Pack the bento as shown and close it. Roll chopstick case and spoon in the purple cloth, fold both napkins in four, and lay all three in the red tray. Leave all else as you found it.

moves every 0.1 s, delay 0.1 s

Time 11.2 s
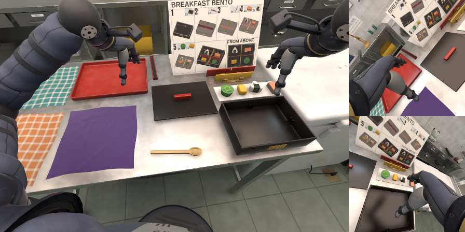C553 R570570337500600500523500597096t515488623i521606624m504606625r487607622l472604602e623556268 L463580359500600500477500403096t515512623i521394624m504394625r488393622l472396602e391570308 E513553

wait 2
Ri501500500r500489501l500498501
Ri502500500m501500500r500458494l502476507
Rm502500500r502437467l506446496
Rm502500500r503451448l507440468
Ri501500500r502479458l505464455
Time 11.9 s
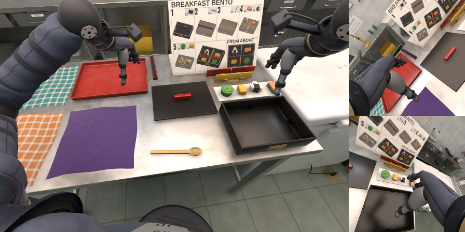C553 R570570337500600500523500597096t515488623i523605624m505606625r488560612l474575609e623556268 L463580359500600500477500403096t515512623i521394624m504394625r488393622l472396602e391570308 E513553

Rl501490466
Rl500501485
Rt500501500i500499500m500499500r500501495
R500501503500499500500t500509501i500488501m500491500l501501497
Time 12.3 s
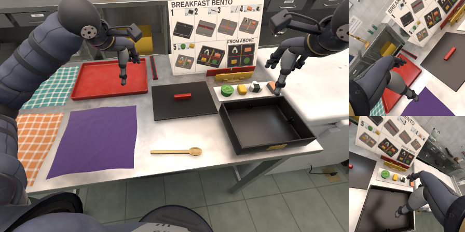C553 R570570337500600500523500597096t515488623i524605624m506606625r490539570l478538562e623556268 L463580359500600500477500403096t515512623i521394624m504394625r488393622l472396602e391570308 E513553

R500503509t500511501i500485501m500488500
R500505516500497500500t500514501i500487500m500488500l500500499
R501506523500496500500t500512500i500489500m500488500
R500507527500495500500t500512500i500488500m500488500
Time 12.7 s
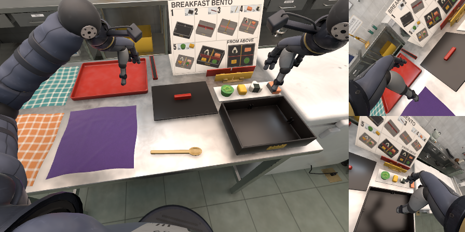C553 R570572340500600500521500598078t515500624i524590625m506594625r490540566l479539560e622556269 L463580359500600500477500403096t515512623i521394624m504394625r488393622l472396602e391570308 E513553

R500508527500495500500t500513500i500488500m500488500
R500508527501495500500t500512500i500488500m500488500
R501508527501495500500t500510500i500488500m500488500
R501508527500495500500t500509500i500495500m500488500
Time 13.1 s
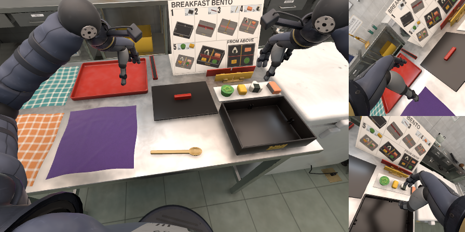C553 R571575352500600500514500599047t515515624i524575625m506579625r490540566l478539560e619558274 L463580359500600500477500403096t515512623i521394624m504394625r488393622l472396602e391570308 E513553

R501507527500496500500t500508500i500496500m500495500
R500507527501496500500t500503500m500496500
R500507526501495500500t500499500i500499500m500499500
R501508526501495500500t500505499i500496499m500496499r500500499l501500499
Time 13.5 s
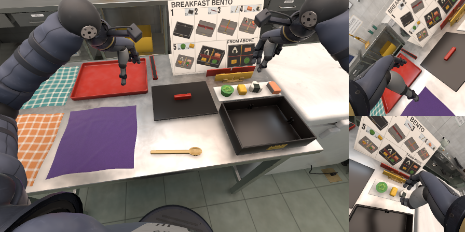C553 R571578364500600499507501600029t515525625i524568625m506569625r490540566l478539560e614559279 L463580359500600500477500403096t515512623i521394624m504394625r488393622l472396602e391570308 E513553

R501508527501495500500t500501500i500499500m500499500r500500501l501500500
R500508527500495500500t500505499i500498499m500498499r500500499
R500507527500495500500t500499500i500502500m500501500r500500501e486495512
R500507527501495500500e485494513
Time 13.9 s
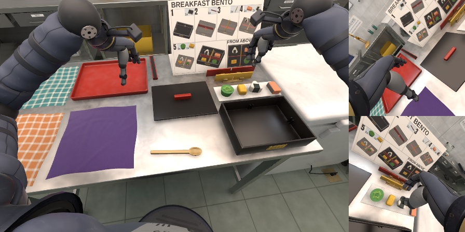C553 R571582376500600499499501600024t515527624i524566625m506566625r490540566l479539559e608560285 L463580359500600500477500403096t515512623i521394624m504394625r488393622l472396602e391570308 E513553

R501507527501496500500e483498512
R501508526501496500500
R501509526501496500500
R500512524501496500500
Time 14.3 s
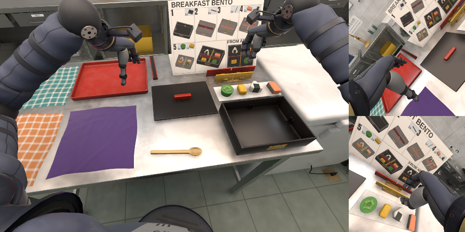C553 R572585387500600499492501600026t515526624i524567625m506567625r490540567l479539560e600558291 L463580359500600500477500403096t515512623i521394624m504394625r488393622l472396602e391570308 E513553

R500516522
R501520520500499500500
R501522518
R501521515
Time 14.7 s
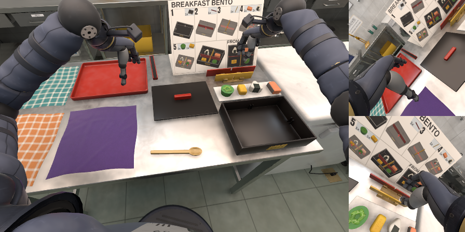C553 R572592397500600499488500599026t515526624i524567625m506567625r490540567l479539560e590558297 L463580359500600500477500403096t515512623i521394624m504394625r488393622l472396602e391570308 E513553

R501519512
R501515510
R501511507
R500506504
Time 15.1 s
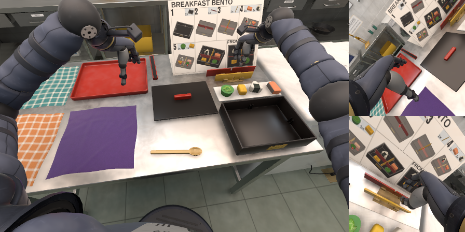C553 R573600403500600499488501599026t515526624i524567625m506567625r490540567l479539560e581558300 L463580359500600500477500403096t515512623i521394624m504394625r488393622l472396602e391570308 E513553

R500503502
hold
hold
hold
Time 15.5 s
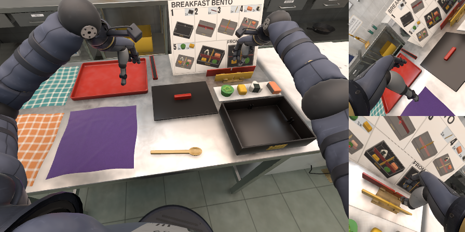C553 R573602404500600500488500599026t515526624i524567625m506567625r490540567l479539560e579558301 L463580359500600500477500403096t515512623i521394624m504394625r488393622l472396602e391570308 E513553

R500502499
R500506500
R501510500
R500513500
R500514500
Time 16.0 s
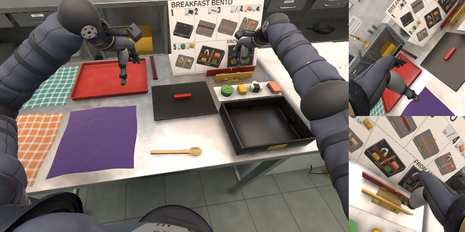C553 R573604404500600500488500599026t515526624i524567625m506567625r490540567l479539560e579559301 L463580359500600500477500403096t515512623i521394624m504394625r488393622l472396602e391570308 E513553

R500513500
R500512500
R500511500
R500508500
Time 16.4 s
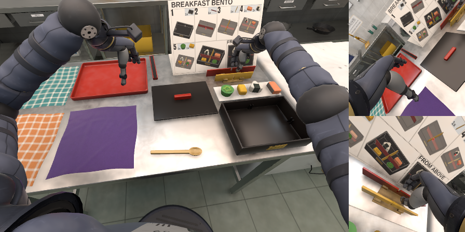C553 R573610404500600500488500599026t515526624i524567625m506567625r490540567l479539560e578562301 L463580359500600500477500403096t515512623i521394624m504394625r488393622l472396602e391570308 E513553

R500505500
hold
R500501500
hold
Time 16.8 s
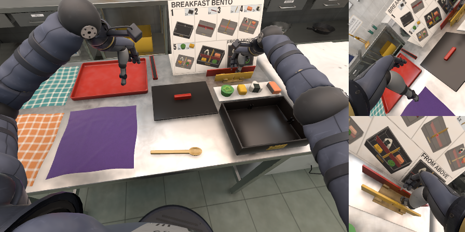C553 R573612404500600500488500599026t515526624i524567625m506567625r490540567l479539560e577563301 L463580359500600500477500403096t515512623i521394624m504394625r488393622l472396602e391570308 E513553

hold
Rt500503500i500497500m500497500
Rt500504500i500496500m500496500
Rt500504500m500496500
Rt500504500i500496500m500496500
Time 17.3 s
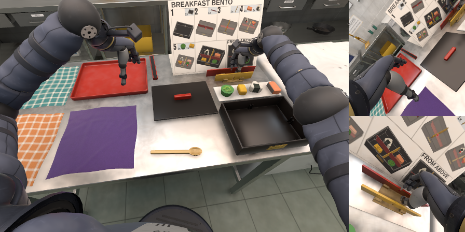C553 R573613404500600500488500599022t515528624i524565625m506565625r490540567l479539560e577563301 L463580359500600500477500403096t515512623i521394624m504394625r487393622l472396602e391570308 E513553

Ri500496500m500496500
Rt500503500i500496500m500496500
Rt500503500i500496500m500496500
Rt500503500i500496500m500496500
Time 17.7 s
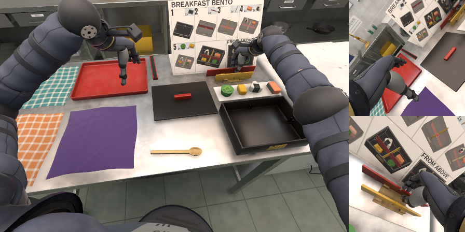C553 R573613404500600500488500599013t515532624i524560625m506560625r490540567l479539560e577563301 L463580359500600500477500403096t515512623i521394624m504394625r488393622l472396602e391570308 E513553

Rt500503500i500496500m500496500
Rt500504500i500496500m500495500
Ri500496500m500495500
Rt499500500i500495500m501500500
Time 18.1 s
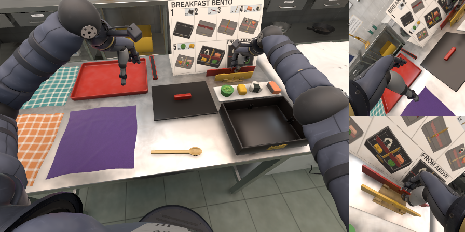C553 R573612404500600500488500599004t515536624i524555625m506555625r490540567l479539560e577563301 L463580359500600500477500403096t515512623i521394624m504394625r488393622l472396602e391570308 E513553

Rt500505498i499498499m500498498r500500499
Rt501516494i498495497m499493496r500500497l500500498
Rt503526489i497491495m499488494l500500497
Rt503527488i497488494m499487493r500500497
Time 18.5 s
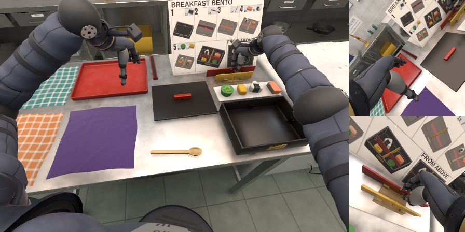C553 R573613404500600500488500599001t515537624i523553625m506553625r490540565l479539559e577563301 L463580359500600500477500403096t515512623i521394624m504394625r488393622l472396602e391570308 E513553

Rt503525489r500500497l501501497
Ri498488495r500500497
Rr500500497l501501498
Rr500500497l500500498
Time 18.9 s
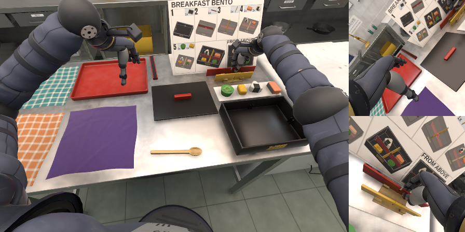C553 R573613404500600500488500599000t515539623i522553625m507553625r490540561l479540555e577563301 L463580359500600500477500403096t515512623i521394624m504394625r488393622l472396602e391570308 E513553

hold
R500498500r500501497l500500498
R500493500
R500485499
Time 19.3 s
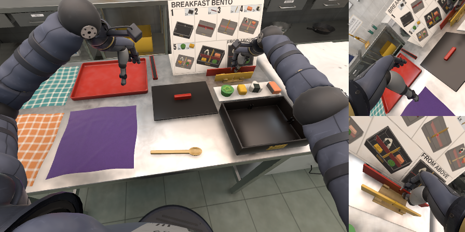C553 R573612404500600500488500599000t515539623i523553625m507553625r490540558l479540553e577563301 L463580359500600500477500403096t515512623i521394624m504394625r488393622l472396602e391570308 E513553

R501477496r499501499l500501499
R501471492
R502472485
R503475479r500502499l500501499e535499486
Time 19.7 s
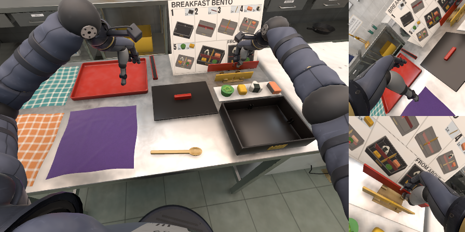C553 R573604403500600500488500599000t515539623i523553625m507553625r490541557l478541551e582561300 L463580359500600500477500403096t515512623i521394624m504394625r488393622l472396602e392570308 E513553

R505481474e537500483
R504485472
R504492469
R504496468500499500500
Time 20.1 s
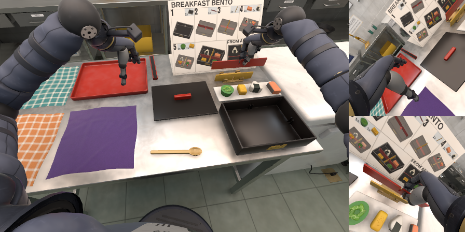C553 R574595392500600500488500599000t515539623i523553625m507553625r490543556l478542551e597562292 L463580359500600500477500403096t515512623i521394624m504394625r488393622l472396602e391570308 E513553

R505500467
R505500468
R504500468
R504500468
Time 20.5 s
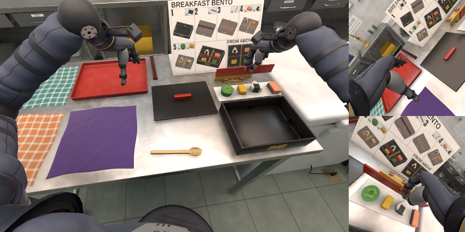C553 R576594378501600501488499599000t515539623i523553625m507553625r490543556l478542551e609565282 L463580359500600500477500403096t515512623i521394624m504394625r487393622l472396602e391570308 E513553

R504500467
R505500467
R505500468e519499476
R505500468
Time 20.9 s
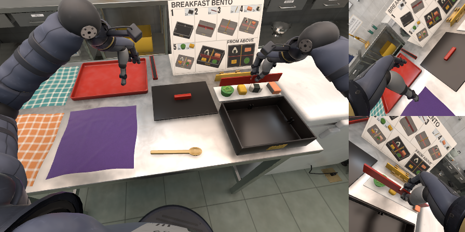C553 R578594364500600501487499599000t515539623i523553625m507553625r490543556l478542551e618568272 L463580359500600500477500403096t515512623i521394624m504394625r488393622l472396602e391570308 E513553

R504500468
R504500468
R504499468
R504500467499499500500
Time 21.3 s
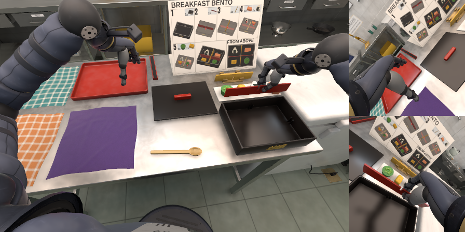C553 R579594350500600501487499599000t515539623i523553625m507553625r490543556l478542551e625567261 L463580359500600500477500403096t515512623i521394624m504394625r488393622l472396602e391570308 E513553

R505502467
R505504469
R504506472
R503507476
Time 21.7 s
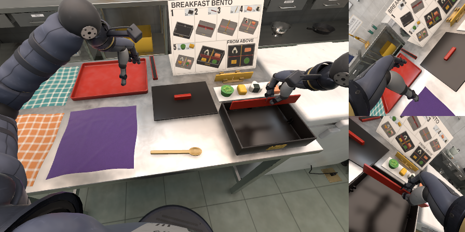C553 R581595336500600500487500599000t515539623i523553625m507553625r490543556l478542551e631567249 L463580359500600500477500403096t515512623i521394624m504394625r488393622l472396602e391570308 E513553

R502506482
R501504488
R501503494
hold
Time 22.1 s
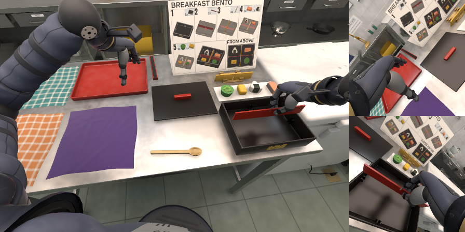C553 R582598328500600500487500599000t515539623i523553625m507553625r490543556l478542551e633566241 L463580359500600500477500403096t515512623i521394624m504394625r488393622l472396602e391570308 E513553

hold
hold
R500500500501500501500
R500501499502500501500
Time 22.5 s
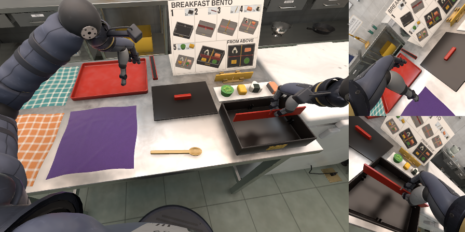C553 R582598328500600500487500599000t515539623i523553625m507553625r490543556l478542551e633566241 L463580359500600500477500403096t515512623i521394624m504394625r488393622l472396602e391570308 E513553

R500502499503499500500
R501504499504499500500
R501506499504499500500
R500507499503500501500
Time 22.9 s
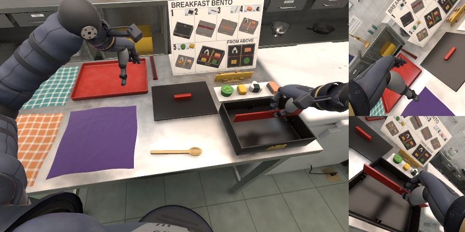C553 R583600328499600505486495599000t515539623i523553625m507553625r490543556l478542551e634566238 L463580359500600500477500403096t515512623i521394624m504394625r488393622l472396602e391570308 E513553

R500507499
R500508499
R500508500
R500508500
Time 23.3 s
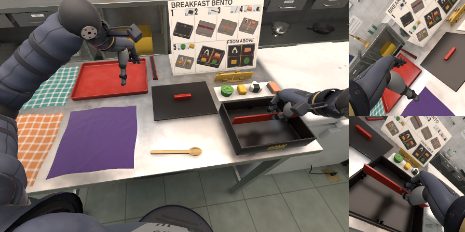C553 R582603327499600507486493599000t515539623i523553625m507553625r490543556l478542551e634567236 L463580359500600500477500403096t515512623i521394624m504394625r488393622l472396602e391570308 E513553

R500508500
R500506500
R500505500
R500503500
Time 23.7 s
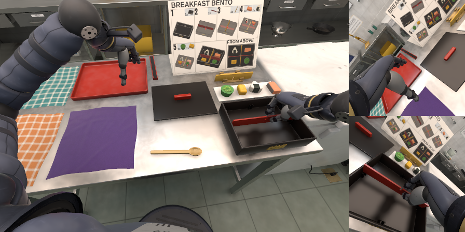C553 R582606327499600507486493599000t515539623i523553625m507553625r490543556l478542551e634568235 L463580359500600500477500403096t515512623i521394624m504394625r488393622l472396602e391570308 E513553

hold
hold
R500501500500499500500
hold
R500502500t503524489i498489495m498486492
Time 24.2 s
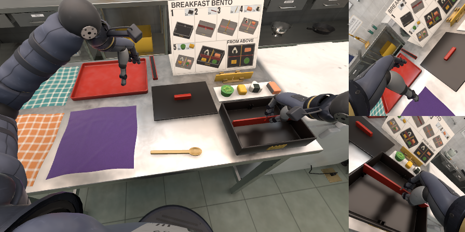C553 R582607328499600507485493599000t515539623i523553625m507553625r490543556l478542551e634568235 L463580359500600500477500403096t515512623i521394624m504394625r488393622l472396602e391570308 E513553

R500502500
R500502500m499488493
R500502500m502490495
R500503500
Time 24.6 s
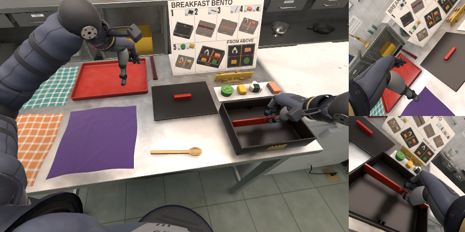C553 R583607328499600507485493599000t515539623i523553625m502552625r490543556l478542551e634568235 L463580359500600500477500403096t515512623i521394624m504394625r488393622l472396602e391570308 E513553

R500503500
R500503499m501488493
R500503499
R500503500
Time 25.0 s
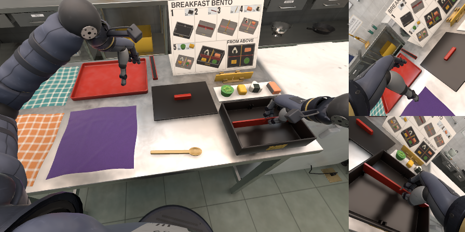C553 R583609327499600507485493599000t516539623i523554625m505553625r490543556l478542551e634568235 L463580359500600500477500403096t515512623i521394624m504394625r488393622l472396602e391570308 E513553

R500503500
R500503500
R500502500
hold
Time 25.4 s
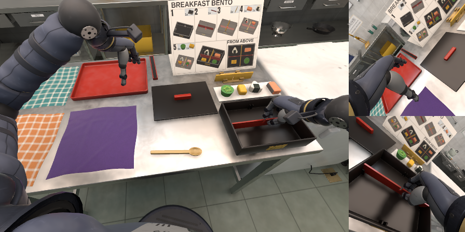C553 R583610328499600507485493599000t516539623i523554625m505553625r490543556l478542551e634569235 L463580359500600500477500403096t515512623i521394624m504394625r488393622l472396602e391570308 E513553

Rt501523489
hold
hold
R500502499
R500503499
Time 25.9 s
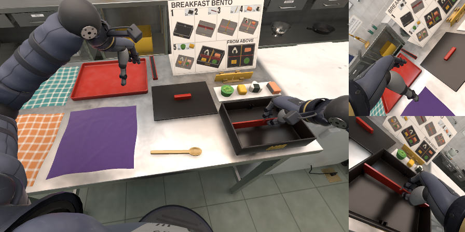C553 R583610328499600507485493599000t515539623i523553625m505553625r490543556l478542551e634569235 L463580359500600500477500403096t515512623i521394624m504394625r488393622l472396602e391570308 E513553

R500503500
R500503500
R500504500
R500503500
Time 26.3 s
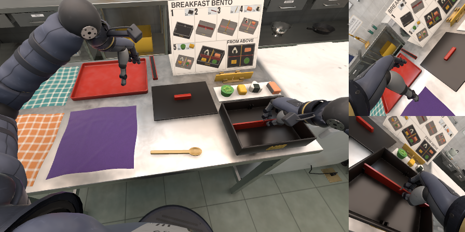C553 R582612327499600507485493599000t515539623i523553625m505553625r490543556l478542551e634569234 L463580359500600500477500403096t515512623i521394624m504394625r488393622l472396602e391570308 E513553

R500503500
R500503500
R500504500
R500505500
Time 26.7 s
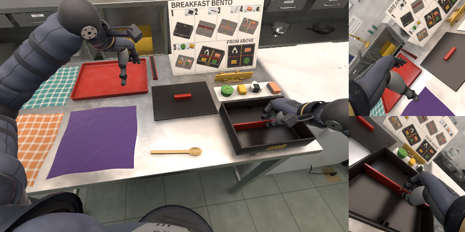C553 R583613328499600507485493599000t515539623i523553625m505553625r490543556l478542551e634570235 L463580359500600500477500403096t515512623i521394624m504394625r488393622l472396602e391570308 E513553

Rt500523490
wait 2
Rt500512496i499494498m500494497
R500503499t501500500i500500501m500499500
R500502499t500499500i500502500m500501500
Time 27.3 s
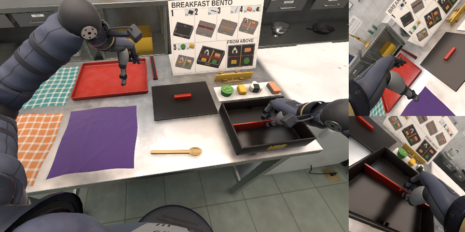C553 R583613328499600507485493599000t515538623i524553625m505553625r490543556l478542551e634570235 L463580359500600500477500403096t515512623i521394624m504394625r488393622l472396602e392570308 E513553

R500501500t500498500i500502500m500503500
R500500500t500497499i500503499m500504499
Rt500492500i500509500m500509500r500499502l500499501
Rt500491500i500510500m501510500r500497503l501497503
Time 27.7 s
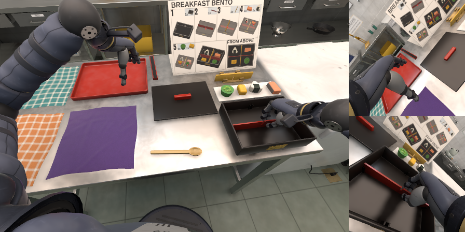C553 R582613327499600507485493599007t515535623i524557625m505557624r490543556l478542551e634570234 L463580359500600500477500403096t515512623i521394624m504394625r488393622l472396602e391570308 E513553

R500499500t500493501i500508501m501508501r500498506l500499504
Rr500499504l500499503
R500498500i500502500l501499505
Rr500500502
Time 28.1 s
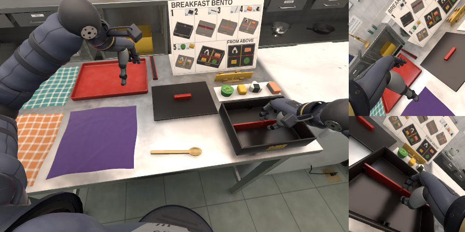C553 R582613327499600507485493599025t515527624i524566626m506567625r490540561l478540555e634570234 L463580359500600500477500403096t515512623i521394624m504394625r488393622l472396602e391570308 E513553

Rm501501500r500500502l501500504
Rr500500502l500500502
Rr500500502
R500499500r500500502
R500492500r500500502e501494502
R500483500
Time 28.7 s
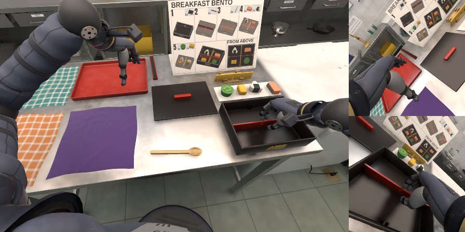C553 R582613328499600507485493599026t515526624i524567625m507568625r490540565l479539559e634570235 L463580359500600500477500403096t515512623i521394624m504394625r488393622l472396602e391570308 E513553

R500474503
R499469509
R498474521
R497483532
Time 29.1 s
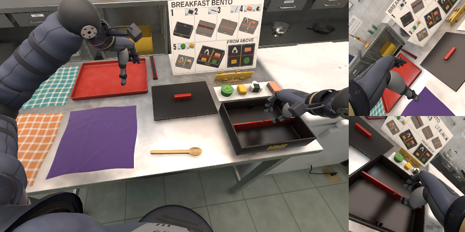C553 R582602329499600507485493599026t515526624i524567625m507568625r490540566l479539560e634567237 L463580359500600500477500403096t515512623i521394624m504394625r488393622l472396602e391570308 E513553

R496491538500501500500
R496494539
R496497538
R496499538
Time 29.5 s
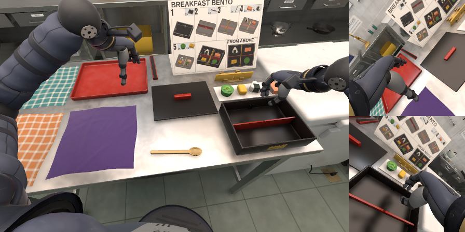C553 R581597344498600506486493599026t515526624i524567625m507568625r490540566l479539560e629569252 L463580359500600500477500403096t515512623i521394624m504394625r488393622l472396602e391570308 E513553

R495500538
R495501538e482498531
R495501539
R495501538
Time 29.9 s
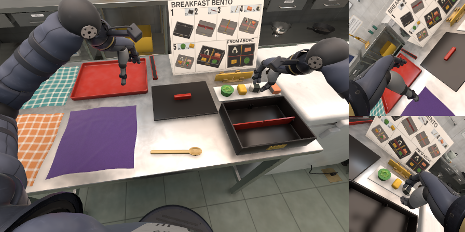C553 R579597361499600506486494599026t515526624i524567625m507568625r490540566l479539560e622570266 L463580359500600500477500403096t515512623i521394624m504394625r488393622l472396602e391570308 E513553

R495501538
R496501538
R496501538
R495503537
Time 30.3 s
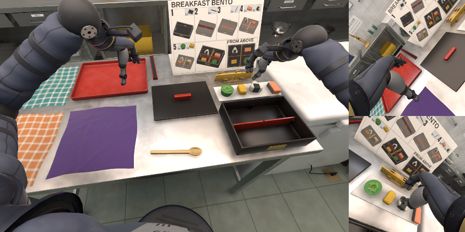C553 R578597378499600506486494599026t515526624i524567625m507568625r490540566l479539560e612569279 L463580359500600500477500403096t515512623i521394624m504394625r488393622l472396602e391570308 E513553

R496508532
R497514524
R498514516
R499512510
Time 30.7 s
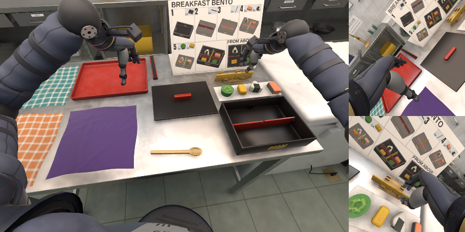C553 R576601391499600506486494599026t515526624i524567625m507568625r490540566l479539560e601567288 L463580359500600500477500403096t515512623i521394624m504394625r488393622l472396602e392570308 E513553

R500507504
hold
hold
hold
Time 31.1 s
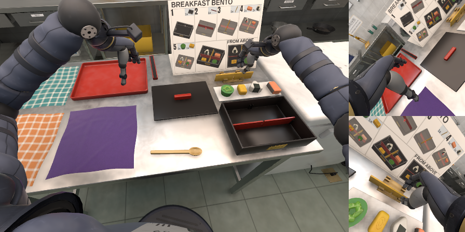C553 R576604394499600507486493599026t515526624i524567625m507568625r490540566l479539560e598568290 L463580359500600500477500403096t515512623i521394624m504394625r488393622l472396602e392570308 E513553

hold
R500503500
R500506500
R500511500
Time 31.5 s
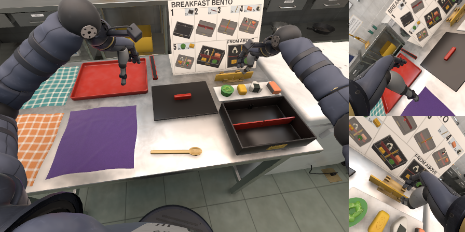C553 R576605394499600507486493599026t515526624i524567625m507568625r490540566l479539560e599569290 L463580359500600500477500403096t515512623i521394624m504394625r488393622l472396602e391570308 E513553

R500513500
R500514500
R500512500
R500509499
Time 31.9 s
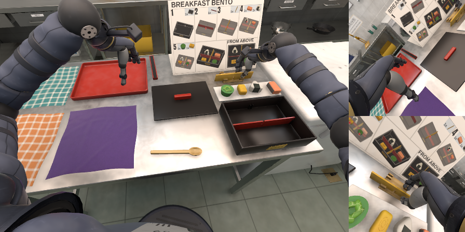C553 R576610394499600507486493599026t515526624i524567625m507568625r490540566l479539560e598571289 L463580359500600500477500403096t515512623i521394624m504394625r488393622l472396602e391570308 E513553

R500506499
hold
hold
hold
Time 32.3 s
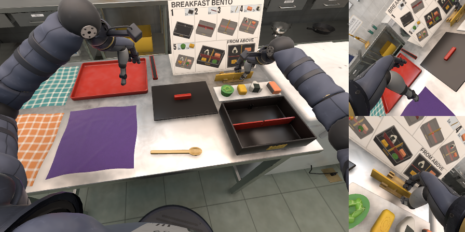C553 R576613394499600507486493599026t515526624i524567625m507568625r490540566l479539560e598572289 L463580359500600500477500403096t515512623i521394624m504394625r488393622l472396602e391570308 E513553

Rt500504500i500495500m500495500
hold
Rt500504500i500495500m500495500
Rt500503500i500495500m500495500
Rt500503500i500495500m500495500
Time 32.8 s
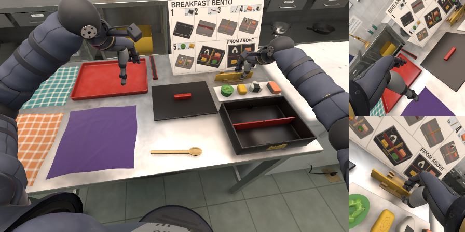C553 R576613394499600507486493599016t515531624i524562625m507562625r490540566l479539560e598572289 L463580359500600500477500403096t515512623i521394624m504394625r488393622l472396602e391570308 E513553

Rt500503500i500495500m500494500
Rt500504500i500495500m500494500
R500500500t500504500i500495500m500494500
Rt500504500i500495500m500495500
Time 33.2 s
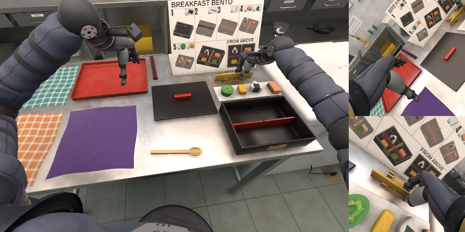C553 R576612394499600507486493599005t515535624i524555626m507555626r490540566l479539560e598572289 L463580359500600500477500403096t515512623i521394624m504394625r488393622l472396602e391570308 E513553

Rt500504500i500496499m500499499
Rt501509497i499495498m499495497r500500499l500500499
Rt502519492i497491496m499490494r500500497l501500498
Rt503527487i496487494m498486492l501500497
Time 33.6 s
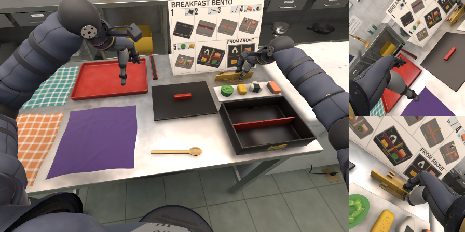C553 R576613394499600507486493599001t515537624i524553625m506553625r490540565l478539559e598572289 L463580359500600500477500403096t515512623i521394624m504394625r488393622l472396602e391570308 E513553

Rt503526488m498487493r500500497
Ri497486494m497486493r500500497l501501497
Rm497486493r500500497
Rr500500497l500500498
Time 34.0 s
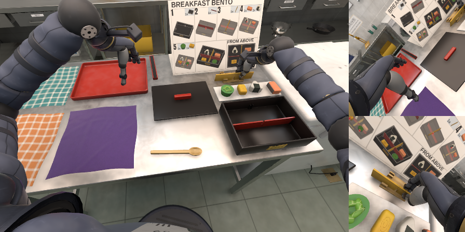C553 R576613394499600507486493599000t515538624i523553625m502551625r490540561l479539555e598572289 L463580359500600500477500403096t515512623i521394624m504394625r488393622l472396602e391570308 E513553

Rr500500497l500500498
hold
R500499500
R500497500500499500500t502526489r500501498l500501498
R500494500
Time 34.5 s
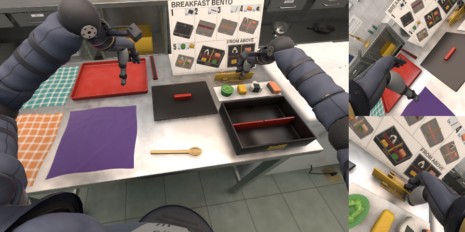C553 R576613394499600507486493599000t515538624i523553625m503551625r490540558l479540553e598572289 L463580359500600500477500403096t515512623i521394624m504394625r488393622l472396602e391570308 E513553

R500492500500499500500
R500492500r499501499l500501499
R500491500
R500491500e502492501
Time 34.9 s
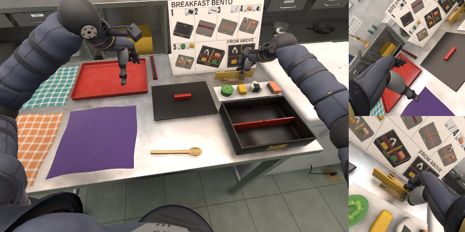C553 R576610394499600507484493599000t515538624i523553626m503551625r490541557l479541551e598571289 L463580359500600500477500403096t515512623i521394624m504394625r488393622l472396602e391570308 E513553

R500491500t501526488r500502499
R500492500
R500493500
R500493500
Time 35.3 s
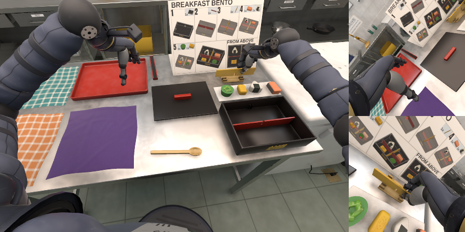C553 R576606394499600507484493599000t515538624i523553626m503551625r490543556l478541551e599569290 L463580359500600500477500403096t515512623i521394624m504394625r488393622l472396602e391570308 E513553

R500495500
R501497500t500525488i497485493
hold
hold
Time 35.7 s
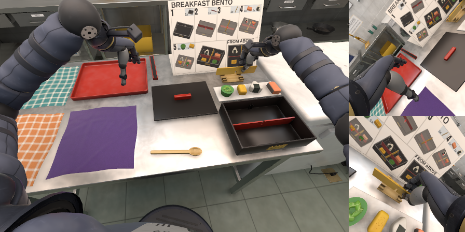C553 R576604394499600507484493599000t515538624i522553626m503551625r490543555l478541551e599568290 L463580359500600500477500403096t515512623i521394624m504394625r488393622l472396602e391570308 E513553

hold
R500493497500499500500
R501486494501497500500
R502479489502493501500t499525489m502487492
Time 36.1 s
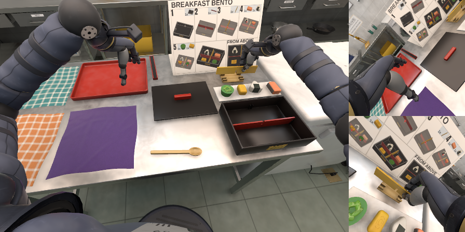C553 R576603394499600507484493598000t514538623i520553625m503551625r490543555l478541551e599568290 L463580359500600500477500403096t515512623i521394624m504394625r488393622l472396602e391570308 E513553

R502477485502490502500
R503483481501487501500
R503493479501485500500m498489494
R503498478500483500500
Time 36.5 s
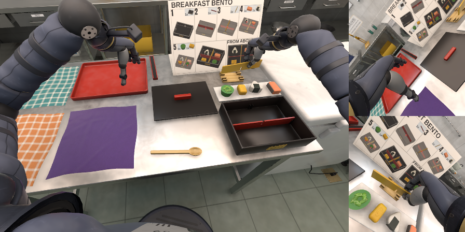C553 R577595388496600509471490595000t513538624i520552625m508551625r490543555l478541551e605567286 L463580359500600500477500403096t515512623i521394624m504394625r487393622l472396602e391570308 E513553

R503498478500483501500
R502498478500483501500t502525489m501486492
R502499478499483500500
R502499479499483500500
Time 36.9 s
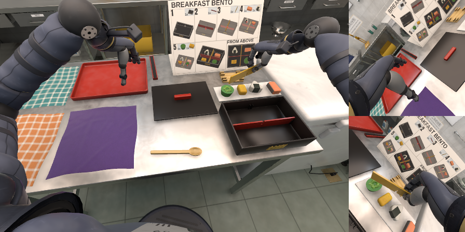C553 R577594378494599509448489585000t511538623i519552625m504552625r490543555l478541551e611569280 L463580359500600500477500403096t515512623i521394624m504394625r487393622l472396602e391570308 E513553

R502500479500483500500
R501500479500483500500
R501500479499483500500
R500500479499483500500
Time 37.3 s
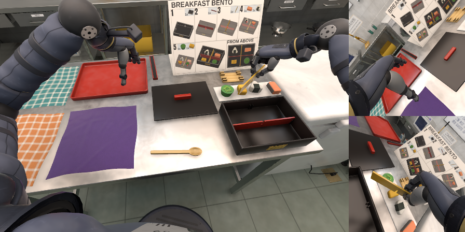C553 R578594369492599507428490569000t511538623i519552625m504552625r490543555l478541551e613570277 L463580359500600500477500403096t515512623i521394624m504394625r488393622l472396602e391570308 E513553

R500500479500483500500e505499496
R500500479500483500500e505499495
R501500479499483501500e503500496
R500501479499483501500e502501497
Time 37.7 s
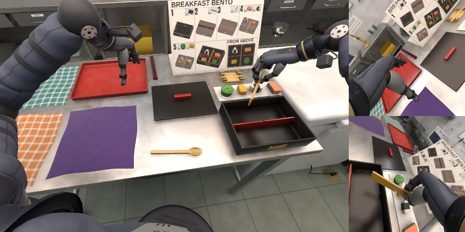C553 R578594360491599505413490548000t511538623i519552625m504552625r490543555l478541551e616570274 L463580359500600500477500403096t515512623i521394624m504394625r488393622l472396602e391570308 E513553

R500501479500483500500
R500500479500483500500
R500500479499483500500
R500500479499484500500
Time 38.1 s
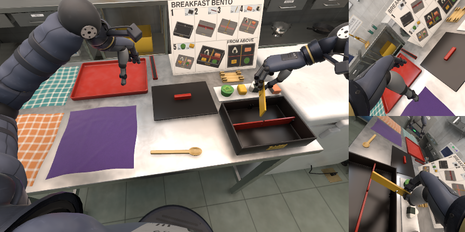C553 R578594351490599502404489525000t511538623i519552625m504552625r490543555l478541551e617571273 L463580359500600500477500403096t515512623i521394624m504394625r488393622l472396602e391570308 E513553

R500500480500484500500
R500501479500483500500
R500502479500483500500
R500505481499485500500t504525489
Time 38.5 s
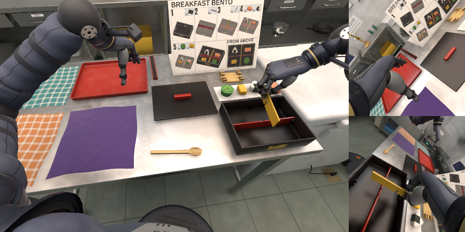C553 R578594342490599500401490500000t511538623i519552625m504552625r490543555l478541551e617571272 L463580359500600500477500403096t515512623i521394624m504394625r488393622l472396602e391570308 E513553

R500508483499487500500
R499508486500490500500
R500506490500493500500
R500503495
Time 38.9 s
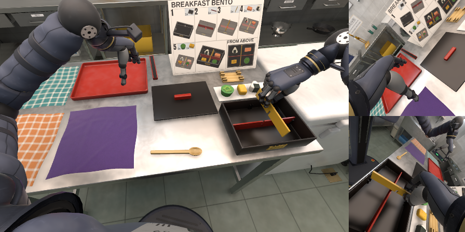C553 R577597334490599498402489481000t512538624i519552625m504552625r490543555l478541551e618573270 L463580359500600500477500403096t515512623i521394624m504394625r488393622l472396602e391570308 E513553

hold
hold
hold
Re503492500
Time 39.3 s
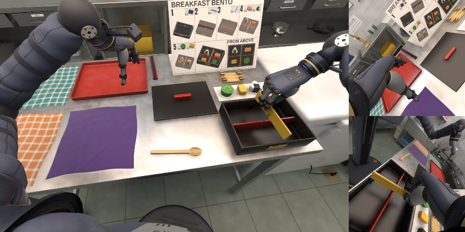C553 R578598333490599497403489478000t512538624i519552625m504552625r490543555l478541551e618574270 L463580359500600500477500403096t515512623i521394624m504394625r488393622l472396602e391570308 E513553

Re507484498
R500499500500499500500e509478496
Re508476498
R500500500500500500500e507477497
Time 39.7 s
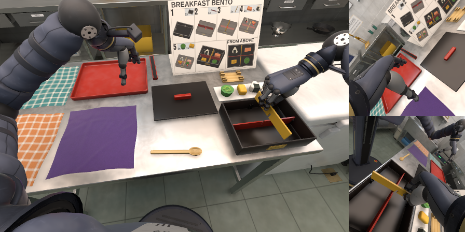C553 R577598333490599497403490477000t512538624i519552625m504552625r490543555l478541551e620568269 L463580359500600500477500403096t515512623i521394624m504394625r488393622l472396602e391570308 E513553

Re506479496
Re504479499
Re503480499
Re502479500
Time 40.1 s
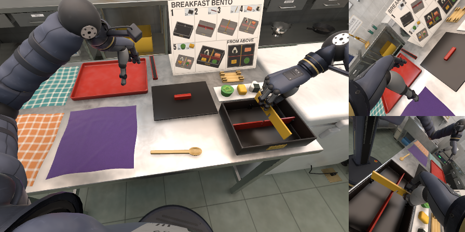C553 R577598333490599497403490477000t512538624i519552625m504552625r490543555l478541551e623558268 L463580359500600500477500403096t515512623i521394624m504394625r488393622l472396602e391570308 E513553

Re502478499
Re500478500 Le500500500
Re499477500
Re498479501
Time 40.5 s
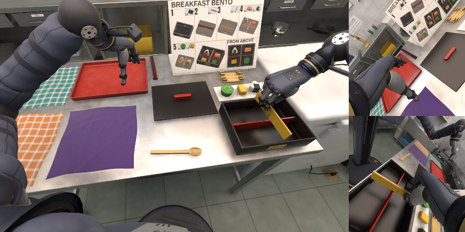C553 R578598333490599497403490478000t512538624i519552625m504552625r490543555l478541551e623549268 L463580359500600500477500403096t515512623i521394624m504394625r488393622l472396602e391570308 E513553

hold
hold
hold
R500500500500501500500
R499501499
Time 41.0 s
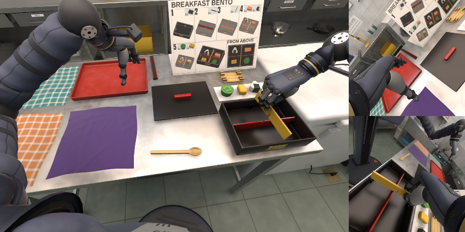C553 R578598333490599497403490478000t512538624i519552625m504552625r490543555l478541551e623544268 L463580359500600500477500403096t515512623i521394624m504394625r487393622l472396602e391570308 E513553

R499501499499502501500
R499502499499503501500
R499502500499503501500
R498502500499503501500
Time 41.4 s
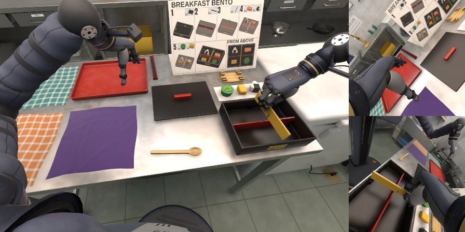C553 R577599333489599496403489481000t512538624i519552625m504552625r490543555l478541551e623544268 L463580359500600500477500403096t515512623i521394624m504394625r488393622l472396602e391570308 E513553

R498502500499502501500
R498502499499502500500
R499501499499502500500
hold
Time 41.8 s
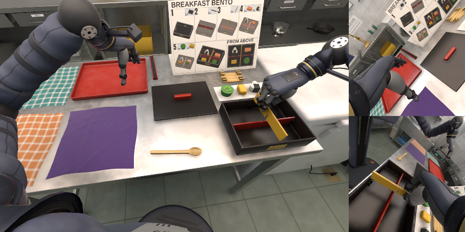C553 R576600333488599495402487484000t512538624i519552625m504552625r490543555l478541551e623545267 L463580359500600500477500403096t515512623i521394624m504394625r488393622l472396602e391570308 E513553

R500500500
hold
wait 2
R500501500
R500502500
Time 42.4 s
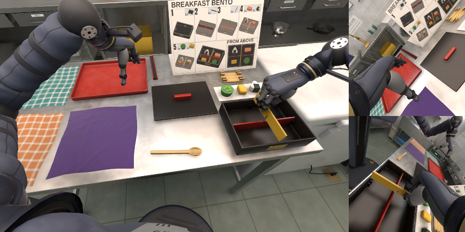C553 R576600333488599495402487485000t512538624i519552625m504552625r490543555l478541551e624545267 L463580359500600500477500403096t515512623i521394624m504394625r488393622l472396602e391570308 E513553

R501504500
R501505500
R500505500
R500505500
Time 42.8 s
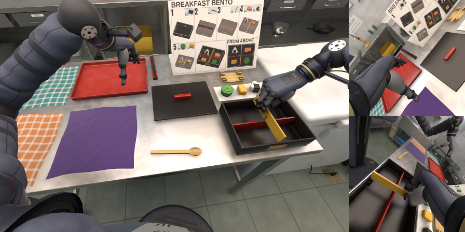C553 R577602333488599495402487485000t512538624i519552625m504552625r490543555l478541551e623546267 L463580359500600500477500403096t515512623i521394624m504394625r488393622l472396602e391570308 E513553

R500505499
R500505499
R500505500
R500505500
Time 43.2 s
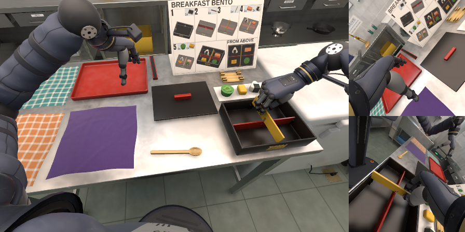C553 R576604333488599495402487485000t512538624i519552625m504552625r490543555l478541551e624547267 L463580359500600500477500403096t515512623i521394624m504394625r488393622l472396602e391570308 E513553

R500505499e499498502
R500504499
R500502500
R500502500
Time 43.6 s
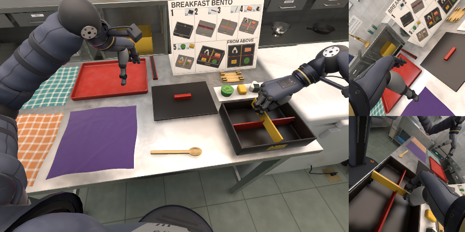C553 R576606333488599495402487485000t512538624i519552625m504552625r490543555l478541551e623547268 L463580359500600500477500403096t515512623i521394624m504394625r488393622l472396602e391570308 E513553

hold
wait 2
R500501500
hold
R501502500
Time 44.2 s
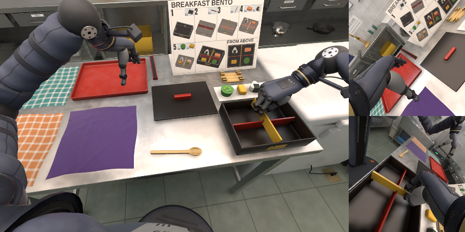C553 R576606333488599495402487485000t512538624i519552625m504552625r490543555l478541551e623547268 L463580359500600500477500403096t515512623i521394624m504394625r488393622l472396602e391570308 E513553

R500503500
R500503499
R500502499
R500502500500501500500
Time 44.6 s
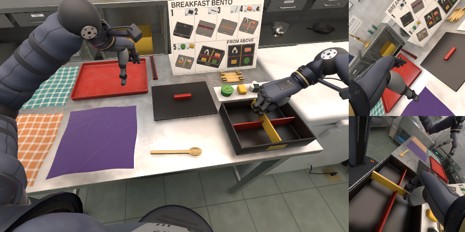C553 R577607333488599495402487485000t512538624i519552625m504552625r490543555l478541551e623548268 L463580359500600500477500403096t515512623i521394624m504394625r487393622l472396602e391570308 E513553

R500502500
R500502500
R500503500
R500503500
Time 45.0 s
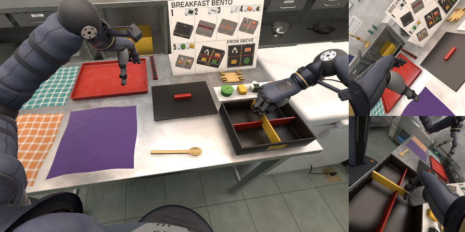C553 R577608333488599495402487486000t512538624i519552625m504552625r490543555l478541551e623548268 L463580359500600500477500403096t515512623i521394624m504394625r488393622l472396602e391570308 E513553

R500502500i501487494
hold
Ri500488495
Ri498492497
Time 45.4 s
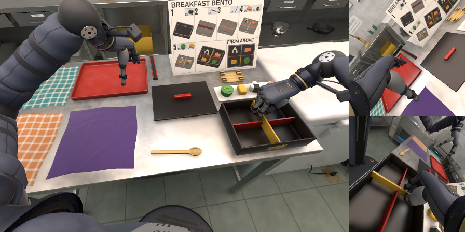C553 R577609333488599495402487486000t512538624i523552625m504552625r490543555l478541551e623549268 L463580359500600500477500403096t515512623i521394624m504394625r488393622l472396602e391570308 E513553

hold
hold
R500501500t504525489i498490496
R500503500
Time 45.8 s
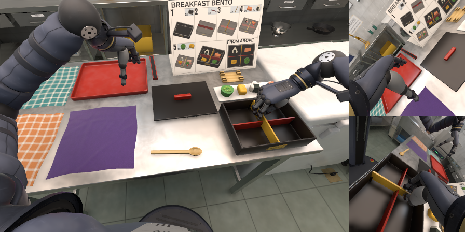C553 R577609333488599495402487486000t512538624i523552625m504552625r490543555l478541551e623549268 L463580359500600500477500403096t515512623i521394624m504394625r488393622l472396602e391570308 E513553

R500503499
R500503499
R500503500
R500504500t505525489
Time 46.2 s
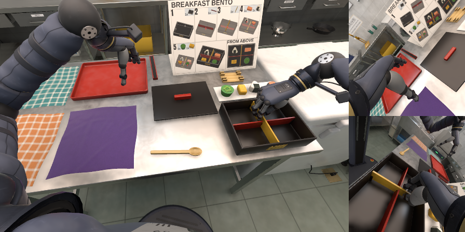C553 R577611333488599495402487486000t512538624i524552625m504552625r490543555l478541551e623549268 L463580359500600500477500403096t515512623i521394624m504394625r487393622l472396602e391570308 E513553

R500503499
R500503499
R500503500
R500503500
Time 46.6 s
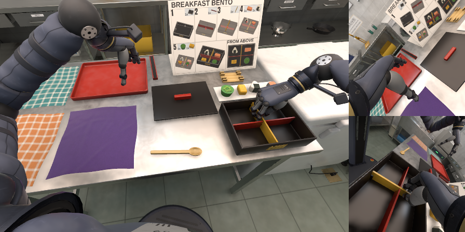C553 R577612333488599495402487486000t512538624i524552625m504552625r490543555l478541551e623550268 L463580359500600500477500403096t515512623i521394624m504394625r488393622l472396602e391570308 E513553

R500503500
R500504500t506525489
hold
hold
Rt503513496i498495498m501493497
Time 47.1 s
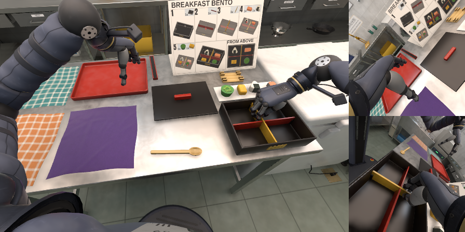C553 R577613333488599495402487486000t513538624i524552625m504552625r490543555l478541551e623551269 L463580359500600500477500403096t515512623i521394624m504394625r487393622l472396602e391570308 E513553

R501502499t499500500i500499500m500499500
R501501499t500499500i500501500m499501500
Rt500498500i500503500m499503500
R500500500t500497499i500504499m499504499
Rt501492500i501510500m500510500r500499502l500499501
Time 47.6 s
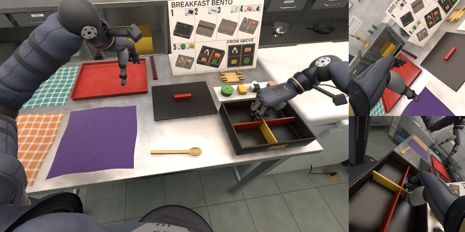C553 R577613333488599495402487486005t512535624i524555626m504555626r490543555l478541551e623551268 L463580359500600500477500403096t515512623i521394624m504394625r488393622l472396602e391570308 E513553

Rt502493500i500509500m501509500r500496503l500499503
R500499500t502497501m502506500r500499505l501498506
R500499500i499502500m502502500r500499504l500500504
Rr500500506l500500502
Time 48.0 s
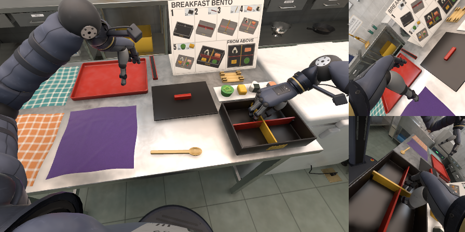C553 R577613333488599495402487486020t514529624i524564625m505564625r490541560l478539555e623551268 L463580359500600500477500403096t515512623i521394624m504394625r488393622l472396602e391570308 E513553

R500498500t501497500i500504500m501504500l500500502
R500493500t501488500i500512500m501512500r500500504
R500486500t501480500i500520500m500520500
R500477500t500476500i500523500m500523500l501500502e501489498
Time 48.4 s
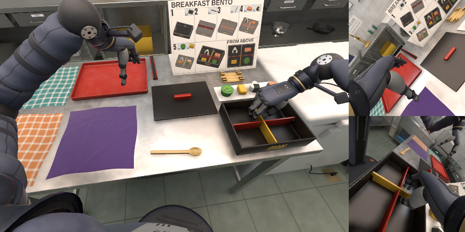C553 R577611333488599495402487486036t515522625i524572625m506572626r490540565l478540557e623550268 L463580359500600500477500403096t515512623i521394624m504394625r488393622l472396602e391570308 E513553

R501471501500501500500e501484497
R504474505500507499500
R508481509500512498500
R510489512500515498500
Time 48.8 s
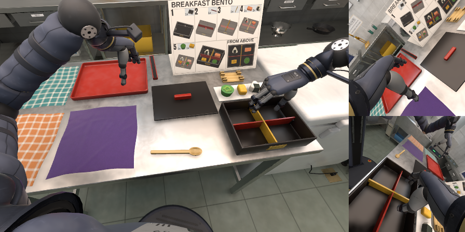C553 R578600334489599496401488493075t515501625i524592625m506592626r490540566l479540559e624545267 L463580359500600500477500403096t515512623i521394624m504394625r488393622l472396602e392570308 E513553

R511495514500516497500
R511497514500517497500
R511497513500517497500
R511498513500517497500
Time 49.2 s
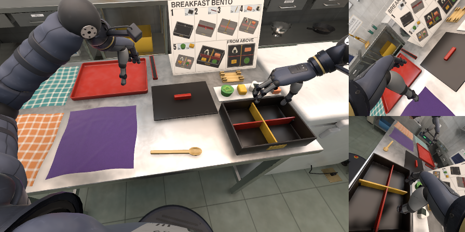C553 R583597340492600498402492517076t515501624i524592625m506592626r490540566l479540559e625543264 L463580359500600500477500403096t515512623i521394624m504394625r488393622l472396602e391570308 E513553

R511498513500517497500e502493495
R511497513500516497500e501492496
R510497514501516497500e500491498
R510498514501517497500e500493499
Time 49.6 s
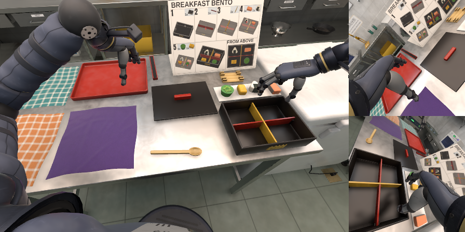C553 R588596346496600499409496540076t515501624i524592625m506592626r490540566l479540559e626540263 L463580359500600500477500403096t515512623i521394624m504394625r488393622l472396602e391570308 E513553

R510497514500517497500
R511499514500517498500
R511500515500516498500
R511502515500516499500
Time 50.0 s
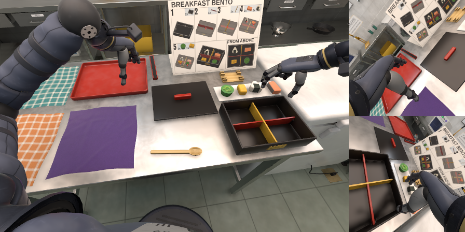C553 R592596352499600500422499562076t515501624i524592625m506592626r490540566l479540559e626538262 L463580359500600500477500403096t515512623i521394624m504394625r488393622l472396602e391570308 E513553

R511502516501517500500
R511502517501517500500
R510502517500517499500e495494506
R510503517500517499500e493491508
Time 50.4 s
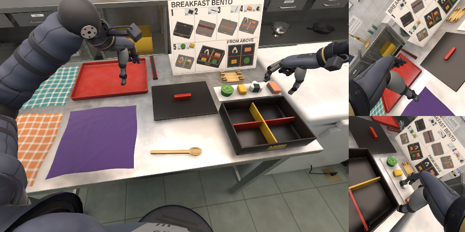C553 R597597359500600500440500580076t515501624i524592625m506592626r490540566l479540559e625537264 L463580359500600500477500403096t515512623i521394624m504394625r488393622l472396602e391570308 E513553

R510503517500517500500
R511503516500517500500
R511503516500517500500
R511503516500516500500
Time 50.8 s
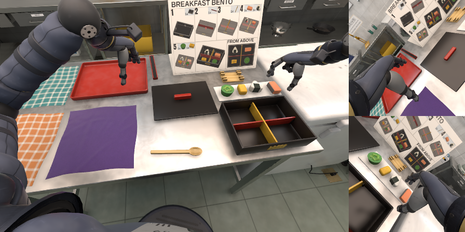C553 R602598366500600500462500593076t515501624i524592625m506592626r490540566l479540559e622534267 L463580359500600500477500403096t515512623i521394624m504394625r488393622l472396602e392570308 E513553

R511504517501516499500e493500510
R509510515500514499500
R507516511500511500500
R505515508500507500500
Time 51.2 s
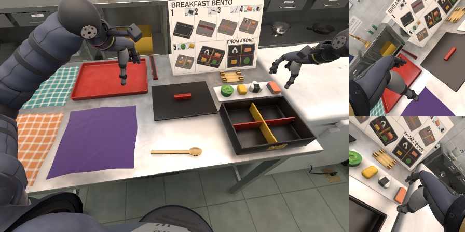C553 R606601373500600499483501599076t515501624i524592625m506592626r490540566l479540559e618534272 L463580359500600500477500403096t515512623i521394624m504394625r488393622l472396602e392570308 E513553

R503511505501505500500
R501506502
hold
hold
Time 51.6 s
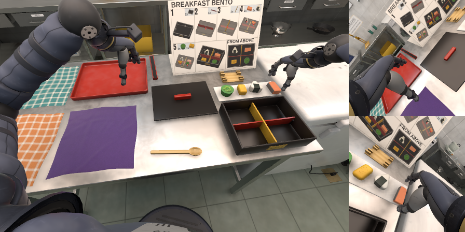C553 R608605375500600500489500599076t515501624i524592625m506592626r490540566l479540559e617536274 L463580359500600500477500403096t515512623i521394624m504394625r488393622l472396602e391570308 E513553

R500503500t500504500i500496500m500497500
R500507500i499498500m500498499
R500512500t501514500i499494500m500493499r500500498l500500499
R501514500t500503500i500498500m500498500r500499500l500499501
R501514500t500498500i501500500r500500501
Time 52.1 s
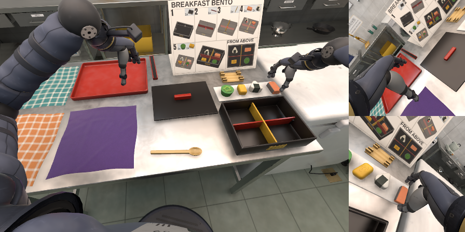C553 R607608375500600500489500599066t515507625i523588625m506588625r490540566l479540559e617537275 L463580359500600500477500403096t515512623i521394624m504394625r488393622l472396602e391570308 E513553

R501512499i500502500r500500501l500500501
R500509499i500501500m500501500
R500506500
hold
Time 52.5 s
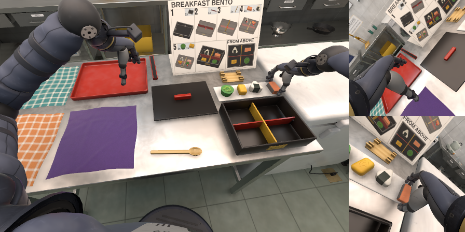C553 R608614375500600500489500599068t515505625i524588625m506588625r490540566l479539560e617540275 L463580359500600500477500403096t515512623i521394624m504394625r488393622l472396602e391570308 E513553

hold
hold
Rt500503500i500496500m500496500
Rt500504500i500495500m500495500
Rt500504500i500495500m500495500
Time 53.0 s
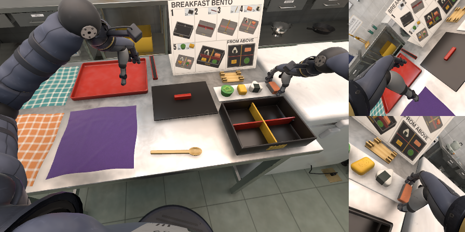C553 R608614375500600500489500599067t515506625i524587625m506587625r490540566l479539560e617540276 L463580359500600500477500403096t515512623i521394624m504394625r488393622l472396602e391570308 E513553

Rt500504500i500495500m500495500
Rt500504500i500495500m500495500
Rt500499500i500495500m501500500
Rt500501500i500499500m500499500
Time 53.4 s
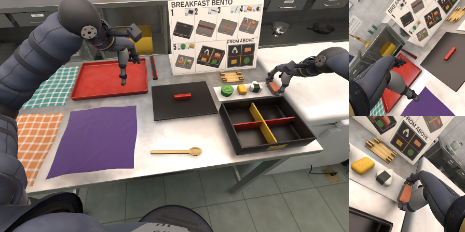C553 R608614375500600500489500599057t515509625i524581625m506582625r490540566l479539560e617540276 L463580359500600500477500403096t515512623i521394624m504394625r488393622l472396602e391570308 E513553

Rt500505500m500498500r500500498l500500498
Rr500500497
Ri500498500r500500497l501500497
Rm500497500r500500497
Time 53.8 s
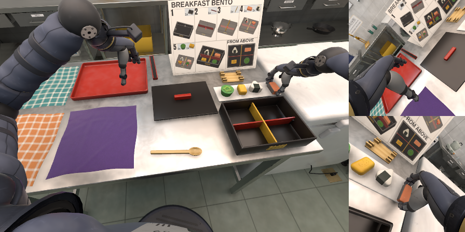C553 R608614375500600500489500599056t515510625i524581626m506581626r490540564l478539558e617540276 L463580359500600500477500403096t515512623i521394624m504394625r488393622l472396602e391570308 E513553

Rr500501498l500501498
Rr500501498
hold
R500496500
R500490500
R500483500
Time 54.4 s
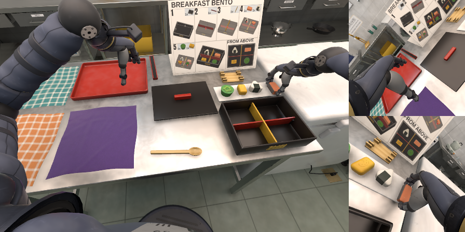C553 R608614375500600500489500599055t515510625i524580626m506581626r490541561l478540555e617540276 L463580359500600500477500403096t515512623i521394624m504394625r488393622l472396602e391570308 E513553

R500479499
R500476500
R499477499499501500500
R498480496499505500500
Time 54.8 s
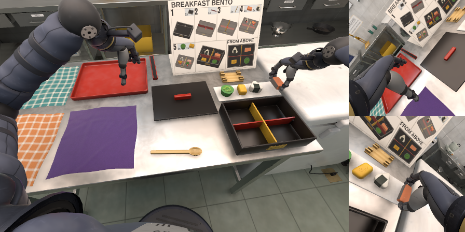C553 R608606375500600500489500599055t515510625i524580626m506581626r490541561l478540555e617537274 L463580359500600500477500403096t515512623i521394624m504394625r488393622l472396602e391570308 E513553

R497485492500509500500e504488492
R496490490500513500500e505490490
R495495487500516500500e504490491
R494497487500518500500e503491492
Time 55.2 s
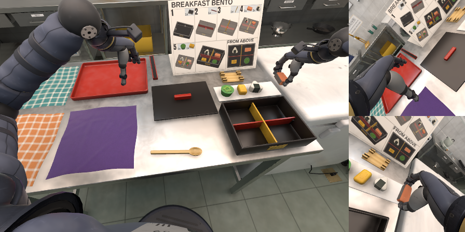C553 R607599372500600500502500600055t515510625i524580626m506581626r490541561l478540555e619532271 L463580359500600500477500403096t515512623i521394624m504394625r488393622l472396602e391570308 E513553

R493497487500518500500e503495494
R494497487499518500500e503498495
R494497487499518500500e503500496
R494497487500518500500
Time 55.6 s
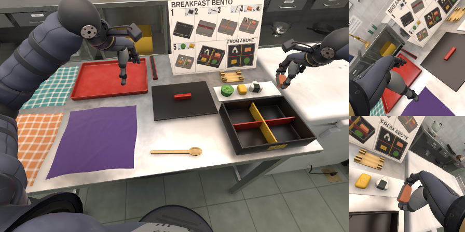C553 R604598366500600500528500596055t515510625i524580626m506581626r490541561l478540555e620529268 L463580359500600500477500403096t515512623i521394624m504394625r488393622l472396602e392570308 E513553

R494498487500518500500
R494498487500518500500
R493499487500517500500
R493500486500517500500
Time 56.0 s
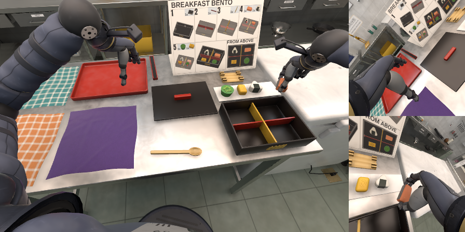C553 R602597361500600500552500585055t515510625i524580626m506581626r490541561l478540555e620528267 L463580359500600500477500403096t515512623i521394624m504394625r488393622l472396602e391570308 E513553

R493501486500517500500e493492505
R493502486499518500500
R493502486499518500500
R492502485499517500500
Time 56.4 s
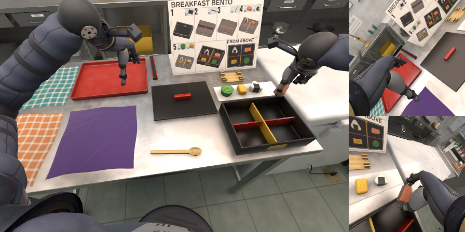C553 R599597355500600500572500569055t515510625i524580626m506581626r490541561l478540555e618525269 L463580359500600500477500403096t515512623i521394624m504394625r488393622l472396602e391570308 E513553

R493501485500517500500
R493501486500518500500
R493502486500518500500
R493502486499517500500
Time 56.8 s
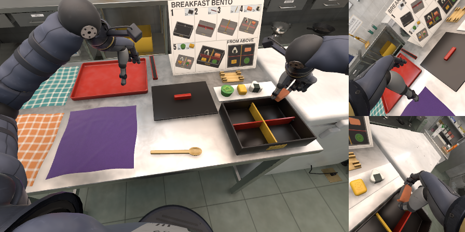C553 R595598349500600500588500548055t515510625i524580626m506581626r490541561l478540555e615524272 L463580359500600500477500403096t515512623i521394624m504394625r488393622l472396602e391570308 E513553

R493502486499517500500e492496507
R493503486500517500500e491497508
R493504487500516500500
R496509491499511500500
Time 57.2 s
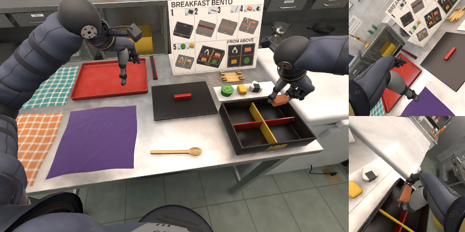C553 R592599343500600500597500524055t515510625i524580626m506581626r490541561l478540555e612523275 L463580359500600500477500403096t515512623i521394624m504394625r488393622l472396602e391570308 E513553

R498513496499505500500
R500513499
R500509499
R500504499
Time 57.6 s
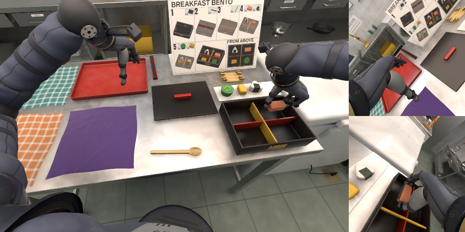C553 R591603340500600500599500513055t515510625i524580626m506581626r490541561l478540555e611525277 L463580359500600500477500403096t515512623i521394624m504394625r487393622l472396602e391570308 E513553

R500501500
hold
hold
R500501500
R499503500
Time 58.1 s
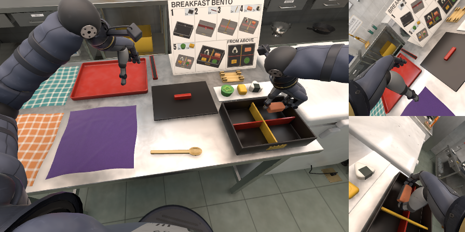C553 R591605340500600499599500513055t515510625i524580626m506581626r490541561l478540555e611526278 L463580359500600500477500403096t515512623i521394624m504394625r488393622l472396602e391570308 E513553

R499506500
R500507499
R500507499
R500507500
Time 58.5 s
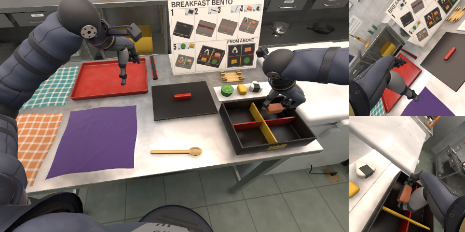C553 R591607340500600499599500514055t515510625i524580626m506581626r490541561l478540555e611527278 L463580359500600500477500403096t515512623i521394624m504394625r488393622l472396602e392570308 E513553

R500508500
R500508500
R500508500
R500507500
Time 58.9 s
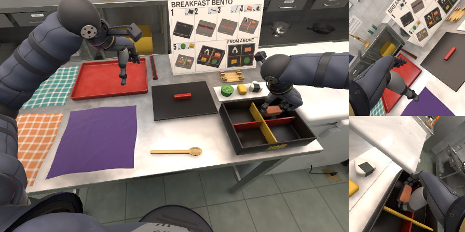C553 R591610340500600499599500513055t515510625i524580626m506581626r490541561l478540555e611529279 L463580359500600500477500403096t515512623i521394624m504394625r488393622l472396602e391570308 E513553

R500506500e503508500
R500505500e504511500
R500505499
R500503500
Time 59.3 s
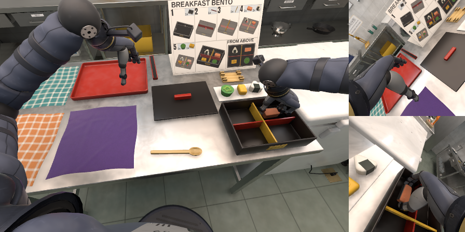C553 R591613340500600499599500513055t515510625i524580626m506581626r490541561l478540555e612532279 L463580359500600500477500403096t515512623i521394624m504394625r488393622l472396602e392570308 E513553

hold
hold
hold
Rt500502500m500499500
Rt499500500i500501500m500500501
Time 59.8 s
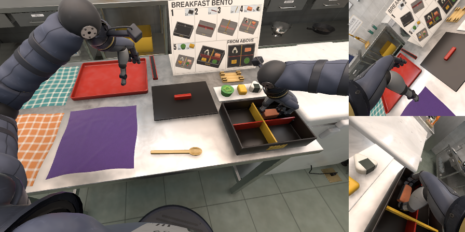C553 R591614340501600500599500513055t515510625i524580626m506580626r490541561l478540555e612533280 L463580359500600500477500403096t515512623i521394624m504394625r488393622l472396602e392570308 E513553

Rt500498500i500502500m500502500
Rt500497500i500503500m500503500
Rt500497500i500503500m500503499
hold
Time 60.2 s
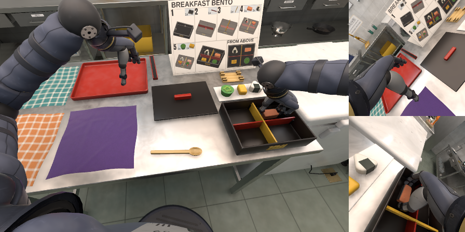C553 R591614340501600500599500513059t515508625i524582626m506582626r490541561l478540555e612533280 L463580359500600500477500403096t515512623i521394624m504394625r488393622l472396602e392570308 E513553

Rt500501500m500503500
Rm500504500
Rm500504500
Rm500504500
Rm500504500
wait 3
R500494500
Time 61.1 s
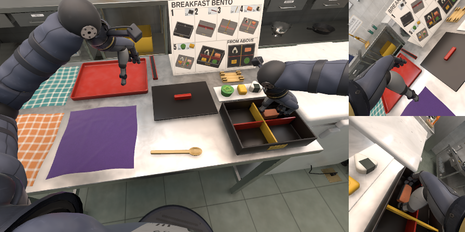C553 R591614340500600500599500513061t515508625i524583626m506585626r490541561l478540555e612533280 L463580359500600500477500403096t515512623i521394624m504394625r488393622l472396602e392570308 E513553

R500487500m500503499
R499483499m500501499
R499484499i500503500r500500502l500500501
R499484500m500499500r500499503l500500502
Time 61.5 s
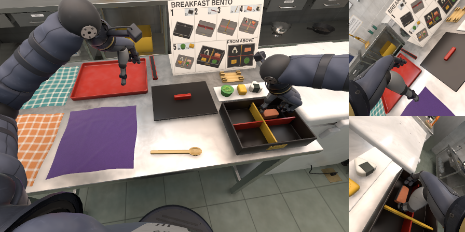C553 R590609340500600500599500513063t515508625i524584626m506587625r490541561l478540556e612531279 L463580359500600500477500403096t515512623i521394624m504394625r488393622l472396602e391570308 E513553

R500485500i500502500r500499503
R500490500r500500502l500500502
Rr500500502
hold
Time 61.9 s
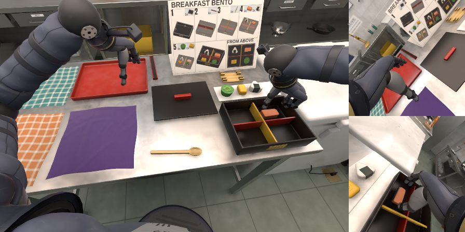C553 R590604340500600500599500514063t515508625i524586626m506586625r490540565l478540558e612529277 L463580359500600500477500403096t515512623i521394624m504394625r488393622l472396602e391570308 E513553

Rl501499501
R500500501t500503500i500497500m500496500l501499501
R500494503t500504500i500496500m500495500
R499488508i500496500
R498486516500498500500i500499500m500499500e492492505
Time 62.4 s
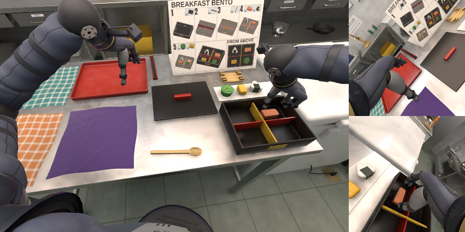C553 R590603341500600499599500513058t515510625i524584626m506583625r490540566l479539559e612529277 L463580359500600500477500403096t515512623i521394624m504394625r488393622l472396602e391570308 E513553

R497487524500496500500t500504500i499498500m500498500r500501498l500500498
R497492530501494500500t500501500i500499500m500499500r499500500l500500501
R496498532501493500500t500503500i500497500m500497500r500500499l500500499
R497502533500492500500t500499500i500499500m500501500r500500501l500500501
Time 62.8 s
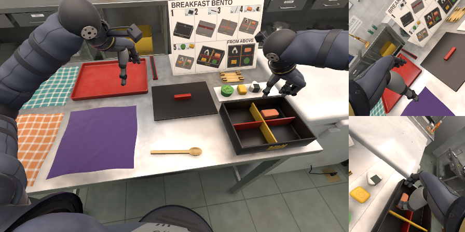C553 R589598350500600500598500519053t515513625i524581626m506581625r490540565l479539559e608527281 L463580359500600500477500403096t515512623i521394624m504394625r488393622l472396602e392570308 E513553

R497502533500492500500m500501500r500500501
R497502533501492500500i500501500m500501500e483505514
R496503531501492500500
R497508525501494500500
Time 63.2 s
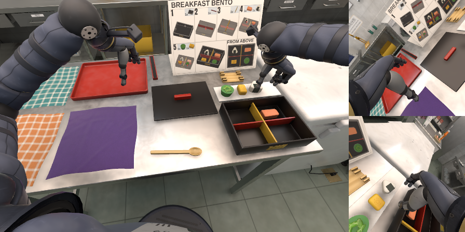C553 R588599364500600499595500530053t515513625i524580626m506581625r490540566l479539559e601530288 L463580359500600500477500403096t515512623i521394624m504394625r488393622l472396602e391570308 E513553

R498514518
R499515511500499500500
R499512506
R499506503
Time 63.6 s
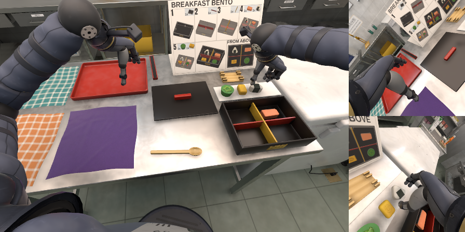C553 R587604373500600499594500535053t515513625i524581626m506581625r490540566l479539560e596535292 L463580359500600500477500403096t515512623i521394624m504394625r487393622l472396602e391570308 E513553

R500502500501500500500
hold
R500499500
hold
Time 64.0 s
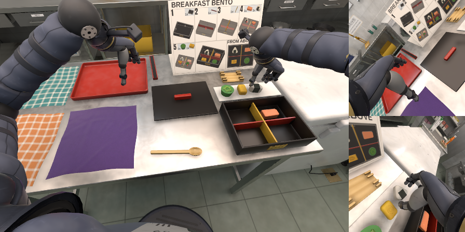C553 R587606373500600500593500536053t515513625i524581626m506581625r490540566l479539560e595536293 L463580359500600500477500403096t515512623i521394624m504394625r488393622l472396602e391570308 E513553

R500500500t500501500
R500502500500499500500t500505500i500498500m500498500r500500499l500500499
R500504501500498500500t500501500i500500499m500499500r500500501l501500500
R500507502500497500500t500504500i500497500m500497500r500500499l500500499
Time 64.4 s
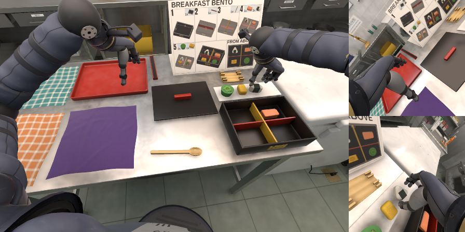C553 R587606374500600500593500536051t515514625i524580626m506580625r490540566l479539559e595536293 L463580359500600500477500403096t515512623i521394624m504394625r488393622l472396602e392570308 E513553

R500509502500497500500t500499500i500499500m500499500r500500501l500500501
R500511501
R500511500i500501500m500501500
R500510500
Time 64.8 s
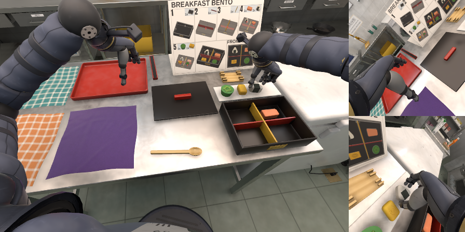C553 R587609374500600500592500539048t515515625i524578625m506579625r490540566l478539560e595538293 L463580359500600500477500403096t515512623i521394624m504394625r487393622l472396602e391570308 E513553

R500508500
R500506500r500500499
R500504500
R500502500
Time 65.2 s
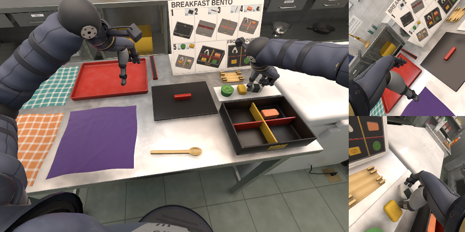C553 R587613374500600500592500539050t515514625i524579625m506579625r490540566l478539560e595540294 L463580359500600500477500403096t515512623i521394624m504394625r488393622l472396602e391570308 E513553

hold
hold
Rt500504500i500496500m500496500
Rt500505500i500495500m500495500
Rt500505500i500495500m500495500
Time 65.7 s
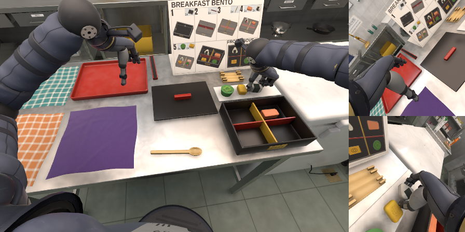C553 R587614375500600500592500539048t515515625i524578625m506578625r490540566l478539560e595541294 L463580359500600500477500403096t515512623i521394624m504394625r488393622l472396602e391570308 E513553

Rt500505500i500495500m500495500
Rt500503500i500499500m500499500
Rt500505499i500499500r500500498l501500498
Rm500499499r500500497
Rt500506499i500496499m500496499r500500497l501500497
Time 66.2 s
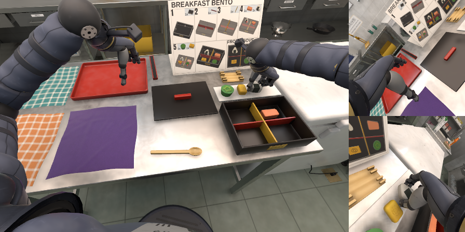C553 R587614375500600500592500539042t515518625i524575626m506575626r490540565l479539559e595541294 L463580359500600500477500403096t515512623i521394624m504394625r488393622l472396602e391570308 E513553

Rr500500497
hold
Ri499497500r500501498l500501498
R500499500
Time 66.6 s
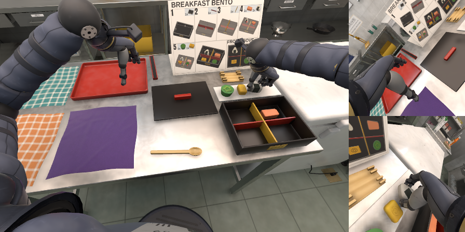C553 R587614375500600500592500539040t515519625i524574625m506574625r490540562l479539557e595541294 L463580359500600500477500403096t515512623i521394624m504394625r488393622l472396602e391570308 E513553

R500494500e499495500
R500488500e499490499
R500482500
R500477499
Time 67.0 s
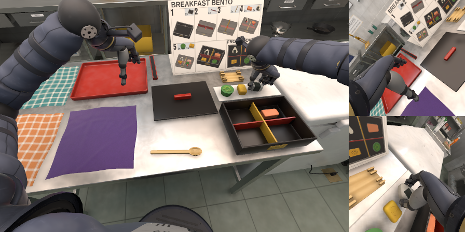C553 R587611375500600500592500539040t515519625i523574626m506574625r490541561l479540555e595539293 L463580359500600500477500403096t515512623i521394624m504394625r488393622l472396602e391570308 E513553

R500474499
R499475498
R495479492500498500500
R491485486500497500500
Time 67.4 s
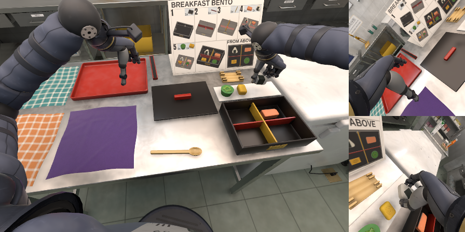C553 R587601374500600500592500539040t515519625i523574626m506574625r490541561l479540555e596534292 L463580359500600500477500403096t515512623i521394624m504394625r487393622l472396602e391570308 E513553

R488492481500496500500
R487496479500496500500e508489492
R487499479499496500500e507490492
R486499479499496500500e507492492
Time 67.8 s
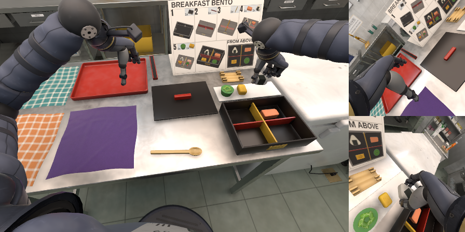C553 R582597367500600500590500544040t515519625i523574626m506574625r490541561l479540555e600529288 L463580359500600500477500403096t515512623i521394624m504394625r487393622l472396602e391570308 E513553

R486500478500496500500e508494492
R486499479500496500500e507495493
R486500479500496500500e506494493
R486499479500496501500
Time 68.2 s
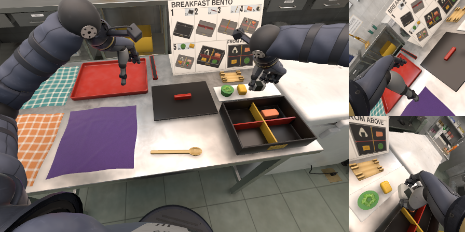C553 R576597358500600500587500550040t515519625i523574626m506574625r490541561l479540555e603526285 L463580359500600500477500403096t515512623i521394624m504394625r488393622l472396602e391570308 E513553

R486499479499496501500
R486499479499496500500
R486500479500496500500
R486500478500496500500
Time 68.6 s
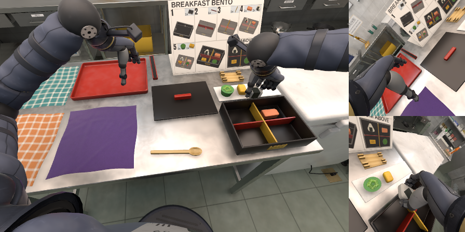C553 R570597349500600500584500555040t515519625i523574626m506574625r490541561l479540555e605524282 L463580359500600500477500403096t515512623i521394624m504394625r488393622l472396602e391570308 E513553

R487500478499496500500
R487502480500496500500e500495498
R488508481
R489514484
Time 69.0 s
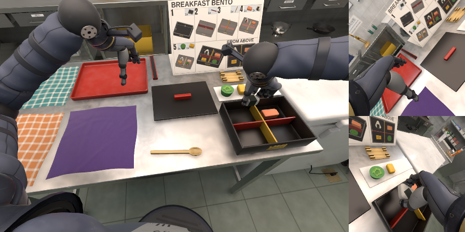C553 R564597340500600500580500560040t515519625i523574626m506574625r490541561l479540555e606523281 L463580359500600500477500403096t515512623i521394624m504394625r488393622l472396602e391570308 E513553

R493517489499500500500
R497517495
R499514499
R500511500
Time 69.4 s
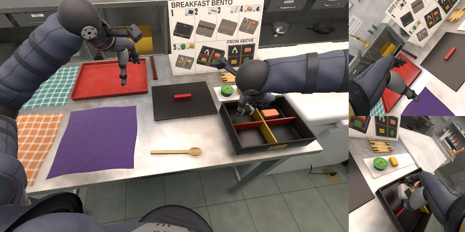C553 R561604335500600500580500560040t515519625i523574626m506574625r490541561l479540555e605525282 L463580359500600500477500403096t515512623i521394624m504394625r488393622l472396602e391570308 E513553

hold
hold
hold
R500501500
R500503500
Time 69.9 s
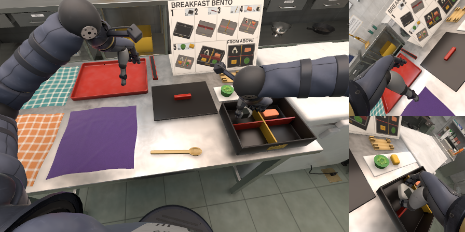C553 R561607335500600500580500560040t515519625i523574626m506574625r490541561l479540555e605527283 L463580359500600500477500403096t515512623i521394624m504394625r488393622l472396602e391570308 E513553

R500505500
R500506500
R500507500
R500507500
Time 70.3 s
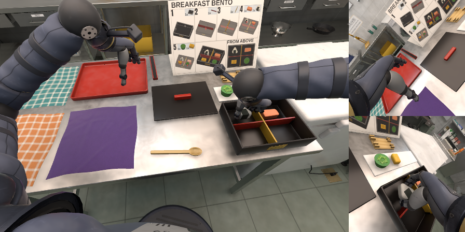C553 R561609335500600500580500560040t515519625i523574626m506574625r490541561l479540555e605528284 L463580359500600500477500403096t515512623i521394624m504394625r488393622l472396602e391570308 E513553

R500507500t501506499
R500507500e498501502
R500506500
R500504500
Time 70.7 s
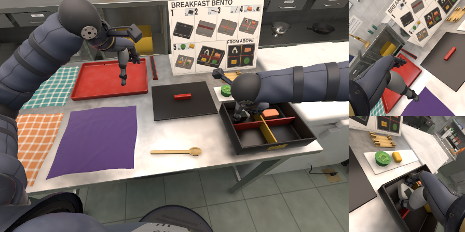C553 R561612335500600500580500560040t515519624i523574626m506574625r490541561l479540555e604530285 L463580359500600500477500403096t515512623i521394624m504394625r488393622l472396602e391570308 E513553

R500504499
R500503500
hold
hold
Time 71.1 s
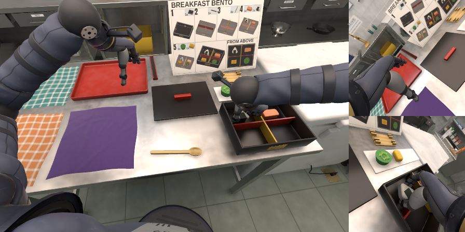C553 R561614335500600500580500560040t515519624i523574626m506574625r490541561l479540555e604530285 L463580359500600500477500403096t515512623i521394624m504394625r488393622l472396602e391570308 E513553

hold
Rt500503500i500499500m500499500
Rt500499500i500499500m500499500
Rt500498500i500501500m500501500
Rt500498500i500503500m500503500
Rt500497500i500505500m500504500
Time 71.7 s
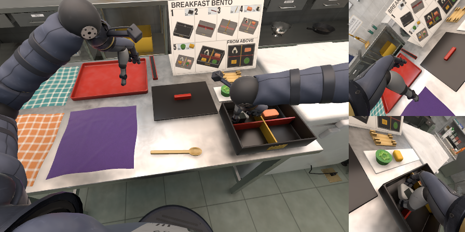C553 R561614335500600500580500560043t515517625i524575626m506575626r490541561l479540555e604530285 L463580359500600500477500403096t515512623i521394624m504394625r488393622l472396602e391570308 E513553

hold
Rt500499500r500500502l500500502
Rr500499503l500499503
Rr500500504
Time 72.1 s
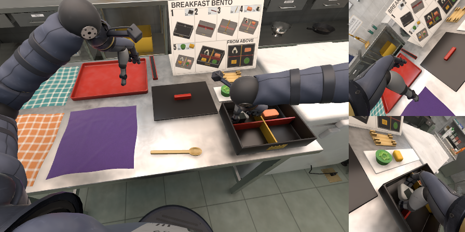C553 R561614335500600500580500560049t515515625i524579626m506578626r490541562l479540556e604530285 L463580359500600500477500403096t515512623i521394624m504394625r488393622l472396602e391570308 E513553

Rr500500502l500499502
Rr500500502
Rl500500501
hold
R500497499
R500491499
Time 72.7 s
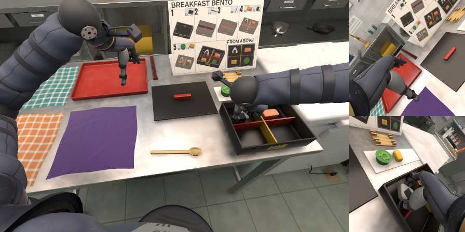C553 R561614335500600500580500560049t515515625i524579626m506578626r490540565l478539559e604530285 L463580359500600500477500403096t515512623i521394624m504394625r488393622l472396602e391570308 E513553

R500487500
R500486500
R500486500
R500486500
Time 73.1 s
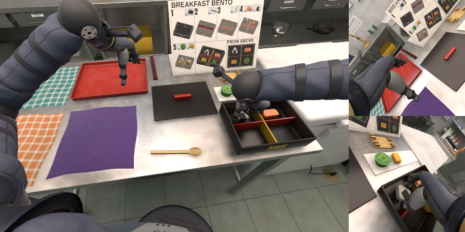C553 R561609335500600500580500560049t515515625i524579626m506578626r490540566l478539559e605528284 L463580359500600500477500403096t515512623i521394624m504394625r488393622l472396602e391570308 E513553

R500489500
hold
hold
R500500500
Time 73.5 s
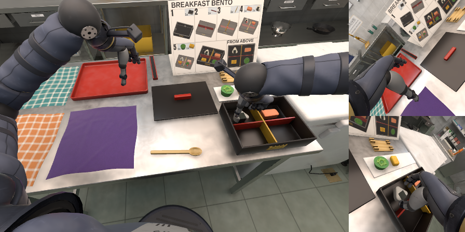C553 R561605335500600500580500560049t515515625i524579626m506578626r490540566l478539559e605526283 L463580359500600500477500403096t515512623i521394624m504394625r488393622l472396602e391570308 E513553

hold
R500497502500498500500t500492500i500508500m500508500
R499491505500495500500t500491500i500509500m500510500e500494497
R498486510500491500500t500492500e502490494
R498484515500486500500e503491493
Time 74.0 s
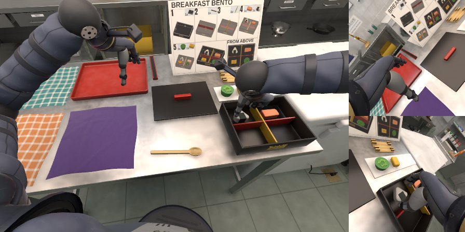C553 R560603336500600500578500563062t515509625i524586626m506585626r490540566l478539559e605525282 L463580359500600500477500403096t515512623i521394624m504394625r488393622l472396602e391570308 E513553

R498486518500484500500
R497493518500483500500
R497499518501483500500
R498501519501483500500
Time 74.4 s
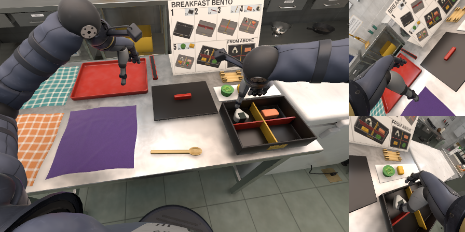C553 R559598343500600499562500579068t515505625i524588626m507588626r490540566l478539559e607523280 L463580359500600500477500403096t515512623i521394624m504394625r487393622l472396602e392570308 E513553

R498500519500483501500
R497500518500483501500
R497500518501484500500e502503500
R497500518501484500500e500502501
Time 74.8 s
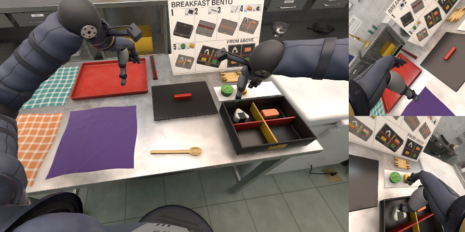C553 R558598352500600499540501592068t515505625i524588626m506588626r490540566l478539559e609525279 L463580359500600500477500403096t515512623i521394624m504394625r488393622l472396602e391570308 E513553

R497500518500483500500
R497501518500483500500
R498501519501483500500
R498501519501483500500
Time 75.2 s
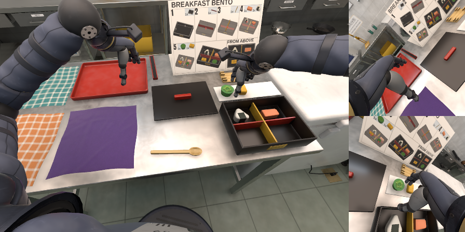C553 R557598360500600499516500599068t515505625i524588626m506588626r490540566l478539559e609527280 L463580359500600500477500403096t515512623i521394624m504394625r488393622l472396602e392570308 E513553

R497506517500485501500
R497512516500488501500
R498516513500491500500
R499513509500494500500
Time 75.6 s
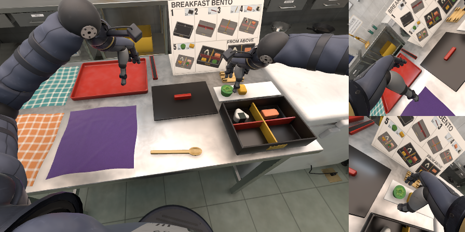C553 R556601367500600500494500600068t515505625i524588626m506588626r490540566l478539559e608532283 L463580359500600500477500403096t515512623i521394624m504394625r487393622l472396602e391570308 E513553

R499508505501497500500
hold
R500500500500500500500
Re499497500
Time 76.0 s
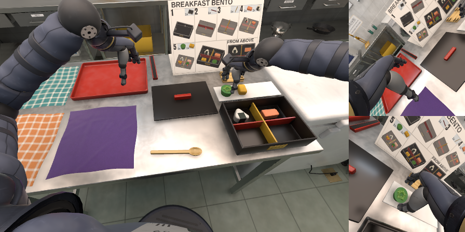C553 R556605370500600500488500599068t515505625i524588626m506588626r490540566l478539559e607535284 L463580359500600500477500403096t515512623i521394624m504394625r487393622l472396602e391570308 E513553

hold
hold
hold
R501502499t500501500i500501500m500499500
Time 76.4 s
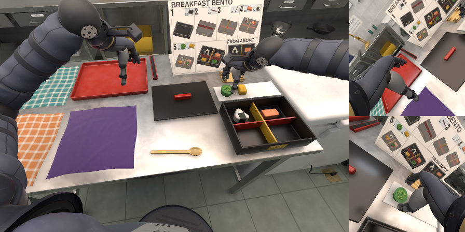C553 R556605370500600500488500599068t515505625i524588626m506588626r490540566l478539559e607534284 L463580359500600500477500403096t515512623i521394624m504394625r488393622l472396602e391570308 E513553

R501505500t500504500i500499500m500498500r500500499l501500499
R501509500t500501500i500501500m500499500r500500501l501500500
R500511500t500503500i500499500m500498500r500500499l500500499
R500511500t500501500i500498500r500500501l500500501
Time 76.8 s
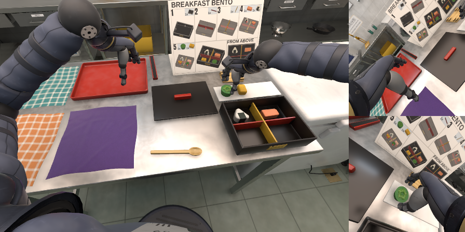C553 R556607370500600500488500599065t515507625i524588626m506587626r490540566l479539559e607535285 L463580359500600500477500403096t515512623i521394624m504394625r488393622l472396602e391570308 E513553

R500511500t500502500i500499500r499500500
R500510500t500504500i500499500m500498500r500501498l500500499
R501509500t500499500m500500499r500500501l500500501
R500506500m500501500r500500501l500500501
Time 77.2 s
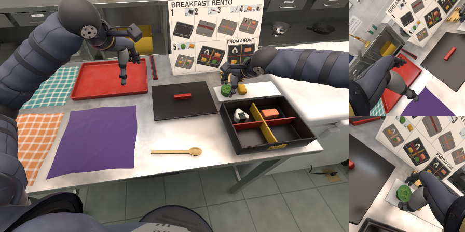C553 R556612370500600500488500599061t515510625i524587626m506585626r490541564l479539559e606538285 L463580359500600500477500403096t515512623i521394624m504394625r488393622l472396602e391570308 E513553

R500504500m500501500
R500502500
hold
hold
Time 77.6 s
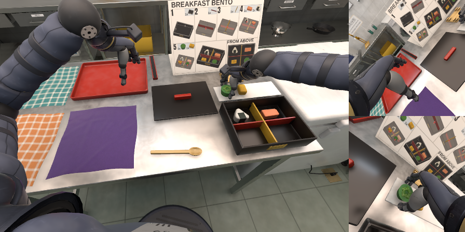C553 R556614370500600500488500599064t515508625i524586626m506586625r490540566l478539560e606539286 L463580359500600500477500403096t515512623i521394624m504394625r488393622l472396602e391570308 E513553

hold
Rt500504500i500496500m500495500
hold
Ri500496500m500495500
Rt500504500i500496500m500495500
Rt500504500i500496500m500495500
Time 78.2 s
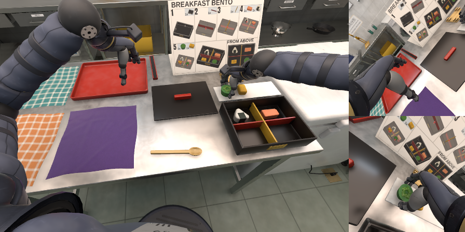C553 R556614370500600500488500599056t515511625i524583626m506581625r490540566l478539560e606539286 L463580359500600500477500403096t515512623i521394624m504394625r487393622l472396602e391570308 E513553

Rt500504500i500495500m500495500
Rt500504500i500495500m500495500
Rt500504500i500494500m500495500
Rt500499500i500494500m500500499
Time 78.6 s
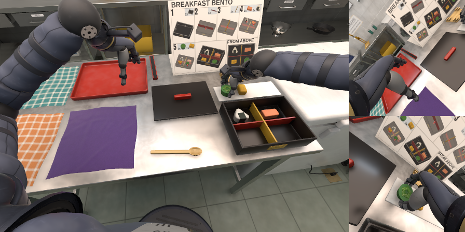C553 R556614370500600500488500599046t515515625i524577626m506575626r490540566l478539560e606539286 L463580359500600500477500403096t515512623i521394624m504394625r488393622l472396602e391570308 E513553

Rt500502499i500499499m500499499
Rt500506499i500499499m500498499r500500498l500500498
Rm500497500r500500497
Rr500500497l501500497
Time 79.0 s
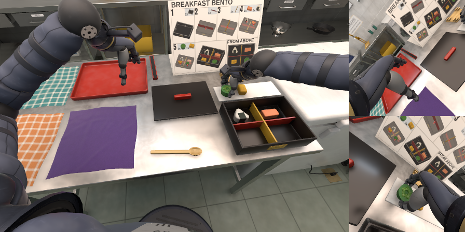C553 R556614370500600500488500599045t515515624i524575625m506574625r490540566l478539559e606539286 L463580359500600500477500403096t515512623i521394624m504394625r488393622l472396602e391570308 E513553

Rt500504500r500500497
Ri500498500r500501498l501501498
Rr500501498l500501498
hold
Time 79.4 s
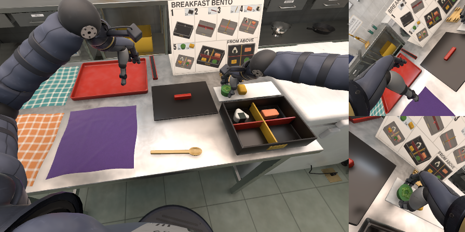C553 R556614370500600500488500599044t515515624i524575625m506574625r490541562l479540556e606539286 L463580359500600500477500403096t515512623i521394624m504394625r488393622l472396602e391570308 E513553

R500497500
R500491500e499491499
R500484499
R499477499
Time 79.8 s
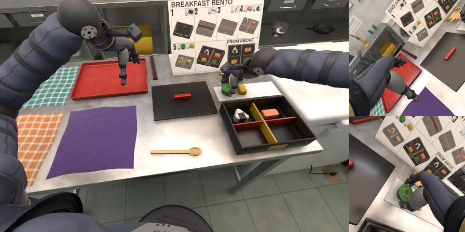C553 R556611370500600500488500599044t515515624i524575625m506574625r490541561l479540555e606538285 L463580359500600500477500403096t515512623i521394624m504394625r488393622l472396602e391570308 E513553

R500473499500499500500
R502472499
R505477494500496500500
R510484486500492500500
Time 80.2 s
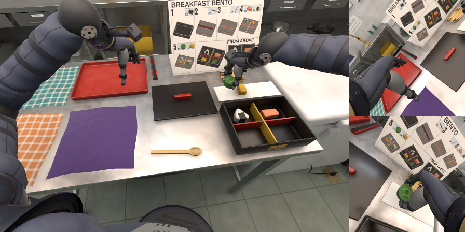C553 R557600369500600500486500599044t515515624i524575625m506574625r490541561l479540555e607533283 L463580359500600500477500403096t515512623i521394624m504394625r488393622l472396602e391570308 E513553

R514491480500488500500
R517497478500486500500
R517499478500486500500e520502478
R516500478500486500500
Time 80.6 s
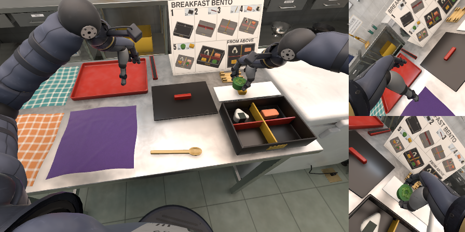C553 R562597361500600500469500595044t515515624i524575625m506574625r490541561l479540555e615532275 L463580359500600500477500403096t515512623i521394624m504394625r488393622l472396602e391570308 E513553

R516499478499486500500
R516500478499486500500
R517500478500486500500
R517500477500486500500
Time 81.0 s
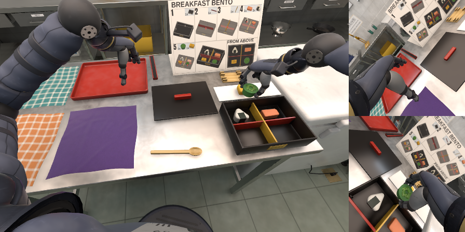C553 R569597352500600500450500586044t515515624i524575625m506574625r490541561l479540555e623535266 L463580359500600500477500403096t515512623i521394624m504394625r488393622l472396602e391570308 E513553

R516499478500486500500
R516499478499486500500
R516500478499486500500
R516500478500486500500
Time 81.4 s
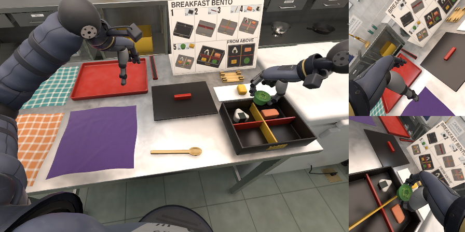C553 R576597342500600500433500574044t515515624i524575625m506574625r490541561l479540555e629539256 L463580359500600500477500403096t515512623i521394624m504394625r487393622l472396602e391570308 E513553

R516500478500486500500t501505500i499498500m500497499
R517500478500486500500
R517499478500486500500
R516500478499486500500e505501484
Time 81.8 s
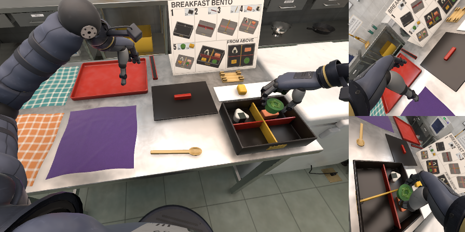C553 R583596332500600501419500559044t516515625i523575626m506574625r490541561l479540555e633543248 L463580359500600500477500403096t515512623i521394624m504394625r488393622l472396602e391570308 E513553

R516501478499486500500
R516502479500487500500
R516506479500488500500
R515510480499490500500
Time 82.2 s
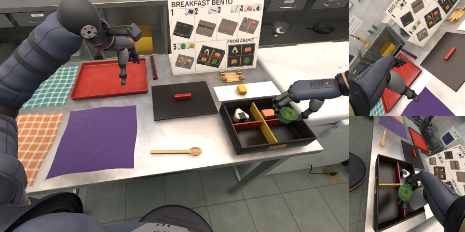C553 R590597323500600501409499541044t516515625i523575626m506574625r490541561l479540555e635544241 L463580359500600500477500403096t515512623i521394624m504394625r488393622l472396602e392570308 E513553

R512513484499492500500
R507516491
R503517496500498500500
R501514499
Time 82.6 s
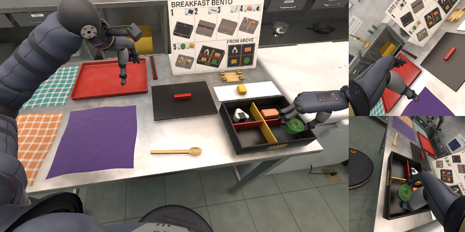C553 R594603317499600500405500533044t516515625i523575626m506574625r490541561l479540555e636547236 L463580359500600500477500403096t515512623i521394624m504394625r488393622l472396602e391570308 E513553

R500508500
hold
Rt499504499
hold
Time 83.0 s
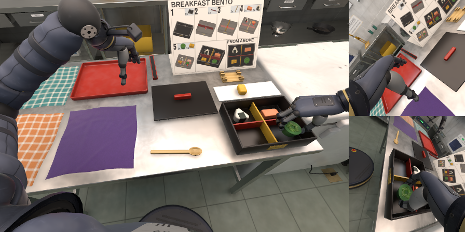C553 R594606317499600500405499532044t516515625i523575626m506574625r490541561l479540555e636548236 L463580359500600500477500403096t515512623i521394624m504394625r488393622l472396602e391570308 E513553

hold
R500502500
R500503500
R500505500
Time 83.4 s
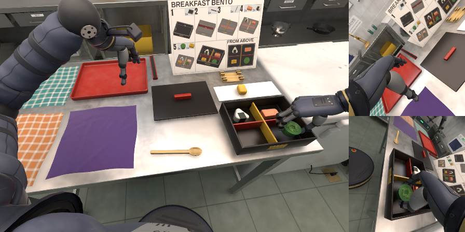C553 R594607317499600500405500532044t515515624i523574626m506574625r490541561l479540555e636548237 L463580359500600500477500403096t515512623i521394624m504394625r488393622l472396602e391570308 E513553

R500506500
R500507500
R500507500
R500507500
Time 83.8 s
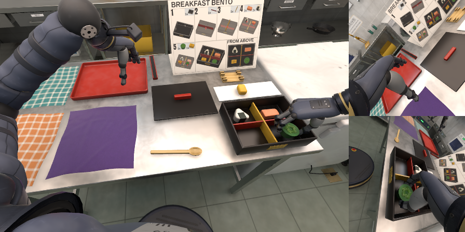C553 R594609317500600500405500532044t515515624i523574626m506574625r490541561l479540555e636549237 L463580359500600500477500403096t515512623i521394624m504394625r488393622l472396602e391570308 E513553

R500507500
R500506500
R500505500
R500504500
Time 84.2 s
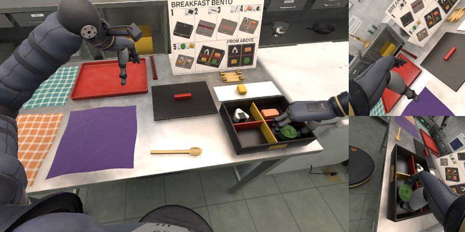C553 R594612317499600500405500532044t515515624i523574626m506574625r490541561l479540555e636550237 L463580359500600500477500403096t515512623i521394624m504394625r487393622l472396602e391570308 E513553

R500503499
hold
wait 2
Rt500502500i500499500m500499500
Rt500499500i500499500m500499500
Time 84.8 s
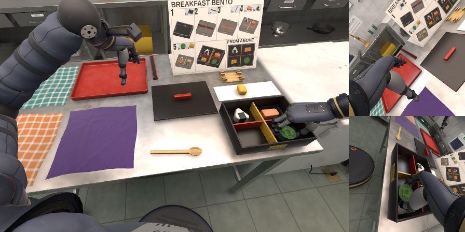C553 R594613317499600500405500532044t515515624i523574626m506574625r490541561l479540555e636550237 L463580359500600500477500403096t515512623i521394624m504394625r488393622l472396602e391570308 E513553

Rt500498500i500502500m500502500
Rt500497500i500503500m500503500
Rt500497500i500505500m500504500
Rt500495500i500508500m500508500r500500501l500500501
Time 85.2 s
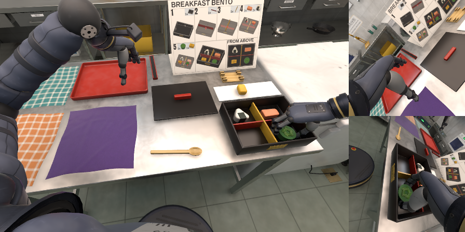C553 R594613317499600500405500532048t515513624i523576626m506575625r490541561l479540555e636550237 L463580359500600500477500403096t515512623i521394624m504394625r488393622l472396602e391570308 E513553

Rt500498500r500500502l500500502
Rr500499504
Rl500500502
Rm500501500r500500502
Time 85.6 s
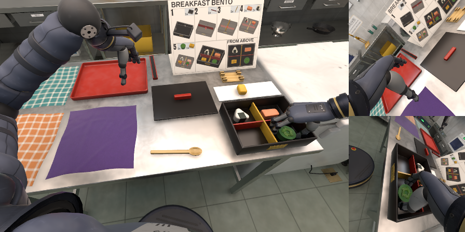C553 R594613317499600500405500532059t515510624i523584626m506583625r490541563l478540557e636550237 L463580359500600500477500403096t515512623i521394624m504394625r487393622l472396602e391570308 E513553

Rr500500502l500500501
hold
Rl500499501
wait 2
R500494500l501500501
R500488500
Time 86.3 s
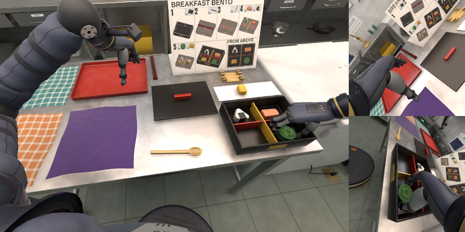C553 R594613317499600500405500532059t515510624i523584626m506584625r490540566l478539559e636550237 L463580359500600500477500403096t515512623i521394624m504394625r488393622l472396602e391570308 E513553

R500486500e500493499
R500486500
R499486500
R499487500
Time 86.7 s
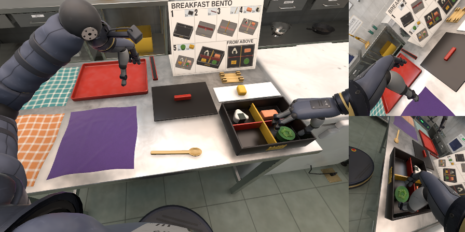C553 R595608317500600500405500532059t515510624i523584626m506584625r490540566l479539560e636549237 L463581359500600500477500403096t515512623i521394624m504394625r488393622l472396602e391570308 E513553

R500492500
hold
hold
R499494503500502500500
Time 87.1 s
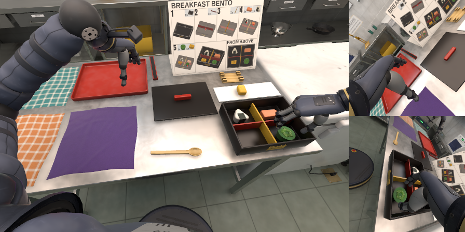C553 R594605317499600500405500532059t515510624i523584626m506584625r490540566l479539560e636548236 L463581359500600500477500403096t515512623i521394624m504394625r488393622l472396602e391570308 E513553

R497488508500505500500
R494483514500509500500
R491482519500513500500
R490488523500516500500
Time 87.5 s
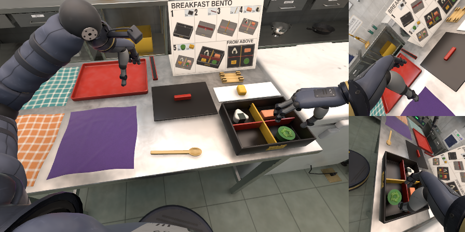C553 R593600321499600500409499541059t515510624i523584626m506584625r490540566l479539560e635547238 L463581359500600500477500403096t515512623i521394624m504394625r488393622l472396602e391570308 E513553

R489496525500516500500
R489500525500516500500e495492516
R489500526500517500500
R489500526501517499500
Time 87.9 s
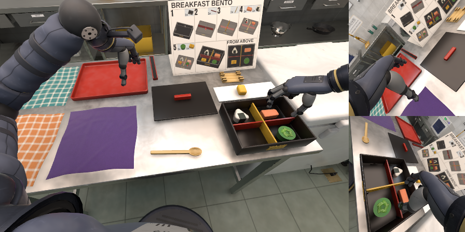C553 R588598332499600499421500562059t515510624i523584626m506584625r490540566l479539560e634544244 L463580359500600500477500403096t515512623i521394624m504394625r488393622l472396602e391570308 E513553

R489500525501517500500
R489501525500517500500
R489501526500517500500
R489501526501517500500
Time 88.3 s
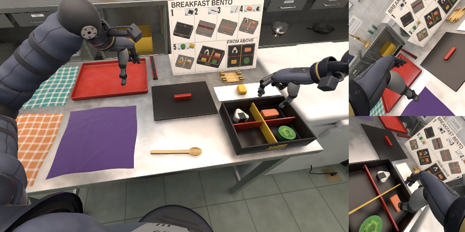C553 R584598343500600499440500580059t515510624i523584626m506584625r490540566l479539560e631541252 L463580359500600500477500403096t515512623i521394624m504394625r488393622l472396602e391570308 E513553

R489500525501517500500e488488521
R489500525500517500500
R489500525500517500500
R489500526500517500500
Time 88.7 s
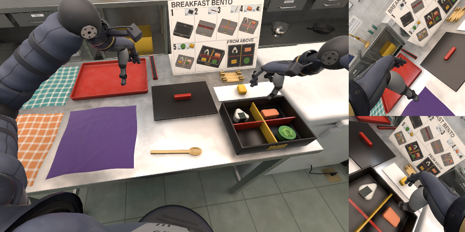C553 R579598354500600500461500592059t515510624i523584626m506584625r490540566l479539560e626537261 L463580359500600500477500403096t515512623i521394624m504394625r488393622l472396602e391570308 E513553

R489501526500517500500
R489502525500517500500
R490505524501516500500
R492512520501513499500e482498520
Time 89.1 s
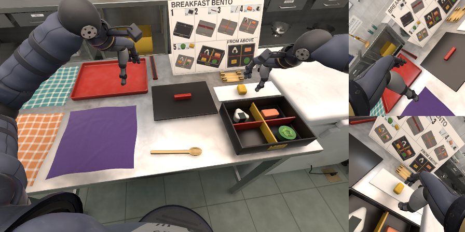C553 R575599366499600500485500599059t515510624i523584626m506584625r490540566l479539560e618534272 L463580359500600500477500403096t515512623i521394624m504394625r488393622l472396602e391570308 E513553

R494517514500510500500e485501517
R496515509500507500500
R498511506500505500500
R499506502
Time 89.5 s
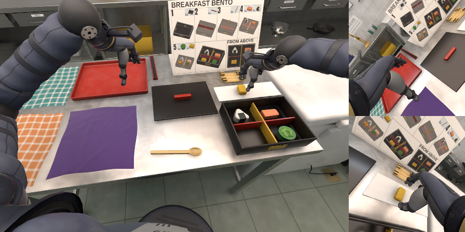C553 R572605371500600500499500600059t515510624i523584626m506584625r490540566l479539560e612534279 L463580359500600500477500403096t515512623i521394624m504394625r488393622l472396602e391570308 E513553

hold
R500500500
hold
Rt500501500
R500502500t500505500i500498500m500498500r500500499l500500499
R500505500t500501500r499500500l500499500
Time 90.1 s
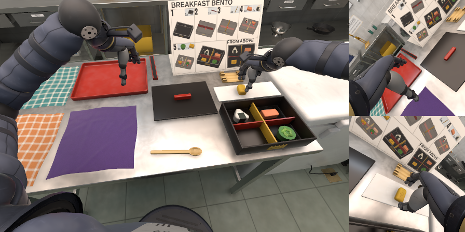C553 R572606372500600500500500600059t515510624i523584626m506584625r490540566l479539560e611535280 L463580359500600500477500403096t515512623i521394624m504394625r488393622l472396602e391570308 E513553

R501508500t500504500m500498500r500500499l500500499
R501510500t500499500m500499500r500501500l500500501
R501511500m500501500r500501500
R501511499m500501500
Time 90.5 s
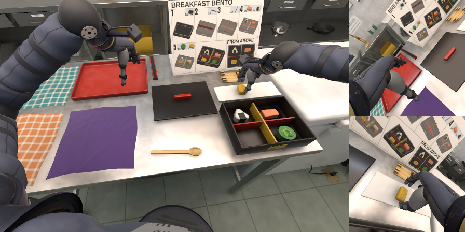C553 R572609372500600500500500600054t515513624i523582626m506582625r490540566l479539559e611537281 L463580359500600500477500403096t515512623i521394624m504394625r487393622l472396602e391570308 E513553

R501510500
R500508500r500499500
R500506500
R500504500
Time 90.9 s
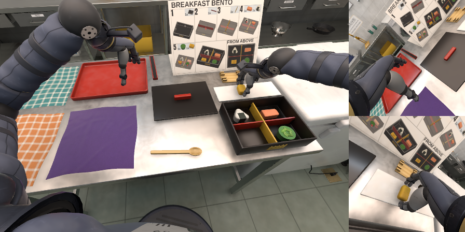C553 R573613372500600500500500600056t515512624i523582626m506583625r490541566l479539560e611539281 L463580359500600500477500403096t515512623i521394624m504394625r487393622l472396602e391570308 E513553

R500502500
hold
hold
Rt500504500i500496500m500496500
Rt500505500m500495500
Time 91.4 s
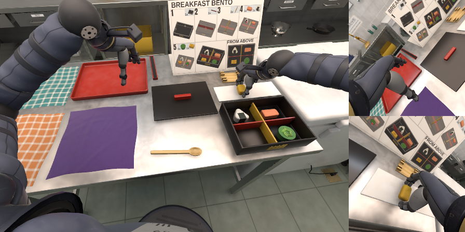C553 R573615372500600500500500600056t515512624i523582626m506583625r490540566l479539560e611540282 L463580359500600500477500403096t515512623i521394624m504394625r488393622l472396602e391570308 E513553

Rt500505500i500495500m500495500
Rt500504500i500495500m500495500
Rt500504500i500494500m500495500
Rt500501500i500499500m500499500
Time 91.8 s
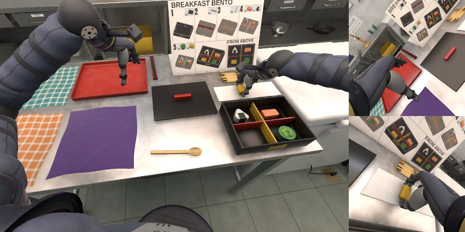C553 R573615372500600500500500600046t515516624i523577626m506577625r490540566l479539560e611540282 L463580359500600500477500403096t515512623i521394624m504394625r487393622l472396602e391570308 E513553

Rt500505499i500499499m500499499r500501499l500500498
Rr500500497
Ri500497500m500498500l501500497
Rm500497500r500500497
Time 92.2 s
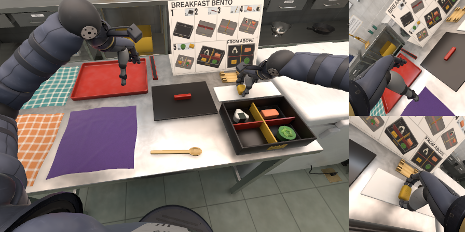C553 R573615372500600500500500600044t515517624i524576625m506576625r490540565l478539559e611540282 L463580359500600500477500403096t515512623i521394624m504394625r488393622l472396602e391570308 E513553

Rl500501498
Rt501504500r500501498l500501498
hold
R500499500
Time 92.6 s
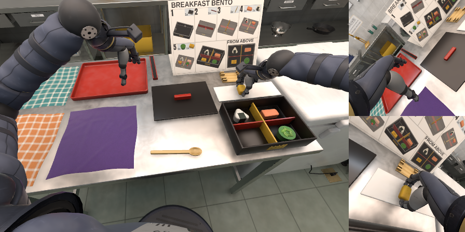C553 R573615372500600500500500600043t515517624i524575626m506575625r490541561l479540555e611540282 L463580359500600500477500403096t515512623i521394624m504394625r488393622l472396602e391570308 E513553

R500494500
R500487499
R500479499e501487496
R500474499t500505499i500497499m500497499
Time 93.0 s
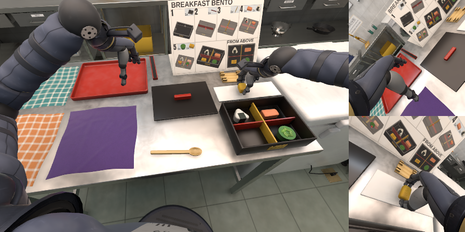C553 R573611372500600500500500600042t515518624i524575626m506575625r490541561l479540555e611539281 L463580359500600500477500403096t515512623i521394624m504394625r488393622l472396602e391570308 E513553

R500472499500501500500
R499473496500503500500
R498481488500508500500
R497489481500514500500
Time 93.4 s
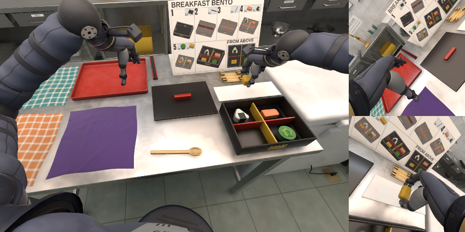C553 R572600370500600500504500600041t515518624i524574625m507574625r490541561l479540555e612533279 L463580359500600500477500403096t515512623i521394624m504394625r488393622l472396602e391570308 E513553

R497496477500517500500e501487494
R497498476499518500500e500487495
R497499475499518500500e500490496
R497500476500517500500e499492497
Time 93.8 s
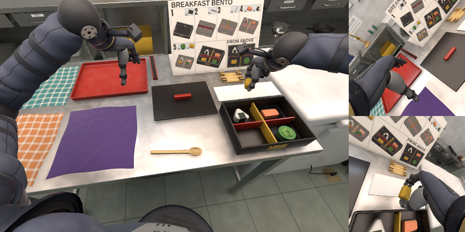C553 R571598361499600500529500596041t515519624i524574625m507574625r490541561l479540555e613527276 L463580359500600500477500403096t515512623i521394624m504394625r487393622l472396602e391570308 E513553

R497500476500517500500
R497499476500518500500
R497499476499518500500
R497499476499517499500
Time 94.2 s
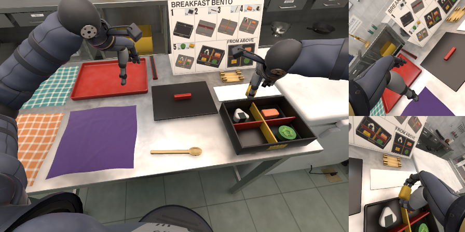C553 R570597350499600501553500585041t515519624i524574625m507574625r490541561l479540555e613524275 L463580359500600500477500403096t515512623i521394624m504394625r488393622l472396602e391570308 E513553

R496499476500517499500
R496500475500518500500
R497500475499518500500e495494503
R497500476499517500500e493493504
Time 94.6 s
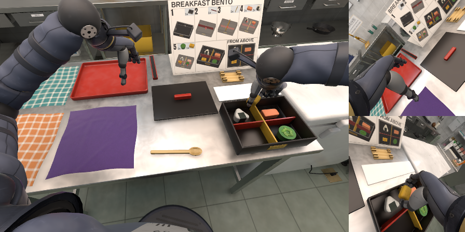C553 R568597339500600501573500568041t515519624i524574625m507574625r490541561l479540555e611523276 L463580359500600500477500403096t515512623i521394624m504394625r488393622l472396602e392570308 E513553

R497500476499517500500
R497500476499518500500
R497499476500518500500
R497500475500517500500
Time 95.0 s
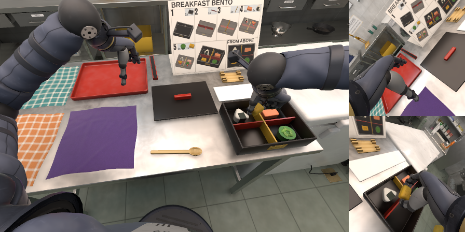C553 R567597329500600500588500547041t515519624i524574625m507574625r490541561l479540555e609521277 L463580359500600500477500403096t515512623i521394624m504394625r488393622l472396602e391570308 E513553

R497501475499517500500
R496503475499517500500e494499505
R496509476499516500500e494501506
R496514479500513500500
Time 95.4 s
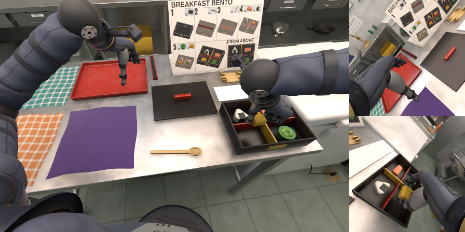C553 R565598318500600500597500523041t515519624i524574625m507574625r490541561l479540555e607521279 L463580359500600500477500403096t515512623i521394624m504394625r488393622l472396602e391570308 E513553

R498519487500508500500
R499520495
R500516499
R500511500
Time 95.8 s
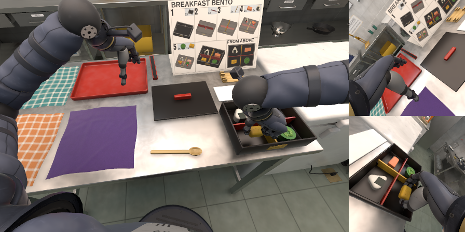C553 R564606314500600500599500513041t515519624i524574625m507574625r490541561l479540555e605524282 L463580359500600500477500403096t515512623i521394624m504394625r488393622l472396602e391570308 E513553

R500506499
hold
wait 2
R500501500
R500503500
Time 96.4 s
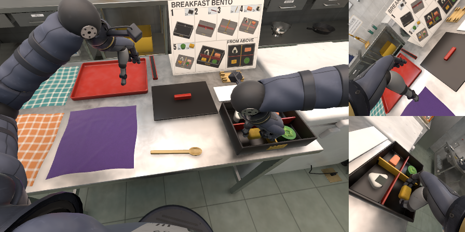C553 R564608314500600500599500514041t515519624i524574625m507574625r490541561l479540555e605526283 L463580359500600500477500403096t515512623i521394624m504394625r488393622l472396602e391570308 E513553

R500505500
R500507500
R500508500
R500508500
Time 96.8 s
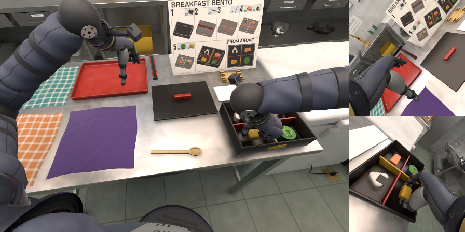C553 R564610314500600500599500514041t515519624i524574625m507574625r490541561l479540555e605527284 L463580359500600500477500403096t515512623i521394624m504394625r488393622l472396602e391570308 E513553

R500507500
R500506500
R500504500
R500503500
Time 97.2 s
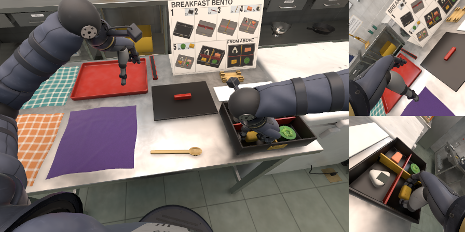C553 R564613314500600500599500514041t515519624i524574625m507574625r490541561l479540555e604529285 L463580359500600500477500403096t515512623i521394624m504394625r488393622l472396602e391570308 E513553

hold
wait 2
Rt500502500i500499500m500499500
Rt501500500i500499500m500499500
Rt500498500i500502500m500502500
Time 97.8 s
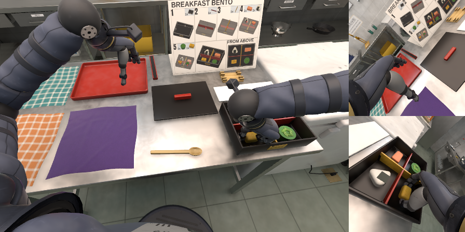C553 R564614314500600500599500514041t515519624i524574625m507574625r490541561l479540555e604530285 L463580359500600500477500403096t515512623i521394624m504394625r488393622l472396602e391570308 E513553

Rt500497500i500503500m500503500
Rt500496500i500504500m500504500
Ri500504500m500504500
Rt500498500m500503500r500500502l500500502
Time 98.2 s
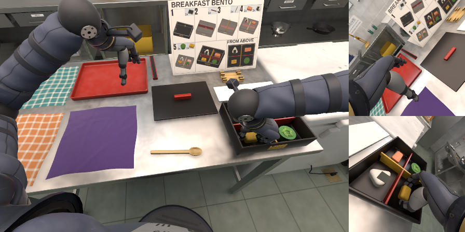C553 R564614314500600500599500514047t515515624i524577625m507577625r490541561l479540555e604530285 L463580359500600500477500403096t515512623i521394624m504394625r488393622l472396602e391570308 E513553

Ri500502500m500502500l500499503
Rr500500502
Rr500500502l500499502
Rr500500502
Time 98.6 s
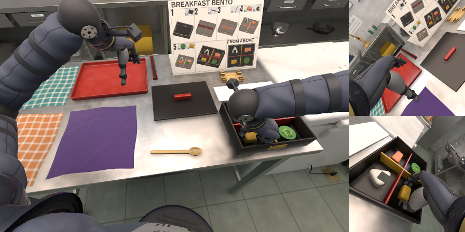C553 R564614314500600500599500514052t515513624i524580625m507580625r490541564l478539558e604530285 L463580359500600500477500403096t515512623i521394624m504394625r488393622l472396602e391570308 E513553

Rr500500502
Rl501500501
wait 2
R500494500
R500488500
R500485500e499488496
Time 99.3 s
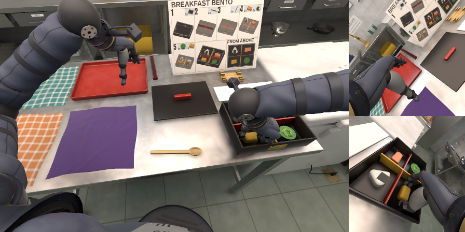C553 R564613314500600500599500514052t515513624i524580625m507580625r490541566l479539560e604529285 L463580359500600500477500403096t515512623i521394624m504394625r488393622l472396602e391570308 E513553

R500485500500501500500
R500485500
R500486500
R500491499
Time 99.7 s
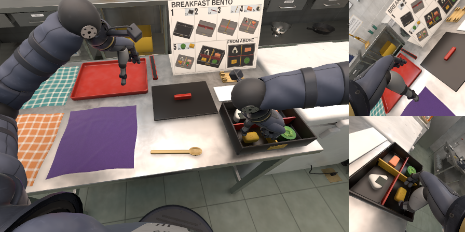C553 R564606314500600500599500513052t515513624i524580625m507580625r490541566l479539560e605525283 L463580359500600500477500403096t515512623i521394624m504394625r487393622l472396602e392570308 E513553

hold
hold
hold
R496494503500496500500t500505500i500495500m500495500
R492487506500492500500
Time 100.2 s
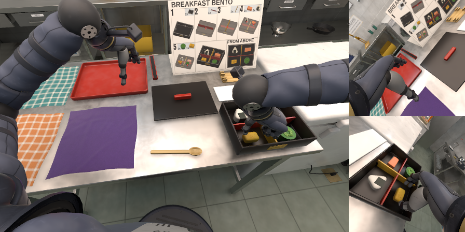C553 R564605314500600500599500513052t515513624i524580625m507580625r490541566l479539560e605524282 L463580359500600500477500403096t515512623i521394624m504394625r488393622l472396602e391570308 E513553

R487482510500488500500t500505500i500495500m500495500
R483482514500485500500t500504500i500495500m500495500
R480489517500484500500
R479496518500483500500t499503500
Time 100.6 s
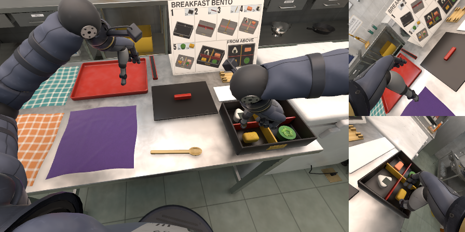C553 R559598318500600500596500529040t516519624i524574625m507574625r490541566l479539560e603520282 L463580359500600500477500403096t515512623i521394624m504394625r488393622l472396602e392570308 E513553

R479500518500483500500t500503500i500499500m500499500r500500499l500500499
R479500518500483501500t500501500r500500501l499500500e489498507
R479500517501483501500t500502500i500498500m500498500r499500500l500500499
R479500517501483500500t500503500r500500498l500501498
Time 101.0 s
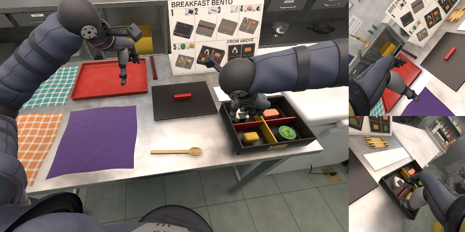C553 R550597326500600499585500552035t515522624i524572625m507572625r490541565l479539559e598520286 L463580359500600500477500403096t515512623i521394624m504394625r488393622l472396602e391570308 E513553

R479501518500484500500t500501500i500499500m500499500r500499500l501500500
R479501518500484500500t500499500i500501500m500501500r500500501
R479501518501483500500
R479500517501483501500l500500501
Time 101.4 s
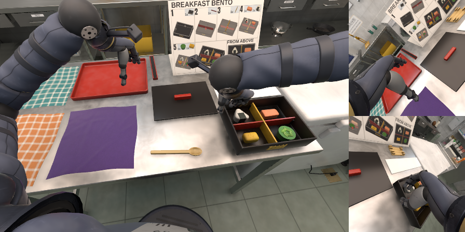C553 R541598334500600499570500571032t515523624i524570625m507570625r490540565l479539559e594521289 L463580359500600500477500403096t515512623i521394624m504394625r488393622l472396602e391570308 E513553

R479500517500483501500e492501504
R479500518500483500500
R479500518500483500500
R479500518501483501500
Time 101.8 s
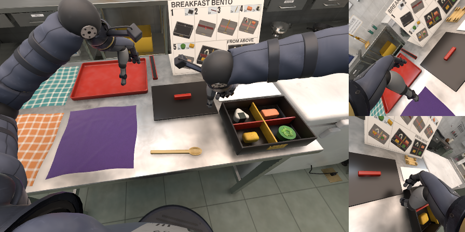C553 R532598342500600499549500587034t515522624i524571625m507571625r490540566l479539560e590521291 L463580359500600500477500403096t515512623i521394624m504394625r488393622l472396602e391570308 E513553

R479500517501483501500
R480500517500484500500
R479500518500484500500e491504506
R478501518501483500500e490504506
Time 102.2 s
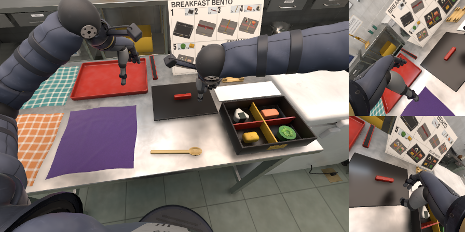C553 R523598349500600499526500597034t515522624i524571625m507571625r490540566l479539560e587524294 L463580359500600500477500403096t515512623i521394624m504394625r488393622l472396602e391570308 E513553

R479501518501483501500e491507506
R480502517500484501500e492509506
R482508515500486500500e490511507
R484515512500488500500e491513507
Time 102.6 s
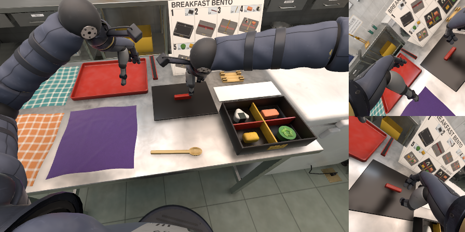C553 R514598357500600500502500600034t515522624i524571625m507571625r490540566l479539560e583527296 L463580359500600500477500403096t515512623i521394624m504394625r488393622l472396602e392570308 E513553

R489515509501491501500
R493511505501494501500
R497506502
hold
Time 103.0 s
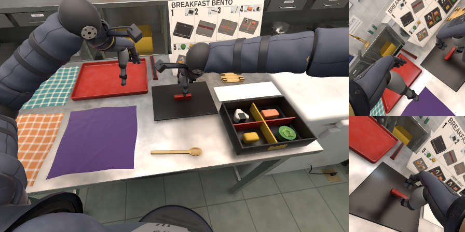C553 R509604361500600500487500599034t515522624i524571625m507571625r490540566l479539560e580532299 L463580359500600500477500403096t515512623i521394624m504394625r488393622l472396602e392570308 E513553

hold
R500502500t500503500i500497500m500497500
R501505500i500499500m500498500r500500499l500500499
R501509500i500498500m500498500r500499500l501500500
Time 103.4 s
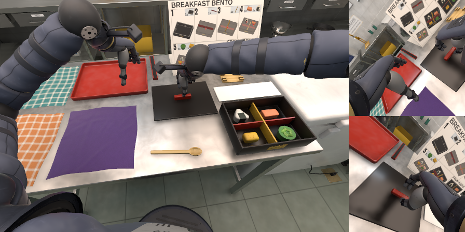C553 R508605362500600500487500599033t515523624i524570625m507570625r490540566l479539560e580533299 L463580359500600500477500403096t515512623i521394624m504394625r488393622l472396602e391570308 E513553

R500510500t500502500r500500499l500500499
R500511500t500503500i500498500m500498500r500500498l500500498
R500512500t500501500i500499500m500499500r500501500l500500501
R500511500t500499500r500500501l500500501
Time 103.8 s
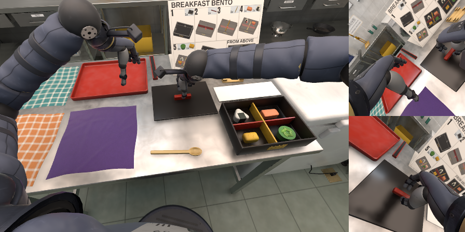C553 R508609362500600500487500599027t515526624i524568625m507568625r490540565l479539558e579535300 L463580359500600500477500403096t515512623i521394624m504394625r487393622l472396602e391570308 E513553

R500509500m500501500
R500507500
R500504500
R500502500
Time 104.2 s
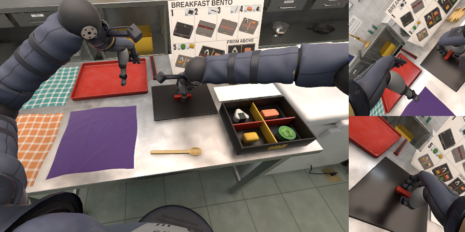C553 R508614362500600500487500599028t515526624i524568625m507568625r490540566l478539559e579538300 L463580359500600500477500403096t515512623i521394624m504394625r488393622l472396602e391570308 E513553

hold
hold
hold
Rt500504500i500496500m500495500
hold
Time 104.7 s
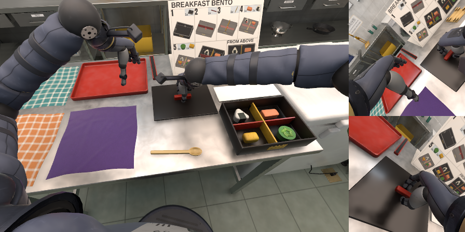C553 R508614362500600500487500599027t515526624i524568625m507568625r490540566l478539559e579538300 L463580359500600500477500403096t515512623i521394624m504394625r488393622l472396602e391570308 E513553

Rt500504500i500495500m500495500
Rt500503500i500495500m500495500
Rt500503500i500495500m500495500
Rt500503500i500495500m500495500
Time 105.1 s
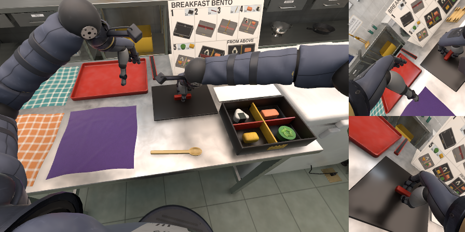C553 R508614362500600500487500599016t515530624i524561625m507561625r490540566l478539559e579538300 L463580359500600500477500403096t515512623i521394624m504394625r487393622l472396602e391570308 E513553

Rt500499500i500495500m500495500
Rt500505499i499498499m499498499
Rt501517495i498494497m499494496r500500498l501500498
Rt503527490i498490496m499490495r500500497
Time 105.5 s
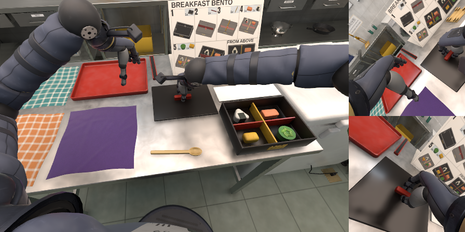C553 R508614362500600500487500599013t515530624i524558625m506558625r490540566l478539559e579538300 L463580359500600500477500403096t515512623i521394624m504394625r488393622l472396602e391570308 E513553

Rt503527489i498488495m499488494r500500497l501501497
Rt503527489i498486495m499487494r500500497
Rr500500497l501500498
Rr500500497l500500498
Rr500500497l500500498
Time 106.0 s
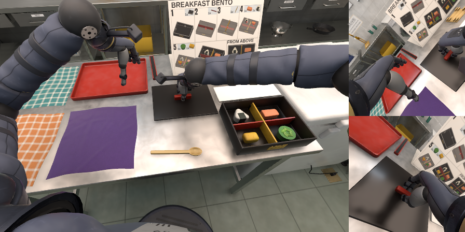C553 R508614362500600500487500599010t515533624i524558625m505558625r490540561l479540556e579538300 L463580359500600500477500403096t515512623i521394624m504394625r488393622l472396602e391570308 E513553

R500497500
R500492500r500501497l500501498e498491499
R500484500e500489498
R500478499e502487497
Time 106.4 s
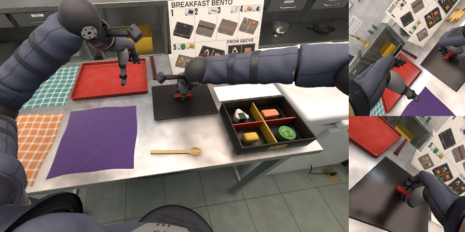C553 R508613362500600500487500599010t515533624i524558625m505558625r490540558l479540553e579537300 L463580359500600500477500403096t515512623i521394624m504394625r488393622l472396602e391570308 E513553

R501474499r500501499l500501499e503486496
R502473499e504485495
R504474498e505486495
R507475497r499501499l500500499e507486494
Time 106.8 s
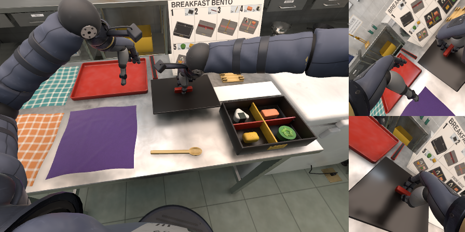C553 R509603362500600500487500599010t515533624i524558625m505558625r490542557l478541552e580531299 L463580359500600500477500403096t515512623i521394624m504394625r488393622l472396602e391570308 E513553

R510478495
R515483492
R519488491
R522495490
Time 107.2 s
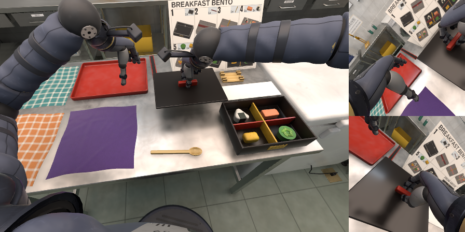C553 R513594360500600500487500599010t515533624i524558625m505558625r490542556l478542551e585526295 L463580359500600500477500403096t515512623i521394624m504394625r488393622l472396602e392570308 E513553

R523498489
R523500488e520496488
R522500488e520496487
R522499489e520498487
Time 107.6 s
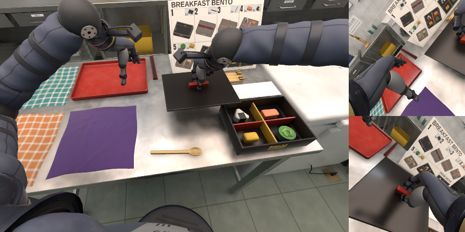C553 R522593355500600500487500599010t515533624i524558625m505558625r490542556l478542551e594525290 L463580359500600500477500403096t515512623i521394624m504394625r488393622l472396602e391570308 E513553

R523499489e520499486
R523499489e520499485
R522499489e519500485
R522499489e518500485
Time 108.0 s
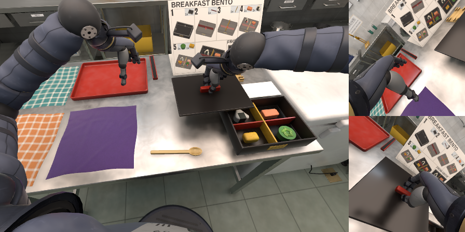C553 R532593350500600500487500599010t515533624i524558625m505558625r490542556l478542551e603524284 L463580359500600500477500403096t515512623i521394624m504394625r488393622l472396602e391570308 E513553

R523500488
R523500488
R523499489
R522499489
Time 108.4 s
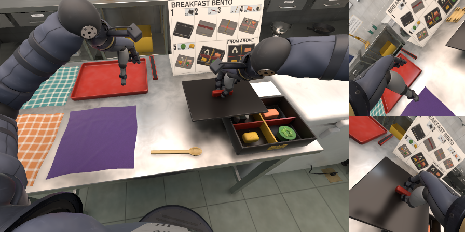C553 R542593345500600500487500599010t515533624i524558625m505558625r490542556l478542551e611525277 L463580359500600500477500403096t515512623i521394624m504394625r488393622l472396602e391570308 E513553

R522499489
R522499489e516501480
R522499489e514499480
R523499489t502526489i497486494r500501500
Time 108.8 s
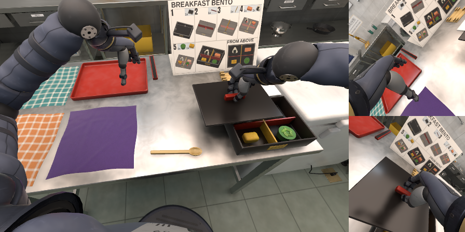C553 R551593340499600500487500599010t515533624i524558625m505558625r490542556l478542551e619526268 L463580359500600500477500403096t515512623i521394624m504394625r488393622l472396602e391570308 E513553

R523499488
R523500488
R522500489
R522499489
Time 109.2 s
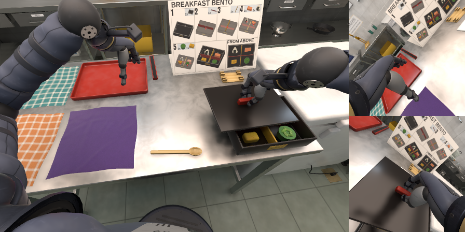C553 R561593335499600500487500599010t515533624i524558625m505558625r490543556l478542551e625528259 L463580359500600500477500403096t515512623i521394624m504394625r488393622l472396602e391570308 E513553

R522499489
R522499489
R521502490
R518505491e507505482
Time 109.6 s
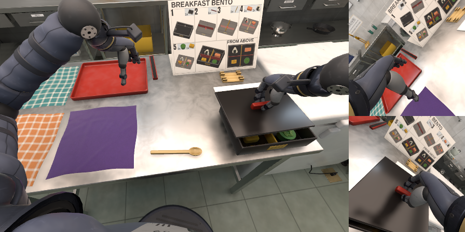C553 R571593330499600500487500599010t515533624i524558625m505558625r490543556l478542551e630531249 L463580359500600500477500403096t515512623i521394624m504394625r488393622l472396602e391570308 E513553

R513507494
R509506496
R505504497
hold
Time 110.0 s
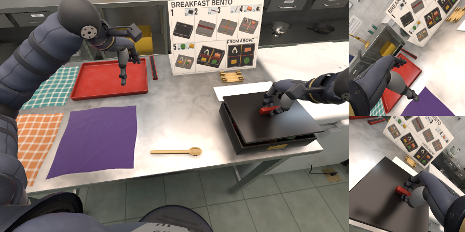C553 R577595328499600500487500599010t514533624i524558625m505558625r490543556l478542551e633534243 L463580359500600500477500403096t515512623i521394624m504394625r488393622l472396602e391570308 E513553

R500500500
hold
hold
R500500500
R500502500
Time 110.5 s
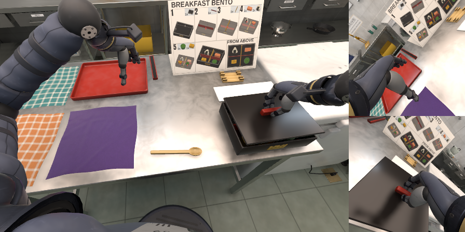C553 R577596327500600500487500599010t514533624i524558625m505558625r490543556l478542551e633534242 L463580359500600500477500403096t515512623i521394624m504394625r488393622l472396602e391570308 E513553

R500503499
R500502499500501500500
R500502500
R500502500501501500500
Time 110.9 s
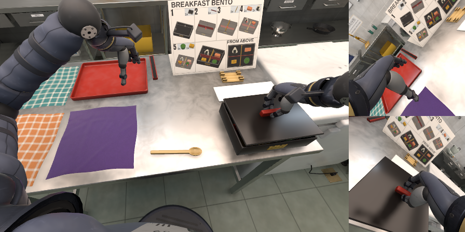C553 R578597327500600500488500599010t515533624i524558625m505558625r490543556l478542551e633534242 L463580359500600500477500403096t515512623i521394624m504394625r487393622l472396602e391570308 E513553

R500502500
R500502500
R500503500i497485494
R500503500
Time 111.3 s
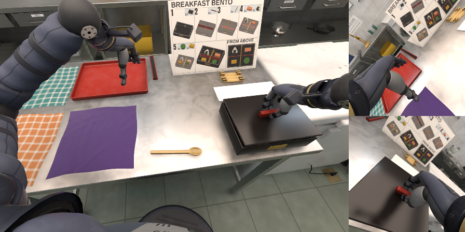C553 R578599327499600501488499599010t514533624i524558625m505558625r490543556l478542551e633535242 L463580359500600500477500403096t515512623i521394624m504394625r488393622l472396602e391570308 E513553

R500503499
R500502499
R500502500
R500502500
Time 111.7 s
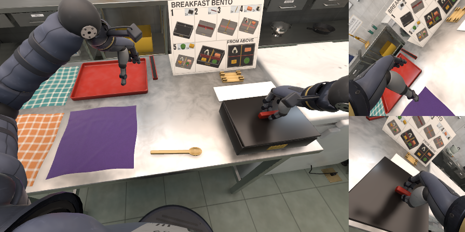C553 R578600327500600501488499599010t514533624i524558625m505558625r490543556l478542551e633536243 L463580359500600500477500403096t515512623i521394624m504394625r488393622l472396602e391570308 E513553

R499502500
R499502500
hold
hold
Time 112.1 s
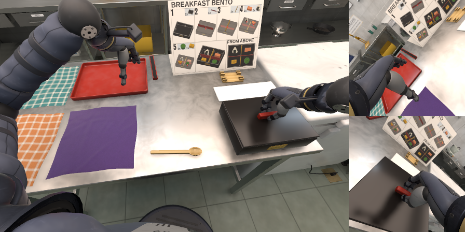C553 R577601327499600501488499599010t514533624i524558625m505558625r490543556l478542551e633536243 L463580359500600500477500403096t515512623i521394624m504394625r488393622l472396602e391570308 E513553

hold
R500500499
R500501500
R500502500
R500502500
R500503499
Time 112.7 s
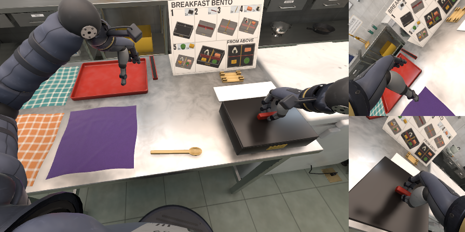C553 R578602328500600501488499599010t514533624i524557625m505558625r490543556l478542551e633536243 L463580359500600500477500403096t515512623i521394624m504394625r488393622l472396602e391570308 E513553

R500504500
R500505500
R500506499
Rt504527490
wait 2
R500507500
hold
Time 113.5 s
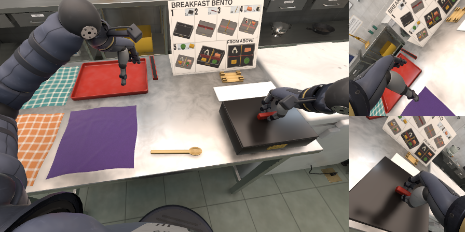C553 R578602328500600501488499599010t514533624i524557625m505558625r490543556l478542551e633537244 L463580359500600500477500403096t515512623i521394624m504394625r488393622l472396602e392570309 E513553

R500508499
R500509499
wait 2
R500510500t504527489i496485493
hold
R501511499i498488495
R501512500
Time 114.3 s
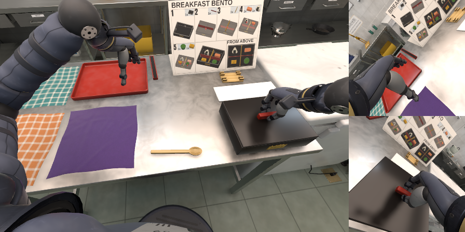C553 R578602328500600501488499599010t513533624i521557625m505558625r490543556l478542551e633537244 L463580359500600500477500403096t515512623i521394624m504394625r488393622l472396602e392570309 E513553

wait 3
R501513500
R501514500
hold
R501515500
hold
hold
R501512500
R501510500
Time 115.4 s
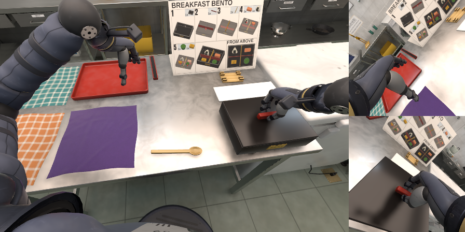C553 R578602328500600501488499599010t514533624i523558625m505558625r490543556l478542551e633537245 L463580359500600500477500403096t515512623i521394624m504394625r488393622l472396602e392570309 E513553

R501507500
R501504500
R500502500
R500500500
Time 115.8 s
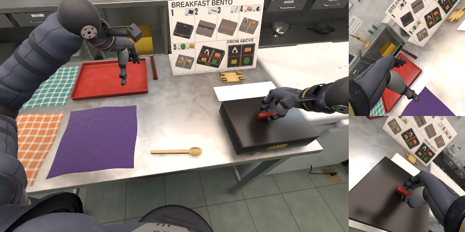C553 R578602328500600501488499599010t514533624i523557625m505558625r490543556l478542551e633537244 L463580359500600500477500403096t515512623i521394624m504394625r487393622l472396602e392570309 E513553

R500499500
hold
hold
R500500499t502514496i499493498m500493497
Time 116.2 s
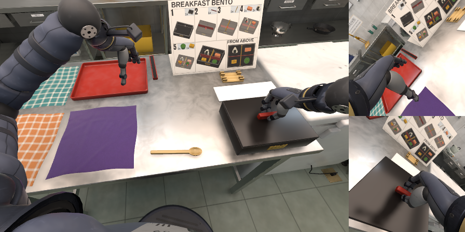C553 R577602327500600501488499599010t514533624i523558625m505558625r490543556l478542551e633537243 L463580359500600500477500403096t515512623i521394624m504394625r488393622l472396602e391570308 E513553

Rt499500500i500499500m500499500
Rt500499500i500501500m500501500
Rt500498500i500503500m500503500
Rt500497500i500504500m500504500
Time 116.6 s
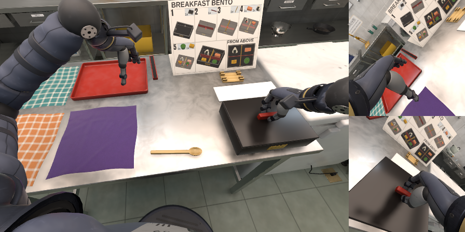C553 R577602327500600501488499599014t514530624i523559625m505559625r490543556l478542551e633537243 L463580359500600500477500403096t515512623i521394624m504394625r488393622l472396602e391570308 E513553

Rt500493500i500508500m500509500r500499502l500499501
Ri500508500r500500504l501498505
Rt501496500m501505500r500499504l501499504
Rm501502500r500497504l501498504
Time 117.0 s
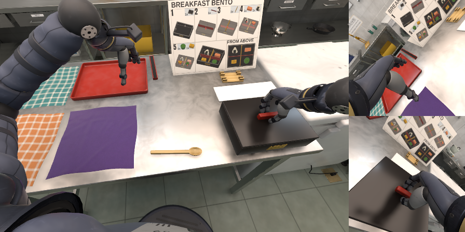C553 R577602327500600501488499599029t514524624i523568625m505568625r490542559l478540554e633537243 L463580359500600500477500403096t515512623i521394624m504394625r487393622l472396602e391570308 E513553

Rr500498504l500499504
Rr500499505l500500504
hold
hold
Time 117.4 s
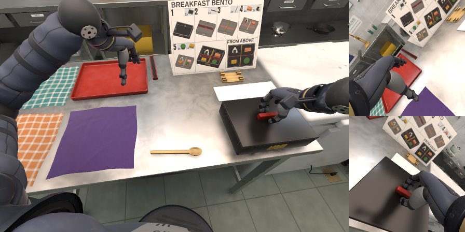C553 R577602327500600501488499599031t515523624i523569625m506569625r490540565l478539559e633537243 L463580359500600500477500403096t515512623i521394624m504394625r488393622l472396602e391570308 E513553

Rr500500501
Li501500500r500508501l500501501
Li502500500m501500500r500538496l502520507
Li502500500m502500500r502562471l505552498
Rt500501500 Lr502552451l507561471
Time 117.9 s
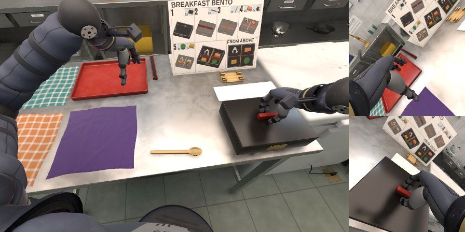C553 R577602327500600501488499599031t515523624i523569625m506569625r490540566l478539559e633537243 L463580359500600500477500403096t515512623i523395624m505394625r487422620l473410608e391570308 E513553

Lr503524452l505539452
Lr501504474l502512465
Ll500499484
Rt500500501
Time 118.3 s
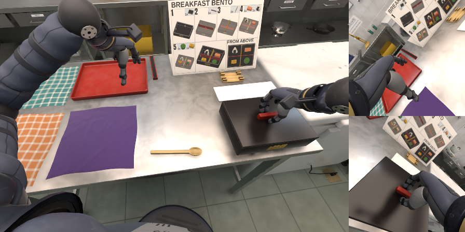C553 R577602327500600501488499599030t515524624i523569625m506569625r490540566l478539559e633537243 L463580359500600500477500403096t515512623i523394624m506394625r490460567l479462564e391570308 E513553

R500497500t500502500i500499500m500499500e499495500 L501501502500501500500t500492501i500511501m500508500r500500499l500499497
R500490500t501511498i500494499m500494498r500500498l501500499 L501502505500504500500t500488501i500515501m500512500
R499482500t502521494i499489497m500489496r500500497l501500497 L502504509500507501500t500487501i501513500m500512500
R496475499t502522493i499488497m500489496r500500497 L504505513501509501500t500488500i501511500m500512500
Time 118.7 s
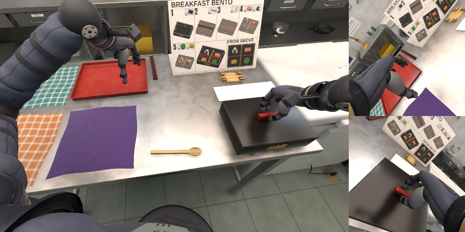C553 R577599327500600501488499599020t516530623i523565625m506565624r490540565l479539559e633535243 L464581361500600500473500404082t515502624i523408625m506403625r490460566l478461560e392570308 E513553

R489476497t499493502i501504501m500503502r500500502l500500502 L505506515501511501500t500487500i500512500m500512500
R479486493500501500500r500500502l500500502 L505507516501512500500t500488500i500512500m500512500
R471494491m500507503r500500502 L505507516501512500500t500488500i500512500m500512500
R469498491499501500500r500500501l500500501e492490518 L504507516501512501500t500490500i500505500m500512500
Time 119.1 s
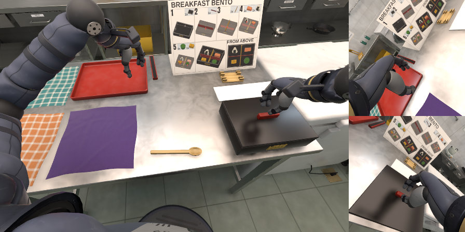C553 R571591325500600501489499599020t515530624i524565625m506565625r490540565l479539559e632532244 L466583367499600501458501409052t515487624i524422625m506419625r490460566l478461560e393572309 E513553

R469500491e490488520 L504506516501512501500t500491500i500505500m500505500
R469501490500501500500e488488521 L505506516501511500500t500498500i500503500m500505500
R468501490500501500500 L505506516501511501500t500497500i500503500
R468500490 L504506516501512501500t500495499i500503499m500504499r500500499l501500499
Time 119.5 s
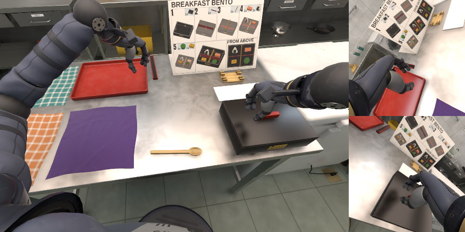C553 R558591321500600501491499600024t515527624i524566625m506566625r490540566l478539560e628527252 L468586374498600502443501418035t515479624i524429625m506428625r490460566l478461560e396573311 E513553

R469501490499501500500 L505506516501512500500t500498500i500501500m500501500r500499500l501500500
R469501490 L505507516501511500500
R469502490500501500500 L505506516501511501500r500500501
R470503490500501500500e477489526 L504506516501512501500
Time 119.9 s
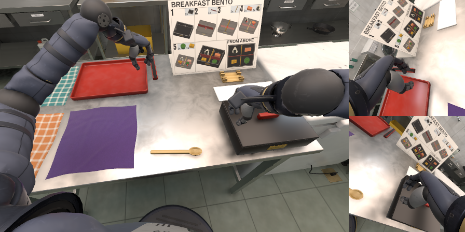C553 R544591317500600500492500600024t515527624i524566625m506566625r490540566l478539560e621523263 L470589381497600504429501429031t515476624i524430625m506430625r490459566l479461560e400574314 E513553

R470505490500502500500 L505506516501512501500
R470507490 L504507516501511501500
R470508489500501500500 L505507516501511501500
R471508489500502500500 L505506516502512501500
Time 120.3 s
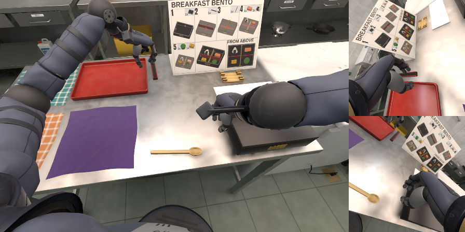C553 R531594313500600500494500600024t515527624i524566625m506566625r490540566l478539560e610520275 L472592388496600505418500443032t515477624i524430625m506430625r490460566l479461560e405574317 E513553

R471508489 L505507515501512500500
R470509490500502501500 L504508516501511500500
R470509490e464501523 L504511517501511501500
R471509489499502500500e462500521 L504514517501512501500
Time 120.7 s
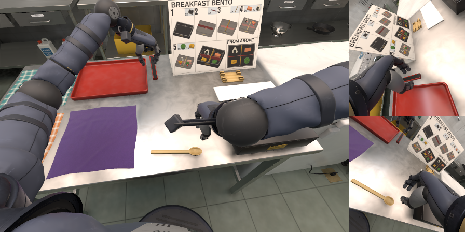C553 R518597309500600500497500600024t515527624i524566625m506566625r490540566l478539560e597521287 L474595395497600507409500458032t515477624i524430625m506430625r490460566l479461560e412573321 E513553

R472510489e462503519 L504517516501511501500
R472512490500502500500e463508518 L504519515501510500500
R477516492e468511515 L503520514501510500500
R485520494e477513512 L502518512501509500500
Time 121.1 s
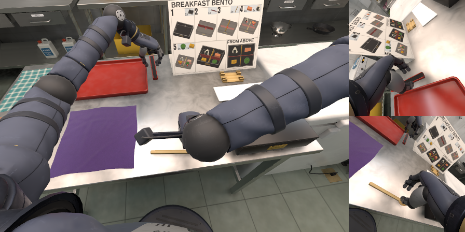C553 R506602304500600500500500600024t515527624i524566625m506566625r490540566l478539560e581522296 L476603402498600509404500473032t515477624i524430625m506430625r490460566l479461560e421572325 E513553

R491519497 L502514510502506500500
R495515498 L503511507501504500500
R498509498 L501506504501503501500
R499503499 L500502501
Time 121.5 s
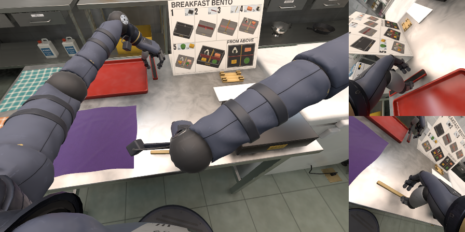C553 R502610303500600500500500600024t515527624i524566625m506566625r490540566l478539560e573527300 L477609406499599510402500482032t515477624i524430625m506430625r490460566l479461560e428571327 E513553

L500500500500500500500
hold
hold
R500502500 L500501500t500499500i500501500m500501500
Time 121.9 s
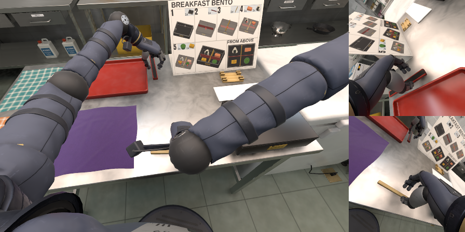C553 R502610303500600500500500600024t515527624i524566625m506566625r490540566l478539560e572528300 L477609407498599510401500483032t515477624i524430625m506430625r490460566l479461560e429571327 E513553

R500504500 L500503500
R500505500 L499506500
R500506500 L500507500
R500507499 L500508500
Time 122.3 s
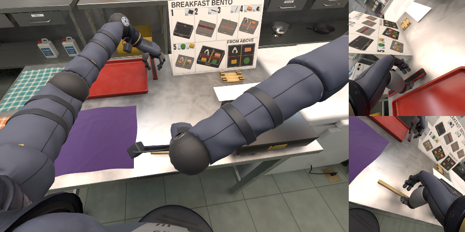C553 R502612303500600500500500600024t515527624i524566625m506566625r490540566l478539560e572529300 L477611407498599510402500483030t515476624i524431625m506431625r490460566l479461560e429572327 E513553

R500508499 L500508500
R500508499 L500508500
R500508500 L500508500
R500507500 L500507500
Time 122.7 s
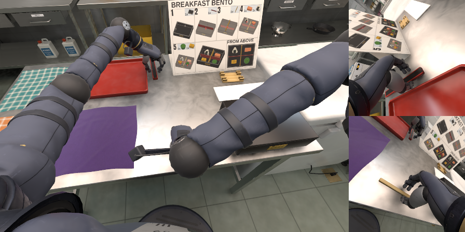C553 R502615303500600500500500600024t515527624i524566625m506566625r490540566l478539560e571532301 L477614407498599510401500483030t515476624i524431625m506431625r490460566l479461560e430573326 E513553

R500505500 L501506500
R500504499 L501504499
R500503499 L500503499
hold
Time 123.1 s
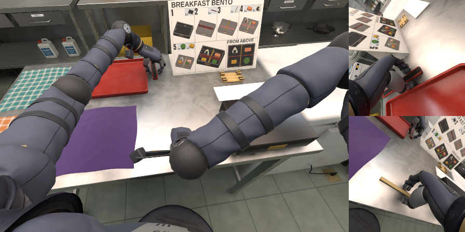C553 R502617303500600500500500600024t515527624i524566625m506566625r490540566l478539560e571534302 L477617407498599510402500483030t515476624i524431625m506431625r490460566l479461560e430574326 E513553

hold
Rt500506500i500496500m500495500 Lt500495500i500505500m501505500
hold
Ri500496500m500495500 Lt500495500i500506500m500505500
Rt500505500i500496500m500495500 Lt500495500i500506500m500505500
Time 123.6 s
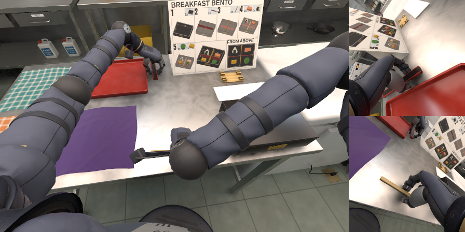C553 R502617303500600500500500600017t515531625i524564625m506563626r490540566l478539560e570534302 L477617407499599510402500483023t515472625i524434626m507434625r490460566l479461560e430574326 E513553

Rt500504500i500496500m500495500 Lt500499500i500501500m500501500
Rt500505500i500495500m500494500 Lt500493498i499503499m500503499r500500499l500500499
Rt500501499i500495500m500499499 Lt501487496i499505498m499505497r500500497l500500497
Ri500497500 Lt501485496i499507498m499507497
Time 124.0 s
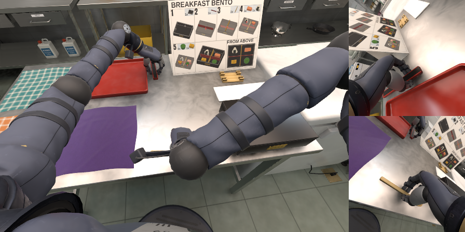C553 R502617303500600500500500600010t515534625i524559625m506558626r490540566l478539560e571534302 L477617407499599510402500483021t515472625i524436626m507436626r490460566l479461560e430574326 E513553

Rt501508498i499499499m500496498r500500499l500500499 Lt501486496r500500497l501500497
Rt501514496i498497498m500493498r500500497l501500497 Lt501485496i499508498m500508497r500500497
Rt502518495i498494498m499492497 Lr500500497l500500498
Rt501516495i499493498r500500497l501501497 Lr500500497l500500498
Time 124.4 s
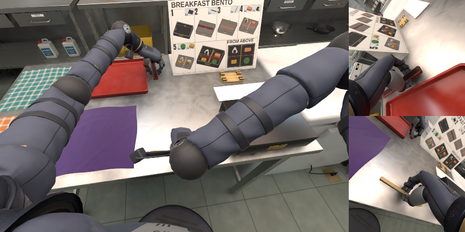C553 R502617303500600500500500600008t515535624i524558625m507557626r490540565l479539558e570534302 L477617407499599510402500483019t515470624i524436626m506436625r490460562l479461556e430574326 E513553

Rm499492496r500500497
Rr500500497l500500498 Lr500499497l500499498
Rr500500497l500500498
hold
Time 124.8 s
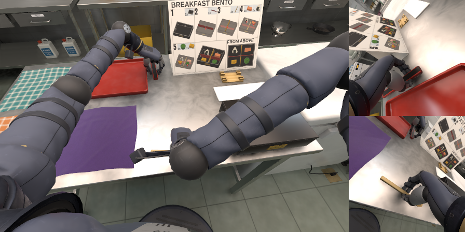C553 R502617303500600500500500600007t515536625i524558625m506557625r490540561l479540555e570534302 L477617407499599510402500483019t515470624i524436626m506436625r491460559l479460554e430574326 E513553

Rm500492497r500501497l500501498 Lr499499498l500499498
L500500500
R500498500 L500498500
R500495500r500501499l500501498e501493499 L500496500r500498499
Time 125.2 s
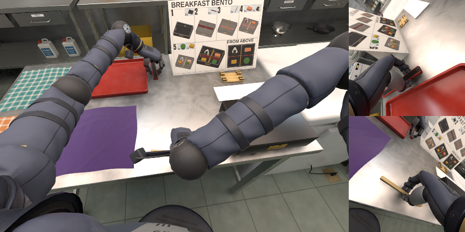C553 R502617303500600500500500600007t515536625i524558625m506557626r490541558l478541553e570534302 L477617407498599510402500483019t515470624i524436626m506436625r490459556l478459551e430574326 E513553

R500492500e501491498 L500492501
R500491500 L500490500
R501491500r499501499 L501490500
R500491500 L500490500
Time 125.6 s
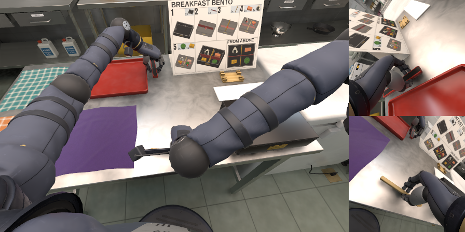C553 R502614303500600500500500600007t515536625i524558625m506557626r490542557l478542551e571531301 L477614407498599510402500483019t515470624i524436626m506436625r490457556l478459551e430573327 E513553

R500491500 L500490500
R500492500 L500491500
R500492500 L500492500
R500494500 L500494500
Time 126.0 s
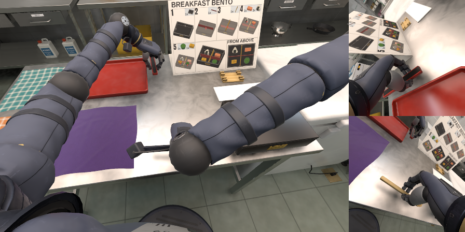C553 R502610303500600500500500600007t515536625i524558625m506557626r490542556l478542551e572529300 L477610407498599510402500483019t515470624i524436626m506436625r490457556l478459551e430572327 E513553

R500496500 L500495500
R500497500
hold
hold
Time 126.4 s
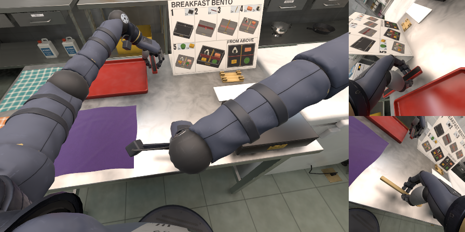C553 R502609303500600500500500600007t515536625i524558625m506557626r490542556l478542551e573528300 L477608407498599510401500483019t515470624i524436626m506436625r490457556l478459551e430571327 E513553

hold
L498495495500498500500
L495490489500495500500
L491486483500491500500
L489485477500488500500e463507486
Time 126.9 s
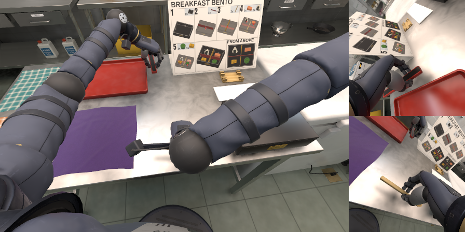C553 R502609303500600500500500600007t515536625i524558625m506557626r490542556l478542551e572527300 L476606405498599510402500479019t515470624i524436626m506436625r490457556l478459551e425572326 E513553

L488489473500486500500
L488495471500485500500
L489498470500484500500
L489499470500483499500
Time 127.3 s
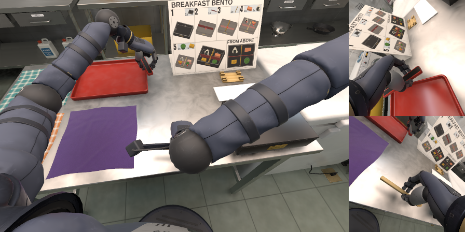C553 R502609303500600500500500600007t515536625i524558625m506557626r490542556l478542551e573528300 L470602394495599510408500460019t515470624i524436626m506436625r490457556l478459551e409576318 E513553

L488500470500483499500
L488500470499483500500
L488500470499483500500
Rt500514495i498493497r500501499 L489501471499483500500
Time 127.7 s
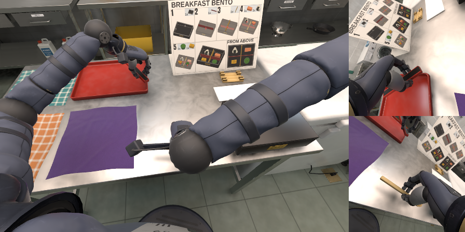C553 R502609303500600500500500600007t515536625i524558625m506557626r490542556l478542551e573528300 L465602381494599509421501438019t515470624i524436626m506436625r490457556l478459551e396578309 E513553

L488501471499483500500
L488500471500483500500
L488500470500483500500
L488500470499483500500
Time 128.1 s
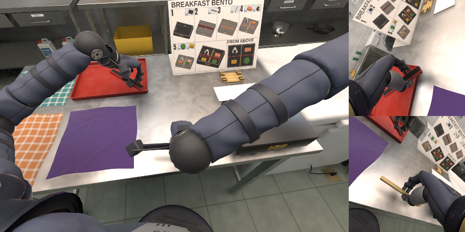C553 R502609303500600500500500600007t515535624i523558625m506557626r490543556l478542551e573528300 L459602368492599507439501420019t515470624i524436626m506436625r490457556l478459551e387577300 E513553

L488501471499483500500
L488501471499483500500
L488500471500483500500
L488500471500483500500
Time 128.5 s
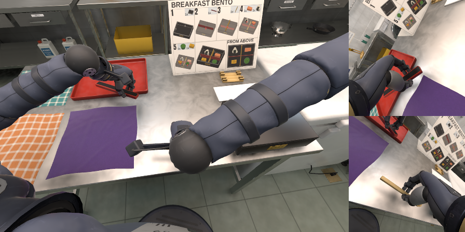C553 R502609303500600500500500600007t515535624i523558625m506557626r490543556l478542551e573528300 L454603356491599504462500408019t515470624i524436626m506436625r490457556l478459551e380574294 E513553

L487501470499483500500e491490489
L487501471499483500500e491489490
L488505472499484501500
L489509473499485501500
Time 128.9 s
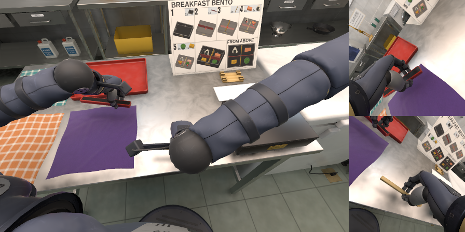C553 R502609303500600500500500600007t515535624i523558625m506557626r490543556l478542551e573528300 L448603343490600502486501401019t515470624i524436626m506436625r490457556l478459551e375570288 E513553

L492514479500489500500
L494518485500492500500
L496516491499495500500
L498512495499497500500
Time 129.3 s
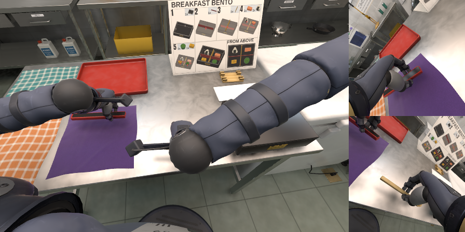C553 R502609303500600500500500600007t515535624i523558625m506557626r490543556l478542551e573528300 L444608334490599500504501400019t515470624i524436626m506436625r490457556l478459551e373569284 E513553

L499506498
hold
hold
hold
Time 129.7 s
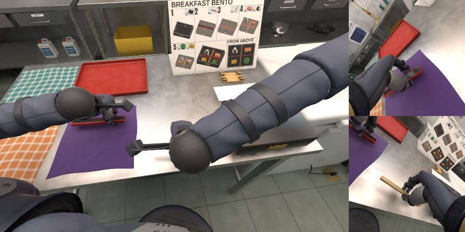C553 R502609303500600500500500600007t515535624i523558625m506557626r490543556l478542551e573528300 L444612332490599499506500400019t515470624i524436626m506436625r490457556l478459551e372569283 E513553

hold
L500501500
L500502500
L500503499
L499504499500499500500
L499505499
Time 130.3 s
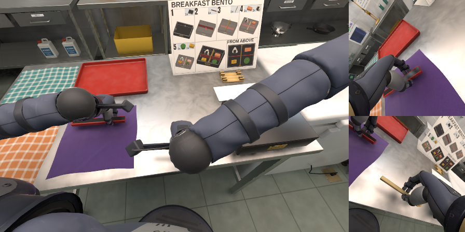C553 R502609303500600500500500600007t515535624i523558625m506557626r490543556l478542551e573528300 L443612332490599499506500400019t515470624i524436626m506436625r490457556l478459551e372570283 E513553

L499505499
L499505499
L499505499500499500500
L499504499
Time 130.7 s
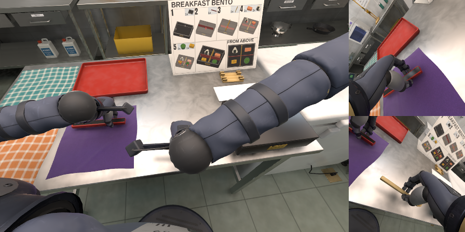C553 R502609303500600500500500600007t515535624i523558625m506557626r490543556l478542551e573528300 L443615332490599499507500400019t515470624i524436626m506436625r490457556l478459551e372570282 E513553

L500503500
L500502500
L500502500
hold
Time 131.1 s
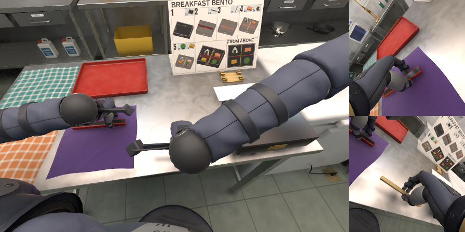C553 R502609303500600500500500600007t515535624i523558625m506557626r490543556l478542551e573528300 L443616332490600499508500400019t515470624i524436626m506436625r490457556l478459551e372570282 E513553

hold
L500500499
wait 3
Lt501492498i499504499m500504499
Lt501500500i500501500m500501500
Lt500502500i500498500m500499500
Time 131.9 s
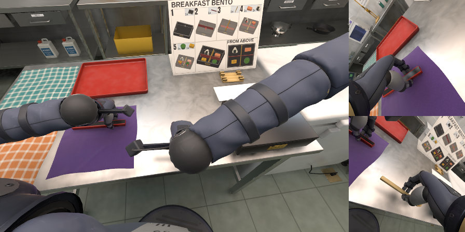C553 R502609303500600500500500600007t515535624i523558625m506557626r490543556l478542551e573528300 L443617332490599499508500400020t515471625i524436626m507436626r490457556l478459551e372570282 E513553

Lt500502500i500497500m500497500
Lt500503500i500496500m500496500
Lt500505500i500494500m500494500r500501502l500501501
Lt500504500i500496500m500496500r500503503l501503503
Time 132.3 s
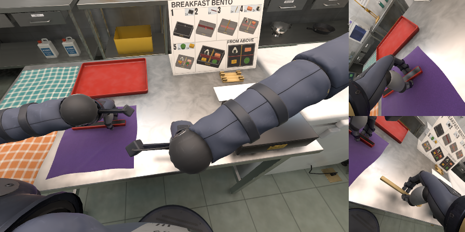C553 R502609303500600500500500600007t515535624i523558625m506557626r490543556l478542551e573528300 L443617332490599499508500400027t515474625i524432626m507432626r490457556l478459551e372570282 E513553

Ri500494498m499491496 Lr500502506l501502505
Lr500501504
Ll500500502
Lr500500502l500500502
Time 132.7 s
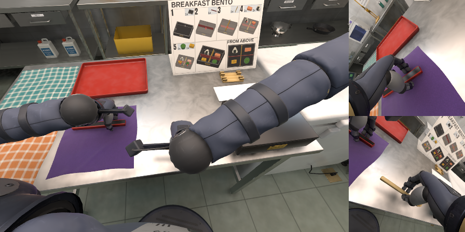C553 R502609303500600500500500600007t515535624i524557625m506557626r490543556l478542551e573528300 L443617332490599499508500400033t515477625i524429626m507429626r490460561l479461556e372570282 E513553

hold
Lr500500502
Lr500500502l501500502
Lr500500502
R499497501 L500496501r500500502
R496493503 L500490501l500500501
R490490506 L498483503
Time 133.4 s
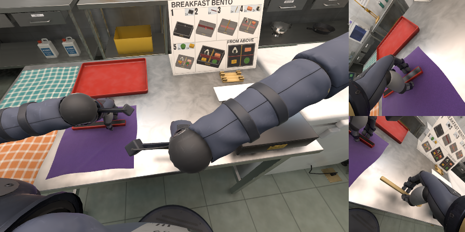C553 R502608303500600500500500600007t515535624i524557625m506557626r490543556l478542551e573527300 L443615332490599499508500400033t515478625i524429626m507429626r490460565l479461559e372570282 E513553

R483490510500499500500e489493500 L495476504
R477491512500498500500e484493501 L489476506500499500500
R475494513500497500500e484502503 L481482507500499499500
R475496513e488517507 L474487508501499498500
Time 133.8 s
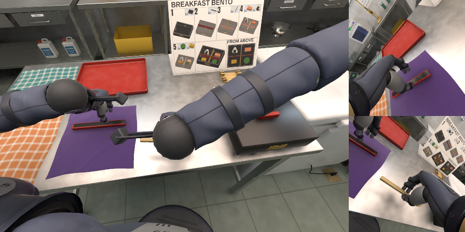C553 R494604308500600500498500600007t515535624i524557625m506557626r490543556l478542551e568525300 L439606334490600499509500400033t515478625i524429626m507429626r490460566l479461560e371565282 E513553

R475497513500498501500e490528509 L472490508501499497500
R474497512500497501500e490533509 L472491509
R474498512e485534507 L471491509500499498500
R473499511501498500500e483535506 L471492509500499497500
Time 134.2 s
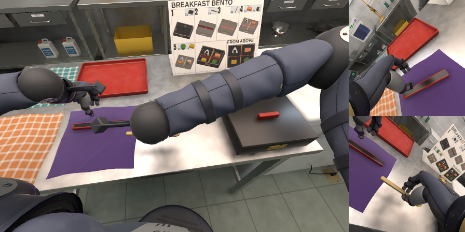C553 R483603313500600499494501600007t515535624i524557625m506557626r490543556l478542551e563535303 L427602338493600500510500400033t515478625i524429626m507429626r490460566l479461560e365548271 E513553

R473500509501498500500e480533504 L471491509
R473501508e478525502 L471491508501499498500
R473501508500498500500 L472492508500499498500
R472500508 L472491508500499498500
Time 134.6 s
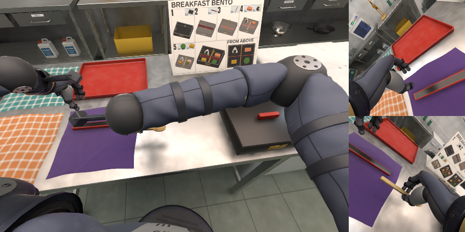C553 R471603318500600500492500600007t515535624i524557625m506557626r490543556l478542551e555548305 L415598342497600500512500401033t515478625i524429626m507429626r490460566l479461560e365533261 E513553

R472500508501498501500 L471492508501500498500
R472501508501498501500 L470493506501500498500
R473500508500498500500 L470493504
R475500507e477508496 L470494503
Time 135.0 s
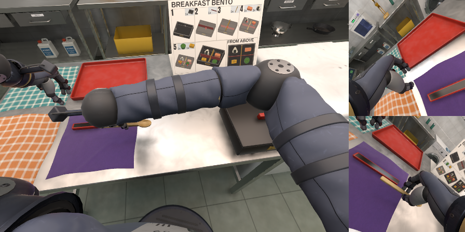C553 R459603321500600500489500599007t515535624i524557625m506557626r490543556l478542551e544549304 L403595345500600500512500401033t515478625i524429626m507429626r490460566l479461560e366526254 E513553

R484500504500499501500 L470495502500499500500e502493489
L477496500
L490498500
L498499500
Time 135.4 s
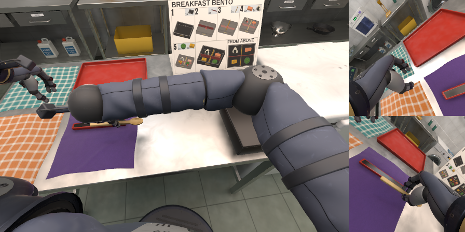C553 R454603323500600499488501599007t515535624i524557625m506557626r490543556l478542551e538552303 L392593346500600500513500401033t515478625i524429626m507429626r490460566l479461560e367522249 E513553

hold
hold
R500498500 L500498500
R500492500e499491500 L501492500e500492500
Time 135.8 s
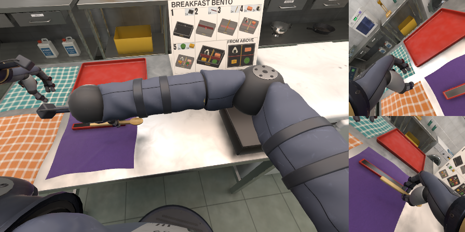C553 R454603323500600500488500599007t515535624i524557625m506557626r490543556l478542551e538552303 L391593346500600500513500401033t515478625i524429626m507429626r490460566l479461560e367522249 E513553

R501485500e499483500 L501484500e500484500
R501478500e499479500 L501477499e500479499
R500474499e499478500 L500474499e500478498
R500475500e499477500 L500475500e500478499
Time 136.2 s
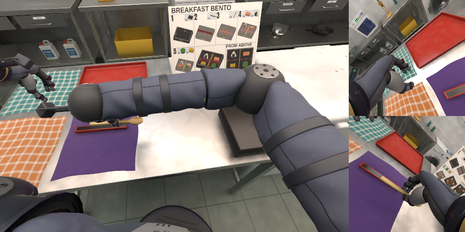C553 R454602323500600500488500599007t515535624i524557625m506557626r490543556l478542551e538552303 L392592346500600500513500401033t515478625i524429626m507429626r490460566l479461560e367523249 E513553

R500479500e499478500 L500479500e500479500
R500480500e500480500 L500480500e500480500
R500480500e499480500 L500480500e500480500
R500479500e500480500 L500479500e500480500
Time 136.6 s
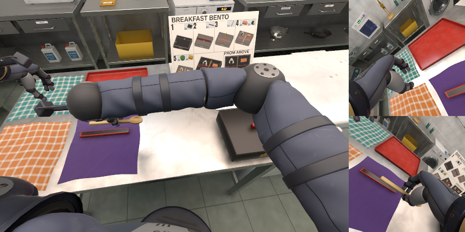C553 R453601323500600500488500599007t515535624i524557625m506557626r490543556l478542551e538552303 L391592346500600500513500401033t515478625i524429626m507429626r490460566l479461560e367523248 E513553

R501480500e500480500 L501481500e500480500
R501484500e500483500 L501484500e500482501
R500491500e499487500 L500490500e499485501
R500497500 L500497500
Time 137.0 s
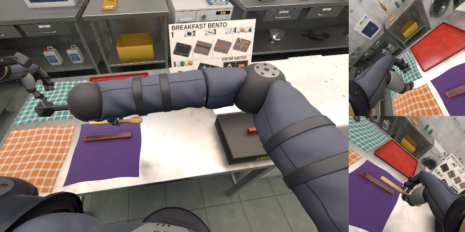C553 R454602323500600500488500599007t515535624i524557625m506557626r490543556l478542551e538552304 L392592346500600500513500401033t515478625i524429626m507429626r490460566l479461560e367523249 E513553

hold
hold
hold
hold
B500500498
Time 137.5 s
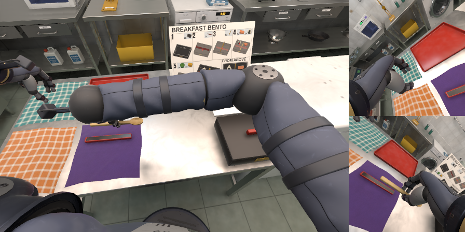C553 R454603323500600500488500599007t515535624i524557625m506557626r490543556l478542551e538552303 L392594346500600500513500401033t515478625i524429626m507429626r490460566l479461560e367522249 E513553

B500500492
B500500482
B500500472
L502499501 B500500463
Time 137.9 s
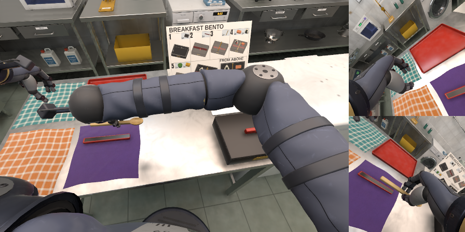C553 R454603323500600500488500599007t515535624i524557625m506557626r490543556l478542551e539552304 L392593346500600500513500401033t515478625i524429626m507429626r490460566l479461560e368522249 E513553

R502500500 B500500455
L502499500 B500500448
L502500500500501500500 B500500441
R501499500 B500500435
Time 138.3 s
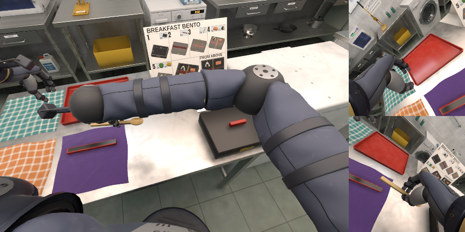C553 R454603323500600500488500599007t515535624i524557625m506557626r490543556l478542551e538552303 L392593346500600500513500401033t515478625i524429626m507429626r490460566l479461560e367522249 E513553

B500500429
B500500425
L501499500 B500500421
R501500500 L501499500 B500500419
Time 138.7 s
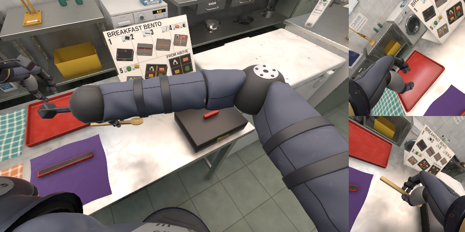C553 R454603323500600500488500599007t515535624i524557625m506557626r490543556l478542551e539551303 L392594346500600500512500401033t515478625i524429626m507429626r490460566l479461560e367523249 E513553

B500500418
B500500418
B500500418
B500500420
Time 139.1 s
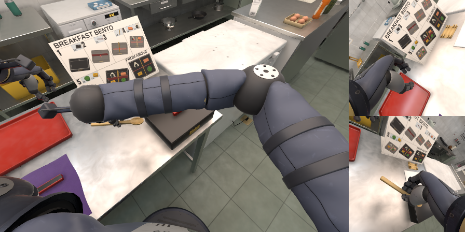C553 R454603323500600500488500599007t515535624i524557625m506557626r490543556l478542551e539552303 L392593346500600500512500401033t515478625i524429626m507429626r490460566l479461560e367523249 E513553

B500500423
B500500428
B500500433
B500500439
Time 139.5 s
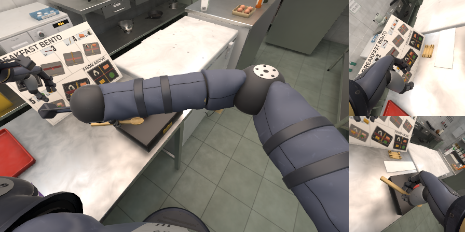C553 R454603323499600499488500599007t515535624i524557625m506557626r490543556l478542551e539552303 L392593346500600500512500401033t515478625i524429626m507429626r490460566l479461560e367523249 E513553

Rt501514496i498493498 B500500446
B500500453
L499500499 B500500461
R499499499 B500500470
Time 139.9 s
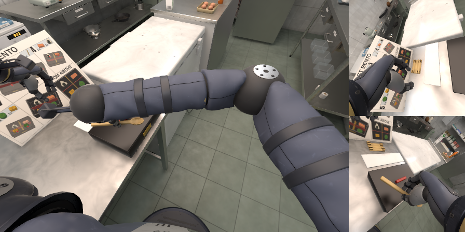C553 R454603323499600499488500599007t514535625i524557625m506557626r490543556l478542551e538552303 L392593346500600500512500401033t515478625i524429626m507429626r490460566l479461560e367523249 E513553

L499499499 B500500480
L499499499 B500500489
R499500499 L499500498 B498500496
L499500499500499500500 B491500500
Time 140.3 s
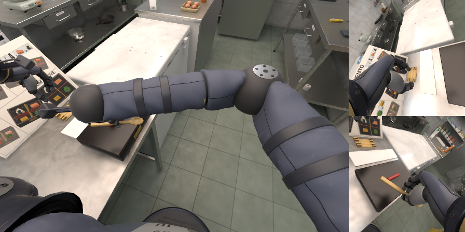C553 R454603323499600499488500599007t514535625i523557625m505556626r490543556l478542551e538551303 L392593346500600500512500401033t515478625i524429626m507429626r490460566l479461560e367522249 E513553

B481500501
B471500501
B461500500
L500498496 B452500500
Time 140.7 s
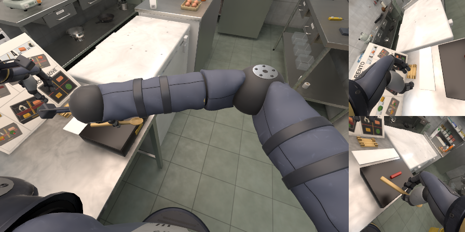C553 R454603323499600499488501599007t514535625i523557625m505556626r490543556l478542551e538551302 L392594346500600500513500401033t515478625i524429626m507429626r490460566l479461560e367522248 E513553

B445500500
B439500500
B435500500
B433500500
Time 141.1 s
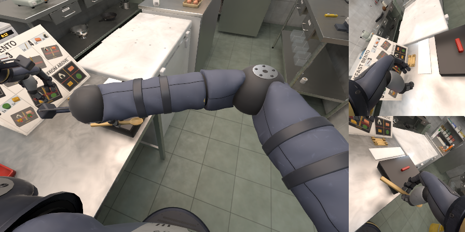C553 R454603323499600499488501599007t514535625i523557625m505556626r490543556l478542551e538552303 L392593346500600500513500401033t515478625i524429626m507429626r490460566l479461560e367522249 E513553

B432500500
B433500500
B436500500
B440500500
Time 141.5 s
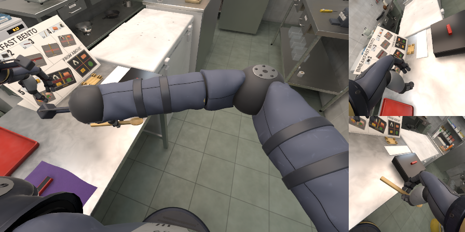C553 R454603323500600500488500599007t514535625i523557625m505556626r490543556l478542551e538552304 L392593346500600500513500401033t515478625i524429626m507429626r490460566l479461560e367522249 E513553

B446500500
B454500500
B463500500
B472500500
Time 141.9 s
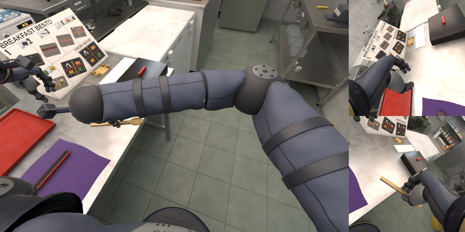C553 R454603323500600500488500599007t514535625i523557625m505556626r490543556l478542551e538552304 L392593346500600500513500401033t515478625i524429626m507429626r490460566l479461560e367522250 E513553

B482500500
B493500501
B499500508
B501500520
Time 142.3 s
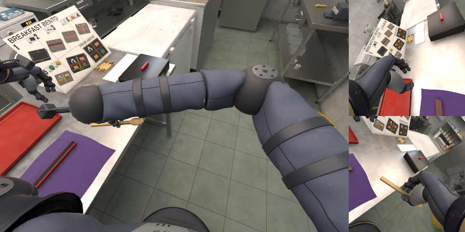C553 R454603323500600500488500599007t514535625i523557625m505556626r490543556l478542551e538552304 L392593346500600500513500401033t515478625i524429626m507429626r490460566l479461560e367522250 E513553

L499500500 B500500535
R498499497 B500500549
B500500560
R498500498 L499500498 B500500567
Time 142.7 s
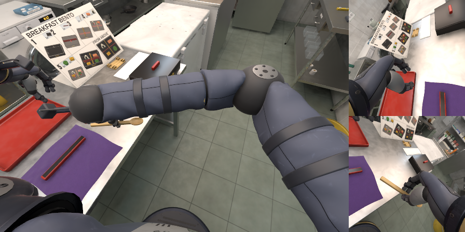C553 R453603323499600499488501599007t514535625i523557625m505556626r490543556l478542551e538551303 L391593346500600500513500401033t515478625i524429626m507429626r490460566l479461560e367522248 E513553

B500500572
Rt500515495m500493496 L500500500 B500500574
B500500573
R500499499 B500500569
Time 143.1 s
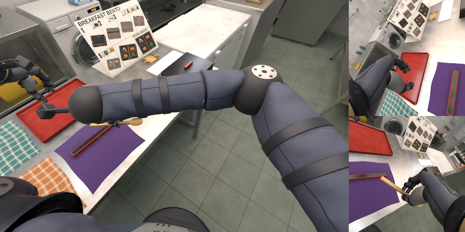C553 R453603323500600499488500599007t514535625i523557625m506556626r490543556l478542551e538552303 L391593345500600500513500401033t515478625i524429626m507429626r490460566l479461560e367522248 E513553

B500500561
B500500551
L503500501 B500500539
B500500526
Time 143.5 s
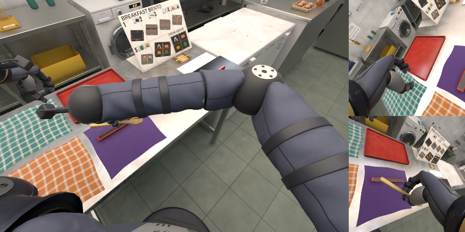C553 R453603323500600500488500599007t514535625i523557625m506557625r490543556l478542551e538552304 L391593346500600500513500401033t515478625i524429626m507429626r490460566l479461560e368522249 E513553

B500500511
R502500501 L502499501
hold
hold
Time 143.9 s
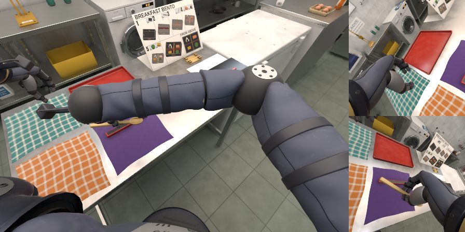C553 R453603323500600500488500599007t514535625i523557625m506557625r490543556l478542551e538552304 L392593346500600500513500401033t515478625i524429626m507429626r490460566l479461560e368522249 E513553

hold
hold
hold
R501500500 L501500501
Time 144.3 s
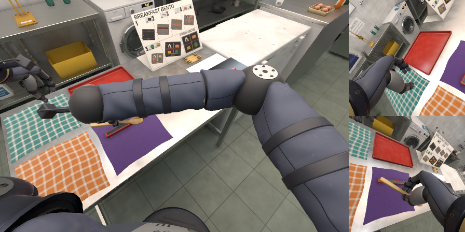C553 R454603323500600500488500599007t514535625i523557625m506557625r490543556l478542551e538552304 L392593346500600500513500401033t515478625i524429626m507429626r490460566l479461560e367522249 E513553

R502500501 L502500501 B500500502
L502500501 B500500503
R501500500 L502499501500501500500 B500500504
R502500500500501500500 L502499501 B500500505
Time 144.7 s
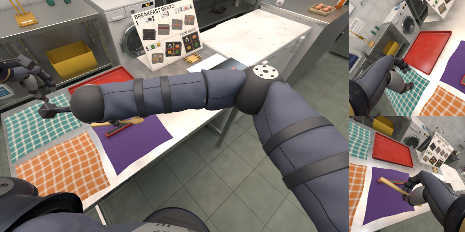C553 R454603323499600500488500599007t514535625i523557625m506557625r490543556l478542551e538552303 L392593346500600500513500401033t515478625i524429626m507429626r490460566l479461560e367523249 E513553

R503499501 L503500502 B500500506
R504499501500501500500 L505500503500501500500 B500500507
R504500501500501500500 L506500504 B500500508
R505500502500501500500 L506500505500501500500 B500500510
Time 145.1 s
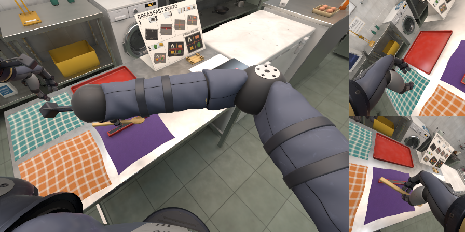C553 R455603324499600500489500599007t514535625i523557625m506557625r490543556l478542551e539552304 L393593347500600500511500401033t515478625i524429626m507429626r490460566l479461560e367524251 E513553

R506500502500502500500 L506500505500502500500 B500500510
R506500502500502500500 L507500506 B500500511
R507500503500502500500 L509500507500502500500 B500500512
R509500503500502500500 L511500507500502500500 B500500513
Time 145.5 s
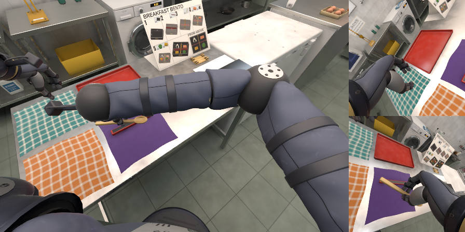C553 R457603325499600500491500600007t514535625i523557625m506557625r490543556l478542551e541552304 L396593349500600500509500400033t515478625i524429626m507429626r490460566l479461560e366526253 E513553

R509500503500502500500 L511500508500502500500 B500500514
R510500503500503500500 L512499509500503500500 B500500515
R510499503500503500500 L512500509500503500500 B500500516
R511499503500503500500 L514500509500503500500 B500500516
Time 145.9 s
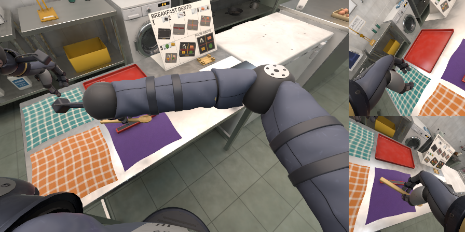C553 R461603326499600500495500600007t514535625i523557625m506557625r490543556l478542551e544552304 L401593353500600500506500400033t515478625i524429626m507429626r490460566l479461560e365530258 E513553

R512500503500503500500t502515495i499493497m500493497 L516500510501503500500 B500500517
R513500504500503500500 L516500510500503500500 B500500518
R513500504500503499500 L516500510500503500500 B500500519
R513500503500504500500 L517500511500504500500 B500500520
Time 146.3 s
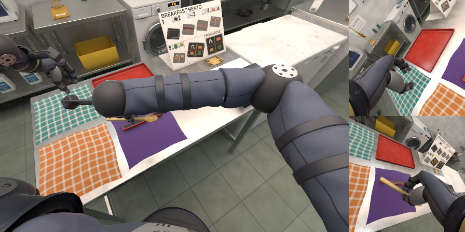C553 R466603327499600500499500600007t514535625i524557625m506557625r490543556l478542551e548552305 L407593357500600500501500400033t515478625i524429626m507429626r490460566l479461560e365538264 E513553

R514500503500504500500 L518500511500504500500 B500500521
R515500504500504500500e512496501 L519499511500504500500 B500500521
R516500504500504500500 L521499511500504500500 B500500521
R517499503500504500500 L521500512500504500500 B500500522
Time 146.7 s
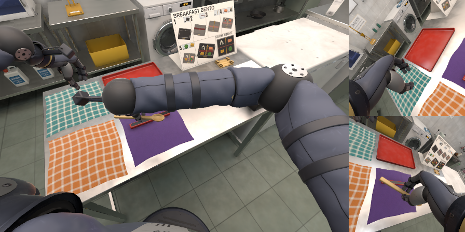C553 R472603329499600500505500600007t514535625i524557625m506557626r490543556l478542551e553551305 L415593362500600500495500400033t515478625i524429626m507429626r490460566l479461560e366550272 E513553

R517499503500504500500 L522500512500504500500 B500500523
R517500503500504499500 L522500511501504500500 B500500523
R517500502500505499500 L523500511501504500500 B500500523
R518500502500505500500 L524500511500505500500 B500500524
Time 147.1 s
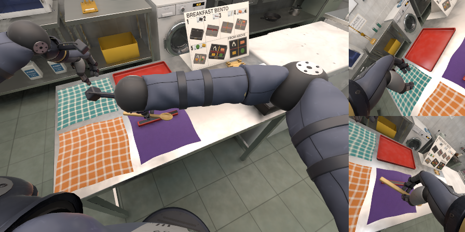C553 R479603330500600500511500599007t514535625i524557625m506557626r490543556l478542551e558551305 L424593367500600500489500401033t515478625i524429626m507429626r490460566l479461560e370562282 E513553

R518500502500505500500 L525500511500505500500 B500500524
R519500502500505500500 L526500510500505500500 B500500525
R519500501499505500500 L526500510500505500500 B500500525
R519500501499504500500 L526500510500505500500 B500500525
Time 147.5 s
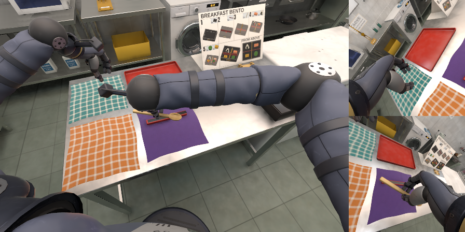C553 R487603331500600500518500598007t514535625i524557625m506557626r490543556l478542551e564551304 L435593371500600500482500402033t515478625i524429626m507429626r490460566l479461560e377571292 E513553

R520500501500504500500 L527500509500505500500 B500500525
R520500501500505500500e515497497 L528500509500505500500e511506512 B500500525
R520500500500506500500 L528500509500505500500e520508518 B500500526
R520499500500505500500 L527499508500505500500e523511519 B500500526
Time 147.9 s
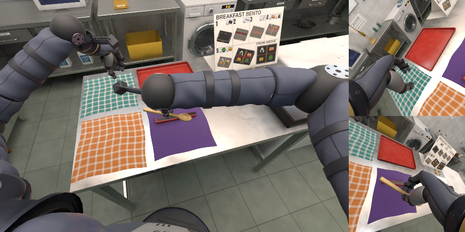C553 R495603331499600499525501597007t514535625i524557625m506557626r490543556l478542551e570552303 L446593375501600500475500403033t515478625i524429626m507429626r490460566l479461560e385575300 E513553

R520500499500505500500 L528500507500505500500e522509518 B500500525
R520499499500505500500 L528499508501505500500 B500500525
R520500499500505499500 L529500507501505500500 B500500525
R520500498500505499500 L529500506500505500500 B500500525
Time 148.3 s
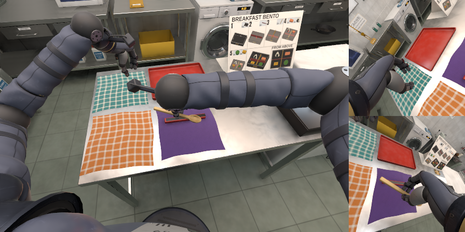C553 R504603331499600500533501595007t514535625i524557625m506557626r490543556l478542551e577552302 L458593379500600500467500405033t515478625i524429626m507429626r490460566l479461560e395579308 E513553

R519500497500505500500 L528500505500505500500 B500500525
R519500497500505500500 L528500505500505500500 B500500525
R519500497500505500500 L528499504500505500500 B500500524
R519500497500505500500e515497495 L528500503500505500500 B500500523
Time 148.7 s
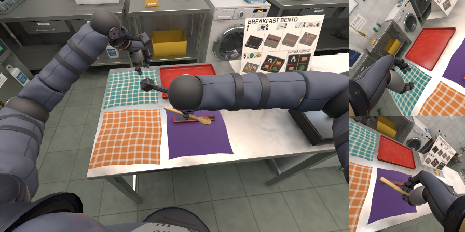C553 R512603330500600500540500592007t514535625i524557625m506557626r490543556l478542551e583552300 L471593381500600500460500408033t515478625i524429626m507429626r490460566l479461560e404580314 E513553

R519500497500505500500 L528500503500504500500 B500500523
R519499496499505500500 L527500503500504500500 B500500523
R518499496500505500500 L526499503501505500500 B500500523
R517500496500504500500 L526500501501505500500 B500500522
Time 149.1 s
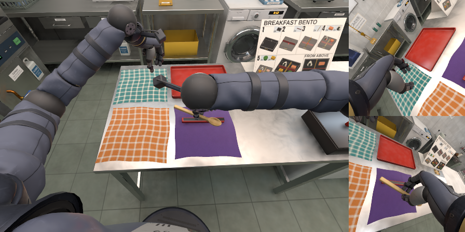C553 R521602329499600500546500589007t514535625i524557625m506557626r490543556l478542551e590550297 L483592382500600500454500411033t515478625i524429626m507429626r490460566l479461560e413579319 E513553

R517500496500504500500 L526500501500504500500e517496506 B500500522
R517500495500505500500 L525499501500504500500 B500500521
R516500495500505499500 L524499500500504500500 B500500520
R516501495500504499500 L524501499500505499500 B500500519
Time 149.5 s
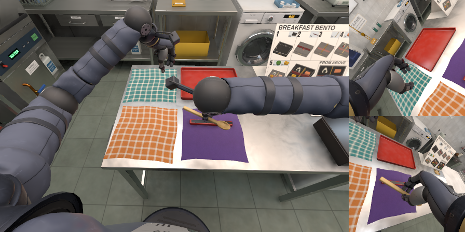C553 R528603327499600500552500585007t514535625i524557625m506557626r490543556l478542551e595552294 L494593383500600500448500414033t515478625i524429626m507429626r490460566l479461560e421579322 E513553

R516500495500504500500 L524500500500504499500 B500500519
R515500495500504500500 L523500500500504500500 B500500518
R514500495500504500500 L521499499500504500500 B500500517
R513500495500503500500 L521500498500504500500 B500500516
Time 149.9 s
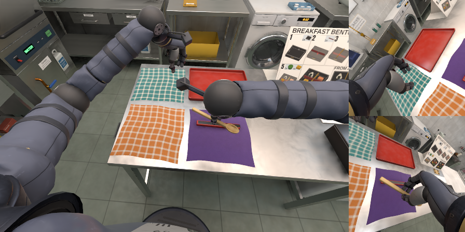C553 R535603324500600500557500582007t514535625i524557625m506557626r490543556l478542551e600552291 L504593383500600500443500418033t515478625i524429626m507429626r490460566l479461560e428579324 E513553

R512500495499503500500t503515495 L520500498500503500500 B500500516
R511499495499503500500 L518500498501503500500 B500500515
R511499495500503500500 L517499498501503500500 B500500514
R511500495500503500500 L517500498500503500500 B500500512
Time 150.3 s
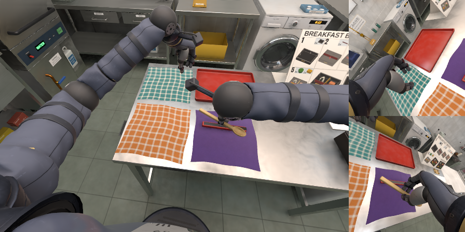C553 R540603322499600500561501579007t515535625i524557625m506557625r490543556l478542551e604553288 L512593382500600500439500421033t515478625i524429626m507429626r490460566l479461560e435578326 E513553

R511500495500503500500 L517500498500503500500 B500500512
R510500496500503500500 L515500498500503500500 B500500511
R508500496500503500500 L513500498 B500500510
R507500496 L512500498500502499500 B500500508
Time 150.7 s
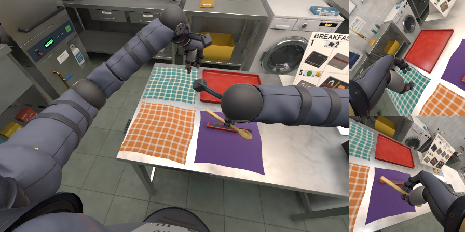C553 R545603320499600500565501576007t515535625i524557625m506557625r490543556l478542551e607553286 L519593381500600500435500424033t515478625i524429626m507429626r490460566l479461560e440578326 E513553

R506500496500502500500 L511499498500502500500 B500500508
R506500497 L510499498500502500500 B500500507
R506500497500502500500 L509500498 B500500506
R505499497e503496497 L508500499500501500500 B500500504
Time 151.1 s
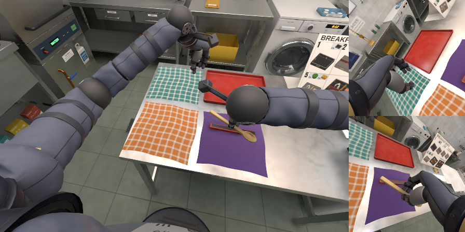C553 R547603319499600500567501574007t515535625i524557625m506557625r490543556l478542551e610554284 L524593380500600500433500426033t515478625i524429626m507429626r490460566l479461560e444577327 E513553

R504499498500501500500 L506500499500501500500 B500500503
R503500498 L505500499 B500500502
R502501498500501500500 L504500499500501500500
R502500499 L503499499
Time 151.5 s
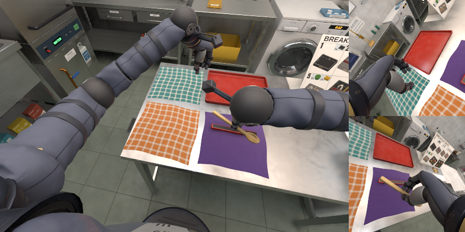C553 R549603318499600500568501573007t515535625i524557625m506557625r490543556l478542551e611553283 L527593380500600500432500427033t515478625i524429626m507429626r490460566l479461560e446577327 E513553

L503500499
R501499499
L501500500
hold
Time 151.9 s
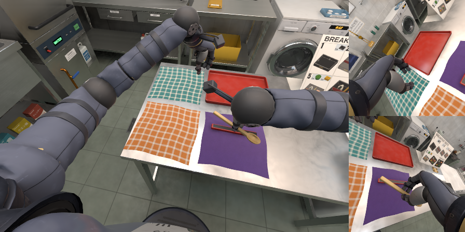C553 R550603317499600500569500573007t515535625i524557625m506557625r490543556l478542551e611553282 L528593380500600500432500427033t515478625i524429626m507429626r490460566l479461560e447577327 E513553

R500500500
Rt501515495
hold
hold
E493499
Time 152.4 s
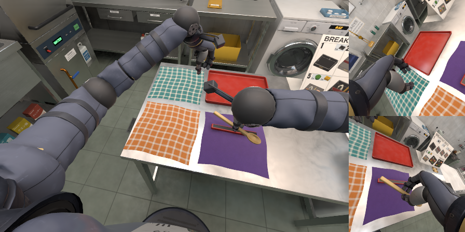C553 R550603317499600500569500573007t515535625i524557625m506557626r490543556l478542551e612553282 L528593380500600500432500427033t515478625i524429626m507429626r490460566l479461560e447577327 E513553

E474495
E454491
E447490
E461493
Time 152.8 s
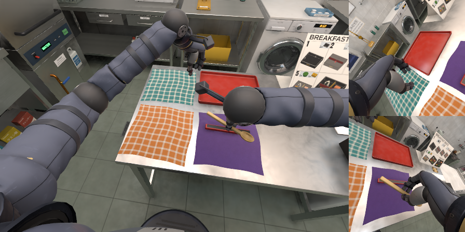C552 R543603321499600500562500578007t515535625i524557625m506557626r490543556l478542551e607553291 L516594381500600500438500422033t515478625i524429626m507429626r490460566l479461560e439577322 E508552

hold
hold
hold
hold
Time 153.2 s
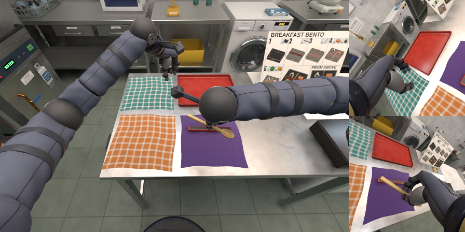C550 R530604326499600500551500586007t515535625i524557625m506557626r490543556l478542551e598554305 L495594382500600500449500414033t515478625i524429626m507429626r490460566l479461560e427577313 E500551

hold
hold
R502504504500497500500
R504509508500494500500e508495495
R507514512500490500500
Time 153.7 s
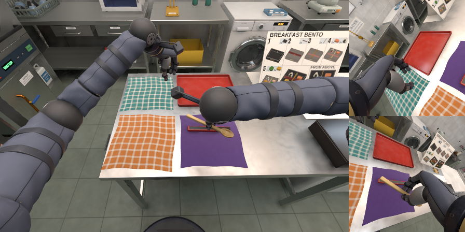C550 R530605327499600500549501587007t515535625i524557625m506557626r490543556l478542551e599554304 L495594382500600500449500414033t515478625i524429626m507429626r490460566l479461560e427577313 E500550

R509517516500487500500
R509519517500486500500
R509520517501486500500
R509520518501486500500
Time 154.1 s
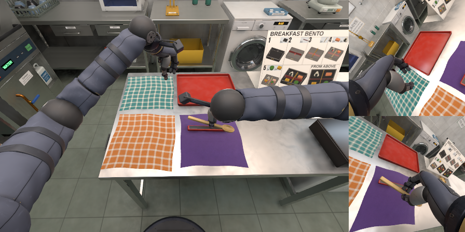C550 R534612334499600500532501595007t515535625i524557625m506557626r490543556l478542551e605553300 L495593382500600500449500414033t515478625i524429626m507429626r490460566l479461560e427577313 E500550

R509520518500486500500e513503488
R509520518500486500500
R508520517501486500500
R508522516501488500500
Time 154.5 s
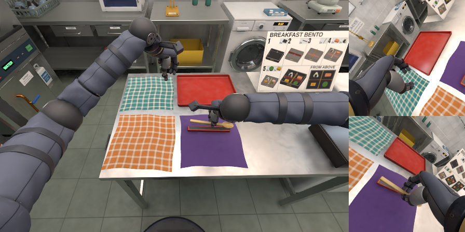C550 R538622341500600499511501599007t515535625i524557625m506557626r490543556l478542551e611556295 L495594382500600500449500414033t515478625i524429626m507429626r490460566l479461560e427577313 E500550

R507521516501490500500
R505521512500493500500
R503519508
R502515505
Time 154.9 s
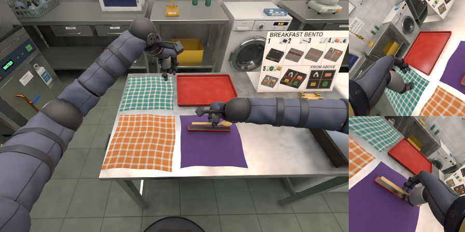C550 R540631347500600500498500600007t515535625i524557625m506557626r490543556l478542551e613560292 L495594382500600500449500414033t515478625i524429626m507429626r490460566l479461560e427577313 E500550

R501510503
R500506501
R500502500
hold
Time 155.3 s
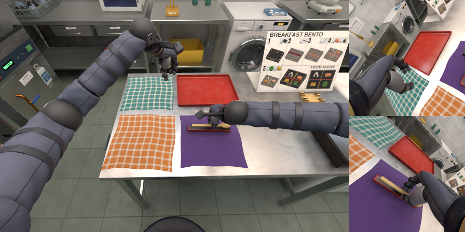C550 R541635349500600500498500600007t515535625i524557625m506557626r490543556l478542551e613562292 L495594382500600500449500414033t515478625i524429626m507429626r490460566l479461560e427577313 E500550

hold
Rt501515495m499494498
hold
R500500500
R499501501
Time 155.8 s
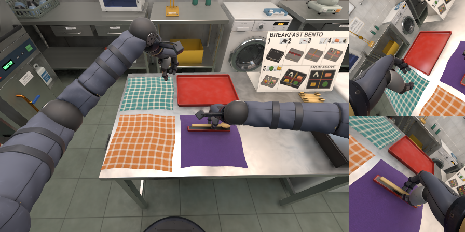C550 R541635349500600500498500600007t514535625i524557625m506558626r490543556l478542551e613562292 L495594382500600500449500414033t515478625i524429626m507429626r490460566l479461560e427577313 E500550

R499503501500501500500
R499504501
R499504500500501500500
R499504500
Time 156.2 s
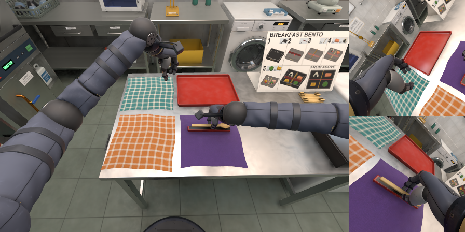C550 R541636349500600500499500600007t514535625i524557625m506558626r490543556l478542551e612563293 L495594382500600500449500414033t515478625i524429626m507429626r490460566l479461560e427577313 E500550

R499504500e498499502
R500504500
R500503500
R500504500
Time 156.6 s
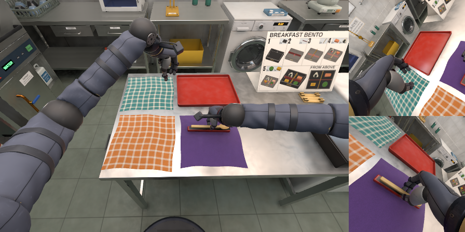C550 R540638349500600500499500600007t514535625i524557625m506558626r490543556l478542551e611564293 L495594382500600500449500414033t515478625i524429626m507429626r490460566l479461560e427577313 E500550

R500504500
R500503500
R500502500
hold
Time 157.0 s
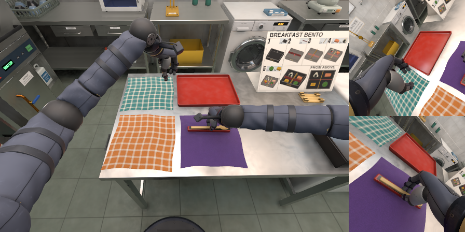C550 R540639349500600500499500600007t514535625i524557625m506557626r490543556l478542551e611564293 L495594382500600500449500414033t515478625i524429626m507429626r490460566l479461560e427577313 E500550

hold
Rt501511497i499495498m500495498
Rt500504499i500498499m500498499
Rt500499500i500501500m500501500
Rt500498500i500502500m500502500
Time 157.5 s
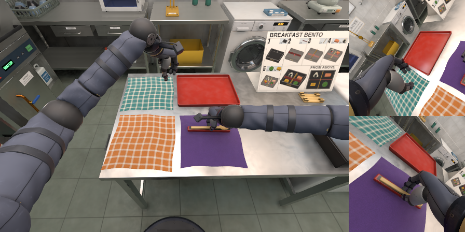C550 R540640349500600500499500600008t514534625i524558625m506557626r490543556l478542551e611565293 L495594382500600500449500414033t515478625i524429626m507429626r490460566l479461560e427577313 E500550

Rt500497500i500503500m500504500
Rt500496500i500504500m500505500
Rt501494500i500506501m500509500r500498504l500498504
Rm500509500r500499504l500499503
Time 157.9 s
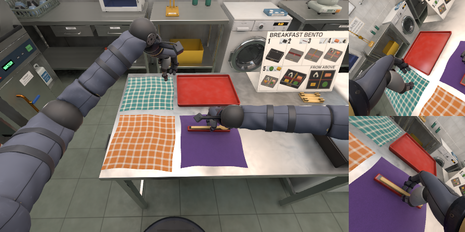C550 R540640349500600500499500600015t514531625i524561625m506561625r490543556l478542551e611565293 L495594382500600500449500414033t515478625i524429626m507429626r490460566l479461560e427577313 E500550

Rt501498499i500503500m500503499r500498507l501498506
R500500500m501499500l501500503
Rr500500503l500500503
Rr500500502l500500502
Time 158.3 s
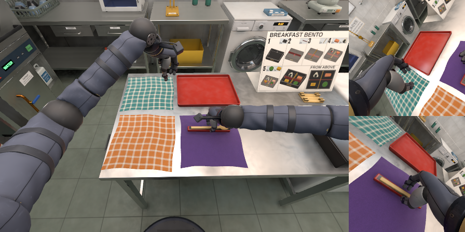C550 R541640349500600500499500600024t515527624i524566625m506567625r490540563l479540556e611565293 L495594382500600500449500414033t515478625i524429626m507429626r490460566l479461560e427577313 E500550

Rr500500502
Rr500500502
Rl501500501
R500499500t500497500i500503500m500503499r500500501 L501501499t500498499i500502499m500502499
R500495500m500503499 L503505498500498500500t500498500i500502500
R500490500m500502500 L507511496500496500500i500501500m500501500
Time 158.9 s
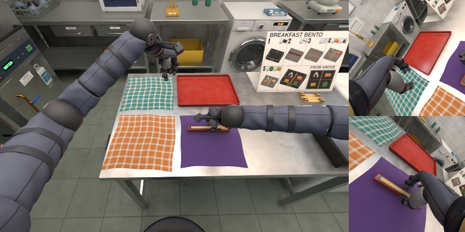C550 R541639349500600500499500600027t515526624i524567625m507568625r490540566l479540559e611565293 L495595382500600500450500414031t515476624i524430625m507430625r490460566l479461560e427578313 E500550

R502484501 L511517493500494500500
R505482502 L514522490500493500500
R512487506500499500500l500499501 L515525489500492500500
R517494509 L515525489501491500500
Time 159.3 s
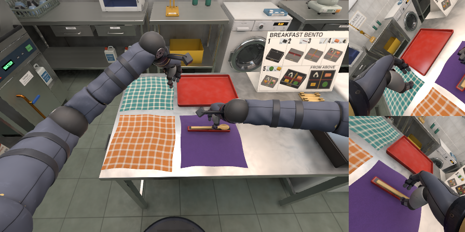C550 R542633350500600500499500600029t515524624i524569625m507569625r490540566l479540559e613562292 L500603379500600500458500409030t515476625i524431625m507431625r490460566l479461560e429582311 E500550

R520499511501499500500e509493492 L513525489501491500500
R520500512501499500500 L512526489500491500500
R520500512501499500500 L510527489500491500500
R519500511501498500500 L509527488501491500500
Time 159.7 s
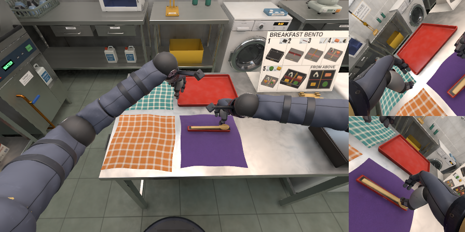C550 R551632355500600501497499600030t515524624i524569625m507569625r490540566l479539560e616559289 L506614374500600500471500404030t515476625i524431625m507431625r490460566l479461560e433589309 E500550

R520500511 L508527487501490500500
R520500511 L509527487501490500500
R519502511501499500500 L509527488501491500500
R518505511 L508526489501492500500
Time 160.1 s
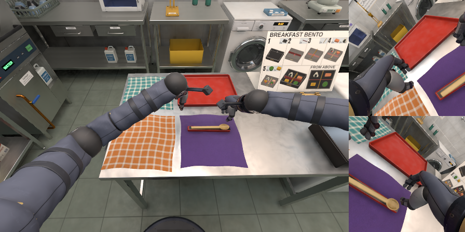C550 R559632360500600502496498600030t515524624i524569625m507569625r490540566l479539560e619558286 L509625369500600502485502401030t515476625i524431625m507431625r490460566l479461560e436596305 E500550

R514509510500499500500 L507525491500494500500e506510493
R509512507 L505523494e503507495
R505511505 L503517496
R503508503 L502512497
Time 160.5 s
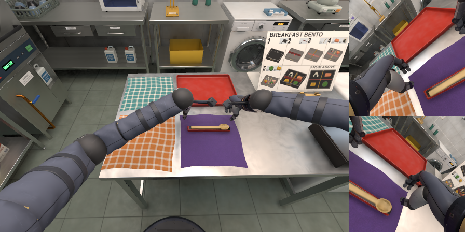C550 R564636363500600502494498600030t515524624i524569625m507569625r490540566l479539560e620559284 L512636365500600502492502400030t515476625i524431625m507431625r490460566l479461560e439601302 E500550

R502503502
R501501500
hold
L500500500
hold
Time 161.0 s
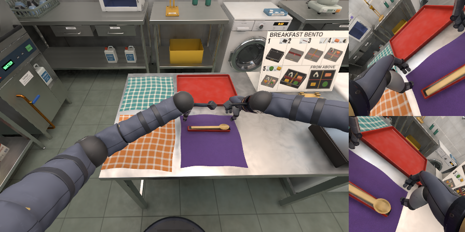C550 R565638364500600502494498600030t515524624i524569625m507569625r490540566l479539560e620560285 L513638365500600502491502400030t515476625i524431625m507431625r490460566l479461560e439602301 E500550

R499502500 L500502500
R499504499 L500504500
R500506498 L500506499
R500508498 L499507498
R500508499 L499507498
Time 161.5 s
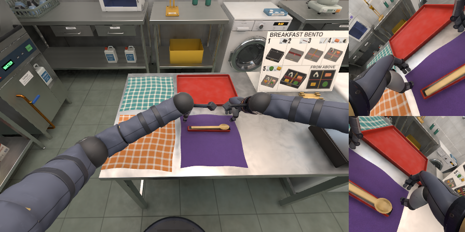C550 R565640364500600502494498600030t515524624i524569625m507569625r490540566l479539560e619561285 L513639365500600502491502400030t515476625i524431625m507431625r490460566l479461560e439603300 E500550

R500507499 L500507499
R500505499 L500506500
R500504499 L500504499
hold
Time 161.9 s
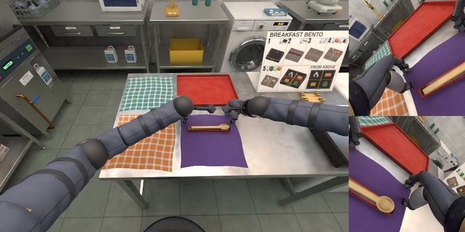C550 R565643363500600502494498600030t515524624i524569625m507569625r490540566l479539560e619563285 L512642364500600502491502400030t515476625i524431625m507431625r490460566l479461560e439604299 E500550

hold
Rt500500501
Lt500501500
hold
R500501500
R500502500t500499500 Lt500502500
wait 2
R500502499t500505500i500495500m500495500 L500501499t500496500i500505500m500505500
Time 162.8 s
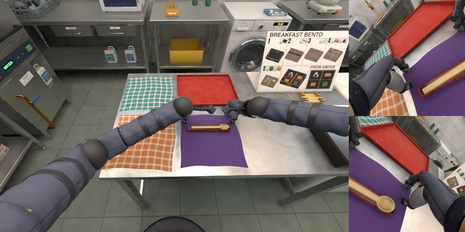C550 R565643363500600502494498600029t515525625i524569625m507569625r490540566l479539560e619563285 L512643364500600502491502400029t515475624i524431625m507431625r490460566l479461560e439604299 E500550

R500502497e500499500 L500501498
R500502497t500505500i500495500m500495500e501498499 L500501497t500496500i500506500m500505500
R500502497t500505500i499495500m500495500e501499499 L500501497t500496500i500506500m500505500
R500502497t500505500i500495500m500495500 L500501498t500497500i500506500m500505500
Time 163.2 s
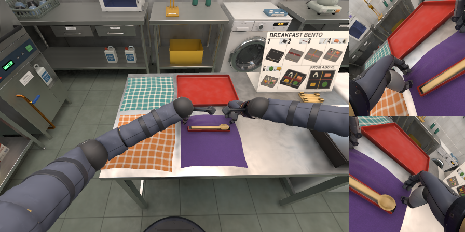C550 R565643363500600502494498600020t515529625i524564625m507564625r490540566l479539560e619563285 L512643363500600502491502400021t515472624i524436626m507435625r490460566l479461560e439604299 E500550

R500502497t500505500i500495500m500495500 L500501498t500497501i500506500m500506500
R500502497t501505500i500495500m500495500 L500501497t500497500i500506500m500506500
R501502497t501505500i500495500m500495500 L500501497t500496500i500506500m500506500
R501502497t501505500i500495500m500495500 L500501497t501495500i500506500m500506500
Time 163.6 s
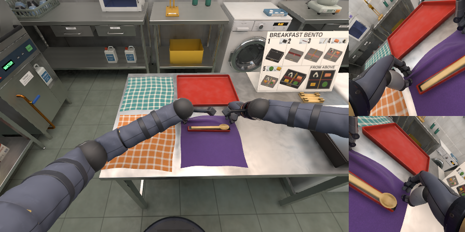C550 R565643361500600502494498600008t514534625i524558625m507558625r490540566l479539560e620562284 L512643362500600502491502400009t514467624i524443626m507443626r490460566l479461560e439605299 E500550

R500502497t501505500i500495500m500495500 L500501497i500506499m500506499
R500502498t500506500i500494500m500494500 Lt500495500i500506498m500506499
Rt500506500i500494499m500494500 Lt500495500m500505500
Rt500506500 Lt500495500
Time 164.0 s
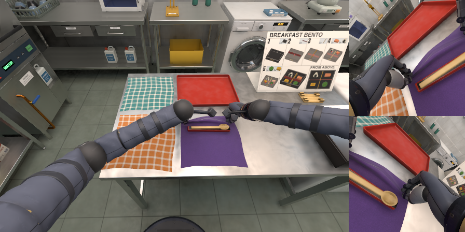C550 R565643360500600502494498600000t515540625i524551626m507551626r490540566l479539560e620562284 L513643361500600502491502400000t515462625i525450625m507449626r490460566l479461560e438605298 E500550

Rt500507499i499497499 Lt501488496i497505499m499506497r500500499l500499499
Rt502513495i497494498m499493496r500500499l500501499 Lt502477490i496510496m498512493r500500497l501500497
Rt503526490i496488495m498488493r500500497l501500497 Lt504469485i495514494m497516490l501500497
Rt504533485i495485493m497484491l501500497 Lr500500497l501500497
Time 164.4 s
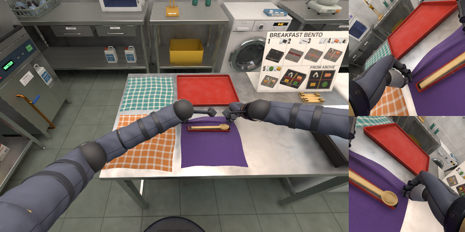C550 R565643360500600502494498600000t515542626i524549625m507549626r490540566l478539560e620562284 L513643361500600502491502400000t515462625i524452625m508450626r490460564l479461558e438605298 E500550

Rr500500497l501501497 Li496514494r500500497l501500497
Ri494488494r500500497l501501497 Li498515493r500500497
Ri495486493r500500497 Lr500500497l500500498
Rr500500497l500500498 Lr500499497l500500498
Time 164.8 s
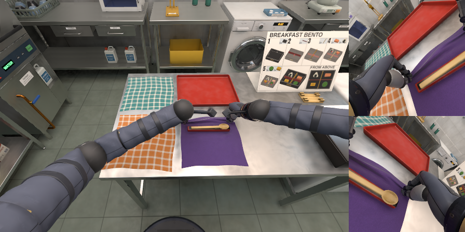C550 R565643360500600502494498600000t515545625i523548625m506548626r490540562l479540556e620562284 L513643361500600502491502400000t514462625i522452625m507450626r490460561l480461555e438605298 E500550

Rr500501497l500500498 Ll500499498
R500500499i494488494l500500498 L499500500r499499498
R500499499r500501498l500501498 L499499500r499499498l500499499
R500497500i494487494r500501498 L500496500l500499499
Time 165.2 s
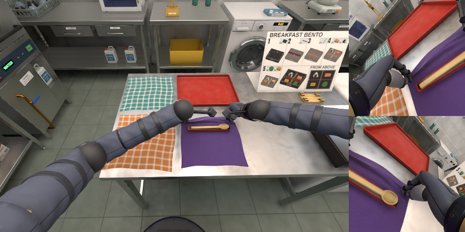C550 R565643360500600502494498600000t515547624i525547625m506547626r490541559l479540553e620562283 L512643361500600502491502400000t514462625i523452625m507450626r490459558l479460552e438605298 E500550

R500494500l500501499 L500493500r500499499l500499499
R500493499r499501499l500501499 L500492499r500498499l500499499
R500493499r499501499 L500494499
R500495499 L500495499
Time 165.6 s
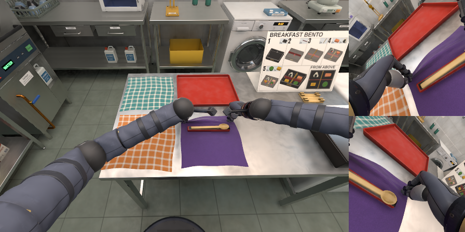C550 R565641359500600502495498600000t515547624i524548625m506547626r490542557l478541551e621562283 L512641360500600502491502400000t514462625i523452625m507450626r490458556l478459551e438605298 E500550

R500497499t500498500i499500500m500501499 L500496500
Rt500497500i500502500m500503499r500499504l501499503
R500499500i500502500m500502499r500498506l501498505
Rt501499499i500502500m500501500r500499507l501498506
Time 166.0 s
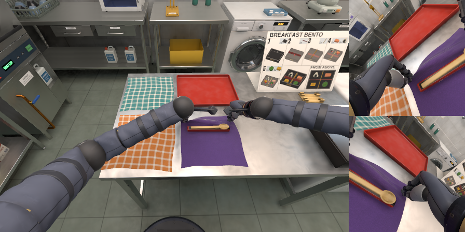C550 R565640359500600502494498600000t515544625i524549625m506550626r490542557l478541552e621561282 L512639360500600502491502400000t514462625i523452625m507450626r490457556l478459551e438604299 E500550

Rt501501499l500499504
Rr500500503
Rt501502499i501502500m499500500r500500501
hold
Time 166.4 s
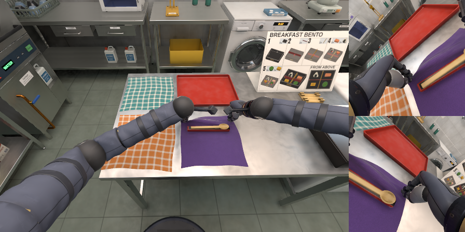C550 R565640359500600502494498600000t514543624i523548625m506550625r490541564l478539558e621561282 L512639360500600502491502400000t514462625i523452625m507450626r490457556l478459551e438604299 E500550

Ri501503501r500500499
Ri501503501
Rt501502499l501500499
Rt500502499i501502500r500500499
hold
Rt500502499r500500498l500500499
Rt500502499
hold
Rt500501499i502504501m499501500
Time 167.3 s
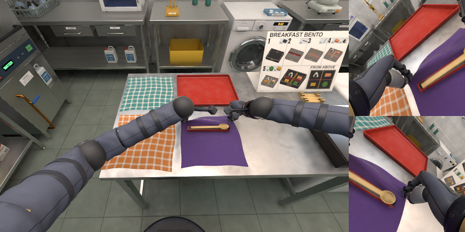C550 R565640359500600502494498600000t514543623i524548625m505550625r490541562l479539556e621561282 L512639360500600502491502400000t514462625i523452625m507450626r490457556l478459551e438604299 E500550

R500500501t500494500i504510502m499508501r500500501
R500500503t500482501i503521503m499518502r500500502l500500502
R500500504t500476501i502524502m501522501l500500503
R499499504i500521499r500500502l500500502
R499500505i499511497r500500502l501500502
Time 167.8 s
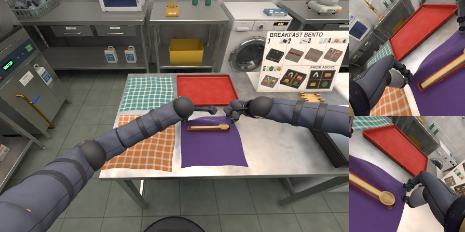C550 R565640360500600502494498600023t514527624i527564629m504567627r490541564l478539558e621561283 L512639360500600502491502400000t514462625i523452625m507450626r490457556l478459551e438604299 E500550

R500500505t501498500i498505498m501502499r500500502
R500501503
R500502502i499500500
R500503501t500501500
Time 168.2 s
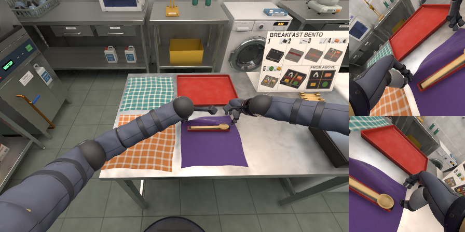C550 R565640362500600502494498600041t514519624i525575626m506574626r490541566l479539560e620561284 L512639360500600502491502400000t514462625i523452625m507450626r490457556l478459551e438604299 E500550

R500503500t500501500i500499500
R500503500i499499500m501499500
R500504500
R500504500
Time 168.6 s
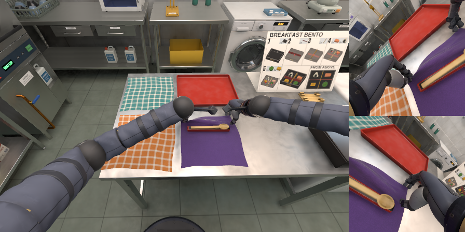C550 R565641362500600502494498600039t515520624i524574626m506574625r490541566l479539560e620562284 L512639360500600502491502400000t514462625i523452625m507450626r490457556l478459551e438604299 E500550

R500503499
R500503499
R500503500
hold
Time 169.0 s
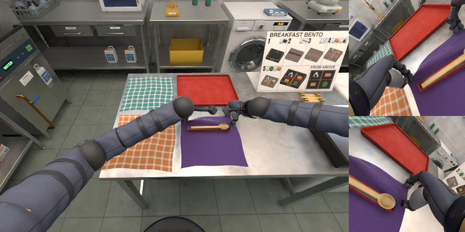C550 R565643362500600502494498600039t515520624i524574626m507573625r490541566l479539560e620563284 L512639360500600502491502400000t514462625i523452625m507450626r490457556l478459551e438604299 E500550

R499501500
hold
Rt501501501
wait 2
R500501499t501505500i500494500m500495500
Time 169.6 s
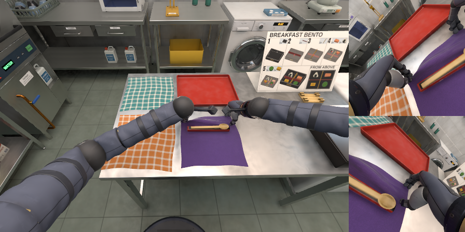C550 R565643362500600502494498600038t514520625i524574626m507573625r490541566l479539560e619563285 L512639360500600502491502400000t514462625i523452625m507450626r490457556l478459551e438604299 E500550

R500502498t501507500i500489500m500489500
R500502498i500494500m500494500
R500502498t500506500i500494500m500495500
R501502498t500506500
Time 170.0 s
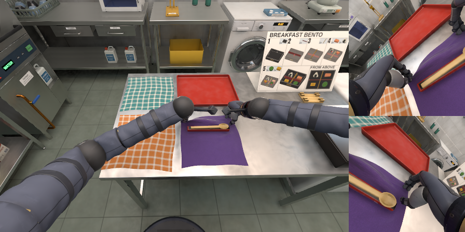C550 R565643362500600502494498600024t515526625i524565626m507565626r490541566l479539560e620563284 L512639360500600502491502400000t514462625i523452625m507450626r490457556l478459551e438604299 E500550

R501502498t501504499i500496499m499497499l500500499
R501502498t501508497i499494498m499494498r500500497l500500497
R501502498t501505498i500496499
R500501498t500504499r500500497l501500497
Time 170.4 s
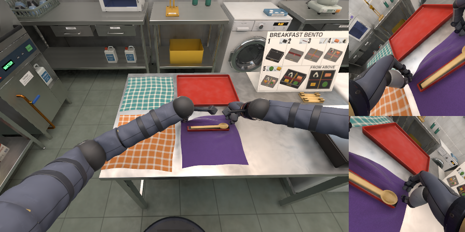C550 R565643361500600502494498600011t515534623i523559625m506560624r490541564l479539558e620563284 L512639360500600502491502400000t514462625i523452625m507450626r490457556l478459551e438604299 E500550

R500500498t500502500i500499500r500500497l501500498
R500500498t500501500l500500498
R500500498t500499500r500501497l500501498
Rt500498501m500501501
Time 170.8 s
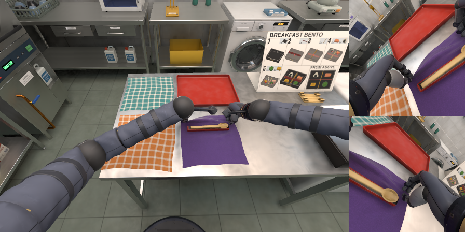C550 R565644360500600502494498600006t516536623i523557624m506558624r490540561l479539555e620563283 L512639360500600502491502400000t514462625i523452625m507450626r490457556l478459551e438604299 E500550

Rt500497501i500501500r500501500l500501500
Ri500501501r500500502l500500501
Rl500499502
Rt500498501r500499502
Rr500500502l501500502
Rr500500502
hold
R500499500l500500501
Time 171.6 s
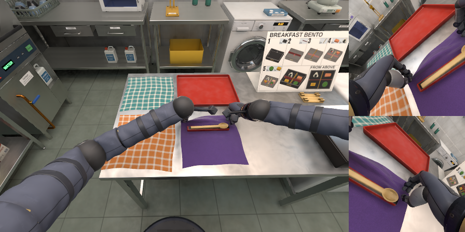C550 R565643360500600502494498600010t515534624i523558625m506559625r490541563l479540557e620563283 L512639360500600502491502400000t514462625i523452625m507450626r490457556l478459551e438604299 E500550

R500497500r500500501
R500495501t500498501i501504500m500504501r500500502l500500502
R499495502500499500500t500498500
Ri500503500l500499501
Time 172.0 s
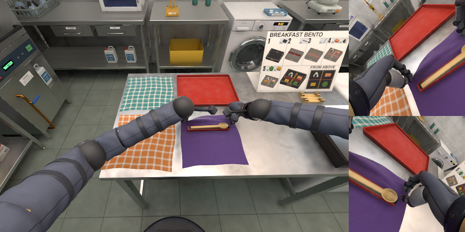C550 R565642360500600502494498600014t515532625i524560625m506561625r490541565l479540559e621563283 L512639360500600502491502400000t514462625i523452625m507450626r490457556l478459551e438604299 E500550

Rr500499501
R500499500
hold
R500499501500499500500t500492500i500508500m500508500
R499500504499498500500t500490500i500510500m500510500e497495505
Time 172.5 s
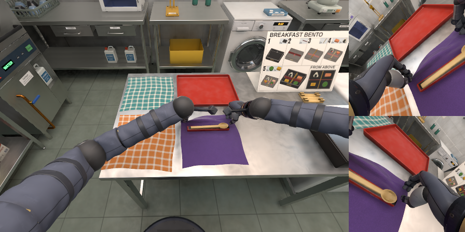C550 R565642360500600502494498600016t515531624i523562625m506562626r490540566l479539559e621562283 L512639360500600502491502400000t514462625i523452625m507450626r490457556l478459551e438604299 E500550

R498500506499497500500
R498499506499497500500
R499499504499497500500
R499500502499498500500
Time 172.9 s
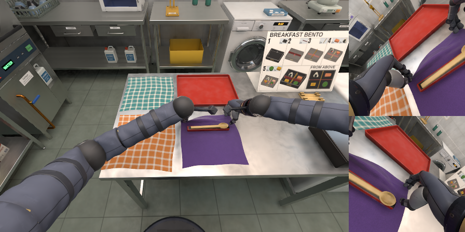C550 R565641362500600501490499599035t515522624i523572625m506572626r490540566l479539559e619561285 L512639360500600502491502400000t514462625i523452625m507450626r490457556l478459551e438604299 E500550

R499500502499499500500
hold
hold
hold
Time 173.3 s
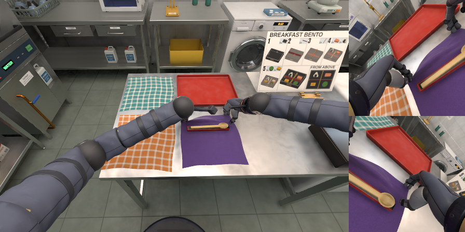C550 R564641363500600499488501599036t515521624i523572625m506572626r490540566l479539559e619560286 L512639360500600502491502400000t514462625i523452625m507450626r490457556l478459551e438604299 E500550

R500501500
R500503500
R499504501
R499504501
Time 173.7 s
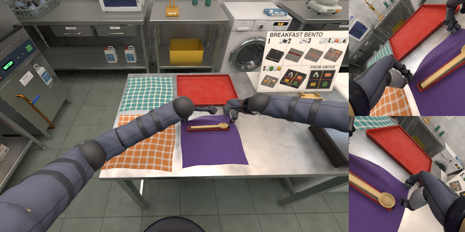C550 R564642363500600499488501599036t515521624i523572625m506572626r490540566l479539559e619560286 L512639360500600502491502400000t514462625i523452625m507450626r490457556l478459551e438604299 E500550

R499504501
R499504501
hold
Rm501501500
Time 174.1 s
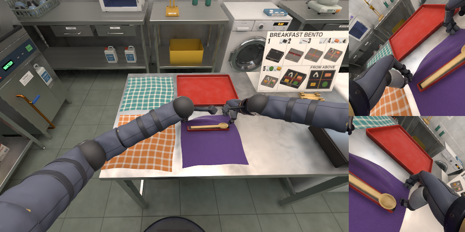C550 R564643364500600500488500599035t515521624i523572625m506572625r490540566l479539559e618561287 L512639360500600502491502400000t514462625i523452625m507450626r490457556l478459551e438604299 E500550

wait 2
Ri501501500
R500502499t500506500i500496500m500494500
R500502497t500510500m500490500
R501502496t500504500i500496500m500496500
R501502495t500503500i500496500m500496500
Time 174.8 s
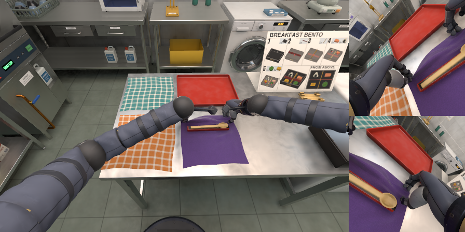C550 R564643364500600500488500599024t515528624i523568625m507565625r490540566l479539559e618561287 L512639360500600502491502400000t514462625i523452625m507450626r490457556l478459551e438604299 E500550

R501502495t500503500i500496500
R501502495i500496500
R501502496t500506499i500497499m499497499r500500499
Rt501515495i499492498m499492497r500500497l500501498
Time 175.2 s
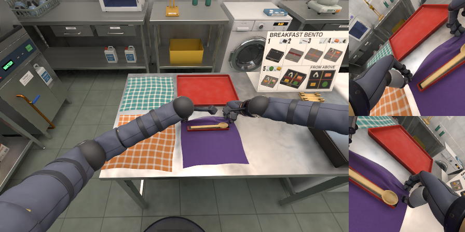C550 R564643362500600500488500599017t515531624i523563625m507562625r490540566l479539559e619562285 L512639360500600502491502400000t514462625i523452625m507450626r490457556l478459551e438604299 E500550

Rt502521492i499490497m499489496l501500497
Rt502514495i499493498m500492497r500500497l501501497
R500500500t500504499m500497499r500500497l501501498
Rt500499501i500499500m500499500r500500497l501500498
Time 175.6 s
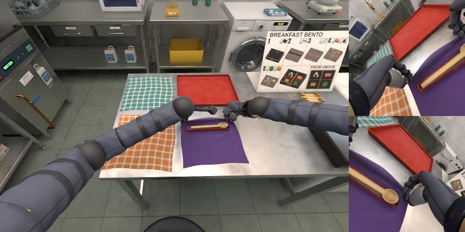C550 R564644361500600499488501599000t516544620i523557623m506555622r490540563l479540556e619562285 L512639360500600502491502400000t514462625i523452625m507450626r490457556l478459551e438604299 E500550

Rt499496502i500500501m500500501r500500497l500500498
Rt499495502i500501501m500501501r500500497l500500498
Rt499496502r500501498l500501498
Rt500496502m500501501l500501499
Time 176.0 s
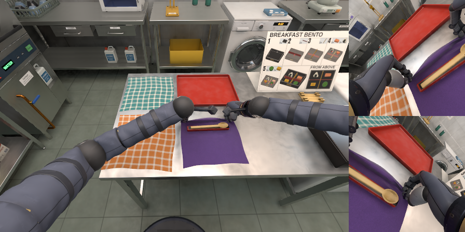C550 R564644361500600499488501599001t516540622i523557624m506555623r491540559l479540554e619562285 L512639360500600502491502400000t514462625i523452625m507450626r490457556l478459551e438604299 E500550

Rr499502500
Rt500497501r499501501l500500502
Ri501501501r500500502l500499502
Rr500500503l500499502
Rt500501500i500499500m500499500l501499502
Rt501512496i499494498m500494498
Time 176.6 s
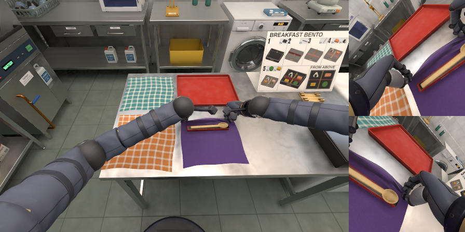C550 R564643362500600499488500599004t515538623i523557625m506556624r490541561l478540555e619562285 L512639360500600502491502400000t514462625i523452625m507450626r490457556l478459551e438604299 E500550

Rt503524489i498488495m499488494r500500499l500501499
Rt504527486i498487494m499486493r500500497l500500498
Rl500501498
Rr500501497l501501498
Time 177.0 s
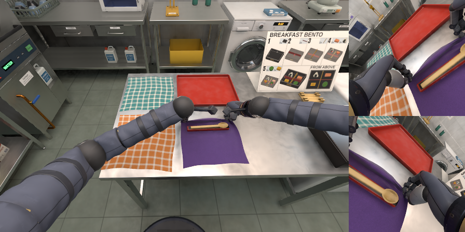C550 R564644361500600499488501599000t516546621i524554624m504548621r490541560l478540554e619562285 L512639360500600502491502400000t514462625i523452625m507450626r490457556l478459551e438604299 E500550

Ri496487495r500501497l500501498
Rt503523488i496486495l500501498
Rr500501498
Ri498485494m502492496
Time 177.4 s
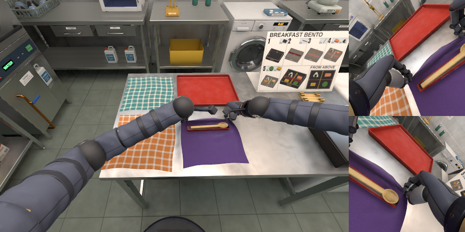C550 R564643362500600500488500599000t516546621i523555625m503547621r490542557l478542552e619562285 L512639360500600502491502400000t514462625i523452625m507450626r490457556l478459551e438604299 E500550

Rt503524487i498484493l500500499
Ri497484493
Rt503515491m501496498
R500498500t503509495i496492497
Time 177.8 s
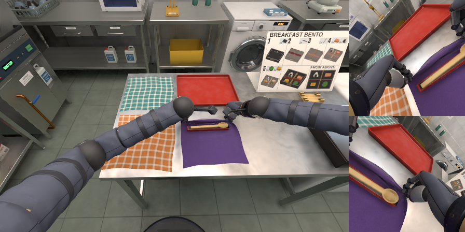C550 R564644361500600499488501599000t515560615i524547622m505541618r490543556l478542551e619562285 L512639360500600502491502400000t514462625i523452625m507450626r490457556l478459551e438604299 E500550

R500496499
R500494499t503509495i497491496m500497499
R500493499i498489494m500497499
R501493500t504510494
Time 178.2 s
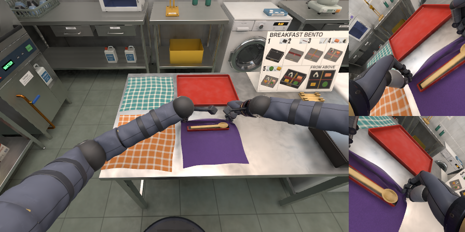C550 R564642361500600499488501599000t515560616i522549623m505540618r490543556l478542551e619561285 L512639360500600502491502400000t514462625i523452625m507450626r490457556l478459551e438604299 E500550

R501494499i497490496
R500495499
R500497500m500496498
Ri497489494
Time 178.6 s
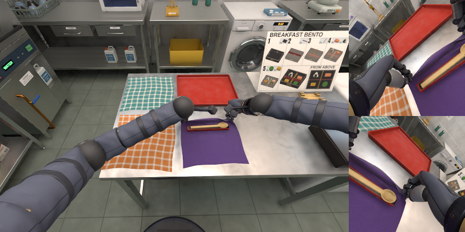C550 R564640361500600499488501599000t515560616i523549624m505540619r490543556l478542551e620560284 L512639360500600502491502400000t514462625i523452625m507450626r490457556l478459551e438604299 E500550

hold
Ri497490495m500497498
R500498500501502500500t502498500i499498498m500504501r500499502l500499501
R501496500501503500500t501479507i502511502m501517505r500498507l501499503
R501496500t500467509i502518503m501527507r500498506l501498507
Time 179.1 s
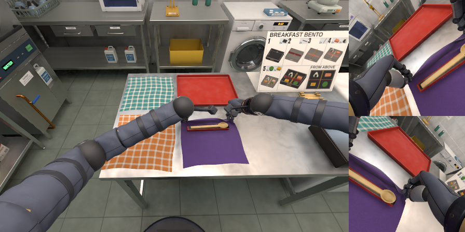C550 R564639361500600500489500599000t515560616i522548623m505540618r490542556l478541551e620560284 L512639360500600502491502400000t514462625i523452625m507450626r490457556l478459551e438604299 E500550

R501497500500501500500t499466509i501517503l501499505
Rt499466510i501518504r500500502
R500499500i501517504m501524510r500500502l500500502
Rt498466510i502518505m501524510
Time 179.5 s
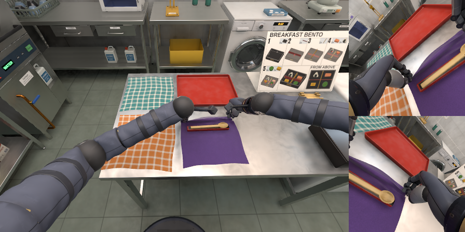C550 R565638361500600500491500600000t516558614i523551621m505545615r490541563l479540557e621560284 L512639360500600502491502400000t514462625i523452625m507450626r490457556l478459551e438604299 E500550

Rt498466509m501522509r500500502l500500502
Ri503518506r500500502
Rt497466509m500522509
Rt497482503i500506501m500513505
Rt500495501m500505502
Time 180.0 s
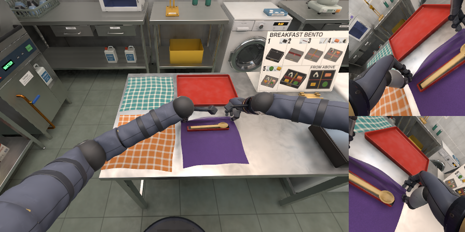C550 R565638361500600500491500600023t514529622i526568627m506564623r490540566l479540559e621560284 L512639360500600502491502400000t514462625i523452625m507450626r490457556l478459551e438604299 E500550

Rt501499501
R500501500
R499503500m501500500
R499505500t500501500i499500499
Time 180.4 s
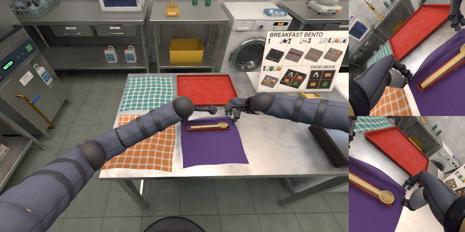C550 R565638361500600500491500600030t514524623i525569627m506569625r490540566l479540559e621560284 L512639360500600502491502400000t514462625i523452625m507450626r490457556l478459551e438604299 E500550

R499507500t501501501i499499499m500499500
R500507500t501501501m500499500
R500507501
R500506501
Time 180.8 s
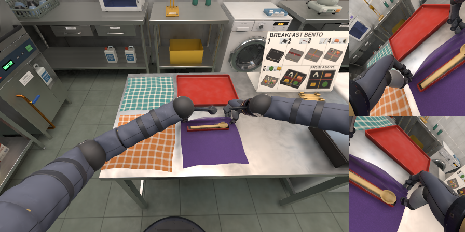C550 R565641361500600500491500600029t515525624i524568626m506568625r490540566l479540559e620561284 L512639360500600502491502400000t514462625i523452625m507450626r490457556l478459551e438604299 E500550

R499505500
R499503500
R499502500
hold
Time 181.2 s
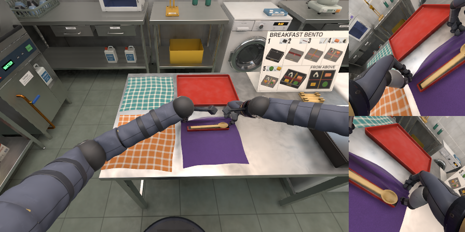C550 R564643362500600500491500600028t515525624i524568626m506568625r490540566l479540559e619562285 L512639360500600502491502400000t514462625i523452625m507450626r490457556l478459551e438604299 E500550

hold
Ri500498500
R500501499t500505500i500494500m500496500
R500501498
Rt500505500i500494500m500496500
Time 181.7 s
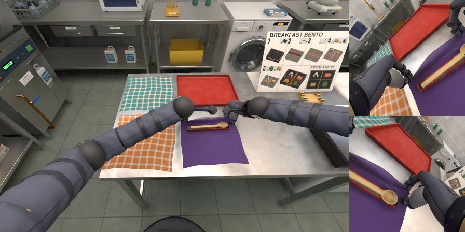C550 R564643362500600500491500600023t515527624i524564626m506566625r490540566l479540559e619562285 L512639360500600502491502400000t514462625i523452625m507450626r490457556l478459551e438604299 E500550

R500501498t500504500i500494500m500496500
R500501498t500504500i500494500m500496500
R500501498t500504500i500494500m500495500
R500501498t500504500i500494500m500495500
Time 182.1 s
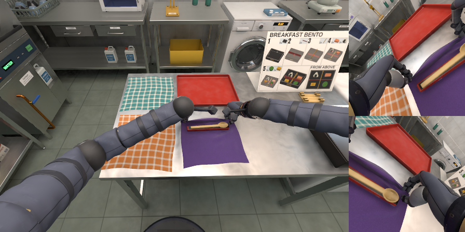C550 R564643361500600500491500600011t515533624i524557626m506561625r490540566l479540559e620562284 L512639360500600502491502400000t514462625i523452625m507450626r490457556l478459551e438604299 E500550

R500501498t500505500i500494500m500495500
Rt500505500i500494499m500495500
Rt500505500i500494498m500495500
Rt500505500m500495500
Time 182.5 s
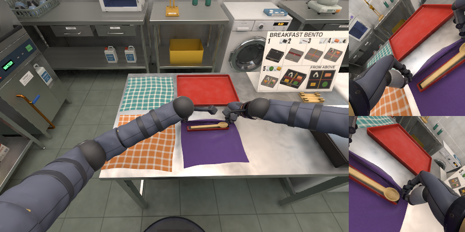C550 R564643360500600500491500600000t515537625i524550625m506555625r490540566l479540559e620562284 L512639360500600502491502400000t514462625i523452625m507450626r490457556l478459551e438604299 E500550

R501501500t500507500m500495500
R501501500t500503499m500494499
Rt500506498i498500500m500498499
Rt501513496i497497499m499495497r500500499l500500499
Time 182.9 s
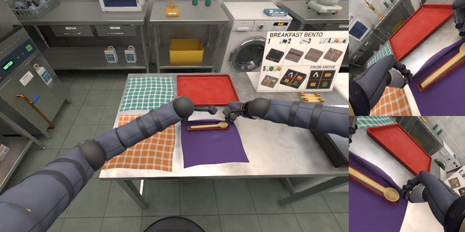C550 R564643360500600500491500600000t515537626i525549625m507552626r490540566l479540559e620562284 L512639360500600502491502400000t514462625i523452625m507450626r490457556l478459551e438604299 E500550

Rt502520494i497494498m499492496r500500497l500500497
Rt503523492i497491497m499490495l501500497
Rr500500497
Rr500500497l501501498
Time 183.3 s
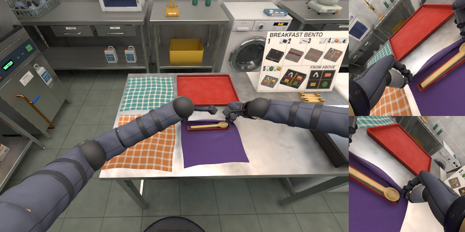C550 R564643360500600500491500600000t514539626i524549625m507552626r490540563l479540557e620562284 L512639360500600502491502400000t514462625i523452625m507450626r490457556l478459551e438604299 E500550

Rl500500498
R501500500r500500497l500500498
R501499501l500500498
R501497501r499501497l500501498
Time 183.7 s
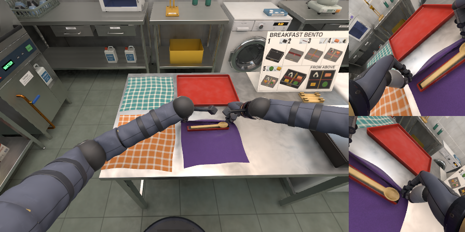C550 R564643360500600500491500600000t514539626i523549625m507552626r491540560l479540554e620562284 L512639360500600502491502400000t514462625i523452625m507450626r490457556l478459551e438604299 E500550

R501494502l500501498
R501493502r500501498l500501498
R501493502r500501498
R501495501l500501499
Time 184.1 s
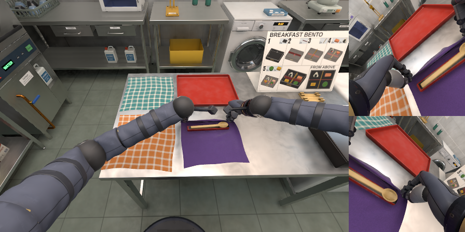C550 R565641361500600500491500600000t514539626i523549625m507552626r490541557l478541552e620561284 L512639360500600502491502400000t514462625i523452625m507450626r490457556l478459551e438604299 E500550

R500496501r500501499
Rr500501499
R500499500
hold
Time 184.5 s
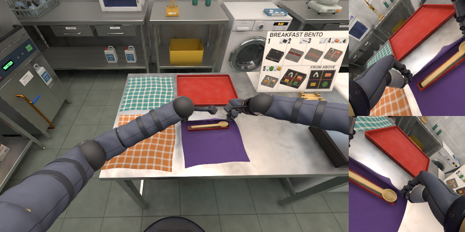C550 R565639361500600500491500600000t514539626i523549625m507552626r490543556l478542551e620561284 L512639360500600502491502400000t514462625i523452625m507450626r490457556l478459551e438604299 E500550

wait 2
R500499499 L500499499501500500500
R500498497502500500500 L500498497502499500500
R500497496503500500500 L499497495503499500500
R501497494504500500500 L499496493504499500500
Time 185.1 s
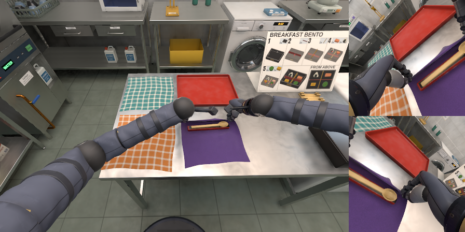C550 R565639360500600502491498600000t514539626i523549625m507552626r490543556l478542551e621561283 L513638359500600504492504400000t514462625i523452625m507450626r490457556l478459551e438605298 E500550

R501496494505500501500 L500497493504498500500
R501497494505500501500 L500497493504498500500
R500498494505500500500 L500497493504499500500
R501498494505500500500 L500497493504499500500
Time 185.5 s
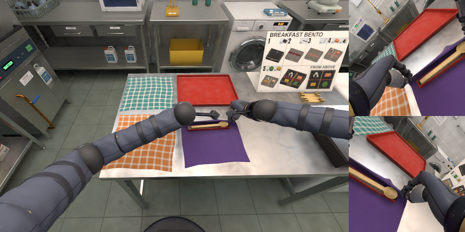C550 R565638358499600509491491599000t514539626i523549625m507552626r490543556l478542551e623562279 L512637357500599510495510401000t514462625i523452625m507450626r490457556l478459551e437606297 E500550

R500498493505500501500 L500498492504498500500
R500498493505500501500 L500498492505498500500
R501498493505500500500 L500498492505499500500
R500498493505500500500 L500499493504499500500
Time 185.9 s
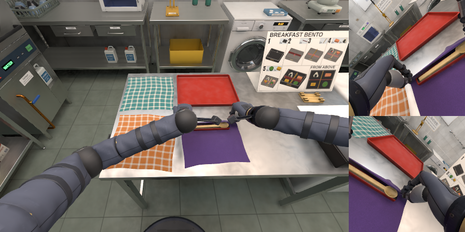C550 R565637356499599516491484598000t514539626i523549625m507552626r490543556l478542551e625563275 L512636354500599517497517402000t514462625i523452625m507450626r490457556l478459551e436608295 E500550

R500498494505500501500 L500499493504499500500
R500499495504500501500 L500499494504499500500
R500499496503500500500 L500499495503500500500
R500500497502500500500 L500499497502500500500
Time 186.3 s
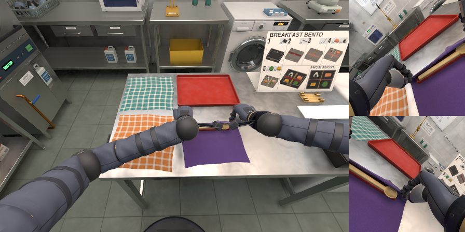C550 R565636354498597523491477597000t514539626i523549625m507552626r490543556l478542551e627565272 L513635351500597523498523403000t514462625i523452625m507450626r490457556l478459551e435610294 E500550

hold
hold
L500500500
hold
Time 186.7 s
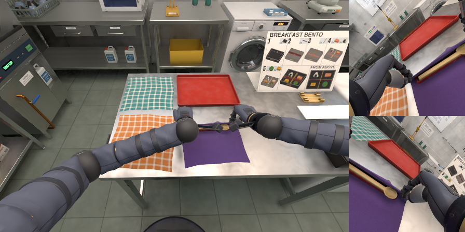C550 R565636353498597524491476597000t514539626i523549625m507552626r490543556l478542551e627565271 L513635351500597524498524403000t514462625i523452625m507450626r490457556l478459551e435610293 E500550

hold
R500500498501500500500 L499500498501500500500
R501500496502500500500 L499500496502500500500
R501500494504500500500 L500500494504500500500
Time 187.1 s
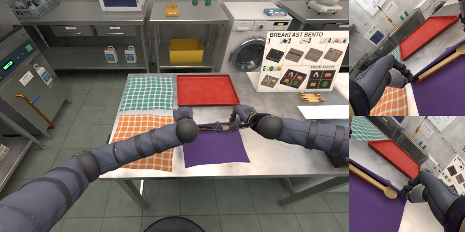C550 R565636353498597525491475596000t514539626i523549625m507552626r490543556l478542551e628565271 L512635350500597525498525403000t514462625i523452625m507450626r490457556l478459551e435610293 E500550

R500500492505500501500e504499493 L500500493505500500500
R501500492505500501500e503501493 L500500492505500500500
R501500492505500500500e503503492 L500501492505500500500
R500500492505500500500 L499501492505500500500
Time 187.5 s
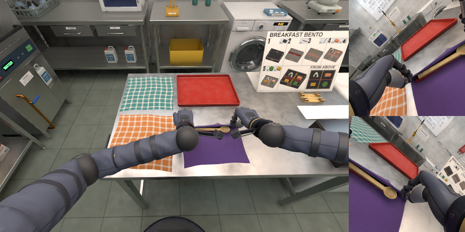C550 R565636350497595532492468594000t514539626i523549625m507552626r490543556l478542551e629566268 L513635348500595532498532405000t514462625i523452625m507450626r490457556l478459551e434611292 E500550

R500500492505500501500 L499500493505500500500
R500500492504500501500 L499501493504500500500
R501500494504500500500 L499501494504500500500
R500500496503500500500 L500501496503500500500e498500500
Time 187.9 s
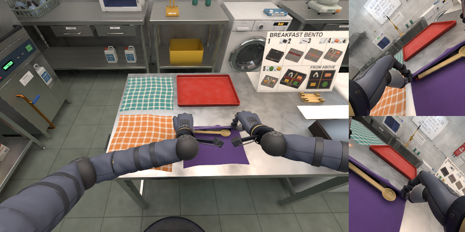C550 R565636347496592538492462592000t514539626i523549625m507552626r490543556l478542551e630567264 L512636345500592538498538408000t514462625i523452625m507450626r490457556l478459551e433613290 E500550

R500500497502500500500 L500500497502500500500
R500500498
hold
hold
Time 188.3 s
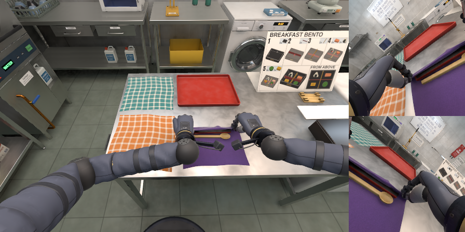C550 R565636346496591540492459591000t514539626i523549625m507552626r490543556l478542551e630568263 L512635344501591541498541409000t514462625i523452625m507450626r490457556l478459551e432613289 E500550

hold
R501500499501500500500 L500500498501500500500
R501500497502500500500 L500500497502500500500
R500500494503501500500 L500500495503500500500
R500500493503501500500 L499500494503500500500
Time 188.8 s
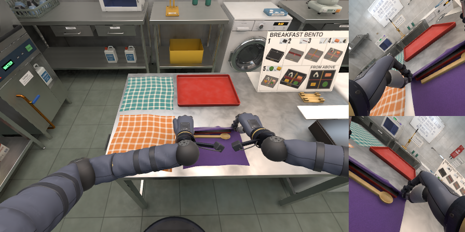C550 R565636345496591542492458590000t514539626i523549625m507552626r490543556l478542551e631568262 L512636343501591542498542409000t514462625i523452625m507450626r490457556l478459551e432613289 E500550

R500500493504501501500 L499500493503500500500
R500500492504501501500 L499500493504500500500
R500500492504500500500 L500500493504500500500
R500500493503500500500 L500500493504500500500
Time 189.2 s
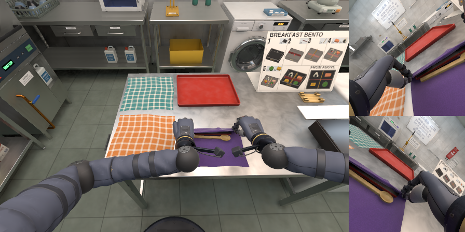C550 R565636342496588547494453588000t514539626i523549625m507552626r490543556l478542551e631569260 L512635341501589546498546411000t514462625i523452625m507450626r490457556l478459551e431615287 E500550

R500500493503501500500 L500500493504500500500
R500500493504501500500 L499500494504500500500
R500500493504501500500 L499500494503500500500
R500500494503501501500 L499500495503500500500
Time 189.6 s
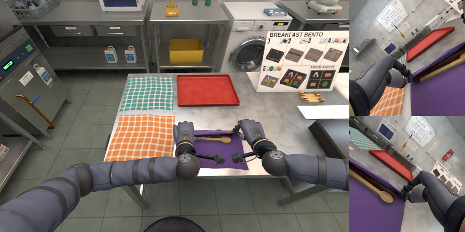C550 R565636340497586551494448586000t514539626i523549625m507552626r490543556l478542551e631570259 L512635338501586551498551414000t514462625i523452625m507451626r490457556l478459551e431616286 E500550

R500500496 L500500496
R500500497501500500500 L500500497501500500500
hold
hold
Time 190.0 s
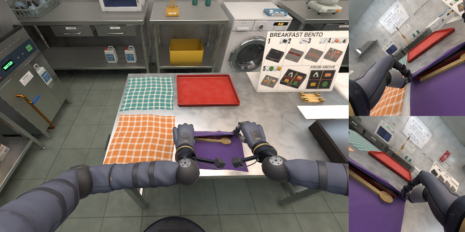C550 R565636338497584554496446584000t514539626i523549625m507552626r490543556l478542551e631571258 L512635337501584554498554416000t514462625i523452625m507451626r490457556l478459551e431617285 E500550

hold
R500499501 L500499502499500500500
R500497503498500500500 L500497504498500500500
R500495506496500500500 L500495506497500500500
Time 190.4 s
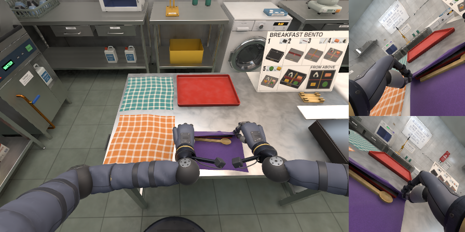C550 R565635338497584554495446584000t514539626i523549625m507552626r490543556l478542551e631571258 L512635337501585553498553415000t514462625i523452625m507451626r490457556l478459551e431617285 E500550

R500494508495500499500 L499494507496500500500e501494508
R500493508495500499500 L499493508495500500500
R500493508495500500500 L499493509495500500500
R500494508496500500500 L500494509495500500500
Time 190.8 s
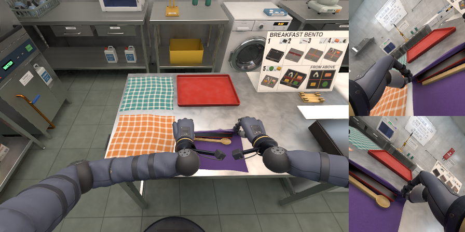C550 R565633341497588548495452588000t514539626i523549625m507552626r490543556l478542551e632569259 L512633340501588548498548412000t514462625i523452625m507451626r490457556l478459551e431614288 E500550

R500494508496500499500 L500494509496500500500
R500495508495500499500 L500494509496500500500
R500495509495500500500 L500495509496500500500
R500495509496500500500 L500495509495500500500
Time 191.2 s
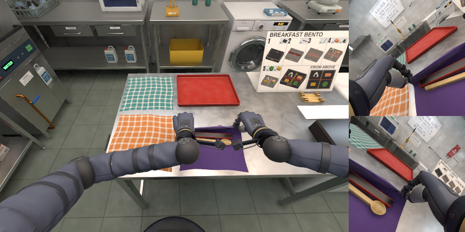C550 R565631344498591541495459591000t514539626i523549625m507552626r490543556l478542551e631567261 L512630344501591542498542409000t514462625i523452625m507450626r490457556l478459551e432613290 E500550

R500494509496500500500 L500495509495500500500
R500494509496500500500e498493508 L500495509496500500500
R500495508496500499500 L500496509496500500500
R500496507496500499500 L499496509496500500500
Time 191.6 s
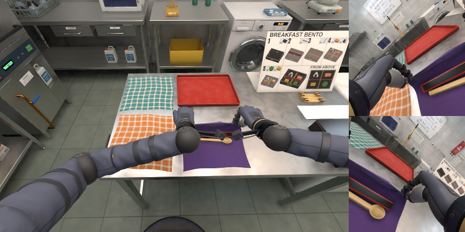C550 R565629348498593536495464593000t514539626i523549625m507552626r490543556l478542551e631565264 L513629347501593536498536407000t514462625i523452625m507450626r490457556l478459551e434611292 E500550

R500496506497500500500 L499496507497500500500
R500496505498500500500 L500497505498500500500
R500497504498500500500 L500498503498500500500
hold
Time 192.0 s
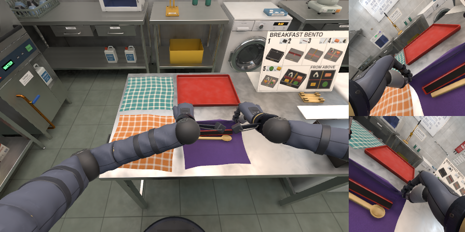C550 R565627350498595532495468595000t514539626i523549625m507552626r490543556l478542551e630564266 L513627350501595531498531405000t514462625i523452625m507450626r490457556l478459551e435609294 E500550

hold
hold
L500500500
hold
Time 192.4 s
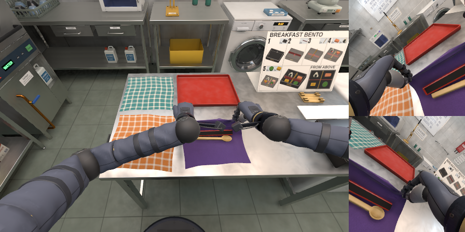C550 R565627350498595531495469595000t514539626i523549625m507552626r490543556l478542551e630563267 L513627350501595531498531405000t514462625i523452625m507450626r490457556l478459551e435609294 E500550

hold
R500499498501500500500 L499499498501500500500
R500498496502500500500 L499498496502500500500
R500497493503500500500 L500497492503500500500
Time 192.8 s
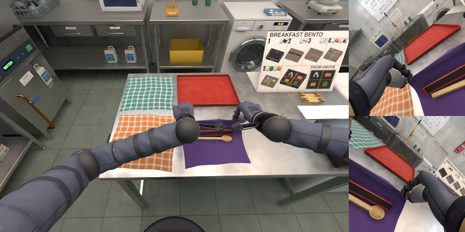C550 R565627350498595532495468595000t514539626i523549625m507552626r490543556l478542551e630563266 L512627350501595532498532405000t514462625i523452625m507450626r490457556l478459551e435609294 E500550

R500497491504500500500 L500496490504500500500e497500499
R501497490504500500500 L500497489504500500500
R501498489504500500500 L499497490504500500500
R500499489505500500500 L499499489504500500500
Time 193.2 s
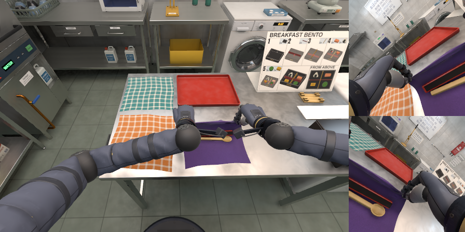C550 R565626346498593537495463593000t514539626i523549625m507552626r490543556l478542551e631564263 L513626346501593537498537407000t514462625i523452625m507450626r490457556l478459551e434610293 E500550

R500500489505500501500 L499500489505500500500
R500501490505500501500 L500501489505500500500
R500502490504500500500 L500502489505500500500
R500502491504500500500 L500502490504500500500
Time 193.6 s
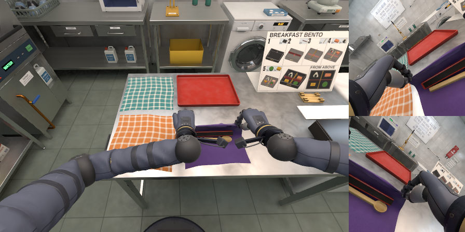C550 R565626342497590544495456590000t514539626i523549625m507552626r490543556l478542551e632565259 L512625342501590543499543410000t514462625i523452625m507450626r490457556l478459551e433612291 E500550

R500502492504500500500 L499502491504500501500
R500502493503500500500 L499502493
R500501495 L500502495502500500500
R500501498501500500500
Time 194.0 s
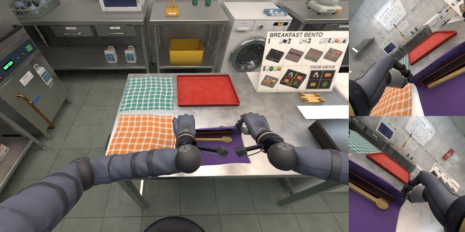C550 R565627339497588548495452587000t514539626i523549625m507552626r490543556l478542551e633566257 L512626338500588548498548412000t514462625i523452625m507450626r490457556l478459551e432613289 E500550

hold
R500500500
hold
hold
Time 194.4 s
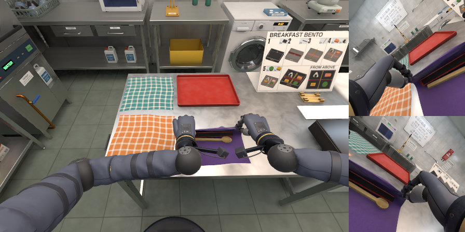C550 R565627339497587549495451587000t514539626i523549625m507552626r490543556l478542551e633566257 L512627338501588548498548413000t514462625i523452625m507450626r490457556l478459551e432614289 E500550

hold
R500502499 L499501498501500500500
R500504497502500500500 L499504497502500500500
R501507495503500500500 L499507496503500500500
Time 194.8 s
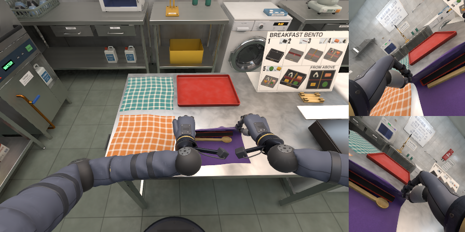C550 R565627338497587549495451587000t514539626i523549625m507552626r490543556l478542551e633566257 L512627338501587549498549413000t514462625i523452625m507451626r490457556l478459551e432614289 E500550

R501508494503501500500 L500508495503500500500e497502498
R501509493504501500500 L500509494503500500500e497502498
R500510493504501500500 L499510494504500500500
R500510495504501501500 L499510494504500500500
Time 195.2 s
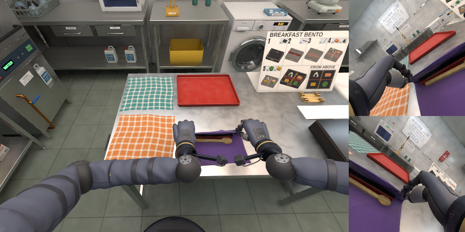C550 R566631336498584554496446584000t514539626i523549625m507552626r490543556l478542551e633568256 L512630336501585553499553415000t514462625i523452625m507451626r490457556l478459551e431615287 E500550

R500510495504500501500 L498510495504500500500
R501510496504500500500 L499510497504500500500
R500510497503500500500 L499510498504500500500
R500510498503500500500 L500510498503500500500
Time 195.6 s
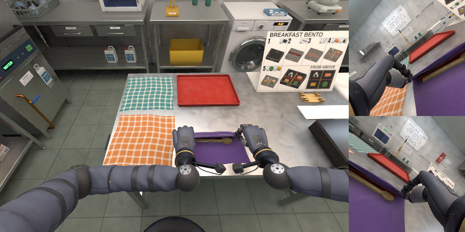C550 R565635334498581559497441581000t514539626i523549625m507552626r490543556l478542551e632571256 L512634334501581558499558419000t514462625i523452625m507451626r490457556l478459551e430616285 E500550

R500509498503500500500e498504504 L499509498502500500500
R500506499 L500506498502500500500
R501504500501500500500 L499504499
hold
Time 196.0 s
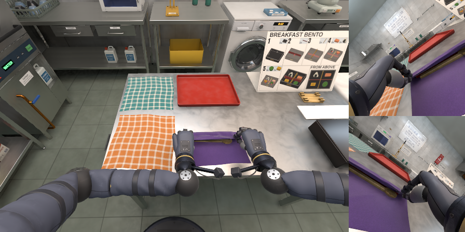C550 R565638334497579561497439579000t514539626i523549625m507552626r490543556l478542551e631573257 L512638333501579561499561421000t514462625i523452625m507451626r490457556l478459551e430618283 E500550

hold
hold
R500500498t502519493i498493497m499492495r500500501 L499500498t504473488i497511495m498512493r500501501l500500501
R501500495t501506497i500503500m499502498r500499502l501498502 L499500495t502488495i500499500m499500497r500502503l501501503
R501499493t501491499i501514501m499512499r500498506l500499505 L499500492499500500500t501506499i501485500m499486499r500502508l501502507
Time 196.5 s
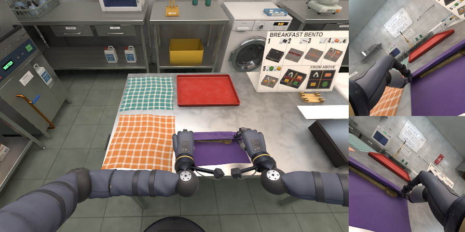C550 R565638334497579561497438579000t514539626i524550626m507552626r490543556l478542551e631574257 L512638333501579561499561421000t514462625i523452625m507451626r490457556l478459551e430618283 E500550

R501498492499500499500t501485500i501517501m499515500r500498509l500498505 L499499491498500500500t500514500i501482500m499482500r500501505l500501504
R501498491497500500500t500484500i500516500 L499497490497500500500t500517501i500482500m500484501e500499501
R501498491495500500500t500492500i499507499m500506500l500500502 L499496491495500500500t500510501i500491500m500493501r500500502l500500502
R501497492494500500500r500500502l500500502 L500496491493500500500t500503500i500498500
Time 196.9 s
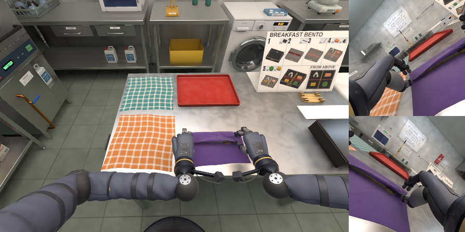C550 R566638330498580560497440580024t515527625i524567626m506567626r490540564l478540556e632572255 L511638329501581559499559419024t515472624i524434625m506433625r490459562l478460556e429618282 E500550

R500496492493500499500 L501496491492500500500r500500502
R500495493492500499500 L501496491492500500500t500499500r500500502l501500501
R500495493491500500500l501499502 L500496492492500500500
R500496493491500500500 L500496492492500500500r500501501l500500501
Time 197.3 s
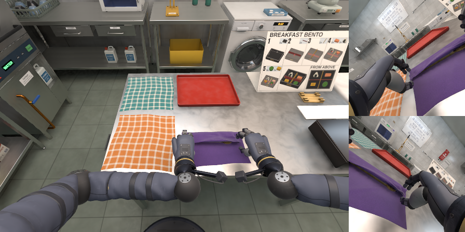C550 R566637326498586551497449586029t515525625i523568625m506569625r490540566l478540558e633569253 L511636325501587550499550413029t515475624i524432625m506431626r490459565l478460558e430619282 E500550

R500496492491500500500 L500496492492500500500r500501501
R500496493492500499500 L500496492492500500500
R500496494493500499500 L500497493493500500500
R499497496495500500500 L500498495495500500500
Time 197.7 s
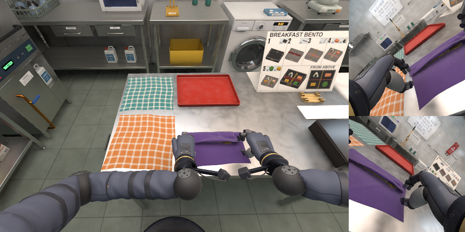C550 R566635323499592540497460592029t515525625i523568625m506569625r490540566l479539560e634566251 L511635321501592539498539408028t515475625i524432625m506431626r490460566l478460559e432619281 E500550

R500498497496500500500 L500498497497500500500
hold
L500500499
hold
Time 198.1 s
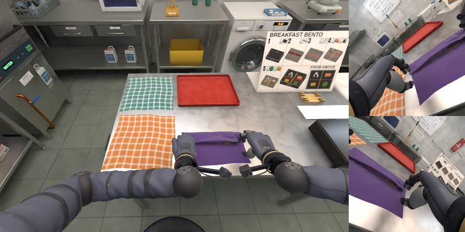C550 R566635321499594534497466594029t515525625i523568625m506569625r490540566l479539560e635564250 L512634320501594534498534406028t515475625i524432625m506431626r490460566l478460559e433620281 E500550

hold
R500501499498500500500t500501500 L500501498497500500500t500499500m500501500
R501502498495500500500t500506499i500498499m500498499r500500499l500500499 L501502497494499500500t500494499i500503500m500504499r500500499l501500499
R502503497491500499500t500502500i500498500m500498500l500501500 L503503495492498500500t500499500i500502500m500502500r500499500l501501500
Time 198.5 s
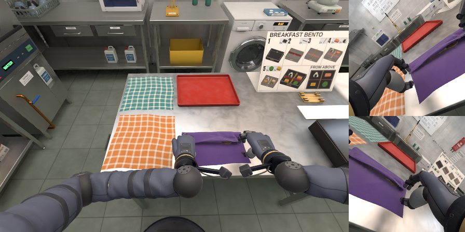C550 R566635321499595532497468595028t515525625i523568625m506569625r490540566l479539560e635564250 L512635319501595532499532405027t515474625i524432625m506432626r490460566l478460559e433620281 E500550

R502504495489500499500t500505499i500498500m500498500 L503504493490498500500i500501500r500499500e509501500
R502504495488500500500t500508498i500496499m500496499r500500497l500500498 L504504492488499500500m500499500r500500501l500500501
R502504495488500500500t500498500i501500500m500500501r500500501l500499500 L503504492488499500500
R502505495488500499500i500501501m500501501r500500501l500500501 L503504492488498500500
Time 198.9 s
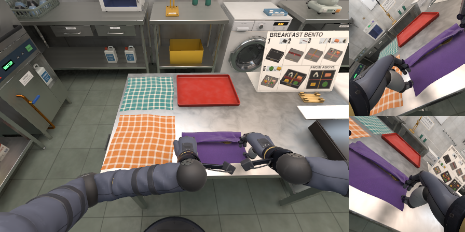C550 R567637318499599516496484599017t515533623i523565625m506565624r490540564l479539558e635563251 L513637315500599516501516401024t515473625i524433625m506433625r490460566l479461560e436620280 E500550

R501505494488500499500i500502501l500500501 L504505492489498500500
R501507496491500500500 L503507494491499500500r500500499
R501509497494500500500 L502509496494499500500
R500510498 L500509498
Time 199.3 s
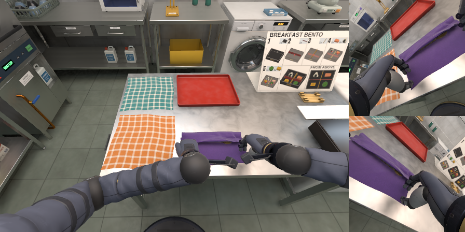C550 R568640316500600502496498600025t515527624i524567626m506567626r490540566l479539560e635562252 L514639312500600502503502400025t515473625i524433625m506433625r490460566l479461560e440622278 E500550

R500509500 L500508499
R500507500 L499507500
R500504500 L500505500
R500502500 L500502500
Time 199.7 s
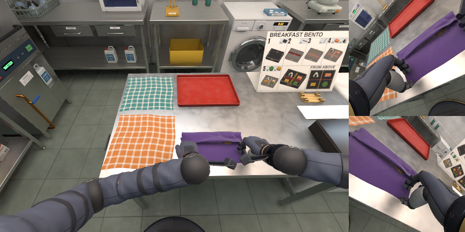C550 R568643316500600500496500600025t515527624i524567626m506567626r490540566l479539559e634563253 L514643311499600500504500400025t515473625i524433625m506433625r490460566l479461560e440623277 E500550

hold
Rm500501500
hold
hold
Ri500501500 L500501500
hold
R500501500t500500501
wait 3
R500502501t500505500i500496500m500496500 L500501501t500496500i500504500m500504500
R500502502t500506500i500495500m500495500 L500501502t500495500i500505500m500505500
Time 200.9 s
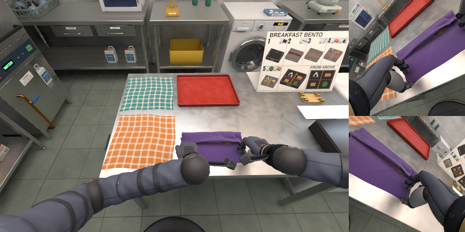C550 R568643316500600500496500600025t515527625i524567625m506567625r490540566l479539559e634563254 L514643312500600501504501400024t515473624i524433625m506433625r490460566l479461560e440623277 E500550

Rt500507499i500495500m500495500 L500501503t500495500i500505500m500505500
R501502503t500507499i500495500m500495500 L500501503t500495500i500506500m500505500
R501502503t500506500i500495500m500495500 L500501503t500496500i500506500m500505500
Rt500504500i500495500m500495500 Lt500495500i500506500m500505500
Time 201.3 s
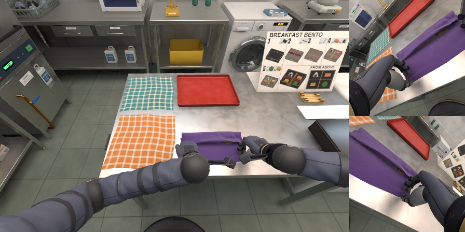C550 R568643317500600500496500600010t515535624i524560625m506560625r490540566l479539559e634564254 L514643312500600501504501400011t515467624i524440626m506440625r490460566l479461560e440623277 E500550

R500501502t500504500i500495500m500495500 L500501502t500495500i500506500m500505500
Rt500505500i500494500m500495500 L500501502t500495500i500506500m500505500
R501502502t500505500i500494500m500495500 Lt500495500i500507499m500505500
Rt500505500i500494500m500495500 Lt500495500i500507499m500506500
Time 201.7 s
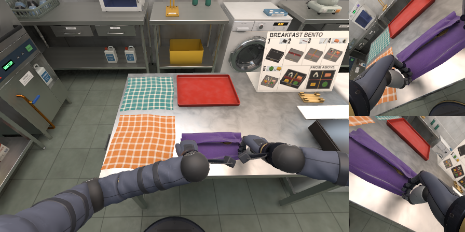C550 R568643317500600500496500600000t515539625i524553626m506554626r490540566l479539559e634564255 L514643313500600501504501400000t515461625i524448626m506446626r490460566l479461560e440623277 E500550

Rt500507500i500494499m500494500 Lt500494500m500506500
Rt500507499m500494499 Lt500493499
Rt501510496i498494498m499495497 Lt500494498i499503499m499504498
Rt501519494i497491497m499491496r500500497l501500498 Lt501487495i498505498m499507496r500500498l500500498
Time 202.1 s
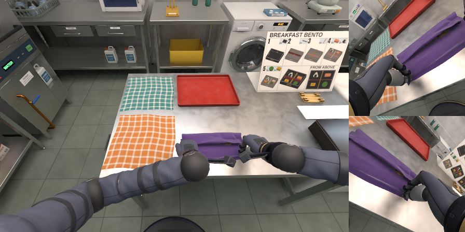C550 R568643318500600500496499600000t515539626i525550626m507551627r490540566l479539559e634564255 L515643313500600501504501400000t515460626i524453625m507449627r490460566l479461560e440623278 E500550

Rt502525491i496489495m499488494 Lt502480492i497507497m499510494r500500497
Rr500500497l501500497 Lt502479492i497508497m499511494r500500497l501500497
Rr500500497 Lr500500497
Rl501500497 Lr500500497l501499497
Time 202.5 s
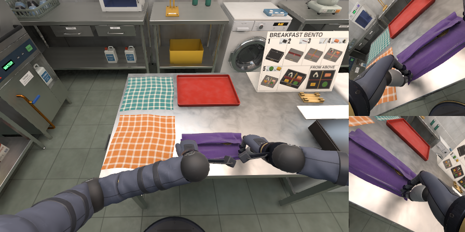C550 R568643318500600501496499600000t516540626i525549625m509551627r491540563l479539557e634564255 L515643313500600501504501400000t516459625i524454624m508450626r490460563l479461557e440623278 E500550

Rr500500497 Lr500500497
R500501500r500500497l500500498 L500500501r500500497l500500498
R500497501l500500498 L500497501r500499497l500500498
R501494502r499501498 L500494502l500500498
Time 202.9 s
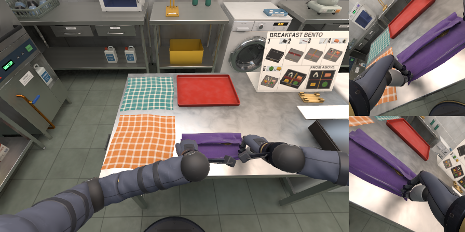C550 R568643317500600500496500600000t516540626i525550625m509551627r491540559l479539554e634564255 L515642313500600501504501400000t515458625i524455624m507453625r491460559l479460554e440622278 E500550

R501491502l500501498 L500492502r499499498l500499498
R500493501 L500492501m498507496
R499496501r500501499l500501499 Lr500499499l500499499
Rr500501499l500501499 Ll500499499
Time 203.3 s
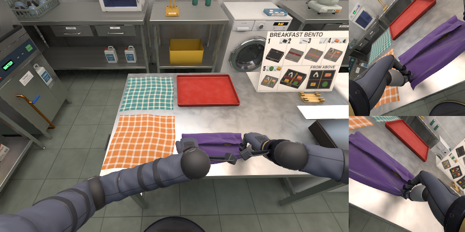C550 R568640318500600500496500600000t516540626i525549625m509551627r490540558l479540552e634563254 L515639314500600501504501400000t515458625i525454624m507453625r490459557l479459552e441622279 E500550

Rr500501499 Lr500499499
Rr500501499l500501499 Lt500499499i499495501m500497500r500500502l500501502
Rr500502499 Lr500501505l501502505
Lt500499500r500501507l501502506
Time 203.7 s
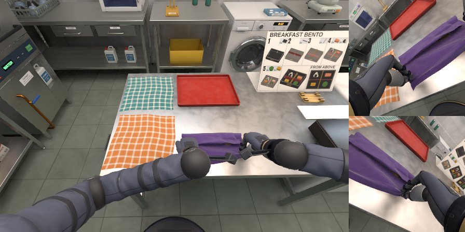C550 R568640318500600500496500600000t516540626i525549625m509551627r490542556l478541551e634563254 L514639314500600501504501400000t515458625i524453625m506451625r490458558l478459553e441622278 E500550

Lt501494499i500499500m500501500
Lt501495499i501498500m500501500l500500501
Lt500497499m500499500
Lt500498499i501497501r500500501l500500501
hold
Li501498500
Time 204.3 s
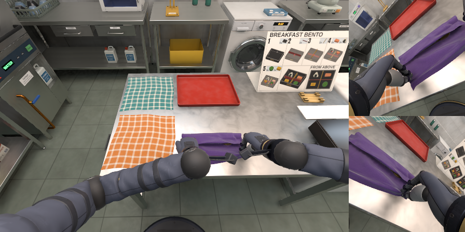C550 R568640318500600500496500600000t516540626i525549625m509551627r490543556l478542551e634563254 L515639314500600501504501400000t514458625i524451625m506449625r490459564l479461558e441622279 E500550

Lt500497499m500501500
Li500499500
Lt500498499i500498500
Li501497500
hold
Lt500497499
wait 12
Lt500498499
hold
hold
Lt500497499
Lr500500499l500500499
hold
hold
hold
L501500500500499500500t500500499i502493501m500497500
L502500500500498500500t499509500i502486502m500488501r500500501l501500501
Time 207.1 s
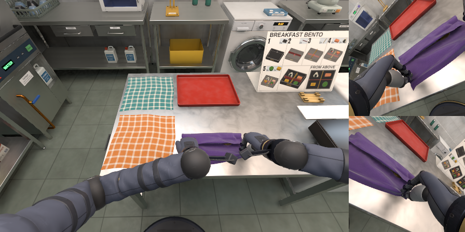C550 R568640318500600500496500600000t516540626i525549625m509551627r490543556l478542551e634563254 L514639314500600501504501400000t514459624i524452625m506450625r490459563l478461557e441622278 E500550

L502501499500498500500t499518500i501478501m500480501r500500502l500500502
L502501499t500518500i500485499m500483500l500500502
L502501500500499500500i499488499
L501502500t501504500r500501501e501499502
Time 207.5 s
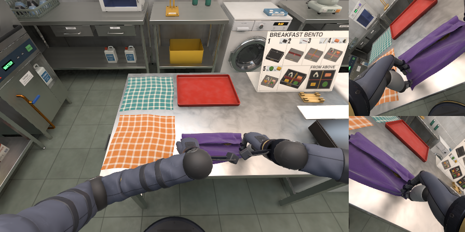C550 R568640318500600500496500600000t516540626i525549625m509551627r490543556l478542551e634563254 L515640314499600501506501400026t514474624i525433626m506432626r490459565l478461559e442622278 E500550

L500504500500499500500i499497500e499499502
L500504500
L500504500i500501500
L500504500t501499500
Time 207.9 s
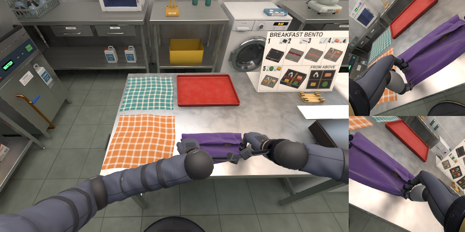C550 R568640318500600500496500600000t516540626i525549625m509551627r490543556l478542551e634563254 L516641314499600501507501400034t514478624i524428626m506429625r490460566l478461560e443622279 E500550

L500504500
L500503500
L499502500
hold
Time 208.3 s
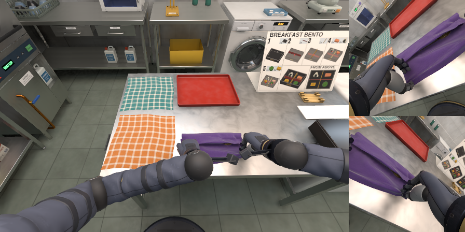C550 R568640318500600500496500600000t516540626i525549625m509551627r490543556l478542551e634563254 L516643314499600501507501400033t515477624i524429626m506429625r490460566l478461560e442622278 E500550

hold
Li499500499
hold
Lt500497500i500506500m500504500
L500500500t500496500i500503500m500505500
L500500501i500504500m500505500
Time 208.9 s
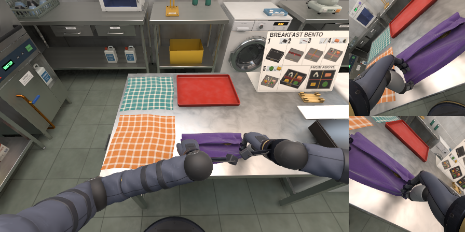C550 R568640318500600500496500600000t516540626i525549625m509551627r490543556l478542551e634563254 L515643314499600501507501400029t515476624i524432625m506431625r490460566l478461560e442622278 E500550

L500500502t500497500i500505500m500505500
L500500502t500497500i500504500m500505500
L500500502t500497500i500505500m500505500
L500500502t500496500i500505500m500505500
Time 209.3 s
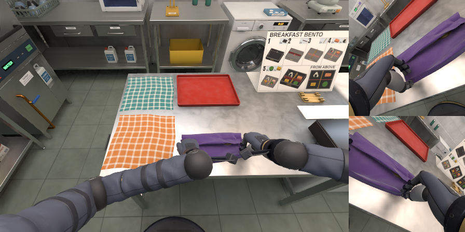C550 R568640318500600500496500600000t516540626i525549625m509551627r490543556l478542551e634563254 L516643315499600501507501400019t515472624i524437625m506437625r490460566l478461560e442622278 E500550

L500500502t500496500m500505500
Lt500496500i500505500m500505500
L500501502t500496500i500505500m500505500
Lt500496500i500505500m500505500
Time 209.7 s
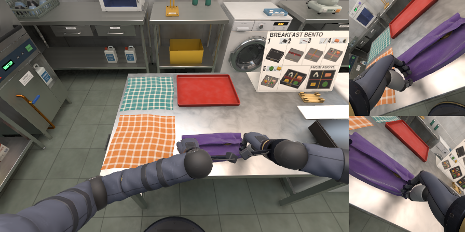C550 R568640318500600500496500600000t516540626i525549625m509551627r490543556l478542551e634563254 L516643315499600501507501400009t515467624i524443625m506444626r490460566l478461560e442622278 E500550

Lt500496500i500505500m500505500
Lt500496500i500505500m500505500
Lt500495500i500505499m500505500
Lt500495500i500505499m500505500
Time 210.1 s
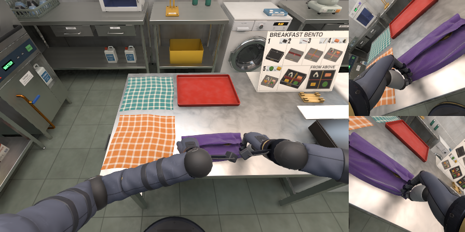C550 R568640318500600500496500600000t516540626i525549625m509551627r490543556l478542551e634563254 L516643316500600501507501400000t515464625i524449626m506450626r490460566l478461560e442622279 E500550

Lt500494500
Lt500493499
Lt500493499i499500500m500502499
Lt500489497i498504499m500505497r500500499l501500499
L499501500t501483493i497507497m499508495r500500497l501500497
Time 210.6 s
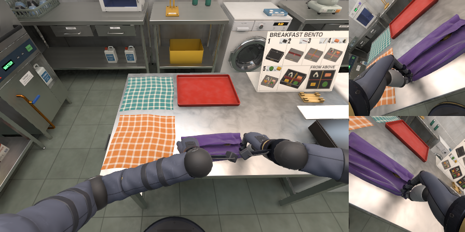C550 R568640318500600500496500600000t516540626i525549625m509551627r490543556l478542551e634563254 L516643316500600501507501400000t515462626i524452625m506452626r490460566l478461560e442622279 E500550

R500498501 L499499501t501479491i497509496m498510494
R500497502 L499497501499501500500r500500497l501500497
R500495503e500495503 L499493501r500500497
R500493504 L499490502500501500500t504482493r500500497l500500498
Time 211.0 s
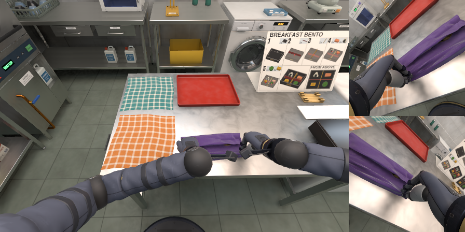C550 R568639318500600500496500600000t516540626i525549625m509551627r490543556l478542551e634562254 L516642316500600500507500400000t513458624i523455624m503454625r490460563l479461557e442622279 E500550

R500492505 L500489504500501500500r500500497l500500498
R500493504499500500500 L500490505499501500500r500500497l500500498
R500494505498500500500 L499491506498501500500l500499498
R500494506 L499491507r499499498l500499498
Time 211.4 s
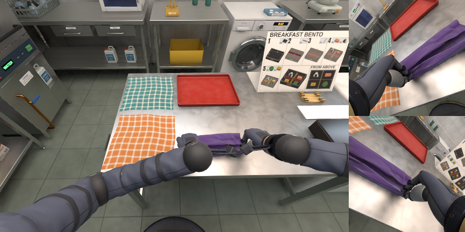C550 R568636320500600500496500600000t516540626i525549625m509551627r490543556l478542551e634561255 L515638317500600499505499400000t513457624i523455624m503456624r491460559l479461554e443620281 E500550

R500493506498500499500 L499492508498500499500
R500493506498500499500 L499492508498500499500l500499499
R500494506498500500500 L499492508498501500500r500499499l500499499
R500494506498500500500 L500492508498501500500
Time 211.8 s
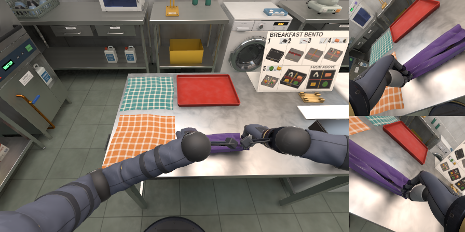C550 R568633323500600497496503600000t516540626i525549625m509551627r490543556l478542551e634560257 L515634320500600496505496400000t513457624i523455624m503456624r490460557l479459552e444619283 E500550

R500494505498500500500 L500493507498500500500r500498499
R499495504 L500494506
R500496503499500500500 L499495504499500500500
R500498502 L499497503r500499499
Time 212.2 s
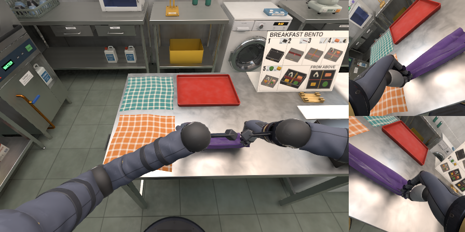C550 R568631325500600494496506600000t516540626i525549625m509551627r490543556l478542551e633559258 L515631323500600494504494400000t513457624i523455624m503456624r490458556l478459551e445617285 E500550

R500499501
L500499500
hold
hold
R500500502498500500500 L500501503499500500500
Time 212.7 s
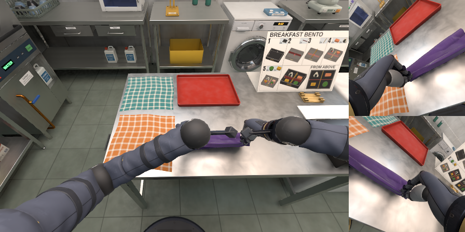C550 R568630325500600493496507600000t516540626i525549625m509551627r490543556l478542551e633559259 L515630324500600493504493400000t513457624i523455624m503456624r490457556l478459551e446617286 E500550

R500501505497500500500 L500501505497500500500
R500502509496500500500 L500502508495500500500
R500503511495500499500 L499503510494500500500e500495506
R500503512494500499500 L499503511494500499500e499493508
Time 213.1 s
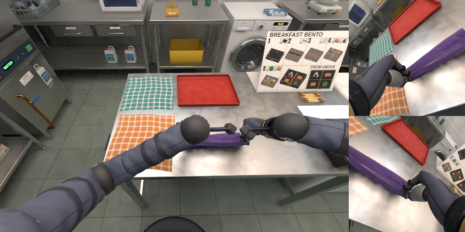C550 R568631327500599490496510599000t516540626i525549625m509551627r490543556l478542551e632559261 L515631326500599489504489401000t513457624i523455624m503456624r490457556l478459551e446616287 E500550

R499502512494500500500 L499503511494500499500e498492509
R500503512493500500500 L499503511494500500500e499491510
R500504511493500500500 L499504511494500500500e499491510
R500504511494500499500 L500505511493500499500e499492509
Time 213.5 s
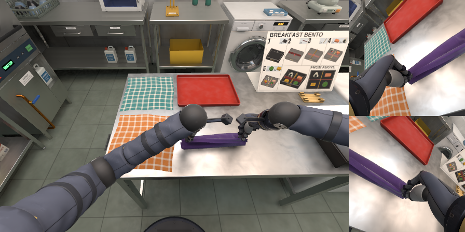C550 R568632332501598480496520598000t516541626i525550625m509551627r490543556l478542551e630560267 L515632330500598480504480402000t513457624i523455624m503456624r490457556l478459551e446613291 E500550

R500504511494500499500 L499506511493500499500e499492509
R499505511493500500500 L499505510493500500500e500491509
R499506511493500500500 L499506510493500500500t502494498i500501500m503498500e500490509
R500505511493500499500 L500505510493500500500i500499500m503497500r500501502l500500502e501490509
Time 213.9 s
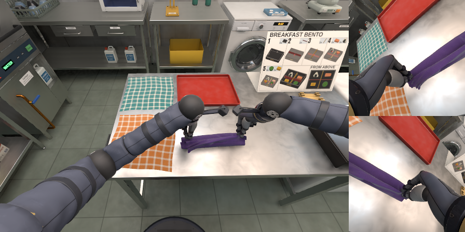C550 R568634336501595470496530595000t516541626i525549625m509551627r490543556l478542551e627560274 L515634335501595470504470405000t514457624i523455624m503456624r490457556l478459551e446609294 E500550

R500504510494500499500 L500505511494500499500t502495499i499499500m502497500r500501504l501501503e501491509
R500503511494500500500 L500503511494500499500t500496499i499500500m501498500e501490509
R500503511495500500500 L499502511495500500500t500499499i500499500m500497501r500501503l501501503e501489509
R500502510496500500500 L500501510496500500500i501499500r500501503l500501503e501490508
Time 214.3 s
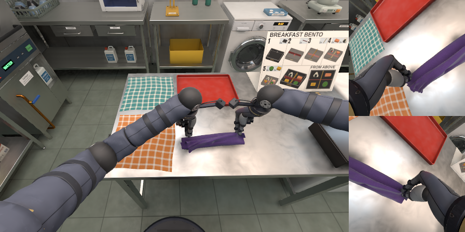C550 R568636341501592461497539592000t516541626i525549625m509551627r490543556l478542551e623561280 L515636339501592460503460408000t515457624i523451625m506452624r490458559l479459554e446605298 E500550

R500501509496500500500 L500501508497500500500r500501503e500491508
R500501507 L500501506497500500500t500497499e499492506
R500501505498500499500 L500500505m500499501r499500500l500500499e499493505
L500500502t500498499r500499499e499496503
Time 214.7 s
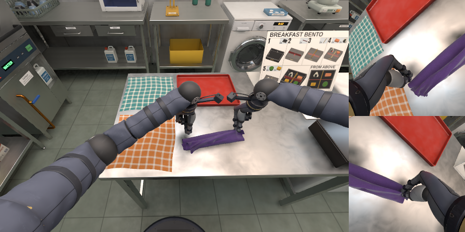C550 R568637344501590456496544590000t516541626i525549625m509551627r490543556l478542551e620562284 L515637342501589455503455411000t515458624i524452625m506452624r490459563l479461557e447601302 E500550

R500500500500500500500 Lt499498499i501498500m499498501
hold
hold
Lr500500499
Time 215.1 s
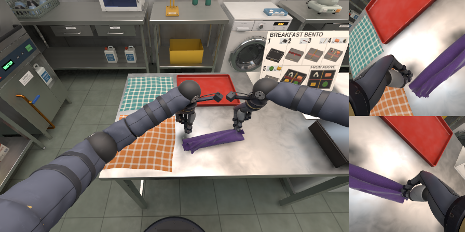C550 R569637345502589455497545589000t516541626i525550625m509551627r490543556l478542551e619562285 L515637343501589455503455411000t515458624i524452625m505451625r490459562l478460555e447600303 E500550

Lt500498499i501495501m500499500
L500497497503499500500t500503500i502493502m500495501r500501501l501500501
L501494494507499500500t500512500i502486502m500487501r500500502l500500502e491498501
L501490490511498501500t500517501i502482501m500483501r499500503l500500503e486495504
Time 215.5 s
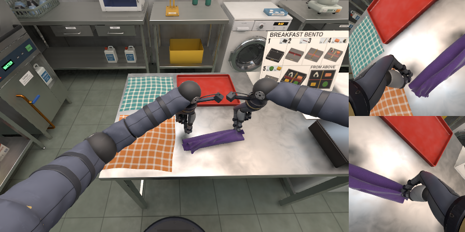C550 R568637345502589455497545589000t516541626i525550625m509551627r490543556l478542551e619562285 L515636342502591457504457410000t514460623i525449626m505447626r490459562l479461556e446600302 E500550

L501488487514497501500i501483501m501487500l500500502e485493505
L501491485516497501500i500488499r500500502l500500502e487493504
L502494485516498502500i499496499e492497502
L503497485515498502500r500501501e498502499
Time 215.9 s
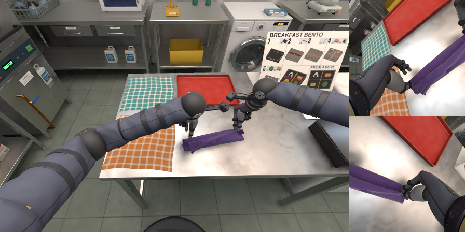C550 R569637345502589455497545589000t516541626i525550625m509551627r490543556l478542551e619562285 L515633338501598478508478403028t514475624i526431627m506432626r490459565l478461559e440598304 E500550

L503498485515497502500t501500500i499501499r500501501
L503499484516497502500i499501499m500501500
L503500483516497502500t501498500i499501499
L503500484515497502500
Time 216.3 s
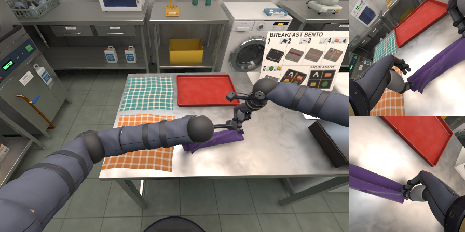C550 R568637345502589455497545589000t516541626i525550625m509551627r490543556l478542551e619562285 L516632332499600502512502401028t515475624i524432626m506432626r490460566l478461559e440599303 E500550

L503500485515497503500t500499500
L503501485515497503500e512510492
L504503484516497502500e513526478
L504505484515497502500e514546456
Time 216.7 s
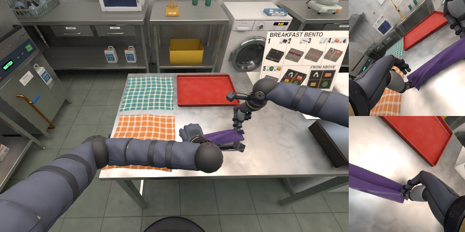C550 R568637345502589455497545589000t516541626i525550625m509551627r490543556l478542551e619562285 L518632326495597525516525405026t515474624i524433625m506432626r490460566l478461559e444602301 E500550

L502506484514497503500e512540457
L501507486513497504500e509524469
L502506488513498504500e507515478
L502505490510498502500e505512484
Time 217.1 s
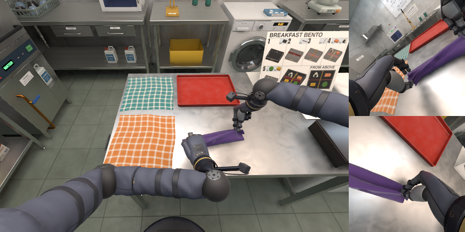C550 R569637345502589455497545589000t516541626i525550625m509551627r490543556l478542551e619562285 L519634321490590544519545412026t515474624i524433625m506432626r490460566l478461559e449617286 E500550

L501504493507499501500e503508489
R499499500 L501502496504500501500e502504494
hold
hold
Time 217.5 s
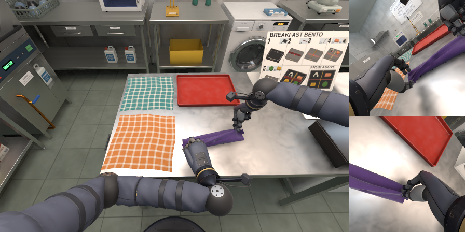C550 R568637345502589455497545589000t516541626i525550625m509551627r490543556l478542551e619562285 L519635318488585552519553417026t515474624i524433625m506432626r490460566l478461559e450620280 E500550

hold
L499501501500499500500
L499503503500498500500e502504493
L499505504499497500500e503506489
L499506504498496499500e504506490
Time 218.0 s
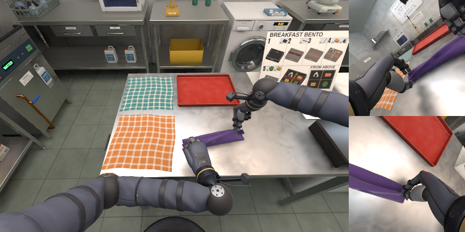C550 R568637345502589455497545589000t516541626i525550625m509551627r490543556l478542551e619562285 L519636319487585551520553418026t515474624i524433625m506432626r490460566l478461559e450621279 E500550

L499506505499496499500e504503494
L499506505499496500500
L499506504499497500500
L499505504499497500500
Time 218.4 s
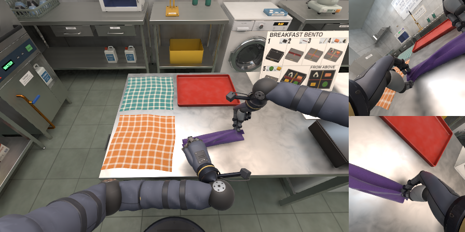C550 R568637345502589455497545589000t516541626i525550625m509551627r490543556l478542551e619562285 L518638321485586549525551418026t515474624i524433625m506432626r490460566l478461559e452623276 E500550

L500503503
L500502502499499499500
L500501501500499499500
hold
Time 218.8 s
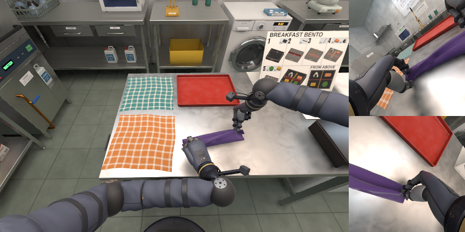C550 R568637345502589455497545589000t516541626i525550625m509551627r490543556l478542551e619562285 L518640322484587547528550418026t515474624i524433625m506432626r490460566l478461559e453623276 E500550

hold
hold
Lt500496500i500504500m501506499
hold
Lt500496500i500504500m500505500
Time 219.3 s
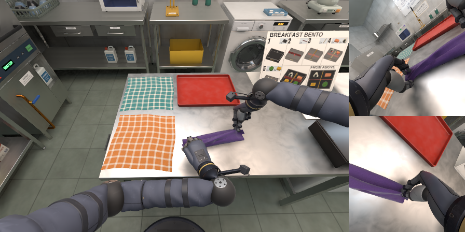C550 R568637345502589455497545589000t516541626i525550625m509551627r490543556l478542551e619562285 L518640322484587547528550418021t515472624i524435625m506436625r490460566l478461559e453623275 E500550

Lt500496500i500504500m500504500
Lt500496500i500504500m500505500
Lt500496500i500505500m500505500
Lt500496500i500505500m500505500
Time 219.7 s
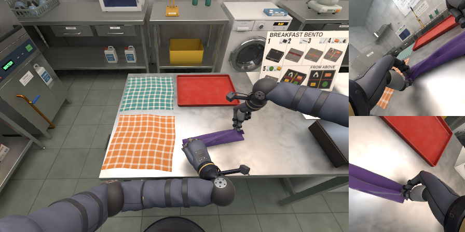C550 R568637345502589455497545589000t516541626i525550625m509551627r490543556l478542551e619562285 L518640322484587547528550418011t515467624i524440625m506442625r490460566l478461559e453623276 E500550

Lt500496500i500505500m500505500
Lt500496500i500505500m500505500
Lt500496500i500505500m500505500
Lt500496500i500505500m500505500
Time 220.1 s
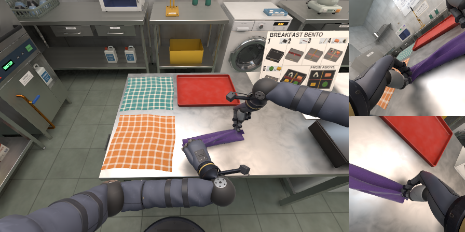C550 R568637345502589455497545589000t516541626i525550625m509551627r490543556l478542551e619562285 L518640322484587547528550418000t515462624i524446626m506448625r490460566l478461559e453623276 E500550

Lt500496500i500505499m500505500
Lt499495500i500505499
Lt499494500
Lt500493499i499503499
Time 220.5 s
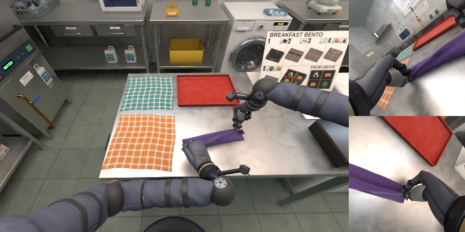C550 R568637345502589455497545589000t516541626i525550625m509551627r490543556l478542551e619562285 L518640322484587547528550418000t515460625i525451625m507451626r490460566l478461559e453623276 E500550

Lt500494498m499504498
Lt501488495i498505498m499506496r500500498l501500499
Lt501483493i497507497m499509495r500500497l501500497
Lt501483493i497508497m499509495r500500497
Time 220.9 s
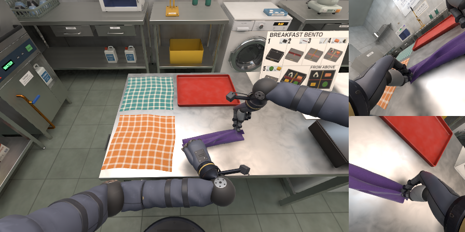C550 R568637345502589455497545589000t516541626i525550625m509551627r490543556l478542551e619562285 L518640322484587547528550418000t515458625i525451625m506452626r490460565l479461559e453623275 E500550

Lt501484494r500500497l501500497
Lr500500497
Lr500500497l500500498
Lr500500497l500500498
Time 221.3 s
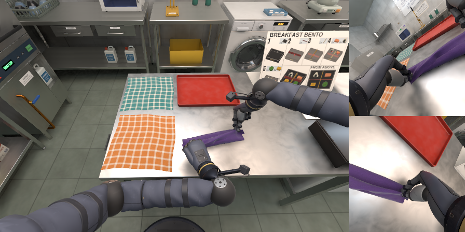C550 R568637345502589455497545589000t516541626i525550625m509551627r490543556l478542551e619562285 L518640322484587547528550418000t516458625i524452625m507452626r490460561l479461555e453623276 E500550

Ll500500498
Lr500499498l500499498
Lr500499498l500499498
hold
Lr500499499l500499499
hold
L500498499499501500500t501486495i498505498m499506496
L500496499498502500500t500497498i500496501m500497499r500501502l500501501
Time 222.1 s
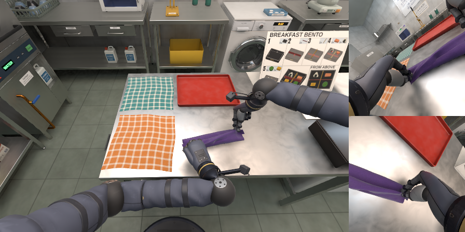C550 R568637345502589455497545589000t516541626i525550625m509551627r490543556l478542551e619562285 L518640322484587547528550418000t516458625i524452625m507452626r490459557l478459551e453623276 E500550

L500492498497503499500t500509500i501488501m500487500r500501505l501502506
L500489497496504499500t499512500i500485501m500486500l501502507
L500488497495505499500m499488500r500500503
L500489497496504499500i499493499r500500502l500500503
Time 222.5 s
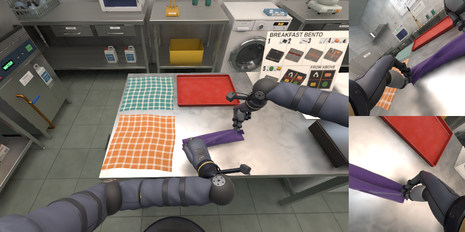C550 R568637345502589455497545589000t516541626i525550625m509551627r490543556l478542551e619562285 L518637321486589544525546415007t515464625i524443626m507441625r491460561l479461556e452622276 E500550

L500491498497503499500r500500502
L499493499497503499500
L499495499r500500502
hold
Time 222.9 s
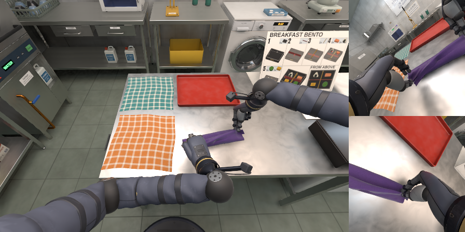C550 R568637345502589455497545589000t516541626i525550625m509551627r490543556l478542551e619562285 L518633320490591540521541411019t515470625i524436625m506436625r491460563l479461559e451622277 E500550

Lr499500502
L501500500
Lr500500501
Lt500502500i500498501
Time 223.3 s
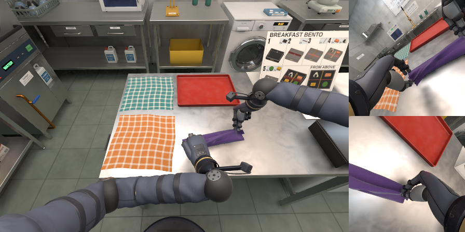C550 R568637345502589455497545589000t516541626i525550625m509551627r490543556l478542551e619562285 L518633320490591539520541411019t515470625i524436625m506436625r490460566l479461559e451622277 E500550

Lt500510502i500488503m500493502r500501505l500501501
Lt500524502i499477503m500480503r499499525l501502515
Lt500534499i498467499m499472502r496474550l499490538
Lt501531496i498474496m498472499r498442548l493458546
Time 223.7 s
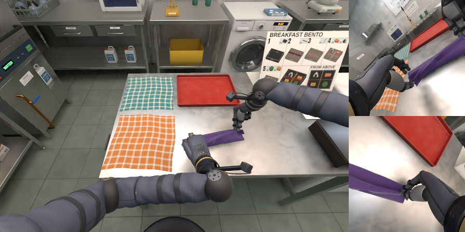C550 R568637345502589455497545589000t516541626i525550625m509551627r490543556l478542551e619562285 L519633320490591539520541411042t514481627i523423628m506427627r490462575l479463564e451622277 E500550

Li498483496m498479497r499442526l492438526
Lm499487498r500461504l495451504
Lr500483498l499475493
Lm500497499l500490495
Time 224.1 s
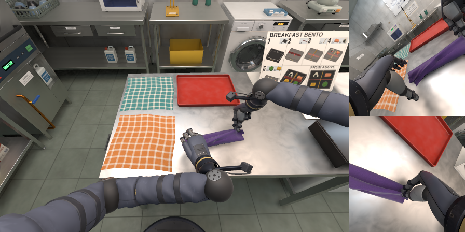C550 R568637345502589455497545589000t516541626i525550625m509551627r490543556l478542551e619562285 L519633320490591539520541411096t515511623i521396625m504396626r488401623l472405607e451622277 E500550

hold
Lt500491501i500504501m500504499r500504500l500505502
Lt500483501i500512501m500512500r500512500l500510505
R500499499 L499500501t500484501i500512500m500513500r500512500l500510505
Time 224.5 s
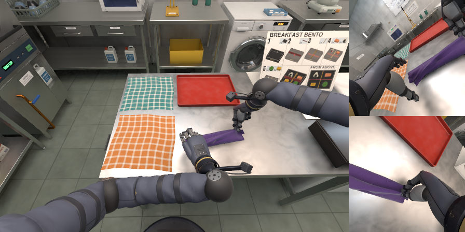C550 R568637345502589455497545589000t516541626i525550625m509551627r490543556l478542551e619562285 L519633320490591539520541411096t515510623i521396625m504395625r487395622l472399604e451622277 E500550

R500499497501500500500 L499500501501500500500t499487500i500509499m500513500r500511500l500512502
R500498496502499500500 L499501502t499486500i500510499m500512500r500512500l500511501
R501498495502499500500 L499501502502500500500t500486500i500513500m500512500r500512500l500513500
R501498494503500500500 L499501502t500488500i500513500m500512500r500512500l500512500e499502497
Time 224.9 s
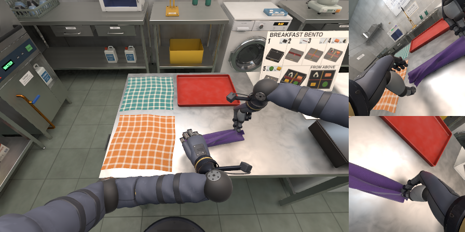C550 R568637344502590456496544590000t516541626i525549625m509551627r490543556l478542551e620562284 L518633320490591540520541411063t515490624i521411625m504412625r487411622l472416609e450622277 E500550

R500498494503500500500 L499501503502500501500t500491500i500512500m500512500r500512500l500506500e500504494
R500498493503499501500 L499501503502500501500t500499500i500510500m500511500r500511500l500504500e500504492
R501498493503499501500 L499501503502500500500t500498500i500504500m500504500r500506500e500504492
R501498493503499500500 L499501503502500500500t500501500i501500500m500499500r500503500e499504493
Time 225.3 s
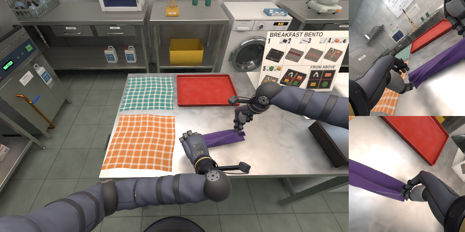C550 R569636341502592460495540592000t516541626i525549625m509551627r490543556l478542551e622561281 L518633322490590543520544413035t515478624i521428625m504427625r487427622l472427609e450623275 E500550

R500498493504499500500 L499501503503500501500t501495499i500501500m499500500e499504493
R500497494504499500500 L499501503t500498500i500502500m500503500e500504493
R500498493503499500500 L499501503502500500500t500497500m500501500e500504493
R500498494502500500500 L499501502502500500500t500500501m500502500e500503493
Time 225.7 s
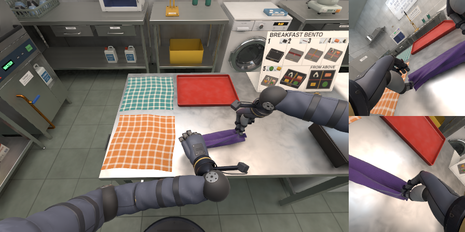C550 R569635339502594465494535594000t516541626i525549625m509551627r490543556l478542551e625561277 L518634323489588546520547414031t515476624i521430625m504429625r487430622l472428609e450625272 E500550

R500498495502500500500 L499502502502500501500t500496500i500502500e500503492
R501499496502500500500 L499502502t500501500i500501500e500503492
R500499497 L499504501501500500500t500501500
R500499498501499501500 L500505501i500499500
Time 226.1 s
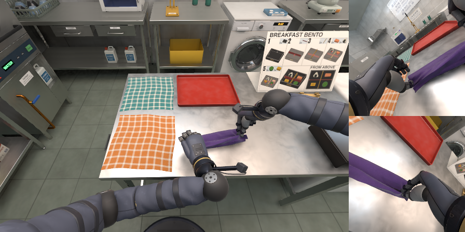C550 R569635337502595468494532595000t516541626i525549625m509551627r490543556l478542551e626560274 L517635324488587548519549415027t515474624i521432625m504431625r487430622l472428609e450626269 E500550

L500506501
R500500500500500500500 L499506500
L499507499
L500507500
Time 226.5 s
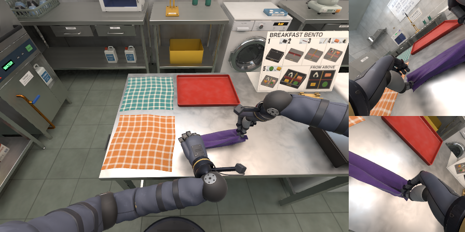C550 R569634336502595469493531595000t515541626i525549625m509551627r490543556l478542551e627560274 L517637325489587548520550416029t515475624i521431625m504431625r487430622l472428609e449627268 E500550

L500506500
L500505500
L500504499
hold
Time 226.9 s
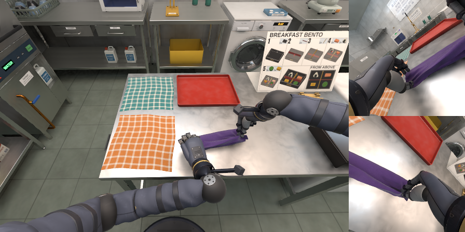C550 R569634336502595469493531595000t515541626i525549625m509551627r490543556l478542551e627560274 L517640325489587548520550415029t515475624i521431625m504431625r487430622l472428609e449627267 E500550

L499501500
hold
L500500500
hold
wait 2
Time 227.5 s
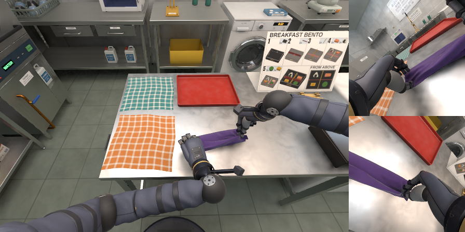C550 R569634336502595469493531595000t515541626i525549625m509551627r490543556l478542551e627560274 L517640325489587548520550416029t515475624i521431625m504431625r487430622l472428609e449627267 E500550

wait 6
L499501500
hold
L500501499
L500501498
L500501496499500500500t500502500
L500501495498501500500
L501501494496501499500t499503500
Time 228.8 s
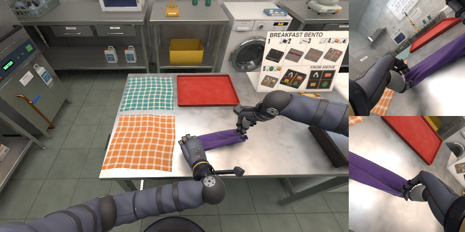C550 R569634336502595469493531595000t515541626i525549625m509551627r490543556l478542551e627560274 L517641324489587548520549415028t515474624i521431625m504431625r487430622l472428609e449628266 E500550

L501501493495501498500
L501501493494501498500t499504501
L501501493492501499500
L501502492491501498500t500504501
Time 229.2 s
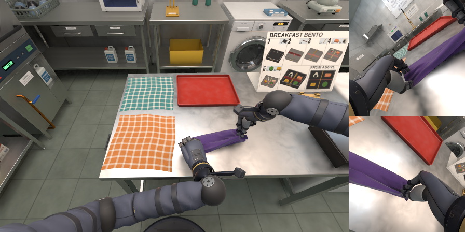C550 R569634336502595469493531595000t515541626i525549625m509551627r490543556l478542551e627560274 L517641321491590542519543412028t515474624i521431625m504431625r487430622l472428609e449628265 E500550

L501502492491500498500t500505501e502501499
L501502493491500498500e501498506
L501502494490501498500t499506501e499496511
L500503495491501498500t499506501e498496510
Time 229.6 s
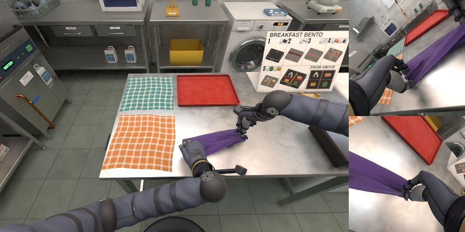C550 R569634336502595469493531595000t516541626i525549625m509551627r490543556l478542551e627560274 L518641317494595530519530407028t516474624i521431625m504431625r487430622l472428609e450628265 E500550

L500502496492501499500e499497508
L500502497494500500500e500498504
L500502498497500500500t498506500
L500502499498500500500t497506500
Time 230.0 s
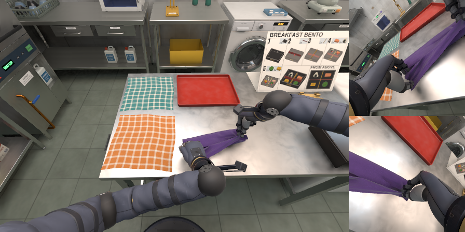C550 R569634336502595469493531595000t516541626i525549625m509551627r490543556l478542551e627560274 L519642315496598518519519404029t517475625i521431625m504431625r487430622l472428609e450627268 E500550

hold
L499502500500500500500
Lt497502500r500503500l500503500
L499502499501500501500t499495500i500502500m500501500r500506500l500506500
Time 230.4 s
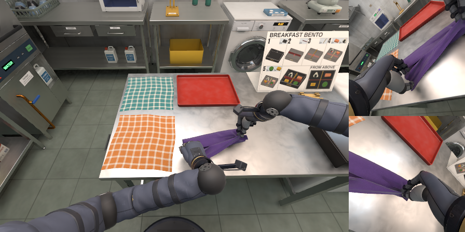C550 R569635336502595469493531595000t516541626i525549625m509551627r490543556l478542551e627560274 L519642315497599517519517403031t516477624i521431625m504431625r487430622l472428609e450627268 E500550

R500500499501500500500 L500501496507500502500t499490498i500505499m500502499
R501500498502500500500 L501500494513499503500t500487497i500507498m500504499
R500501495502500500500 L502499493515499503500t500489497i500507498m500504499r500502500l501502500e499504492
R500501493503499500500 L501498493514499503500m500503500r500502500l501502500e501506487
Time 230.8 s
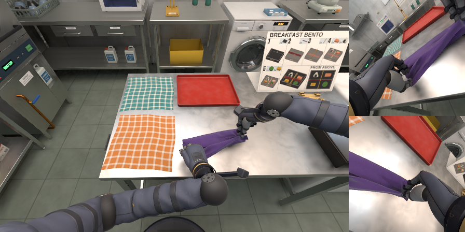C550 R569635336502596471493529595000t515541626i525549625m509551627r490543556l478542551e627560273 L519642313494596528519529406015t516465622i521437624m504434624r487436622l472434609e450627267 E500550

R501502493504499500500 L501498493511499502500i500503500m500503500r500502500l500503500e501505489
R501502492504499501500 L501499494506499501500t500500501r500502500
R501502492504500501500 L501500496501499500500t499502501i500499501r500502500l500502500
R501502492504500500500 L500501497497499499500t499504502r500503500l500502500e501498505
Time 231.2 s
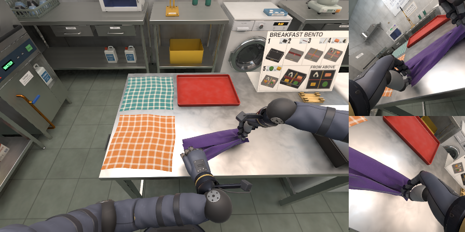C550 R570635333502597476492524597000t515541626i525549625m509551627r490543556l478542551e629560269 L519641311491591540519541411007t516462621i521440623m504437624r487438622l472437609e450629264 E500550

R501501493504499500500 L499501499492499498500t499504502m500500501l500502500e500495511
R500501494504499501500 L499501500488499497500t500504501i500499501r500502500l500502500e500494514
R500501495 L500501501485500497500t500503501r500502500e501494515
R501501497501500500500 L499501502484500496500m500501500l500502500e500494515
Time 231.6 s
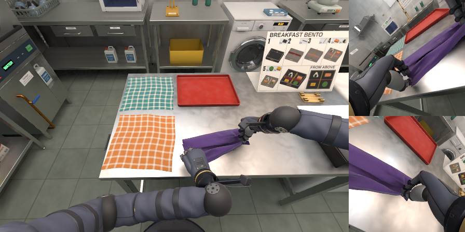C550 R570636330501598482491518598000t515541626i525549625m509551627r490543556l478542551e631560265 L519642310494596528522529407013t515466623i521438625m504437625r487441622l472439609e450627267 E500550

R500501499501500500500 L499502503485500496500e498493514
L499502503486500497500e498493514
L499502502488500498500r500501500e499494511
L499501502491500498500
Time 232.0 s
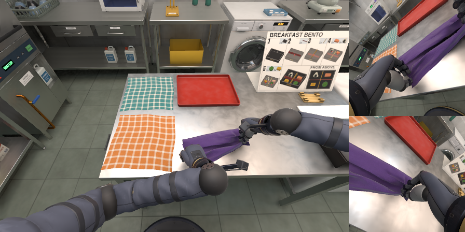C550 R570636330501599483491517598000t515541626i525549625m509551627r490543556l478542551e631561264 L519643310498600507522507403014t515467624i521438625m504438625r487443622l472441609e450624273 E500550

Lt500502500e499498504
hold
L500500499500500500500
R500499500
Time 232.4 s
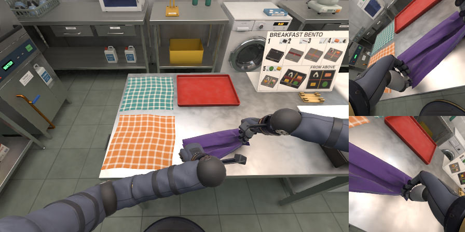C550 R570636330501599483491517598000t515541626i525549625m509551627r490543556l478542551e631561264 L519643310500600501523501403015t515468624i521438625m504438625r487443622l472441609e450623275 E500550

L500500500
hold
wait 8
L500497500e503502496
L500494500e506504492
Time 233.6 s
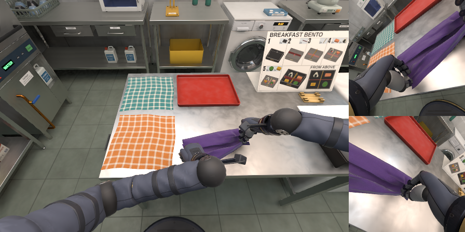C550 R570636330501599483491517598000t515541626i525549625m509551627r490543556l478542551e631561264 L519643310500600501523501403015t515469624i521438625m504438625r487443622l472441609e450623275 E500550

hold
L500498500
Lt500504501i500495501m500495501r500493499l500493500
hold
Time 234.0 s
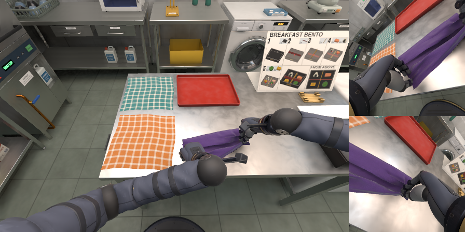C550 R570636330501599483491517598000t515541626i525549625m509551627r490543556l478542551e631561264 L519641310500600501522501403016t515469624i521438625m504438625r487443622l472441609e451624273 E500550

Lt500505500i500495500m500495500r500490500l500491500
L502498500t500504500i500496500m500496500r500492501l501492500e505502495
L504496500e509503491
L505496500
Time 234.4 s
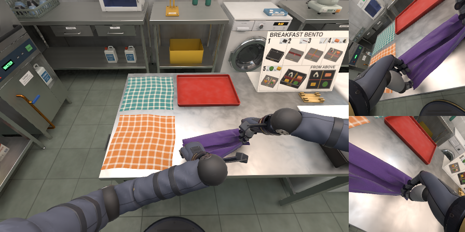C550 R570636330501599483491517598000t515541626i525549625m509551627r490543556l478542551e631560264 L519641310500600501523501403028t515474624i521431626m504432625r487432622l472429609e452625272 E500550

L506498500t500501500
L505502501e502497505
L504504501e499496507
L501505500e497497507
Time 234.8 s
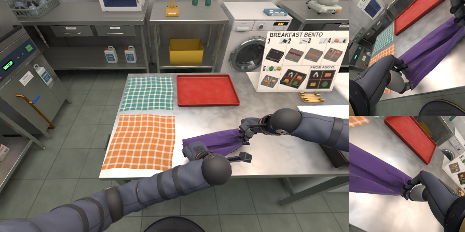C550 R570636330501599483491517598000t515541626i525549625m509551627r490543556l478542551e631561264 L522641311500600501523501403030t515475624i521431626m504431626r487430622l473428609e454625272 E500550

L500506499e496498506
L500505500e496498506
L500503500e497497506
L499502500e498498504
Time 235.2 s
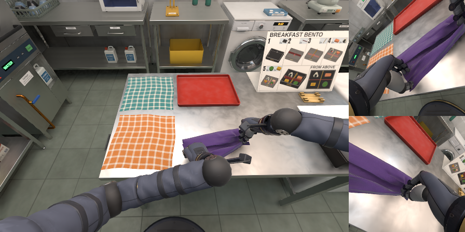C550 R570636330501599483491517598000t515541626i525549625m509551627r490543556l478542551e631561264 L522643311500600501523501403030t515475624i521431626m504431626r487430622l473428609e453623275 E500550

L499501500499500500500
hold
hold
L500501501t500496500i500505500m500505500r500505500l500504500
Lt500495500i500506500r500506500e498497506
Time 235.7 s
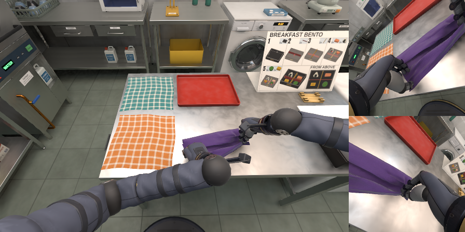C550 R570636330501599483491517598000t515541626i525549625m509551627r490543556l478542551e631561264 L522643311500600500522500403030t515476624i521431626m504431626r487430622l473428609e452623276 E500550

L499501501i500506500m500506500r500506500l500505500e496495509
L499501502t500496500i500506500m500506500r500506500l500505500e496495509
L499501502t500496500i500506500m500506500r500506500l500505500e497495508
L499501502t500496500i500506500m500506500r500506500l500505500e497496508
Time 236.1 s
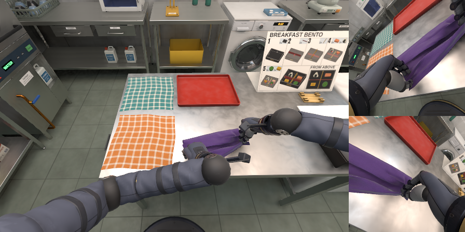C550 R570636330501599483491517598000t515541626i525549625m509551627r490543556l478542551e631561264 L522643311500600500522500403017t515470624i521438626m504438626r487438622l473434609e452621279 E500550

Lt500496500i500506500m500506500r500506500l500505500e497496507
L500501501t500496500i500506500m500506500r500506500l500505500
L500501502t500496500i500506499m500506499r500506499l500505500e498497504
L499501502t500495500i500506499m500506500r500506499l500505500
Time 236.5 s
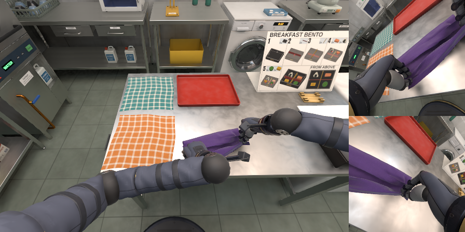C550 R570636330501599483491517598000t515541626i525549625m509551627r490543556l478542551e631561264 L522643312500600500523500403005t515466624i521446626m504446626r487446622l472440609e451619282 E500550

Lt500495500i500505499m500505500r500505500l500505500
Lt500494500m500504500l500505500
Lt499493500r500502500l500505500
Lt500493498i500503499m500502499l500504500
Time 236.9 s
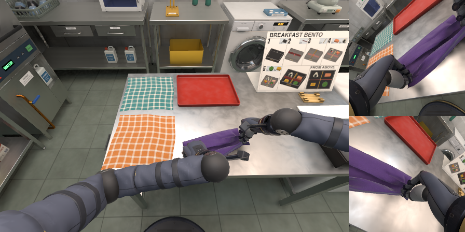C550 R570636330501599483491517598000t515541626i525549625m509551627r490543556l478542551e631561264 L522643313500600500522500403000t516463625i521450625m504451626r487452622l472447609e450619283 E500550

Lt501484495i499508497m501505498
Lt502477491i498513495m501507497
Lt502475489i498514494m501507496
hold
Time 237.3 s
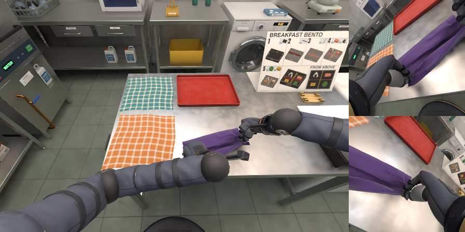C550 R570636330501599483491517598000t515541626i525549625m509551627r490543556l478542551e631561264 L522643313500600500522500403000t515462625i520451625m504452626r487453622l472451609e450619283 E500550

Lm500507496
R500500500 Li497510496
hold
Lt503481492i495508496
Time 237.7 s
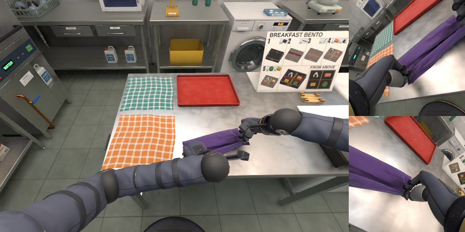C550 R570636330501599483491517598000t515541626i525549625m509551627r490543556l478542551e631561264 L521643313500600500522500403000t514456623i524456624m503452626r487453622l472451609e450619283 E500550

hold
hold
L500499501i499509496
L499497502i499509496
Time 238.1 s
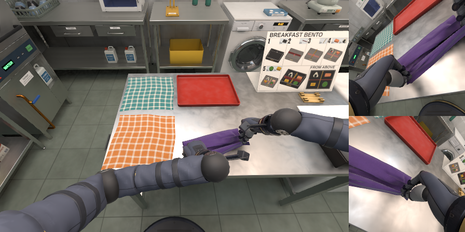C550 R570636330501599483491517598000t515541626i525549625m509551627r490543556l478542551e631561264 L522643313500600500522500403000t512455623i520455624m503451626r487453622l472451609e450619283 E500550

L499495503499501499500
L499493503498501499500e501502498
L499492502e506508488
L499492502499500500500e509510482
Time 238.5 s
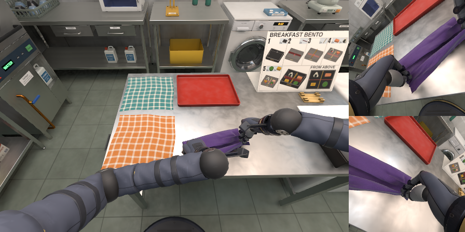C550 R570636330501599483491517598000t515541626i525549625m509551627r490543556l478542551e631561264 L521641314500600498522498402000t511453622i520456623m503451627r487453622l472451609e450619283 E500550

L499494502499501500500e508508484
L499495502t505501501i501498501m501502498r500498500l500499500e506506489
L499497501i501496501m501500498r500496500l500496500e504504493
L499498501e502502496
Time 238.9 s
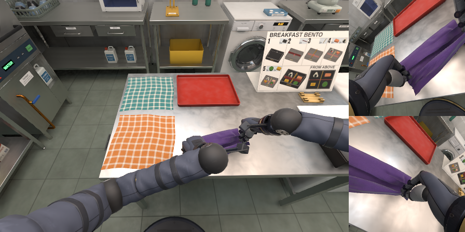C550 R570636330501599483491517598000t515541626i525549625m509551627r490543556l478542551e631561264 L521638314500600497521497402000t511453622i520455624m503450627r487453622l472451609e454622276 E500550

Lt504503501i500497501
Lt503504501i501496501m501501499
L500500499499500500500
Lt502504501i502496502
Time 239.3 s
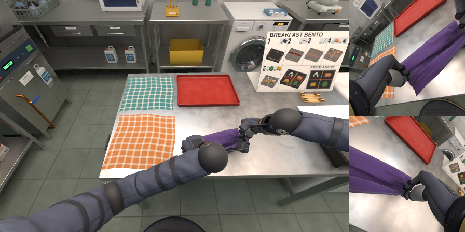C550 R570636330501599483491517598000t515541626i525549625m509551627r490543556l478542551e631561264 L521637315500600497521497402000t511454622i521454624m503448626r487449622l472447609e454623275 E500550

Lt502503500m500501499
hold
L500500500t501502500i501497501
Lt501503501i502497502
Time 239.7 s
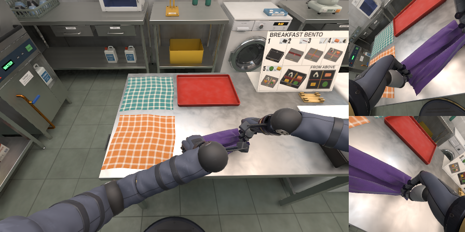C550 R570636330501599483491517598000t515541626i525549625m509551627r490543556l478542551e631561264 L521637314500600496521496402000t512454621i522453624m503448626r487449622l472447609e454623275 E500550

Lt500509502i502491503m499495501r500495501l499495501
L501500499501500500500t500521502i503481503m499486501r500485501l499488501
L501500498t500528501i501474501m499475502r500482500l499480500
L501501497501499500500t501521500i500479500m501484499r500481499l501483499
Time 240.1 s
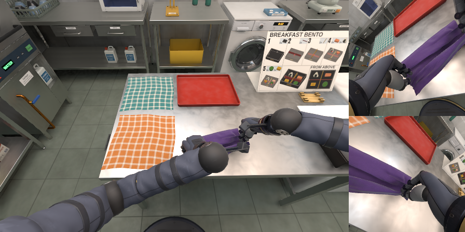C550 R570636330501599483491517598000t515541626i525549625m509551627r490543556l478542551e631561264 L521638314500600497521497402013t512467623i525441628m502438627r487439623l471438610e454623275 E500550

L502502497i499489498m501490499
L502502497501499500500t501504501i498495499l502494499
L502502497t501501501i498498499
L502503497501500500500m501500499l500498500
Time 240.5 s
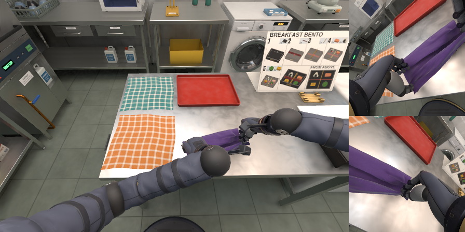C550 R570636330501599483491517598000t515541626i525549625m509551627r490543556l478542551e631561264 L522638313500600498522498403044t513484623i523424627m503424626r487424622l473423609e455623274 E500550

L502504497501500500500t501499500e499499501
L502504497501500501500i499500499e498498505
L501504498t501499501e497497506
L500505499501499500500e496498505
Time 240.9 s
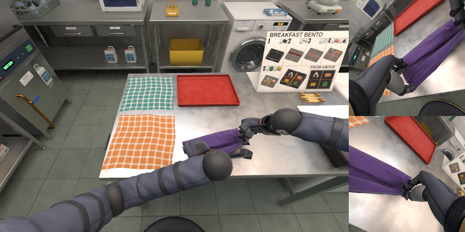C550 R570636330501599483491517598000t515541626i525549625m509551627r490543556l478542551e631560264 L523640312500600500522500402044t514483624i522424626m504424625r487424622l472422609e455623275 E500550

L500505500i499500500e496498505
L500505500500500500500e496497506
L500504500e496497506
L499503500e496497506
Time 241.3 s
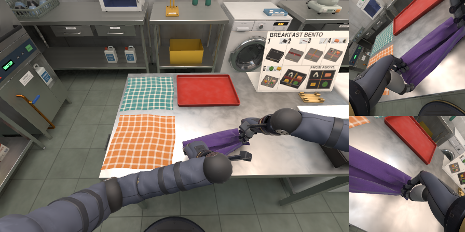C550 R570636330501599483491517598000t515541626i525549625m509551627r490543556l478542551e631561264 L523642312500600500523500403043t514482625i521424625m504424625r487424622l472422609e453622277 E500550

L500502500e497497507
L500501500e497496507
hold
hold
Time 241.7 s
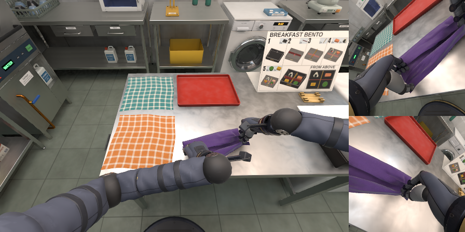C550 R570636330501599483491517598000t515541626i525549625m509551627r490543556l478542551e631561264 L523643312500600500523500403043t514482625i521424625m504424625r487424622l472422609e452620280 E500550

Lt501500499
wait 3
Lt500496500i500505500m500505500r500505500l500505500e498498504
L499501501
L499501502i500505500m500505500r500505500l500505500e497495507
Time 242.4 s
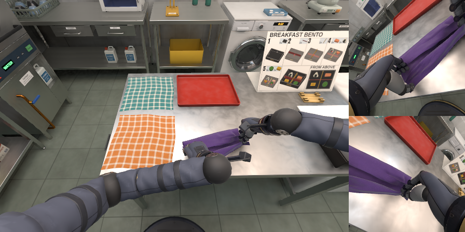C550 R570636330501599483491517598000t515541626i525549625m509551627r490543556l478542551e631561264 L523643312500600500523500403041t515481624i521425625m504425625r487425622l472423609e452620281 E500550

L499501502t500497501i500505500m500505500r500505500l500505500e497494509
L499501502t500497500i500505500m500505500r500505500l500505500e497494509
Lt500496500i500505500m500505500r500505500l501505500e498495507
L500501502t500495500i500505500m500505500r500505500l501505500
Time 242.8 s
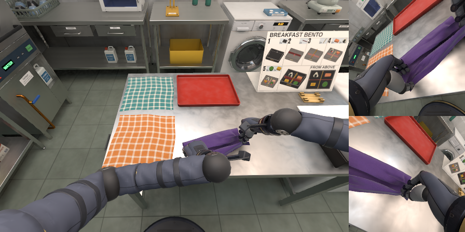C550 R570636330501599483491517598000t515541626i525549625m509551627r490543556l478542551e631561264 L522643313500600500523500403030t515478624i521432625m504432625r487432622l472430609e451618284 E500550

L500501502i500505500m500505500r500505500l500505500e498496506
L499501502t500496500i500505500m500505500r500505500l500505500e498496506
L499501502t500495500i500505500m500505500r500505500l500505500
Li500505500m500505500r500505500l500505500
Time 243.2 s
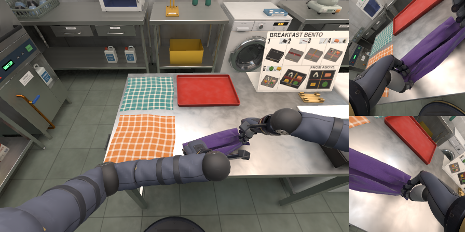C550 R570636330501599483491517598000t515541626i525549625m509551627r490543556l478542551e631561264 L522643313500600500523500403020t515473624i521438625m504439625r487439622l472437609e450616287 E500550

L500501501t500495500i500506500m500505500r500505500l500505500
L500501502t500495500i500506500m500505500r500505500l500505500
L499501502t500495500i500506500m500505500r500505500l500505500
L499501502t500495500i500506500m500505500r500506500l500505500
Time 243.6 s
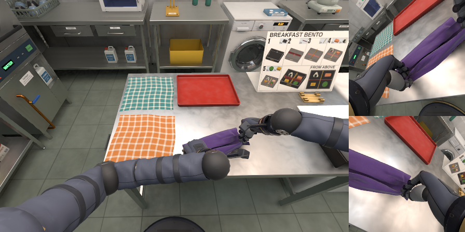C550 R570636330501599483491517598000t515541626i525549625m509551627r490543556l478542551e631561264 L522643314500600500523500403007t515467624i521445626m504445625r487445622l472443609e450615287 E500550

Lt500495500i500506499m500505500r500506500l500506500
Lt500495500i500506499m500506500r500505500
Lt499494500
Lt500496499i500504499m500502499
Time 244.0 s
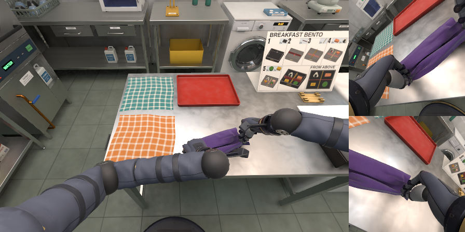C550 R570636330501599483491517598000t515541626i525549625m509551627r490543556l478542551e631561264 L522643315500600500523500403000t515463625i521449626m504450626r487452622l472450609e450615287 E500550

L500502500t500490497i500507498m500503498
Lt501486495i499509496m500505497
L499499500t501484494i499510496
L499497501499500500500t501483494
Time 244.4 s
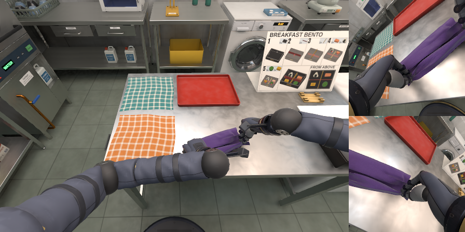C550 R570636330501599483491517598000t515541626i525549625m509551627r490543556l478542551e631561264 L522643315500600500523500403000t515463625i522450626m504452626r487453622l472451609e450615287 E500550

L499494502498499499500m501504498
L499491502497499499500e499492509
L501489502498500498500e495474528
L499491502498500499500e492460541
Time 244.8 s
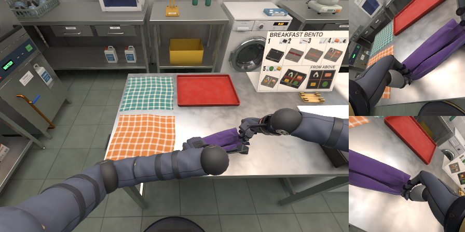C550 R570636330501599483491517598000t515541626i525549625m509551627r490543556l478542551e631561264 L521641315501600497524497403000t516462625i523450626m504452626r487453622l472451609e449614289 E500550

L496495502498499500500e494469529
L497496502e498487511
L499497500499500500500e500497502
L500499499
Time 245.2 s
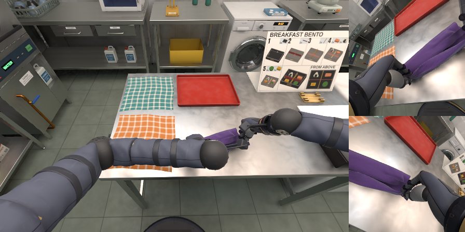C550 R570636330501599483491517598000t515541626i525549625m509551627r490543556l478542551e631561264 L521638316501600495524495403000t516462625i523450626m504452626r487453622l472451609e447602300 E500550

hold
hold
hold
R499498501 L499498501499500500500
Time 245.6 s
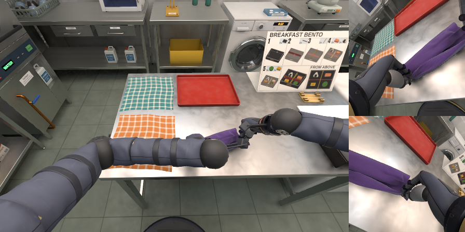C550 R570636330501599483491517598000t515541626i525549625m509551627r490543556l478542551e631561264 L521638316501600495524495403000t516462625i523450626m504452626r487453622l472451609e447602300 E500550

R498496502499499500500 L498496502498500500500
R498495505498498499500 L497494503497500499500e496495504
R497494507497497499500 L497493504496501499500e495491507
R496492507497497500500 L497492506496501499500e494489508
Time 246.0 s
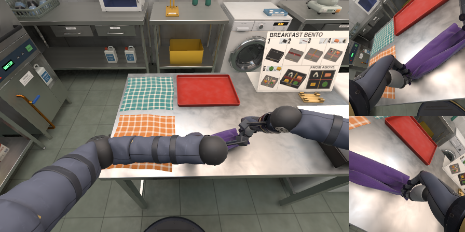C550 R569635331502598481490519598000t515541626i525549625m509551627r490543556l478542551e631560265 L520636316502600492524492403000t516462625i523450626m504452626r487453622l472451609e446601301 E500550

R497493507497497500500 L496493506495501499500e493490508
R497494508496497499500 L496496506494501498500e492491507
R496496509496498499500 L496499508493501498500e491491506
R496499510495498499500 L496501510493501498500e492491505
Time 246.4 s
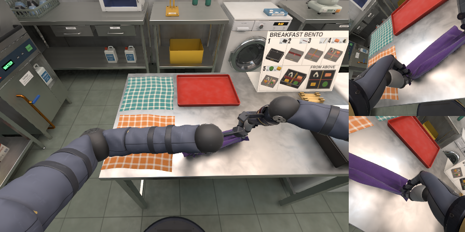C550 R568632334504597477485524596000t515541626i525549625m509551627r490543556l478542551e629559269 L519633319503599485522484404000t516462625i523450626m504452626r487453622l472451609e443597305 E500550

R496502510495498499500 L496502509493501498500e492492505
R496504510495498499500 L496502509493500498500e492493504
R497505509495499499500 L496502509492500498500e493492504
R497505509495499499500 L497503509492501498500e494492504
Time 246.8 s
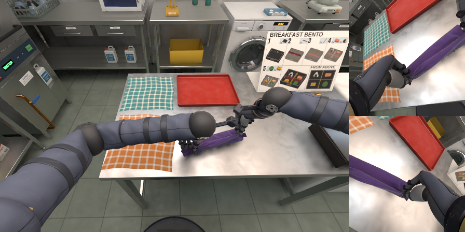C550 R567632338506595470483531594000t515541626i525549625m509551627r490543556l478542551e626560276 L517634322506596474521474406000t516462625i523450626m504452626r487453622l472451609e440594307 E500550

R497504509495499499500 L497503509493501498500e494493504
R497504509495499499500 L496503509494501499500e495495503
R496504509494499499500 L496503509493501499500
R496505509494499499500 L497503509493500498500
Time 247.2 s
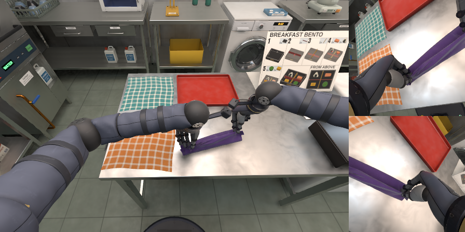C550 R566634341507592462482539591000t515541626i525549625m509551627r490543556l478542551e622561282 L516635326507593464519463409000t516462625i523450626m504452626r487453622l472451609e438591308 E500550

R497504509495499498500 L497503509494500498500
R497504508495499498500 L497502508494501499500
R497503507496499499500 L497502507495501499500
R497502506497500500500 L498501505496500499500
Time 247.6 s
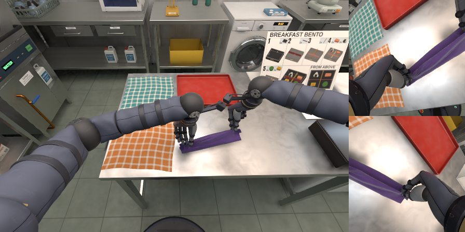C550 R564636345510589455482547587000t515541626i525549625m509551627r490543556l478542551e617562288 L515636329509589454517454413000t516462625i523450626m504452626r487453622l472451609e437590308 E500550

R498502504498500500500 L498501503
L499501502499500500500
hold
hold
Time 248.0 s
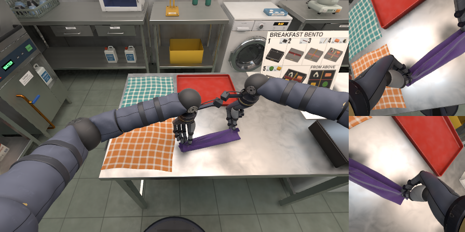C550 R563637347510587452481549585000t515541626i525549625m509551627r490543556l478542551e614562290 L514637331510587451517450415000t516462625i523450626m504452626r487453622l472451609e437590308 E500550

hold
R500497499 L500498499
R501495498 L500497499501500500500
R501493497502500500500 L500495499502500500500
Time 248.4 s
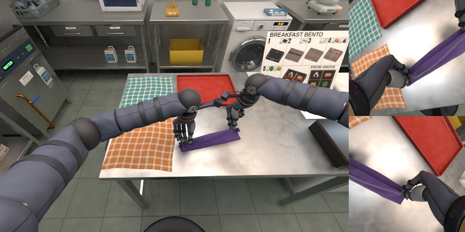C550 R564636346510587452482549585000t515541626i525549625m509551627r490543556l478542551e615562290 L514636331510587451517450415000t516462625i523450626m504452626r487453622l472451609e437590308 E500550

R501491497503500500500 L500494499503500501500
R500489497503500501500e506491495 L500494498503500501500
R500489496502500501500e506493494 L500494498502500501500
R501490496502500501500e506494494 L500494499502500500500
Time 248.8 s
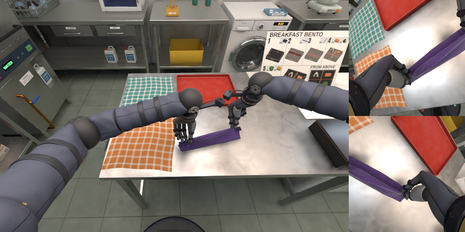C550 R564632345510589455481546587000t515541626i525549625m509551627r490543556l478542551e617560288 L514634330509589454517454413000t516462625i523450626m504452626r487453622l472451609e437590309 E500551

R500490497503500501500e505495495 L500494499503500500500
R500490497e505497495 L500494499503500501500e499494503
R500489498502500500500 L500493499503500501500e499489505
R500490498503500500500 L500494500503500501500e498488505
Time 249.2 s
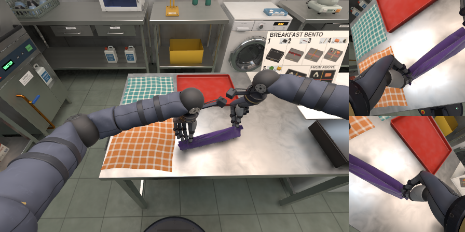C550 R564628344509590458481543588000t515541626i525549625m509551627r490543556l478542551e619558286 L515632330508590458518457411000t516462625i523450626m504452626r487453622l472451609e437588309 E500550

R500490498503500501500 L500494500e498489505
R500490499502500501500 L500494500502500500500
R500492499502500500500 L500495499503500500500
R500493499502500500500 L500496500
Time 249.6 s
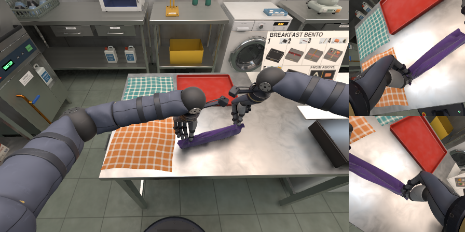C550 R564624344508592462481539590000t515541626i525549625m509551627r490543556l478542551e621557283 L515629330508592462518461410000t516462625i523450626m504452626r487453622l472451609e436584311 E500550

R500495499 L500497500
hold
hold
hold
R499501502 L499501502
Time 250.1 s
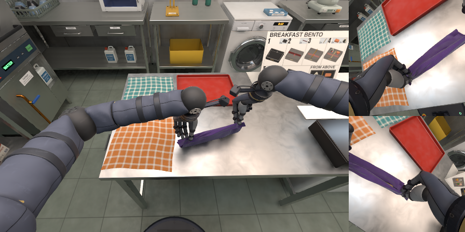C550 R564623343508593463481538591000t515541626i525549625m509551627r490543556l478542551e622556283 L515628330508592463518462409000t516462625i523450626m504452626r487453622l472451609e436583312 E500550

R499502505499500500500 L499501504499500500500
R499503509498500500500 L499502506498500500500
R498504511497500499500 L499503508497500500500
R498505512497500499500 L499503510497500499500
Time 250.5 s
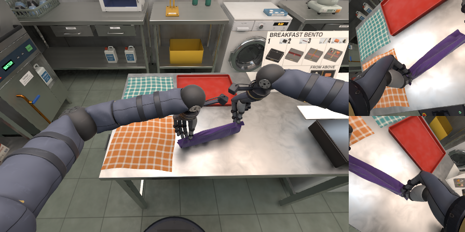C550 R564624346508592461481539590000t515541626i525549625m509551627r490543556l478542551e620557284 L514629332507592461518460410000t516462625i523450626m504452626r487453622l472451609e436583312 E500550

R498505512497500499500 L499503510497500499500
R499505511497500499500 L499503509497500499500
R499505511497500499500 L500503508497500499500
R500506511497500500500 L500504508497500499500
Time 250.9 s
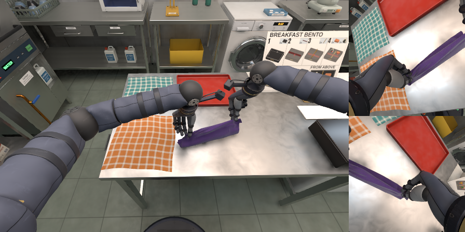C550 R563626351509590457482544588000t515541626i525549625m509551627r490543556l478542551e616558290 L514630336509590456517456412000t516462625i523450626m504452626r487453622l472451609e437583312 E500550

R500507510497500500500 L500505508497500500500
R499508509498499499500 L500505508498500500500
R500509509498500499500 L500505508498500499500
R500509509497500499500 L500506508497500499500
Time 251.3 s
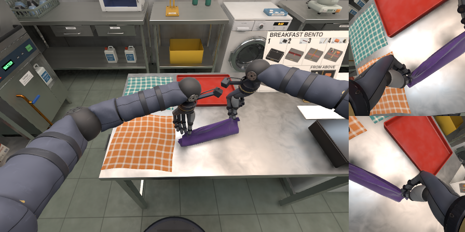C550 R563629355510588453481548586000t515541626i525549625m509551627r490543556l478542551e612559294 L514632339509588453517452414000t516462625i523450626m504452626r487453622l472451609e438583312 E500550

R500509509497500499500 L500506507497500499500
R500509509498500499500 L500506507497500499500
R501509508497500499500 L500506507497500499500
R501509508497500499500 L501506507497500500500
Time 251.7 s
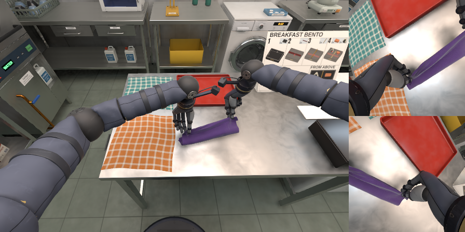C550 R563633359511586449482552584000t515541626i525549625m509551627r490543556l478542551e607561297 L514635343510585448516447416000t516462625i523450626m504452626r487453622l472451609e440584312 E500550

R501510508496500499500 L501506507496500500500
R501509508496500499500e487501508 L501505507496500499500
R501507506497500500500 L501505506497500499500
R501505505498500500500 L501504504498500499500
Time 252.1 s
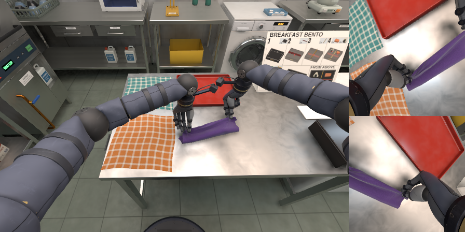C550 R564637362512582444483557580000t515541626i525549625m509551627r490543556l478542551e601563301 L515637345511582444516443420000t516462625i523450626m504452626r487453622l472451609e443584311 E500550

R501504503498500499500 L500502502
L500501501499500500500
hold
hold
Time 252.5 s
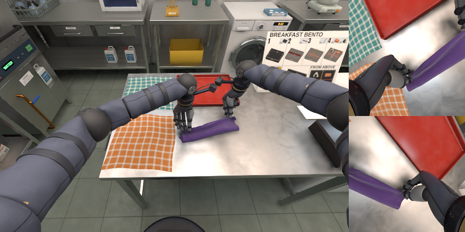C550 R564638363512581443483559579000t515541626i525550625m509551627r490543556l478542551e598564303 L515638346511581442515441421000t516462625i523450626m504452626r487453622l472451609e444584311 E500550

hold
R500502500 L500502500
R500505501 L499504501
R500506501 L499505502
R499505501 L500505502
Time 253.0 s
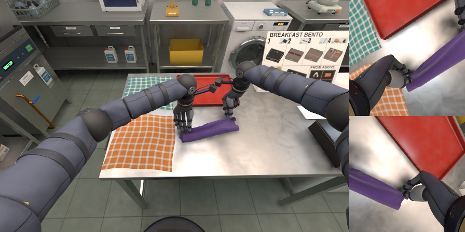C550 R564639363513581443483559579000t515541626i525550625m509551627r490543556l478542551e598565303 L515639347511581442515441421000t516462625i523450626m504452626r487453622l472451609e445584311 E500550

hold
hold
hold
R500499500503500501500 L500500499503500501500
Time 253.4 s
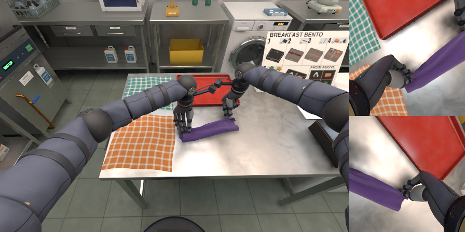C550 R564640364513581443483559579000t515541626i525550625m509551627r490543556l478542551e598565304 L515640347511581442515441421000t516462625i523450626m504452626r487453622l472451609e445585311 E500550

R501499500506500502500t501517494i497493497m497492495r500499501l500500501 L500499499506500501500t501488496i498507498m500501499r500497500l500498500
R501499499510500502500t500504497i499503499m498501497r500499504l501499503 L500499499510500502500t500497498i498497499m500493499r500492500l501494500
R501499498513500503500t500492498i500510500m499509498r500499506l501498507 L500500499513500503500t500505499i499488501m500487500r500489500l500486500
R500500499514500503500t500489499i499512500m499510499r500498508l500498505 L500500500515500503500t500507500i499489500m500487500r500486501l500490500e491498501
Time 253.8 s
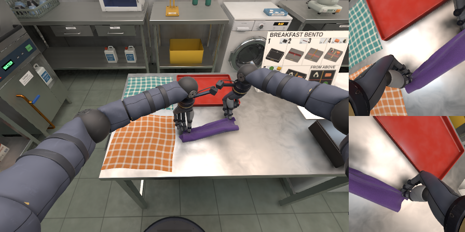C550 R564640364511586450482551584000t515542625i525551625m507553627r490542557l478541552e602565301 L515640347510585449516448416000t515462625i522449626m504450625r487450622l472448609e443585311 E500550

R500500502515500504500t500488500i499510500m499509500 L500500501515500503500t500508500i500491499r500491500l500494500
R499501504516500504500t500495500i499504500m499504500l500500502 L499500503516500503500t500504500i500497499l500496500
R498501505516500504500t500499500r500500502 L498501505516500503500t500501500
R498500506514500503500m500499500 L498501507514500503500
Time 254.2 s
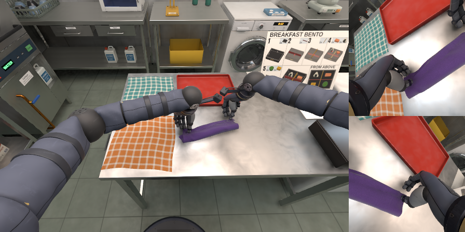C550 R564641365507595470480530593017t515531624i524563625m506563625r490540565l478539557e611565294 L515640349506595470518469407016t515469624i521438625m504437625r487437622l472438609e440584311 E500550

R498499507512500503500l501500501e507500493 L498500508512500502500
R498498508509500503500 L498498508509500502500
R498496508507500502500l500500501 L498495508507500502500
R498493506506500501500 L499492506506500501500
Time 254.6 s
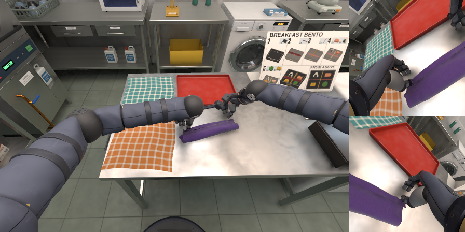C550 R563641369502599488479512597016t515531624i524562625m506562625r490540566l479539559e614566290 L514641353502599488519487403016t515469624i521437625m504437625r487437622l472435609e439584311 E500550

R499490504505500501500 L499490504505500501500
R500487502504500501500 L499488502504500501500
R500487501 L499488501
R500492500501500500500 L499492501501500500500
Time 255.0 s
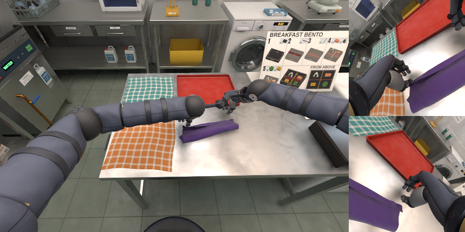C550 R563637371501600496479504598016t515531624i524562625m506562625r490540566l478539559e615565289 L513637355501600495519495402016t515469624i521437625m504437625r487437622l472435609e439583312 E500550

hold
L500500500
hold
Rt500495500i500505500m500505500 L499499500t500505500i500496500m500496500r500495500l500495500
R499497498501500500500t500487500i500513500m500513500 L494495501501501500500t500513500i500487500m500487500r501489500l500488500
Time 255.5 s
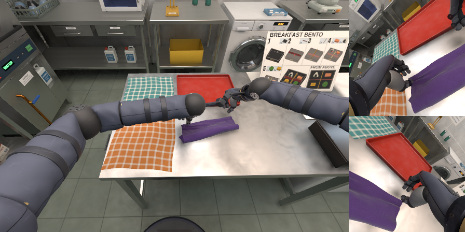C550 R563635371501600497479504598016t515531624i524562625m506562625r490540566l478539559e616565288 L513635355501600496519496402016t515469624i521437625m504437625r487437622l472435609e439582312 E500550

R498493496t500480500i500520500m500521500 L487490503502502500500t500513500i500487500m500487500r501489500l500488500
R497488493502499500500t500479500i500521500m500521500 L478485504502504501500t500509500r500491500l501491500e477488502
R496486490502499501500m500514500 L471483505502505501500
R493489487502499501500 L466486505501505500500
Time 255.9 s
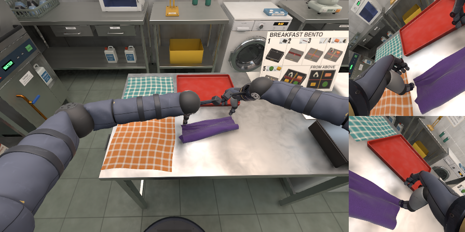C550 R562632370501600498478502598056t515512624i524583625m506583625r490540566l478539559e617564287 L508631356500600498516498401042t515482624i521424625m504424625r488425622l472422610e433579313 E500550

R490493487t500497500 L464491504501504500500
R488497487500499500500 L463495504500504500500
R487500487 L462497504500503500500e465493490
R486501486 L462498504500503500500e465492488
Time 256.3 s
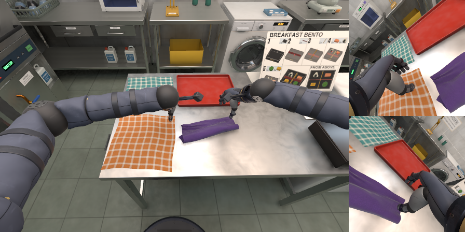C550 R558629365500600500477500597070t515504624i524589625m506589625r490540566l478539559e619563285 L493626359500600500509500400044t515483624i521424625m504423625r487423622l473421610e417576310 E500550

R486500486 L463498504500503500500e466493486
R486500487500499500500 L463497504500503500500e468493485
R487501487 L462498504500503500500
R487501487 L462500504500503500500
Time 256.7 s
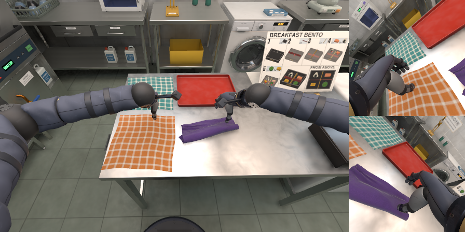C550 R552629359500600500476500597070t515504624i524589625m506589625r490540566l478539559e619564284 L477626361500600500505500400044t515483624i521424625m504423625r487423622l473421610e403573305 E500550

R486501487 L463502503
R487501487 L463505503500502500500
R487501487500499500500 L463508503
R487500486e498499503 L463510503500501500500e478495481
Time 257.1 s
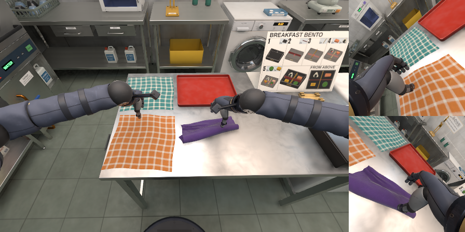C550 R546629353500600500476500597070t515504624i524589625m506589625r490540566l478539559e618565285 L461626362500600500501500400044t515483624i521424625m504423625r487423622l473421610e391572297 E500550

R487500487 L464510503500501500500
R488500488 L467508502500501500500
R490501489 L472507501500501500500
R492501492 L479505502
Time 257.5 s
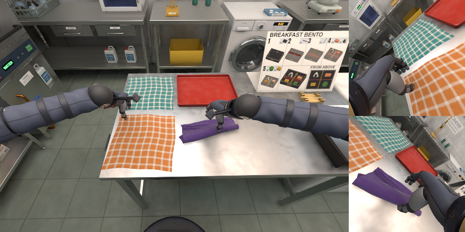C550 R541629348500600500475500597070t515504624i524589625m506589625r490540566l478539559e617566286 L445630364500600500499500400044t515483624i521424625m504423625r487423622l473421610e382570289 E500550

R495501495 L486504501
L493502500
R500500499 L498501500
hold
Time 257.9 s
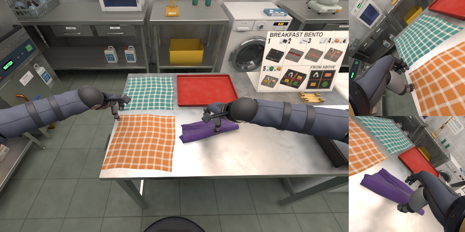C550 R538630346500600500475500597070t515504624i524589625m506589625r490540566l478539559e617567287 L439632364500600500499500400044t515483624i521424625m504423625r487423622l473421610e379570286 E500550

hold
R500500500
Rt500499500i500503501m500501500
Rt500494501i499508501m499505501r500498512l501498506 L500500500500501500500
Rt500488499i498510500m499511500r498509538l501500526
Rt500487498i498512498m498514500r496541553l497524545
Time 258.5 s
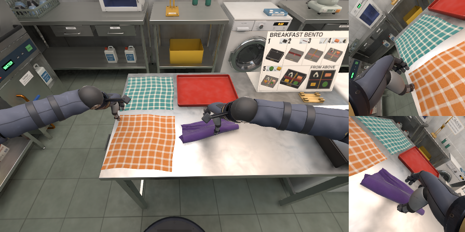C550 R538630346500600500475500597076t515502625i524593626m506591626r491539570l479539561e617567287 L439632364500600500498500400044t515483624i521424625m504423625r487423622l473421610e379570286 E500550

Rt500490498m498511499r496567538l492559537
Ri499505499r499555514l493561514
Rr501523500l497535497
Rm500501500r501508498l500513495
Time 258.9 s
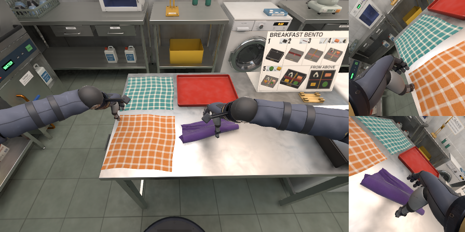C550 R538630346500600500475500597096t515488623i522606624m504605625r486599623l472590609e617567287 L439632364500600500498500400044t515483624i521424625m504423625r487423622l473421610e379570285 E500550

Rl500506497
R500501500t500512501i500493501m500492500r500495499l500494503
R500503500t500517501i500488501m500488500r500488500l500490504
R500506500t500514501i500486501m500488500r500488500l500491504
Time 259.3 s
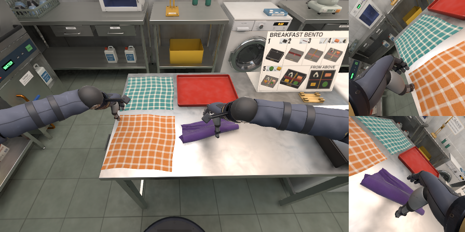C550 R538630346500600500475500597096t515491624i521603625m504604625r487604622l472601604e617567287 L439632364500600500498500400044t515483624i521424625m504423625r487423622l473421610e379570286 E500550

R500508500t500506500i500495500m500495500r500495500l500499501
R500510500i500496500m500495500r500495500l500499501
R500510500t500504500i500499500m500499500r500497500
R500511500t501500500i500499500m500498500
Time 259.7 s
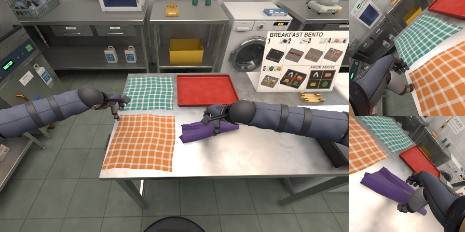C550 R538633346500600500475500597073t515504624i521591626m504593625r487592622l472594608e616568287 L439632364500600500498500400044t515483624i521424625m504423625r487423622l473421610e379570286 E500550

R500511500t500499500i500499500m500498500
R500510500
R499510500
R499510500
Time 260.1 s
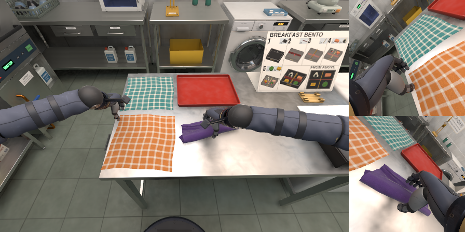C550 R538638346500600500475500597070t515504624i521590626m504590625r487590622l472592608e616571287 L439632364500600500498500400044t515483624i521424625m504423625r487423622l473421610e379570285 E500550

R500509500
R501507500
R500505500
R500503500
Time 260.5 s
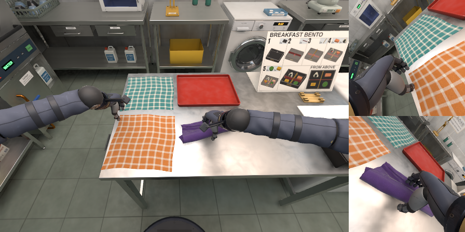C550 R538642346500600500475500597070t515504624i521590626m504590625r487590622l472592608e615573287 L439632364500600500498500400044t515483624i521424625m504423625r487423622l473421610e379570285 E500550

hold
hold
hold
Rt500505500i500496500m500495500r500495500l500494501
hold
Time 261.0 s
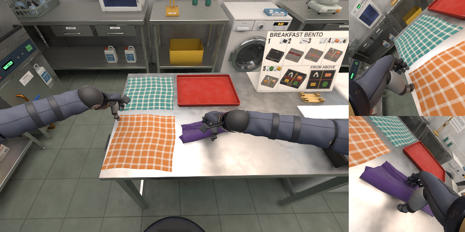C550 R538643346500600500475500597070t515504624i521589626m504589625r487590622l472591608e615573287 L439632364500600500498500400044t515483624i521424625m504423625r487423622l473421610e379570286 E500550

Rt500505500i500496500m500495500r500495500l500494500
Rt500505500i500496500m500495500r500495500l500496500
Ri500495500m500495500r500495500l500495500
Rt500504500i500495500m500495500r500495500l500495500
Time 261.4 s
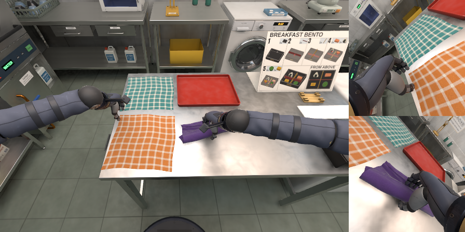C550 R538643346500600500475500597057t515511624i521584626m504582625r488583622l472583609e615573287 L439632364500600500498500400044t515483624i521424625m504423625r487423622l473421610e379570285 E500550

Rt500504500i500495500m500495500r500495500l500495500
Rt500504500i500495500m500495500r500495500l500495500
Rt500504500i500495500m500495500r500495500l500495500
Rt500504500i500495500m500495500r500495500l500495500
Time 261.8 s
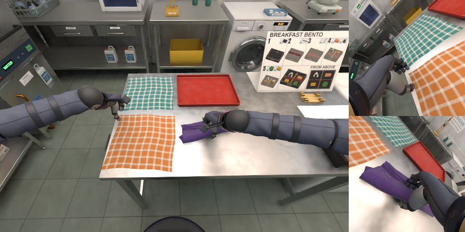C550 R538643346500600500475500597046t515516624i521577626m504576625r488576622l472576609e615573287 L439632364500600500498500400044t515483624i521424625m504423625r487423622l473421610e379570285 E500550

Rt500504500i500494500m500495500r500495500l500495500
Rt500504500i500494500m500495500r500495500l500495500
Rt500504500i500494500m500495500r500495500l500495500
Rt500505500i500494500m500495500r500495500l501495500
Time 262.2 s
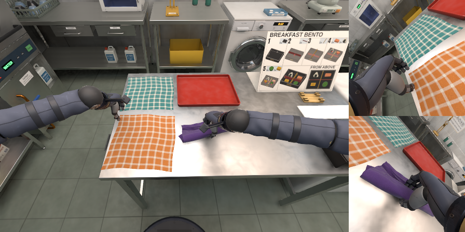C550 R538643346500600500475500597036t515519624i521570626m504570625r488570622l472570609e615573287 L439632364500600500498500400044t515483624i521424625m504423625r487423622l473421610e379570286 E500550

Ri500494500m500494500r500495500l501495500
Rt500502500i500493500m500494500r500495500l500495500
Ri500492499m500493499r500494500l500495500
Ri500491499m500493499r500494500l500495500
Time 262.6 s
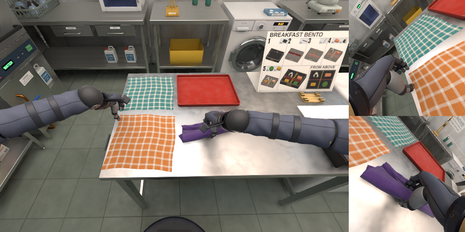C550 R538642346500600500475500597034t516517625i521566626m504566626r487565622l472563609e615573287 L439632364500600500498500400044t515483624i521424625m504423625r487423622l473421610e379570286 E500550

Ri500491499m500493499r500494499l500495500
Ri500497499m500493499r500493499l500495500
Rm500493499r500493499l500495500
Rm500493499r500494499l500494500
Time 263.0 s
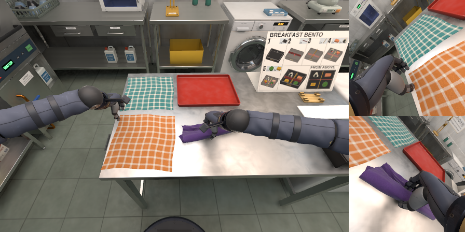C550 R538642346500600500475500597034t516513625i521562626m504561626r487560622l472557609e615573287 L439632364500600500498500400044t515483624i521424625m504423625r487423622l473421610e379570286 E500550

Rt499512499i500494499m501497499r501494499l500499500
Rt499517498i500492499m501497498
Rt499518497i500491498m501496497r501496499
Rt500513498i499492498m500496499l500499500
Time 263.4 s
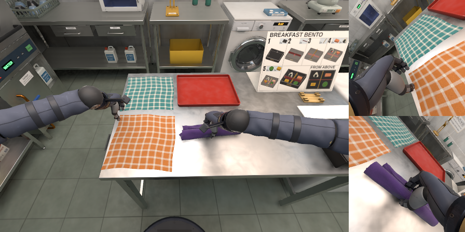C550 R538643346500600500475500597025t516519625i521559626m504558625r488555622l472555609e615573287 L439632364500600500498500400044t515483624i521424625m504423625r487423622l473421610e379570286 E500550

Rt500513498
hold
Rt500514498i500491498m500496499l501498500
Rt500515498
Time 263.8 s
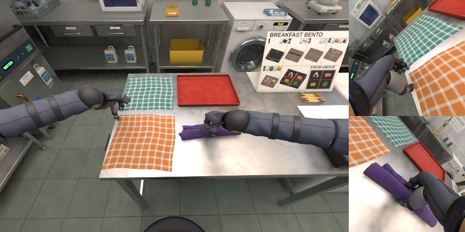C550 R538642346500600500475500597024t515519625i521559626m504557626r488555622l472553609e615573287 L439632364500600500498500400044t515483624i521424625m504423625r487423622l473421610e379570286 E500550

Rl500498500
Rt500516497i499490497m500495498l500498500
hold
hold
Rt501517497
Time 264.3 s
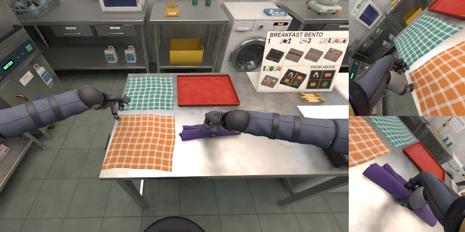C550 R538642346500600500475500597024t515518625i521558627m504556626r488555622l472550610e615573287 L439632364500600500498500400044t515483624i521424625m504423625r487423622l473421610e379570286 E500550

hold
Ri500490497
R500499500t501522496i500488496m501494498r500498499
R501496500499500500500
R501492500498501500500t501523495i499487495m500493497l500499500
R501489499497502499500t501524495i499486496m500492497e500490504
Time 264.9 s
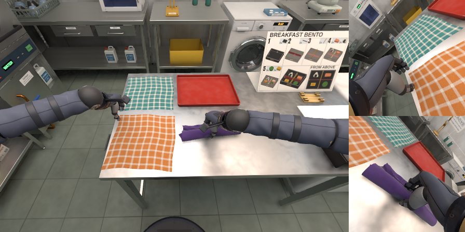C550 R538642346500600500475500597024t515518625i522558627m504556626r487555622l472550609e615573287 L439632364500600500498500400044t515483624i521424625m504423625r487423622l473421610e379570285 E500550

R502488499496502499500
R502488499495502499500
R503489499493502498500t501525495i498486495m501492497
R503489499492502498500t501526495
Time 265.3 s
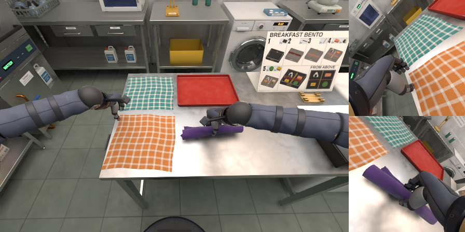C550 R539637345501600494478506597024t515518625i522557627m504556627r487555622l472549610e615569288 L439632364500600500498500400044t515483624i521424625m504423625r487423622l473421610e379570286 E500550

R504489499492502498500m500491497
R504489498492502498500i499486495
R503489498492502498500i499485495
R503491499493502499500m501491496
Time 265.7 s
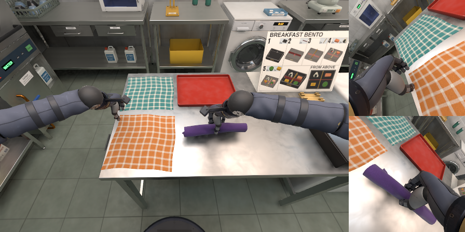C550 R541632344503598482481518597024t515518626i521557627m503555627r487555622l472549610e614565290 L439632364500600500498500400044t515483624i521424625m504423625r487423622l473421610e379570285 E500550

R503493500495502499500
R502495499496501499500t502527494
R501497499
R500499500499501500500
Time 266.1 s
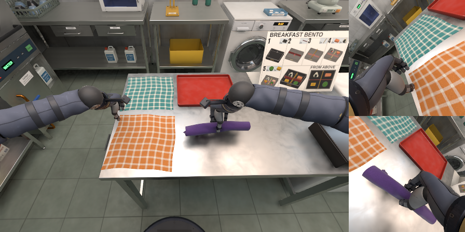C550 R542629343504596474484527595024t515517626i522556627m503555627r487555622l472549610e613563292 L439632364500600500498500400044t515483624i521424625m504423625r487423622l473421610e379570285 E500550

hold
hold
hold
hold
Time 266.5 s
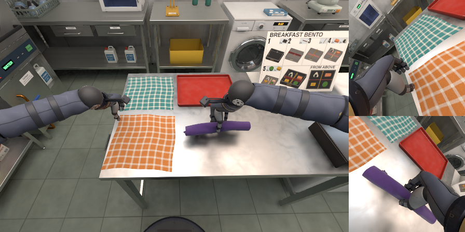C550 R542629343504596473485528595024t515517626i522556627m503555627r487555622l472549610e613563292 L439632364500600500498500400044t515483624i521424625m504423625r487423622l473421610e379570285 E500550

hold
hold
hold
hold
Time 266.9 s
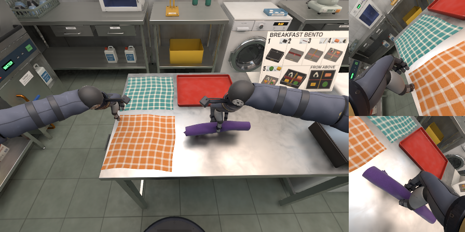C550 R542629343504596473485528595024t515517626i522556627m503555627r487555622l472549610e613563292 L439632364500600500498500400044t515483624i521424625m504423625r487423622l473421610e379570285 E500550

hold
R501499500498500499500
R502499500495500499500
R502499500491501499500
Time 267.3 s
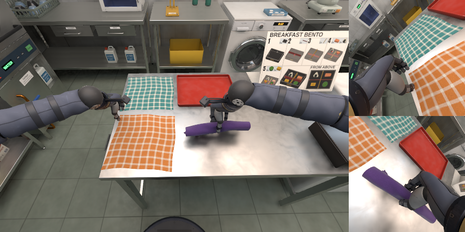C550 R542629343505596472485529595024t515517626i522556627m503555627r487555621l472549610e613563292 L439632364500600500498500400044t515483624i521424625m504423625r487423622l473421610e379570286 E500550

R502499500488501499500
R502499500488501498500
R503500499488501498500e491494509
R503500499488501498500
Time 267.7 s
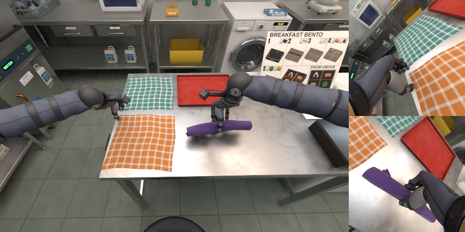C550 R543629343506590457487543589024t515517626i522556627m503555627r487555621l472549610e610562295 L439632364500600500498500400044t515483624i521424625m504423625r487423622l473421610e379570285 E500550

R503499500488501498500
R503499499487501498500
R503499499487501498500
R503500500489501498500
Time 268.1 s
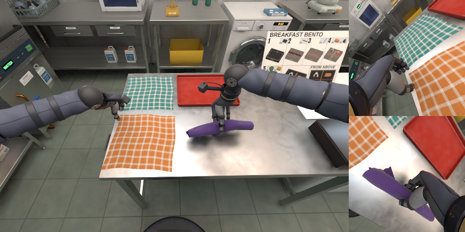C550 R545628342507581441490559580024t515517626i522556627m503555627r487555621l472549610e605561299 L439632364500600500498500400044t515483624i521424625m504423625r487423622l473421610e379570286 E500550

R502500500491501498500
R502500499493501499500
R501500499495500499500
hold
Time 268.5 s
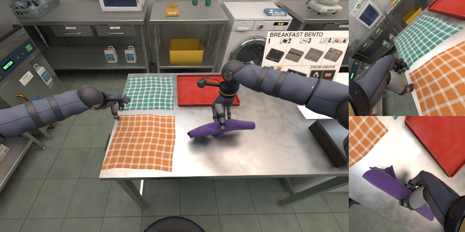C550 R546628341508571430492570571023t515517626i522556627m503555627r487554621l472549610e601562302 L439632364500600500498500400044t515483624i521424625m504423625r487423622l473421610e379570285 E500550

R500500500499500500500
hold
hold
hold
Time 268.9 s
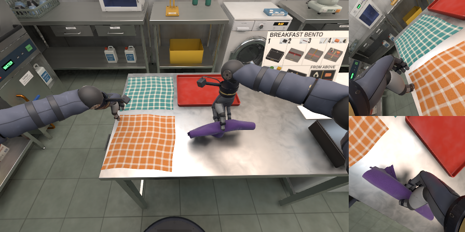C550 R546628341508569428492572569023t515517626i522556627m503555627r487554621l472549610e600562302 L439632364500600500498500400044t515483624i521424625m504423625r487423622l473421610e379570285 E500550

hold
hold
hold
R501501503
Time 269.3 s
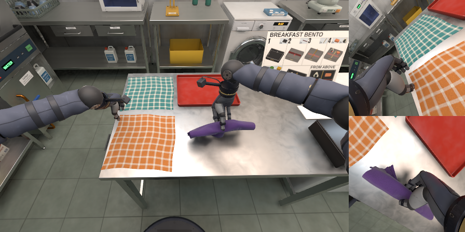C550 R546628341508569428492572569023t515517626i522556627m503555627r488554621l472549610e600562302 L439632364500600500498500400044t515483624i521424625m504423625r487423622l473421610e379570285 E500550

R501504506500501500500
R501507509
R502509511500501500500
R502509513501501500500
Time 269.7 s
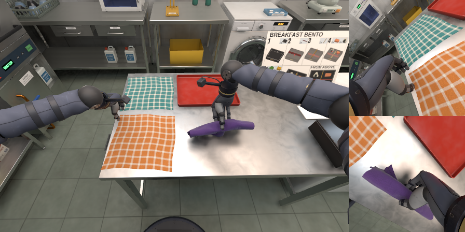C550 R546629343507569428493572569023t515517626i522556627m503555627r488554621l472549610e599563303 L439632364500600500498500400044t515483624i521424625m504423625r487423622l473421610e379570286 E500550

R502509513503501500500
R502509513504501500500
R502508512505500501500
R501508512507500501500
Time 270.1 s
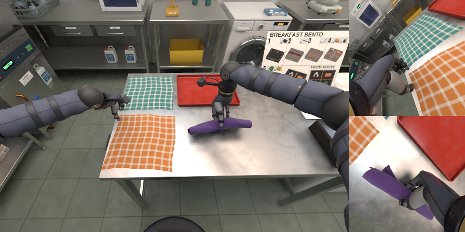C550 R547633349506571430494570571023t515517626i522556627m503555627r488554621l472549610e596565304 L439632364500600500498500400044t515483624i521424625m504423625r487423622l473421610e379570285 E500550

R502507512509500501500
R502507511512500501500
R502506510515500501500m501494497
R502505508516500501500
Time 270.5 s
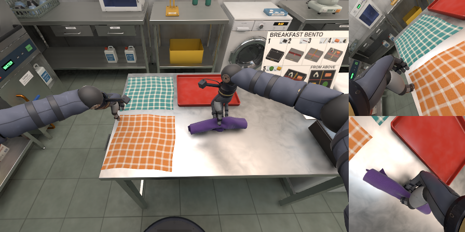C550 R548637355505580440493560580012t515525625i522553626m504552626r488553621l472549610e598566303 L439632364500600500498500400044t515483624i521424625m504423625r487423622l473421610e379570285 E500550

R501504507516500502500e515499490
R501504506516500502500i499488496m500493497e514497491
R501504506516500502500t502520495e514499490
R502505504516500502500i498489496e514505488
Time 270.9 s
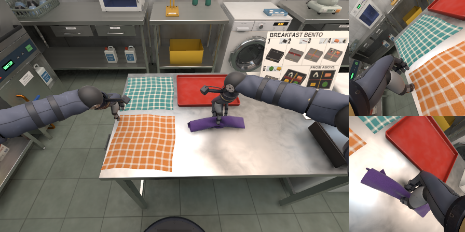C550 R548639359504592461492539592012t515525625i522552626m504552626r488553621l472549610e604566299 L439632364500600500498500400044t515483624i521424625m504423625r487423622l473421610e379570286 E500550

R502507503515500502500t501516497i498492497m501494498e513506488
R502508503514500501500t502516497
R502509503512500501500t502517497
R502509502509501501500t502520497
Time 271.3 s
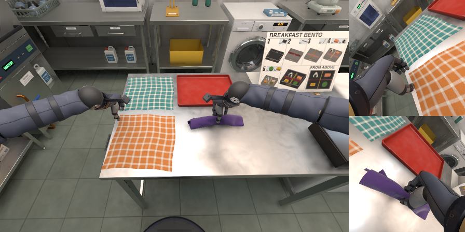C550 R548639362502599483491517598012t514522625i521549625m504549625r488553621l472549610e609567295 L439632364500600500498500400044t515483624i521424625m504423625r487423622l473421610e379570286 E500550

R503509501506501501500t502522496i499494498
R502510500503500500500t502523495i499493497m500496499
R502510500t502525495i499492497
Rt502525494i499491496m500495498
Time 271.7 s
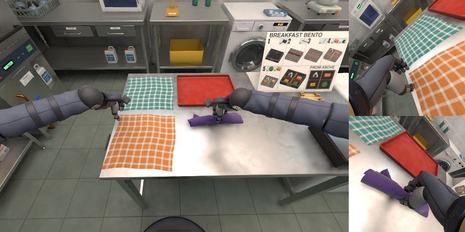C550 R548639363500600494491506599012t514521626i521549625m504548625r488553621l472549610e612568293 L439632365500600500498500400044t515483624i521424625m504423625r487423622l473421610e379570286 E500550

Rt502526494
hold
Rt502520495i500492497m501496498
Rt502517497i500494498m501497499
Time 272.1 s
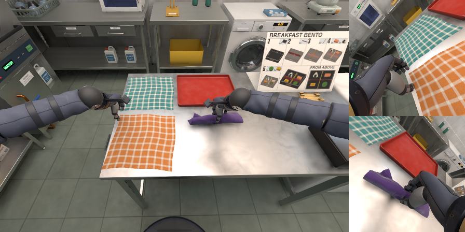C550 R548639363500600494491506599011t514523626i521549625m503549626r488553621l472549610e612568293 L439632364500600500498500400044t515483624i521424625m504423625r487423622l473421610e379570286 E500550

hold
Rt501518497m501496499
Rt501520496i499494498
Rt501518497
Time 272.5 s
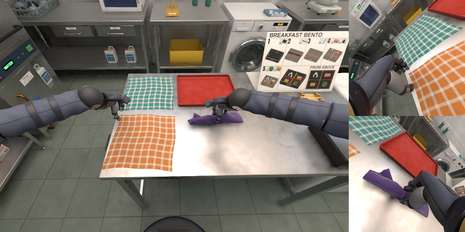C550 R548639364500600494491506599011t514522626i521548625m504548626r488553621l472549610e611568293 L439632365500600500498500400044t515483624i521424625m504423625r487423622l473421610e379570286 E500550

hold
hold
Rt501518496
hold
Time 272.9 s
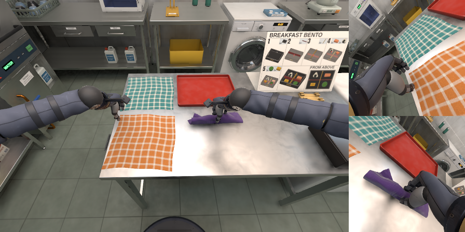C550 R548639364500600494491506599011t514522626i521548625m504548626r488553621l472549610e611568293 L439632365500600500498500400044t515483624i521424625m504423625r487423622l473421610e379570286 E500550

hold
R502507499
R501504499
R501503500t501518496m500496498
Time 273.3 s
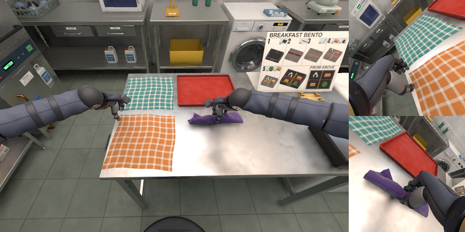C550 R548639363500600494491506599011t514523626i522548625m504549626r488553621l472549610e612568293 L439632364500600500498500400044t515483624i521424625m504423625r487423622l473421610e379570286 E500550

R501501499t501519496
R501501499t502520496i499492497m500495497
Rt502521495m500494497
Rt502521495i498490496
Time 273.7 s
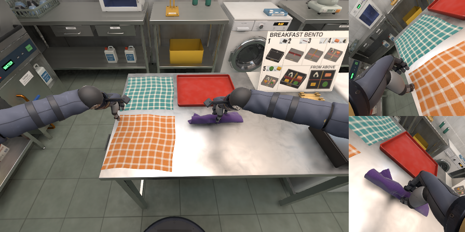C550 R548639363501600494491506599010t514525625i522550626m504550627r488553621l472549610e612568292 L439632364500600500498500400044t515483624i521424625m504423625r487423622l473421610e379570286 E500550

Rt502522495m501493497
Rt502523494i498489496
hold
hold
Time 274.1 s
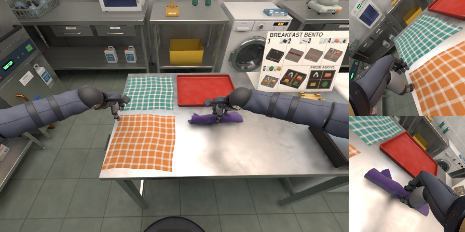C550 R548639363500600494491506599009t514526626i521550626m504550627r488553621l472549610e612568292 L439632364500600500498500400044t515483624i521424625m504423625r487423622l473421610e379570286 E500550

hold
Rm500493496
hold
hold
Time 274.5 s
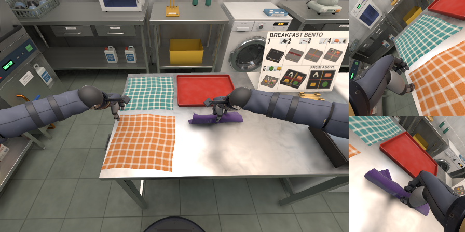C550 R548639363501600494491506599007t515526626i521548625m504549626r488553621l473550610e612568292 L439632364500600500498500400044t515483624i521424625m504423625r487423622l473421610e379570286 E500550

hold
hold
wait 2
R501501500t502522494i499493497
R501499500t501514496i500502500m501504499r500507501l498507501
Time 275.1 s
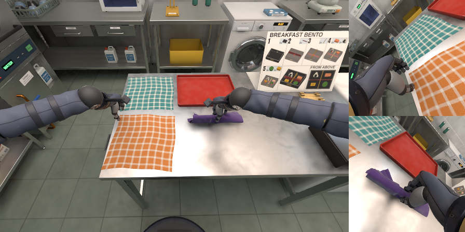C550 R548639363500600494491506599007t515526626i521547625m503548626r488553621l473550610e612568292 L439632364500600500498500400044t515483624i521424625m504423625r487423622l473421610e379570286 E500550

R501498500t501500498i500519502m500515500r500513501l497516501
R500497500t501491499i500527501m501525501r500522500l499523500
R500497500t500486500i500524499m500518499l501522499
R500497500t500491500m500514499
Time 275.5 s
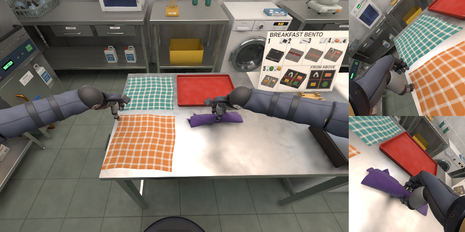C550 R548638363501600493491507599030t515523624i521568626m504568626r488571622l471569610e612567292 L439632364500600500498500400044t515483624i521424625m504423625r487423622l473421610e379570285 E500550

R500497500t500497500
R500496500r500501500
R500494500
R500493500
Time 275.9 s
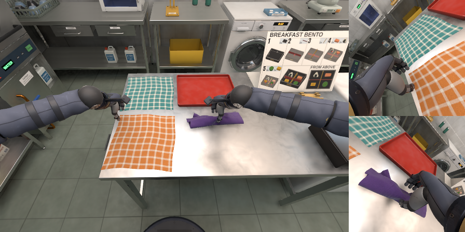C550 R548636363501600493491507599045t515517624i521577625m504577625r488577621l472579610e612567292 L439632364500600500498500400044t515483624i521424625m504423625r487423622l473421610e379570285 E500550

R500491500
R500489499
R498486499501500500500
R497484500502500500500
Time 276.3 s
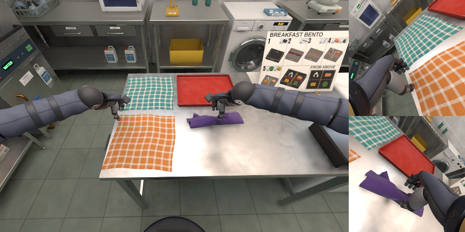C550 R548632362501600493491507599045t515517624i521577625m504577625r488577621l472579610e612565292 L439632364500600500498500400044t515483624i521424625m504423625r487423622l473421610e379570285 E500550

R494482500502500500500
R491483500502500500500
R493490499
hold
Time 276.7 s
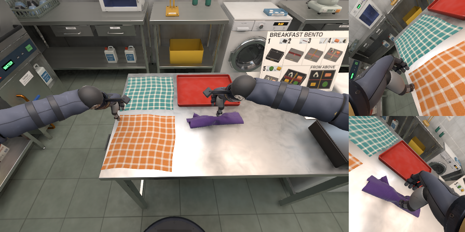C550 R545625363501600497491503600045t515517624i521577625m504577625r488577621l472579610e612563292 L439632364500600500498500400044t515483624i521424625m504423625r487423622l473421610e379570286 E500550

R500500500
hold
R499500500t500501500r500499500l500499500 Lt500499500i500501500m500501500r500501500l500501500
R492500500i500499500m500499500e496499504 L500501500
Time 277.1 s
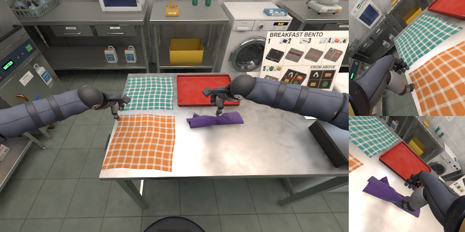C550 R545625363501600497491504600045t515517624i521577625m504577625r488577621l472579610e612563292 L439632364500600500498500400044t515483624i521424625m504423625r487423622l473421610e379570285 E500550

R485501499500501500500e492498508 L500502500
R476502499501502500500 L500504500
R469503498501502500500 L500505500
R466503498500502500500 L500505500500501500500
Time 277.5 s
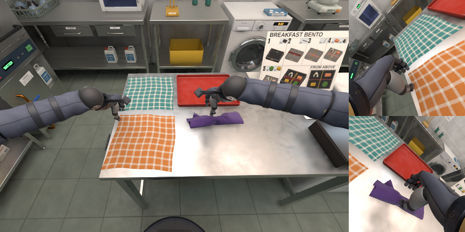C550 R537625363500600497493503600043t515518624i521576625m504576625r488576621l472578610e608563296 L439633364500600500498500400043t515482624i521424625m504424625r487424622l473422610e379570286 E500550

R465503499500503500500 L500504500
R465503499501503500500 L500504500
R466504498501502501500e473504515 L500505500
R467505498501502501500 L500505500500501500500
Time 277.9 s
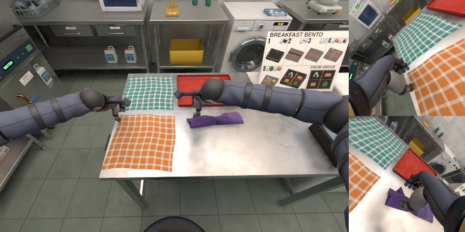C550 R522627362500600498497502600043t515518624i521576625m504576625r488576621l472578610e598567303 L439635364500600500497500400043t515482624i521424625m504424625r487424622l473422610e379571286 E500550

R467507498501503500500 L500505500
R467510499 L500505500
R467510499501502500500 L500505500
R468511499501502500500e469507509 L500504500500501500500
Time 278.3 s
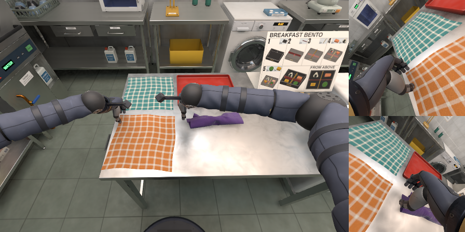C550 R508630362500600499500501600043t515518624i521576625m504576625r488576621l472578610e585570309 L439638364500600500496500400043t515482624i521424625m504424625r487424622l473422610e380572286 E500550

R469512499501502500500 L500504500
R476514499501502500500 L500504500
R484517499 L500504500
R493516500
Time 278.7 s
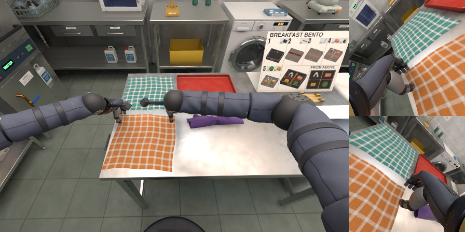C550 R496636362500600500503500600043t515518624i521576625m504576625r488576621l472578610e573573312 L439640364500600500495500400043t515482624i521424625m504424625r487424622l473422610e380573286 E500550

R499513500 L501502500
R501509500 L501503500
R500507500 L500505499
R500505500 L500505499
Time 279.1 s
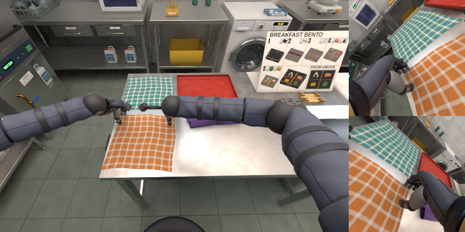C550 R495641362500600500503500600043t515518624i521576625m504576625r488576621l472578610e570577311 L439641365500600500495500400043t515482624i521424625m504424625r487424622l473422610e380573286 E500550

R500505499 L500505500
L501503500
R500503500 L501502500
hold
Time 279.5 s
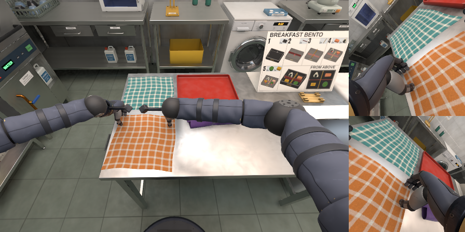C550 R495643362500600500503500600043t515518624i521576625m504576625r488576621l472578610e570578311 L439643364500600500495500400043t515482624i521424625m504424625r487424622l473422610e381574286 E500550

Lm501500500
hold
L500501500
hold
hold
R500501500 Lm500499500
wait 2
Rt500505500i500495500m500495500r500495500l500496500 Lt500495500i500504500m500504500r500505500l500503500
hold
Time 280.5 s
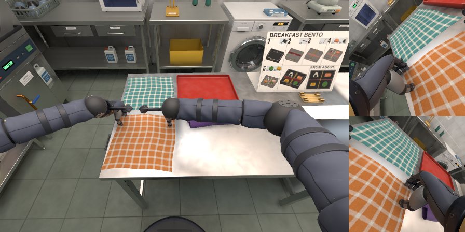C550 R495643362500600500503500600043t515518624i521576625m504576625r488576621l472578610e570578311 L439643365500600500495500400042t515482624i521425625m504424625r487424622l473422610e381574286 E500550

Ri500495500m500495500r500495500l500496500 Li500504500m500504500r500505500l500503500
Rt500504500i500495500m500495500r500496500l500496500 Lt500496500i500504500m500504500r500505500l500503500
Ri500495500r500496500l500496500 Lt500496500i500504500m500504500r500505500l500503500
Rt500504500i500495500m500495500r500496500l500496500 Lt500496500i500504500m500504500r500505500l500504500
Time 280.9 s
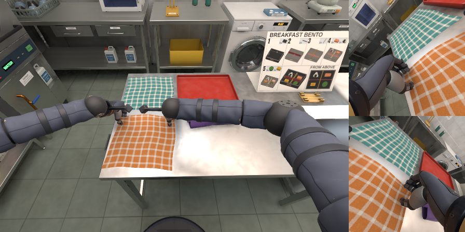C550 R495643362500600500503500600031t515523624i521569625m504569625r488569621l473572610e570578311 L439643365500600500495500400032t515477624i521430625m504430625r487431622l473426610e381574286 E500550

Rt500504500i500495500m500495500r500496500l500495500 Lt500496500i500504500m500504500r500505500l500504500
Rt500504500i500495500m500495500r500496500l500495500 Lt500496500i500504500m500504500r500505500l500505500
Rt500504500i500495500m500495500r500496500l500494500 Lt500495500i500504500m500504500r500506500l500505500
Rt500504500i500495500m500495500r500496500l500494500 Lt500495500i500504500m499504500r500506500l500506500
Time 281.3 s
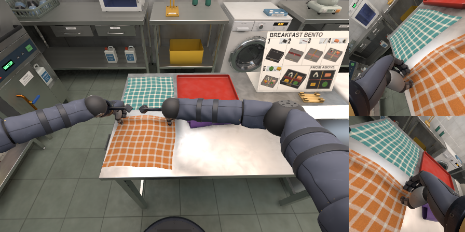C550 R495643362500600500503500600020t515527624i521562625m504563625r488564621l473566610e570578311 L439643365500600500495500400022t515473624i521435625m505435625r487438622l473432610e381574286 E500550

Rt500505500i500495500m500495500r500496500l500494500 Lt500495500i500504500m499504500r500506500l500506500
Rt500505500i500495500m500495500r500496500l500494500 Lt500495500i500504500m500504500r500506500l500506500
Rt500505500i500495500m500495500r500496500l500494500 Lt500495500i500504500m500505500r500506500l500506500
Rt500505500i500495500m500495500r500496500l500494500 Lt500495500i500504500m500505500r500506500l500506500
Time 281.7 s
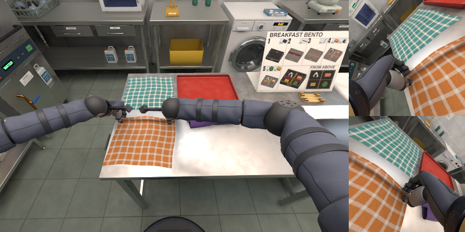C550 R495643362500600500503500600008t515533624i521556626m504556625r488559621l473558610e570578311 L439643365500600500495500400011t515466624i521440625m504440625r487445622l472439610e381574286 E500550

Rt500505500i500494500m500495500r500495500l500494500 Lt500495500i500504500m500505500r500506500l500506500
Rt500505500i500494499m500495500r500495500l500494500 Lt500495500i500505500m500505500r500505500l500506500
Rt500505500i500495499m500495500r500495500 Lt500495500i500505500m500505500l500506499
Rt500506500m500496500r500495500 Lt500495500i500505500m500505500l501505499
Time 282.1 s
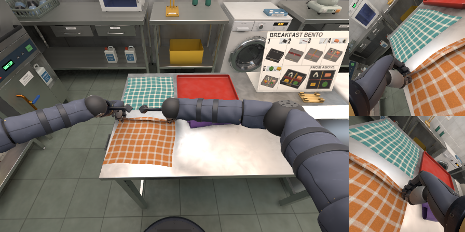C550 R495643362500600500503500600000t515537625i521551626m504550626r488553622l472551610e570578311 L439643365500600500495500400000t515461625i521445626m504446625r487452622l472447610e381574286 E500550

Rt500504499i499497499m500499499r500495500 Lt500493500i500506500m500506500
R501502500t500509497i499494498m501497499r500496500 Lt500495499i500507498m500506499
Rt501513496i499492497m501496498 Lt500493497i499505498m501503498
Lt501485496i499509497m501506498
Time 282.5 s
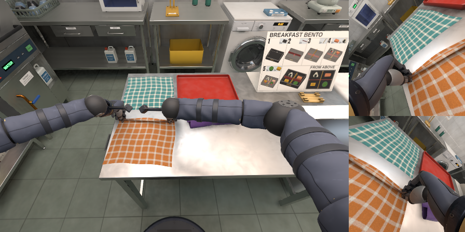C550 R495643362500600500503500600000t515538625i521551626m504549626r487547622l473549610e570578311 L439642365500600500495500400000t515462626i522449626m503449627r487453622l473451609e381574286 E500550

Lt501481495i499508497m501506498
hold
hold
Rm500496498 L499503500
hold
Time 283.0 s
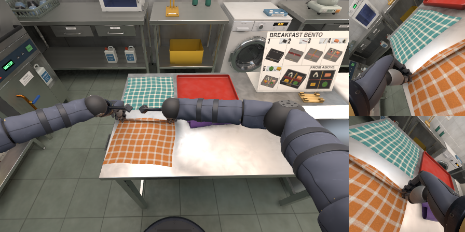C550 R495643362500600500503500600000t515538625i522551626m504549626r488547622l473549610e570578311 L439642365500600500495500400000t514461626i522448626m504449627r487453622l473451609e381574286 E500550

hold
hold
L499503499
hold
Lm500507497
R501502500
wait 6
R500502500
hold
hold
R501498499501501500500t501514495i499491496 L499499498501500500500t502481494i498511496
R500493497502501500500t501516494i499490496m501495498e503495501 L498495496502500500500t502479493m501508496
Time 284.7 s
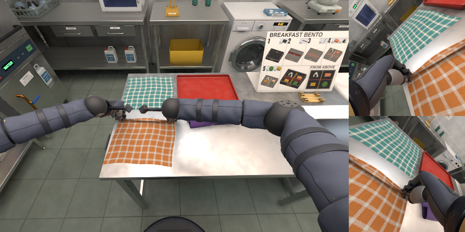C550 R495643362500600500503500600000t515538625i522551626m504549626r488547622l473549610e570578311 L439642364500600500495500400000t514461626i522448626m503449627r487453622l473451609e380574286 E500550

R500487494504500500500i498489496e504492502 L498488494503500500500i498512495
R500483492505500500500 L498483492505500500500
R500484487506500500500 L499484488506500500500t502479493e489492488
R499487484506500500500 L498488484506500500500
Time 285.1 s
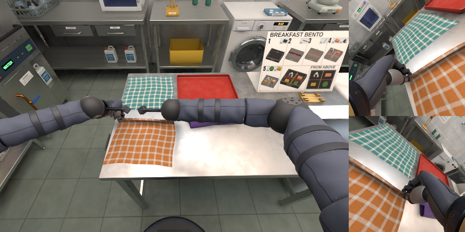C550 R495638359500600505503495600000t515538625i521550626m504548626r488547622l473549610e572576311 L439638362500600505495505400000t514460626i522447626m502449627r487453622l473451609e378573283 E500550

R499490483506500499500 L498489483506500499500
R499491483507500499500 L498490482507500499500
R498492481507500500500 L498492481507500500500
R499493480507500500500 L499493481507500500500
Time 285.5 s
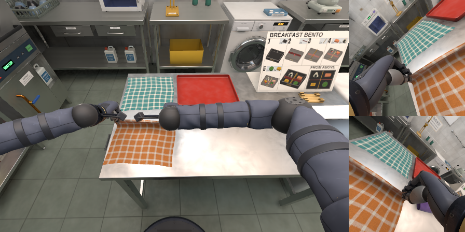C550 R494633352501599515503485599000t515538625i521550626m504548626r488547622l473549610e573576311 L438633355501599515495515401000t514460626i522447626m502449627r487453622l473451609e373571276 E500550

R499495480507500500500 L499496480507500500500
R499497480507500500500e496502500 L498498480507500500500
R498499479508500500500 L498499480508500500500
R498499479508500499500 L498500479508500500500
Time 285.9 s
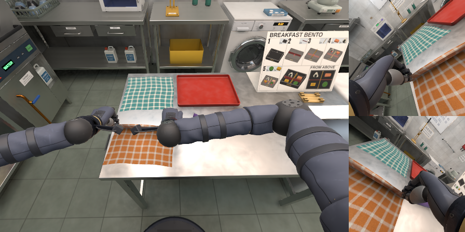C550 R493631344500597525503475597000t515538625i521550626m504548626r488547622l473549610e572577311 L437631347501597526495526403000t514460626i522447626m502449627r487453622l473451609e369571268 E500550

R498501479507500499500 L498501479507500500500
R498502479508500500500 L499501480507501499500
R499504479508500500500e491508499 L499503480508501499500
R499505480508500500500 L499505480508500500500
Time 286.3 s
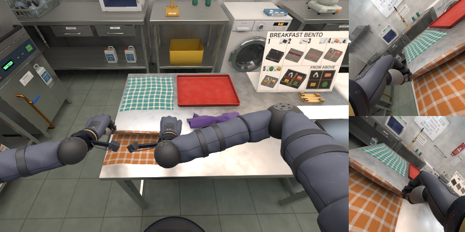C550 R493631336501593537503463593000t515538625i521550626m504548626r488547622l473549610e569581310 L437631339502593537495537407000t514460626i522447626m502450627r487453622l473451609e366571261 E500550

R498506481507500500500 L498507480507500500500
R499509481507500499500 L498509481507500500500
R499510481507500499500e490518493 L499510482508500500500
R499511483507500500500e494523489 L499511483507500500500
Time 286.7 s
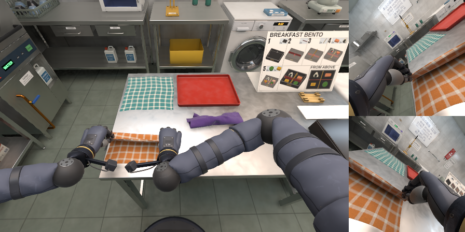C550 R492633328501588547503453588000t515538625i521550626m504548626r488547622l473549610e565585309 L436633331502588547495547412000t514460626i522447626m502450627r487453622l473451609e365572255 E500550

R499512486506500500500e497525486 L499511486506500499500
R501512489505500500500e500523486 L500511489505500499500
R501510493504500500500e501519488 L500510492504500500500
R501507496503500500500e501513491 L500507496
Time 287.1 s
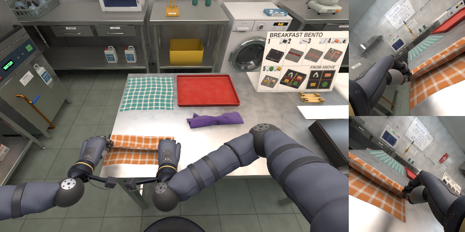C550 R491638322501583555503445583000t515538625i521550626m504548626r488547622l473549610e563595304 L436638325503583555496555417000t514460626i522447626m502450627r487453622l473451609e365575253 E500550

R500504498e501507495 L500504498501500500500
hold
hold
hold
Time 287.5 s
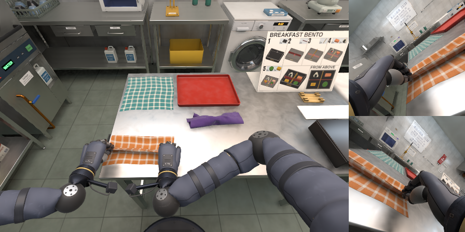C550 R491640321502582557503443582000t515538625i521550626m504548626r488547622l473549610e563599301 L436640324503582557496557418000t514460626i522447626m502450627r487453622l473451609e365577252 E500550

R501500500499500500500t502515495i500492497m500497498r500501500l500501500 L500499501499500500500t502482494i498511496m502506497r500499500l499499501
R501500500498500500500t501506497i500500499m499504499r500507500l498507501e504504496 L500499501498500501500t501492497i499503499m501499498r500493500l498493501
R500499500496500500500t500497499i500509500m499512500r500514501l499511500e506507494 L500500500496500501500t501504498i500494499m501491498r500490500l499488500
R500500498494500500500t500494499i499508499m500513500r500510500l500511500e507507494 L500500499494500500500t501508498i500491499m501489499r500488500l500487500
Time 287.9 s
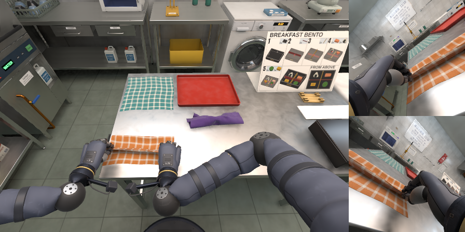C550 R491640321502583556503444583000t515537625i521550626m504551625r488551621l472554610e564599301 L436640324503583555496555417000t514461626i521447626m503448626r487449622l471447610e365576252 E500550

R500500497492500500500t500492500i500513499m500510500r500509500 L500500497492500500500t500510499i500490499m501489500r500492499
R500500496491500500500t500495500i500508500l501505499e507507493 L500500495491500500500t500506500i500494500m500495500r500494500l501495500
R500500494489500500500t500499500m500501500e508511490 L500500494489500501500i500498500m500499500
R500501492487500500500 L500500492487500501500
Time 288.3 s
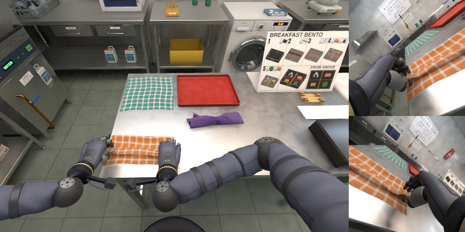C550 R491640319502589545503455589017t515531624i521563625m504563625r487562622l473563609e567602298 L435640322502589545496545411017t515469624i521437625m504437625r487438622l472436609e365574252 E500550

R501500490487500500500 L501500490487500500500
R500500489488500501500 L501500488488500500500
R500500488491500501500i500499500 L500500488490500501500
R500500487493500500500 L500500487492500501500
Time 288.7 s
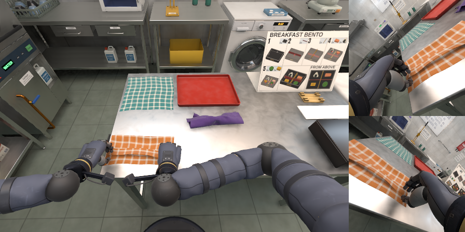C550 R491641314501596528503472596016t515531624i521563625m504562625r487563622l473565609e569605295 L435640317501596527495527404017t515469624i521437625m504437625r487438622l472435609e364570252 E500550

R500499488495500500500 L500498488495500500500
R500496490497500500500 L500496490497501500500
R501493493498499500500 L499494494498507500500
R501490495499498500500 L499491498498513500500
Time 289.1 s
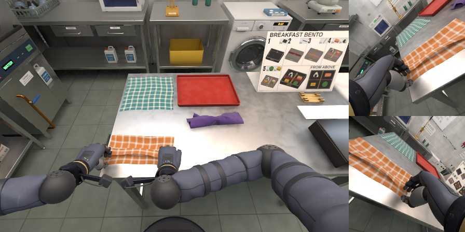C550 R491640309501598521503479598016t515531624i521562625m504562625r487563622l473565609e568607294 L435640312501598521493521402017t515469624i521437625m504437625r487438622l472435609e363568251 E500550

R504486499500498500500e503492506 L498488502497517500500
R506484503500497500500 L498487504497518500500
R510484506499497500500 L499487507498519501500
R512485508499498500500 L500488507498518501500
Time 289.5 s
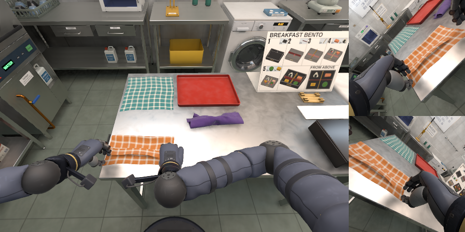C550 R493634309500598521499479598016t515531624i521562625m504562625r487563622l473565609e570604296 L435635313505599516469517406017t515469624i521437625m504437625r487438622l472435609e361559245 E500550

R509491506499499500500 L500492506499511500500
R503497502 L500497502
hold
hold
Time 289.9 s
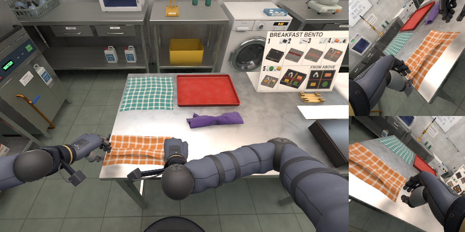C550 R496631310499598519498481598016t515531624i521562625m504562625r487563622l473565609e574601297 L435632314507599514457515411017t515469624i521437625m504437625r487438622l472435609e360556243 E500550

R499501504499500500500t500495500i500505500m500505500r500505500l500505500 L500501504499497500500t500504500i500496500m500496500r500495500l500496500
R498502510497501500500t500493500i500507500m500507500r500507500l500507500 L502501508498494501500t500507500i500494500m500493500r500493500l500493500
R496503516495501500500 L503501514497492501500t500506500
R494504519493501500500 L504502518496490501500i500497500
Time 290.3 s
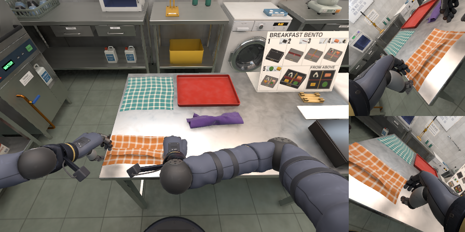C550 R495631313500599516499484599026t515526624i521567625m504568625r487568622l473570609e574601297 L435632317505599512462513409026t515474624i521433625m504432625r487432622l472430609e360558245 E500550

R493505520493502500500e496495505 L503502519495488502500e506514526
R493505520493502500500 L503502519495488502500e508514527
R494508519494501500500 L504504519495488502500e509514528
R495511516495501500500 L504507517495488501500
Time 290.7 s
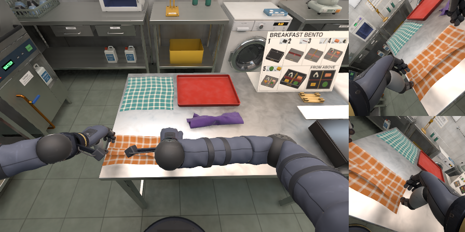C550 R493633321500600506501494600029t515525624i521569625m504569625r487570622l473571609e573599299 L436633324502600506478506403030t515476624i521431625m504431625r487431622l472428609e363564255 E500550

R496512513496501500500 L503510515496490501500
R496512509497501500500 L503513512497492501500
R497510506498501500500 L502512508498494501500
R498508504499501500500 L502509505499495500500
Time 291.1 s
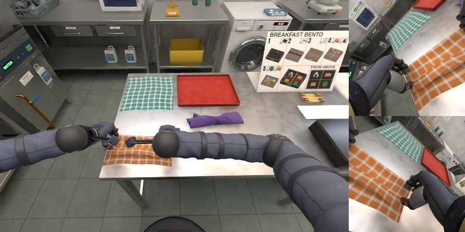C550 R491639326500600500502500600029t515525624i521569625m504569625r487570622l473571609e571600299 L438638330500600500492500400030t515476624i521431625m504431625r487431622l472428609e367569265 E500550

R499507502 L501507502
R500507500 L500506501
R500505500 L500506500
R501504500 L500505499
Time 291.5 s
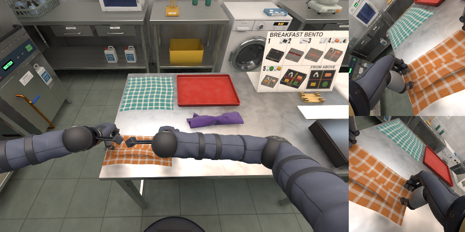C550 R490642327500600499503501600029t515525624i521569625m504569625r487570622l473571609e570601298 L438641331500600499495499400030t515476624i521431625m504431625r487431622l472428609e369572267 E500550

R500504500 L500504499
R500503500 L500502500
hold
hold
R500500498t501495500i500505500m500504500r500504500l500505500 L500501498t500504500i500496500m500496500r500496500l500496500
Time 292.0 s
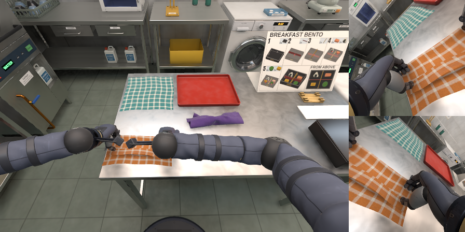C550 R490643327500600499503501600029t515525624i521569625m504569625r487570622l473571609e570602298 L438642331500600499495499400030t515476624i521431625m504431625r487431622l472428609e369573267 E500550

R500500497t501485500i500513500m500513500r500512500l500513500 L500501497501500500500t500512500i500488500m500488500r500488500l501490500
R500501497t501483500 L500500496t500513500m500487500r500488500
R500501497t500486500 L500500496t500512500i500492500m500489500l500493500
R500500496t500491500m500504500r500503500 L500501497t500508500l499496500
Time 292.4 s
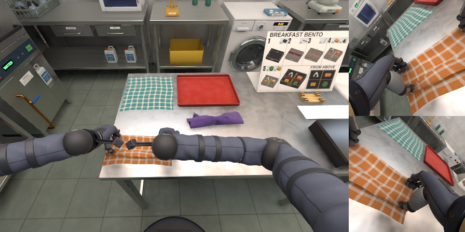C550 R490643326500600499503500600055t516511624i521580625m504580625r487581622l473584609e570602298 L438642330500600500495500400052t515486624i521420625m504419625r487419622l473419610e369573266 E500550

R500500496t500496500 L500501497t500502500m500499500
R500500497t500503500m500502500 L500500497t500499500
R500500497t500508500i500497500m500499500r500494500l500494500 L500500496t500498500m500501500
R500500497t500516500i500493500m500496500
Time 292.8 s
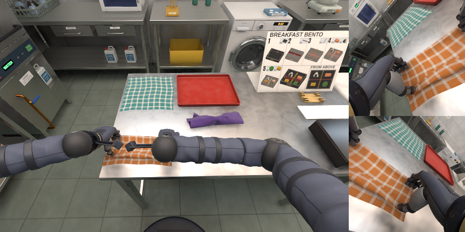C550 R490643325500600500503500600060t515507624i521582625m504583625r487582622l473584609e570602297 L438642329500600500495500400057t515490624i521418625m504417625r487418622l472416610e368573266 E500550

Rt501522498i500489499m500493499 L500500498t500499500m500501500
Rt501516498m500493499r500496500l499496500
Rt500507499i500494500m500493500r500493500l499493500 Lt500499500
Rt499499500m500494500r500492500l500492500
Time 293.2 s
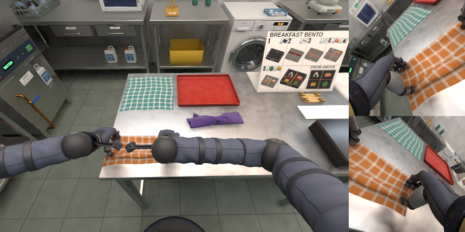C550 R490643324500600499503501600030t516528623i521571624m504576624r487575622l472576609e570603297 L438643328500600500495500400056t515489624i521418625m504418625r487418622l472416610e368572265 E500550

Ri500498500r500493500l500493500
Rt499497501m500497500r500495500l500495500 Lm500501500
Ri500499500
Rt500493501i500507501m500505501r500509500l500509500
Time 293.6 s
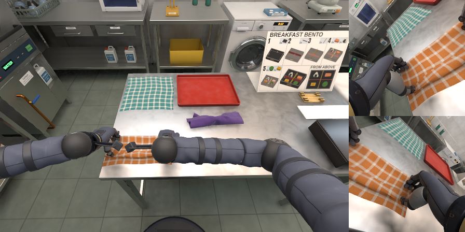C550 R490643324500600499503501600029t515525624i521568625m504570625r487566622l472568609e570603297 L438643328500600500495500400055t515488624i521418625m504418625r487418622l472416610e368572265 E500550

Rt500487501i500514501m500512501r500517500l500514500
Rl501512500
Rt500491500m500508500
Rt500497500m500505500l500504500
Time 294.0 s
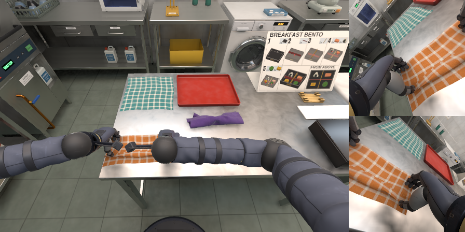C550 R490643324500600499503501600052t515513625i521581626m504580625r487582622l473581609e570603297 L438642328500600500495500400055t515488624i521418625m504418625r487418622l472416610e368572265 E500550

hold
hold
hold
R500497500501500500500
R500494500m501500500
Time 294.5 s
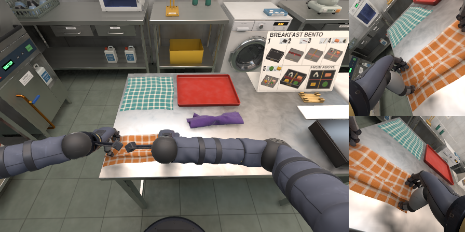C550 R490643324500600500503500600057t515511625i521582626m504584625r487583622l473584609e570603297 L438642328500600500495500400055t515488624i521418625m504418625r487418622l472416610e368572265 E500550

R500495500501500500500m500499500 Lt501500500
Rm500498500
hold
hold
hold
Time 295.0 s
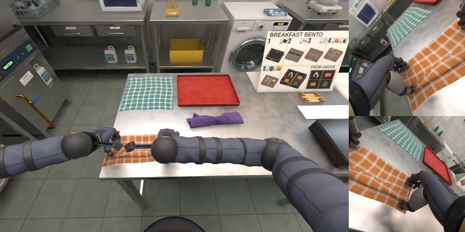C550 R490641324500600501503499600056t515511625i521582626m504582625r487583622l473584609e570602297 L438642328500600500495500400055t516488624i521418625m504418625r487418622l472416610e368572265 E500550

R500498502t500506500i500493500m500493500r500493500l500493500
R500496504t500512500i500488500m500488500r500488500l500488500 Lt499500500
R500497506t500511500i500489500m500489500r500489500e501494504
R500499508t500505499i500497499m500499499
R500500508t501515496i500492498m500496499r500494500l500494500 L500501500
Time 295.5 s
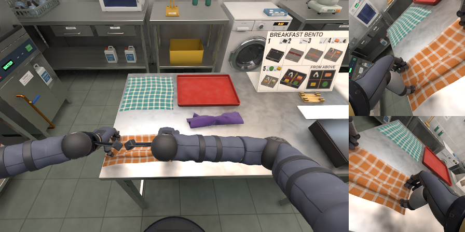C550 R490640326500600501503499600035t515521625i521571626m504572625r487572622l473574609e570601298 L438643328500600500495500400055t515488624i521418625m504418625r487418622l472416610e368572265 E500550

R500502505t500502500i500498500m500499500r500497500l500497500
R500504502t501510498i500493499m500495500r500496500l500496500
R500505501t499495502i500503501m500500501r500502500l500503500
R500505500l500503500
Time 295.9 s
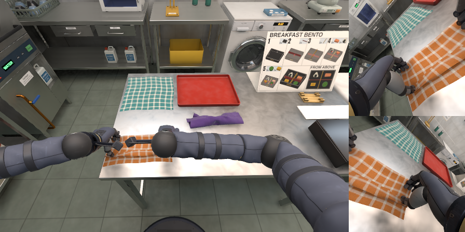C550 R490641328500600501503499600024t515529623i521566625m504569625r487567622l473569609e570601299 L438643328500600500495500400055t515488624i521418625m504418625r487418622l472416610e368573265 E500550

R500504500m500501500
R500503500i500501500 Lm500499500
Rt500499500
R500501500
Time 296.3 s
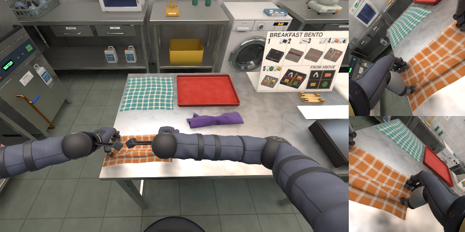C550 R490643328500600501503499600029t515525625i521569625m504569625r487569622l473572609e570601298 L438643328500600500495500400055t515488624i521418625m504418625r487418622l472416610e368573265 E500550

hold
Rt500498500 Lm500500501
hold
Rt501494500i500504500m500504500r500504500l500504500 Lt500505500i500496500m500496501r500495500l500496500
R500501499t501484499i500512500m500512500r500512500l500512500 L500501499t500515500i500487500m500485500r500487500l501491498
R500500497t501477499i500517500m500517500r500513500l500516500 L499501497t500521499i500485500m500479499r500485500l501490497
R501500496t500478498r500513499 L499501496t500515499m500480499l500491496
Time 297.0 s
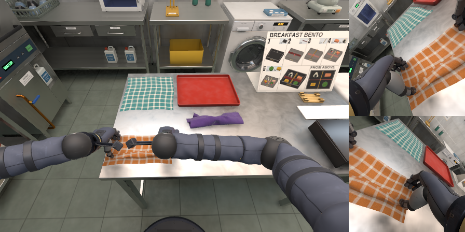C550 R490643328500600501503499600047t516515624i521577625m504578625r487577622l473581610e570601298 L438643328500600500495500400073t515498625i521409626m504409626r487409622l472409609e368573265 E500550

R501500497t500485499i500506500m500506500 L500500497t500504500m500488499
R500500497t499501500l500501500 L500500497t500497500
R500500496t500508502i500497500m500498500r500494500l500494500 L500500497m500501500
R500500496t500517501i500493500m500496500l500493500 L500500497t500498500m500507500
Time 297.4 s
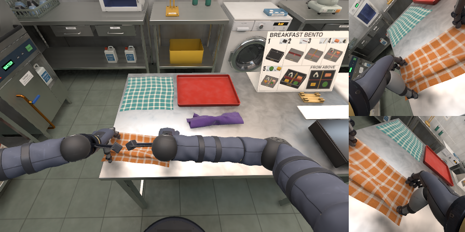C550 R490643326500600501503499600071t515501623i521587625m504587625r487587621l473589609e570602298 L438643326500600500495500400092t515505624i521402625m504394625r487402622l473404607e368572264 E500550

R501500496t501522500i500489500m500494500 L500500497m500508501
R501500496t501517499i500491499m500494499r500496500l499497500 L500500497
R501501497t500509499i500493499m500493499r500493500l500493500 L500500497
R500500497t499491500i500506500m500501500r500502500l500503500 L499500496m500502500
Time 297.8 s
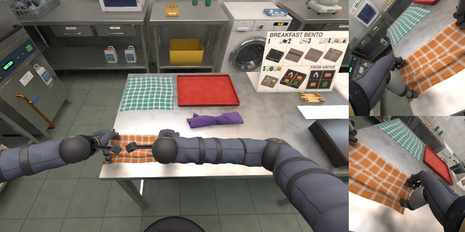C550 R490643325500600501503499600040t516522624i521575625m504580625r487579621l473581609e570602297 L438643325500600500495500400088t515504624i521402625m504401625r487402622l473404607e367572263 E500550

R500500497t499482501i500512501m500508501r500510500l500510500
Rt499481500 L500500498
R500500499 Lm500501500
Ri500502500
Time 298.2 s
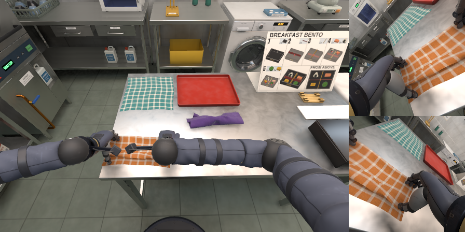C550 R490643324500600501503499600065t515505624i521586626m504586625r487587622l472589609e570603297 L437643324500600500495500400087t515504624i521402625m504402625r487402622l473404607e367572263 E500550

Rt500501500m500501500
Rt500503501
Rt500504501
hold
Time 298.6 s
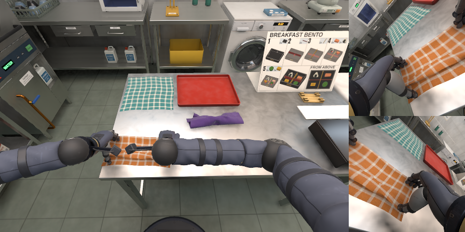C550 R490643324500600501503499600067t514505624i521587626m504587625r487587621l473589609e570603297 L437643324500600500495500400087t515504624i521402625m504402625r487402622l473404607e367572263 E500550

Rt501502500 L500499500
R500498500 L500491501
R500497500 L500484501
L500488500
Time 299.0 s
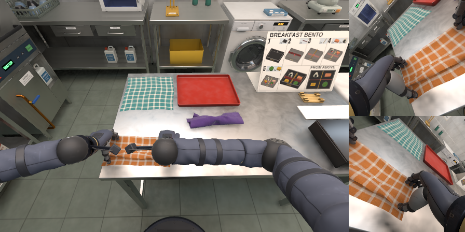C550 R490643324500600501503499600065t515507625i521587626m504587625r487587621l473589609e570603297 L437640324500600500495500400087t515504624i521402625m504403625r487402622l473404607e367571262 E500550

R501499500 L500495500m500499500
hold
hold
R499491500t500503500i500497500m500496500r500496500l500497500 L497491515t500495500i500504500m500505500r500503500l500505502
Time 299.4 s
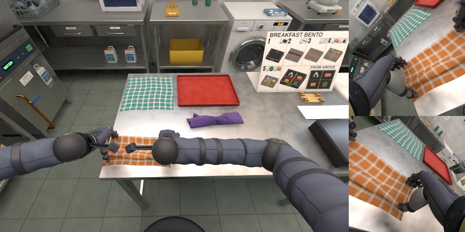C550 R491642324500600501503499600065t515507625i521587626m504587625r487587621l473589609e571602297 L437638324500600500495500400087t515504624i521402625m504402625r487402622l473404606e366570262 E500550

R498483500499499500500t500511500i500489500m500488500r500488500l500490500 L494481530t500487500i500512500m500512500r500511500l500512503
R494486501i500489500m500488500r500488500 L493478538t500488500i500512500m500512500r500511500l500513502
R490493502500498500500t500510500i500489500m500488500r500488500l499494499e492495506 L494481539t500488500i500512500m500512500r500511500l500510500e505494517
R488496501500497500500t500509500i500494500m500495500r500495500l499492499e490495506 L494484540t500489500i500511500m500512500r500511500
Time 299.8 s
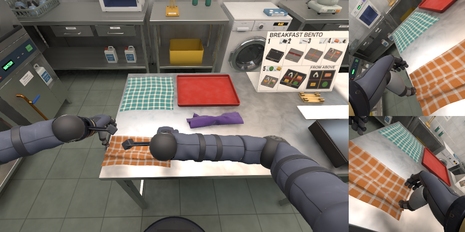C550 R489637324500600500502500600044t515517625i521576626m504575625r487576622l473579610e569601299 L435631337500600500495500400063t515492624i521414625m504414625r487412622l473418611e367569266 E500550

R487496501t500503500i500494500m500496500r500496500l500496500 L496487540t500497500i500502500m500501500r500507500l499499499
R486497502500498500500t500504500l500496500 L500494541500499500500t501490499i500505499m500502499r500506500l499500500
R485499502500497500500t500505499i500496499m500497499l500498500 L504500543t500497500i500503500m500503500l500501500
R486501502500497500500t500502500i500499500m500499500 L505503543t500499500i500502500m500501500
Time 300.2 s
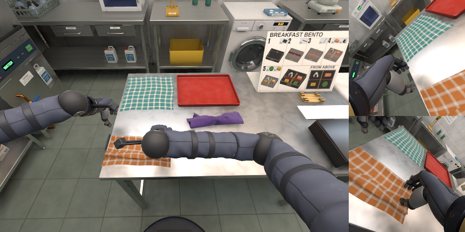C550 R483636325500600500498500600031t515523625i521569626m504570625r487570622l472573609e564600301 L434627354500600499496499400046t515482624i521422625m504420625r487422622l472421609e372568275 E500550

R486501501500497501500i500501500 L505504543501499500500t500492499i500506500m500504500
R486500501i500501500 L505504543501498500500t500498500i500501500m500501500e522504528
R486500501500498500500 L505504542t500492499i500504500m500503500e523502527
R486501502500497500500 L504503538t500505500i500498500m500501500
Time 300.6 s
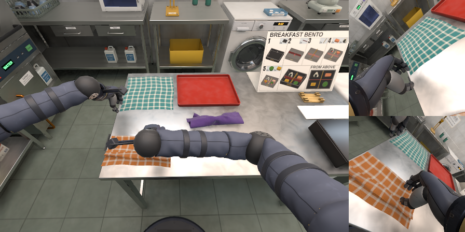C550 R477636325500600500495500600030t515524625i521569625m504569625r487570622l472572609e559599301 L437628373500600500497500400038t515478624i521426625m504424625r487423622l473422609e381571287 E500550

R486501502500497500500 L504503533501499501500
R486501501500498500500 L503502524t500506501
R486501501500498500500 L502501516
R486503501500498500500 L500500508
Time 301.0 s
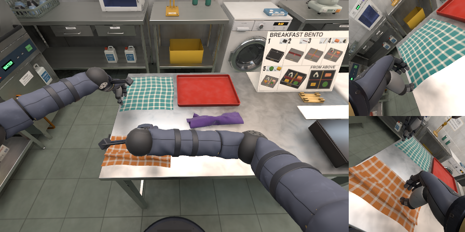C550 R470637326500600500491500600030t515524625i521569625m504569625r487570622l472572609e554599301 L438630386500600500498500400042t515482624i521425625m504425625r487423622l473422609e390572296 E500550

R487505501500498500500 L500500503
R489507501 L500500500
R491506501500499501500e494499501
R494505500
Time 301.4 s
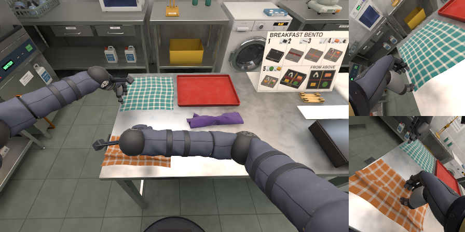C550 R465639327500600500488500599030t515524625i521569625m504569625r487570622l472572609e549599301 L439630387500600500498500400043t515483625i521425625m504425625r487423622l473422609e391573297 E500550

R496504500500499500500
R498505500
R499506500
R500506500
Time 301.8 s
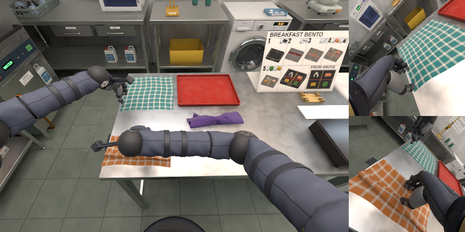C550 R464641327500600500487500599030t515524625i521569625m504569625r487570622l472572609e548599301 L439630387500600500498500400043t515483625i521425625m504425625r487423622l473422609e391573297 E500550

R500505500
R501503500
R501502500
hold
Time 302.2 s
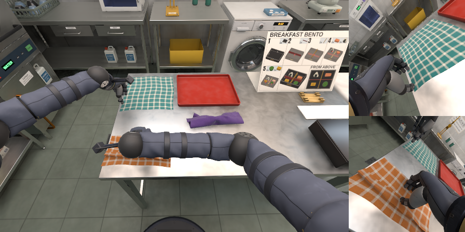C550 R464643327500600500487500599030t515524625i521569625m504569625r487570622l472572609e548600301 L439630387500600500498500400043t515483625i521425625m504425625r487423622l473422609e391573297 E500550

hold
R500501499t499496499i500504500m500504500r500503500l500503500
R500501497t499486499i500512500m500512500r500512500l501510500
R500500496t499475499i500520500m500518500r500518500l500518499
R501500497t500472498i500518500m500522499r500516500l500517498
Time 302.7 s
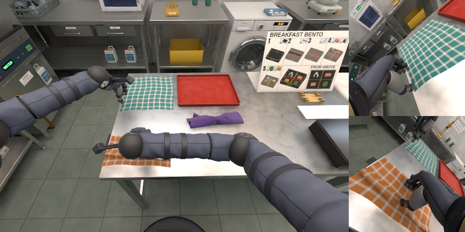C550 R464643326500600499487501599045t515516624i521577625m504576625r487578622l473579610e548600301 L439630387500600500498500400043t515483625i521425625m504425625r487423622l473422609e391573297 E500550

R501500497m500518499r500511500
R501500497t500498500m500513499
R500500496t500506502m500502500
R500500496m500496501l500501500
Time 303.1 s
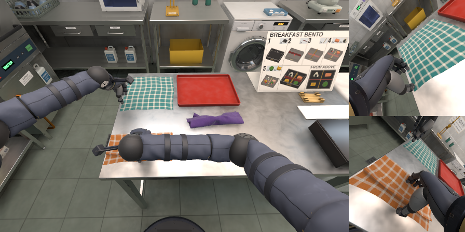C550 R464643325500600500487500599083t515497623i521592625m504598624r487592622l473593608e548600300 L439630387500600500498500400043t515483625i521425625m504425625r487423622l473422609e391573297 E500550

R500500496m500494501
R501500497
R501500497t500501500m500497500
R501500497
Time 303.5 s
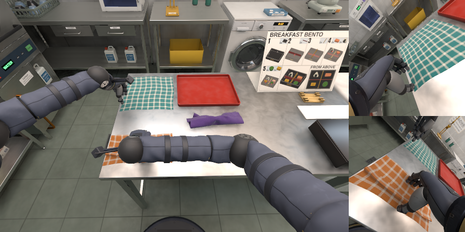C550 R464643324500600500487500599076t515501625i521592625m504593625r487593622l473594607e549601300 L439630387500600500498500400043t515483625i521425625m504425625r487423622l473422609e391573297 E500550

R501500496
R501500496
R500500497
R500500497
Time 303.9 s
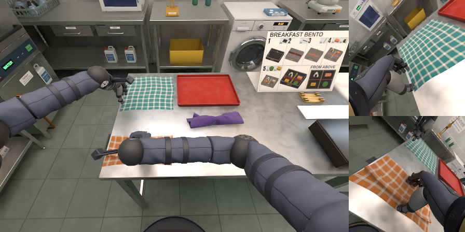C550 R464643322500600500487500599075t515502625i521592625m504592625r487593622l473594607e549601300 L439630387500600500498500400043t515483625i521425625m504425625r487423622l473422609e391573297 E500550

hold
hold
hold
R500491500t500507500i500491500m500491500r500492500l500492502 L500500500
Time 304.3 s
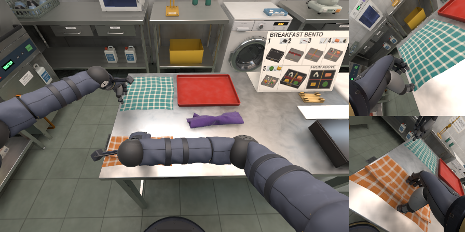C550 R464643321500600500487500599075t515502625i521592625m504592625r487593622l473594607e549602299 L439630387500600500498500400043t515483625i521425625m504425625r487423622l473422609e391573297 E500550

R501481502t500511500i500488500m500488500r500489500l500489502 L500501500
R506476511500501500500t500511500i500488500m500488500r500489500l500489501e504487509 L500502500
R513477522500503500500t500510500i500495500m500495500r500495500l500496500e510485511 L500503501
R518483532500504500500t500503500i500495500m500496500r500495500l500497500 L500503501
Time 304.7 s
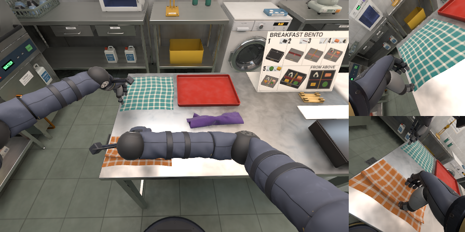C550 R466635325500600500489500599051t515513625i521579625m504579625r487581622l473581610e549599302 L439631387500600500498500400043t515483625i521425625m504425625r487423622l473422609e391573297 E500550

R521489537500504500500t500502500i500497500r500496500l500497500 L501503501
R522491539500503500500i500498500m500499500 L500502500
R521491539501504500500t501511498i500495499m500497499 L500502500
R521492538500504500500t500503500i500498500m500499500e514488507 L500503500
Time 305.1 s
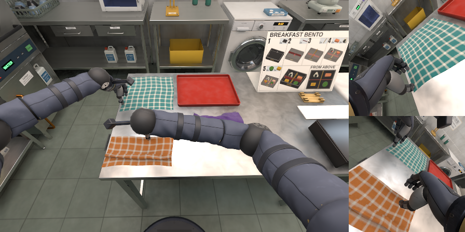C550 R475630340500600500494500600045t515516625i521576625m504577625r487577622l473579609e556594305 L438632388500600500498500400043t515483625i521425625m504425625r487423622l473422609e392573297 E500550

R521492538500504500500t500499500i500501500e512487507 L500503500
R521493539500504500500e510489505 L500503501
R519495540501503500500t500498500e507490504 L500502501
R514502541501502500500e502492504 L500503500
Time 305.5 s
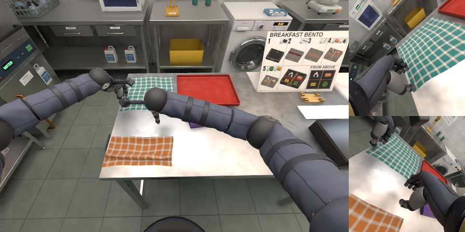C550 R484627357500600499500501600043t515518624i521575625m504576625r487577622l473578609e561589307 L438633388500600500498500400043t515483625i521425625m504425625r487423622l473422609e392574297 E500550

R510507541e496493504 L500503500
R507511541 L500503500
R506512541 L500502501
R506511537
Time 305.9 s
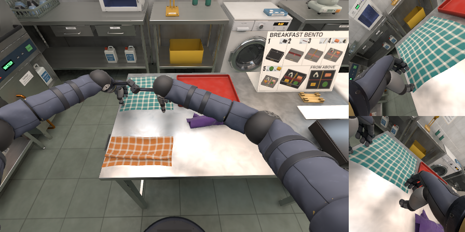C550 R489631375500600499501501600043t515518624i521576625m504576625r487577622l473578609e559586309 L438634388500600500498500400043t515483625i521425625m504425625r487423622l473422609e392574297 E500550

R504509532 L500501500
R503508524 L500501500
R502506517 L500501500
hold
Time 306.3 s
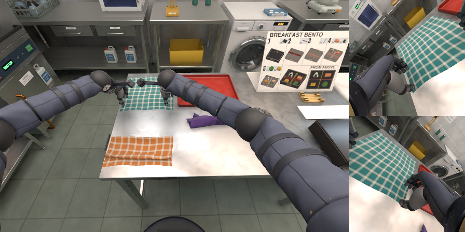C550 R491634388500600500501500600043t515518624i521576625m504576625r487577622l473578609e553584310 L438635388500600500498500400043t515483625i521425625m504425625r487423622l473422609e393575297 E500550

R500500502
hold
R500500500
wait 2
R500502500 L500502500
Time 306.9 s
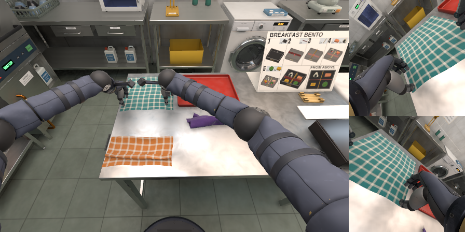C550 R491635389500600500501500600043t515518624i521576625m504576625r487577622l473578609e552584310 L438635388500600500498500400043t515483625i521425625m504425625r487423622l473422609e393575297 E500550

R500505500 L500505500
R500508500 L500508500
R500510501 L500509500
R500511501 L500510500
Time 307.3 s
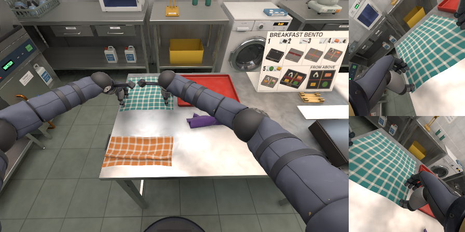C550 R491637389500600500501500600043t515518624i521576625m504576625r487577622l473578609e551584310 L438637388500600500498500400043t515483625i521425625m504425625r487423622l473422609e393576298 E500550

R500511501 L500511501
R500510501 L500510501
R500508501 L500508500
R501506501 L501506500
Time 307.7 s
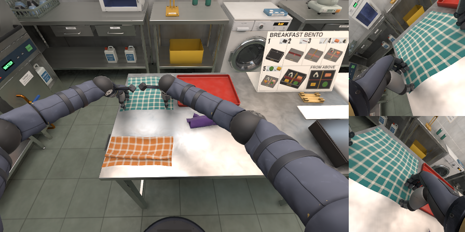C550 R491641390500600500501500600043t515518624i521576625m504576625r487577622l473578609e549586309 L438641389500600500498500400043t515483625i521425625m504425625r487423622l473422609e394578298 E500550

R500504500 L501504500
hold
R500501500 Lt500499500
hold
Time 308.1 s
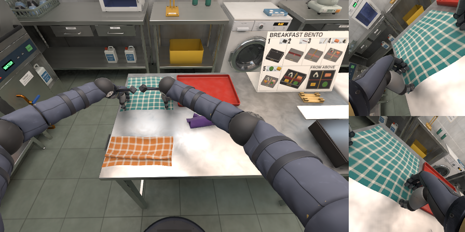C550 R491643390500600500501500600043t515518624i521576625m504576625r487577622l473578609e549587309 L438643389500600500498500400042t515482625i521425625m504425625r487423622l473422609e395578298 E500550

hold
Rt500504500i500496500m500496500r500495500l500497500 Lt500495500i500504500m500504500r500505500l500504500
Rt500505500m500495500 Lr500506500
Ri500496500m500495500r500494500l500496500 Lt500495500i500505500m500504500r500506500l500504500
Rt500504500i500496500m500495500r500494500l500496500 Lt500495500i500504500m500504500r500506500l500505500
Rt500504500i500496500m500495500r500494500l500496500 Li500504500m500504500r500506500l500505500
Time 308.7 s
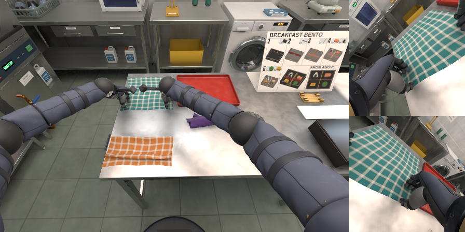C550 R491643390500600500501500600034t515522624i521571625m504570625r487571622l473575609e549587309 L438643389500600500498500400034t515478625i521429625m504429625r487430622l473426609e395578298 E500550

Rt500504500i500496500m500495500r500494500l500496500 Lt500495500i500504500m500504500r500506500l500505500
Rt500504500i500496500m500495500r500494500l499496500 Lt501495500i500504500m500504500r500506500l500505500
Rt500504500i500496500m500495500r500494500l499496500 Lt501495500i500504500m500504500r500506500l500505500
Rt500504500i500496500m500495500r500494500l500495500 Lt500495500i500505500m500504500r500506499l500505500
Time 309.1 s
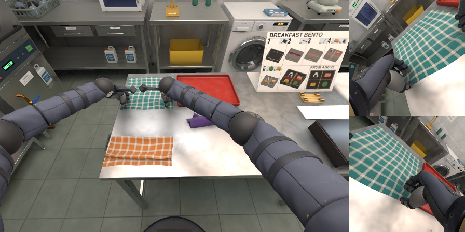C550 R491643390500600500501500600024t515526624i521566625m504564625r487563622l472569609e549586309 L438643389500600500498500400023t515473625i521435625m504434625r487438622l472433609e395578298 E500550

Rt500505500i500496500m500495500r500494500l500494500 Lt500495500i500505500m500504500r500506499l500505500
Rt500505500i500495500m500495500r500494500l500494500 Lt500494500i500505500m500504500r500506500l500505500
Rt500505500i500495500m500495500r500494500l500494500 Lt500494500i500505500m500505500r500505500l500506500
Rt500505500i500495500m500495500r500494500l500494500 Lt500494500i500505500m500505500r500505500l500506500
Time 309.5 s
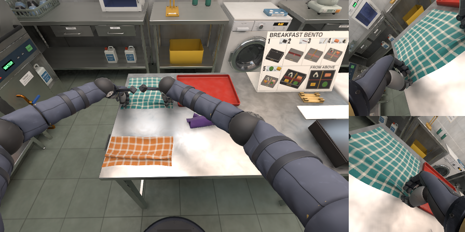C550 R491643390500600500501500600012t515532624i521560625m504558625r487555622l472562610e549586309 L439643389500600500498500400012t515467625i521441625m504440625r487445622l472440609e395578298 E500550

Rt500505500i500495500m500495500r500494499l500494500 Lt500494500i500505500m500505500r500505500l500506500
Rt500505500i500495500m500494500r500495499l500494500 Lt500494500i500505500m500505500r500505500l500506500
Rt500505500i500495500m500494500l500494500 Lt500494500i500505500m500505500l501506500
Rt500505500i500495500m500494500l500494500 Lt500493499i500506499m500505500l501505500
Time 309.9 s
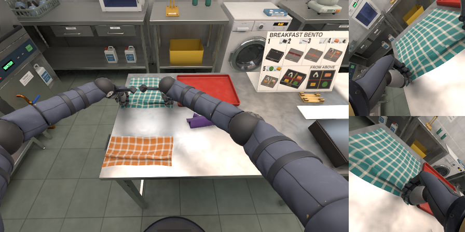C550 R491643390500600500501500600000t515537625i521554626m504551626r487548621l472554610e549586309 L439643389500600500498500400000t515461625i521446626m504446625r487451622l472447610e395578298 E500550

Rt500506499i500494499 Lt500493499i500507498m500505500
Rt500508499i500493498m500497499 Lt501497499m500506500r500501500
Rt500508497i500495498m500497498 Lt501493498i499505499m500502499
Rt501513496i499493498m500496498 Lt501488496i498507498m500502498
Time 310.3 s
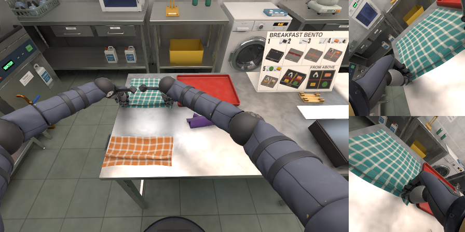C550 R491643390500600500501500600000t515538626i521552626m504549627r487547621l472550610e549586309 L439642389500600501498501400000t514461626i522448626m504450626r487453622l473451610e395578298 E500550

Rt501514496 Lt501486496m500502498
hold
Rm501496498
hold
Ri499492497 Li500507497
hold
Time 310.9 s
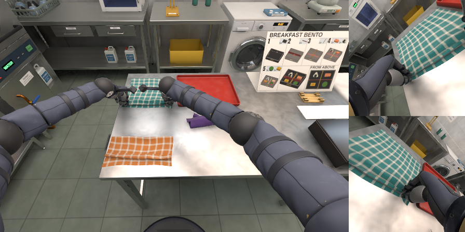C550 R491643390500600500501500600000t515538626i521552626m504549627r487547621l472549610e549586309 L439642389500600501498501400000t514459625i521448626m504449626r487453622l473451610e395578298 E500550

hold
Ri500492497
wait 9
R500500500t501516494i499490497m500494497 L498500500t502485495i498510497m501505498
R500497500t501517494 L498498499t502484494
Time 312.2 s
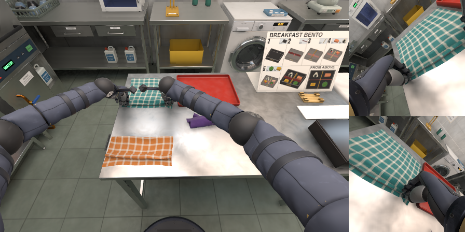C550 R491643390500600500501500600000t515539626i522552626m504549627r487547621l472549610e549586309 L439643389500600501498501400000t514458625i522448626m504449626r487453622l473451610e395579298 E500550

R500493499m501494497 L499494499
R501489497e507495503 L500490498i499510496m500505497
R502488496t501517494e508495503 L500488496
R501489495e506496503 L499489495
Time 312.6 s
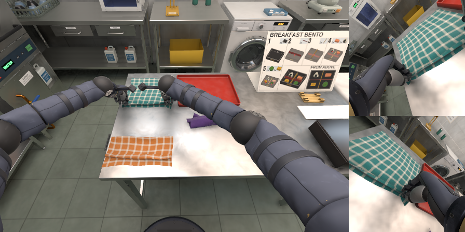C550 R491640389500600500501500600000t516539625i523552626m504549627r487547621l472549610e550585309 L439640388500600500498500400000t514458625i521448626m504448626r487453622l473451610e394577297 E500550

R500491495 L499490496
R500492496 L499492497e496493499
R501494497 L500494498
R501496498 L500496498
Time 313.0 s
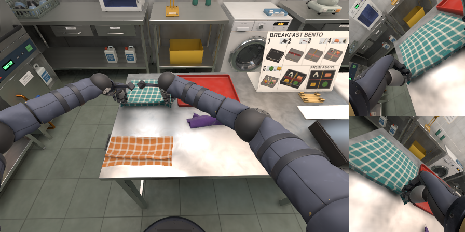C550 R491636387500600500501500600000t516539625i523552626m504549627r487547621l472549610e553584310 L438636386500600500498500400000t513457625i522449626m504448626r487453622l473451610e392575296 E500550

hold
R500499500
L499499500
hold
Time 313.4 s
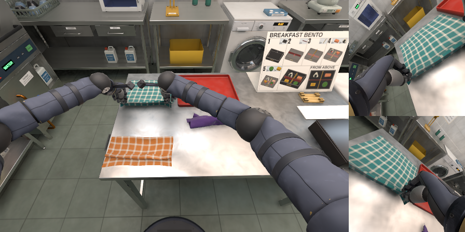C550 R491635387500600500501500600000t516539625i523552626m504549627r487547621l472549610e553584310 L438635386500600500498500400000t513457625i522448626m504448626r487453622l473451610e391575296 E500550

hold
L500500500
hold
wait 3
R501499499 L500499499
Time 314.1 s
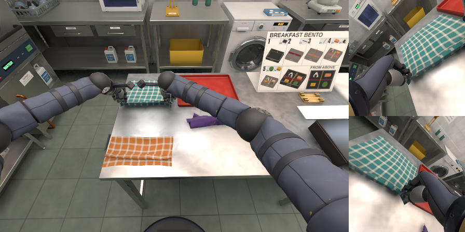C550 R491635387500600500501500600000t516539625i523552626m504549627r487547621l472549610e553584310 L438635386500600500498500400000t513457625i522448626m504448626r487453622l473451610e391575296 E500550

R501497496 L500497496
R501494492 L500493493
R500490487 L499489488
R500487484 L500486484
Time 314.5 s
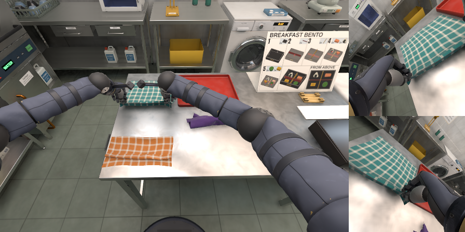C550 R491634385500600500501500600000t516539625i523552626m504549627r487547621l472549610e555584310 L438634384500600500498500400000t513457625i522448626m504448626r487453622l473451610e390574295 E500550

R500486482 L500485483
R501486481 L500485483
R501486482 L500486483
R501486482 L500486483
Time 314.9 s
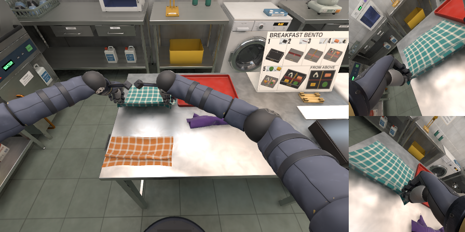C550 R491628378500600501501499600000t516539625i523552626m504549627r487547621l472549610e560585310 L438628378500600501498501400000t513457625i522448626m504448626r487453622l473451610e385572292 E500550

R501485483 L500485484
R501485483 L500484484
R501484484 L501484484
R502484484 L502484485
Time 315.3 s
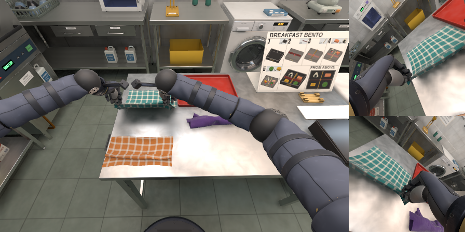C550 R491622370500600501501499600000t516539625i523552626m504549627r487547621l472549610e563584309 L438621371500600501498501400000t513457625i522448626m503448626r487453622l473451610e381569288 E500550

R502483485e507493502 L502483486e493490495
R503483485 L502483486
R503483485 L502483485
R503483485 L502483485
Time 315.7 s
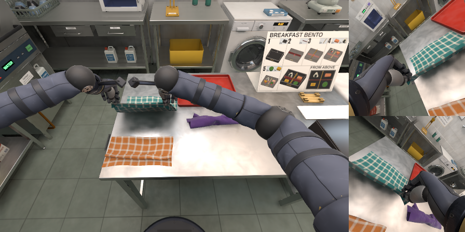C550 R492615364500600501501499600000t516539625i523552626m504549627r487547621l472549610e566582310 L439614364500600501498501400000t513457625i522448626m503448626r487453622l473451610e378566285 E500550

R502483486 L502483486
R502483486 L502483486
R503483486 L503483486
R505482487 L504483487
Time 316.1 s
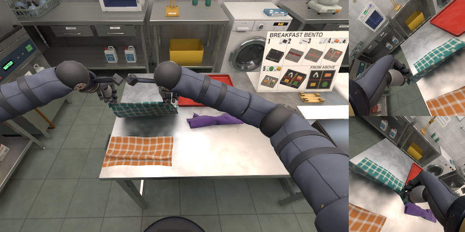C550 R492608357500600500501500600000t516539625i523552626m504549627r487547621l472549610e568580310 L440607358500600501498501400000t513457625i522448626m503448626r487453622l473451610e376563283 E500550

R506481488 L505482489
R507481490 L506480491
R507480491 L506480492
R506480493e505489503 L506480493
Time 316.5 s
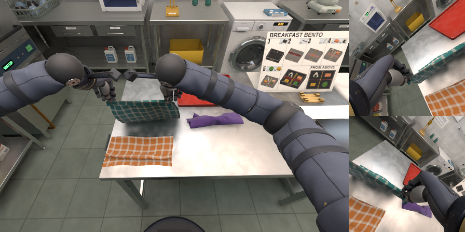C550 R494600352500600500501500600000t516539625i523552626m504549627r487547621l472549610e569578311 L442599353500600501498501400000t513457625i522448626m503448626r487453622l473451610e375561283 E500550

R505479495e502486504 L504479495
R503478496e503481505 L503479496
R502479498e502475506 L502480498
R501483500e504475505 L500483500e501490502
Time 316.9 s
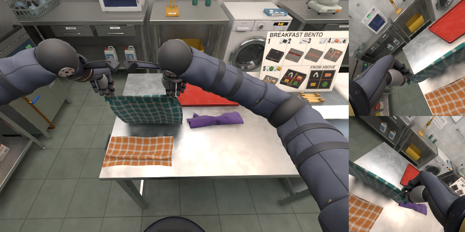C550 R496590350500600500501500600000t516539625i523552626m504549627r487547621l472549610e571572313 L444590351500600501498501400000t513457625i522448626m503448626r487453622l473451610e375557284 E500550

R500487500e504481503 L500487501
R500491500e502485502 L500491500
R500495500 L500495499
L500498500
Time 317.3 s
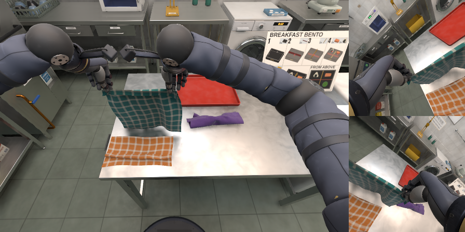C550 R496584350500600500501500600000t516539625i523552626m504549627r487547621l472549610e572563314 L444584351500600500498500400000t513457625i522448626m503448626r487453622l473451610e376554285 E500550

hold
hold
hold
hold
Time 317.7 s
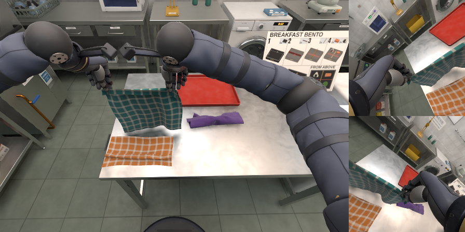C550 R496584350500600500501500600000t516539625i523552626m504549627r487547621l472549610e572562314 L444584351500600500498500400000t513457625i522448626m503448626r487453622l473451610e376554285 E500550

hold
hold
hold
hold
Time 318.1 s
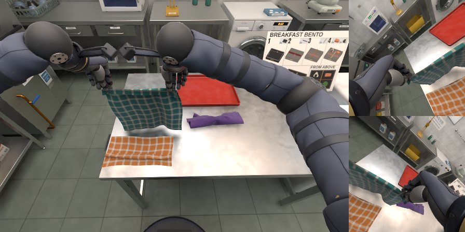C550 R496584350500600500501500600000t516539625i523552626m504549627r487547621l472549610e572563314 L444584351500600500498500400000t513457625i522448626m503448626r487453622l473451610e376554285 E500550

hold
R498503500 L496501500
R496506500 L493503500
R493509501 L491507503
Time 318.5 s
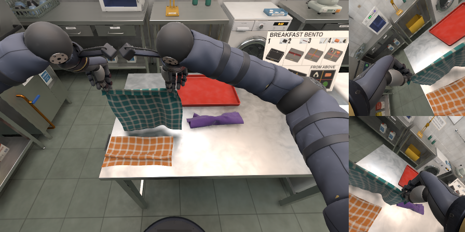C550 R496584350500600500501500600000t516539625i523552626m504549627r487547621l472549610e572563314 L444584351500600500498500400000t513457625i522448626m503448626r487453622l473451610e376554285 E500550

R492512503 L491510506
R495513507 L494512510
R499513510 L498512512
R501513512 L500512513
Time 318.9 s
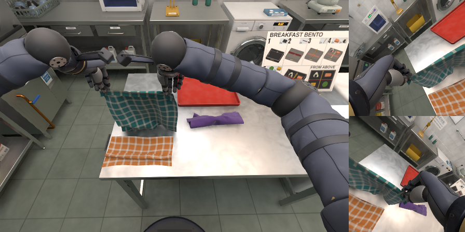C550 R493589351500600500501500600000t516539625i523552626m504549627r487547621l472549610e570565315 L441588353500600500498500400000t513457625i522448626m503448626r487453622l473451610e375556283 E500550

R501513513 L500512513
R501512513 L500513512
R500512513 L500513512
R501512513 L500512512
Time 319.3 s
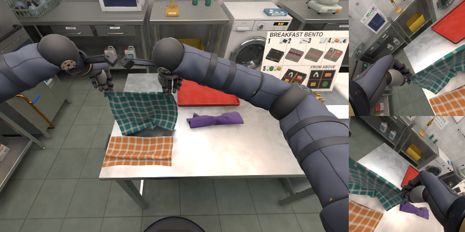C550 R493594356500600500501500600000t516539625i523552626m504549627r487547621l472549610e569567314 L441593359500600500498500400000t513457625i522448626m503448626r487453622l473451610e376558285 E500550

R501512513 L500512512
R501512513 L500512513
R501512513 L500512513
R501512513 L500512512
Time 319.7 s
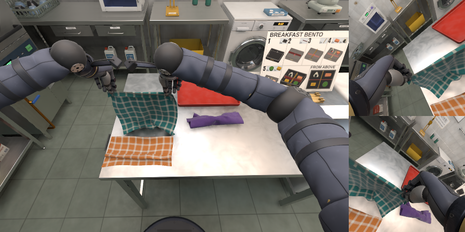C550 R493599362500600500501500600000t516539625i523552626m504549627r487547621l472549610e569569314 L441598364500600500498500400000t513457625i522448626m503448626r487453622l473451610e379560288 E500550

R501513513 L500512512
R501512513 L500512512
R501512513 L500512512
R501512513e498501500 L500512512
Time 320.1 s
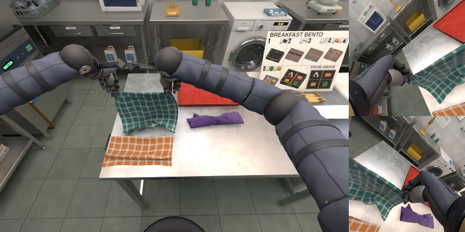C550 R493605367500600500501500600000t516539625i523552626m504549627r487547621l472549610e568571313 L441604369500600500498500400000t513457625i522448626m503448626r487453622l473451610e381563290 E500550

R501512512 L499512513
R501511512 L500512513
R500512513 L500512512
R500512513 L500512512
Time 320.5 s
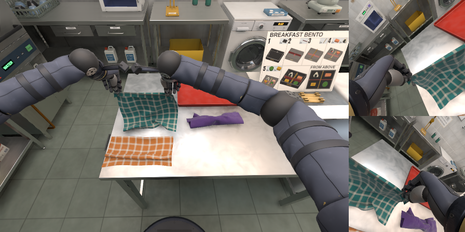C550 R493610373500600500501500600000t516539625i523552626m504549627r487547621l472549610e566572313 L441609375500600500498500400000t513457625i522448626m503448626r487453622l473451610e384565292 E500550

R501512513 L500512512e506503505
R501512513 L499512512e507500507
R501512512 L500511513e507503506
R501512512 L500512513e508505506
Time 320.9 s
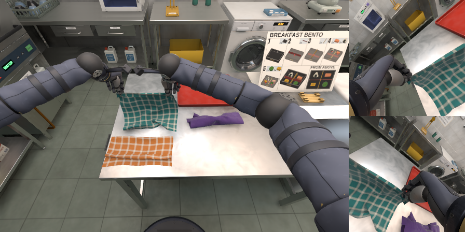C550 R493615378500600500501500600000t516539625i523552626m504549627r487547621l472549610e564574313 L441614380500600500498500400000t513457625i522448626m503448626r487453622l473451610e387566295 E500550

R501512513 L500513511
R501512513 L500513506
R500512510 L499513499
R500512503 L499512493
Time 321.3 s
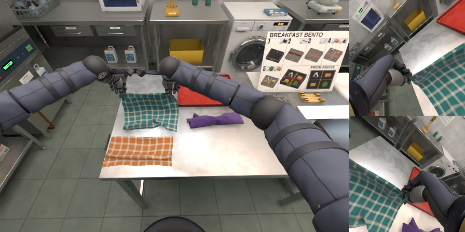C550 R494620384500600500501500600000t516539625i523552626m504549627r487547621l472549610e561575313 L441620385500600500498500400000t513457625i522448626m503448626r487453622l473451610e390569297 E500550

R501513495 L500512488
R501512490 L500510486
R501511487 L500510485
R501510485 L500509485
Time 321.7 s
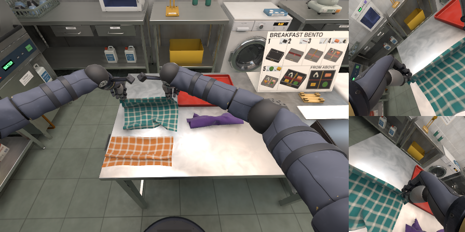C550 R494626383500600500501500600000t516539625i523552626m504549627r487547621l472549610e561578312 L441625381500600500498500400000t513457625i522448626m503448626r487453622l473451610e388571295 E500550

R500509485 L499509485
R500508485 L499509484
R501508485e507504498 L500509485
R500507486e506503498 L500508486
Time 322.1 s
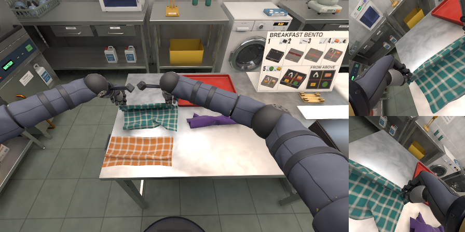C550 R493630376500600500501500600000t516539625i523552626m504549627r487547621l472549610e564582310 L441629374500600501498501400000t513457625i522448626m503448626r487453622l473451610e385573291 E500550

R500506488e505503498 L500507488
R501505491 L499505491
R501504494 L499504494
L500502497
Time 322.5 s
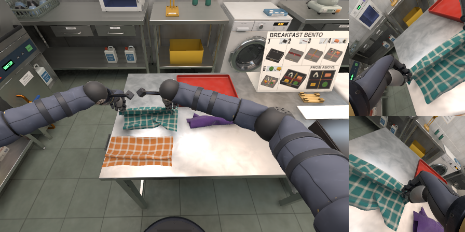C550 R493633371500600500501500600000t516539625i523552626m504549627r487547621l472549610e566583310 L441632369500600501498501400000t513457625i522448626m503448626r487453622l473451610e383574288 E500550

hold
hold
hold
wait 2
R500495499 L499495499
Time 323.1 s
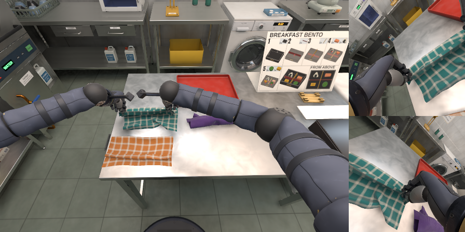C550 R493633371500600500501500600000t516539625i523552626m504549627r487547621l472549610e566584309 L441633368500600500498500400000t513457625i522448626m503448626r487453622l473451610e382574288 E500550

R499490497 L498489499
R499484496 L498483499
R499481495 L497480498
R499479495 L497478497
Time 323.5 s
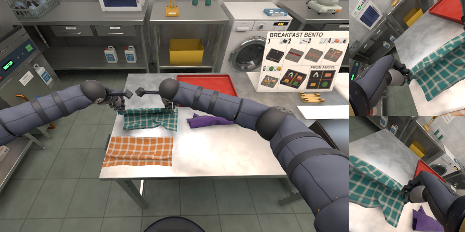C550 R493629370500600500501500600000t516539625i523552626m504549627r487547621l472549610e566582310 L440629368500600500498500400000t513457625i522448626m503448626r487453622l473451610e382573287 E500550

R499478494 L497477497e495487499
R499479493 L497478494
R499480491 L498479492
R500481489 L499480490
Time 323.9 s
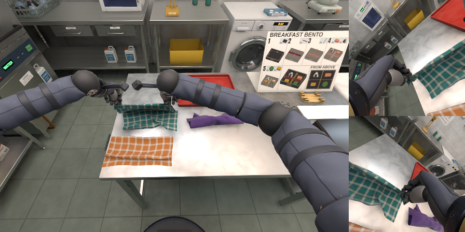C550 R492620367500600500501500600000t516539625i523552626m504549627r487547621l472549610e567579311 L439619366500600501498501400000t513457625i522448626m503448626r487453622l473451610e379568286 E500550

R501482487e504491502 L499481488
R501482486e504491502 L499481487
R501482486e503492502 L500481488
R501483486 L499481487
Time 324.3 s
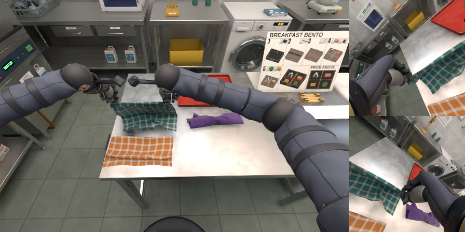C550 R492612362500600500501500600000t516539625i523552626m504549627r487547621l472549610e568576312 L439611362500600501498501400000t513457625i522448626m503448626r487453622l473451610e377565284 E500550

R501483487 L499481487
R501482487 L500481487
R500482487 L499481487
R500482486 L499481488
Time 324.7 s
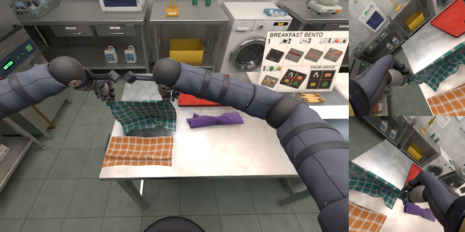C550 R492605356500600500501500600000t516539625i523552626m504549627r487547621l472549610e569573313 L439603356500600501498501400000t513457625i522448626m503448626r487453622l473451610e375562282 E500550

R501482486 L500481487
R501482486e499489503 L499481487
R500482487e500482504 L499481487
R500482487e501478504 L500481488
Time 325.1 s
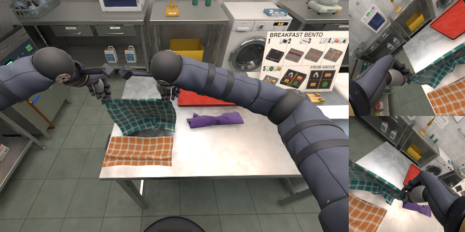C550 R492597350500600500501500600000t516539625i523552626m504549627r487547621l472549610e569570313 L439595351500600501498501400000t513457625i522448626m503448626r487453622l473451610e373559280 E500550

R501482488e502481503 L500480489
R501483490e503482502 L500482490
R501485492e502479502 L499485492
R501489493e501479502 L499488494
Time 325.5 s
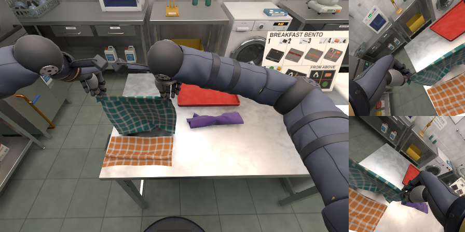C550 R492589345500600501501499600000t516539625i523552626m504549627r487547621l472549610e570562315 L439587346500600501498501400000t513457625i522448626m503448626r487453622l473451610e372556278 E500551

R500493495e502486501 L499492495e500495499
R500495498e501493500 Le498495498
Re500496500 L500498500
hold
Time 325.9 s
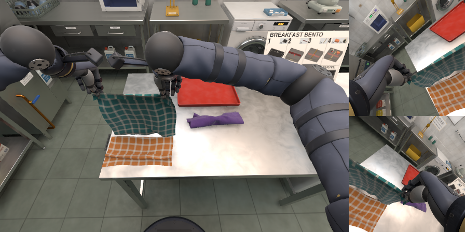C550 R492585343500600500501500600000t516539625i523552626m504549627r487547621l472549610e570555315 L439583344500600501498501400000t513457625i522448626m503448626r487453622l473451610e371554277 E500550

hold
hold
R501501500
hold
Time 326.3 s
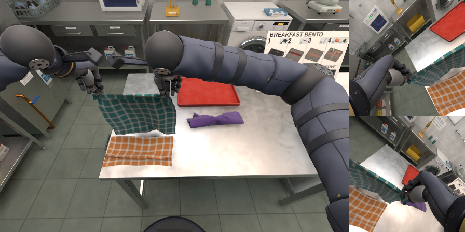C550 R492585343500600500501500600000t516539625i523552626m504549627r487547621l472549610e570555315 L439583344500600500498500400000t513457625i522448626m503448626r487453622l473451610e371554278 E500550

hold
hold
hold
hold
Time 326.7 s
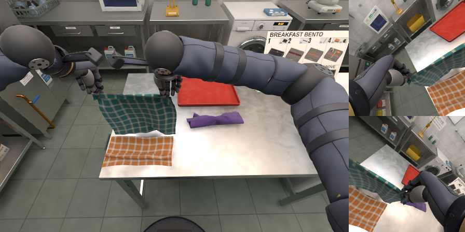C550 R492585343500600500501500600000t516539625i523552626m504549627r487547621l472549610e571555315 L439583344500600500498500400000t513457625i522448626m503448626r487453622l473451610e371554278 E500550

hold
hold
hold
hold
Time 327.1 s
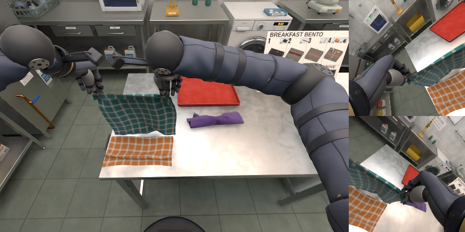C550 R492585343500600500501500600000t516539625i523552626m504549627r487547621l472549610e571555315 L439583344500600500498500400000t513457625i522448626m503448626r487453622l473451610e371554278 E500550

hold
hold
hold
R501497499 L500497498
R501494498e502490500 L500494497
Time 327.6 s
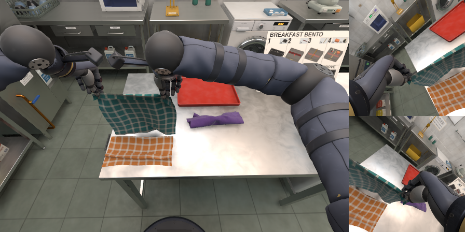C550 R492585343500600500501500600000t516539625i523552626m504549627r487547621l472549610e571555315 L439583344500600500498500400000t513457625i522448626m503448626r487453622l473451610e371554278 E500550

R500493498e502485500 L499495499
R500494500 L499498502
R501501504e501496499 L499505507
R501508510e501501500 L500509511
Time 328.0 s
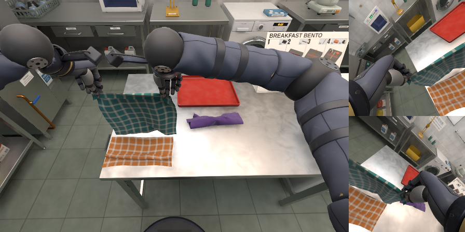C550 R491583343500600500501500600000t516539625i523552626m504549627r487547621l472549610e571551316 L439582344500600501498501400000t513457625i522448626m503448626r487453622l473451610e371553278 E500550

R501510514e501503500 L500510514
R501509515 L500507515
R501507516 L500507515
R501506516 L500506515
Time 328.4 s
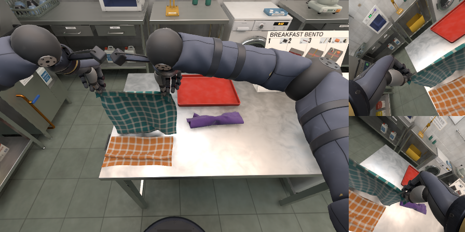C550 R492586348500600500501500600000t516539625i523552626m504549627r487547621l472549610e571551315 L439585350500600500498500400000t513457625i522448626m503448626r487453622l473451610e373554280 E500550

R500506516 L500506516
R500507516 L499506516
R500507517 L499506516
R501506516 L500506516
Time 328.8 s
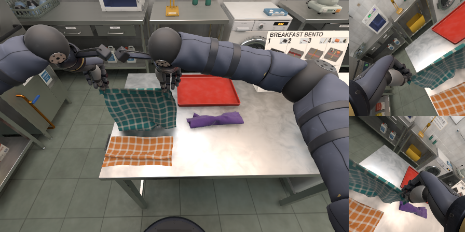C550 R492589355500600500501500600000t516539625i523552626m504549627r487547621l472549610e571553315 L439587356500600500498500400000t513457625i522448626m503448626r487453622l473451610e375556283 E500550

R501506516 L500506516
R501506517 L500506516
R501506517 L499506516
R501506516 L499506516
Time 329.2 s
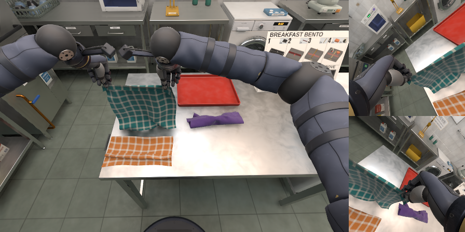C550 R492591362500600500501500600000t516539625i523552626m504549627r487547621l472549610e569554316 L439589363500600500498500400000t513457625i522448626m503448626r487453622l473451610e377557287 E500550

R500506514 L499505514
R500505513e498500500 L500504512
R501504510e499499500 L500504509
R501503507e500498500 L500503507
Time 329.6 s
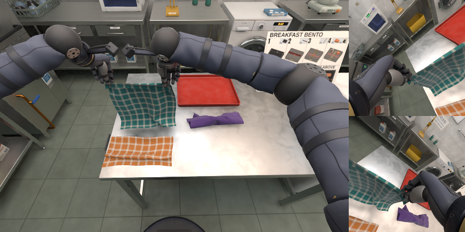C550 R492593368500600500501500600000t516539625i523552626m504549627r487547621l472549610e568555316 L439592368500600500498500400000t513457625i522448626m503448626r487453622l473451610e380559289 E500550

Re500500500
hold
hold
hold
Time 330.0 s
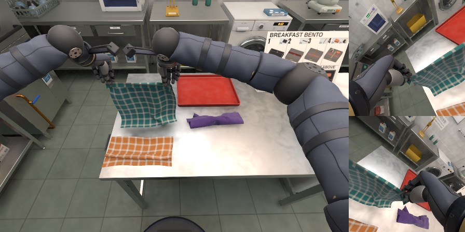C550 R492594369500600500501500600000t516539625i523552626m504549627r487547621l472549610e568555316 L439592370500600500498500400000t513457625i522448626m503448626r487453622l473451610e381559290 E500550

hold
hold
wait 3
R501503503 L499503503
R501506506 L499506506
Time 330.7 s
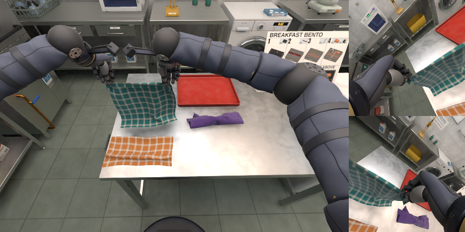C550 R492594369500600500501500600000t516539625i523552626m504549627r487547621l472549610e568555316 L439592370500600500498500400000t513457625i522448626m503448626r487453622l473451610e381559290 E500550

R501510510 L500510510
R501512512 L500512513
R501513513 L499514514
R500513513 L499514513
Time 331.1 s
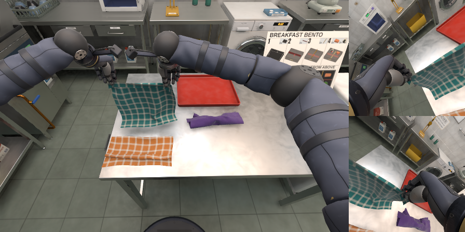C550 R492598373500600500501500600000t516539625i523552626m504549627r487547621l472549610e567556316 L439596374500600500498500400000t513457625i522448626m503448626r487453622l473451610e382560292 E500550

R500513513 L500513513
R501513513 L500513513
R501513513 L500513514
R501513512 L499513514
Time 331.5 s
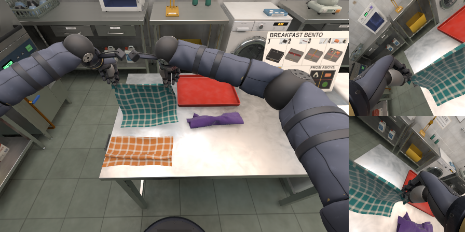C550 R492603379500600500501500600000t516539625i523552626m504549627r487547621l472549610e564559316 L439602380500600500498500400000t513457625i522448626m503448626r487453622l473451610e385562295 E500550

R501513512 L500513514e507503506
R501513513 L500514513e507502506
R501513513 L499513513
R501513513 L499513513
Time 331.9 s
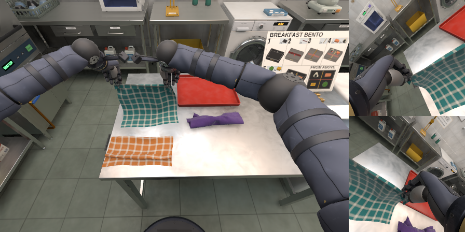C550 R492608384500600500501500600000t516539625i523552626m504549627r487547621l472549610e562561316 L440607386500600500498500400000t513457625i522448626m503448626r487453622l473451610e388564297 E500550

R501514513 L499513514
R501513513 L500514514
R501513513 L500514513
R501513513 L500514513
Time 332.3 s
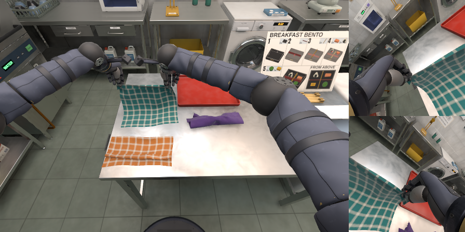C550 R492613389500600500501500600000t516539625i523552626m504549627r487547621l472549610e558564316 L440612391500600500498500400000t513457625i522448626m503448626r487453622l473451610e392566300 E500550

R501513513 L499513514
R500513513 L499513513
R501513513 L499514513
R501513512 L500514511
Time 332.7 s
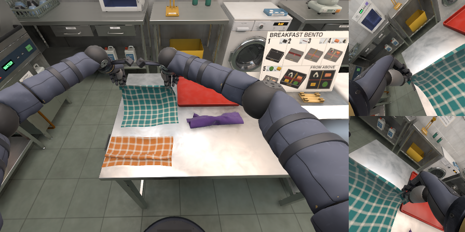C550 R492619395500600500501500600000t516539625i523552626m504549627r487547621l472549610e553566316 L440618397500600500498500400000t513457625i522448626m503448626r487453622l473451610e397568303 E500550

R501514509 L500514502
R501514505 L499514492
R501513497 L499513487
R500512490 L499511485
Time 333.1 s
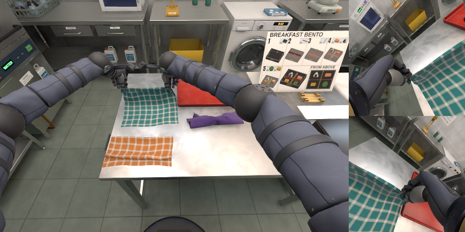C550 R492624398500600500501500600000t516539625i523552626m504549627r487547621l472549610e549568315 L440623397500600500498500400000t513457625i522448626m503448626r487453622l473451610e398571303 E500550

R501511486e513503500 L499510484
R502510485e513502501 L500510484
R501509485e511505500 L500510484
R501508485 L500509483
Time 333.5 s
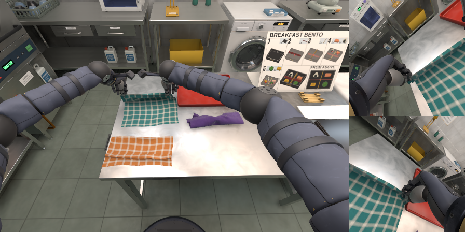C550 R492628392500600500501500600000t516539625i523552626m504549627r487547621l472549610e553570315 L439628390500600501498501400000t513457625i522448626m503448626r487453622l473451610e394573299 E500550

R501508484 L499508483e490500492
R501508484 L499508484
R501507486 L499507486
R501506488 L500507487
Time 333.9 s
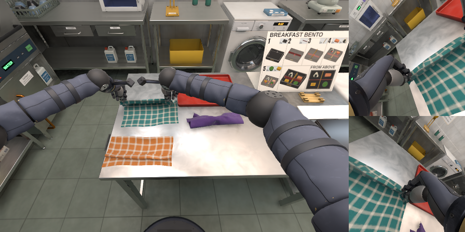C550 R492632385500600500501500600000t516539625i523552626m504549627r487547621l472549610e558573314 L439631383500600501498501400000t513457625i522448626m503448626r487453622l473451610e390574295 E500550

R501506491 L499506490
R501504494 L499504493
R501502497 L500502496
hold
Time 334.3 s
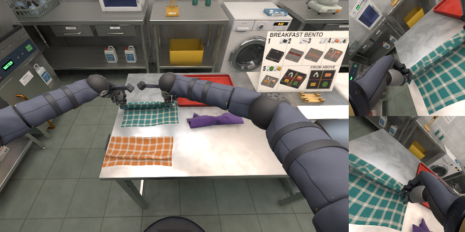C550 R492633382500600500501500600000t516539625i523552626m504549627r487547621l472549610e560574313 L439633380500600501498501400000t513457625i522448626m503448626r487453622l473451610e388575293 E500550

R501501500
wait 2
R502500499 L500500499
R502501497 L501500496
R503501495 L502501493
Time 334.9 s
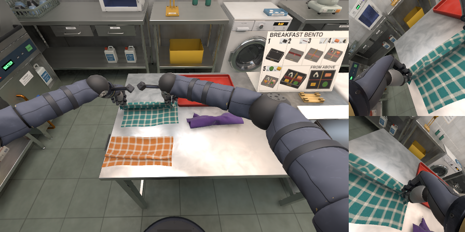C550 R492633381500600500501500600000t516539625i523552626m504549627r487547621l472549610e560574313 L439633379500600500498500400000t513457625i522448626m503448626r487453622l473451610e387575293 E500550

R504501493 L502501492
R504501493 L502501491
R504501493 L503501491
R505501493 L503501491
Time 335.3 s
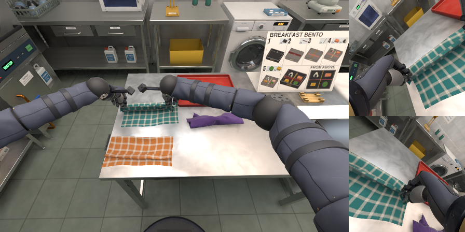C550 R493634379500600500501500600000t516539625i523552626m504549627r487547621l472549610e563575313 L440633376500600501498501400000t513457625i522448626m503448626r487453622l473451610e386575291 E500550

R505501493 L503501490
R504501493 L503501490
R504502493 L502501491
R504502493 L502501491
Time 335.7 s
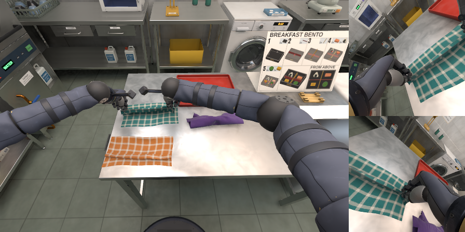C550 R495634376500600500501500600000t516539625i523552626m504549627r487547621l472549610e566576312 L442634372500600501498501400000t513457625i522448626m503448626r487453622l473451610e385576290 E500550

R503503493 L503501490
R502504493e504498500 L503501490
R501504493e503499500 L502502491
R501504495 L501503491
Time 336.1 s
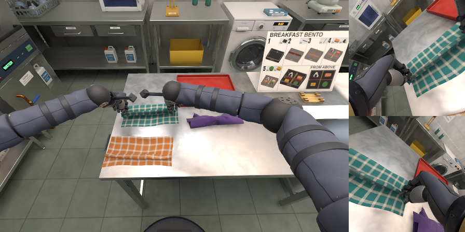C550 R495635372500600500501500600000t516539625i523552626m504549627r487547621l472549610e568576312 L443634368500600501498501400000t513457625i522448626m503448626r487453622l473451610e383576288 E500550

R500507497 L501504491
R500508500 L501506493
R500507502 L500507495
R501506504 L500508499
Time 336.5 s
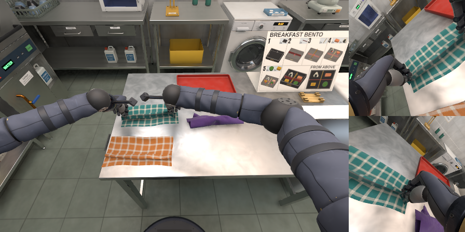C550 R496638371500600500501500600000t516539625i523552626m504549627r487547621l472549610e568577312 L444636364500600501498501400000t513457625i522448626m503448626r487453622l473451610e382577287 E500550

R501505506 L500509502e502500502
R501504507 L500508506
R501503507 L499505508
R500503507 L499504509
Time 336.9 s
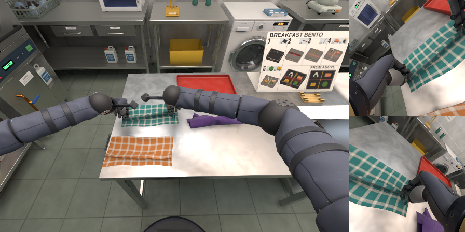C550 R496640373500600500501500600000t516539625i523552626m504549627r487547621l472549610e567578312 L444639365500600500498500400000t513457625i522448626m503448626r487453622l473451610e383578287 E500550

R500503507 L500504509
R501503506 L500504508
R501502506 L500503507
R500502505 L499502505
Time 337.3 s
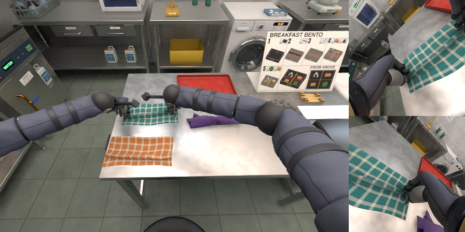C550 R496641376500600500501500600000t516539625i523552626m504549627r487547621l472549610e565579312 L444641369500600500498500400000t513457625i522448626m503448626r487453622l473451610e385579289 E500550

L499501504
R501501501
hold
hold
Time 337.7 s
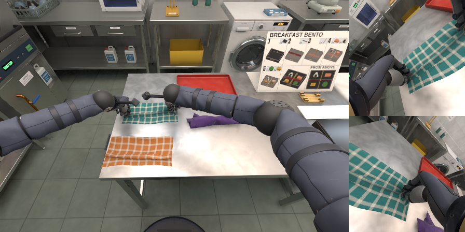C550 R496642378500600500501500600000t516539625i523552626m504549627r487547621l472549610e564579312 L444642370500600500498500400000t513457625i522448626m503448626r487453622l473451610e386579290 E500550

hold
R500500498 L500500499
R500500496 L500500497
R501500494 L500500495
R501499493 L500500494
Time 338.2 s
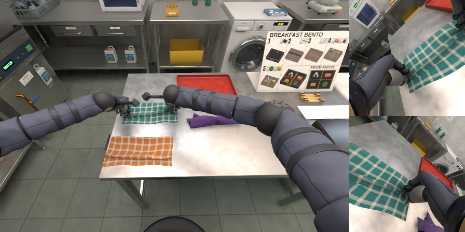C550 R496642377500600500501500600000t516539625i523552626m504549627r487547621l472549610e564579311 L444642370500600500498500400000t513457625i522448626m503448626r487453622l473451610e386579289 E500550

R501499492 L499500494
R500500492 L499500494
R500500492 L499500494
R500500492 L499500494
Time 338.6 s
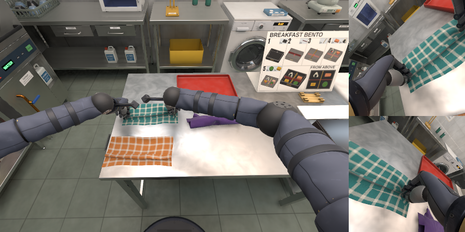C550 R496642373500600500501500600000t516539625i523552626m504549627r487547621l472549610e566579311 L443642367500600500498500400000t513457625i522448626m503448626r487453622l473451610e385579288 E500550

R500500492 L500500494
R501500494 L500500495
R501499495 L500500496
hold
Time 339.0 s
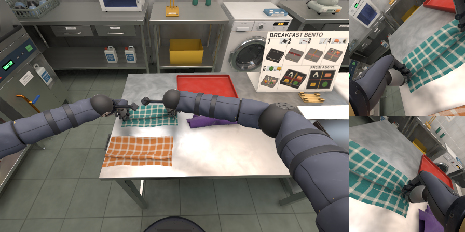C550 R496642370500600500501500600000t516539625i523552626m504549627r487547621l472549610e568580311 L443642365500600501498501400000t513457625i522448626m503448626r487453622l473451610e384579287 E500550

R500500499 L499500499
R500500499 L499500499
Re500495502
hold
hold
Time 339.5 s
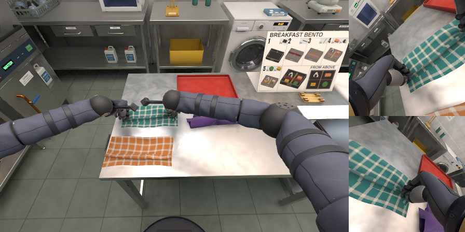C550 R496642370500600500501500600000t516539625i523552626m504549627r487547621l472549610e568579311 L443642364500600500498500400000t513457625i522448626m503448626r487453622l473451610e383579286 E500550

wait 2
R501501500 L500501500
R501503500 L500502500
R501503500499500500500 L500503500499500500500
R500503500 L500503500
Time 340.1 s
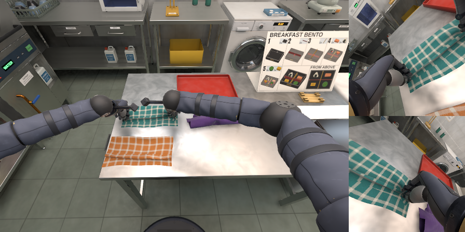C550 R496642370500600500501500600000t516539625i523552626m504549627r487547621l472549610e568579311 L443642365500600500498500400000t513457625i522448626m503448626r487453622l473451610e383579286 E500550

hold
hold
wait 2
Rt501513495i498493497m500497497r500502501l499502500 L500502499t503488496i498507497m501503498r500497500l499498500
R501501499t500499498i499506500m500509499r499513502l497511501 Lt502502499i499496500m500494499r500492500l498492501
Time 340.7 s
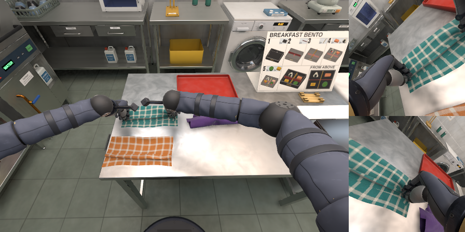C550 R495643370500600499501501600000t516539625i523552626m504549627r487547621l472550610e568579311 L443642365500600500498500400000t513457625i522448626m504447626r487453622l473451610e383579287 E500550

R501501498t500484499i499518501m500520500r499522501l499524501 L499502498t502517500i499484501m500484499r499482501l498479501
R501501497t500478500i499520500m500524501r500522500l501525499 L499502497t502523500i500482500m500481500r500481501l500479500
R499500497t499480500i499521498m500515499r501513499 L500501497t501523500i500480499m500486500r501487500
R499501497t499490500i499516498m500511499r501509499l502508499 L501501498t500511500i500485498r501490499l501493499
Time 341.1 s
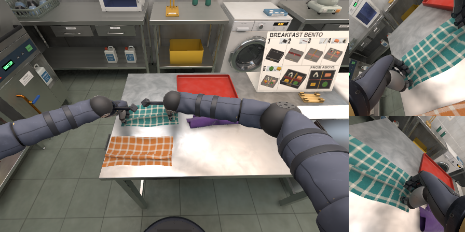C550 R496643369500600499501501600032t515523625i521569626m504570626r487570622l471574610e568579311 L443643364500600500498500400027t515474625i521433626m504431626r487434622l471431610e383579286 E500550

R499501497t500497500i500506499 L501501498t500503500i500490498m500497500l501495499
R500500497i500499500m500503500l500501500 L501501498t500499500i500497499
R500500497 L500500497i500503501r500498500
R500500497i500498501 L500501497t500496499i500499501r500502500l500502500
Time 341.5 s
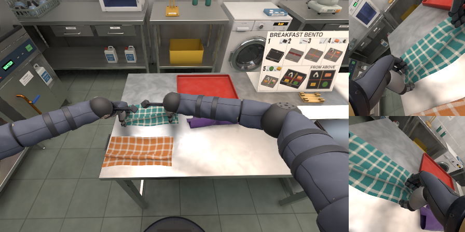C550 R496643367500600499501501600045t515517624i521578625m504577625r487576622l473579609e569580311 L443643363500600500498500400041t515481625i521422624m504427625r488427621l472424609e383579286 E500550

R499500497 L500501498t500492499i500500501m500501500r500502500
R499500497 L501501498t500488498i500502500m500503499
R500500497 L501501497t501488498i500505500
R501500497 L500501497t500493499m500503500r500501500l500501500
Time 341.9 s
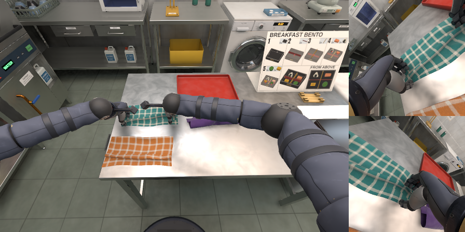C550 R495643366500600499501501600044t515517624i521577626m504577625r487577622l472579609e569580310 L443643362500600500498500400030t515471623i521424625m504428624r488429621l472426609e382579285 E500550

R500501497 L500501497t500499500i500502500m500502500r500502500l500502500
R500501497 L500501498t499502501m500502501r500503500l500503500
L500501498t500503501r500503500l500503500
R500500499i501499499 Lt500503501
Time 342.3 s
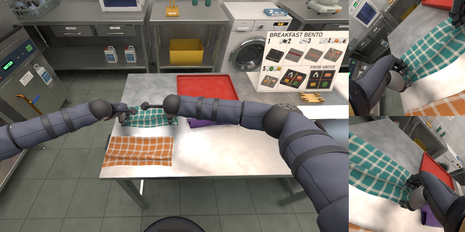C550 R496643365500600499501501600044t515517624i521577626m504577625r487577622l472579609e570580310 L443643361500600500498500400024t516468623i521426625m504431625r488431621l472429609e382579285 E500550

R500500499 L500501499m500501500r500502500l501502500
Lt500502501
Li500499500
Ri499501501
hold
Rt500509500i500492500m500492500r500492500l500492500 Lt500501500
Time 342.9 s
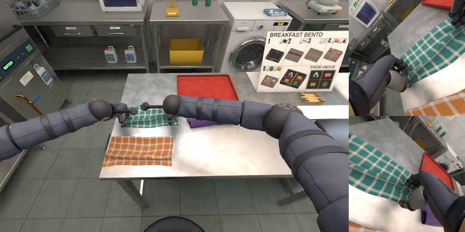C550 R496643365500600499501501600044t515517624i521577625m504577625r487577622l472579609e570580310 L443643360500600500498500400027t515471624i521426625m504431625r488433621l473431609e382579284 E500550

R500498501t500512500i500488500m500488500r500488500l500488500
R500496501t500504500i500495500m500495500r500495500l500494500
R500494501t501513497i500493498m500497499r500495500l500495500
R500494502t502526491i499486496m500494498r500495500l500495500
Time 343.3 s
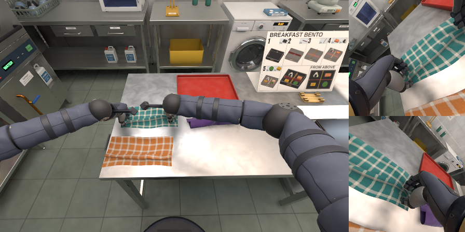C550 R495642365500600499501501600027t515526624i521568625m504568625r487568622l472570609e570580310 L443643360500600500498500400027t515471624i521426625m504431625r488433621l473431609e382579284 E500550

R499495505t500501500i500499500m500499500r500495500
R499497506501500500500t500505499i500496500m500497500r500496500l500496500
R498498507t501512496i500492498m501494499r500497500l500497500
R498499506501500500500t502515494i500490497r500497500l500497500
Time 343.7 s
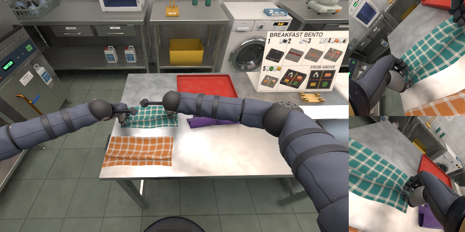C550 R495640367500600500501500600008t516539622i521560624m504564624r487562622l472564609e569579311 L443643360500600500498500400027t515471624i521426625m504432625r488433621l473431609e382579284 E500550

R498500506t499486504i500507502m500502501r500504500l500504500
R499500505t499481505i500509502
R499500503t499482505
R500500502t500494501i500503501
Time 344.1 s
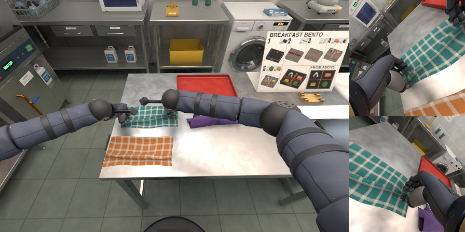C550 R495640369500600501501499600019t515530624i521564625m504564625r487564622l472567609e568579311 L443643360500600500498500400027t515471624i521426625m504432625r488433621l473431609e382579284 E500550

R500500501t500501499i500499500
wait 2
Rt500501500
R500501500
R500503500
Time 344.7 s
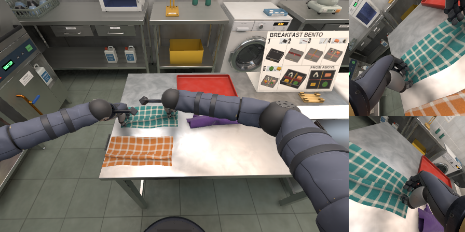C550 R495640370500600501501499600020t515529624i521564625m504564625r487565622l472567609e568579311 L443643360500600500498500400027t515471624i521426625m504432625r488433621l473431609e382579284 E500550

R500505500
R500506500
R500505500
R500505500
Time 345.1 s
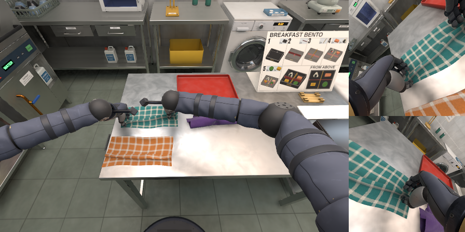C550 R495642369500600501501499600020t515530624i521564625m504564625r487565622l472567609e567580311 L443643360500600500498500400027t515471624i521426625m504432625r488433621l473431609e382579284 E500550

R500504500
hold
hold
Rt500497500i500503500m500503500r500502500l500502500
R500501498t500487500i500511500m500511500r500511500l500511500
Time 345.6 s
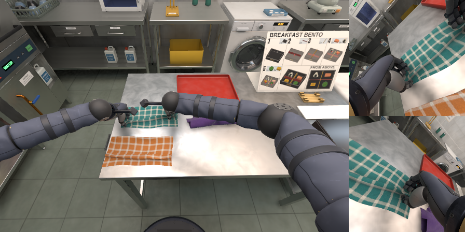C550 R495643370500600501501499600020t515530624i521564625m504564625r487565622l472567609e567581311 L443643360500600500498500400027t515471624i521426625m504432625r488433621l473431609e382579284 E500550

R500501497t500477500i500517500m500517500r500515500l500514500
R500501497501500500500t500477500i500514500
R500501497t500482499r500507500l500507500
R500501497
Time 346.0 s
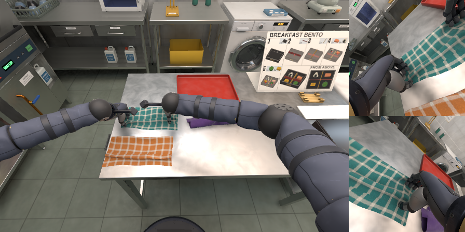C550 R494643368500600501501499600058t515508624i521581625m504581625r487580622l473581609e568581310 L443643360500600500498500400027t515471624i521426625m504432625r488433621l473431609e382579284 E500550

R500501497t500498500i500499500r500499500l500499500
R500501497t500513501i500495500m500498500r500495500l500494500
R500500496t501527499i500489499m500495500
R500501496t502537495i500484498m500492499
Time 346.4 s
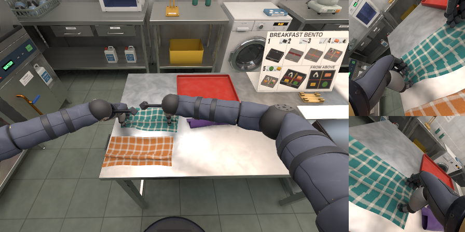C550 R494643367500600502501498600056t515509624i521578625m504581625r487578622l473579610e568581310 L443643360500600500498500400027t515471624i521426625m504432625r488433621l473431609e382579284 E500550

R500501497t502527495i500487498m500491499r500495500l500496500
R500500498t499484502i500511501m500505501r500506500l500506500
R500500498m500509501
hold
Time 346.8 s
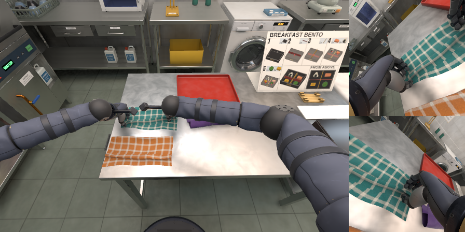C550 R495643366500600502501498600034t516527623i521574625m504577625r487579622l472581610e569581310 L443643360500600500498500400027t515471624i521426625m504432625r488433621l473431609e382579284 E500550

Rt500488500m500503500
Rt500492500
Rm500499500
Rt500496500
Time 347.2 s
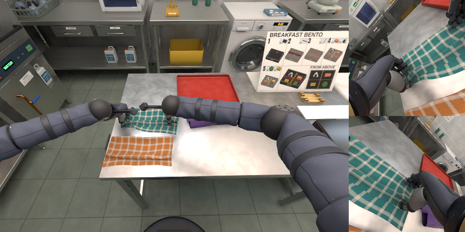C550 R495643366500600501501499600057t515510624i521581625m504583625r487583622l473584610e569581310 L443643360500600500498500400027t515471624i521426625m504432625r488433621l473431609e382579284 E500550

Rt500498500
Rt500499500
R500500499500500500500 L500500500
R500498499499500500500t500501500e500495502 L500498500
R500497500 L500497500
Rt500502500 L500498500501500500500
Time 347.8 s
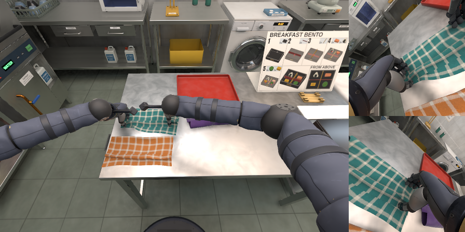C550 R495643365500600500501500600058t515509624i521581625m504582625r487583622l473584610e569581310 L443642360500600499498499400027t515471624i521426625m504432625r488433621l473431609e382579284 E500550

Rt500502500 L500499500t500508500i500502500m500496500r500493500l500493500
Rt500502500 Li500501500m500495500
hold
R500500499t500505500i500495500m500495500r500495500l500497500 Lt500495500i500504500m500504500r500505500l500505500
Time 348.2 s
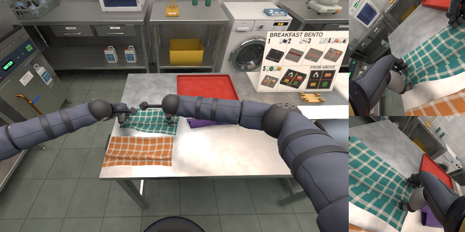C550 R495642365500600500501500600056t515511624i521581625m504582625r487583622l473584610e569580310 L443642360500600500498500400036t515478624i521427625m504428625r488427621l473425609e381579284 E500550

R500500498t500505500 Lt500495500m500504500r500505500l500505500
R500500497t500505500i500495500m500495500r500495500l500497500 Lt500495500i500504500m500504500r500505500l500505500
R500500497t500504500i500495500m500495500r500494500l500497500 Lt500496500i500504500m500504500r500505500l500505500
R500500497t500504500i500495500m500495500r500494500l500497500 Li500504500m500504500l500505500
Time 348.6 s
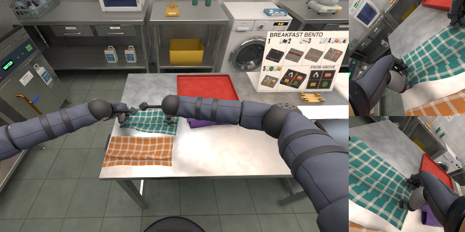C550 R495642364500600500501500600045t515516624i521576625m504576625r487577622l473580610e569580310 L443642360500600500498500400026t515473624i521431625m504432625r488433621l473431609e381579284 E500550

R501500497t500504500i500495500m500495500r500494500l500497500 Lt500497500i500504500m500505500r500505500l500505500
R501500497t500504500i500495500m500495500r500494500l500497500 Lt500497500i500504500m500505500r500505500l500505500
R500500497t500504500i500495500m500495500r500494500l500497500 Lt500497500i500504500m500505500r500505500l500505500
R500500497t500504500i500495500m500495500r500494500l500497500 Lt500496500i500504500m500505500r500505500l500505500
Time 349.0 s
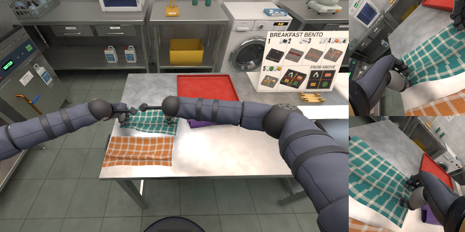C550 R495642363500600501501499600033t515521624i521569625m504569625r487569622l473576610e570580310 L443642360500600500498500400017t515469624i521437625m504438625r488439621l472438609e381579284 E500550

R500500497t500505500i500495500m500495500r500494500l500497500 Lt499496500i500504500m500505500r500505500l500505500
R501500497t500505500i500495500m500495500r500494500l500496500 L499500500t499496500i500504500m500505500r500505500l500505500
R500500497t499505500i500495500m500495500r500494500 Lt500496500i500504500m500505500r500505500l500505500
R500500497t499505500i500495500m500495500r500494499l500496500 Lt500496500i500504500m500505500r500505500l500506500
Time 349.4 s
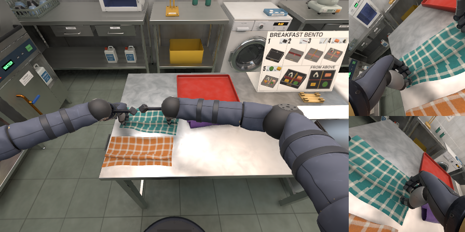C550 R495642362500600500501500600021t516527625i521563625m504563625r487561622l473572610e570581310 L443642360500600500498500400007t515465624i521441625m504444625r488446622l472444609e381579284 E500550

R500500497t500505500i500495500m500495500r500494499l500495500 L500500499t500495500i500505500m500505500r500505500l500506500
Rt500505500i500494500m500495500r500494500l500495500 Lt500495500i500505500m500505500r500505500
R500500499t500505500i500494500m500495500r500495500l500494500 Lt500495500i500505500m500505500
Rt500505500i500494500m500495500r500495500l500494500 Lt500494499i500506499
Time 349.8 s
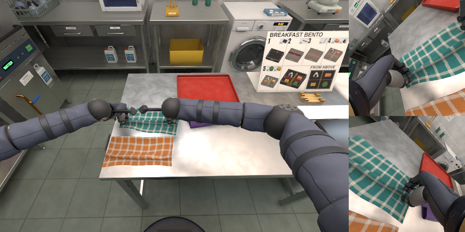C550 R495642361500600500501500600009t515533625i521556626m504557625r487554622l472566610e571581310 L443642360500600500498500400000t515461625i521446626m504450626r487452622l472450609e381579284 E500550

Rt500505500i500494500m500495500r500494500l500494500 Lt500492499i500507498
Rt500506500i500493499m500495500l500494500 Lt500494498i500504498
Rt500506500m500495500l500494499 Lt501489496i499506498m501505498
Rt500507500m500495500l501494499 Lt501485495i499508497m501506497
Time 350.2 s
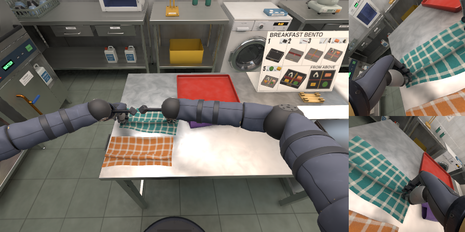C550 R495642361500600500501500600000t515537625i521551626m504551626r487548622l472558610e571581310 L443642360500600500498500400000t515461626i522447626m503451627r487453622l472451609e381579284 E500550

Rt500507499i500497499m500498499l501492500
Rt501510497i499494498m500497498
Rt501515495i499491497m500495497
hold
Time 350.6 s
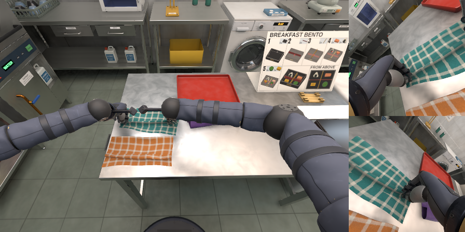C550 R495642361500600500501500600000t515538626i521551626m504550626r487547622l472550610e571581310 L443642360500600500498500400000t515460625i522448626m504451627r487453622l472451609e381579284 E500550

hold
R500496501t502515495 L500496501
R500492502t502517494i498490496 L500491503t501484494i499509497
R500488504t502518494m501495498 L499486505m501506497
R500485507 L499484507e500491505
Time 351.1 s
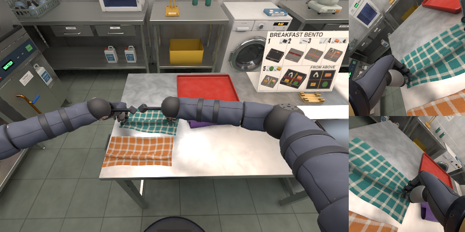C550 R494641361500600500501500600000t514539626i522550626m503549626r487547622l473549609e571580310 L443640361500600500498500400000t515460625i522448626m504451627r487453622l472451609e381578284 E500550

R500485510 L499484510e501491506
R499487511 L499486514501500500500t501483494e503494507
R499489513501500500500m501495497 L500489516
R499490515502500500500 L499490516501500500500
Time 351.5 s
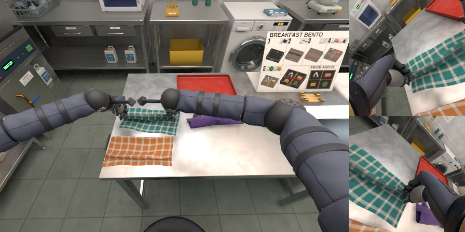C550 R494635365500600500501500600000t514539626i521551626m503549626r487547622l473549609e570577311 L443634365500600501498501400000t515460625i522448626m504451627r487453622l472451609e382575287 E500550

R499492515502500500500 L499490516502500500500
R499492515 L499490517
R499492516502500500500e494492503 L500491517
R499492516 L500491517502500500500
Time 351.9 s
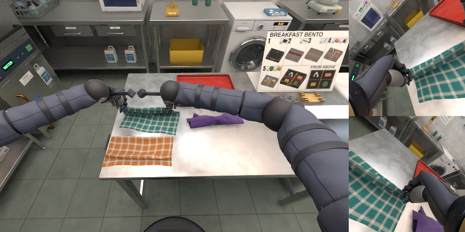C550 R494631372500600502501498600000t514539626i521551626m504549626r487547622l473549609e568575312 L442630372500600503498503400000t515460625i522448626m504451627r487453622l472451609e384574290 E500550

R500494516502500500500 L499492518
R499495516502500500500 L498494518502500500500
R499498517503500500500 L499496518502500500500
R499501517503500500500 L499499518503500500500
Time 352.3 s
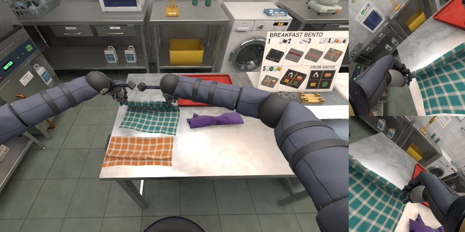C550 R494628379500600505501495600000t514539626i521551626m504549626r487547622l473549609e565573313 L442627380500600505498505400000t515460625i522448626m504451627r487453622l472451609e387574293 E500550

R499503517503500500500 L499503519503500500500
R498504517503500500500 L499505518503500500500
R499505516503500500500 L499506518503500500500
R499505515503500500500 L498506518503499500500
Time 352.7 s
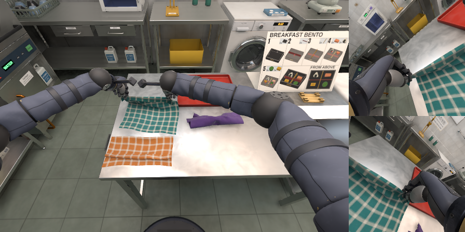C550 R493629387500600509501491600000t514539626i521551626m504549626r487547622l473549609e561573314 L442627388500600508498508400000t515460625i522448626m504451627r487453622l472451609e391575296 E500550

R499506516503500500500 L499506518503500500500e509501507
R499507516503500500500 L499507517503500500500
R500508515503500500500 L499509516503500500500
R499508515 L499511515503500500500
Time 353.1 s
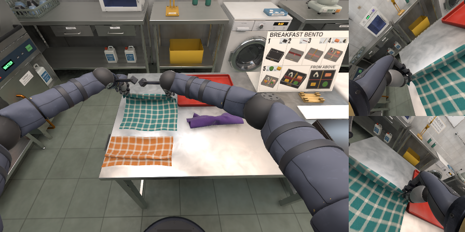C550 R493632394501599513501487599000t514539626i521551626m504549626r487547622l473549609e556574314 L441630396500599512498512401000t515460625i522448626m504451627r487453622l472451609e395575299 E500550

R500509515502500500500 L500512515
R500509514 L499512514502500500500
R500509513502500500500 L500512512502500500500
R499508511 L500510510
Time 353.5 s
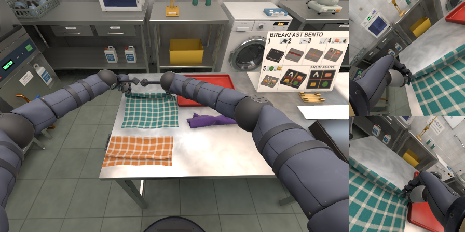C550 R493636400501599516501484599000t514539626i521551626m504549626r487547622l473549609e550576313 L441635403500599515498515401000t515460625i522448626m504451627r487453622l472451609e401578302 E500550

R500506508 L500507508501500500500
R500504505 L500505506
R500502502501500500500
hold
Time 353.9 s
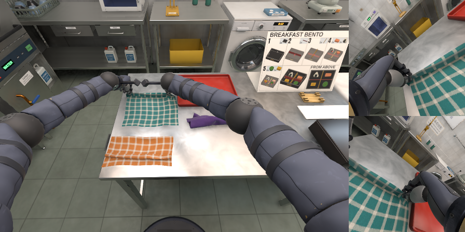C550 R492639404501599517501483599000t514539626i521551626m504549626r487547622l473549609e544577312 L441639406500599517498517401000t515460625i522448626m504451627r487453622l472451609e405580303 E500550

hold
hold
Rt502514495i500493497m501498498r500502500l499502500 Lt501487495i499506497m500503497r500498500l500498500
Rt502500498i500506501m500509500r500508500l497512501 L500500500t500501498i499493500m499491499r500492500l498490501
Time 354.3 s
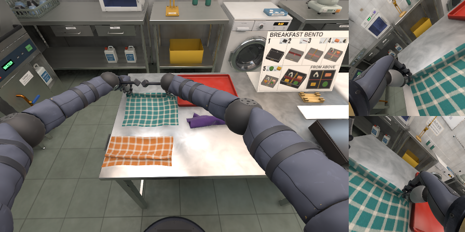C550 R492639404501598517501483598000t514539626i521551626m504549626r487547622l473549609e544577312 L441639407500599517498517401000t515460625i522448626m504451627r487453622l472451609e405580304 E500550

Rt501484499i500519500m500518500r499526502l499524501 Lt500516500i499483501m499480500r498473502l499478501
Rt501478500i499522500m500520500r499525500l501524500 Lt500523500i499481500m500477501r499471501l500477500
Rt500481500i500518499r501517499 Li500483499m500486499r501482499
Rm500510499r501507499l501507499 Li500491499m500491499l501491499
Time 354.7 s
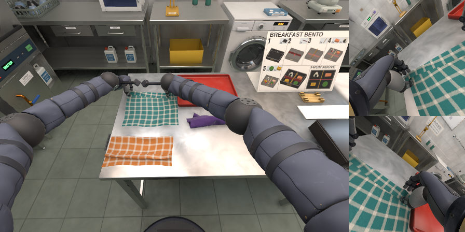C550 R493639404501598517501483598031t515523625i521570626m504569626r486572622l472574610e544577312 L441639407500599517498517401031t515477625i521431626m504430626r486426623l471428610e405580304 E500550

Rm500506500 Ll501496499
hold
hold
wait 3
R500495500 L500495500
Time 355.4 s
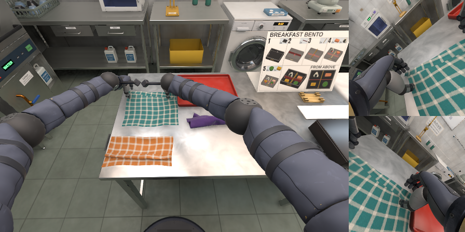C550 R493639404501598517501483598043t515517624i521576625m504576626r487576622l472578610e544577312 L441639407500599517498517401043t515483624i521424626m504424625r488424622l472422609e405580304 E500550

R500491499e506492502 L500490499
R502487495499500500500 L501487494499500500500
R503488489497500500500 L502488488497500500500
R504491485494500501500 L503492482494500500500
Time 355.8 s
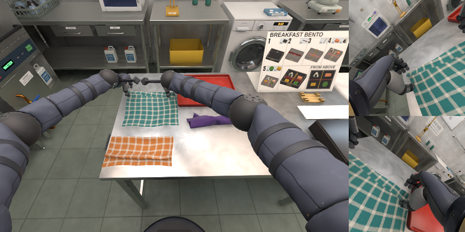C550 R493635403501599516501484599043t515517624i521576625m504576626r487576622l472578610e547575313 L441635405500599516498516401043t515483624i521424626m504424625r488424622l472422609e403578303 E500550

R505496483493500500500 L504496479493500500500
R505500482493500500500 L504500479493500500500
R504502482493500500500 L505502479494500500500e492495497
R504505484494500500500 L504504481495500500500
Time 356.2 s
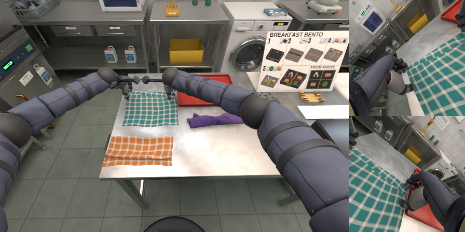C550 R495634395500600507501493600043t515517624i521576625m504576626r487576622l472578610e554574314 L443634396500600507498507400043t515483624i521424626m504424625r488424622l472422609e399577301 E500550

R502506486495500500500 L503506484496500500500
R501506489496500500500 L501506489496500500500
R500504493 L501504493
R501502497 L501502496499500500500
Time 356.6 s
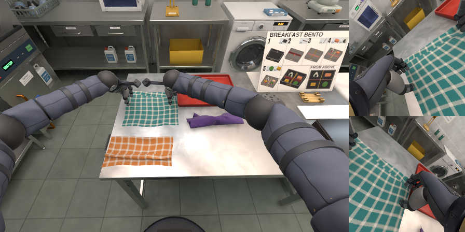C550 R495636389500600501501499600043t515517624i521576625m504576626r487576622l472578610e557575313 L444636390500600501498501400043t515483624i521424626m504424625r488424622l472422609e396576300 E500550

hold
hold
hold
R501500501 L501505500
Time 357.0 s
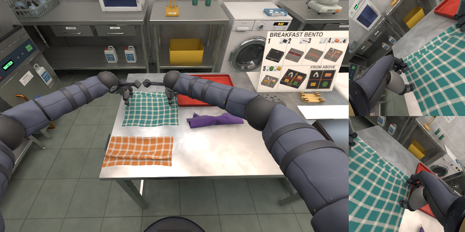C550 R496636389500600500501500600043t515517624i521576625m504576626r487576622l472578610e558575313 L444636389500600500498500400043t515483624i521424626m504424625r488424622l472422609e396576299 E500550

R501501502 L502510500
L502512499
R500501501 L501512500
L500510500
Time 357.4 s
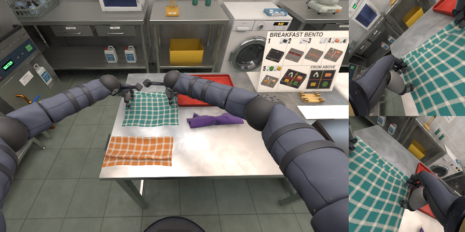C550 R496637390500600500501500600043t515517624i521576625m504576626r487576622l472578610e557575313 L445640389500600500498500400043t515483624i521424626m504424625r488424622l472422609e397578299 E500550

R500501501 L500508500
hold
R500502501 L499502499
R498503501 L497502499
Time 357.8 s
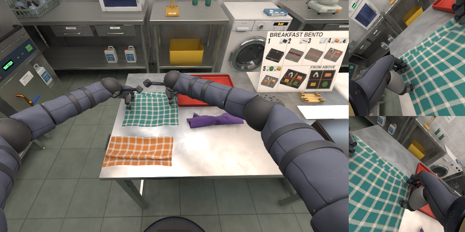C550 R496637390500600500501500600043t515517624i521576625m504576626r487576622l472578610e557576313 L445643389500600501498501400043t515482624i521424625m504424625r488424622l472422609e398580300 E500550

R495503501 L494502500m501500500
R493503500 L491502500
R492504500 L490502500t499500500
R493504500 L491502499
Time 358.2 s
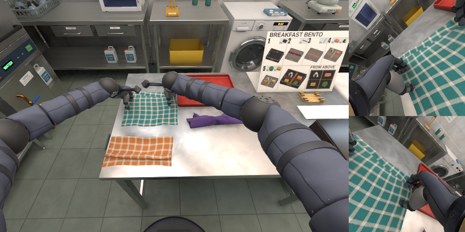C550 R494638390500600500501500600043t515517624i521576625m504576626r487576622l472578610e555576313 L442643389500600501498501400043t516482624i521424625m505424625r488424622l472422609e397579299 E500550

R494503500 L493502500
L496502500
R499501501 Lm499500500
hold
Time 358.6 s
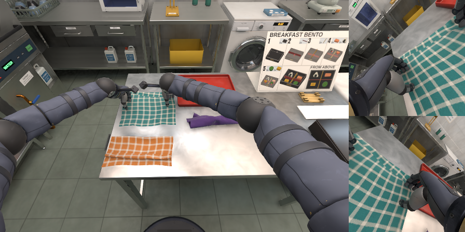C550 R492639390500600500501500600043t515517624i521576625m504576626r487576622l472578610e552577313 L440643389500600501498501400043t515482624i521424625m505424625r488424622l472422609e396579298 E500550

hold
R500502500 Lt500499500
R500505501
R500506501
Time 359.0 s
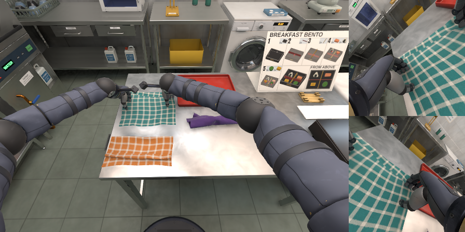C550 R492640390500600500501500600043t515517624i521576625m504576626r487576622l472578610e552577313 L440643389500600501498501400043t515482624i521424625m504424625r488424622l472422609e396579298 E500550

R500506501
R500506501
R500506501
R500504501
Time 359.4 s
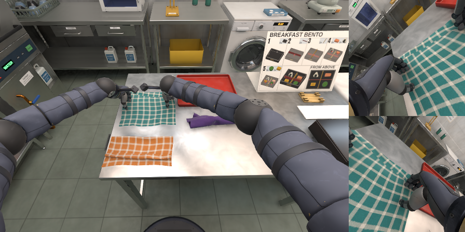C550 R492643391500600500501500600043t515517624i521576625m504576626r487576622l472578610e551578312 L440643389500600501498501400043t515482624i521424625m504424625r488424622l472422609e396579298 E500550

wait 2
Lm501500500
Rt500501500
Rt500506500i500495500m500495500r500494500l501497500 Lt500495500i500505500m500505500r500505500l500506500
hold
Ri500495500m500495500r500494500l500497500 Li500505500m500505500r500505500l500506500
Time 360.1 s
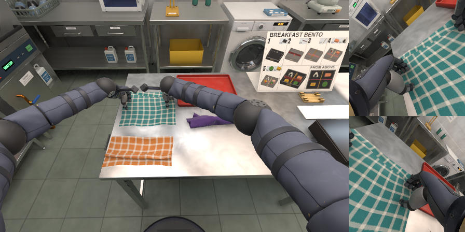C550 R492643391500600500501500600038t515520624i521573625m504573625r487573622l472576610e550579312 L440643389500600501498501400038t515480624i521427625m504427625r488426622l472426609e396579298 E500550

Rt500504500i500495500m500495500r500494500l500497500 Lt500496500i500505500m500505500r500505500l500505500
Rt500504500i500495500m500495500r500494500l500497500 Lt500496500i500505500m500505500r500505500l500505500
Rt500504500i500495500m500495500r500494500l500496500 Lt500496500i500505500m500505500r500505500l500505500
Rt500504500i500495500m500495500r500494500l500496500 Lt500495500i500505500m500505500r500505500l501505500
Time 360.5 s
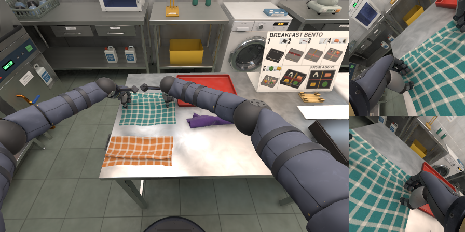C550 R492643391500600500501500600027t515525624i521567625m504567625r487565622l473573610e550579312 L440643389500600501498501400028t515476624i521433625m504433625r488433622l472432609e396579298 E500550

Rt500504500i500495500m500495500r500494500l500495500 Lt500495500i500505500m500505500r500505500l501505500
Rt500504500i500494500m500495500r500494499l500495500 Lt500495500i500505500m500505500r500505500l500505500
Rt500505500i500494500m500495500r500494499l500494500 Lt500495500i500505500m500505500r500505500l500505500
Ri500494500m500495500r500494500l500494500 Lt500495500i500505500m500505500r500505500l500505500
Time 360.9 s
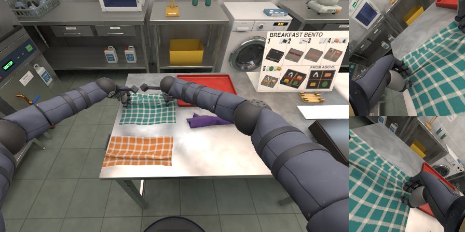C550 R492643391500600500501500600016t515529624i521560626m504561625r487557622l472566610e550579312 L440643389500600500498500400017t515471625i521439626m504439625r488439622l472439609e396579298 E500550

Rt499505500i500494500m500495500r500495500l500494500 Lt500494500i500506500m500505500r500505500l500505500
Rt499505500i500494500m500495500r500495500l500494499 Lt500494500i500506500m500505500r500505500l500505500
Rt500505500i500494500m500494500r500495500l500494499 Lt500494500i500506500m500505500r500505500l500505500
Rt500505500i500493499m500494500r500495500l500494500 Lt500494500i500506500m500505500r500505500l500505500
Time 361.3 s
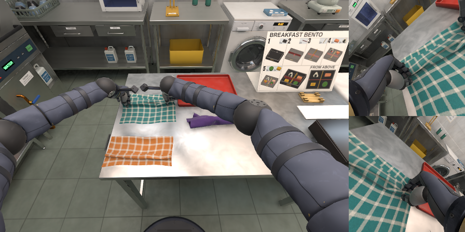C550 R492643391500600500501500600004t515535625i521553626m504554626r487551622l472558609e550579312 L440643389500600500498500400004t515465625i521446626m504446625r488445622l472445609e396579298 E500550

Rt500506500i500494498m500494500 Lt500493500i500506499m500505500r500505500l500505500
Rt500506500m500495500l501495500 Lt500493499i500505498m500506499r500505500
Rt500505499i499497499m500498499l501495500 Li500504499m500501499
Rt500510497i499493498m500497498 Lt500490497i499506498m500502499
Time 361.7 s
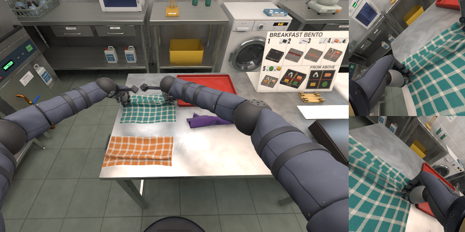C550 R492643391500600501501499600000t515537626i522551626m504548626r487547622l472552609e550579313 L440642389500600501498501400000t515463626i522449626m504450626r488452622l472451609e396579298 E500550

Rt501513496i499491497m501496498 Lt501487495i499508497m500503498
hold
Lt501487496
hold
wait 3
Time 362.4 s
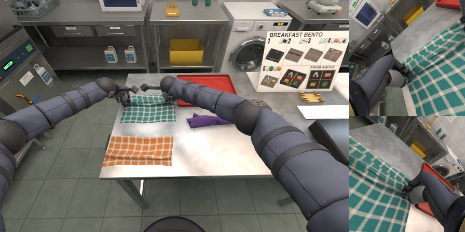C550 R492643391500600500501500600000t516537626i522550626m504548626r487547622l473549609e550579313 L440643389500600500498500400000t515462625i522449626m503450625r488453622l472451609e396579298 E500550

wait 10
R500498501t501517494i498490496m500495497 L499499501t501484494i498510496m501504498
R500494501 L499495501t501483494
R500488501t501517494e503491503 L500488502
R500483500 L501482502i499511496
R500480501501500500500 L501480502502500500500
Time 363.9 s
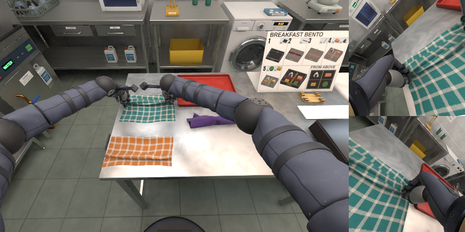C551 R492641391500600500501500600000t516538625i522550626m504547625r487547622l473549609e551577312 L440640389500600500498500400000t515461625i521448626m504450625r488453622l472451609e396578298 E500550

R500482502502500500500 L500482504503500500500
R500482504503500500500 L499483505503500500500
R500483505503500500500 L500483506503500500500
R500483505503500500500 L501482505503500500500
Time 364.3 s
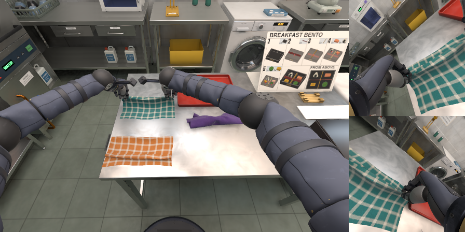C550 R492633392500600503501497600000t516538625i522550626m504547625r487547622l473549609e553574314 L440633391500600504498504400000t515461625i522449626m504450625r488453622l472451609e394576298 E500550

R500482504504500500500 L501482505503500500500
R501482504504500500500 L500482506503500500500e498491502
R500483504503500500500 L500483506503500500500
R500484506503500500500e501490502 L500483507503500500500
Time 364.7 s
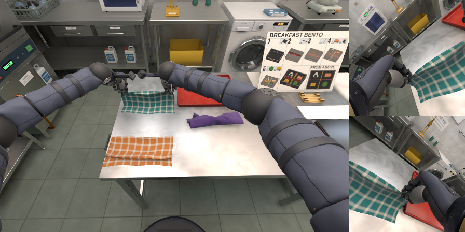C550 R492625394500600508501492600000t516538625i522550626m504547625r487547622l473549609e555571315 L440625394500600508498508400000t515461625i522449626m504450625r488453622l472451609e394573299 E500550

R500483507504500500500 L500484507503500500500
R500484507504500500500 L500484508504500500500
R500484507503500500500 L501484508504500500500
R500484507504500500500 L501484509504500500500
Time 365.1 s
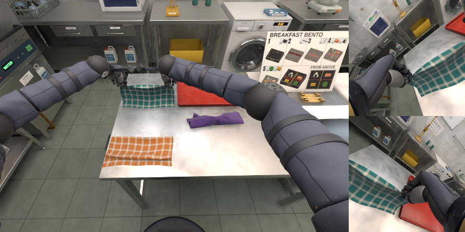C550 R492618397500599513501487599000t516538625i522550626m504547625r487547622l473549609e555567315 L440618397500599513498513401000t515461625i522449626m504450625r488453622l472451609e394570300 E500550

R501485507504500500500 L500485508504500500500
R501486507503500500500 L500486507503500500500
R500487506503500500500 L500488507503500500500
R499490504 L500491505
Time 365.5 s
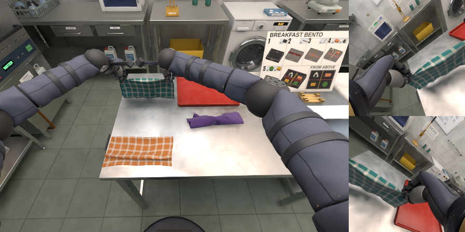C550 R492612401500598518501482598000t516538625i522550626m504547625r487547622l473549609e555564316 L440611401500598518498518402000t515461625i522449626m504450625r488453622l472451609e394569301 E500550

R500494503502500500500 L500494503501500500500
R501497502 L500496502501500500500
hold
hold
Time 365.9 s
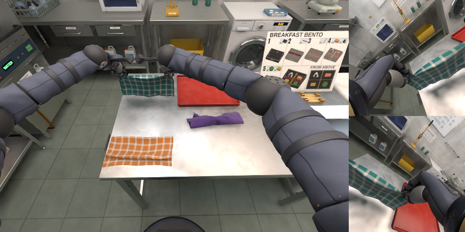C550 R492609402501598521501479598000t516538625i522550626m504547625r487547622l473549609e555563316 L441608403500598520498520402000t515461625i522449626m504450625r488453622l472451609e395568301 E500550

R500500500
hold
hold
hold
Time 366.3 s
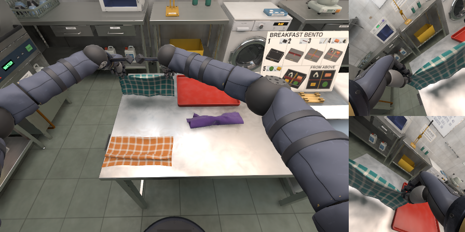C550 R492608402501598521501479598000t516538625i522550626m504547625r487547622l473549609e554563316 L441608403500598521498521402000t515461625i522449626m504450625r488453622l472451609e395568301 E500550

hold
hold
hold
hold
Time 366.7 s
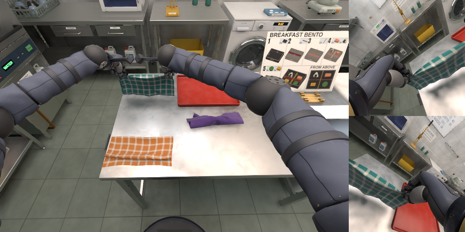C550 R492608402501598521501479598000t516538625i522550626m504547625r487547622l473549609e554563316 L440608403500598521498521402000t515461625i522449626m504450625r488453622l472451609e395568301 E500550

hold
hold
R500503497 L500503498
R500506495 L500506495
R501509492 L500510492
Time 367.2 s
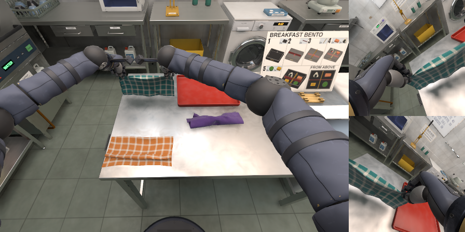C550 R492609402501598521501479598000t516538625i522550626m504547625r487547622l473549609e555564316 L440609402500598521498521402000t515461625i522449626m504450625r488453622l472451609e395568301 E500550

R500510489 L501511489
R500510486e510503499 L501510486501500500500
R500508484501500500500 L500507484
R501506483 L500506483501500500500
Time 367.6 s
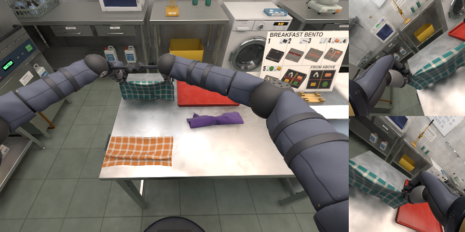C550 R492613397501598522501478598000t516538625i522550626m504547625r487547622l473549609e558566315 L440614397500598522498522402000t515461625i522449626m504450625r488453622l472451609e392571298 E500550

R501506482501500500500 L501505483e489500490
R501506483501500500500 L501506483501500500500
R500506484501500500500 L501505484501500500500
R501505484501500500500 L501506483501500500500
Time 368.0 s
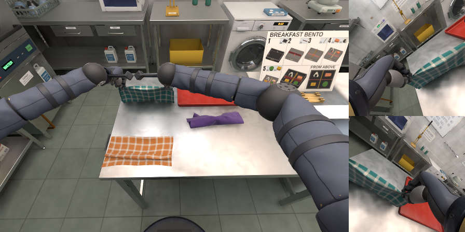C550 R492616389500597523501477597000t516538625i522550626m504547625r487547622l473549609e563568315 L441616390500597523499523403000t515461625i522449626m504450625r488453622l472451609e387571294 E500550

R501506483501500500500 L500506483501500500500
R501506482501500500500 L501506483501500500500
R501506483501500500500e508502498 L501506484501500500500
R500507484502500500500 L501508484502501500500
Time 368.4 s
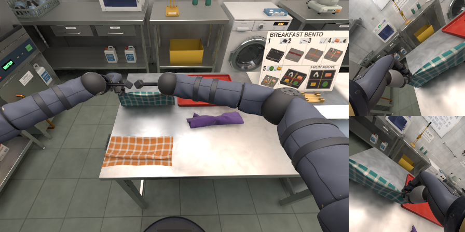C550 R493618382500597525501475597000t516538625i522550626m504547625r487547622l473549609e566570314 L441618383500597525499525403000t515461625i522449626m504450625r488453622l472451609e384573290 E500550

R500509485503500500500 L500510485502500500500
R500512486503500500500 L501511486503500500500
R501513487503500500500 L501512487504500500500
R501513487503500500500 L500513487504500500500
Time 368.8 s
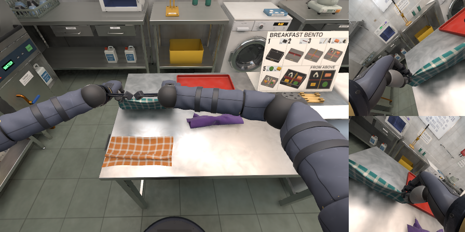C550 R493623376500596529501471596000t516538625i522550626m504547625r487547622l473549609e569573313 L441623377500596529498529404000t515461625i522449626m504450625r488453622l472451609e381576285 E500550

R501513487504500500500 L500513487504500500500
R500512487504500500500 L500512487504500500500
R500513487504500500500e502508497 L501512487504500500500
R501513488504500500500e501508497 L501513487504500500500
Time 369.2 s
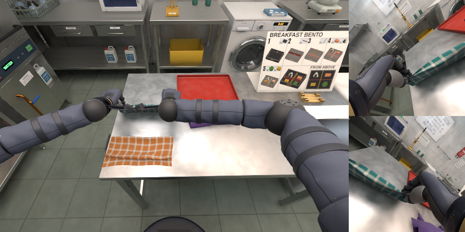C550 R493628371500594535501465594000t516538625i522550626m504547625r487547622l473549609e570578311 L441628371500594535499535406000t515461625i522449626m504450625r488453622l472451609e379579280 E500550

R501513488504500500500e501508497 L501513488504500500500
R500513487504500500500 L501513488504500500500
R501513487504500500500 L500513487503500500500
R500513487504500500500 L500513487503500500500
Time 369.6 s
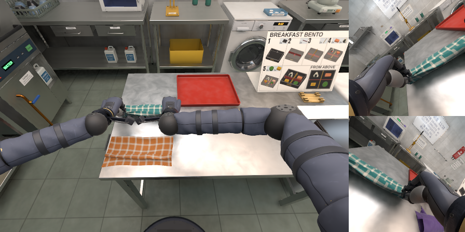C550 R493634366501591541501459591000t516538625i522550626m504547625r487547622l473549609e571581310 L441634366500592540499540408000t515461625i522449626m504450625r488453622l472451609e378583276 E500550

R501513488504500500500 L501512488504500500500e498505492
R500511489503500500500 L501511489504500500500
R500510490503500500500 L500510490503500500500
R500508492 L500508492502500500500
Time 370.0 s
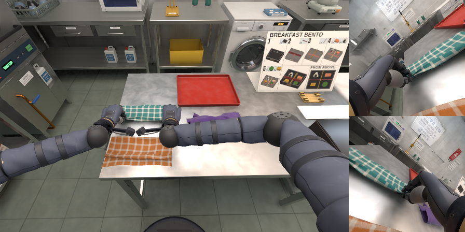C550 R493639361500589545501455589000t516538625i522550626m504547625r487547622l473549609e571586308 L441639361500589545499545411000t515461625i522449626m504450625r488453622l472451609e377586272 E500550

R500506494501500500500 L500505495
L500502497501500500500
L500501499
hold
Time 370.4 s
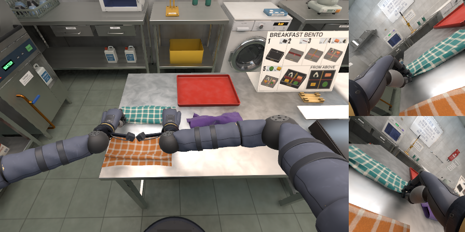C550 R493641359500588547501453588000t516538625i522550626m504547625r487547622l473549609e570588307 L441641359500588547499547412000t515461625i522449626m504450625r488453622l472451609e377587271 E500550

hold
R501499499m500496498r500501500 L500499499i498510496
R501498498t500508497i499498499m500504500r500508501l498506501 L500498498t501493497i499502499m500497500r499493501l498494501
R500498498t499492499i500515502m500516501r499517501l497518501 L500498497t501509499i500487501m500484500r499483501l498484502
R500498498t499481499i500522500m500526501r499523500l499525500 L500498497t501520500i500478500m500480500r499472501l501474500
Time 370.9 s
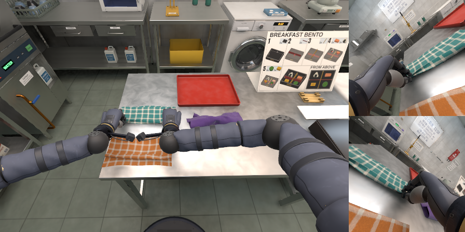C550 R493641358500588547501453588000t516538625i522550626m504548625r487549622l472551610e571588307 L441640359500588547499547412000t514461625i521448626m504449626r488451622l472450609e376587270 E500550

R500497497t500479500i499522499m500520500r500521499l501518499 L500498498t500522500i500479499m500485499r501481500l502479499
Rm500513499r501513499l501510499 L500498498t500514500i499487499m500488500r501491498
R500498498l502506499 L500498498r501496498l501495499
R500498497i500502500 L500498498i500498500r500497499
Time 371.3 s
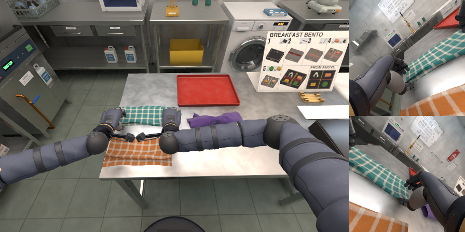C550 R493640358500588547501453588039t515519624i521574625m504573625r487574622l471575610e571588307 L441640358500588547499547412038t515481624i521426626m504429625r488427622l472424610e376587270 E500550

R500497497 L500497497
R500498498
L500499499
hold
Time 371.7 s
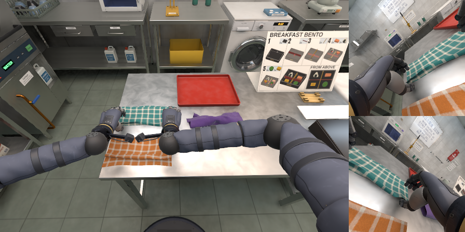C550 R493639357501588547501453588043t515517624i521576625m504575625r487576621l473578609e571588307 L441639357500588547499547412043t515483624i521424626m504424625r488424621l473422609e375586269 E500550

hold
R500498494498500500500e500496502 L500499494498500500500
R499497488496500500500 L499497488495500500500
R498495483493500500500 L498495483492500500500
R498495478489500500500 L497495479489500500500
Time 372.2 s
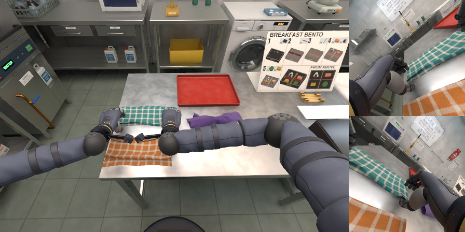C550 R493638354500590544501456590043t515517624i521576625m504575625r487576621l473578609e571587307 L441638355500590544499544410043t515483624i521424626m504424625r488424621l473422609e374585268 E500550

R497495478486500500500 L497495478486500500500
R496496479484500500500 L496495479485500500500
R496497479484500500500e498495503 L495496479484500500500
R496497479484500500500 L495497479484500500500
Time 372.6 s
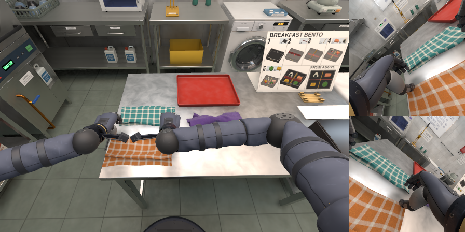C550 R491636344500597526501474597043t515517624i521576625m504575625r487576621l473578609e572586307 L439636345500597526499526403043t515483624i521424626m504424625r488424621l473422609e371579267 E500550

R496498481486500500500 L496499480486501500500
R496501482488500500500 L497501482488501500500
R497502486491500500500 L498502487491500500500
R498502491494500500500 L499501491494500500500e499494501
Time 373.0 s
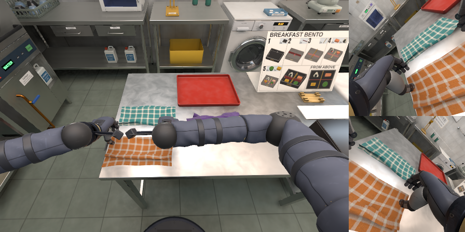C550 R489636335500600506501494600043t515517624i521576625m504575625r487576621l473578609e571586308 L437636336500600506498506400043t515483624i521424626m504424625r488424621l473422609e369574266 E500550

R500501495 L499500495
hold
hold
hold
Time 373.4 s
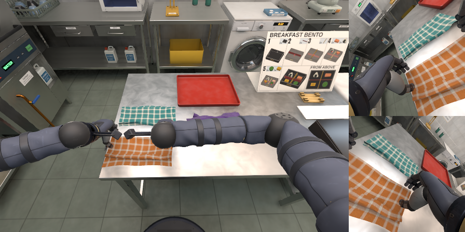C550 R489637332500600500501500600043t515517624i521576625m504575625r487576621l473578609e570586307 L437637333500600500498500400043t515483624i521424626m504424625r488424621l473422609e368573266 E500550

R500503500 L500503500
R500506500 L500506500
R500509499 L500508499
R501510499 L500510498
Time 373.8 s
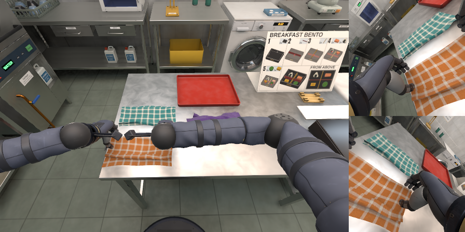C550 R489638332500600500501500600043t515517624i521576625m504575625r487576621l473578609e570587307 L437638333500600500498500400043t515483624i521424626m504424625r488424621l473422609e369573266 E500550

R501510499 L500510498
R501509499 L501509499
R500507499 L500507500
R500505500 L500505500
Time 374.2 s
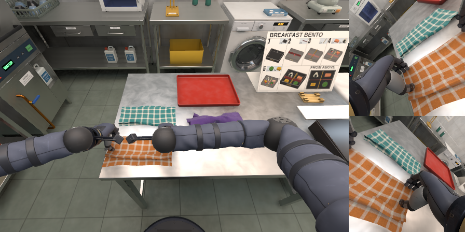C550 R489643332500600500501500600043t515517624i521576625m504575625r487576621l473578609e570589306 L437642332500600500498500400043t515483624i521424626m504424625r488424621l473422609e369575266 E500550

hold
R500501499
hold
Lt500499500
Rt500505500i500496500m500496500r500496500l500495500 Lt500495500i500505500m500504500r500504500l500504500
Ri500495500m500495500r500495500 Lt500494500m500505500l500505500
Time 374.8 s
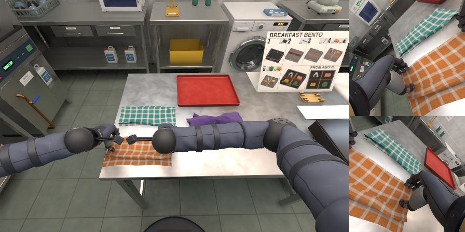C550 R489643332500600500501500600043t515518624i521576625m504575625r487576621l473578609e570590306 L437643332500600501498501400043t515483624i521424626m504424625r488424621l473422609e369575266 E500550

Rt500505500i500495500m500495500r500495500l500495500 Li500506500m500505500r500504500l500505500
Rt500504500i500495500m500495500r500495500l500495500 Lt500496500i500506500m500505500r500504500l500505500
Rt500504500i500495500m500495500r500495500l500495500 Lt500496500i500506500m500505500r500504500l500505500
Rt500504500i500495500m500495500r500495500l500495500 Lt500496500i500506500m500505500r500504500l500505500
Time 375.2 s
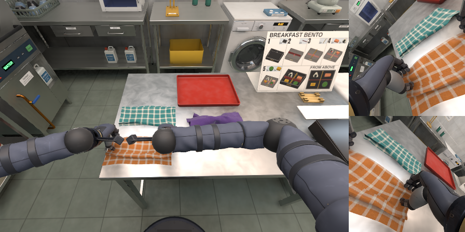C550 R489643332500600500501500600032t515523624i521570625m504569625r487570621l473572609e570590306 L437643332500600501498501400031t515477624i521431626m504431625r488429621l472428609e369575266 E500550

Rt500504500i500495500m500495500r500495500l500495500 Lt500496500i500506500m500504500r500504500l500505500
Rt500504500i500495500m500495500r500495500l500495500 Lt500496500i500506500m500504500r500504500l500505500
Rt500505500i500495500m500495500r500495500l500495500 Lt500495500i500506500m500504500r500504500l500505500
Rt500505500i500495500m500495500r500495500l500495500 Lt500495500i500506500m500504500r500504500l500505500
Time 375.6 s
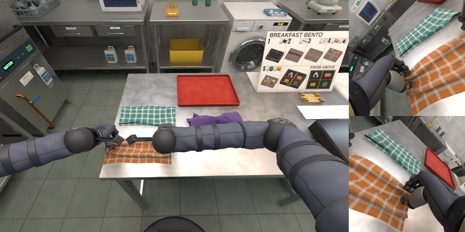C550 R489643332500600500501500600021t515527624i521563625m504563625r487563621l472565609e570590306 L437643332500600501498501400020t515473624i521438626m504437625r488434621l472435609e369575266 E500550

Rt500505500i500495500m500495500r500495500l500495500 Lt500495500i500506500m500504500r500504500l500505500
Rt500505500i500494500m500495500r500495500l500495500 Lt500495500i500507500m500504501r500504500l500505500
Rt500505500i500494500m500495500r500495500l500495500 Lt500495500i500507499m500504500r500504500l500505500
Rt500505500i500494500m500495500r500495500l500495500 Lt500495500i500507498m500505500r500504500l500505500
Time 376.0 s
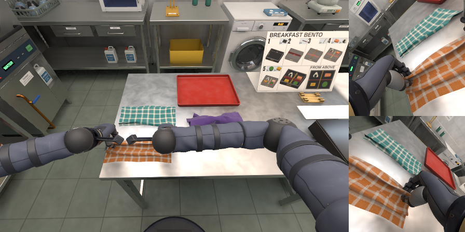C550 R489643332500600500501500600009t515532624i521557626m504557625r487557622l472559609e570590306 L437643333500600501498501400008t515467625i521445626m504442625r488439621l472441609e369575266 E500550

Rt500505500i500494499m500495500r500495500l500495500 Lt500494500i500506498m500505500r500504500l500505500
Rt500506500i500493499m500495500r500495500l500495500 Lt500493499m500505500r500504500l501505500
Rt500507500m500494500r500495500l500495500 Lt500498499m500505500r500504500l501505500
Rt500506498i500496499m501498499 Li499501500m500506500r500504500
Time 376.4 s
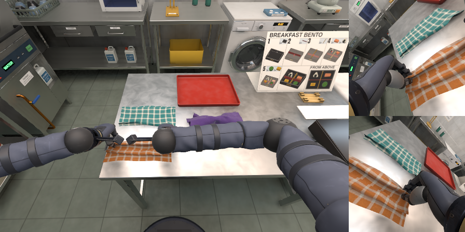C550 R489643332499600501501499600001t515536625i521552626m504551626r487551622l472552609e570590306 L437643333500600501498501400002t515465626i522449626m504447626r488444621l472447609e369575266 E500550

Rt501513496i499493497m501495498 Lt500493498i499502499m500501499r500507500
Rt501515495i499491497m501495497 Lt501488498i499504499m500500499r500506500
Lt501485497i499506498m500500499
Lt501487496m500502499
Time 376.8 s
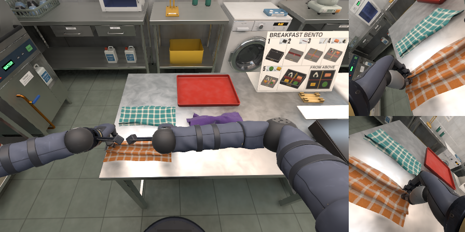C550 R489643332500600501501499600000t515536625i521551626m504551626r487547622l472549609e570590306 L437643333500600501498501400001t515465625i521448626m504449625r488451622l473451609e369575266 E500550

Lt501487496i499508497m500504499
hold
L499502500
hold
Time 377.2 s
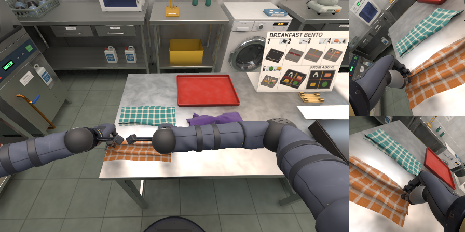C550 R489643332500600501501499600000t515535626i522551626m504551626r487547622l472549609e570590306 L437643332500600501498501400000t515463625i521447626m504449626r488453621l473451609e369575266 E500550

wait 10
R501498500t501518494i498490496m500493497 L499499499t502484495i499510497m501504498
R501494499t501519494 L499494498t502483494i499511496
R501488497i499489496e500493504 L500488498
R501484495 L501484496
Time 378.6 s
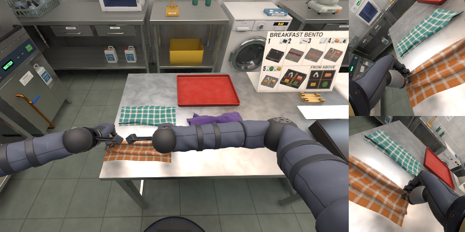C550 R489641331500600500501500600000t515536625i521551626m503551627r487547622l472549609e571589306 L437641332500600500498500400000t515462625i521447626m504448626r488453621l473451609e369575265 E500550

R502483493 L502483493
R502484491 L501484491
R502485490i498490496 L502485490
R502486490 L502485490
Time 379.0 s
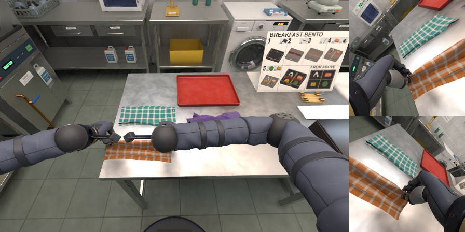C550 R490634328499600501501499600000t515536626i522550626m503551627r487547622l472549609e571586307 L437634329500600500498500400000t515462625i521447626m504448626r488453621l473451609e367572264 E500550

R502486490 L502486489
R502485489 L502486489
R502487490 L502487491
R502489492e500493503 L501489492
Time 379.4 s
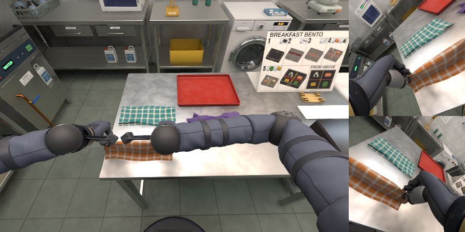C550 R491628323500600501501499600000t515536626i522551626m503551627r487547622l472549609e571585308 L438628324500600501498501400000t515462625i521447626m504448626r488453621l473451609e366569262 E500550

R501492494 L501492494
R500494496 L501494496
R500497497
R501499499 L500499499
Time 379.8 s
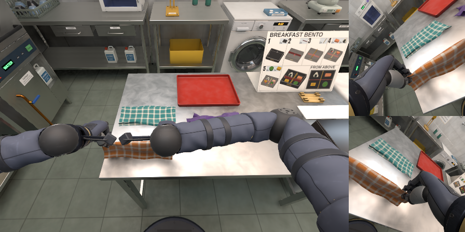C550 R491625321500600501501499600000t515536626i522551626m503551627r487547622l472549609e571583309 L439624322500600501498501400000t515462625i521447626m504448626r488453621l473451609e366568261 E500550

hold
hold
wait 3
R500501502 L500501502
R500503505 L500503505
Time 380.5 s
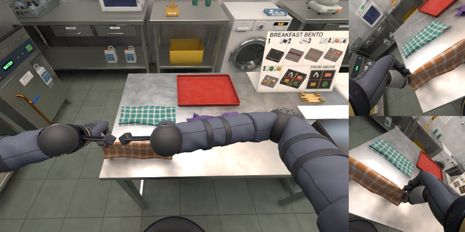C550 R491625321500600500501500600000t515536626i522551626m503551627r487547622l472549609e571583309 L439624322500600500498500400000t515462625i521447626m504448626r488453621l473451609e365568261 E500550

R500504508 L500504508
R501505510 L500505510
R501506511 L500506511
R500506511 L500506511
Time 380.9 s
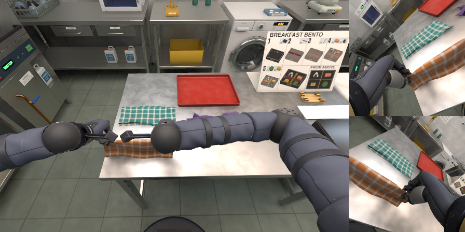C550 R491626324500600500501500600000t515536626i522551626m503551627r487547622l472549609e571583309 L439626325500600500498500400000t515462625i521447626m504448626r488453621l473451609e366569263 E500550

R500506511 L500506511e504501508
R500506511 L500506511
R500506511500500500500 L500506511
R501506511 L500506510
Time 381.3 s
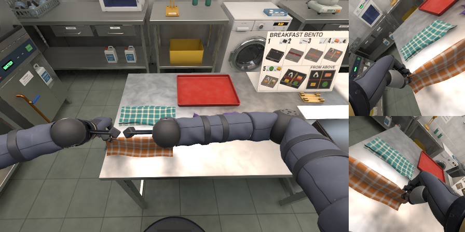C550 R491629329500600500501500600000t515536626i522551626m503551627r487547622l472549609e572584308 L439629330500600500498500400000t515462625i521447626m504448626r488453621l473451609e368570266 E500550

R501506511 L500506510
R500506511 L500506511
R500506511 L500507511
R500506511 L500506511
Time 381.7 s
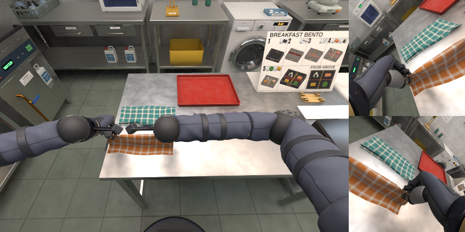C550 R491632334500600500501500600000t515536626i522551626m503551627r487547622l472549609e572584308 L439631334500600500498500400000t515462625i521447626m504448626r488453621l473451609e369572268 E500550

R501506511 L500506510
R501506510 L500506510
R500507510 L500507510
R500508508e499499501 L500508509
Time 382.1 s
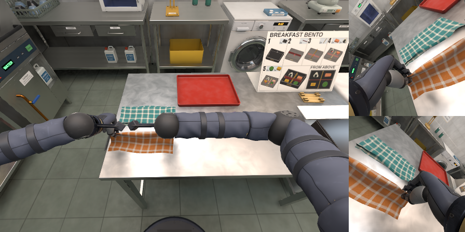C550 R491635338500600500501500600000t515536626i522551626m503551627r487547622l472549609e572585308 L439634339500600500498500400000t515462625i521447626m504448626r488453621l473451609e371574270 E500550

R500510503 L500509504
R500510498 L500510498
R500509493 L500509493
R500507490 L500507490
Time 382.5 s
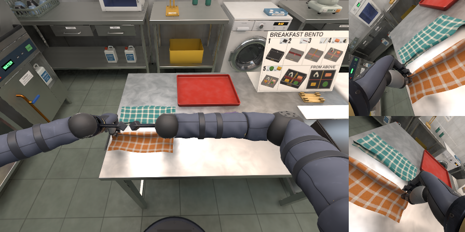C550 R491638340500600500501500600000t515536626i522551626m503551627r487547622l472549609e572585307 L439638341500600500498500400000t515462625i521447626m504448626r488453621l473451609e372576271 E500550

R500506490 L500505490
R500505492 L500505491
R501504493 L500504493
R501503495 L500503495
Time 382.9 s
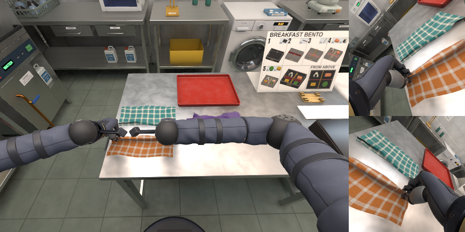C550 R491641336500600500501500600000t515536626i522551626m503551627r487547622l472549609e572588306 L439641337500600500498500400000t515462625i521447626m504448626r488453621l473451609e371577269 E500550

hold
hold
hold
R500501500 L500501500
R500503500 L500502500
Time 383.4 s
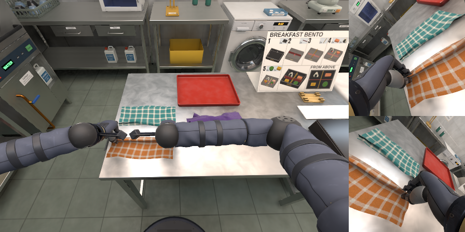C550 R491642335500600500501500600000t515536626i522551626m503551627r487547622l472549609e572588306 L439642336500600500498500400000t515462625i521447626m504448626r488453621l473451609e371577268 E500550

R500504499 L500503500
R500503500 L500503500
hold
hold
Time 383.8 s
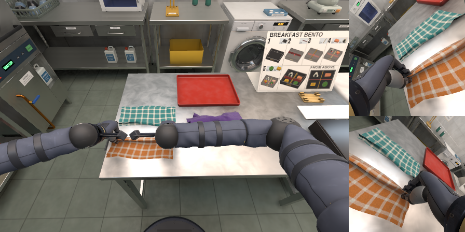C550 R491643335500600500501500600000t515536626i522551626m503551627r487547622l472549609e572589306 L439642336500600501498501400000t515462625i521447626m504449626r488453621l473451609e371577269 E500550

Ri498490496m501493497 L500503500i499511496m500504498
R501502501t501510496i499498499m501501498r499507501l498507501 L500503501t501493497i500503498m500497499r499493501l498493501
R501502502t500493499i500515502m501515500r499517501l498518502 Lt500509499i501485501m499484500r499482502l497481502
R501502503t500481499i500524500m501520500r499526500l500525501 L500502502t500520500i500478500m500479501r500473501l499475500
R500501503t500478500i500524499m500524499r501518500l502522499 L500502503t500522500i500480499m500484500r500480499
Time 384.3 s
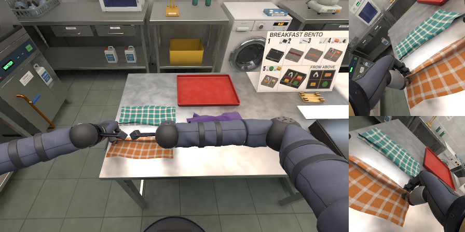C550 R491643336500600500501500600009t515534624i521557626m504559626r486559623l470562611e572589306 L439642336500600501498501400010t515466624i521442626m504439625r487440623l470438611e371577269 E500550

R500502504t500486500i499521497m500519498r502510499 L500502503t500514500i499480498m500488500r501491498
Ri499513497m500513498r501507499l501506499 L500502503i499486498m500491500r500494499l502493499
R500501503i500504500m500503500 L500501503i500492499m500492500
R500501503t500499500i500497501m500497501 L500501503i500502500r500497500
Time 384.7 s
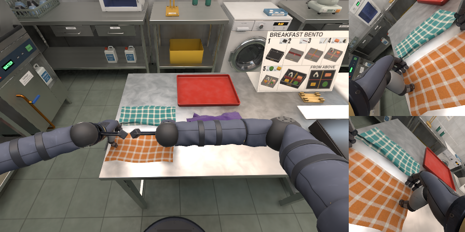C550 R491643337500600500502500600051t515516624i520582624m504582624r488576622l472579610e572589306 L439643337500600501498501400048t515484624i520418624m504424625r487424621l472422609e371577269 E500550

R500501503 L501501503i501505501l500499500
R500501503i500496501 L501501503t500498500i500500501r500502500l500502500
R500501503t500502500i500500501m500501500r500497500l501498500 L500501503t501492500i500500501m500501501
R500501503t501508499i500498500m500499500r500496500l501496500 L500501503t501487499i500503500m500503500
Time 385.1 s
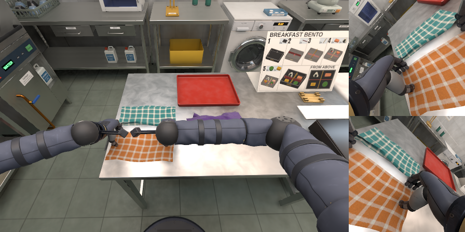C550 R491643338500600500501500600048t515515624i521578625m504578625r487578621l472580610e572589306 L439643338500600500498500400048t515483624i521420625m504421625r487423622l473421609e372578270 E500550

R500501503t501512498i500496499m500498499 L500502503t501485498i500507500m500504500r500501500l500501500
R500501503t501511498i500495499m500497499r500498500 L500502503t500491498m500504499r500503500l500503500
R500500503t500505500m500497500r500497500l500498500 L500501503t500497500m500504500r500505500l500505500
R499500502t500500501i500499501l500497500 L500501502t500502501r500505500l500505500
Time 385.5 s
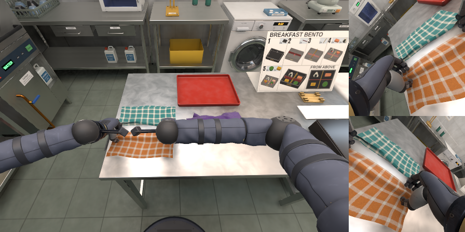C550 R491643339500600500501500600034t516526623i521574625m504576624r487574621l473576610e572588306 L439643340500600501498501400028t516469622i521425625m504426624r487426622l473424609e372578270 E500550

R499500501t499498501r500497500l500497500 Lt500503501
Rm500498500r500497500l500497500 Lm500501501r500503500l500503500
Rr500497500l500497500
Lt500502500
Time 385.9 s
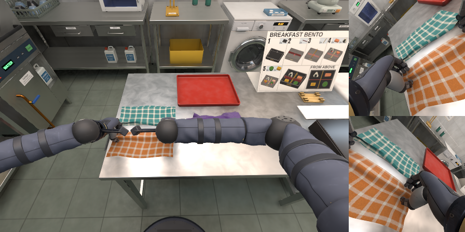C550 R491643339500600500501500600033t515525624i521573626m504573625r487569621l473571610e572588306 L439643340500600501498501400029t516471623i521426625m504428625r487431622l472429609e372578271 E500550

Ri500499500
Rr500499500 Lt500502501
Rt500499501
Rl500499500
Rm500499501r500499500 L500502500r500501500l500501500
Rt500499500l500498500 Lm500501500
R500500501m500499500l500499500 L500500500
R500495501t500497500i500501500r500502500l500502500e500494503 L500495500t500503500m500499500r500498500l500498500
R500489500t500495500i500502500m500502500r500506500l500507500 L500490500t500507500i500499500m500497500r500494500l500494500
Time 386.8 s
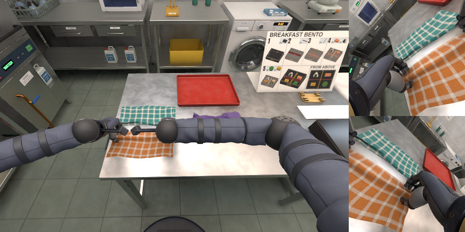C550 R491643339500600500501500600032t515525624i521572626m504572625r488567621l473569610e572588306 L439643340500600500498500400030t515473624i521426625m504429625r487433621l472430609e372578271 E500550

R501486500t500494500i500503500m500503500r500508500l500508500 L500487500t500508500i500498500m500496500r500492500l500492500
R501488498500498500500m500503500 L500488500500502500500
R500491495500491500500 L501491501500508500500e496489499
R499494493500485500500 L502494503500514500500
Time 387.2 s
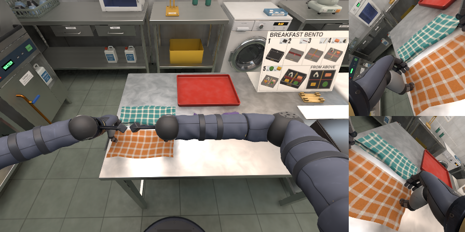C550 R492638339500600500500500600041t515519624i521575626m504575625r487575621l472577610e573585307 L439638340500600500497500400041t515481624i521425625m504425625r487425622l472423609e372576271 E500550

R499496492500483500500 L501496504500517500500
R499496491500483500500 L501496503500518500500
R499496491500483500500 L501496503500518500500
R499496491500482500500 L502496503500517500500
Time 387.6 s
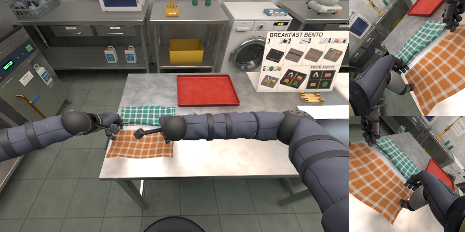C550 R491636336500600500477500597042t515519624i521575626m504575625r487575621l472577610e578583307 L440636341500600500474500403042t515482624i521424625m504425625r487424622l472422609e370572269 E500550

R498496491500482500500e512488501 L501496503499517500500
R499496491500483500500e512489500 L502496503499518500500
R498497490500482500500e511492499 L502498503500518500500
R498499491500482500500e510493499 L502499502500518500500
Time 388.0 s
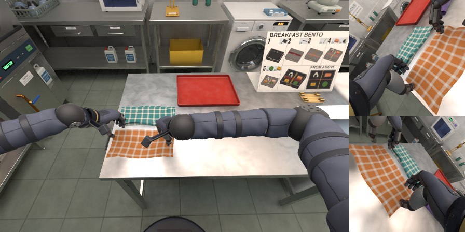C550 R490635332500600501452500588042t515519624i521575626m504575625r487575621l472577610e583579307 L440634343500600499450499414042t515482624i521424625m504425625r487424622l472422609e369569270 E500550

R497499491500482500500e508492500 L502500502500519500500
R497499490500481500500e508491500 L503499503500519500500
R497500490500481500500e507491500 L503499503500519500500
R497500491499482500500e505490501 L503500502500519500500
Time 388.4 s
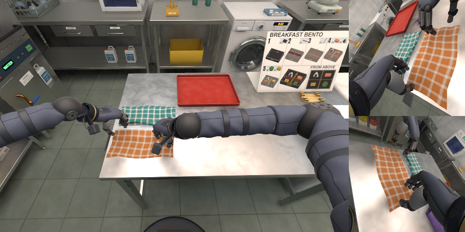C550 R489634328500600501430500571042t515519624i521575626m504575625r487575621l472577610e587575307 L441634344499600499428499431042t515482624i521424625m504425625r487424622l472422609e370568272 E500550

R498499491499482500500e505490501 L502500502500519500500
R497499491500481500500e503489502 L503499502500518500500
R495500492500481500500e498488504 L506499502500518499500
R493501494500482500500e494486506 L507500501500519499500
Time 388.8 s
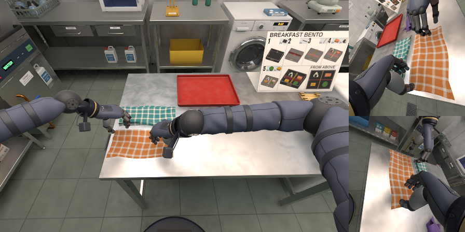C550 R488634324500600500413500549042t515519624i521575626m504575625r487576621l472577610e588571307 L443634345499600499412499453042t515482624i521424625m504425625r487424622l472422609e372569276 E500550

R492500494500482500500e493487506 L507501501500519500500
R492500494499481500500 L508501501501519500500
R492500494499481500500 L508500501501519500500
R491500495500484500500 L509500501500517500500
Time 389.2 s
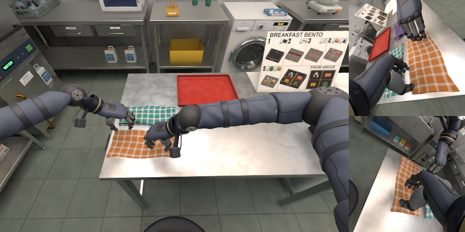C550 R484634321500600500403500523042t515519624i521575626m504575625r487576621l472577610e585565310 L446634345500600500402500480042t515482624i521424625m504425625r487424622l472422609e376571281 E500550

R486501497501490500500 L514501500499510500500
R482502499501495500500 L519502499499504500500
R480502500501497500500 L520502498499502500500
R479502500501498500500 L520501498499502500500e509500511
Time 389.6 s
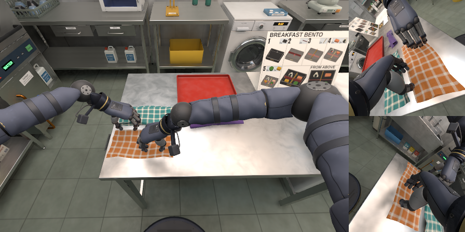C550 R479635320500600501400500507042t515519624i521575626m504575625r487576621l472577610e579564312 L452634345500600499400500496042t515482624i521424625m504425625r487424622l472422609e381573286 E500550

R479501500501498500500 L521501498499502500500
R480501500502498500500e480500504 L521501499499502500500
R480501500502498500500e479498504 L521502499499503500500
R482501500501498500500 L518501499499502500500
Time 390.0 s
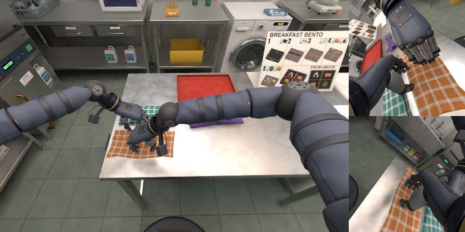C550 R470635320501600503400501503042t515519624i521575626m504575625r487576621l472577610e570565314 L461635344500600498400500499042t515482624i521424625m504425625r487424622l472422609e385574291 E500550

R490501500 L510500499499501500500
hold
hold
hold
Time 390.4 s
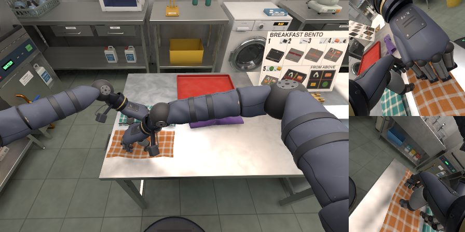C550 R465636320501600503400501502042t515519624i521575626m504575625r487576621l472577610e565565315 L465635344500600496400500502042t515482624i521424625m504425625r487424622l472422609e388574293 E500550

hold
R500502500 L500503500
R500505500 L501505500
R501507501 L503507500
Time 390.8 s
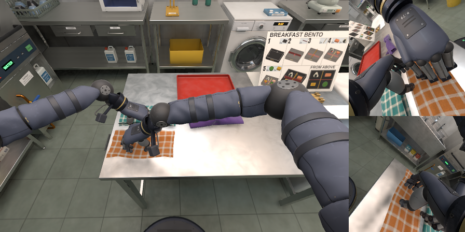C550 R465636320501600503400501502042t515519624i521575626m504575625r487576621l472577610e565566315 L465636344500600496400500502042t515482624i521424625m504425625r487424622l472422609e388575293 E500550

R501509501 L503509500501500500500
R501510501499500500500 L503510500
R500510501 L502509500501500500500
R500508502 L502509500
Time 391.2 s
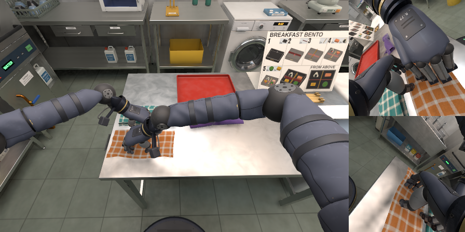C550 R465640321501600503400501502042t515519624i521575626m504575625r487576621l472577610e565568315 L466639344500600497400500502042t515482624i521424625m504425625r487424622l472422609e389577293 E500550

R501507501 L502508500
R501505500 L502506501
R500504501 L501504500501500500500
R500502501 L501502500
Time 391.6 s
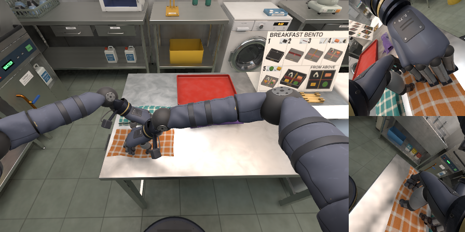C550 R465643321501600502400501502042t515519624i521575626m504575625r487576621l472577610e565570314 L467643344500600498400500502042t515482624i521424625m504425625r487424622l472422609e390578294 E500550

R500501500499500500500
Ri501500500
Lm500499501
R500501500500500500500t500504500i500496500m500496500r500496500l500498500 Lt500495500i500503500m500503500r500504500l500504500
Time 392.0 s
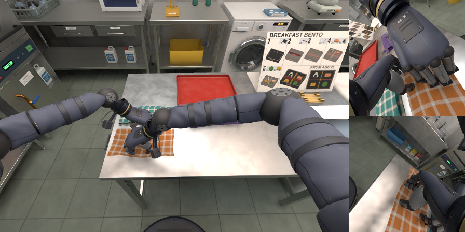C550 R465643321500600502400500502042t515518624i521575625m504575625r487576621l472577610e565570314 L467643345500600499400500502042t515482624i521425625m504425625r487424622l472422609e390578294 E500550

Rt500505500i500495500m500495500r500495500l500497500 L500502500500500499500t500494500i500504500m500504500r500505500l500505500
Ri500495500m500495500r500495500 Li500504500m500504500r500505500l500505500
R501501500500500500500t500504500i500495500m500495500r500495500l500497500 L499502500499500499500t500496500i500504500m500504500r500505500l500505500
Rt500504500i500495500m500495500r500495500l500496500 Lt500496500i500504500m500504500r500505500l500505500
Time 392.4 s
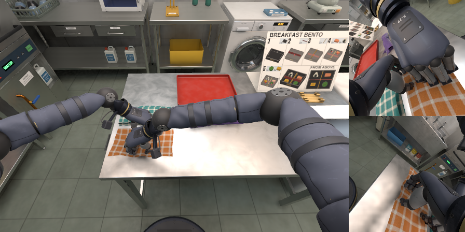C550 R465643321500600502400500502033t515522624i521571625m504571625r488571621l472575610e565571314 L467643345501600499400501502034t515478624i521428625m504429625r487429622l472427609e390579294 E500550

Ri500495500m500495500r500495500 Lt500496500i500504500m500504500r500505500l500505500
Rt500504500i500495500m500495500r500495500l500496500 Lt500496500i500504500m500504500r500505500l500505500
R500501501500500500500t500504500i500495500m500495500r500495500l500495500 Lt500496500i500504500m500504500r500505500l500505500
Rt500504500i500495500m500495500r500495500l500495500 Lt500496500i500504500m500504500r500505500l500505500
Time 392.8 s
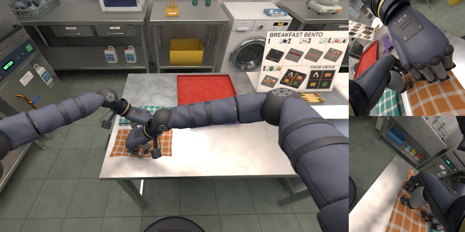C550 R465643321500600502400500502023t515526624i521564625m504564625r488564621l472570610e565571314 L467643345501600498400501502025t515474624i521433625m504434625r487435622l472433609e390579293 E500550

Rt500504500i500495500m500495500r500495500l500494499 Lt500496500i500504500m500504500r500505500l500505500
Rt500504500i500495500m500495500r500495500l500494499 Lt500496500i500504500m500504500r500505500l500505500
Rt500504500i500495500m500495500r500495500l500494500 Lt500495500i500504500m500504500r500505500l501505500
Rt500504500i500495500m500495500r500495500l500495500 Lt500495500i500504500m500504500r500505500l501505500
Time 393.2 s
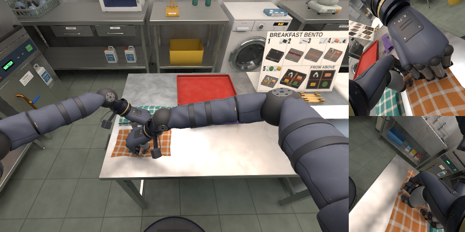C550 R465643321500600502400500501012t515531624i521558626m504558625r488558621l472563609e565571314 L467643345501600498400501502016t515470624i521438625m504439625r487442622l472440609e390579294 E500550

Rt500505500i500494500m500495500r500495500l500495500 Lt500495500i500505500m500505500r500505500l500505500
Rt500505500i500494500m500495500r500495500l501495500 Lt500495500i500505500m500505500r500505500l500505500
Rt500505500i500494499m500494500r500495500l501495500 Lt500495500i500505500m500505500r500506500l500505500
Rt500506499i500494498m500494499r500495500l500495500 Lt500494500i500505500m500505500r500505500l500505500
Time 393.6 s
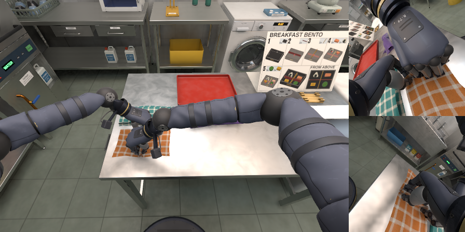C550 R465643321500600502400500501002t515535625i521552626m504552626r487552622l472556609e565571314 L467643345501600498400502502005t515465625i521444625m504444625r487448622l472446609e390579294 E500550

Rt501505499i500496499m500498499l500494500 Lt500494500i500506500m500505500
Rt501511497i499494498m500497498 Lt500493500i500506499m500505500
Rt501513496i499492497m501496498 Lt500496499
Lt500490497i500506498m500503498
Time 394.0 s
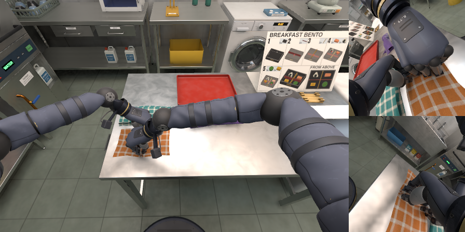C550 R465643322500600502400500501001t514535625i521550626m504551626r487547622l472549609e565571314 L468642345502600498400502502000t515463626i521447626m504448626r487453622l472451609e390579294 E500550

Lt500484495i499509497m500504498
Li499508497m500504498
R500500500t502516495i499491497m500495497 L499501499t501481494i499510497m500505498
R500496500500501500500 L499497500500501500500t501480493i499510496
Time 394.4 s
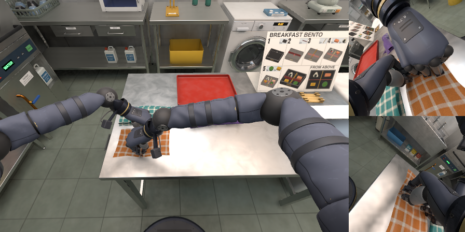C550 R465643322500600502400500501000t514535625i522550626m504551626r487547622l472549609e565571314 L468642345502600498400502502000t515463626i521448626m504449626r487453622l472451609e390579294 E500550

R500492500500502500500t502517494 L499493500500502501500m501506497
R500490500i498491496 L500491500
R501490499500501500500 L500490500
R501490499 L499489500500501500500
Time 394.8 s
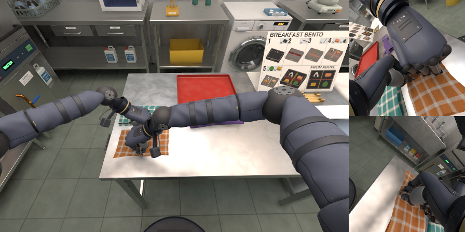C550 R465640321500600502400500503000t514535625i521548625m504550626r487547622l472549609e566569314 L467640344501600498400501503000t516461626i521447626m504449626r487453622l472451609e389577293 E500550

R501488500 L499488500
R500486500 L499487501500500501500e497491501
R500485500 L499485501e497490501
R500483500500499500500 L499483500500499500500e496492499
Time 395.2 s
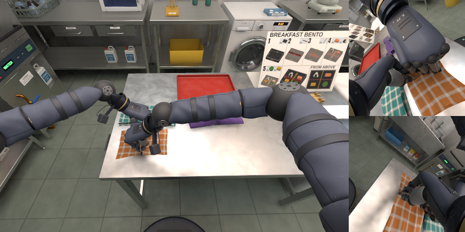C550 R466635321500600502400500504000t514534625i520548625m504550626r487547622l472549609e567566315 L467635344500600498400500504000t516461626i521447626m504449626r487453622l472451609e389575294 E500550

R501482500 L499482500500498500500e496492499
R501483500500498500500 L499483500e496492499
R500483500 L499483500500499500500e497492500
R500483500500498499500 L499483501500498500500
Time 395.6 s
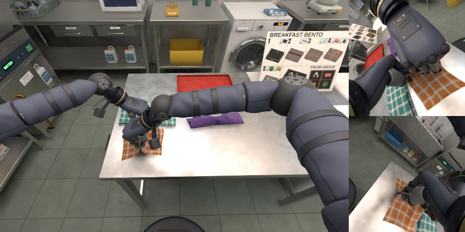C550 R466628321500600502400500502000t514534625i520548625m504550626r487547622l472549609e568562315 L466628344500600498400500502000t516461626i521447626m504449626r487453622l472451609e387571294 E500550

R500483500 L499483501
R500482500500499500500e501488501 L499483500500499500500
R501482500500498500500e501488501 L499482501500498500500
R500483501500498500500e502492500 L499483501500498500500
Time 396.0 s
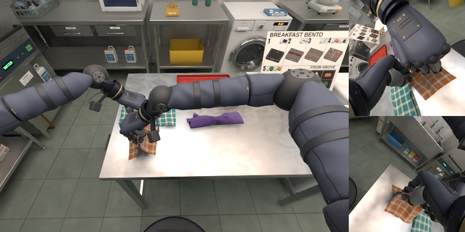C550 R466620322500600502400500500000t514534625i520548625m504550626r487547622l472549609e568558316 L466620345500600498400500500000t516461626i521447626m504449626r487453622l472451609e386568294 E500550

R499485502499497500500e501496500 L497485502500497500500
R498487505500495500500e496494501 L494487505500495500500
R497490506500494500500 L491490506500494500500
R495488507500494500500 L490488507500494500500
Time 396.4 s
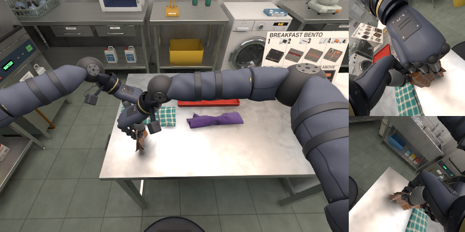C550 R465614323500600502400500495000t514534625i520548625m504550626r487547622l472549609e567554316 L464614346500600498400500495000t516461626i521447626m504449626r487453622l472451609e384565293 E500550

R495490507500493500500 L490490507500493500500
R496491507500493500500 L491490507500493500500
R496490508500493500500 L491490507500493500500
R496490508500493500500 L490490507500493500500e496490497
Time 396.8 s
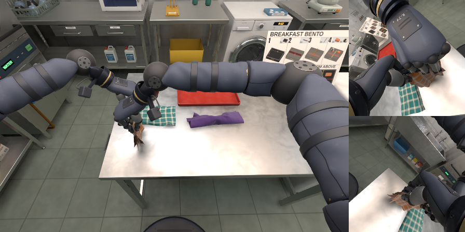C550 R464609326500600502401500485000t514534625i520548625m504550626r487547622l472549609e565554316 L460608349501600498401500485000t516461626i522447626m504449626r487453622l472451609e382563291 E500550

R496490508500493500500 L490491507500493500500e496490497
R496490508500493500500 L490490507500493500500e496494496
R496490508500493500500 L490490507500493500500
R496490508500494500500 L490490507500493500500
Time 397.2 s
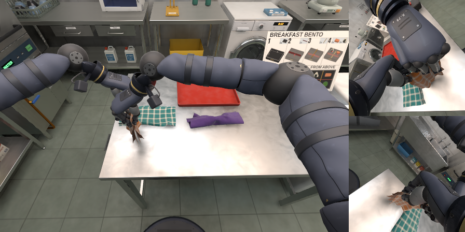C550 R462605330500600502403500474000t514534625i520548625m504550626r487547622l472549609e561555317 L456605352501600498403500475000t516461626i522447626m504449626r487453622l472451609e381561290 E500551

R496490509500494500500 L490490507500493500500
R496490508500493500500 L490490507500493500500
R497492506500494500500 L492492505500495500500
R498496503
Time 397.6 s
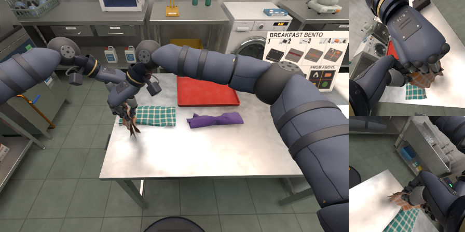C550 R460601333499600502406500465000t514534625i520548625m504550626r487547622l472549609e556555317 L452601355501600498407500465000t516461626i522447626m504449626r487453622l472451609e379559288 E500550

L500499501
hold
hold
hold
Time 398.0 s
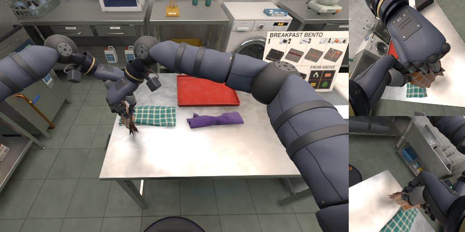C550 R460600334499600502407500462000t514534625i520548625m504550626r487547622l472549609e554555317 L451600356501600498407500463000t516461626i522447626m504449626r487453622l472451609e379559288 E500550

hold
hold
hold
hold
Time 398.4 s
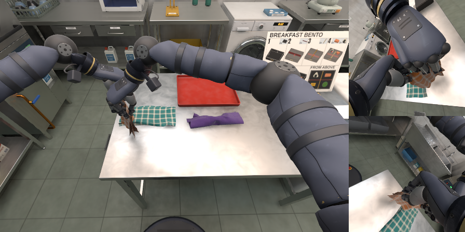C550 R460600334499600502407500462000t514534625i520548625m504550626r487547622l472549609e554555317 L451600356501600498407500463000t516461626i522447626m504449626r487453622l472451609e379559288 E500550

hold
hold
hold
hold
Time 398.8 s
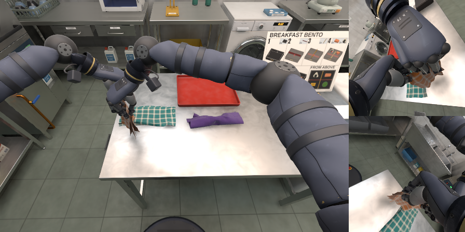C550 R460600334499600502407500462000t514534625i520548625m504550626r487547622l472549609e554555317 L451600356501600498407500463000t516461626i522447626m504449626r487453622l472451609e379559288 E500550

hold
B508500491
B523500475
B537499459
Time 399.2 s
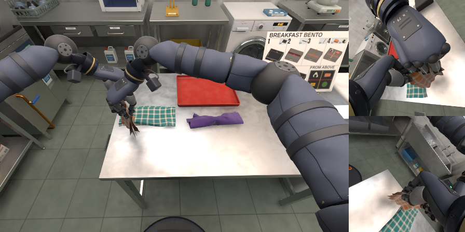C550 R460600334500600502407500462000t514534625i520548625m504550626r487547622l472549609e555555318 L451600356501600498407501463000t516461626i522447626m504449626r487453622l472451609e379559289 E500550

R503503508 L503504508 B544498451
B542498454
L502500500500500501500 B531499467
B515500485
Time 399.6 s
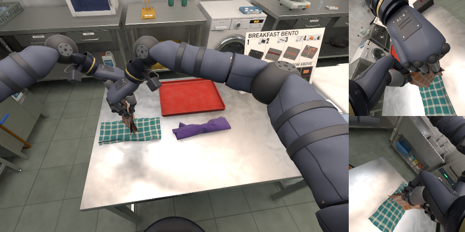C551 R460601334499600501407500463000t514534625i520548625m504550626r487547622l472549609e554554315 L451601355501600497407500463000t516461626i522447626m504449626r487453622l472451609e379558286 E500550

L497495489
B500500500
B501500499
B502500497
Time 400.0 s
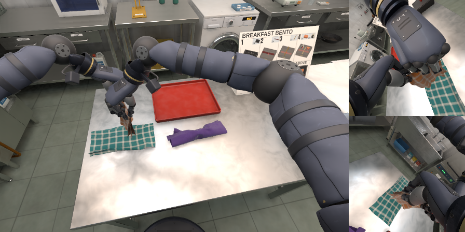C551 R460600330499600501407500462000t514534625i520548625m504550626r487547622l472549609e556554312 L451600352501600498407500463000t516461626i522447626m504449626r487453622l472451609e378558282 E500550

B504500496
R501507513 L501508513 B506500494
B507500493
B507500492
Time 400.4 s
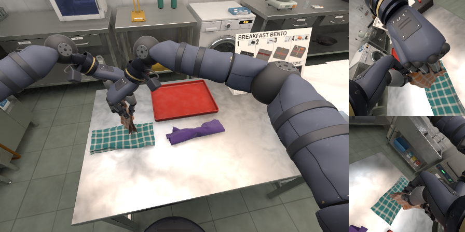C551 R460600334499600502407500463000t514534625i520548625m504550626r487547622l472549609e554555317 L451600356501600498407500463000t516461626i522447626m504449626r487453622l472451609e379558288 E500551

B507500492
B507500491
B508500491
B509500490
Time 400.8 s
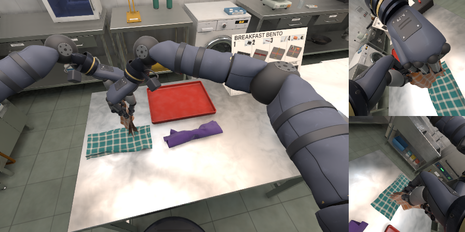C550 R459600334499600502407500462000t514534625i520548625m504550626r487547622l472549609e554555318 L451599356501600499407500463000t516461626i522447626m504449626r487453622l472451609e379559290 E500551

B510500489
B510500489
B511500489
B511500488
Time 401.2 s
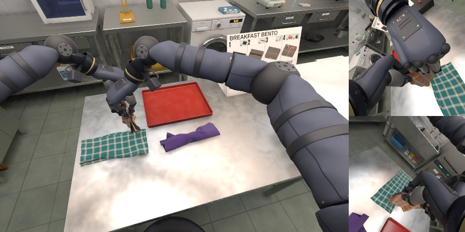C550 R460600334499600502407500462000t514534625i520548625m504550626r487547622l472549609e554555317 L451600356501600498407500463000t516461626i522447626m504449626r487453622l472451609e379558288 E500550

B511500488
B511500488
B511500488
B511500488
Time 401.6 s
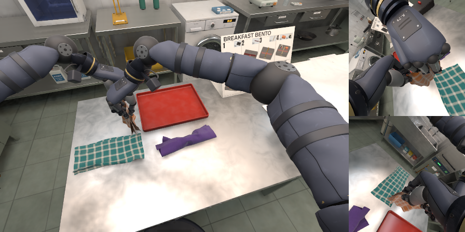C550 R459600334499600502407500462000t514534625i520548625m504550626r487547622l472549609e554555317 L451600356501600498407500463000t516461626i522447626m504449626r487453622l472451609e379558288 E500550

B510500488
B510500489
B510500489
B510500490
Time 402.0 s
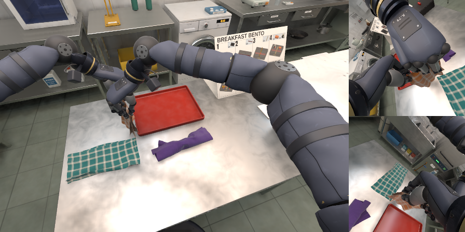C550 R459600334499600502407500462000t514534625i520548625m504550626r487547622l472549609e554555317 L451600356501600498407500463000t516461626i522447626m504449626r487453622l472451609e379558288 E500550

B509500490
B509500491
B508500491
B507500492
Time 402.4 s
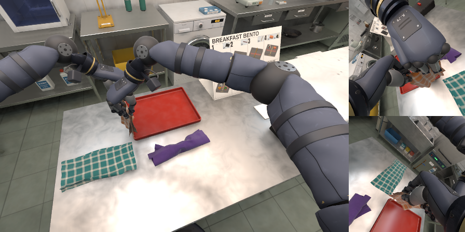C550 R460600334499600502407500462000t514534625i520548625m504550626r487547622l472549609e554555317 L451600356501600498407500463000t516461626i522447626m504449626r487453622l472451609e379558288 E500550

B506500493
B506500494
B505500494
B504500495
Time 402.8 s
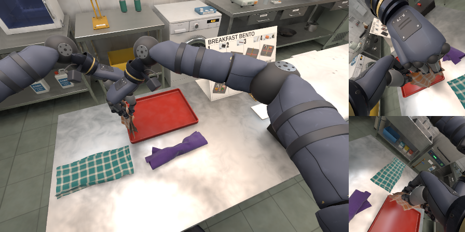C550 R459600334499600502407500462000t514534625i520548625m504550626r487547622l472549609e554555317 L451600356501600498407500463000t516461626i522447626m504449626r487453622l472451609e379558288 E500550

B503500497
B502500498
hold
hold
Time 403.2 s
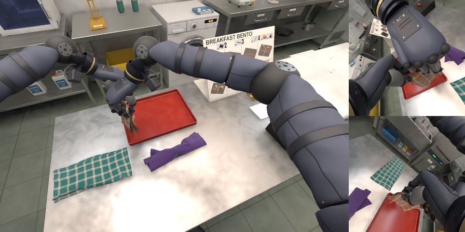C550 R459600334499600502407500462000t514534625i520548625m504550626r487547622l472549609e554555317 L451600356501600498407500463000t516461626i522447626m504449626r487453622l472451609e379558288 E500550

hold
hold
hold
hold
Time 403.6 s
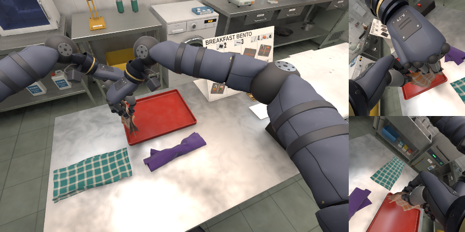C550 R459600334499600502407500462000t514534625i520548625m504550626r487547622l472549609e554555317 L451600356501600498407500463000t516461626i522447626m504449626r487453622l472451609e379558288 E500550

hold
hold
hold
hold
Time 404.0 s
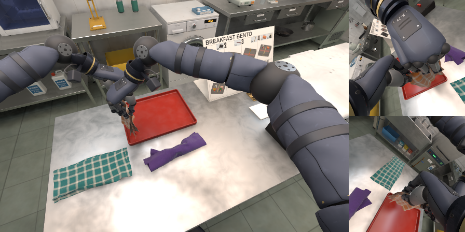C550 R460600334499600502407500462000t514534625i520548625m504550626r487547622l472549609e554555317 L451600356501600498407500463000t516461626i522447626m504449626r487453622l472451609e379558288 E500550

hold
hold
hold
hold
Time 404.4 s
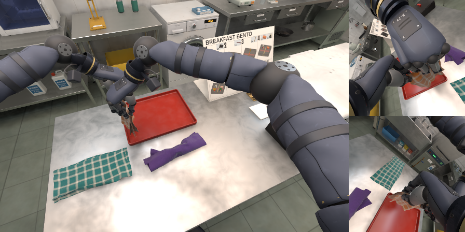C550 R459600334499600502407500462000t514534625i520548625m504550626r487547622l472549609e554555317 L451600356501600498407500463000t516461626i522447626m504449626r487453622l472451609e379558288 E500550

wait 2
Rm500495498
hold
R500502501 L500502501
R500507504500501500500 L500506504
R500511506 L500510506500501500500
R499513507500501500500 L500512508
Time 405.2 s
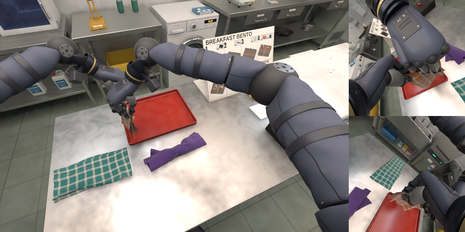C550 R459602335499600502407500463000t514534625i520548625m504550626r487547622l472549609e554555317 L451602357501600498407500463000t516461626i522447626m504449626r487453622l472451609e379559289 E500550

R499513508 L500513508501501500500
R500512507500501500500 L500512507
R500511507 L500511507500501500500
R500512507500501500500 L500512507
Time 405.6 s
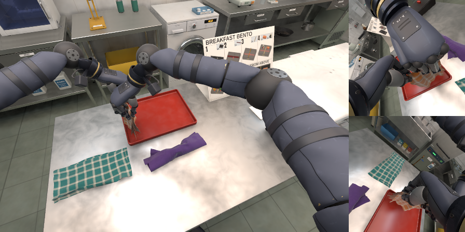C550 R459607338499600501407500464000t514534625i520548625m504550626r487547622l472549609e553559317 L451607360501600499407500464000t516461626i522447626m504449626r487453622l472451609e381561290 E500550

R500512507 L500512508
R501511507 L502511508
R504510507 L505510507
R509508506 L508509506500501500500
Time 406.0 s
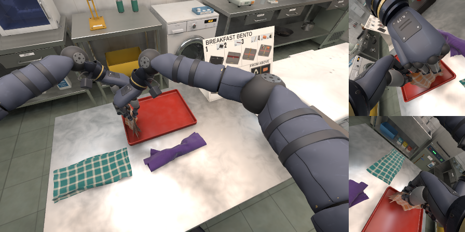C550 R459612342499600501406500465000t514534625i520548625m504550626r487547622l472549609e551562316 L452612363501600498406500465000t516461626i522447626m504449626r487453622l472451609e384564293 E500550

R513507506500501500500 L513507506
R516506506e511500501 L516506507
R518506507 L518506507
R517505507 L517506506
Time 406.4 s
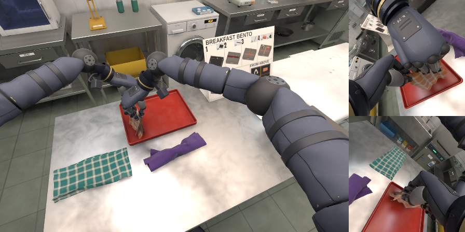C550 R465616344500600501406500466000t514534625i520548625m504550626r487547622l472549609e554563316 L457615366501600498406500466000t516461626i522447626m504449626r487453622l472451609e388566296 E500550

R517506506 L516505506
R517506506 L517505506e511499509
R517506506 L517506507
R517506506 L517505507
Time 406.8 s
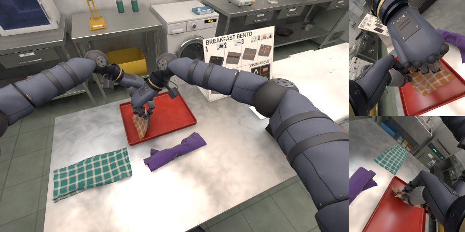C550 R473618347499600501406500466000t514534625i520548625m504550626r487547622l472549609e560565316 L465618369501600498406500466000t516461626i522447626m504449626r487453622l472451609e393567300 E500550

R517506506 L517506506
R517506506 L517506506
R517506506 L517506506
R517506506 L517506506
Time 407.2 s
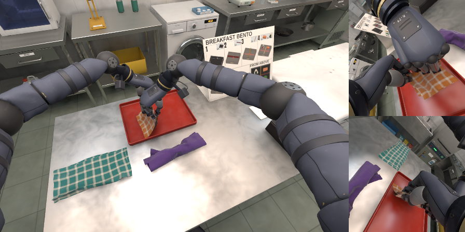C550 R480621350499600501406500466000t514534625i520548625m504550626r487547622l472549609e565567315 L472620372501600498406500466000t516461626i522447626m504449626r487453622l472451609e399568304 E500550

R517506507 L516506506
R517505506e509500499 L517506506
R514504505e508499499 L514505505
R508502503e505499499 L508502503
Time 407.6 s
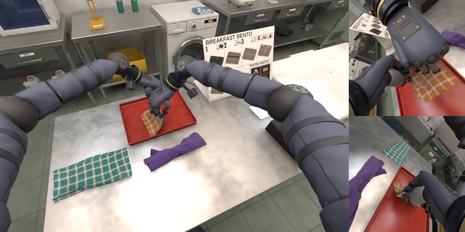C550 R487623352499600501406500466000t514534625i520548625m504550626r487547622l472549609e569568314 L479623374501600498406500466000t516461626i522447626m504449626r487453622l472451609e405569307 E500550

hold
hold
hold
hold
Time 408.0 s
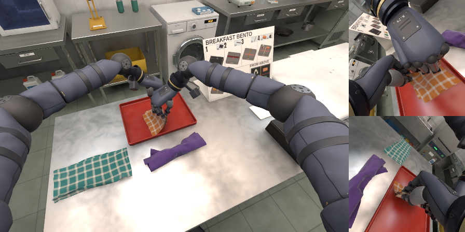C550 R488624353499600501406500466000t514534625i520548625m504550626r487547622l472549609e570568314 L480623375501600498406500466000t516461626i522447626m504449626r487453622l472451609e408570308 E500550

R506504503 L506504503500500501500
R513509505500500502500 L512509506
R516511507 L516511507499500502500
R516510507499500502500 L516510507499500503500
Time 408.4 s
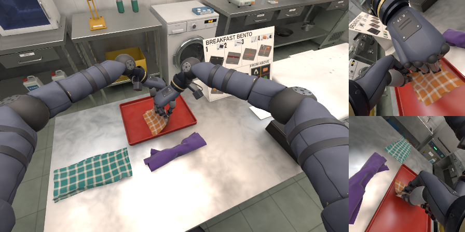C550 R492626354498600501406498466000t514534625i520548625m504550626r487547622l472549609e572569313 L484626376500600498406499466000t516461626i522447626m504449626r487453622l472451609e411570310 E500550

R515509507499500502500 L515509507
R515510506499500502500 L514510506500500502500
R514510506499500502500 L514510506500500502500
R514510506499500503500 L514509506499500503500
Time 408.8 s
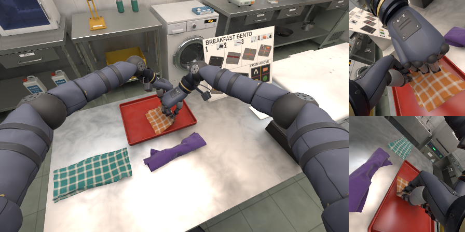C550 R498630357495600500406495466000t514534625i520548625m504550626r487547622l472549609e574573312 L490630379496600497406495466000t516461626i522447626m504449626r487453622l472451609e419572312 E500550

R513509505499500503500 L513509506
R512508505499500502500 L512508505499500502500
R511508504499500502500 L510508504499500503500
R510507504499500502500 L510507504500500503500
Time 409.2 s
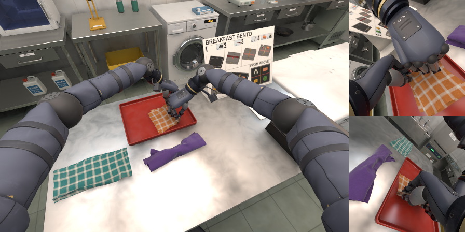C550 R503634359491600498407491466000t514534625i520548625m504550626r487547622l472549609e575576310 L495634381493600495406491466000t516461626i522447626m504449626r487453622l472451609e429573314 E500550

R511507504499500502500 L511507504500500503500
R511507503499500503500 L511508504499500503500
R511508504499500503500 L511508504499500503500
R511508504499500503500 L511507504
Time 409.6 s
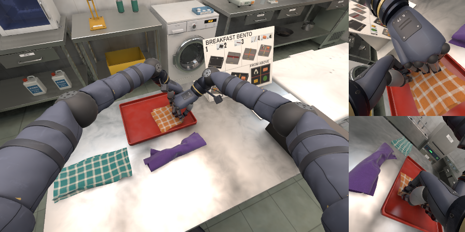C550 R508638361487599497407487466000t514534625i520548625m504550626r487547622l472549609e576578309 L500637383488599494407487466000t516461626i522447626m504449626r487453622l472451609e438573315 E500550

R510507503 L510507504499500502500
R509507503500500502500 L509507503499500503500
R506504502 L506504502
hold
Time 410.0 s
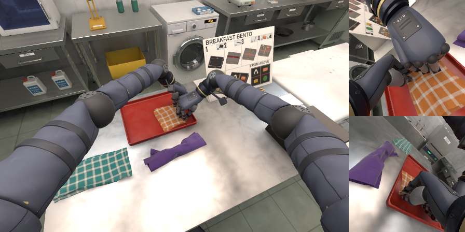C550 R512641362483599496408483466000t514534625i520548625m504550626r487547622l472549609e576580309 L504640384485599492407483466000t516461626i522447626m504449626r487453622l472451609e450573315 E500550

R500500500 L500500500
Re500497502
hold
hold
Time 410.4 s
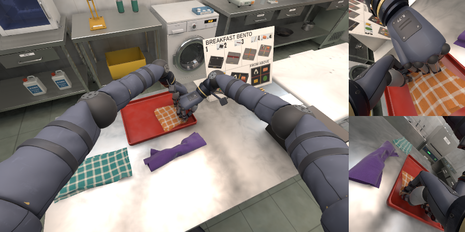C550 R512641363484599496408483466000t514534625i520548625m504550626r487547622l472549609e576580309 L504640384485599493407483466000t516461626i522447626m504449626r487453622l472451609e451573315 E500550

hold
R500500500t502517495i500493498m501496498r500501500l500501500 L500499500t501483494i499510496m500505497r500499500l500499500
R500499500t502510497i500501500m500502499r500506500l499506500 L500498500t500492496i499503498m500499498r500494500l500494500
R501498500t501500499i500510501m500510500r500512500l499513501 L500498501t500504498i499494499m500491499r499487501l499488501
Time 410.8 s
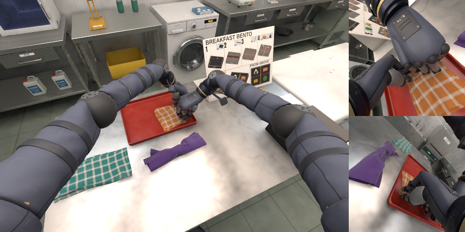C550 R512641363484599496408483466000t514535625i521549625m504551626r487548622l472549609e576580309 L504640384485599493407483466000t516461626i522447626m504448626r487452622l472451609e451573315 E500550

R501497501t501494500i500513501m500513500r500515500l499515501 L501498501t499510499i499489499m500488499r500485500l500484500
R501497501t501491500i500516500m500511499l500509500 L502497500t500511500i500489499m500489500
R500497500500500499500t500494500i500508499m500505499r500506500l501506499 L501497500500500499500t500507500i500494500m500495500r501494499
R501497500i500502499 L500497500t500502500
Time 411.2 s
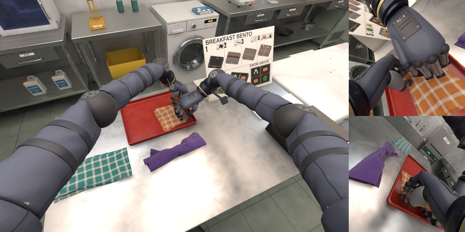C550 R512640363484599496408483466019t515530624i521565626m504564625r487563622l472564610e576579309 L504639385485599493407483466019t515470624i521436625m504436625r487437622l472434609e451572315 E500550

R501497500500500499500 L501497500501500499500
L501498500501500499500
hold
hold
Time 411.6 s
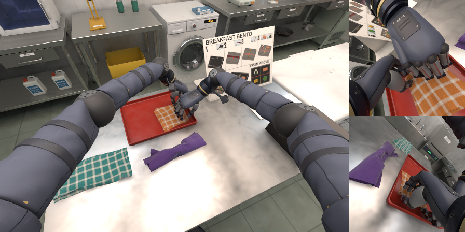C550 R513639363485599496407484466020t515529624i521565625m504564625r487565622l472566609e577579309 L505638385486599493407485466020t515471624i521436625m504436625r488435621l472434609e450572315 E500550

R499491499501500499500t500491500i500509500m500509500r500509500l500509500 L499491499500500499500t500509500i500491500m500491500r500491500l500491500
R498483498501500497500t500489500i500511500m500511500r500511500l500511500 L498483498501500497500t500511500i500489500m500489500r500489500l500489500e480492504
R496480497501500496500 L495479497502500496500
R492482495501500496500 L492482495501500496500
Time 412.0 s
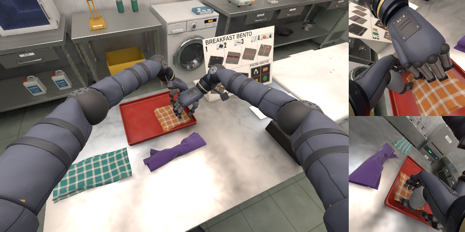C550 R512634362488599497407487466038t515520624i521574625m504573625r487574622l472576609e578577309 L504634384489599494407488466037t515479624i521427625m504427625r488426621l472424609e446571316 E500550

R486484490502500496500 L487485491501500496500
R481488485502500496500 L481488486501500496500
R477490481501500497500e502490502 L476490481501500496500
R473492479501500497500 L473492478501500496500
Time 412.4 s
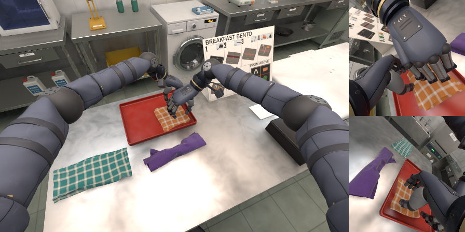C550 R506628358494600499406494465042t515518624i521575625m504575625r487576622l472577609e580573310 L498628380495600496406494466042t515481624i521425625m504425625r488424621l472423609e430569315 E500550

R469495475501500497500 L469495475501500497500
R467498472 L467499472
R465499470 L465500469500500499500e454497479
R464501469500500500500 L465500469
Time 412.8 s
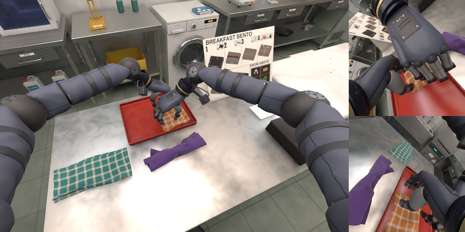C550 R493626347497600501406497465042t515518624i521575625m504575625r487576622l472577609e578570311 L485626369498600498406497466042t515482624i521425625m504425625r488424621l472423609e410570309 E500550

R464501468 L464500469
R464500468500500500500e483497505 L464501468
R464500469500500499500 L464501468499500499500
R464500469 L464501469
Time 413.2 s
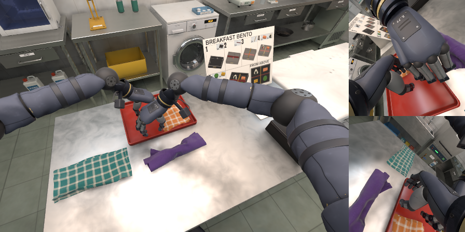C550 R477627334498600501406498465042t515518624i521575625m504575625r487576622l472577609e572570313 L469626356499600498406498465042t515482624i521425625m504425625r488424621l472423609e391569298 E500550

R464500468 L464501469
R464501469 L464501469
R464501469501500500500e472496503 L464501469500500499500e472490462
R464500469e469494502 L464501469
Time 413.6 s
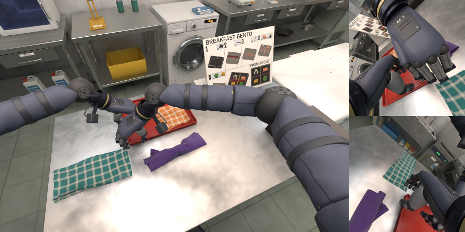C550 R461627321499600501406499465042t515518624i521575625m504575625r487576622l472577609e562570314 L453627342500600498406499465042t515482624i521425625m504425625r488424621l472423609e377567283 E500550

R464500469e468498500 L464500469
R465501468500500500500e468510496 L465501469
R466502470e469522491 L466502470
R468502472e469520490 L468502472500500500500
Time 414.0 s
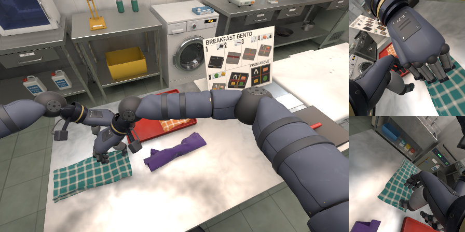C550 R446628307499600501406500465042t515518624i521575625m504575625r487576622l472577609e548570314 L438627329501600499406500465042t515482624i521425625m504425625r488424621l472423609e367563266 E500550

R473505476e472511492 L472505476
R477508480500500500500e477512491 L477509480
R481510484e480517489 L481511483
R482511485e482515489 L483511485
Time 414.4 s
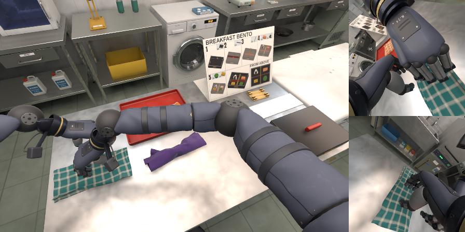C550 R434630298500600501406500465042t515518624i521576625m504575625r487576622l472577609e536577311 L426630319501600499406500465042t515482624i521425625m504425625r488424621l472423609e362558252 E500550

R483512485e482511490 L483511485
R484511485e484512489 L483511486
R490506490e490509492 L489507491
Re497504497
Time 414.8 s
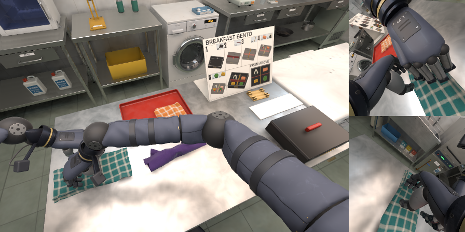C550 R427635292500600501406500465042t515518624i521576625m504575625r487576622l472577609e528583306 L419635313501600499406500465042t515482624i521425625m504425625r488424621l472423609e361556245 E500550

L501500500
hold
hold
hold
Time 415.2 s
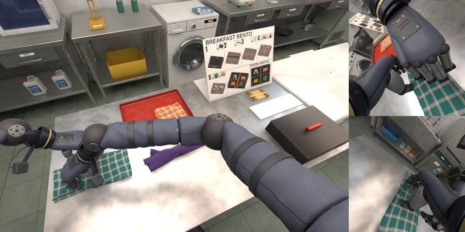C550 R426635291499600501406500465042t515518624i521576625m504575625r487576622l472577609e527584305 L418635313501600499406500465042t515482624i521425625m504425625r488424621l472423609e360555244 E500550

R500502500 L500502500
R501505501 L500505500500500499500
R502508502501500500500 L501508499
R502510502 L501510499
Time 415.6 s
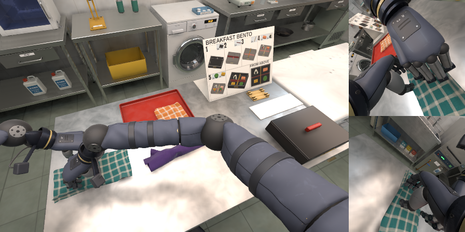C550 R427636292499600501406500465042t515518624i521576625m504575625r487576622l472577609e528584305 L418636313502600499406501465042t515482624i521425625m504425625r488424621l472423609e360555245 E500550

R502511501 L501511499499500500500
R502511501500500501500e503512495 L501511499
R501509502e503514494 L501510499
R501508502e502512494 L501508499500500499500
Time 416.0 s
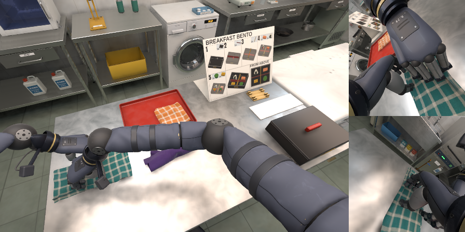C550 R427641292499600502406499465042t515518624i521576625m504575625r487576622l472577609e529587304 L419641313502600498406501465042t515482624i521425625m504425625r488424621l472423609e361557247 E500550

R501506501 L501506499
R501505500501500500500 L500504500
R501503500 L500502500
R501501500
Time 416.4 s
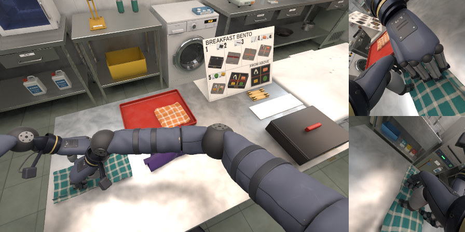C550 R427643293498600503406499465042t515518624i521575625m504575625r487576622l472577609e529591302 L419643313503600498406502465042t515481624i521425625m504425625r488424621l472423609e361558248 E500550

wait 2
Rt500506500i500496500m500496500r500494500l500495500 Lt500495500i500505500m500504500r500504500l501505500
hold
Ri500496500m500496500r500494500l500495500 Lt500495500i500505500m500504500r500504500l500505500
Rt500504500i500496500m500496500r500494500l500495500 Lt500496500i500504500m500504500r500504500l500504500
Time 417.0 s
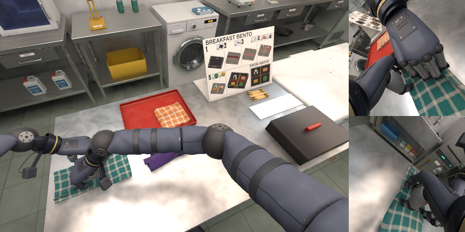C550 R427643293498600503406499465035t515522624i521573625m504572625r487571622l472573609e529591302 L419643313502600498406501465036t515479624i521428625m504428625r488427621l473427609e361558248 E500550

Rt500504500i500496500m500496500r500494500l500495500 Lt500496500i500504500m500504500r500504500l500505500
Ri500496500m500496500r500494500l500495500 Li500505500m500504500r500504500l500505500
Rt500504500i500496500m500496500r500494500l500495500 Lt500496500i500505500m500504500r500504500l500505500
Rt500504500i500496500m500496500r500494500l501495500 Li500505500m500504500r500504500l500505500
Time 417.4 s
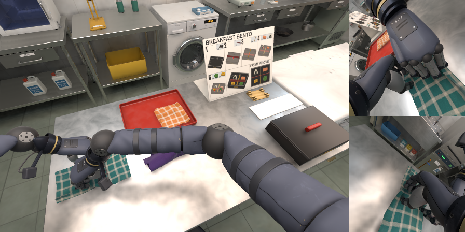C550 R427643293498600503406499465027t515526624i521569625m504567625r487564622l472567609e529591302 L419643313502600498406501465027t515475624i521434625m504432625r488432621l472432609e361558248 E500550

Rt500504500i500496500m500496500r500494500l501495500 Lt500496500i500505500m500504500r500504500l500506500
Rt500504500i500496500m500496500r500494500l500495500 Lt500496500i500505500m500504500r500504500l500506500
Rt500504500i500496500m500495500r500494500l500495500 Lt500496500i500505500m500504500r500504500l500506500
Rt500505500i500496500m500495500r500494499l500495500 Lt500496500i500505500m500504500r500504500l500506500
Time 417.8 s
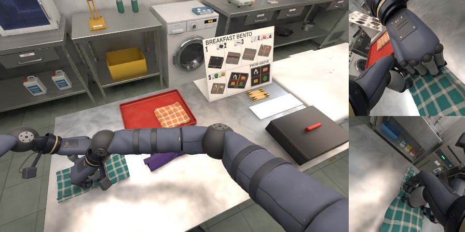C550 R427643293498600503406499465018t515531624i521564625m504562625r487556622l473561609e529591302 L419643313502600498406501465017t515471624i521440625m504438625r488437621l472440609e361558248 E500550

Rt500505500i500496500m500495500r500494499l500495500 Lt500496500i500505500m500504500r500504500l500506500
Rt500505500i500495500m500495500r500495500l500495500 Lt500496500i500506500m500504501r500504500l500506500
Rt500505500i500495500m500495500l500495500 Lt500495500i500506500m500504501r500504500l501506500
Rt500506500i500495500m500495500l500495500 Lt499495500i500507499m500504500r500504500
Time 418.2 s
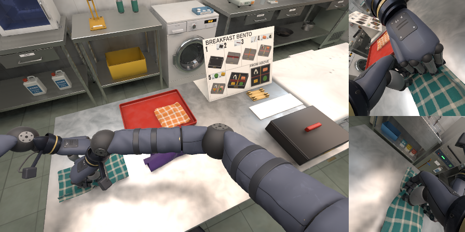C550 R427643293498600503406499465008t515535625i521560625m504556625r487549622l472555609e529591302 L419643313503600498406502465007t516467624i521446626m504443625r488442621l472447610e361558248 E500550

Rt500507500i500494500m500494500l500496500 Lt499495500i500506498m500505500r500504500
Rt500509499i500493499m500494499 Lt500493500m500505500r500505500
Rt501509499i500493499m501494499 Lt500498499i500503499m500505500r500505500
Rt501505498m501497499 Li500502500m500506500r500505500
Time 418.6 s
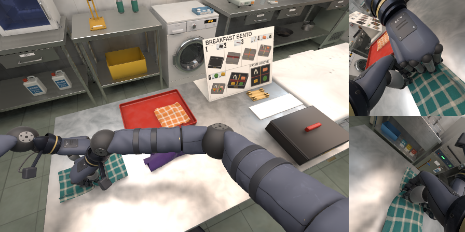C550 R427643293498600503406499465001t514538626i521556626m503552626r487548622l472549609e529591302 L419643313503600498406502465002t515465626i521448626m504448626r488448621l473451610e361558248 E500550

Rt501511497i500494498m501496498 Lt500490498i499505499m500502499r500504500
Rt501516495i499492497m500495497 Lt500486496i499508497m500501498
Lt500485496
hold
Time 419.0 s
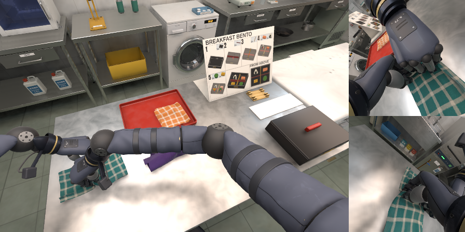C550 R427643293498600503406499465000t514538626i521554626m504551626r487548622l472549609e529591302 L419643313503600498406502465000t516463625i521447626m504450626r487453622l473451610e361558248 E500550

Li499509497
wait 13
R500498500t502518494i500490496m501494497 L500498500t501485495i499511496m500504498
R500494500500499500500t502519493m501493497 L500493500500499500500t501484495
R500491500 L500490501
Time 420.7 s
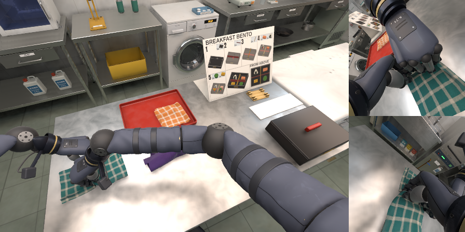C550 R427642293498600503406500465000t514539626i521554626m503551626r487548622l472549609e529590302 L419642312503600498406502465000t516462625i522447626m504449625r488453622l473451610e361558247 E500550

R500490499500499500500 L501490501500499501500i498511496
R500489499500499500500 L501490500499499501500
R500488500 L500489500
R500486501500499499500 L500486501500499500500
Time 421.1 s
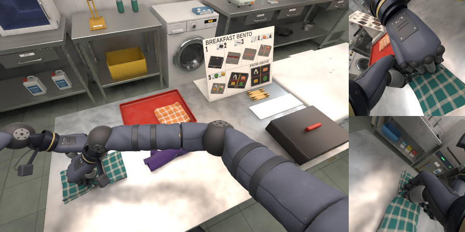C550 R427638293498600503407499464000t514539626i522554626m503551627r487548622l472549609e529589303 L419638312502600497407500463000t516461625i522446627m503449625r488453622l473451610e360556246 E500550

R499484501 L501484502
R499482501 L501482502500500500500
R500481501500501500500 L500481502
R500481502 L500481503500501500500
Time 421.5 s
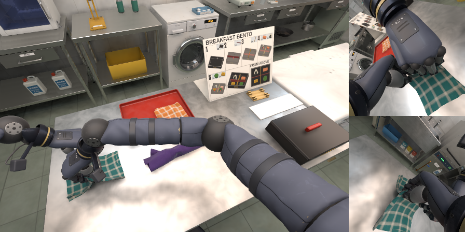C550 R427631293499600503407500463000t514539626i522554626m503551627r487548622l472549609e528585305 L419631313502600497407501463000t516461625i522446627m503449625r488453622l473451610e360555244 E500550

R500481502 L501481503
R500480501500501500500 L501481502
R500480501e500482507 L500480502500501500500
R500481502e500476509 L500480502
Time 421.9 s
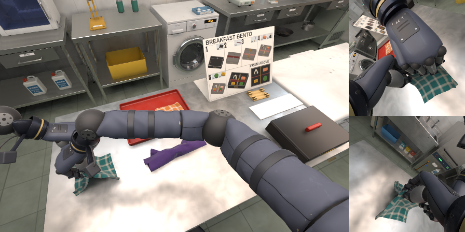C550 R427623294499600503407500464000t514539626i522554626m503551627r487548622l472549609e528582306 L420622314502600497407501464000t516461625i522446627m503449625r488453622l473451610e360553243 E500550

R500481502e500480507 L500481502
R500482503500501500500e500481506 L501482504500501500500
R500483506e500479506 L501483507
R500486512e502482505 L501486513
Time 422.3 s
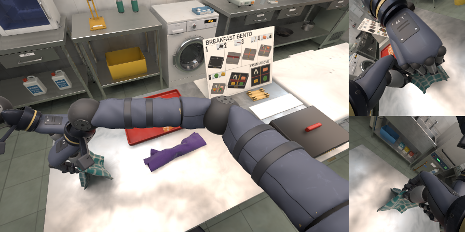C550 R427615295499600503406500465000t514539626i522554626m503551627r487548622l472549609e528573310 L420614316502600497406501465000t516461625i522446627m503449625r488453622l473451610e360552242 E500550

R501489518e502490503 L501489518
R501491522e503488503 L501491522
R502492524e502486503 L501492524
R502493524e501490502 L502493524
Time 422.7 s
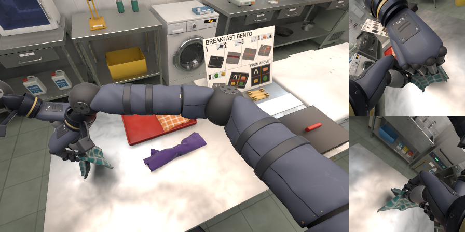C550 R427610303499600503406500465000t514539626i522554626m503551627r487548622l472549609e528566311 L420609323502600497406501465000t516461625i522446627m503449625r488453622l473451610e361554248 E500550

R502494524e501495501 L502494524
R503497523 L503497523
R504499522 L504500522
R505501522e502496501 L505501522e507502522
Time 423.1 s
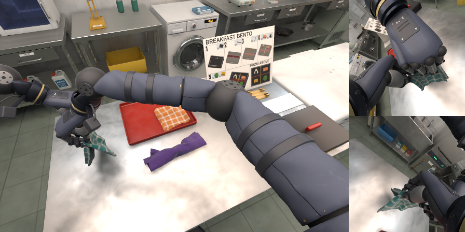C550 R428607313499600503406500465000t514539626i522554626m503551627r487548622l472549609e529563312 L421607333502600497406501465000t516461625i522446627m503449625r488453622l473451610e363557257 E500550

R506502522e501491502 L506501522
R506502522e501494501 L506502522
R506502522 L506503522
R506503521 L505502522
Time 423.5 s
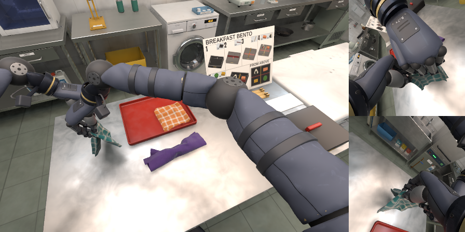C550 R431608323499600503406500465000t514539626i522554626m503551627r487548622l472549609e529561312 L424608343502600497406501465000t516461625i522446627m503449625r488453622l473451610e366558267 E500550

R505503521 L505502521
R505502521 L506502522
R505502520 L505502520t501484494
R503501512 L503501512
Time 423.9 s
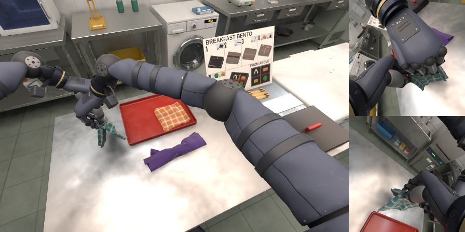C550 R433610332499600503406500465000t514539626i522554626m503551627r487548622l472549609e528562312 L426609353502600497406501465000t516461625i522446627m503449625r488453622l473451610e370560275 E500550

L501500504
hold
hold
R501500500
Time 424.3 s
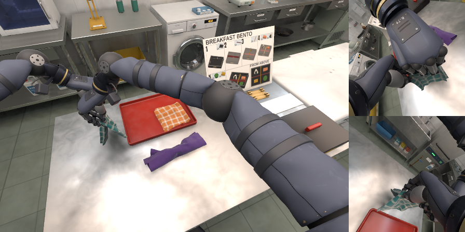C550 R434610334499600503406500465000t514539626i522554626m503551627r487548622l472549609e527562311 L427609355502600497406501465000t516461625i522446627m503449625r488453622l473451610e372561278 E500550

hold
R501500501
hold
hold
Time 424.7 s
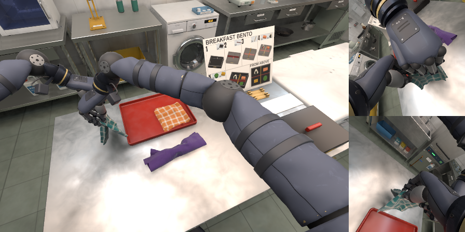C550 R434610335499600503406501465000t514539626i522554626m503551627r487548622l472549609e527562311 L426609355502600497406501465000t516461625i522446627m503449625r488453622l473451610e372561278 E500550

hold
hold
R501500500
hold
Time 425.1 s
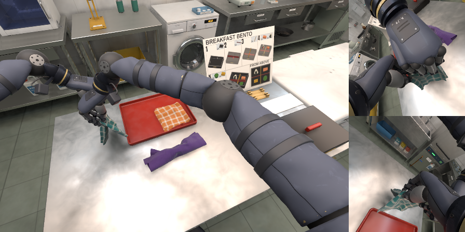C550 R434610334499600503406500465000t514539626i522554626m503551627r487548622l472549609e527562311 L426609355502600497406501465000t516461625i522446627m503449625r488453622l473451610e372561278 E500550

hold
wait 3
R500501500498500505500 L500501501498500505500
R499502500497500509500e511507503 L499502501496500509500
R500503501496500511500e515506503 L500503501496500511500
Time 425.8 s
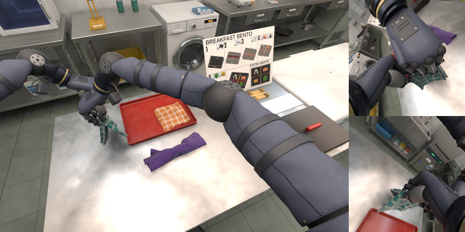C550 R434610335497600502406498465000t514539626i522554626m503551627r487548622l472549609e529564312 L426610355499600496406498465000t516461625i522446627m503449625r488453622l473451610e373561279 E500550

R500503502496500511500 L500503501496500511500
R499503500495500511500e511512501 L499503501496500511500
R498503500495500511500 L498503501496500511500
R499504500496500511500e510513500 L498503500496500511500
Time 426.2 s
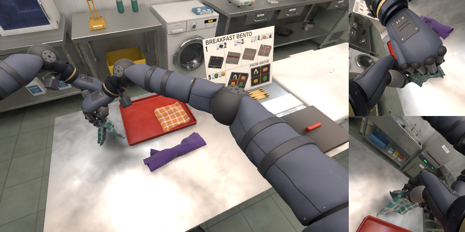C550 R433611335481598496408480466000t514539626i522554626m503551627r487548622l472549609e533567312 L425611355483598490408481466000t516461625i522446627m503449625r488453622l473451610e375559284 E500550

R500504501496501510500e508511500 L499504501496500510500
R501505501497501508500e507510499 L500505501497500509500
R501507500498500507500e505510499 L501506500498500507500
R500508500498500506500 L501507500498501506500
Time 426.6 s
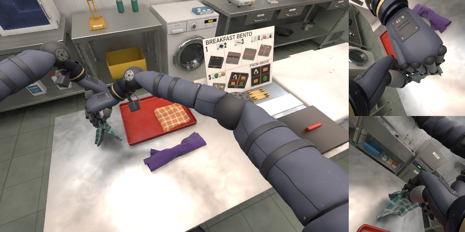C550 R432613335467594491412466468000t514539626i522554626m503551627r487548622l472549609e537573312 L424613355469594485412465467000t516461625i522446627m503449625r488453622l473451610e379558288 E500550

R500507500498500505500 L501507500498501505500
R501504500499500504500 L501504500499500503500
hold
R500500499500500500500
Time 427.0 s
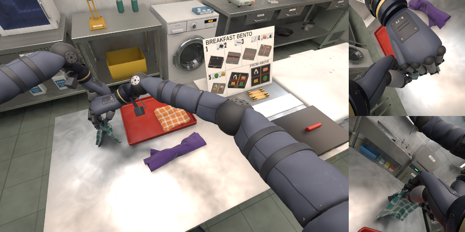C550 R432616335459591489415458469000t514539626i522554626m503551627r487548622l472549609e538577311 L424615355462591483415458469000t516461625i522446627m503449625r488453622l473451610e381558291 E500550

hold
hold
hold
hold
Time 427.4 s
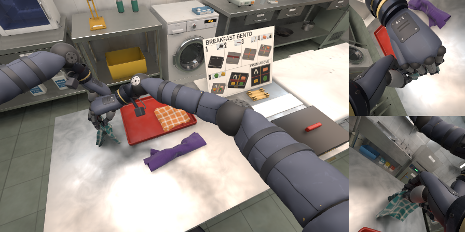C550 R432616335459591489415458469000t514539625i522554626m503551627r487548622l472549609e538577311 L424615355462591483415458468000t516461625i522446627m503449625r488453622l473451610e381558291 E500550

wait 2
R500499500
hold
R504500501 L504500502
R510500503 L510500504
R515500506e512498503 L515501505
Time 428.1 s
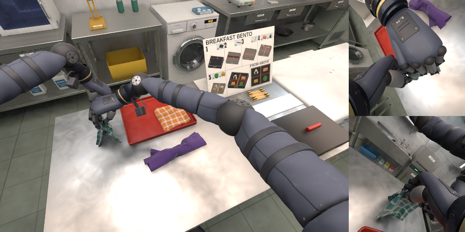C550 R433616335459591489415458469000t514539625i522554626m503551627r487548622l472549609e539577311 L425615355462591483415459468000t516461625i522446627m503449625r488453622l473451610e382558291 E500550

R517501507e514494504 L516501506
R516501506e514495504 L516501506
R516501505e513498503 L515500506
R515500505 L515500506
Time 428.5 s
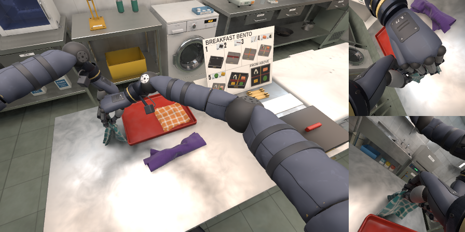C550 R439616338459591489415458469000t515539625i522554626m503551627r487548622l472549609e544576312 L432616358462591483415458469000t516461625i522446627m503449625r488453622l473451610e385559295 E500550

R515500505 L515500506
R516501506 L515501505
R516501506 L516501506
R516501506 L515501506
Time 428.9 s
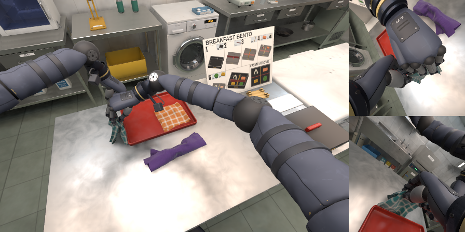C550 R446617340459591489415458469000t515539625i522554626m503551627r487548622l472549609e550576313 L438616360462591483415458468000t516461625i522446627m503449625r488453622l473451610e390559299 E500550

R515501505 L515501505
R515503505 L515503505
R514505505 L514505505
R514507505500500499500 L514507505500500499500e509500506
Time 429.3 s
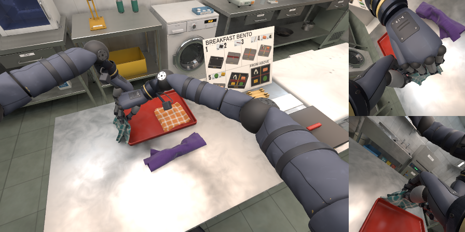C550 R453618342459591489415458469000t514539625i522554626m503551627r487548622l472549609e554577313 L445617362462591483415458468000t516461625i522446627m503449625r488453622l473451610e394560302 E500550

R514508505 L513508505
R513508505500500499500 L513508505
R513508505 L513508505
R514508505500500499500 L514508505501500499500
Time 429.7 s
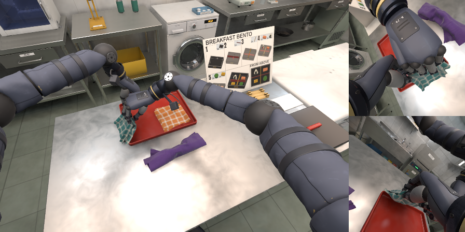C550 R458621345460591489414459469000t514539625i522554626m503551627r487548622l472549609e558579312 L451621365463591482414459468000t516461625i522446627m503449625r488453622l473451610e399561305 E500550

R514508505 L514508505
R513508505 L513508505
R513508505501500499500 L513508505500500499500
R514508505 L514508505
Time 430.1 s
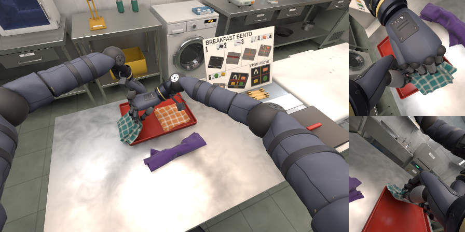C550 R464625347461592489414460469000t515539625i522554626m503551627r487548622l472549609e560581311 L457624367464592483414460468000t516461625i522446627m503449625r488453622l473451610e404563308 E500550

R514508504 L513508505501500499500
R510506503500500499500 L510506504
hold
R500500500
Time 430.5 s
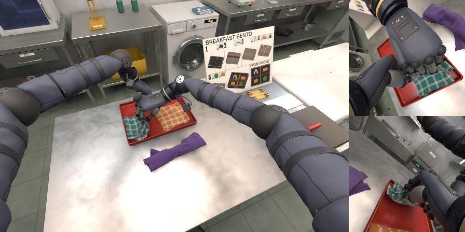C550 R469628348462592490413461468000t514539625i522554626m503551627r487548622l472549609e563582310 L462627369465592484413461468000t516461625i522446627m503449625r488453622l473451610e408565310 E500550

hold
hold
hold
hold
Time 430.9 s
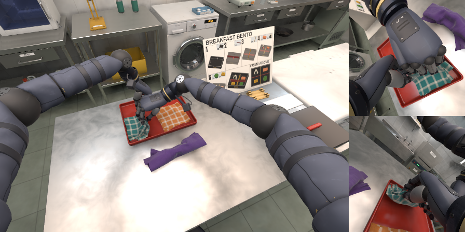C550 R469628348463592490413461468000t514539625i522554626m503551627r487548622l472549609e563582311 L462627369465592484413462468000t516461625i522446627m503449625r488453622l473451610e408565310 E500550

R500500499
hold
R500500499
hold
hold
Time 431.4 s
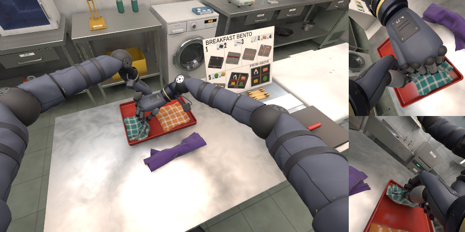C550 R469628348463592490413461468000t514539625i522554626m503551627r487548622l472549609e563582311 L462627369465592484413462468000t516461625i522446627m503449625r488453622l473451610e408565310 E500550

R504502502 L504502502
R508504504 L508505504
R510506505 L510506505500500499500
R510506505500500499500 L510506505
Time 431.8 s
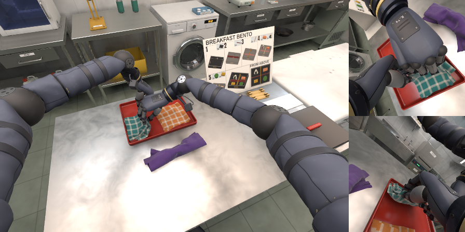C550 R471629349463592490413461468000t514539625i522554626m503551627r487548622l472549609e563582310 L464629370465592484413462468000t516461625i522446627m503449625r488453622l473451610e410566311 E500550

R509506505 L509506505
R509507504 L509506505
R508509503 L508508504
R508510503 L508510503501500499500
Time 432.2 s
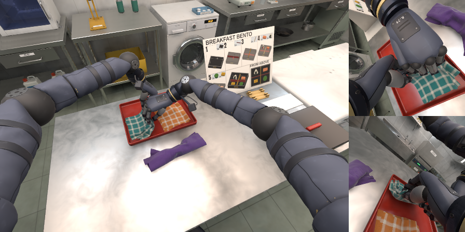C550 R475632351463593490413462468000t514539625i522554626m503551627r487548622l472549609e564583310 L468631372466593484413462468000t516461625i522446627m503449625r488453622l473451610e415567312 E500550

R507510503e501500500 L507511503
R507511503e501500500 L506511503
R507511503e500503498 L507511503
R507511502 L507510502
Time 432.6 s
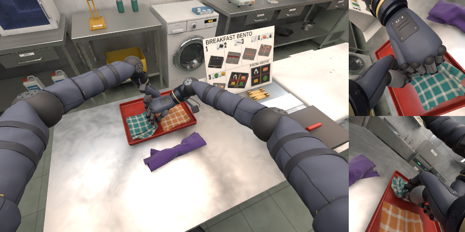C550 R478636353463593490413462468000t514539625i522554626m503551627r487548622l472549609e564584310 L471636373467593484413463468000t516461625i522446627m503449625r488453622l473451610e418570313 E500550

R504506501 L504507501
R501502500
hold
hold
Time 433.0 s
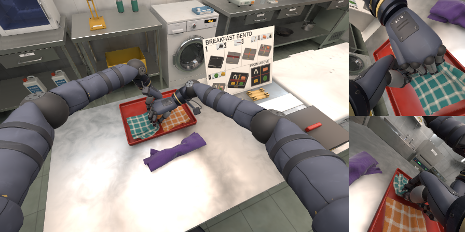C550 R480638353463593490413462468000t515539625i522554626m503551627r487548622l472549609e563585309 L472638373467593484413463468000t516461625i522446627m503449625r488453622l473451610e421571313 E500550

L500499500
hold
hold
L500499500
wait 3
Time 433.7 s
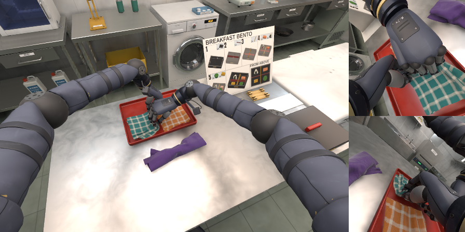C550 R480638353464593490413462468000t515539625i522554626m503551627r487548622l472549609e564585309 L472638374467593484413463468000t516461625i522446627m503449625r488453622l473451610e421571313 E500550

R501502500t502516495i499492497m501495497r500501500l500501500 L501501501t501487495i499510496m501502498r500498500l499498500
R502503500t501506497i499499498m501502498r500507500l499506500 L502502501t500496498i499502499m501496500r499492501l498493501
Rt501494499i499508500m500511500r499517502l501511500 Lt499506499i499492499m500489500r500488501l499488500
R501500500t500490499i500510499m500512499r500511500l500516500 Lt499510500i499490499m500488500r500484501l500487500
R501499500501500499500t500488500i500509500m500510500r501508499l500511500 L501499500t499511500i500489498r501489499
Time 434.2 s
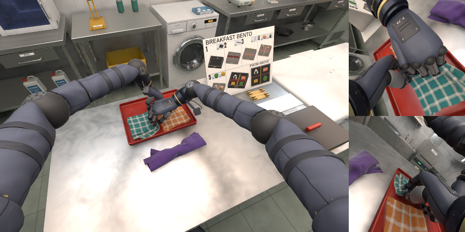C550 R480639353463593490413462468001t515540624i521556625m504555626r487556623l472555609e564585309 L473639374467593484413463468002t515462624i521445626m504444625r487446622l471444610e422571313 E500550

R501498500t500493500i500504500m500504499r501504498l500507500 L501498500t500506500i500495499r500494499l501493499
R501497501t500498500m500501500 L501497500500500499500t500501500i500499500
R501497501500500499500 L501497500
R501496501501500498500 L501497500501500498500
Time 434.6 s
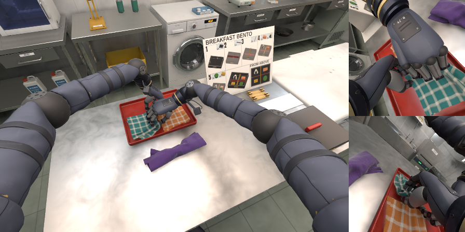C550 R480639353464593491413463468021t515529624i521564625m504565625r487564621l472567609e564585309 L473638374467593484413464468021t515471624i521435625m504435625r487435621l472434609e422571313 E500550

R501496500501500498500 L501496501501500498500
hold
R500499500500500499500 L501499500
hold
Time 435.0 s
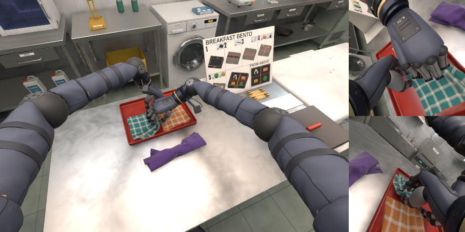C550 R481637354466594491412466467020t515529624i521564625m504565625r487565621l472567609e565584310 L474637374469594485412466467020t515471624i521436625m504435625r487435621l473433609e421571313 E500550

hold
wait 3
L500500499
hold
hold
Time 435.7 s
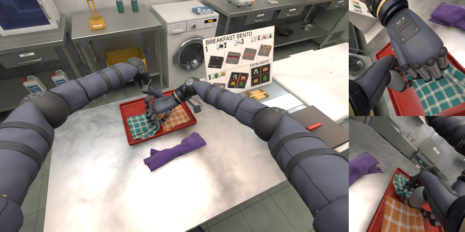C550 R481637354467594491412466467020t515529624i521564625m504565625r487565621l472567609e565583310 L474637374469594485412466467020t515471624i521436625m504435625r487435621l473433609e421571313 E500550

L499500500
Le499497500
L500500500
hold
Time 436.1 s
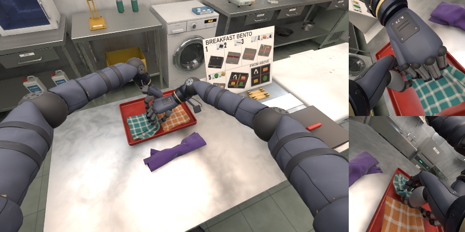C550 R481637354467594491412466467020t515529624i521564625m504565625r487565621l472567609e565583310 L473637374469594485412466467020t515471624i521436625m504435625r487435621l473433609e420571313 E500550

R500496500501500499500t500492500i500508500m500508500r500508500l500508500 L501497499500500498500t500509500i500491500m500492500r500491500l500491500
R500490500502500497500t500483500i500517500m500516500r500516500l500516500 L500490499501500496500t500517500i500483500m500483500r501488500l500483500
R501485500502500495500t500479500i500521500m500517500r500520500l500518500 L499485500502500495500t500518500i500482500m500483500r500483500
R500484499502500494500i500514500m500514500r500514500l501511500 L500484500503500494500m500489500r500488500l501492500
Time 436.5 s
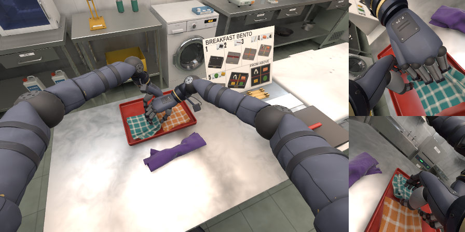C550 R481635354470595493411469467044t515518625i521577626m504576626r487577621l472579610e566582310 L474634374473595486411470467044t515482624i521423625m504423625r488425622l472420609e419570313 E500550

R500484499502500494500 L500484500502500494500
R500484500502500494500l500503500 L500484500502500494500l500498500
R504486499502502493500 L494486498503500494500l499498500
R509489496502504492500 L482489494504499493500
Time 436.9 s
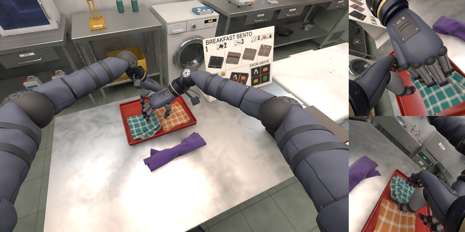C550 R481628354479598496408479466065t515507624i521587626m504586626r487587621l472588609e567576312 L474628374481598490408479466059t515490624i521416625m504416625r487415622l473415609e413569311 E500550

R512491493501505491500e517480502 L473490490504499492500l500499500e463499481
R512491492501506491500 L470490489505499492500
R512491492501506491500 L470490490505498492500
R513492492501506491500 L471492490504498492500
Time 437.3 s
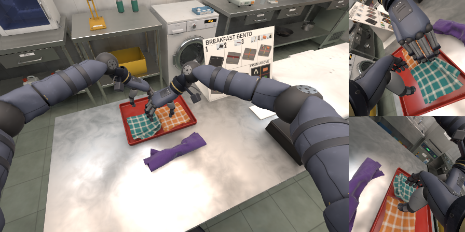C550 R487624351492600499404492474065t515506624i521587626m504586625r487587621l472589609e574568313 L463623371493600497407492464059t515491624i521416625m504416625r487415622l472413609e399569304 E500550

R512494492501508493500 L474493489503498494500
R509497490500512496500 L478494488502496497500
R507499488500514499500 L482494487500494499500
R506499488500515500500 L483495486499494500500
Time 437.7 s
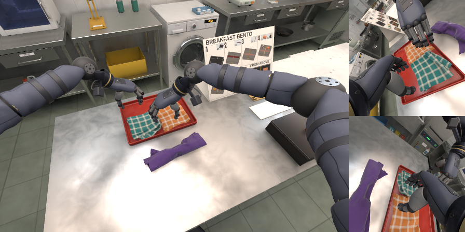C550 R492622347501600500401501488065t515506624i521587626m504586625r487587621l472589609e580561312 L453620366500600501409500459059t515491624i521416625m504416625r487415622l472413609e387570294 E500550

R506500488500516500500e517486495 L483495485500494500500
R506500488500516500500e516483495 L483496486500494500500
R506500487500515500500e512484496 L482495486500494500500
R505500487499515500500 L483495486499494500500
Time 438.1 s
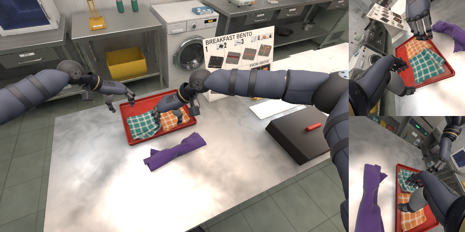C550 R494622342501600500401501512065t515506624i521587626m504586625r487587621l472589609e588556310 L445618360500600501413500451059t515491624i521416625m504416625r487415622l472413609e379567286 E500550

R505500487499516500500 L483495486499494500500
R506500487500516500500 L483495486500494500500
R506500487500516500500 L482495486500494500500
R506500487500516500500 L483495486500494500500
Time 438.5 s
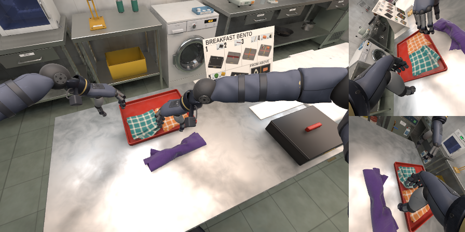C550 R497622336501600500406500534065t515506624i521587626m504586625r487587621l472589609e592550308 L438616354500600500418500443059t515491624i521416625m504416625r487415622l472413609e373565278 E500550

R505500489500515500500 L485496486500494500500
R503502490500515500500 L488497486500494500500
R502504490499515500500 L490498487500495500500
R502504490499515500500e501509499 L491498487499496500500e496497490
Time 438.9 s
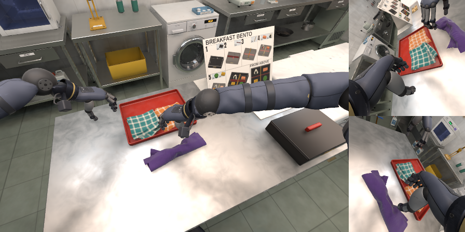C550 R498623332501600500416500554065t515506624i521587626m504586625r487587621l472589609e595551307 L431614348500600501423501436059t515491624i521416625m504416625r487415622l472413609e368563270 E500550

R502504491500515500500e500509500 L491498486499496500500e493490485
R501504490500515500500e498511500 L491498485500495500500e492490482
R501503490500515500500e497512501 L491497486500495500500
R501504489500515500500e497513501 L491498486500496500500
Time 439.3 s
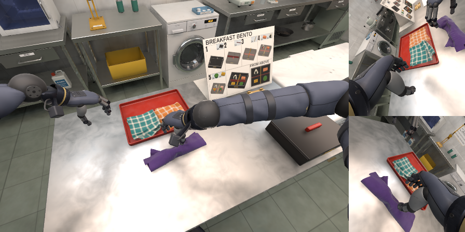C550 R499625327500600499430501572065t515506624i521587626m504586625r487587621l472589609e595555306 L427614342500600500428500431059t515491624i521416625m504416625r487415622l472413609e365559262 E500550

R502504490500515500500e495510502 L491498487500496500500
R502503491500514500500 L491499486500495500500
R501504490500514500500 L491498486500495500500
R501503489500515500500 L491497486500495500500
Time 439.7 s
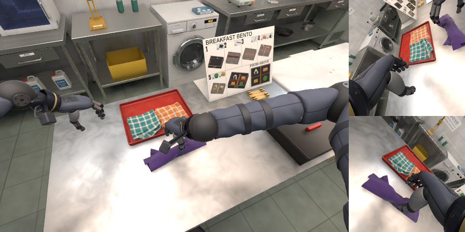C550 R500626323500600500447500585065t515506624i521587626m504587625r487587621l472589609e593560307 L423613336500600500433500426059t515491624i521416625m504416625r487415622l472413609e362557255 E500550

R502503492500512500500 L493498489
hold
R500501500
hold
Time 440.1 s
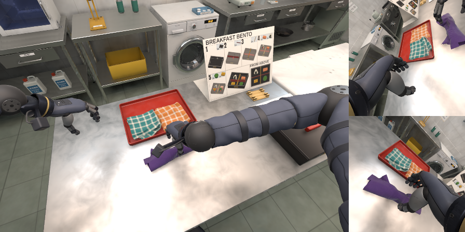C550 R500627321500600500459500591065t515506624i521587626m504586625r487587621l472589609e590564308 L421612333500600500436501423059t515491624i521416625m504416625r487415622l472413609e361555250 E500550

L500500500500499500500
hold
hold
hold
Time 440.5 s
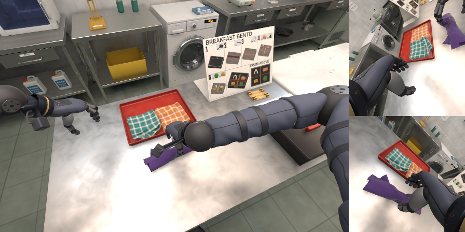C550 R500627321500600500459500591065t515506624i521587626m504586625r487587621l472589609e590564308 L421612333500600500436501423059t515491624i521416625m504416625r487415622l472413609e361555249 E500550

R500504500
R500509500
R500514499
R501518499500501500500
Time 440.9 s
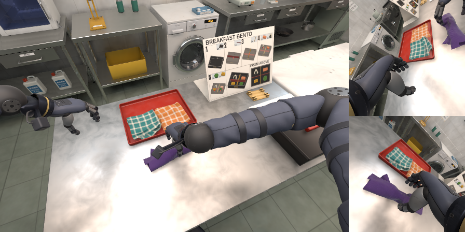C550 R500630321500600500459500591065t515506624i521587626m504587625r487587621l472589609e590565308 L421612333500600500436501423059t515491624i521416625m504416625r487415622l472413609e361555249 E500550

R501520500
R500519501e496509499
R500517500
R500515500500501500500
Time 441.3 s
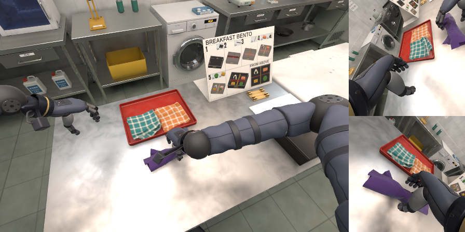C550 R500638321500600500460500592065t515506624i521587626m504586625r487587621l472589609e589570307 L421612333500600500436501423059t515491624i521416625m504416625r487415622l472413609e361555249 E500550

R500512499
R500508499
hold
R500501500
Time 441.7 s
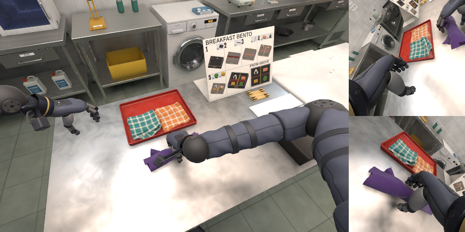C550 R500642321500600500461500592065t515506624i521587626m504586625r487587621l472589609e588573306 L421612333500600500436501423059t515491624i521416625m504416625r487415622l473413609e361555249 E500550

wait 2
Rt500505500i500496500m500496500r500496500l500497500
Rm500495500r500495500l500496500
Rt500505500i500496500m500495500r500495500l500496500
Rt500504500i500495500m500495500r500495500l500496500
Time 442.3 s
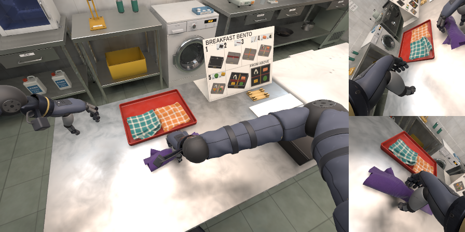C550 R500643321500600500461500592059t515510624i521584626m504583626r487584621l472586609e588574306 L421612333500600500436501423059t515491624i521416625m504416625r487415622l473413609e361555249 E500550

Rt500504500i500495500m500495500r500495500l500496500
Rt500504500i500495500m500495500r500495500l500496500
Rt500504500i500495500m500494500r500495500l500496500
Rt500504500i500495500m500495500r500495500l500496500
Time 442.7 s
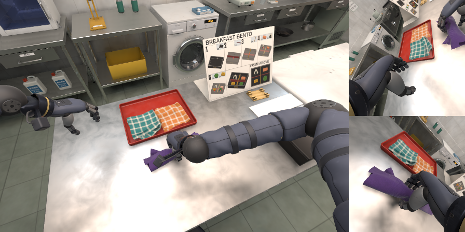C550 R500643321500600500461500592048t515515624i521578626m504577626r487578621l472581609e588574306 L421612333500600500436501423059t515491624i521416625m504416625r487415622l472413609e361555249 E500550

Rt500504500i500494500m500494500r500495500l500496500
Rt500504500i500494500m500494500r500495500l500496500
Rt500504500i500494500m500494500r500495500l500496500
Rt500504500i500494500m500494500r500495500l500496500
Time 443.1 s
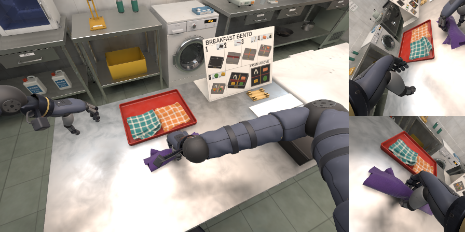C550 R500643321500600500461500592036t515519624i521571626m504570626r487571621l472575609e588574306 L421612333500600500436501423059t515491624i521416625m504416625r487415622l473413609e361555249 E500550

Rt500505500i500494500m500494500r500495500l500495500
Rt500505500i500494500m500494500r500495500l500495500
Rt500505500i500494500m500494500r500495500l500495500
Rt500506499i500493499m500493499r500495500l500494500
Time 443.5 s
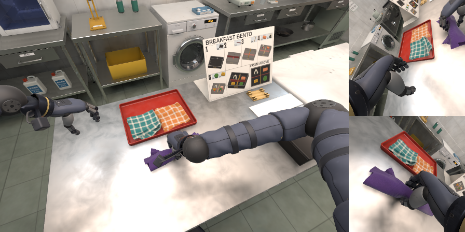C550 R500643321500600500461500592025t515523625i521564626m504563626r487565621l472569609e588574306 L421612333500600500436501423059t515491624i521416625m504416625r487415622l472413609e361555249 E500550

Rt500503500i500492500m500492499r500495500l501494500
Rt500503499i500492499m500497498r500495500l501494500
Ri500491499r500495500l500494500
Rt500509499i500494498m500496499r500491500l500490500
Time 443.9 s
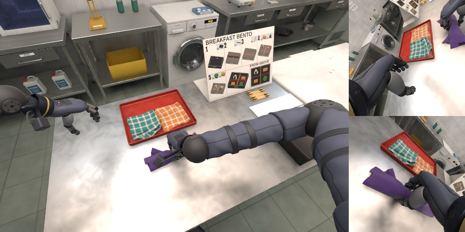C550 R500642321500600500461500592024t515520625i521559627m504559626r487559622l473562610e588573306 L421612333500600500436501423059t515491624i521416625m504416625r487415622l472413609e361555249 E500550

Rt500515498i499492497m500495499
Rt501519496i499491496
Rt500521496i499490497m501496499r501495498
Rr501495498l500499500
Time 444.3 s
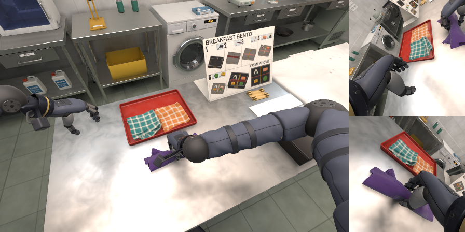C550 R500642321500600500461500592024t516519625i521558626m503557625r487554623l472552610e588573306 L421612333500600500436501423059t515491624i521416625m504416625r487415622l472413609e361555249 E500550

hold
Rt499521496i499489496m500495498l500499500
Ri499488496
Rl500499500
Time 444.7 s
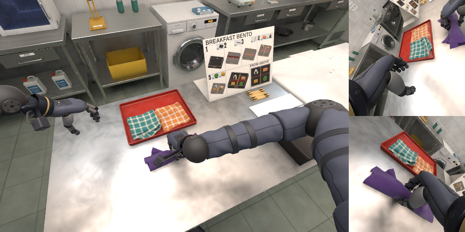C550 R500642321500600500461500592024t517519626i521558627m504557626r487554623l472551610e588573306 L421612333500600500436501423059t515491624i521416625m504416625r487415622l472413609e361555249 E500550

Rm500495498
hold
Rt500522495
hold
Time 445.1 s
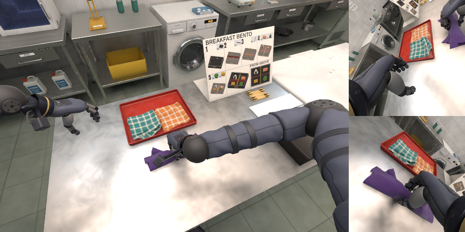C550 R500642321500600500461500592023t517519626i521558627m503556626r487553623l472551610e588573306 L421612333500600500436501423059t515491624i521416625m504416625r487415622l473413609e361555249 E500550

hold
Rt499522496i500488496
hold
hold
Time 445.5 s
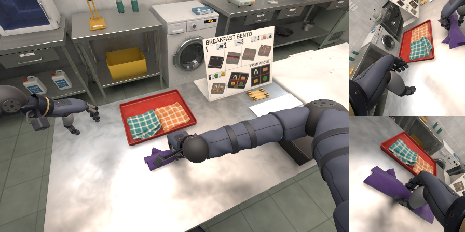C550 R500642321500600500461500592023t517519625i521559627m503556626r487553623l472550610e588573306 L421612333500600500436501423059t515491624i521416625m504416625r487415622l473413609e361555249 E500550

R500498500m501494498l500499500
R500495500t500525495i499487496
R500490501t499523495
R500487501t499519497i499489497m500495498
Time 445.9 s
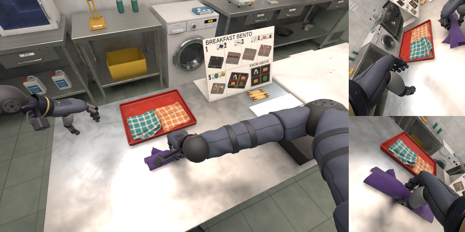C550 R500642320500600499461500592023t517519626i521559627m504556626r487553623l472550610e588573306 L421612333500600500436501423059t515491624i521416625m504416625r487415622l472413609e361555249 E500550

R499486502t498517497
R498486503l500499500e497488504
R498487504t499518497e498488504
R498487505
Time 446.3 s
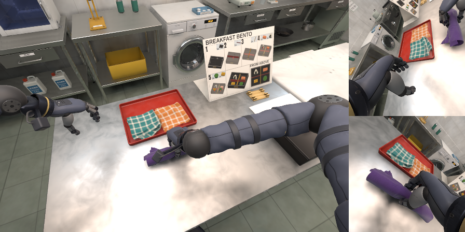C550 R500636321500600500461500592023t517519626i521558627m504556626r487553623l472549610e589569308 L421612333500600500436501423059t515491624i521416625m504416625r487415622l473413609e361555249 E500550

R498487505
R498487506
R498489505
R498491504
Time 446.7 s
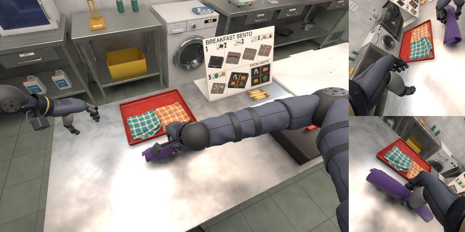C550 R499630324500600500461500592023t517519626i521558627m504556626r487553623l472549610e588566308 L421612333500600500436501423059t515491624i521416625m504416625r487415622l472413609e361555249 E500550

R498493504
R499495503
R500497501
hold
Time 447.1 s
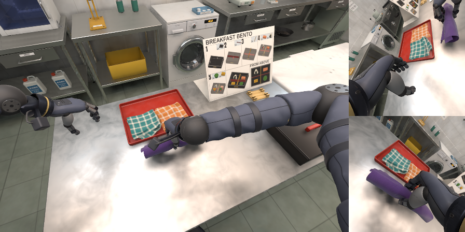C550 R498627325500600500461500592023t517519626i521558627m504556626r487553623l472549610e588564309 L421612333500600500436501423059t515491624i521416625m504416625r487415622l472413609e361555249 E500550

hold
hold
hold
hold
R498499504
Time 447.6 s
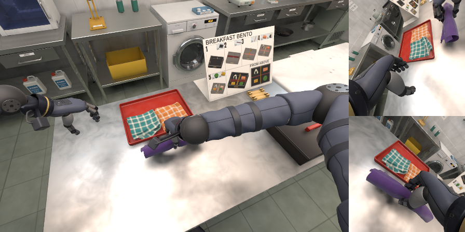C550 R498627325500600500461500592023t517519626i521558627m504556626r487553623l472549610e588564309 L421612333500600500436501423059t515491624i521416625m504416625r487415622l472413609e361555249 E500550

R495497509500499500500
R492494515
R490493519500498500500
R489493521e490491505
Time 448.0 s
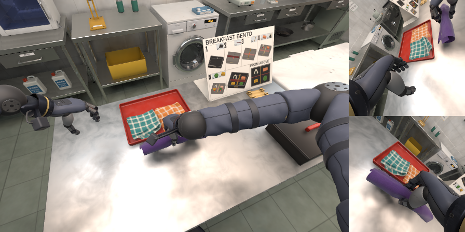C550 R496626329500600500460500592023t517519626i521558627m504556626r487553623l472549610e586563310 L421612333500600500436501423059t515491624i521416625m504416625r487415622l472413609e361555249 E500550

R489494521500499500500
R490497521500499500500
R490499521501498500500
R491501521
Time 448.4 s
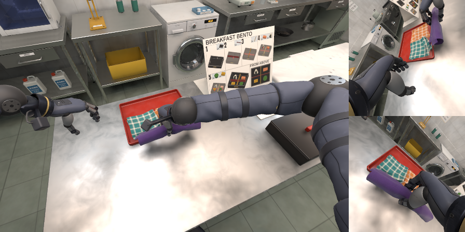C550 R492624338500600499458501591023t517519626i521558627m504556626r487553623l472549610e582560312 L421612333500600500436501423059t515491624i521416625m504416625r487415622l473413609e361555249 E500550

R490503522
R490504522500499500500
R490504521
R491504521e488499503
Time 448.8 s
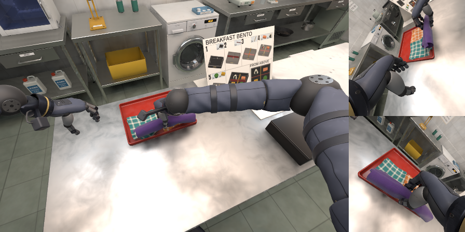C550 R487625348500600500456500590023t517519626i521558627m504556626r487553623l472549610e577561313 L421612333500600500436501423059t515491624i521416625m504416625r487415622l472413609e361555249 E500550

R491505521
R491505522t499519497m501495498
R491505521500499501500
R491505521
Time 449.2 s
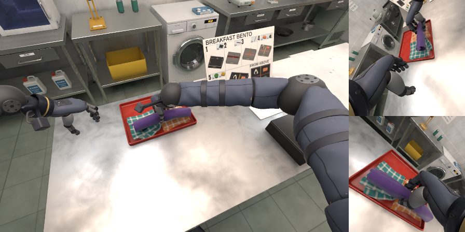C550 R484627357500600500456500590023t517519626i521558627m504556626r487553623l472549610e571562315 L421612333500600500436501423059t515491624i521416625m504416625r487415622l472413609e361555249 E500550

R492506522m500495498
R492507522
R492507522
R492507521t499521496i499489497m500494498e482503501
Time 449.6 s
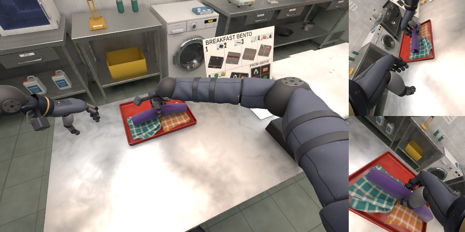C550 R480630367500600499455500589023t517518626i521558627m504556626r487552623l472549610e565564315 L421612333500600500436501423059t515491624i521416625m504416625r487415622l472413609e361555249 E500550

R492506521t499522495i499488496e481500501
R493506521t499524495i499487496m500493497e481503500
R492506521t499526494i499486495m501493497
R493507519t499521496i500488496m501494497
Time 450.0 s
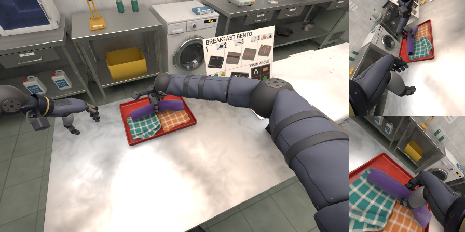C550 R477633376500600500455500589023t517519626i521558627m503556627r487552623l472549610e556565316 L421612333500600500436501423059t515491624i521416625m504416625r487415622l472413609e361555249 E500550

R494506516t499520496
R496505512i500489497m500494498
R497503508
R499501504t499520497
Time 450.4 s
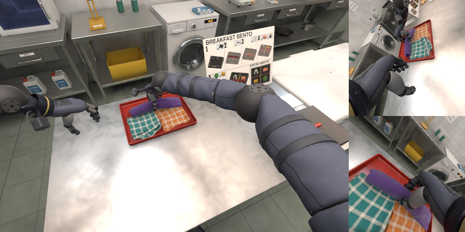C550 R474636383500600499455500589023t517518626i522558627m504555627r487552623l472549610e549568315 L421612333500600500436501423059t515491624i521416625m504416625r487415622l473413609e361555249 E500550

hold
hold
R500500500t499521496i499489496
hold
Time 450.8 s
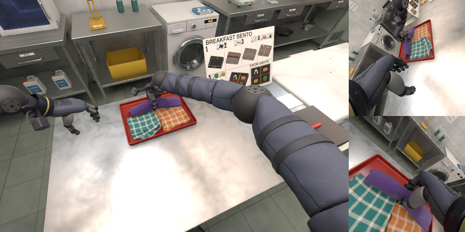C550 R474636384500600500455500589023t517518626i522557627m503555627r487552622l472549610e547569315 L421612333500600500436501423059t515491624i521416625m504416625r487415622l473413609e361555249 E500550

hold
hold
Ri498489497
hold
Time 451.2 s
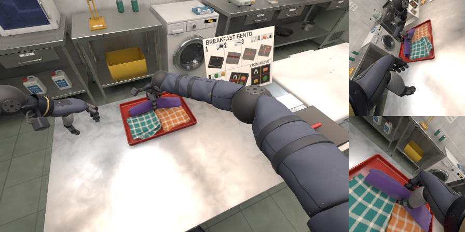C550 R474636384500600500455500589023t517518626i522557627m503555627r487552622l472549610e547569315 L421612333500600500436501423059t515491624i521416625m504416625r487415622l472413609e361555249 E500550

hold
Rm501494497
hold
R500500502e498505499
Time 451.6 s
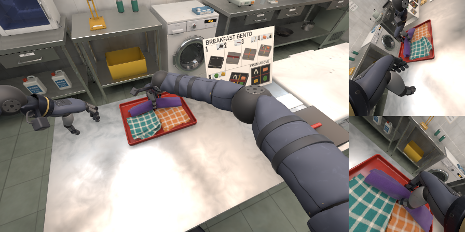C550 R473636384500600500455500589023t517518626i521557627m504555627r487552622l472549610e547569315 L421612333500600500436501423059t515491624i521416625m504416625r487415622l473413609e361555249 E500550

R499500504500499499500e495508497
R498500505500497500500e493508498
R497499507500496500500e492505497
R497500507500497500500
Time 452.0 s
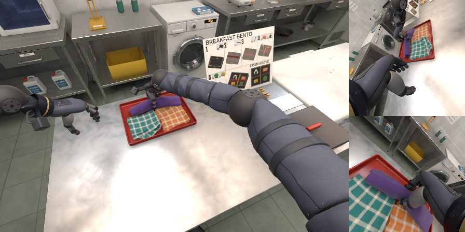C550 R473636386500600500453500588023t517518626i521557627m504555627r487552622l472549610e545571314 L421612333500600500436501423059t515491624i521416625m504416625r487415622l473413609e361555249 E500550

R497501507500497500500
R497502507500497500500
R498504506
R499506504501499500500
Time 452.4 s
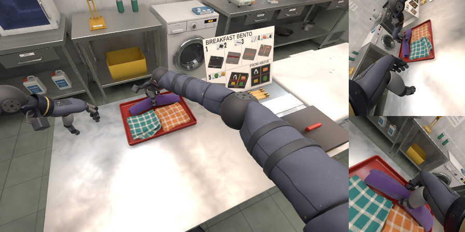C550 R472637389500600499449501586023t517518626i521557627m504555627r487552622l472549610e540572313 L421612333500600500436501423059t515491624i521416625m504416625r487415622l472413609e361555249 E500550

R500506502
R500505501
R500504500
hold
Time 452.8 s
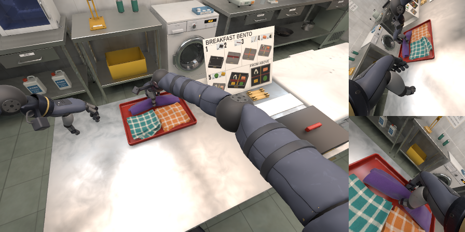C550 R472639390500600500448500586023t517518626i521557627m504555627r487552622l472549610e537574312 L421612333500600500436501423059t515491624i521416625m504416625r487415622l473413609e361555249 E500550

hold
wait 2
R500501500
R500502500
R500503500
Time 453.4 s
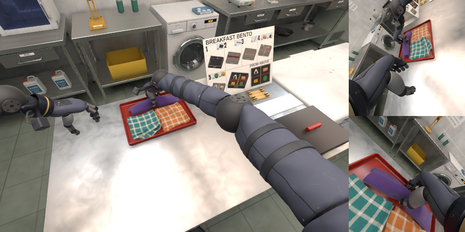C550 R471640390500600500448500586023t517518626i521557627m504555627r487552622l472549610e537574312 L421612333500600500436501423059t515491624i521416625m504416625r487415622l472413609e361555249 E500550

hold
R501502500
Rt499523496i499488496m500494497
Rt499524495i499487496m500493497
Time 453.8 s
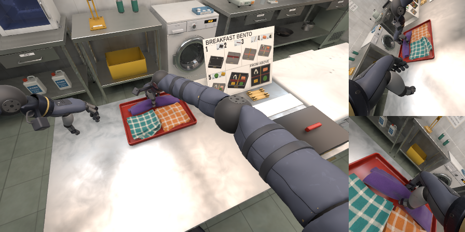C550 R471640390500600500448500586023t517518626i521557627m504555627r487552622l472549610e537575312 L421612333500600500436501423059t515491624i521416625m504416625r487415622l472413609e361555250 E500550

Rt499526495
Rt500527494i499485495
Rt500528494i499486495m501493497l500501500
R501501500t499521495i499493497m501500498r500504500l499506501
R500500500t498509498i500508500m501512499r500515500l498517501
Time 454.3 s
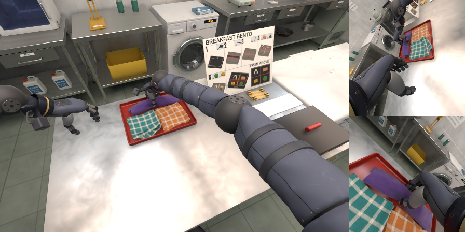C550 R471640390500600500448500586023t517518626i522557627m503555627r487552622l472549610e537574312 L421612333500600500436501423059t515491624i521416625m504416625r487415622l473413609e361555250 E500550

R501499500t498500498i500517498m501517499r500518500l499524500
R501499499t499496499i500515498m500515499r501519499l501518499
Ri499512498m500511500r501510499l501510499
R501499498i499504499m500505500r500506500l502507499
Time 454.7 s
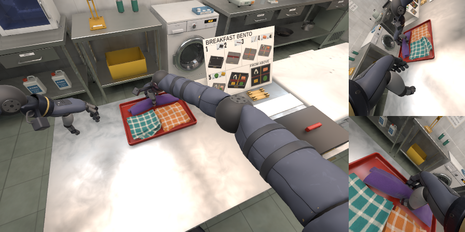C550 R472640390500600500448500586036t515520624i521572626m504571626r487571622l471572610e538574312 L421612333500600500436501423059t515491624i521416625m504416625r487415622l472413609e361555249 E500550

R501499497
R501499498i500499500
R501499498
R502499498
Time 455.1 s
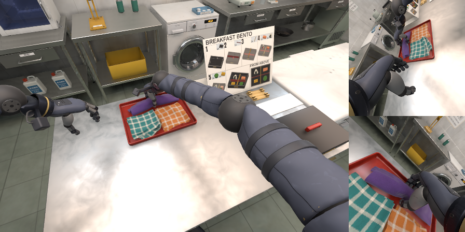C550 R472640389500600500448500586044t515517624i521576625m504576626r487576622l473578609e539574312 L421612333500600500436501423059t515491624i521416625m504416625r487415622l473413609e361555249 E500550

hold
R501499499
hold
R500498499
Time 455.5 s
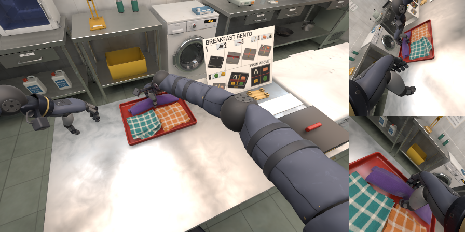C550 R472640388500600500448500586043t515517624i521576625m504576626r487576622l473578609e541574312 L421612333500600500436501423059t515491624i521416625m504416625r487415622l473413609e361555249 E500550

R500499499
hold
hold
hold
R500496500
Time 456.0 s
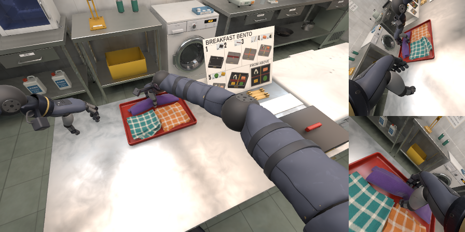C550 R472639388500600500448500586043t515517624i521576625m504576626r487576622l473578609e541574313 L421612333500600500436501423059t515491624i521416625m504416625r487415622l473413609e361555249 E500550

R500492500
R501487500
R501484500
R501482500
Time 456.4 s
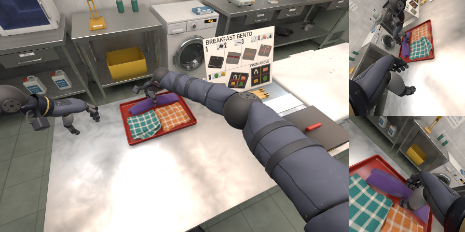C550 R473636388500600500448500586043t515517624i521576625m504576626r487576622l473578609e543573313 L421612333500600500436501423059t515491624i521416625m504416625r487415622l472413609e361555249 E500550

R500482500
R500484499
R500486499
R500490500
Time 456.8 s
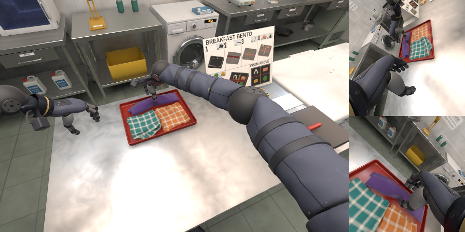C550 R473628388500600500448500586043t515517624i521576625m504576626r487576622l473578609e545569314 L421612333500600500436501423059t515491624i521416625m504416625r487415622l472413609e361555249 E500550

R500494500
R500497500
hold
hold
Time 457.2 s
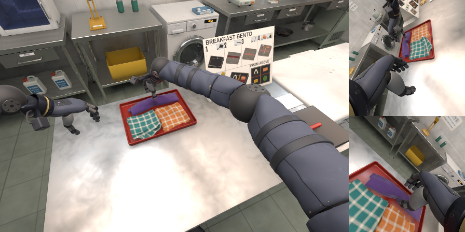C550 R473626388500600500448500586043t515517624i521576625m504576626r487576622l473578609e545568315 L421612333500600500436501423059t515491624i521416625m504416625r487415622l473413609e361555249 E500550

R507495495t500496500i500504500m500504500r500504500l500504500e513492503
R514489490t500488500i500513500m500512500r500513500l500512500e525489505
R523482486500499500500t500483500i500518500m500517500r500517500l500516498e537490504
R528479481l500511497
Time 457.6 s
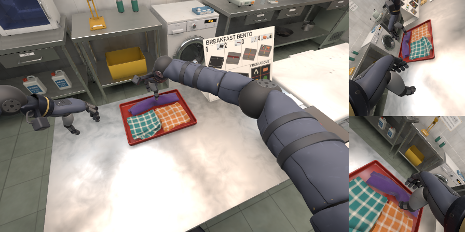C550 R477623385500600501448500586060t515510625i521585625m504584626r487585622l472588609e551565316 L421612333500600500436501423059t515491624i521416625m504416625r487415622l473413609e361555249 E500550

R532479479499499500500r500506499
R533483477499499500500
R534487476499498500500t500499500
R534491476
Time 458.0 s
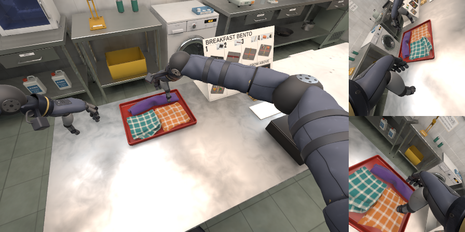C550 R490615376500600500447500585079t515500624i521594625m504594626r487594621l473594608e570562315 L421612333500600500436501423059t515491624i521416625m504416625r487415622l472413609e361555249 E500550

R535494475e541494488
R535495475500499500500e540492486
R535495474e540494483
R535496474499498500500
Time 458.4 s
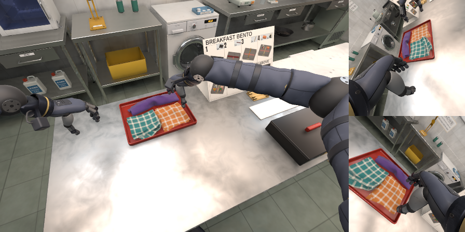C550 R504612365500600501445499584080t515499624i521594625m504594626r487594621l473594607e588559309 L421612333500600500436501423059t515491624i521416625m504416625r487415622l472413609e361555249 E500550

R535495475
R535496475
R535496475499499499500
R534496475
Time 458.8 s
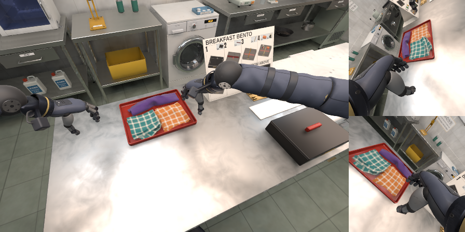C550 R519610354500600500444500583080t515499624i521594625m504594626r487594621l473594607e604558300 L421612333500600500436501423059t515491624i521416625m504416625r487415622l473413609e361555249 E500550

R531495477500499500500
R527496480
R520497486499499500500
R513499490499499500500
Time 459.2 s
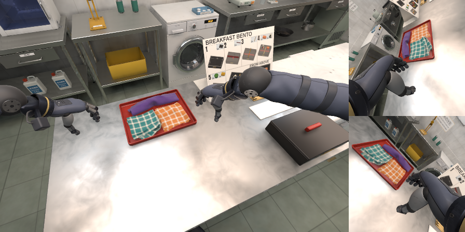C550 R532609345500600500443500582080t515499624i521594625m504594626r487594621l473594607e617557289 L421612333500600500436501423059t515491624i521416625m504416625r487415622l473413609e361555250 E500550

R507500495
hold
hold
hold
R495501501500497500500t500508500i500491500m500492500r500491500l500491502
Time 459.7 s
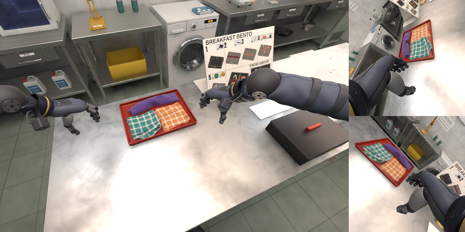C550 R535608343500600500442500582080t515499624i521594625m504594626r487594621l473594607e620557285 L421612333500600500436501423059t515491624i521416625m504416625r487415622l473413609e361555249 E500550

R489503502500494500500t500512500i500487500m500488500r500487500l500488502e494497508
R483505502500491500500t500511500i500488500m500488500r500487500l500488501
R479506503500488500500t500511500i500488500m500488500r500488500
R477507503500487500500t500510500i500488500m500487500r500488500l499493499
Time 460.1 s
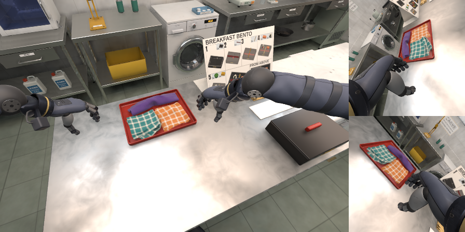C550 R530609343500600500436500577058t515510625i521582625m504583626r487582621l473581610e618556288 L421612333500600500436501423059t515491624i521416625m504416625r487415622l472413609e361555249 E500550

R477507503500487500500t500510500i500488500m500487500r500488500l499491499
R477507503500487500500t500510500i500488500m500487500r500488500l500490500
R477507503500487500500t500510500i500490500m500494500r500495500l500490500
R477507503501487500500t500511500i500495500m500494499r500495500l500495500
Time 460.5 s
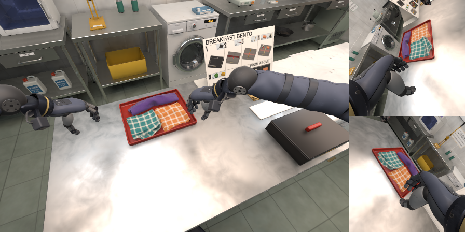C550 R520613345500600499422501563030t515522625i521567625m504566626r487567622l472570609e611558294 L421612333500600500436501423059t515491624i521416625m504416625r487415622l473413609e361555249 E500550

R477507502501486500500t500504499i500498499r500497500l500496500
R477507502500486500500t501513496i500492498m500494498
R477507503500487501500t500503499i500499500m500499500
R477507503500487501500t501511497i500495499m500498499
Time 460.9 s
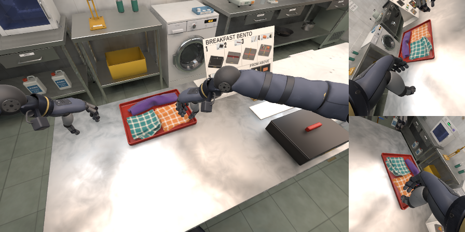C550 R511616346501600500411501546012t515533623i521560624m504560625r487562622l472564609e603560301 L421612333500600500436501423059t515491624i521416625m504416625r487415622l472413609e361555249 E500550

R477507503500487500500t499496502i500503501m500502501e479505512
R477508503500487500500t500501500i500499500m500499500e477505512
R478509502500488500500t499494502i500503501m500502501e477506511
R478510502500488500500e476509510
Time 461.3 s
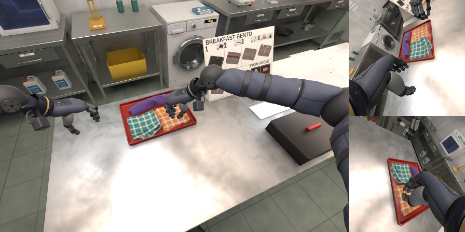C550 R500619348500600500404500527008t515536623i521559625m504560625r487562621l472563609e594563306 L421612333500600500436501423059t515491624i521416625m504416625r487415622l473413609e361555249 E500550

R479511502500489500500e476509509
R479512502500490501500i500501500
R480512502501490501500
R480513502501490500500
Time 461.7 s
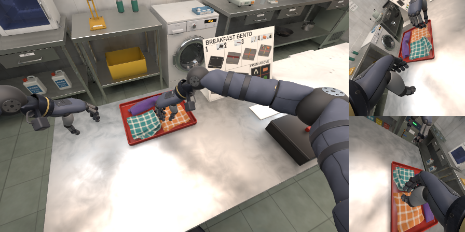C550 R491624349500600499401500511013t515533624i521560625m504561625r487562621l472563609e584567310 L421612333500600500436501423059t515491624i521416625m504416625r487415622l472413609e361555249 E500550

R481513502500491500500
R482512502500492500500
R485511501500493500500
R489508501500495500500
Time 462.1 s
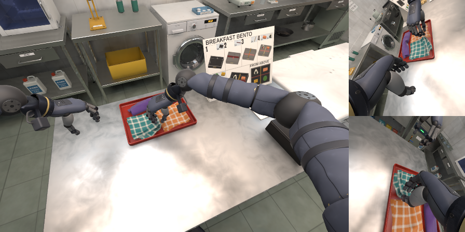C550 R483630350500600500400500497013t515533624i521560625m504561625r487562621l472563609e574572312 L421612333500600500436501423059t515491624i521416625m504416625r487415622l473413609e361555249 E500550

R492505501500497501500
R496502500500498501500
hold
hold
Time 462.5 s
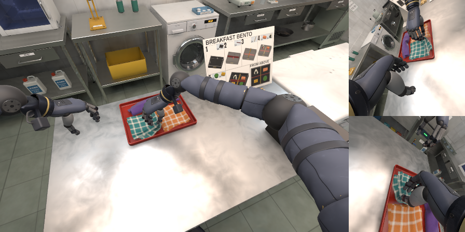C550 R479632350499600499400499491013t515533624i521560625m504561625r487562621l472563609e569574312 L421612333500600500436501423059t515491624i521416625m504416625r487415622l473413609e361555249 E500550

R501502500
R501504501
R502507501
R502508501
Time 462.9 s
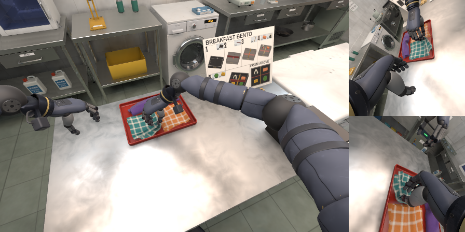C550 R479633350499600499400499491013t515533624i521560625m504561625r487562621l472563609e569575312 L421612333500600500436501423059t515491624i521416625m504416625r487415622l472413609e361555249 E500550

R503509501
R502508500
R502508500
R502509501
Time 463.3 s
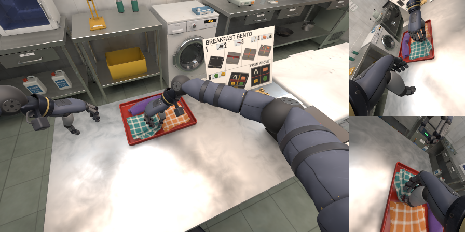C550 R480637350499600499400499491013t515533624i521560625m504561625r487562621l472563609e569577312 L421612333500600500436501423059t515491624i521416625m504416625r487415622l473413609e361555249 E500550

R502508501
R501507500e500499500
R501505500e500498501
R501503500e500500500
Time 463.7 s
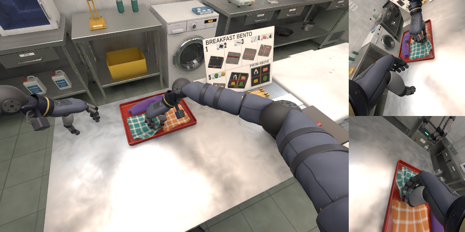C550 R481640351499600499400499491013t515533624i521560625m504561625r487562621l472563609e568578311 L421612333500600500436501423059t515491624i521416625m504416625r487415622l473413609e361555249 E500550

Re500501500
hold
R500500500
hold
R500500500
R500501500
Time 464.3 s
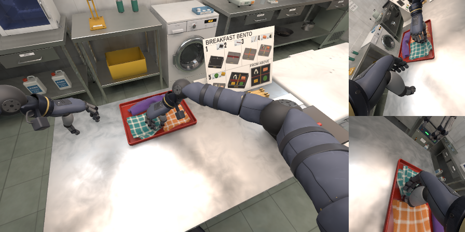C550 R481641351499600499400499491013t515533624i521560625m504561625r487562621l472563609e568578311 L421612333500600500436501423059t515491624i521416625m504416625r487415622l472413609e361555249 E500550

R500503500
hold
hold
hold
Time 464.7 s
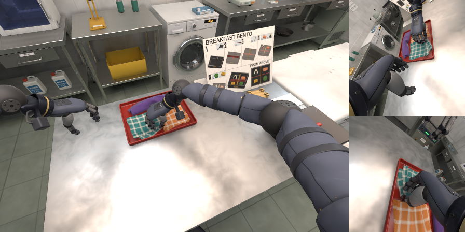C550 R481641351499600500400499491013t515533624i521560625m504561625r487562621l472563609e568578311 L421612333500600500436501423059t515491624i521416625m504416625r487415622l472413609e361555249 E500550

R500493500
R501484500t501500500
R503474499500501499500
R506468497500502499500
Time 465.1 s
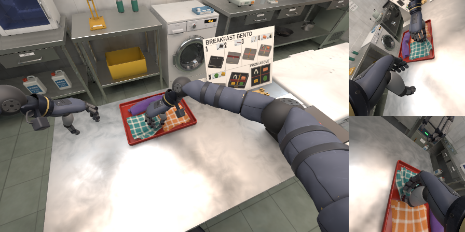C550 R481637351499600499400499491013t515533624i521560625m504561625r487562621l472563609e569577311 L421612333500600500436501423059t515491624i521416625m504416625r487415622l472413609e361555249 E500550

R510470495500505500500
R514476494500508500500
R513483495500507500500t499500500
R509489496500505500500
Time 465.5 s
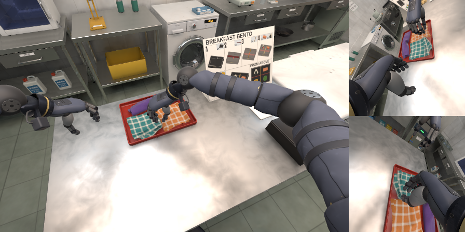C550 R486625349500600500400500500013t516533624i521560625m504561625r487562621l472563609e576570312 L421612333500600500436501423059t515491624i521416625m504416625r487415622l472413609e361555249 E500550

R504494498500503500500
hold
hold
hold
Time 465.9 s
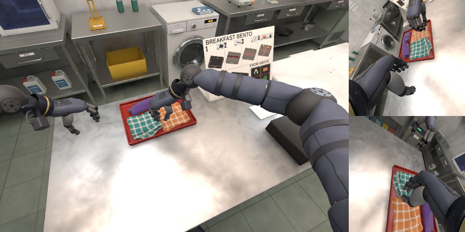C550 R487623348500600500400500503013t515533624i521560625m504561625r487562621l472563609e580568311 L421612333500600500436501423059t515491624i521416625m504416625r487415622l472413609e361555249 E500550

R508498498500504500500t500495500i500505500m500505500r500504500l500505500e509495498
R517495497500508500500t500487500i500513500m500513500r500511500l500513500e518490496
R526491495500512500500t500480500i500520500m500516500r500517500l499517501
R533488493500516500500t500476500i500524500m500520500r500522500l500523499
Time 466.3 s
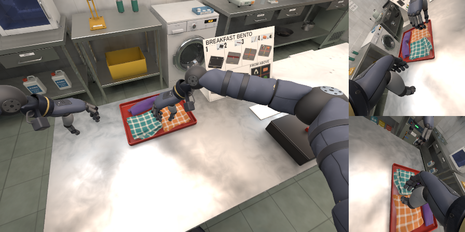C550 R492622347500600500401500511031t515524624i521570625m504570625r487569622l472572610e584566310 L421612333500600500436501423059t515491624i521416625m504416625r487415622l472413609e361555249 E500550

R536487492500518500500t500479500i500521500m500520500r501517501l500519497
R536487492500518500500m500515500r500515500l501511497
R536488493500518500500l501504498
R536488493499518500500l500503499
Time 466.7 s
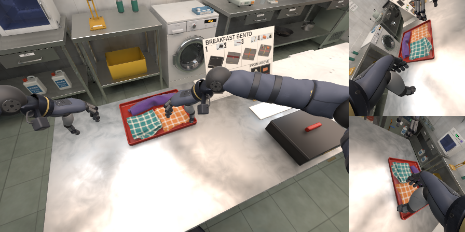C550 R507616344500600501407500537077t515501624i521594625m504592626r488592622l472593608e600561303 L421612333500600500436501423059t515491624i521416625m504416625r487415622l472413609e361555249 E500550

R536487493499518500500e529487478
R535487493500517500500m500501500
R532489493500515500500
R528491494499514499500
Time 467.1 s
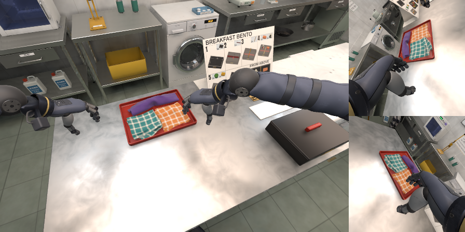C550 R522611340499600501420499560080t515500624i521594625m504594626r487595622l472596607e613557293 L421612333500600500436501423059t515491624i521416625m504416625r487415622l472413609e361555249 E500550

R521493496499511499500
R514495497500507500500
hold
R502499499500501500500
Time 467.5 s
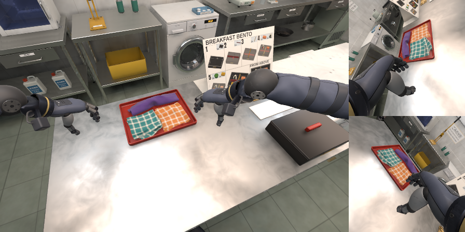C550 R531608339500600500429500570080t515500624i521594625m504594626r487595622l472596607e619555286 L421612333500600500436501423059t515491624i521416625m504416625r487415622l472413609e361555249 E500550

R500500500
hold
hold
hold
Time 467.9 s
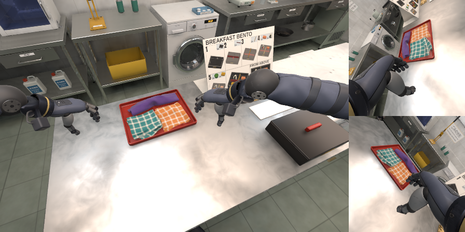C550 R531608339500600500429500571080t515500624i521594625m504594626r487595622l472596607e620555285 L421612333500600500436501423059t515491624i521416625m504416625r487415622l473413609e361555249 E500550

hold
hold
hold
hold
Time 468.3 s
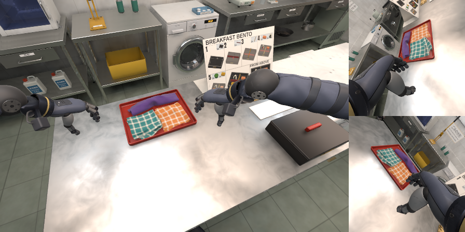C550 R531608339500600500429500571080t515500624i521594625m504594626r487595622l472596607e620555285 L421612333500600500436501423059t515491624i521416625m504416625r487415622l472413609e361555249 E500550

done
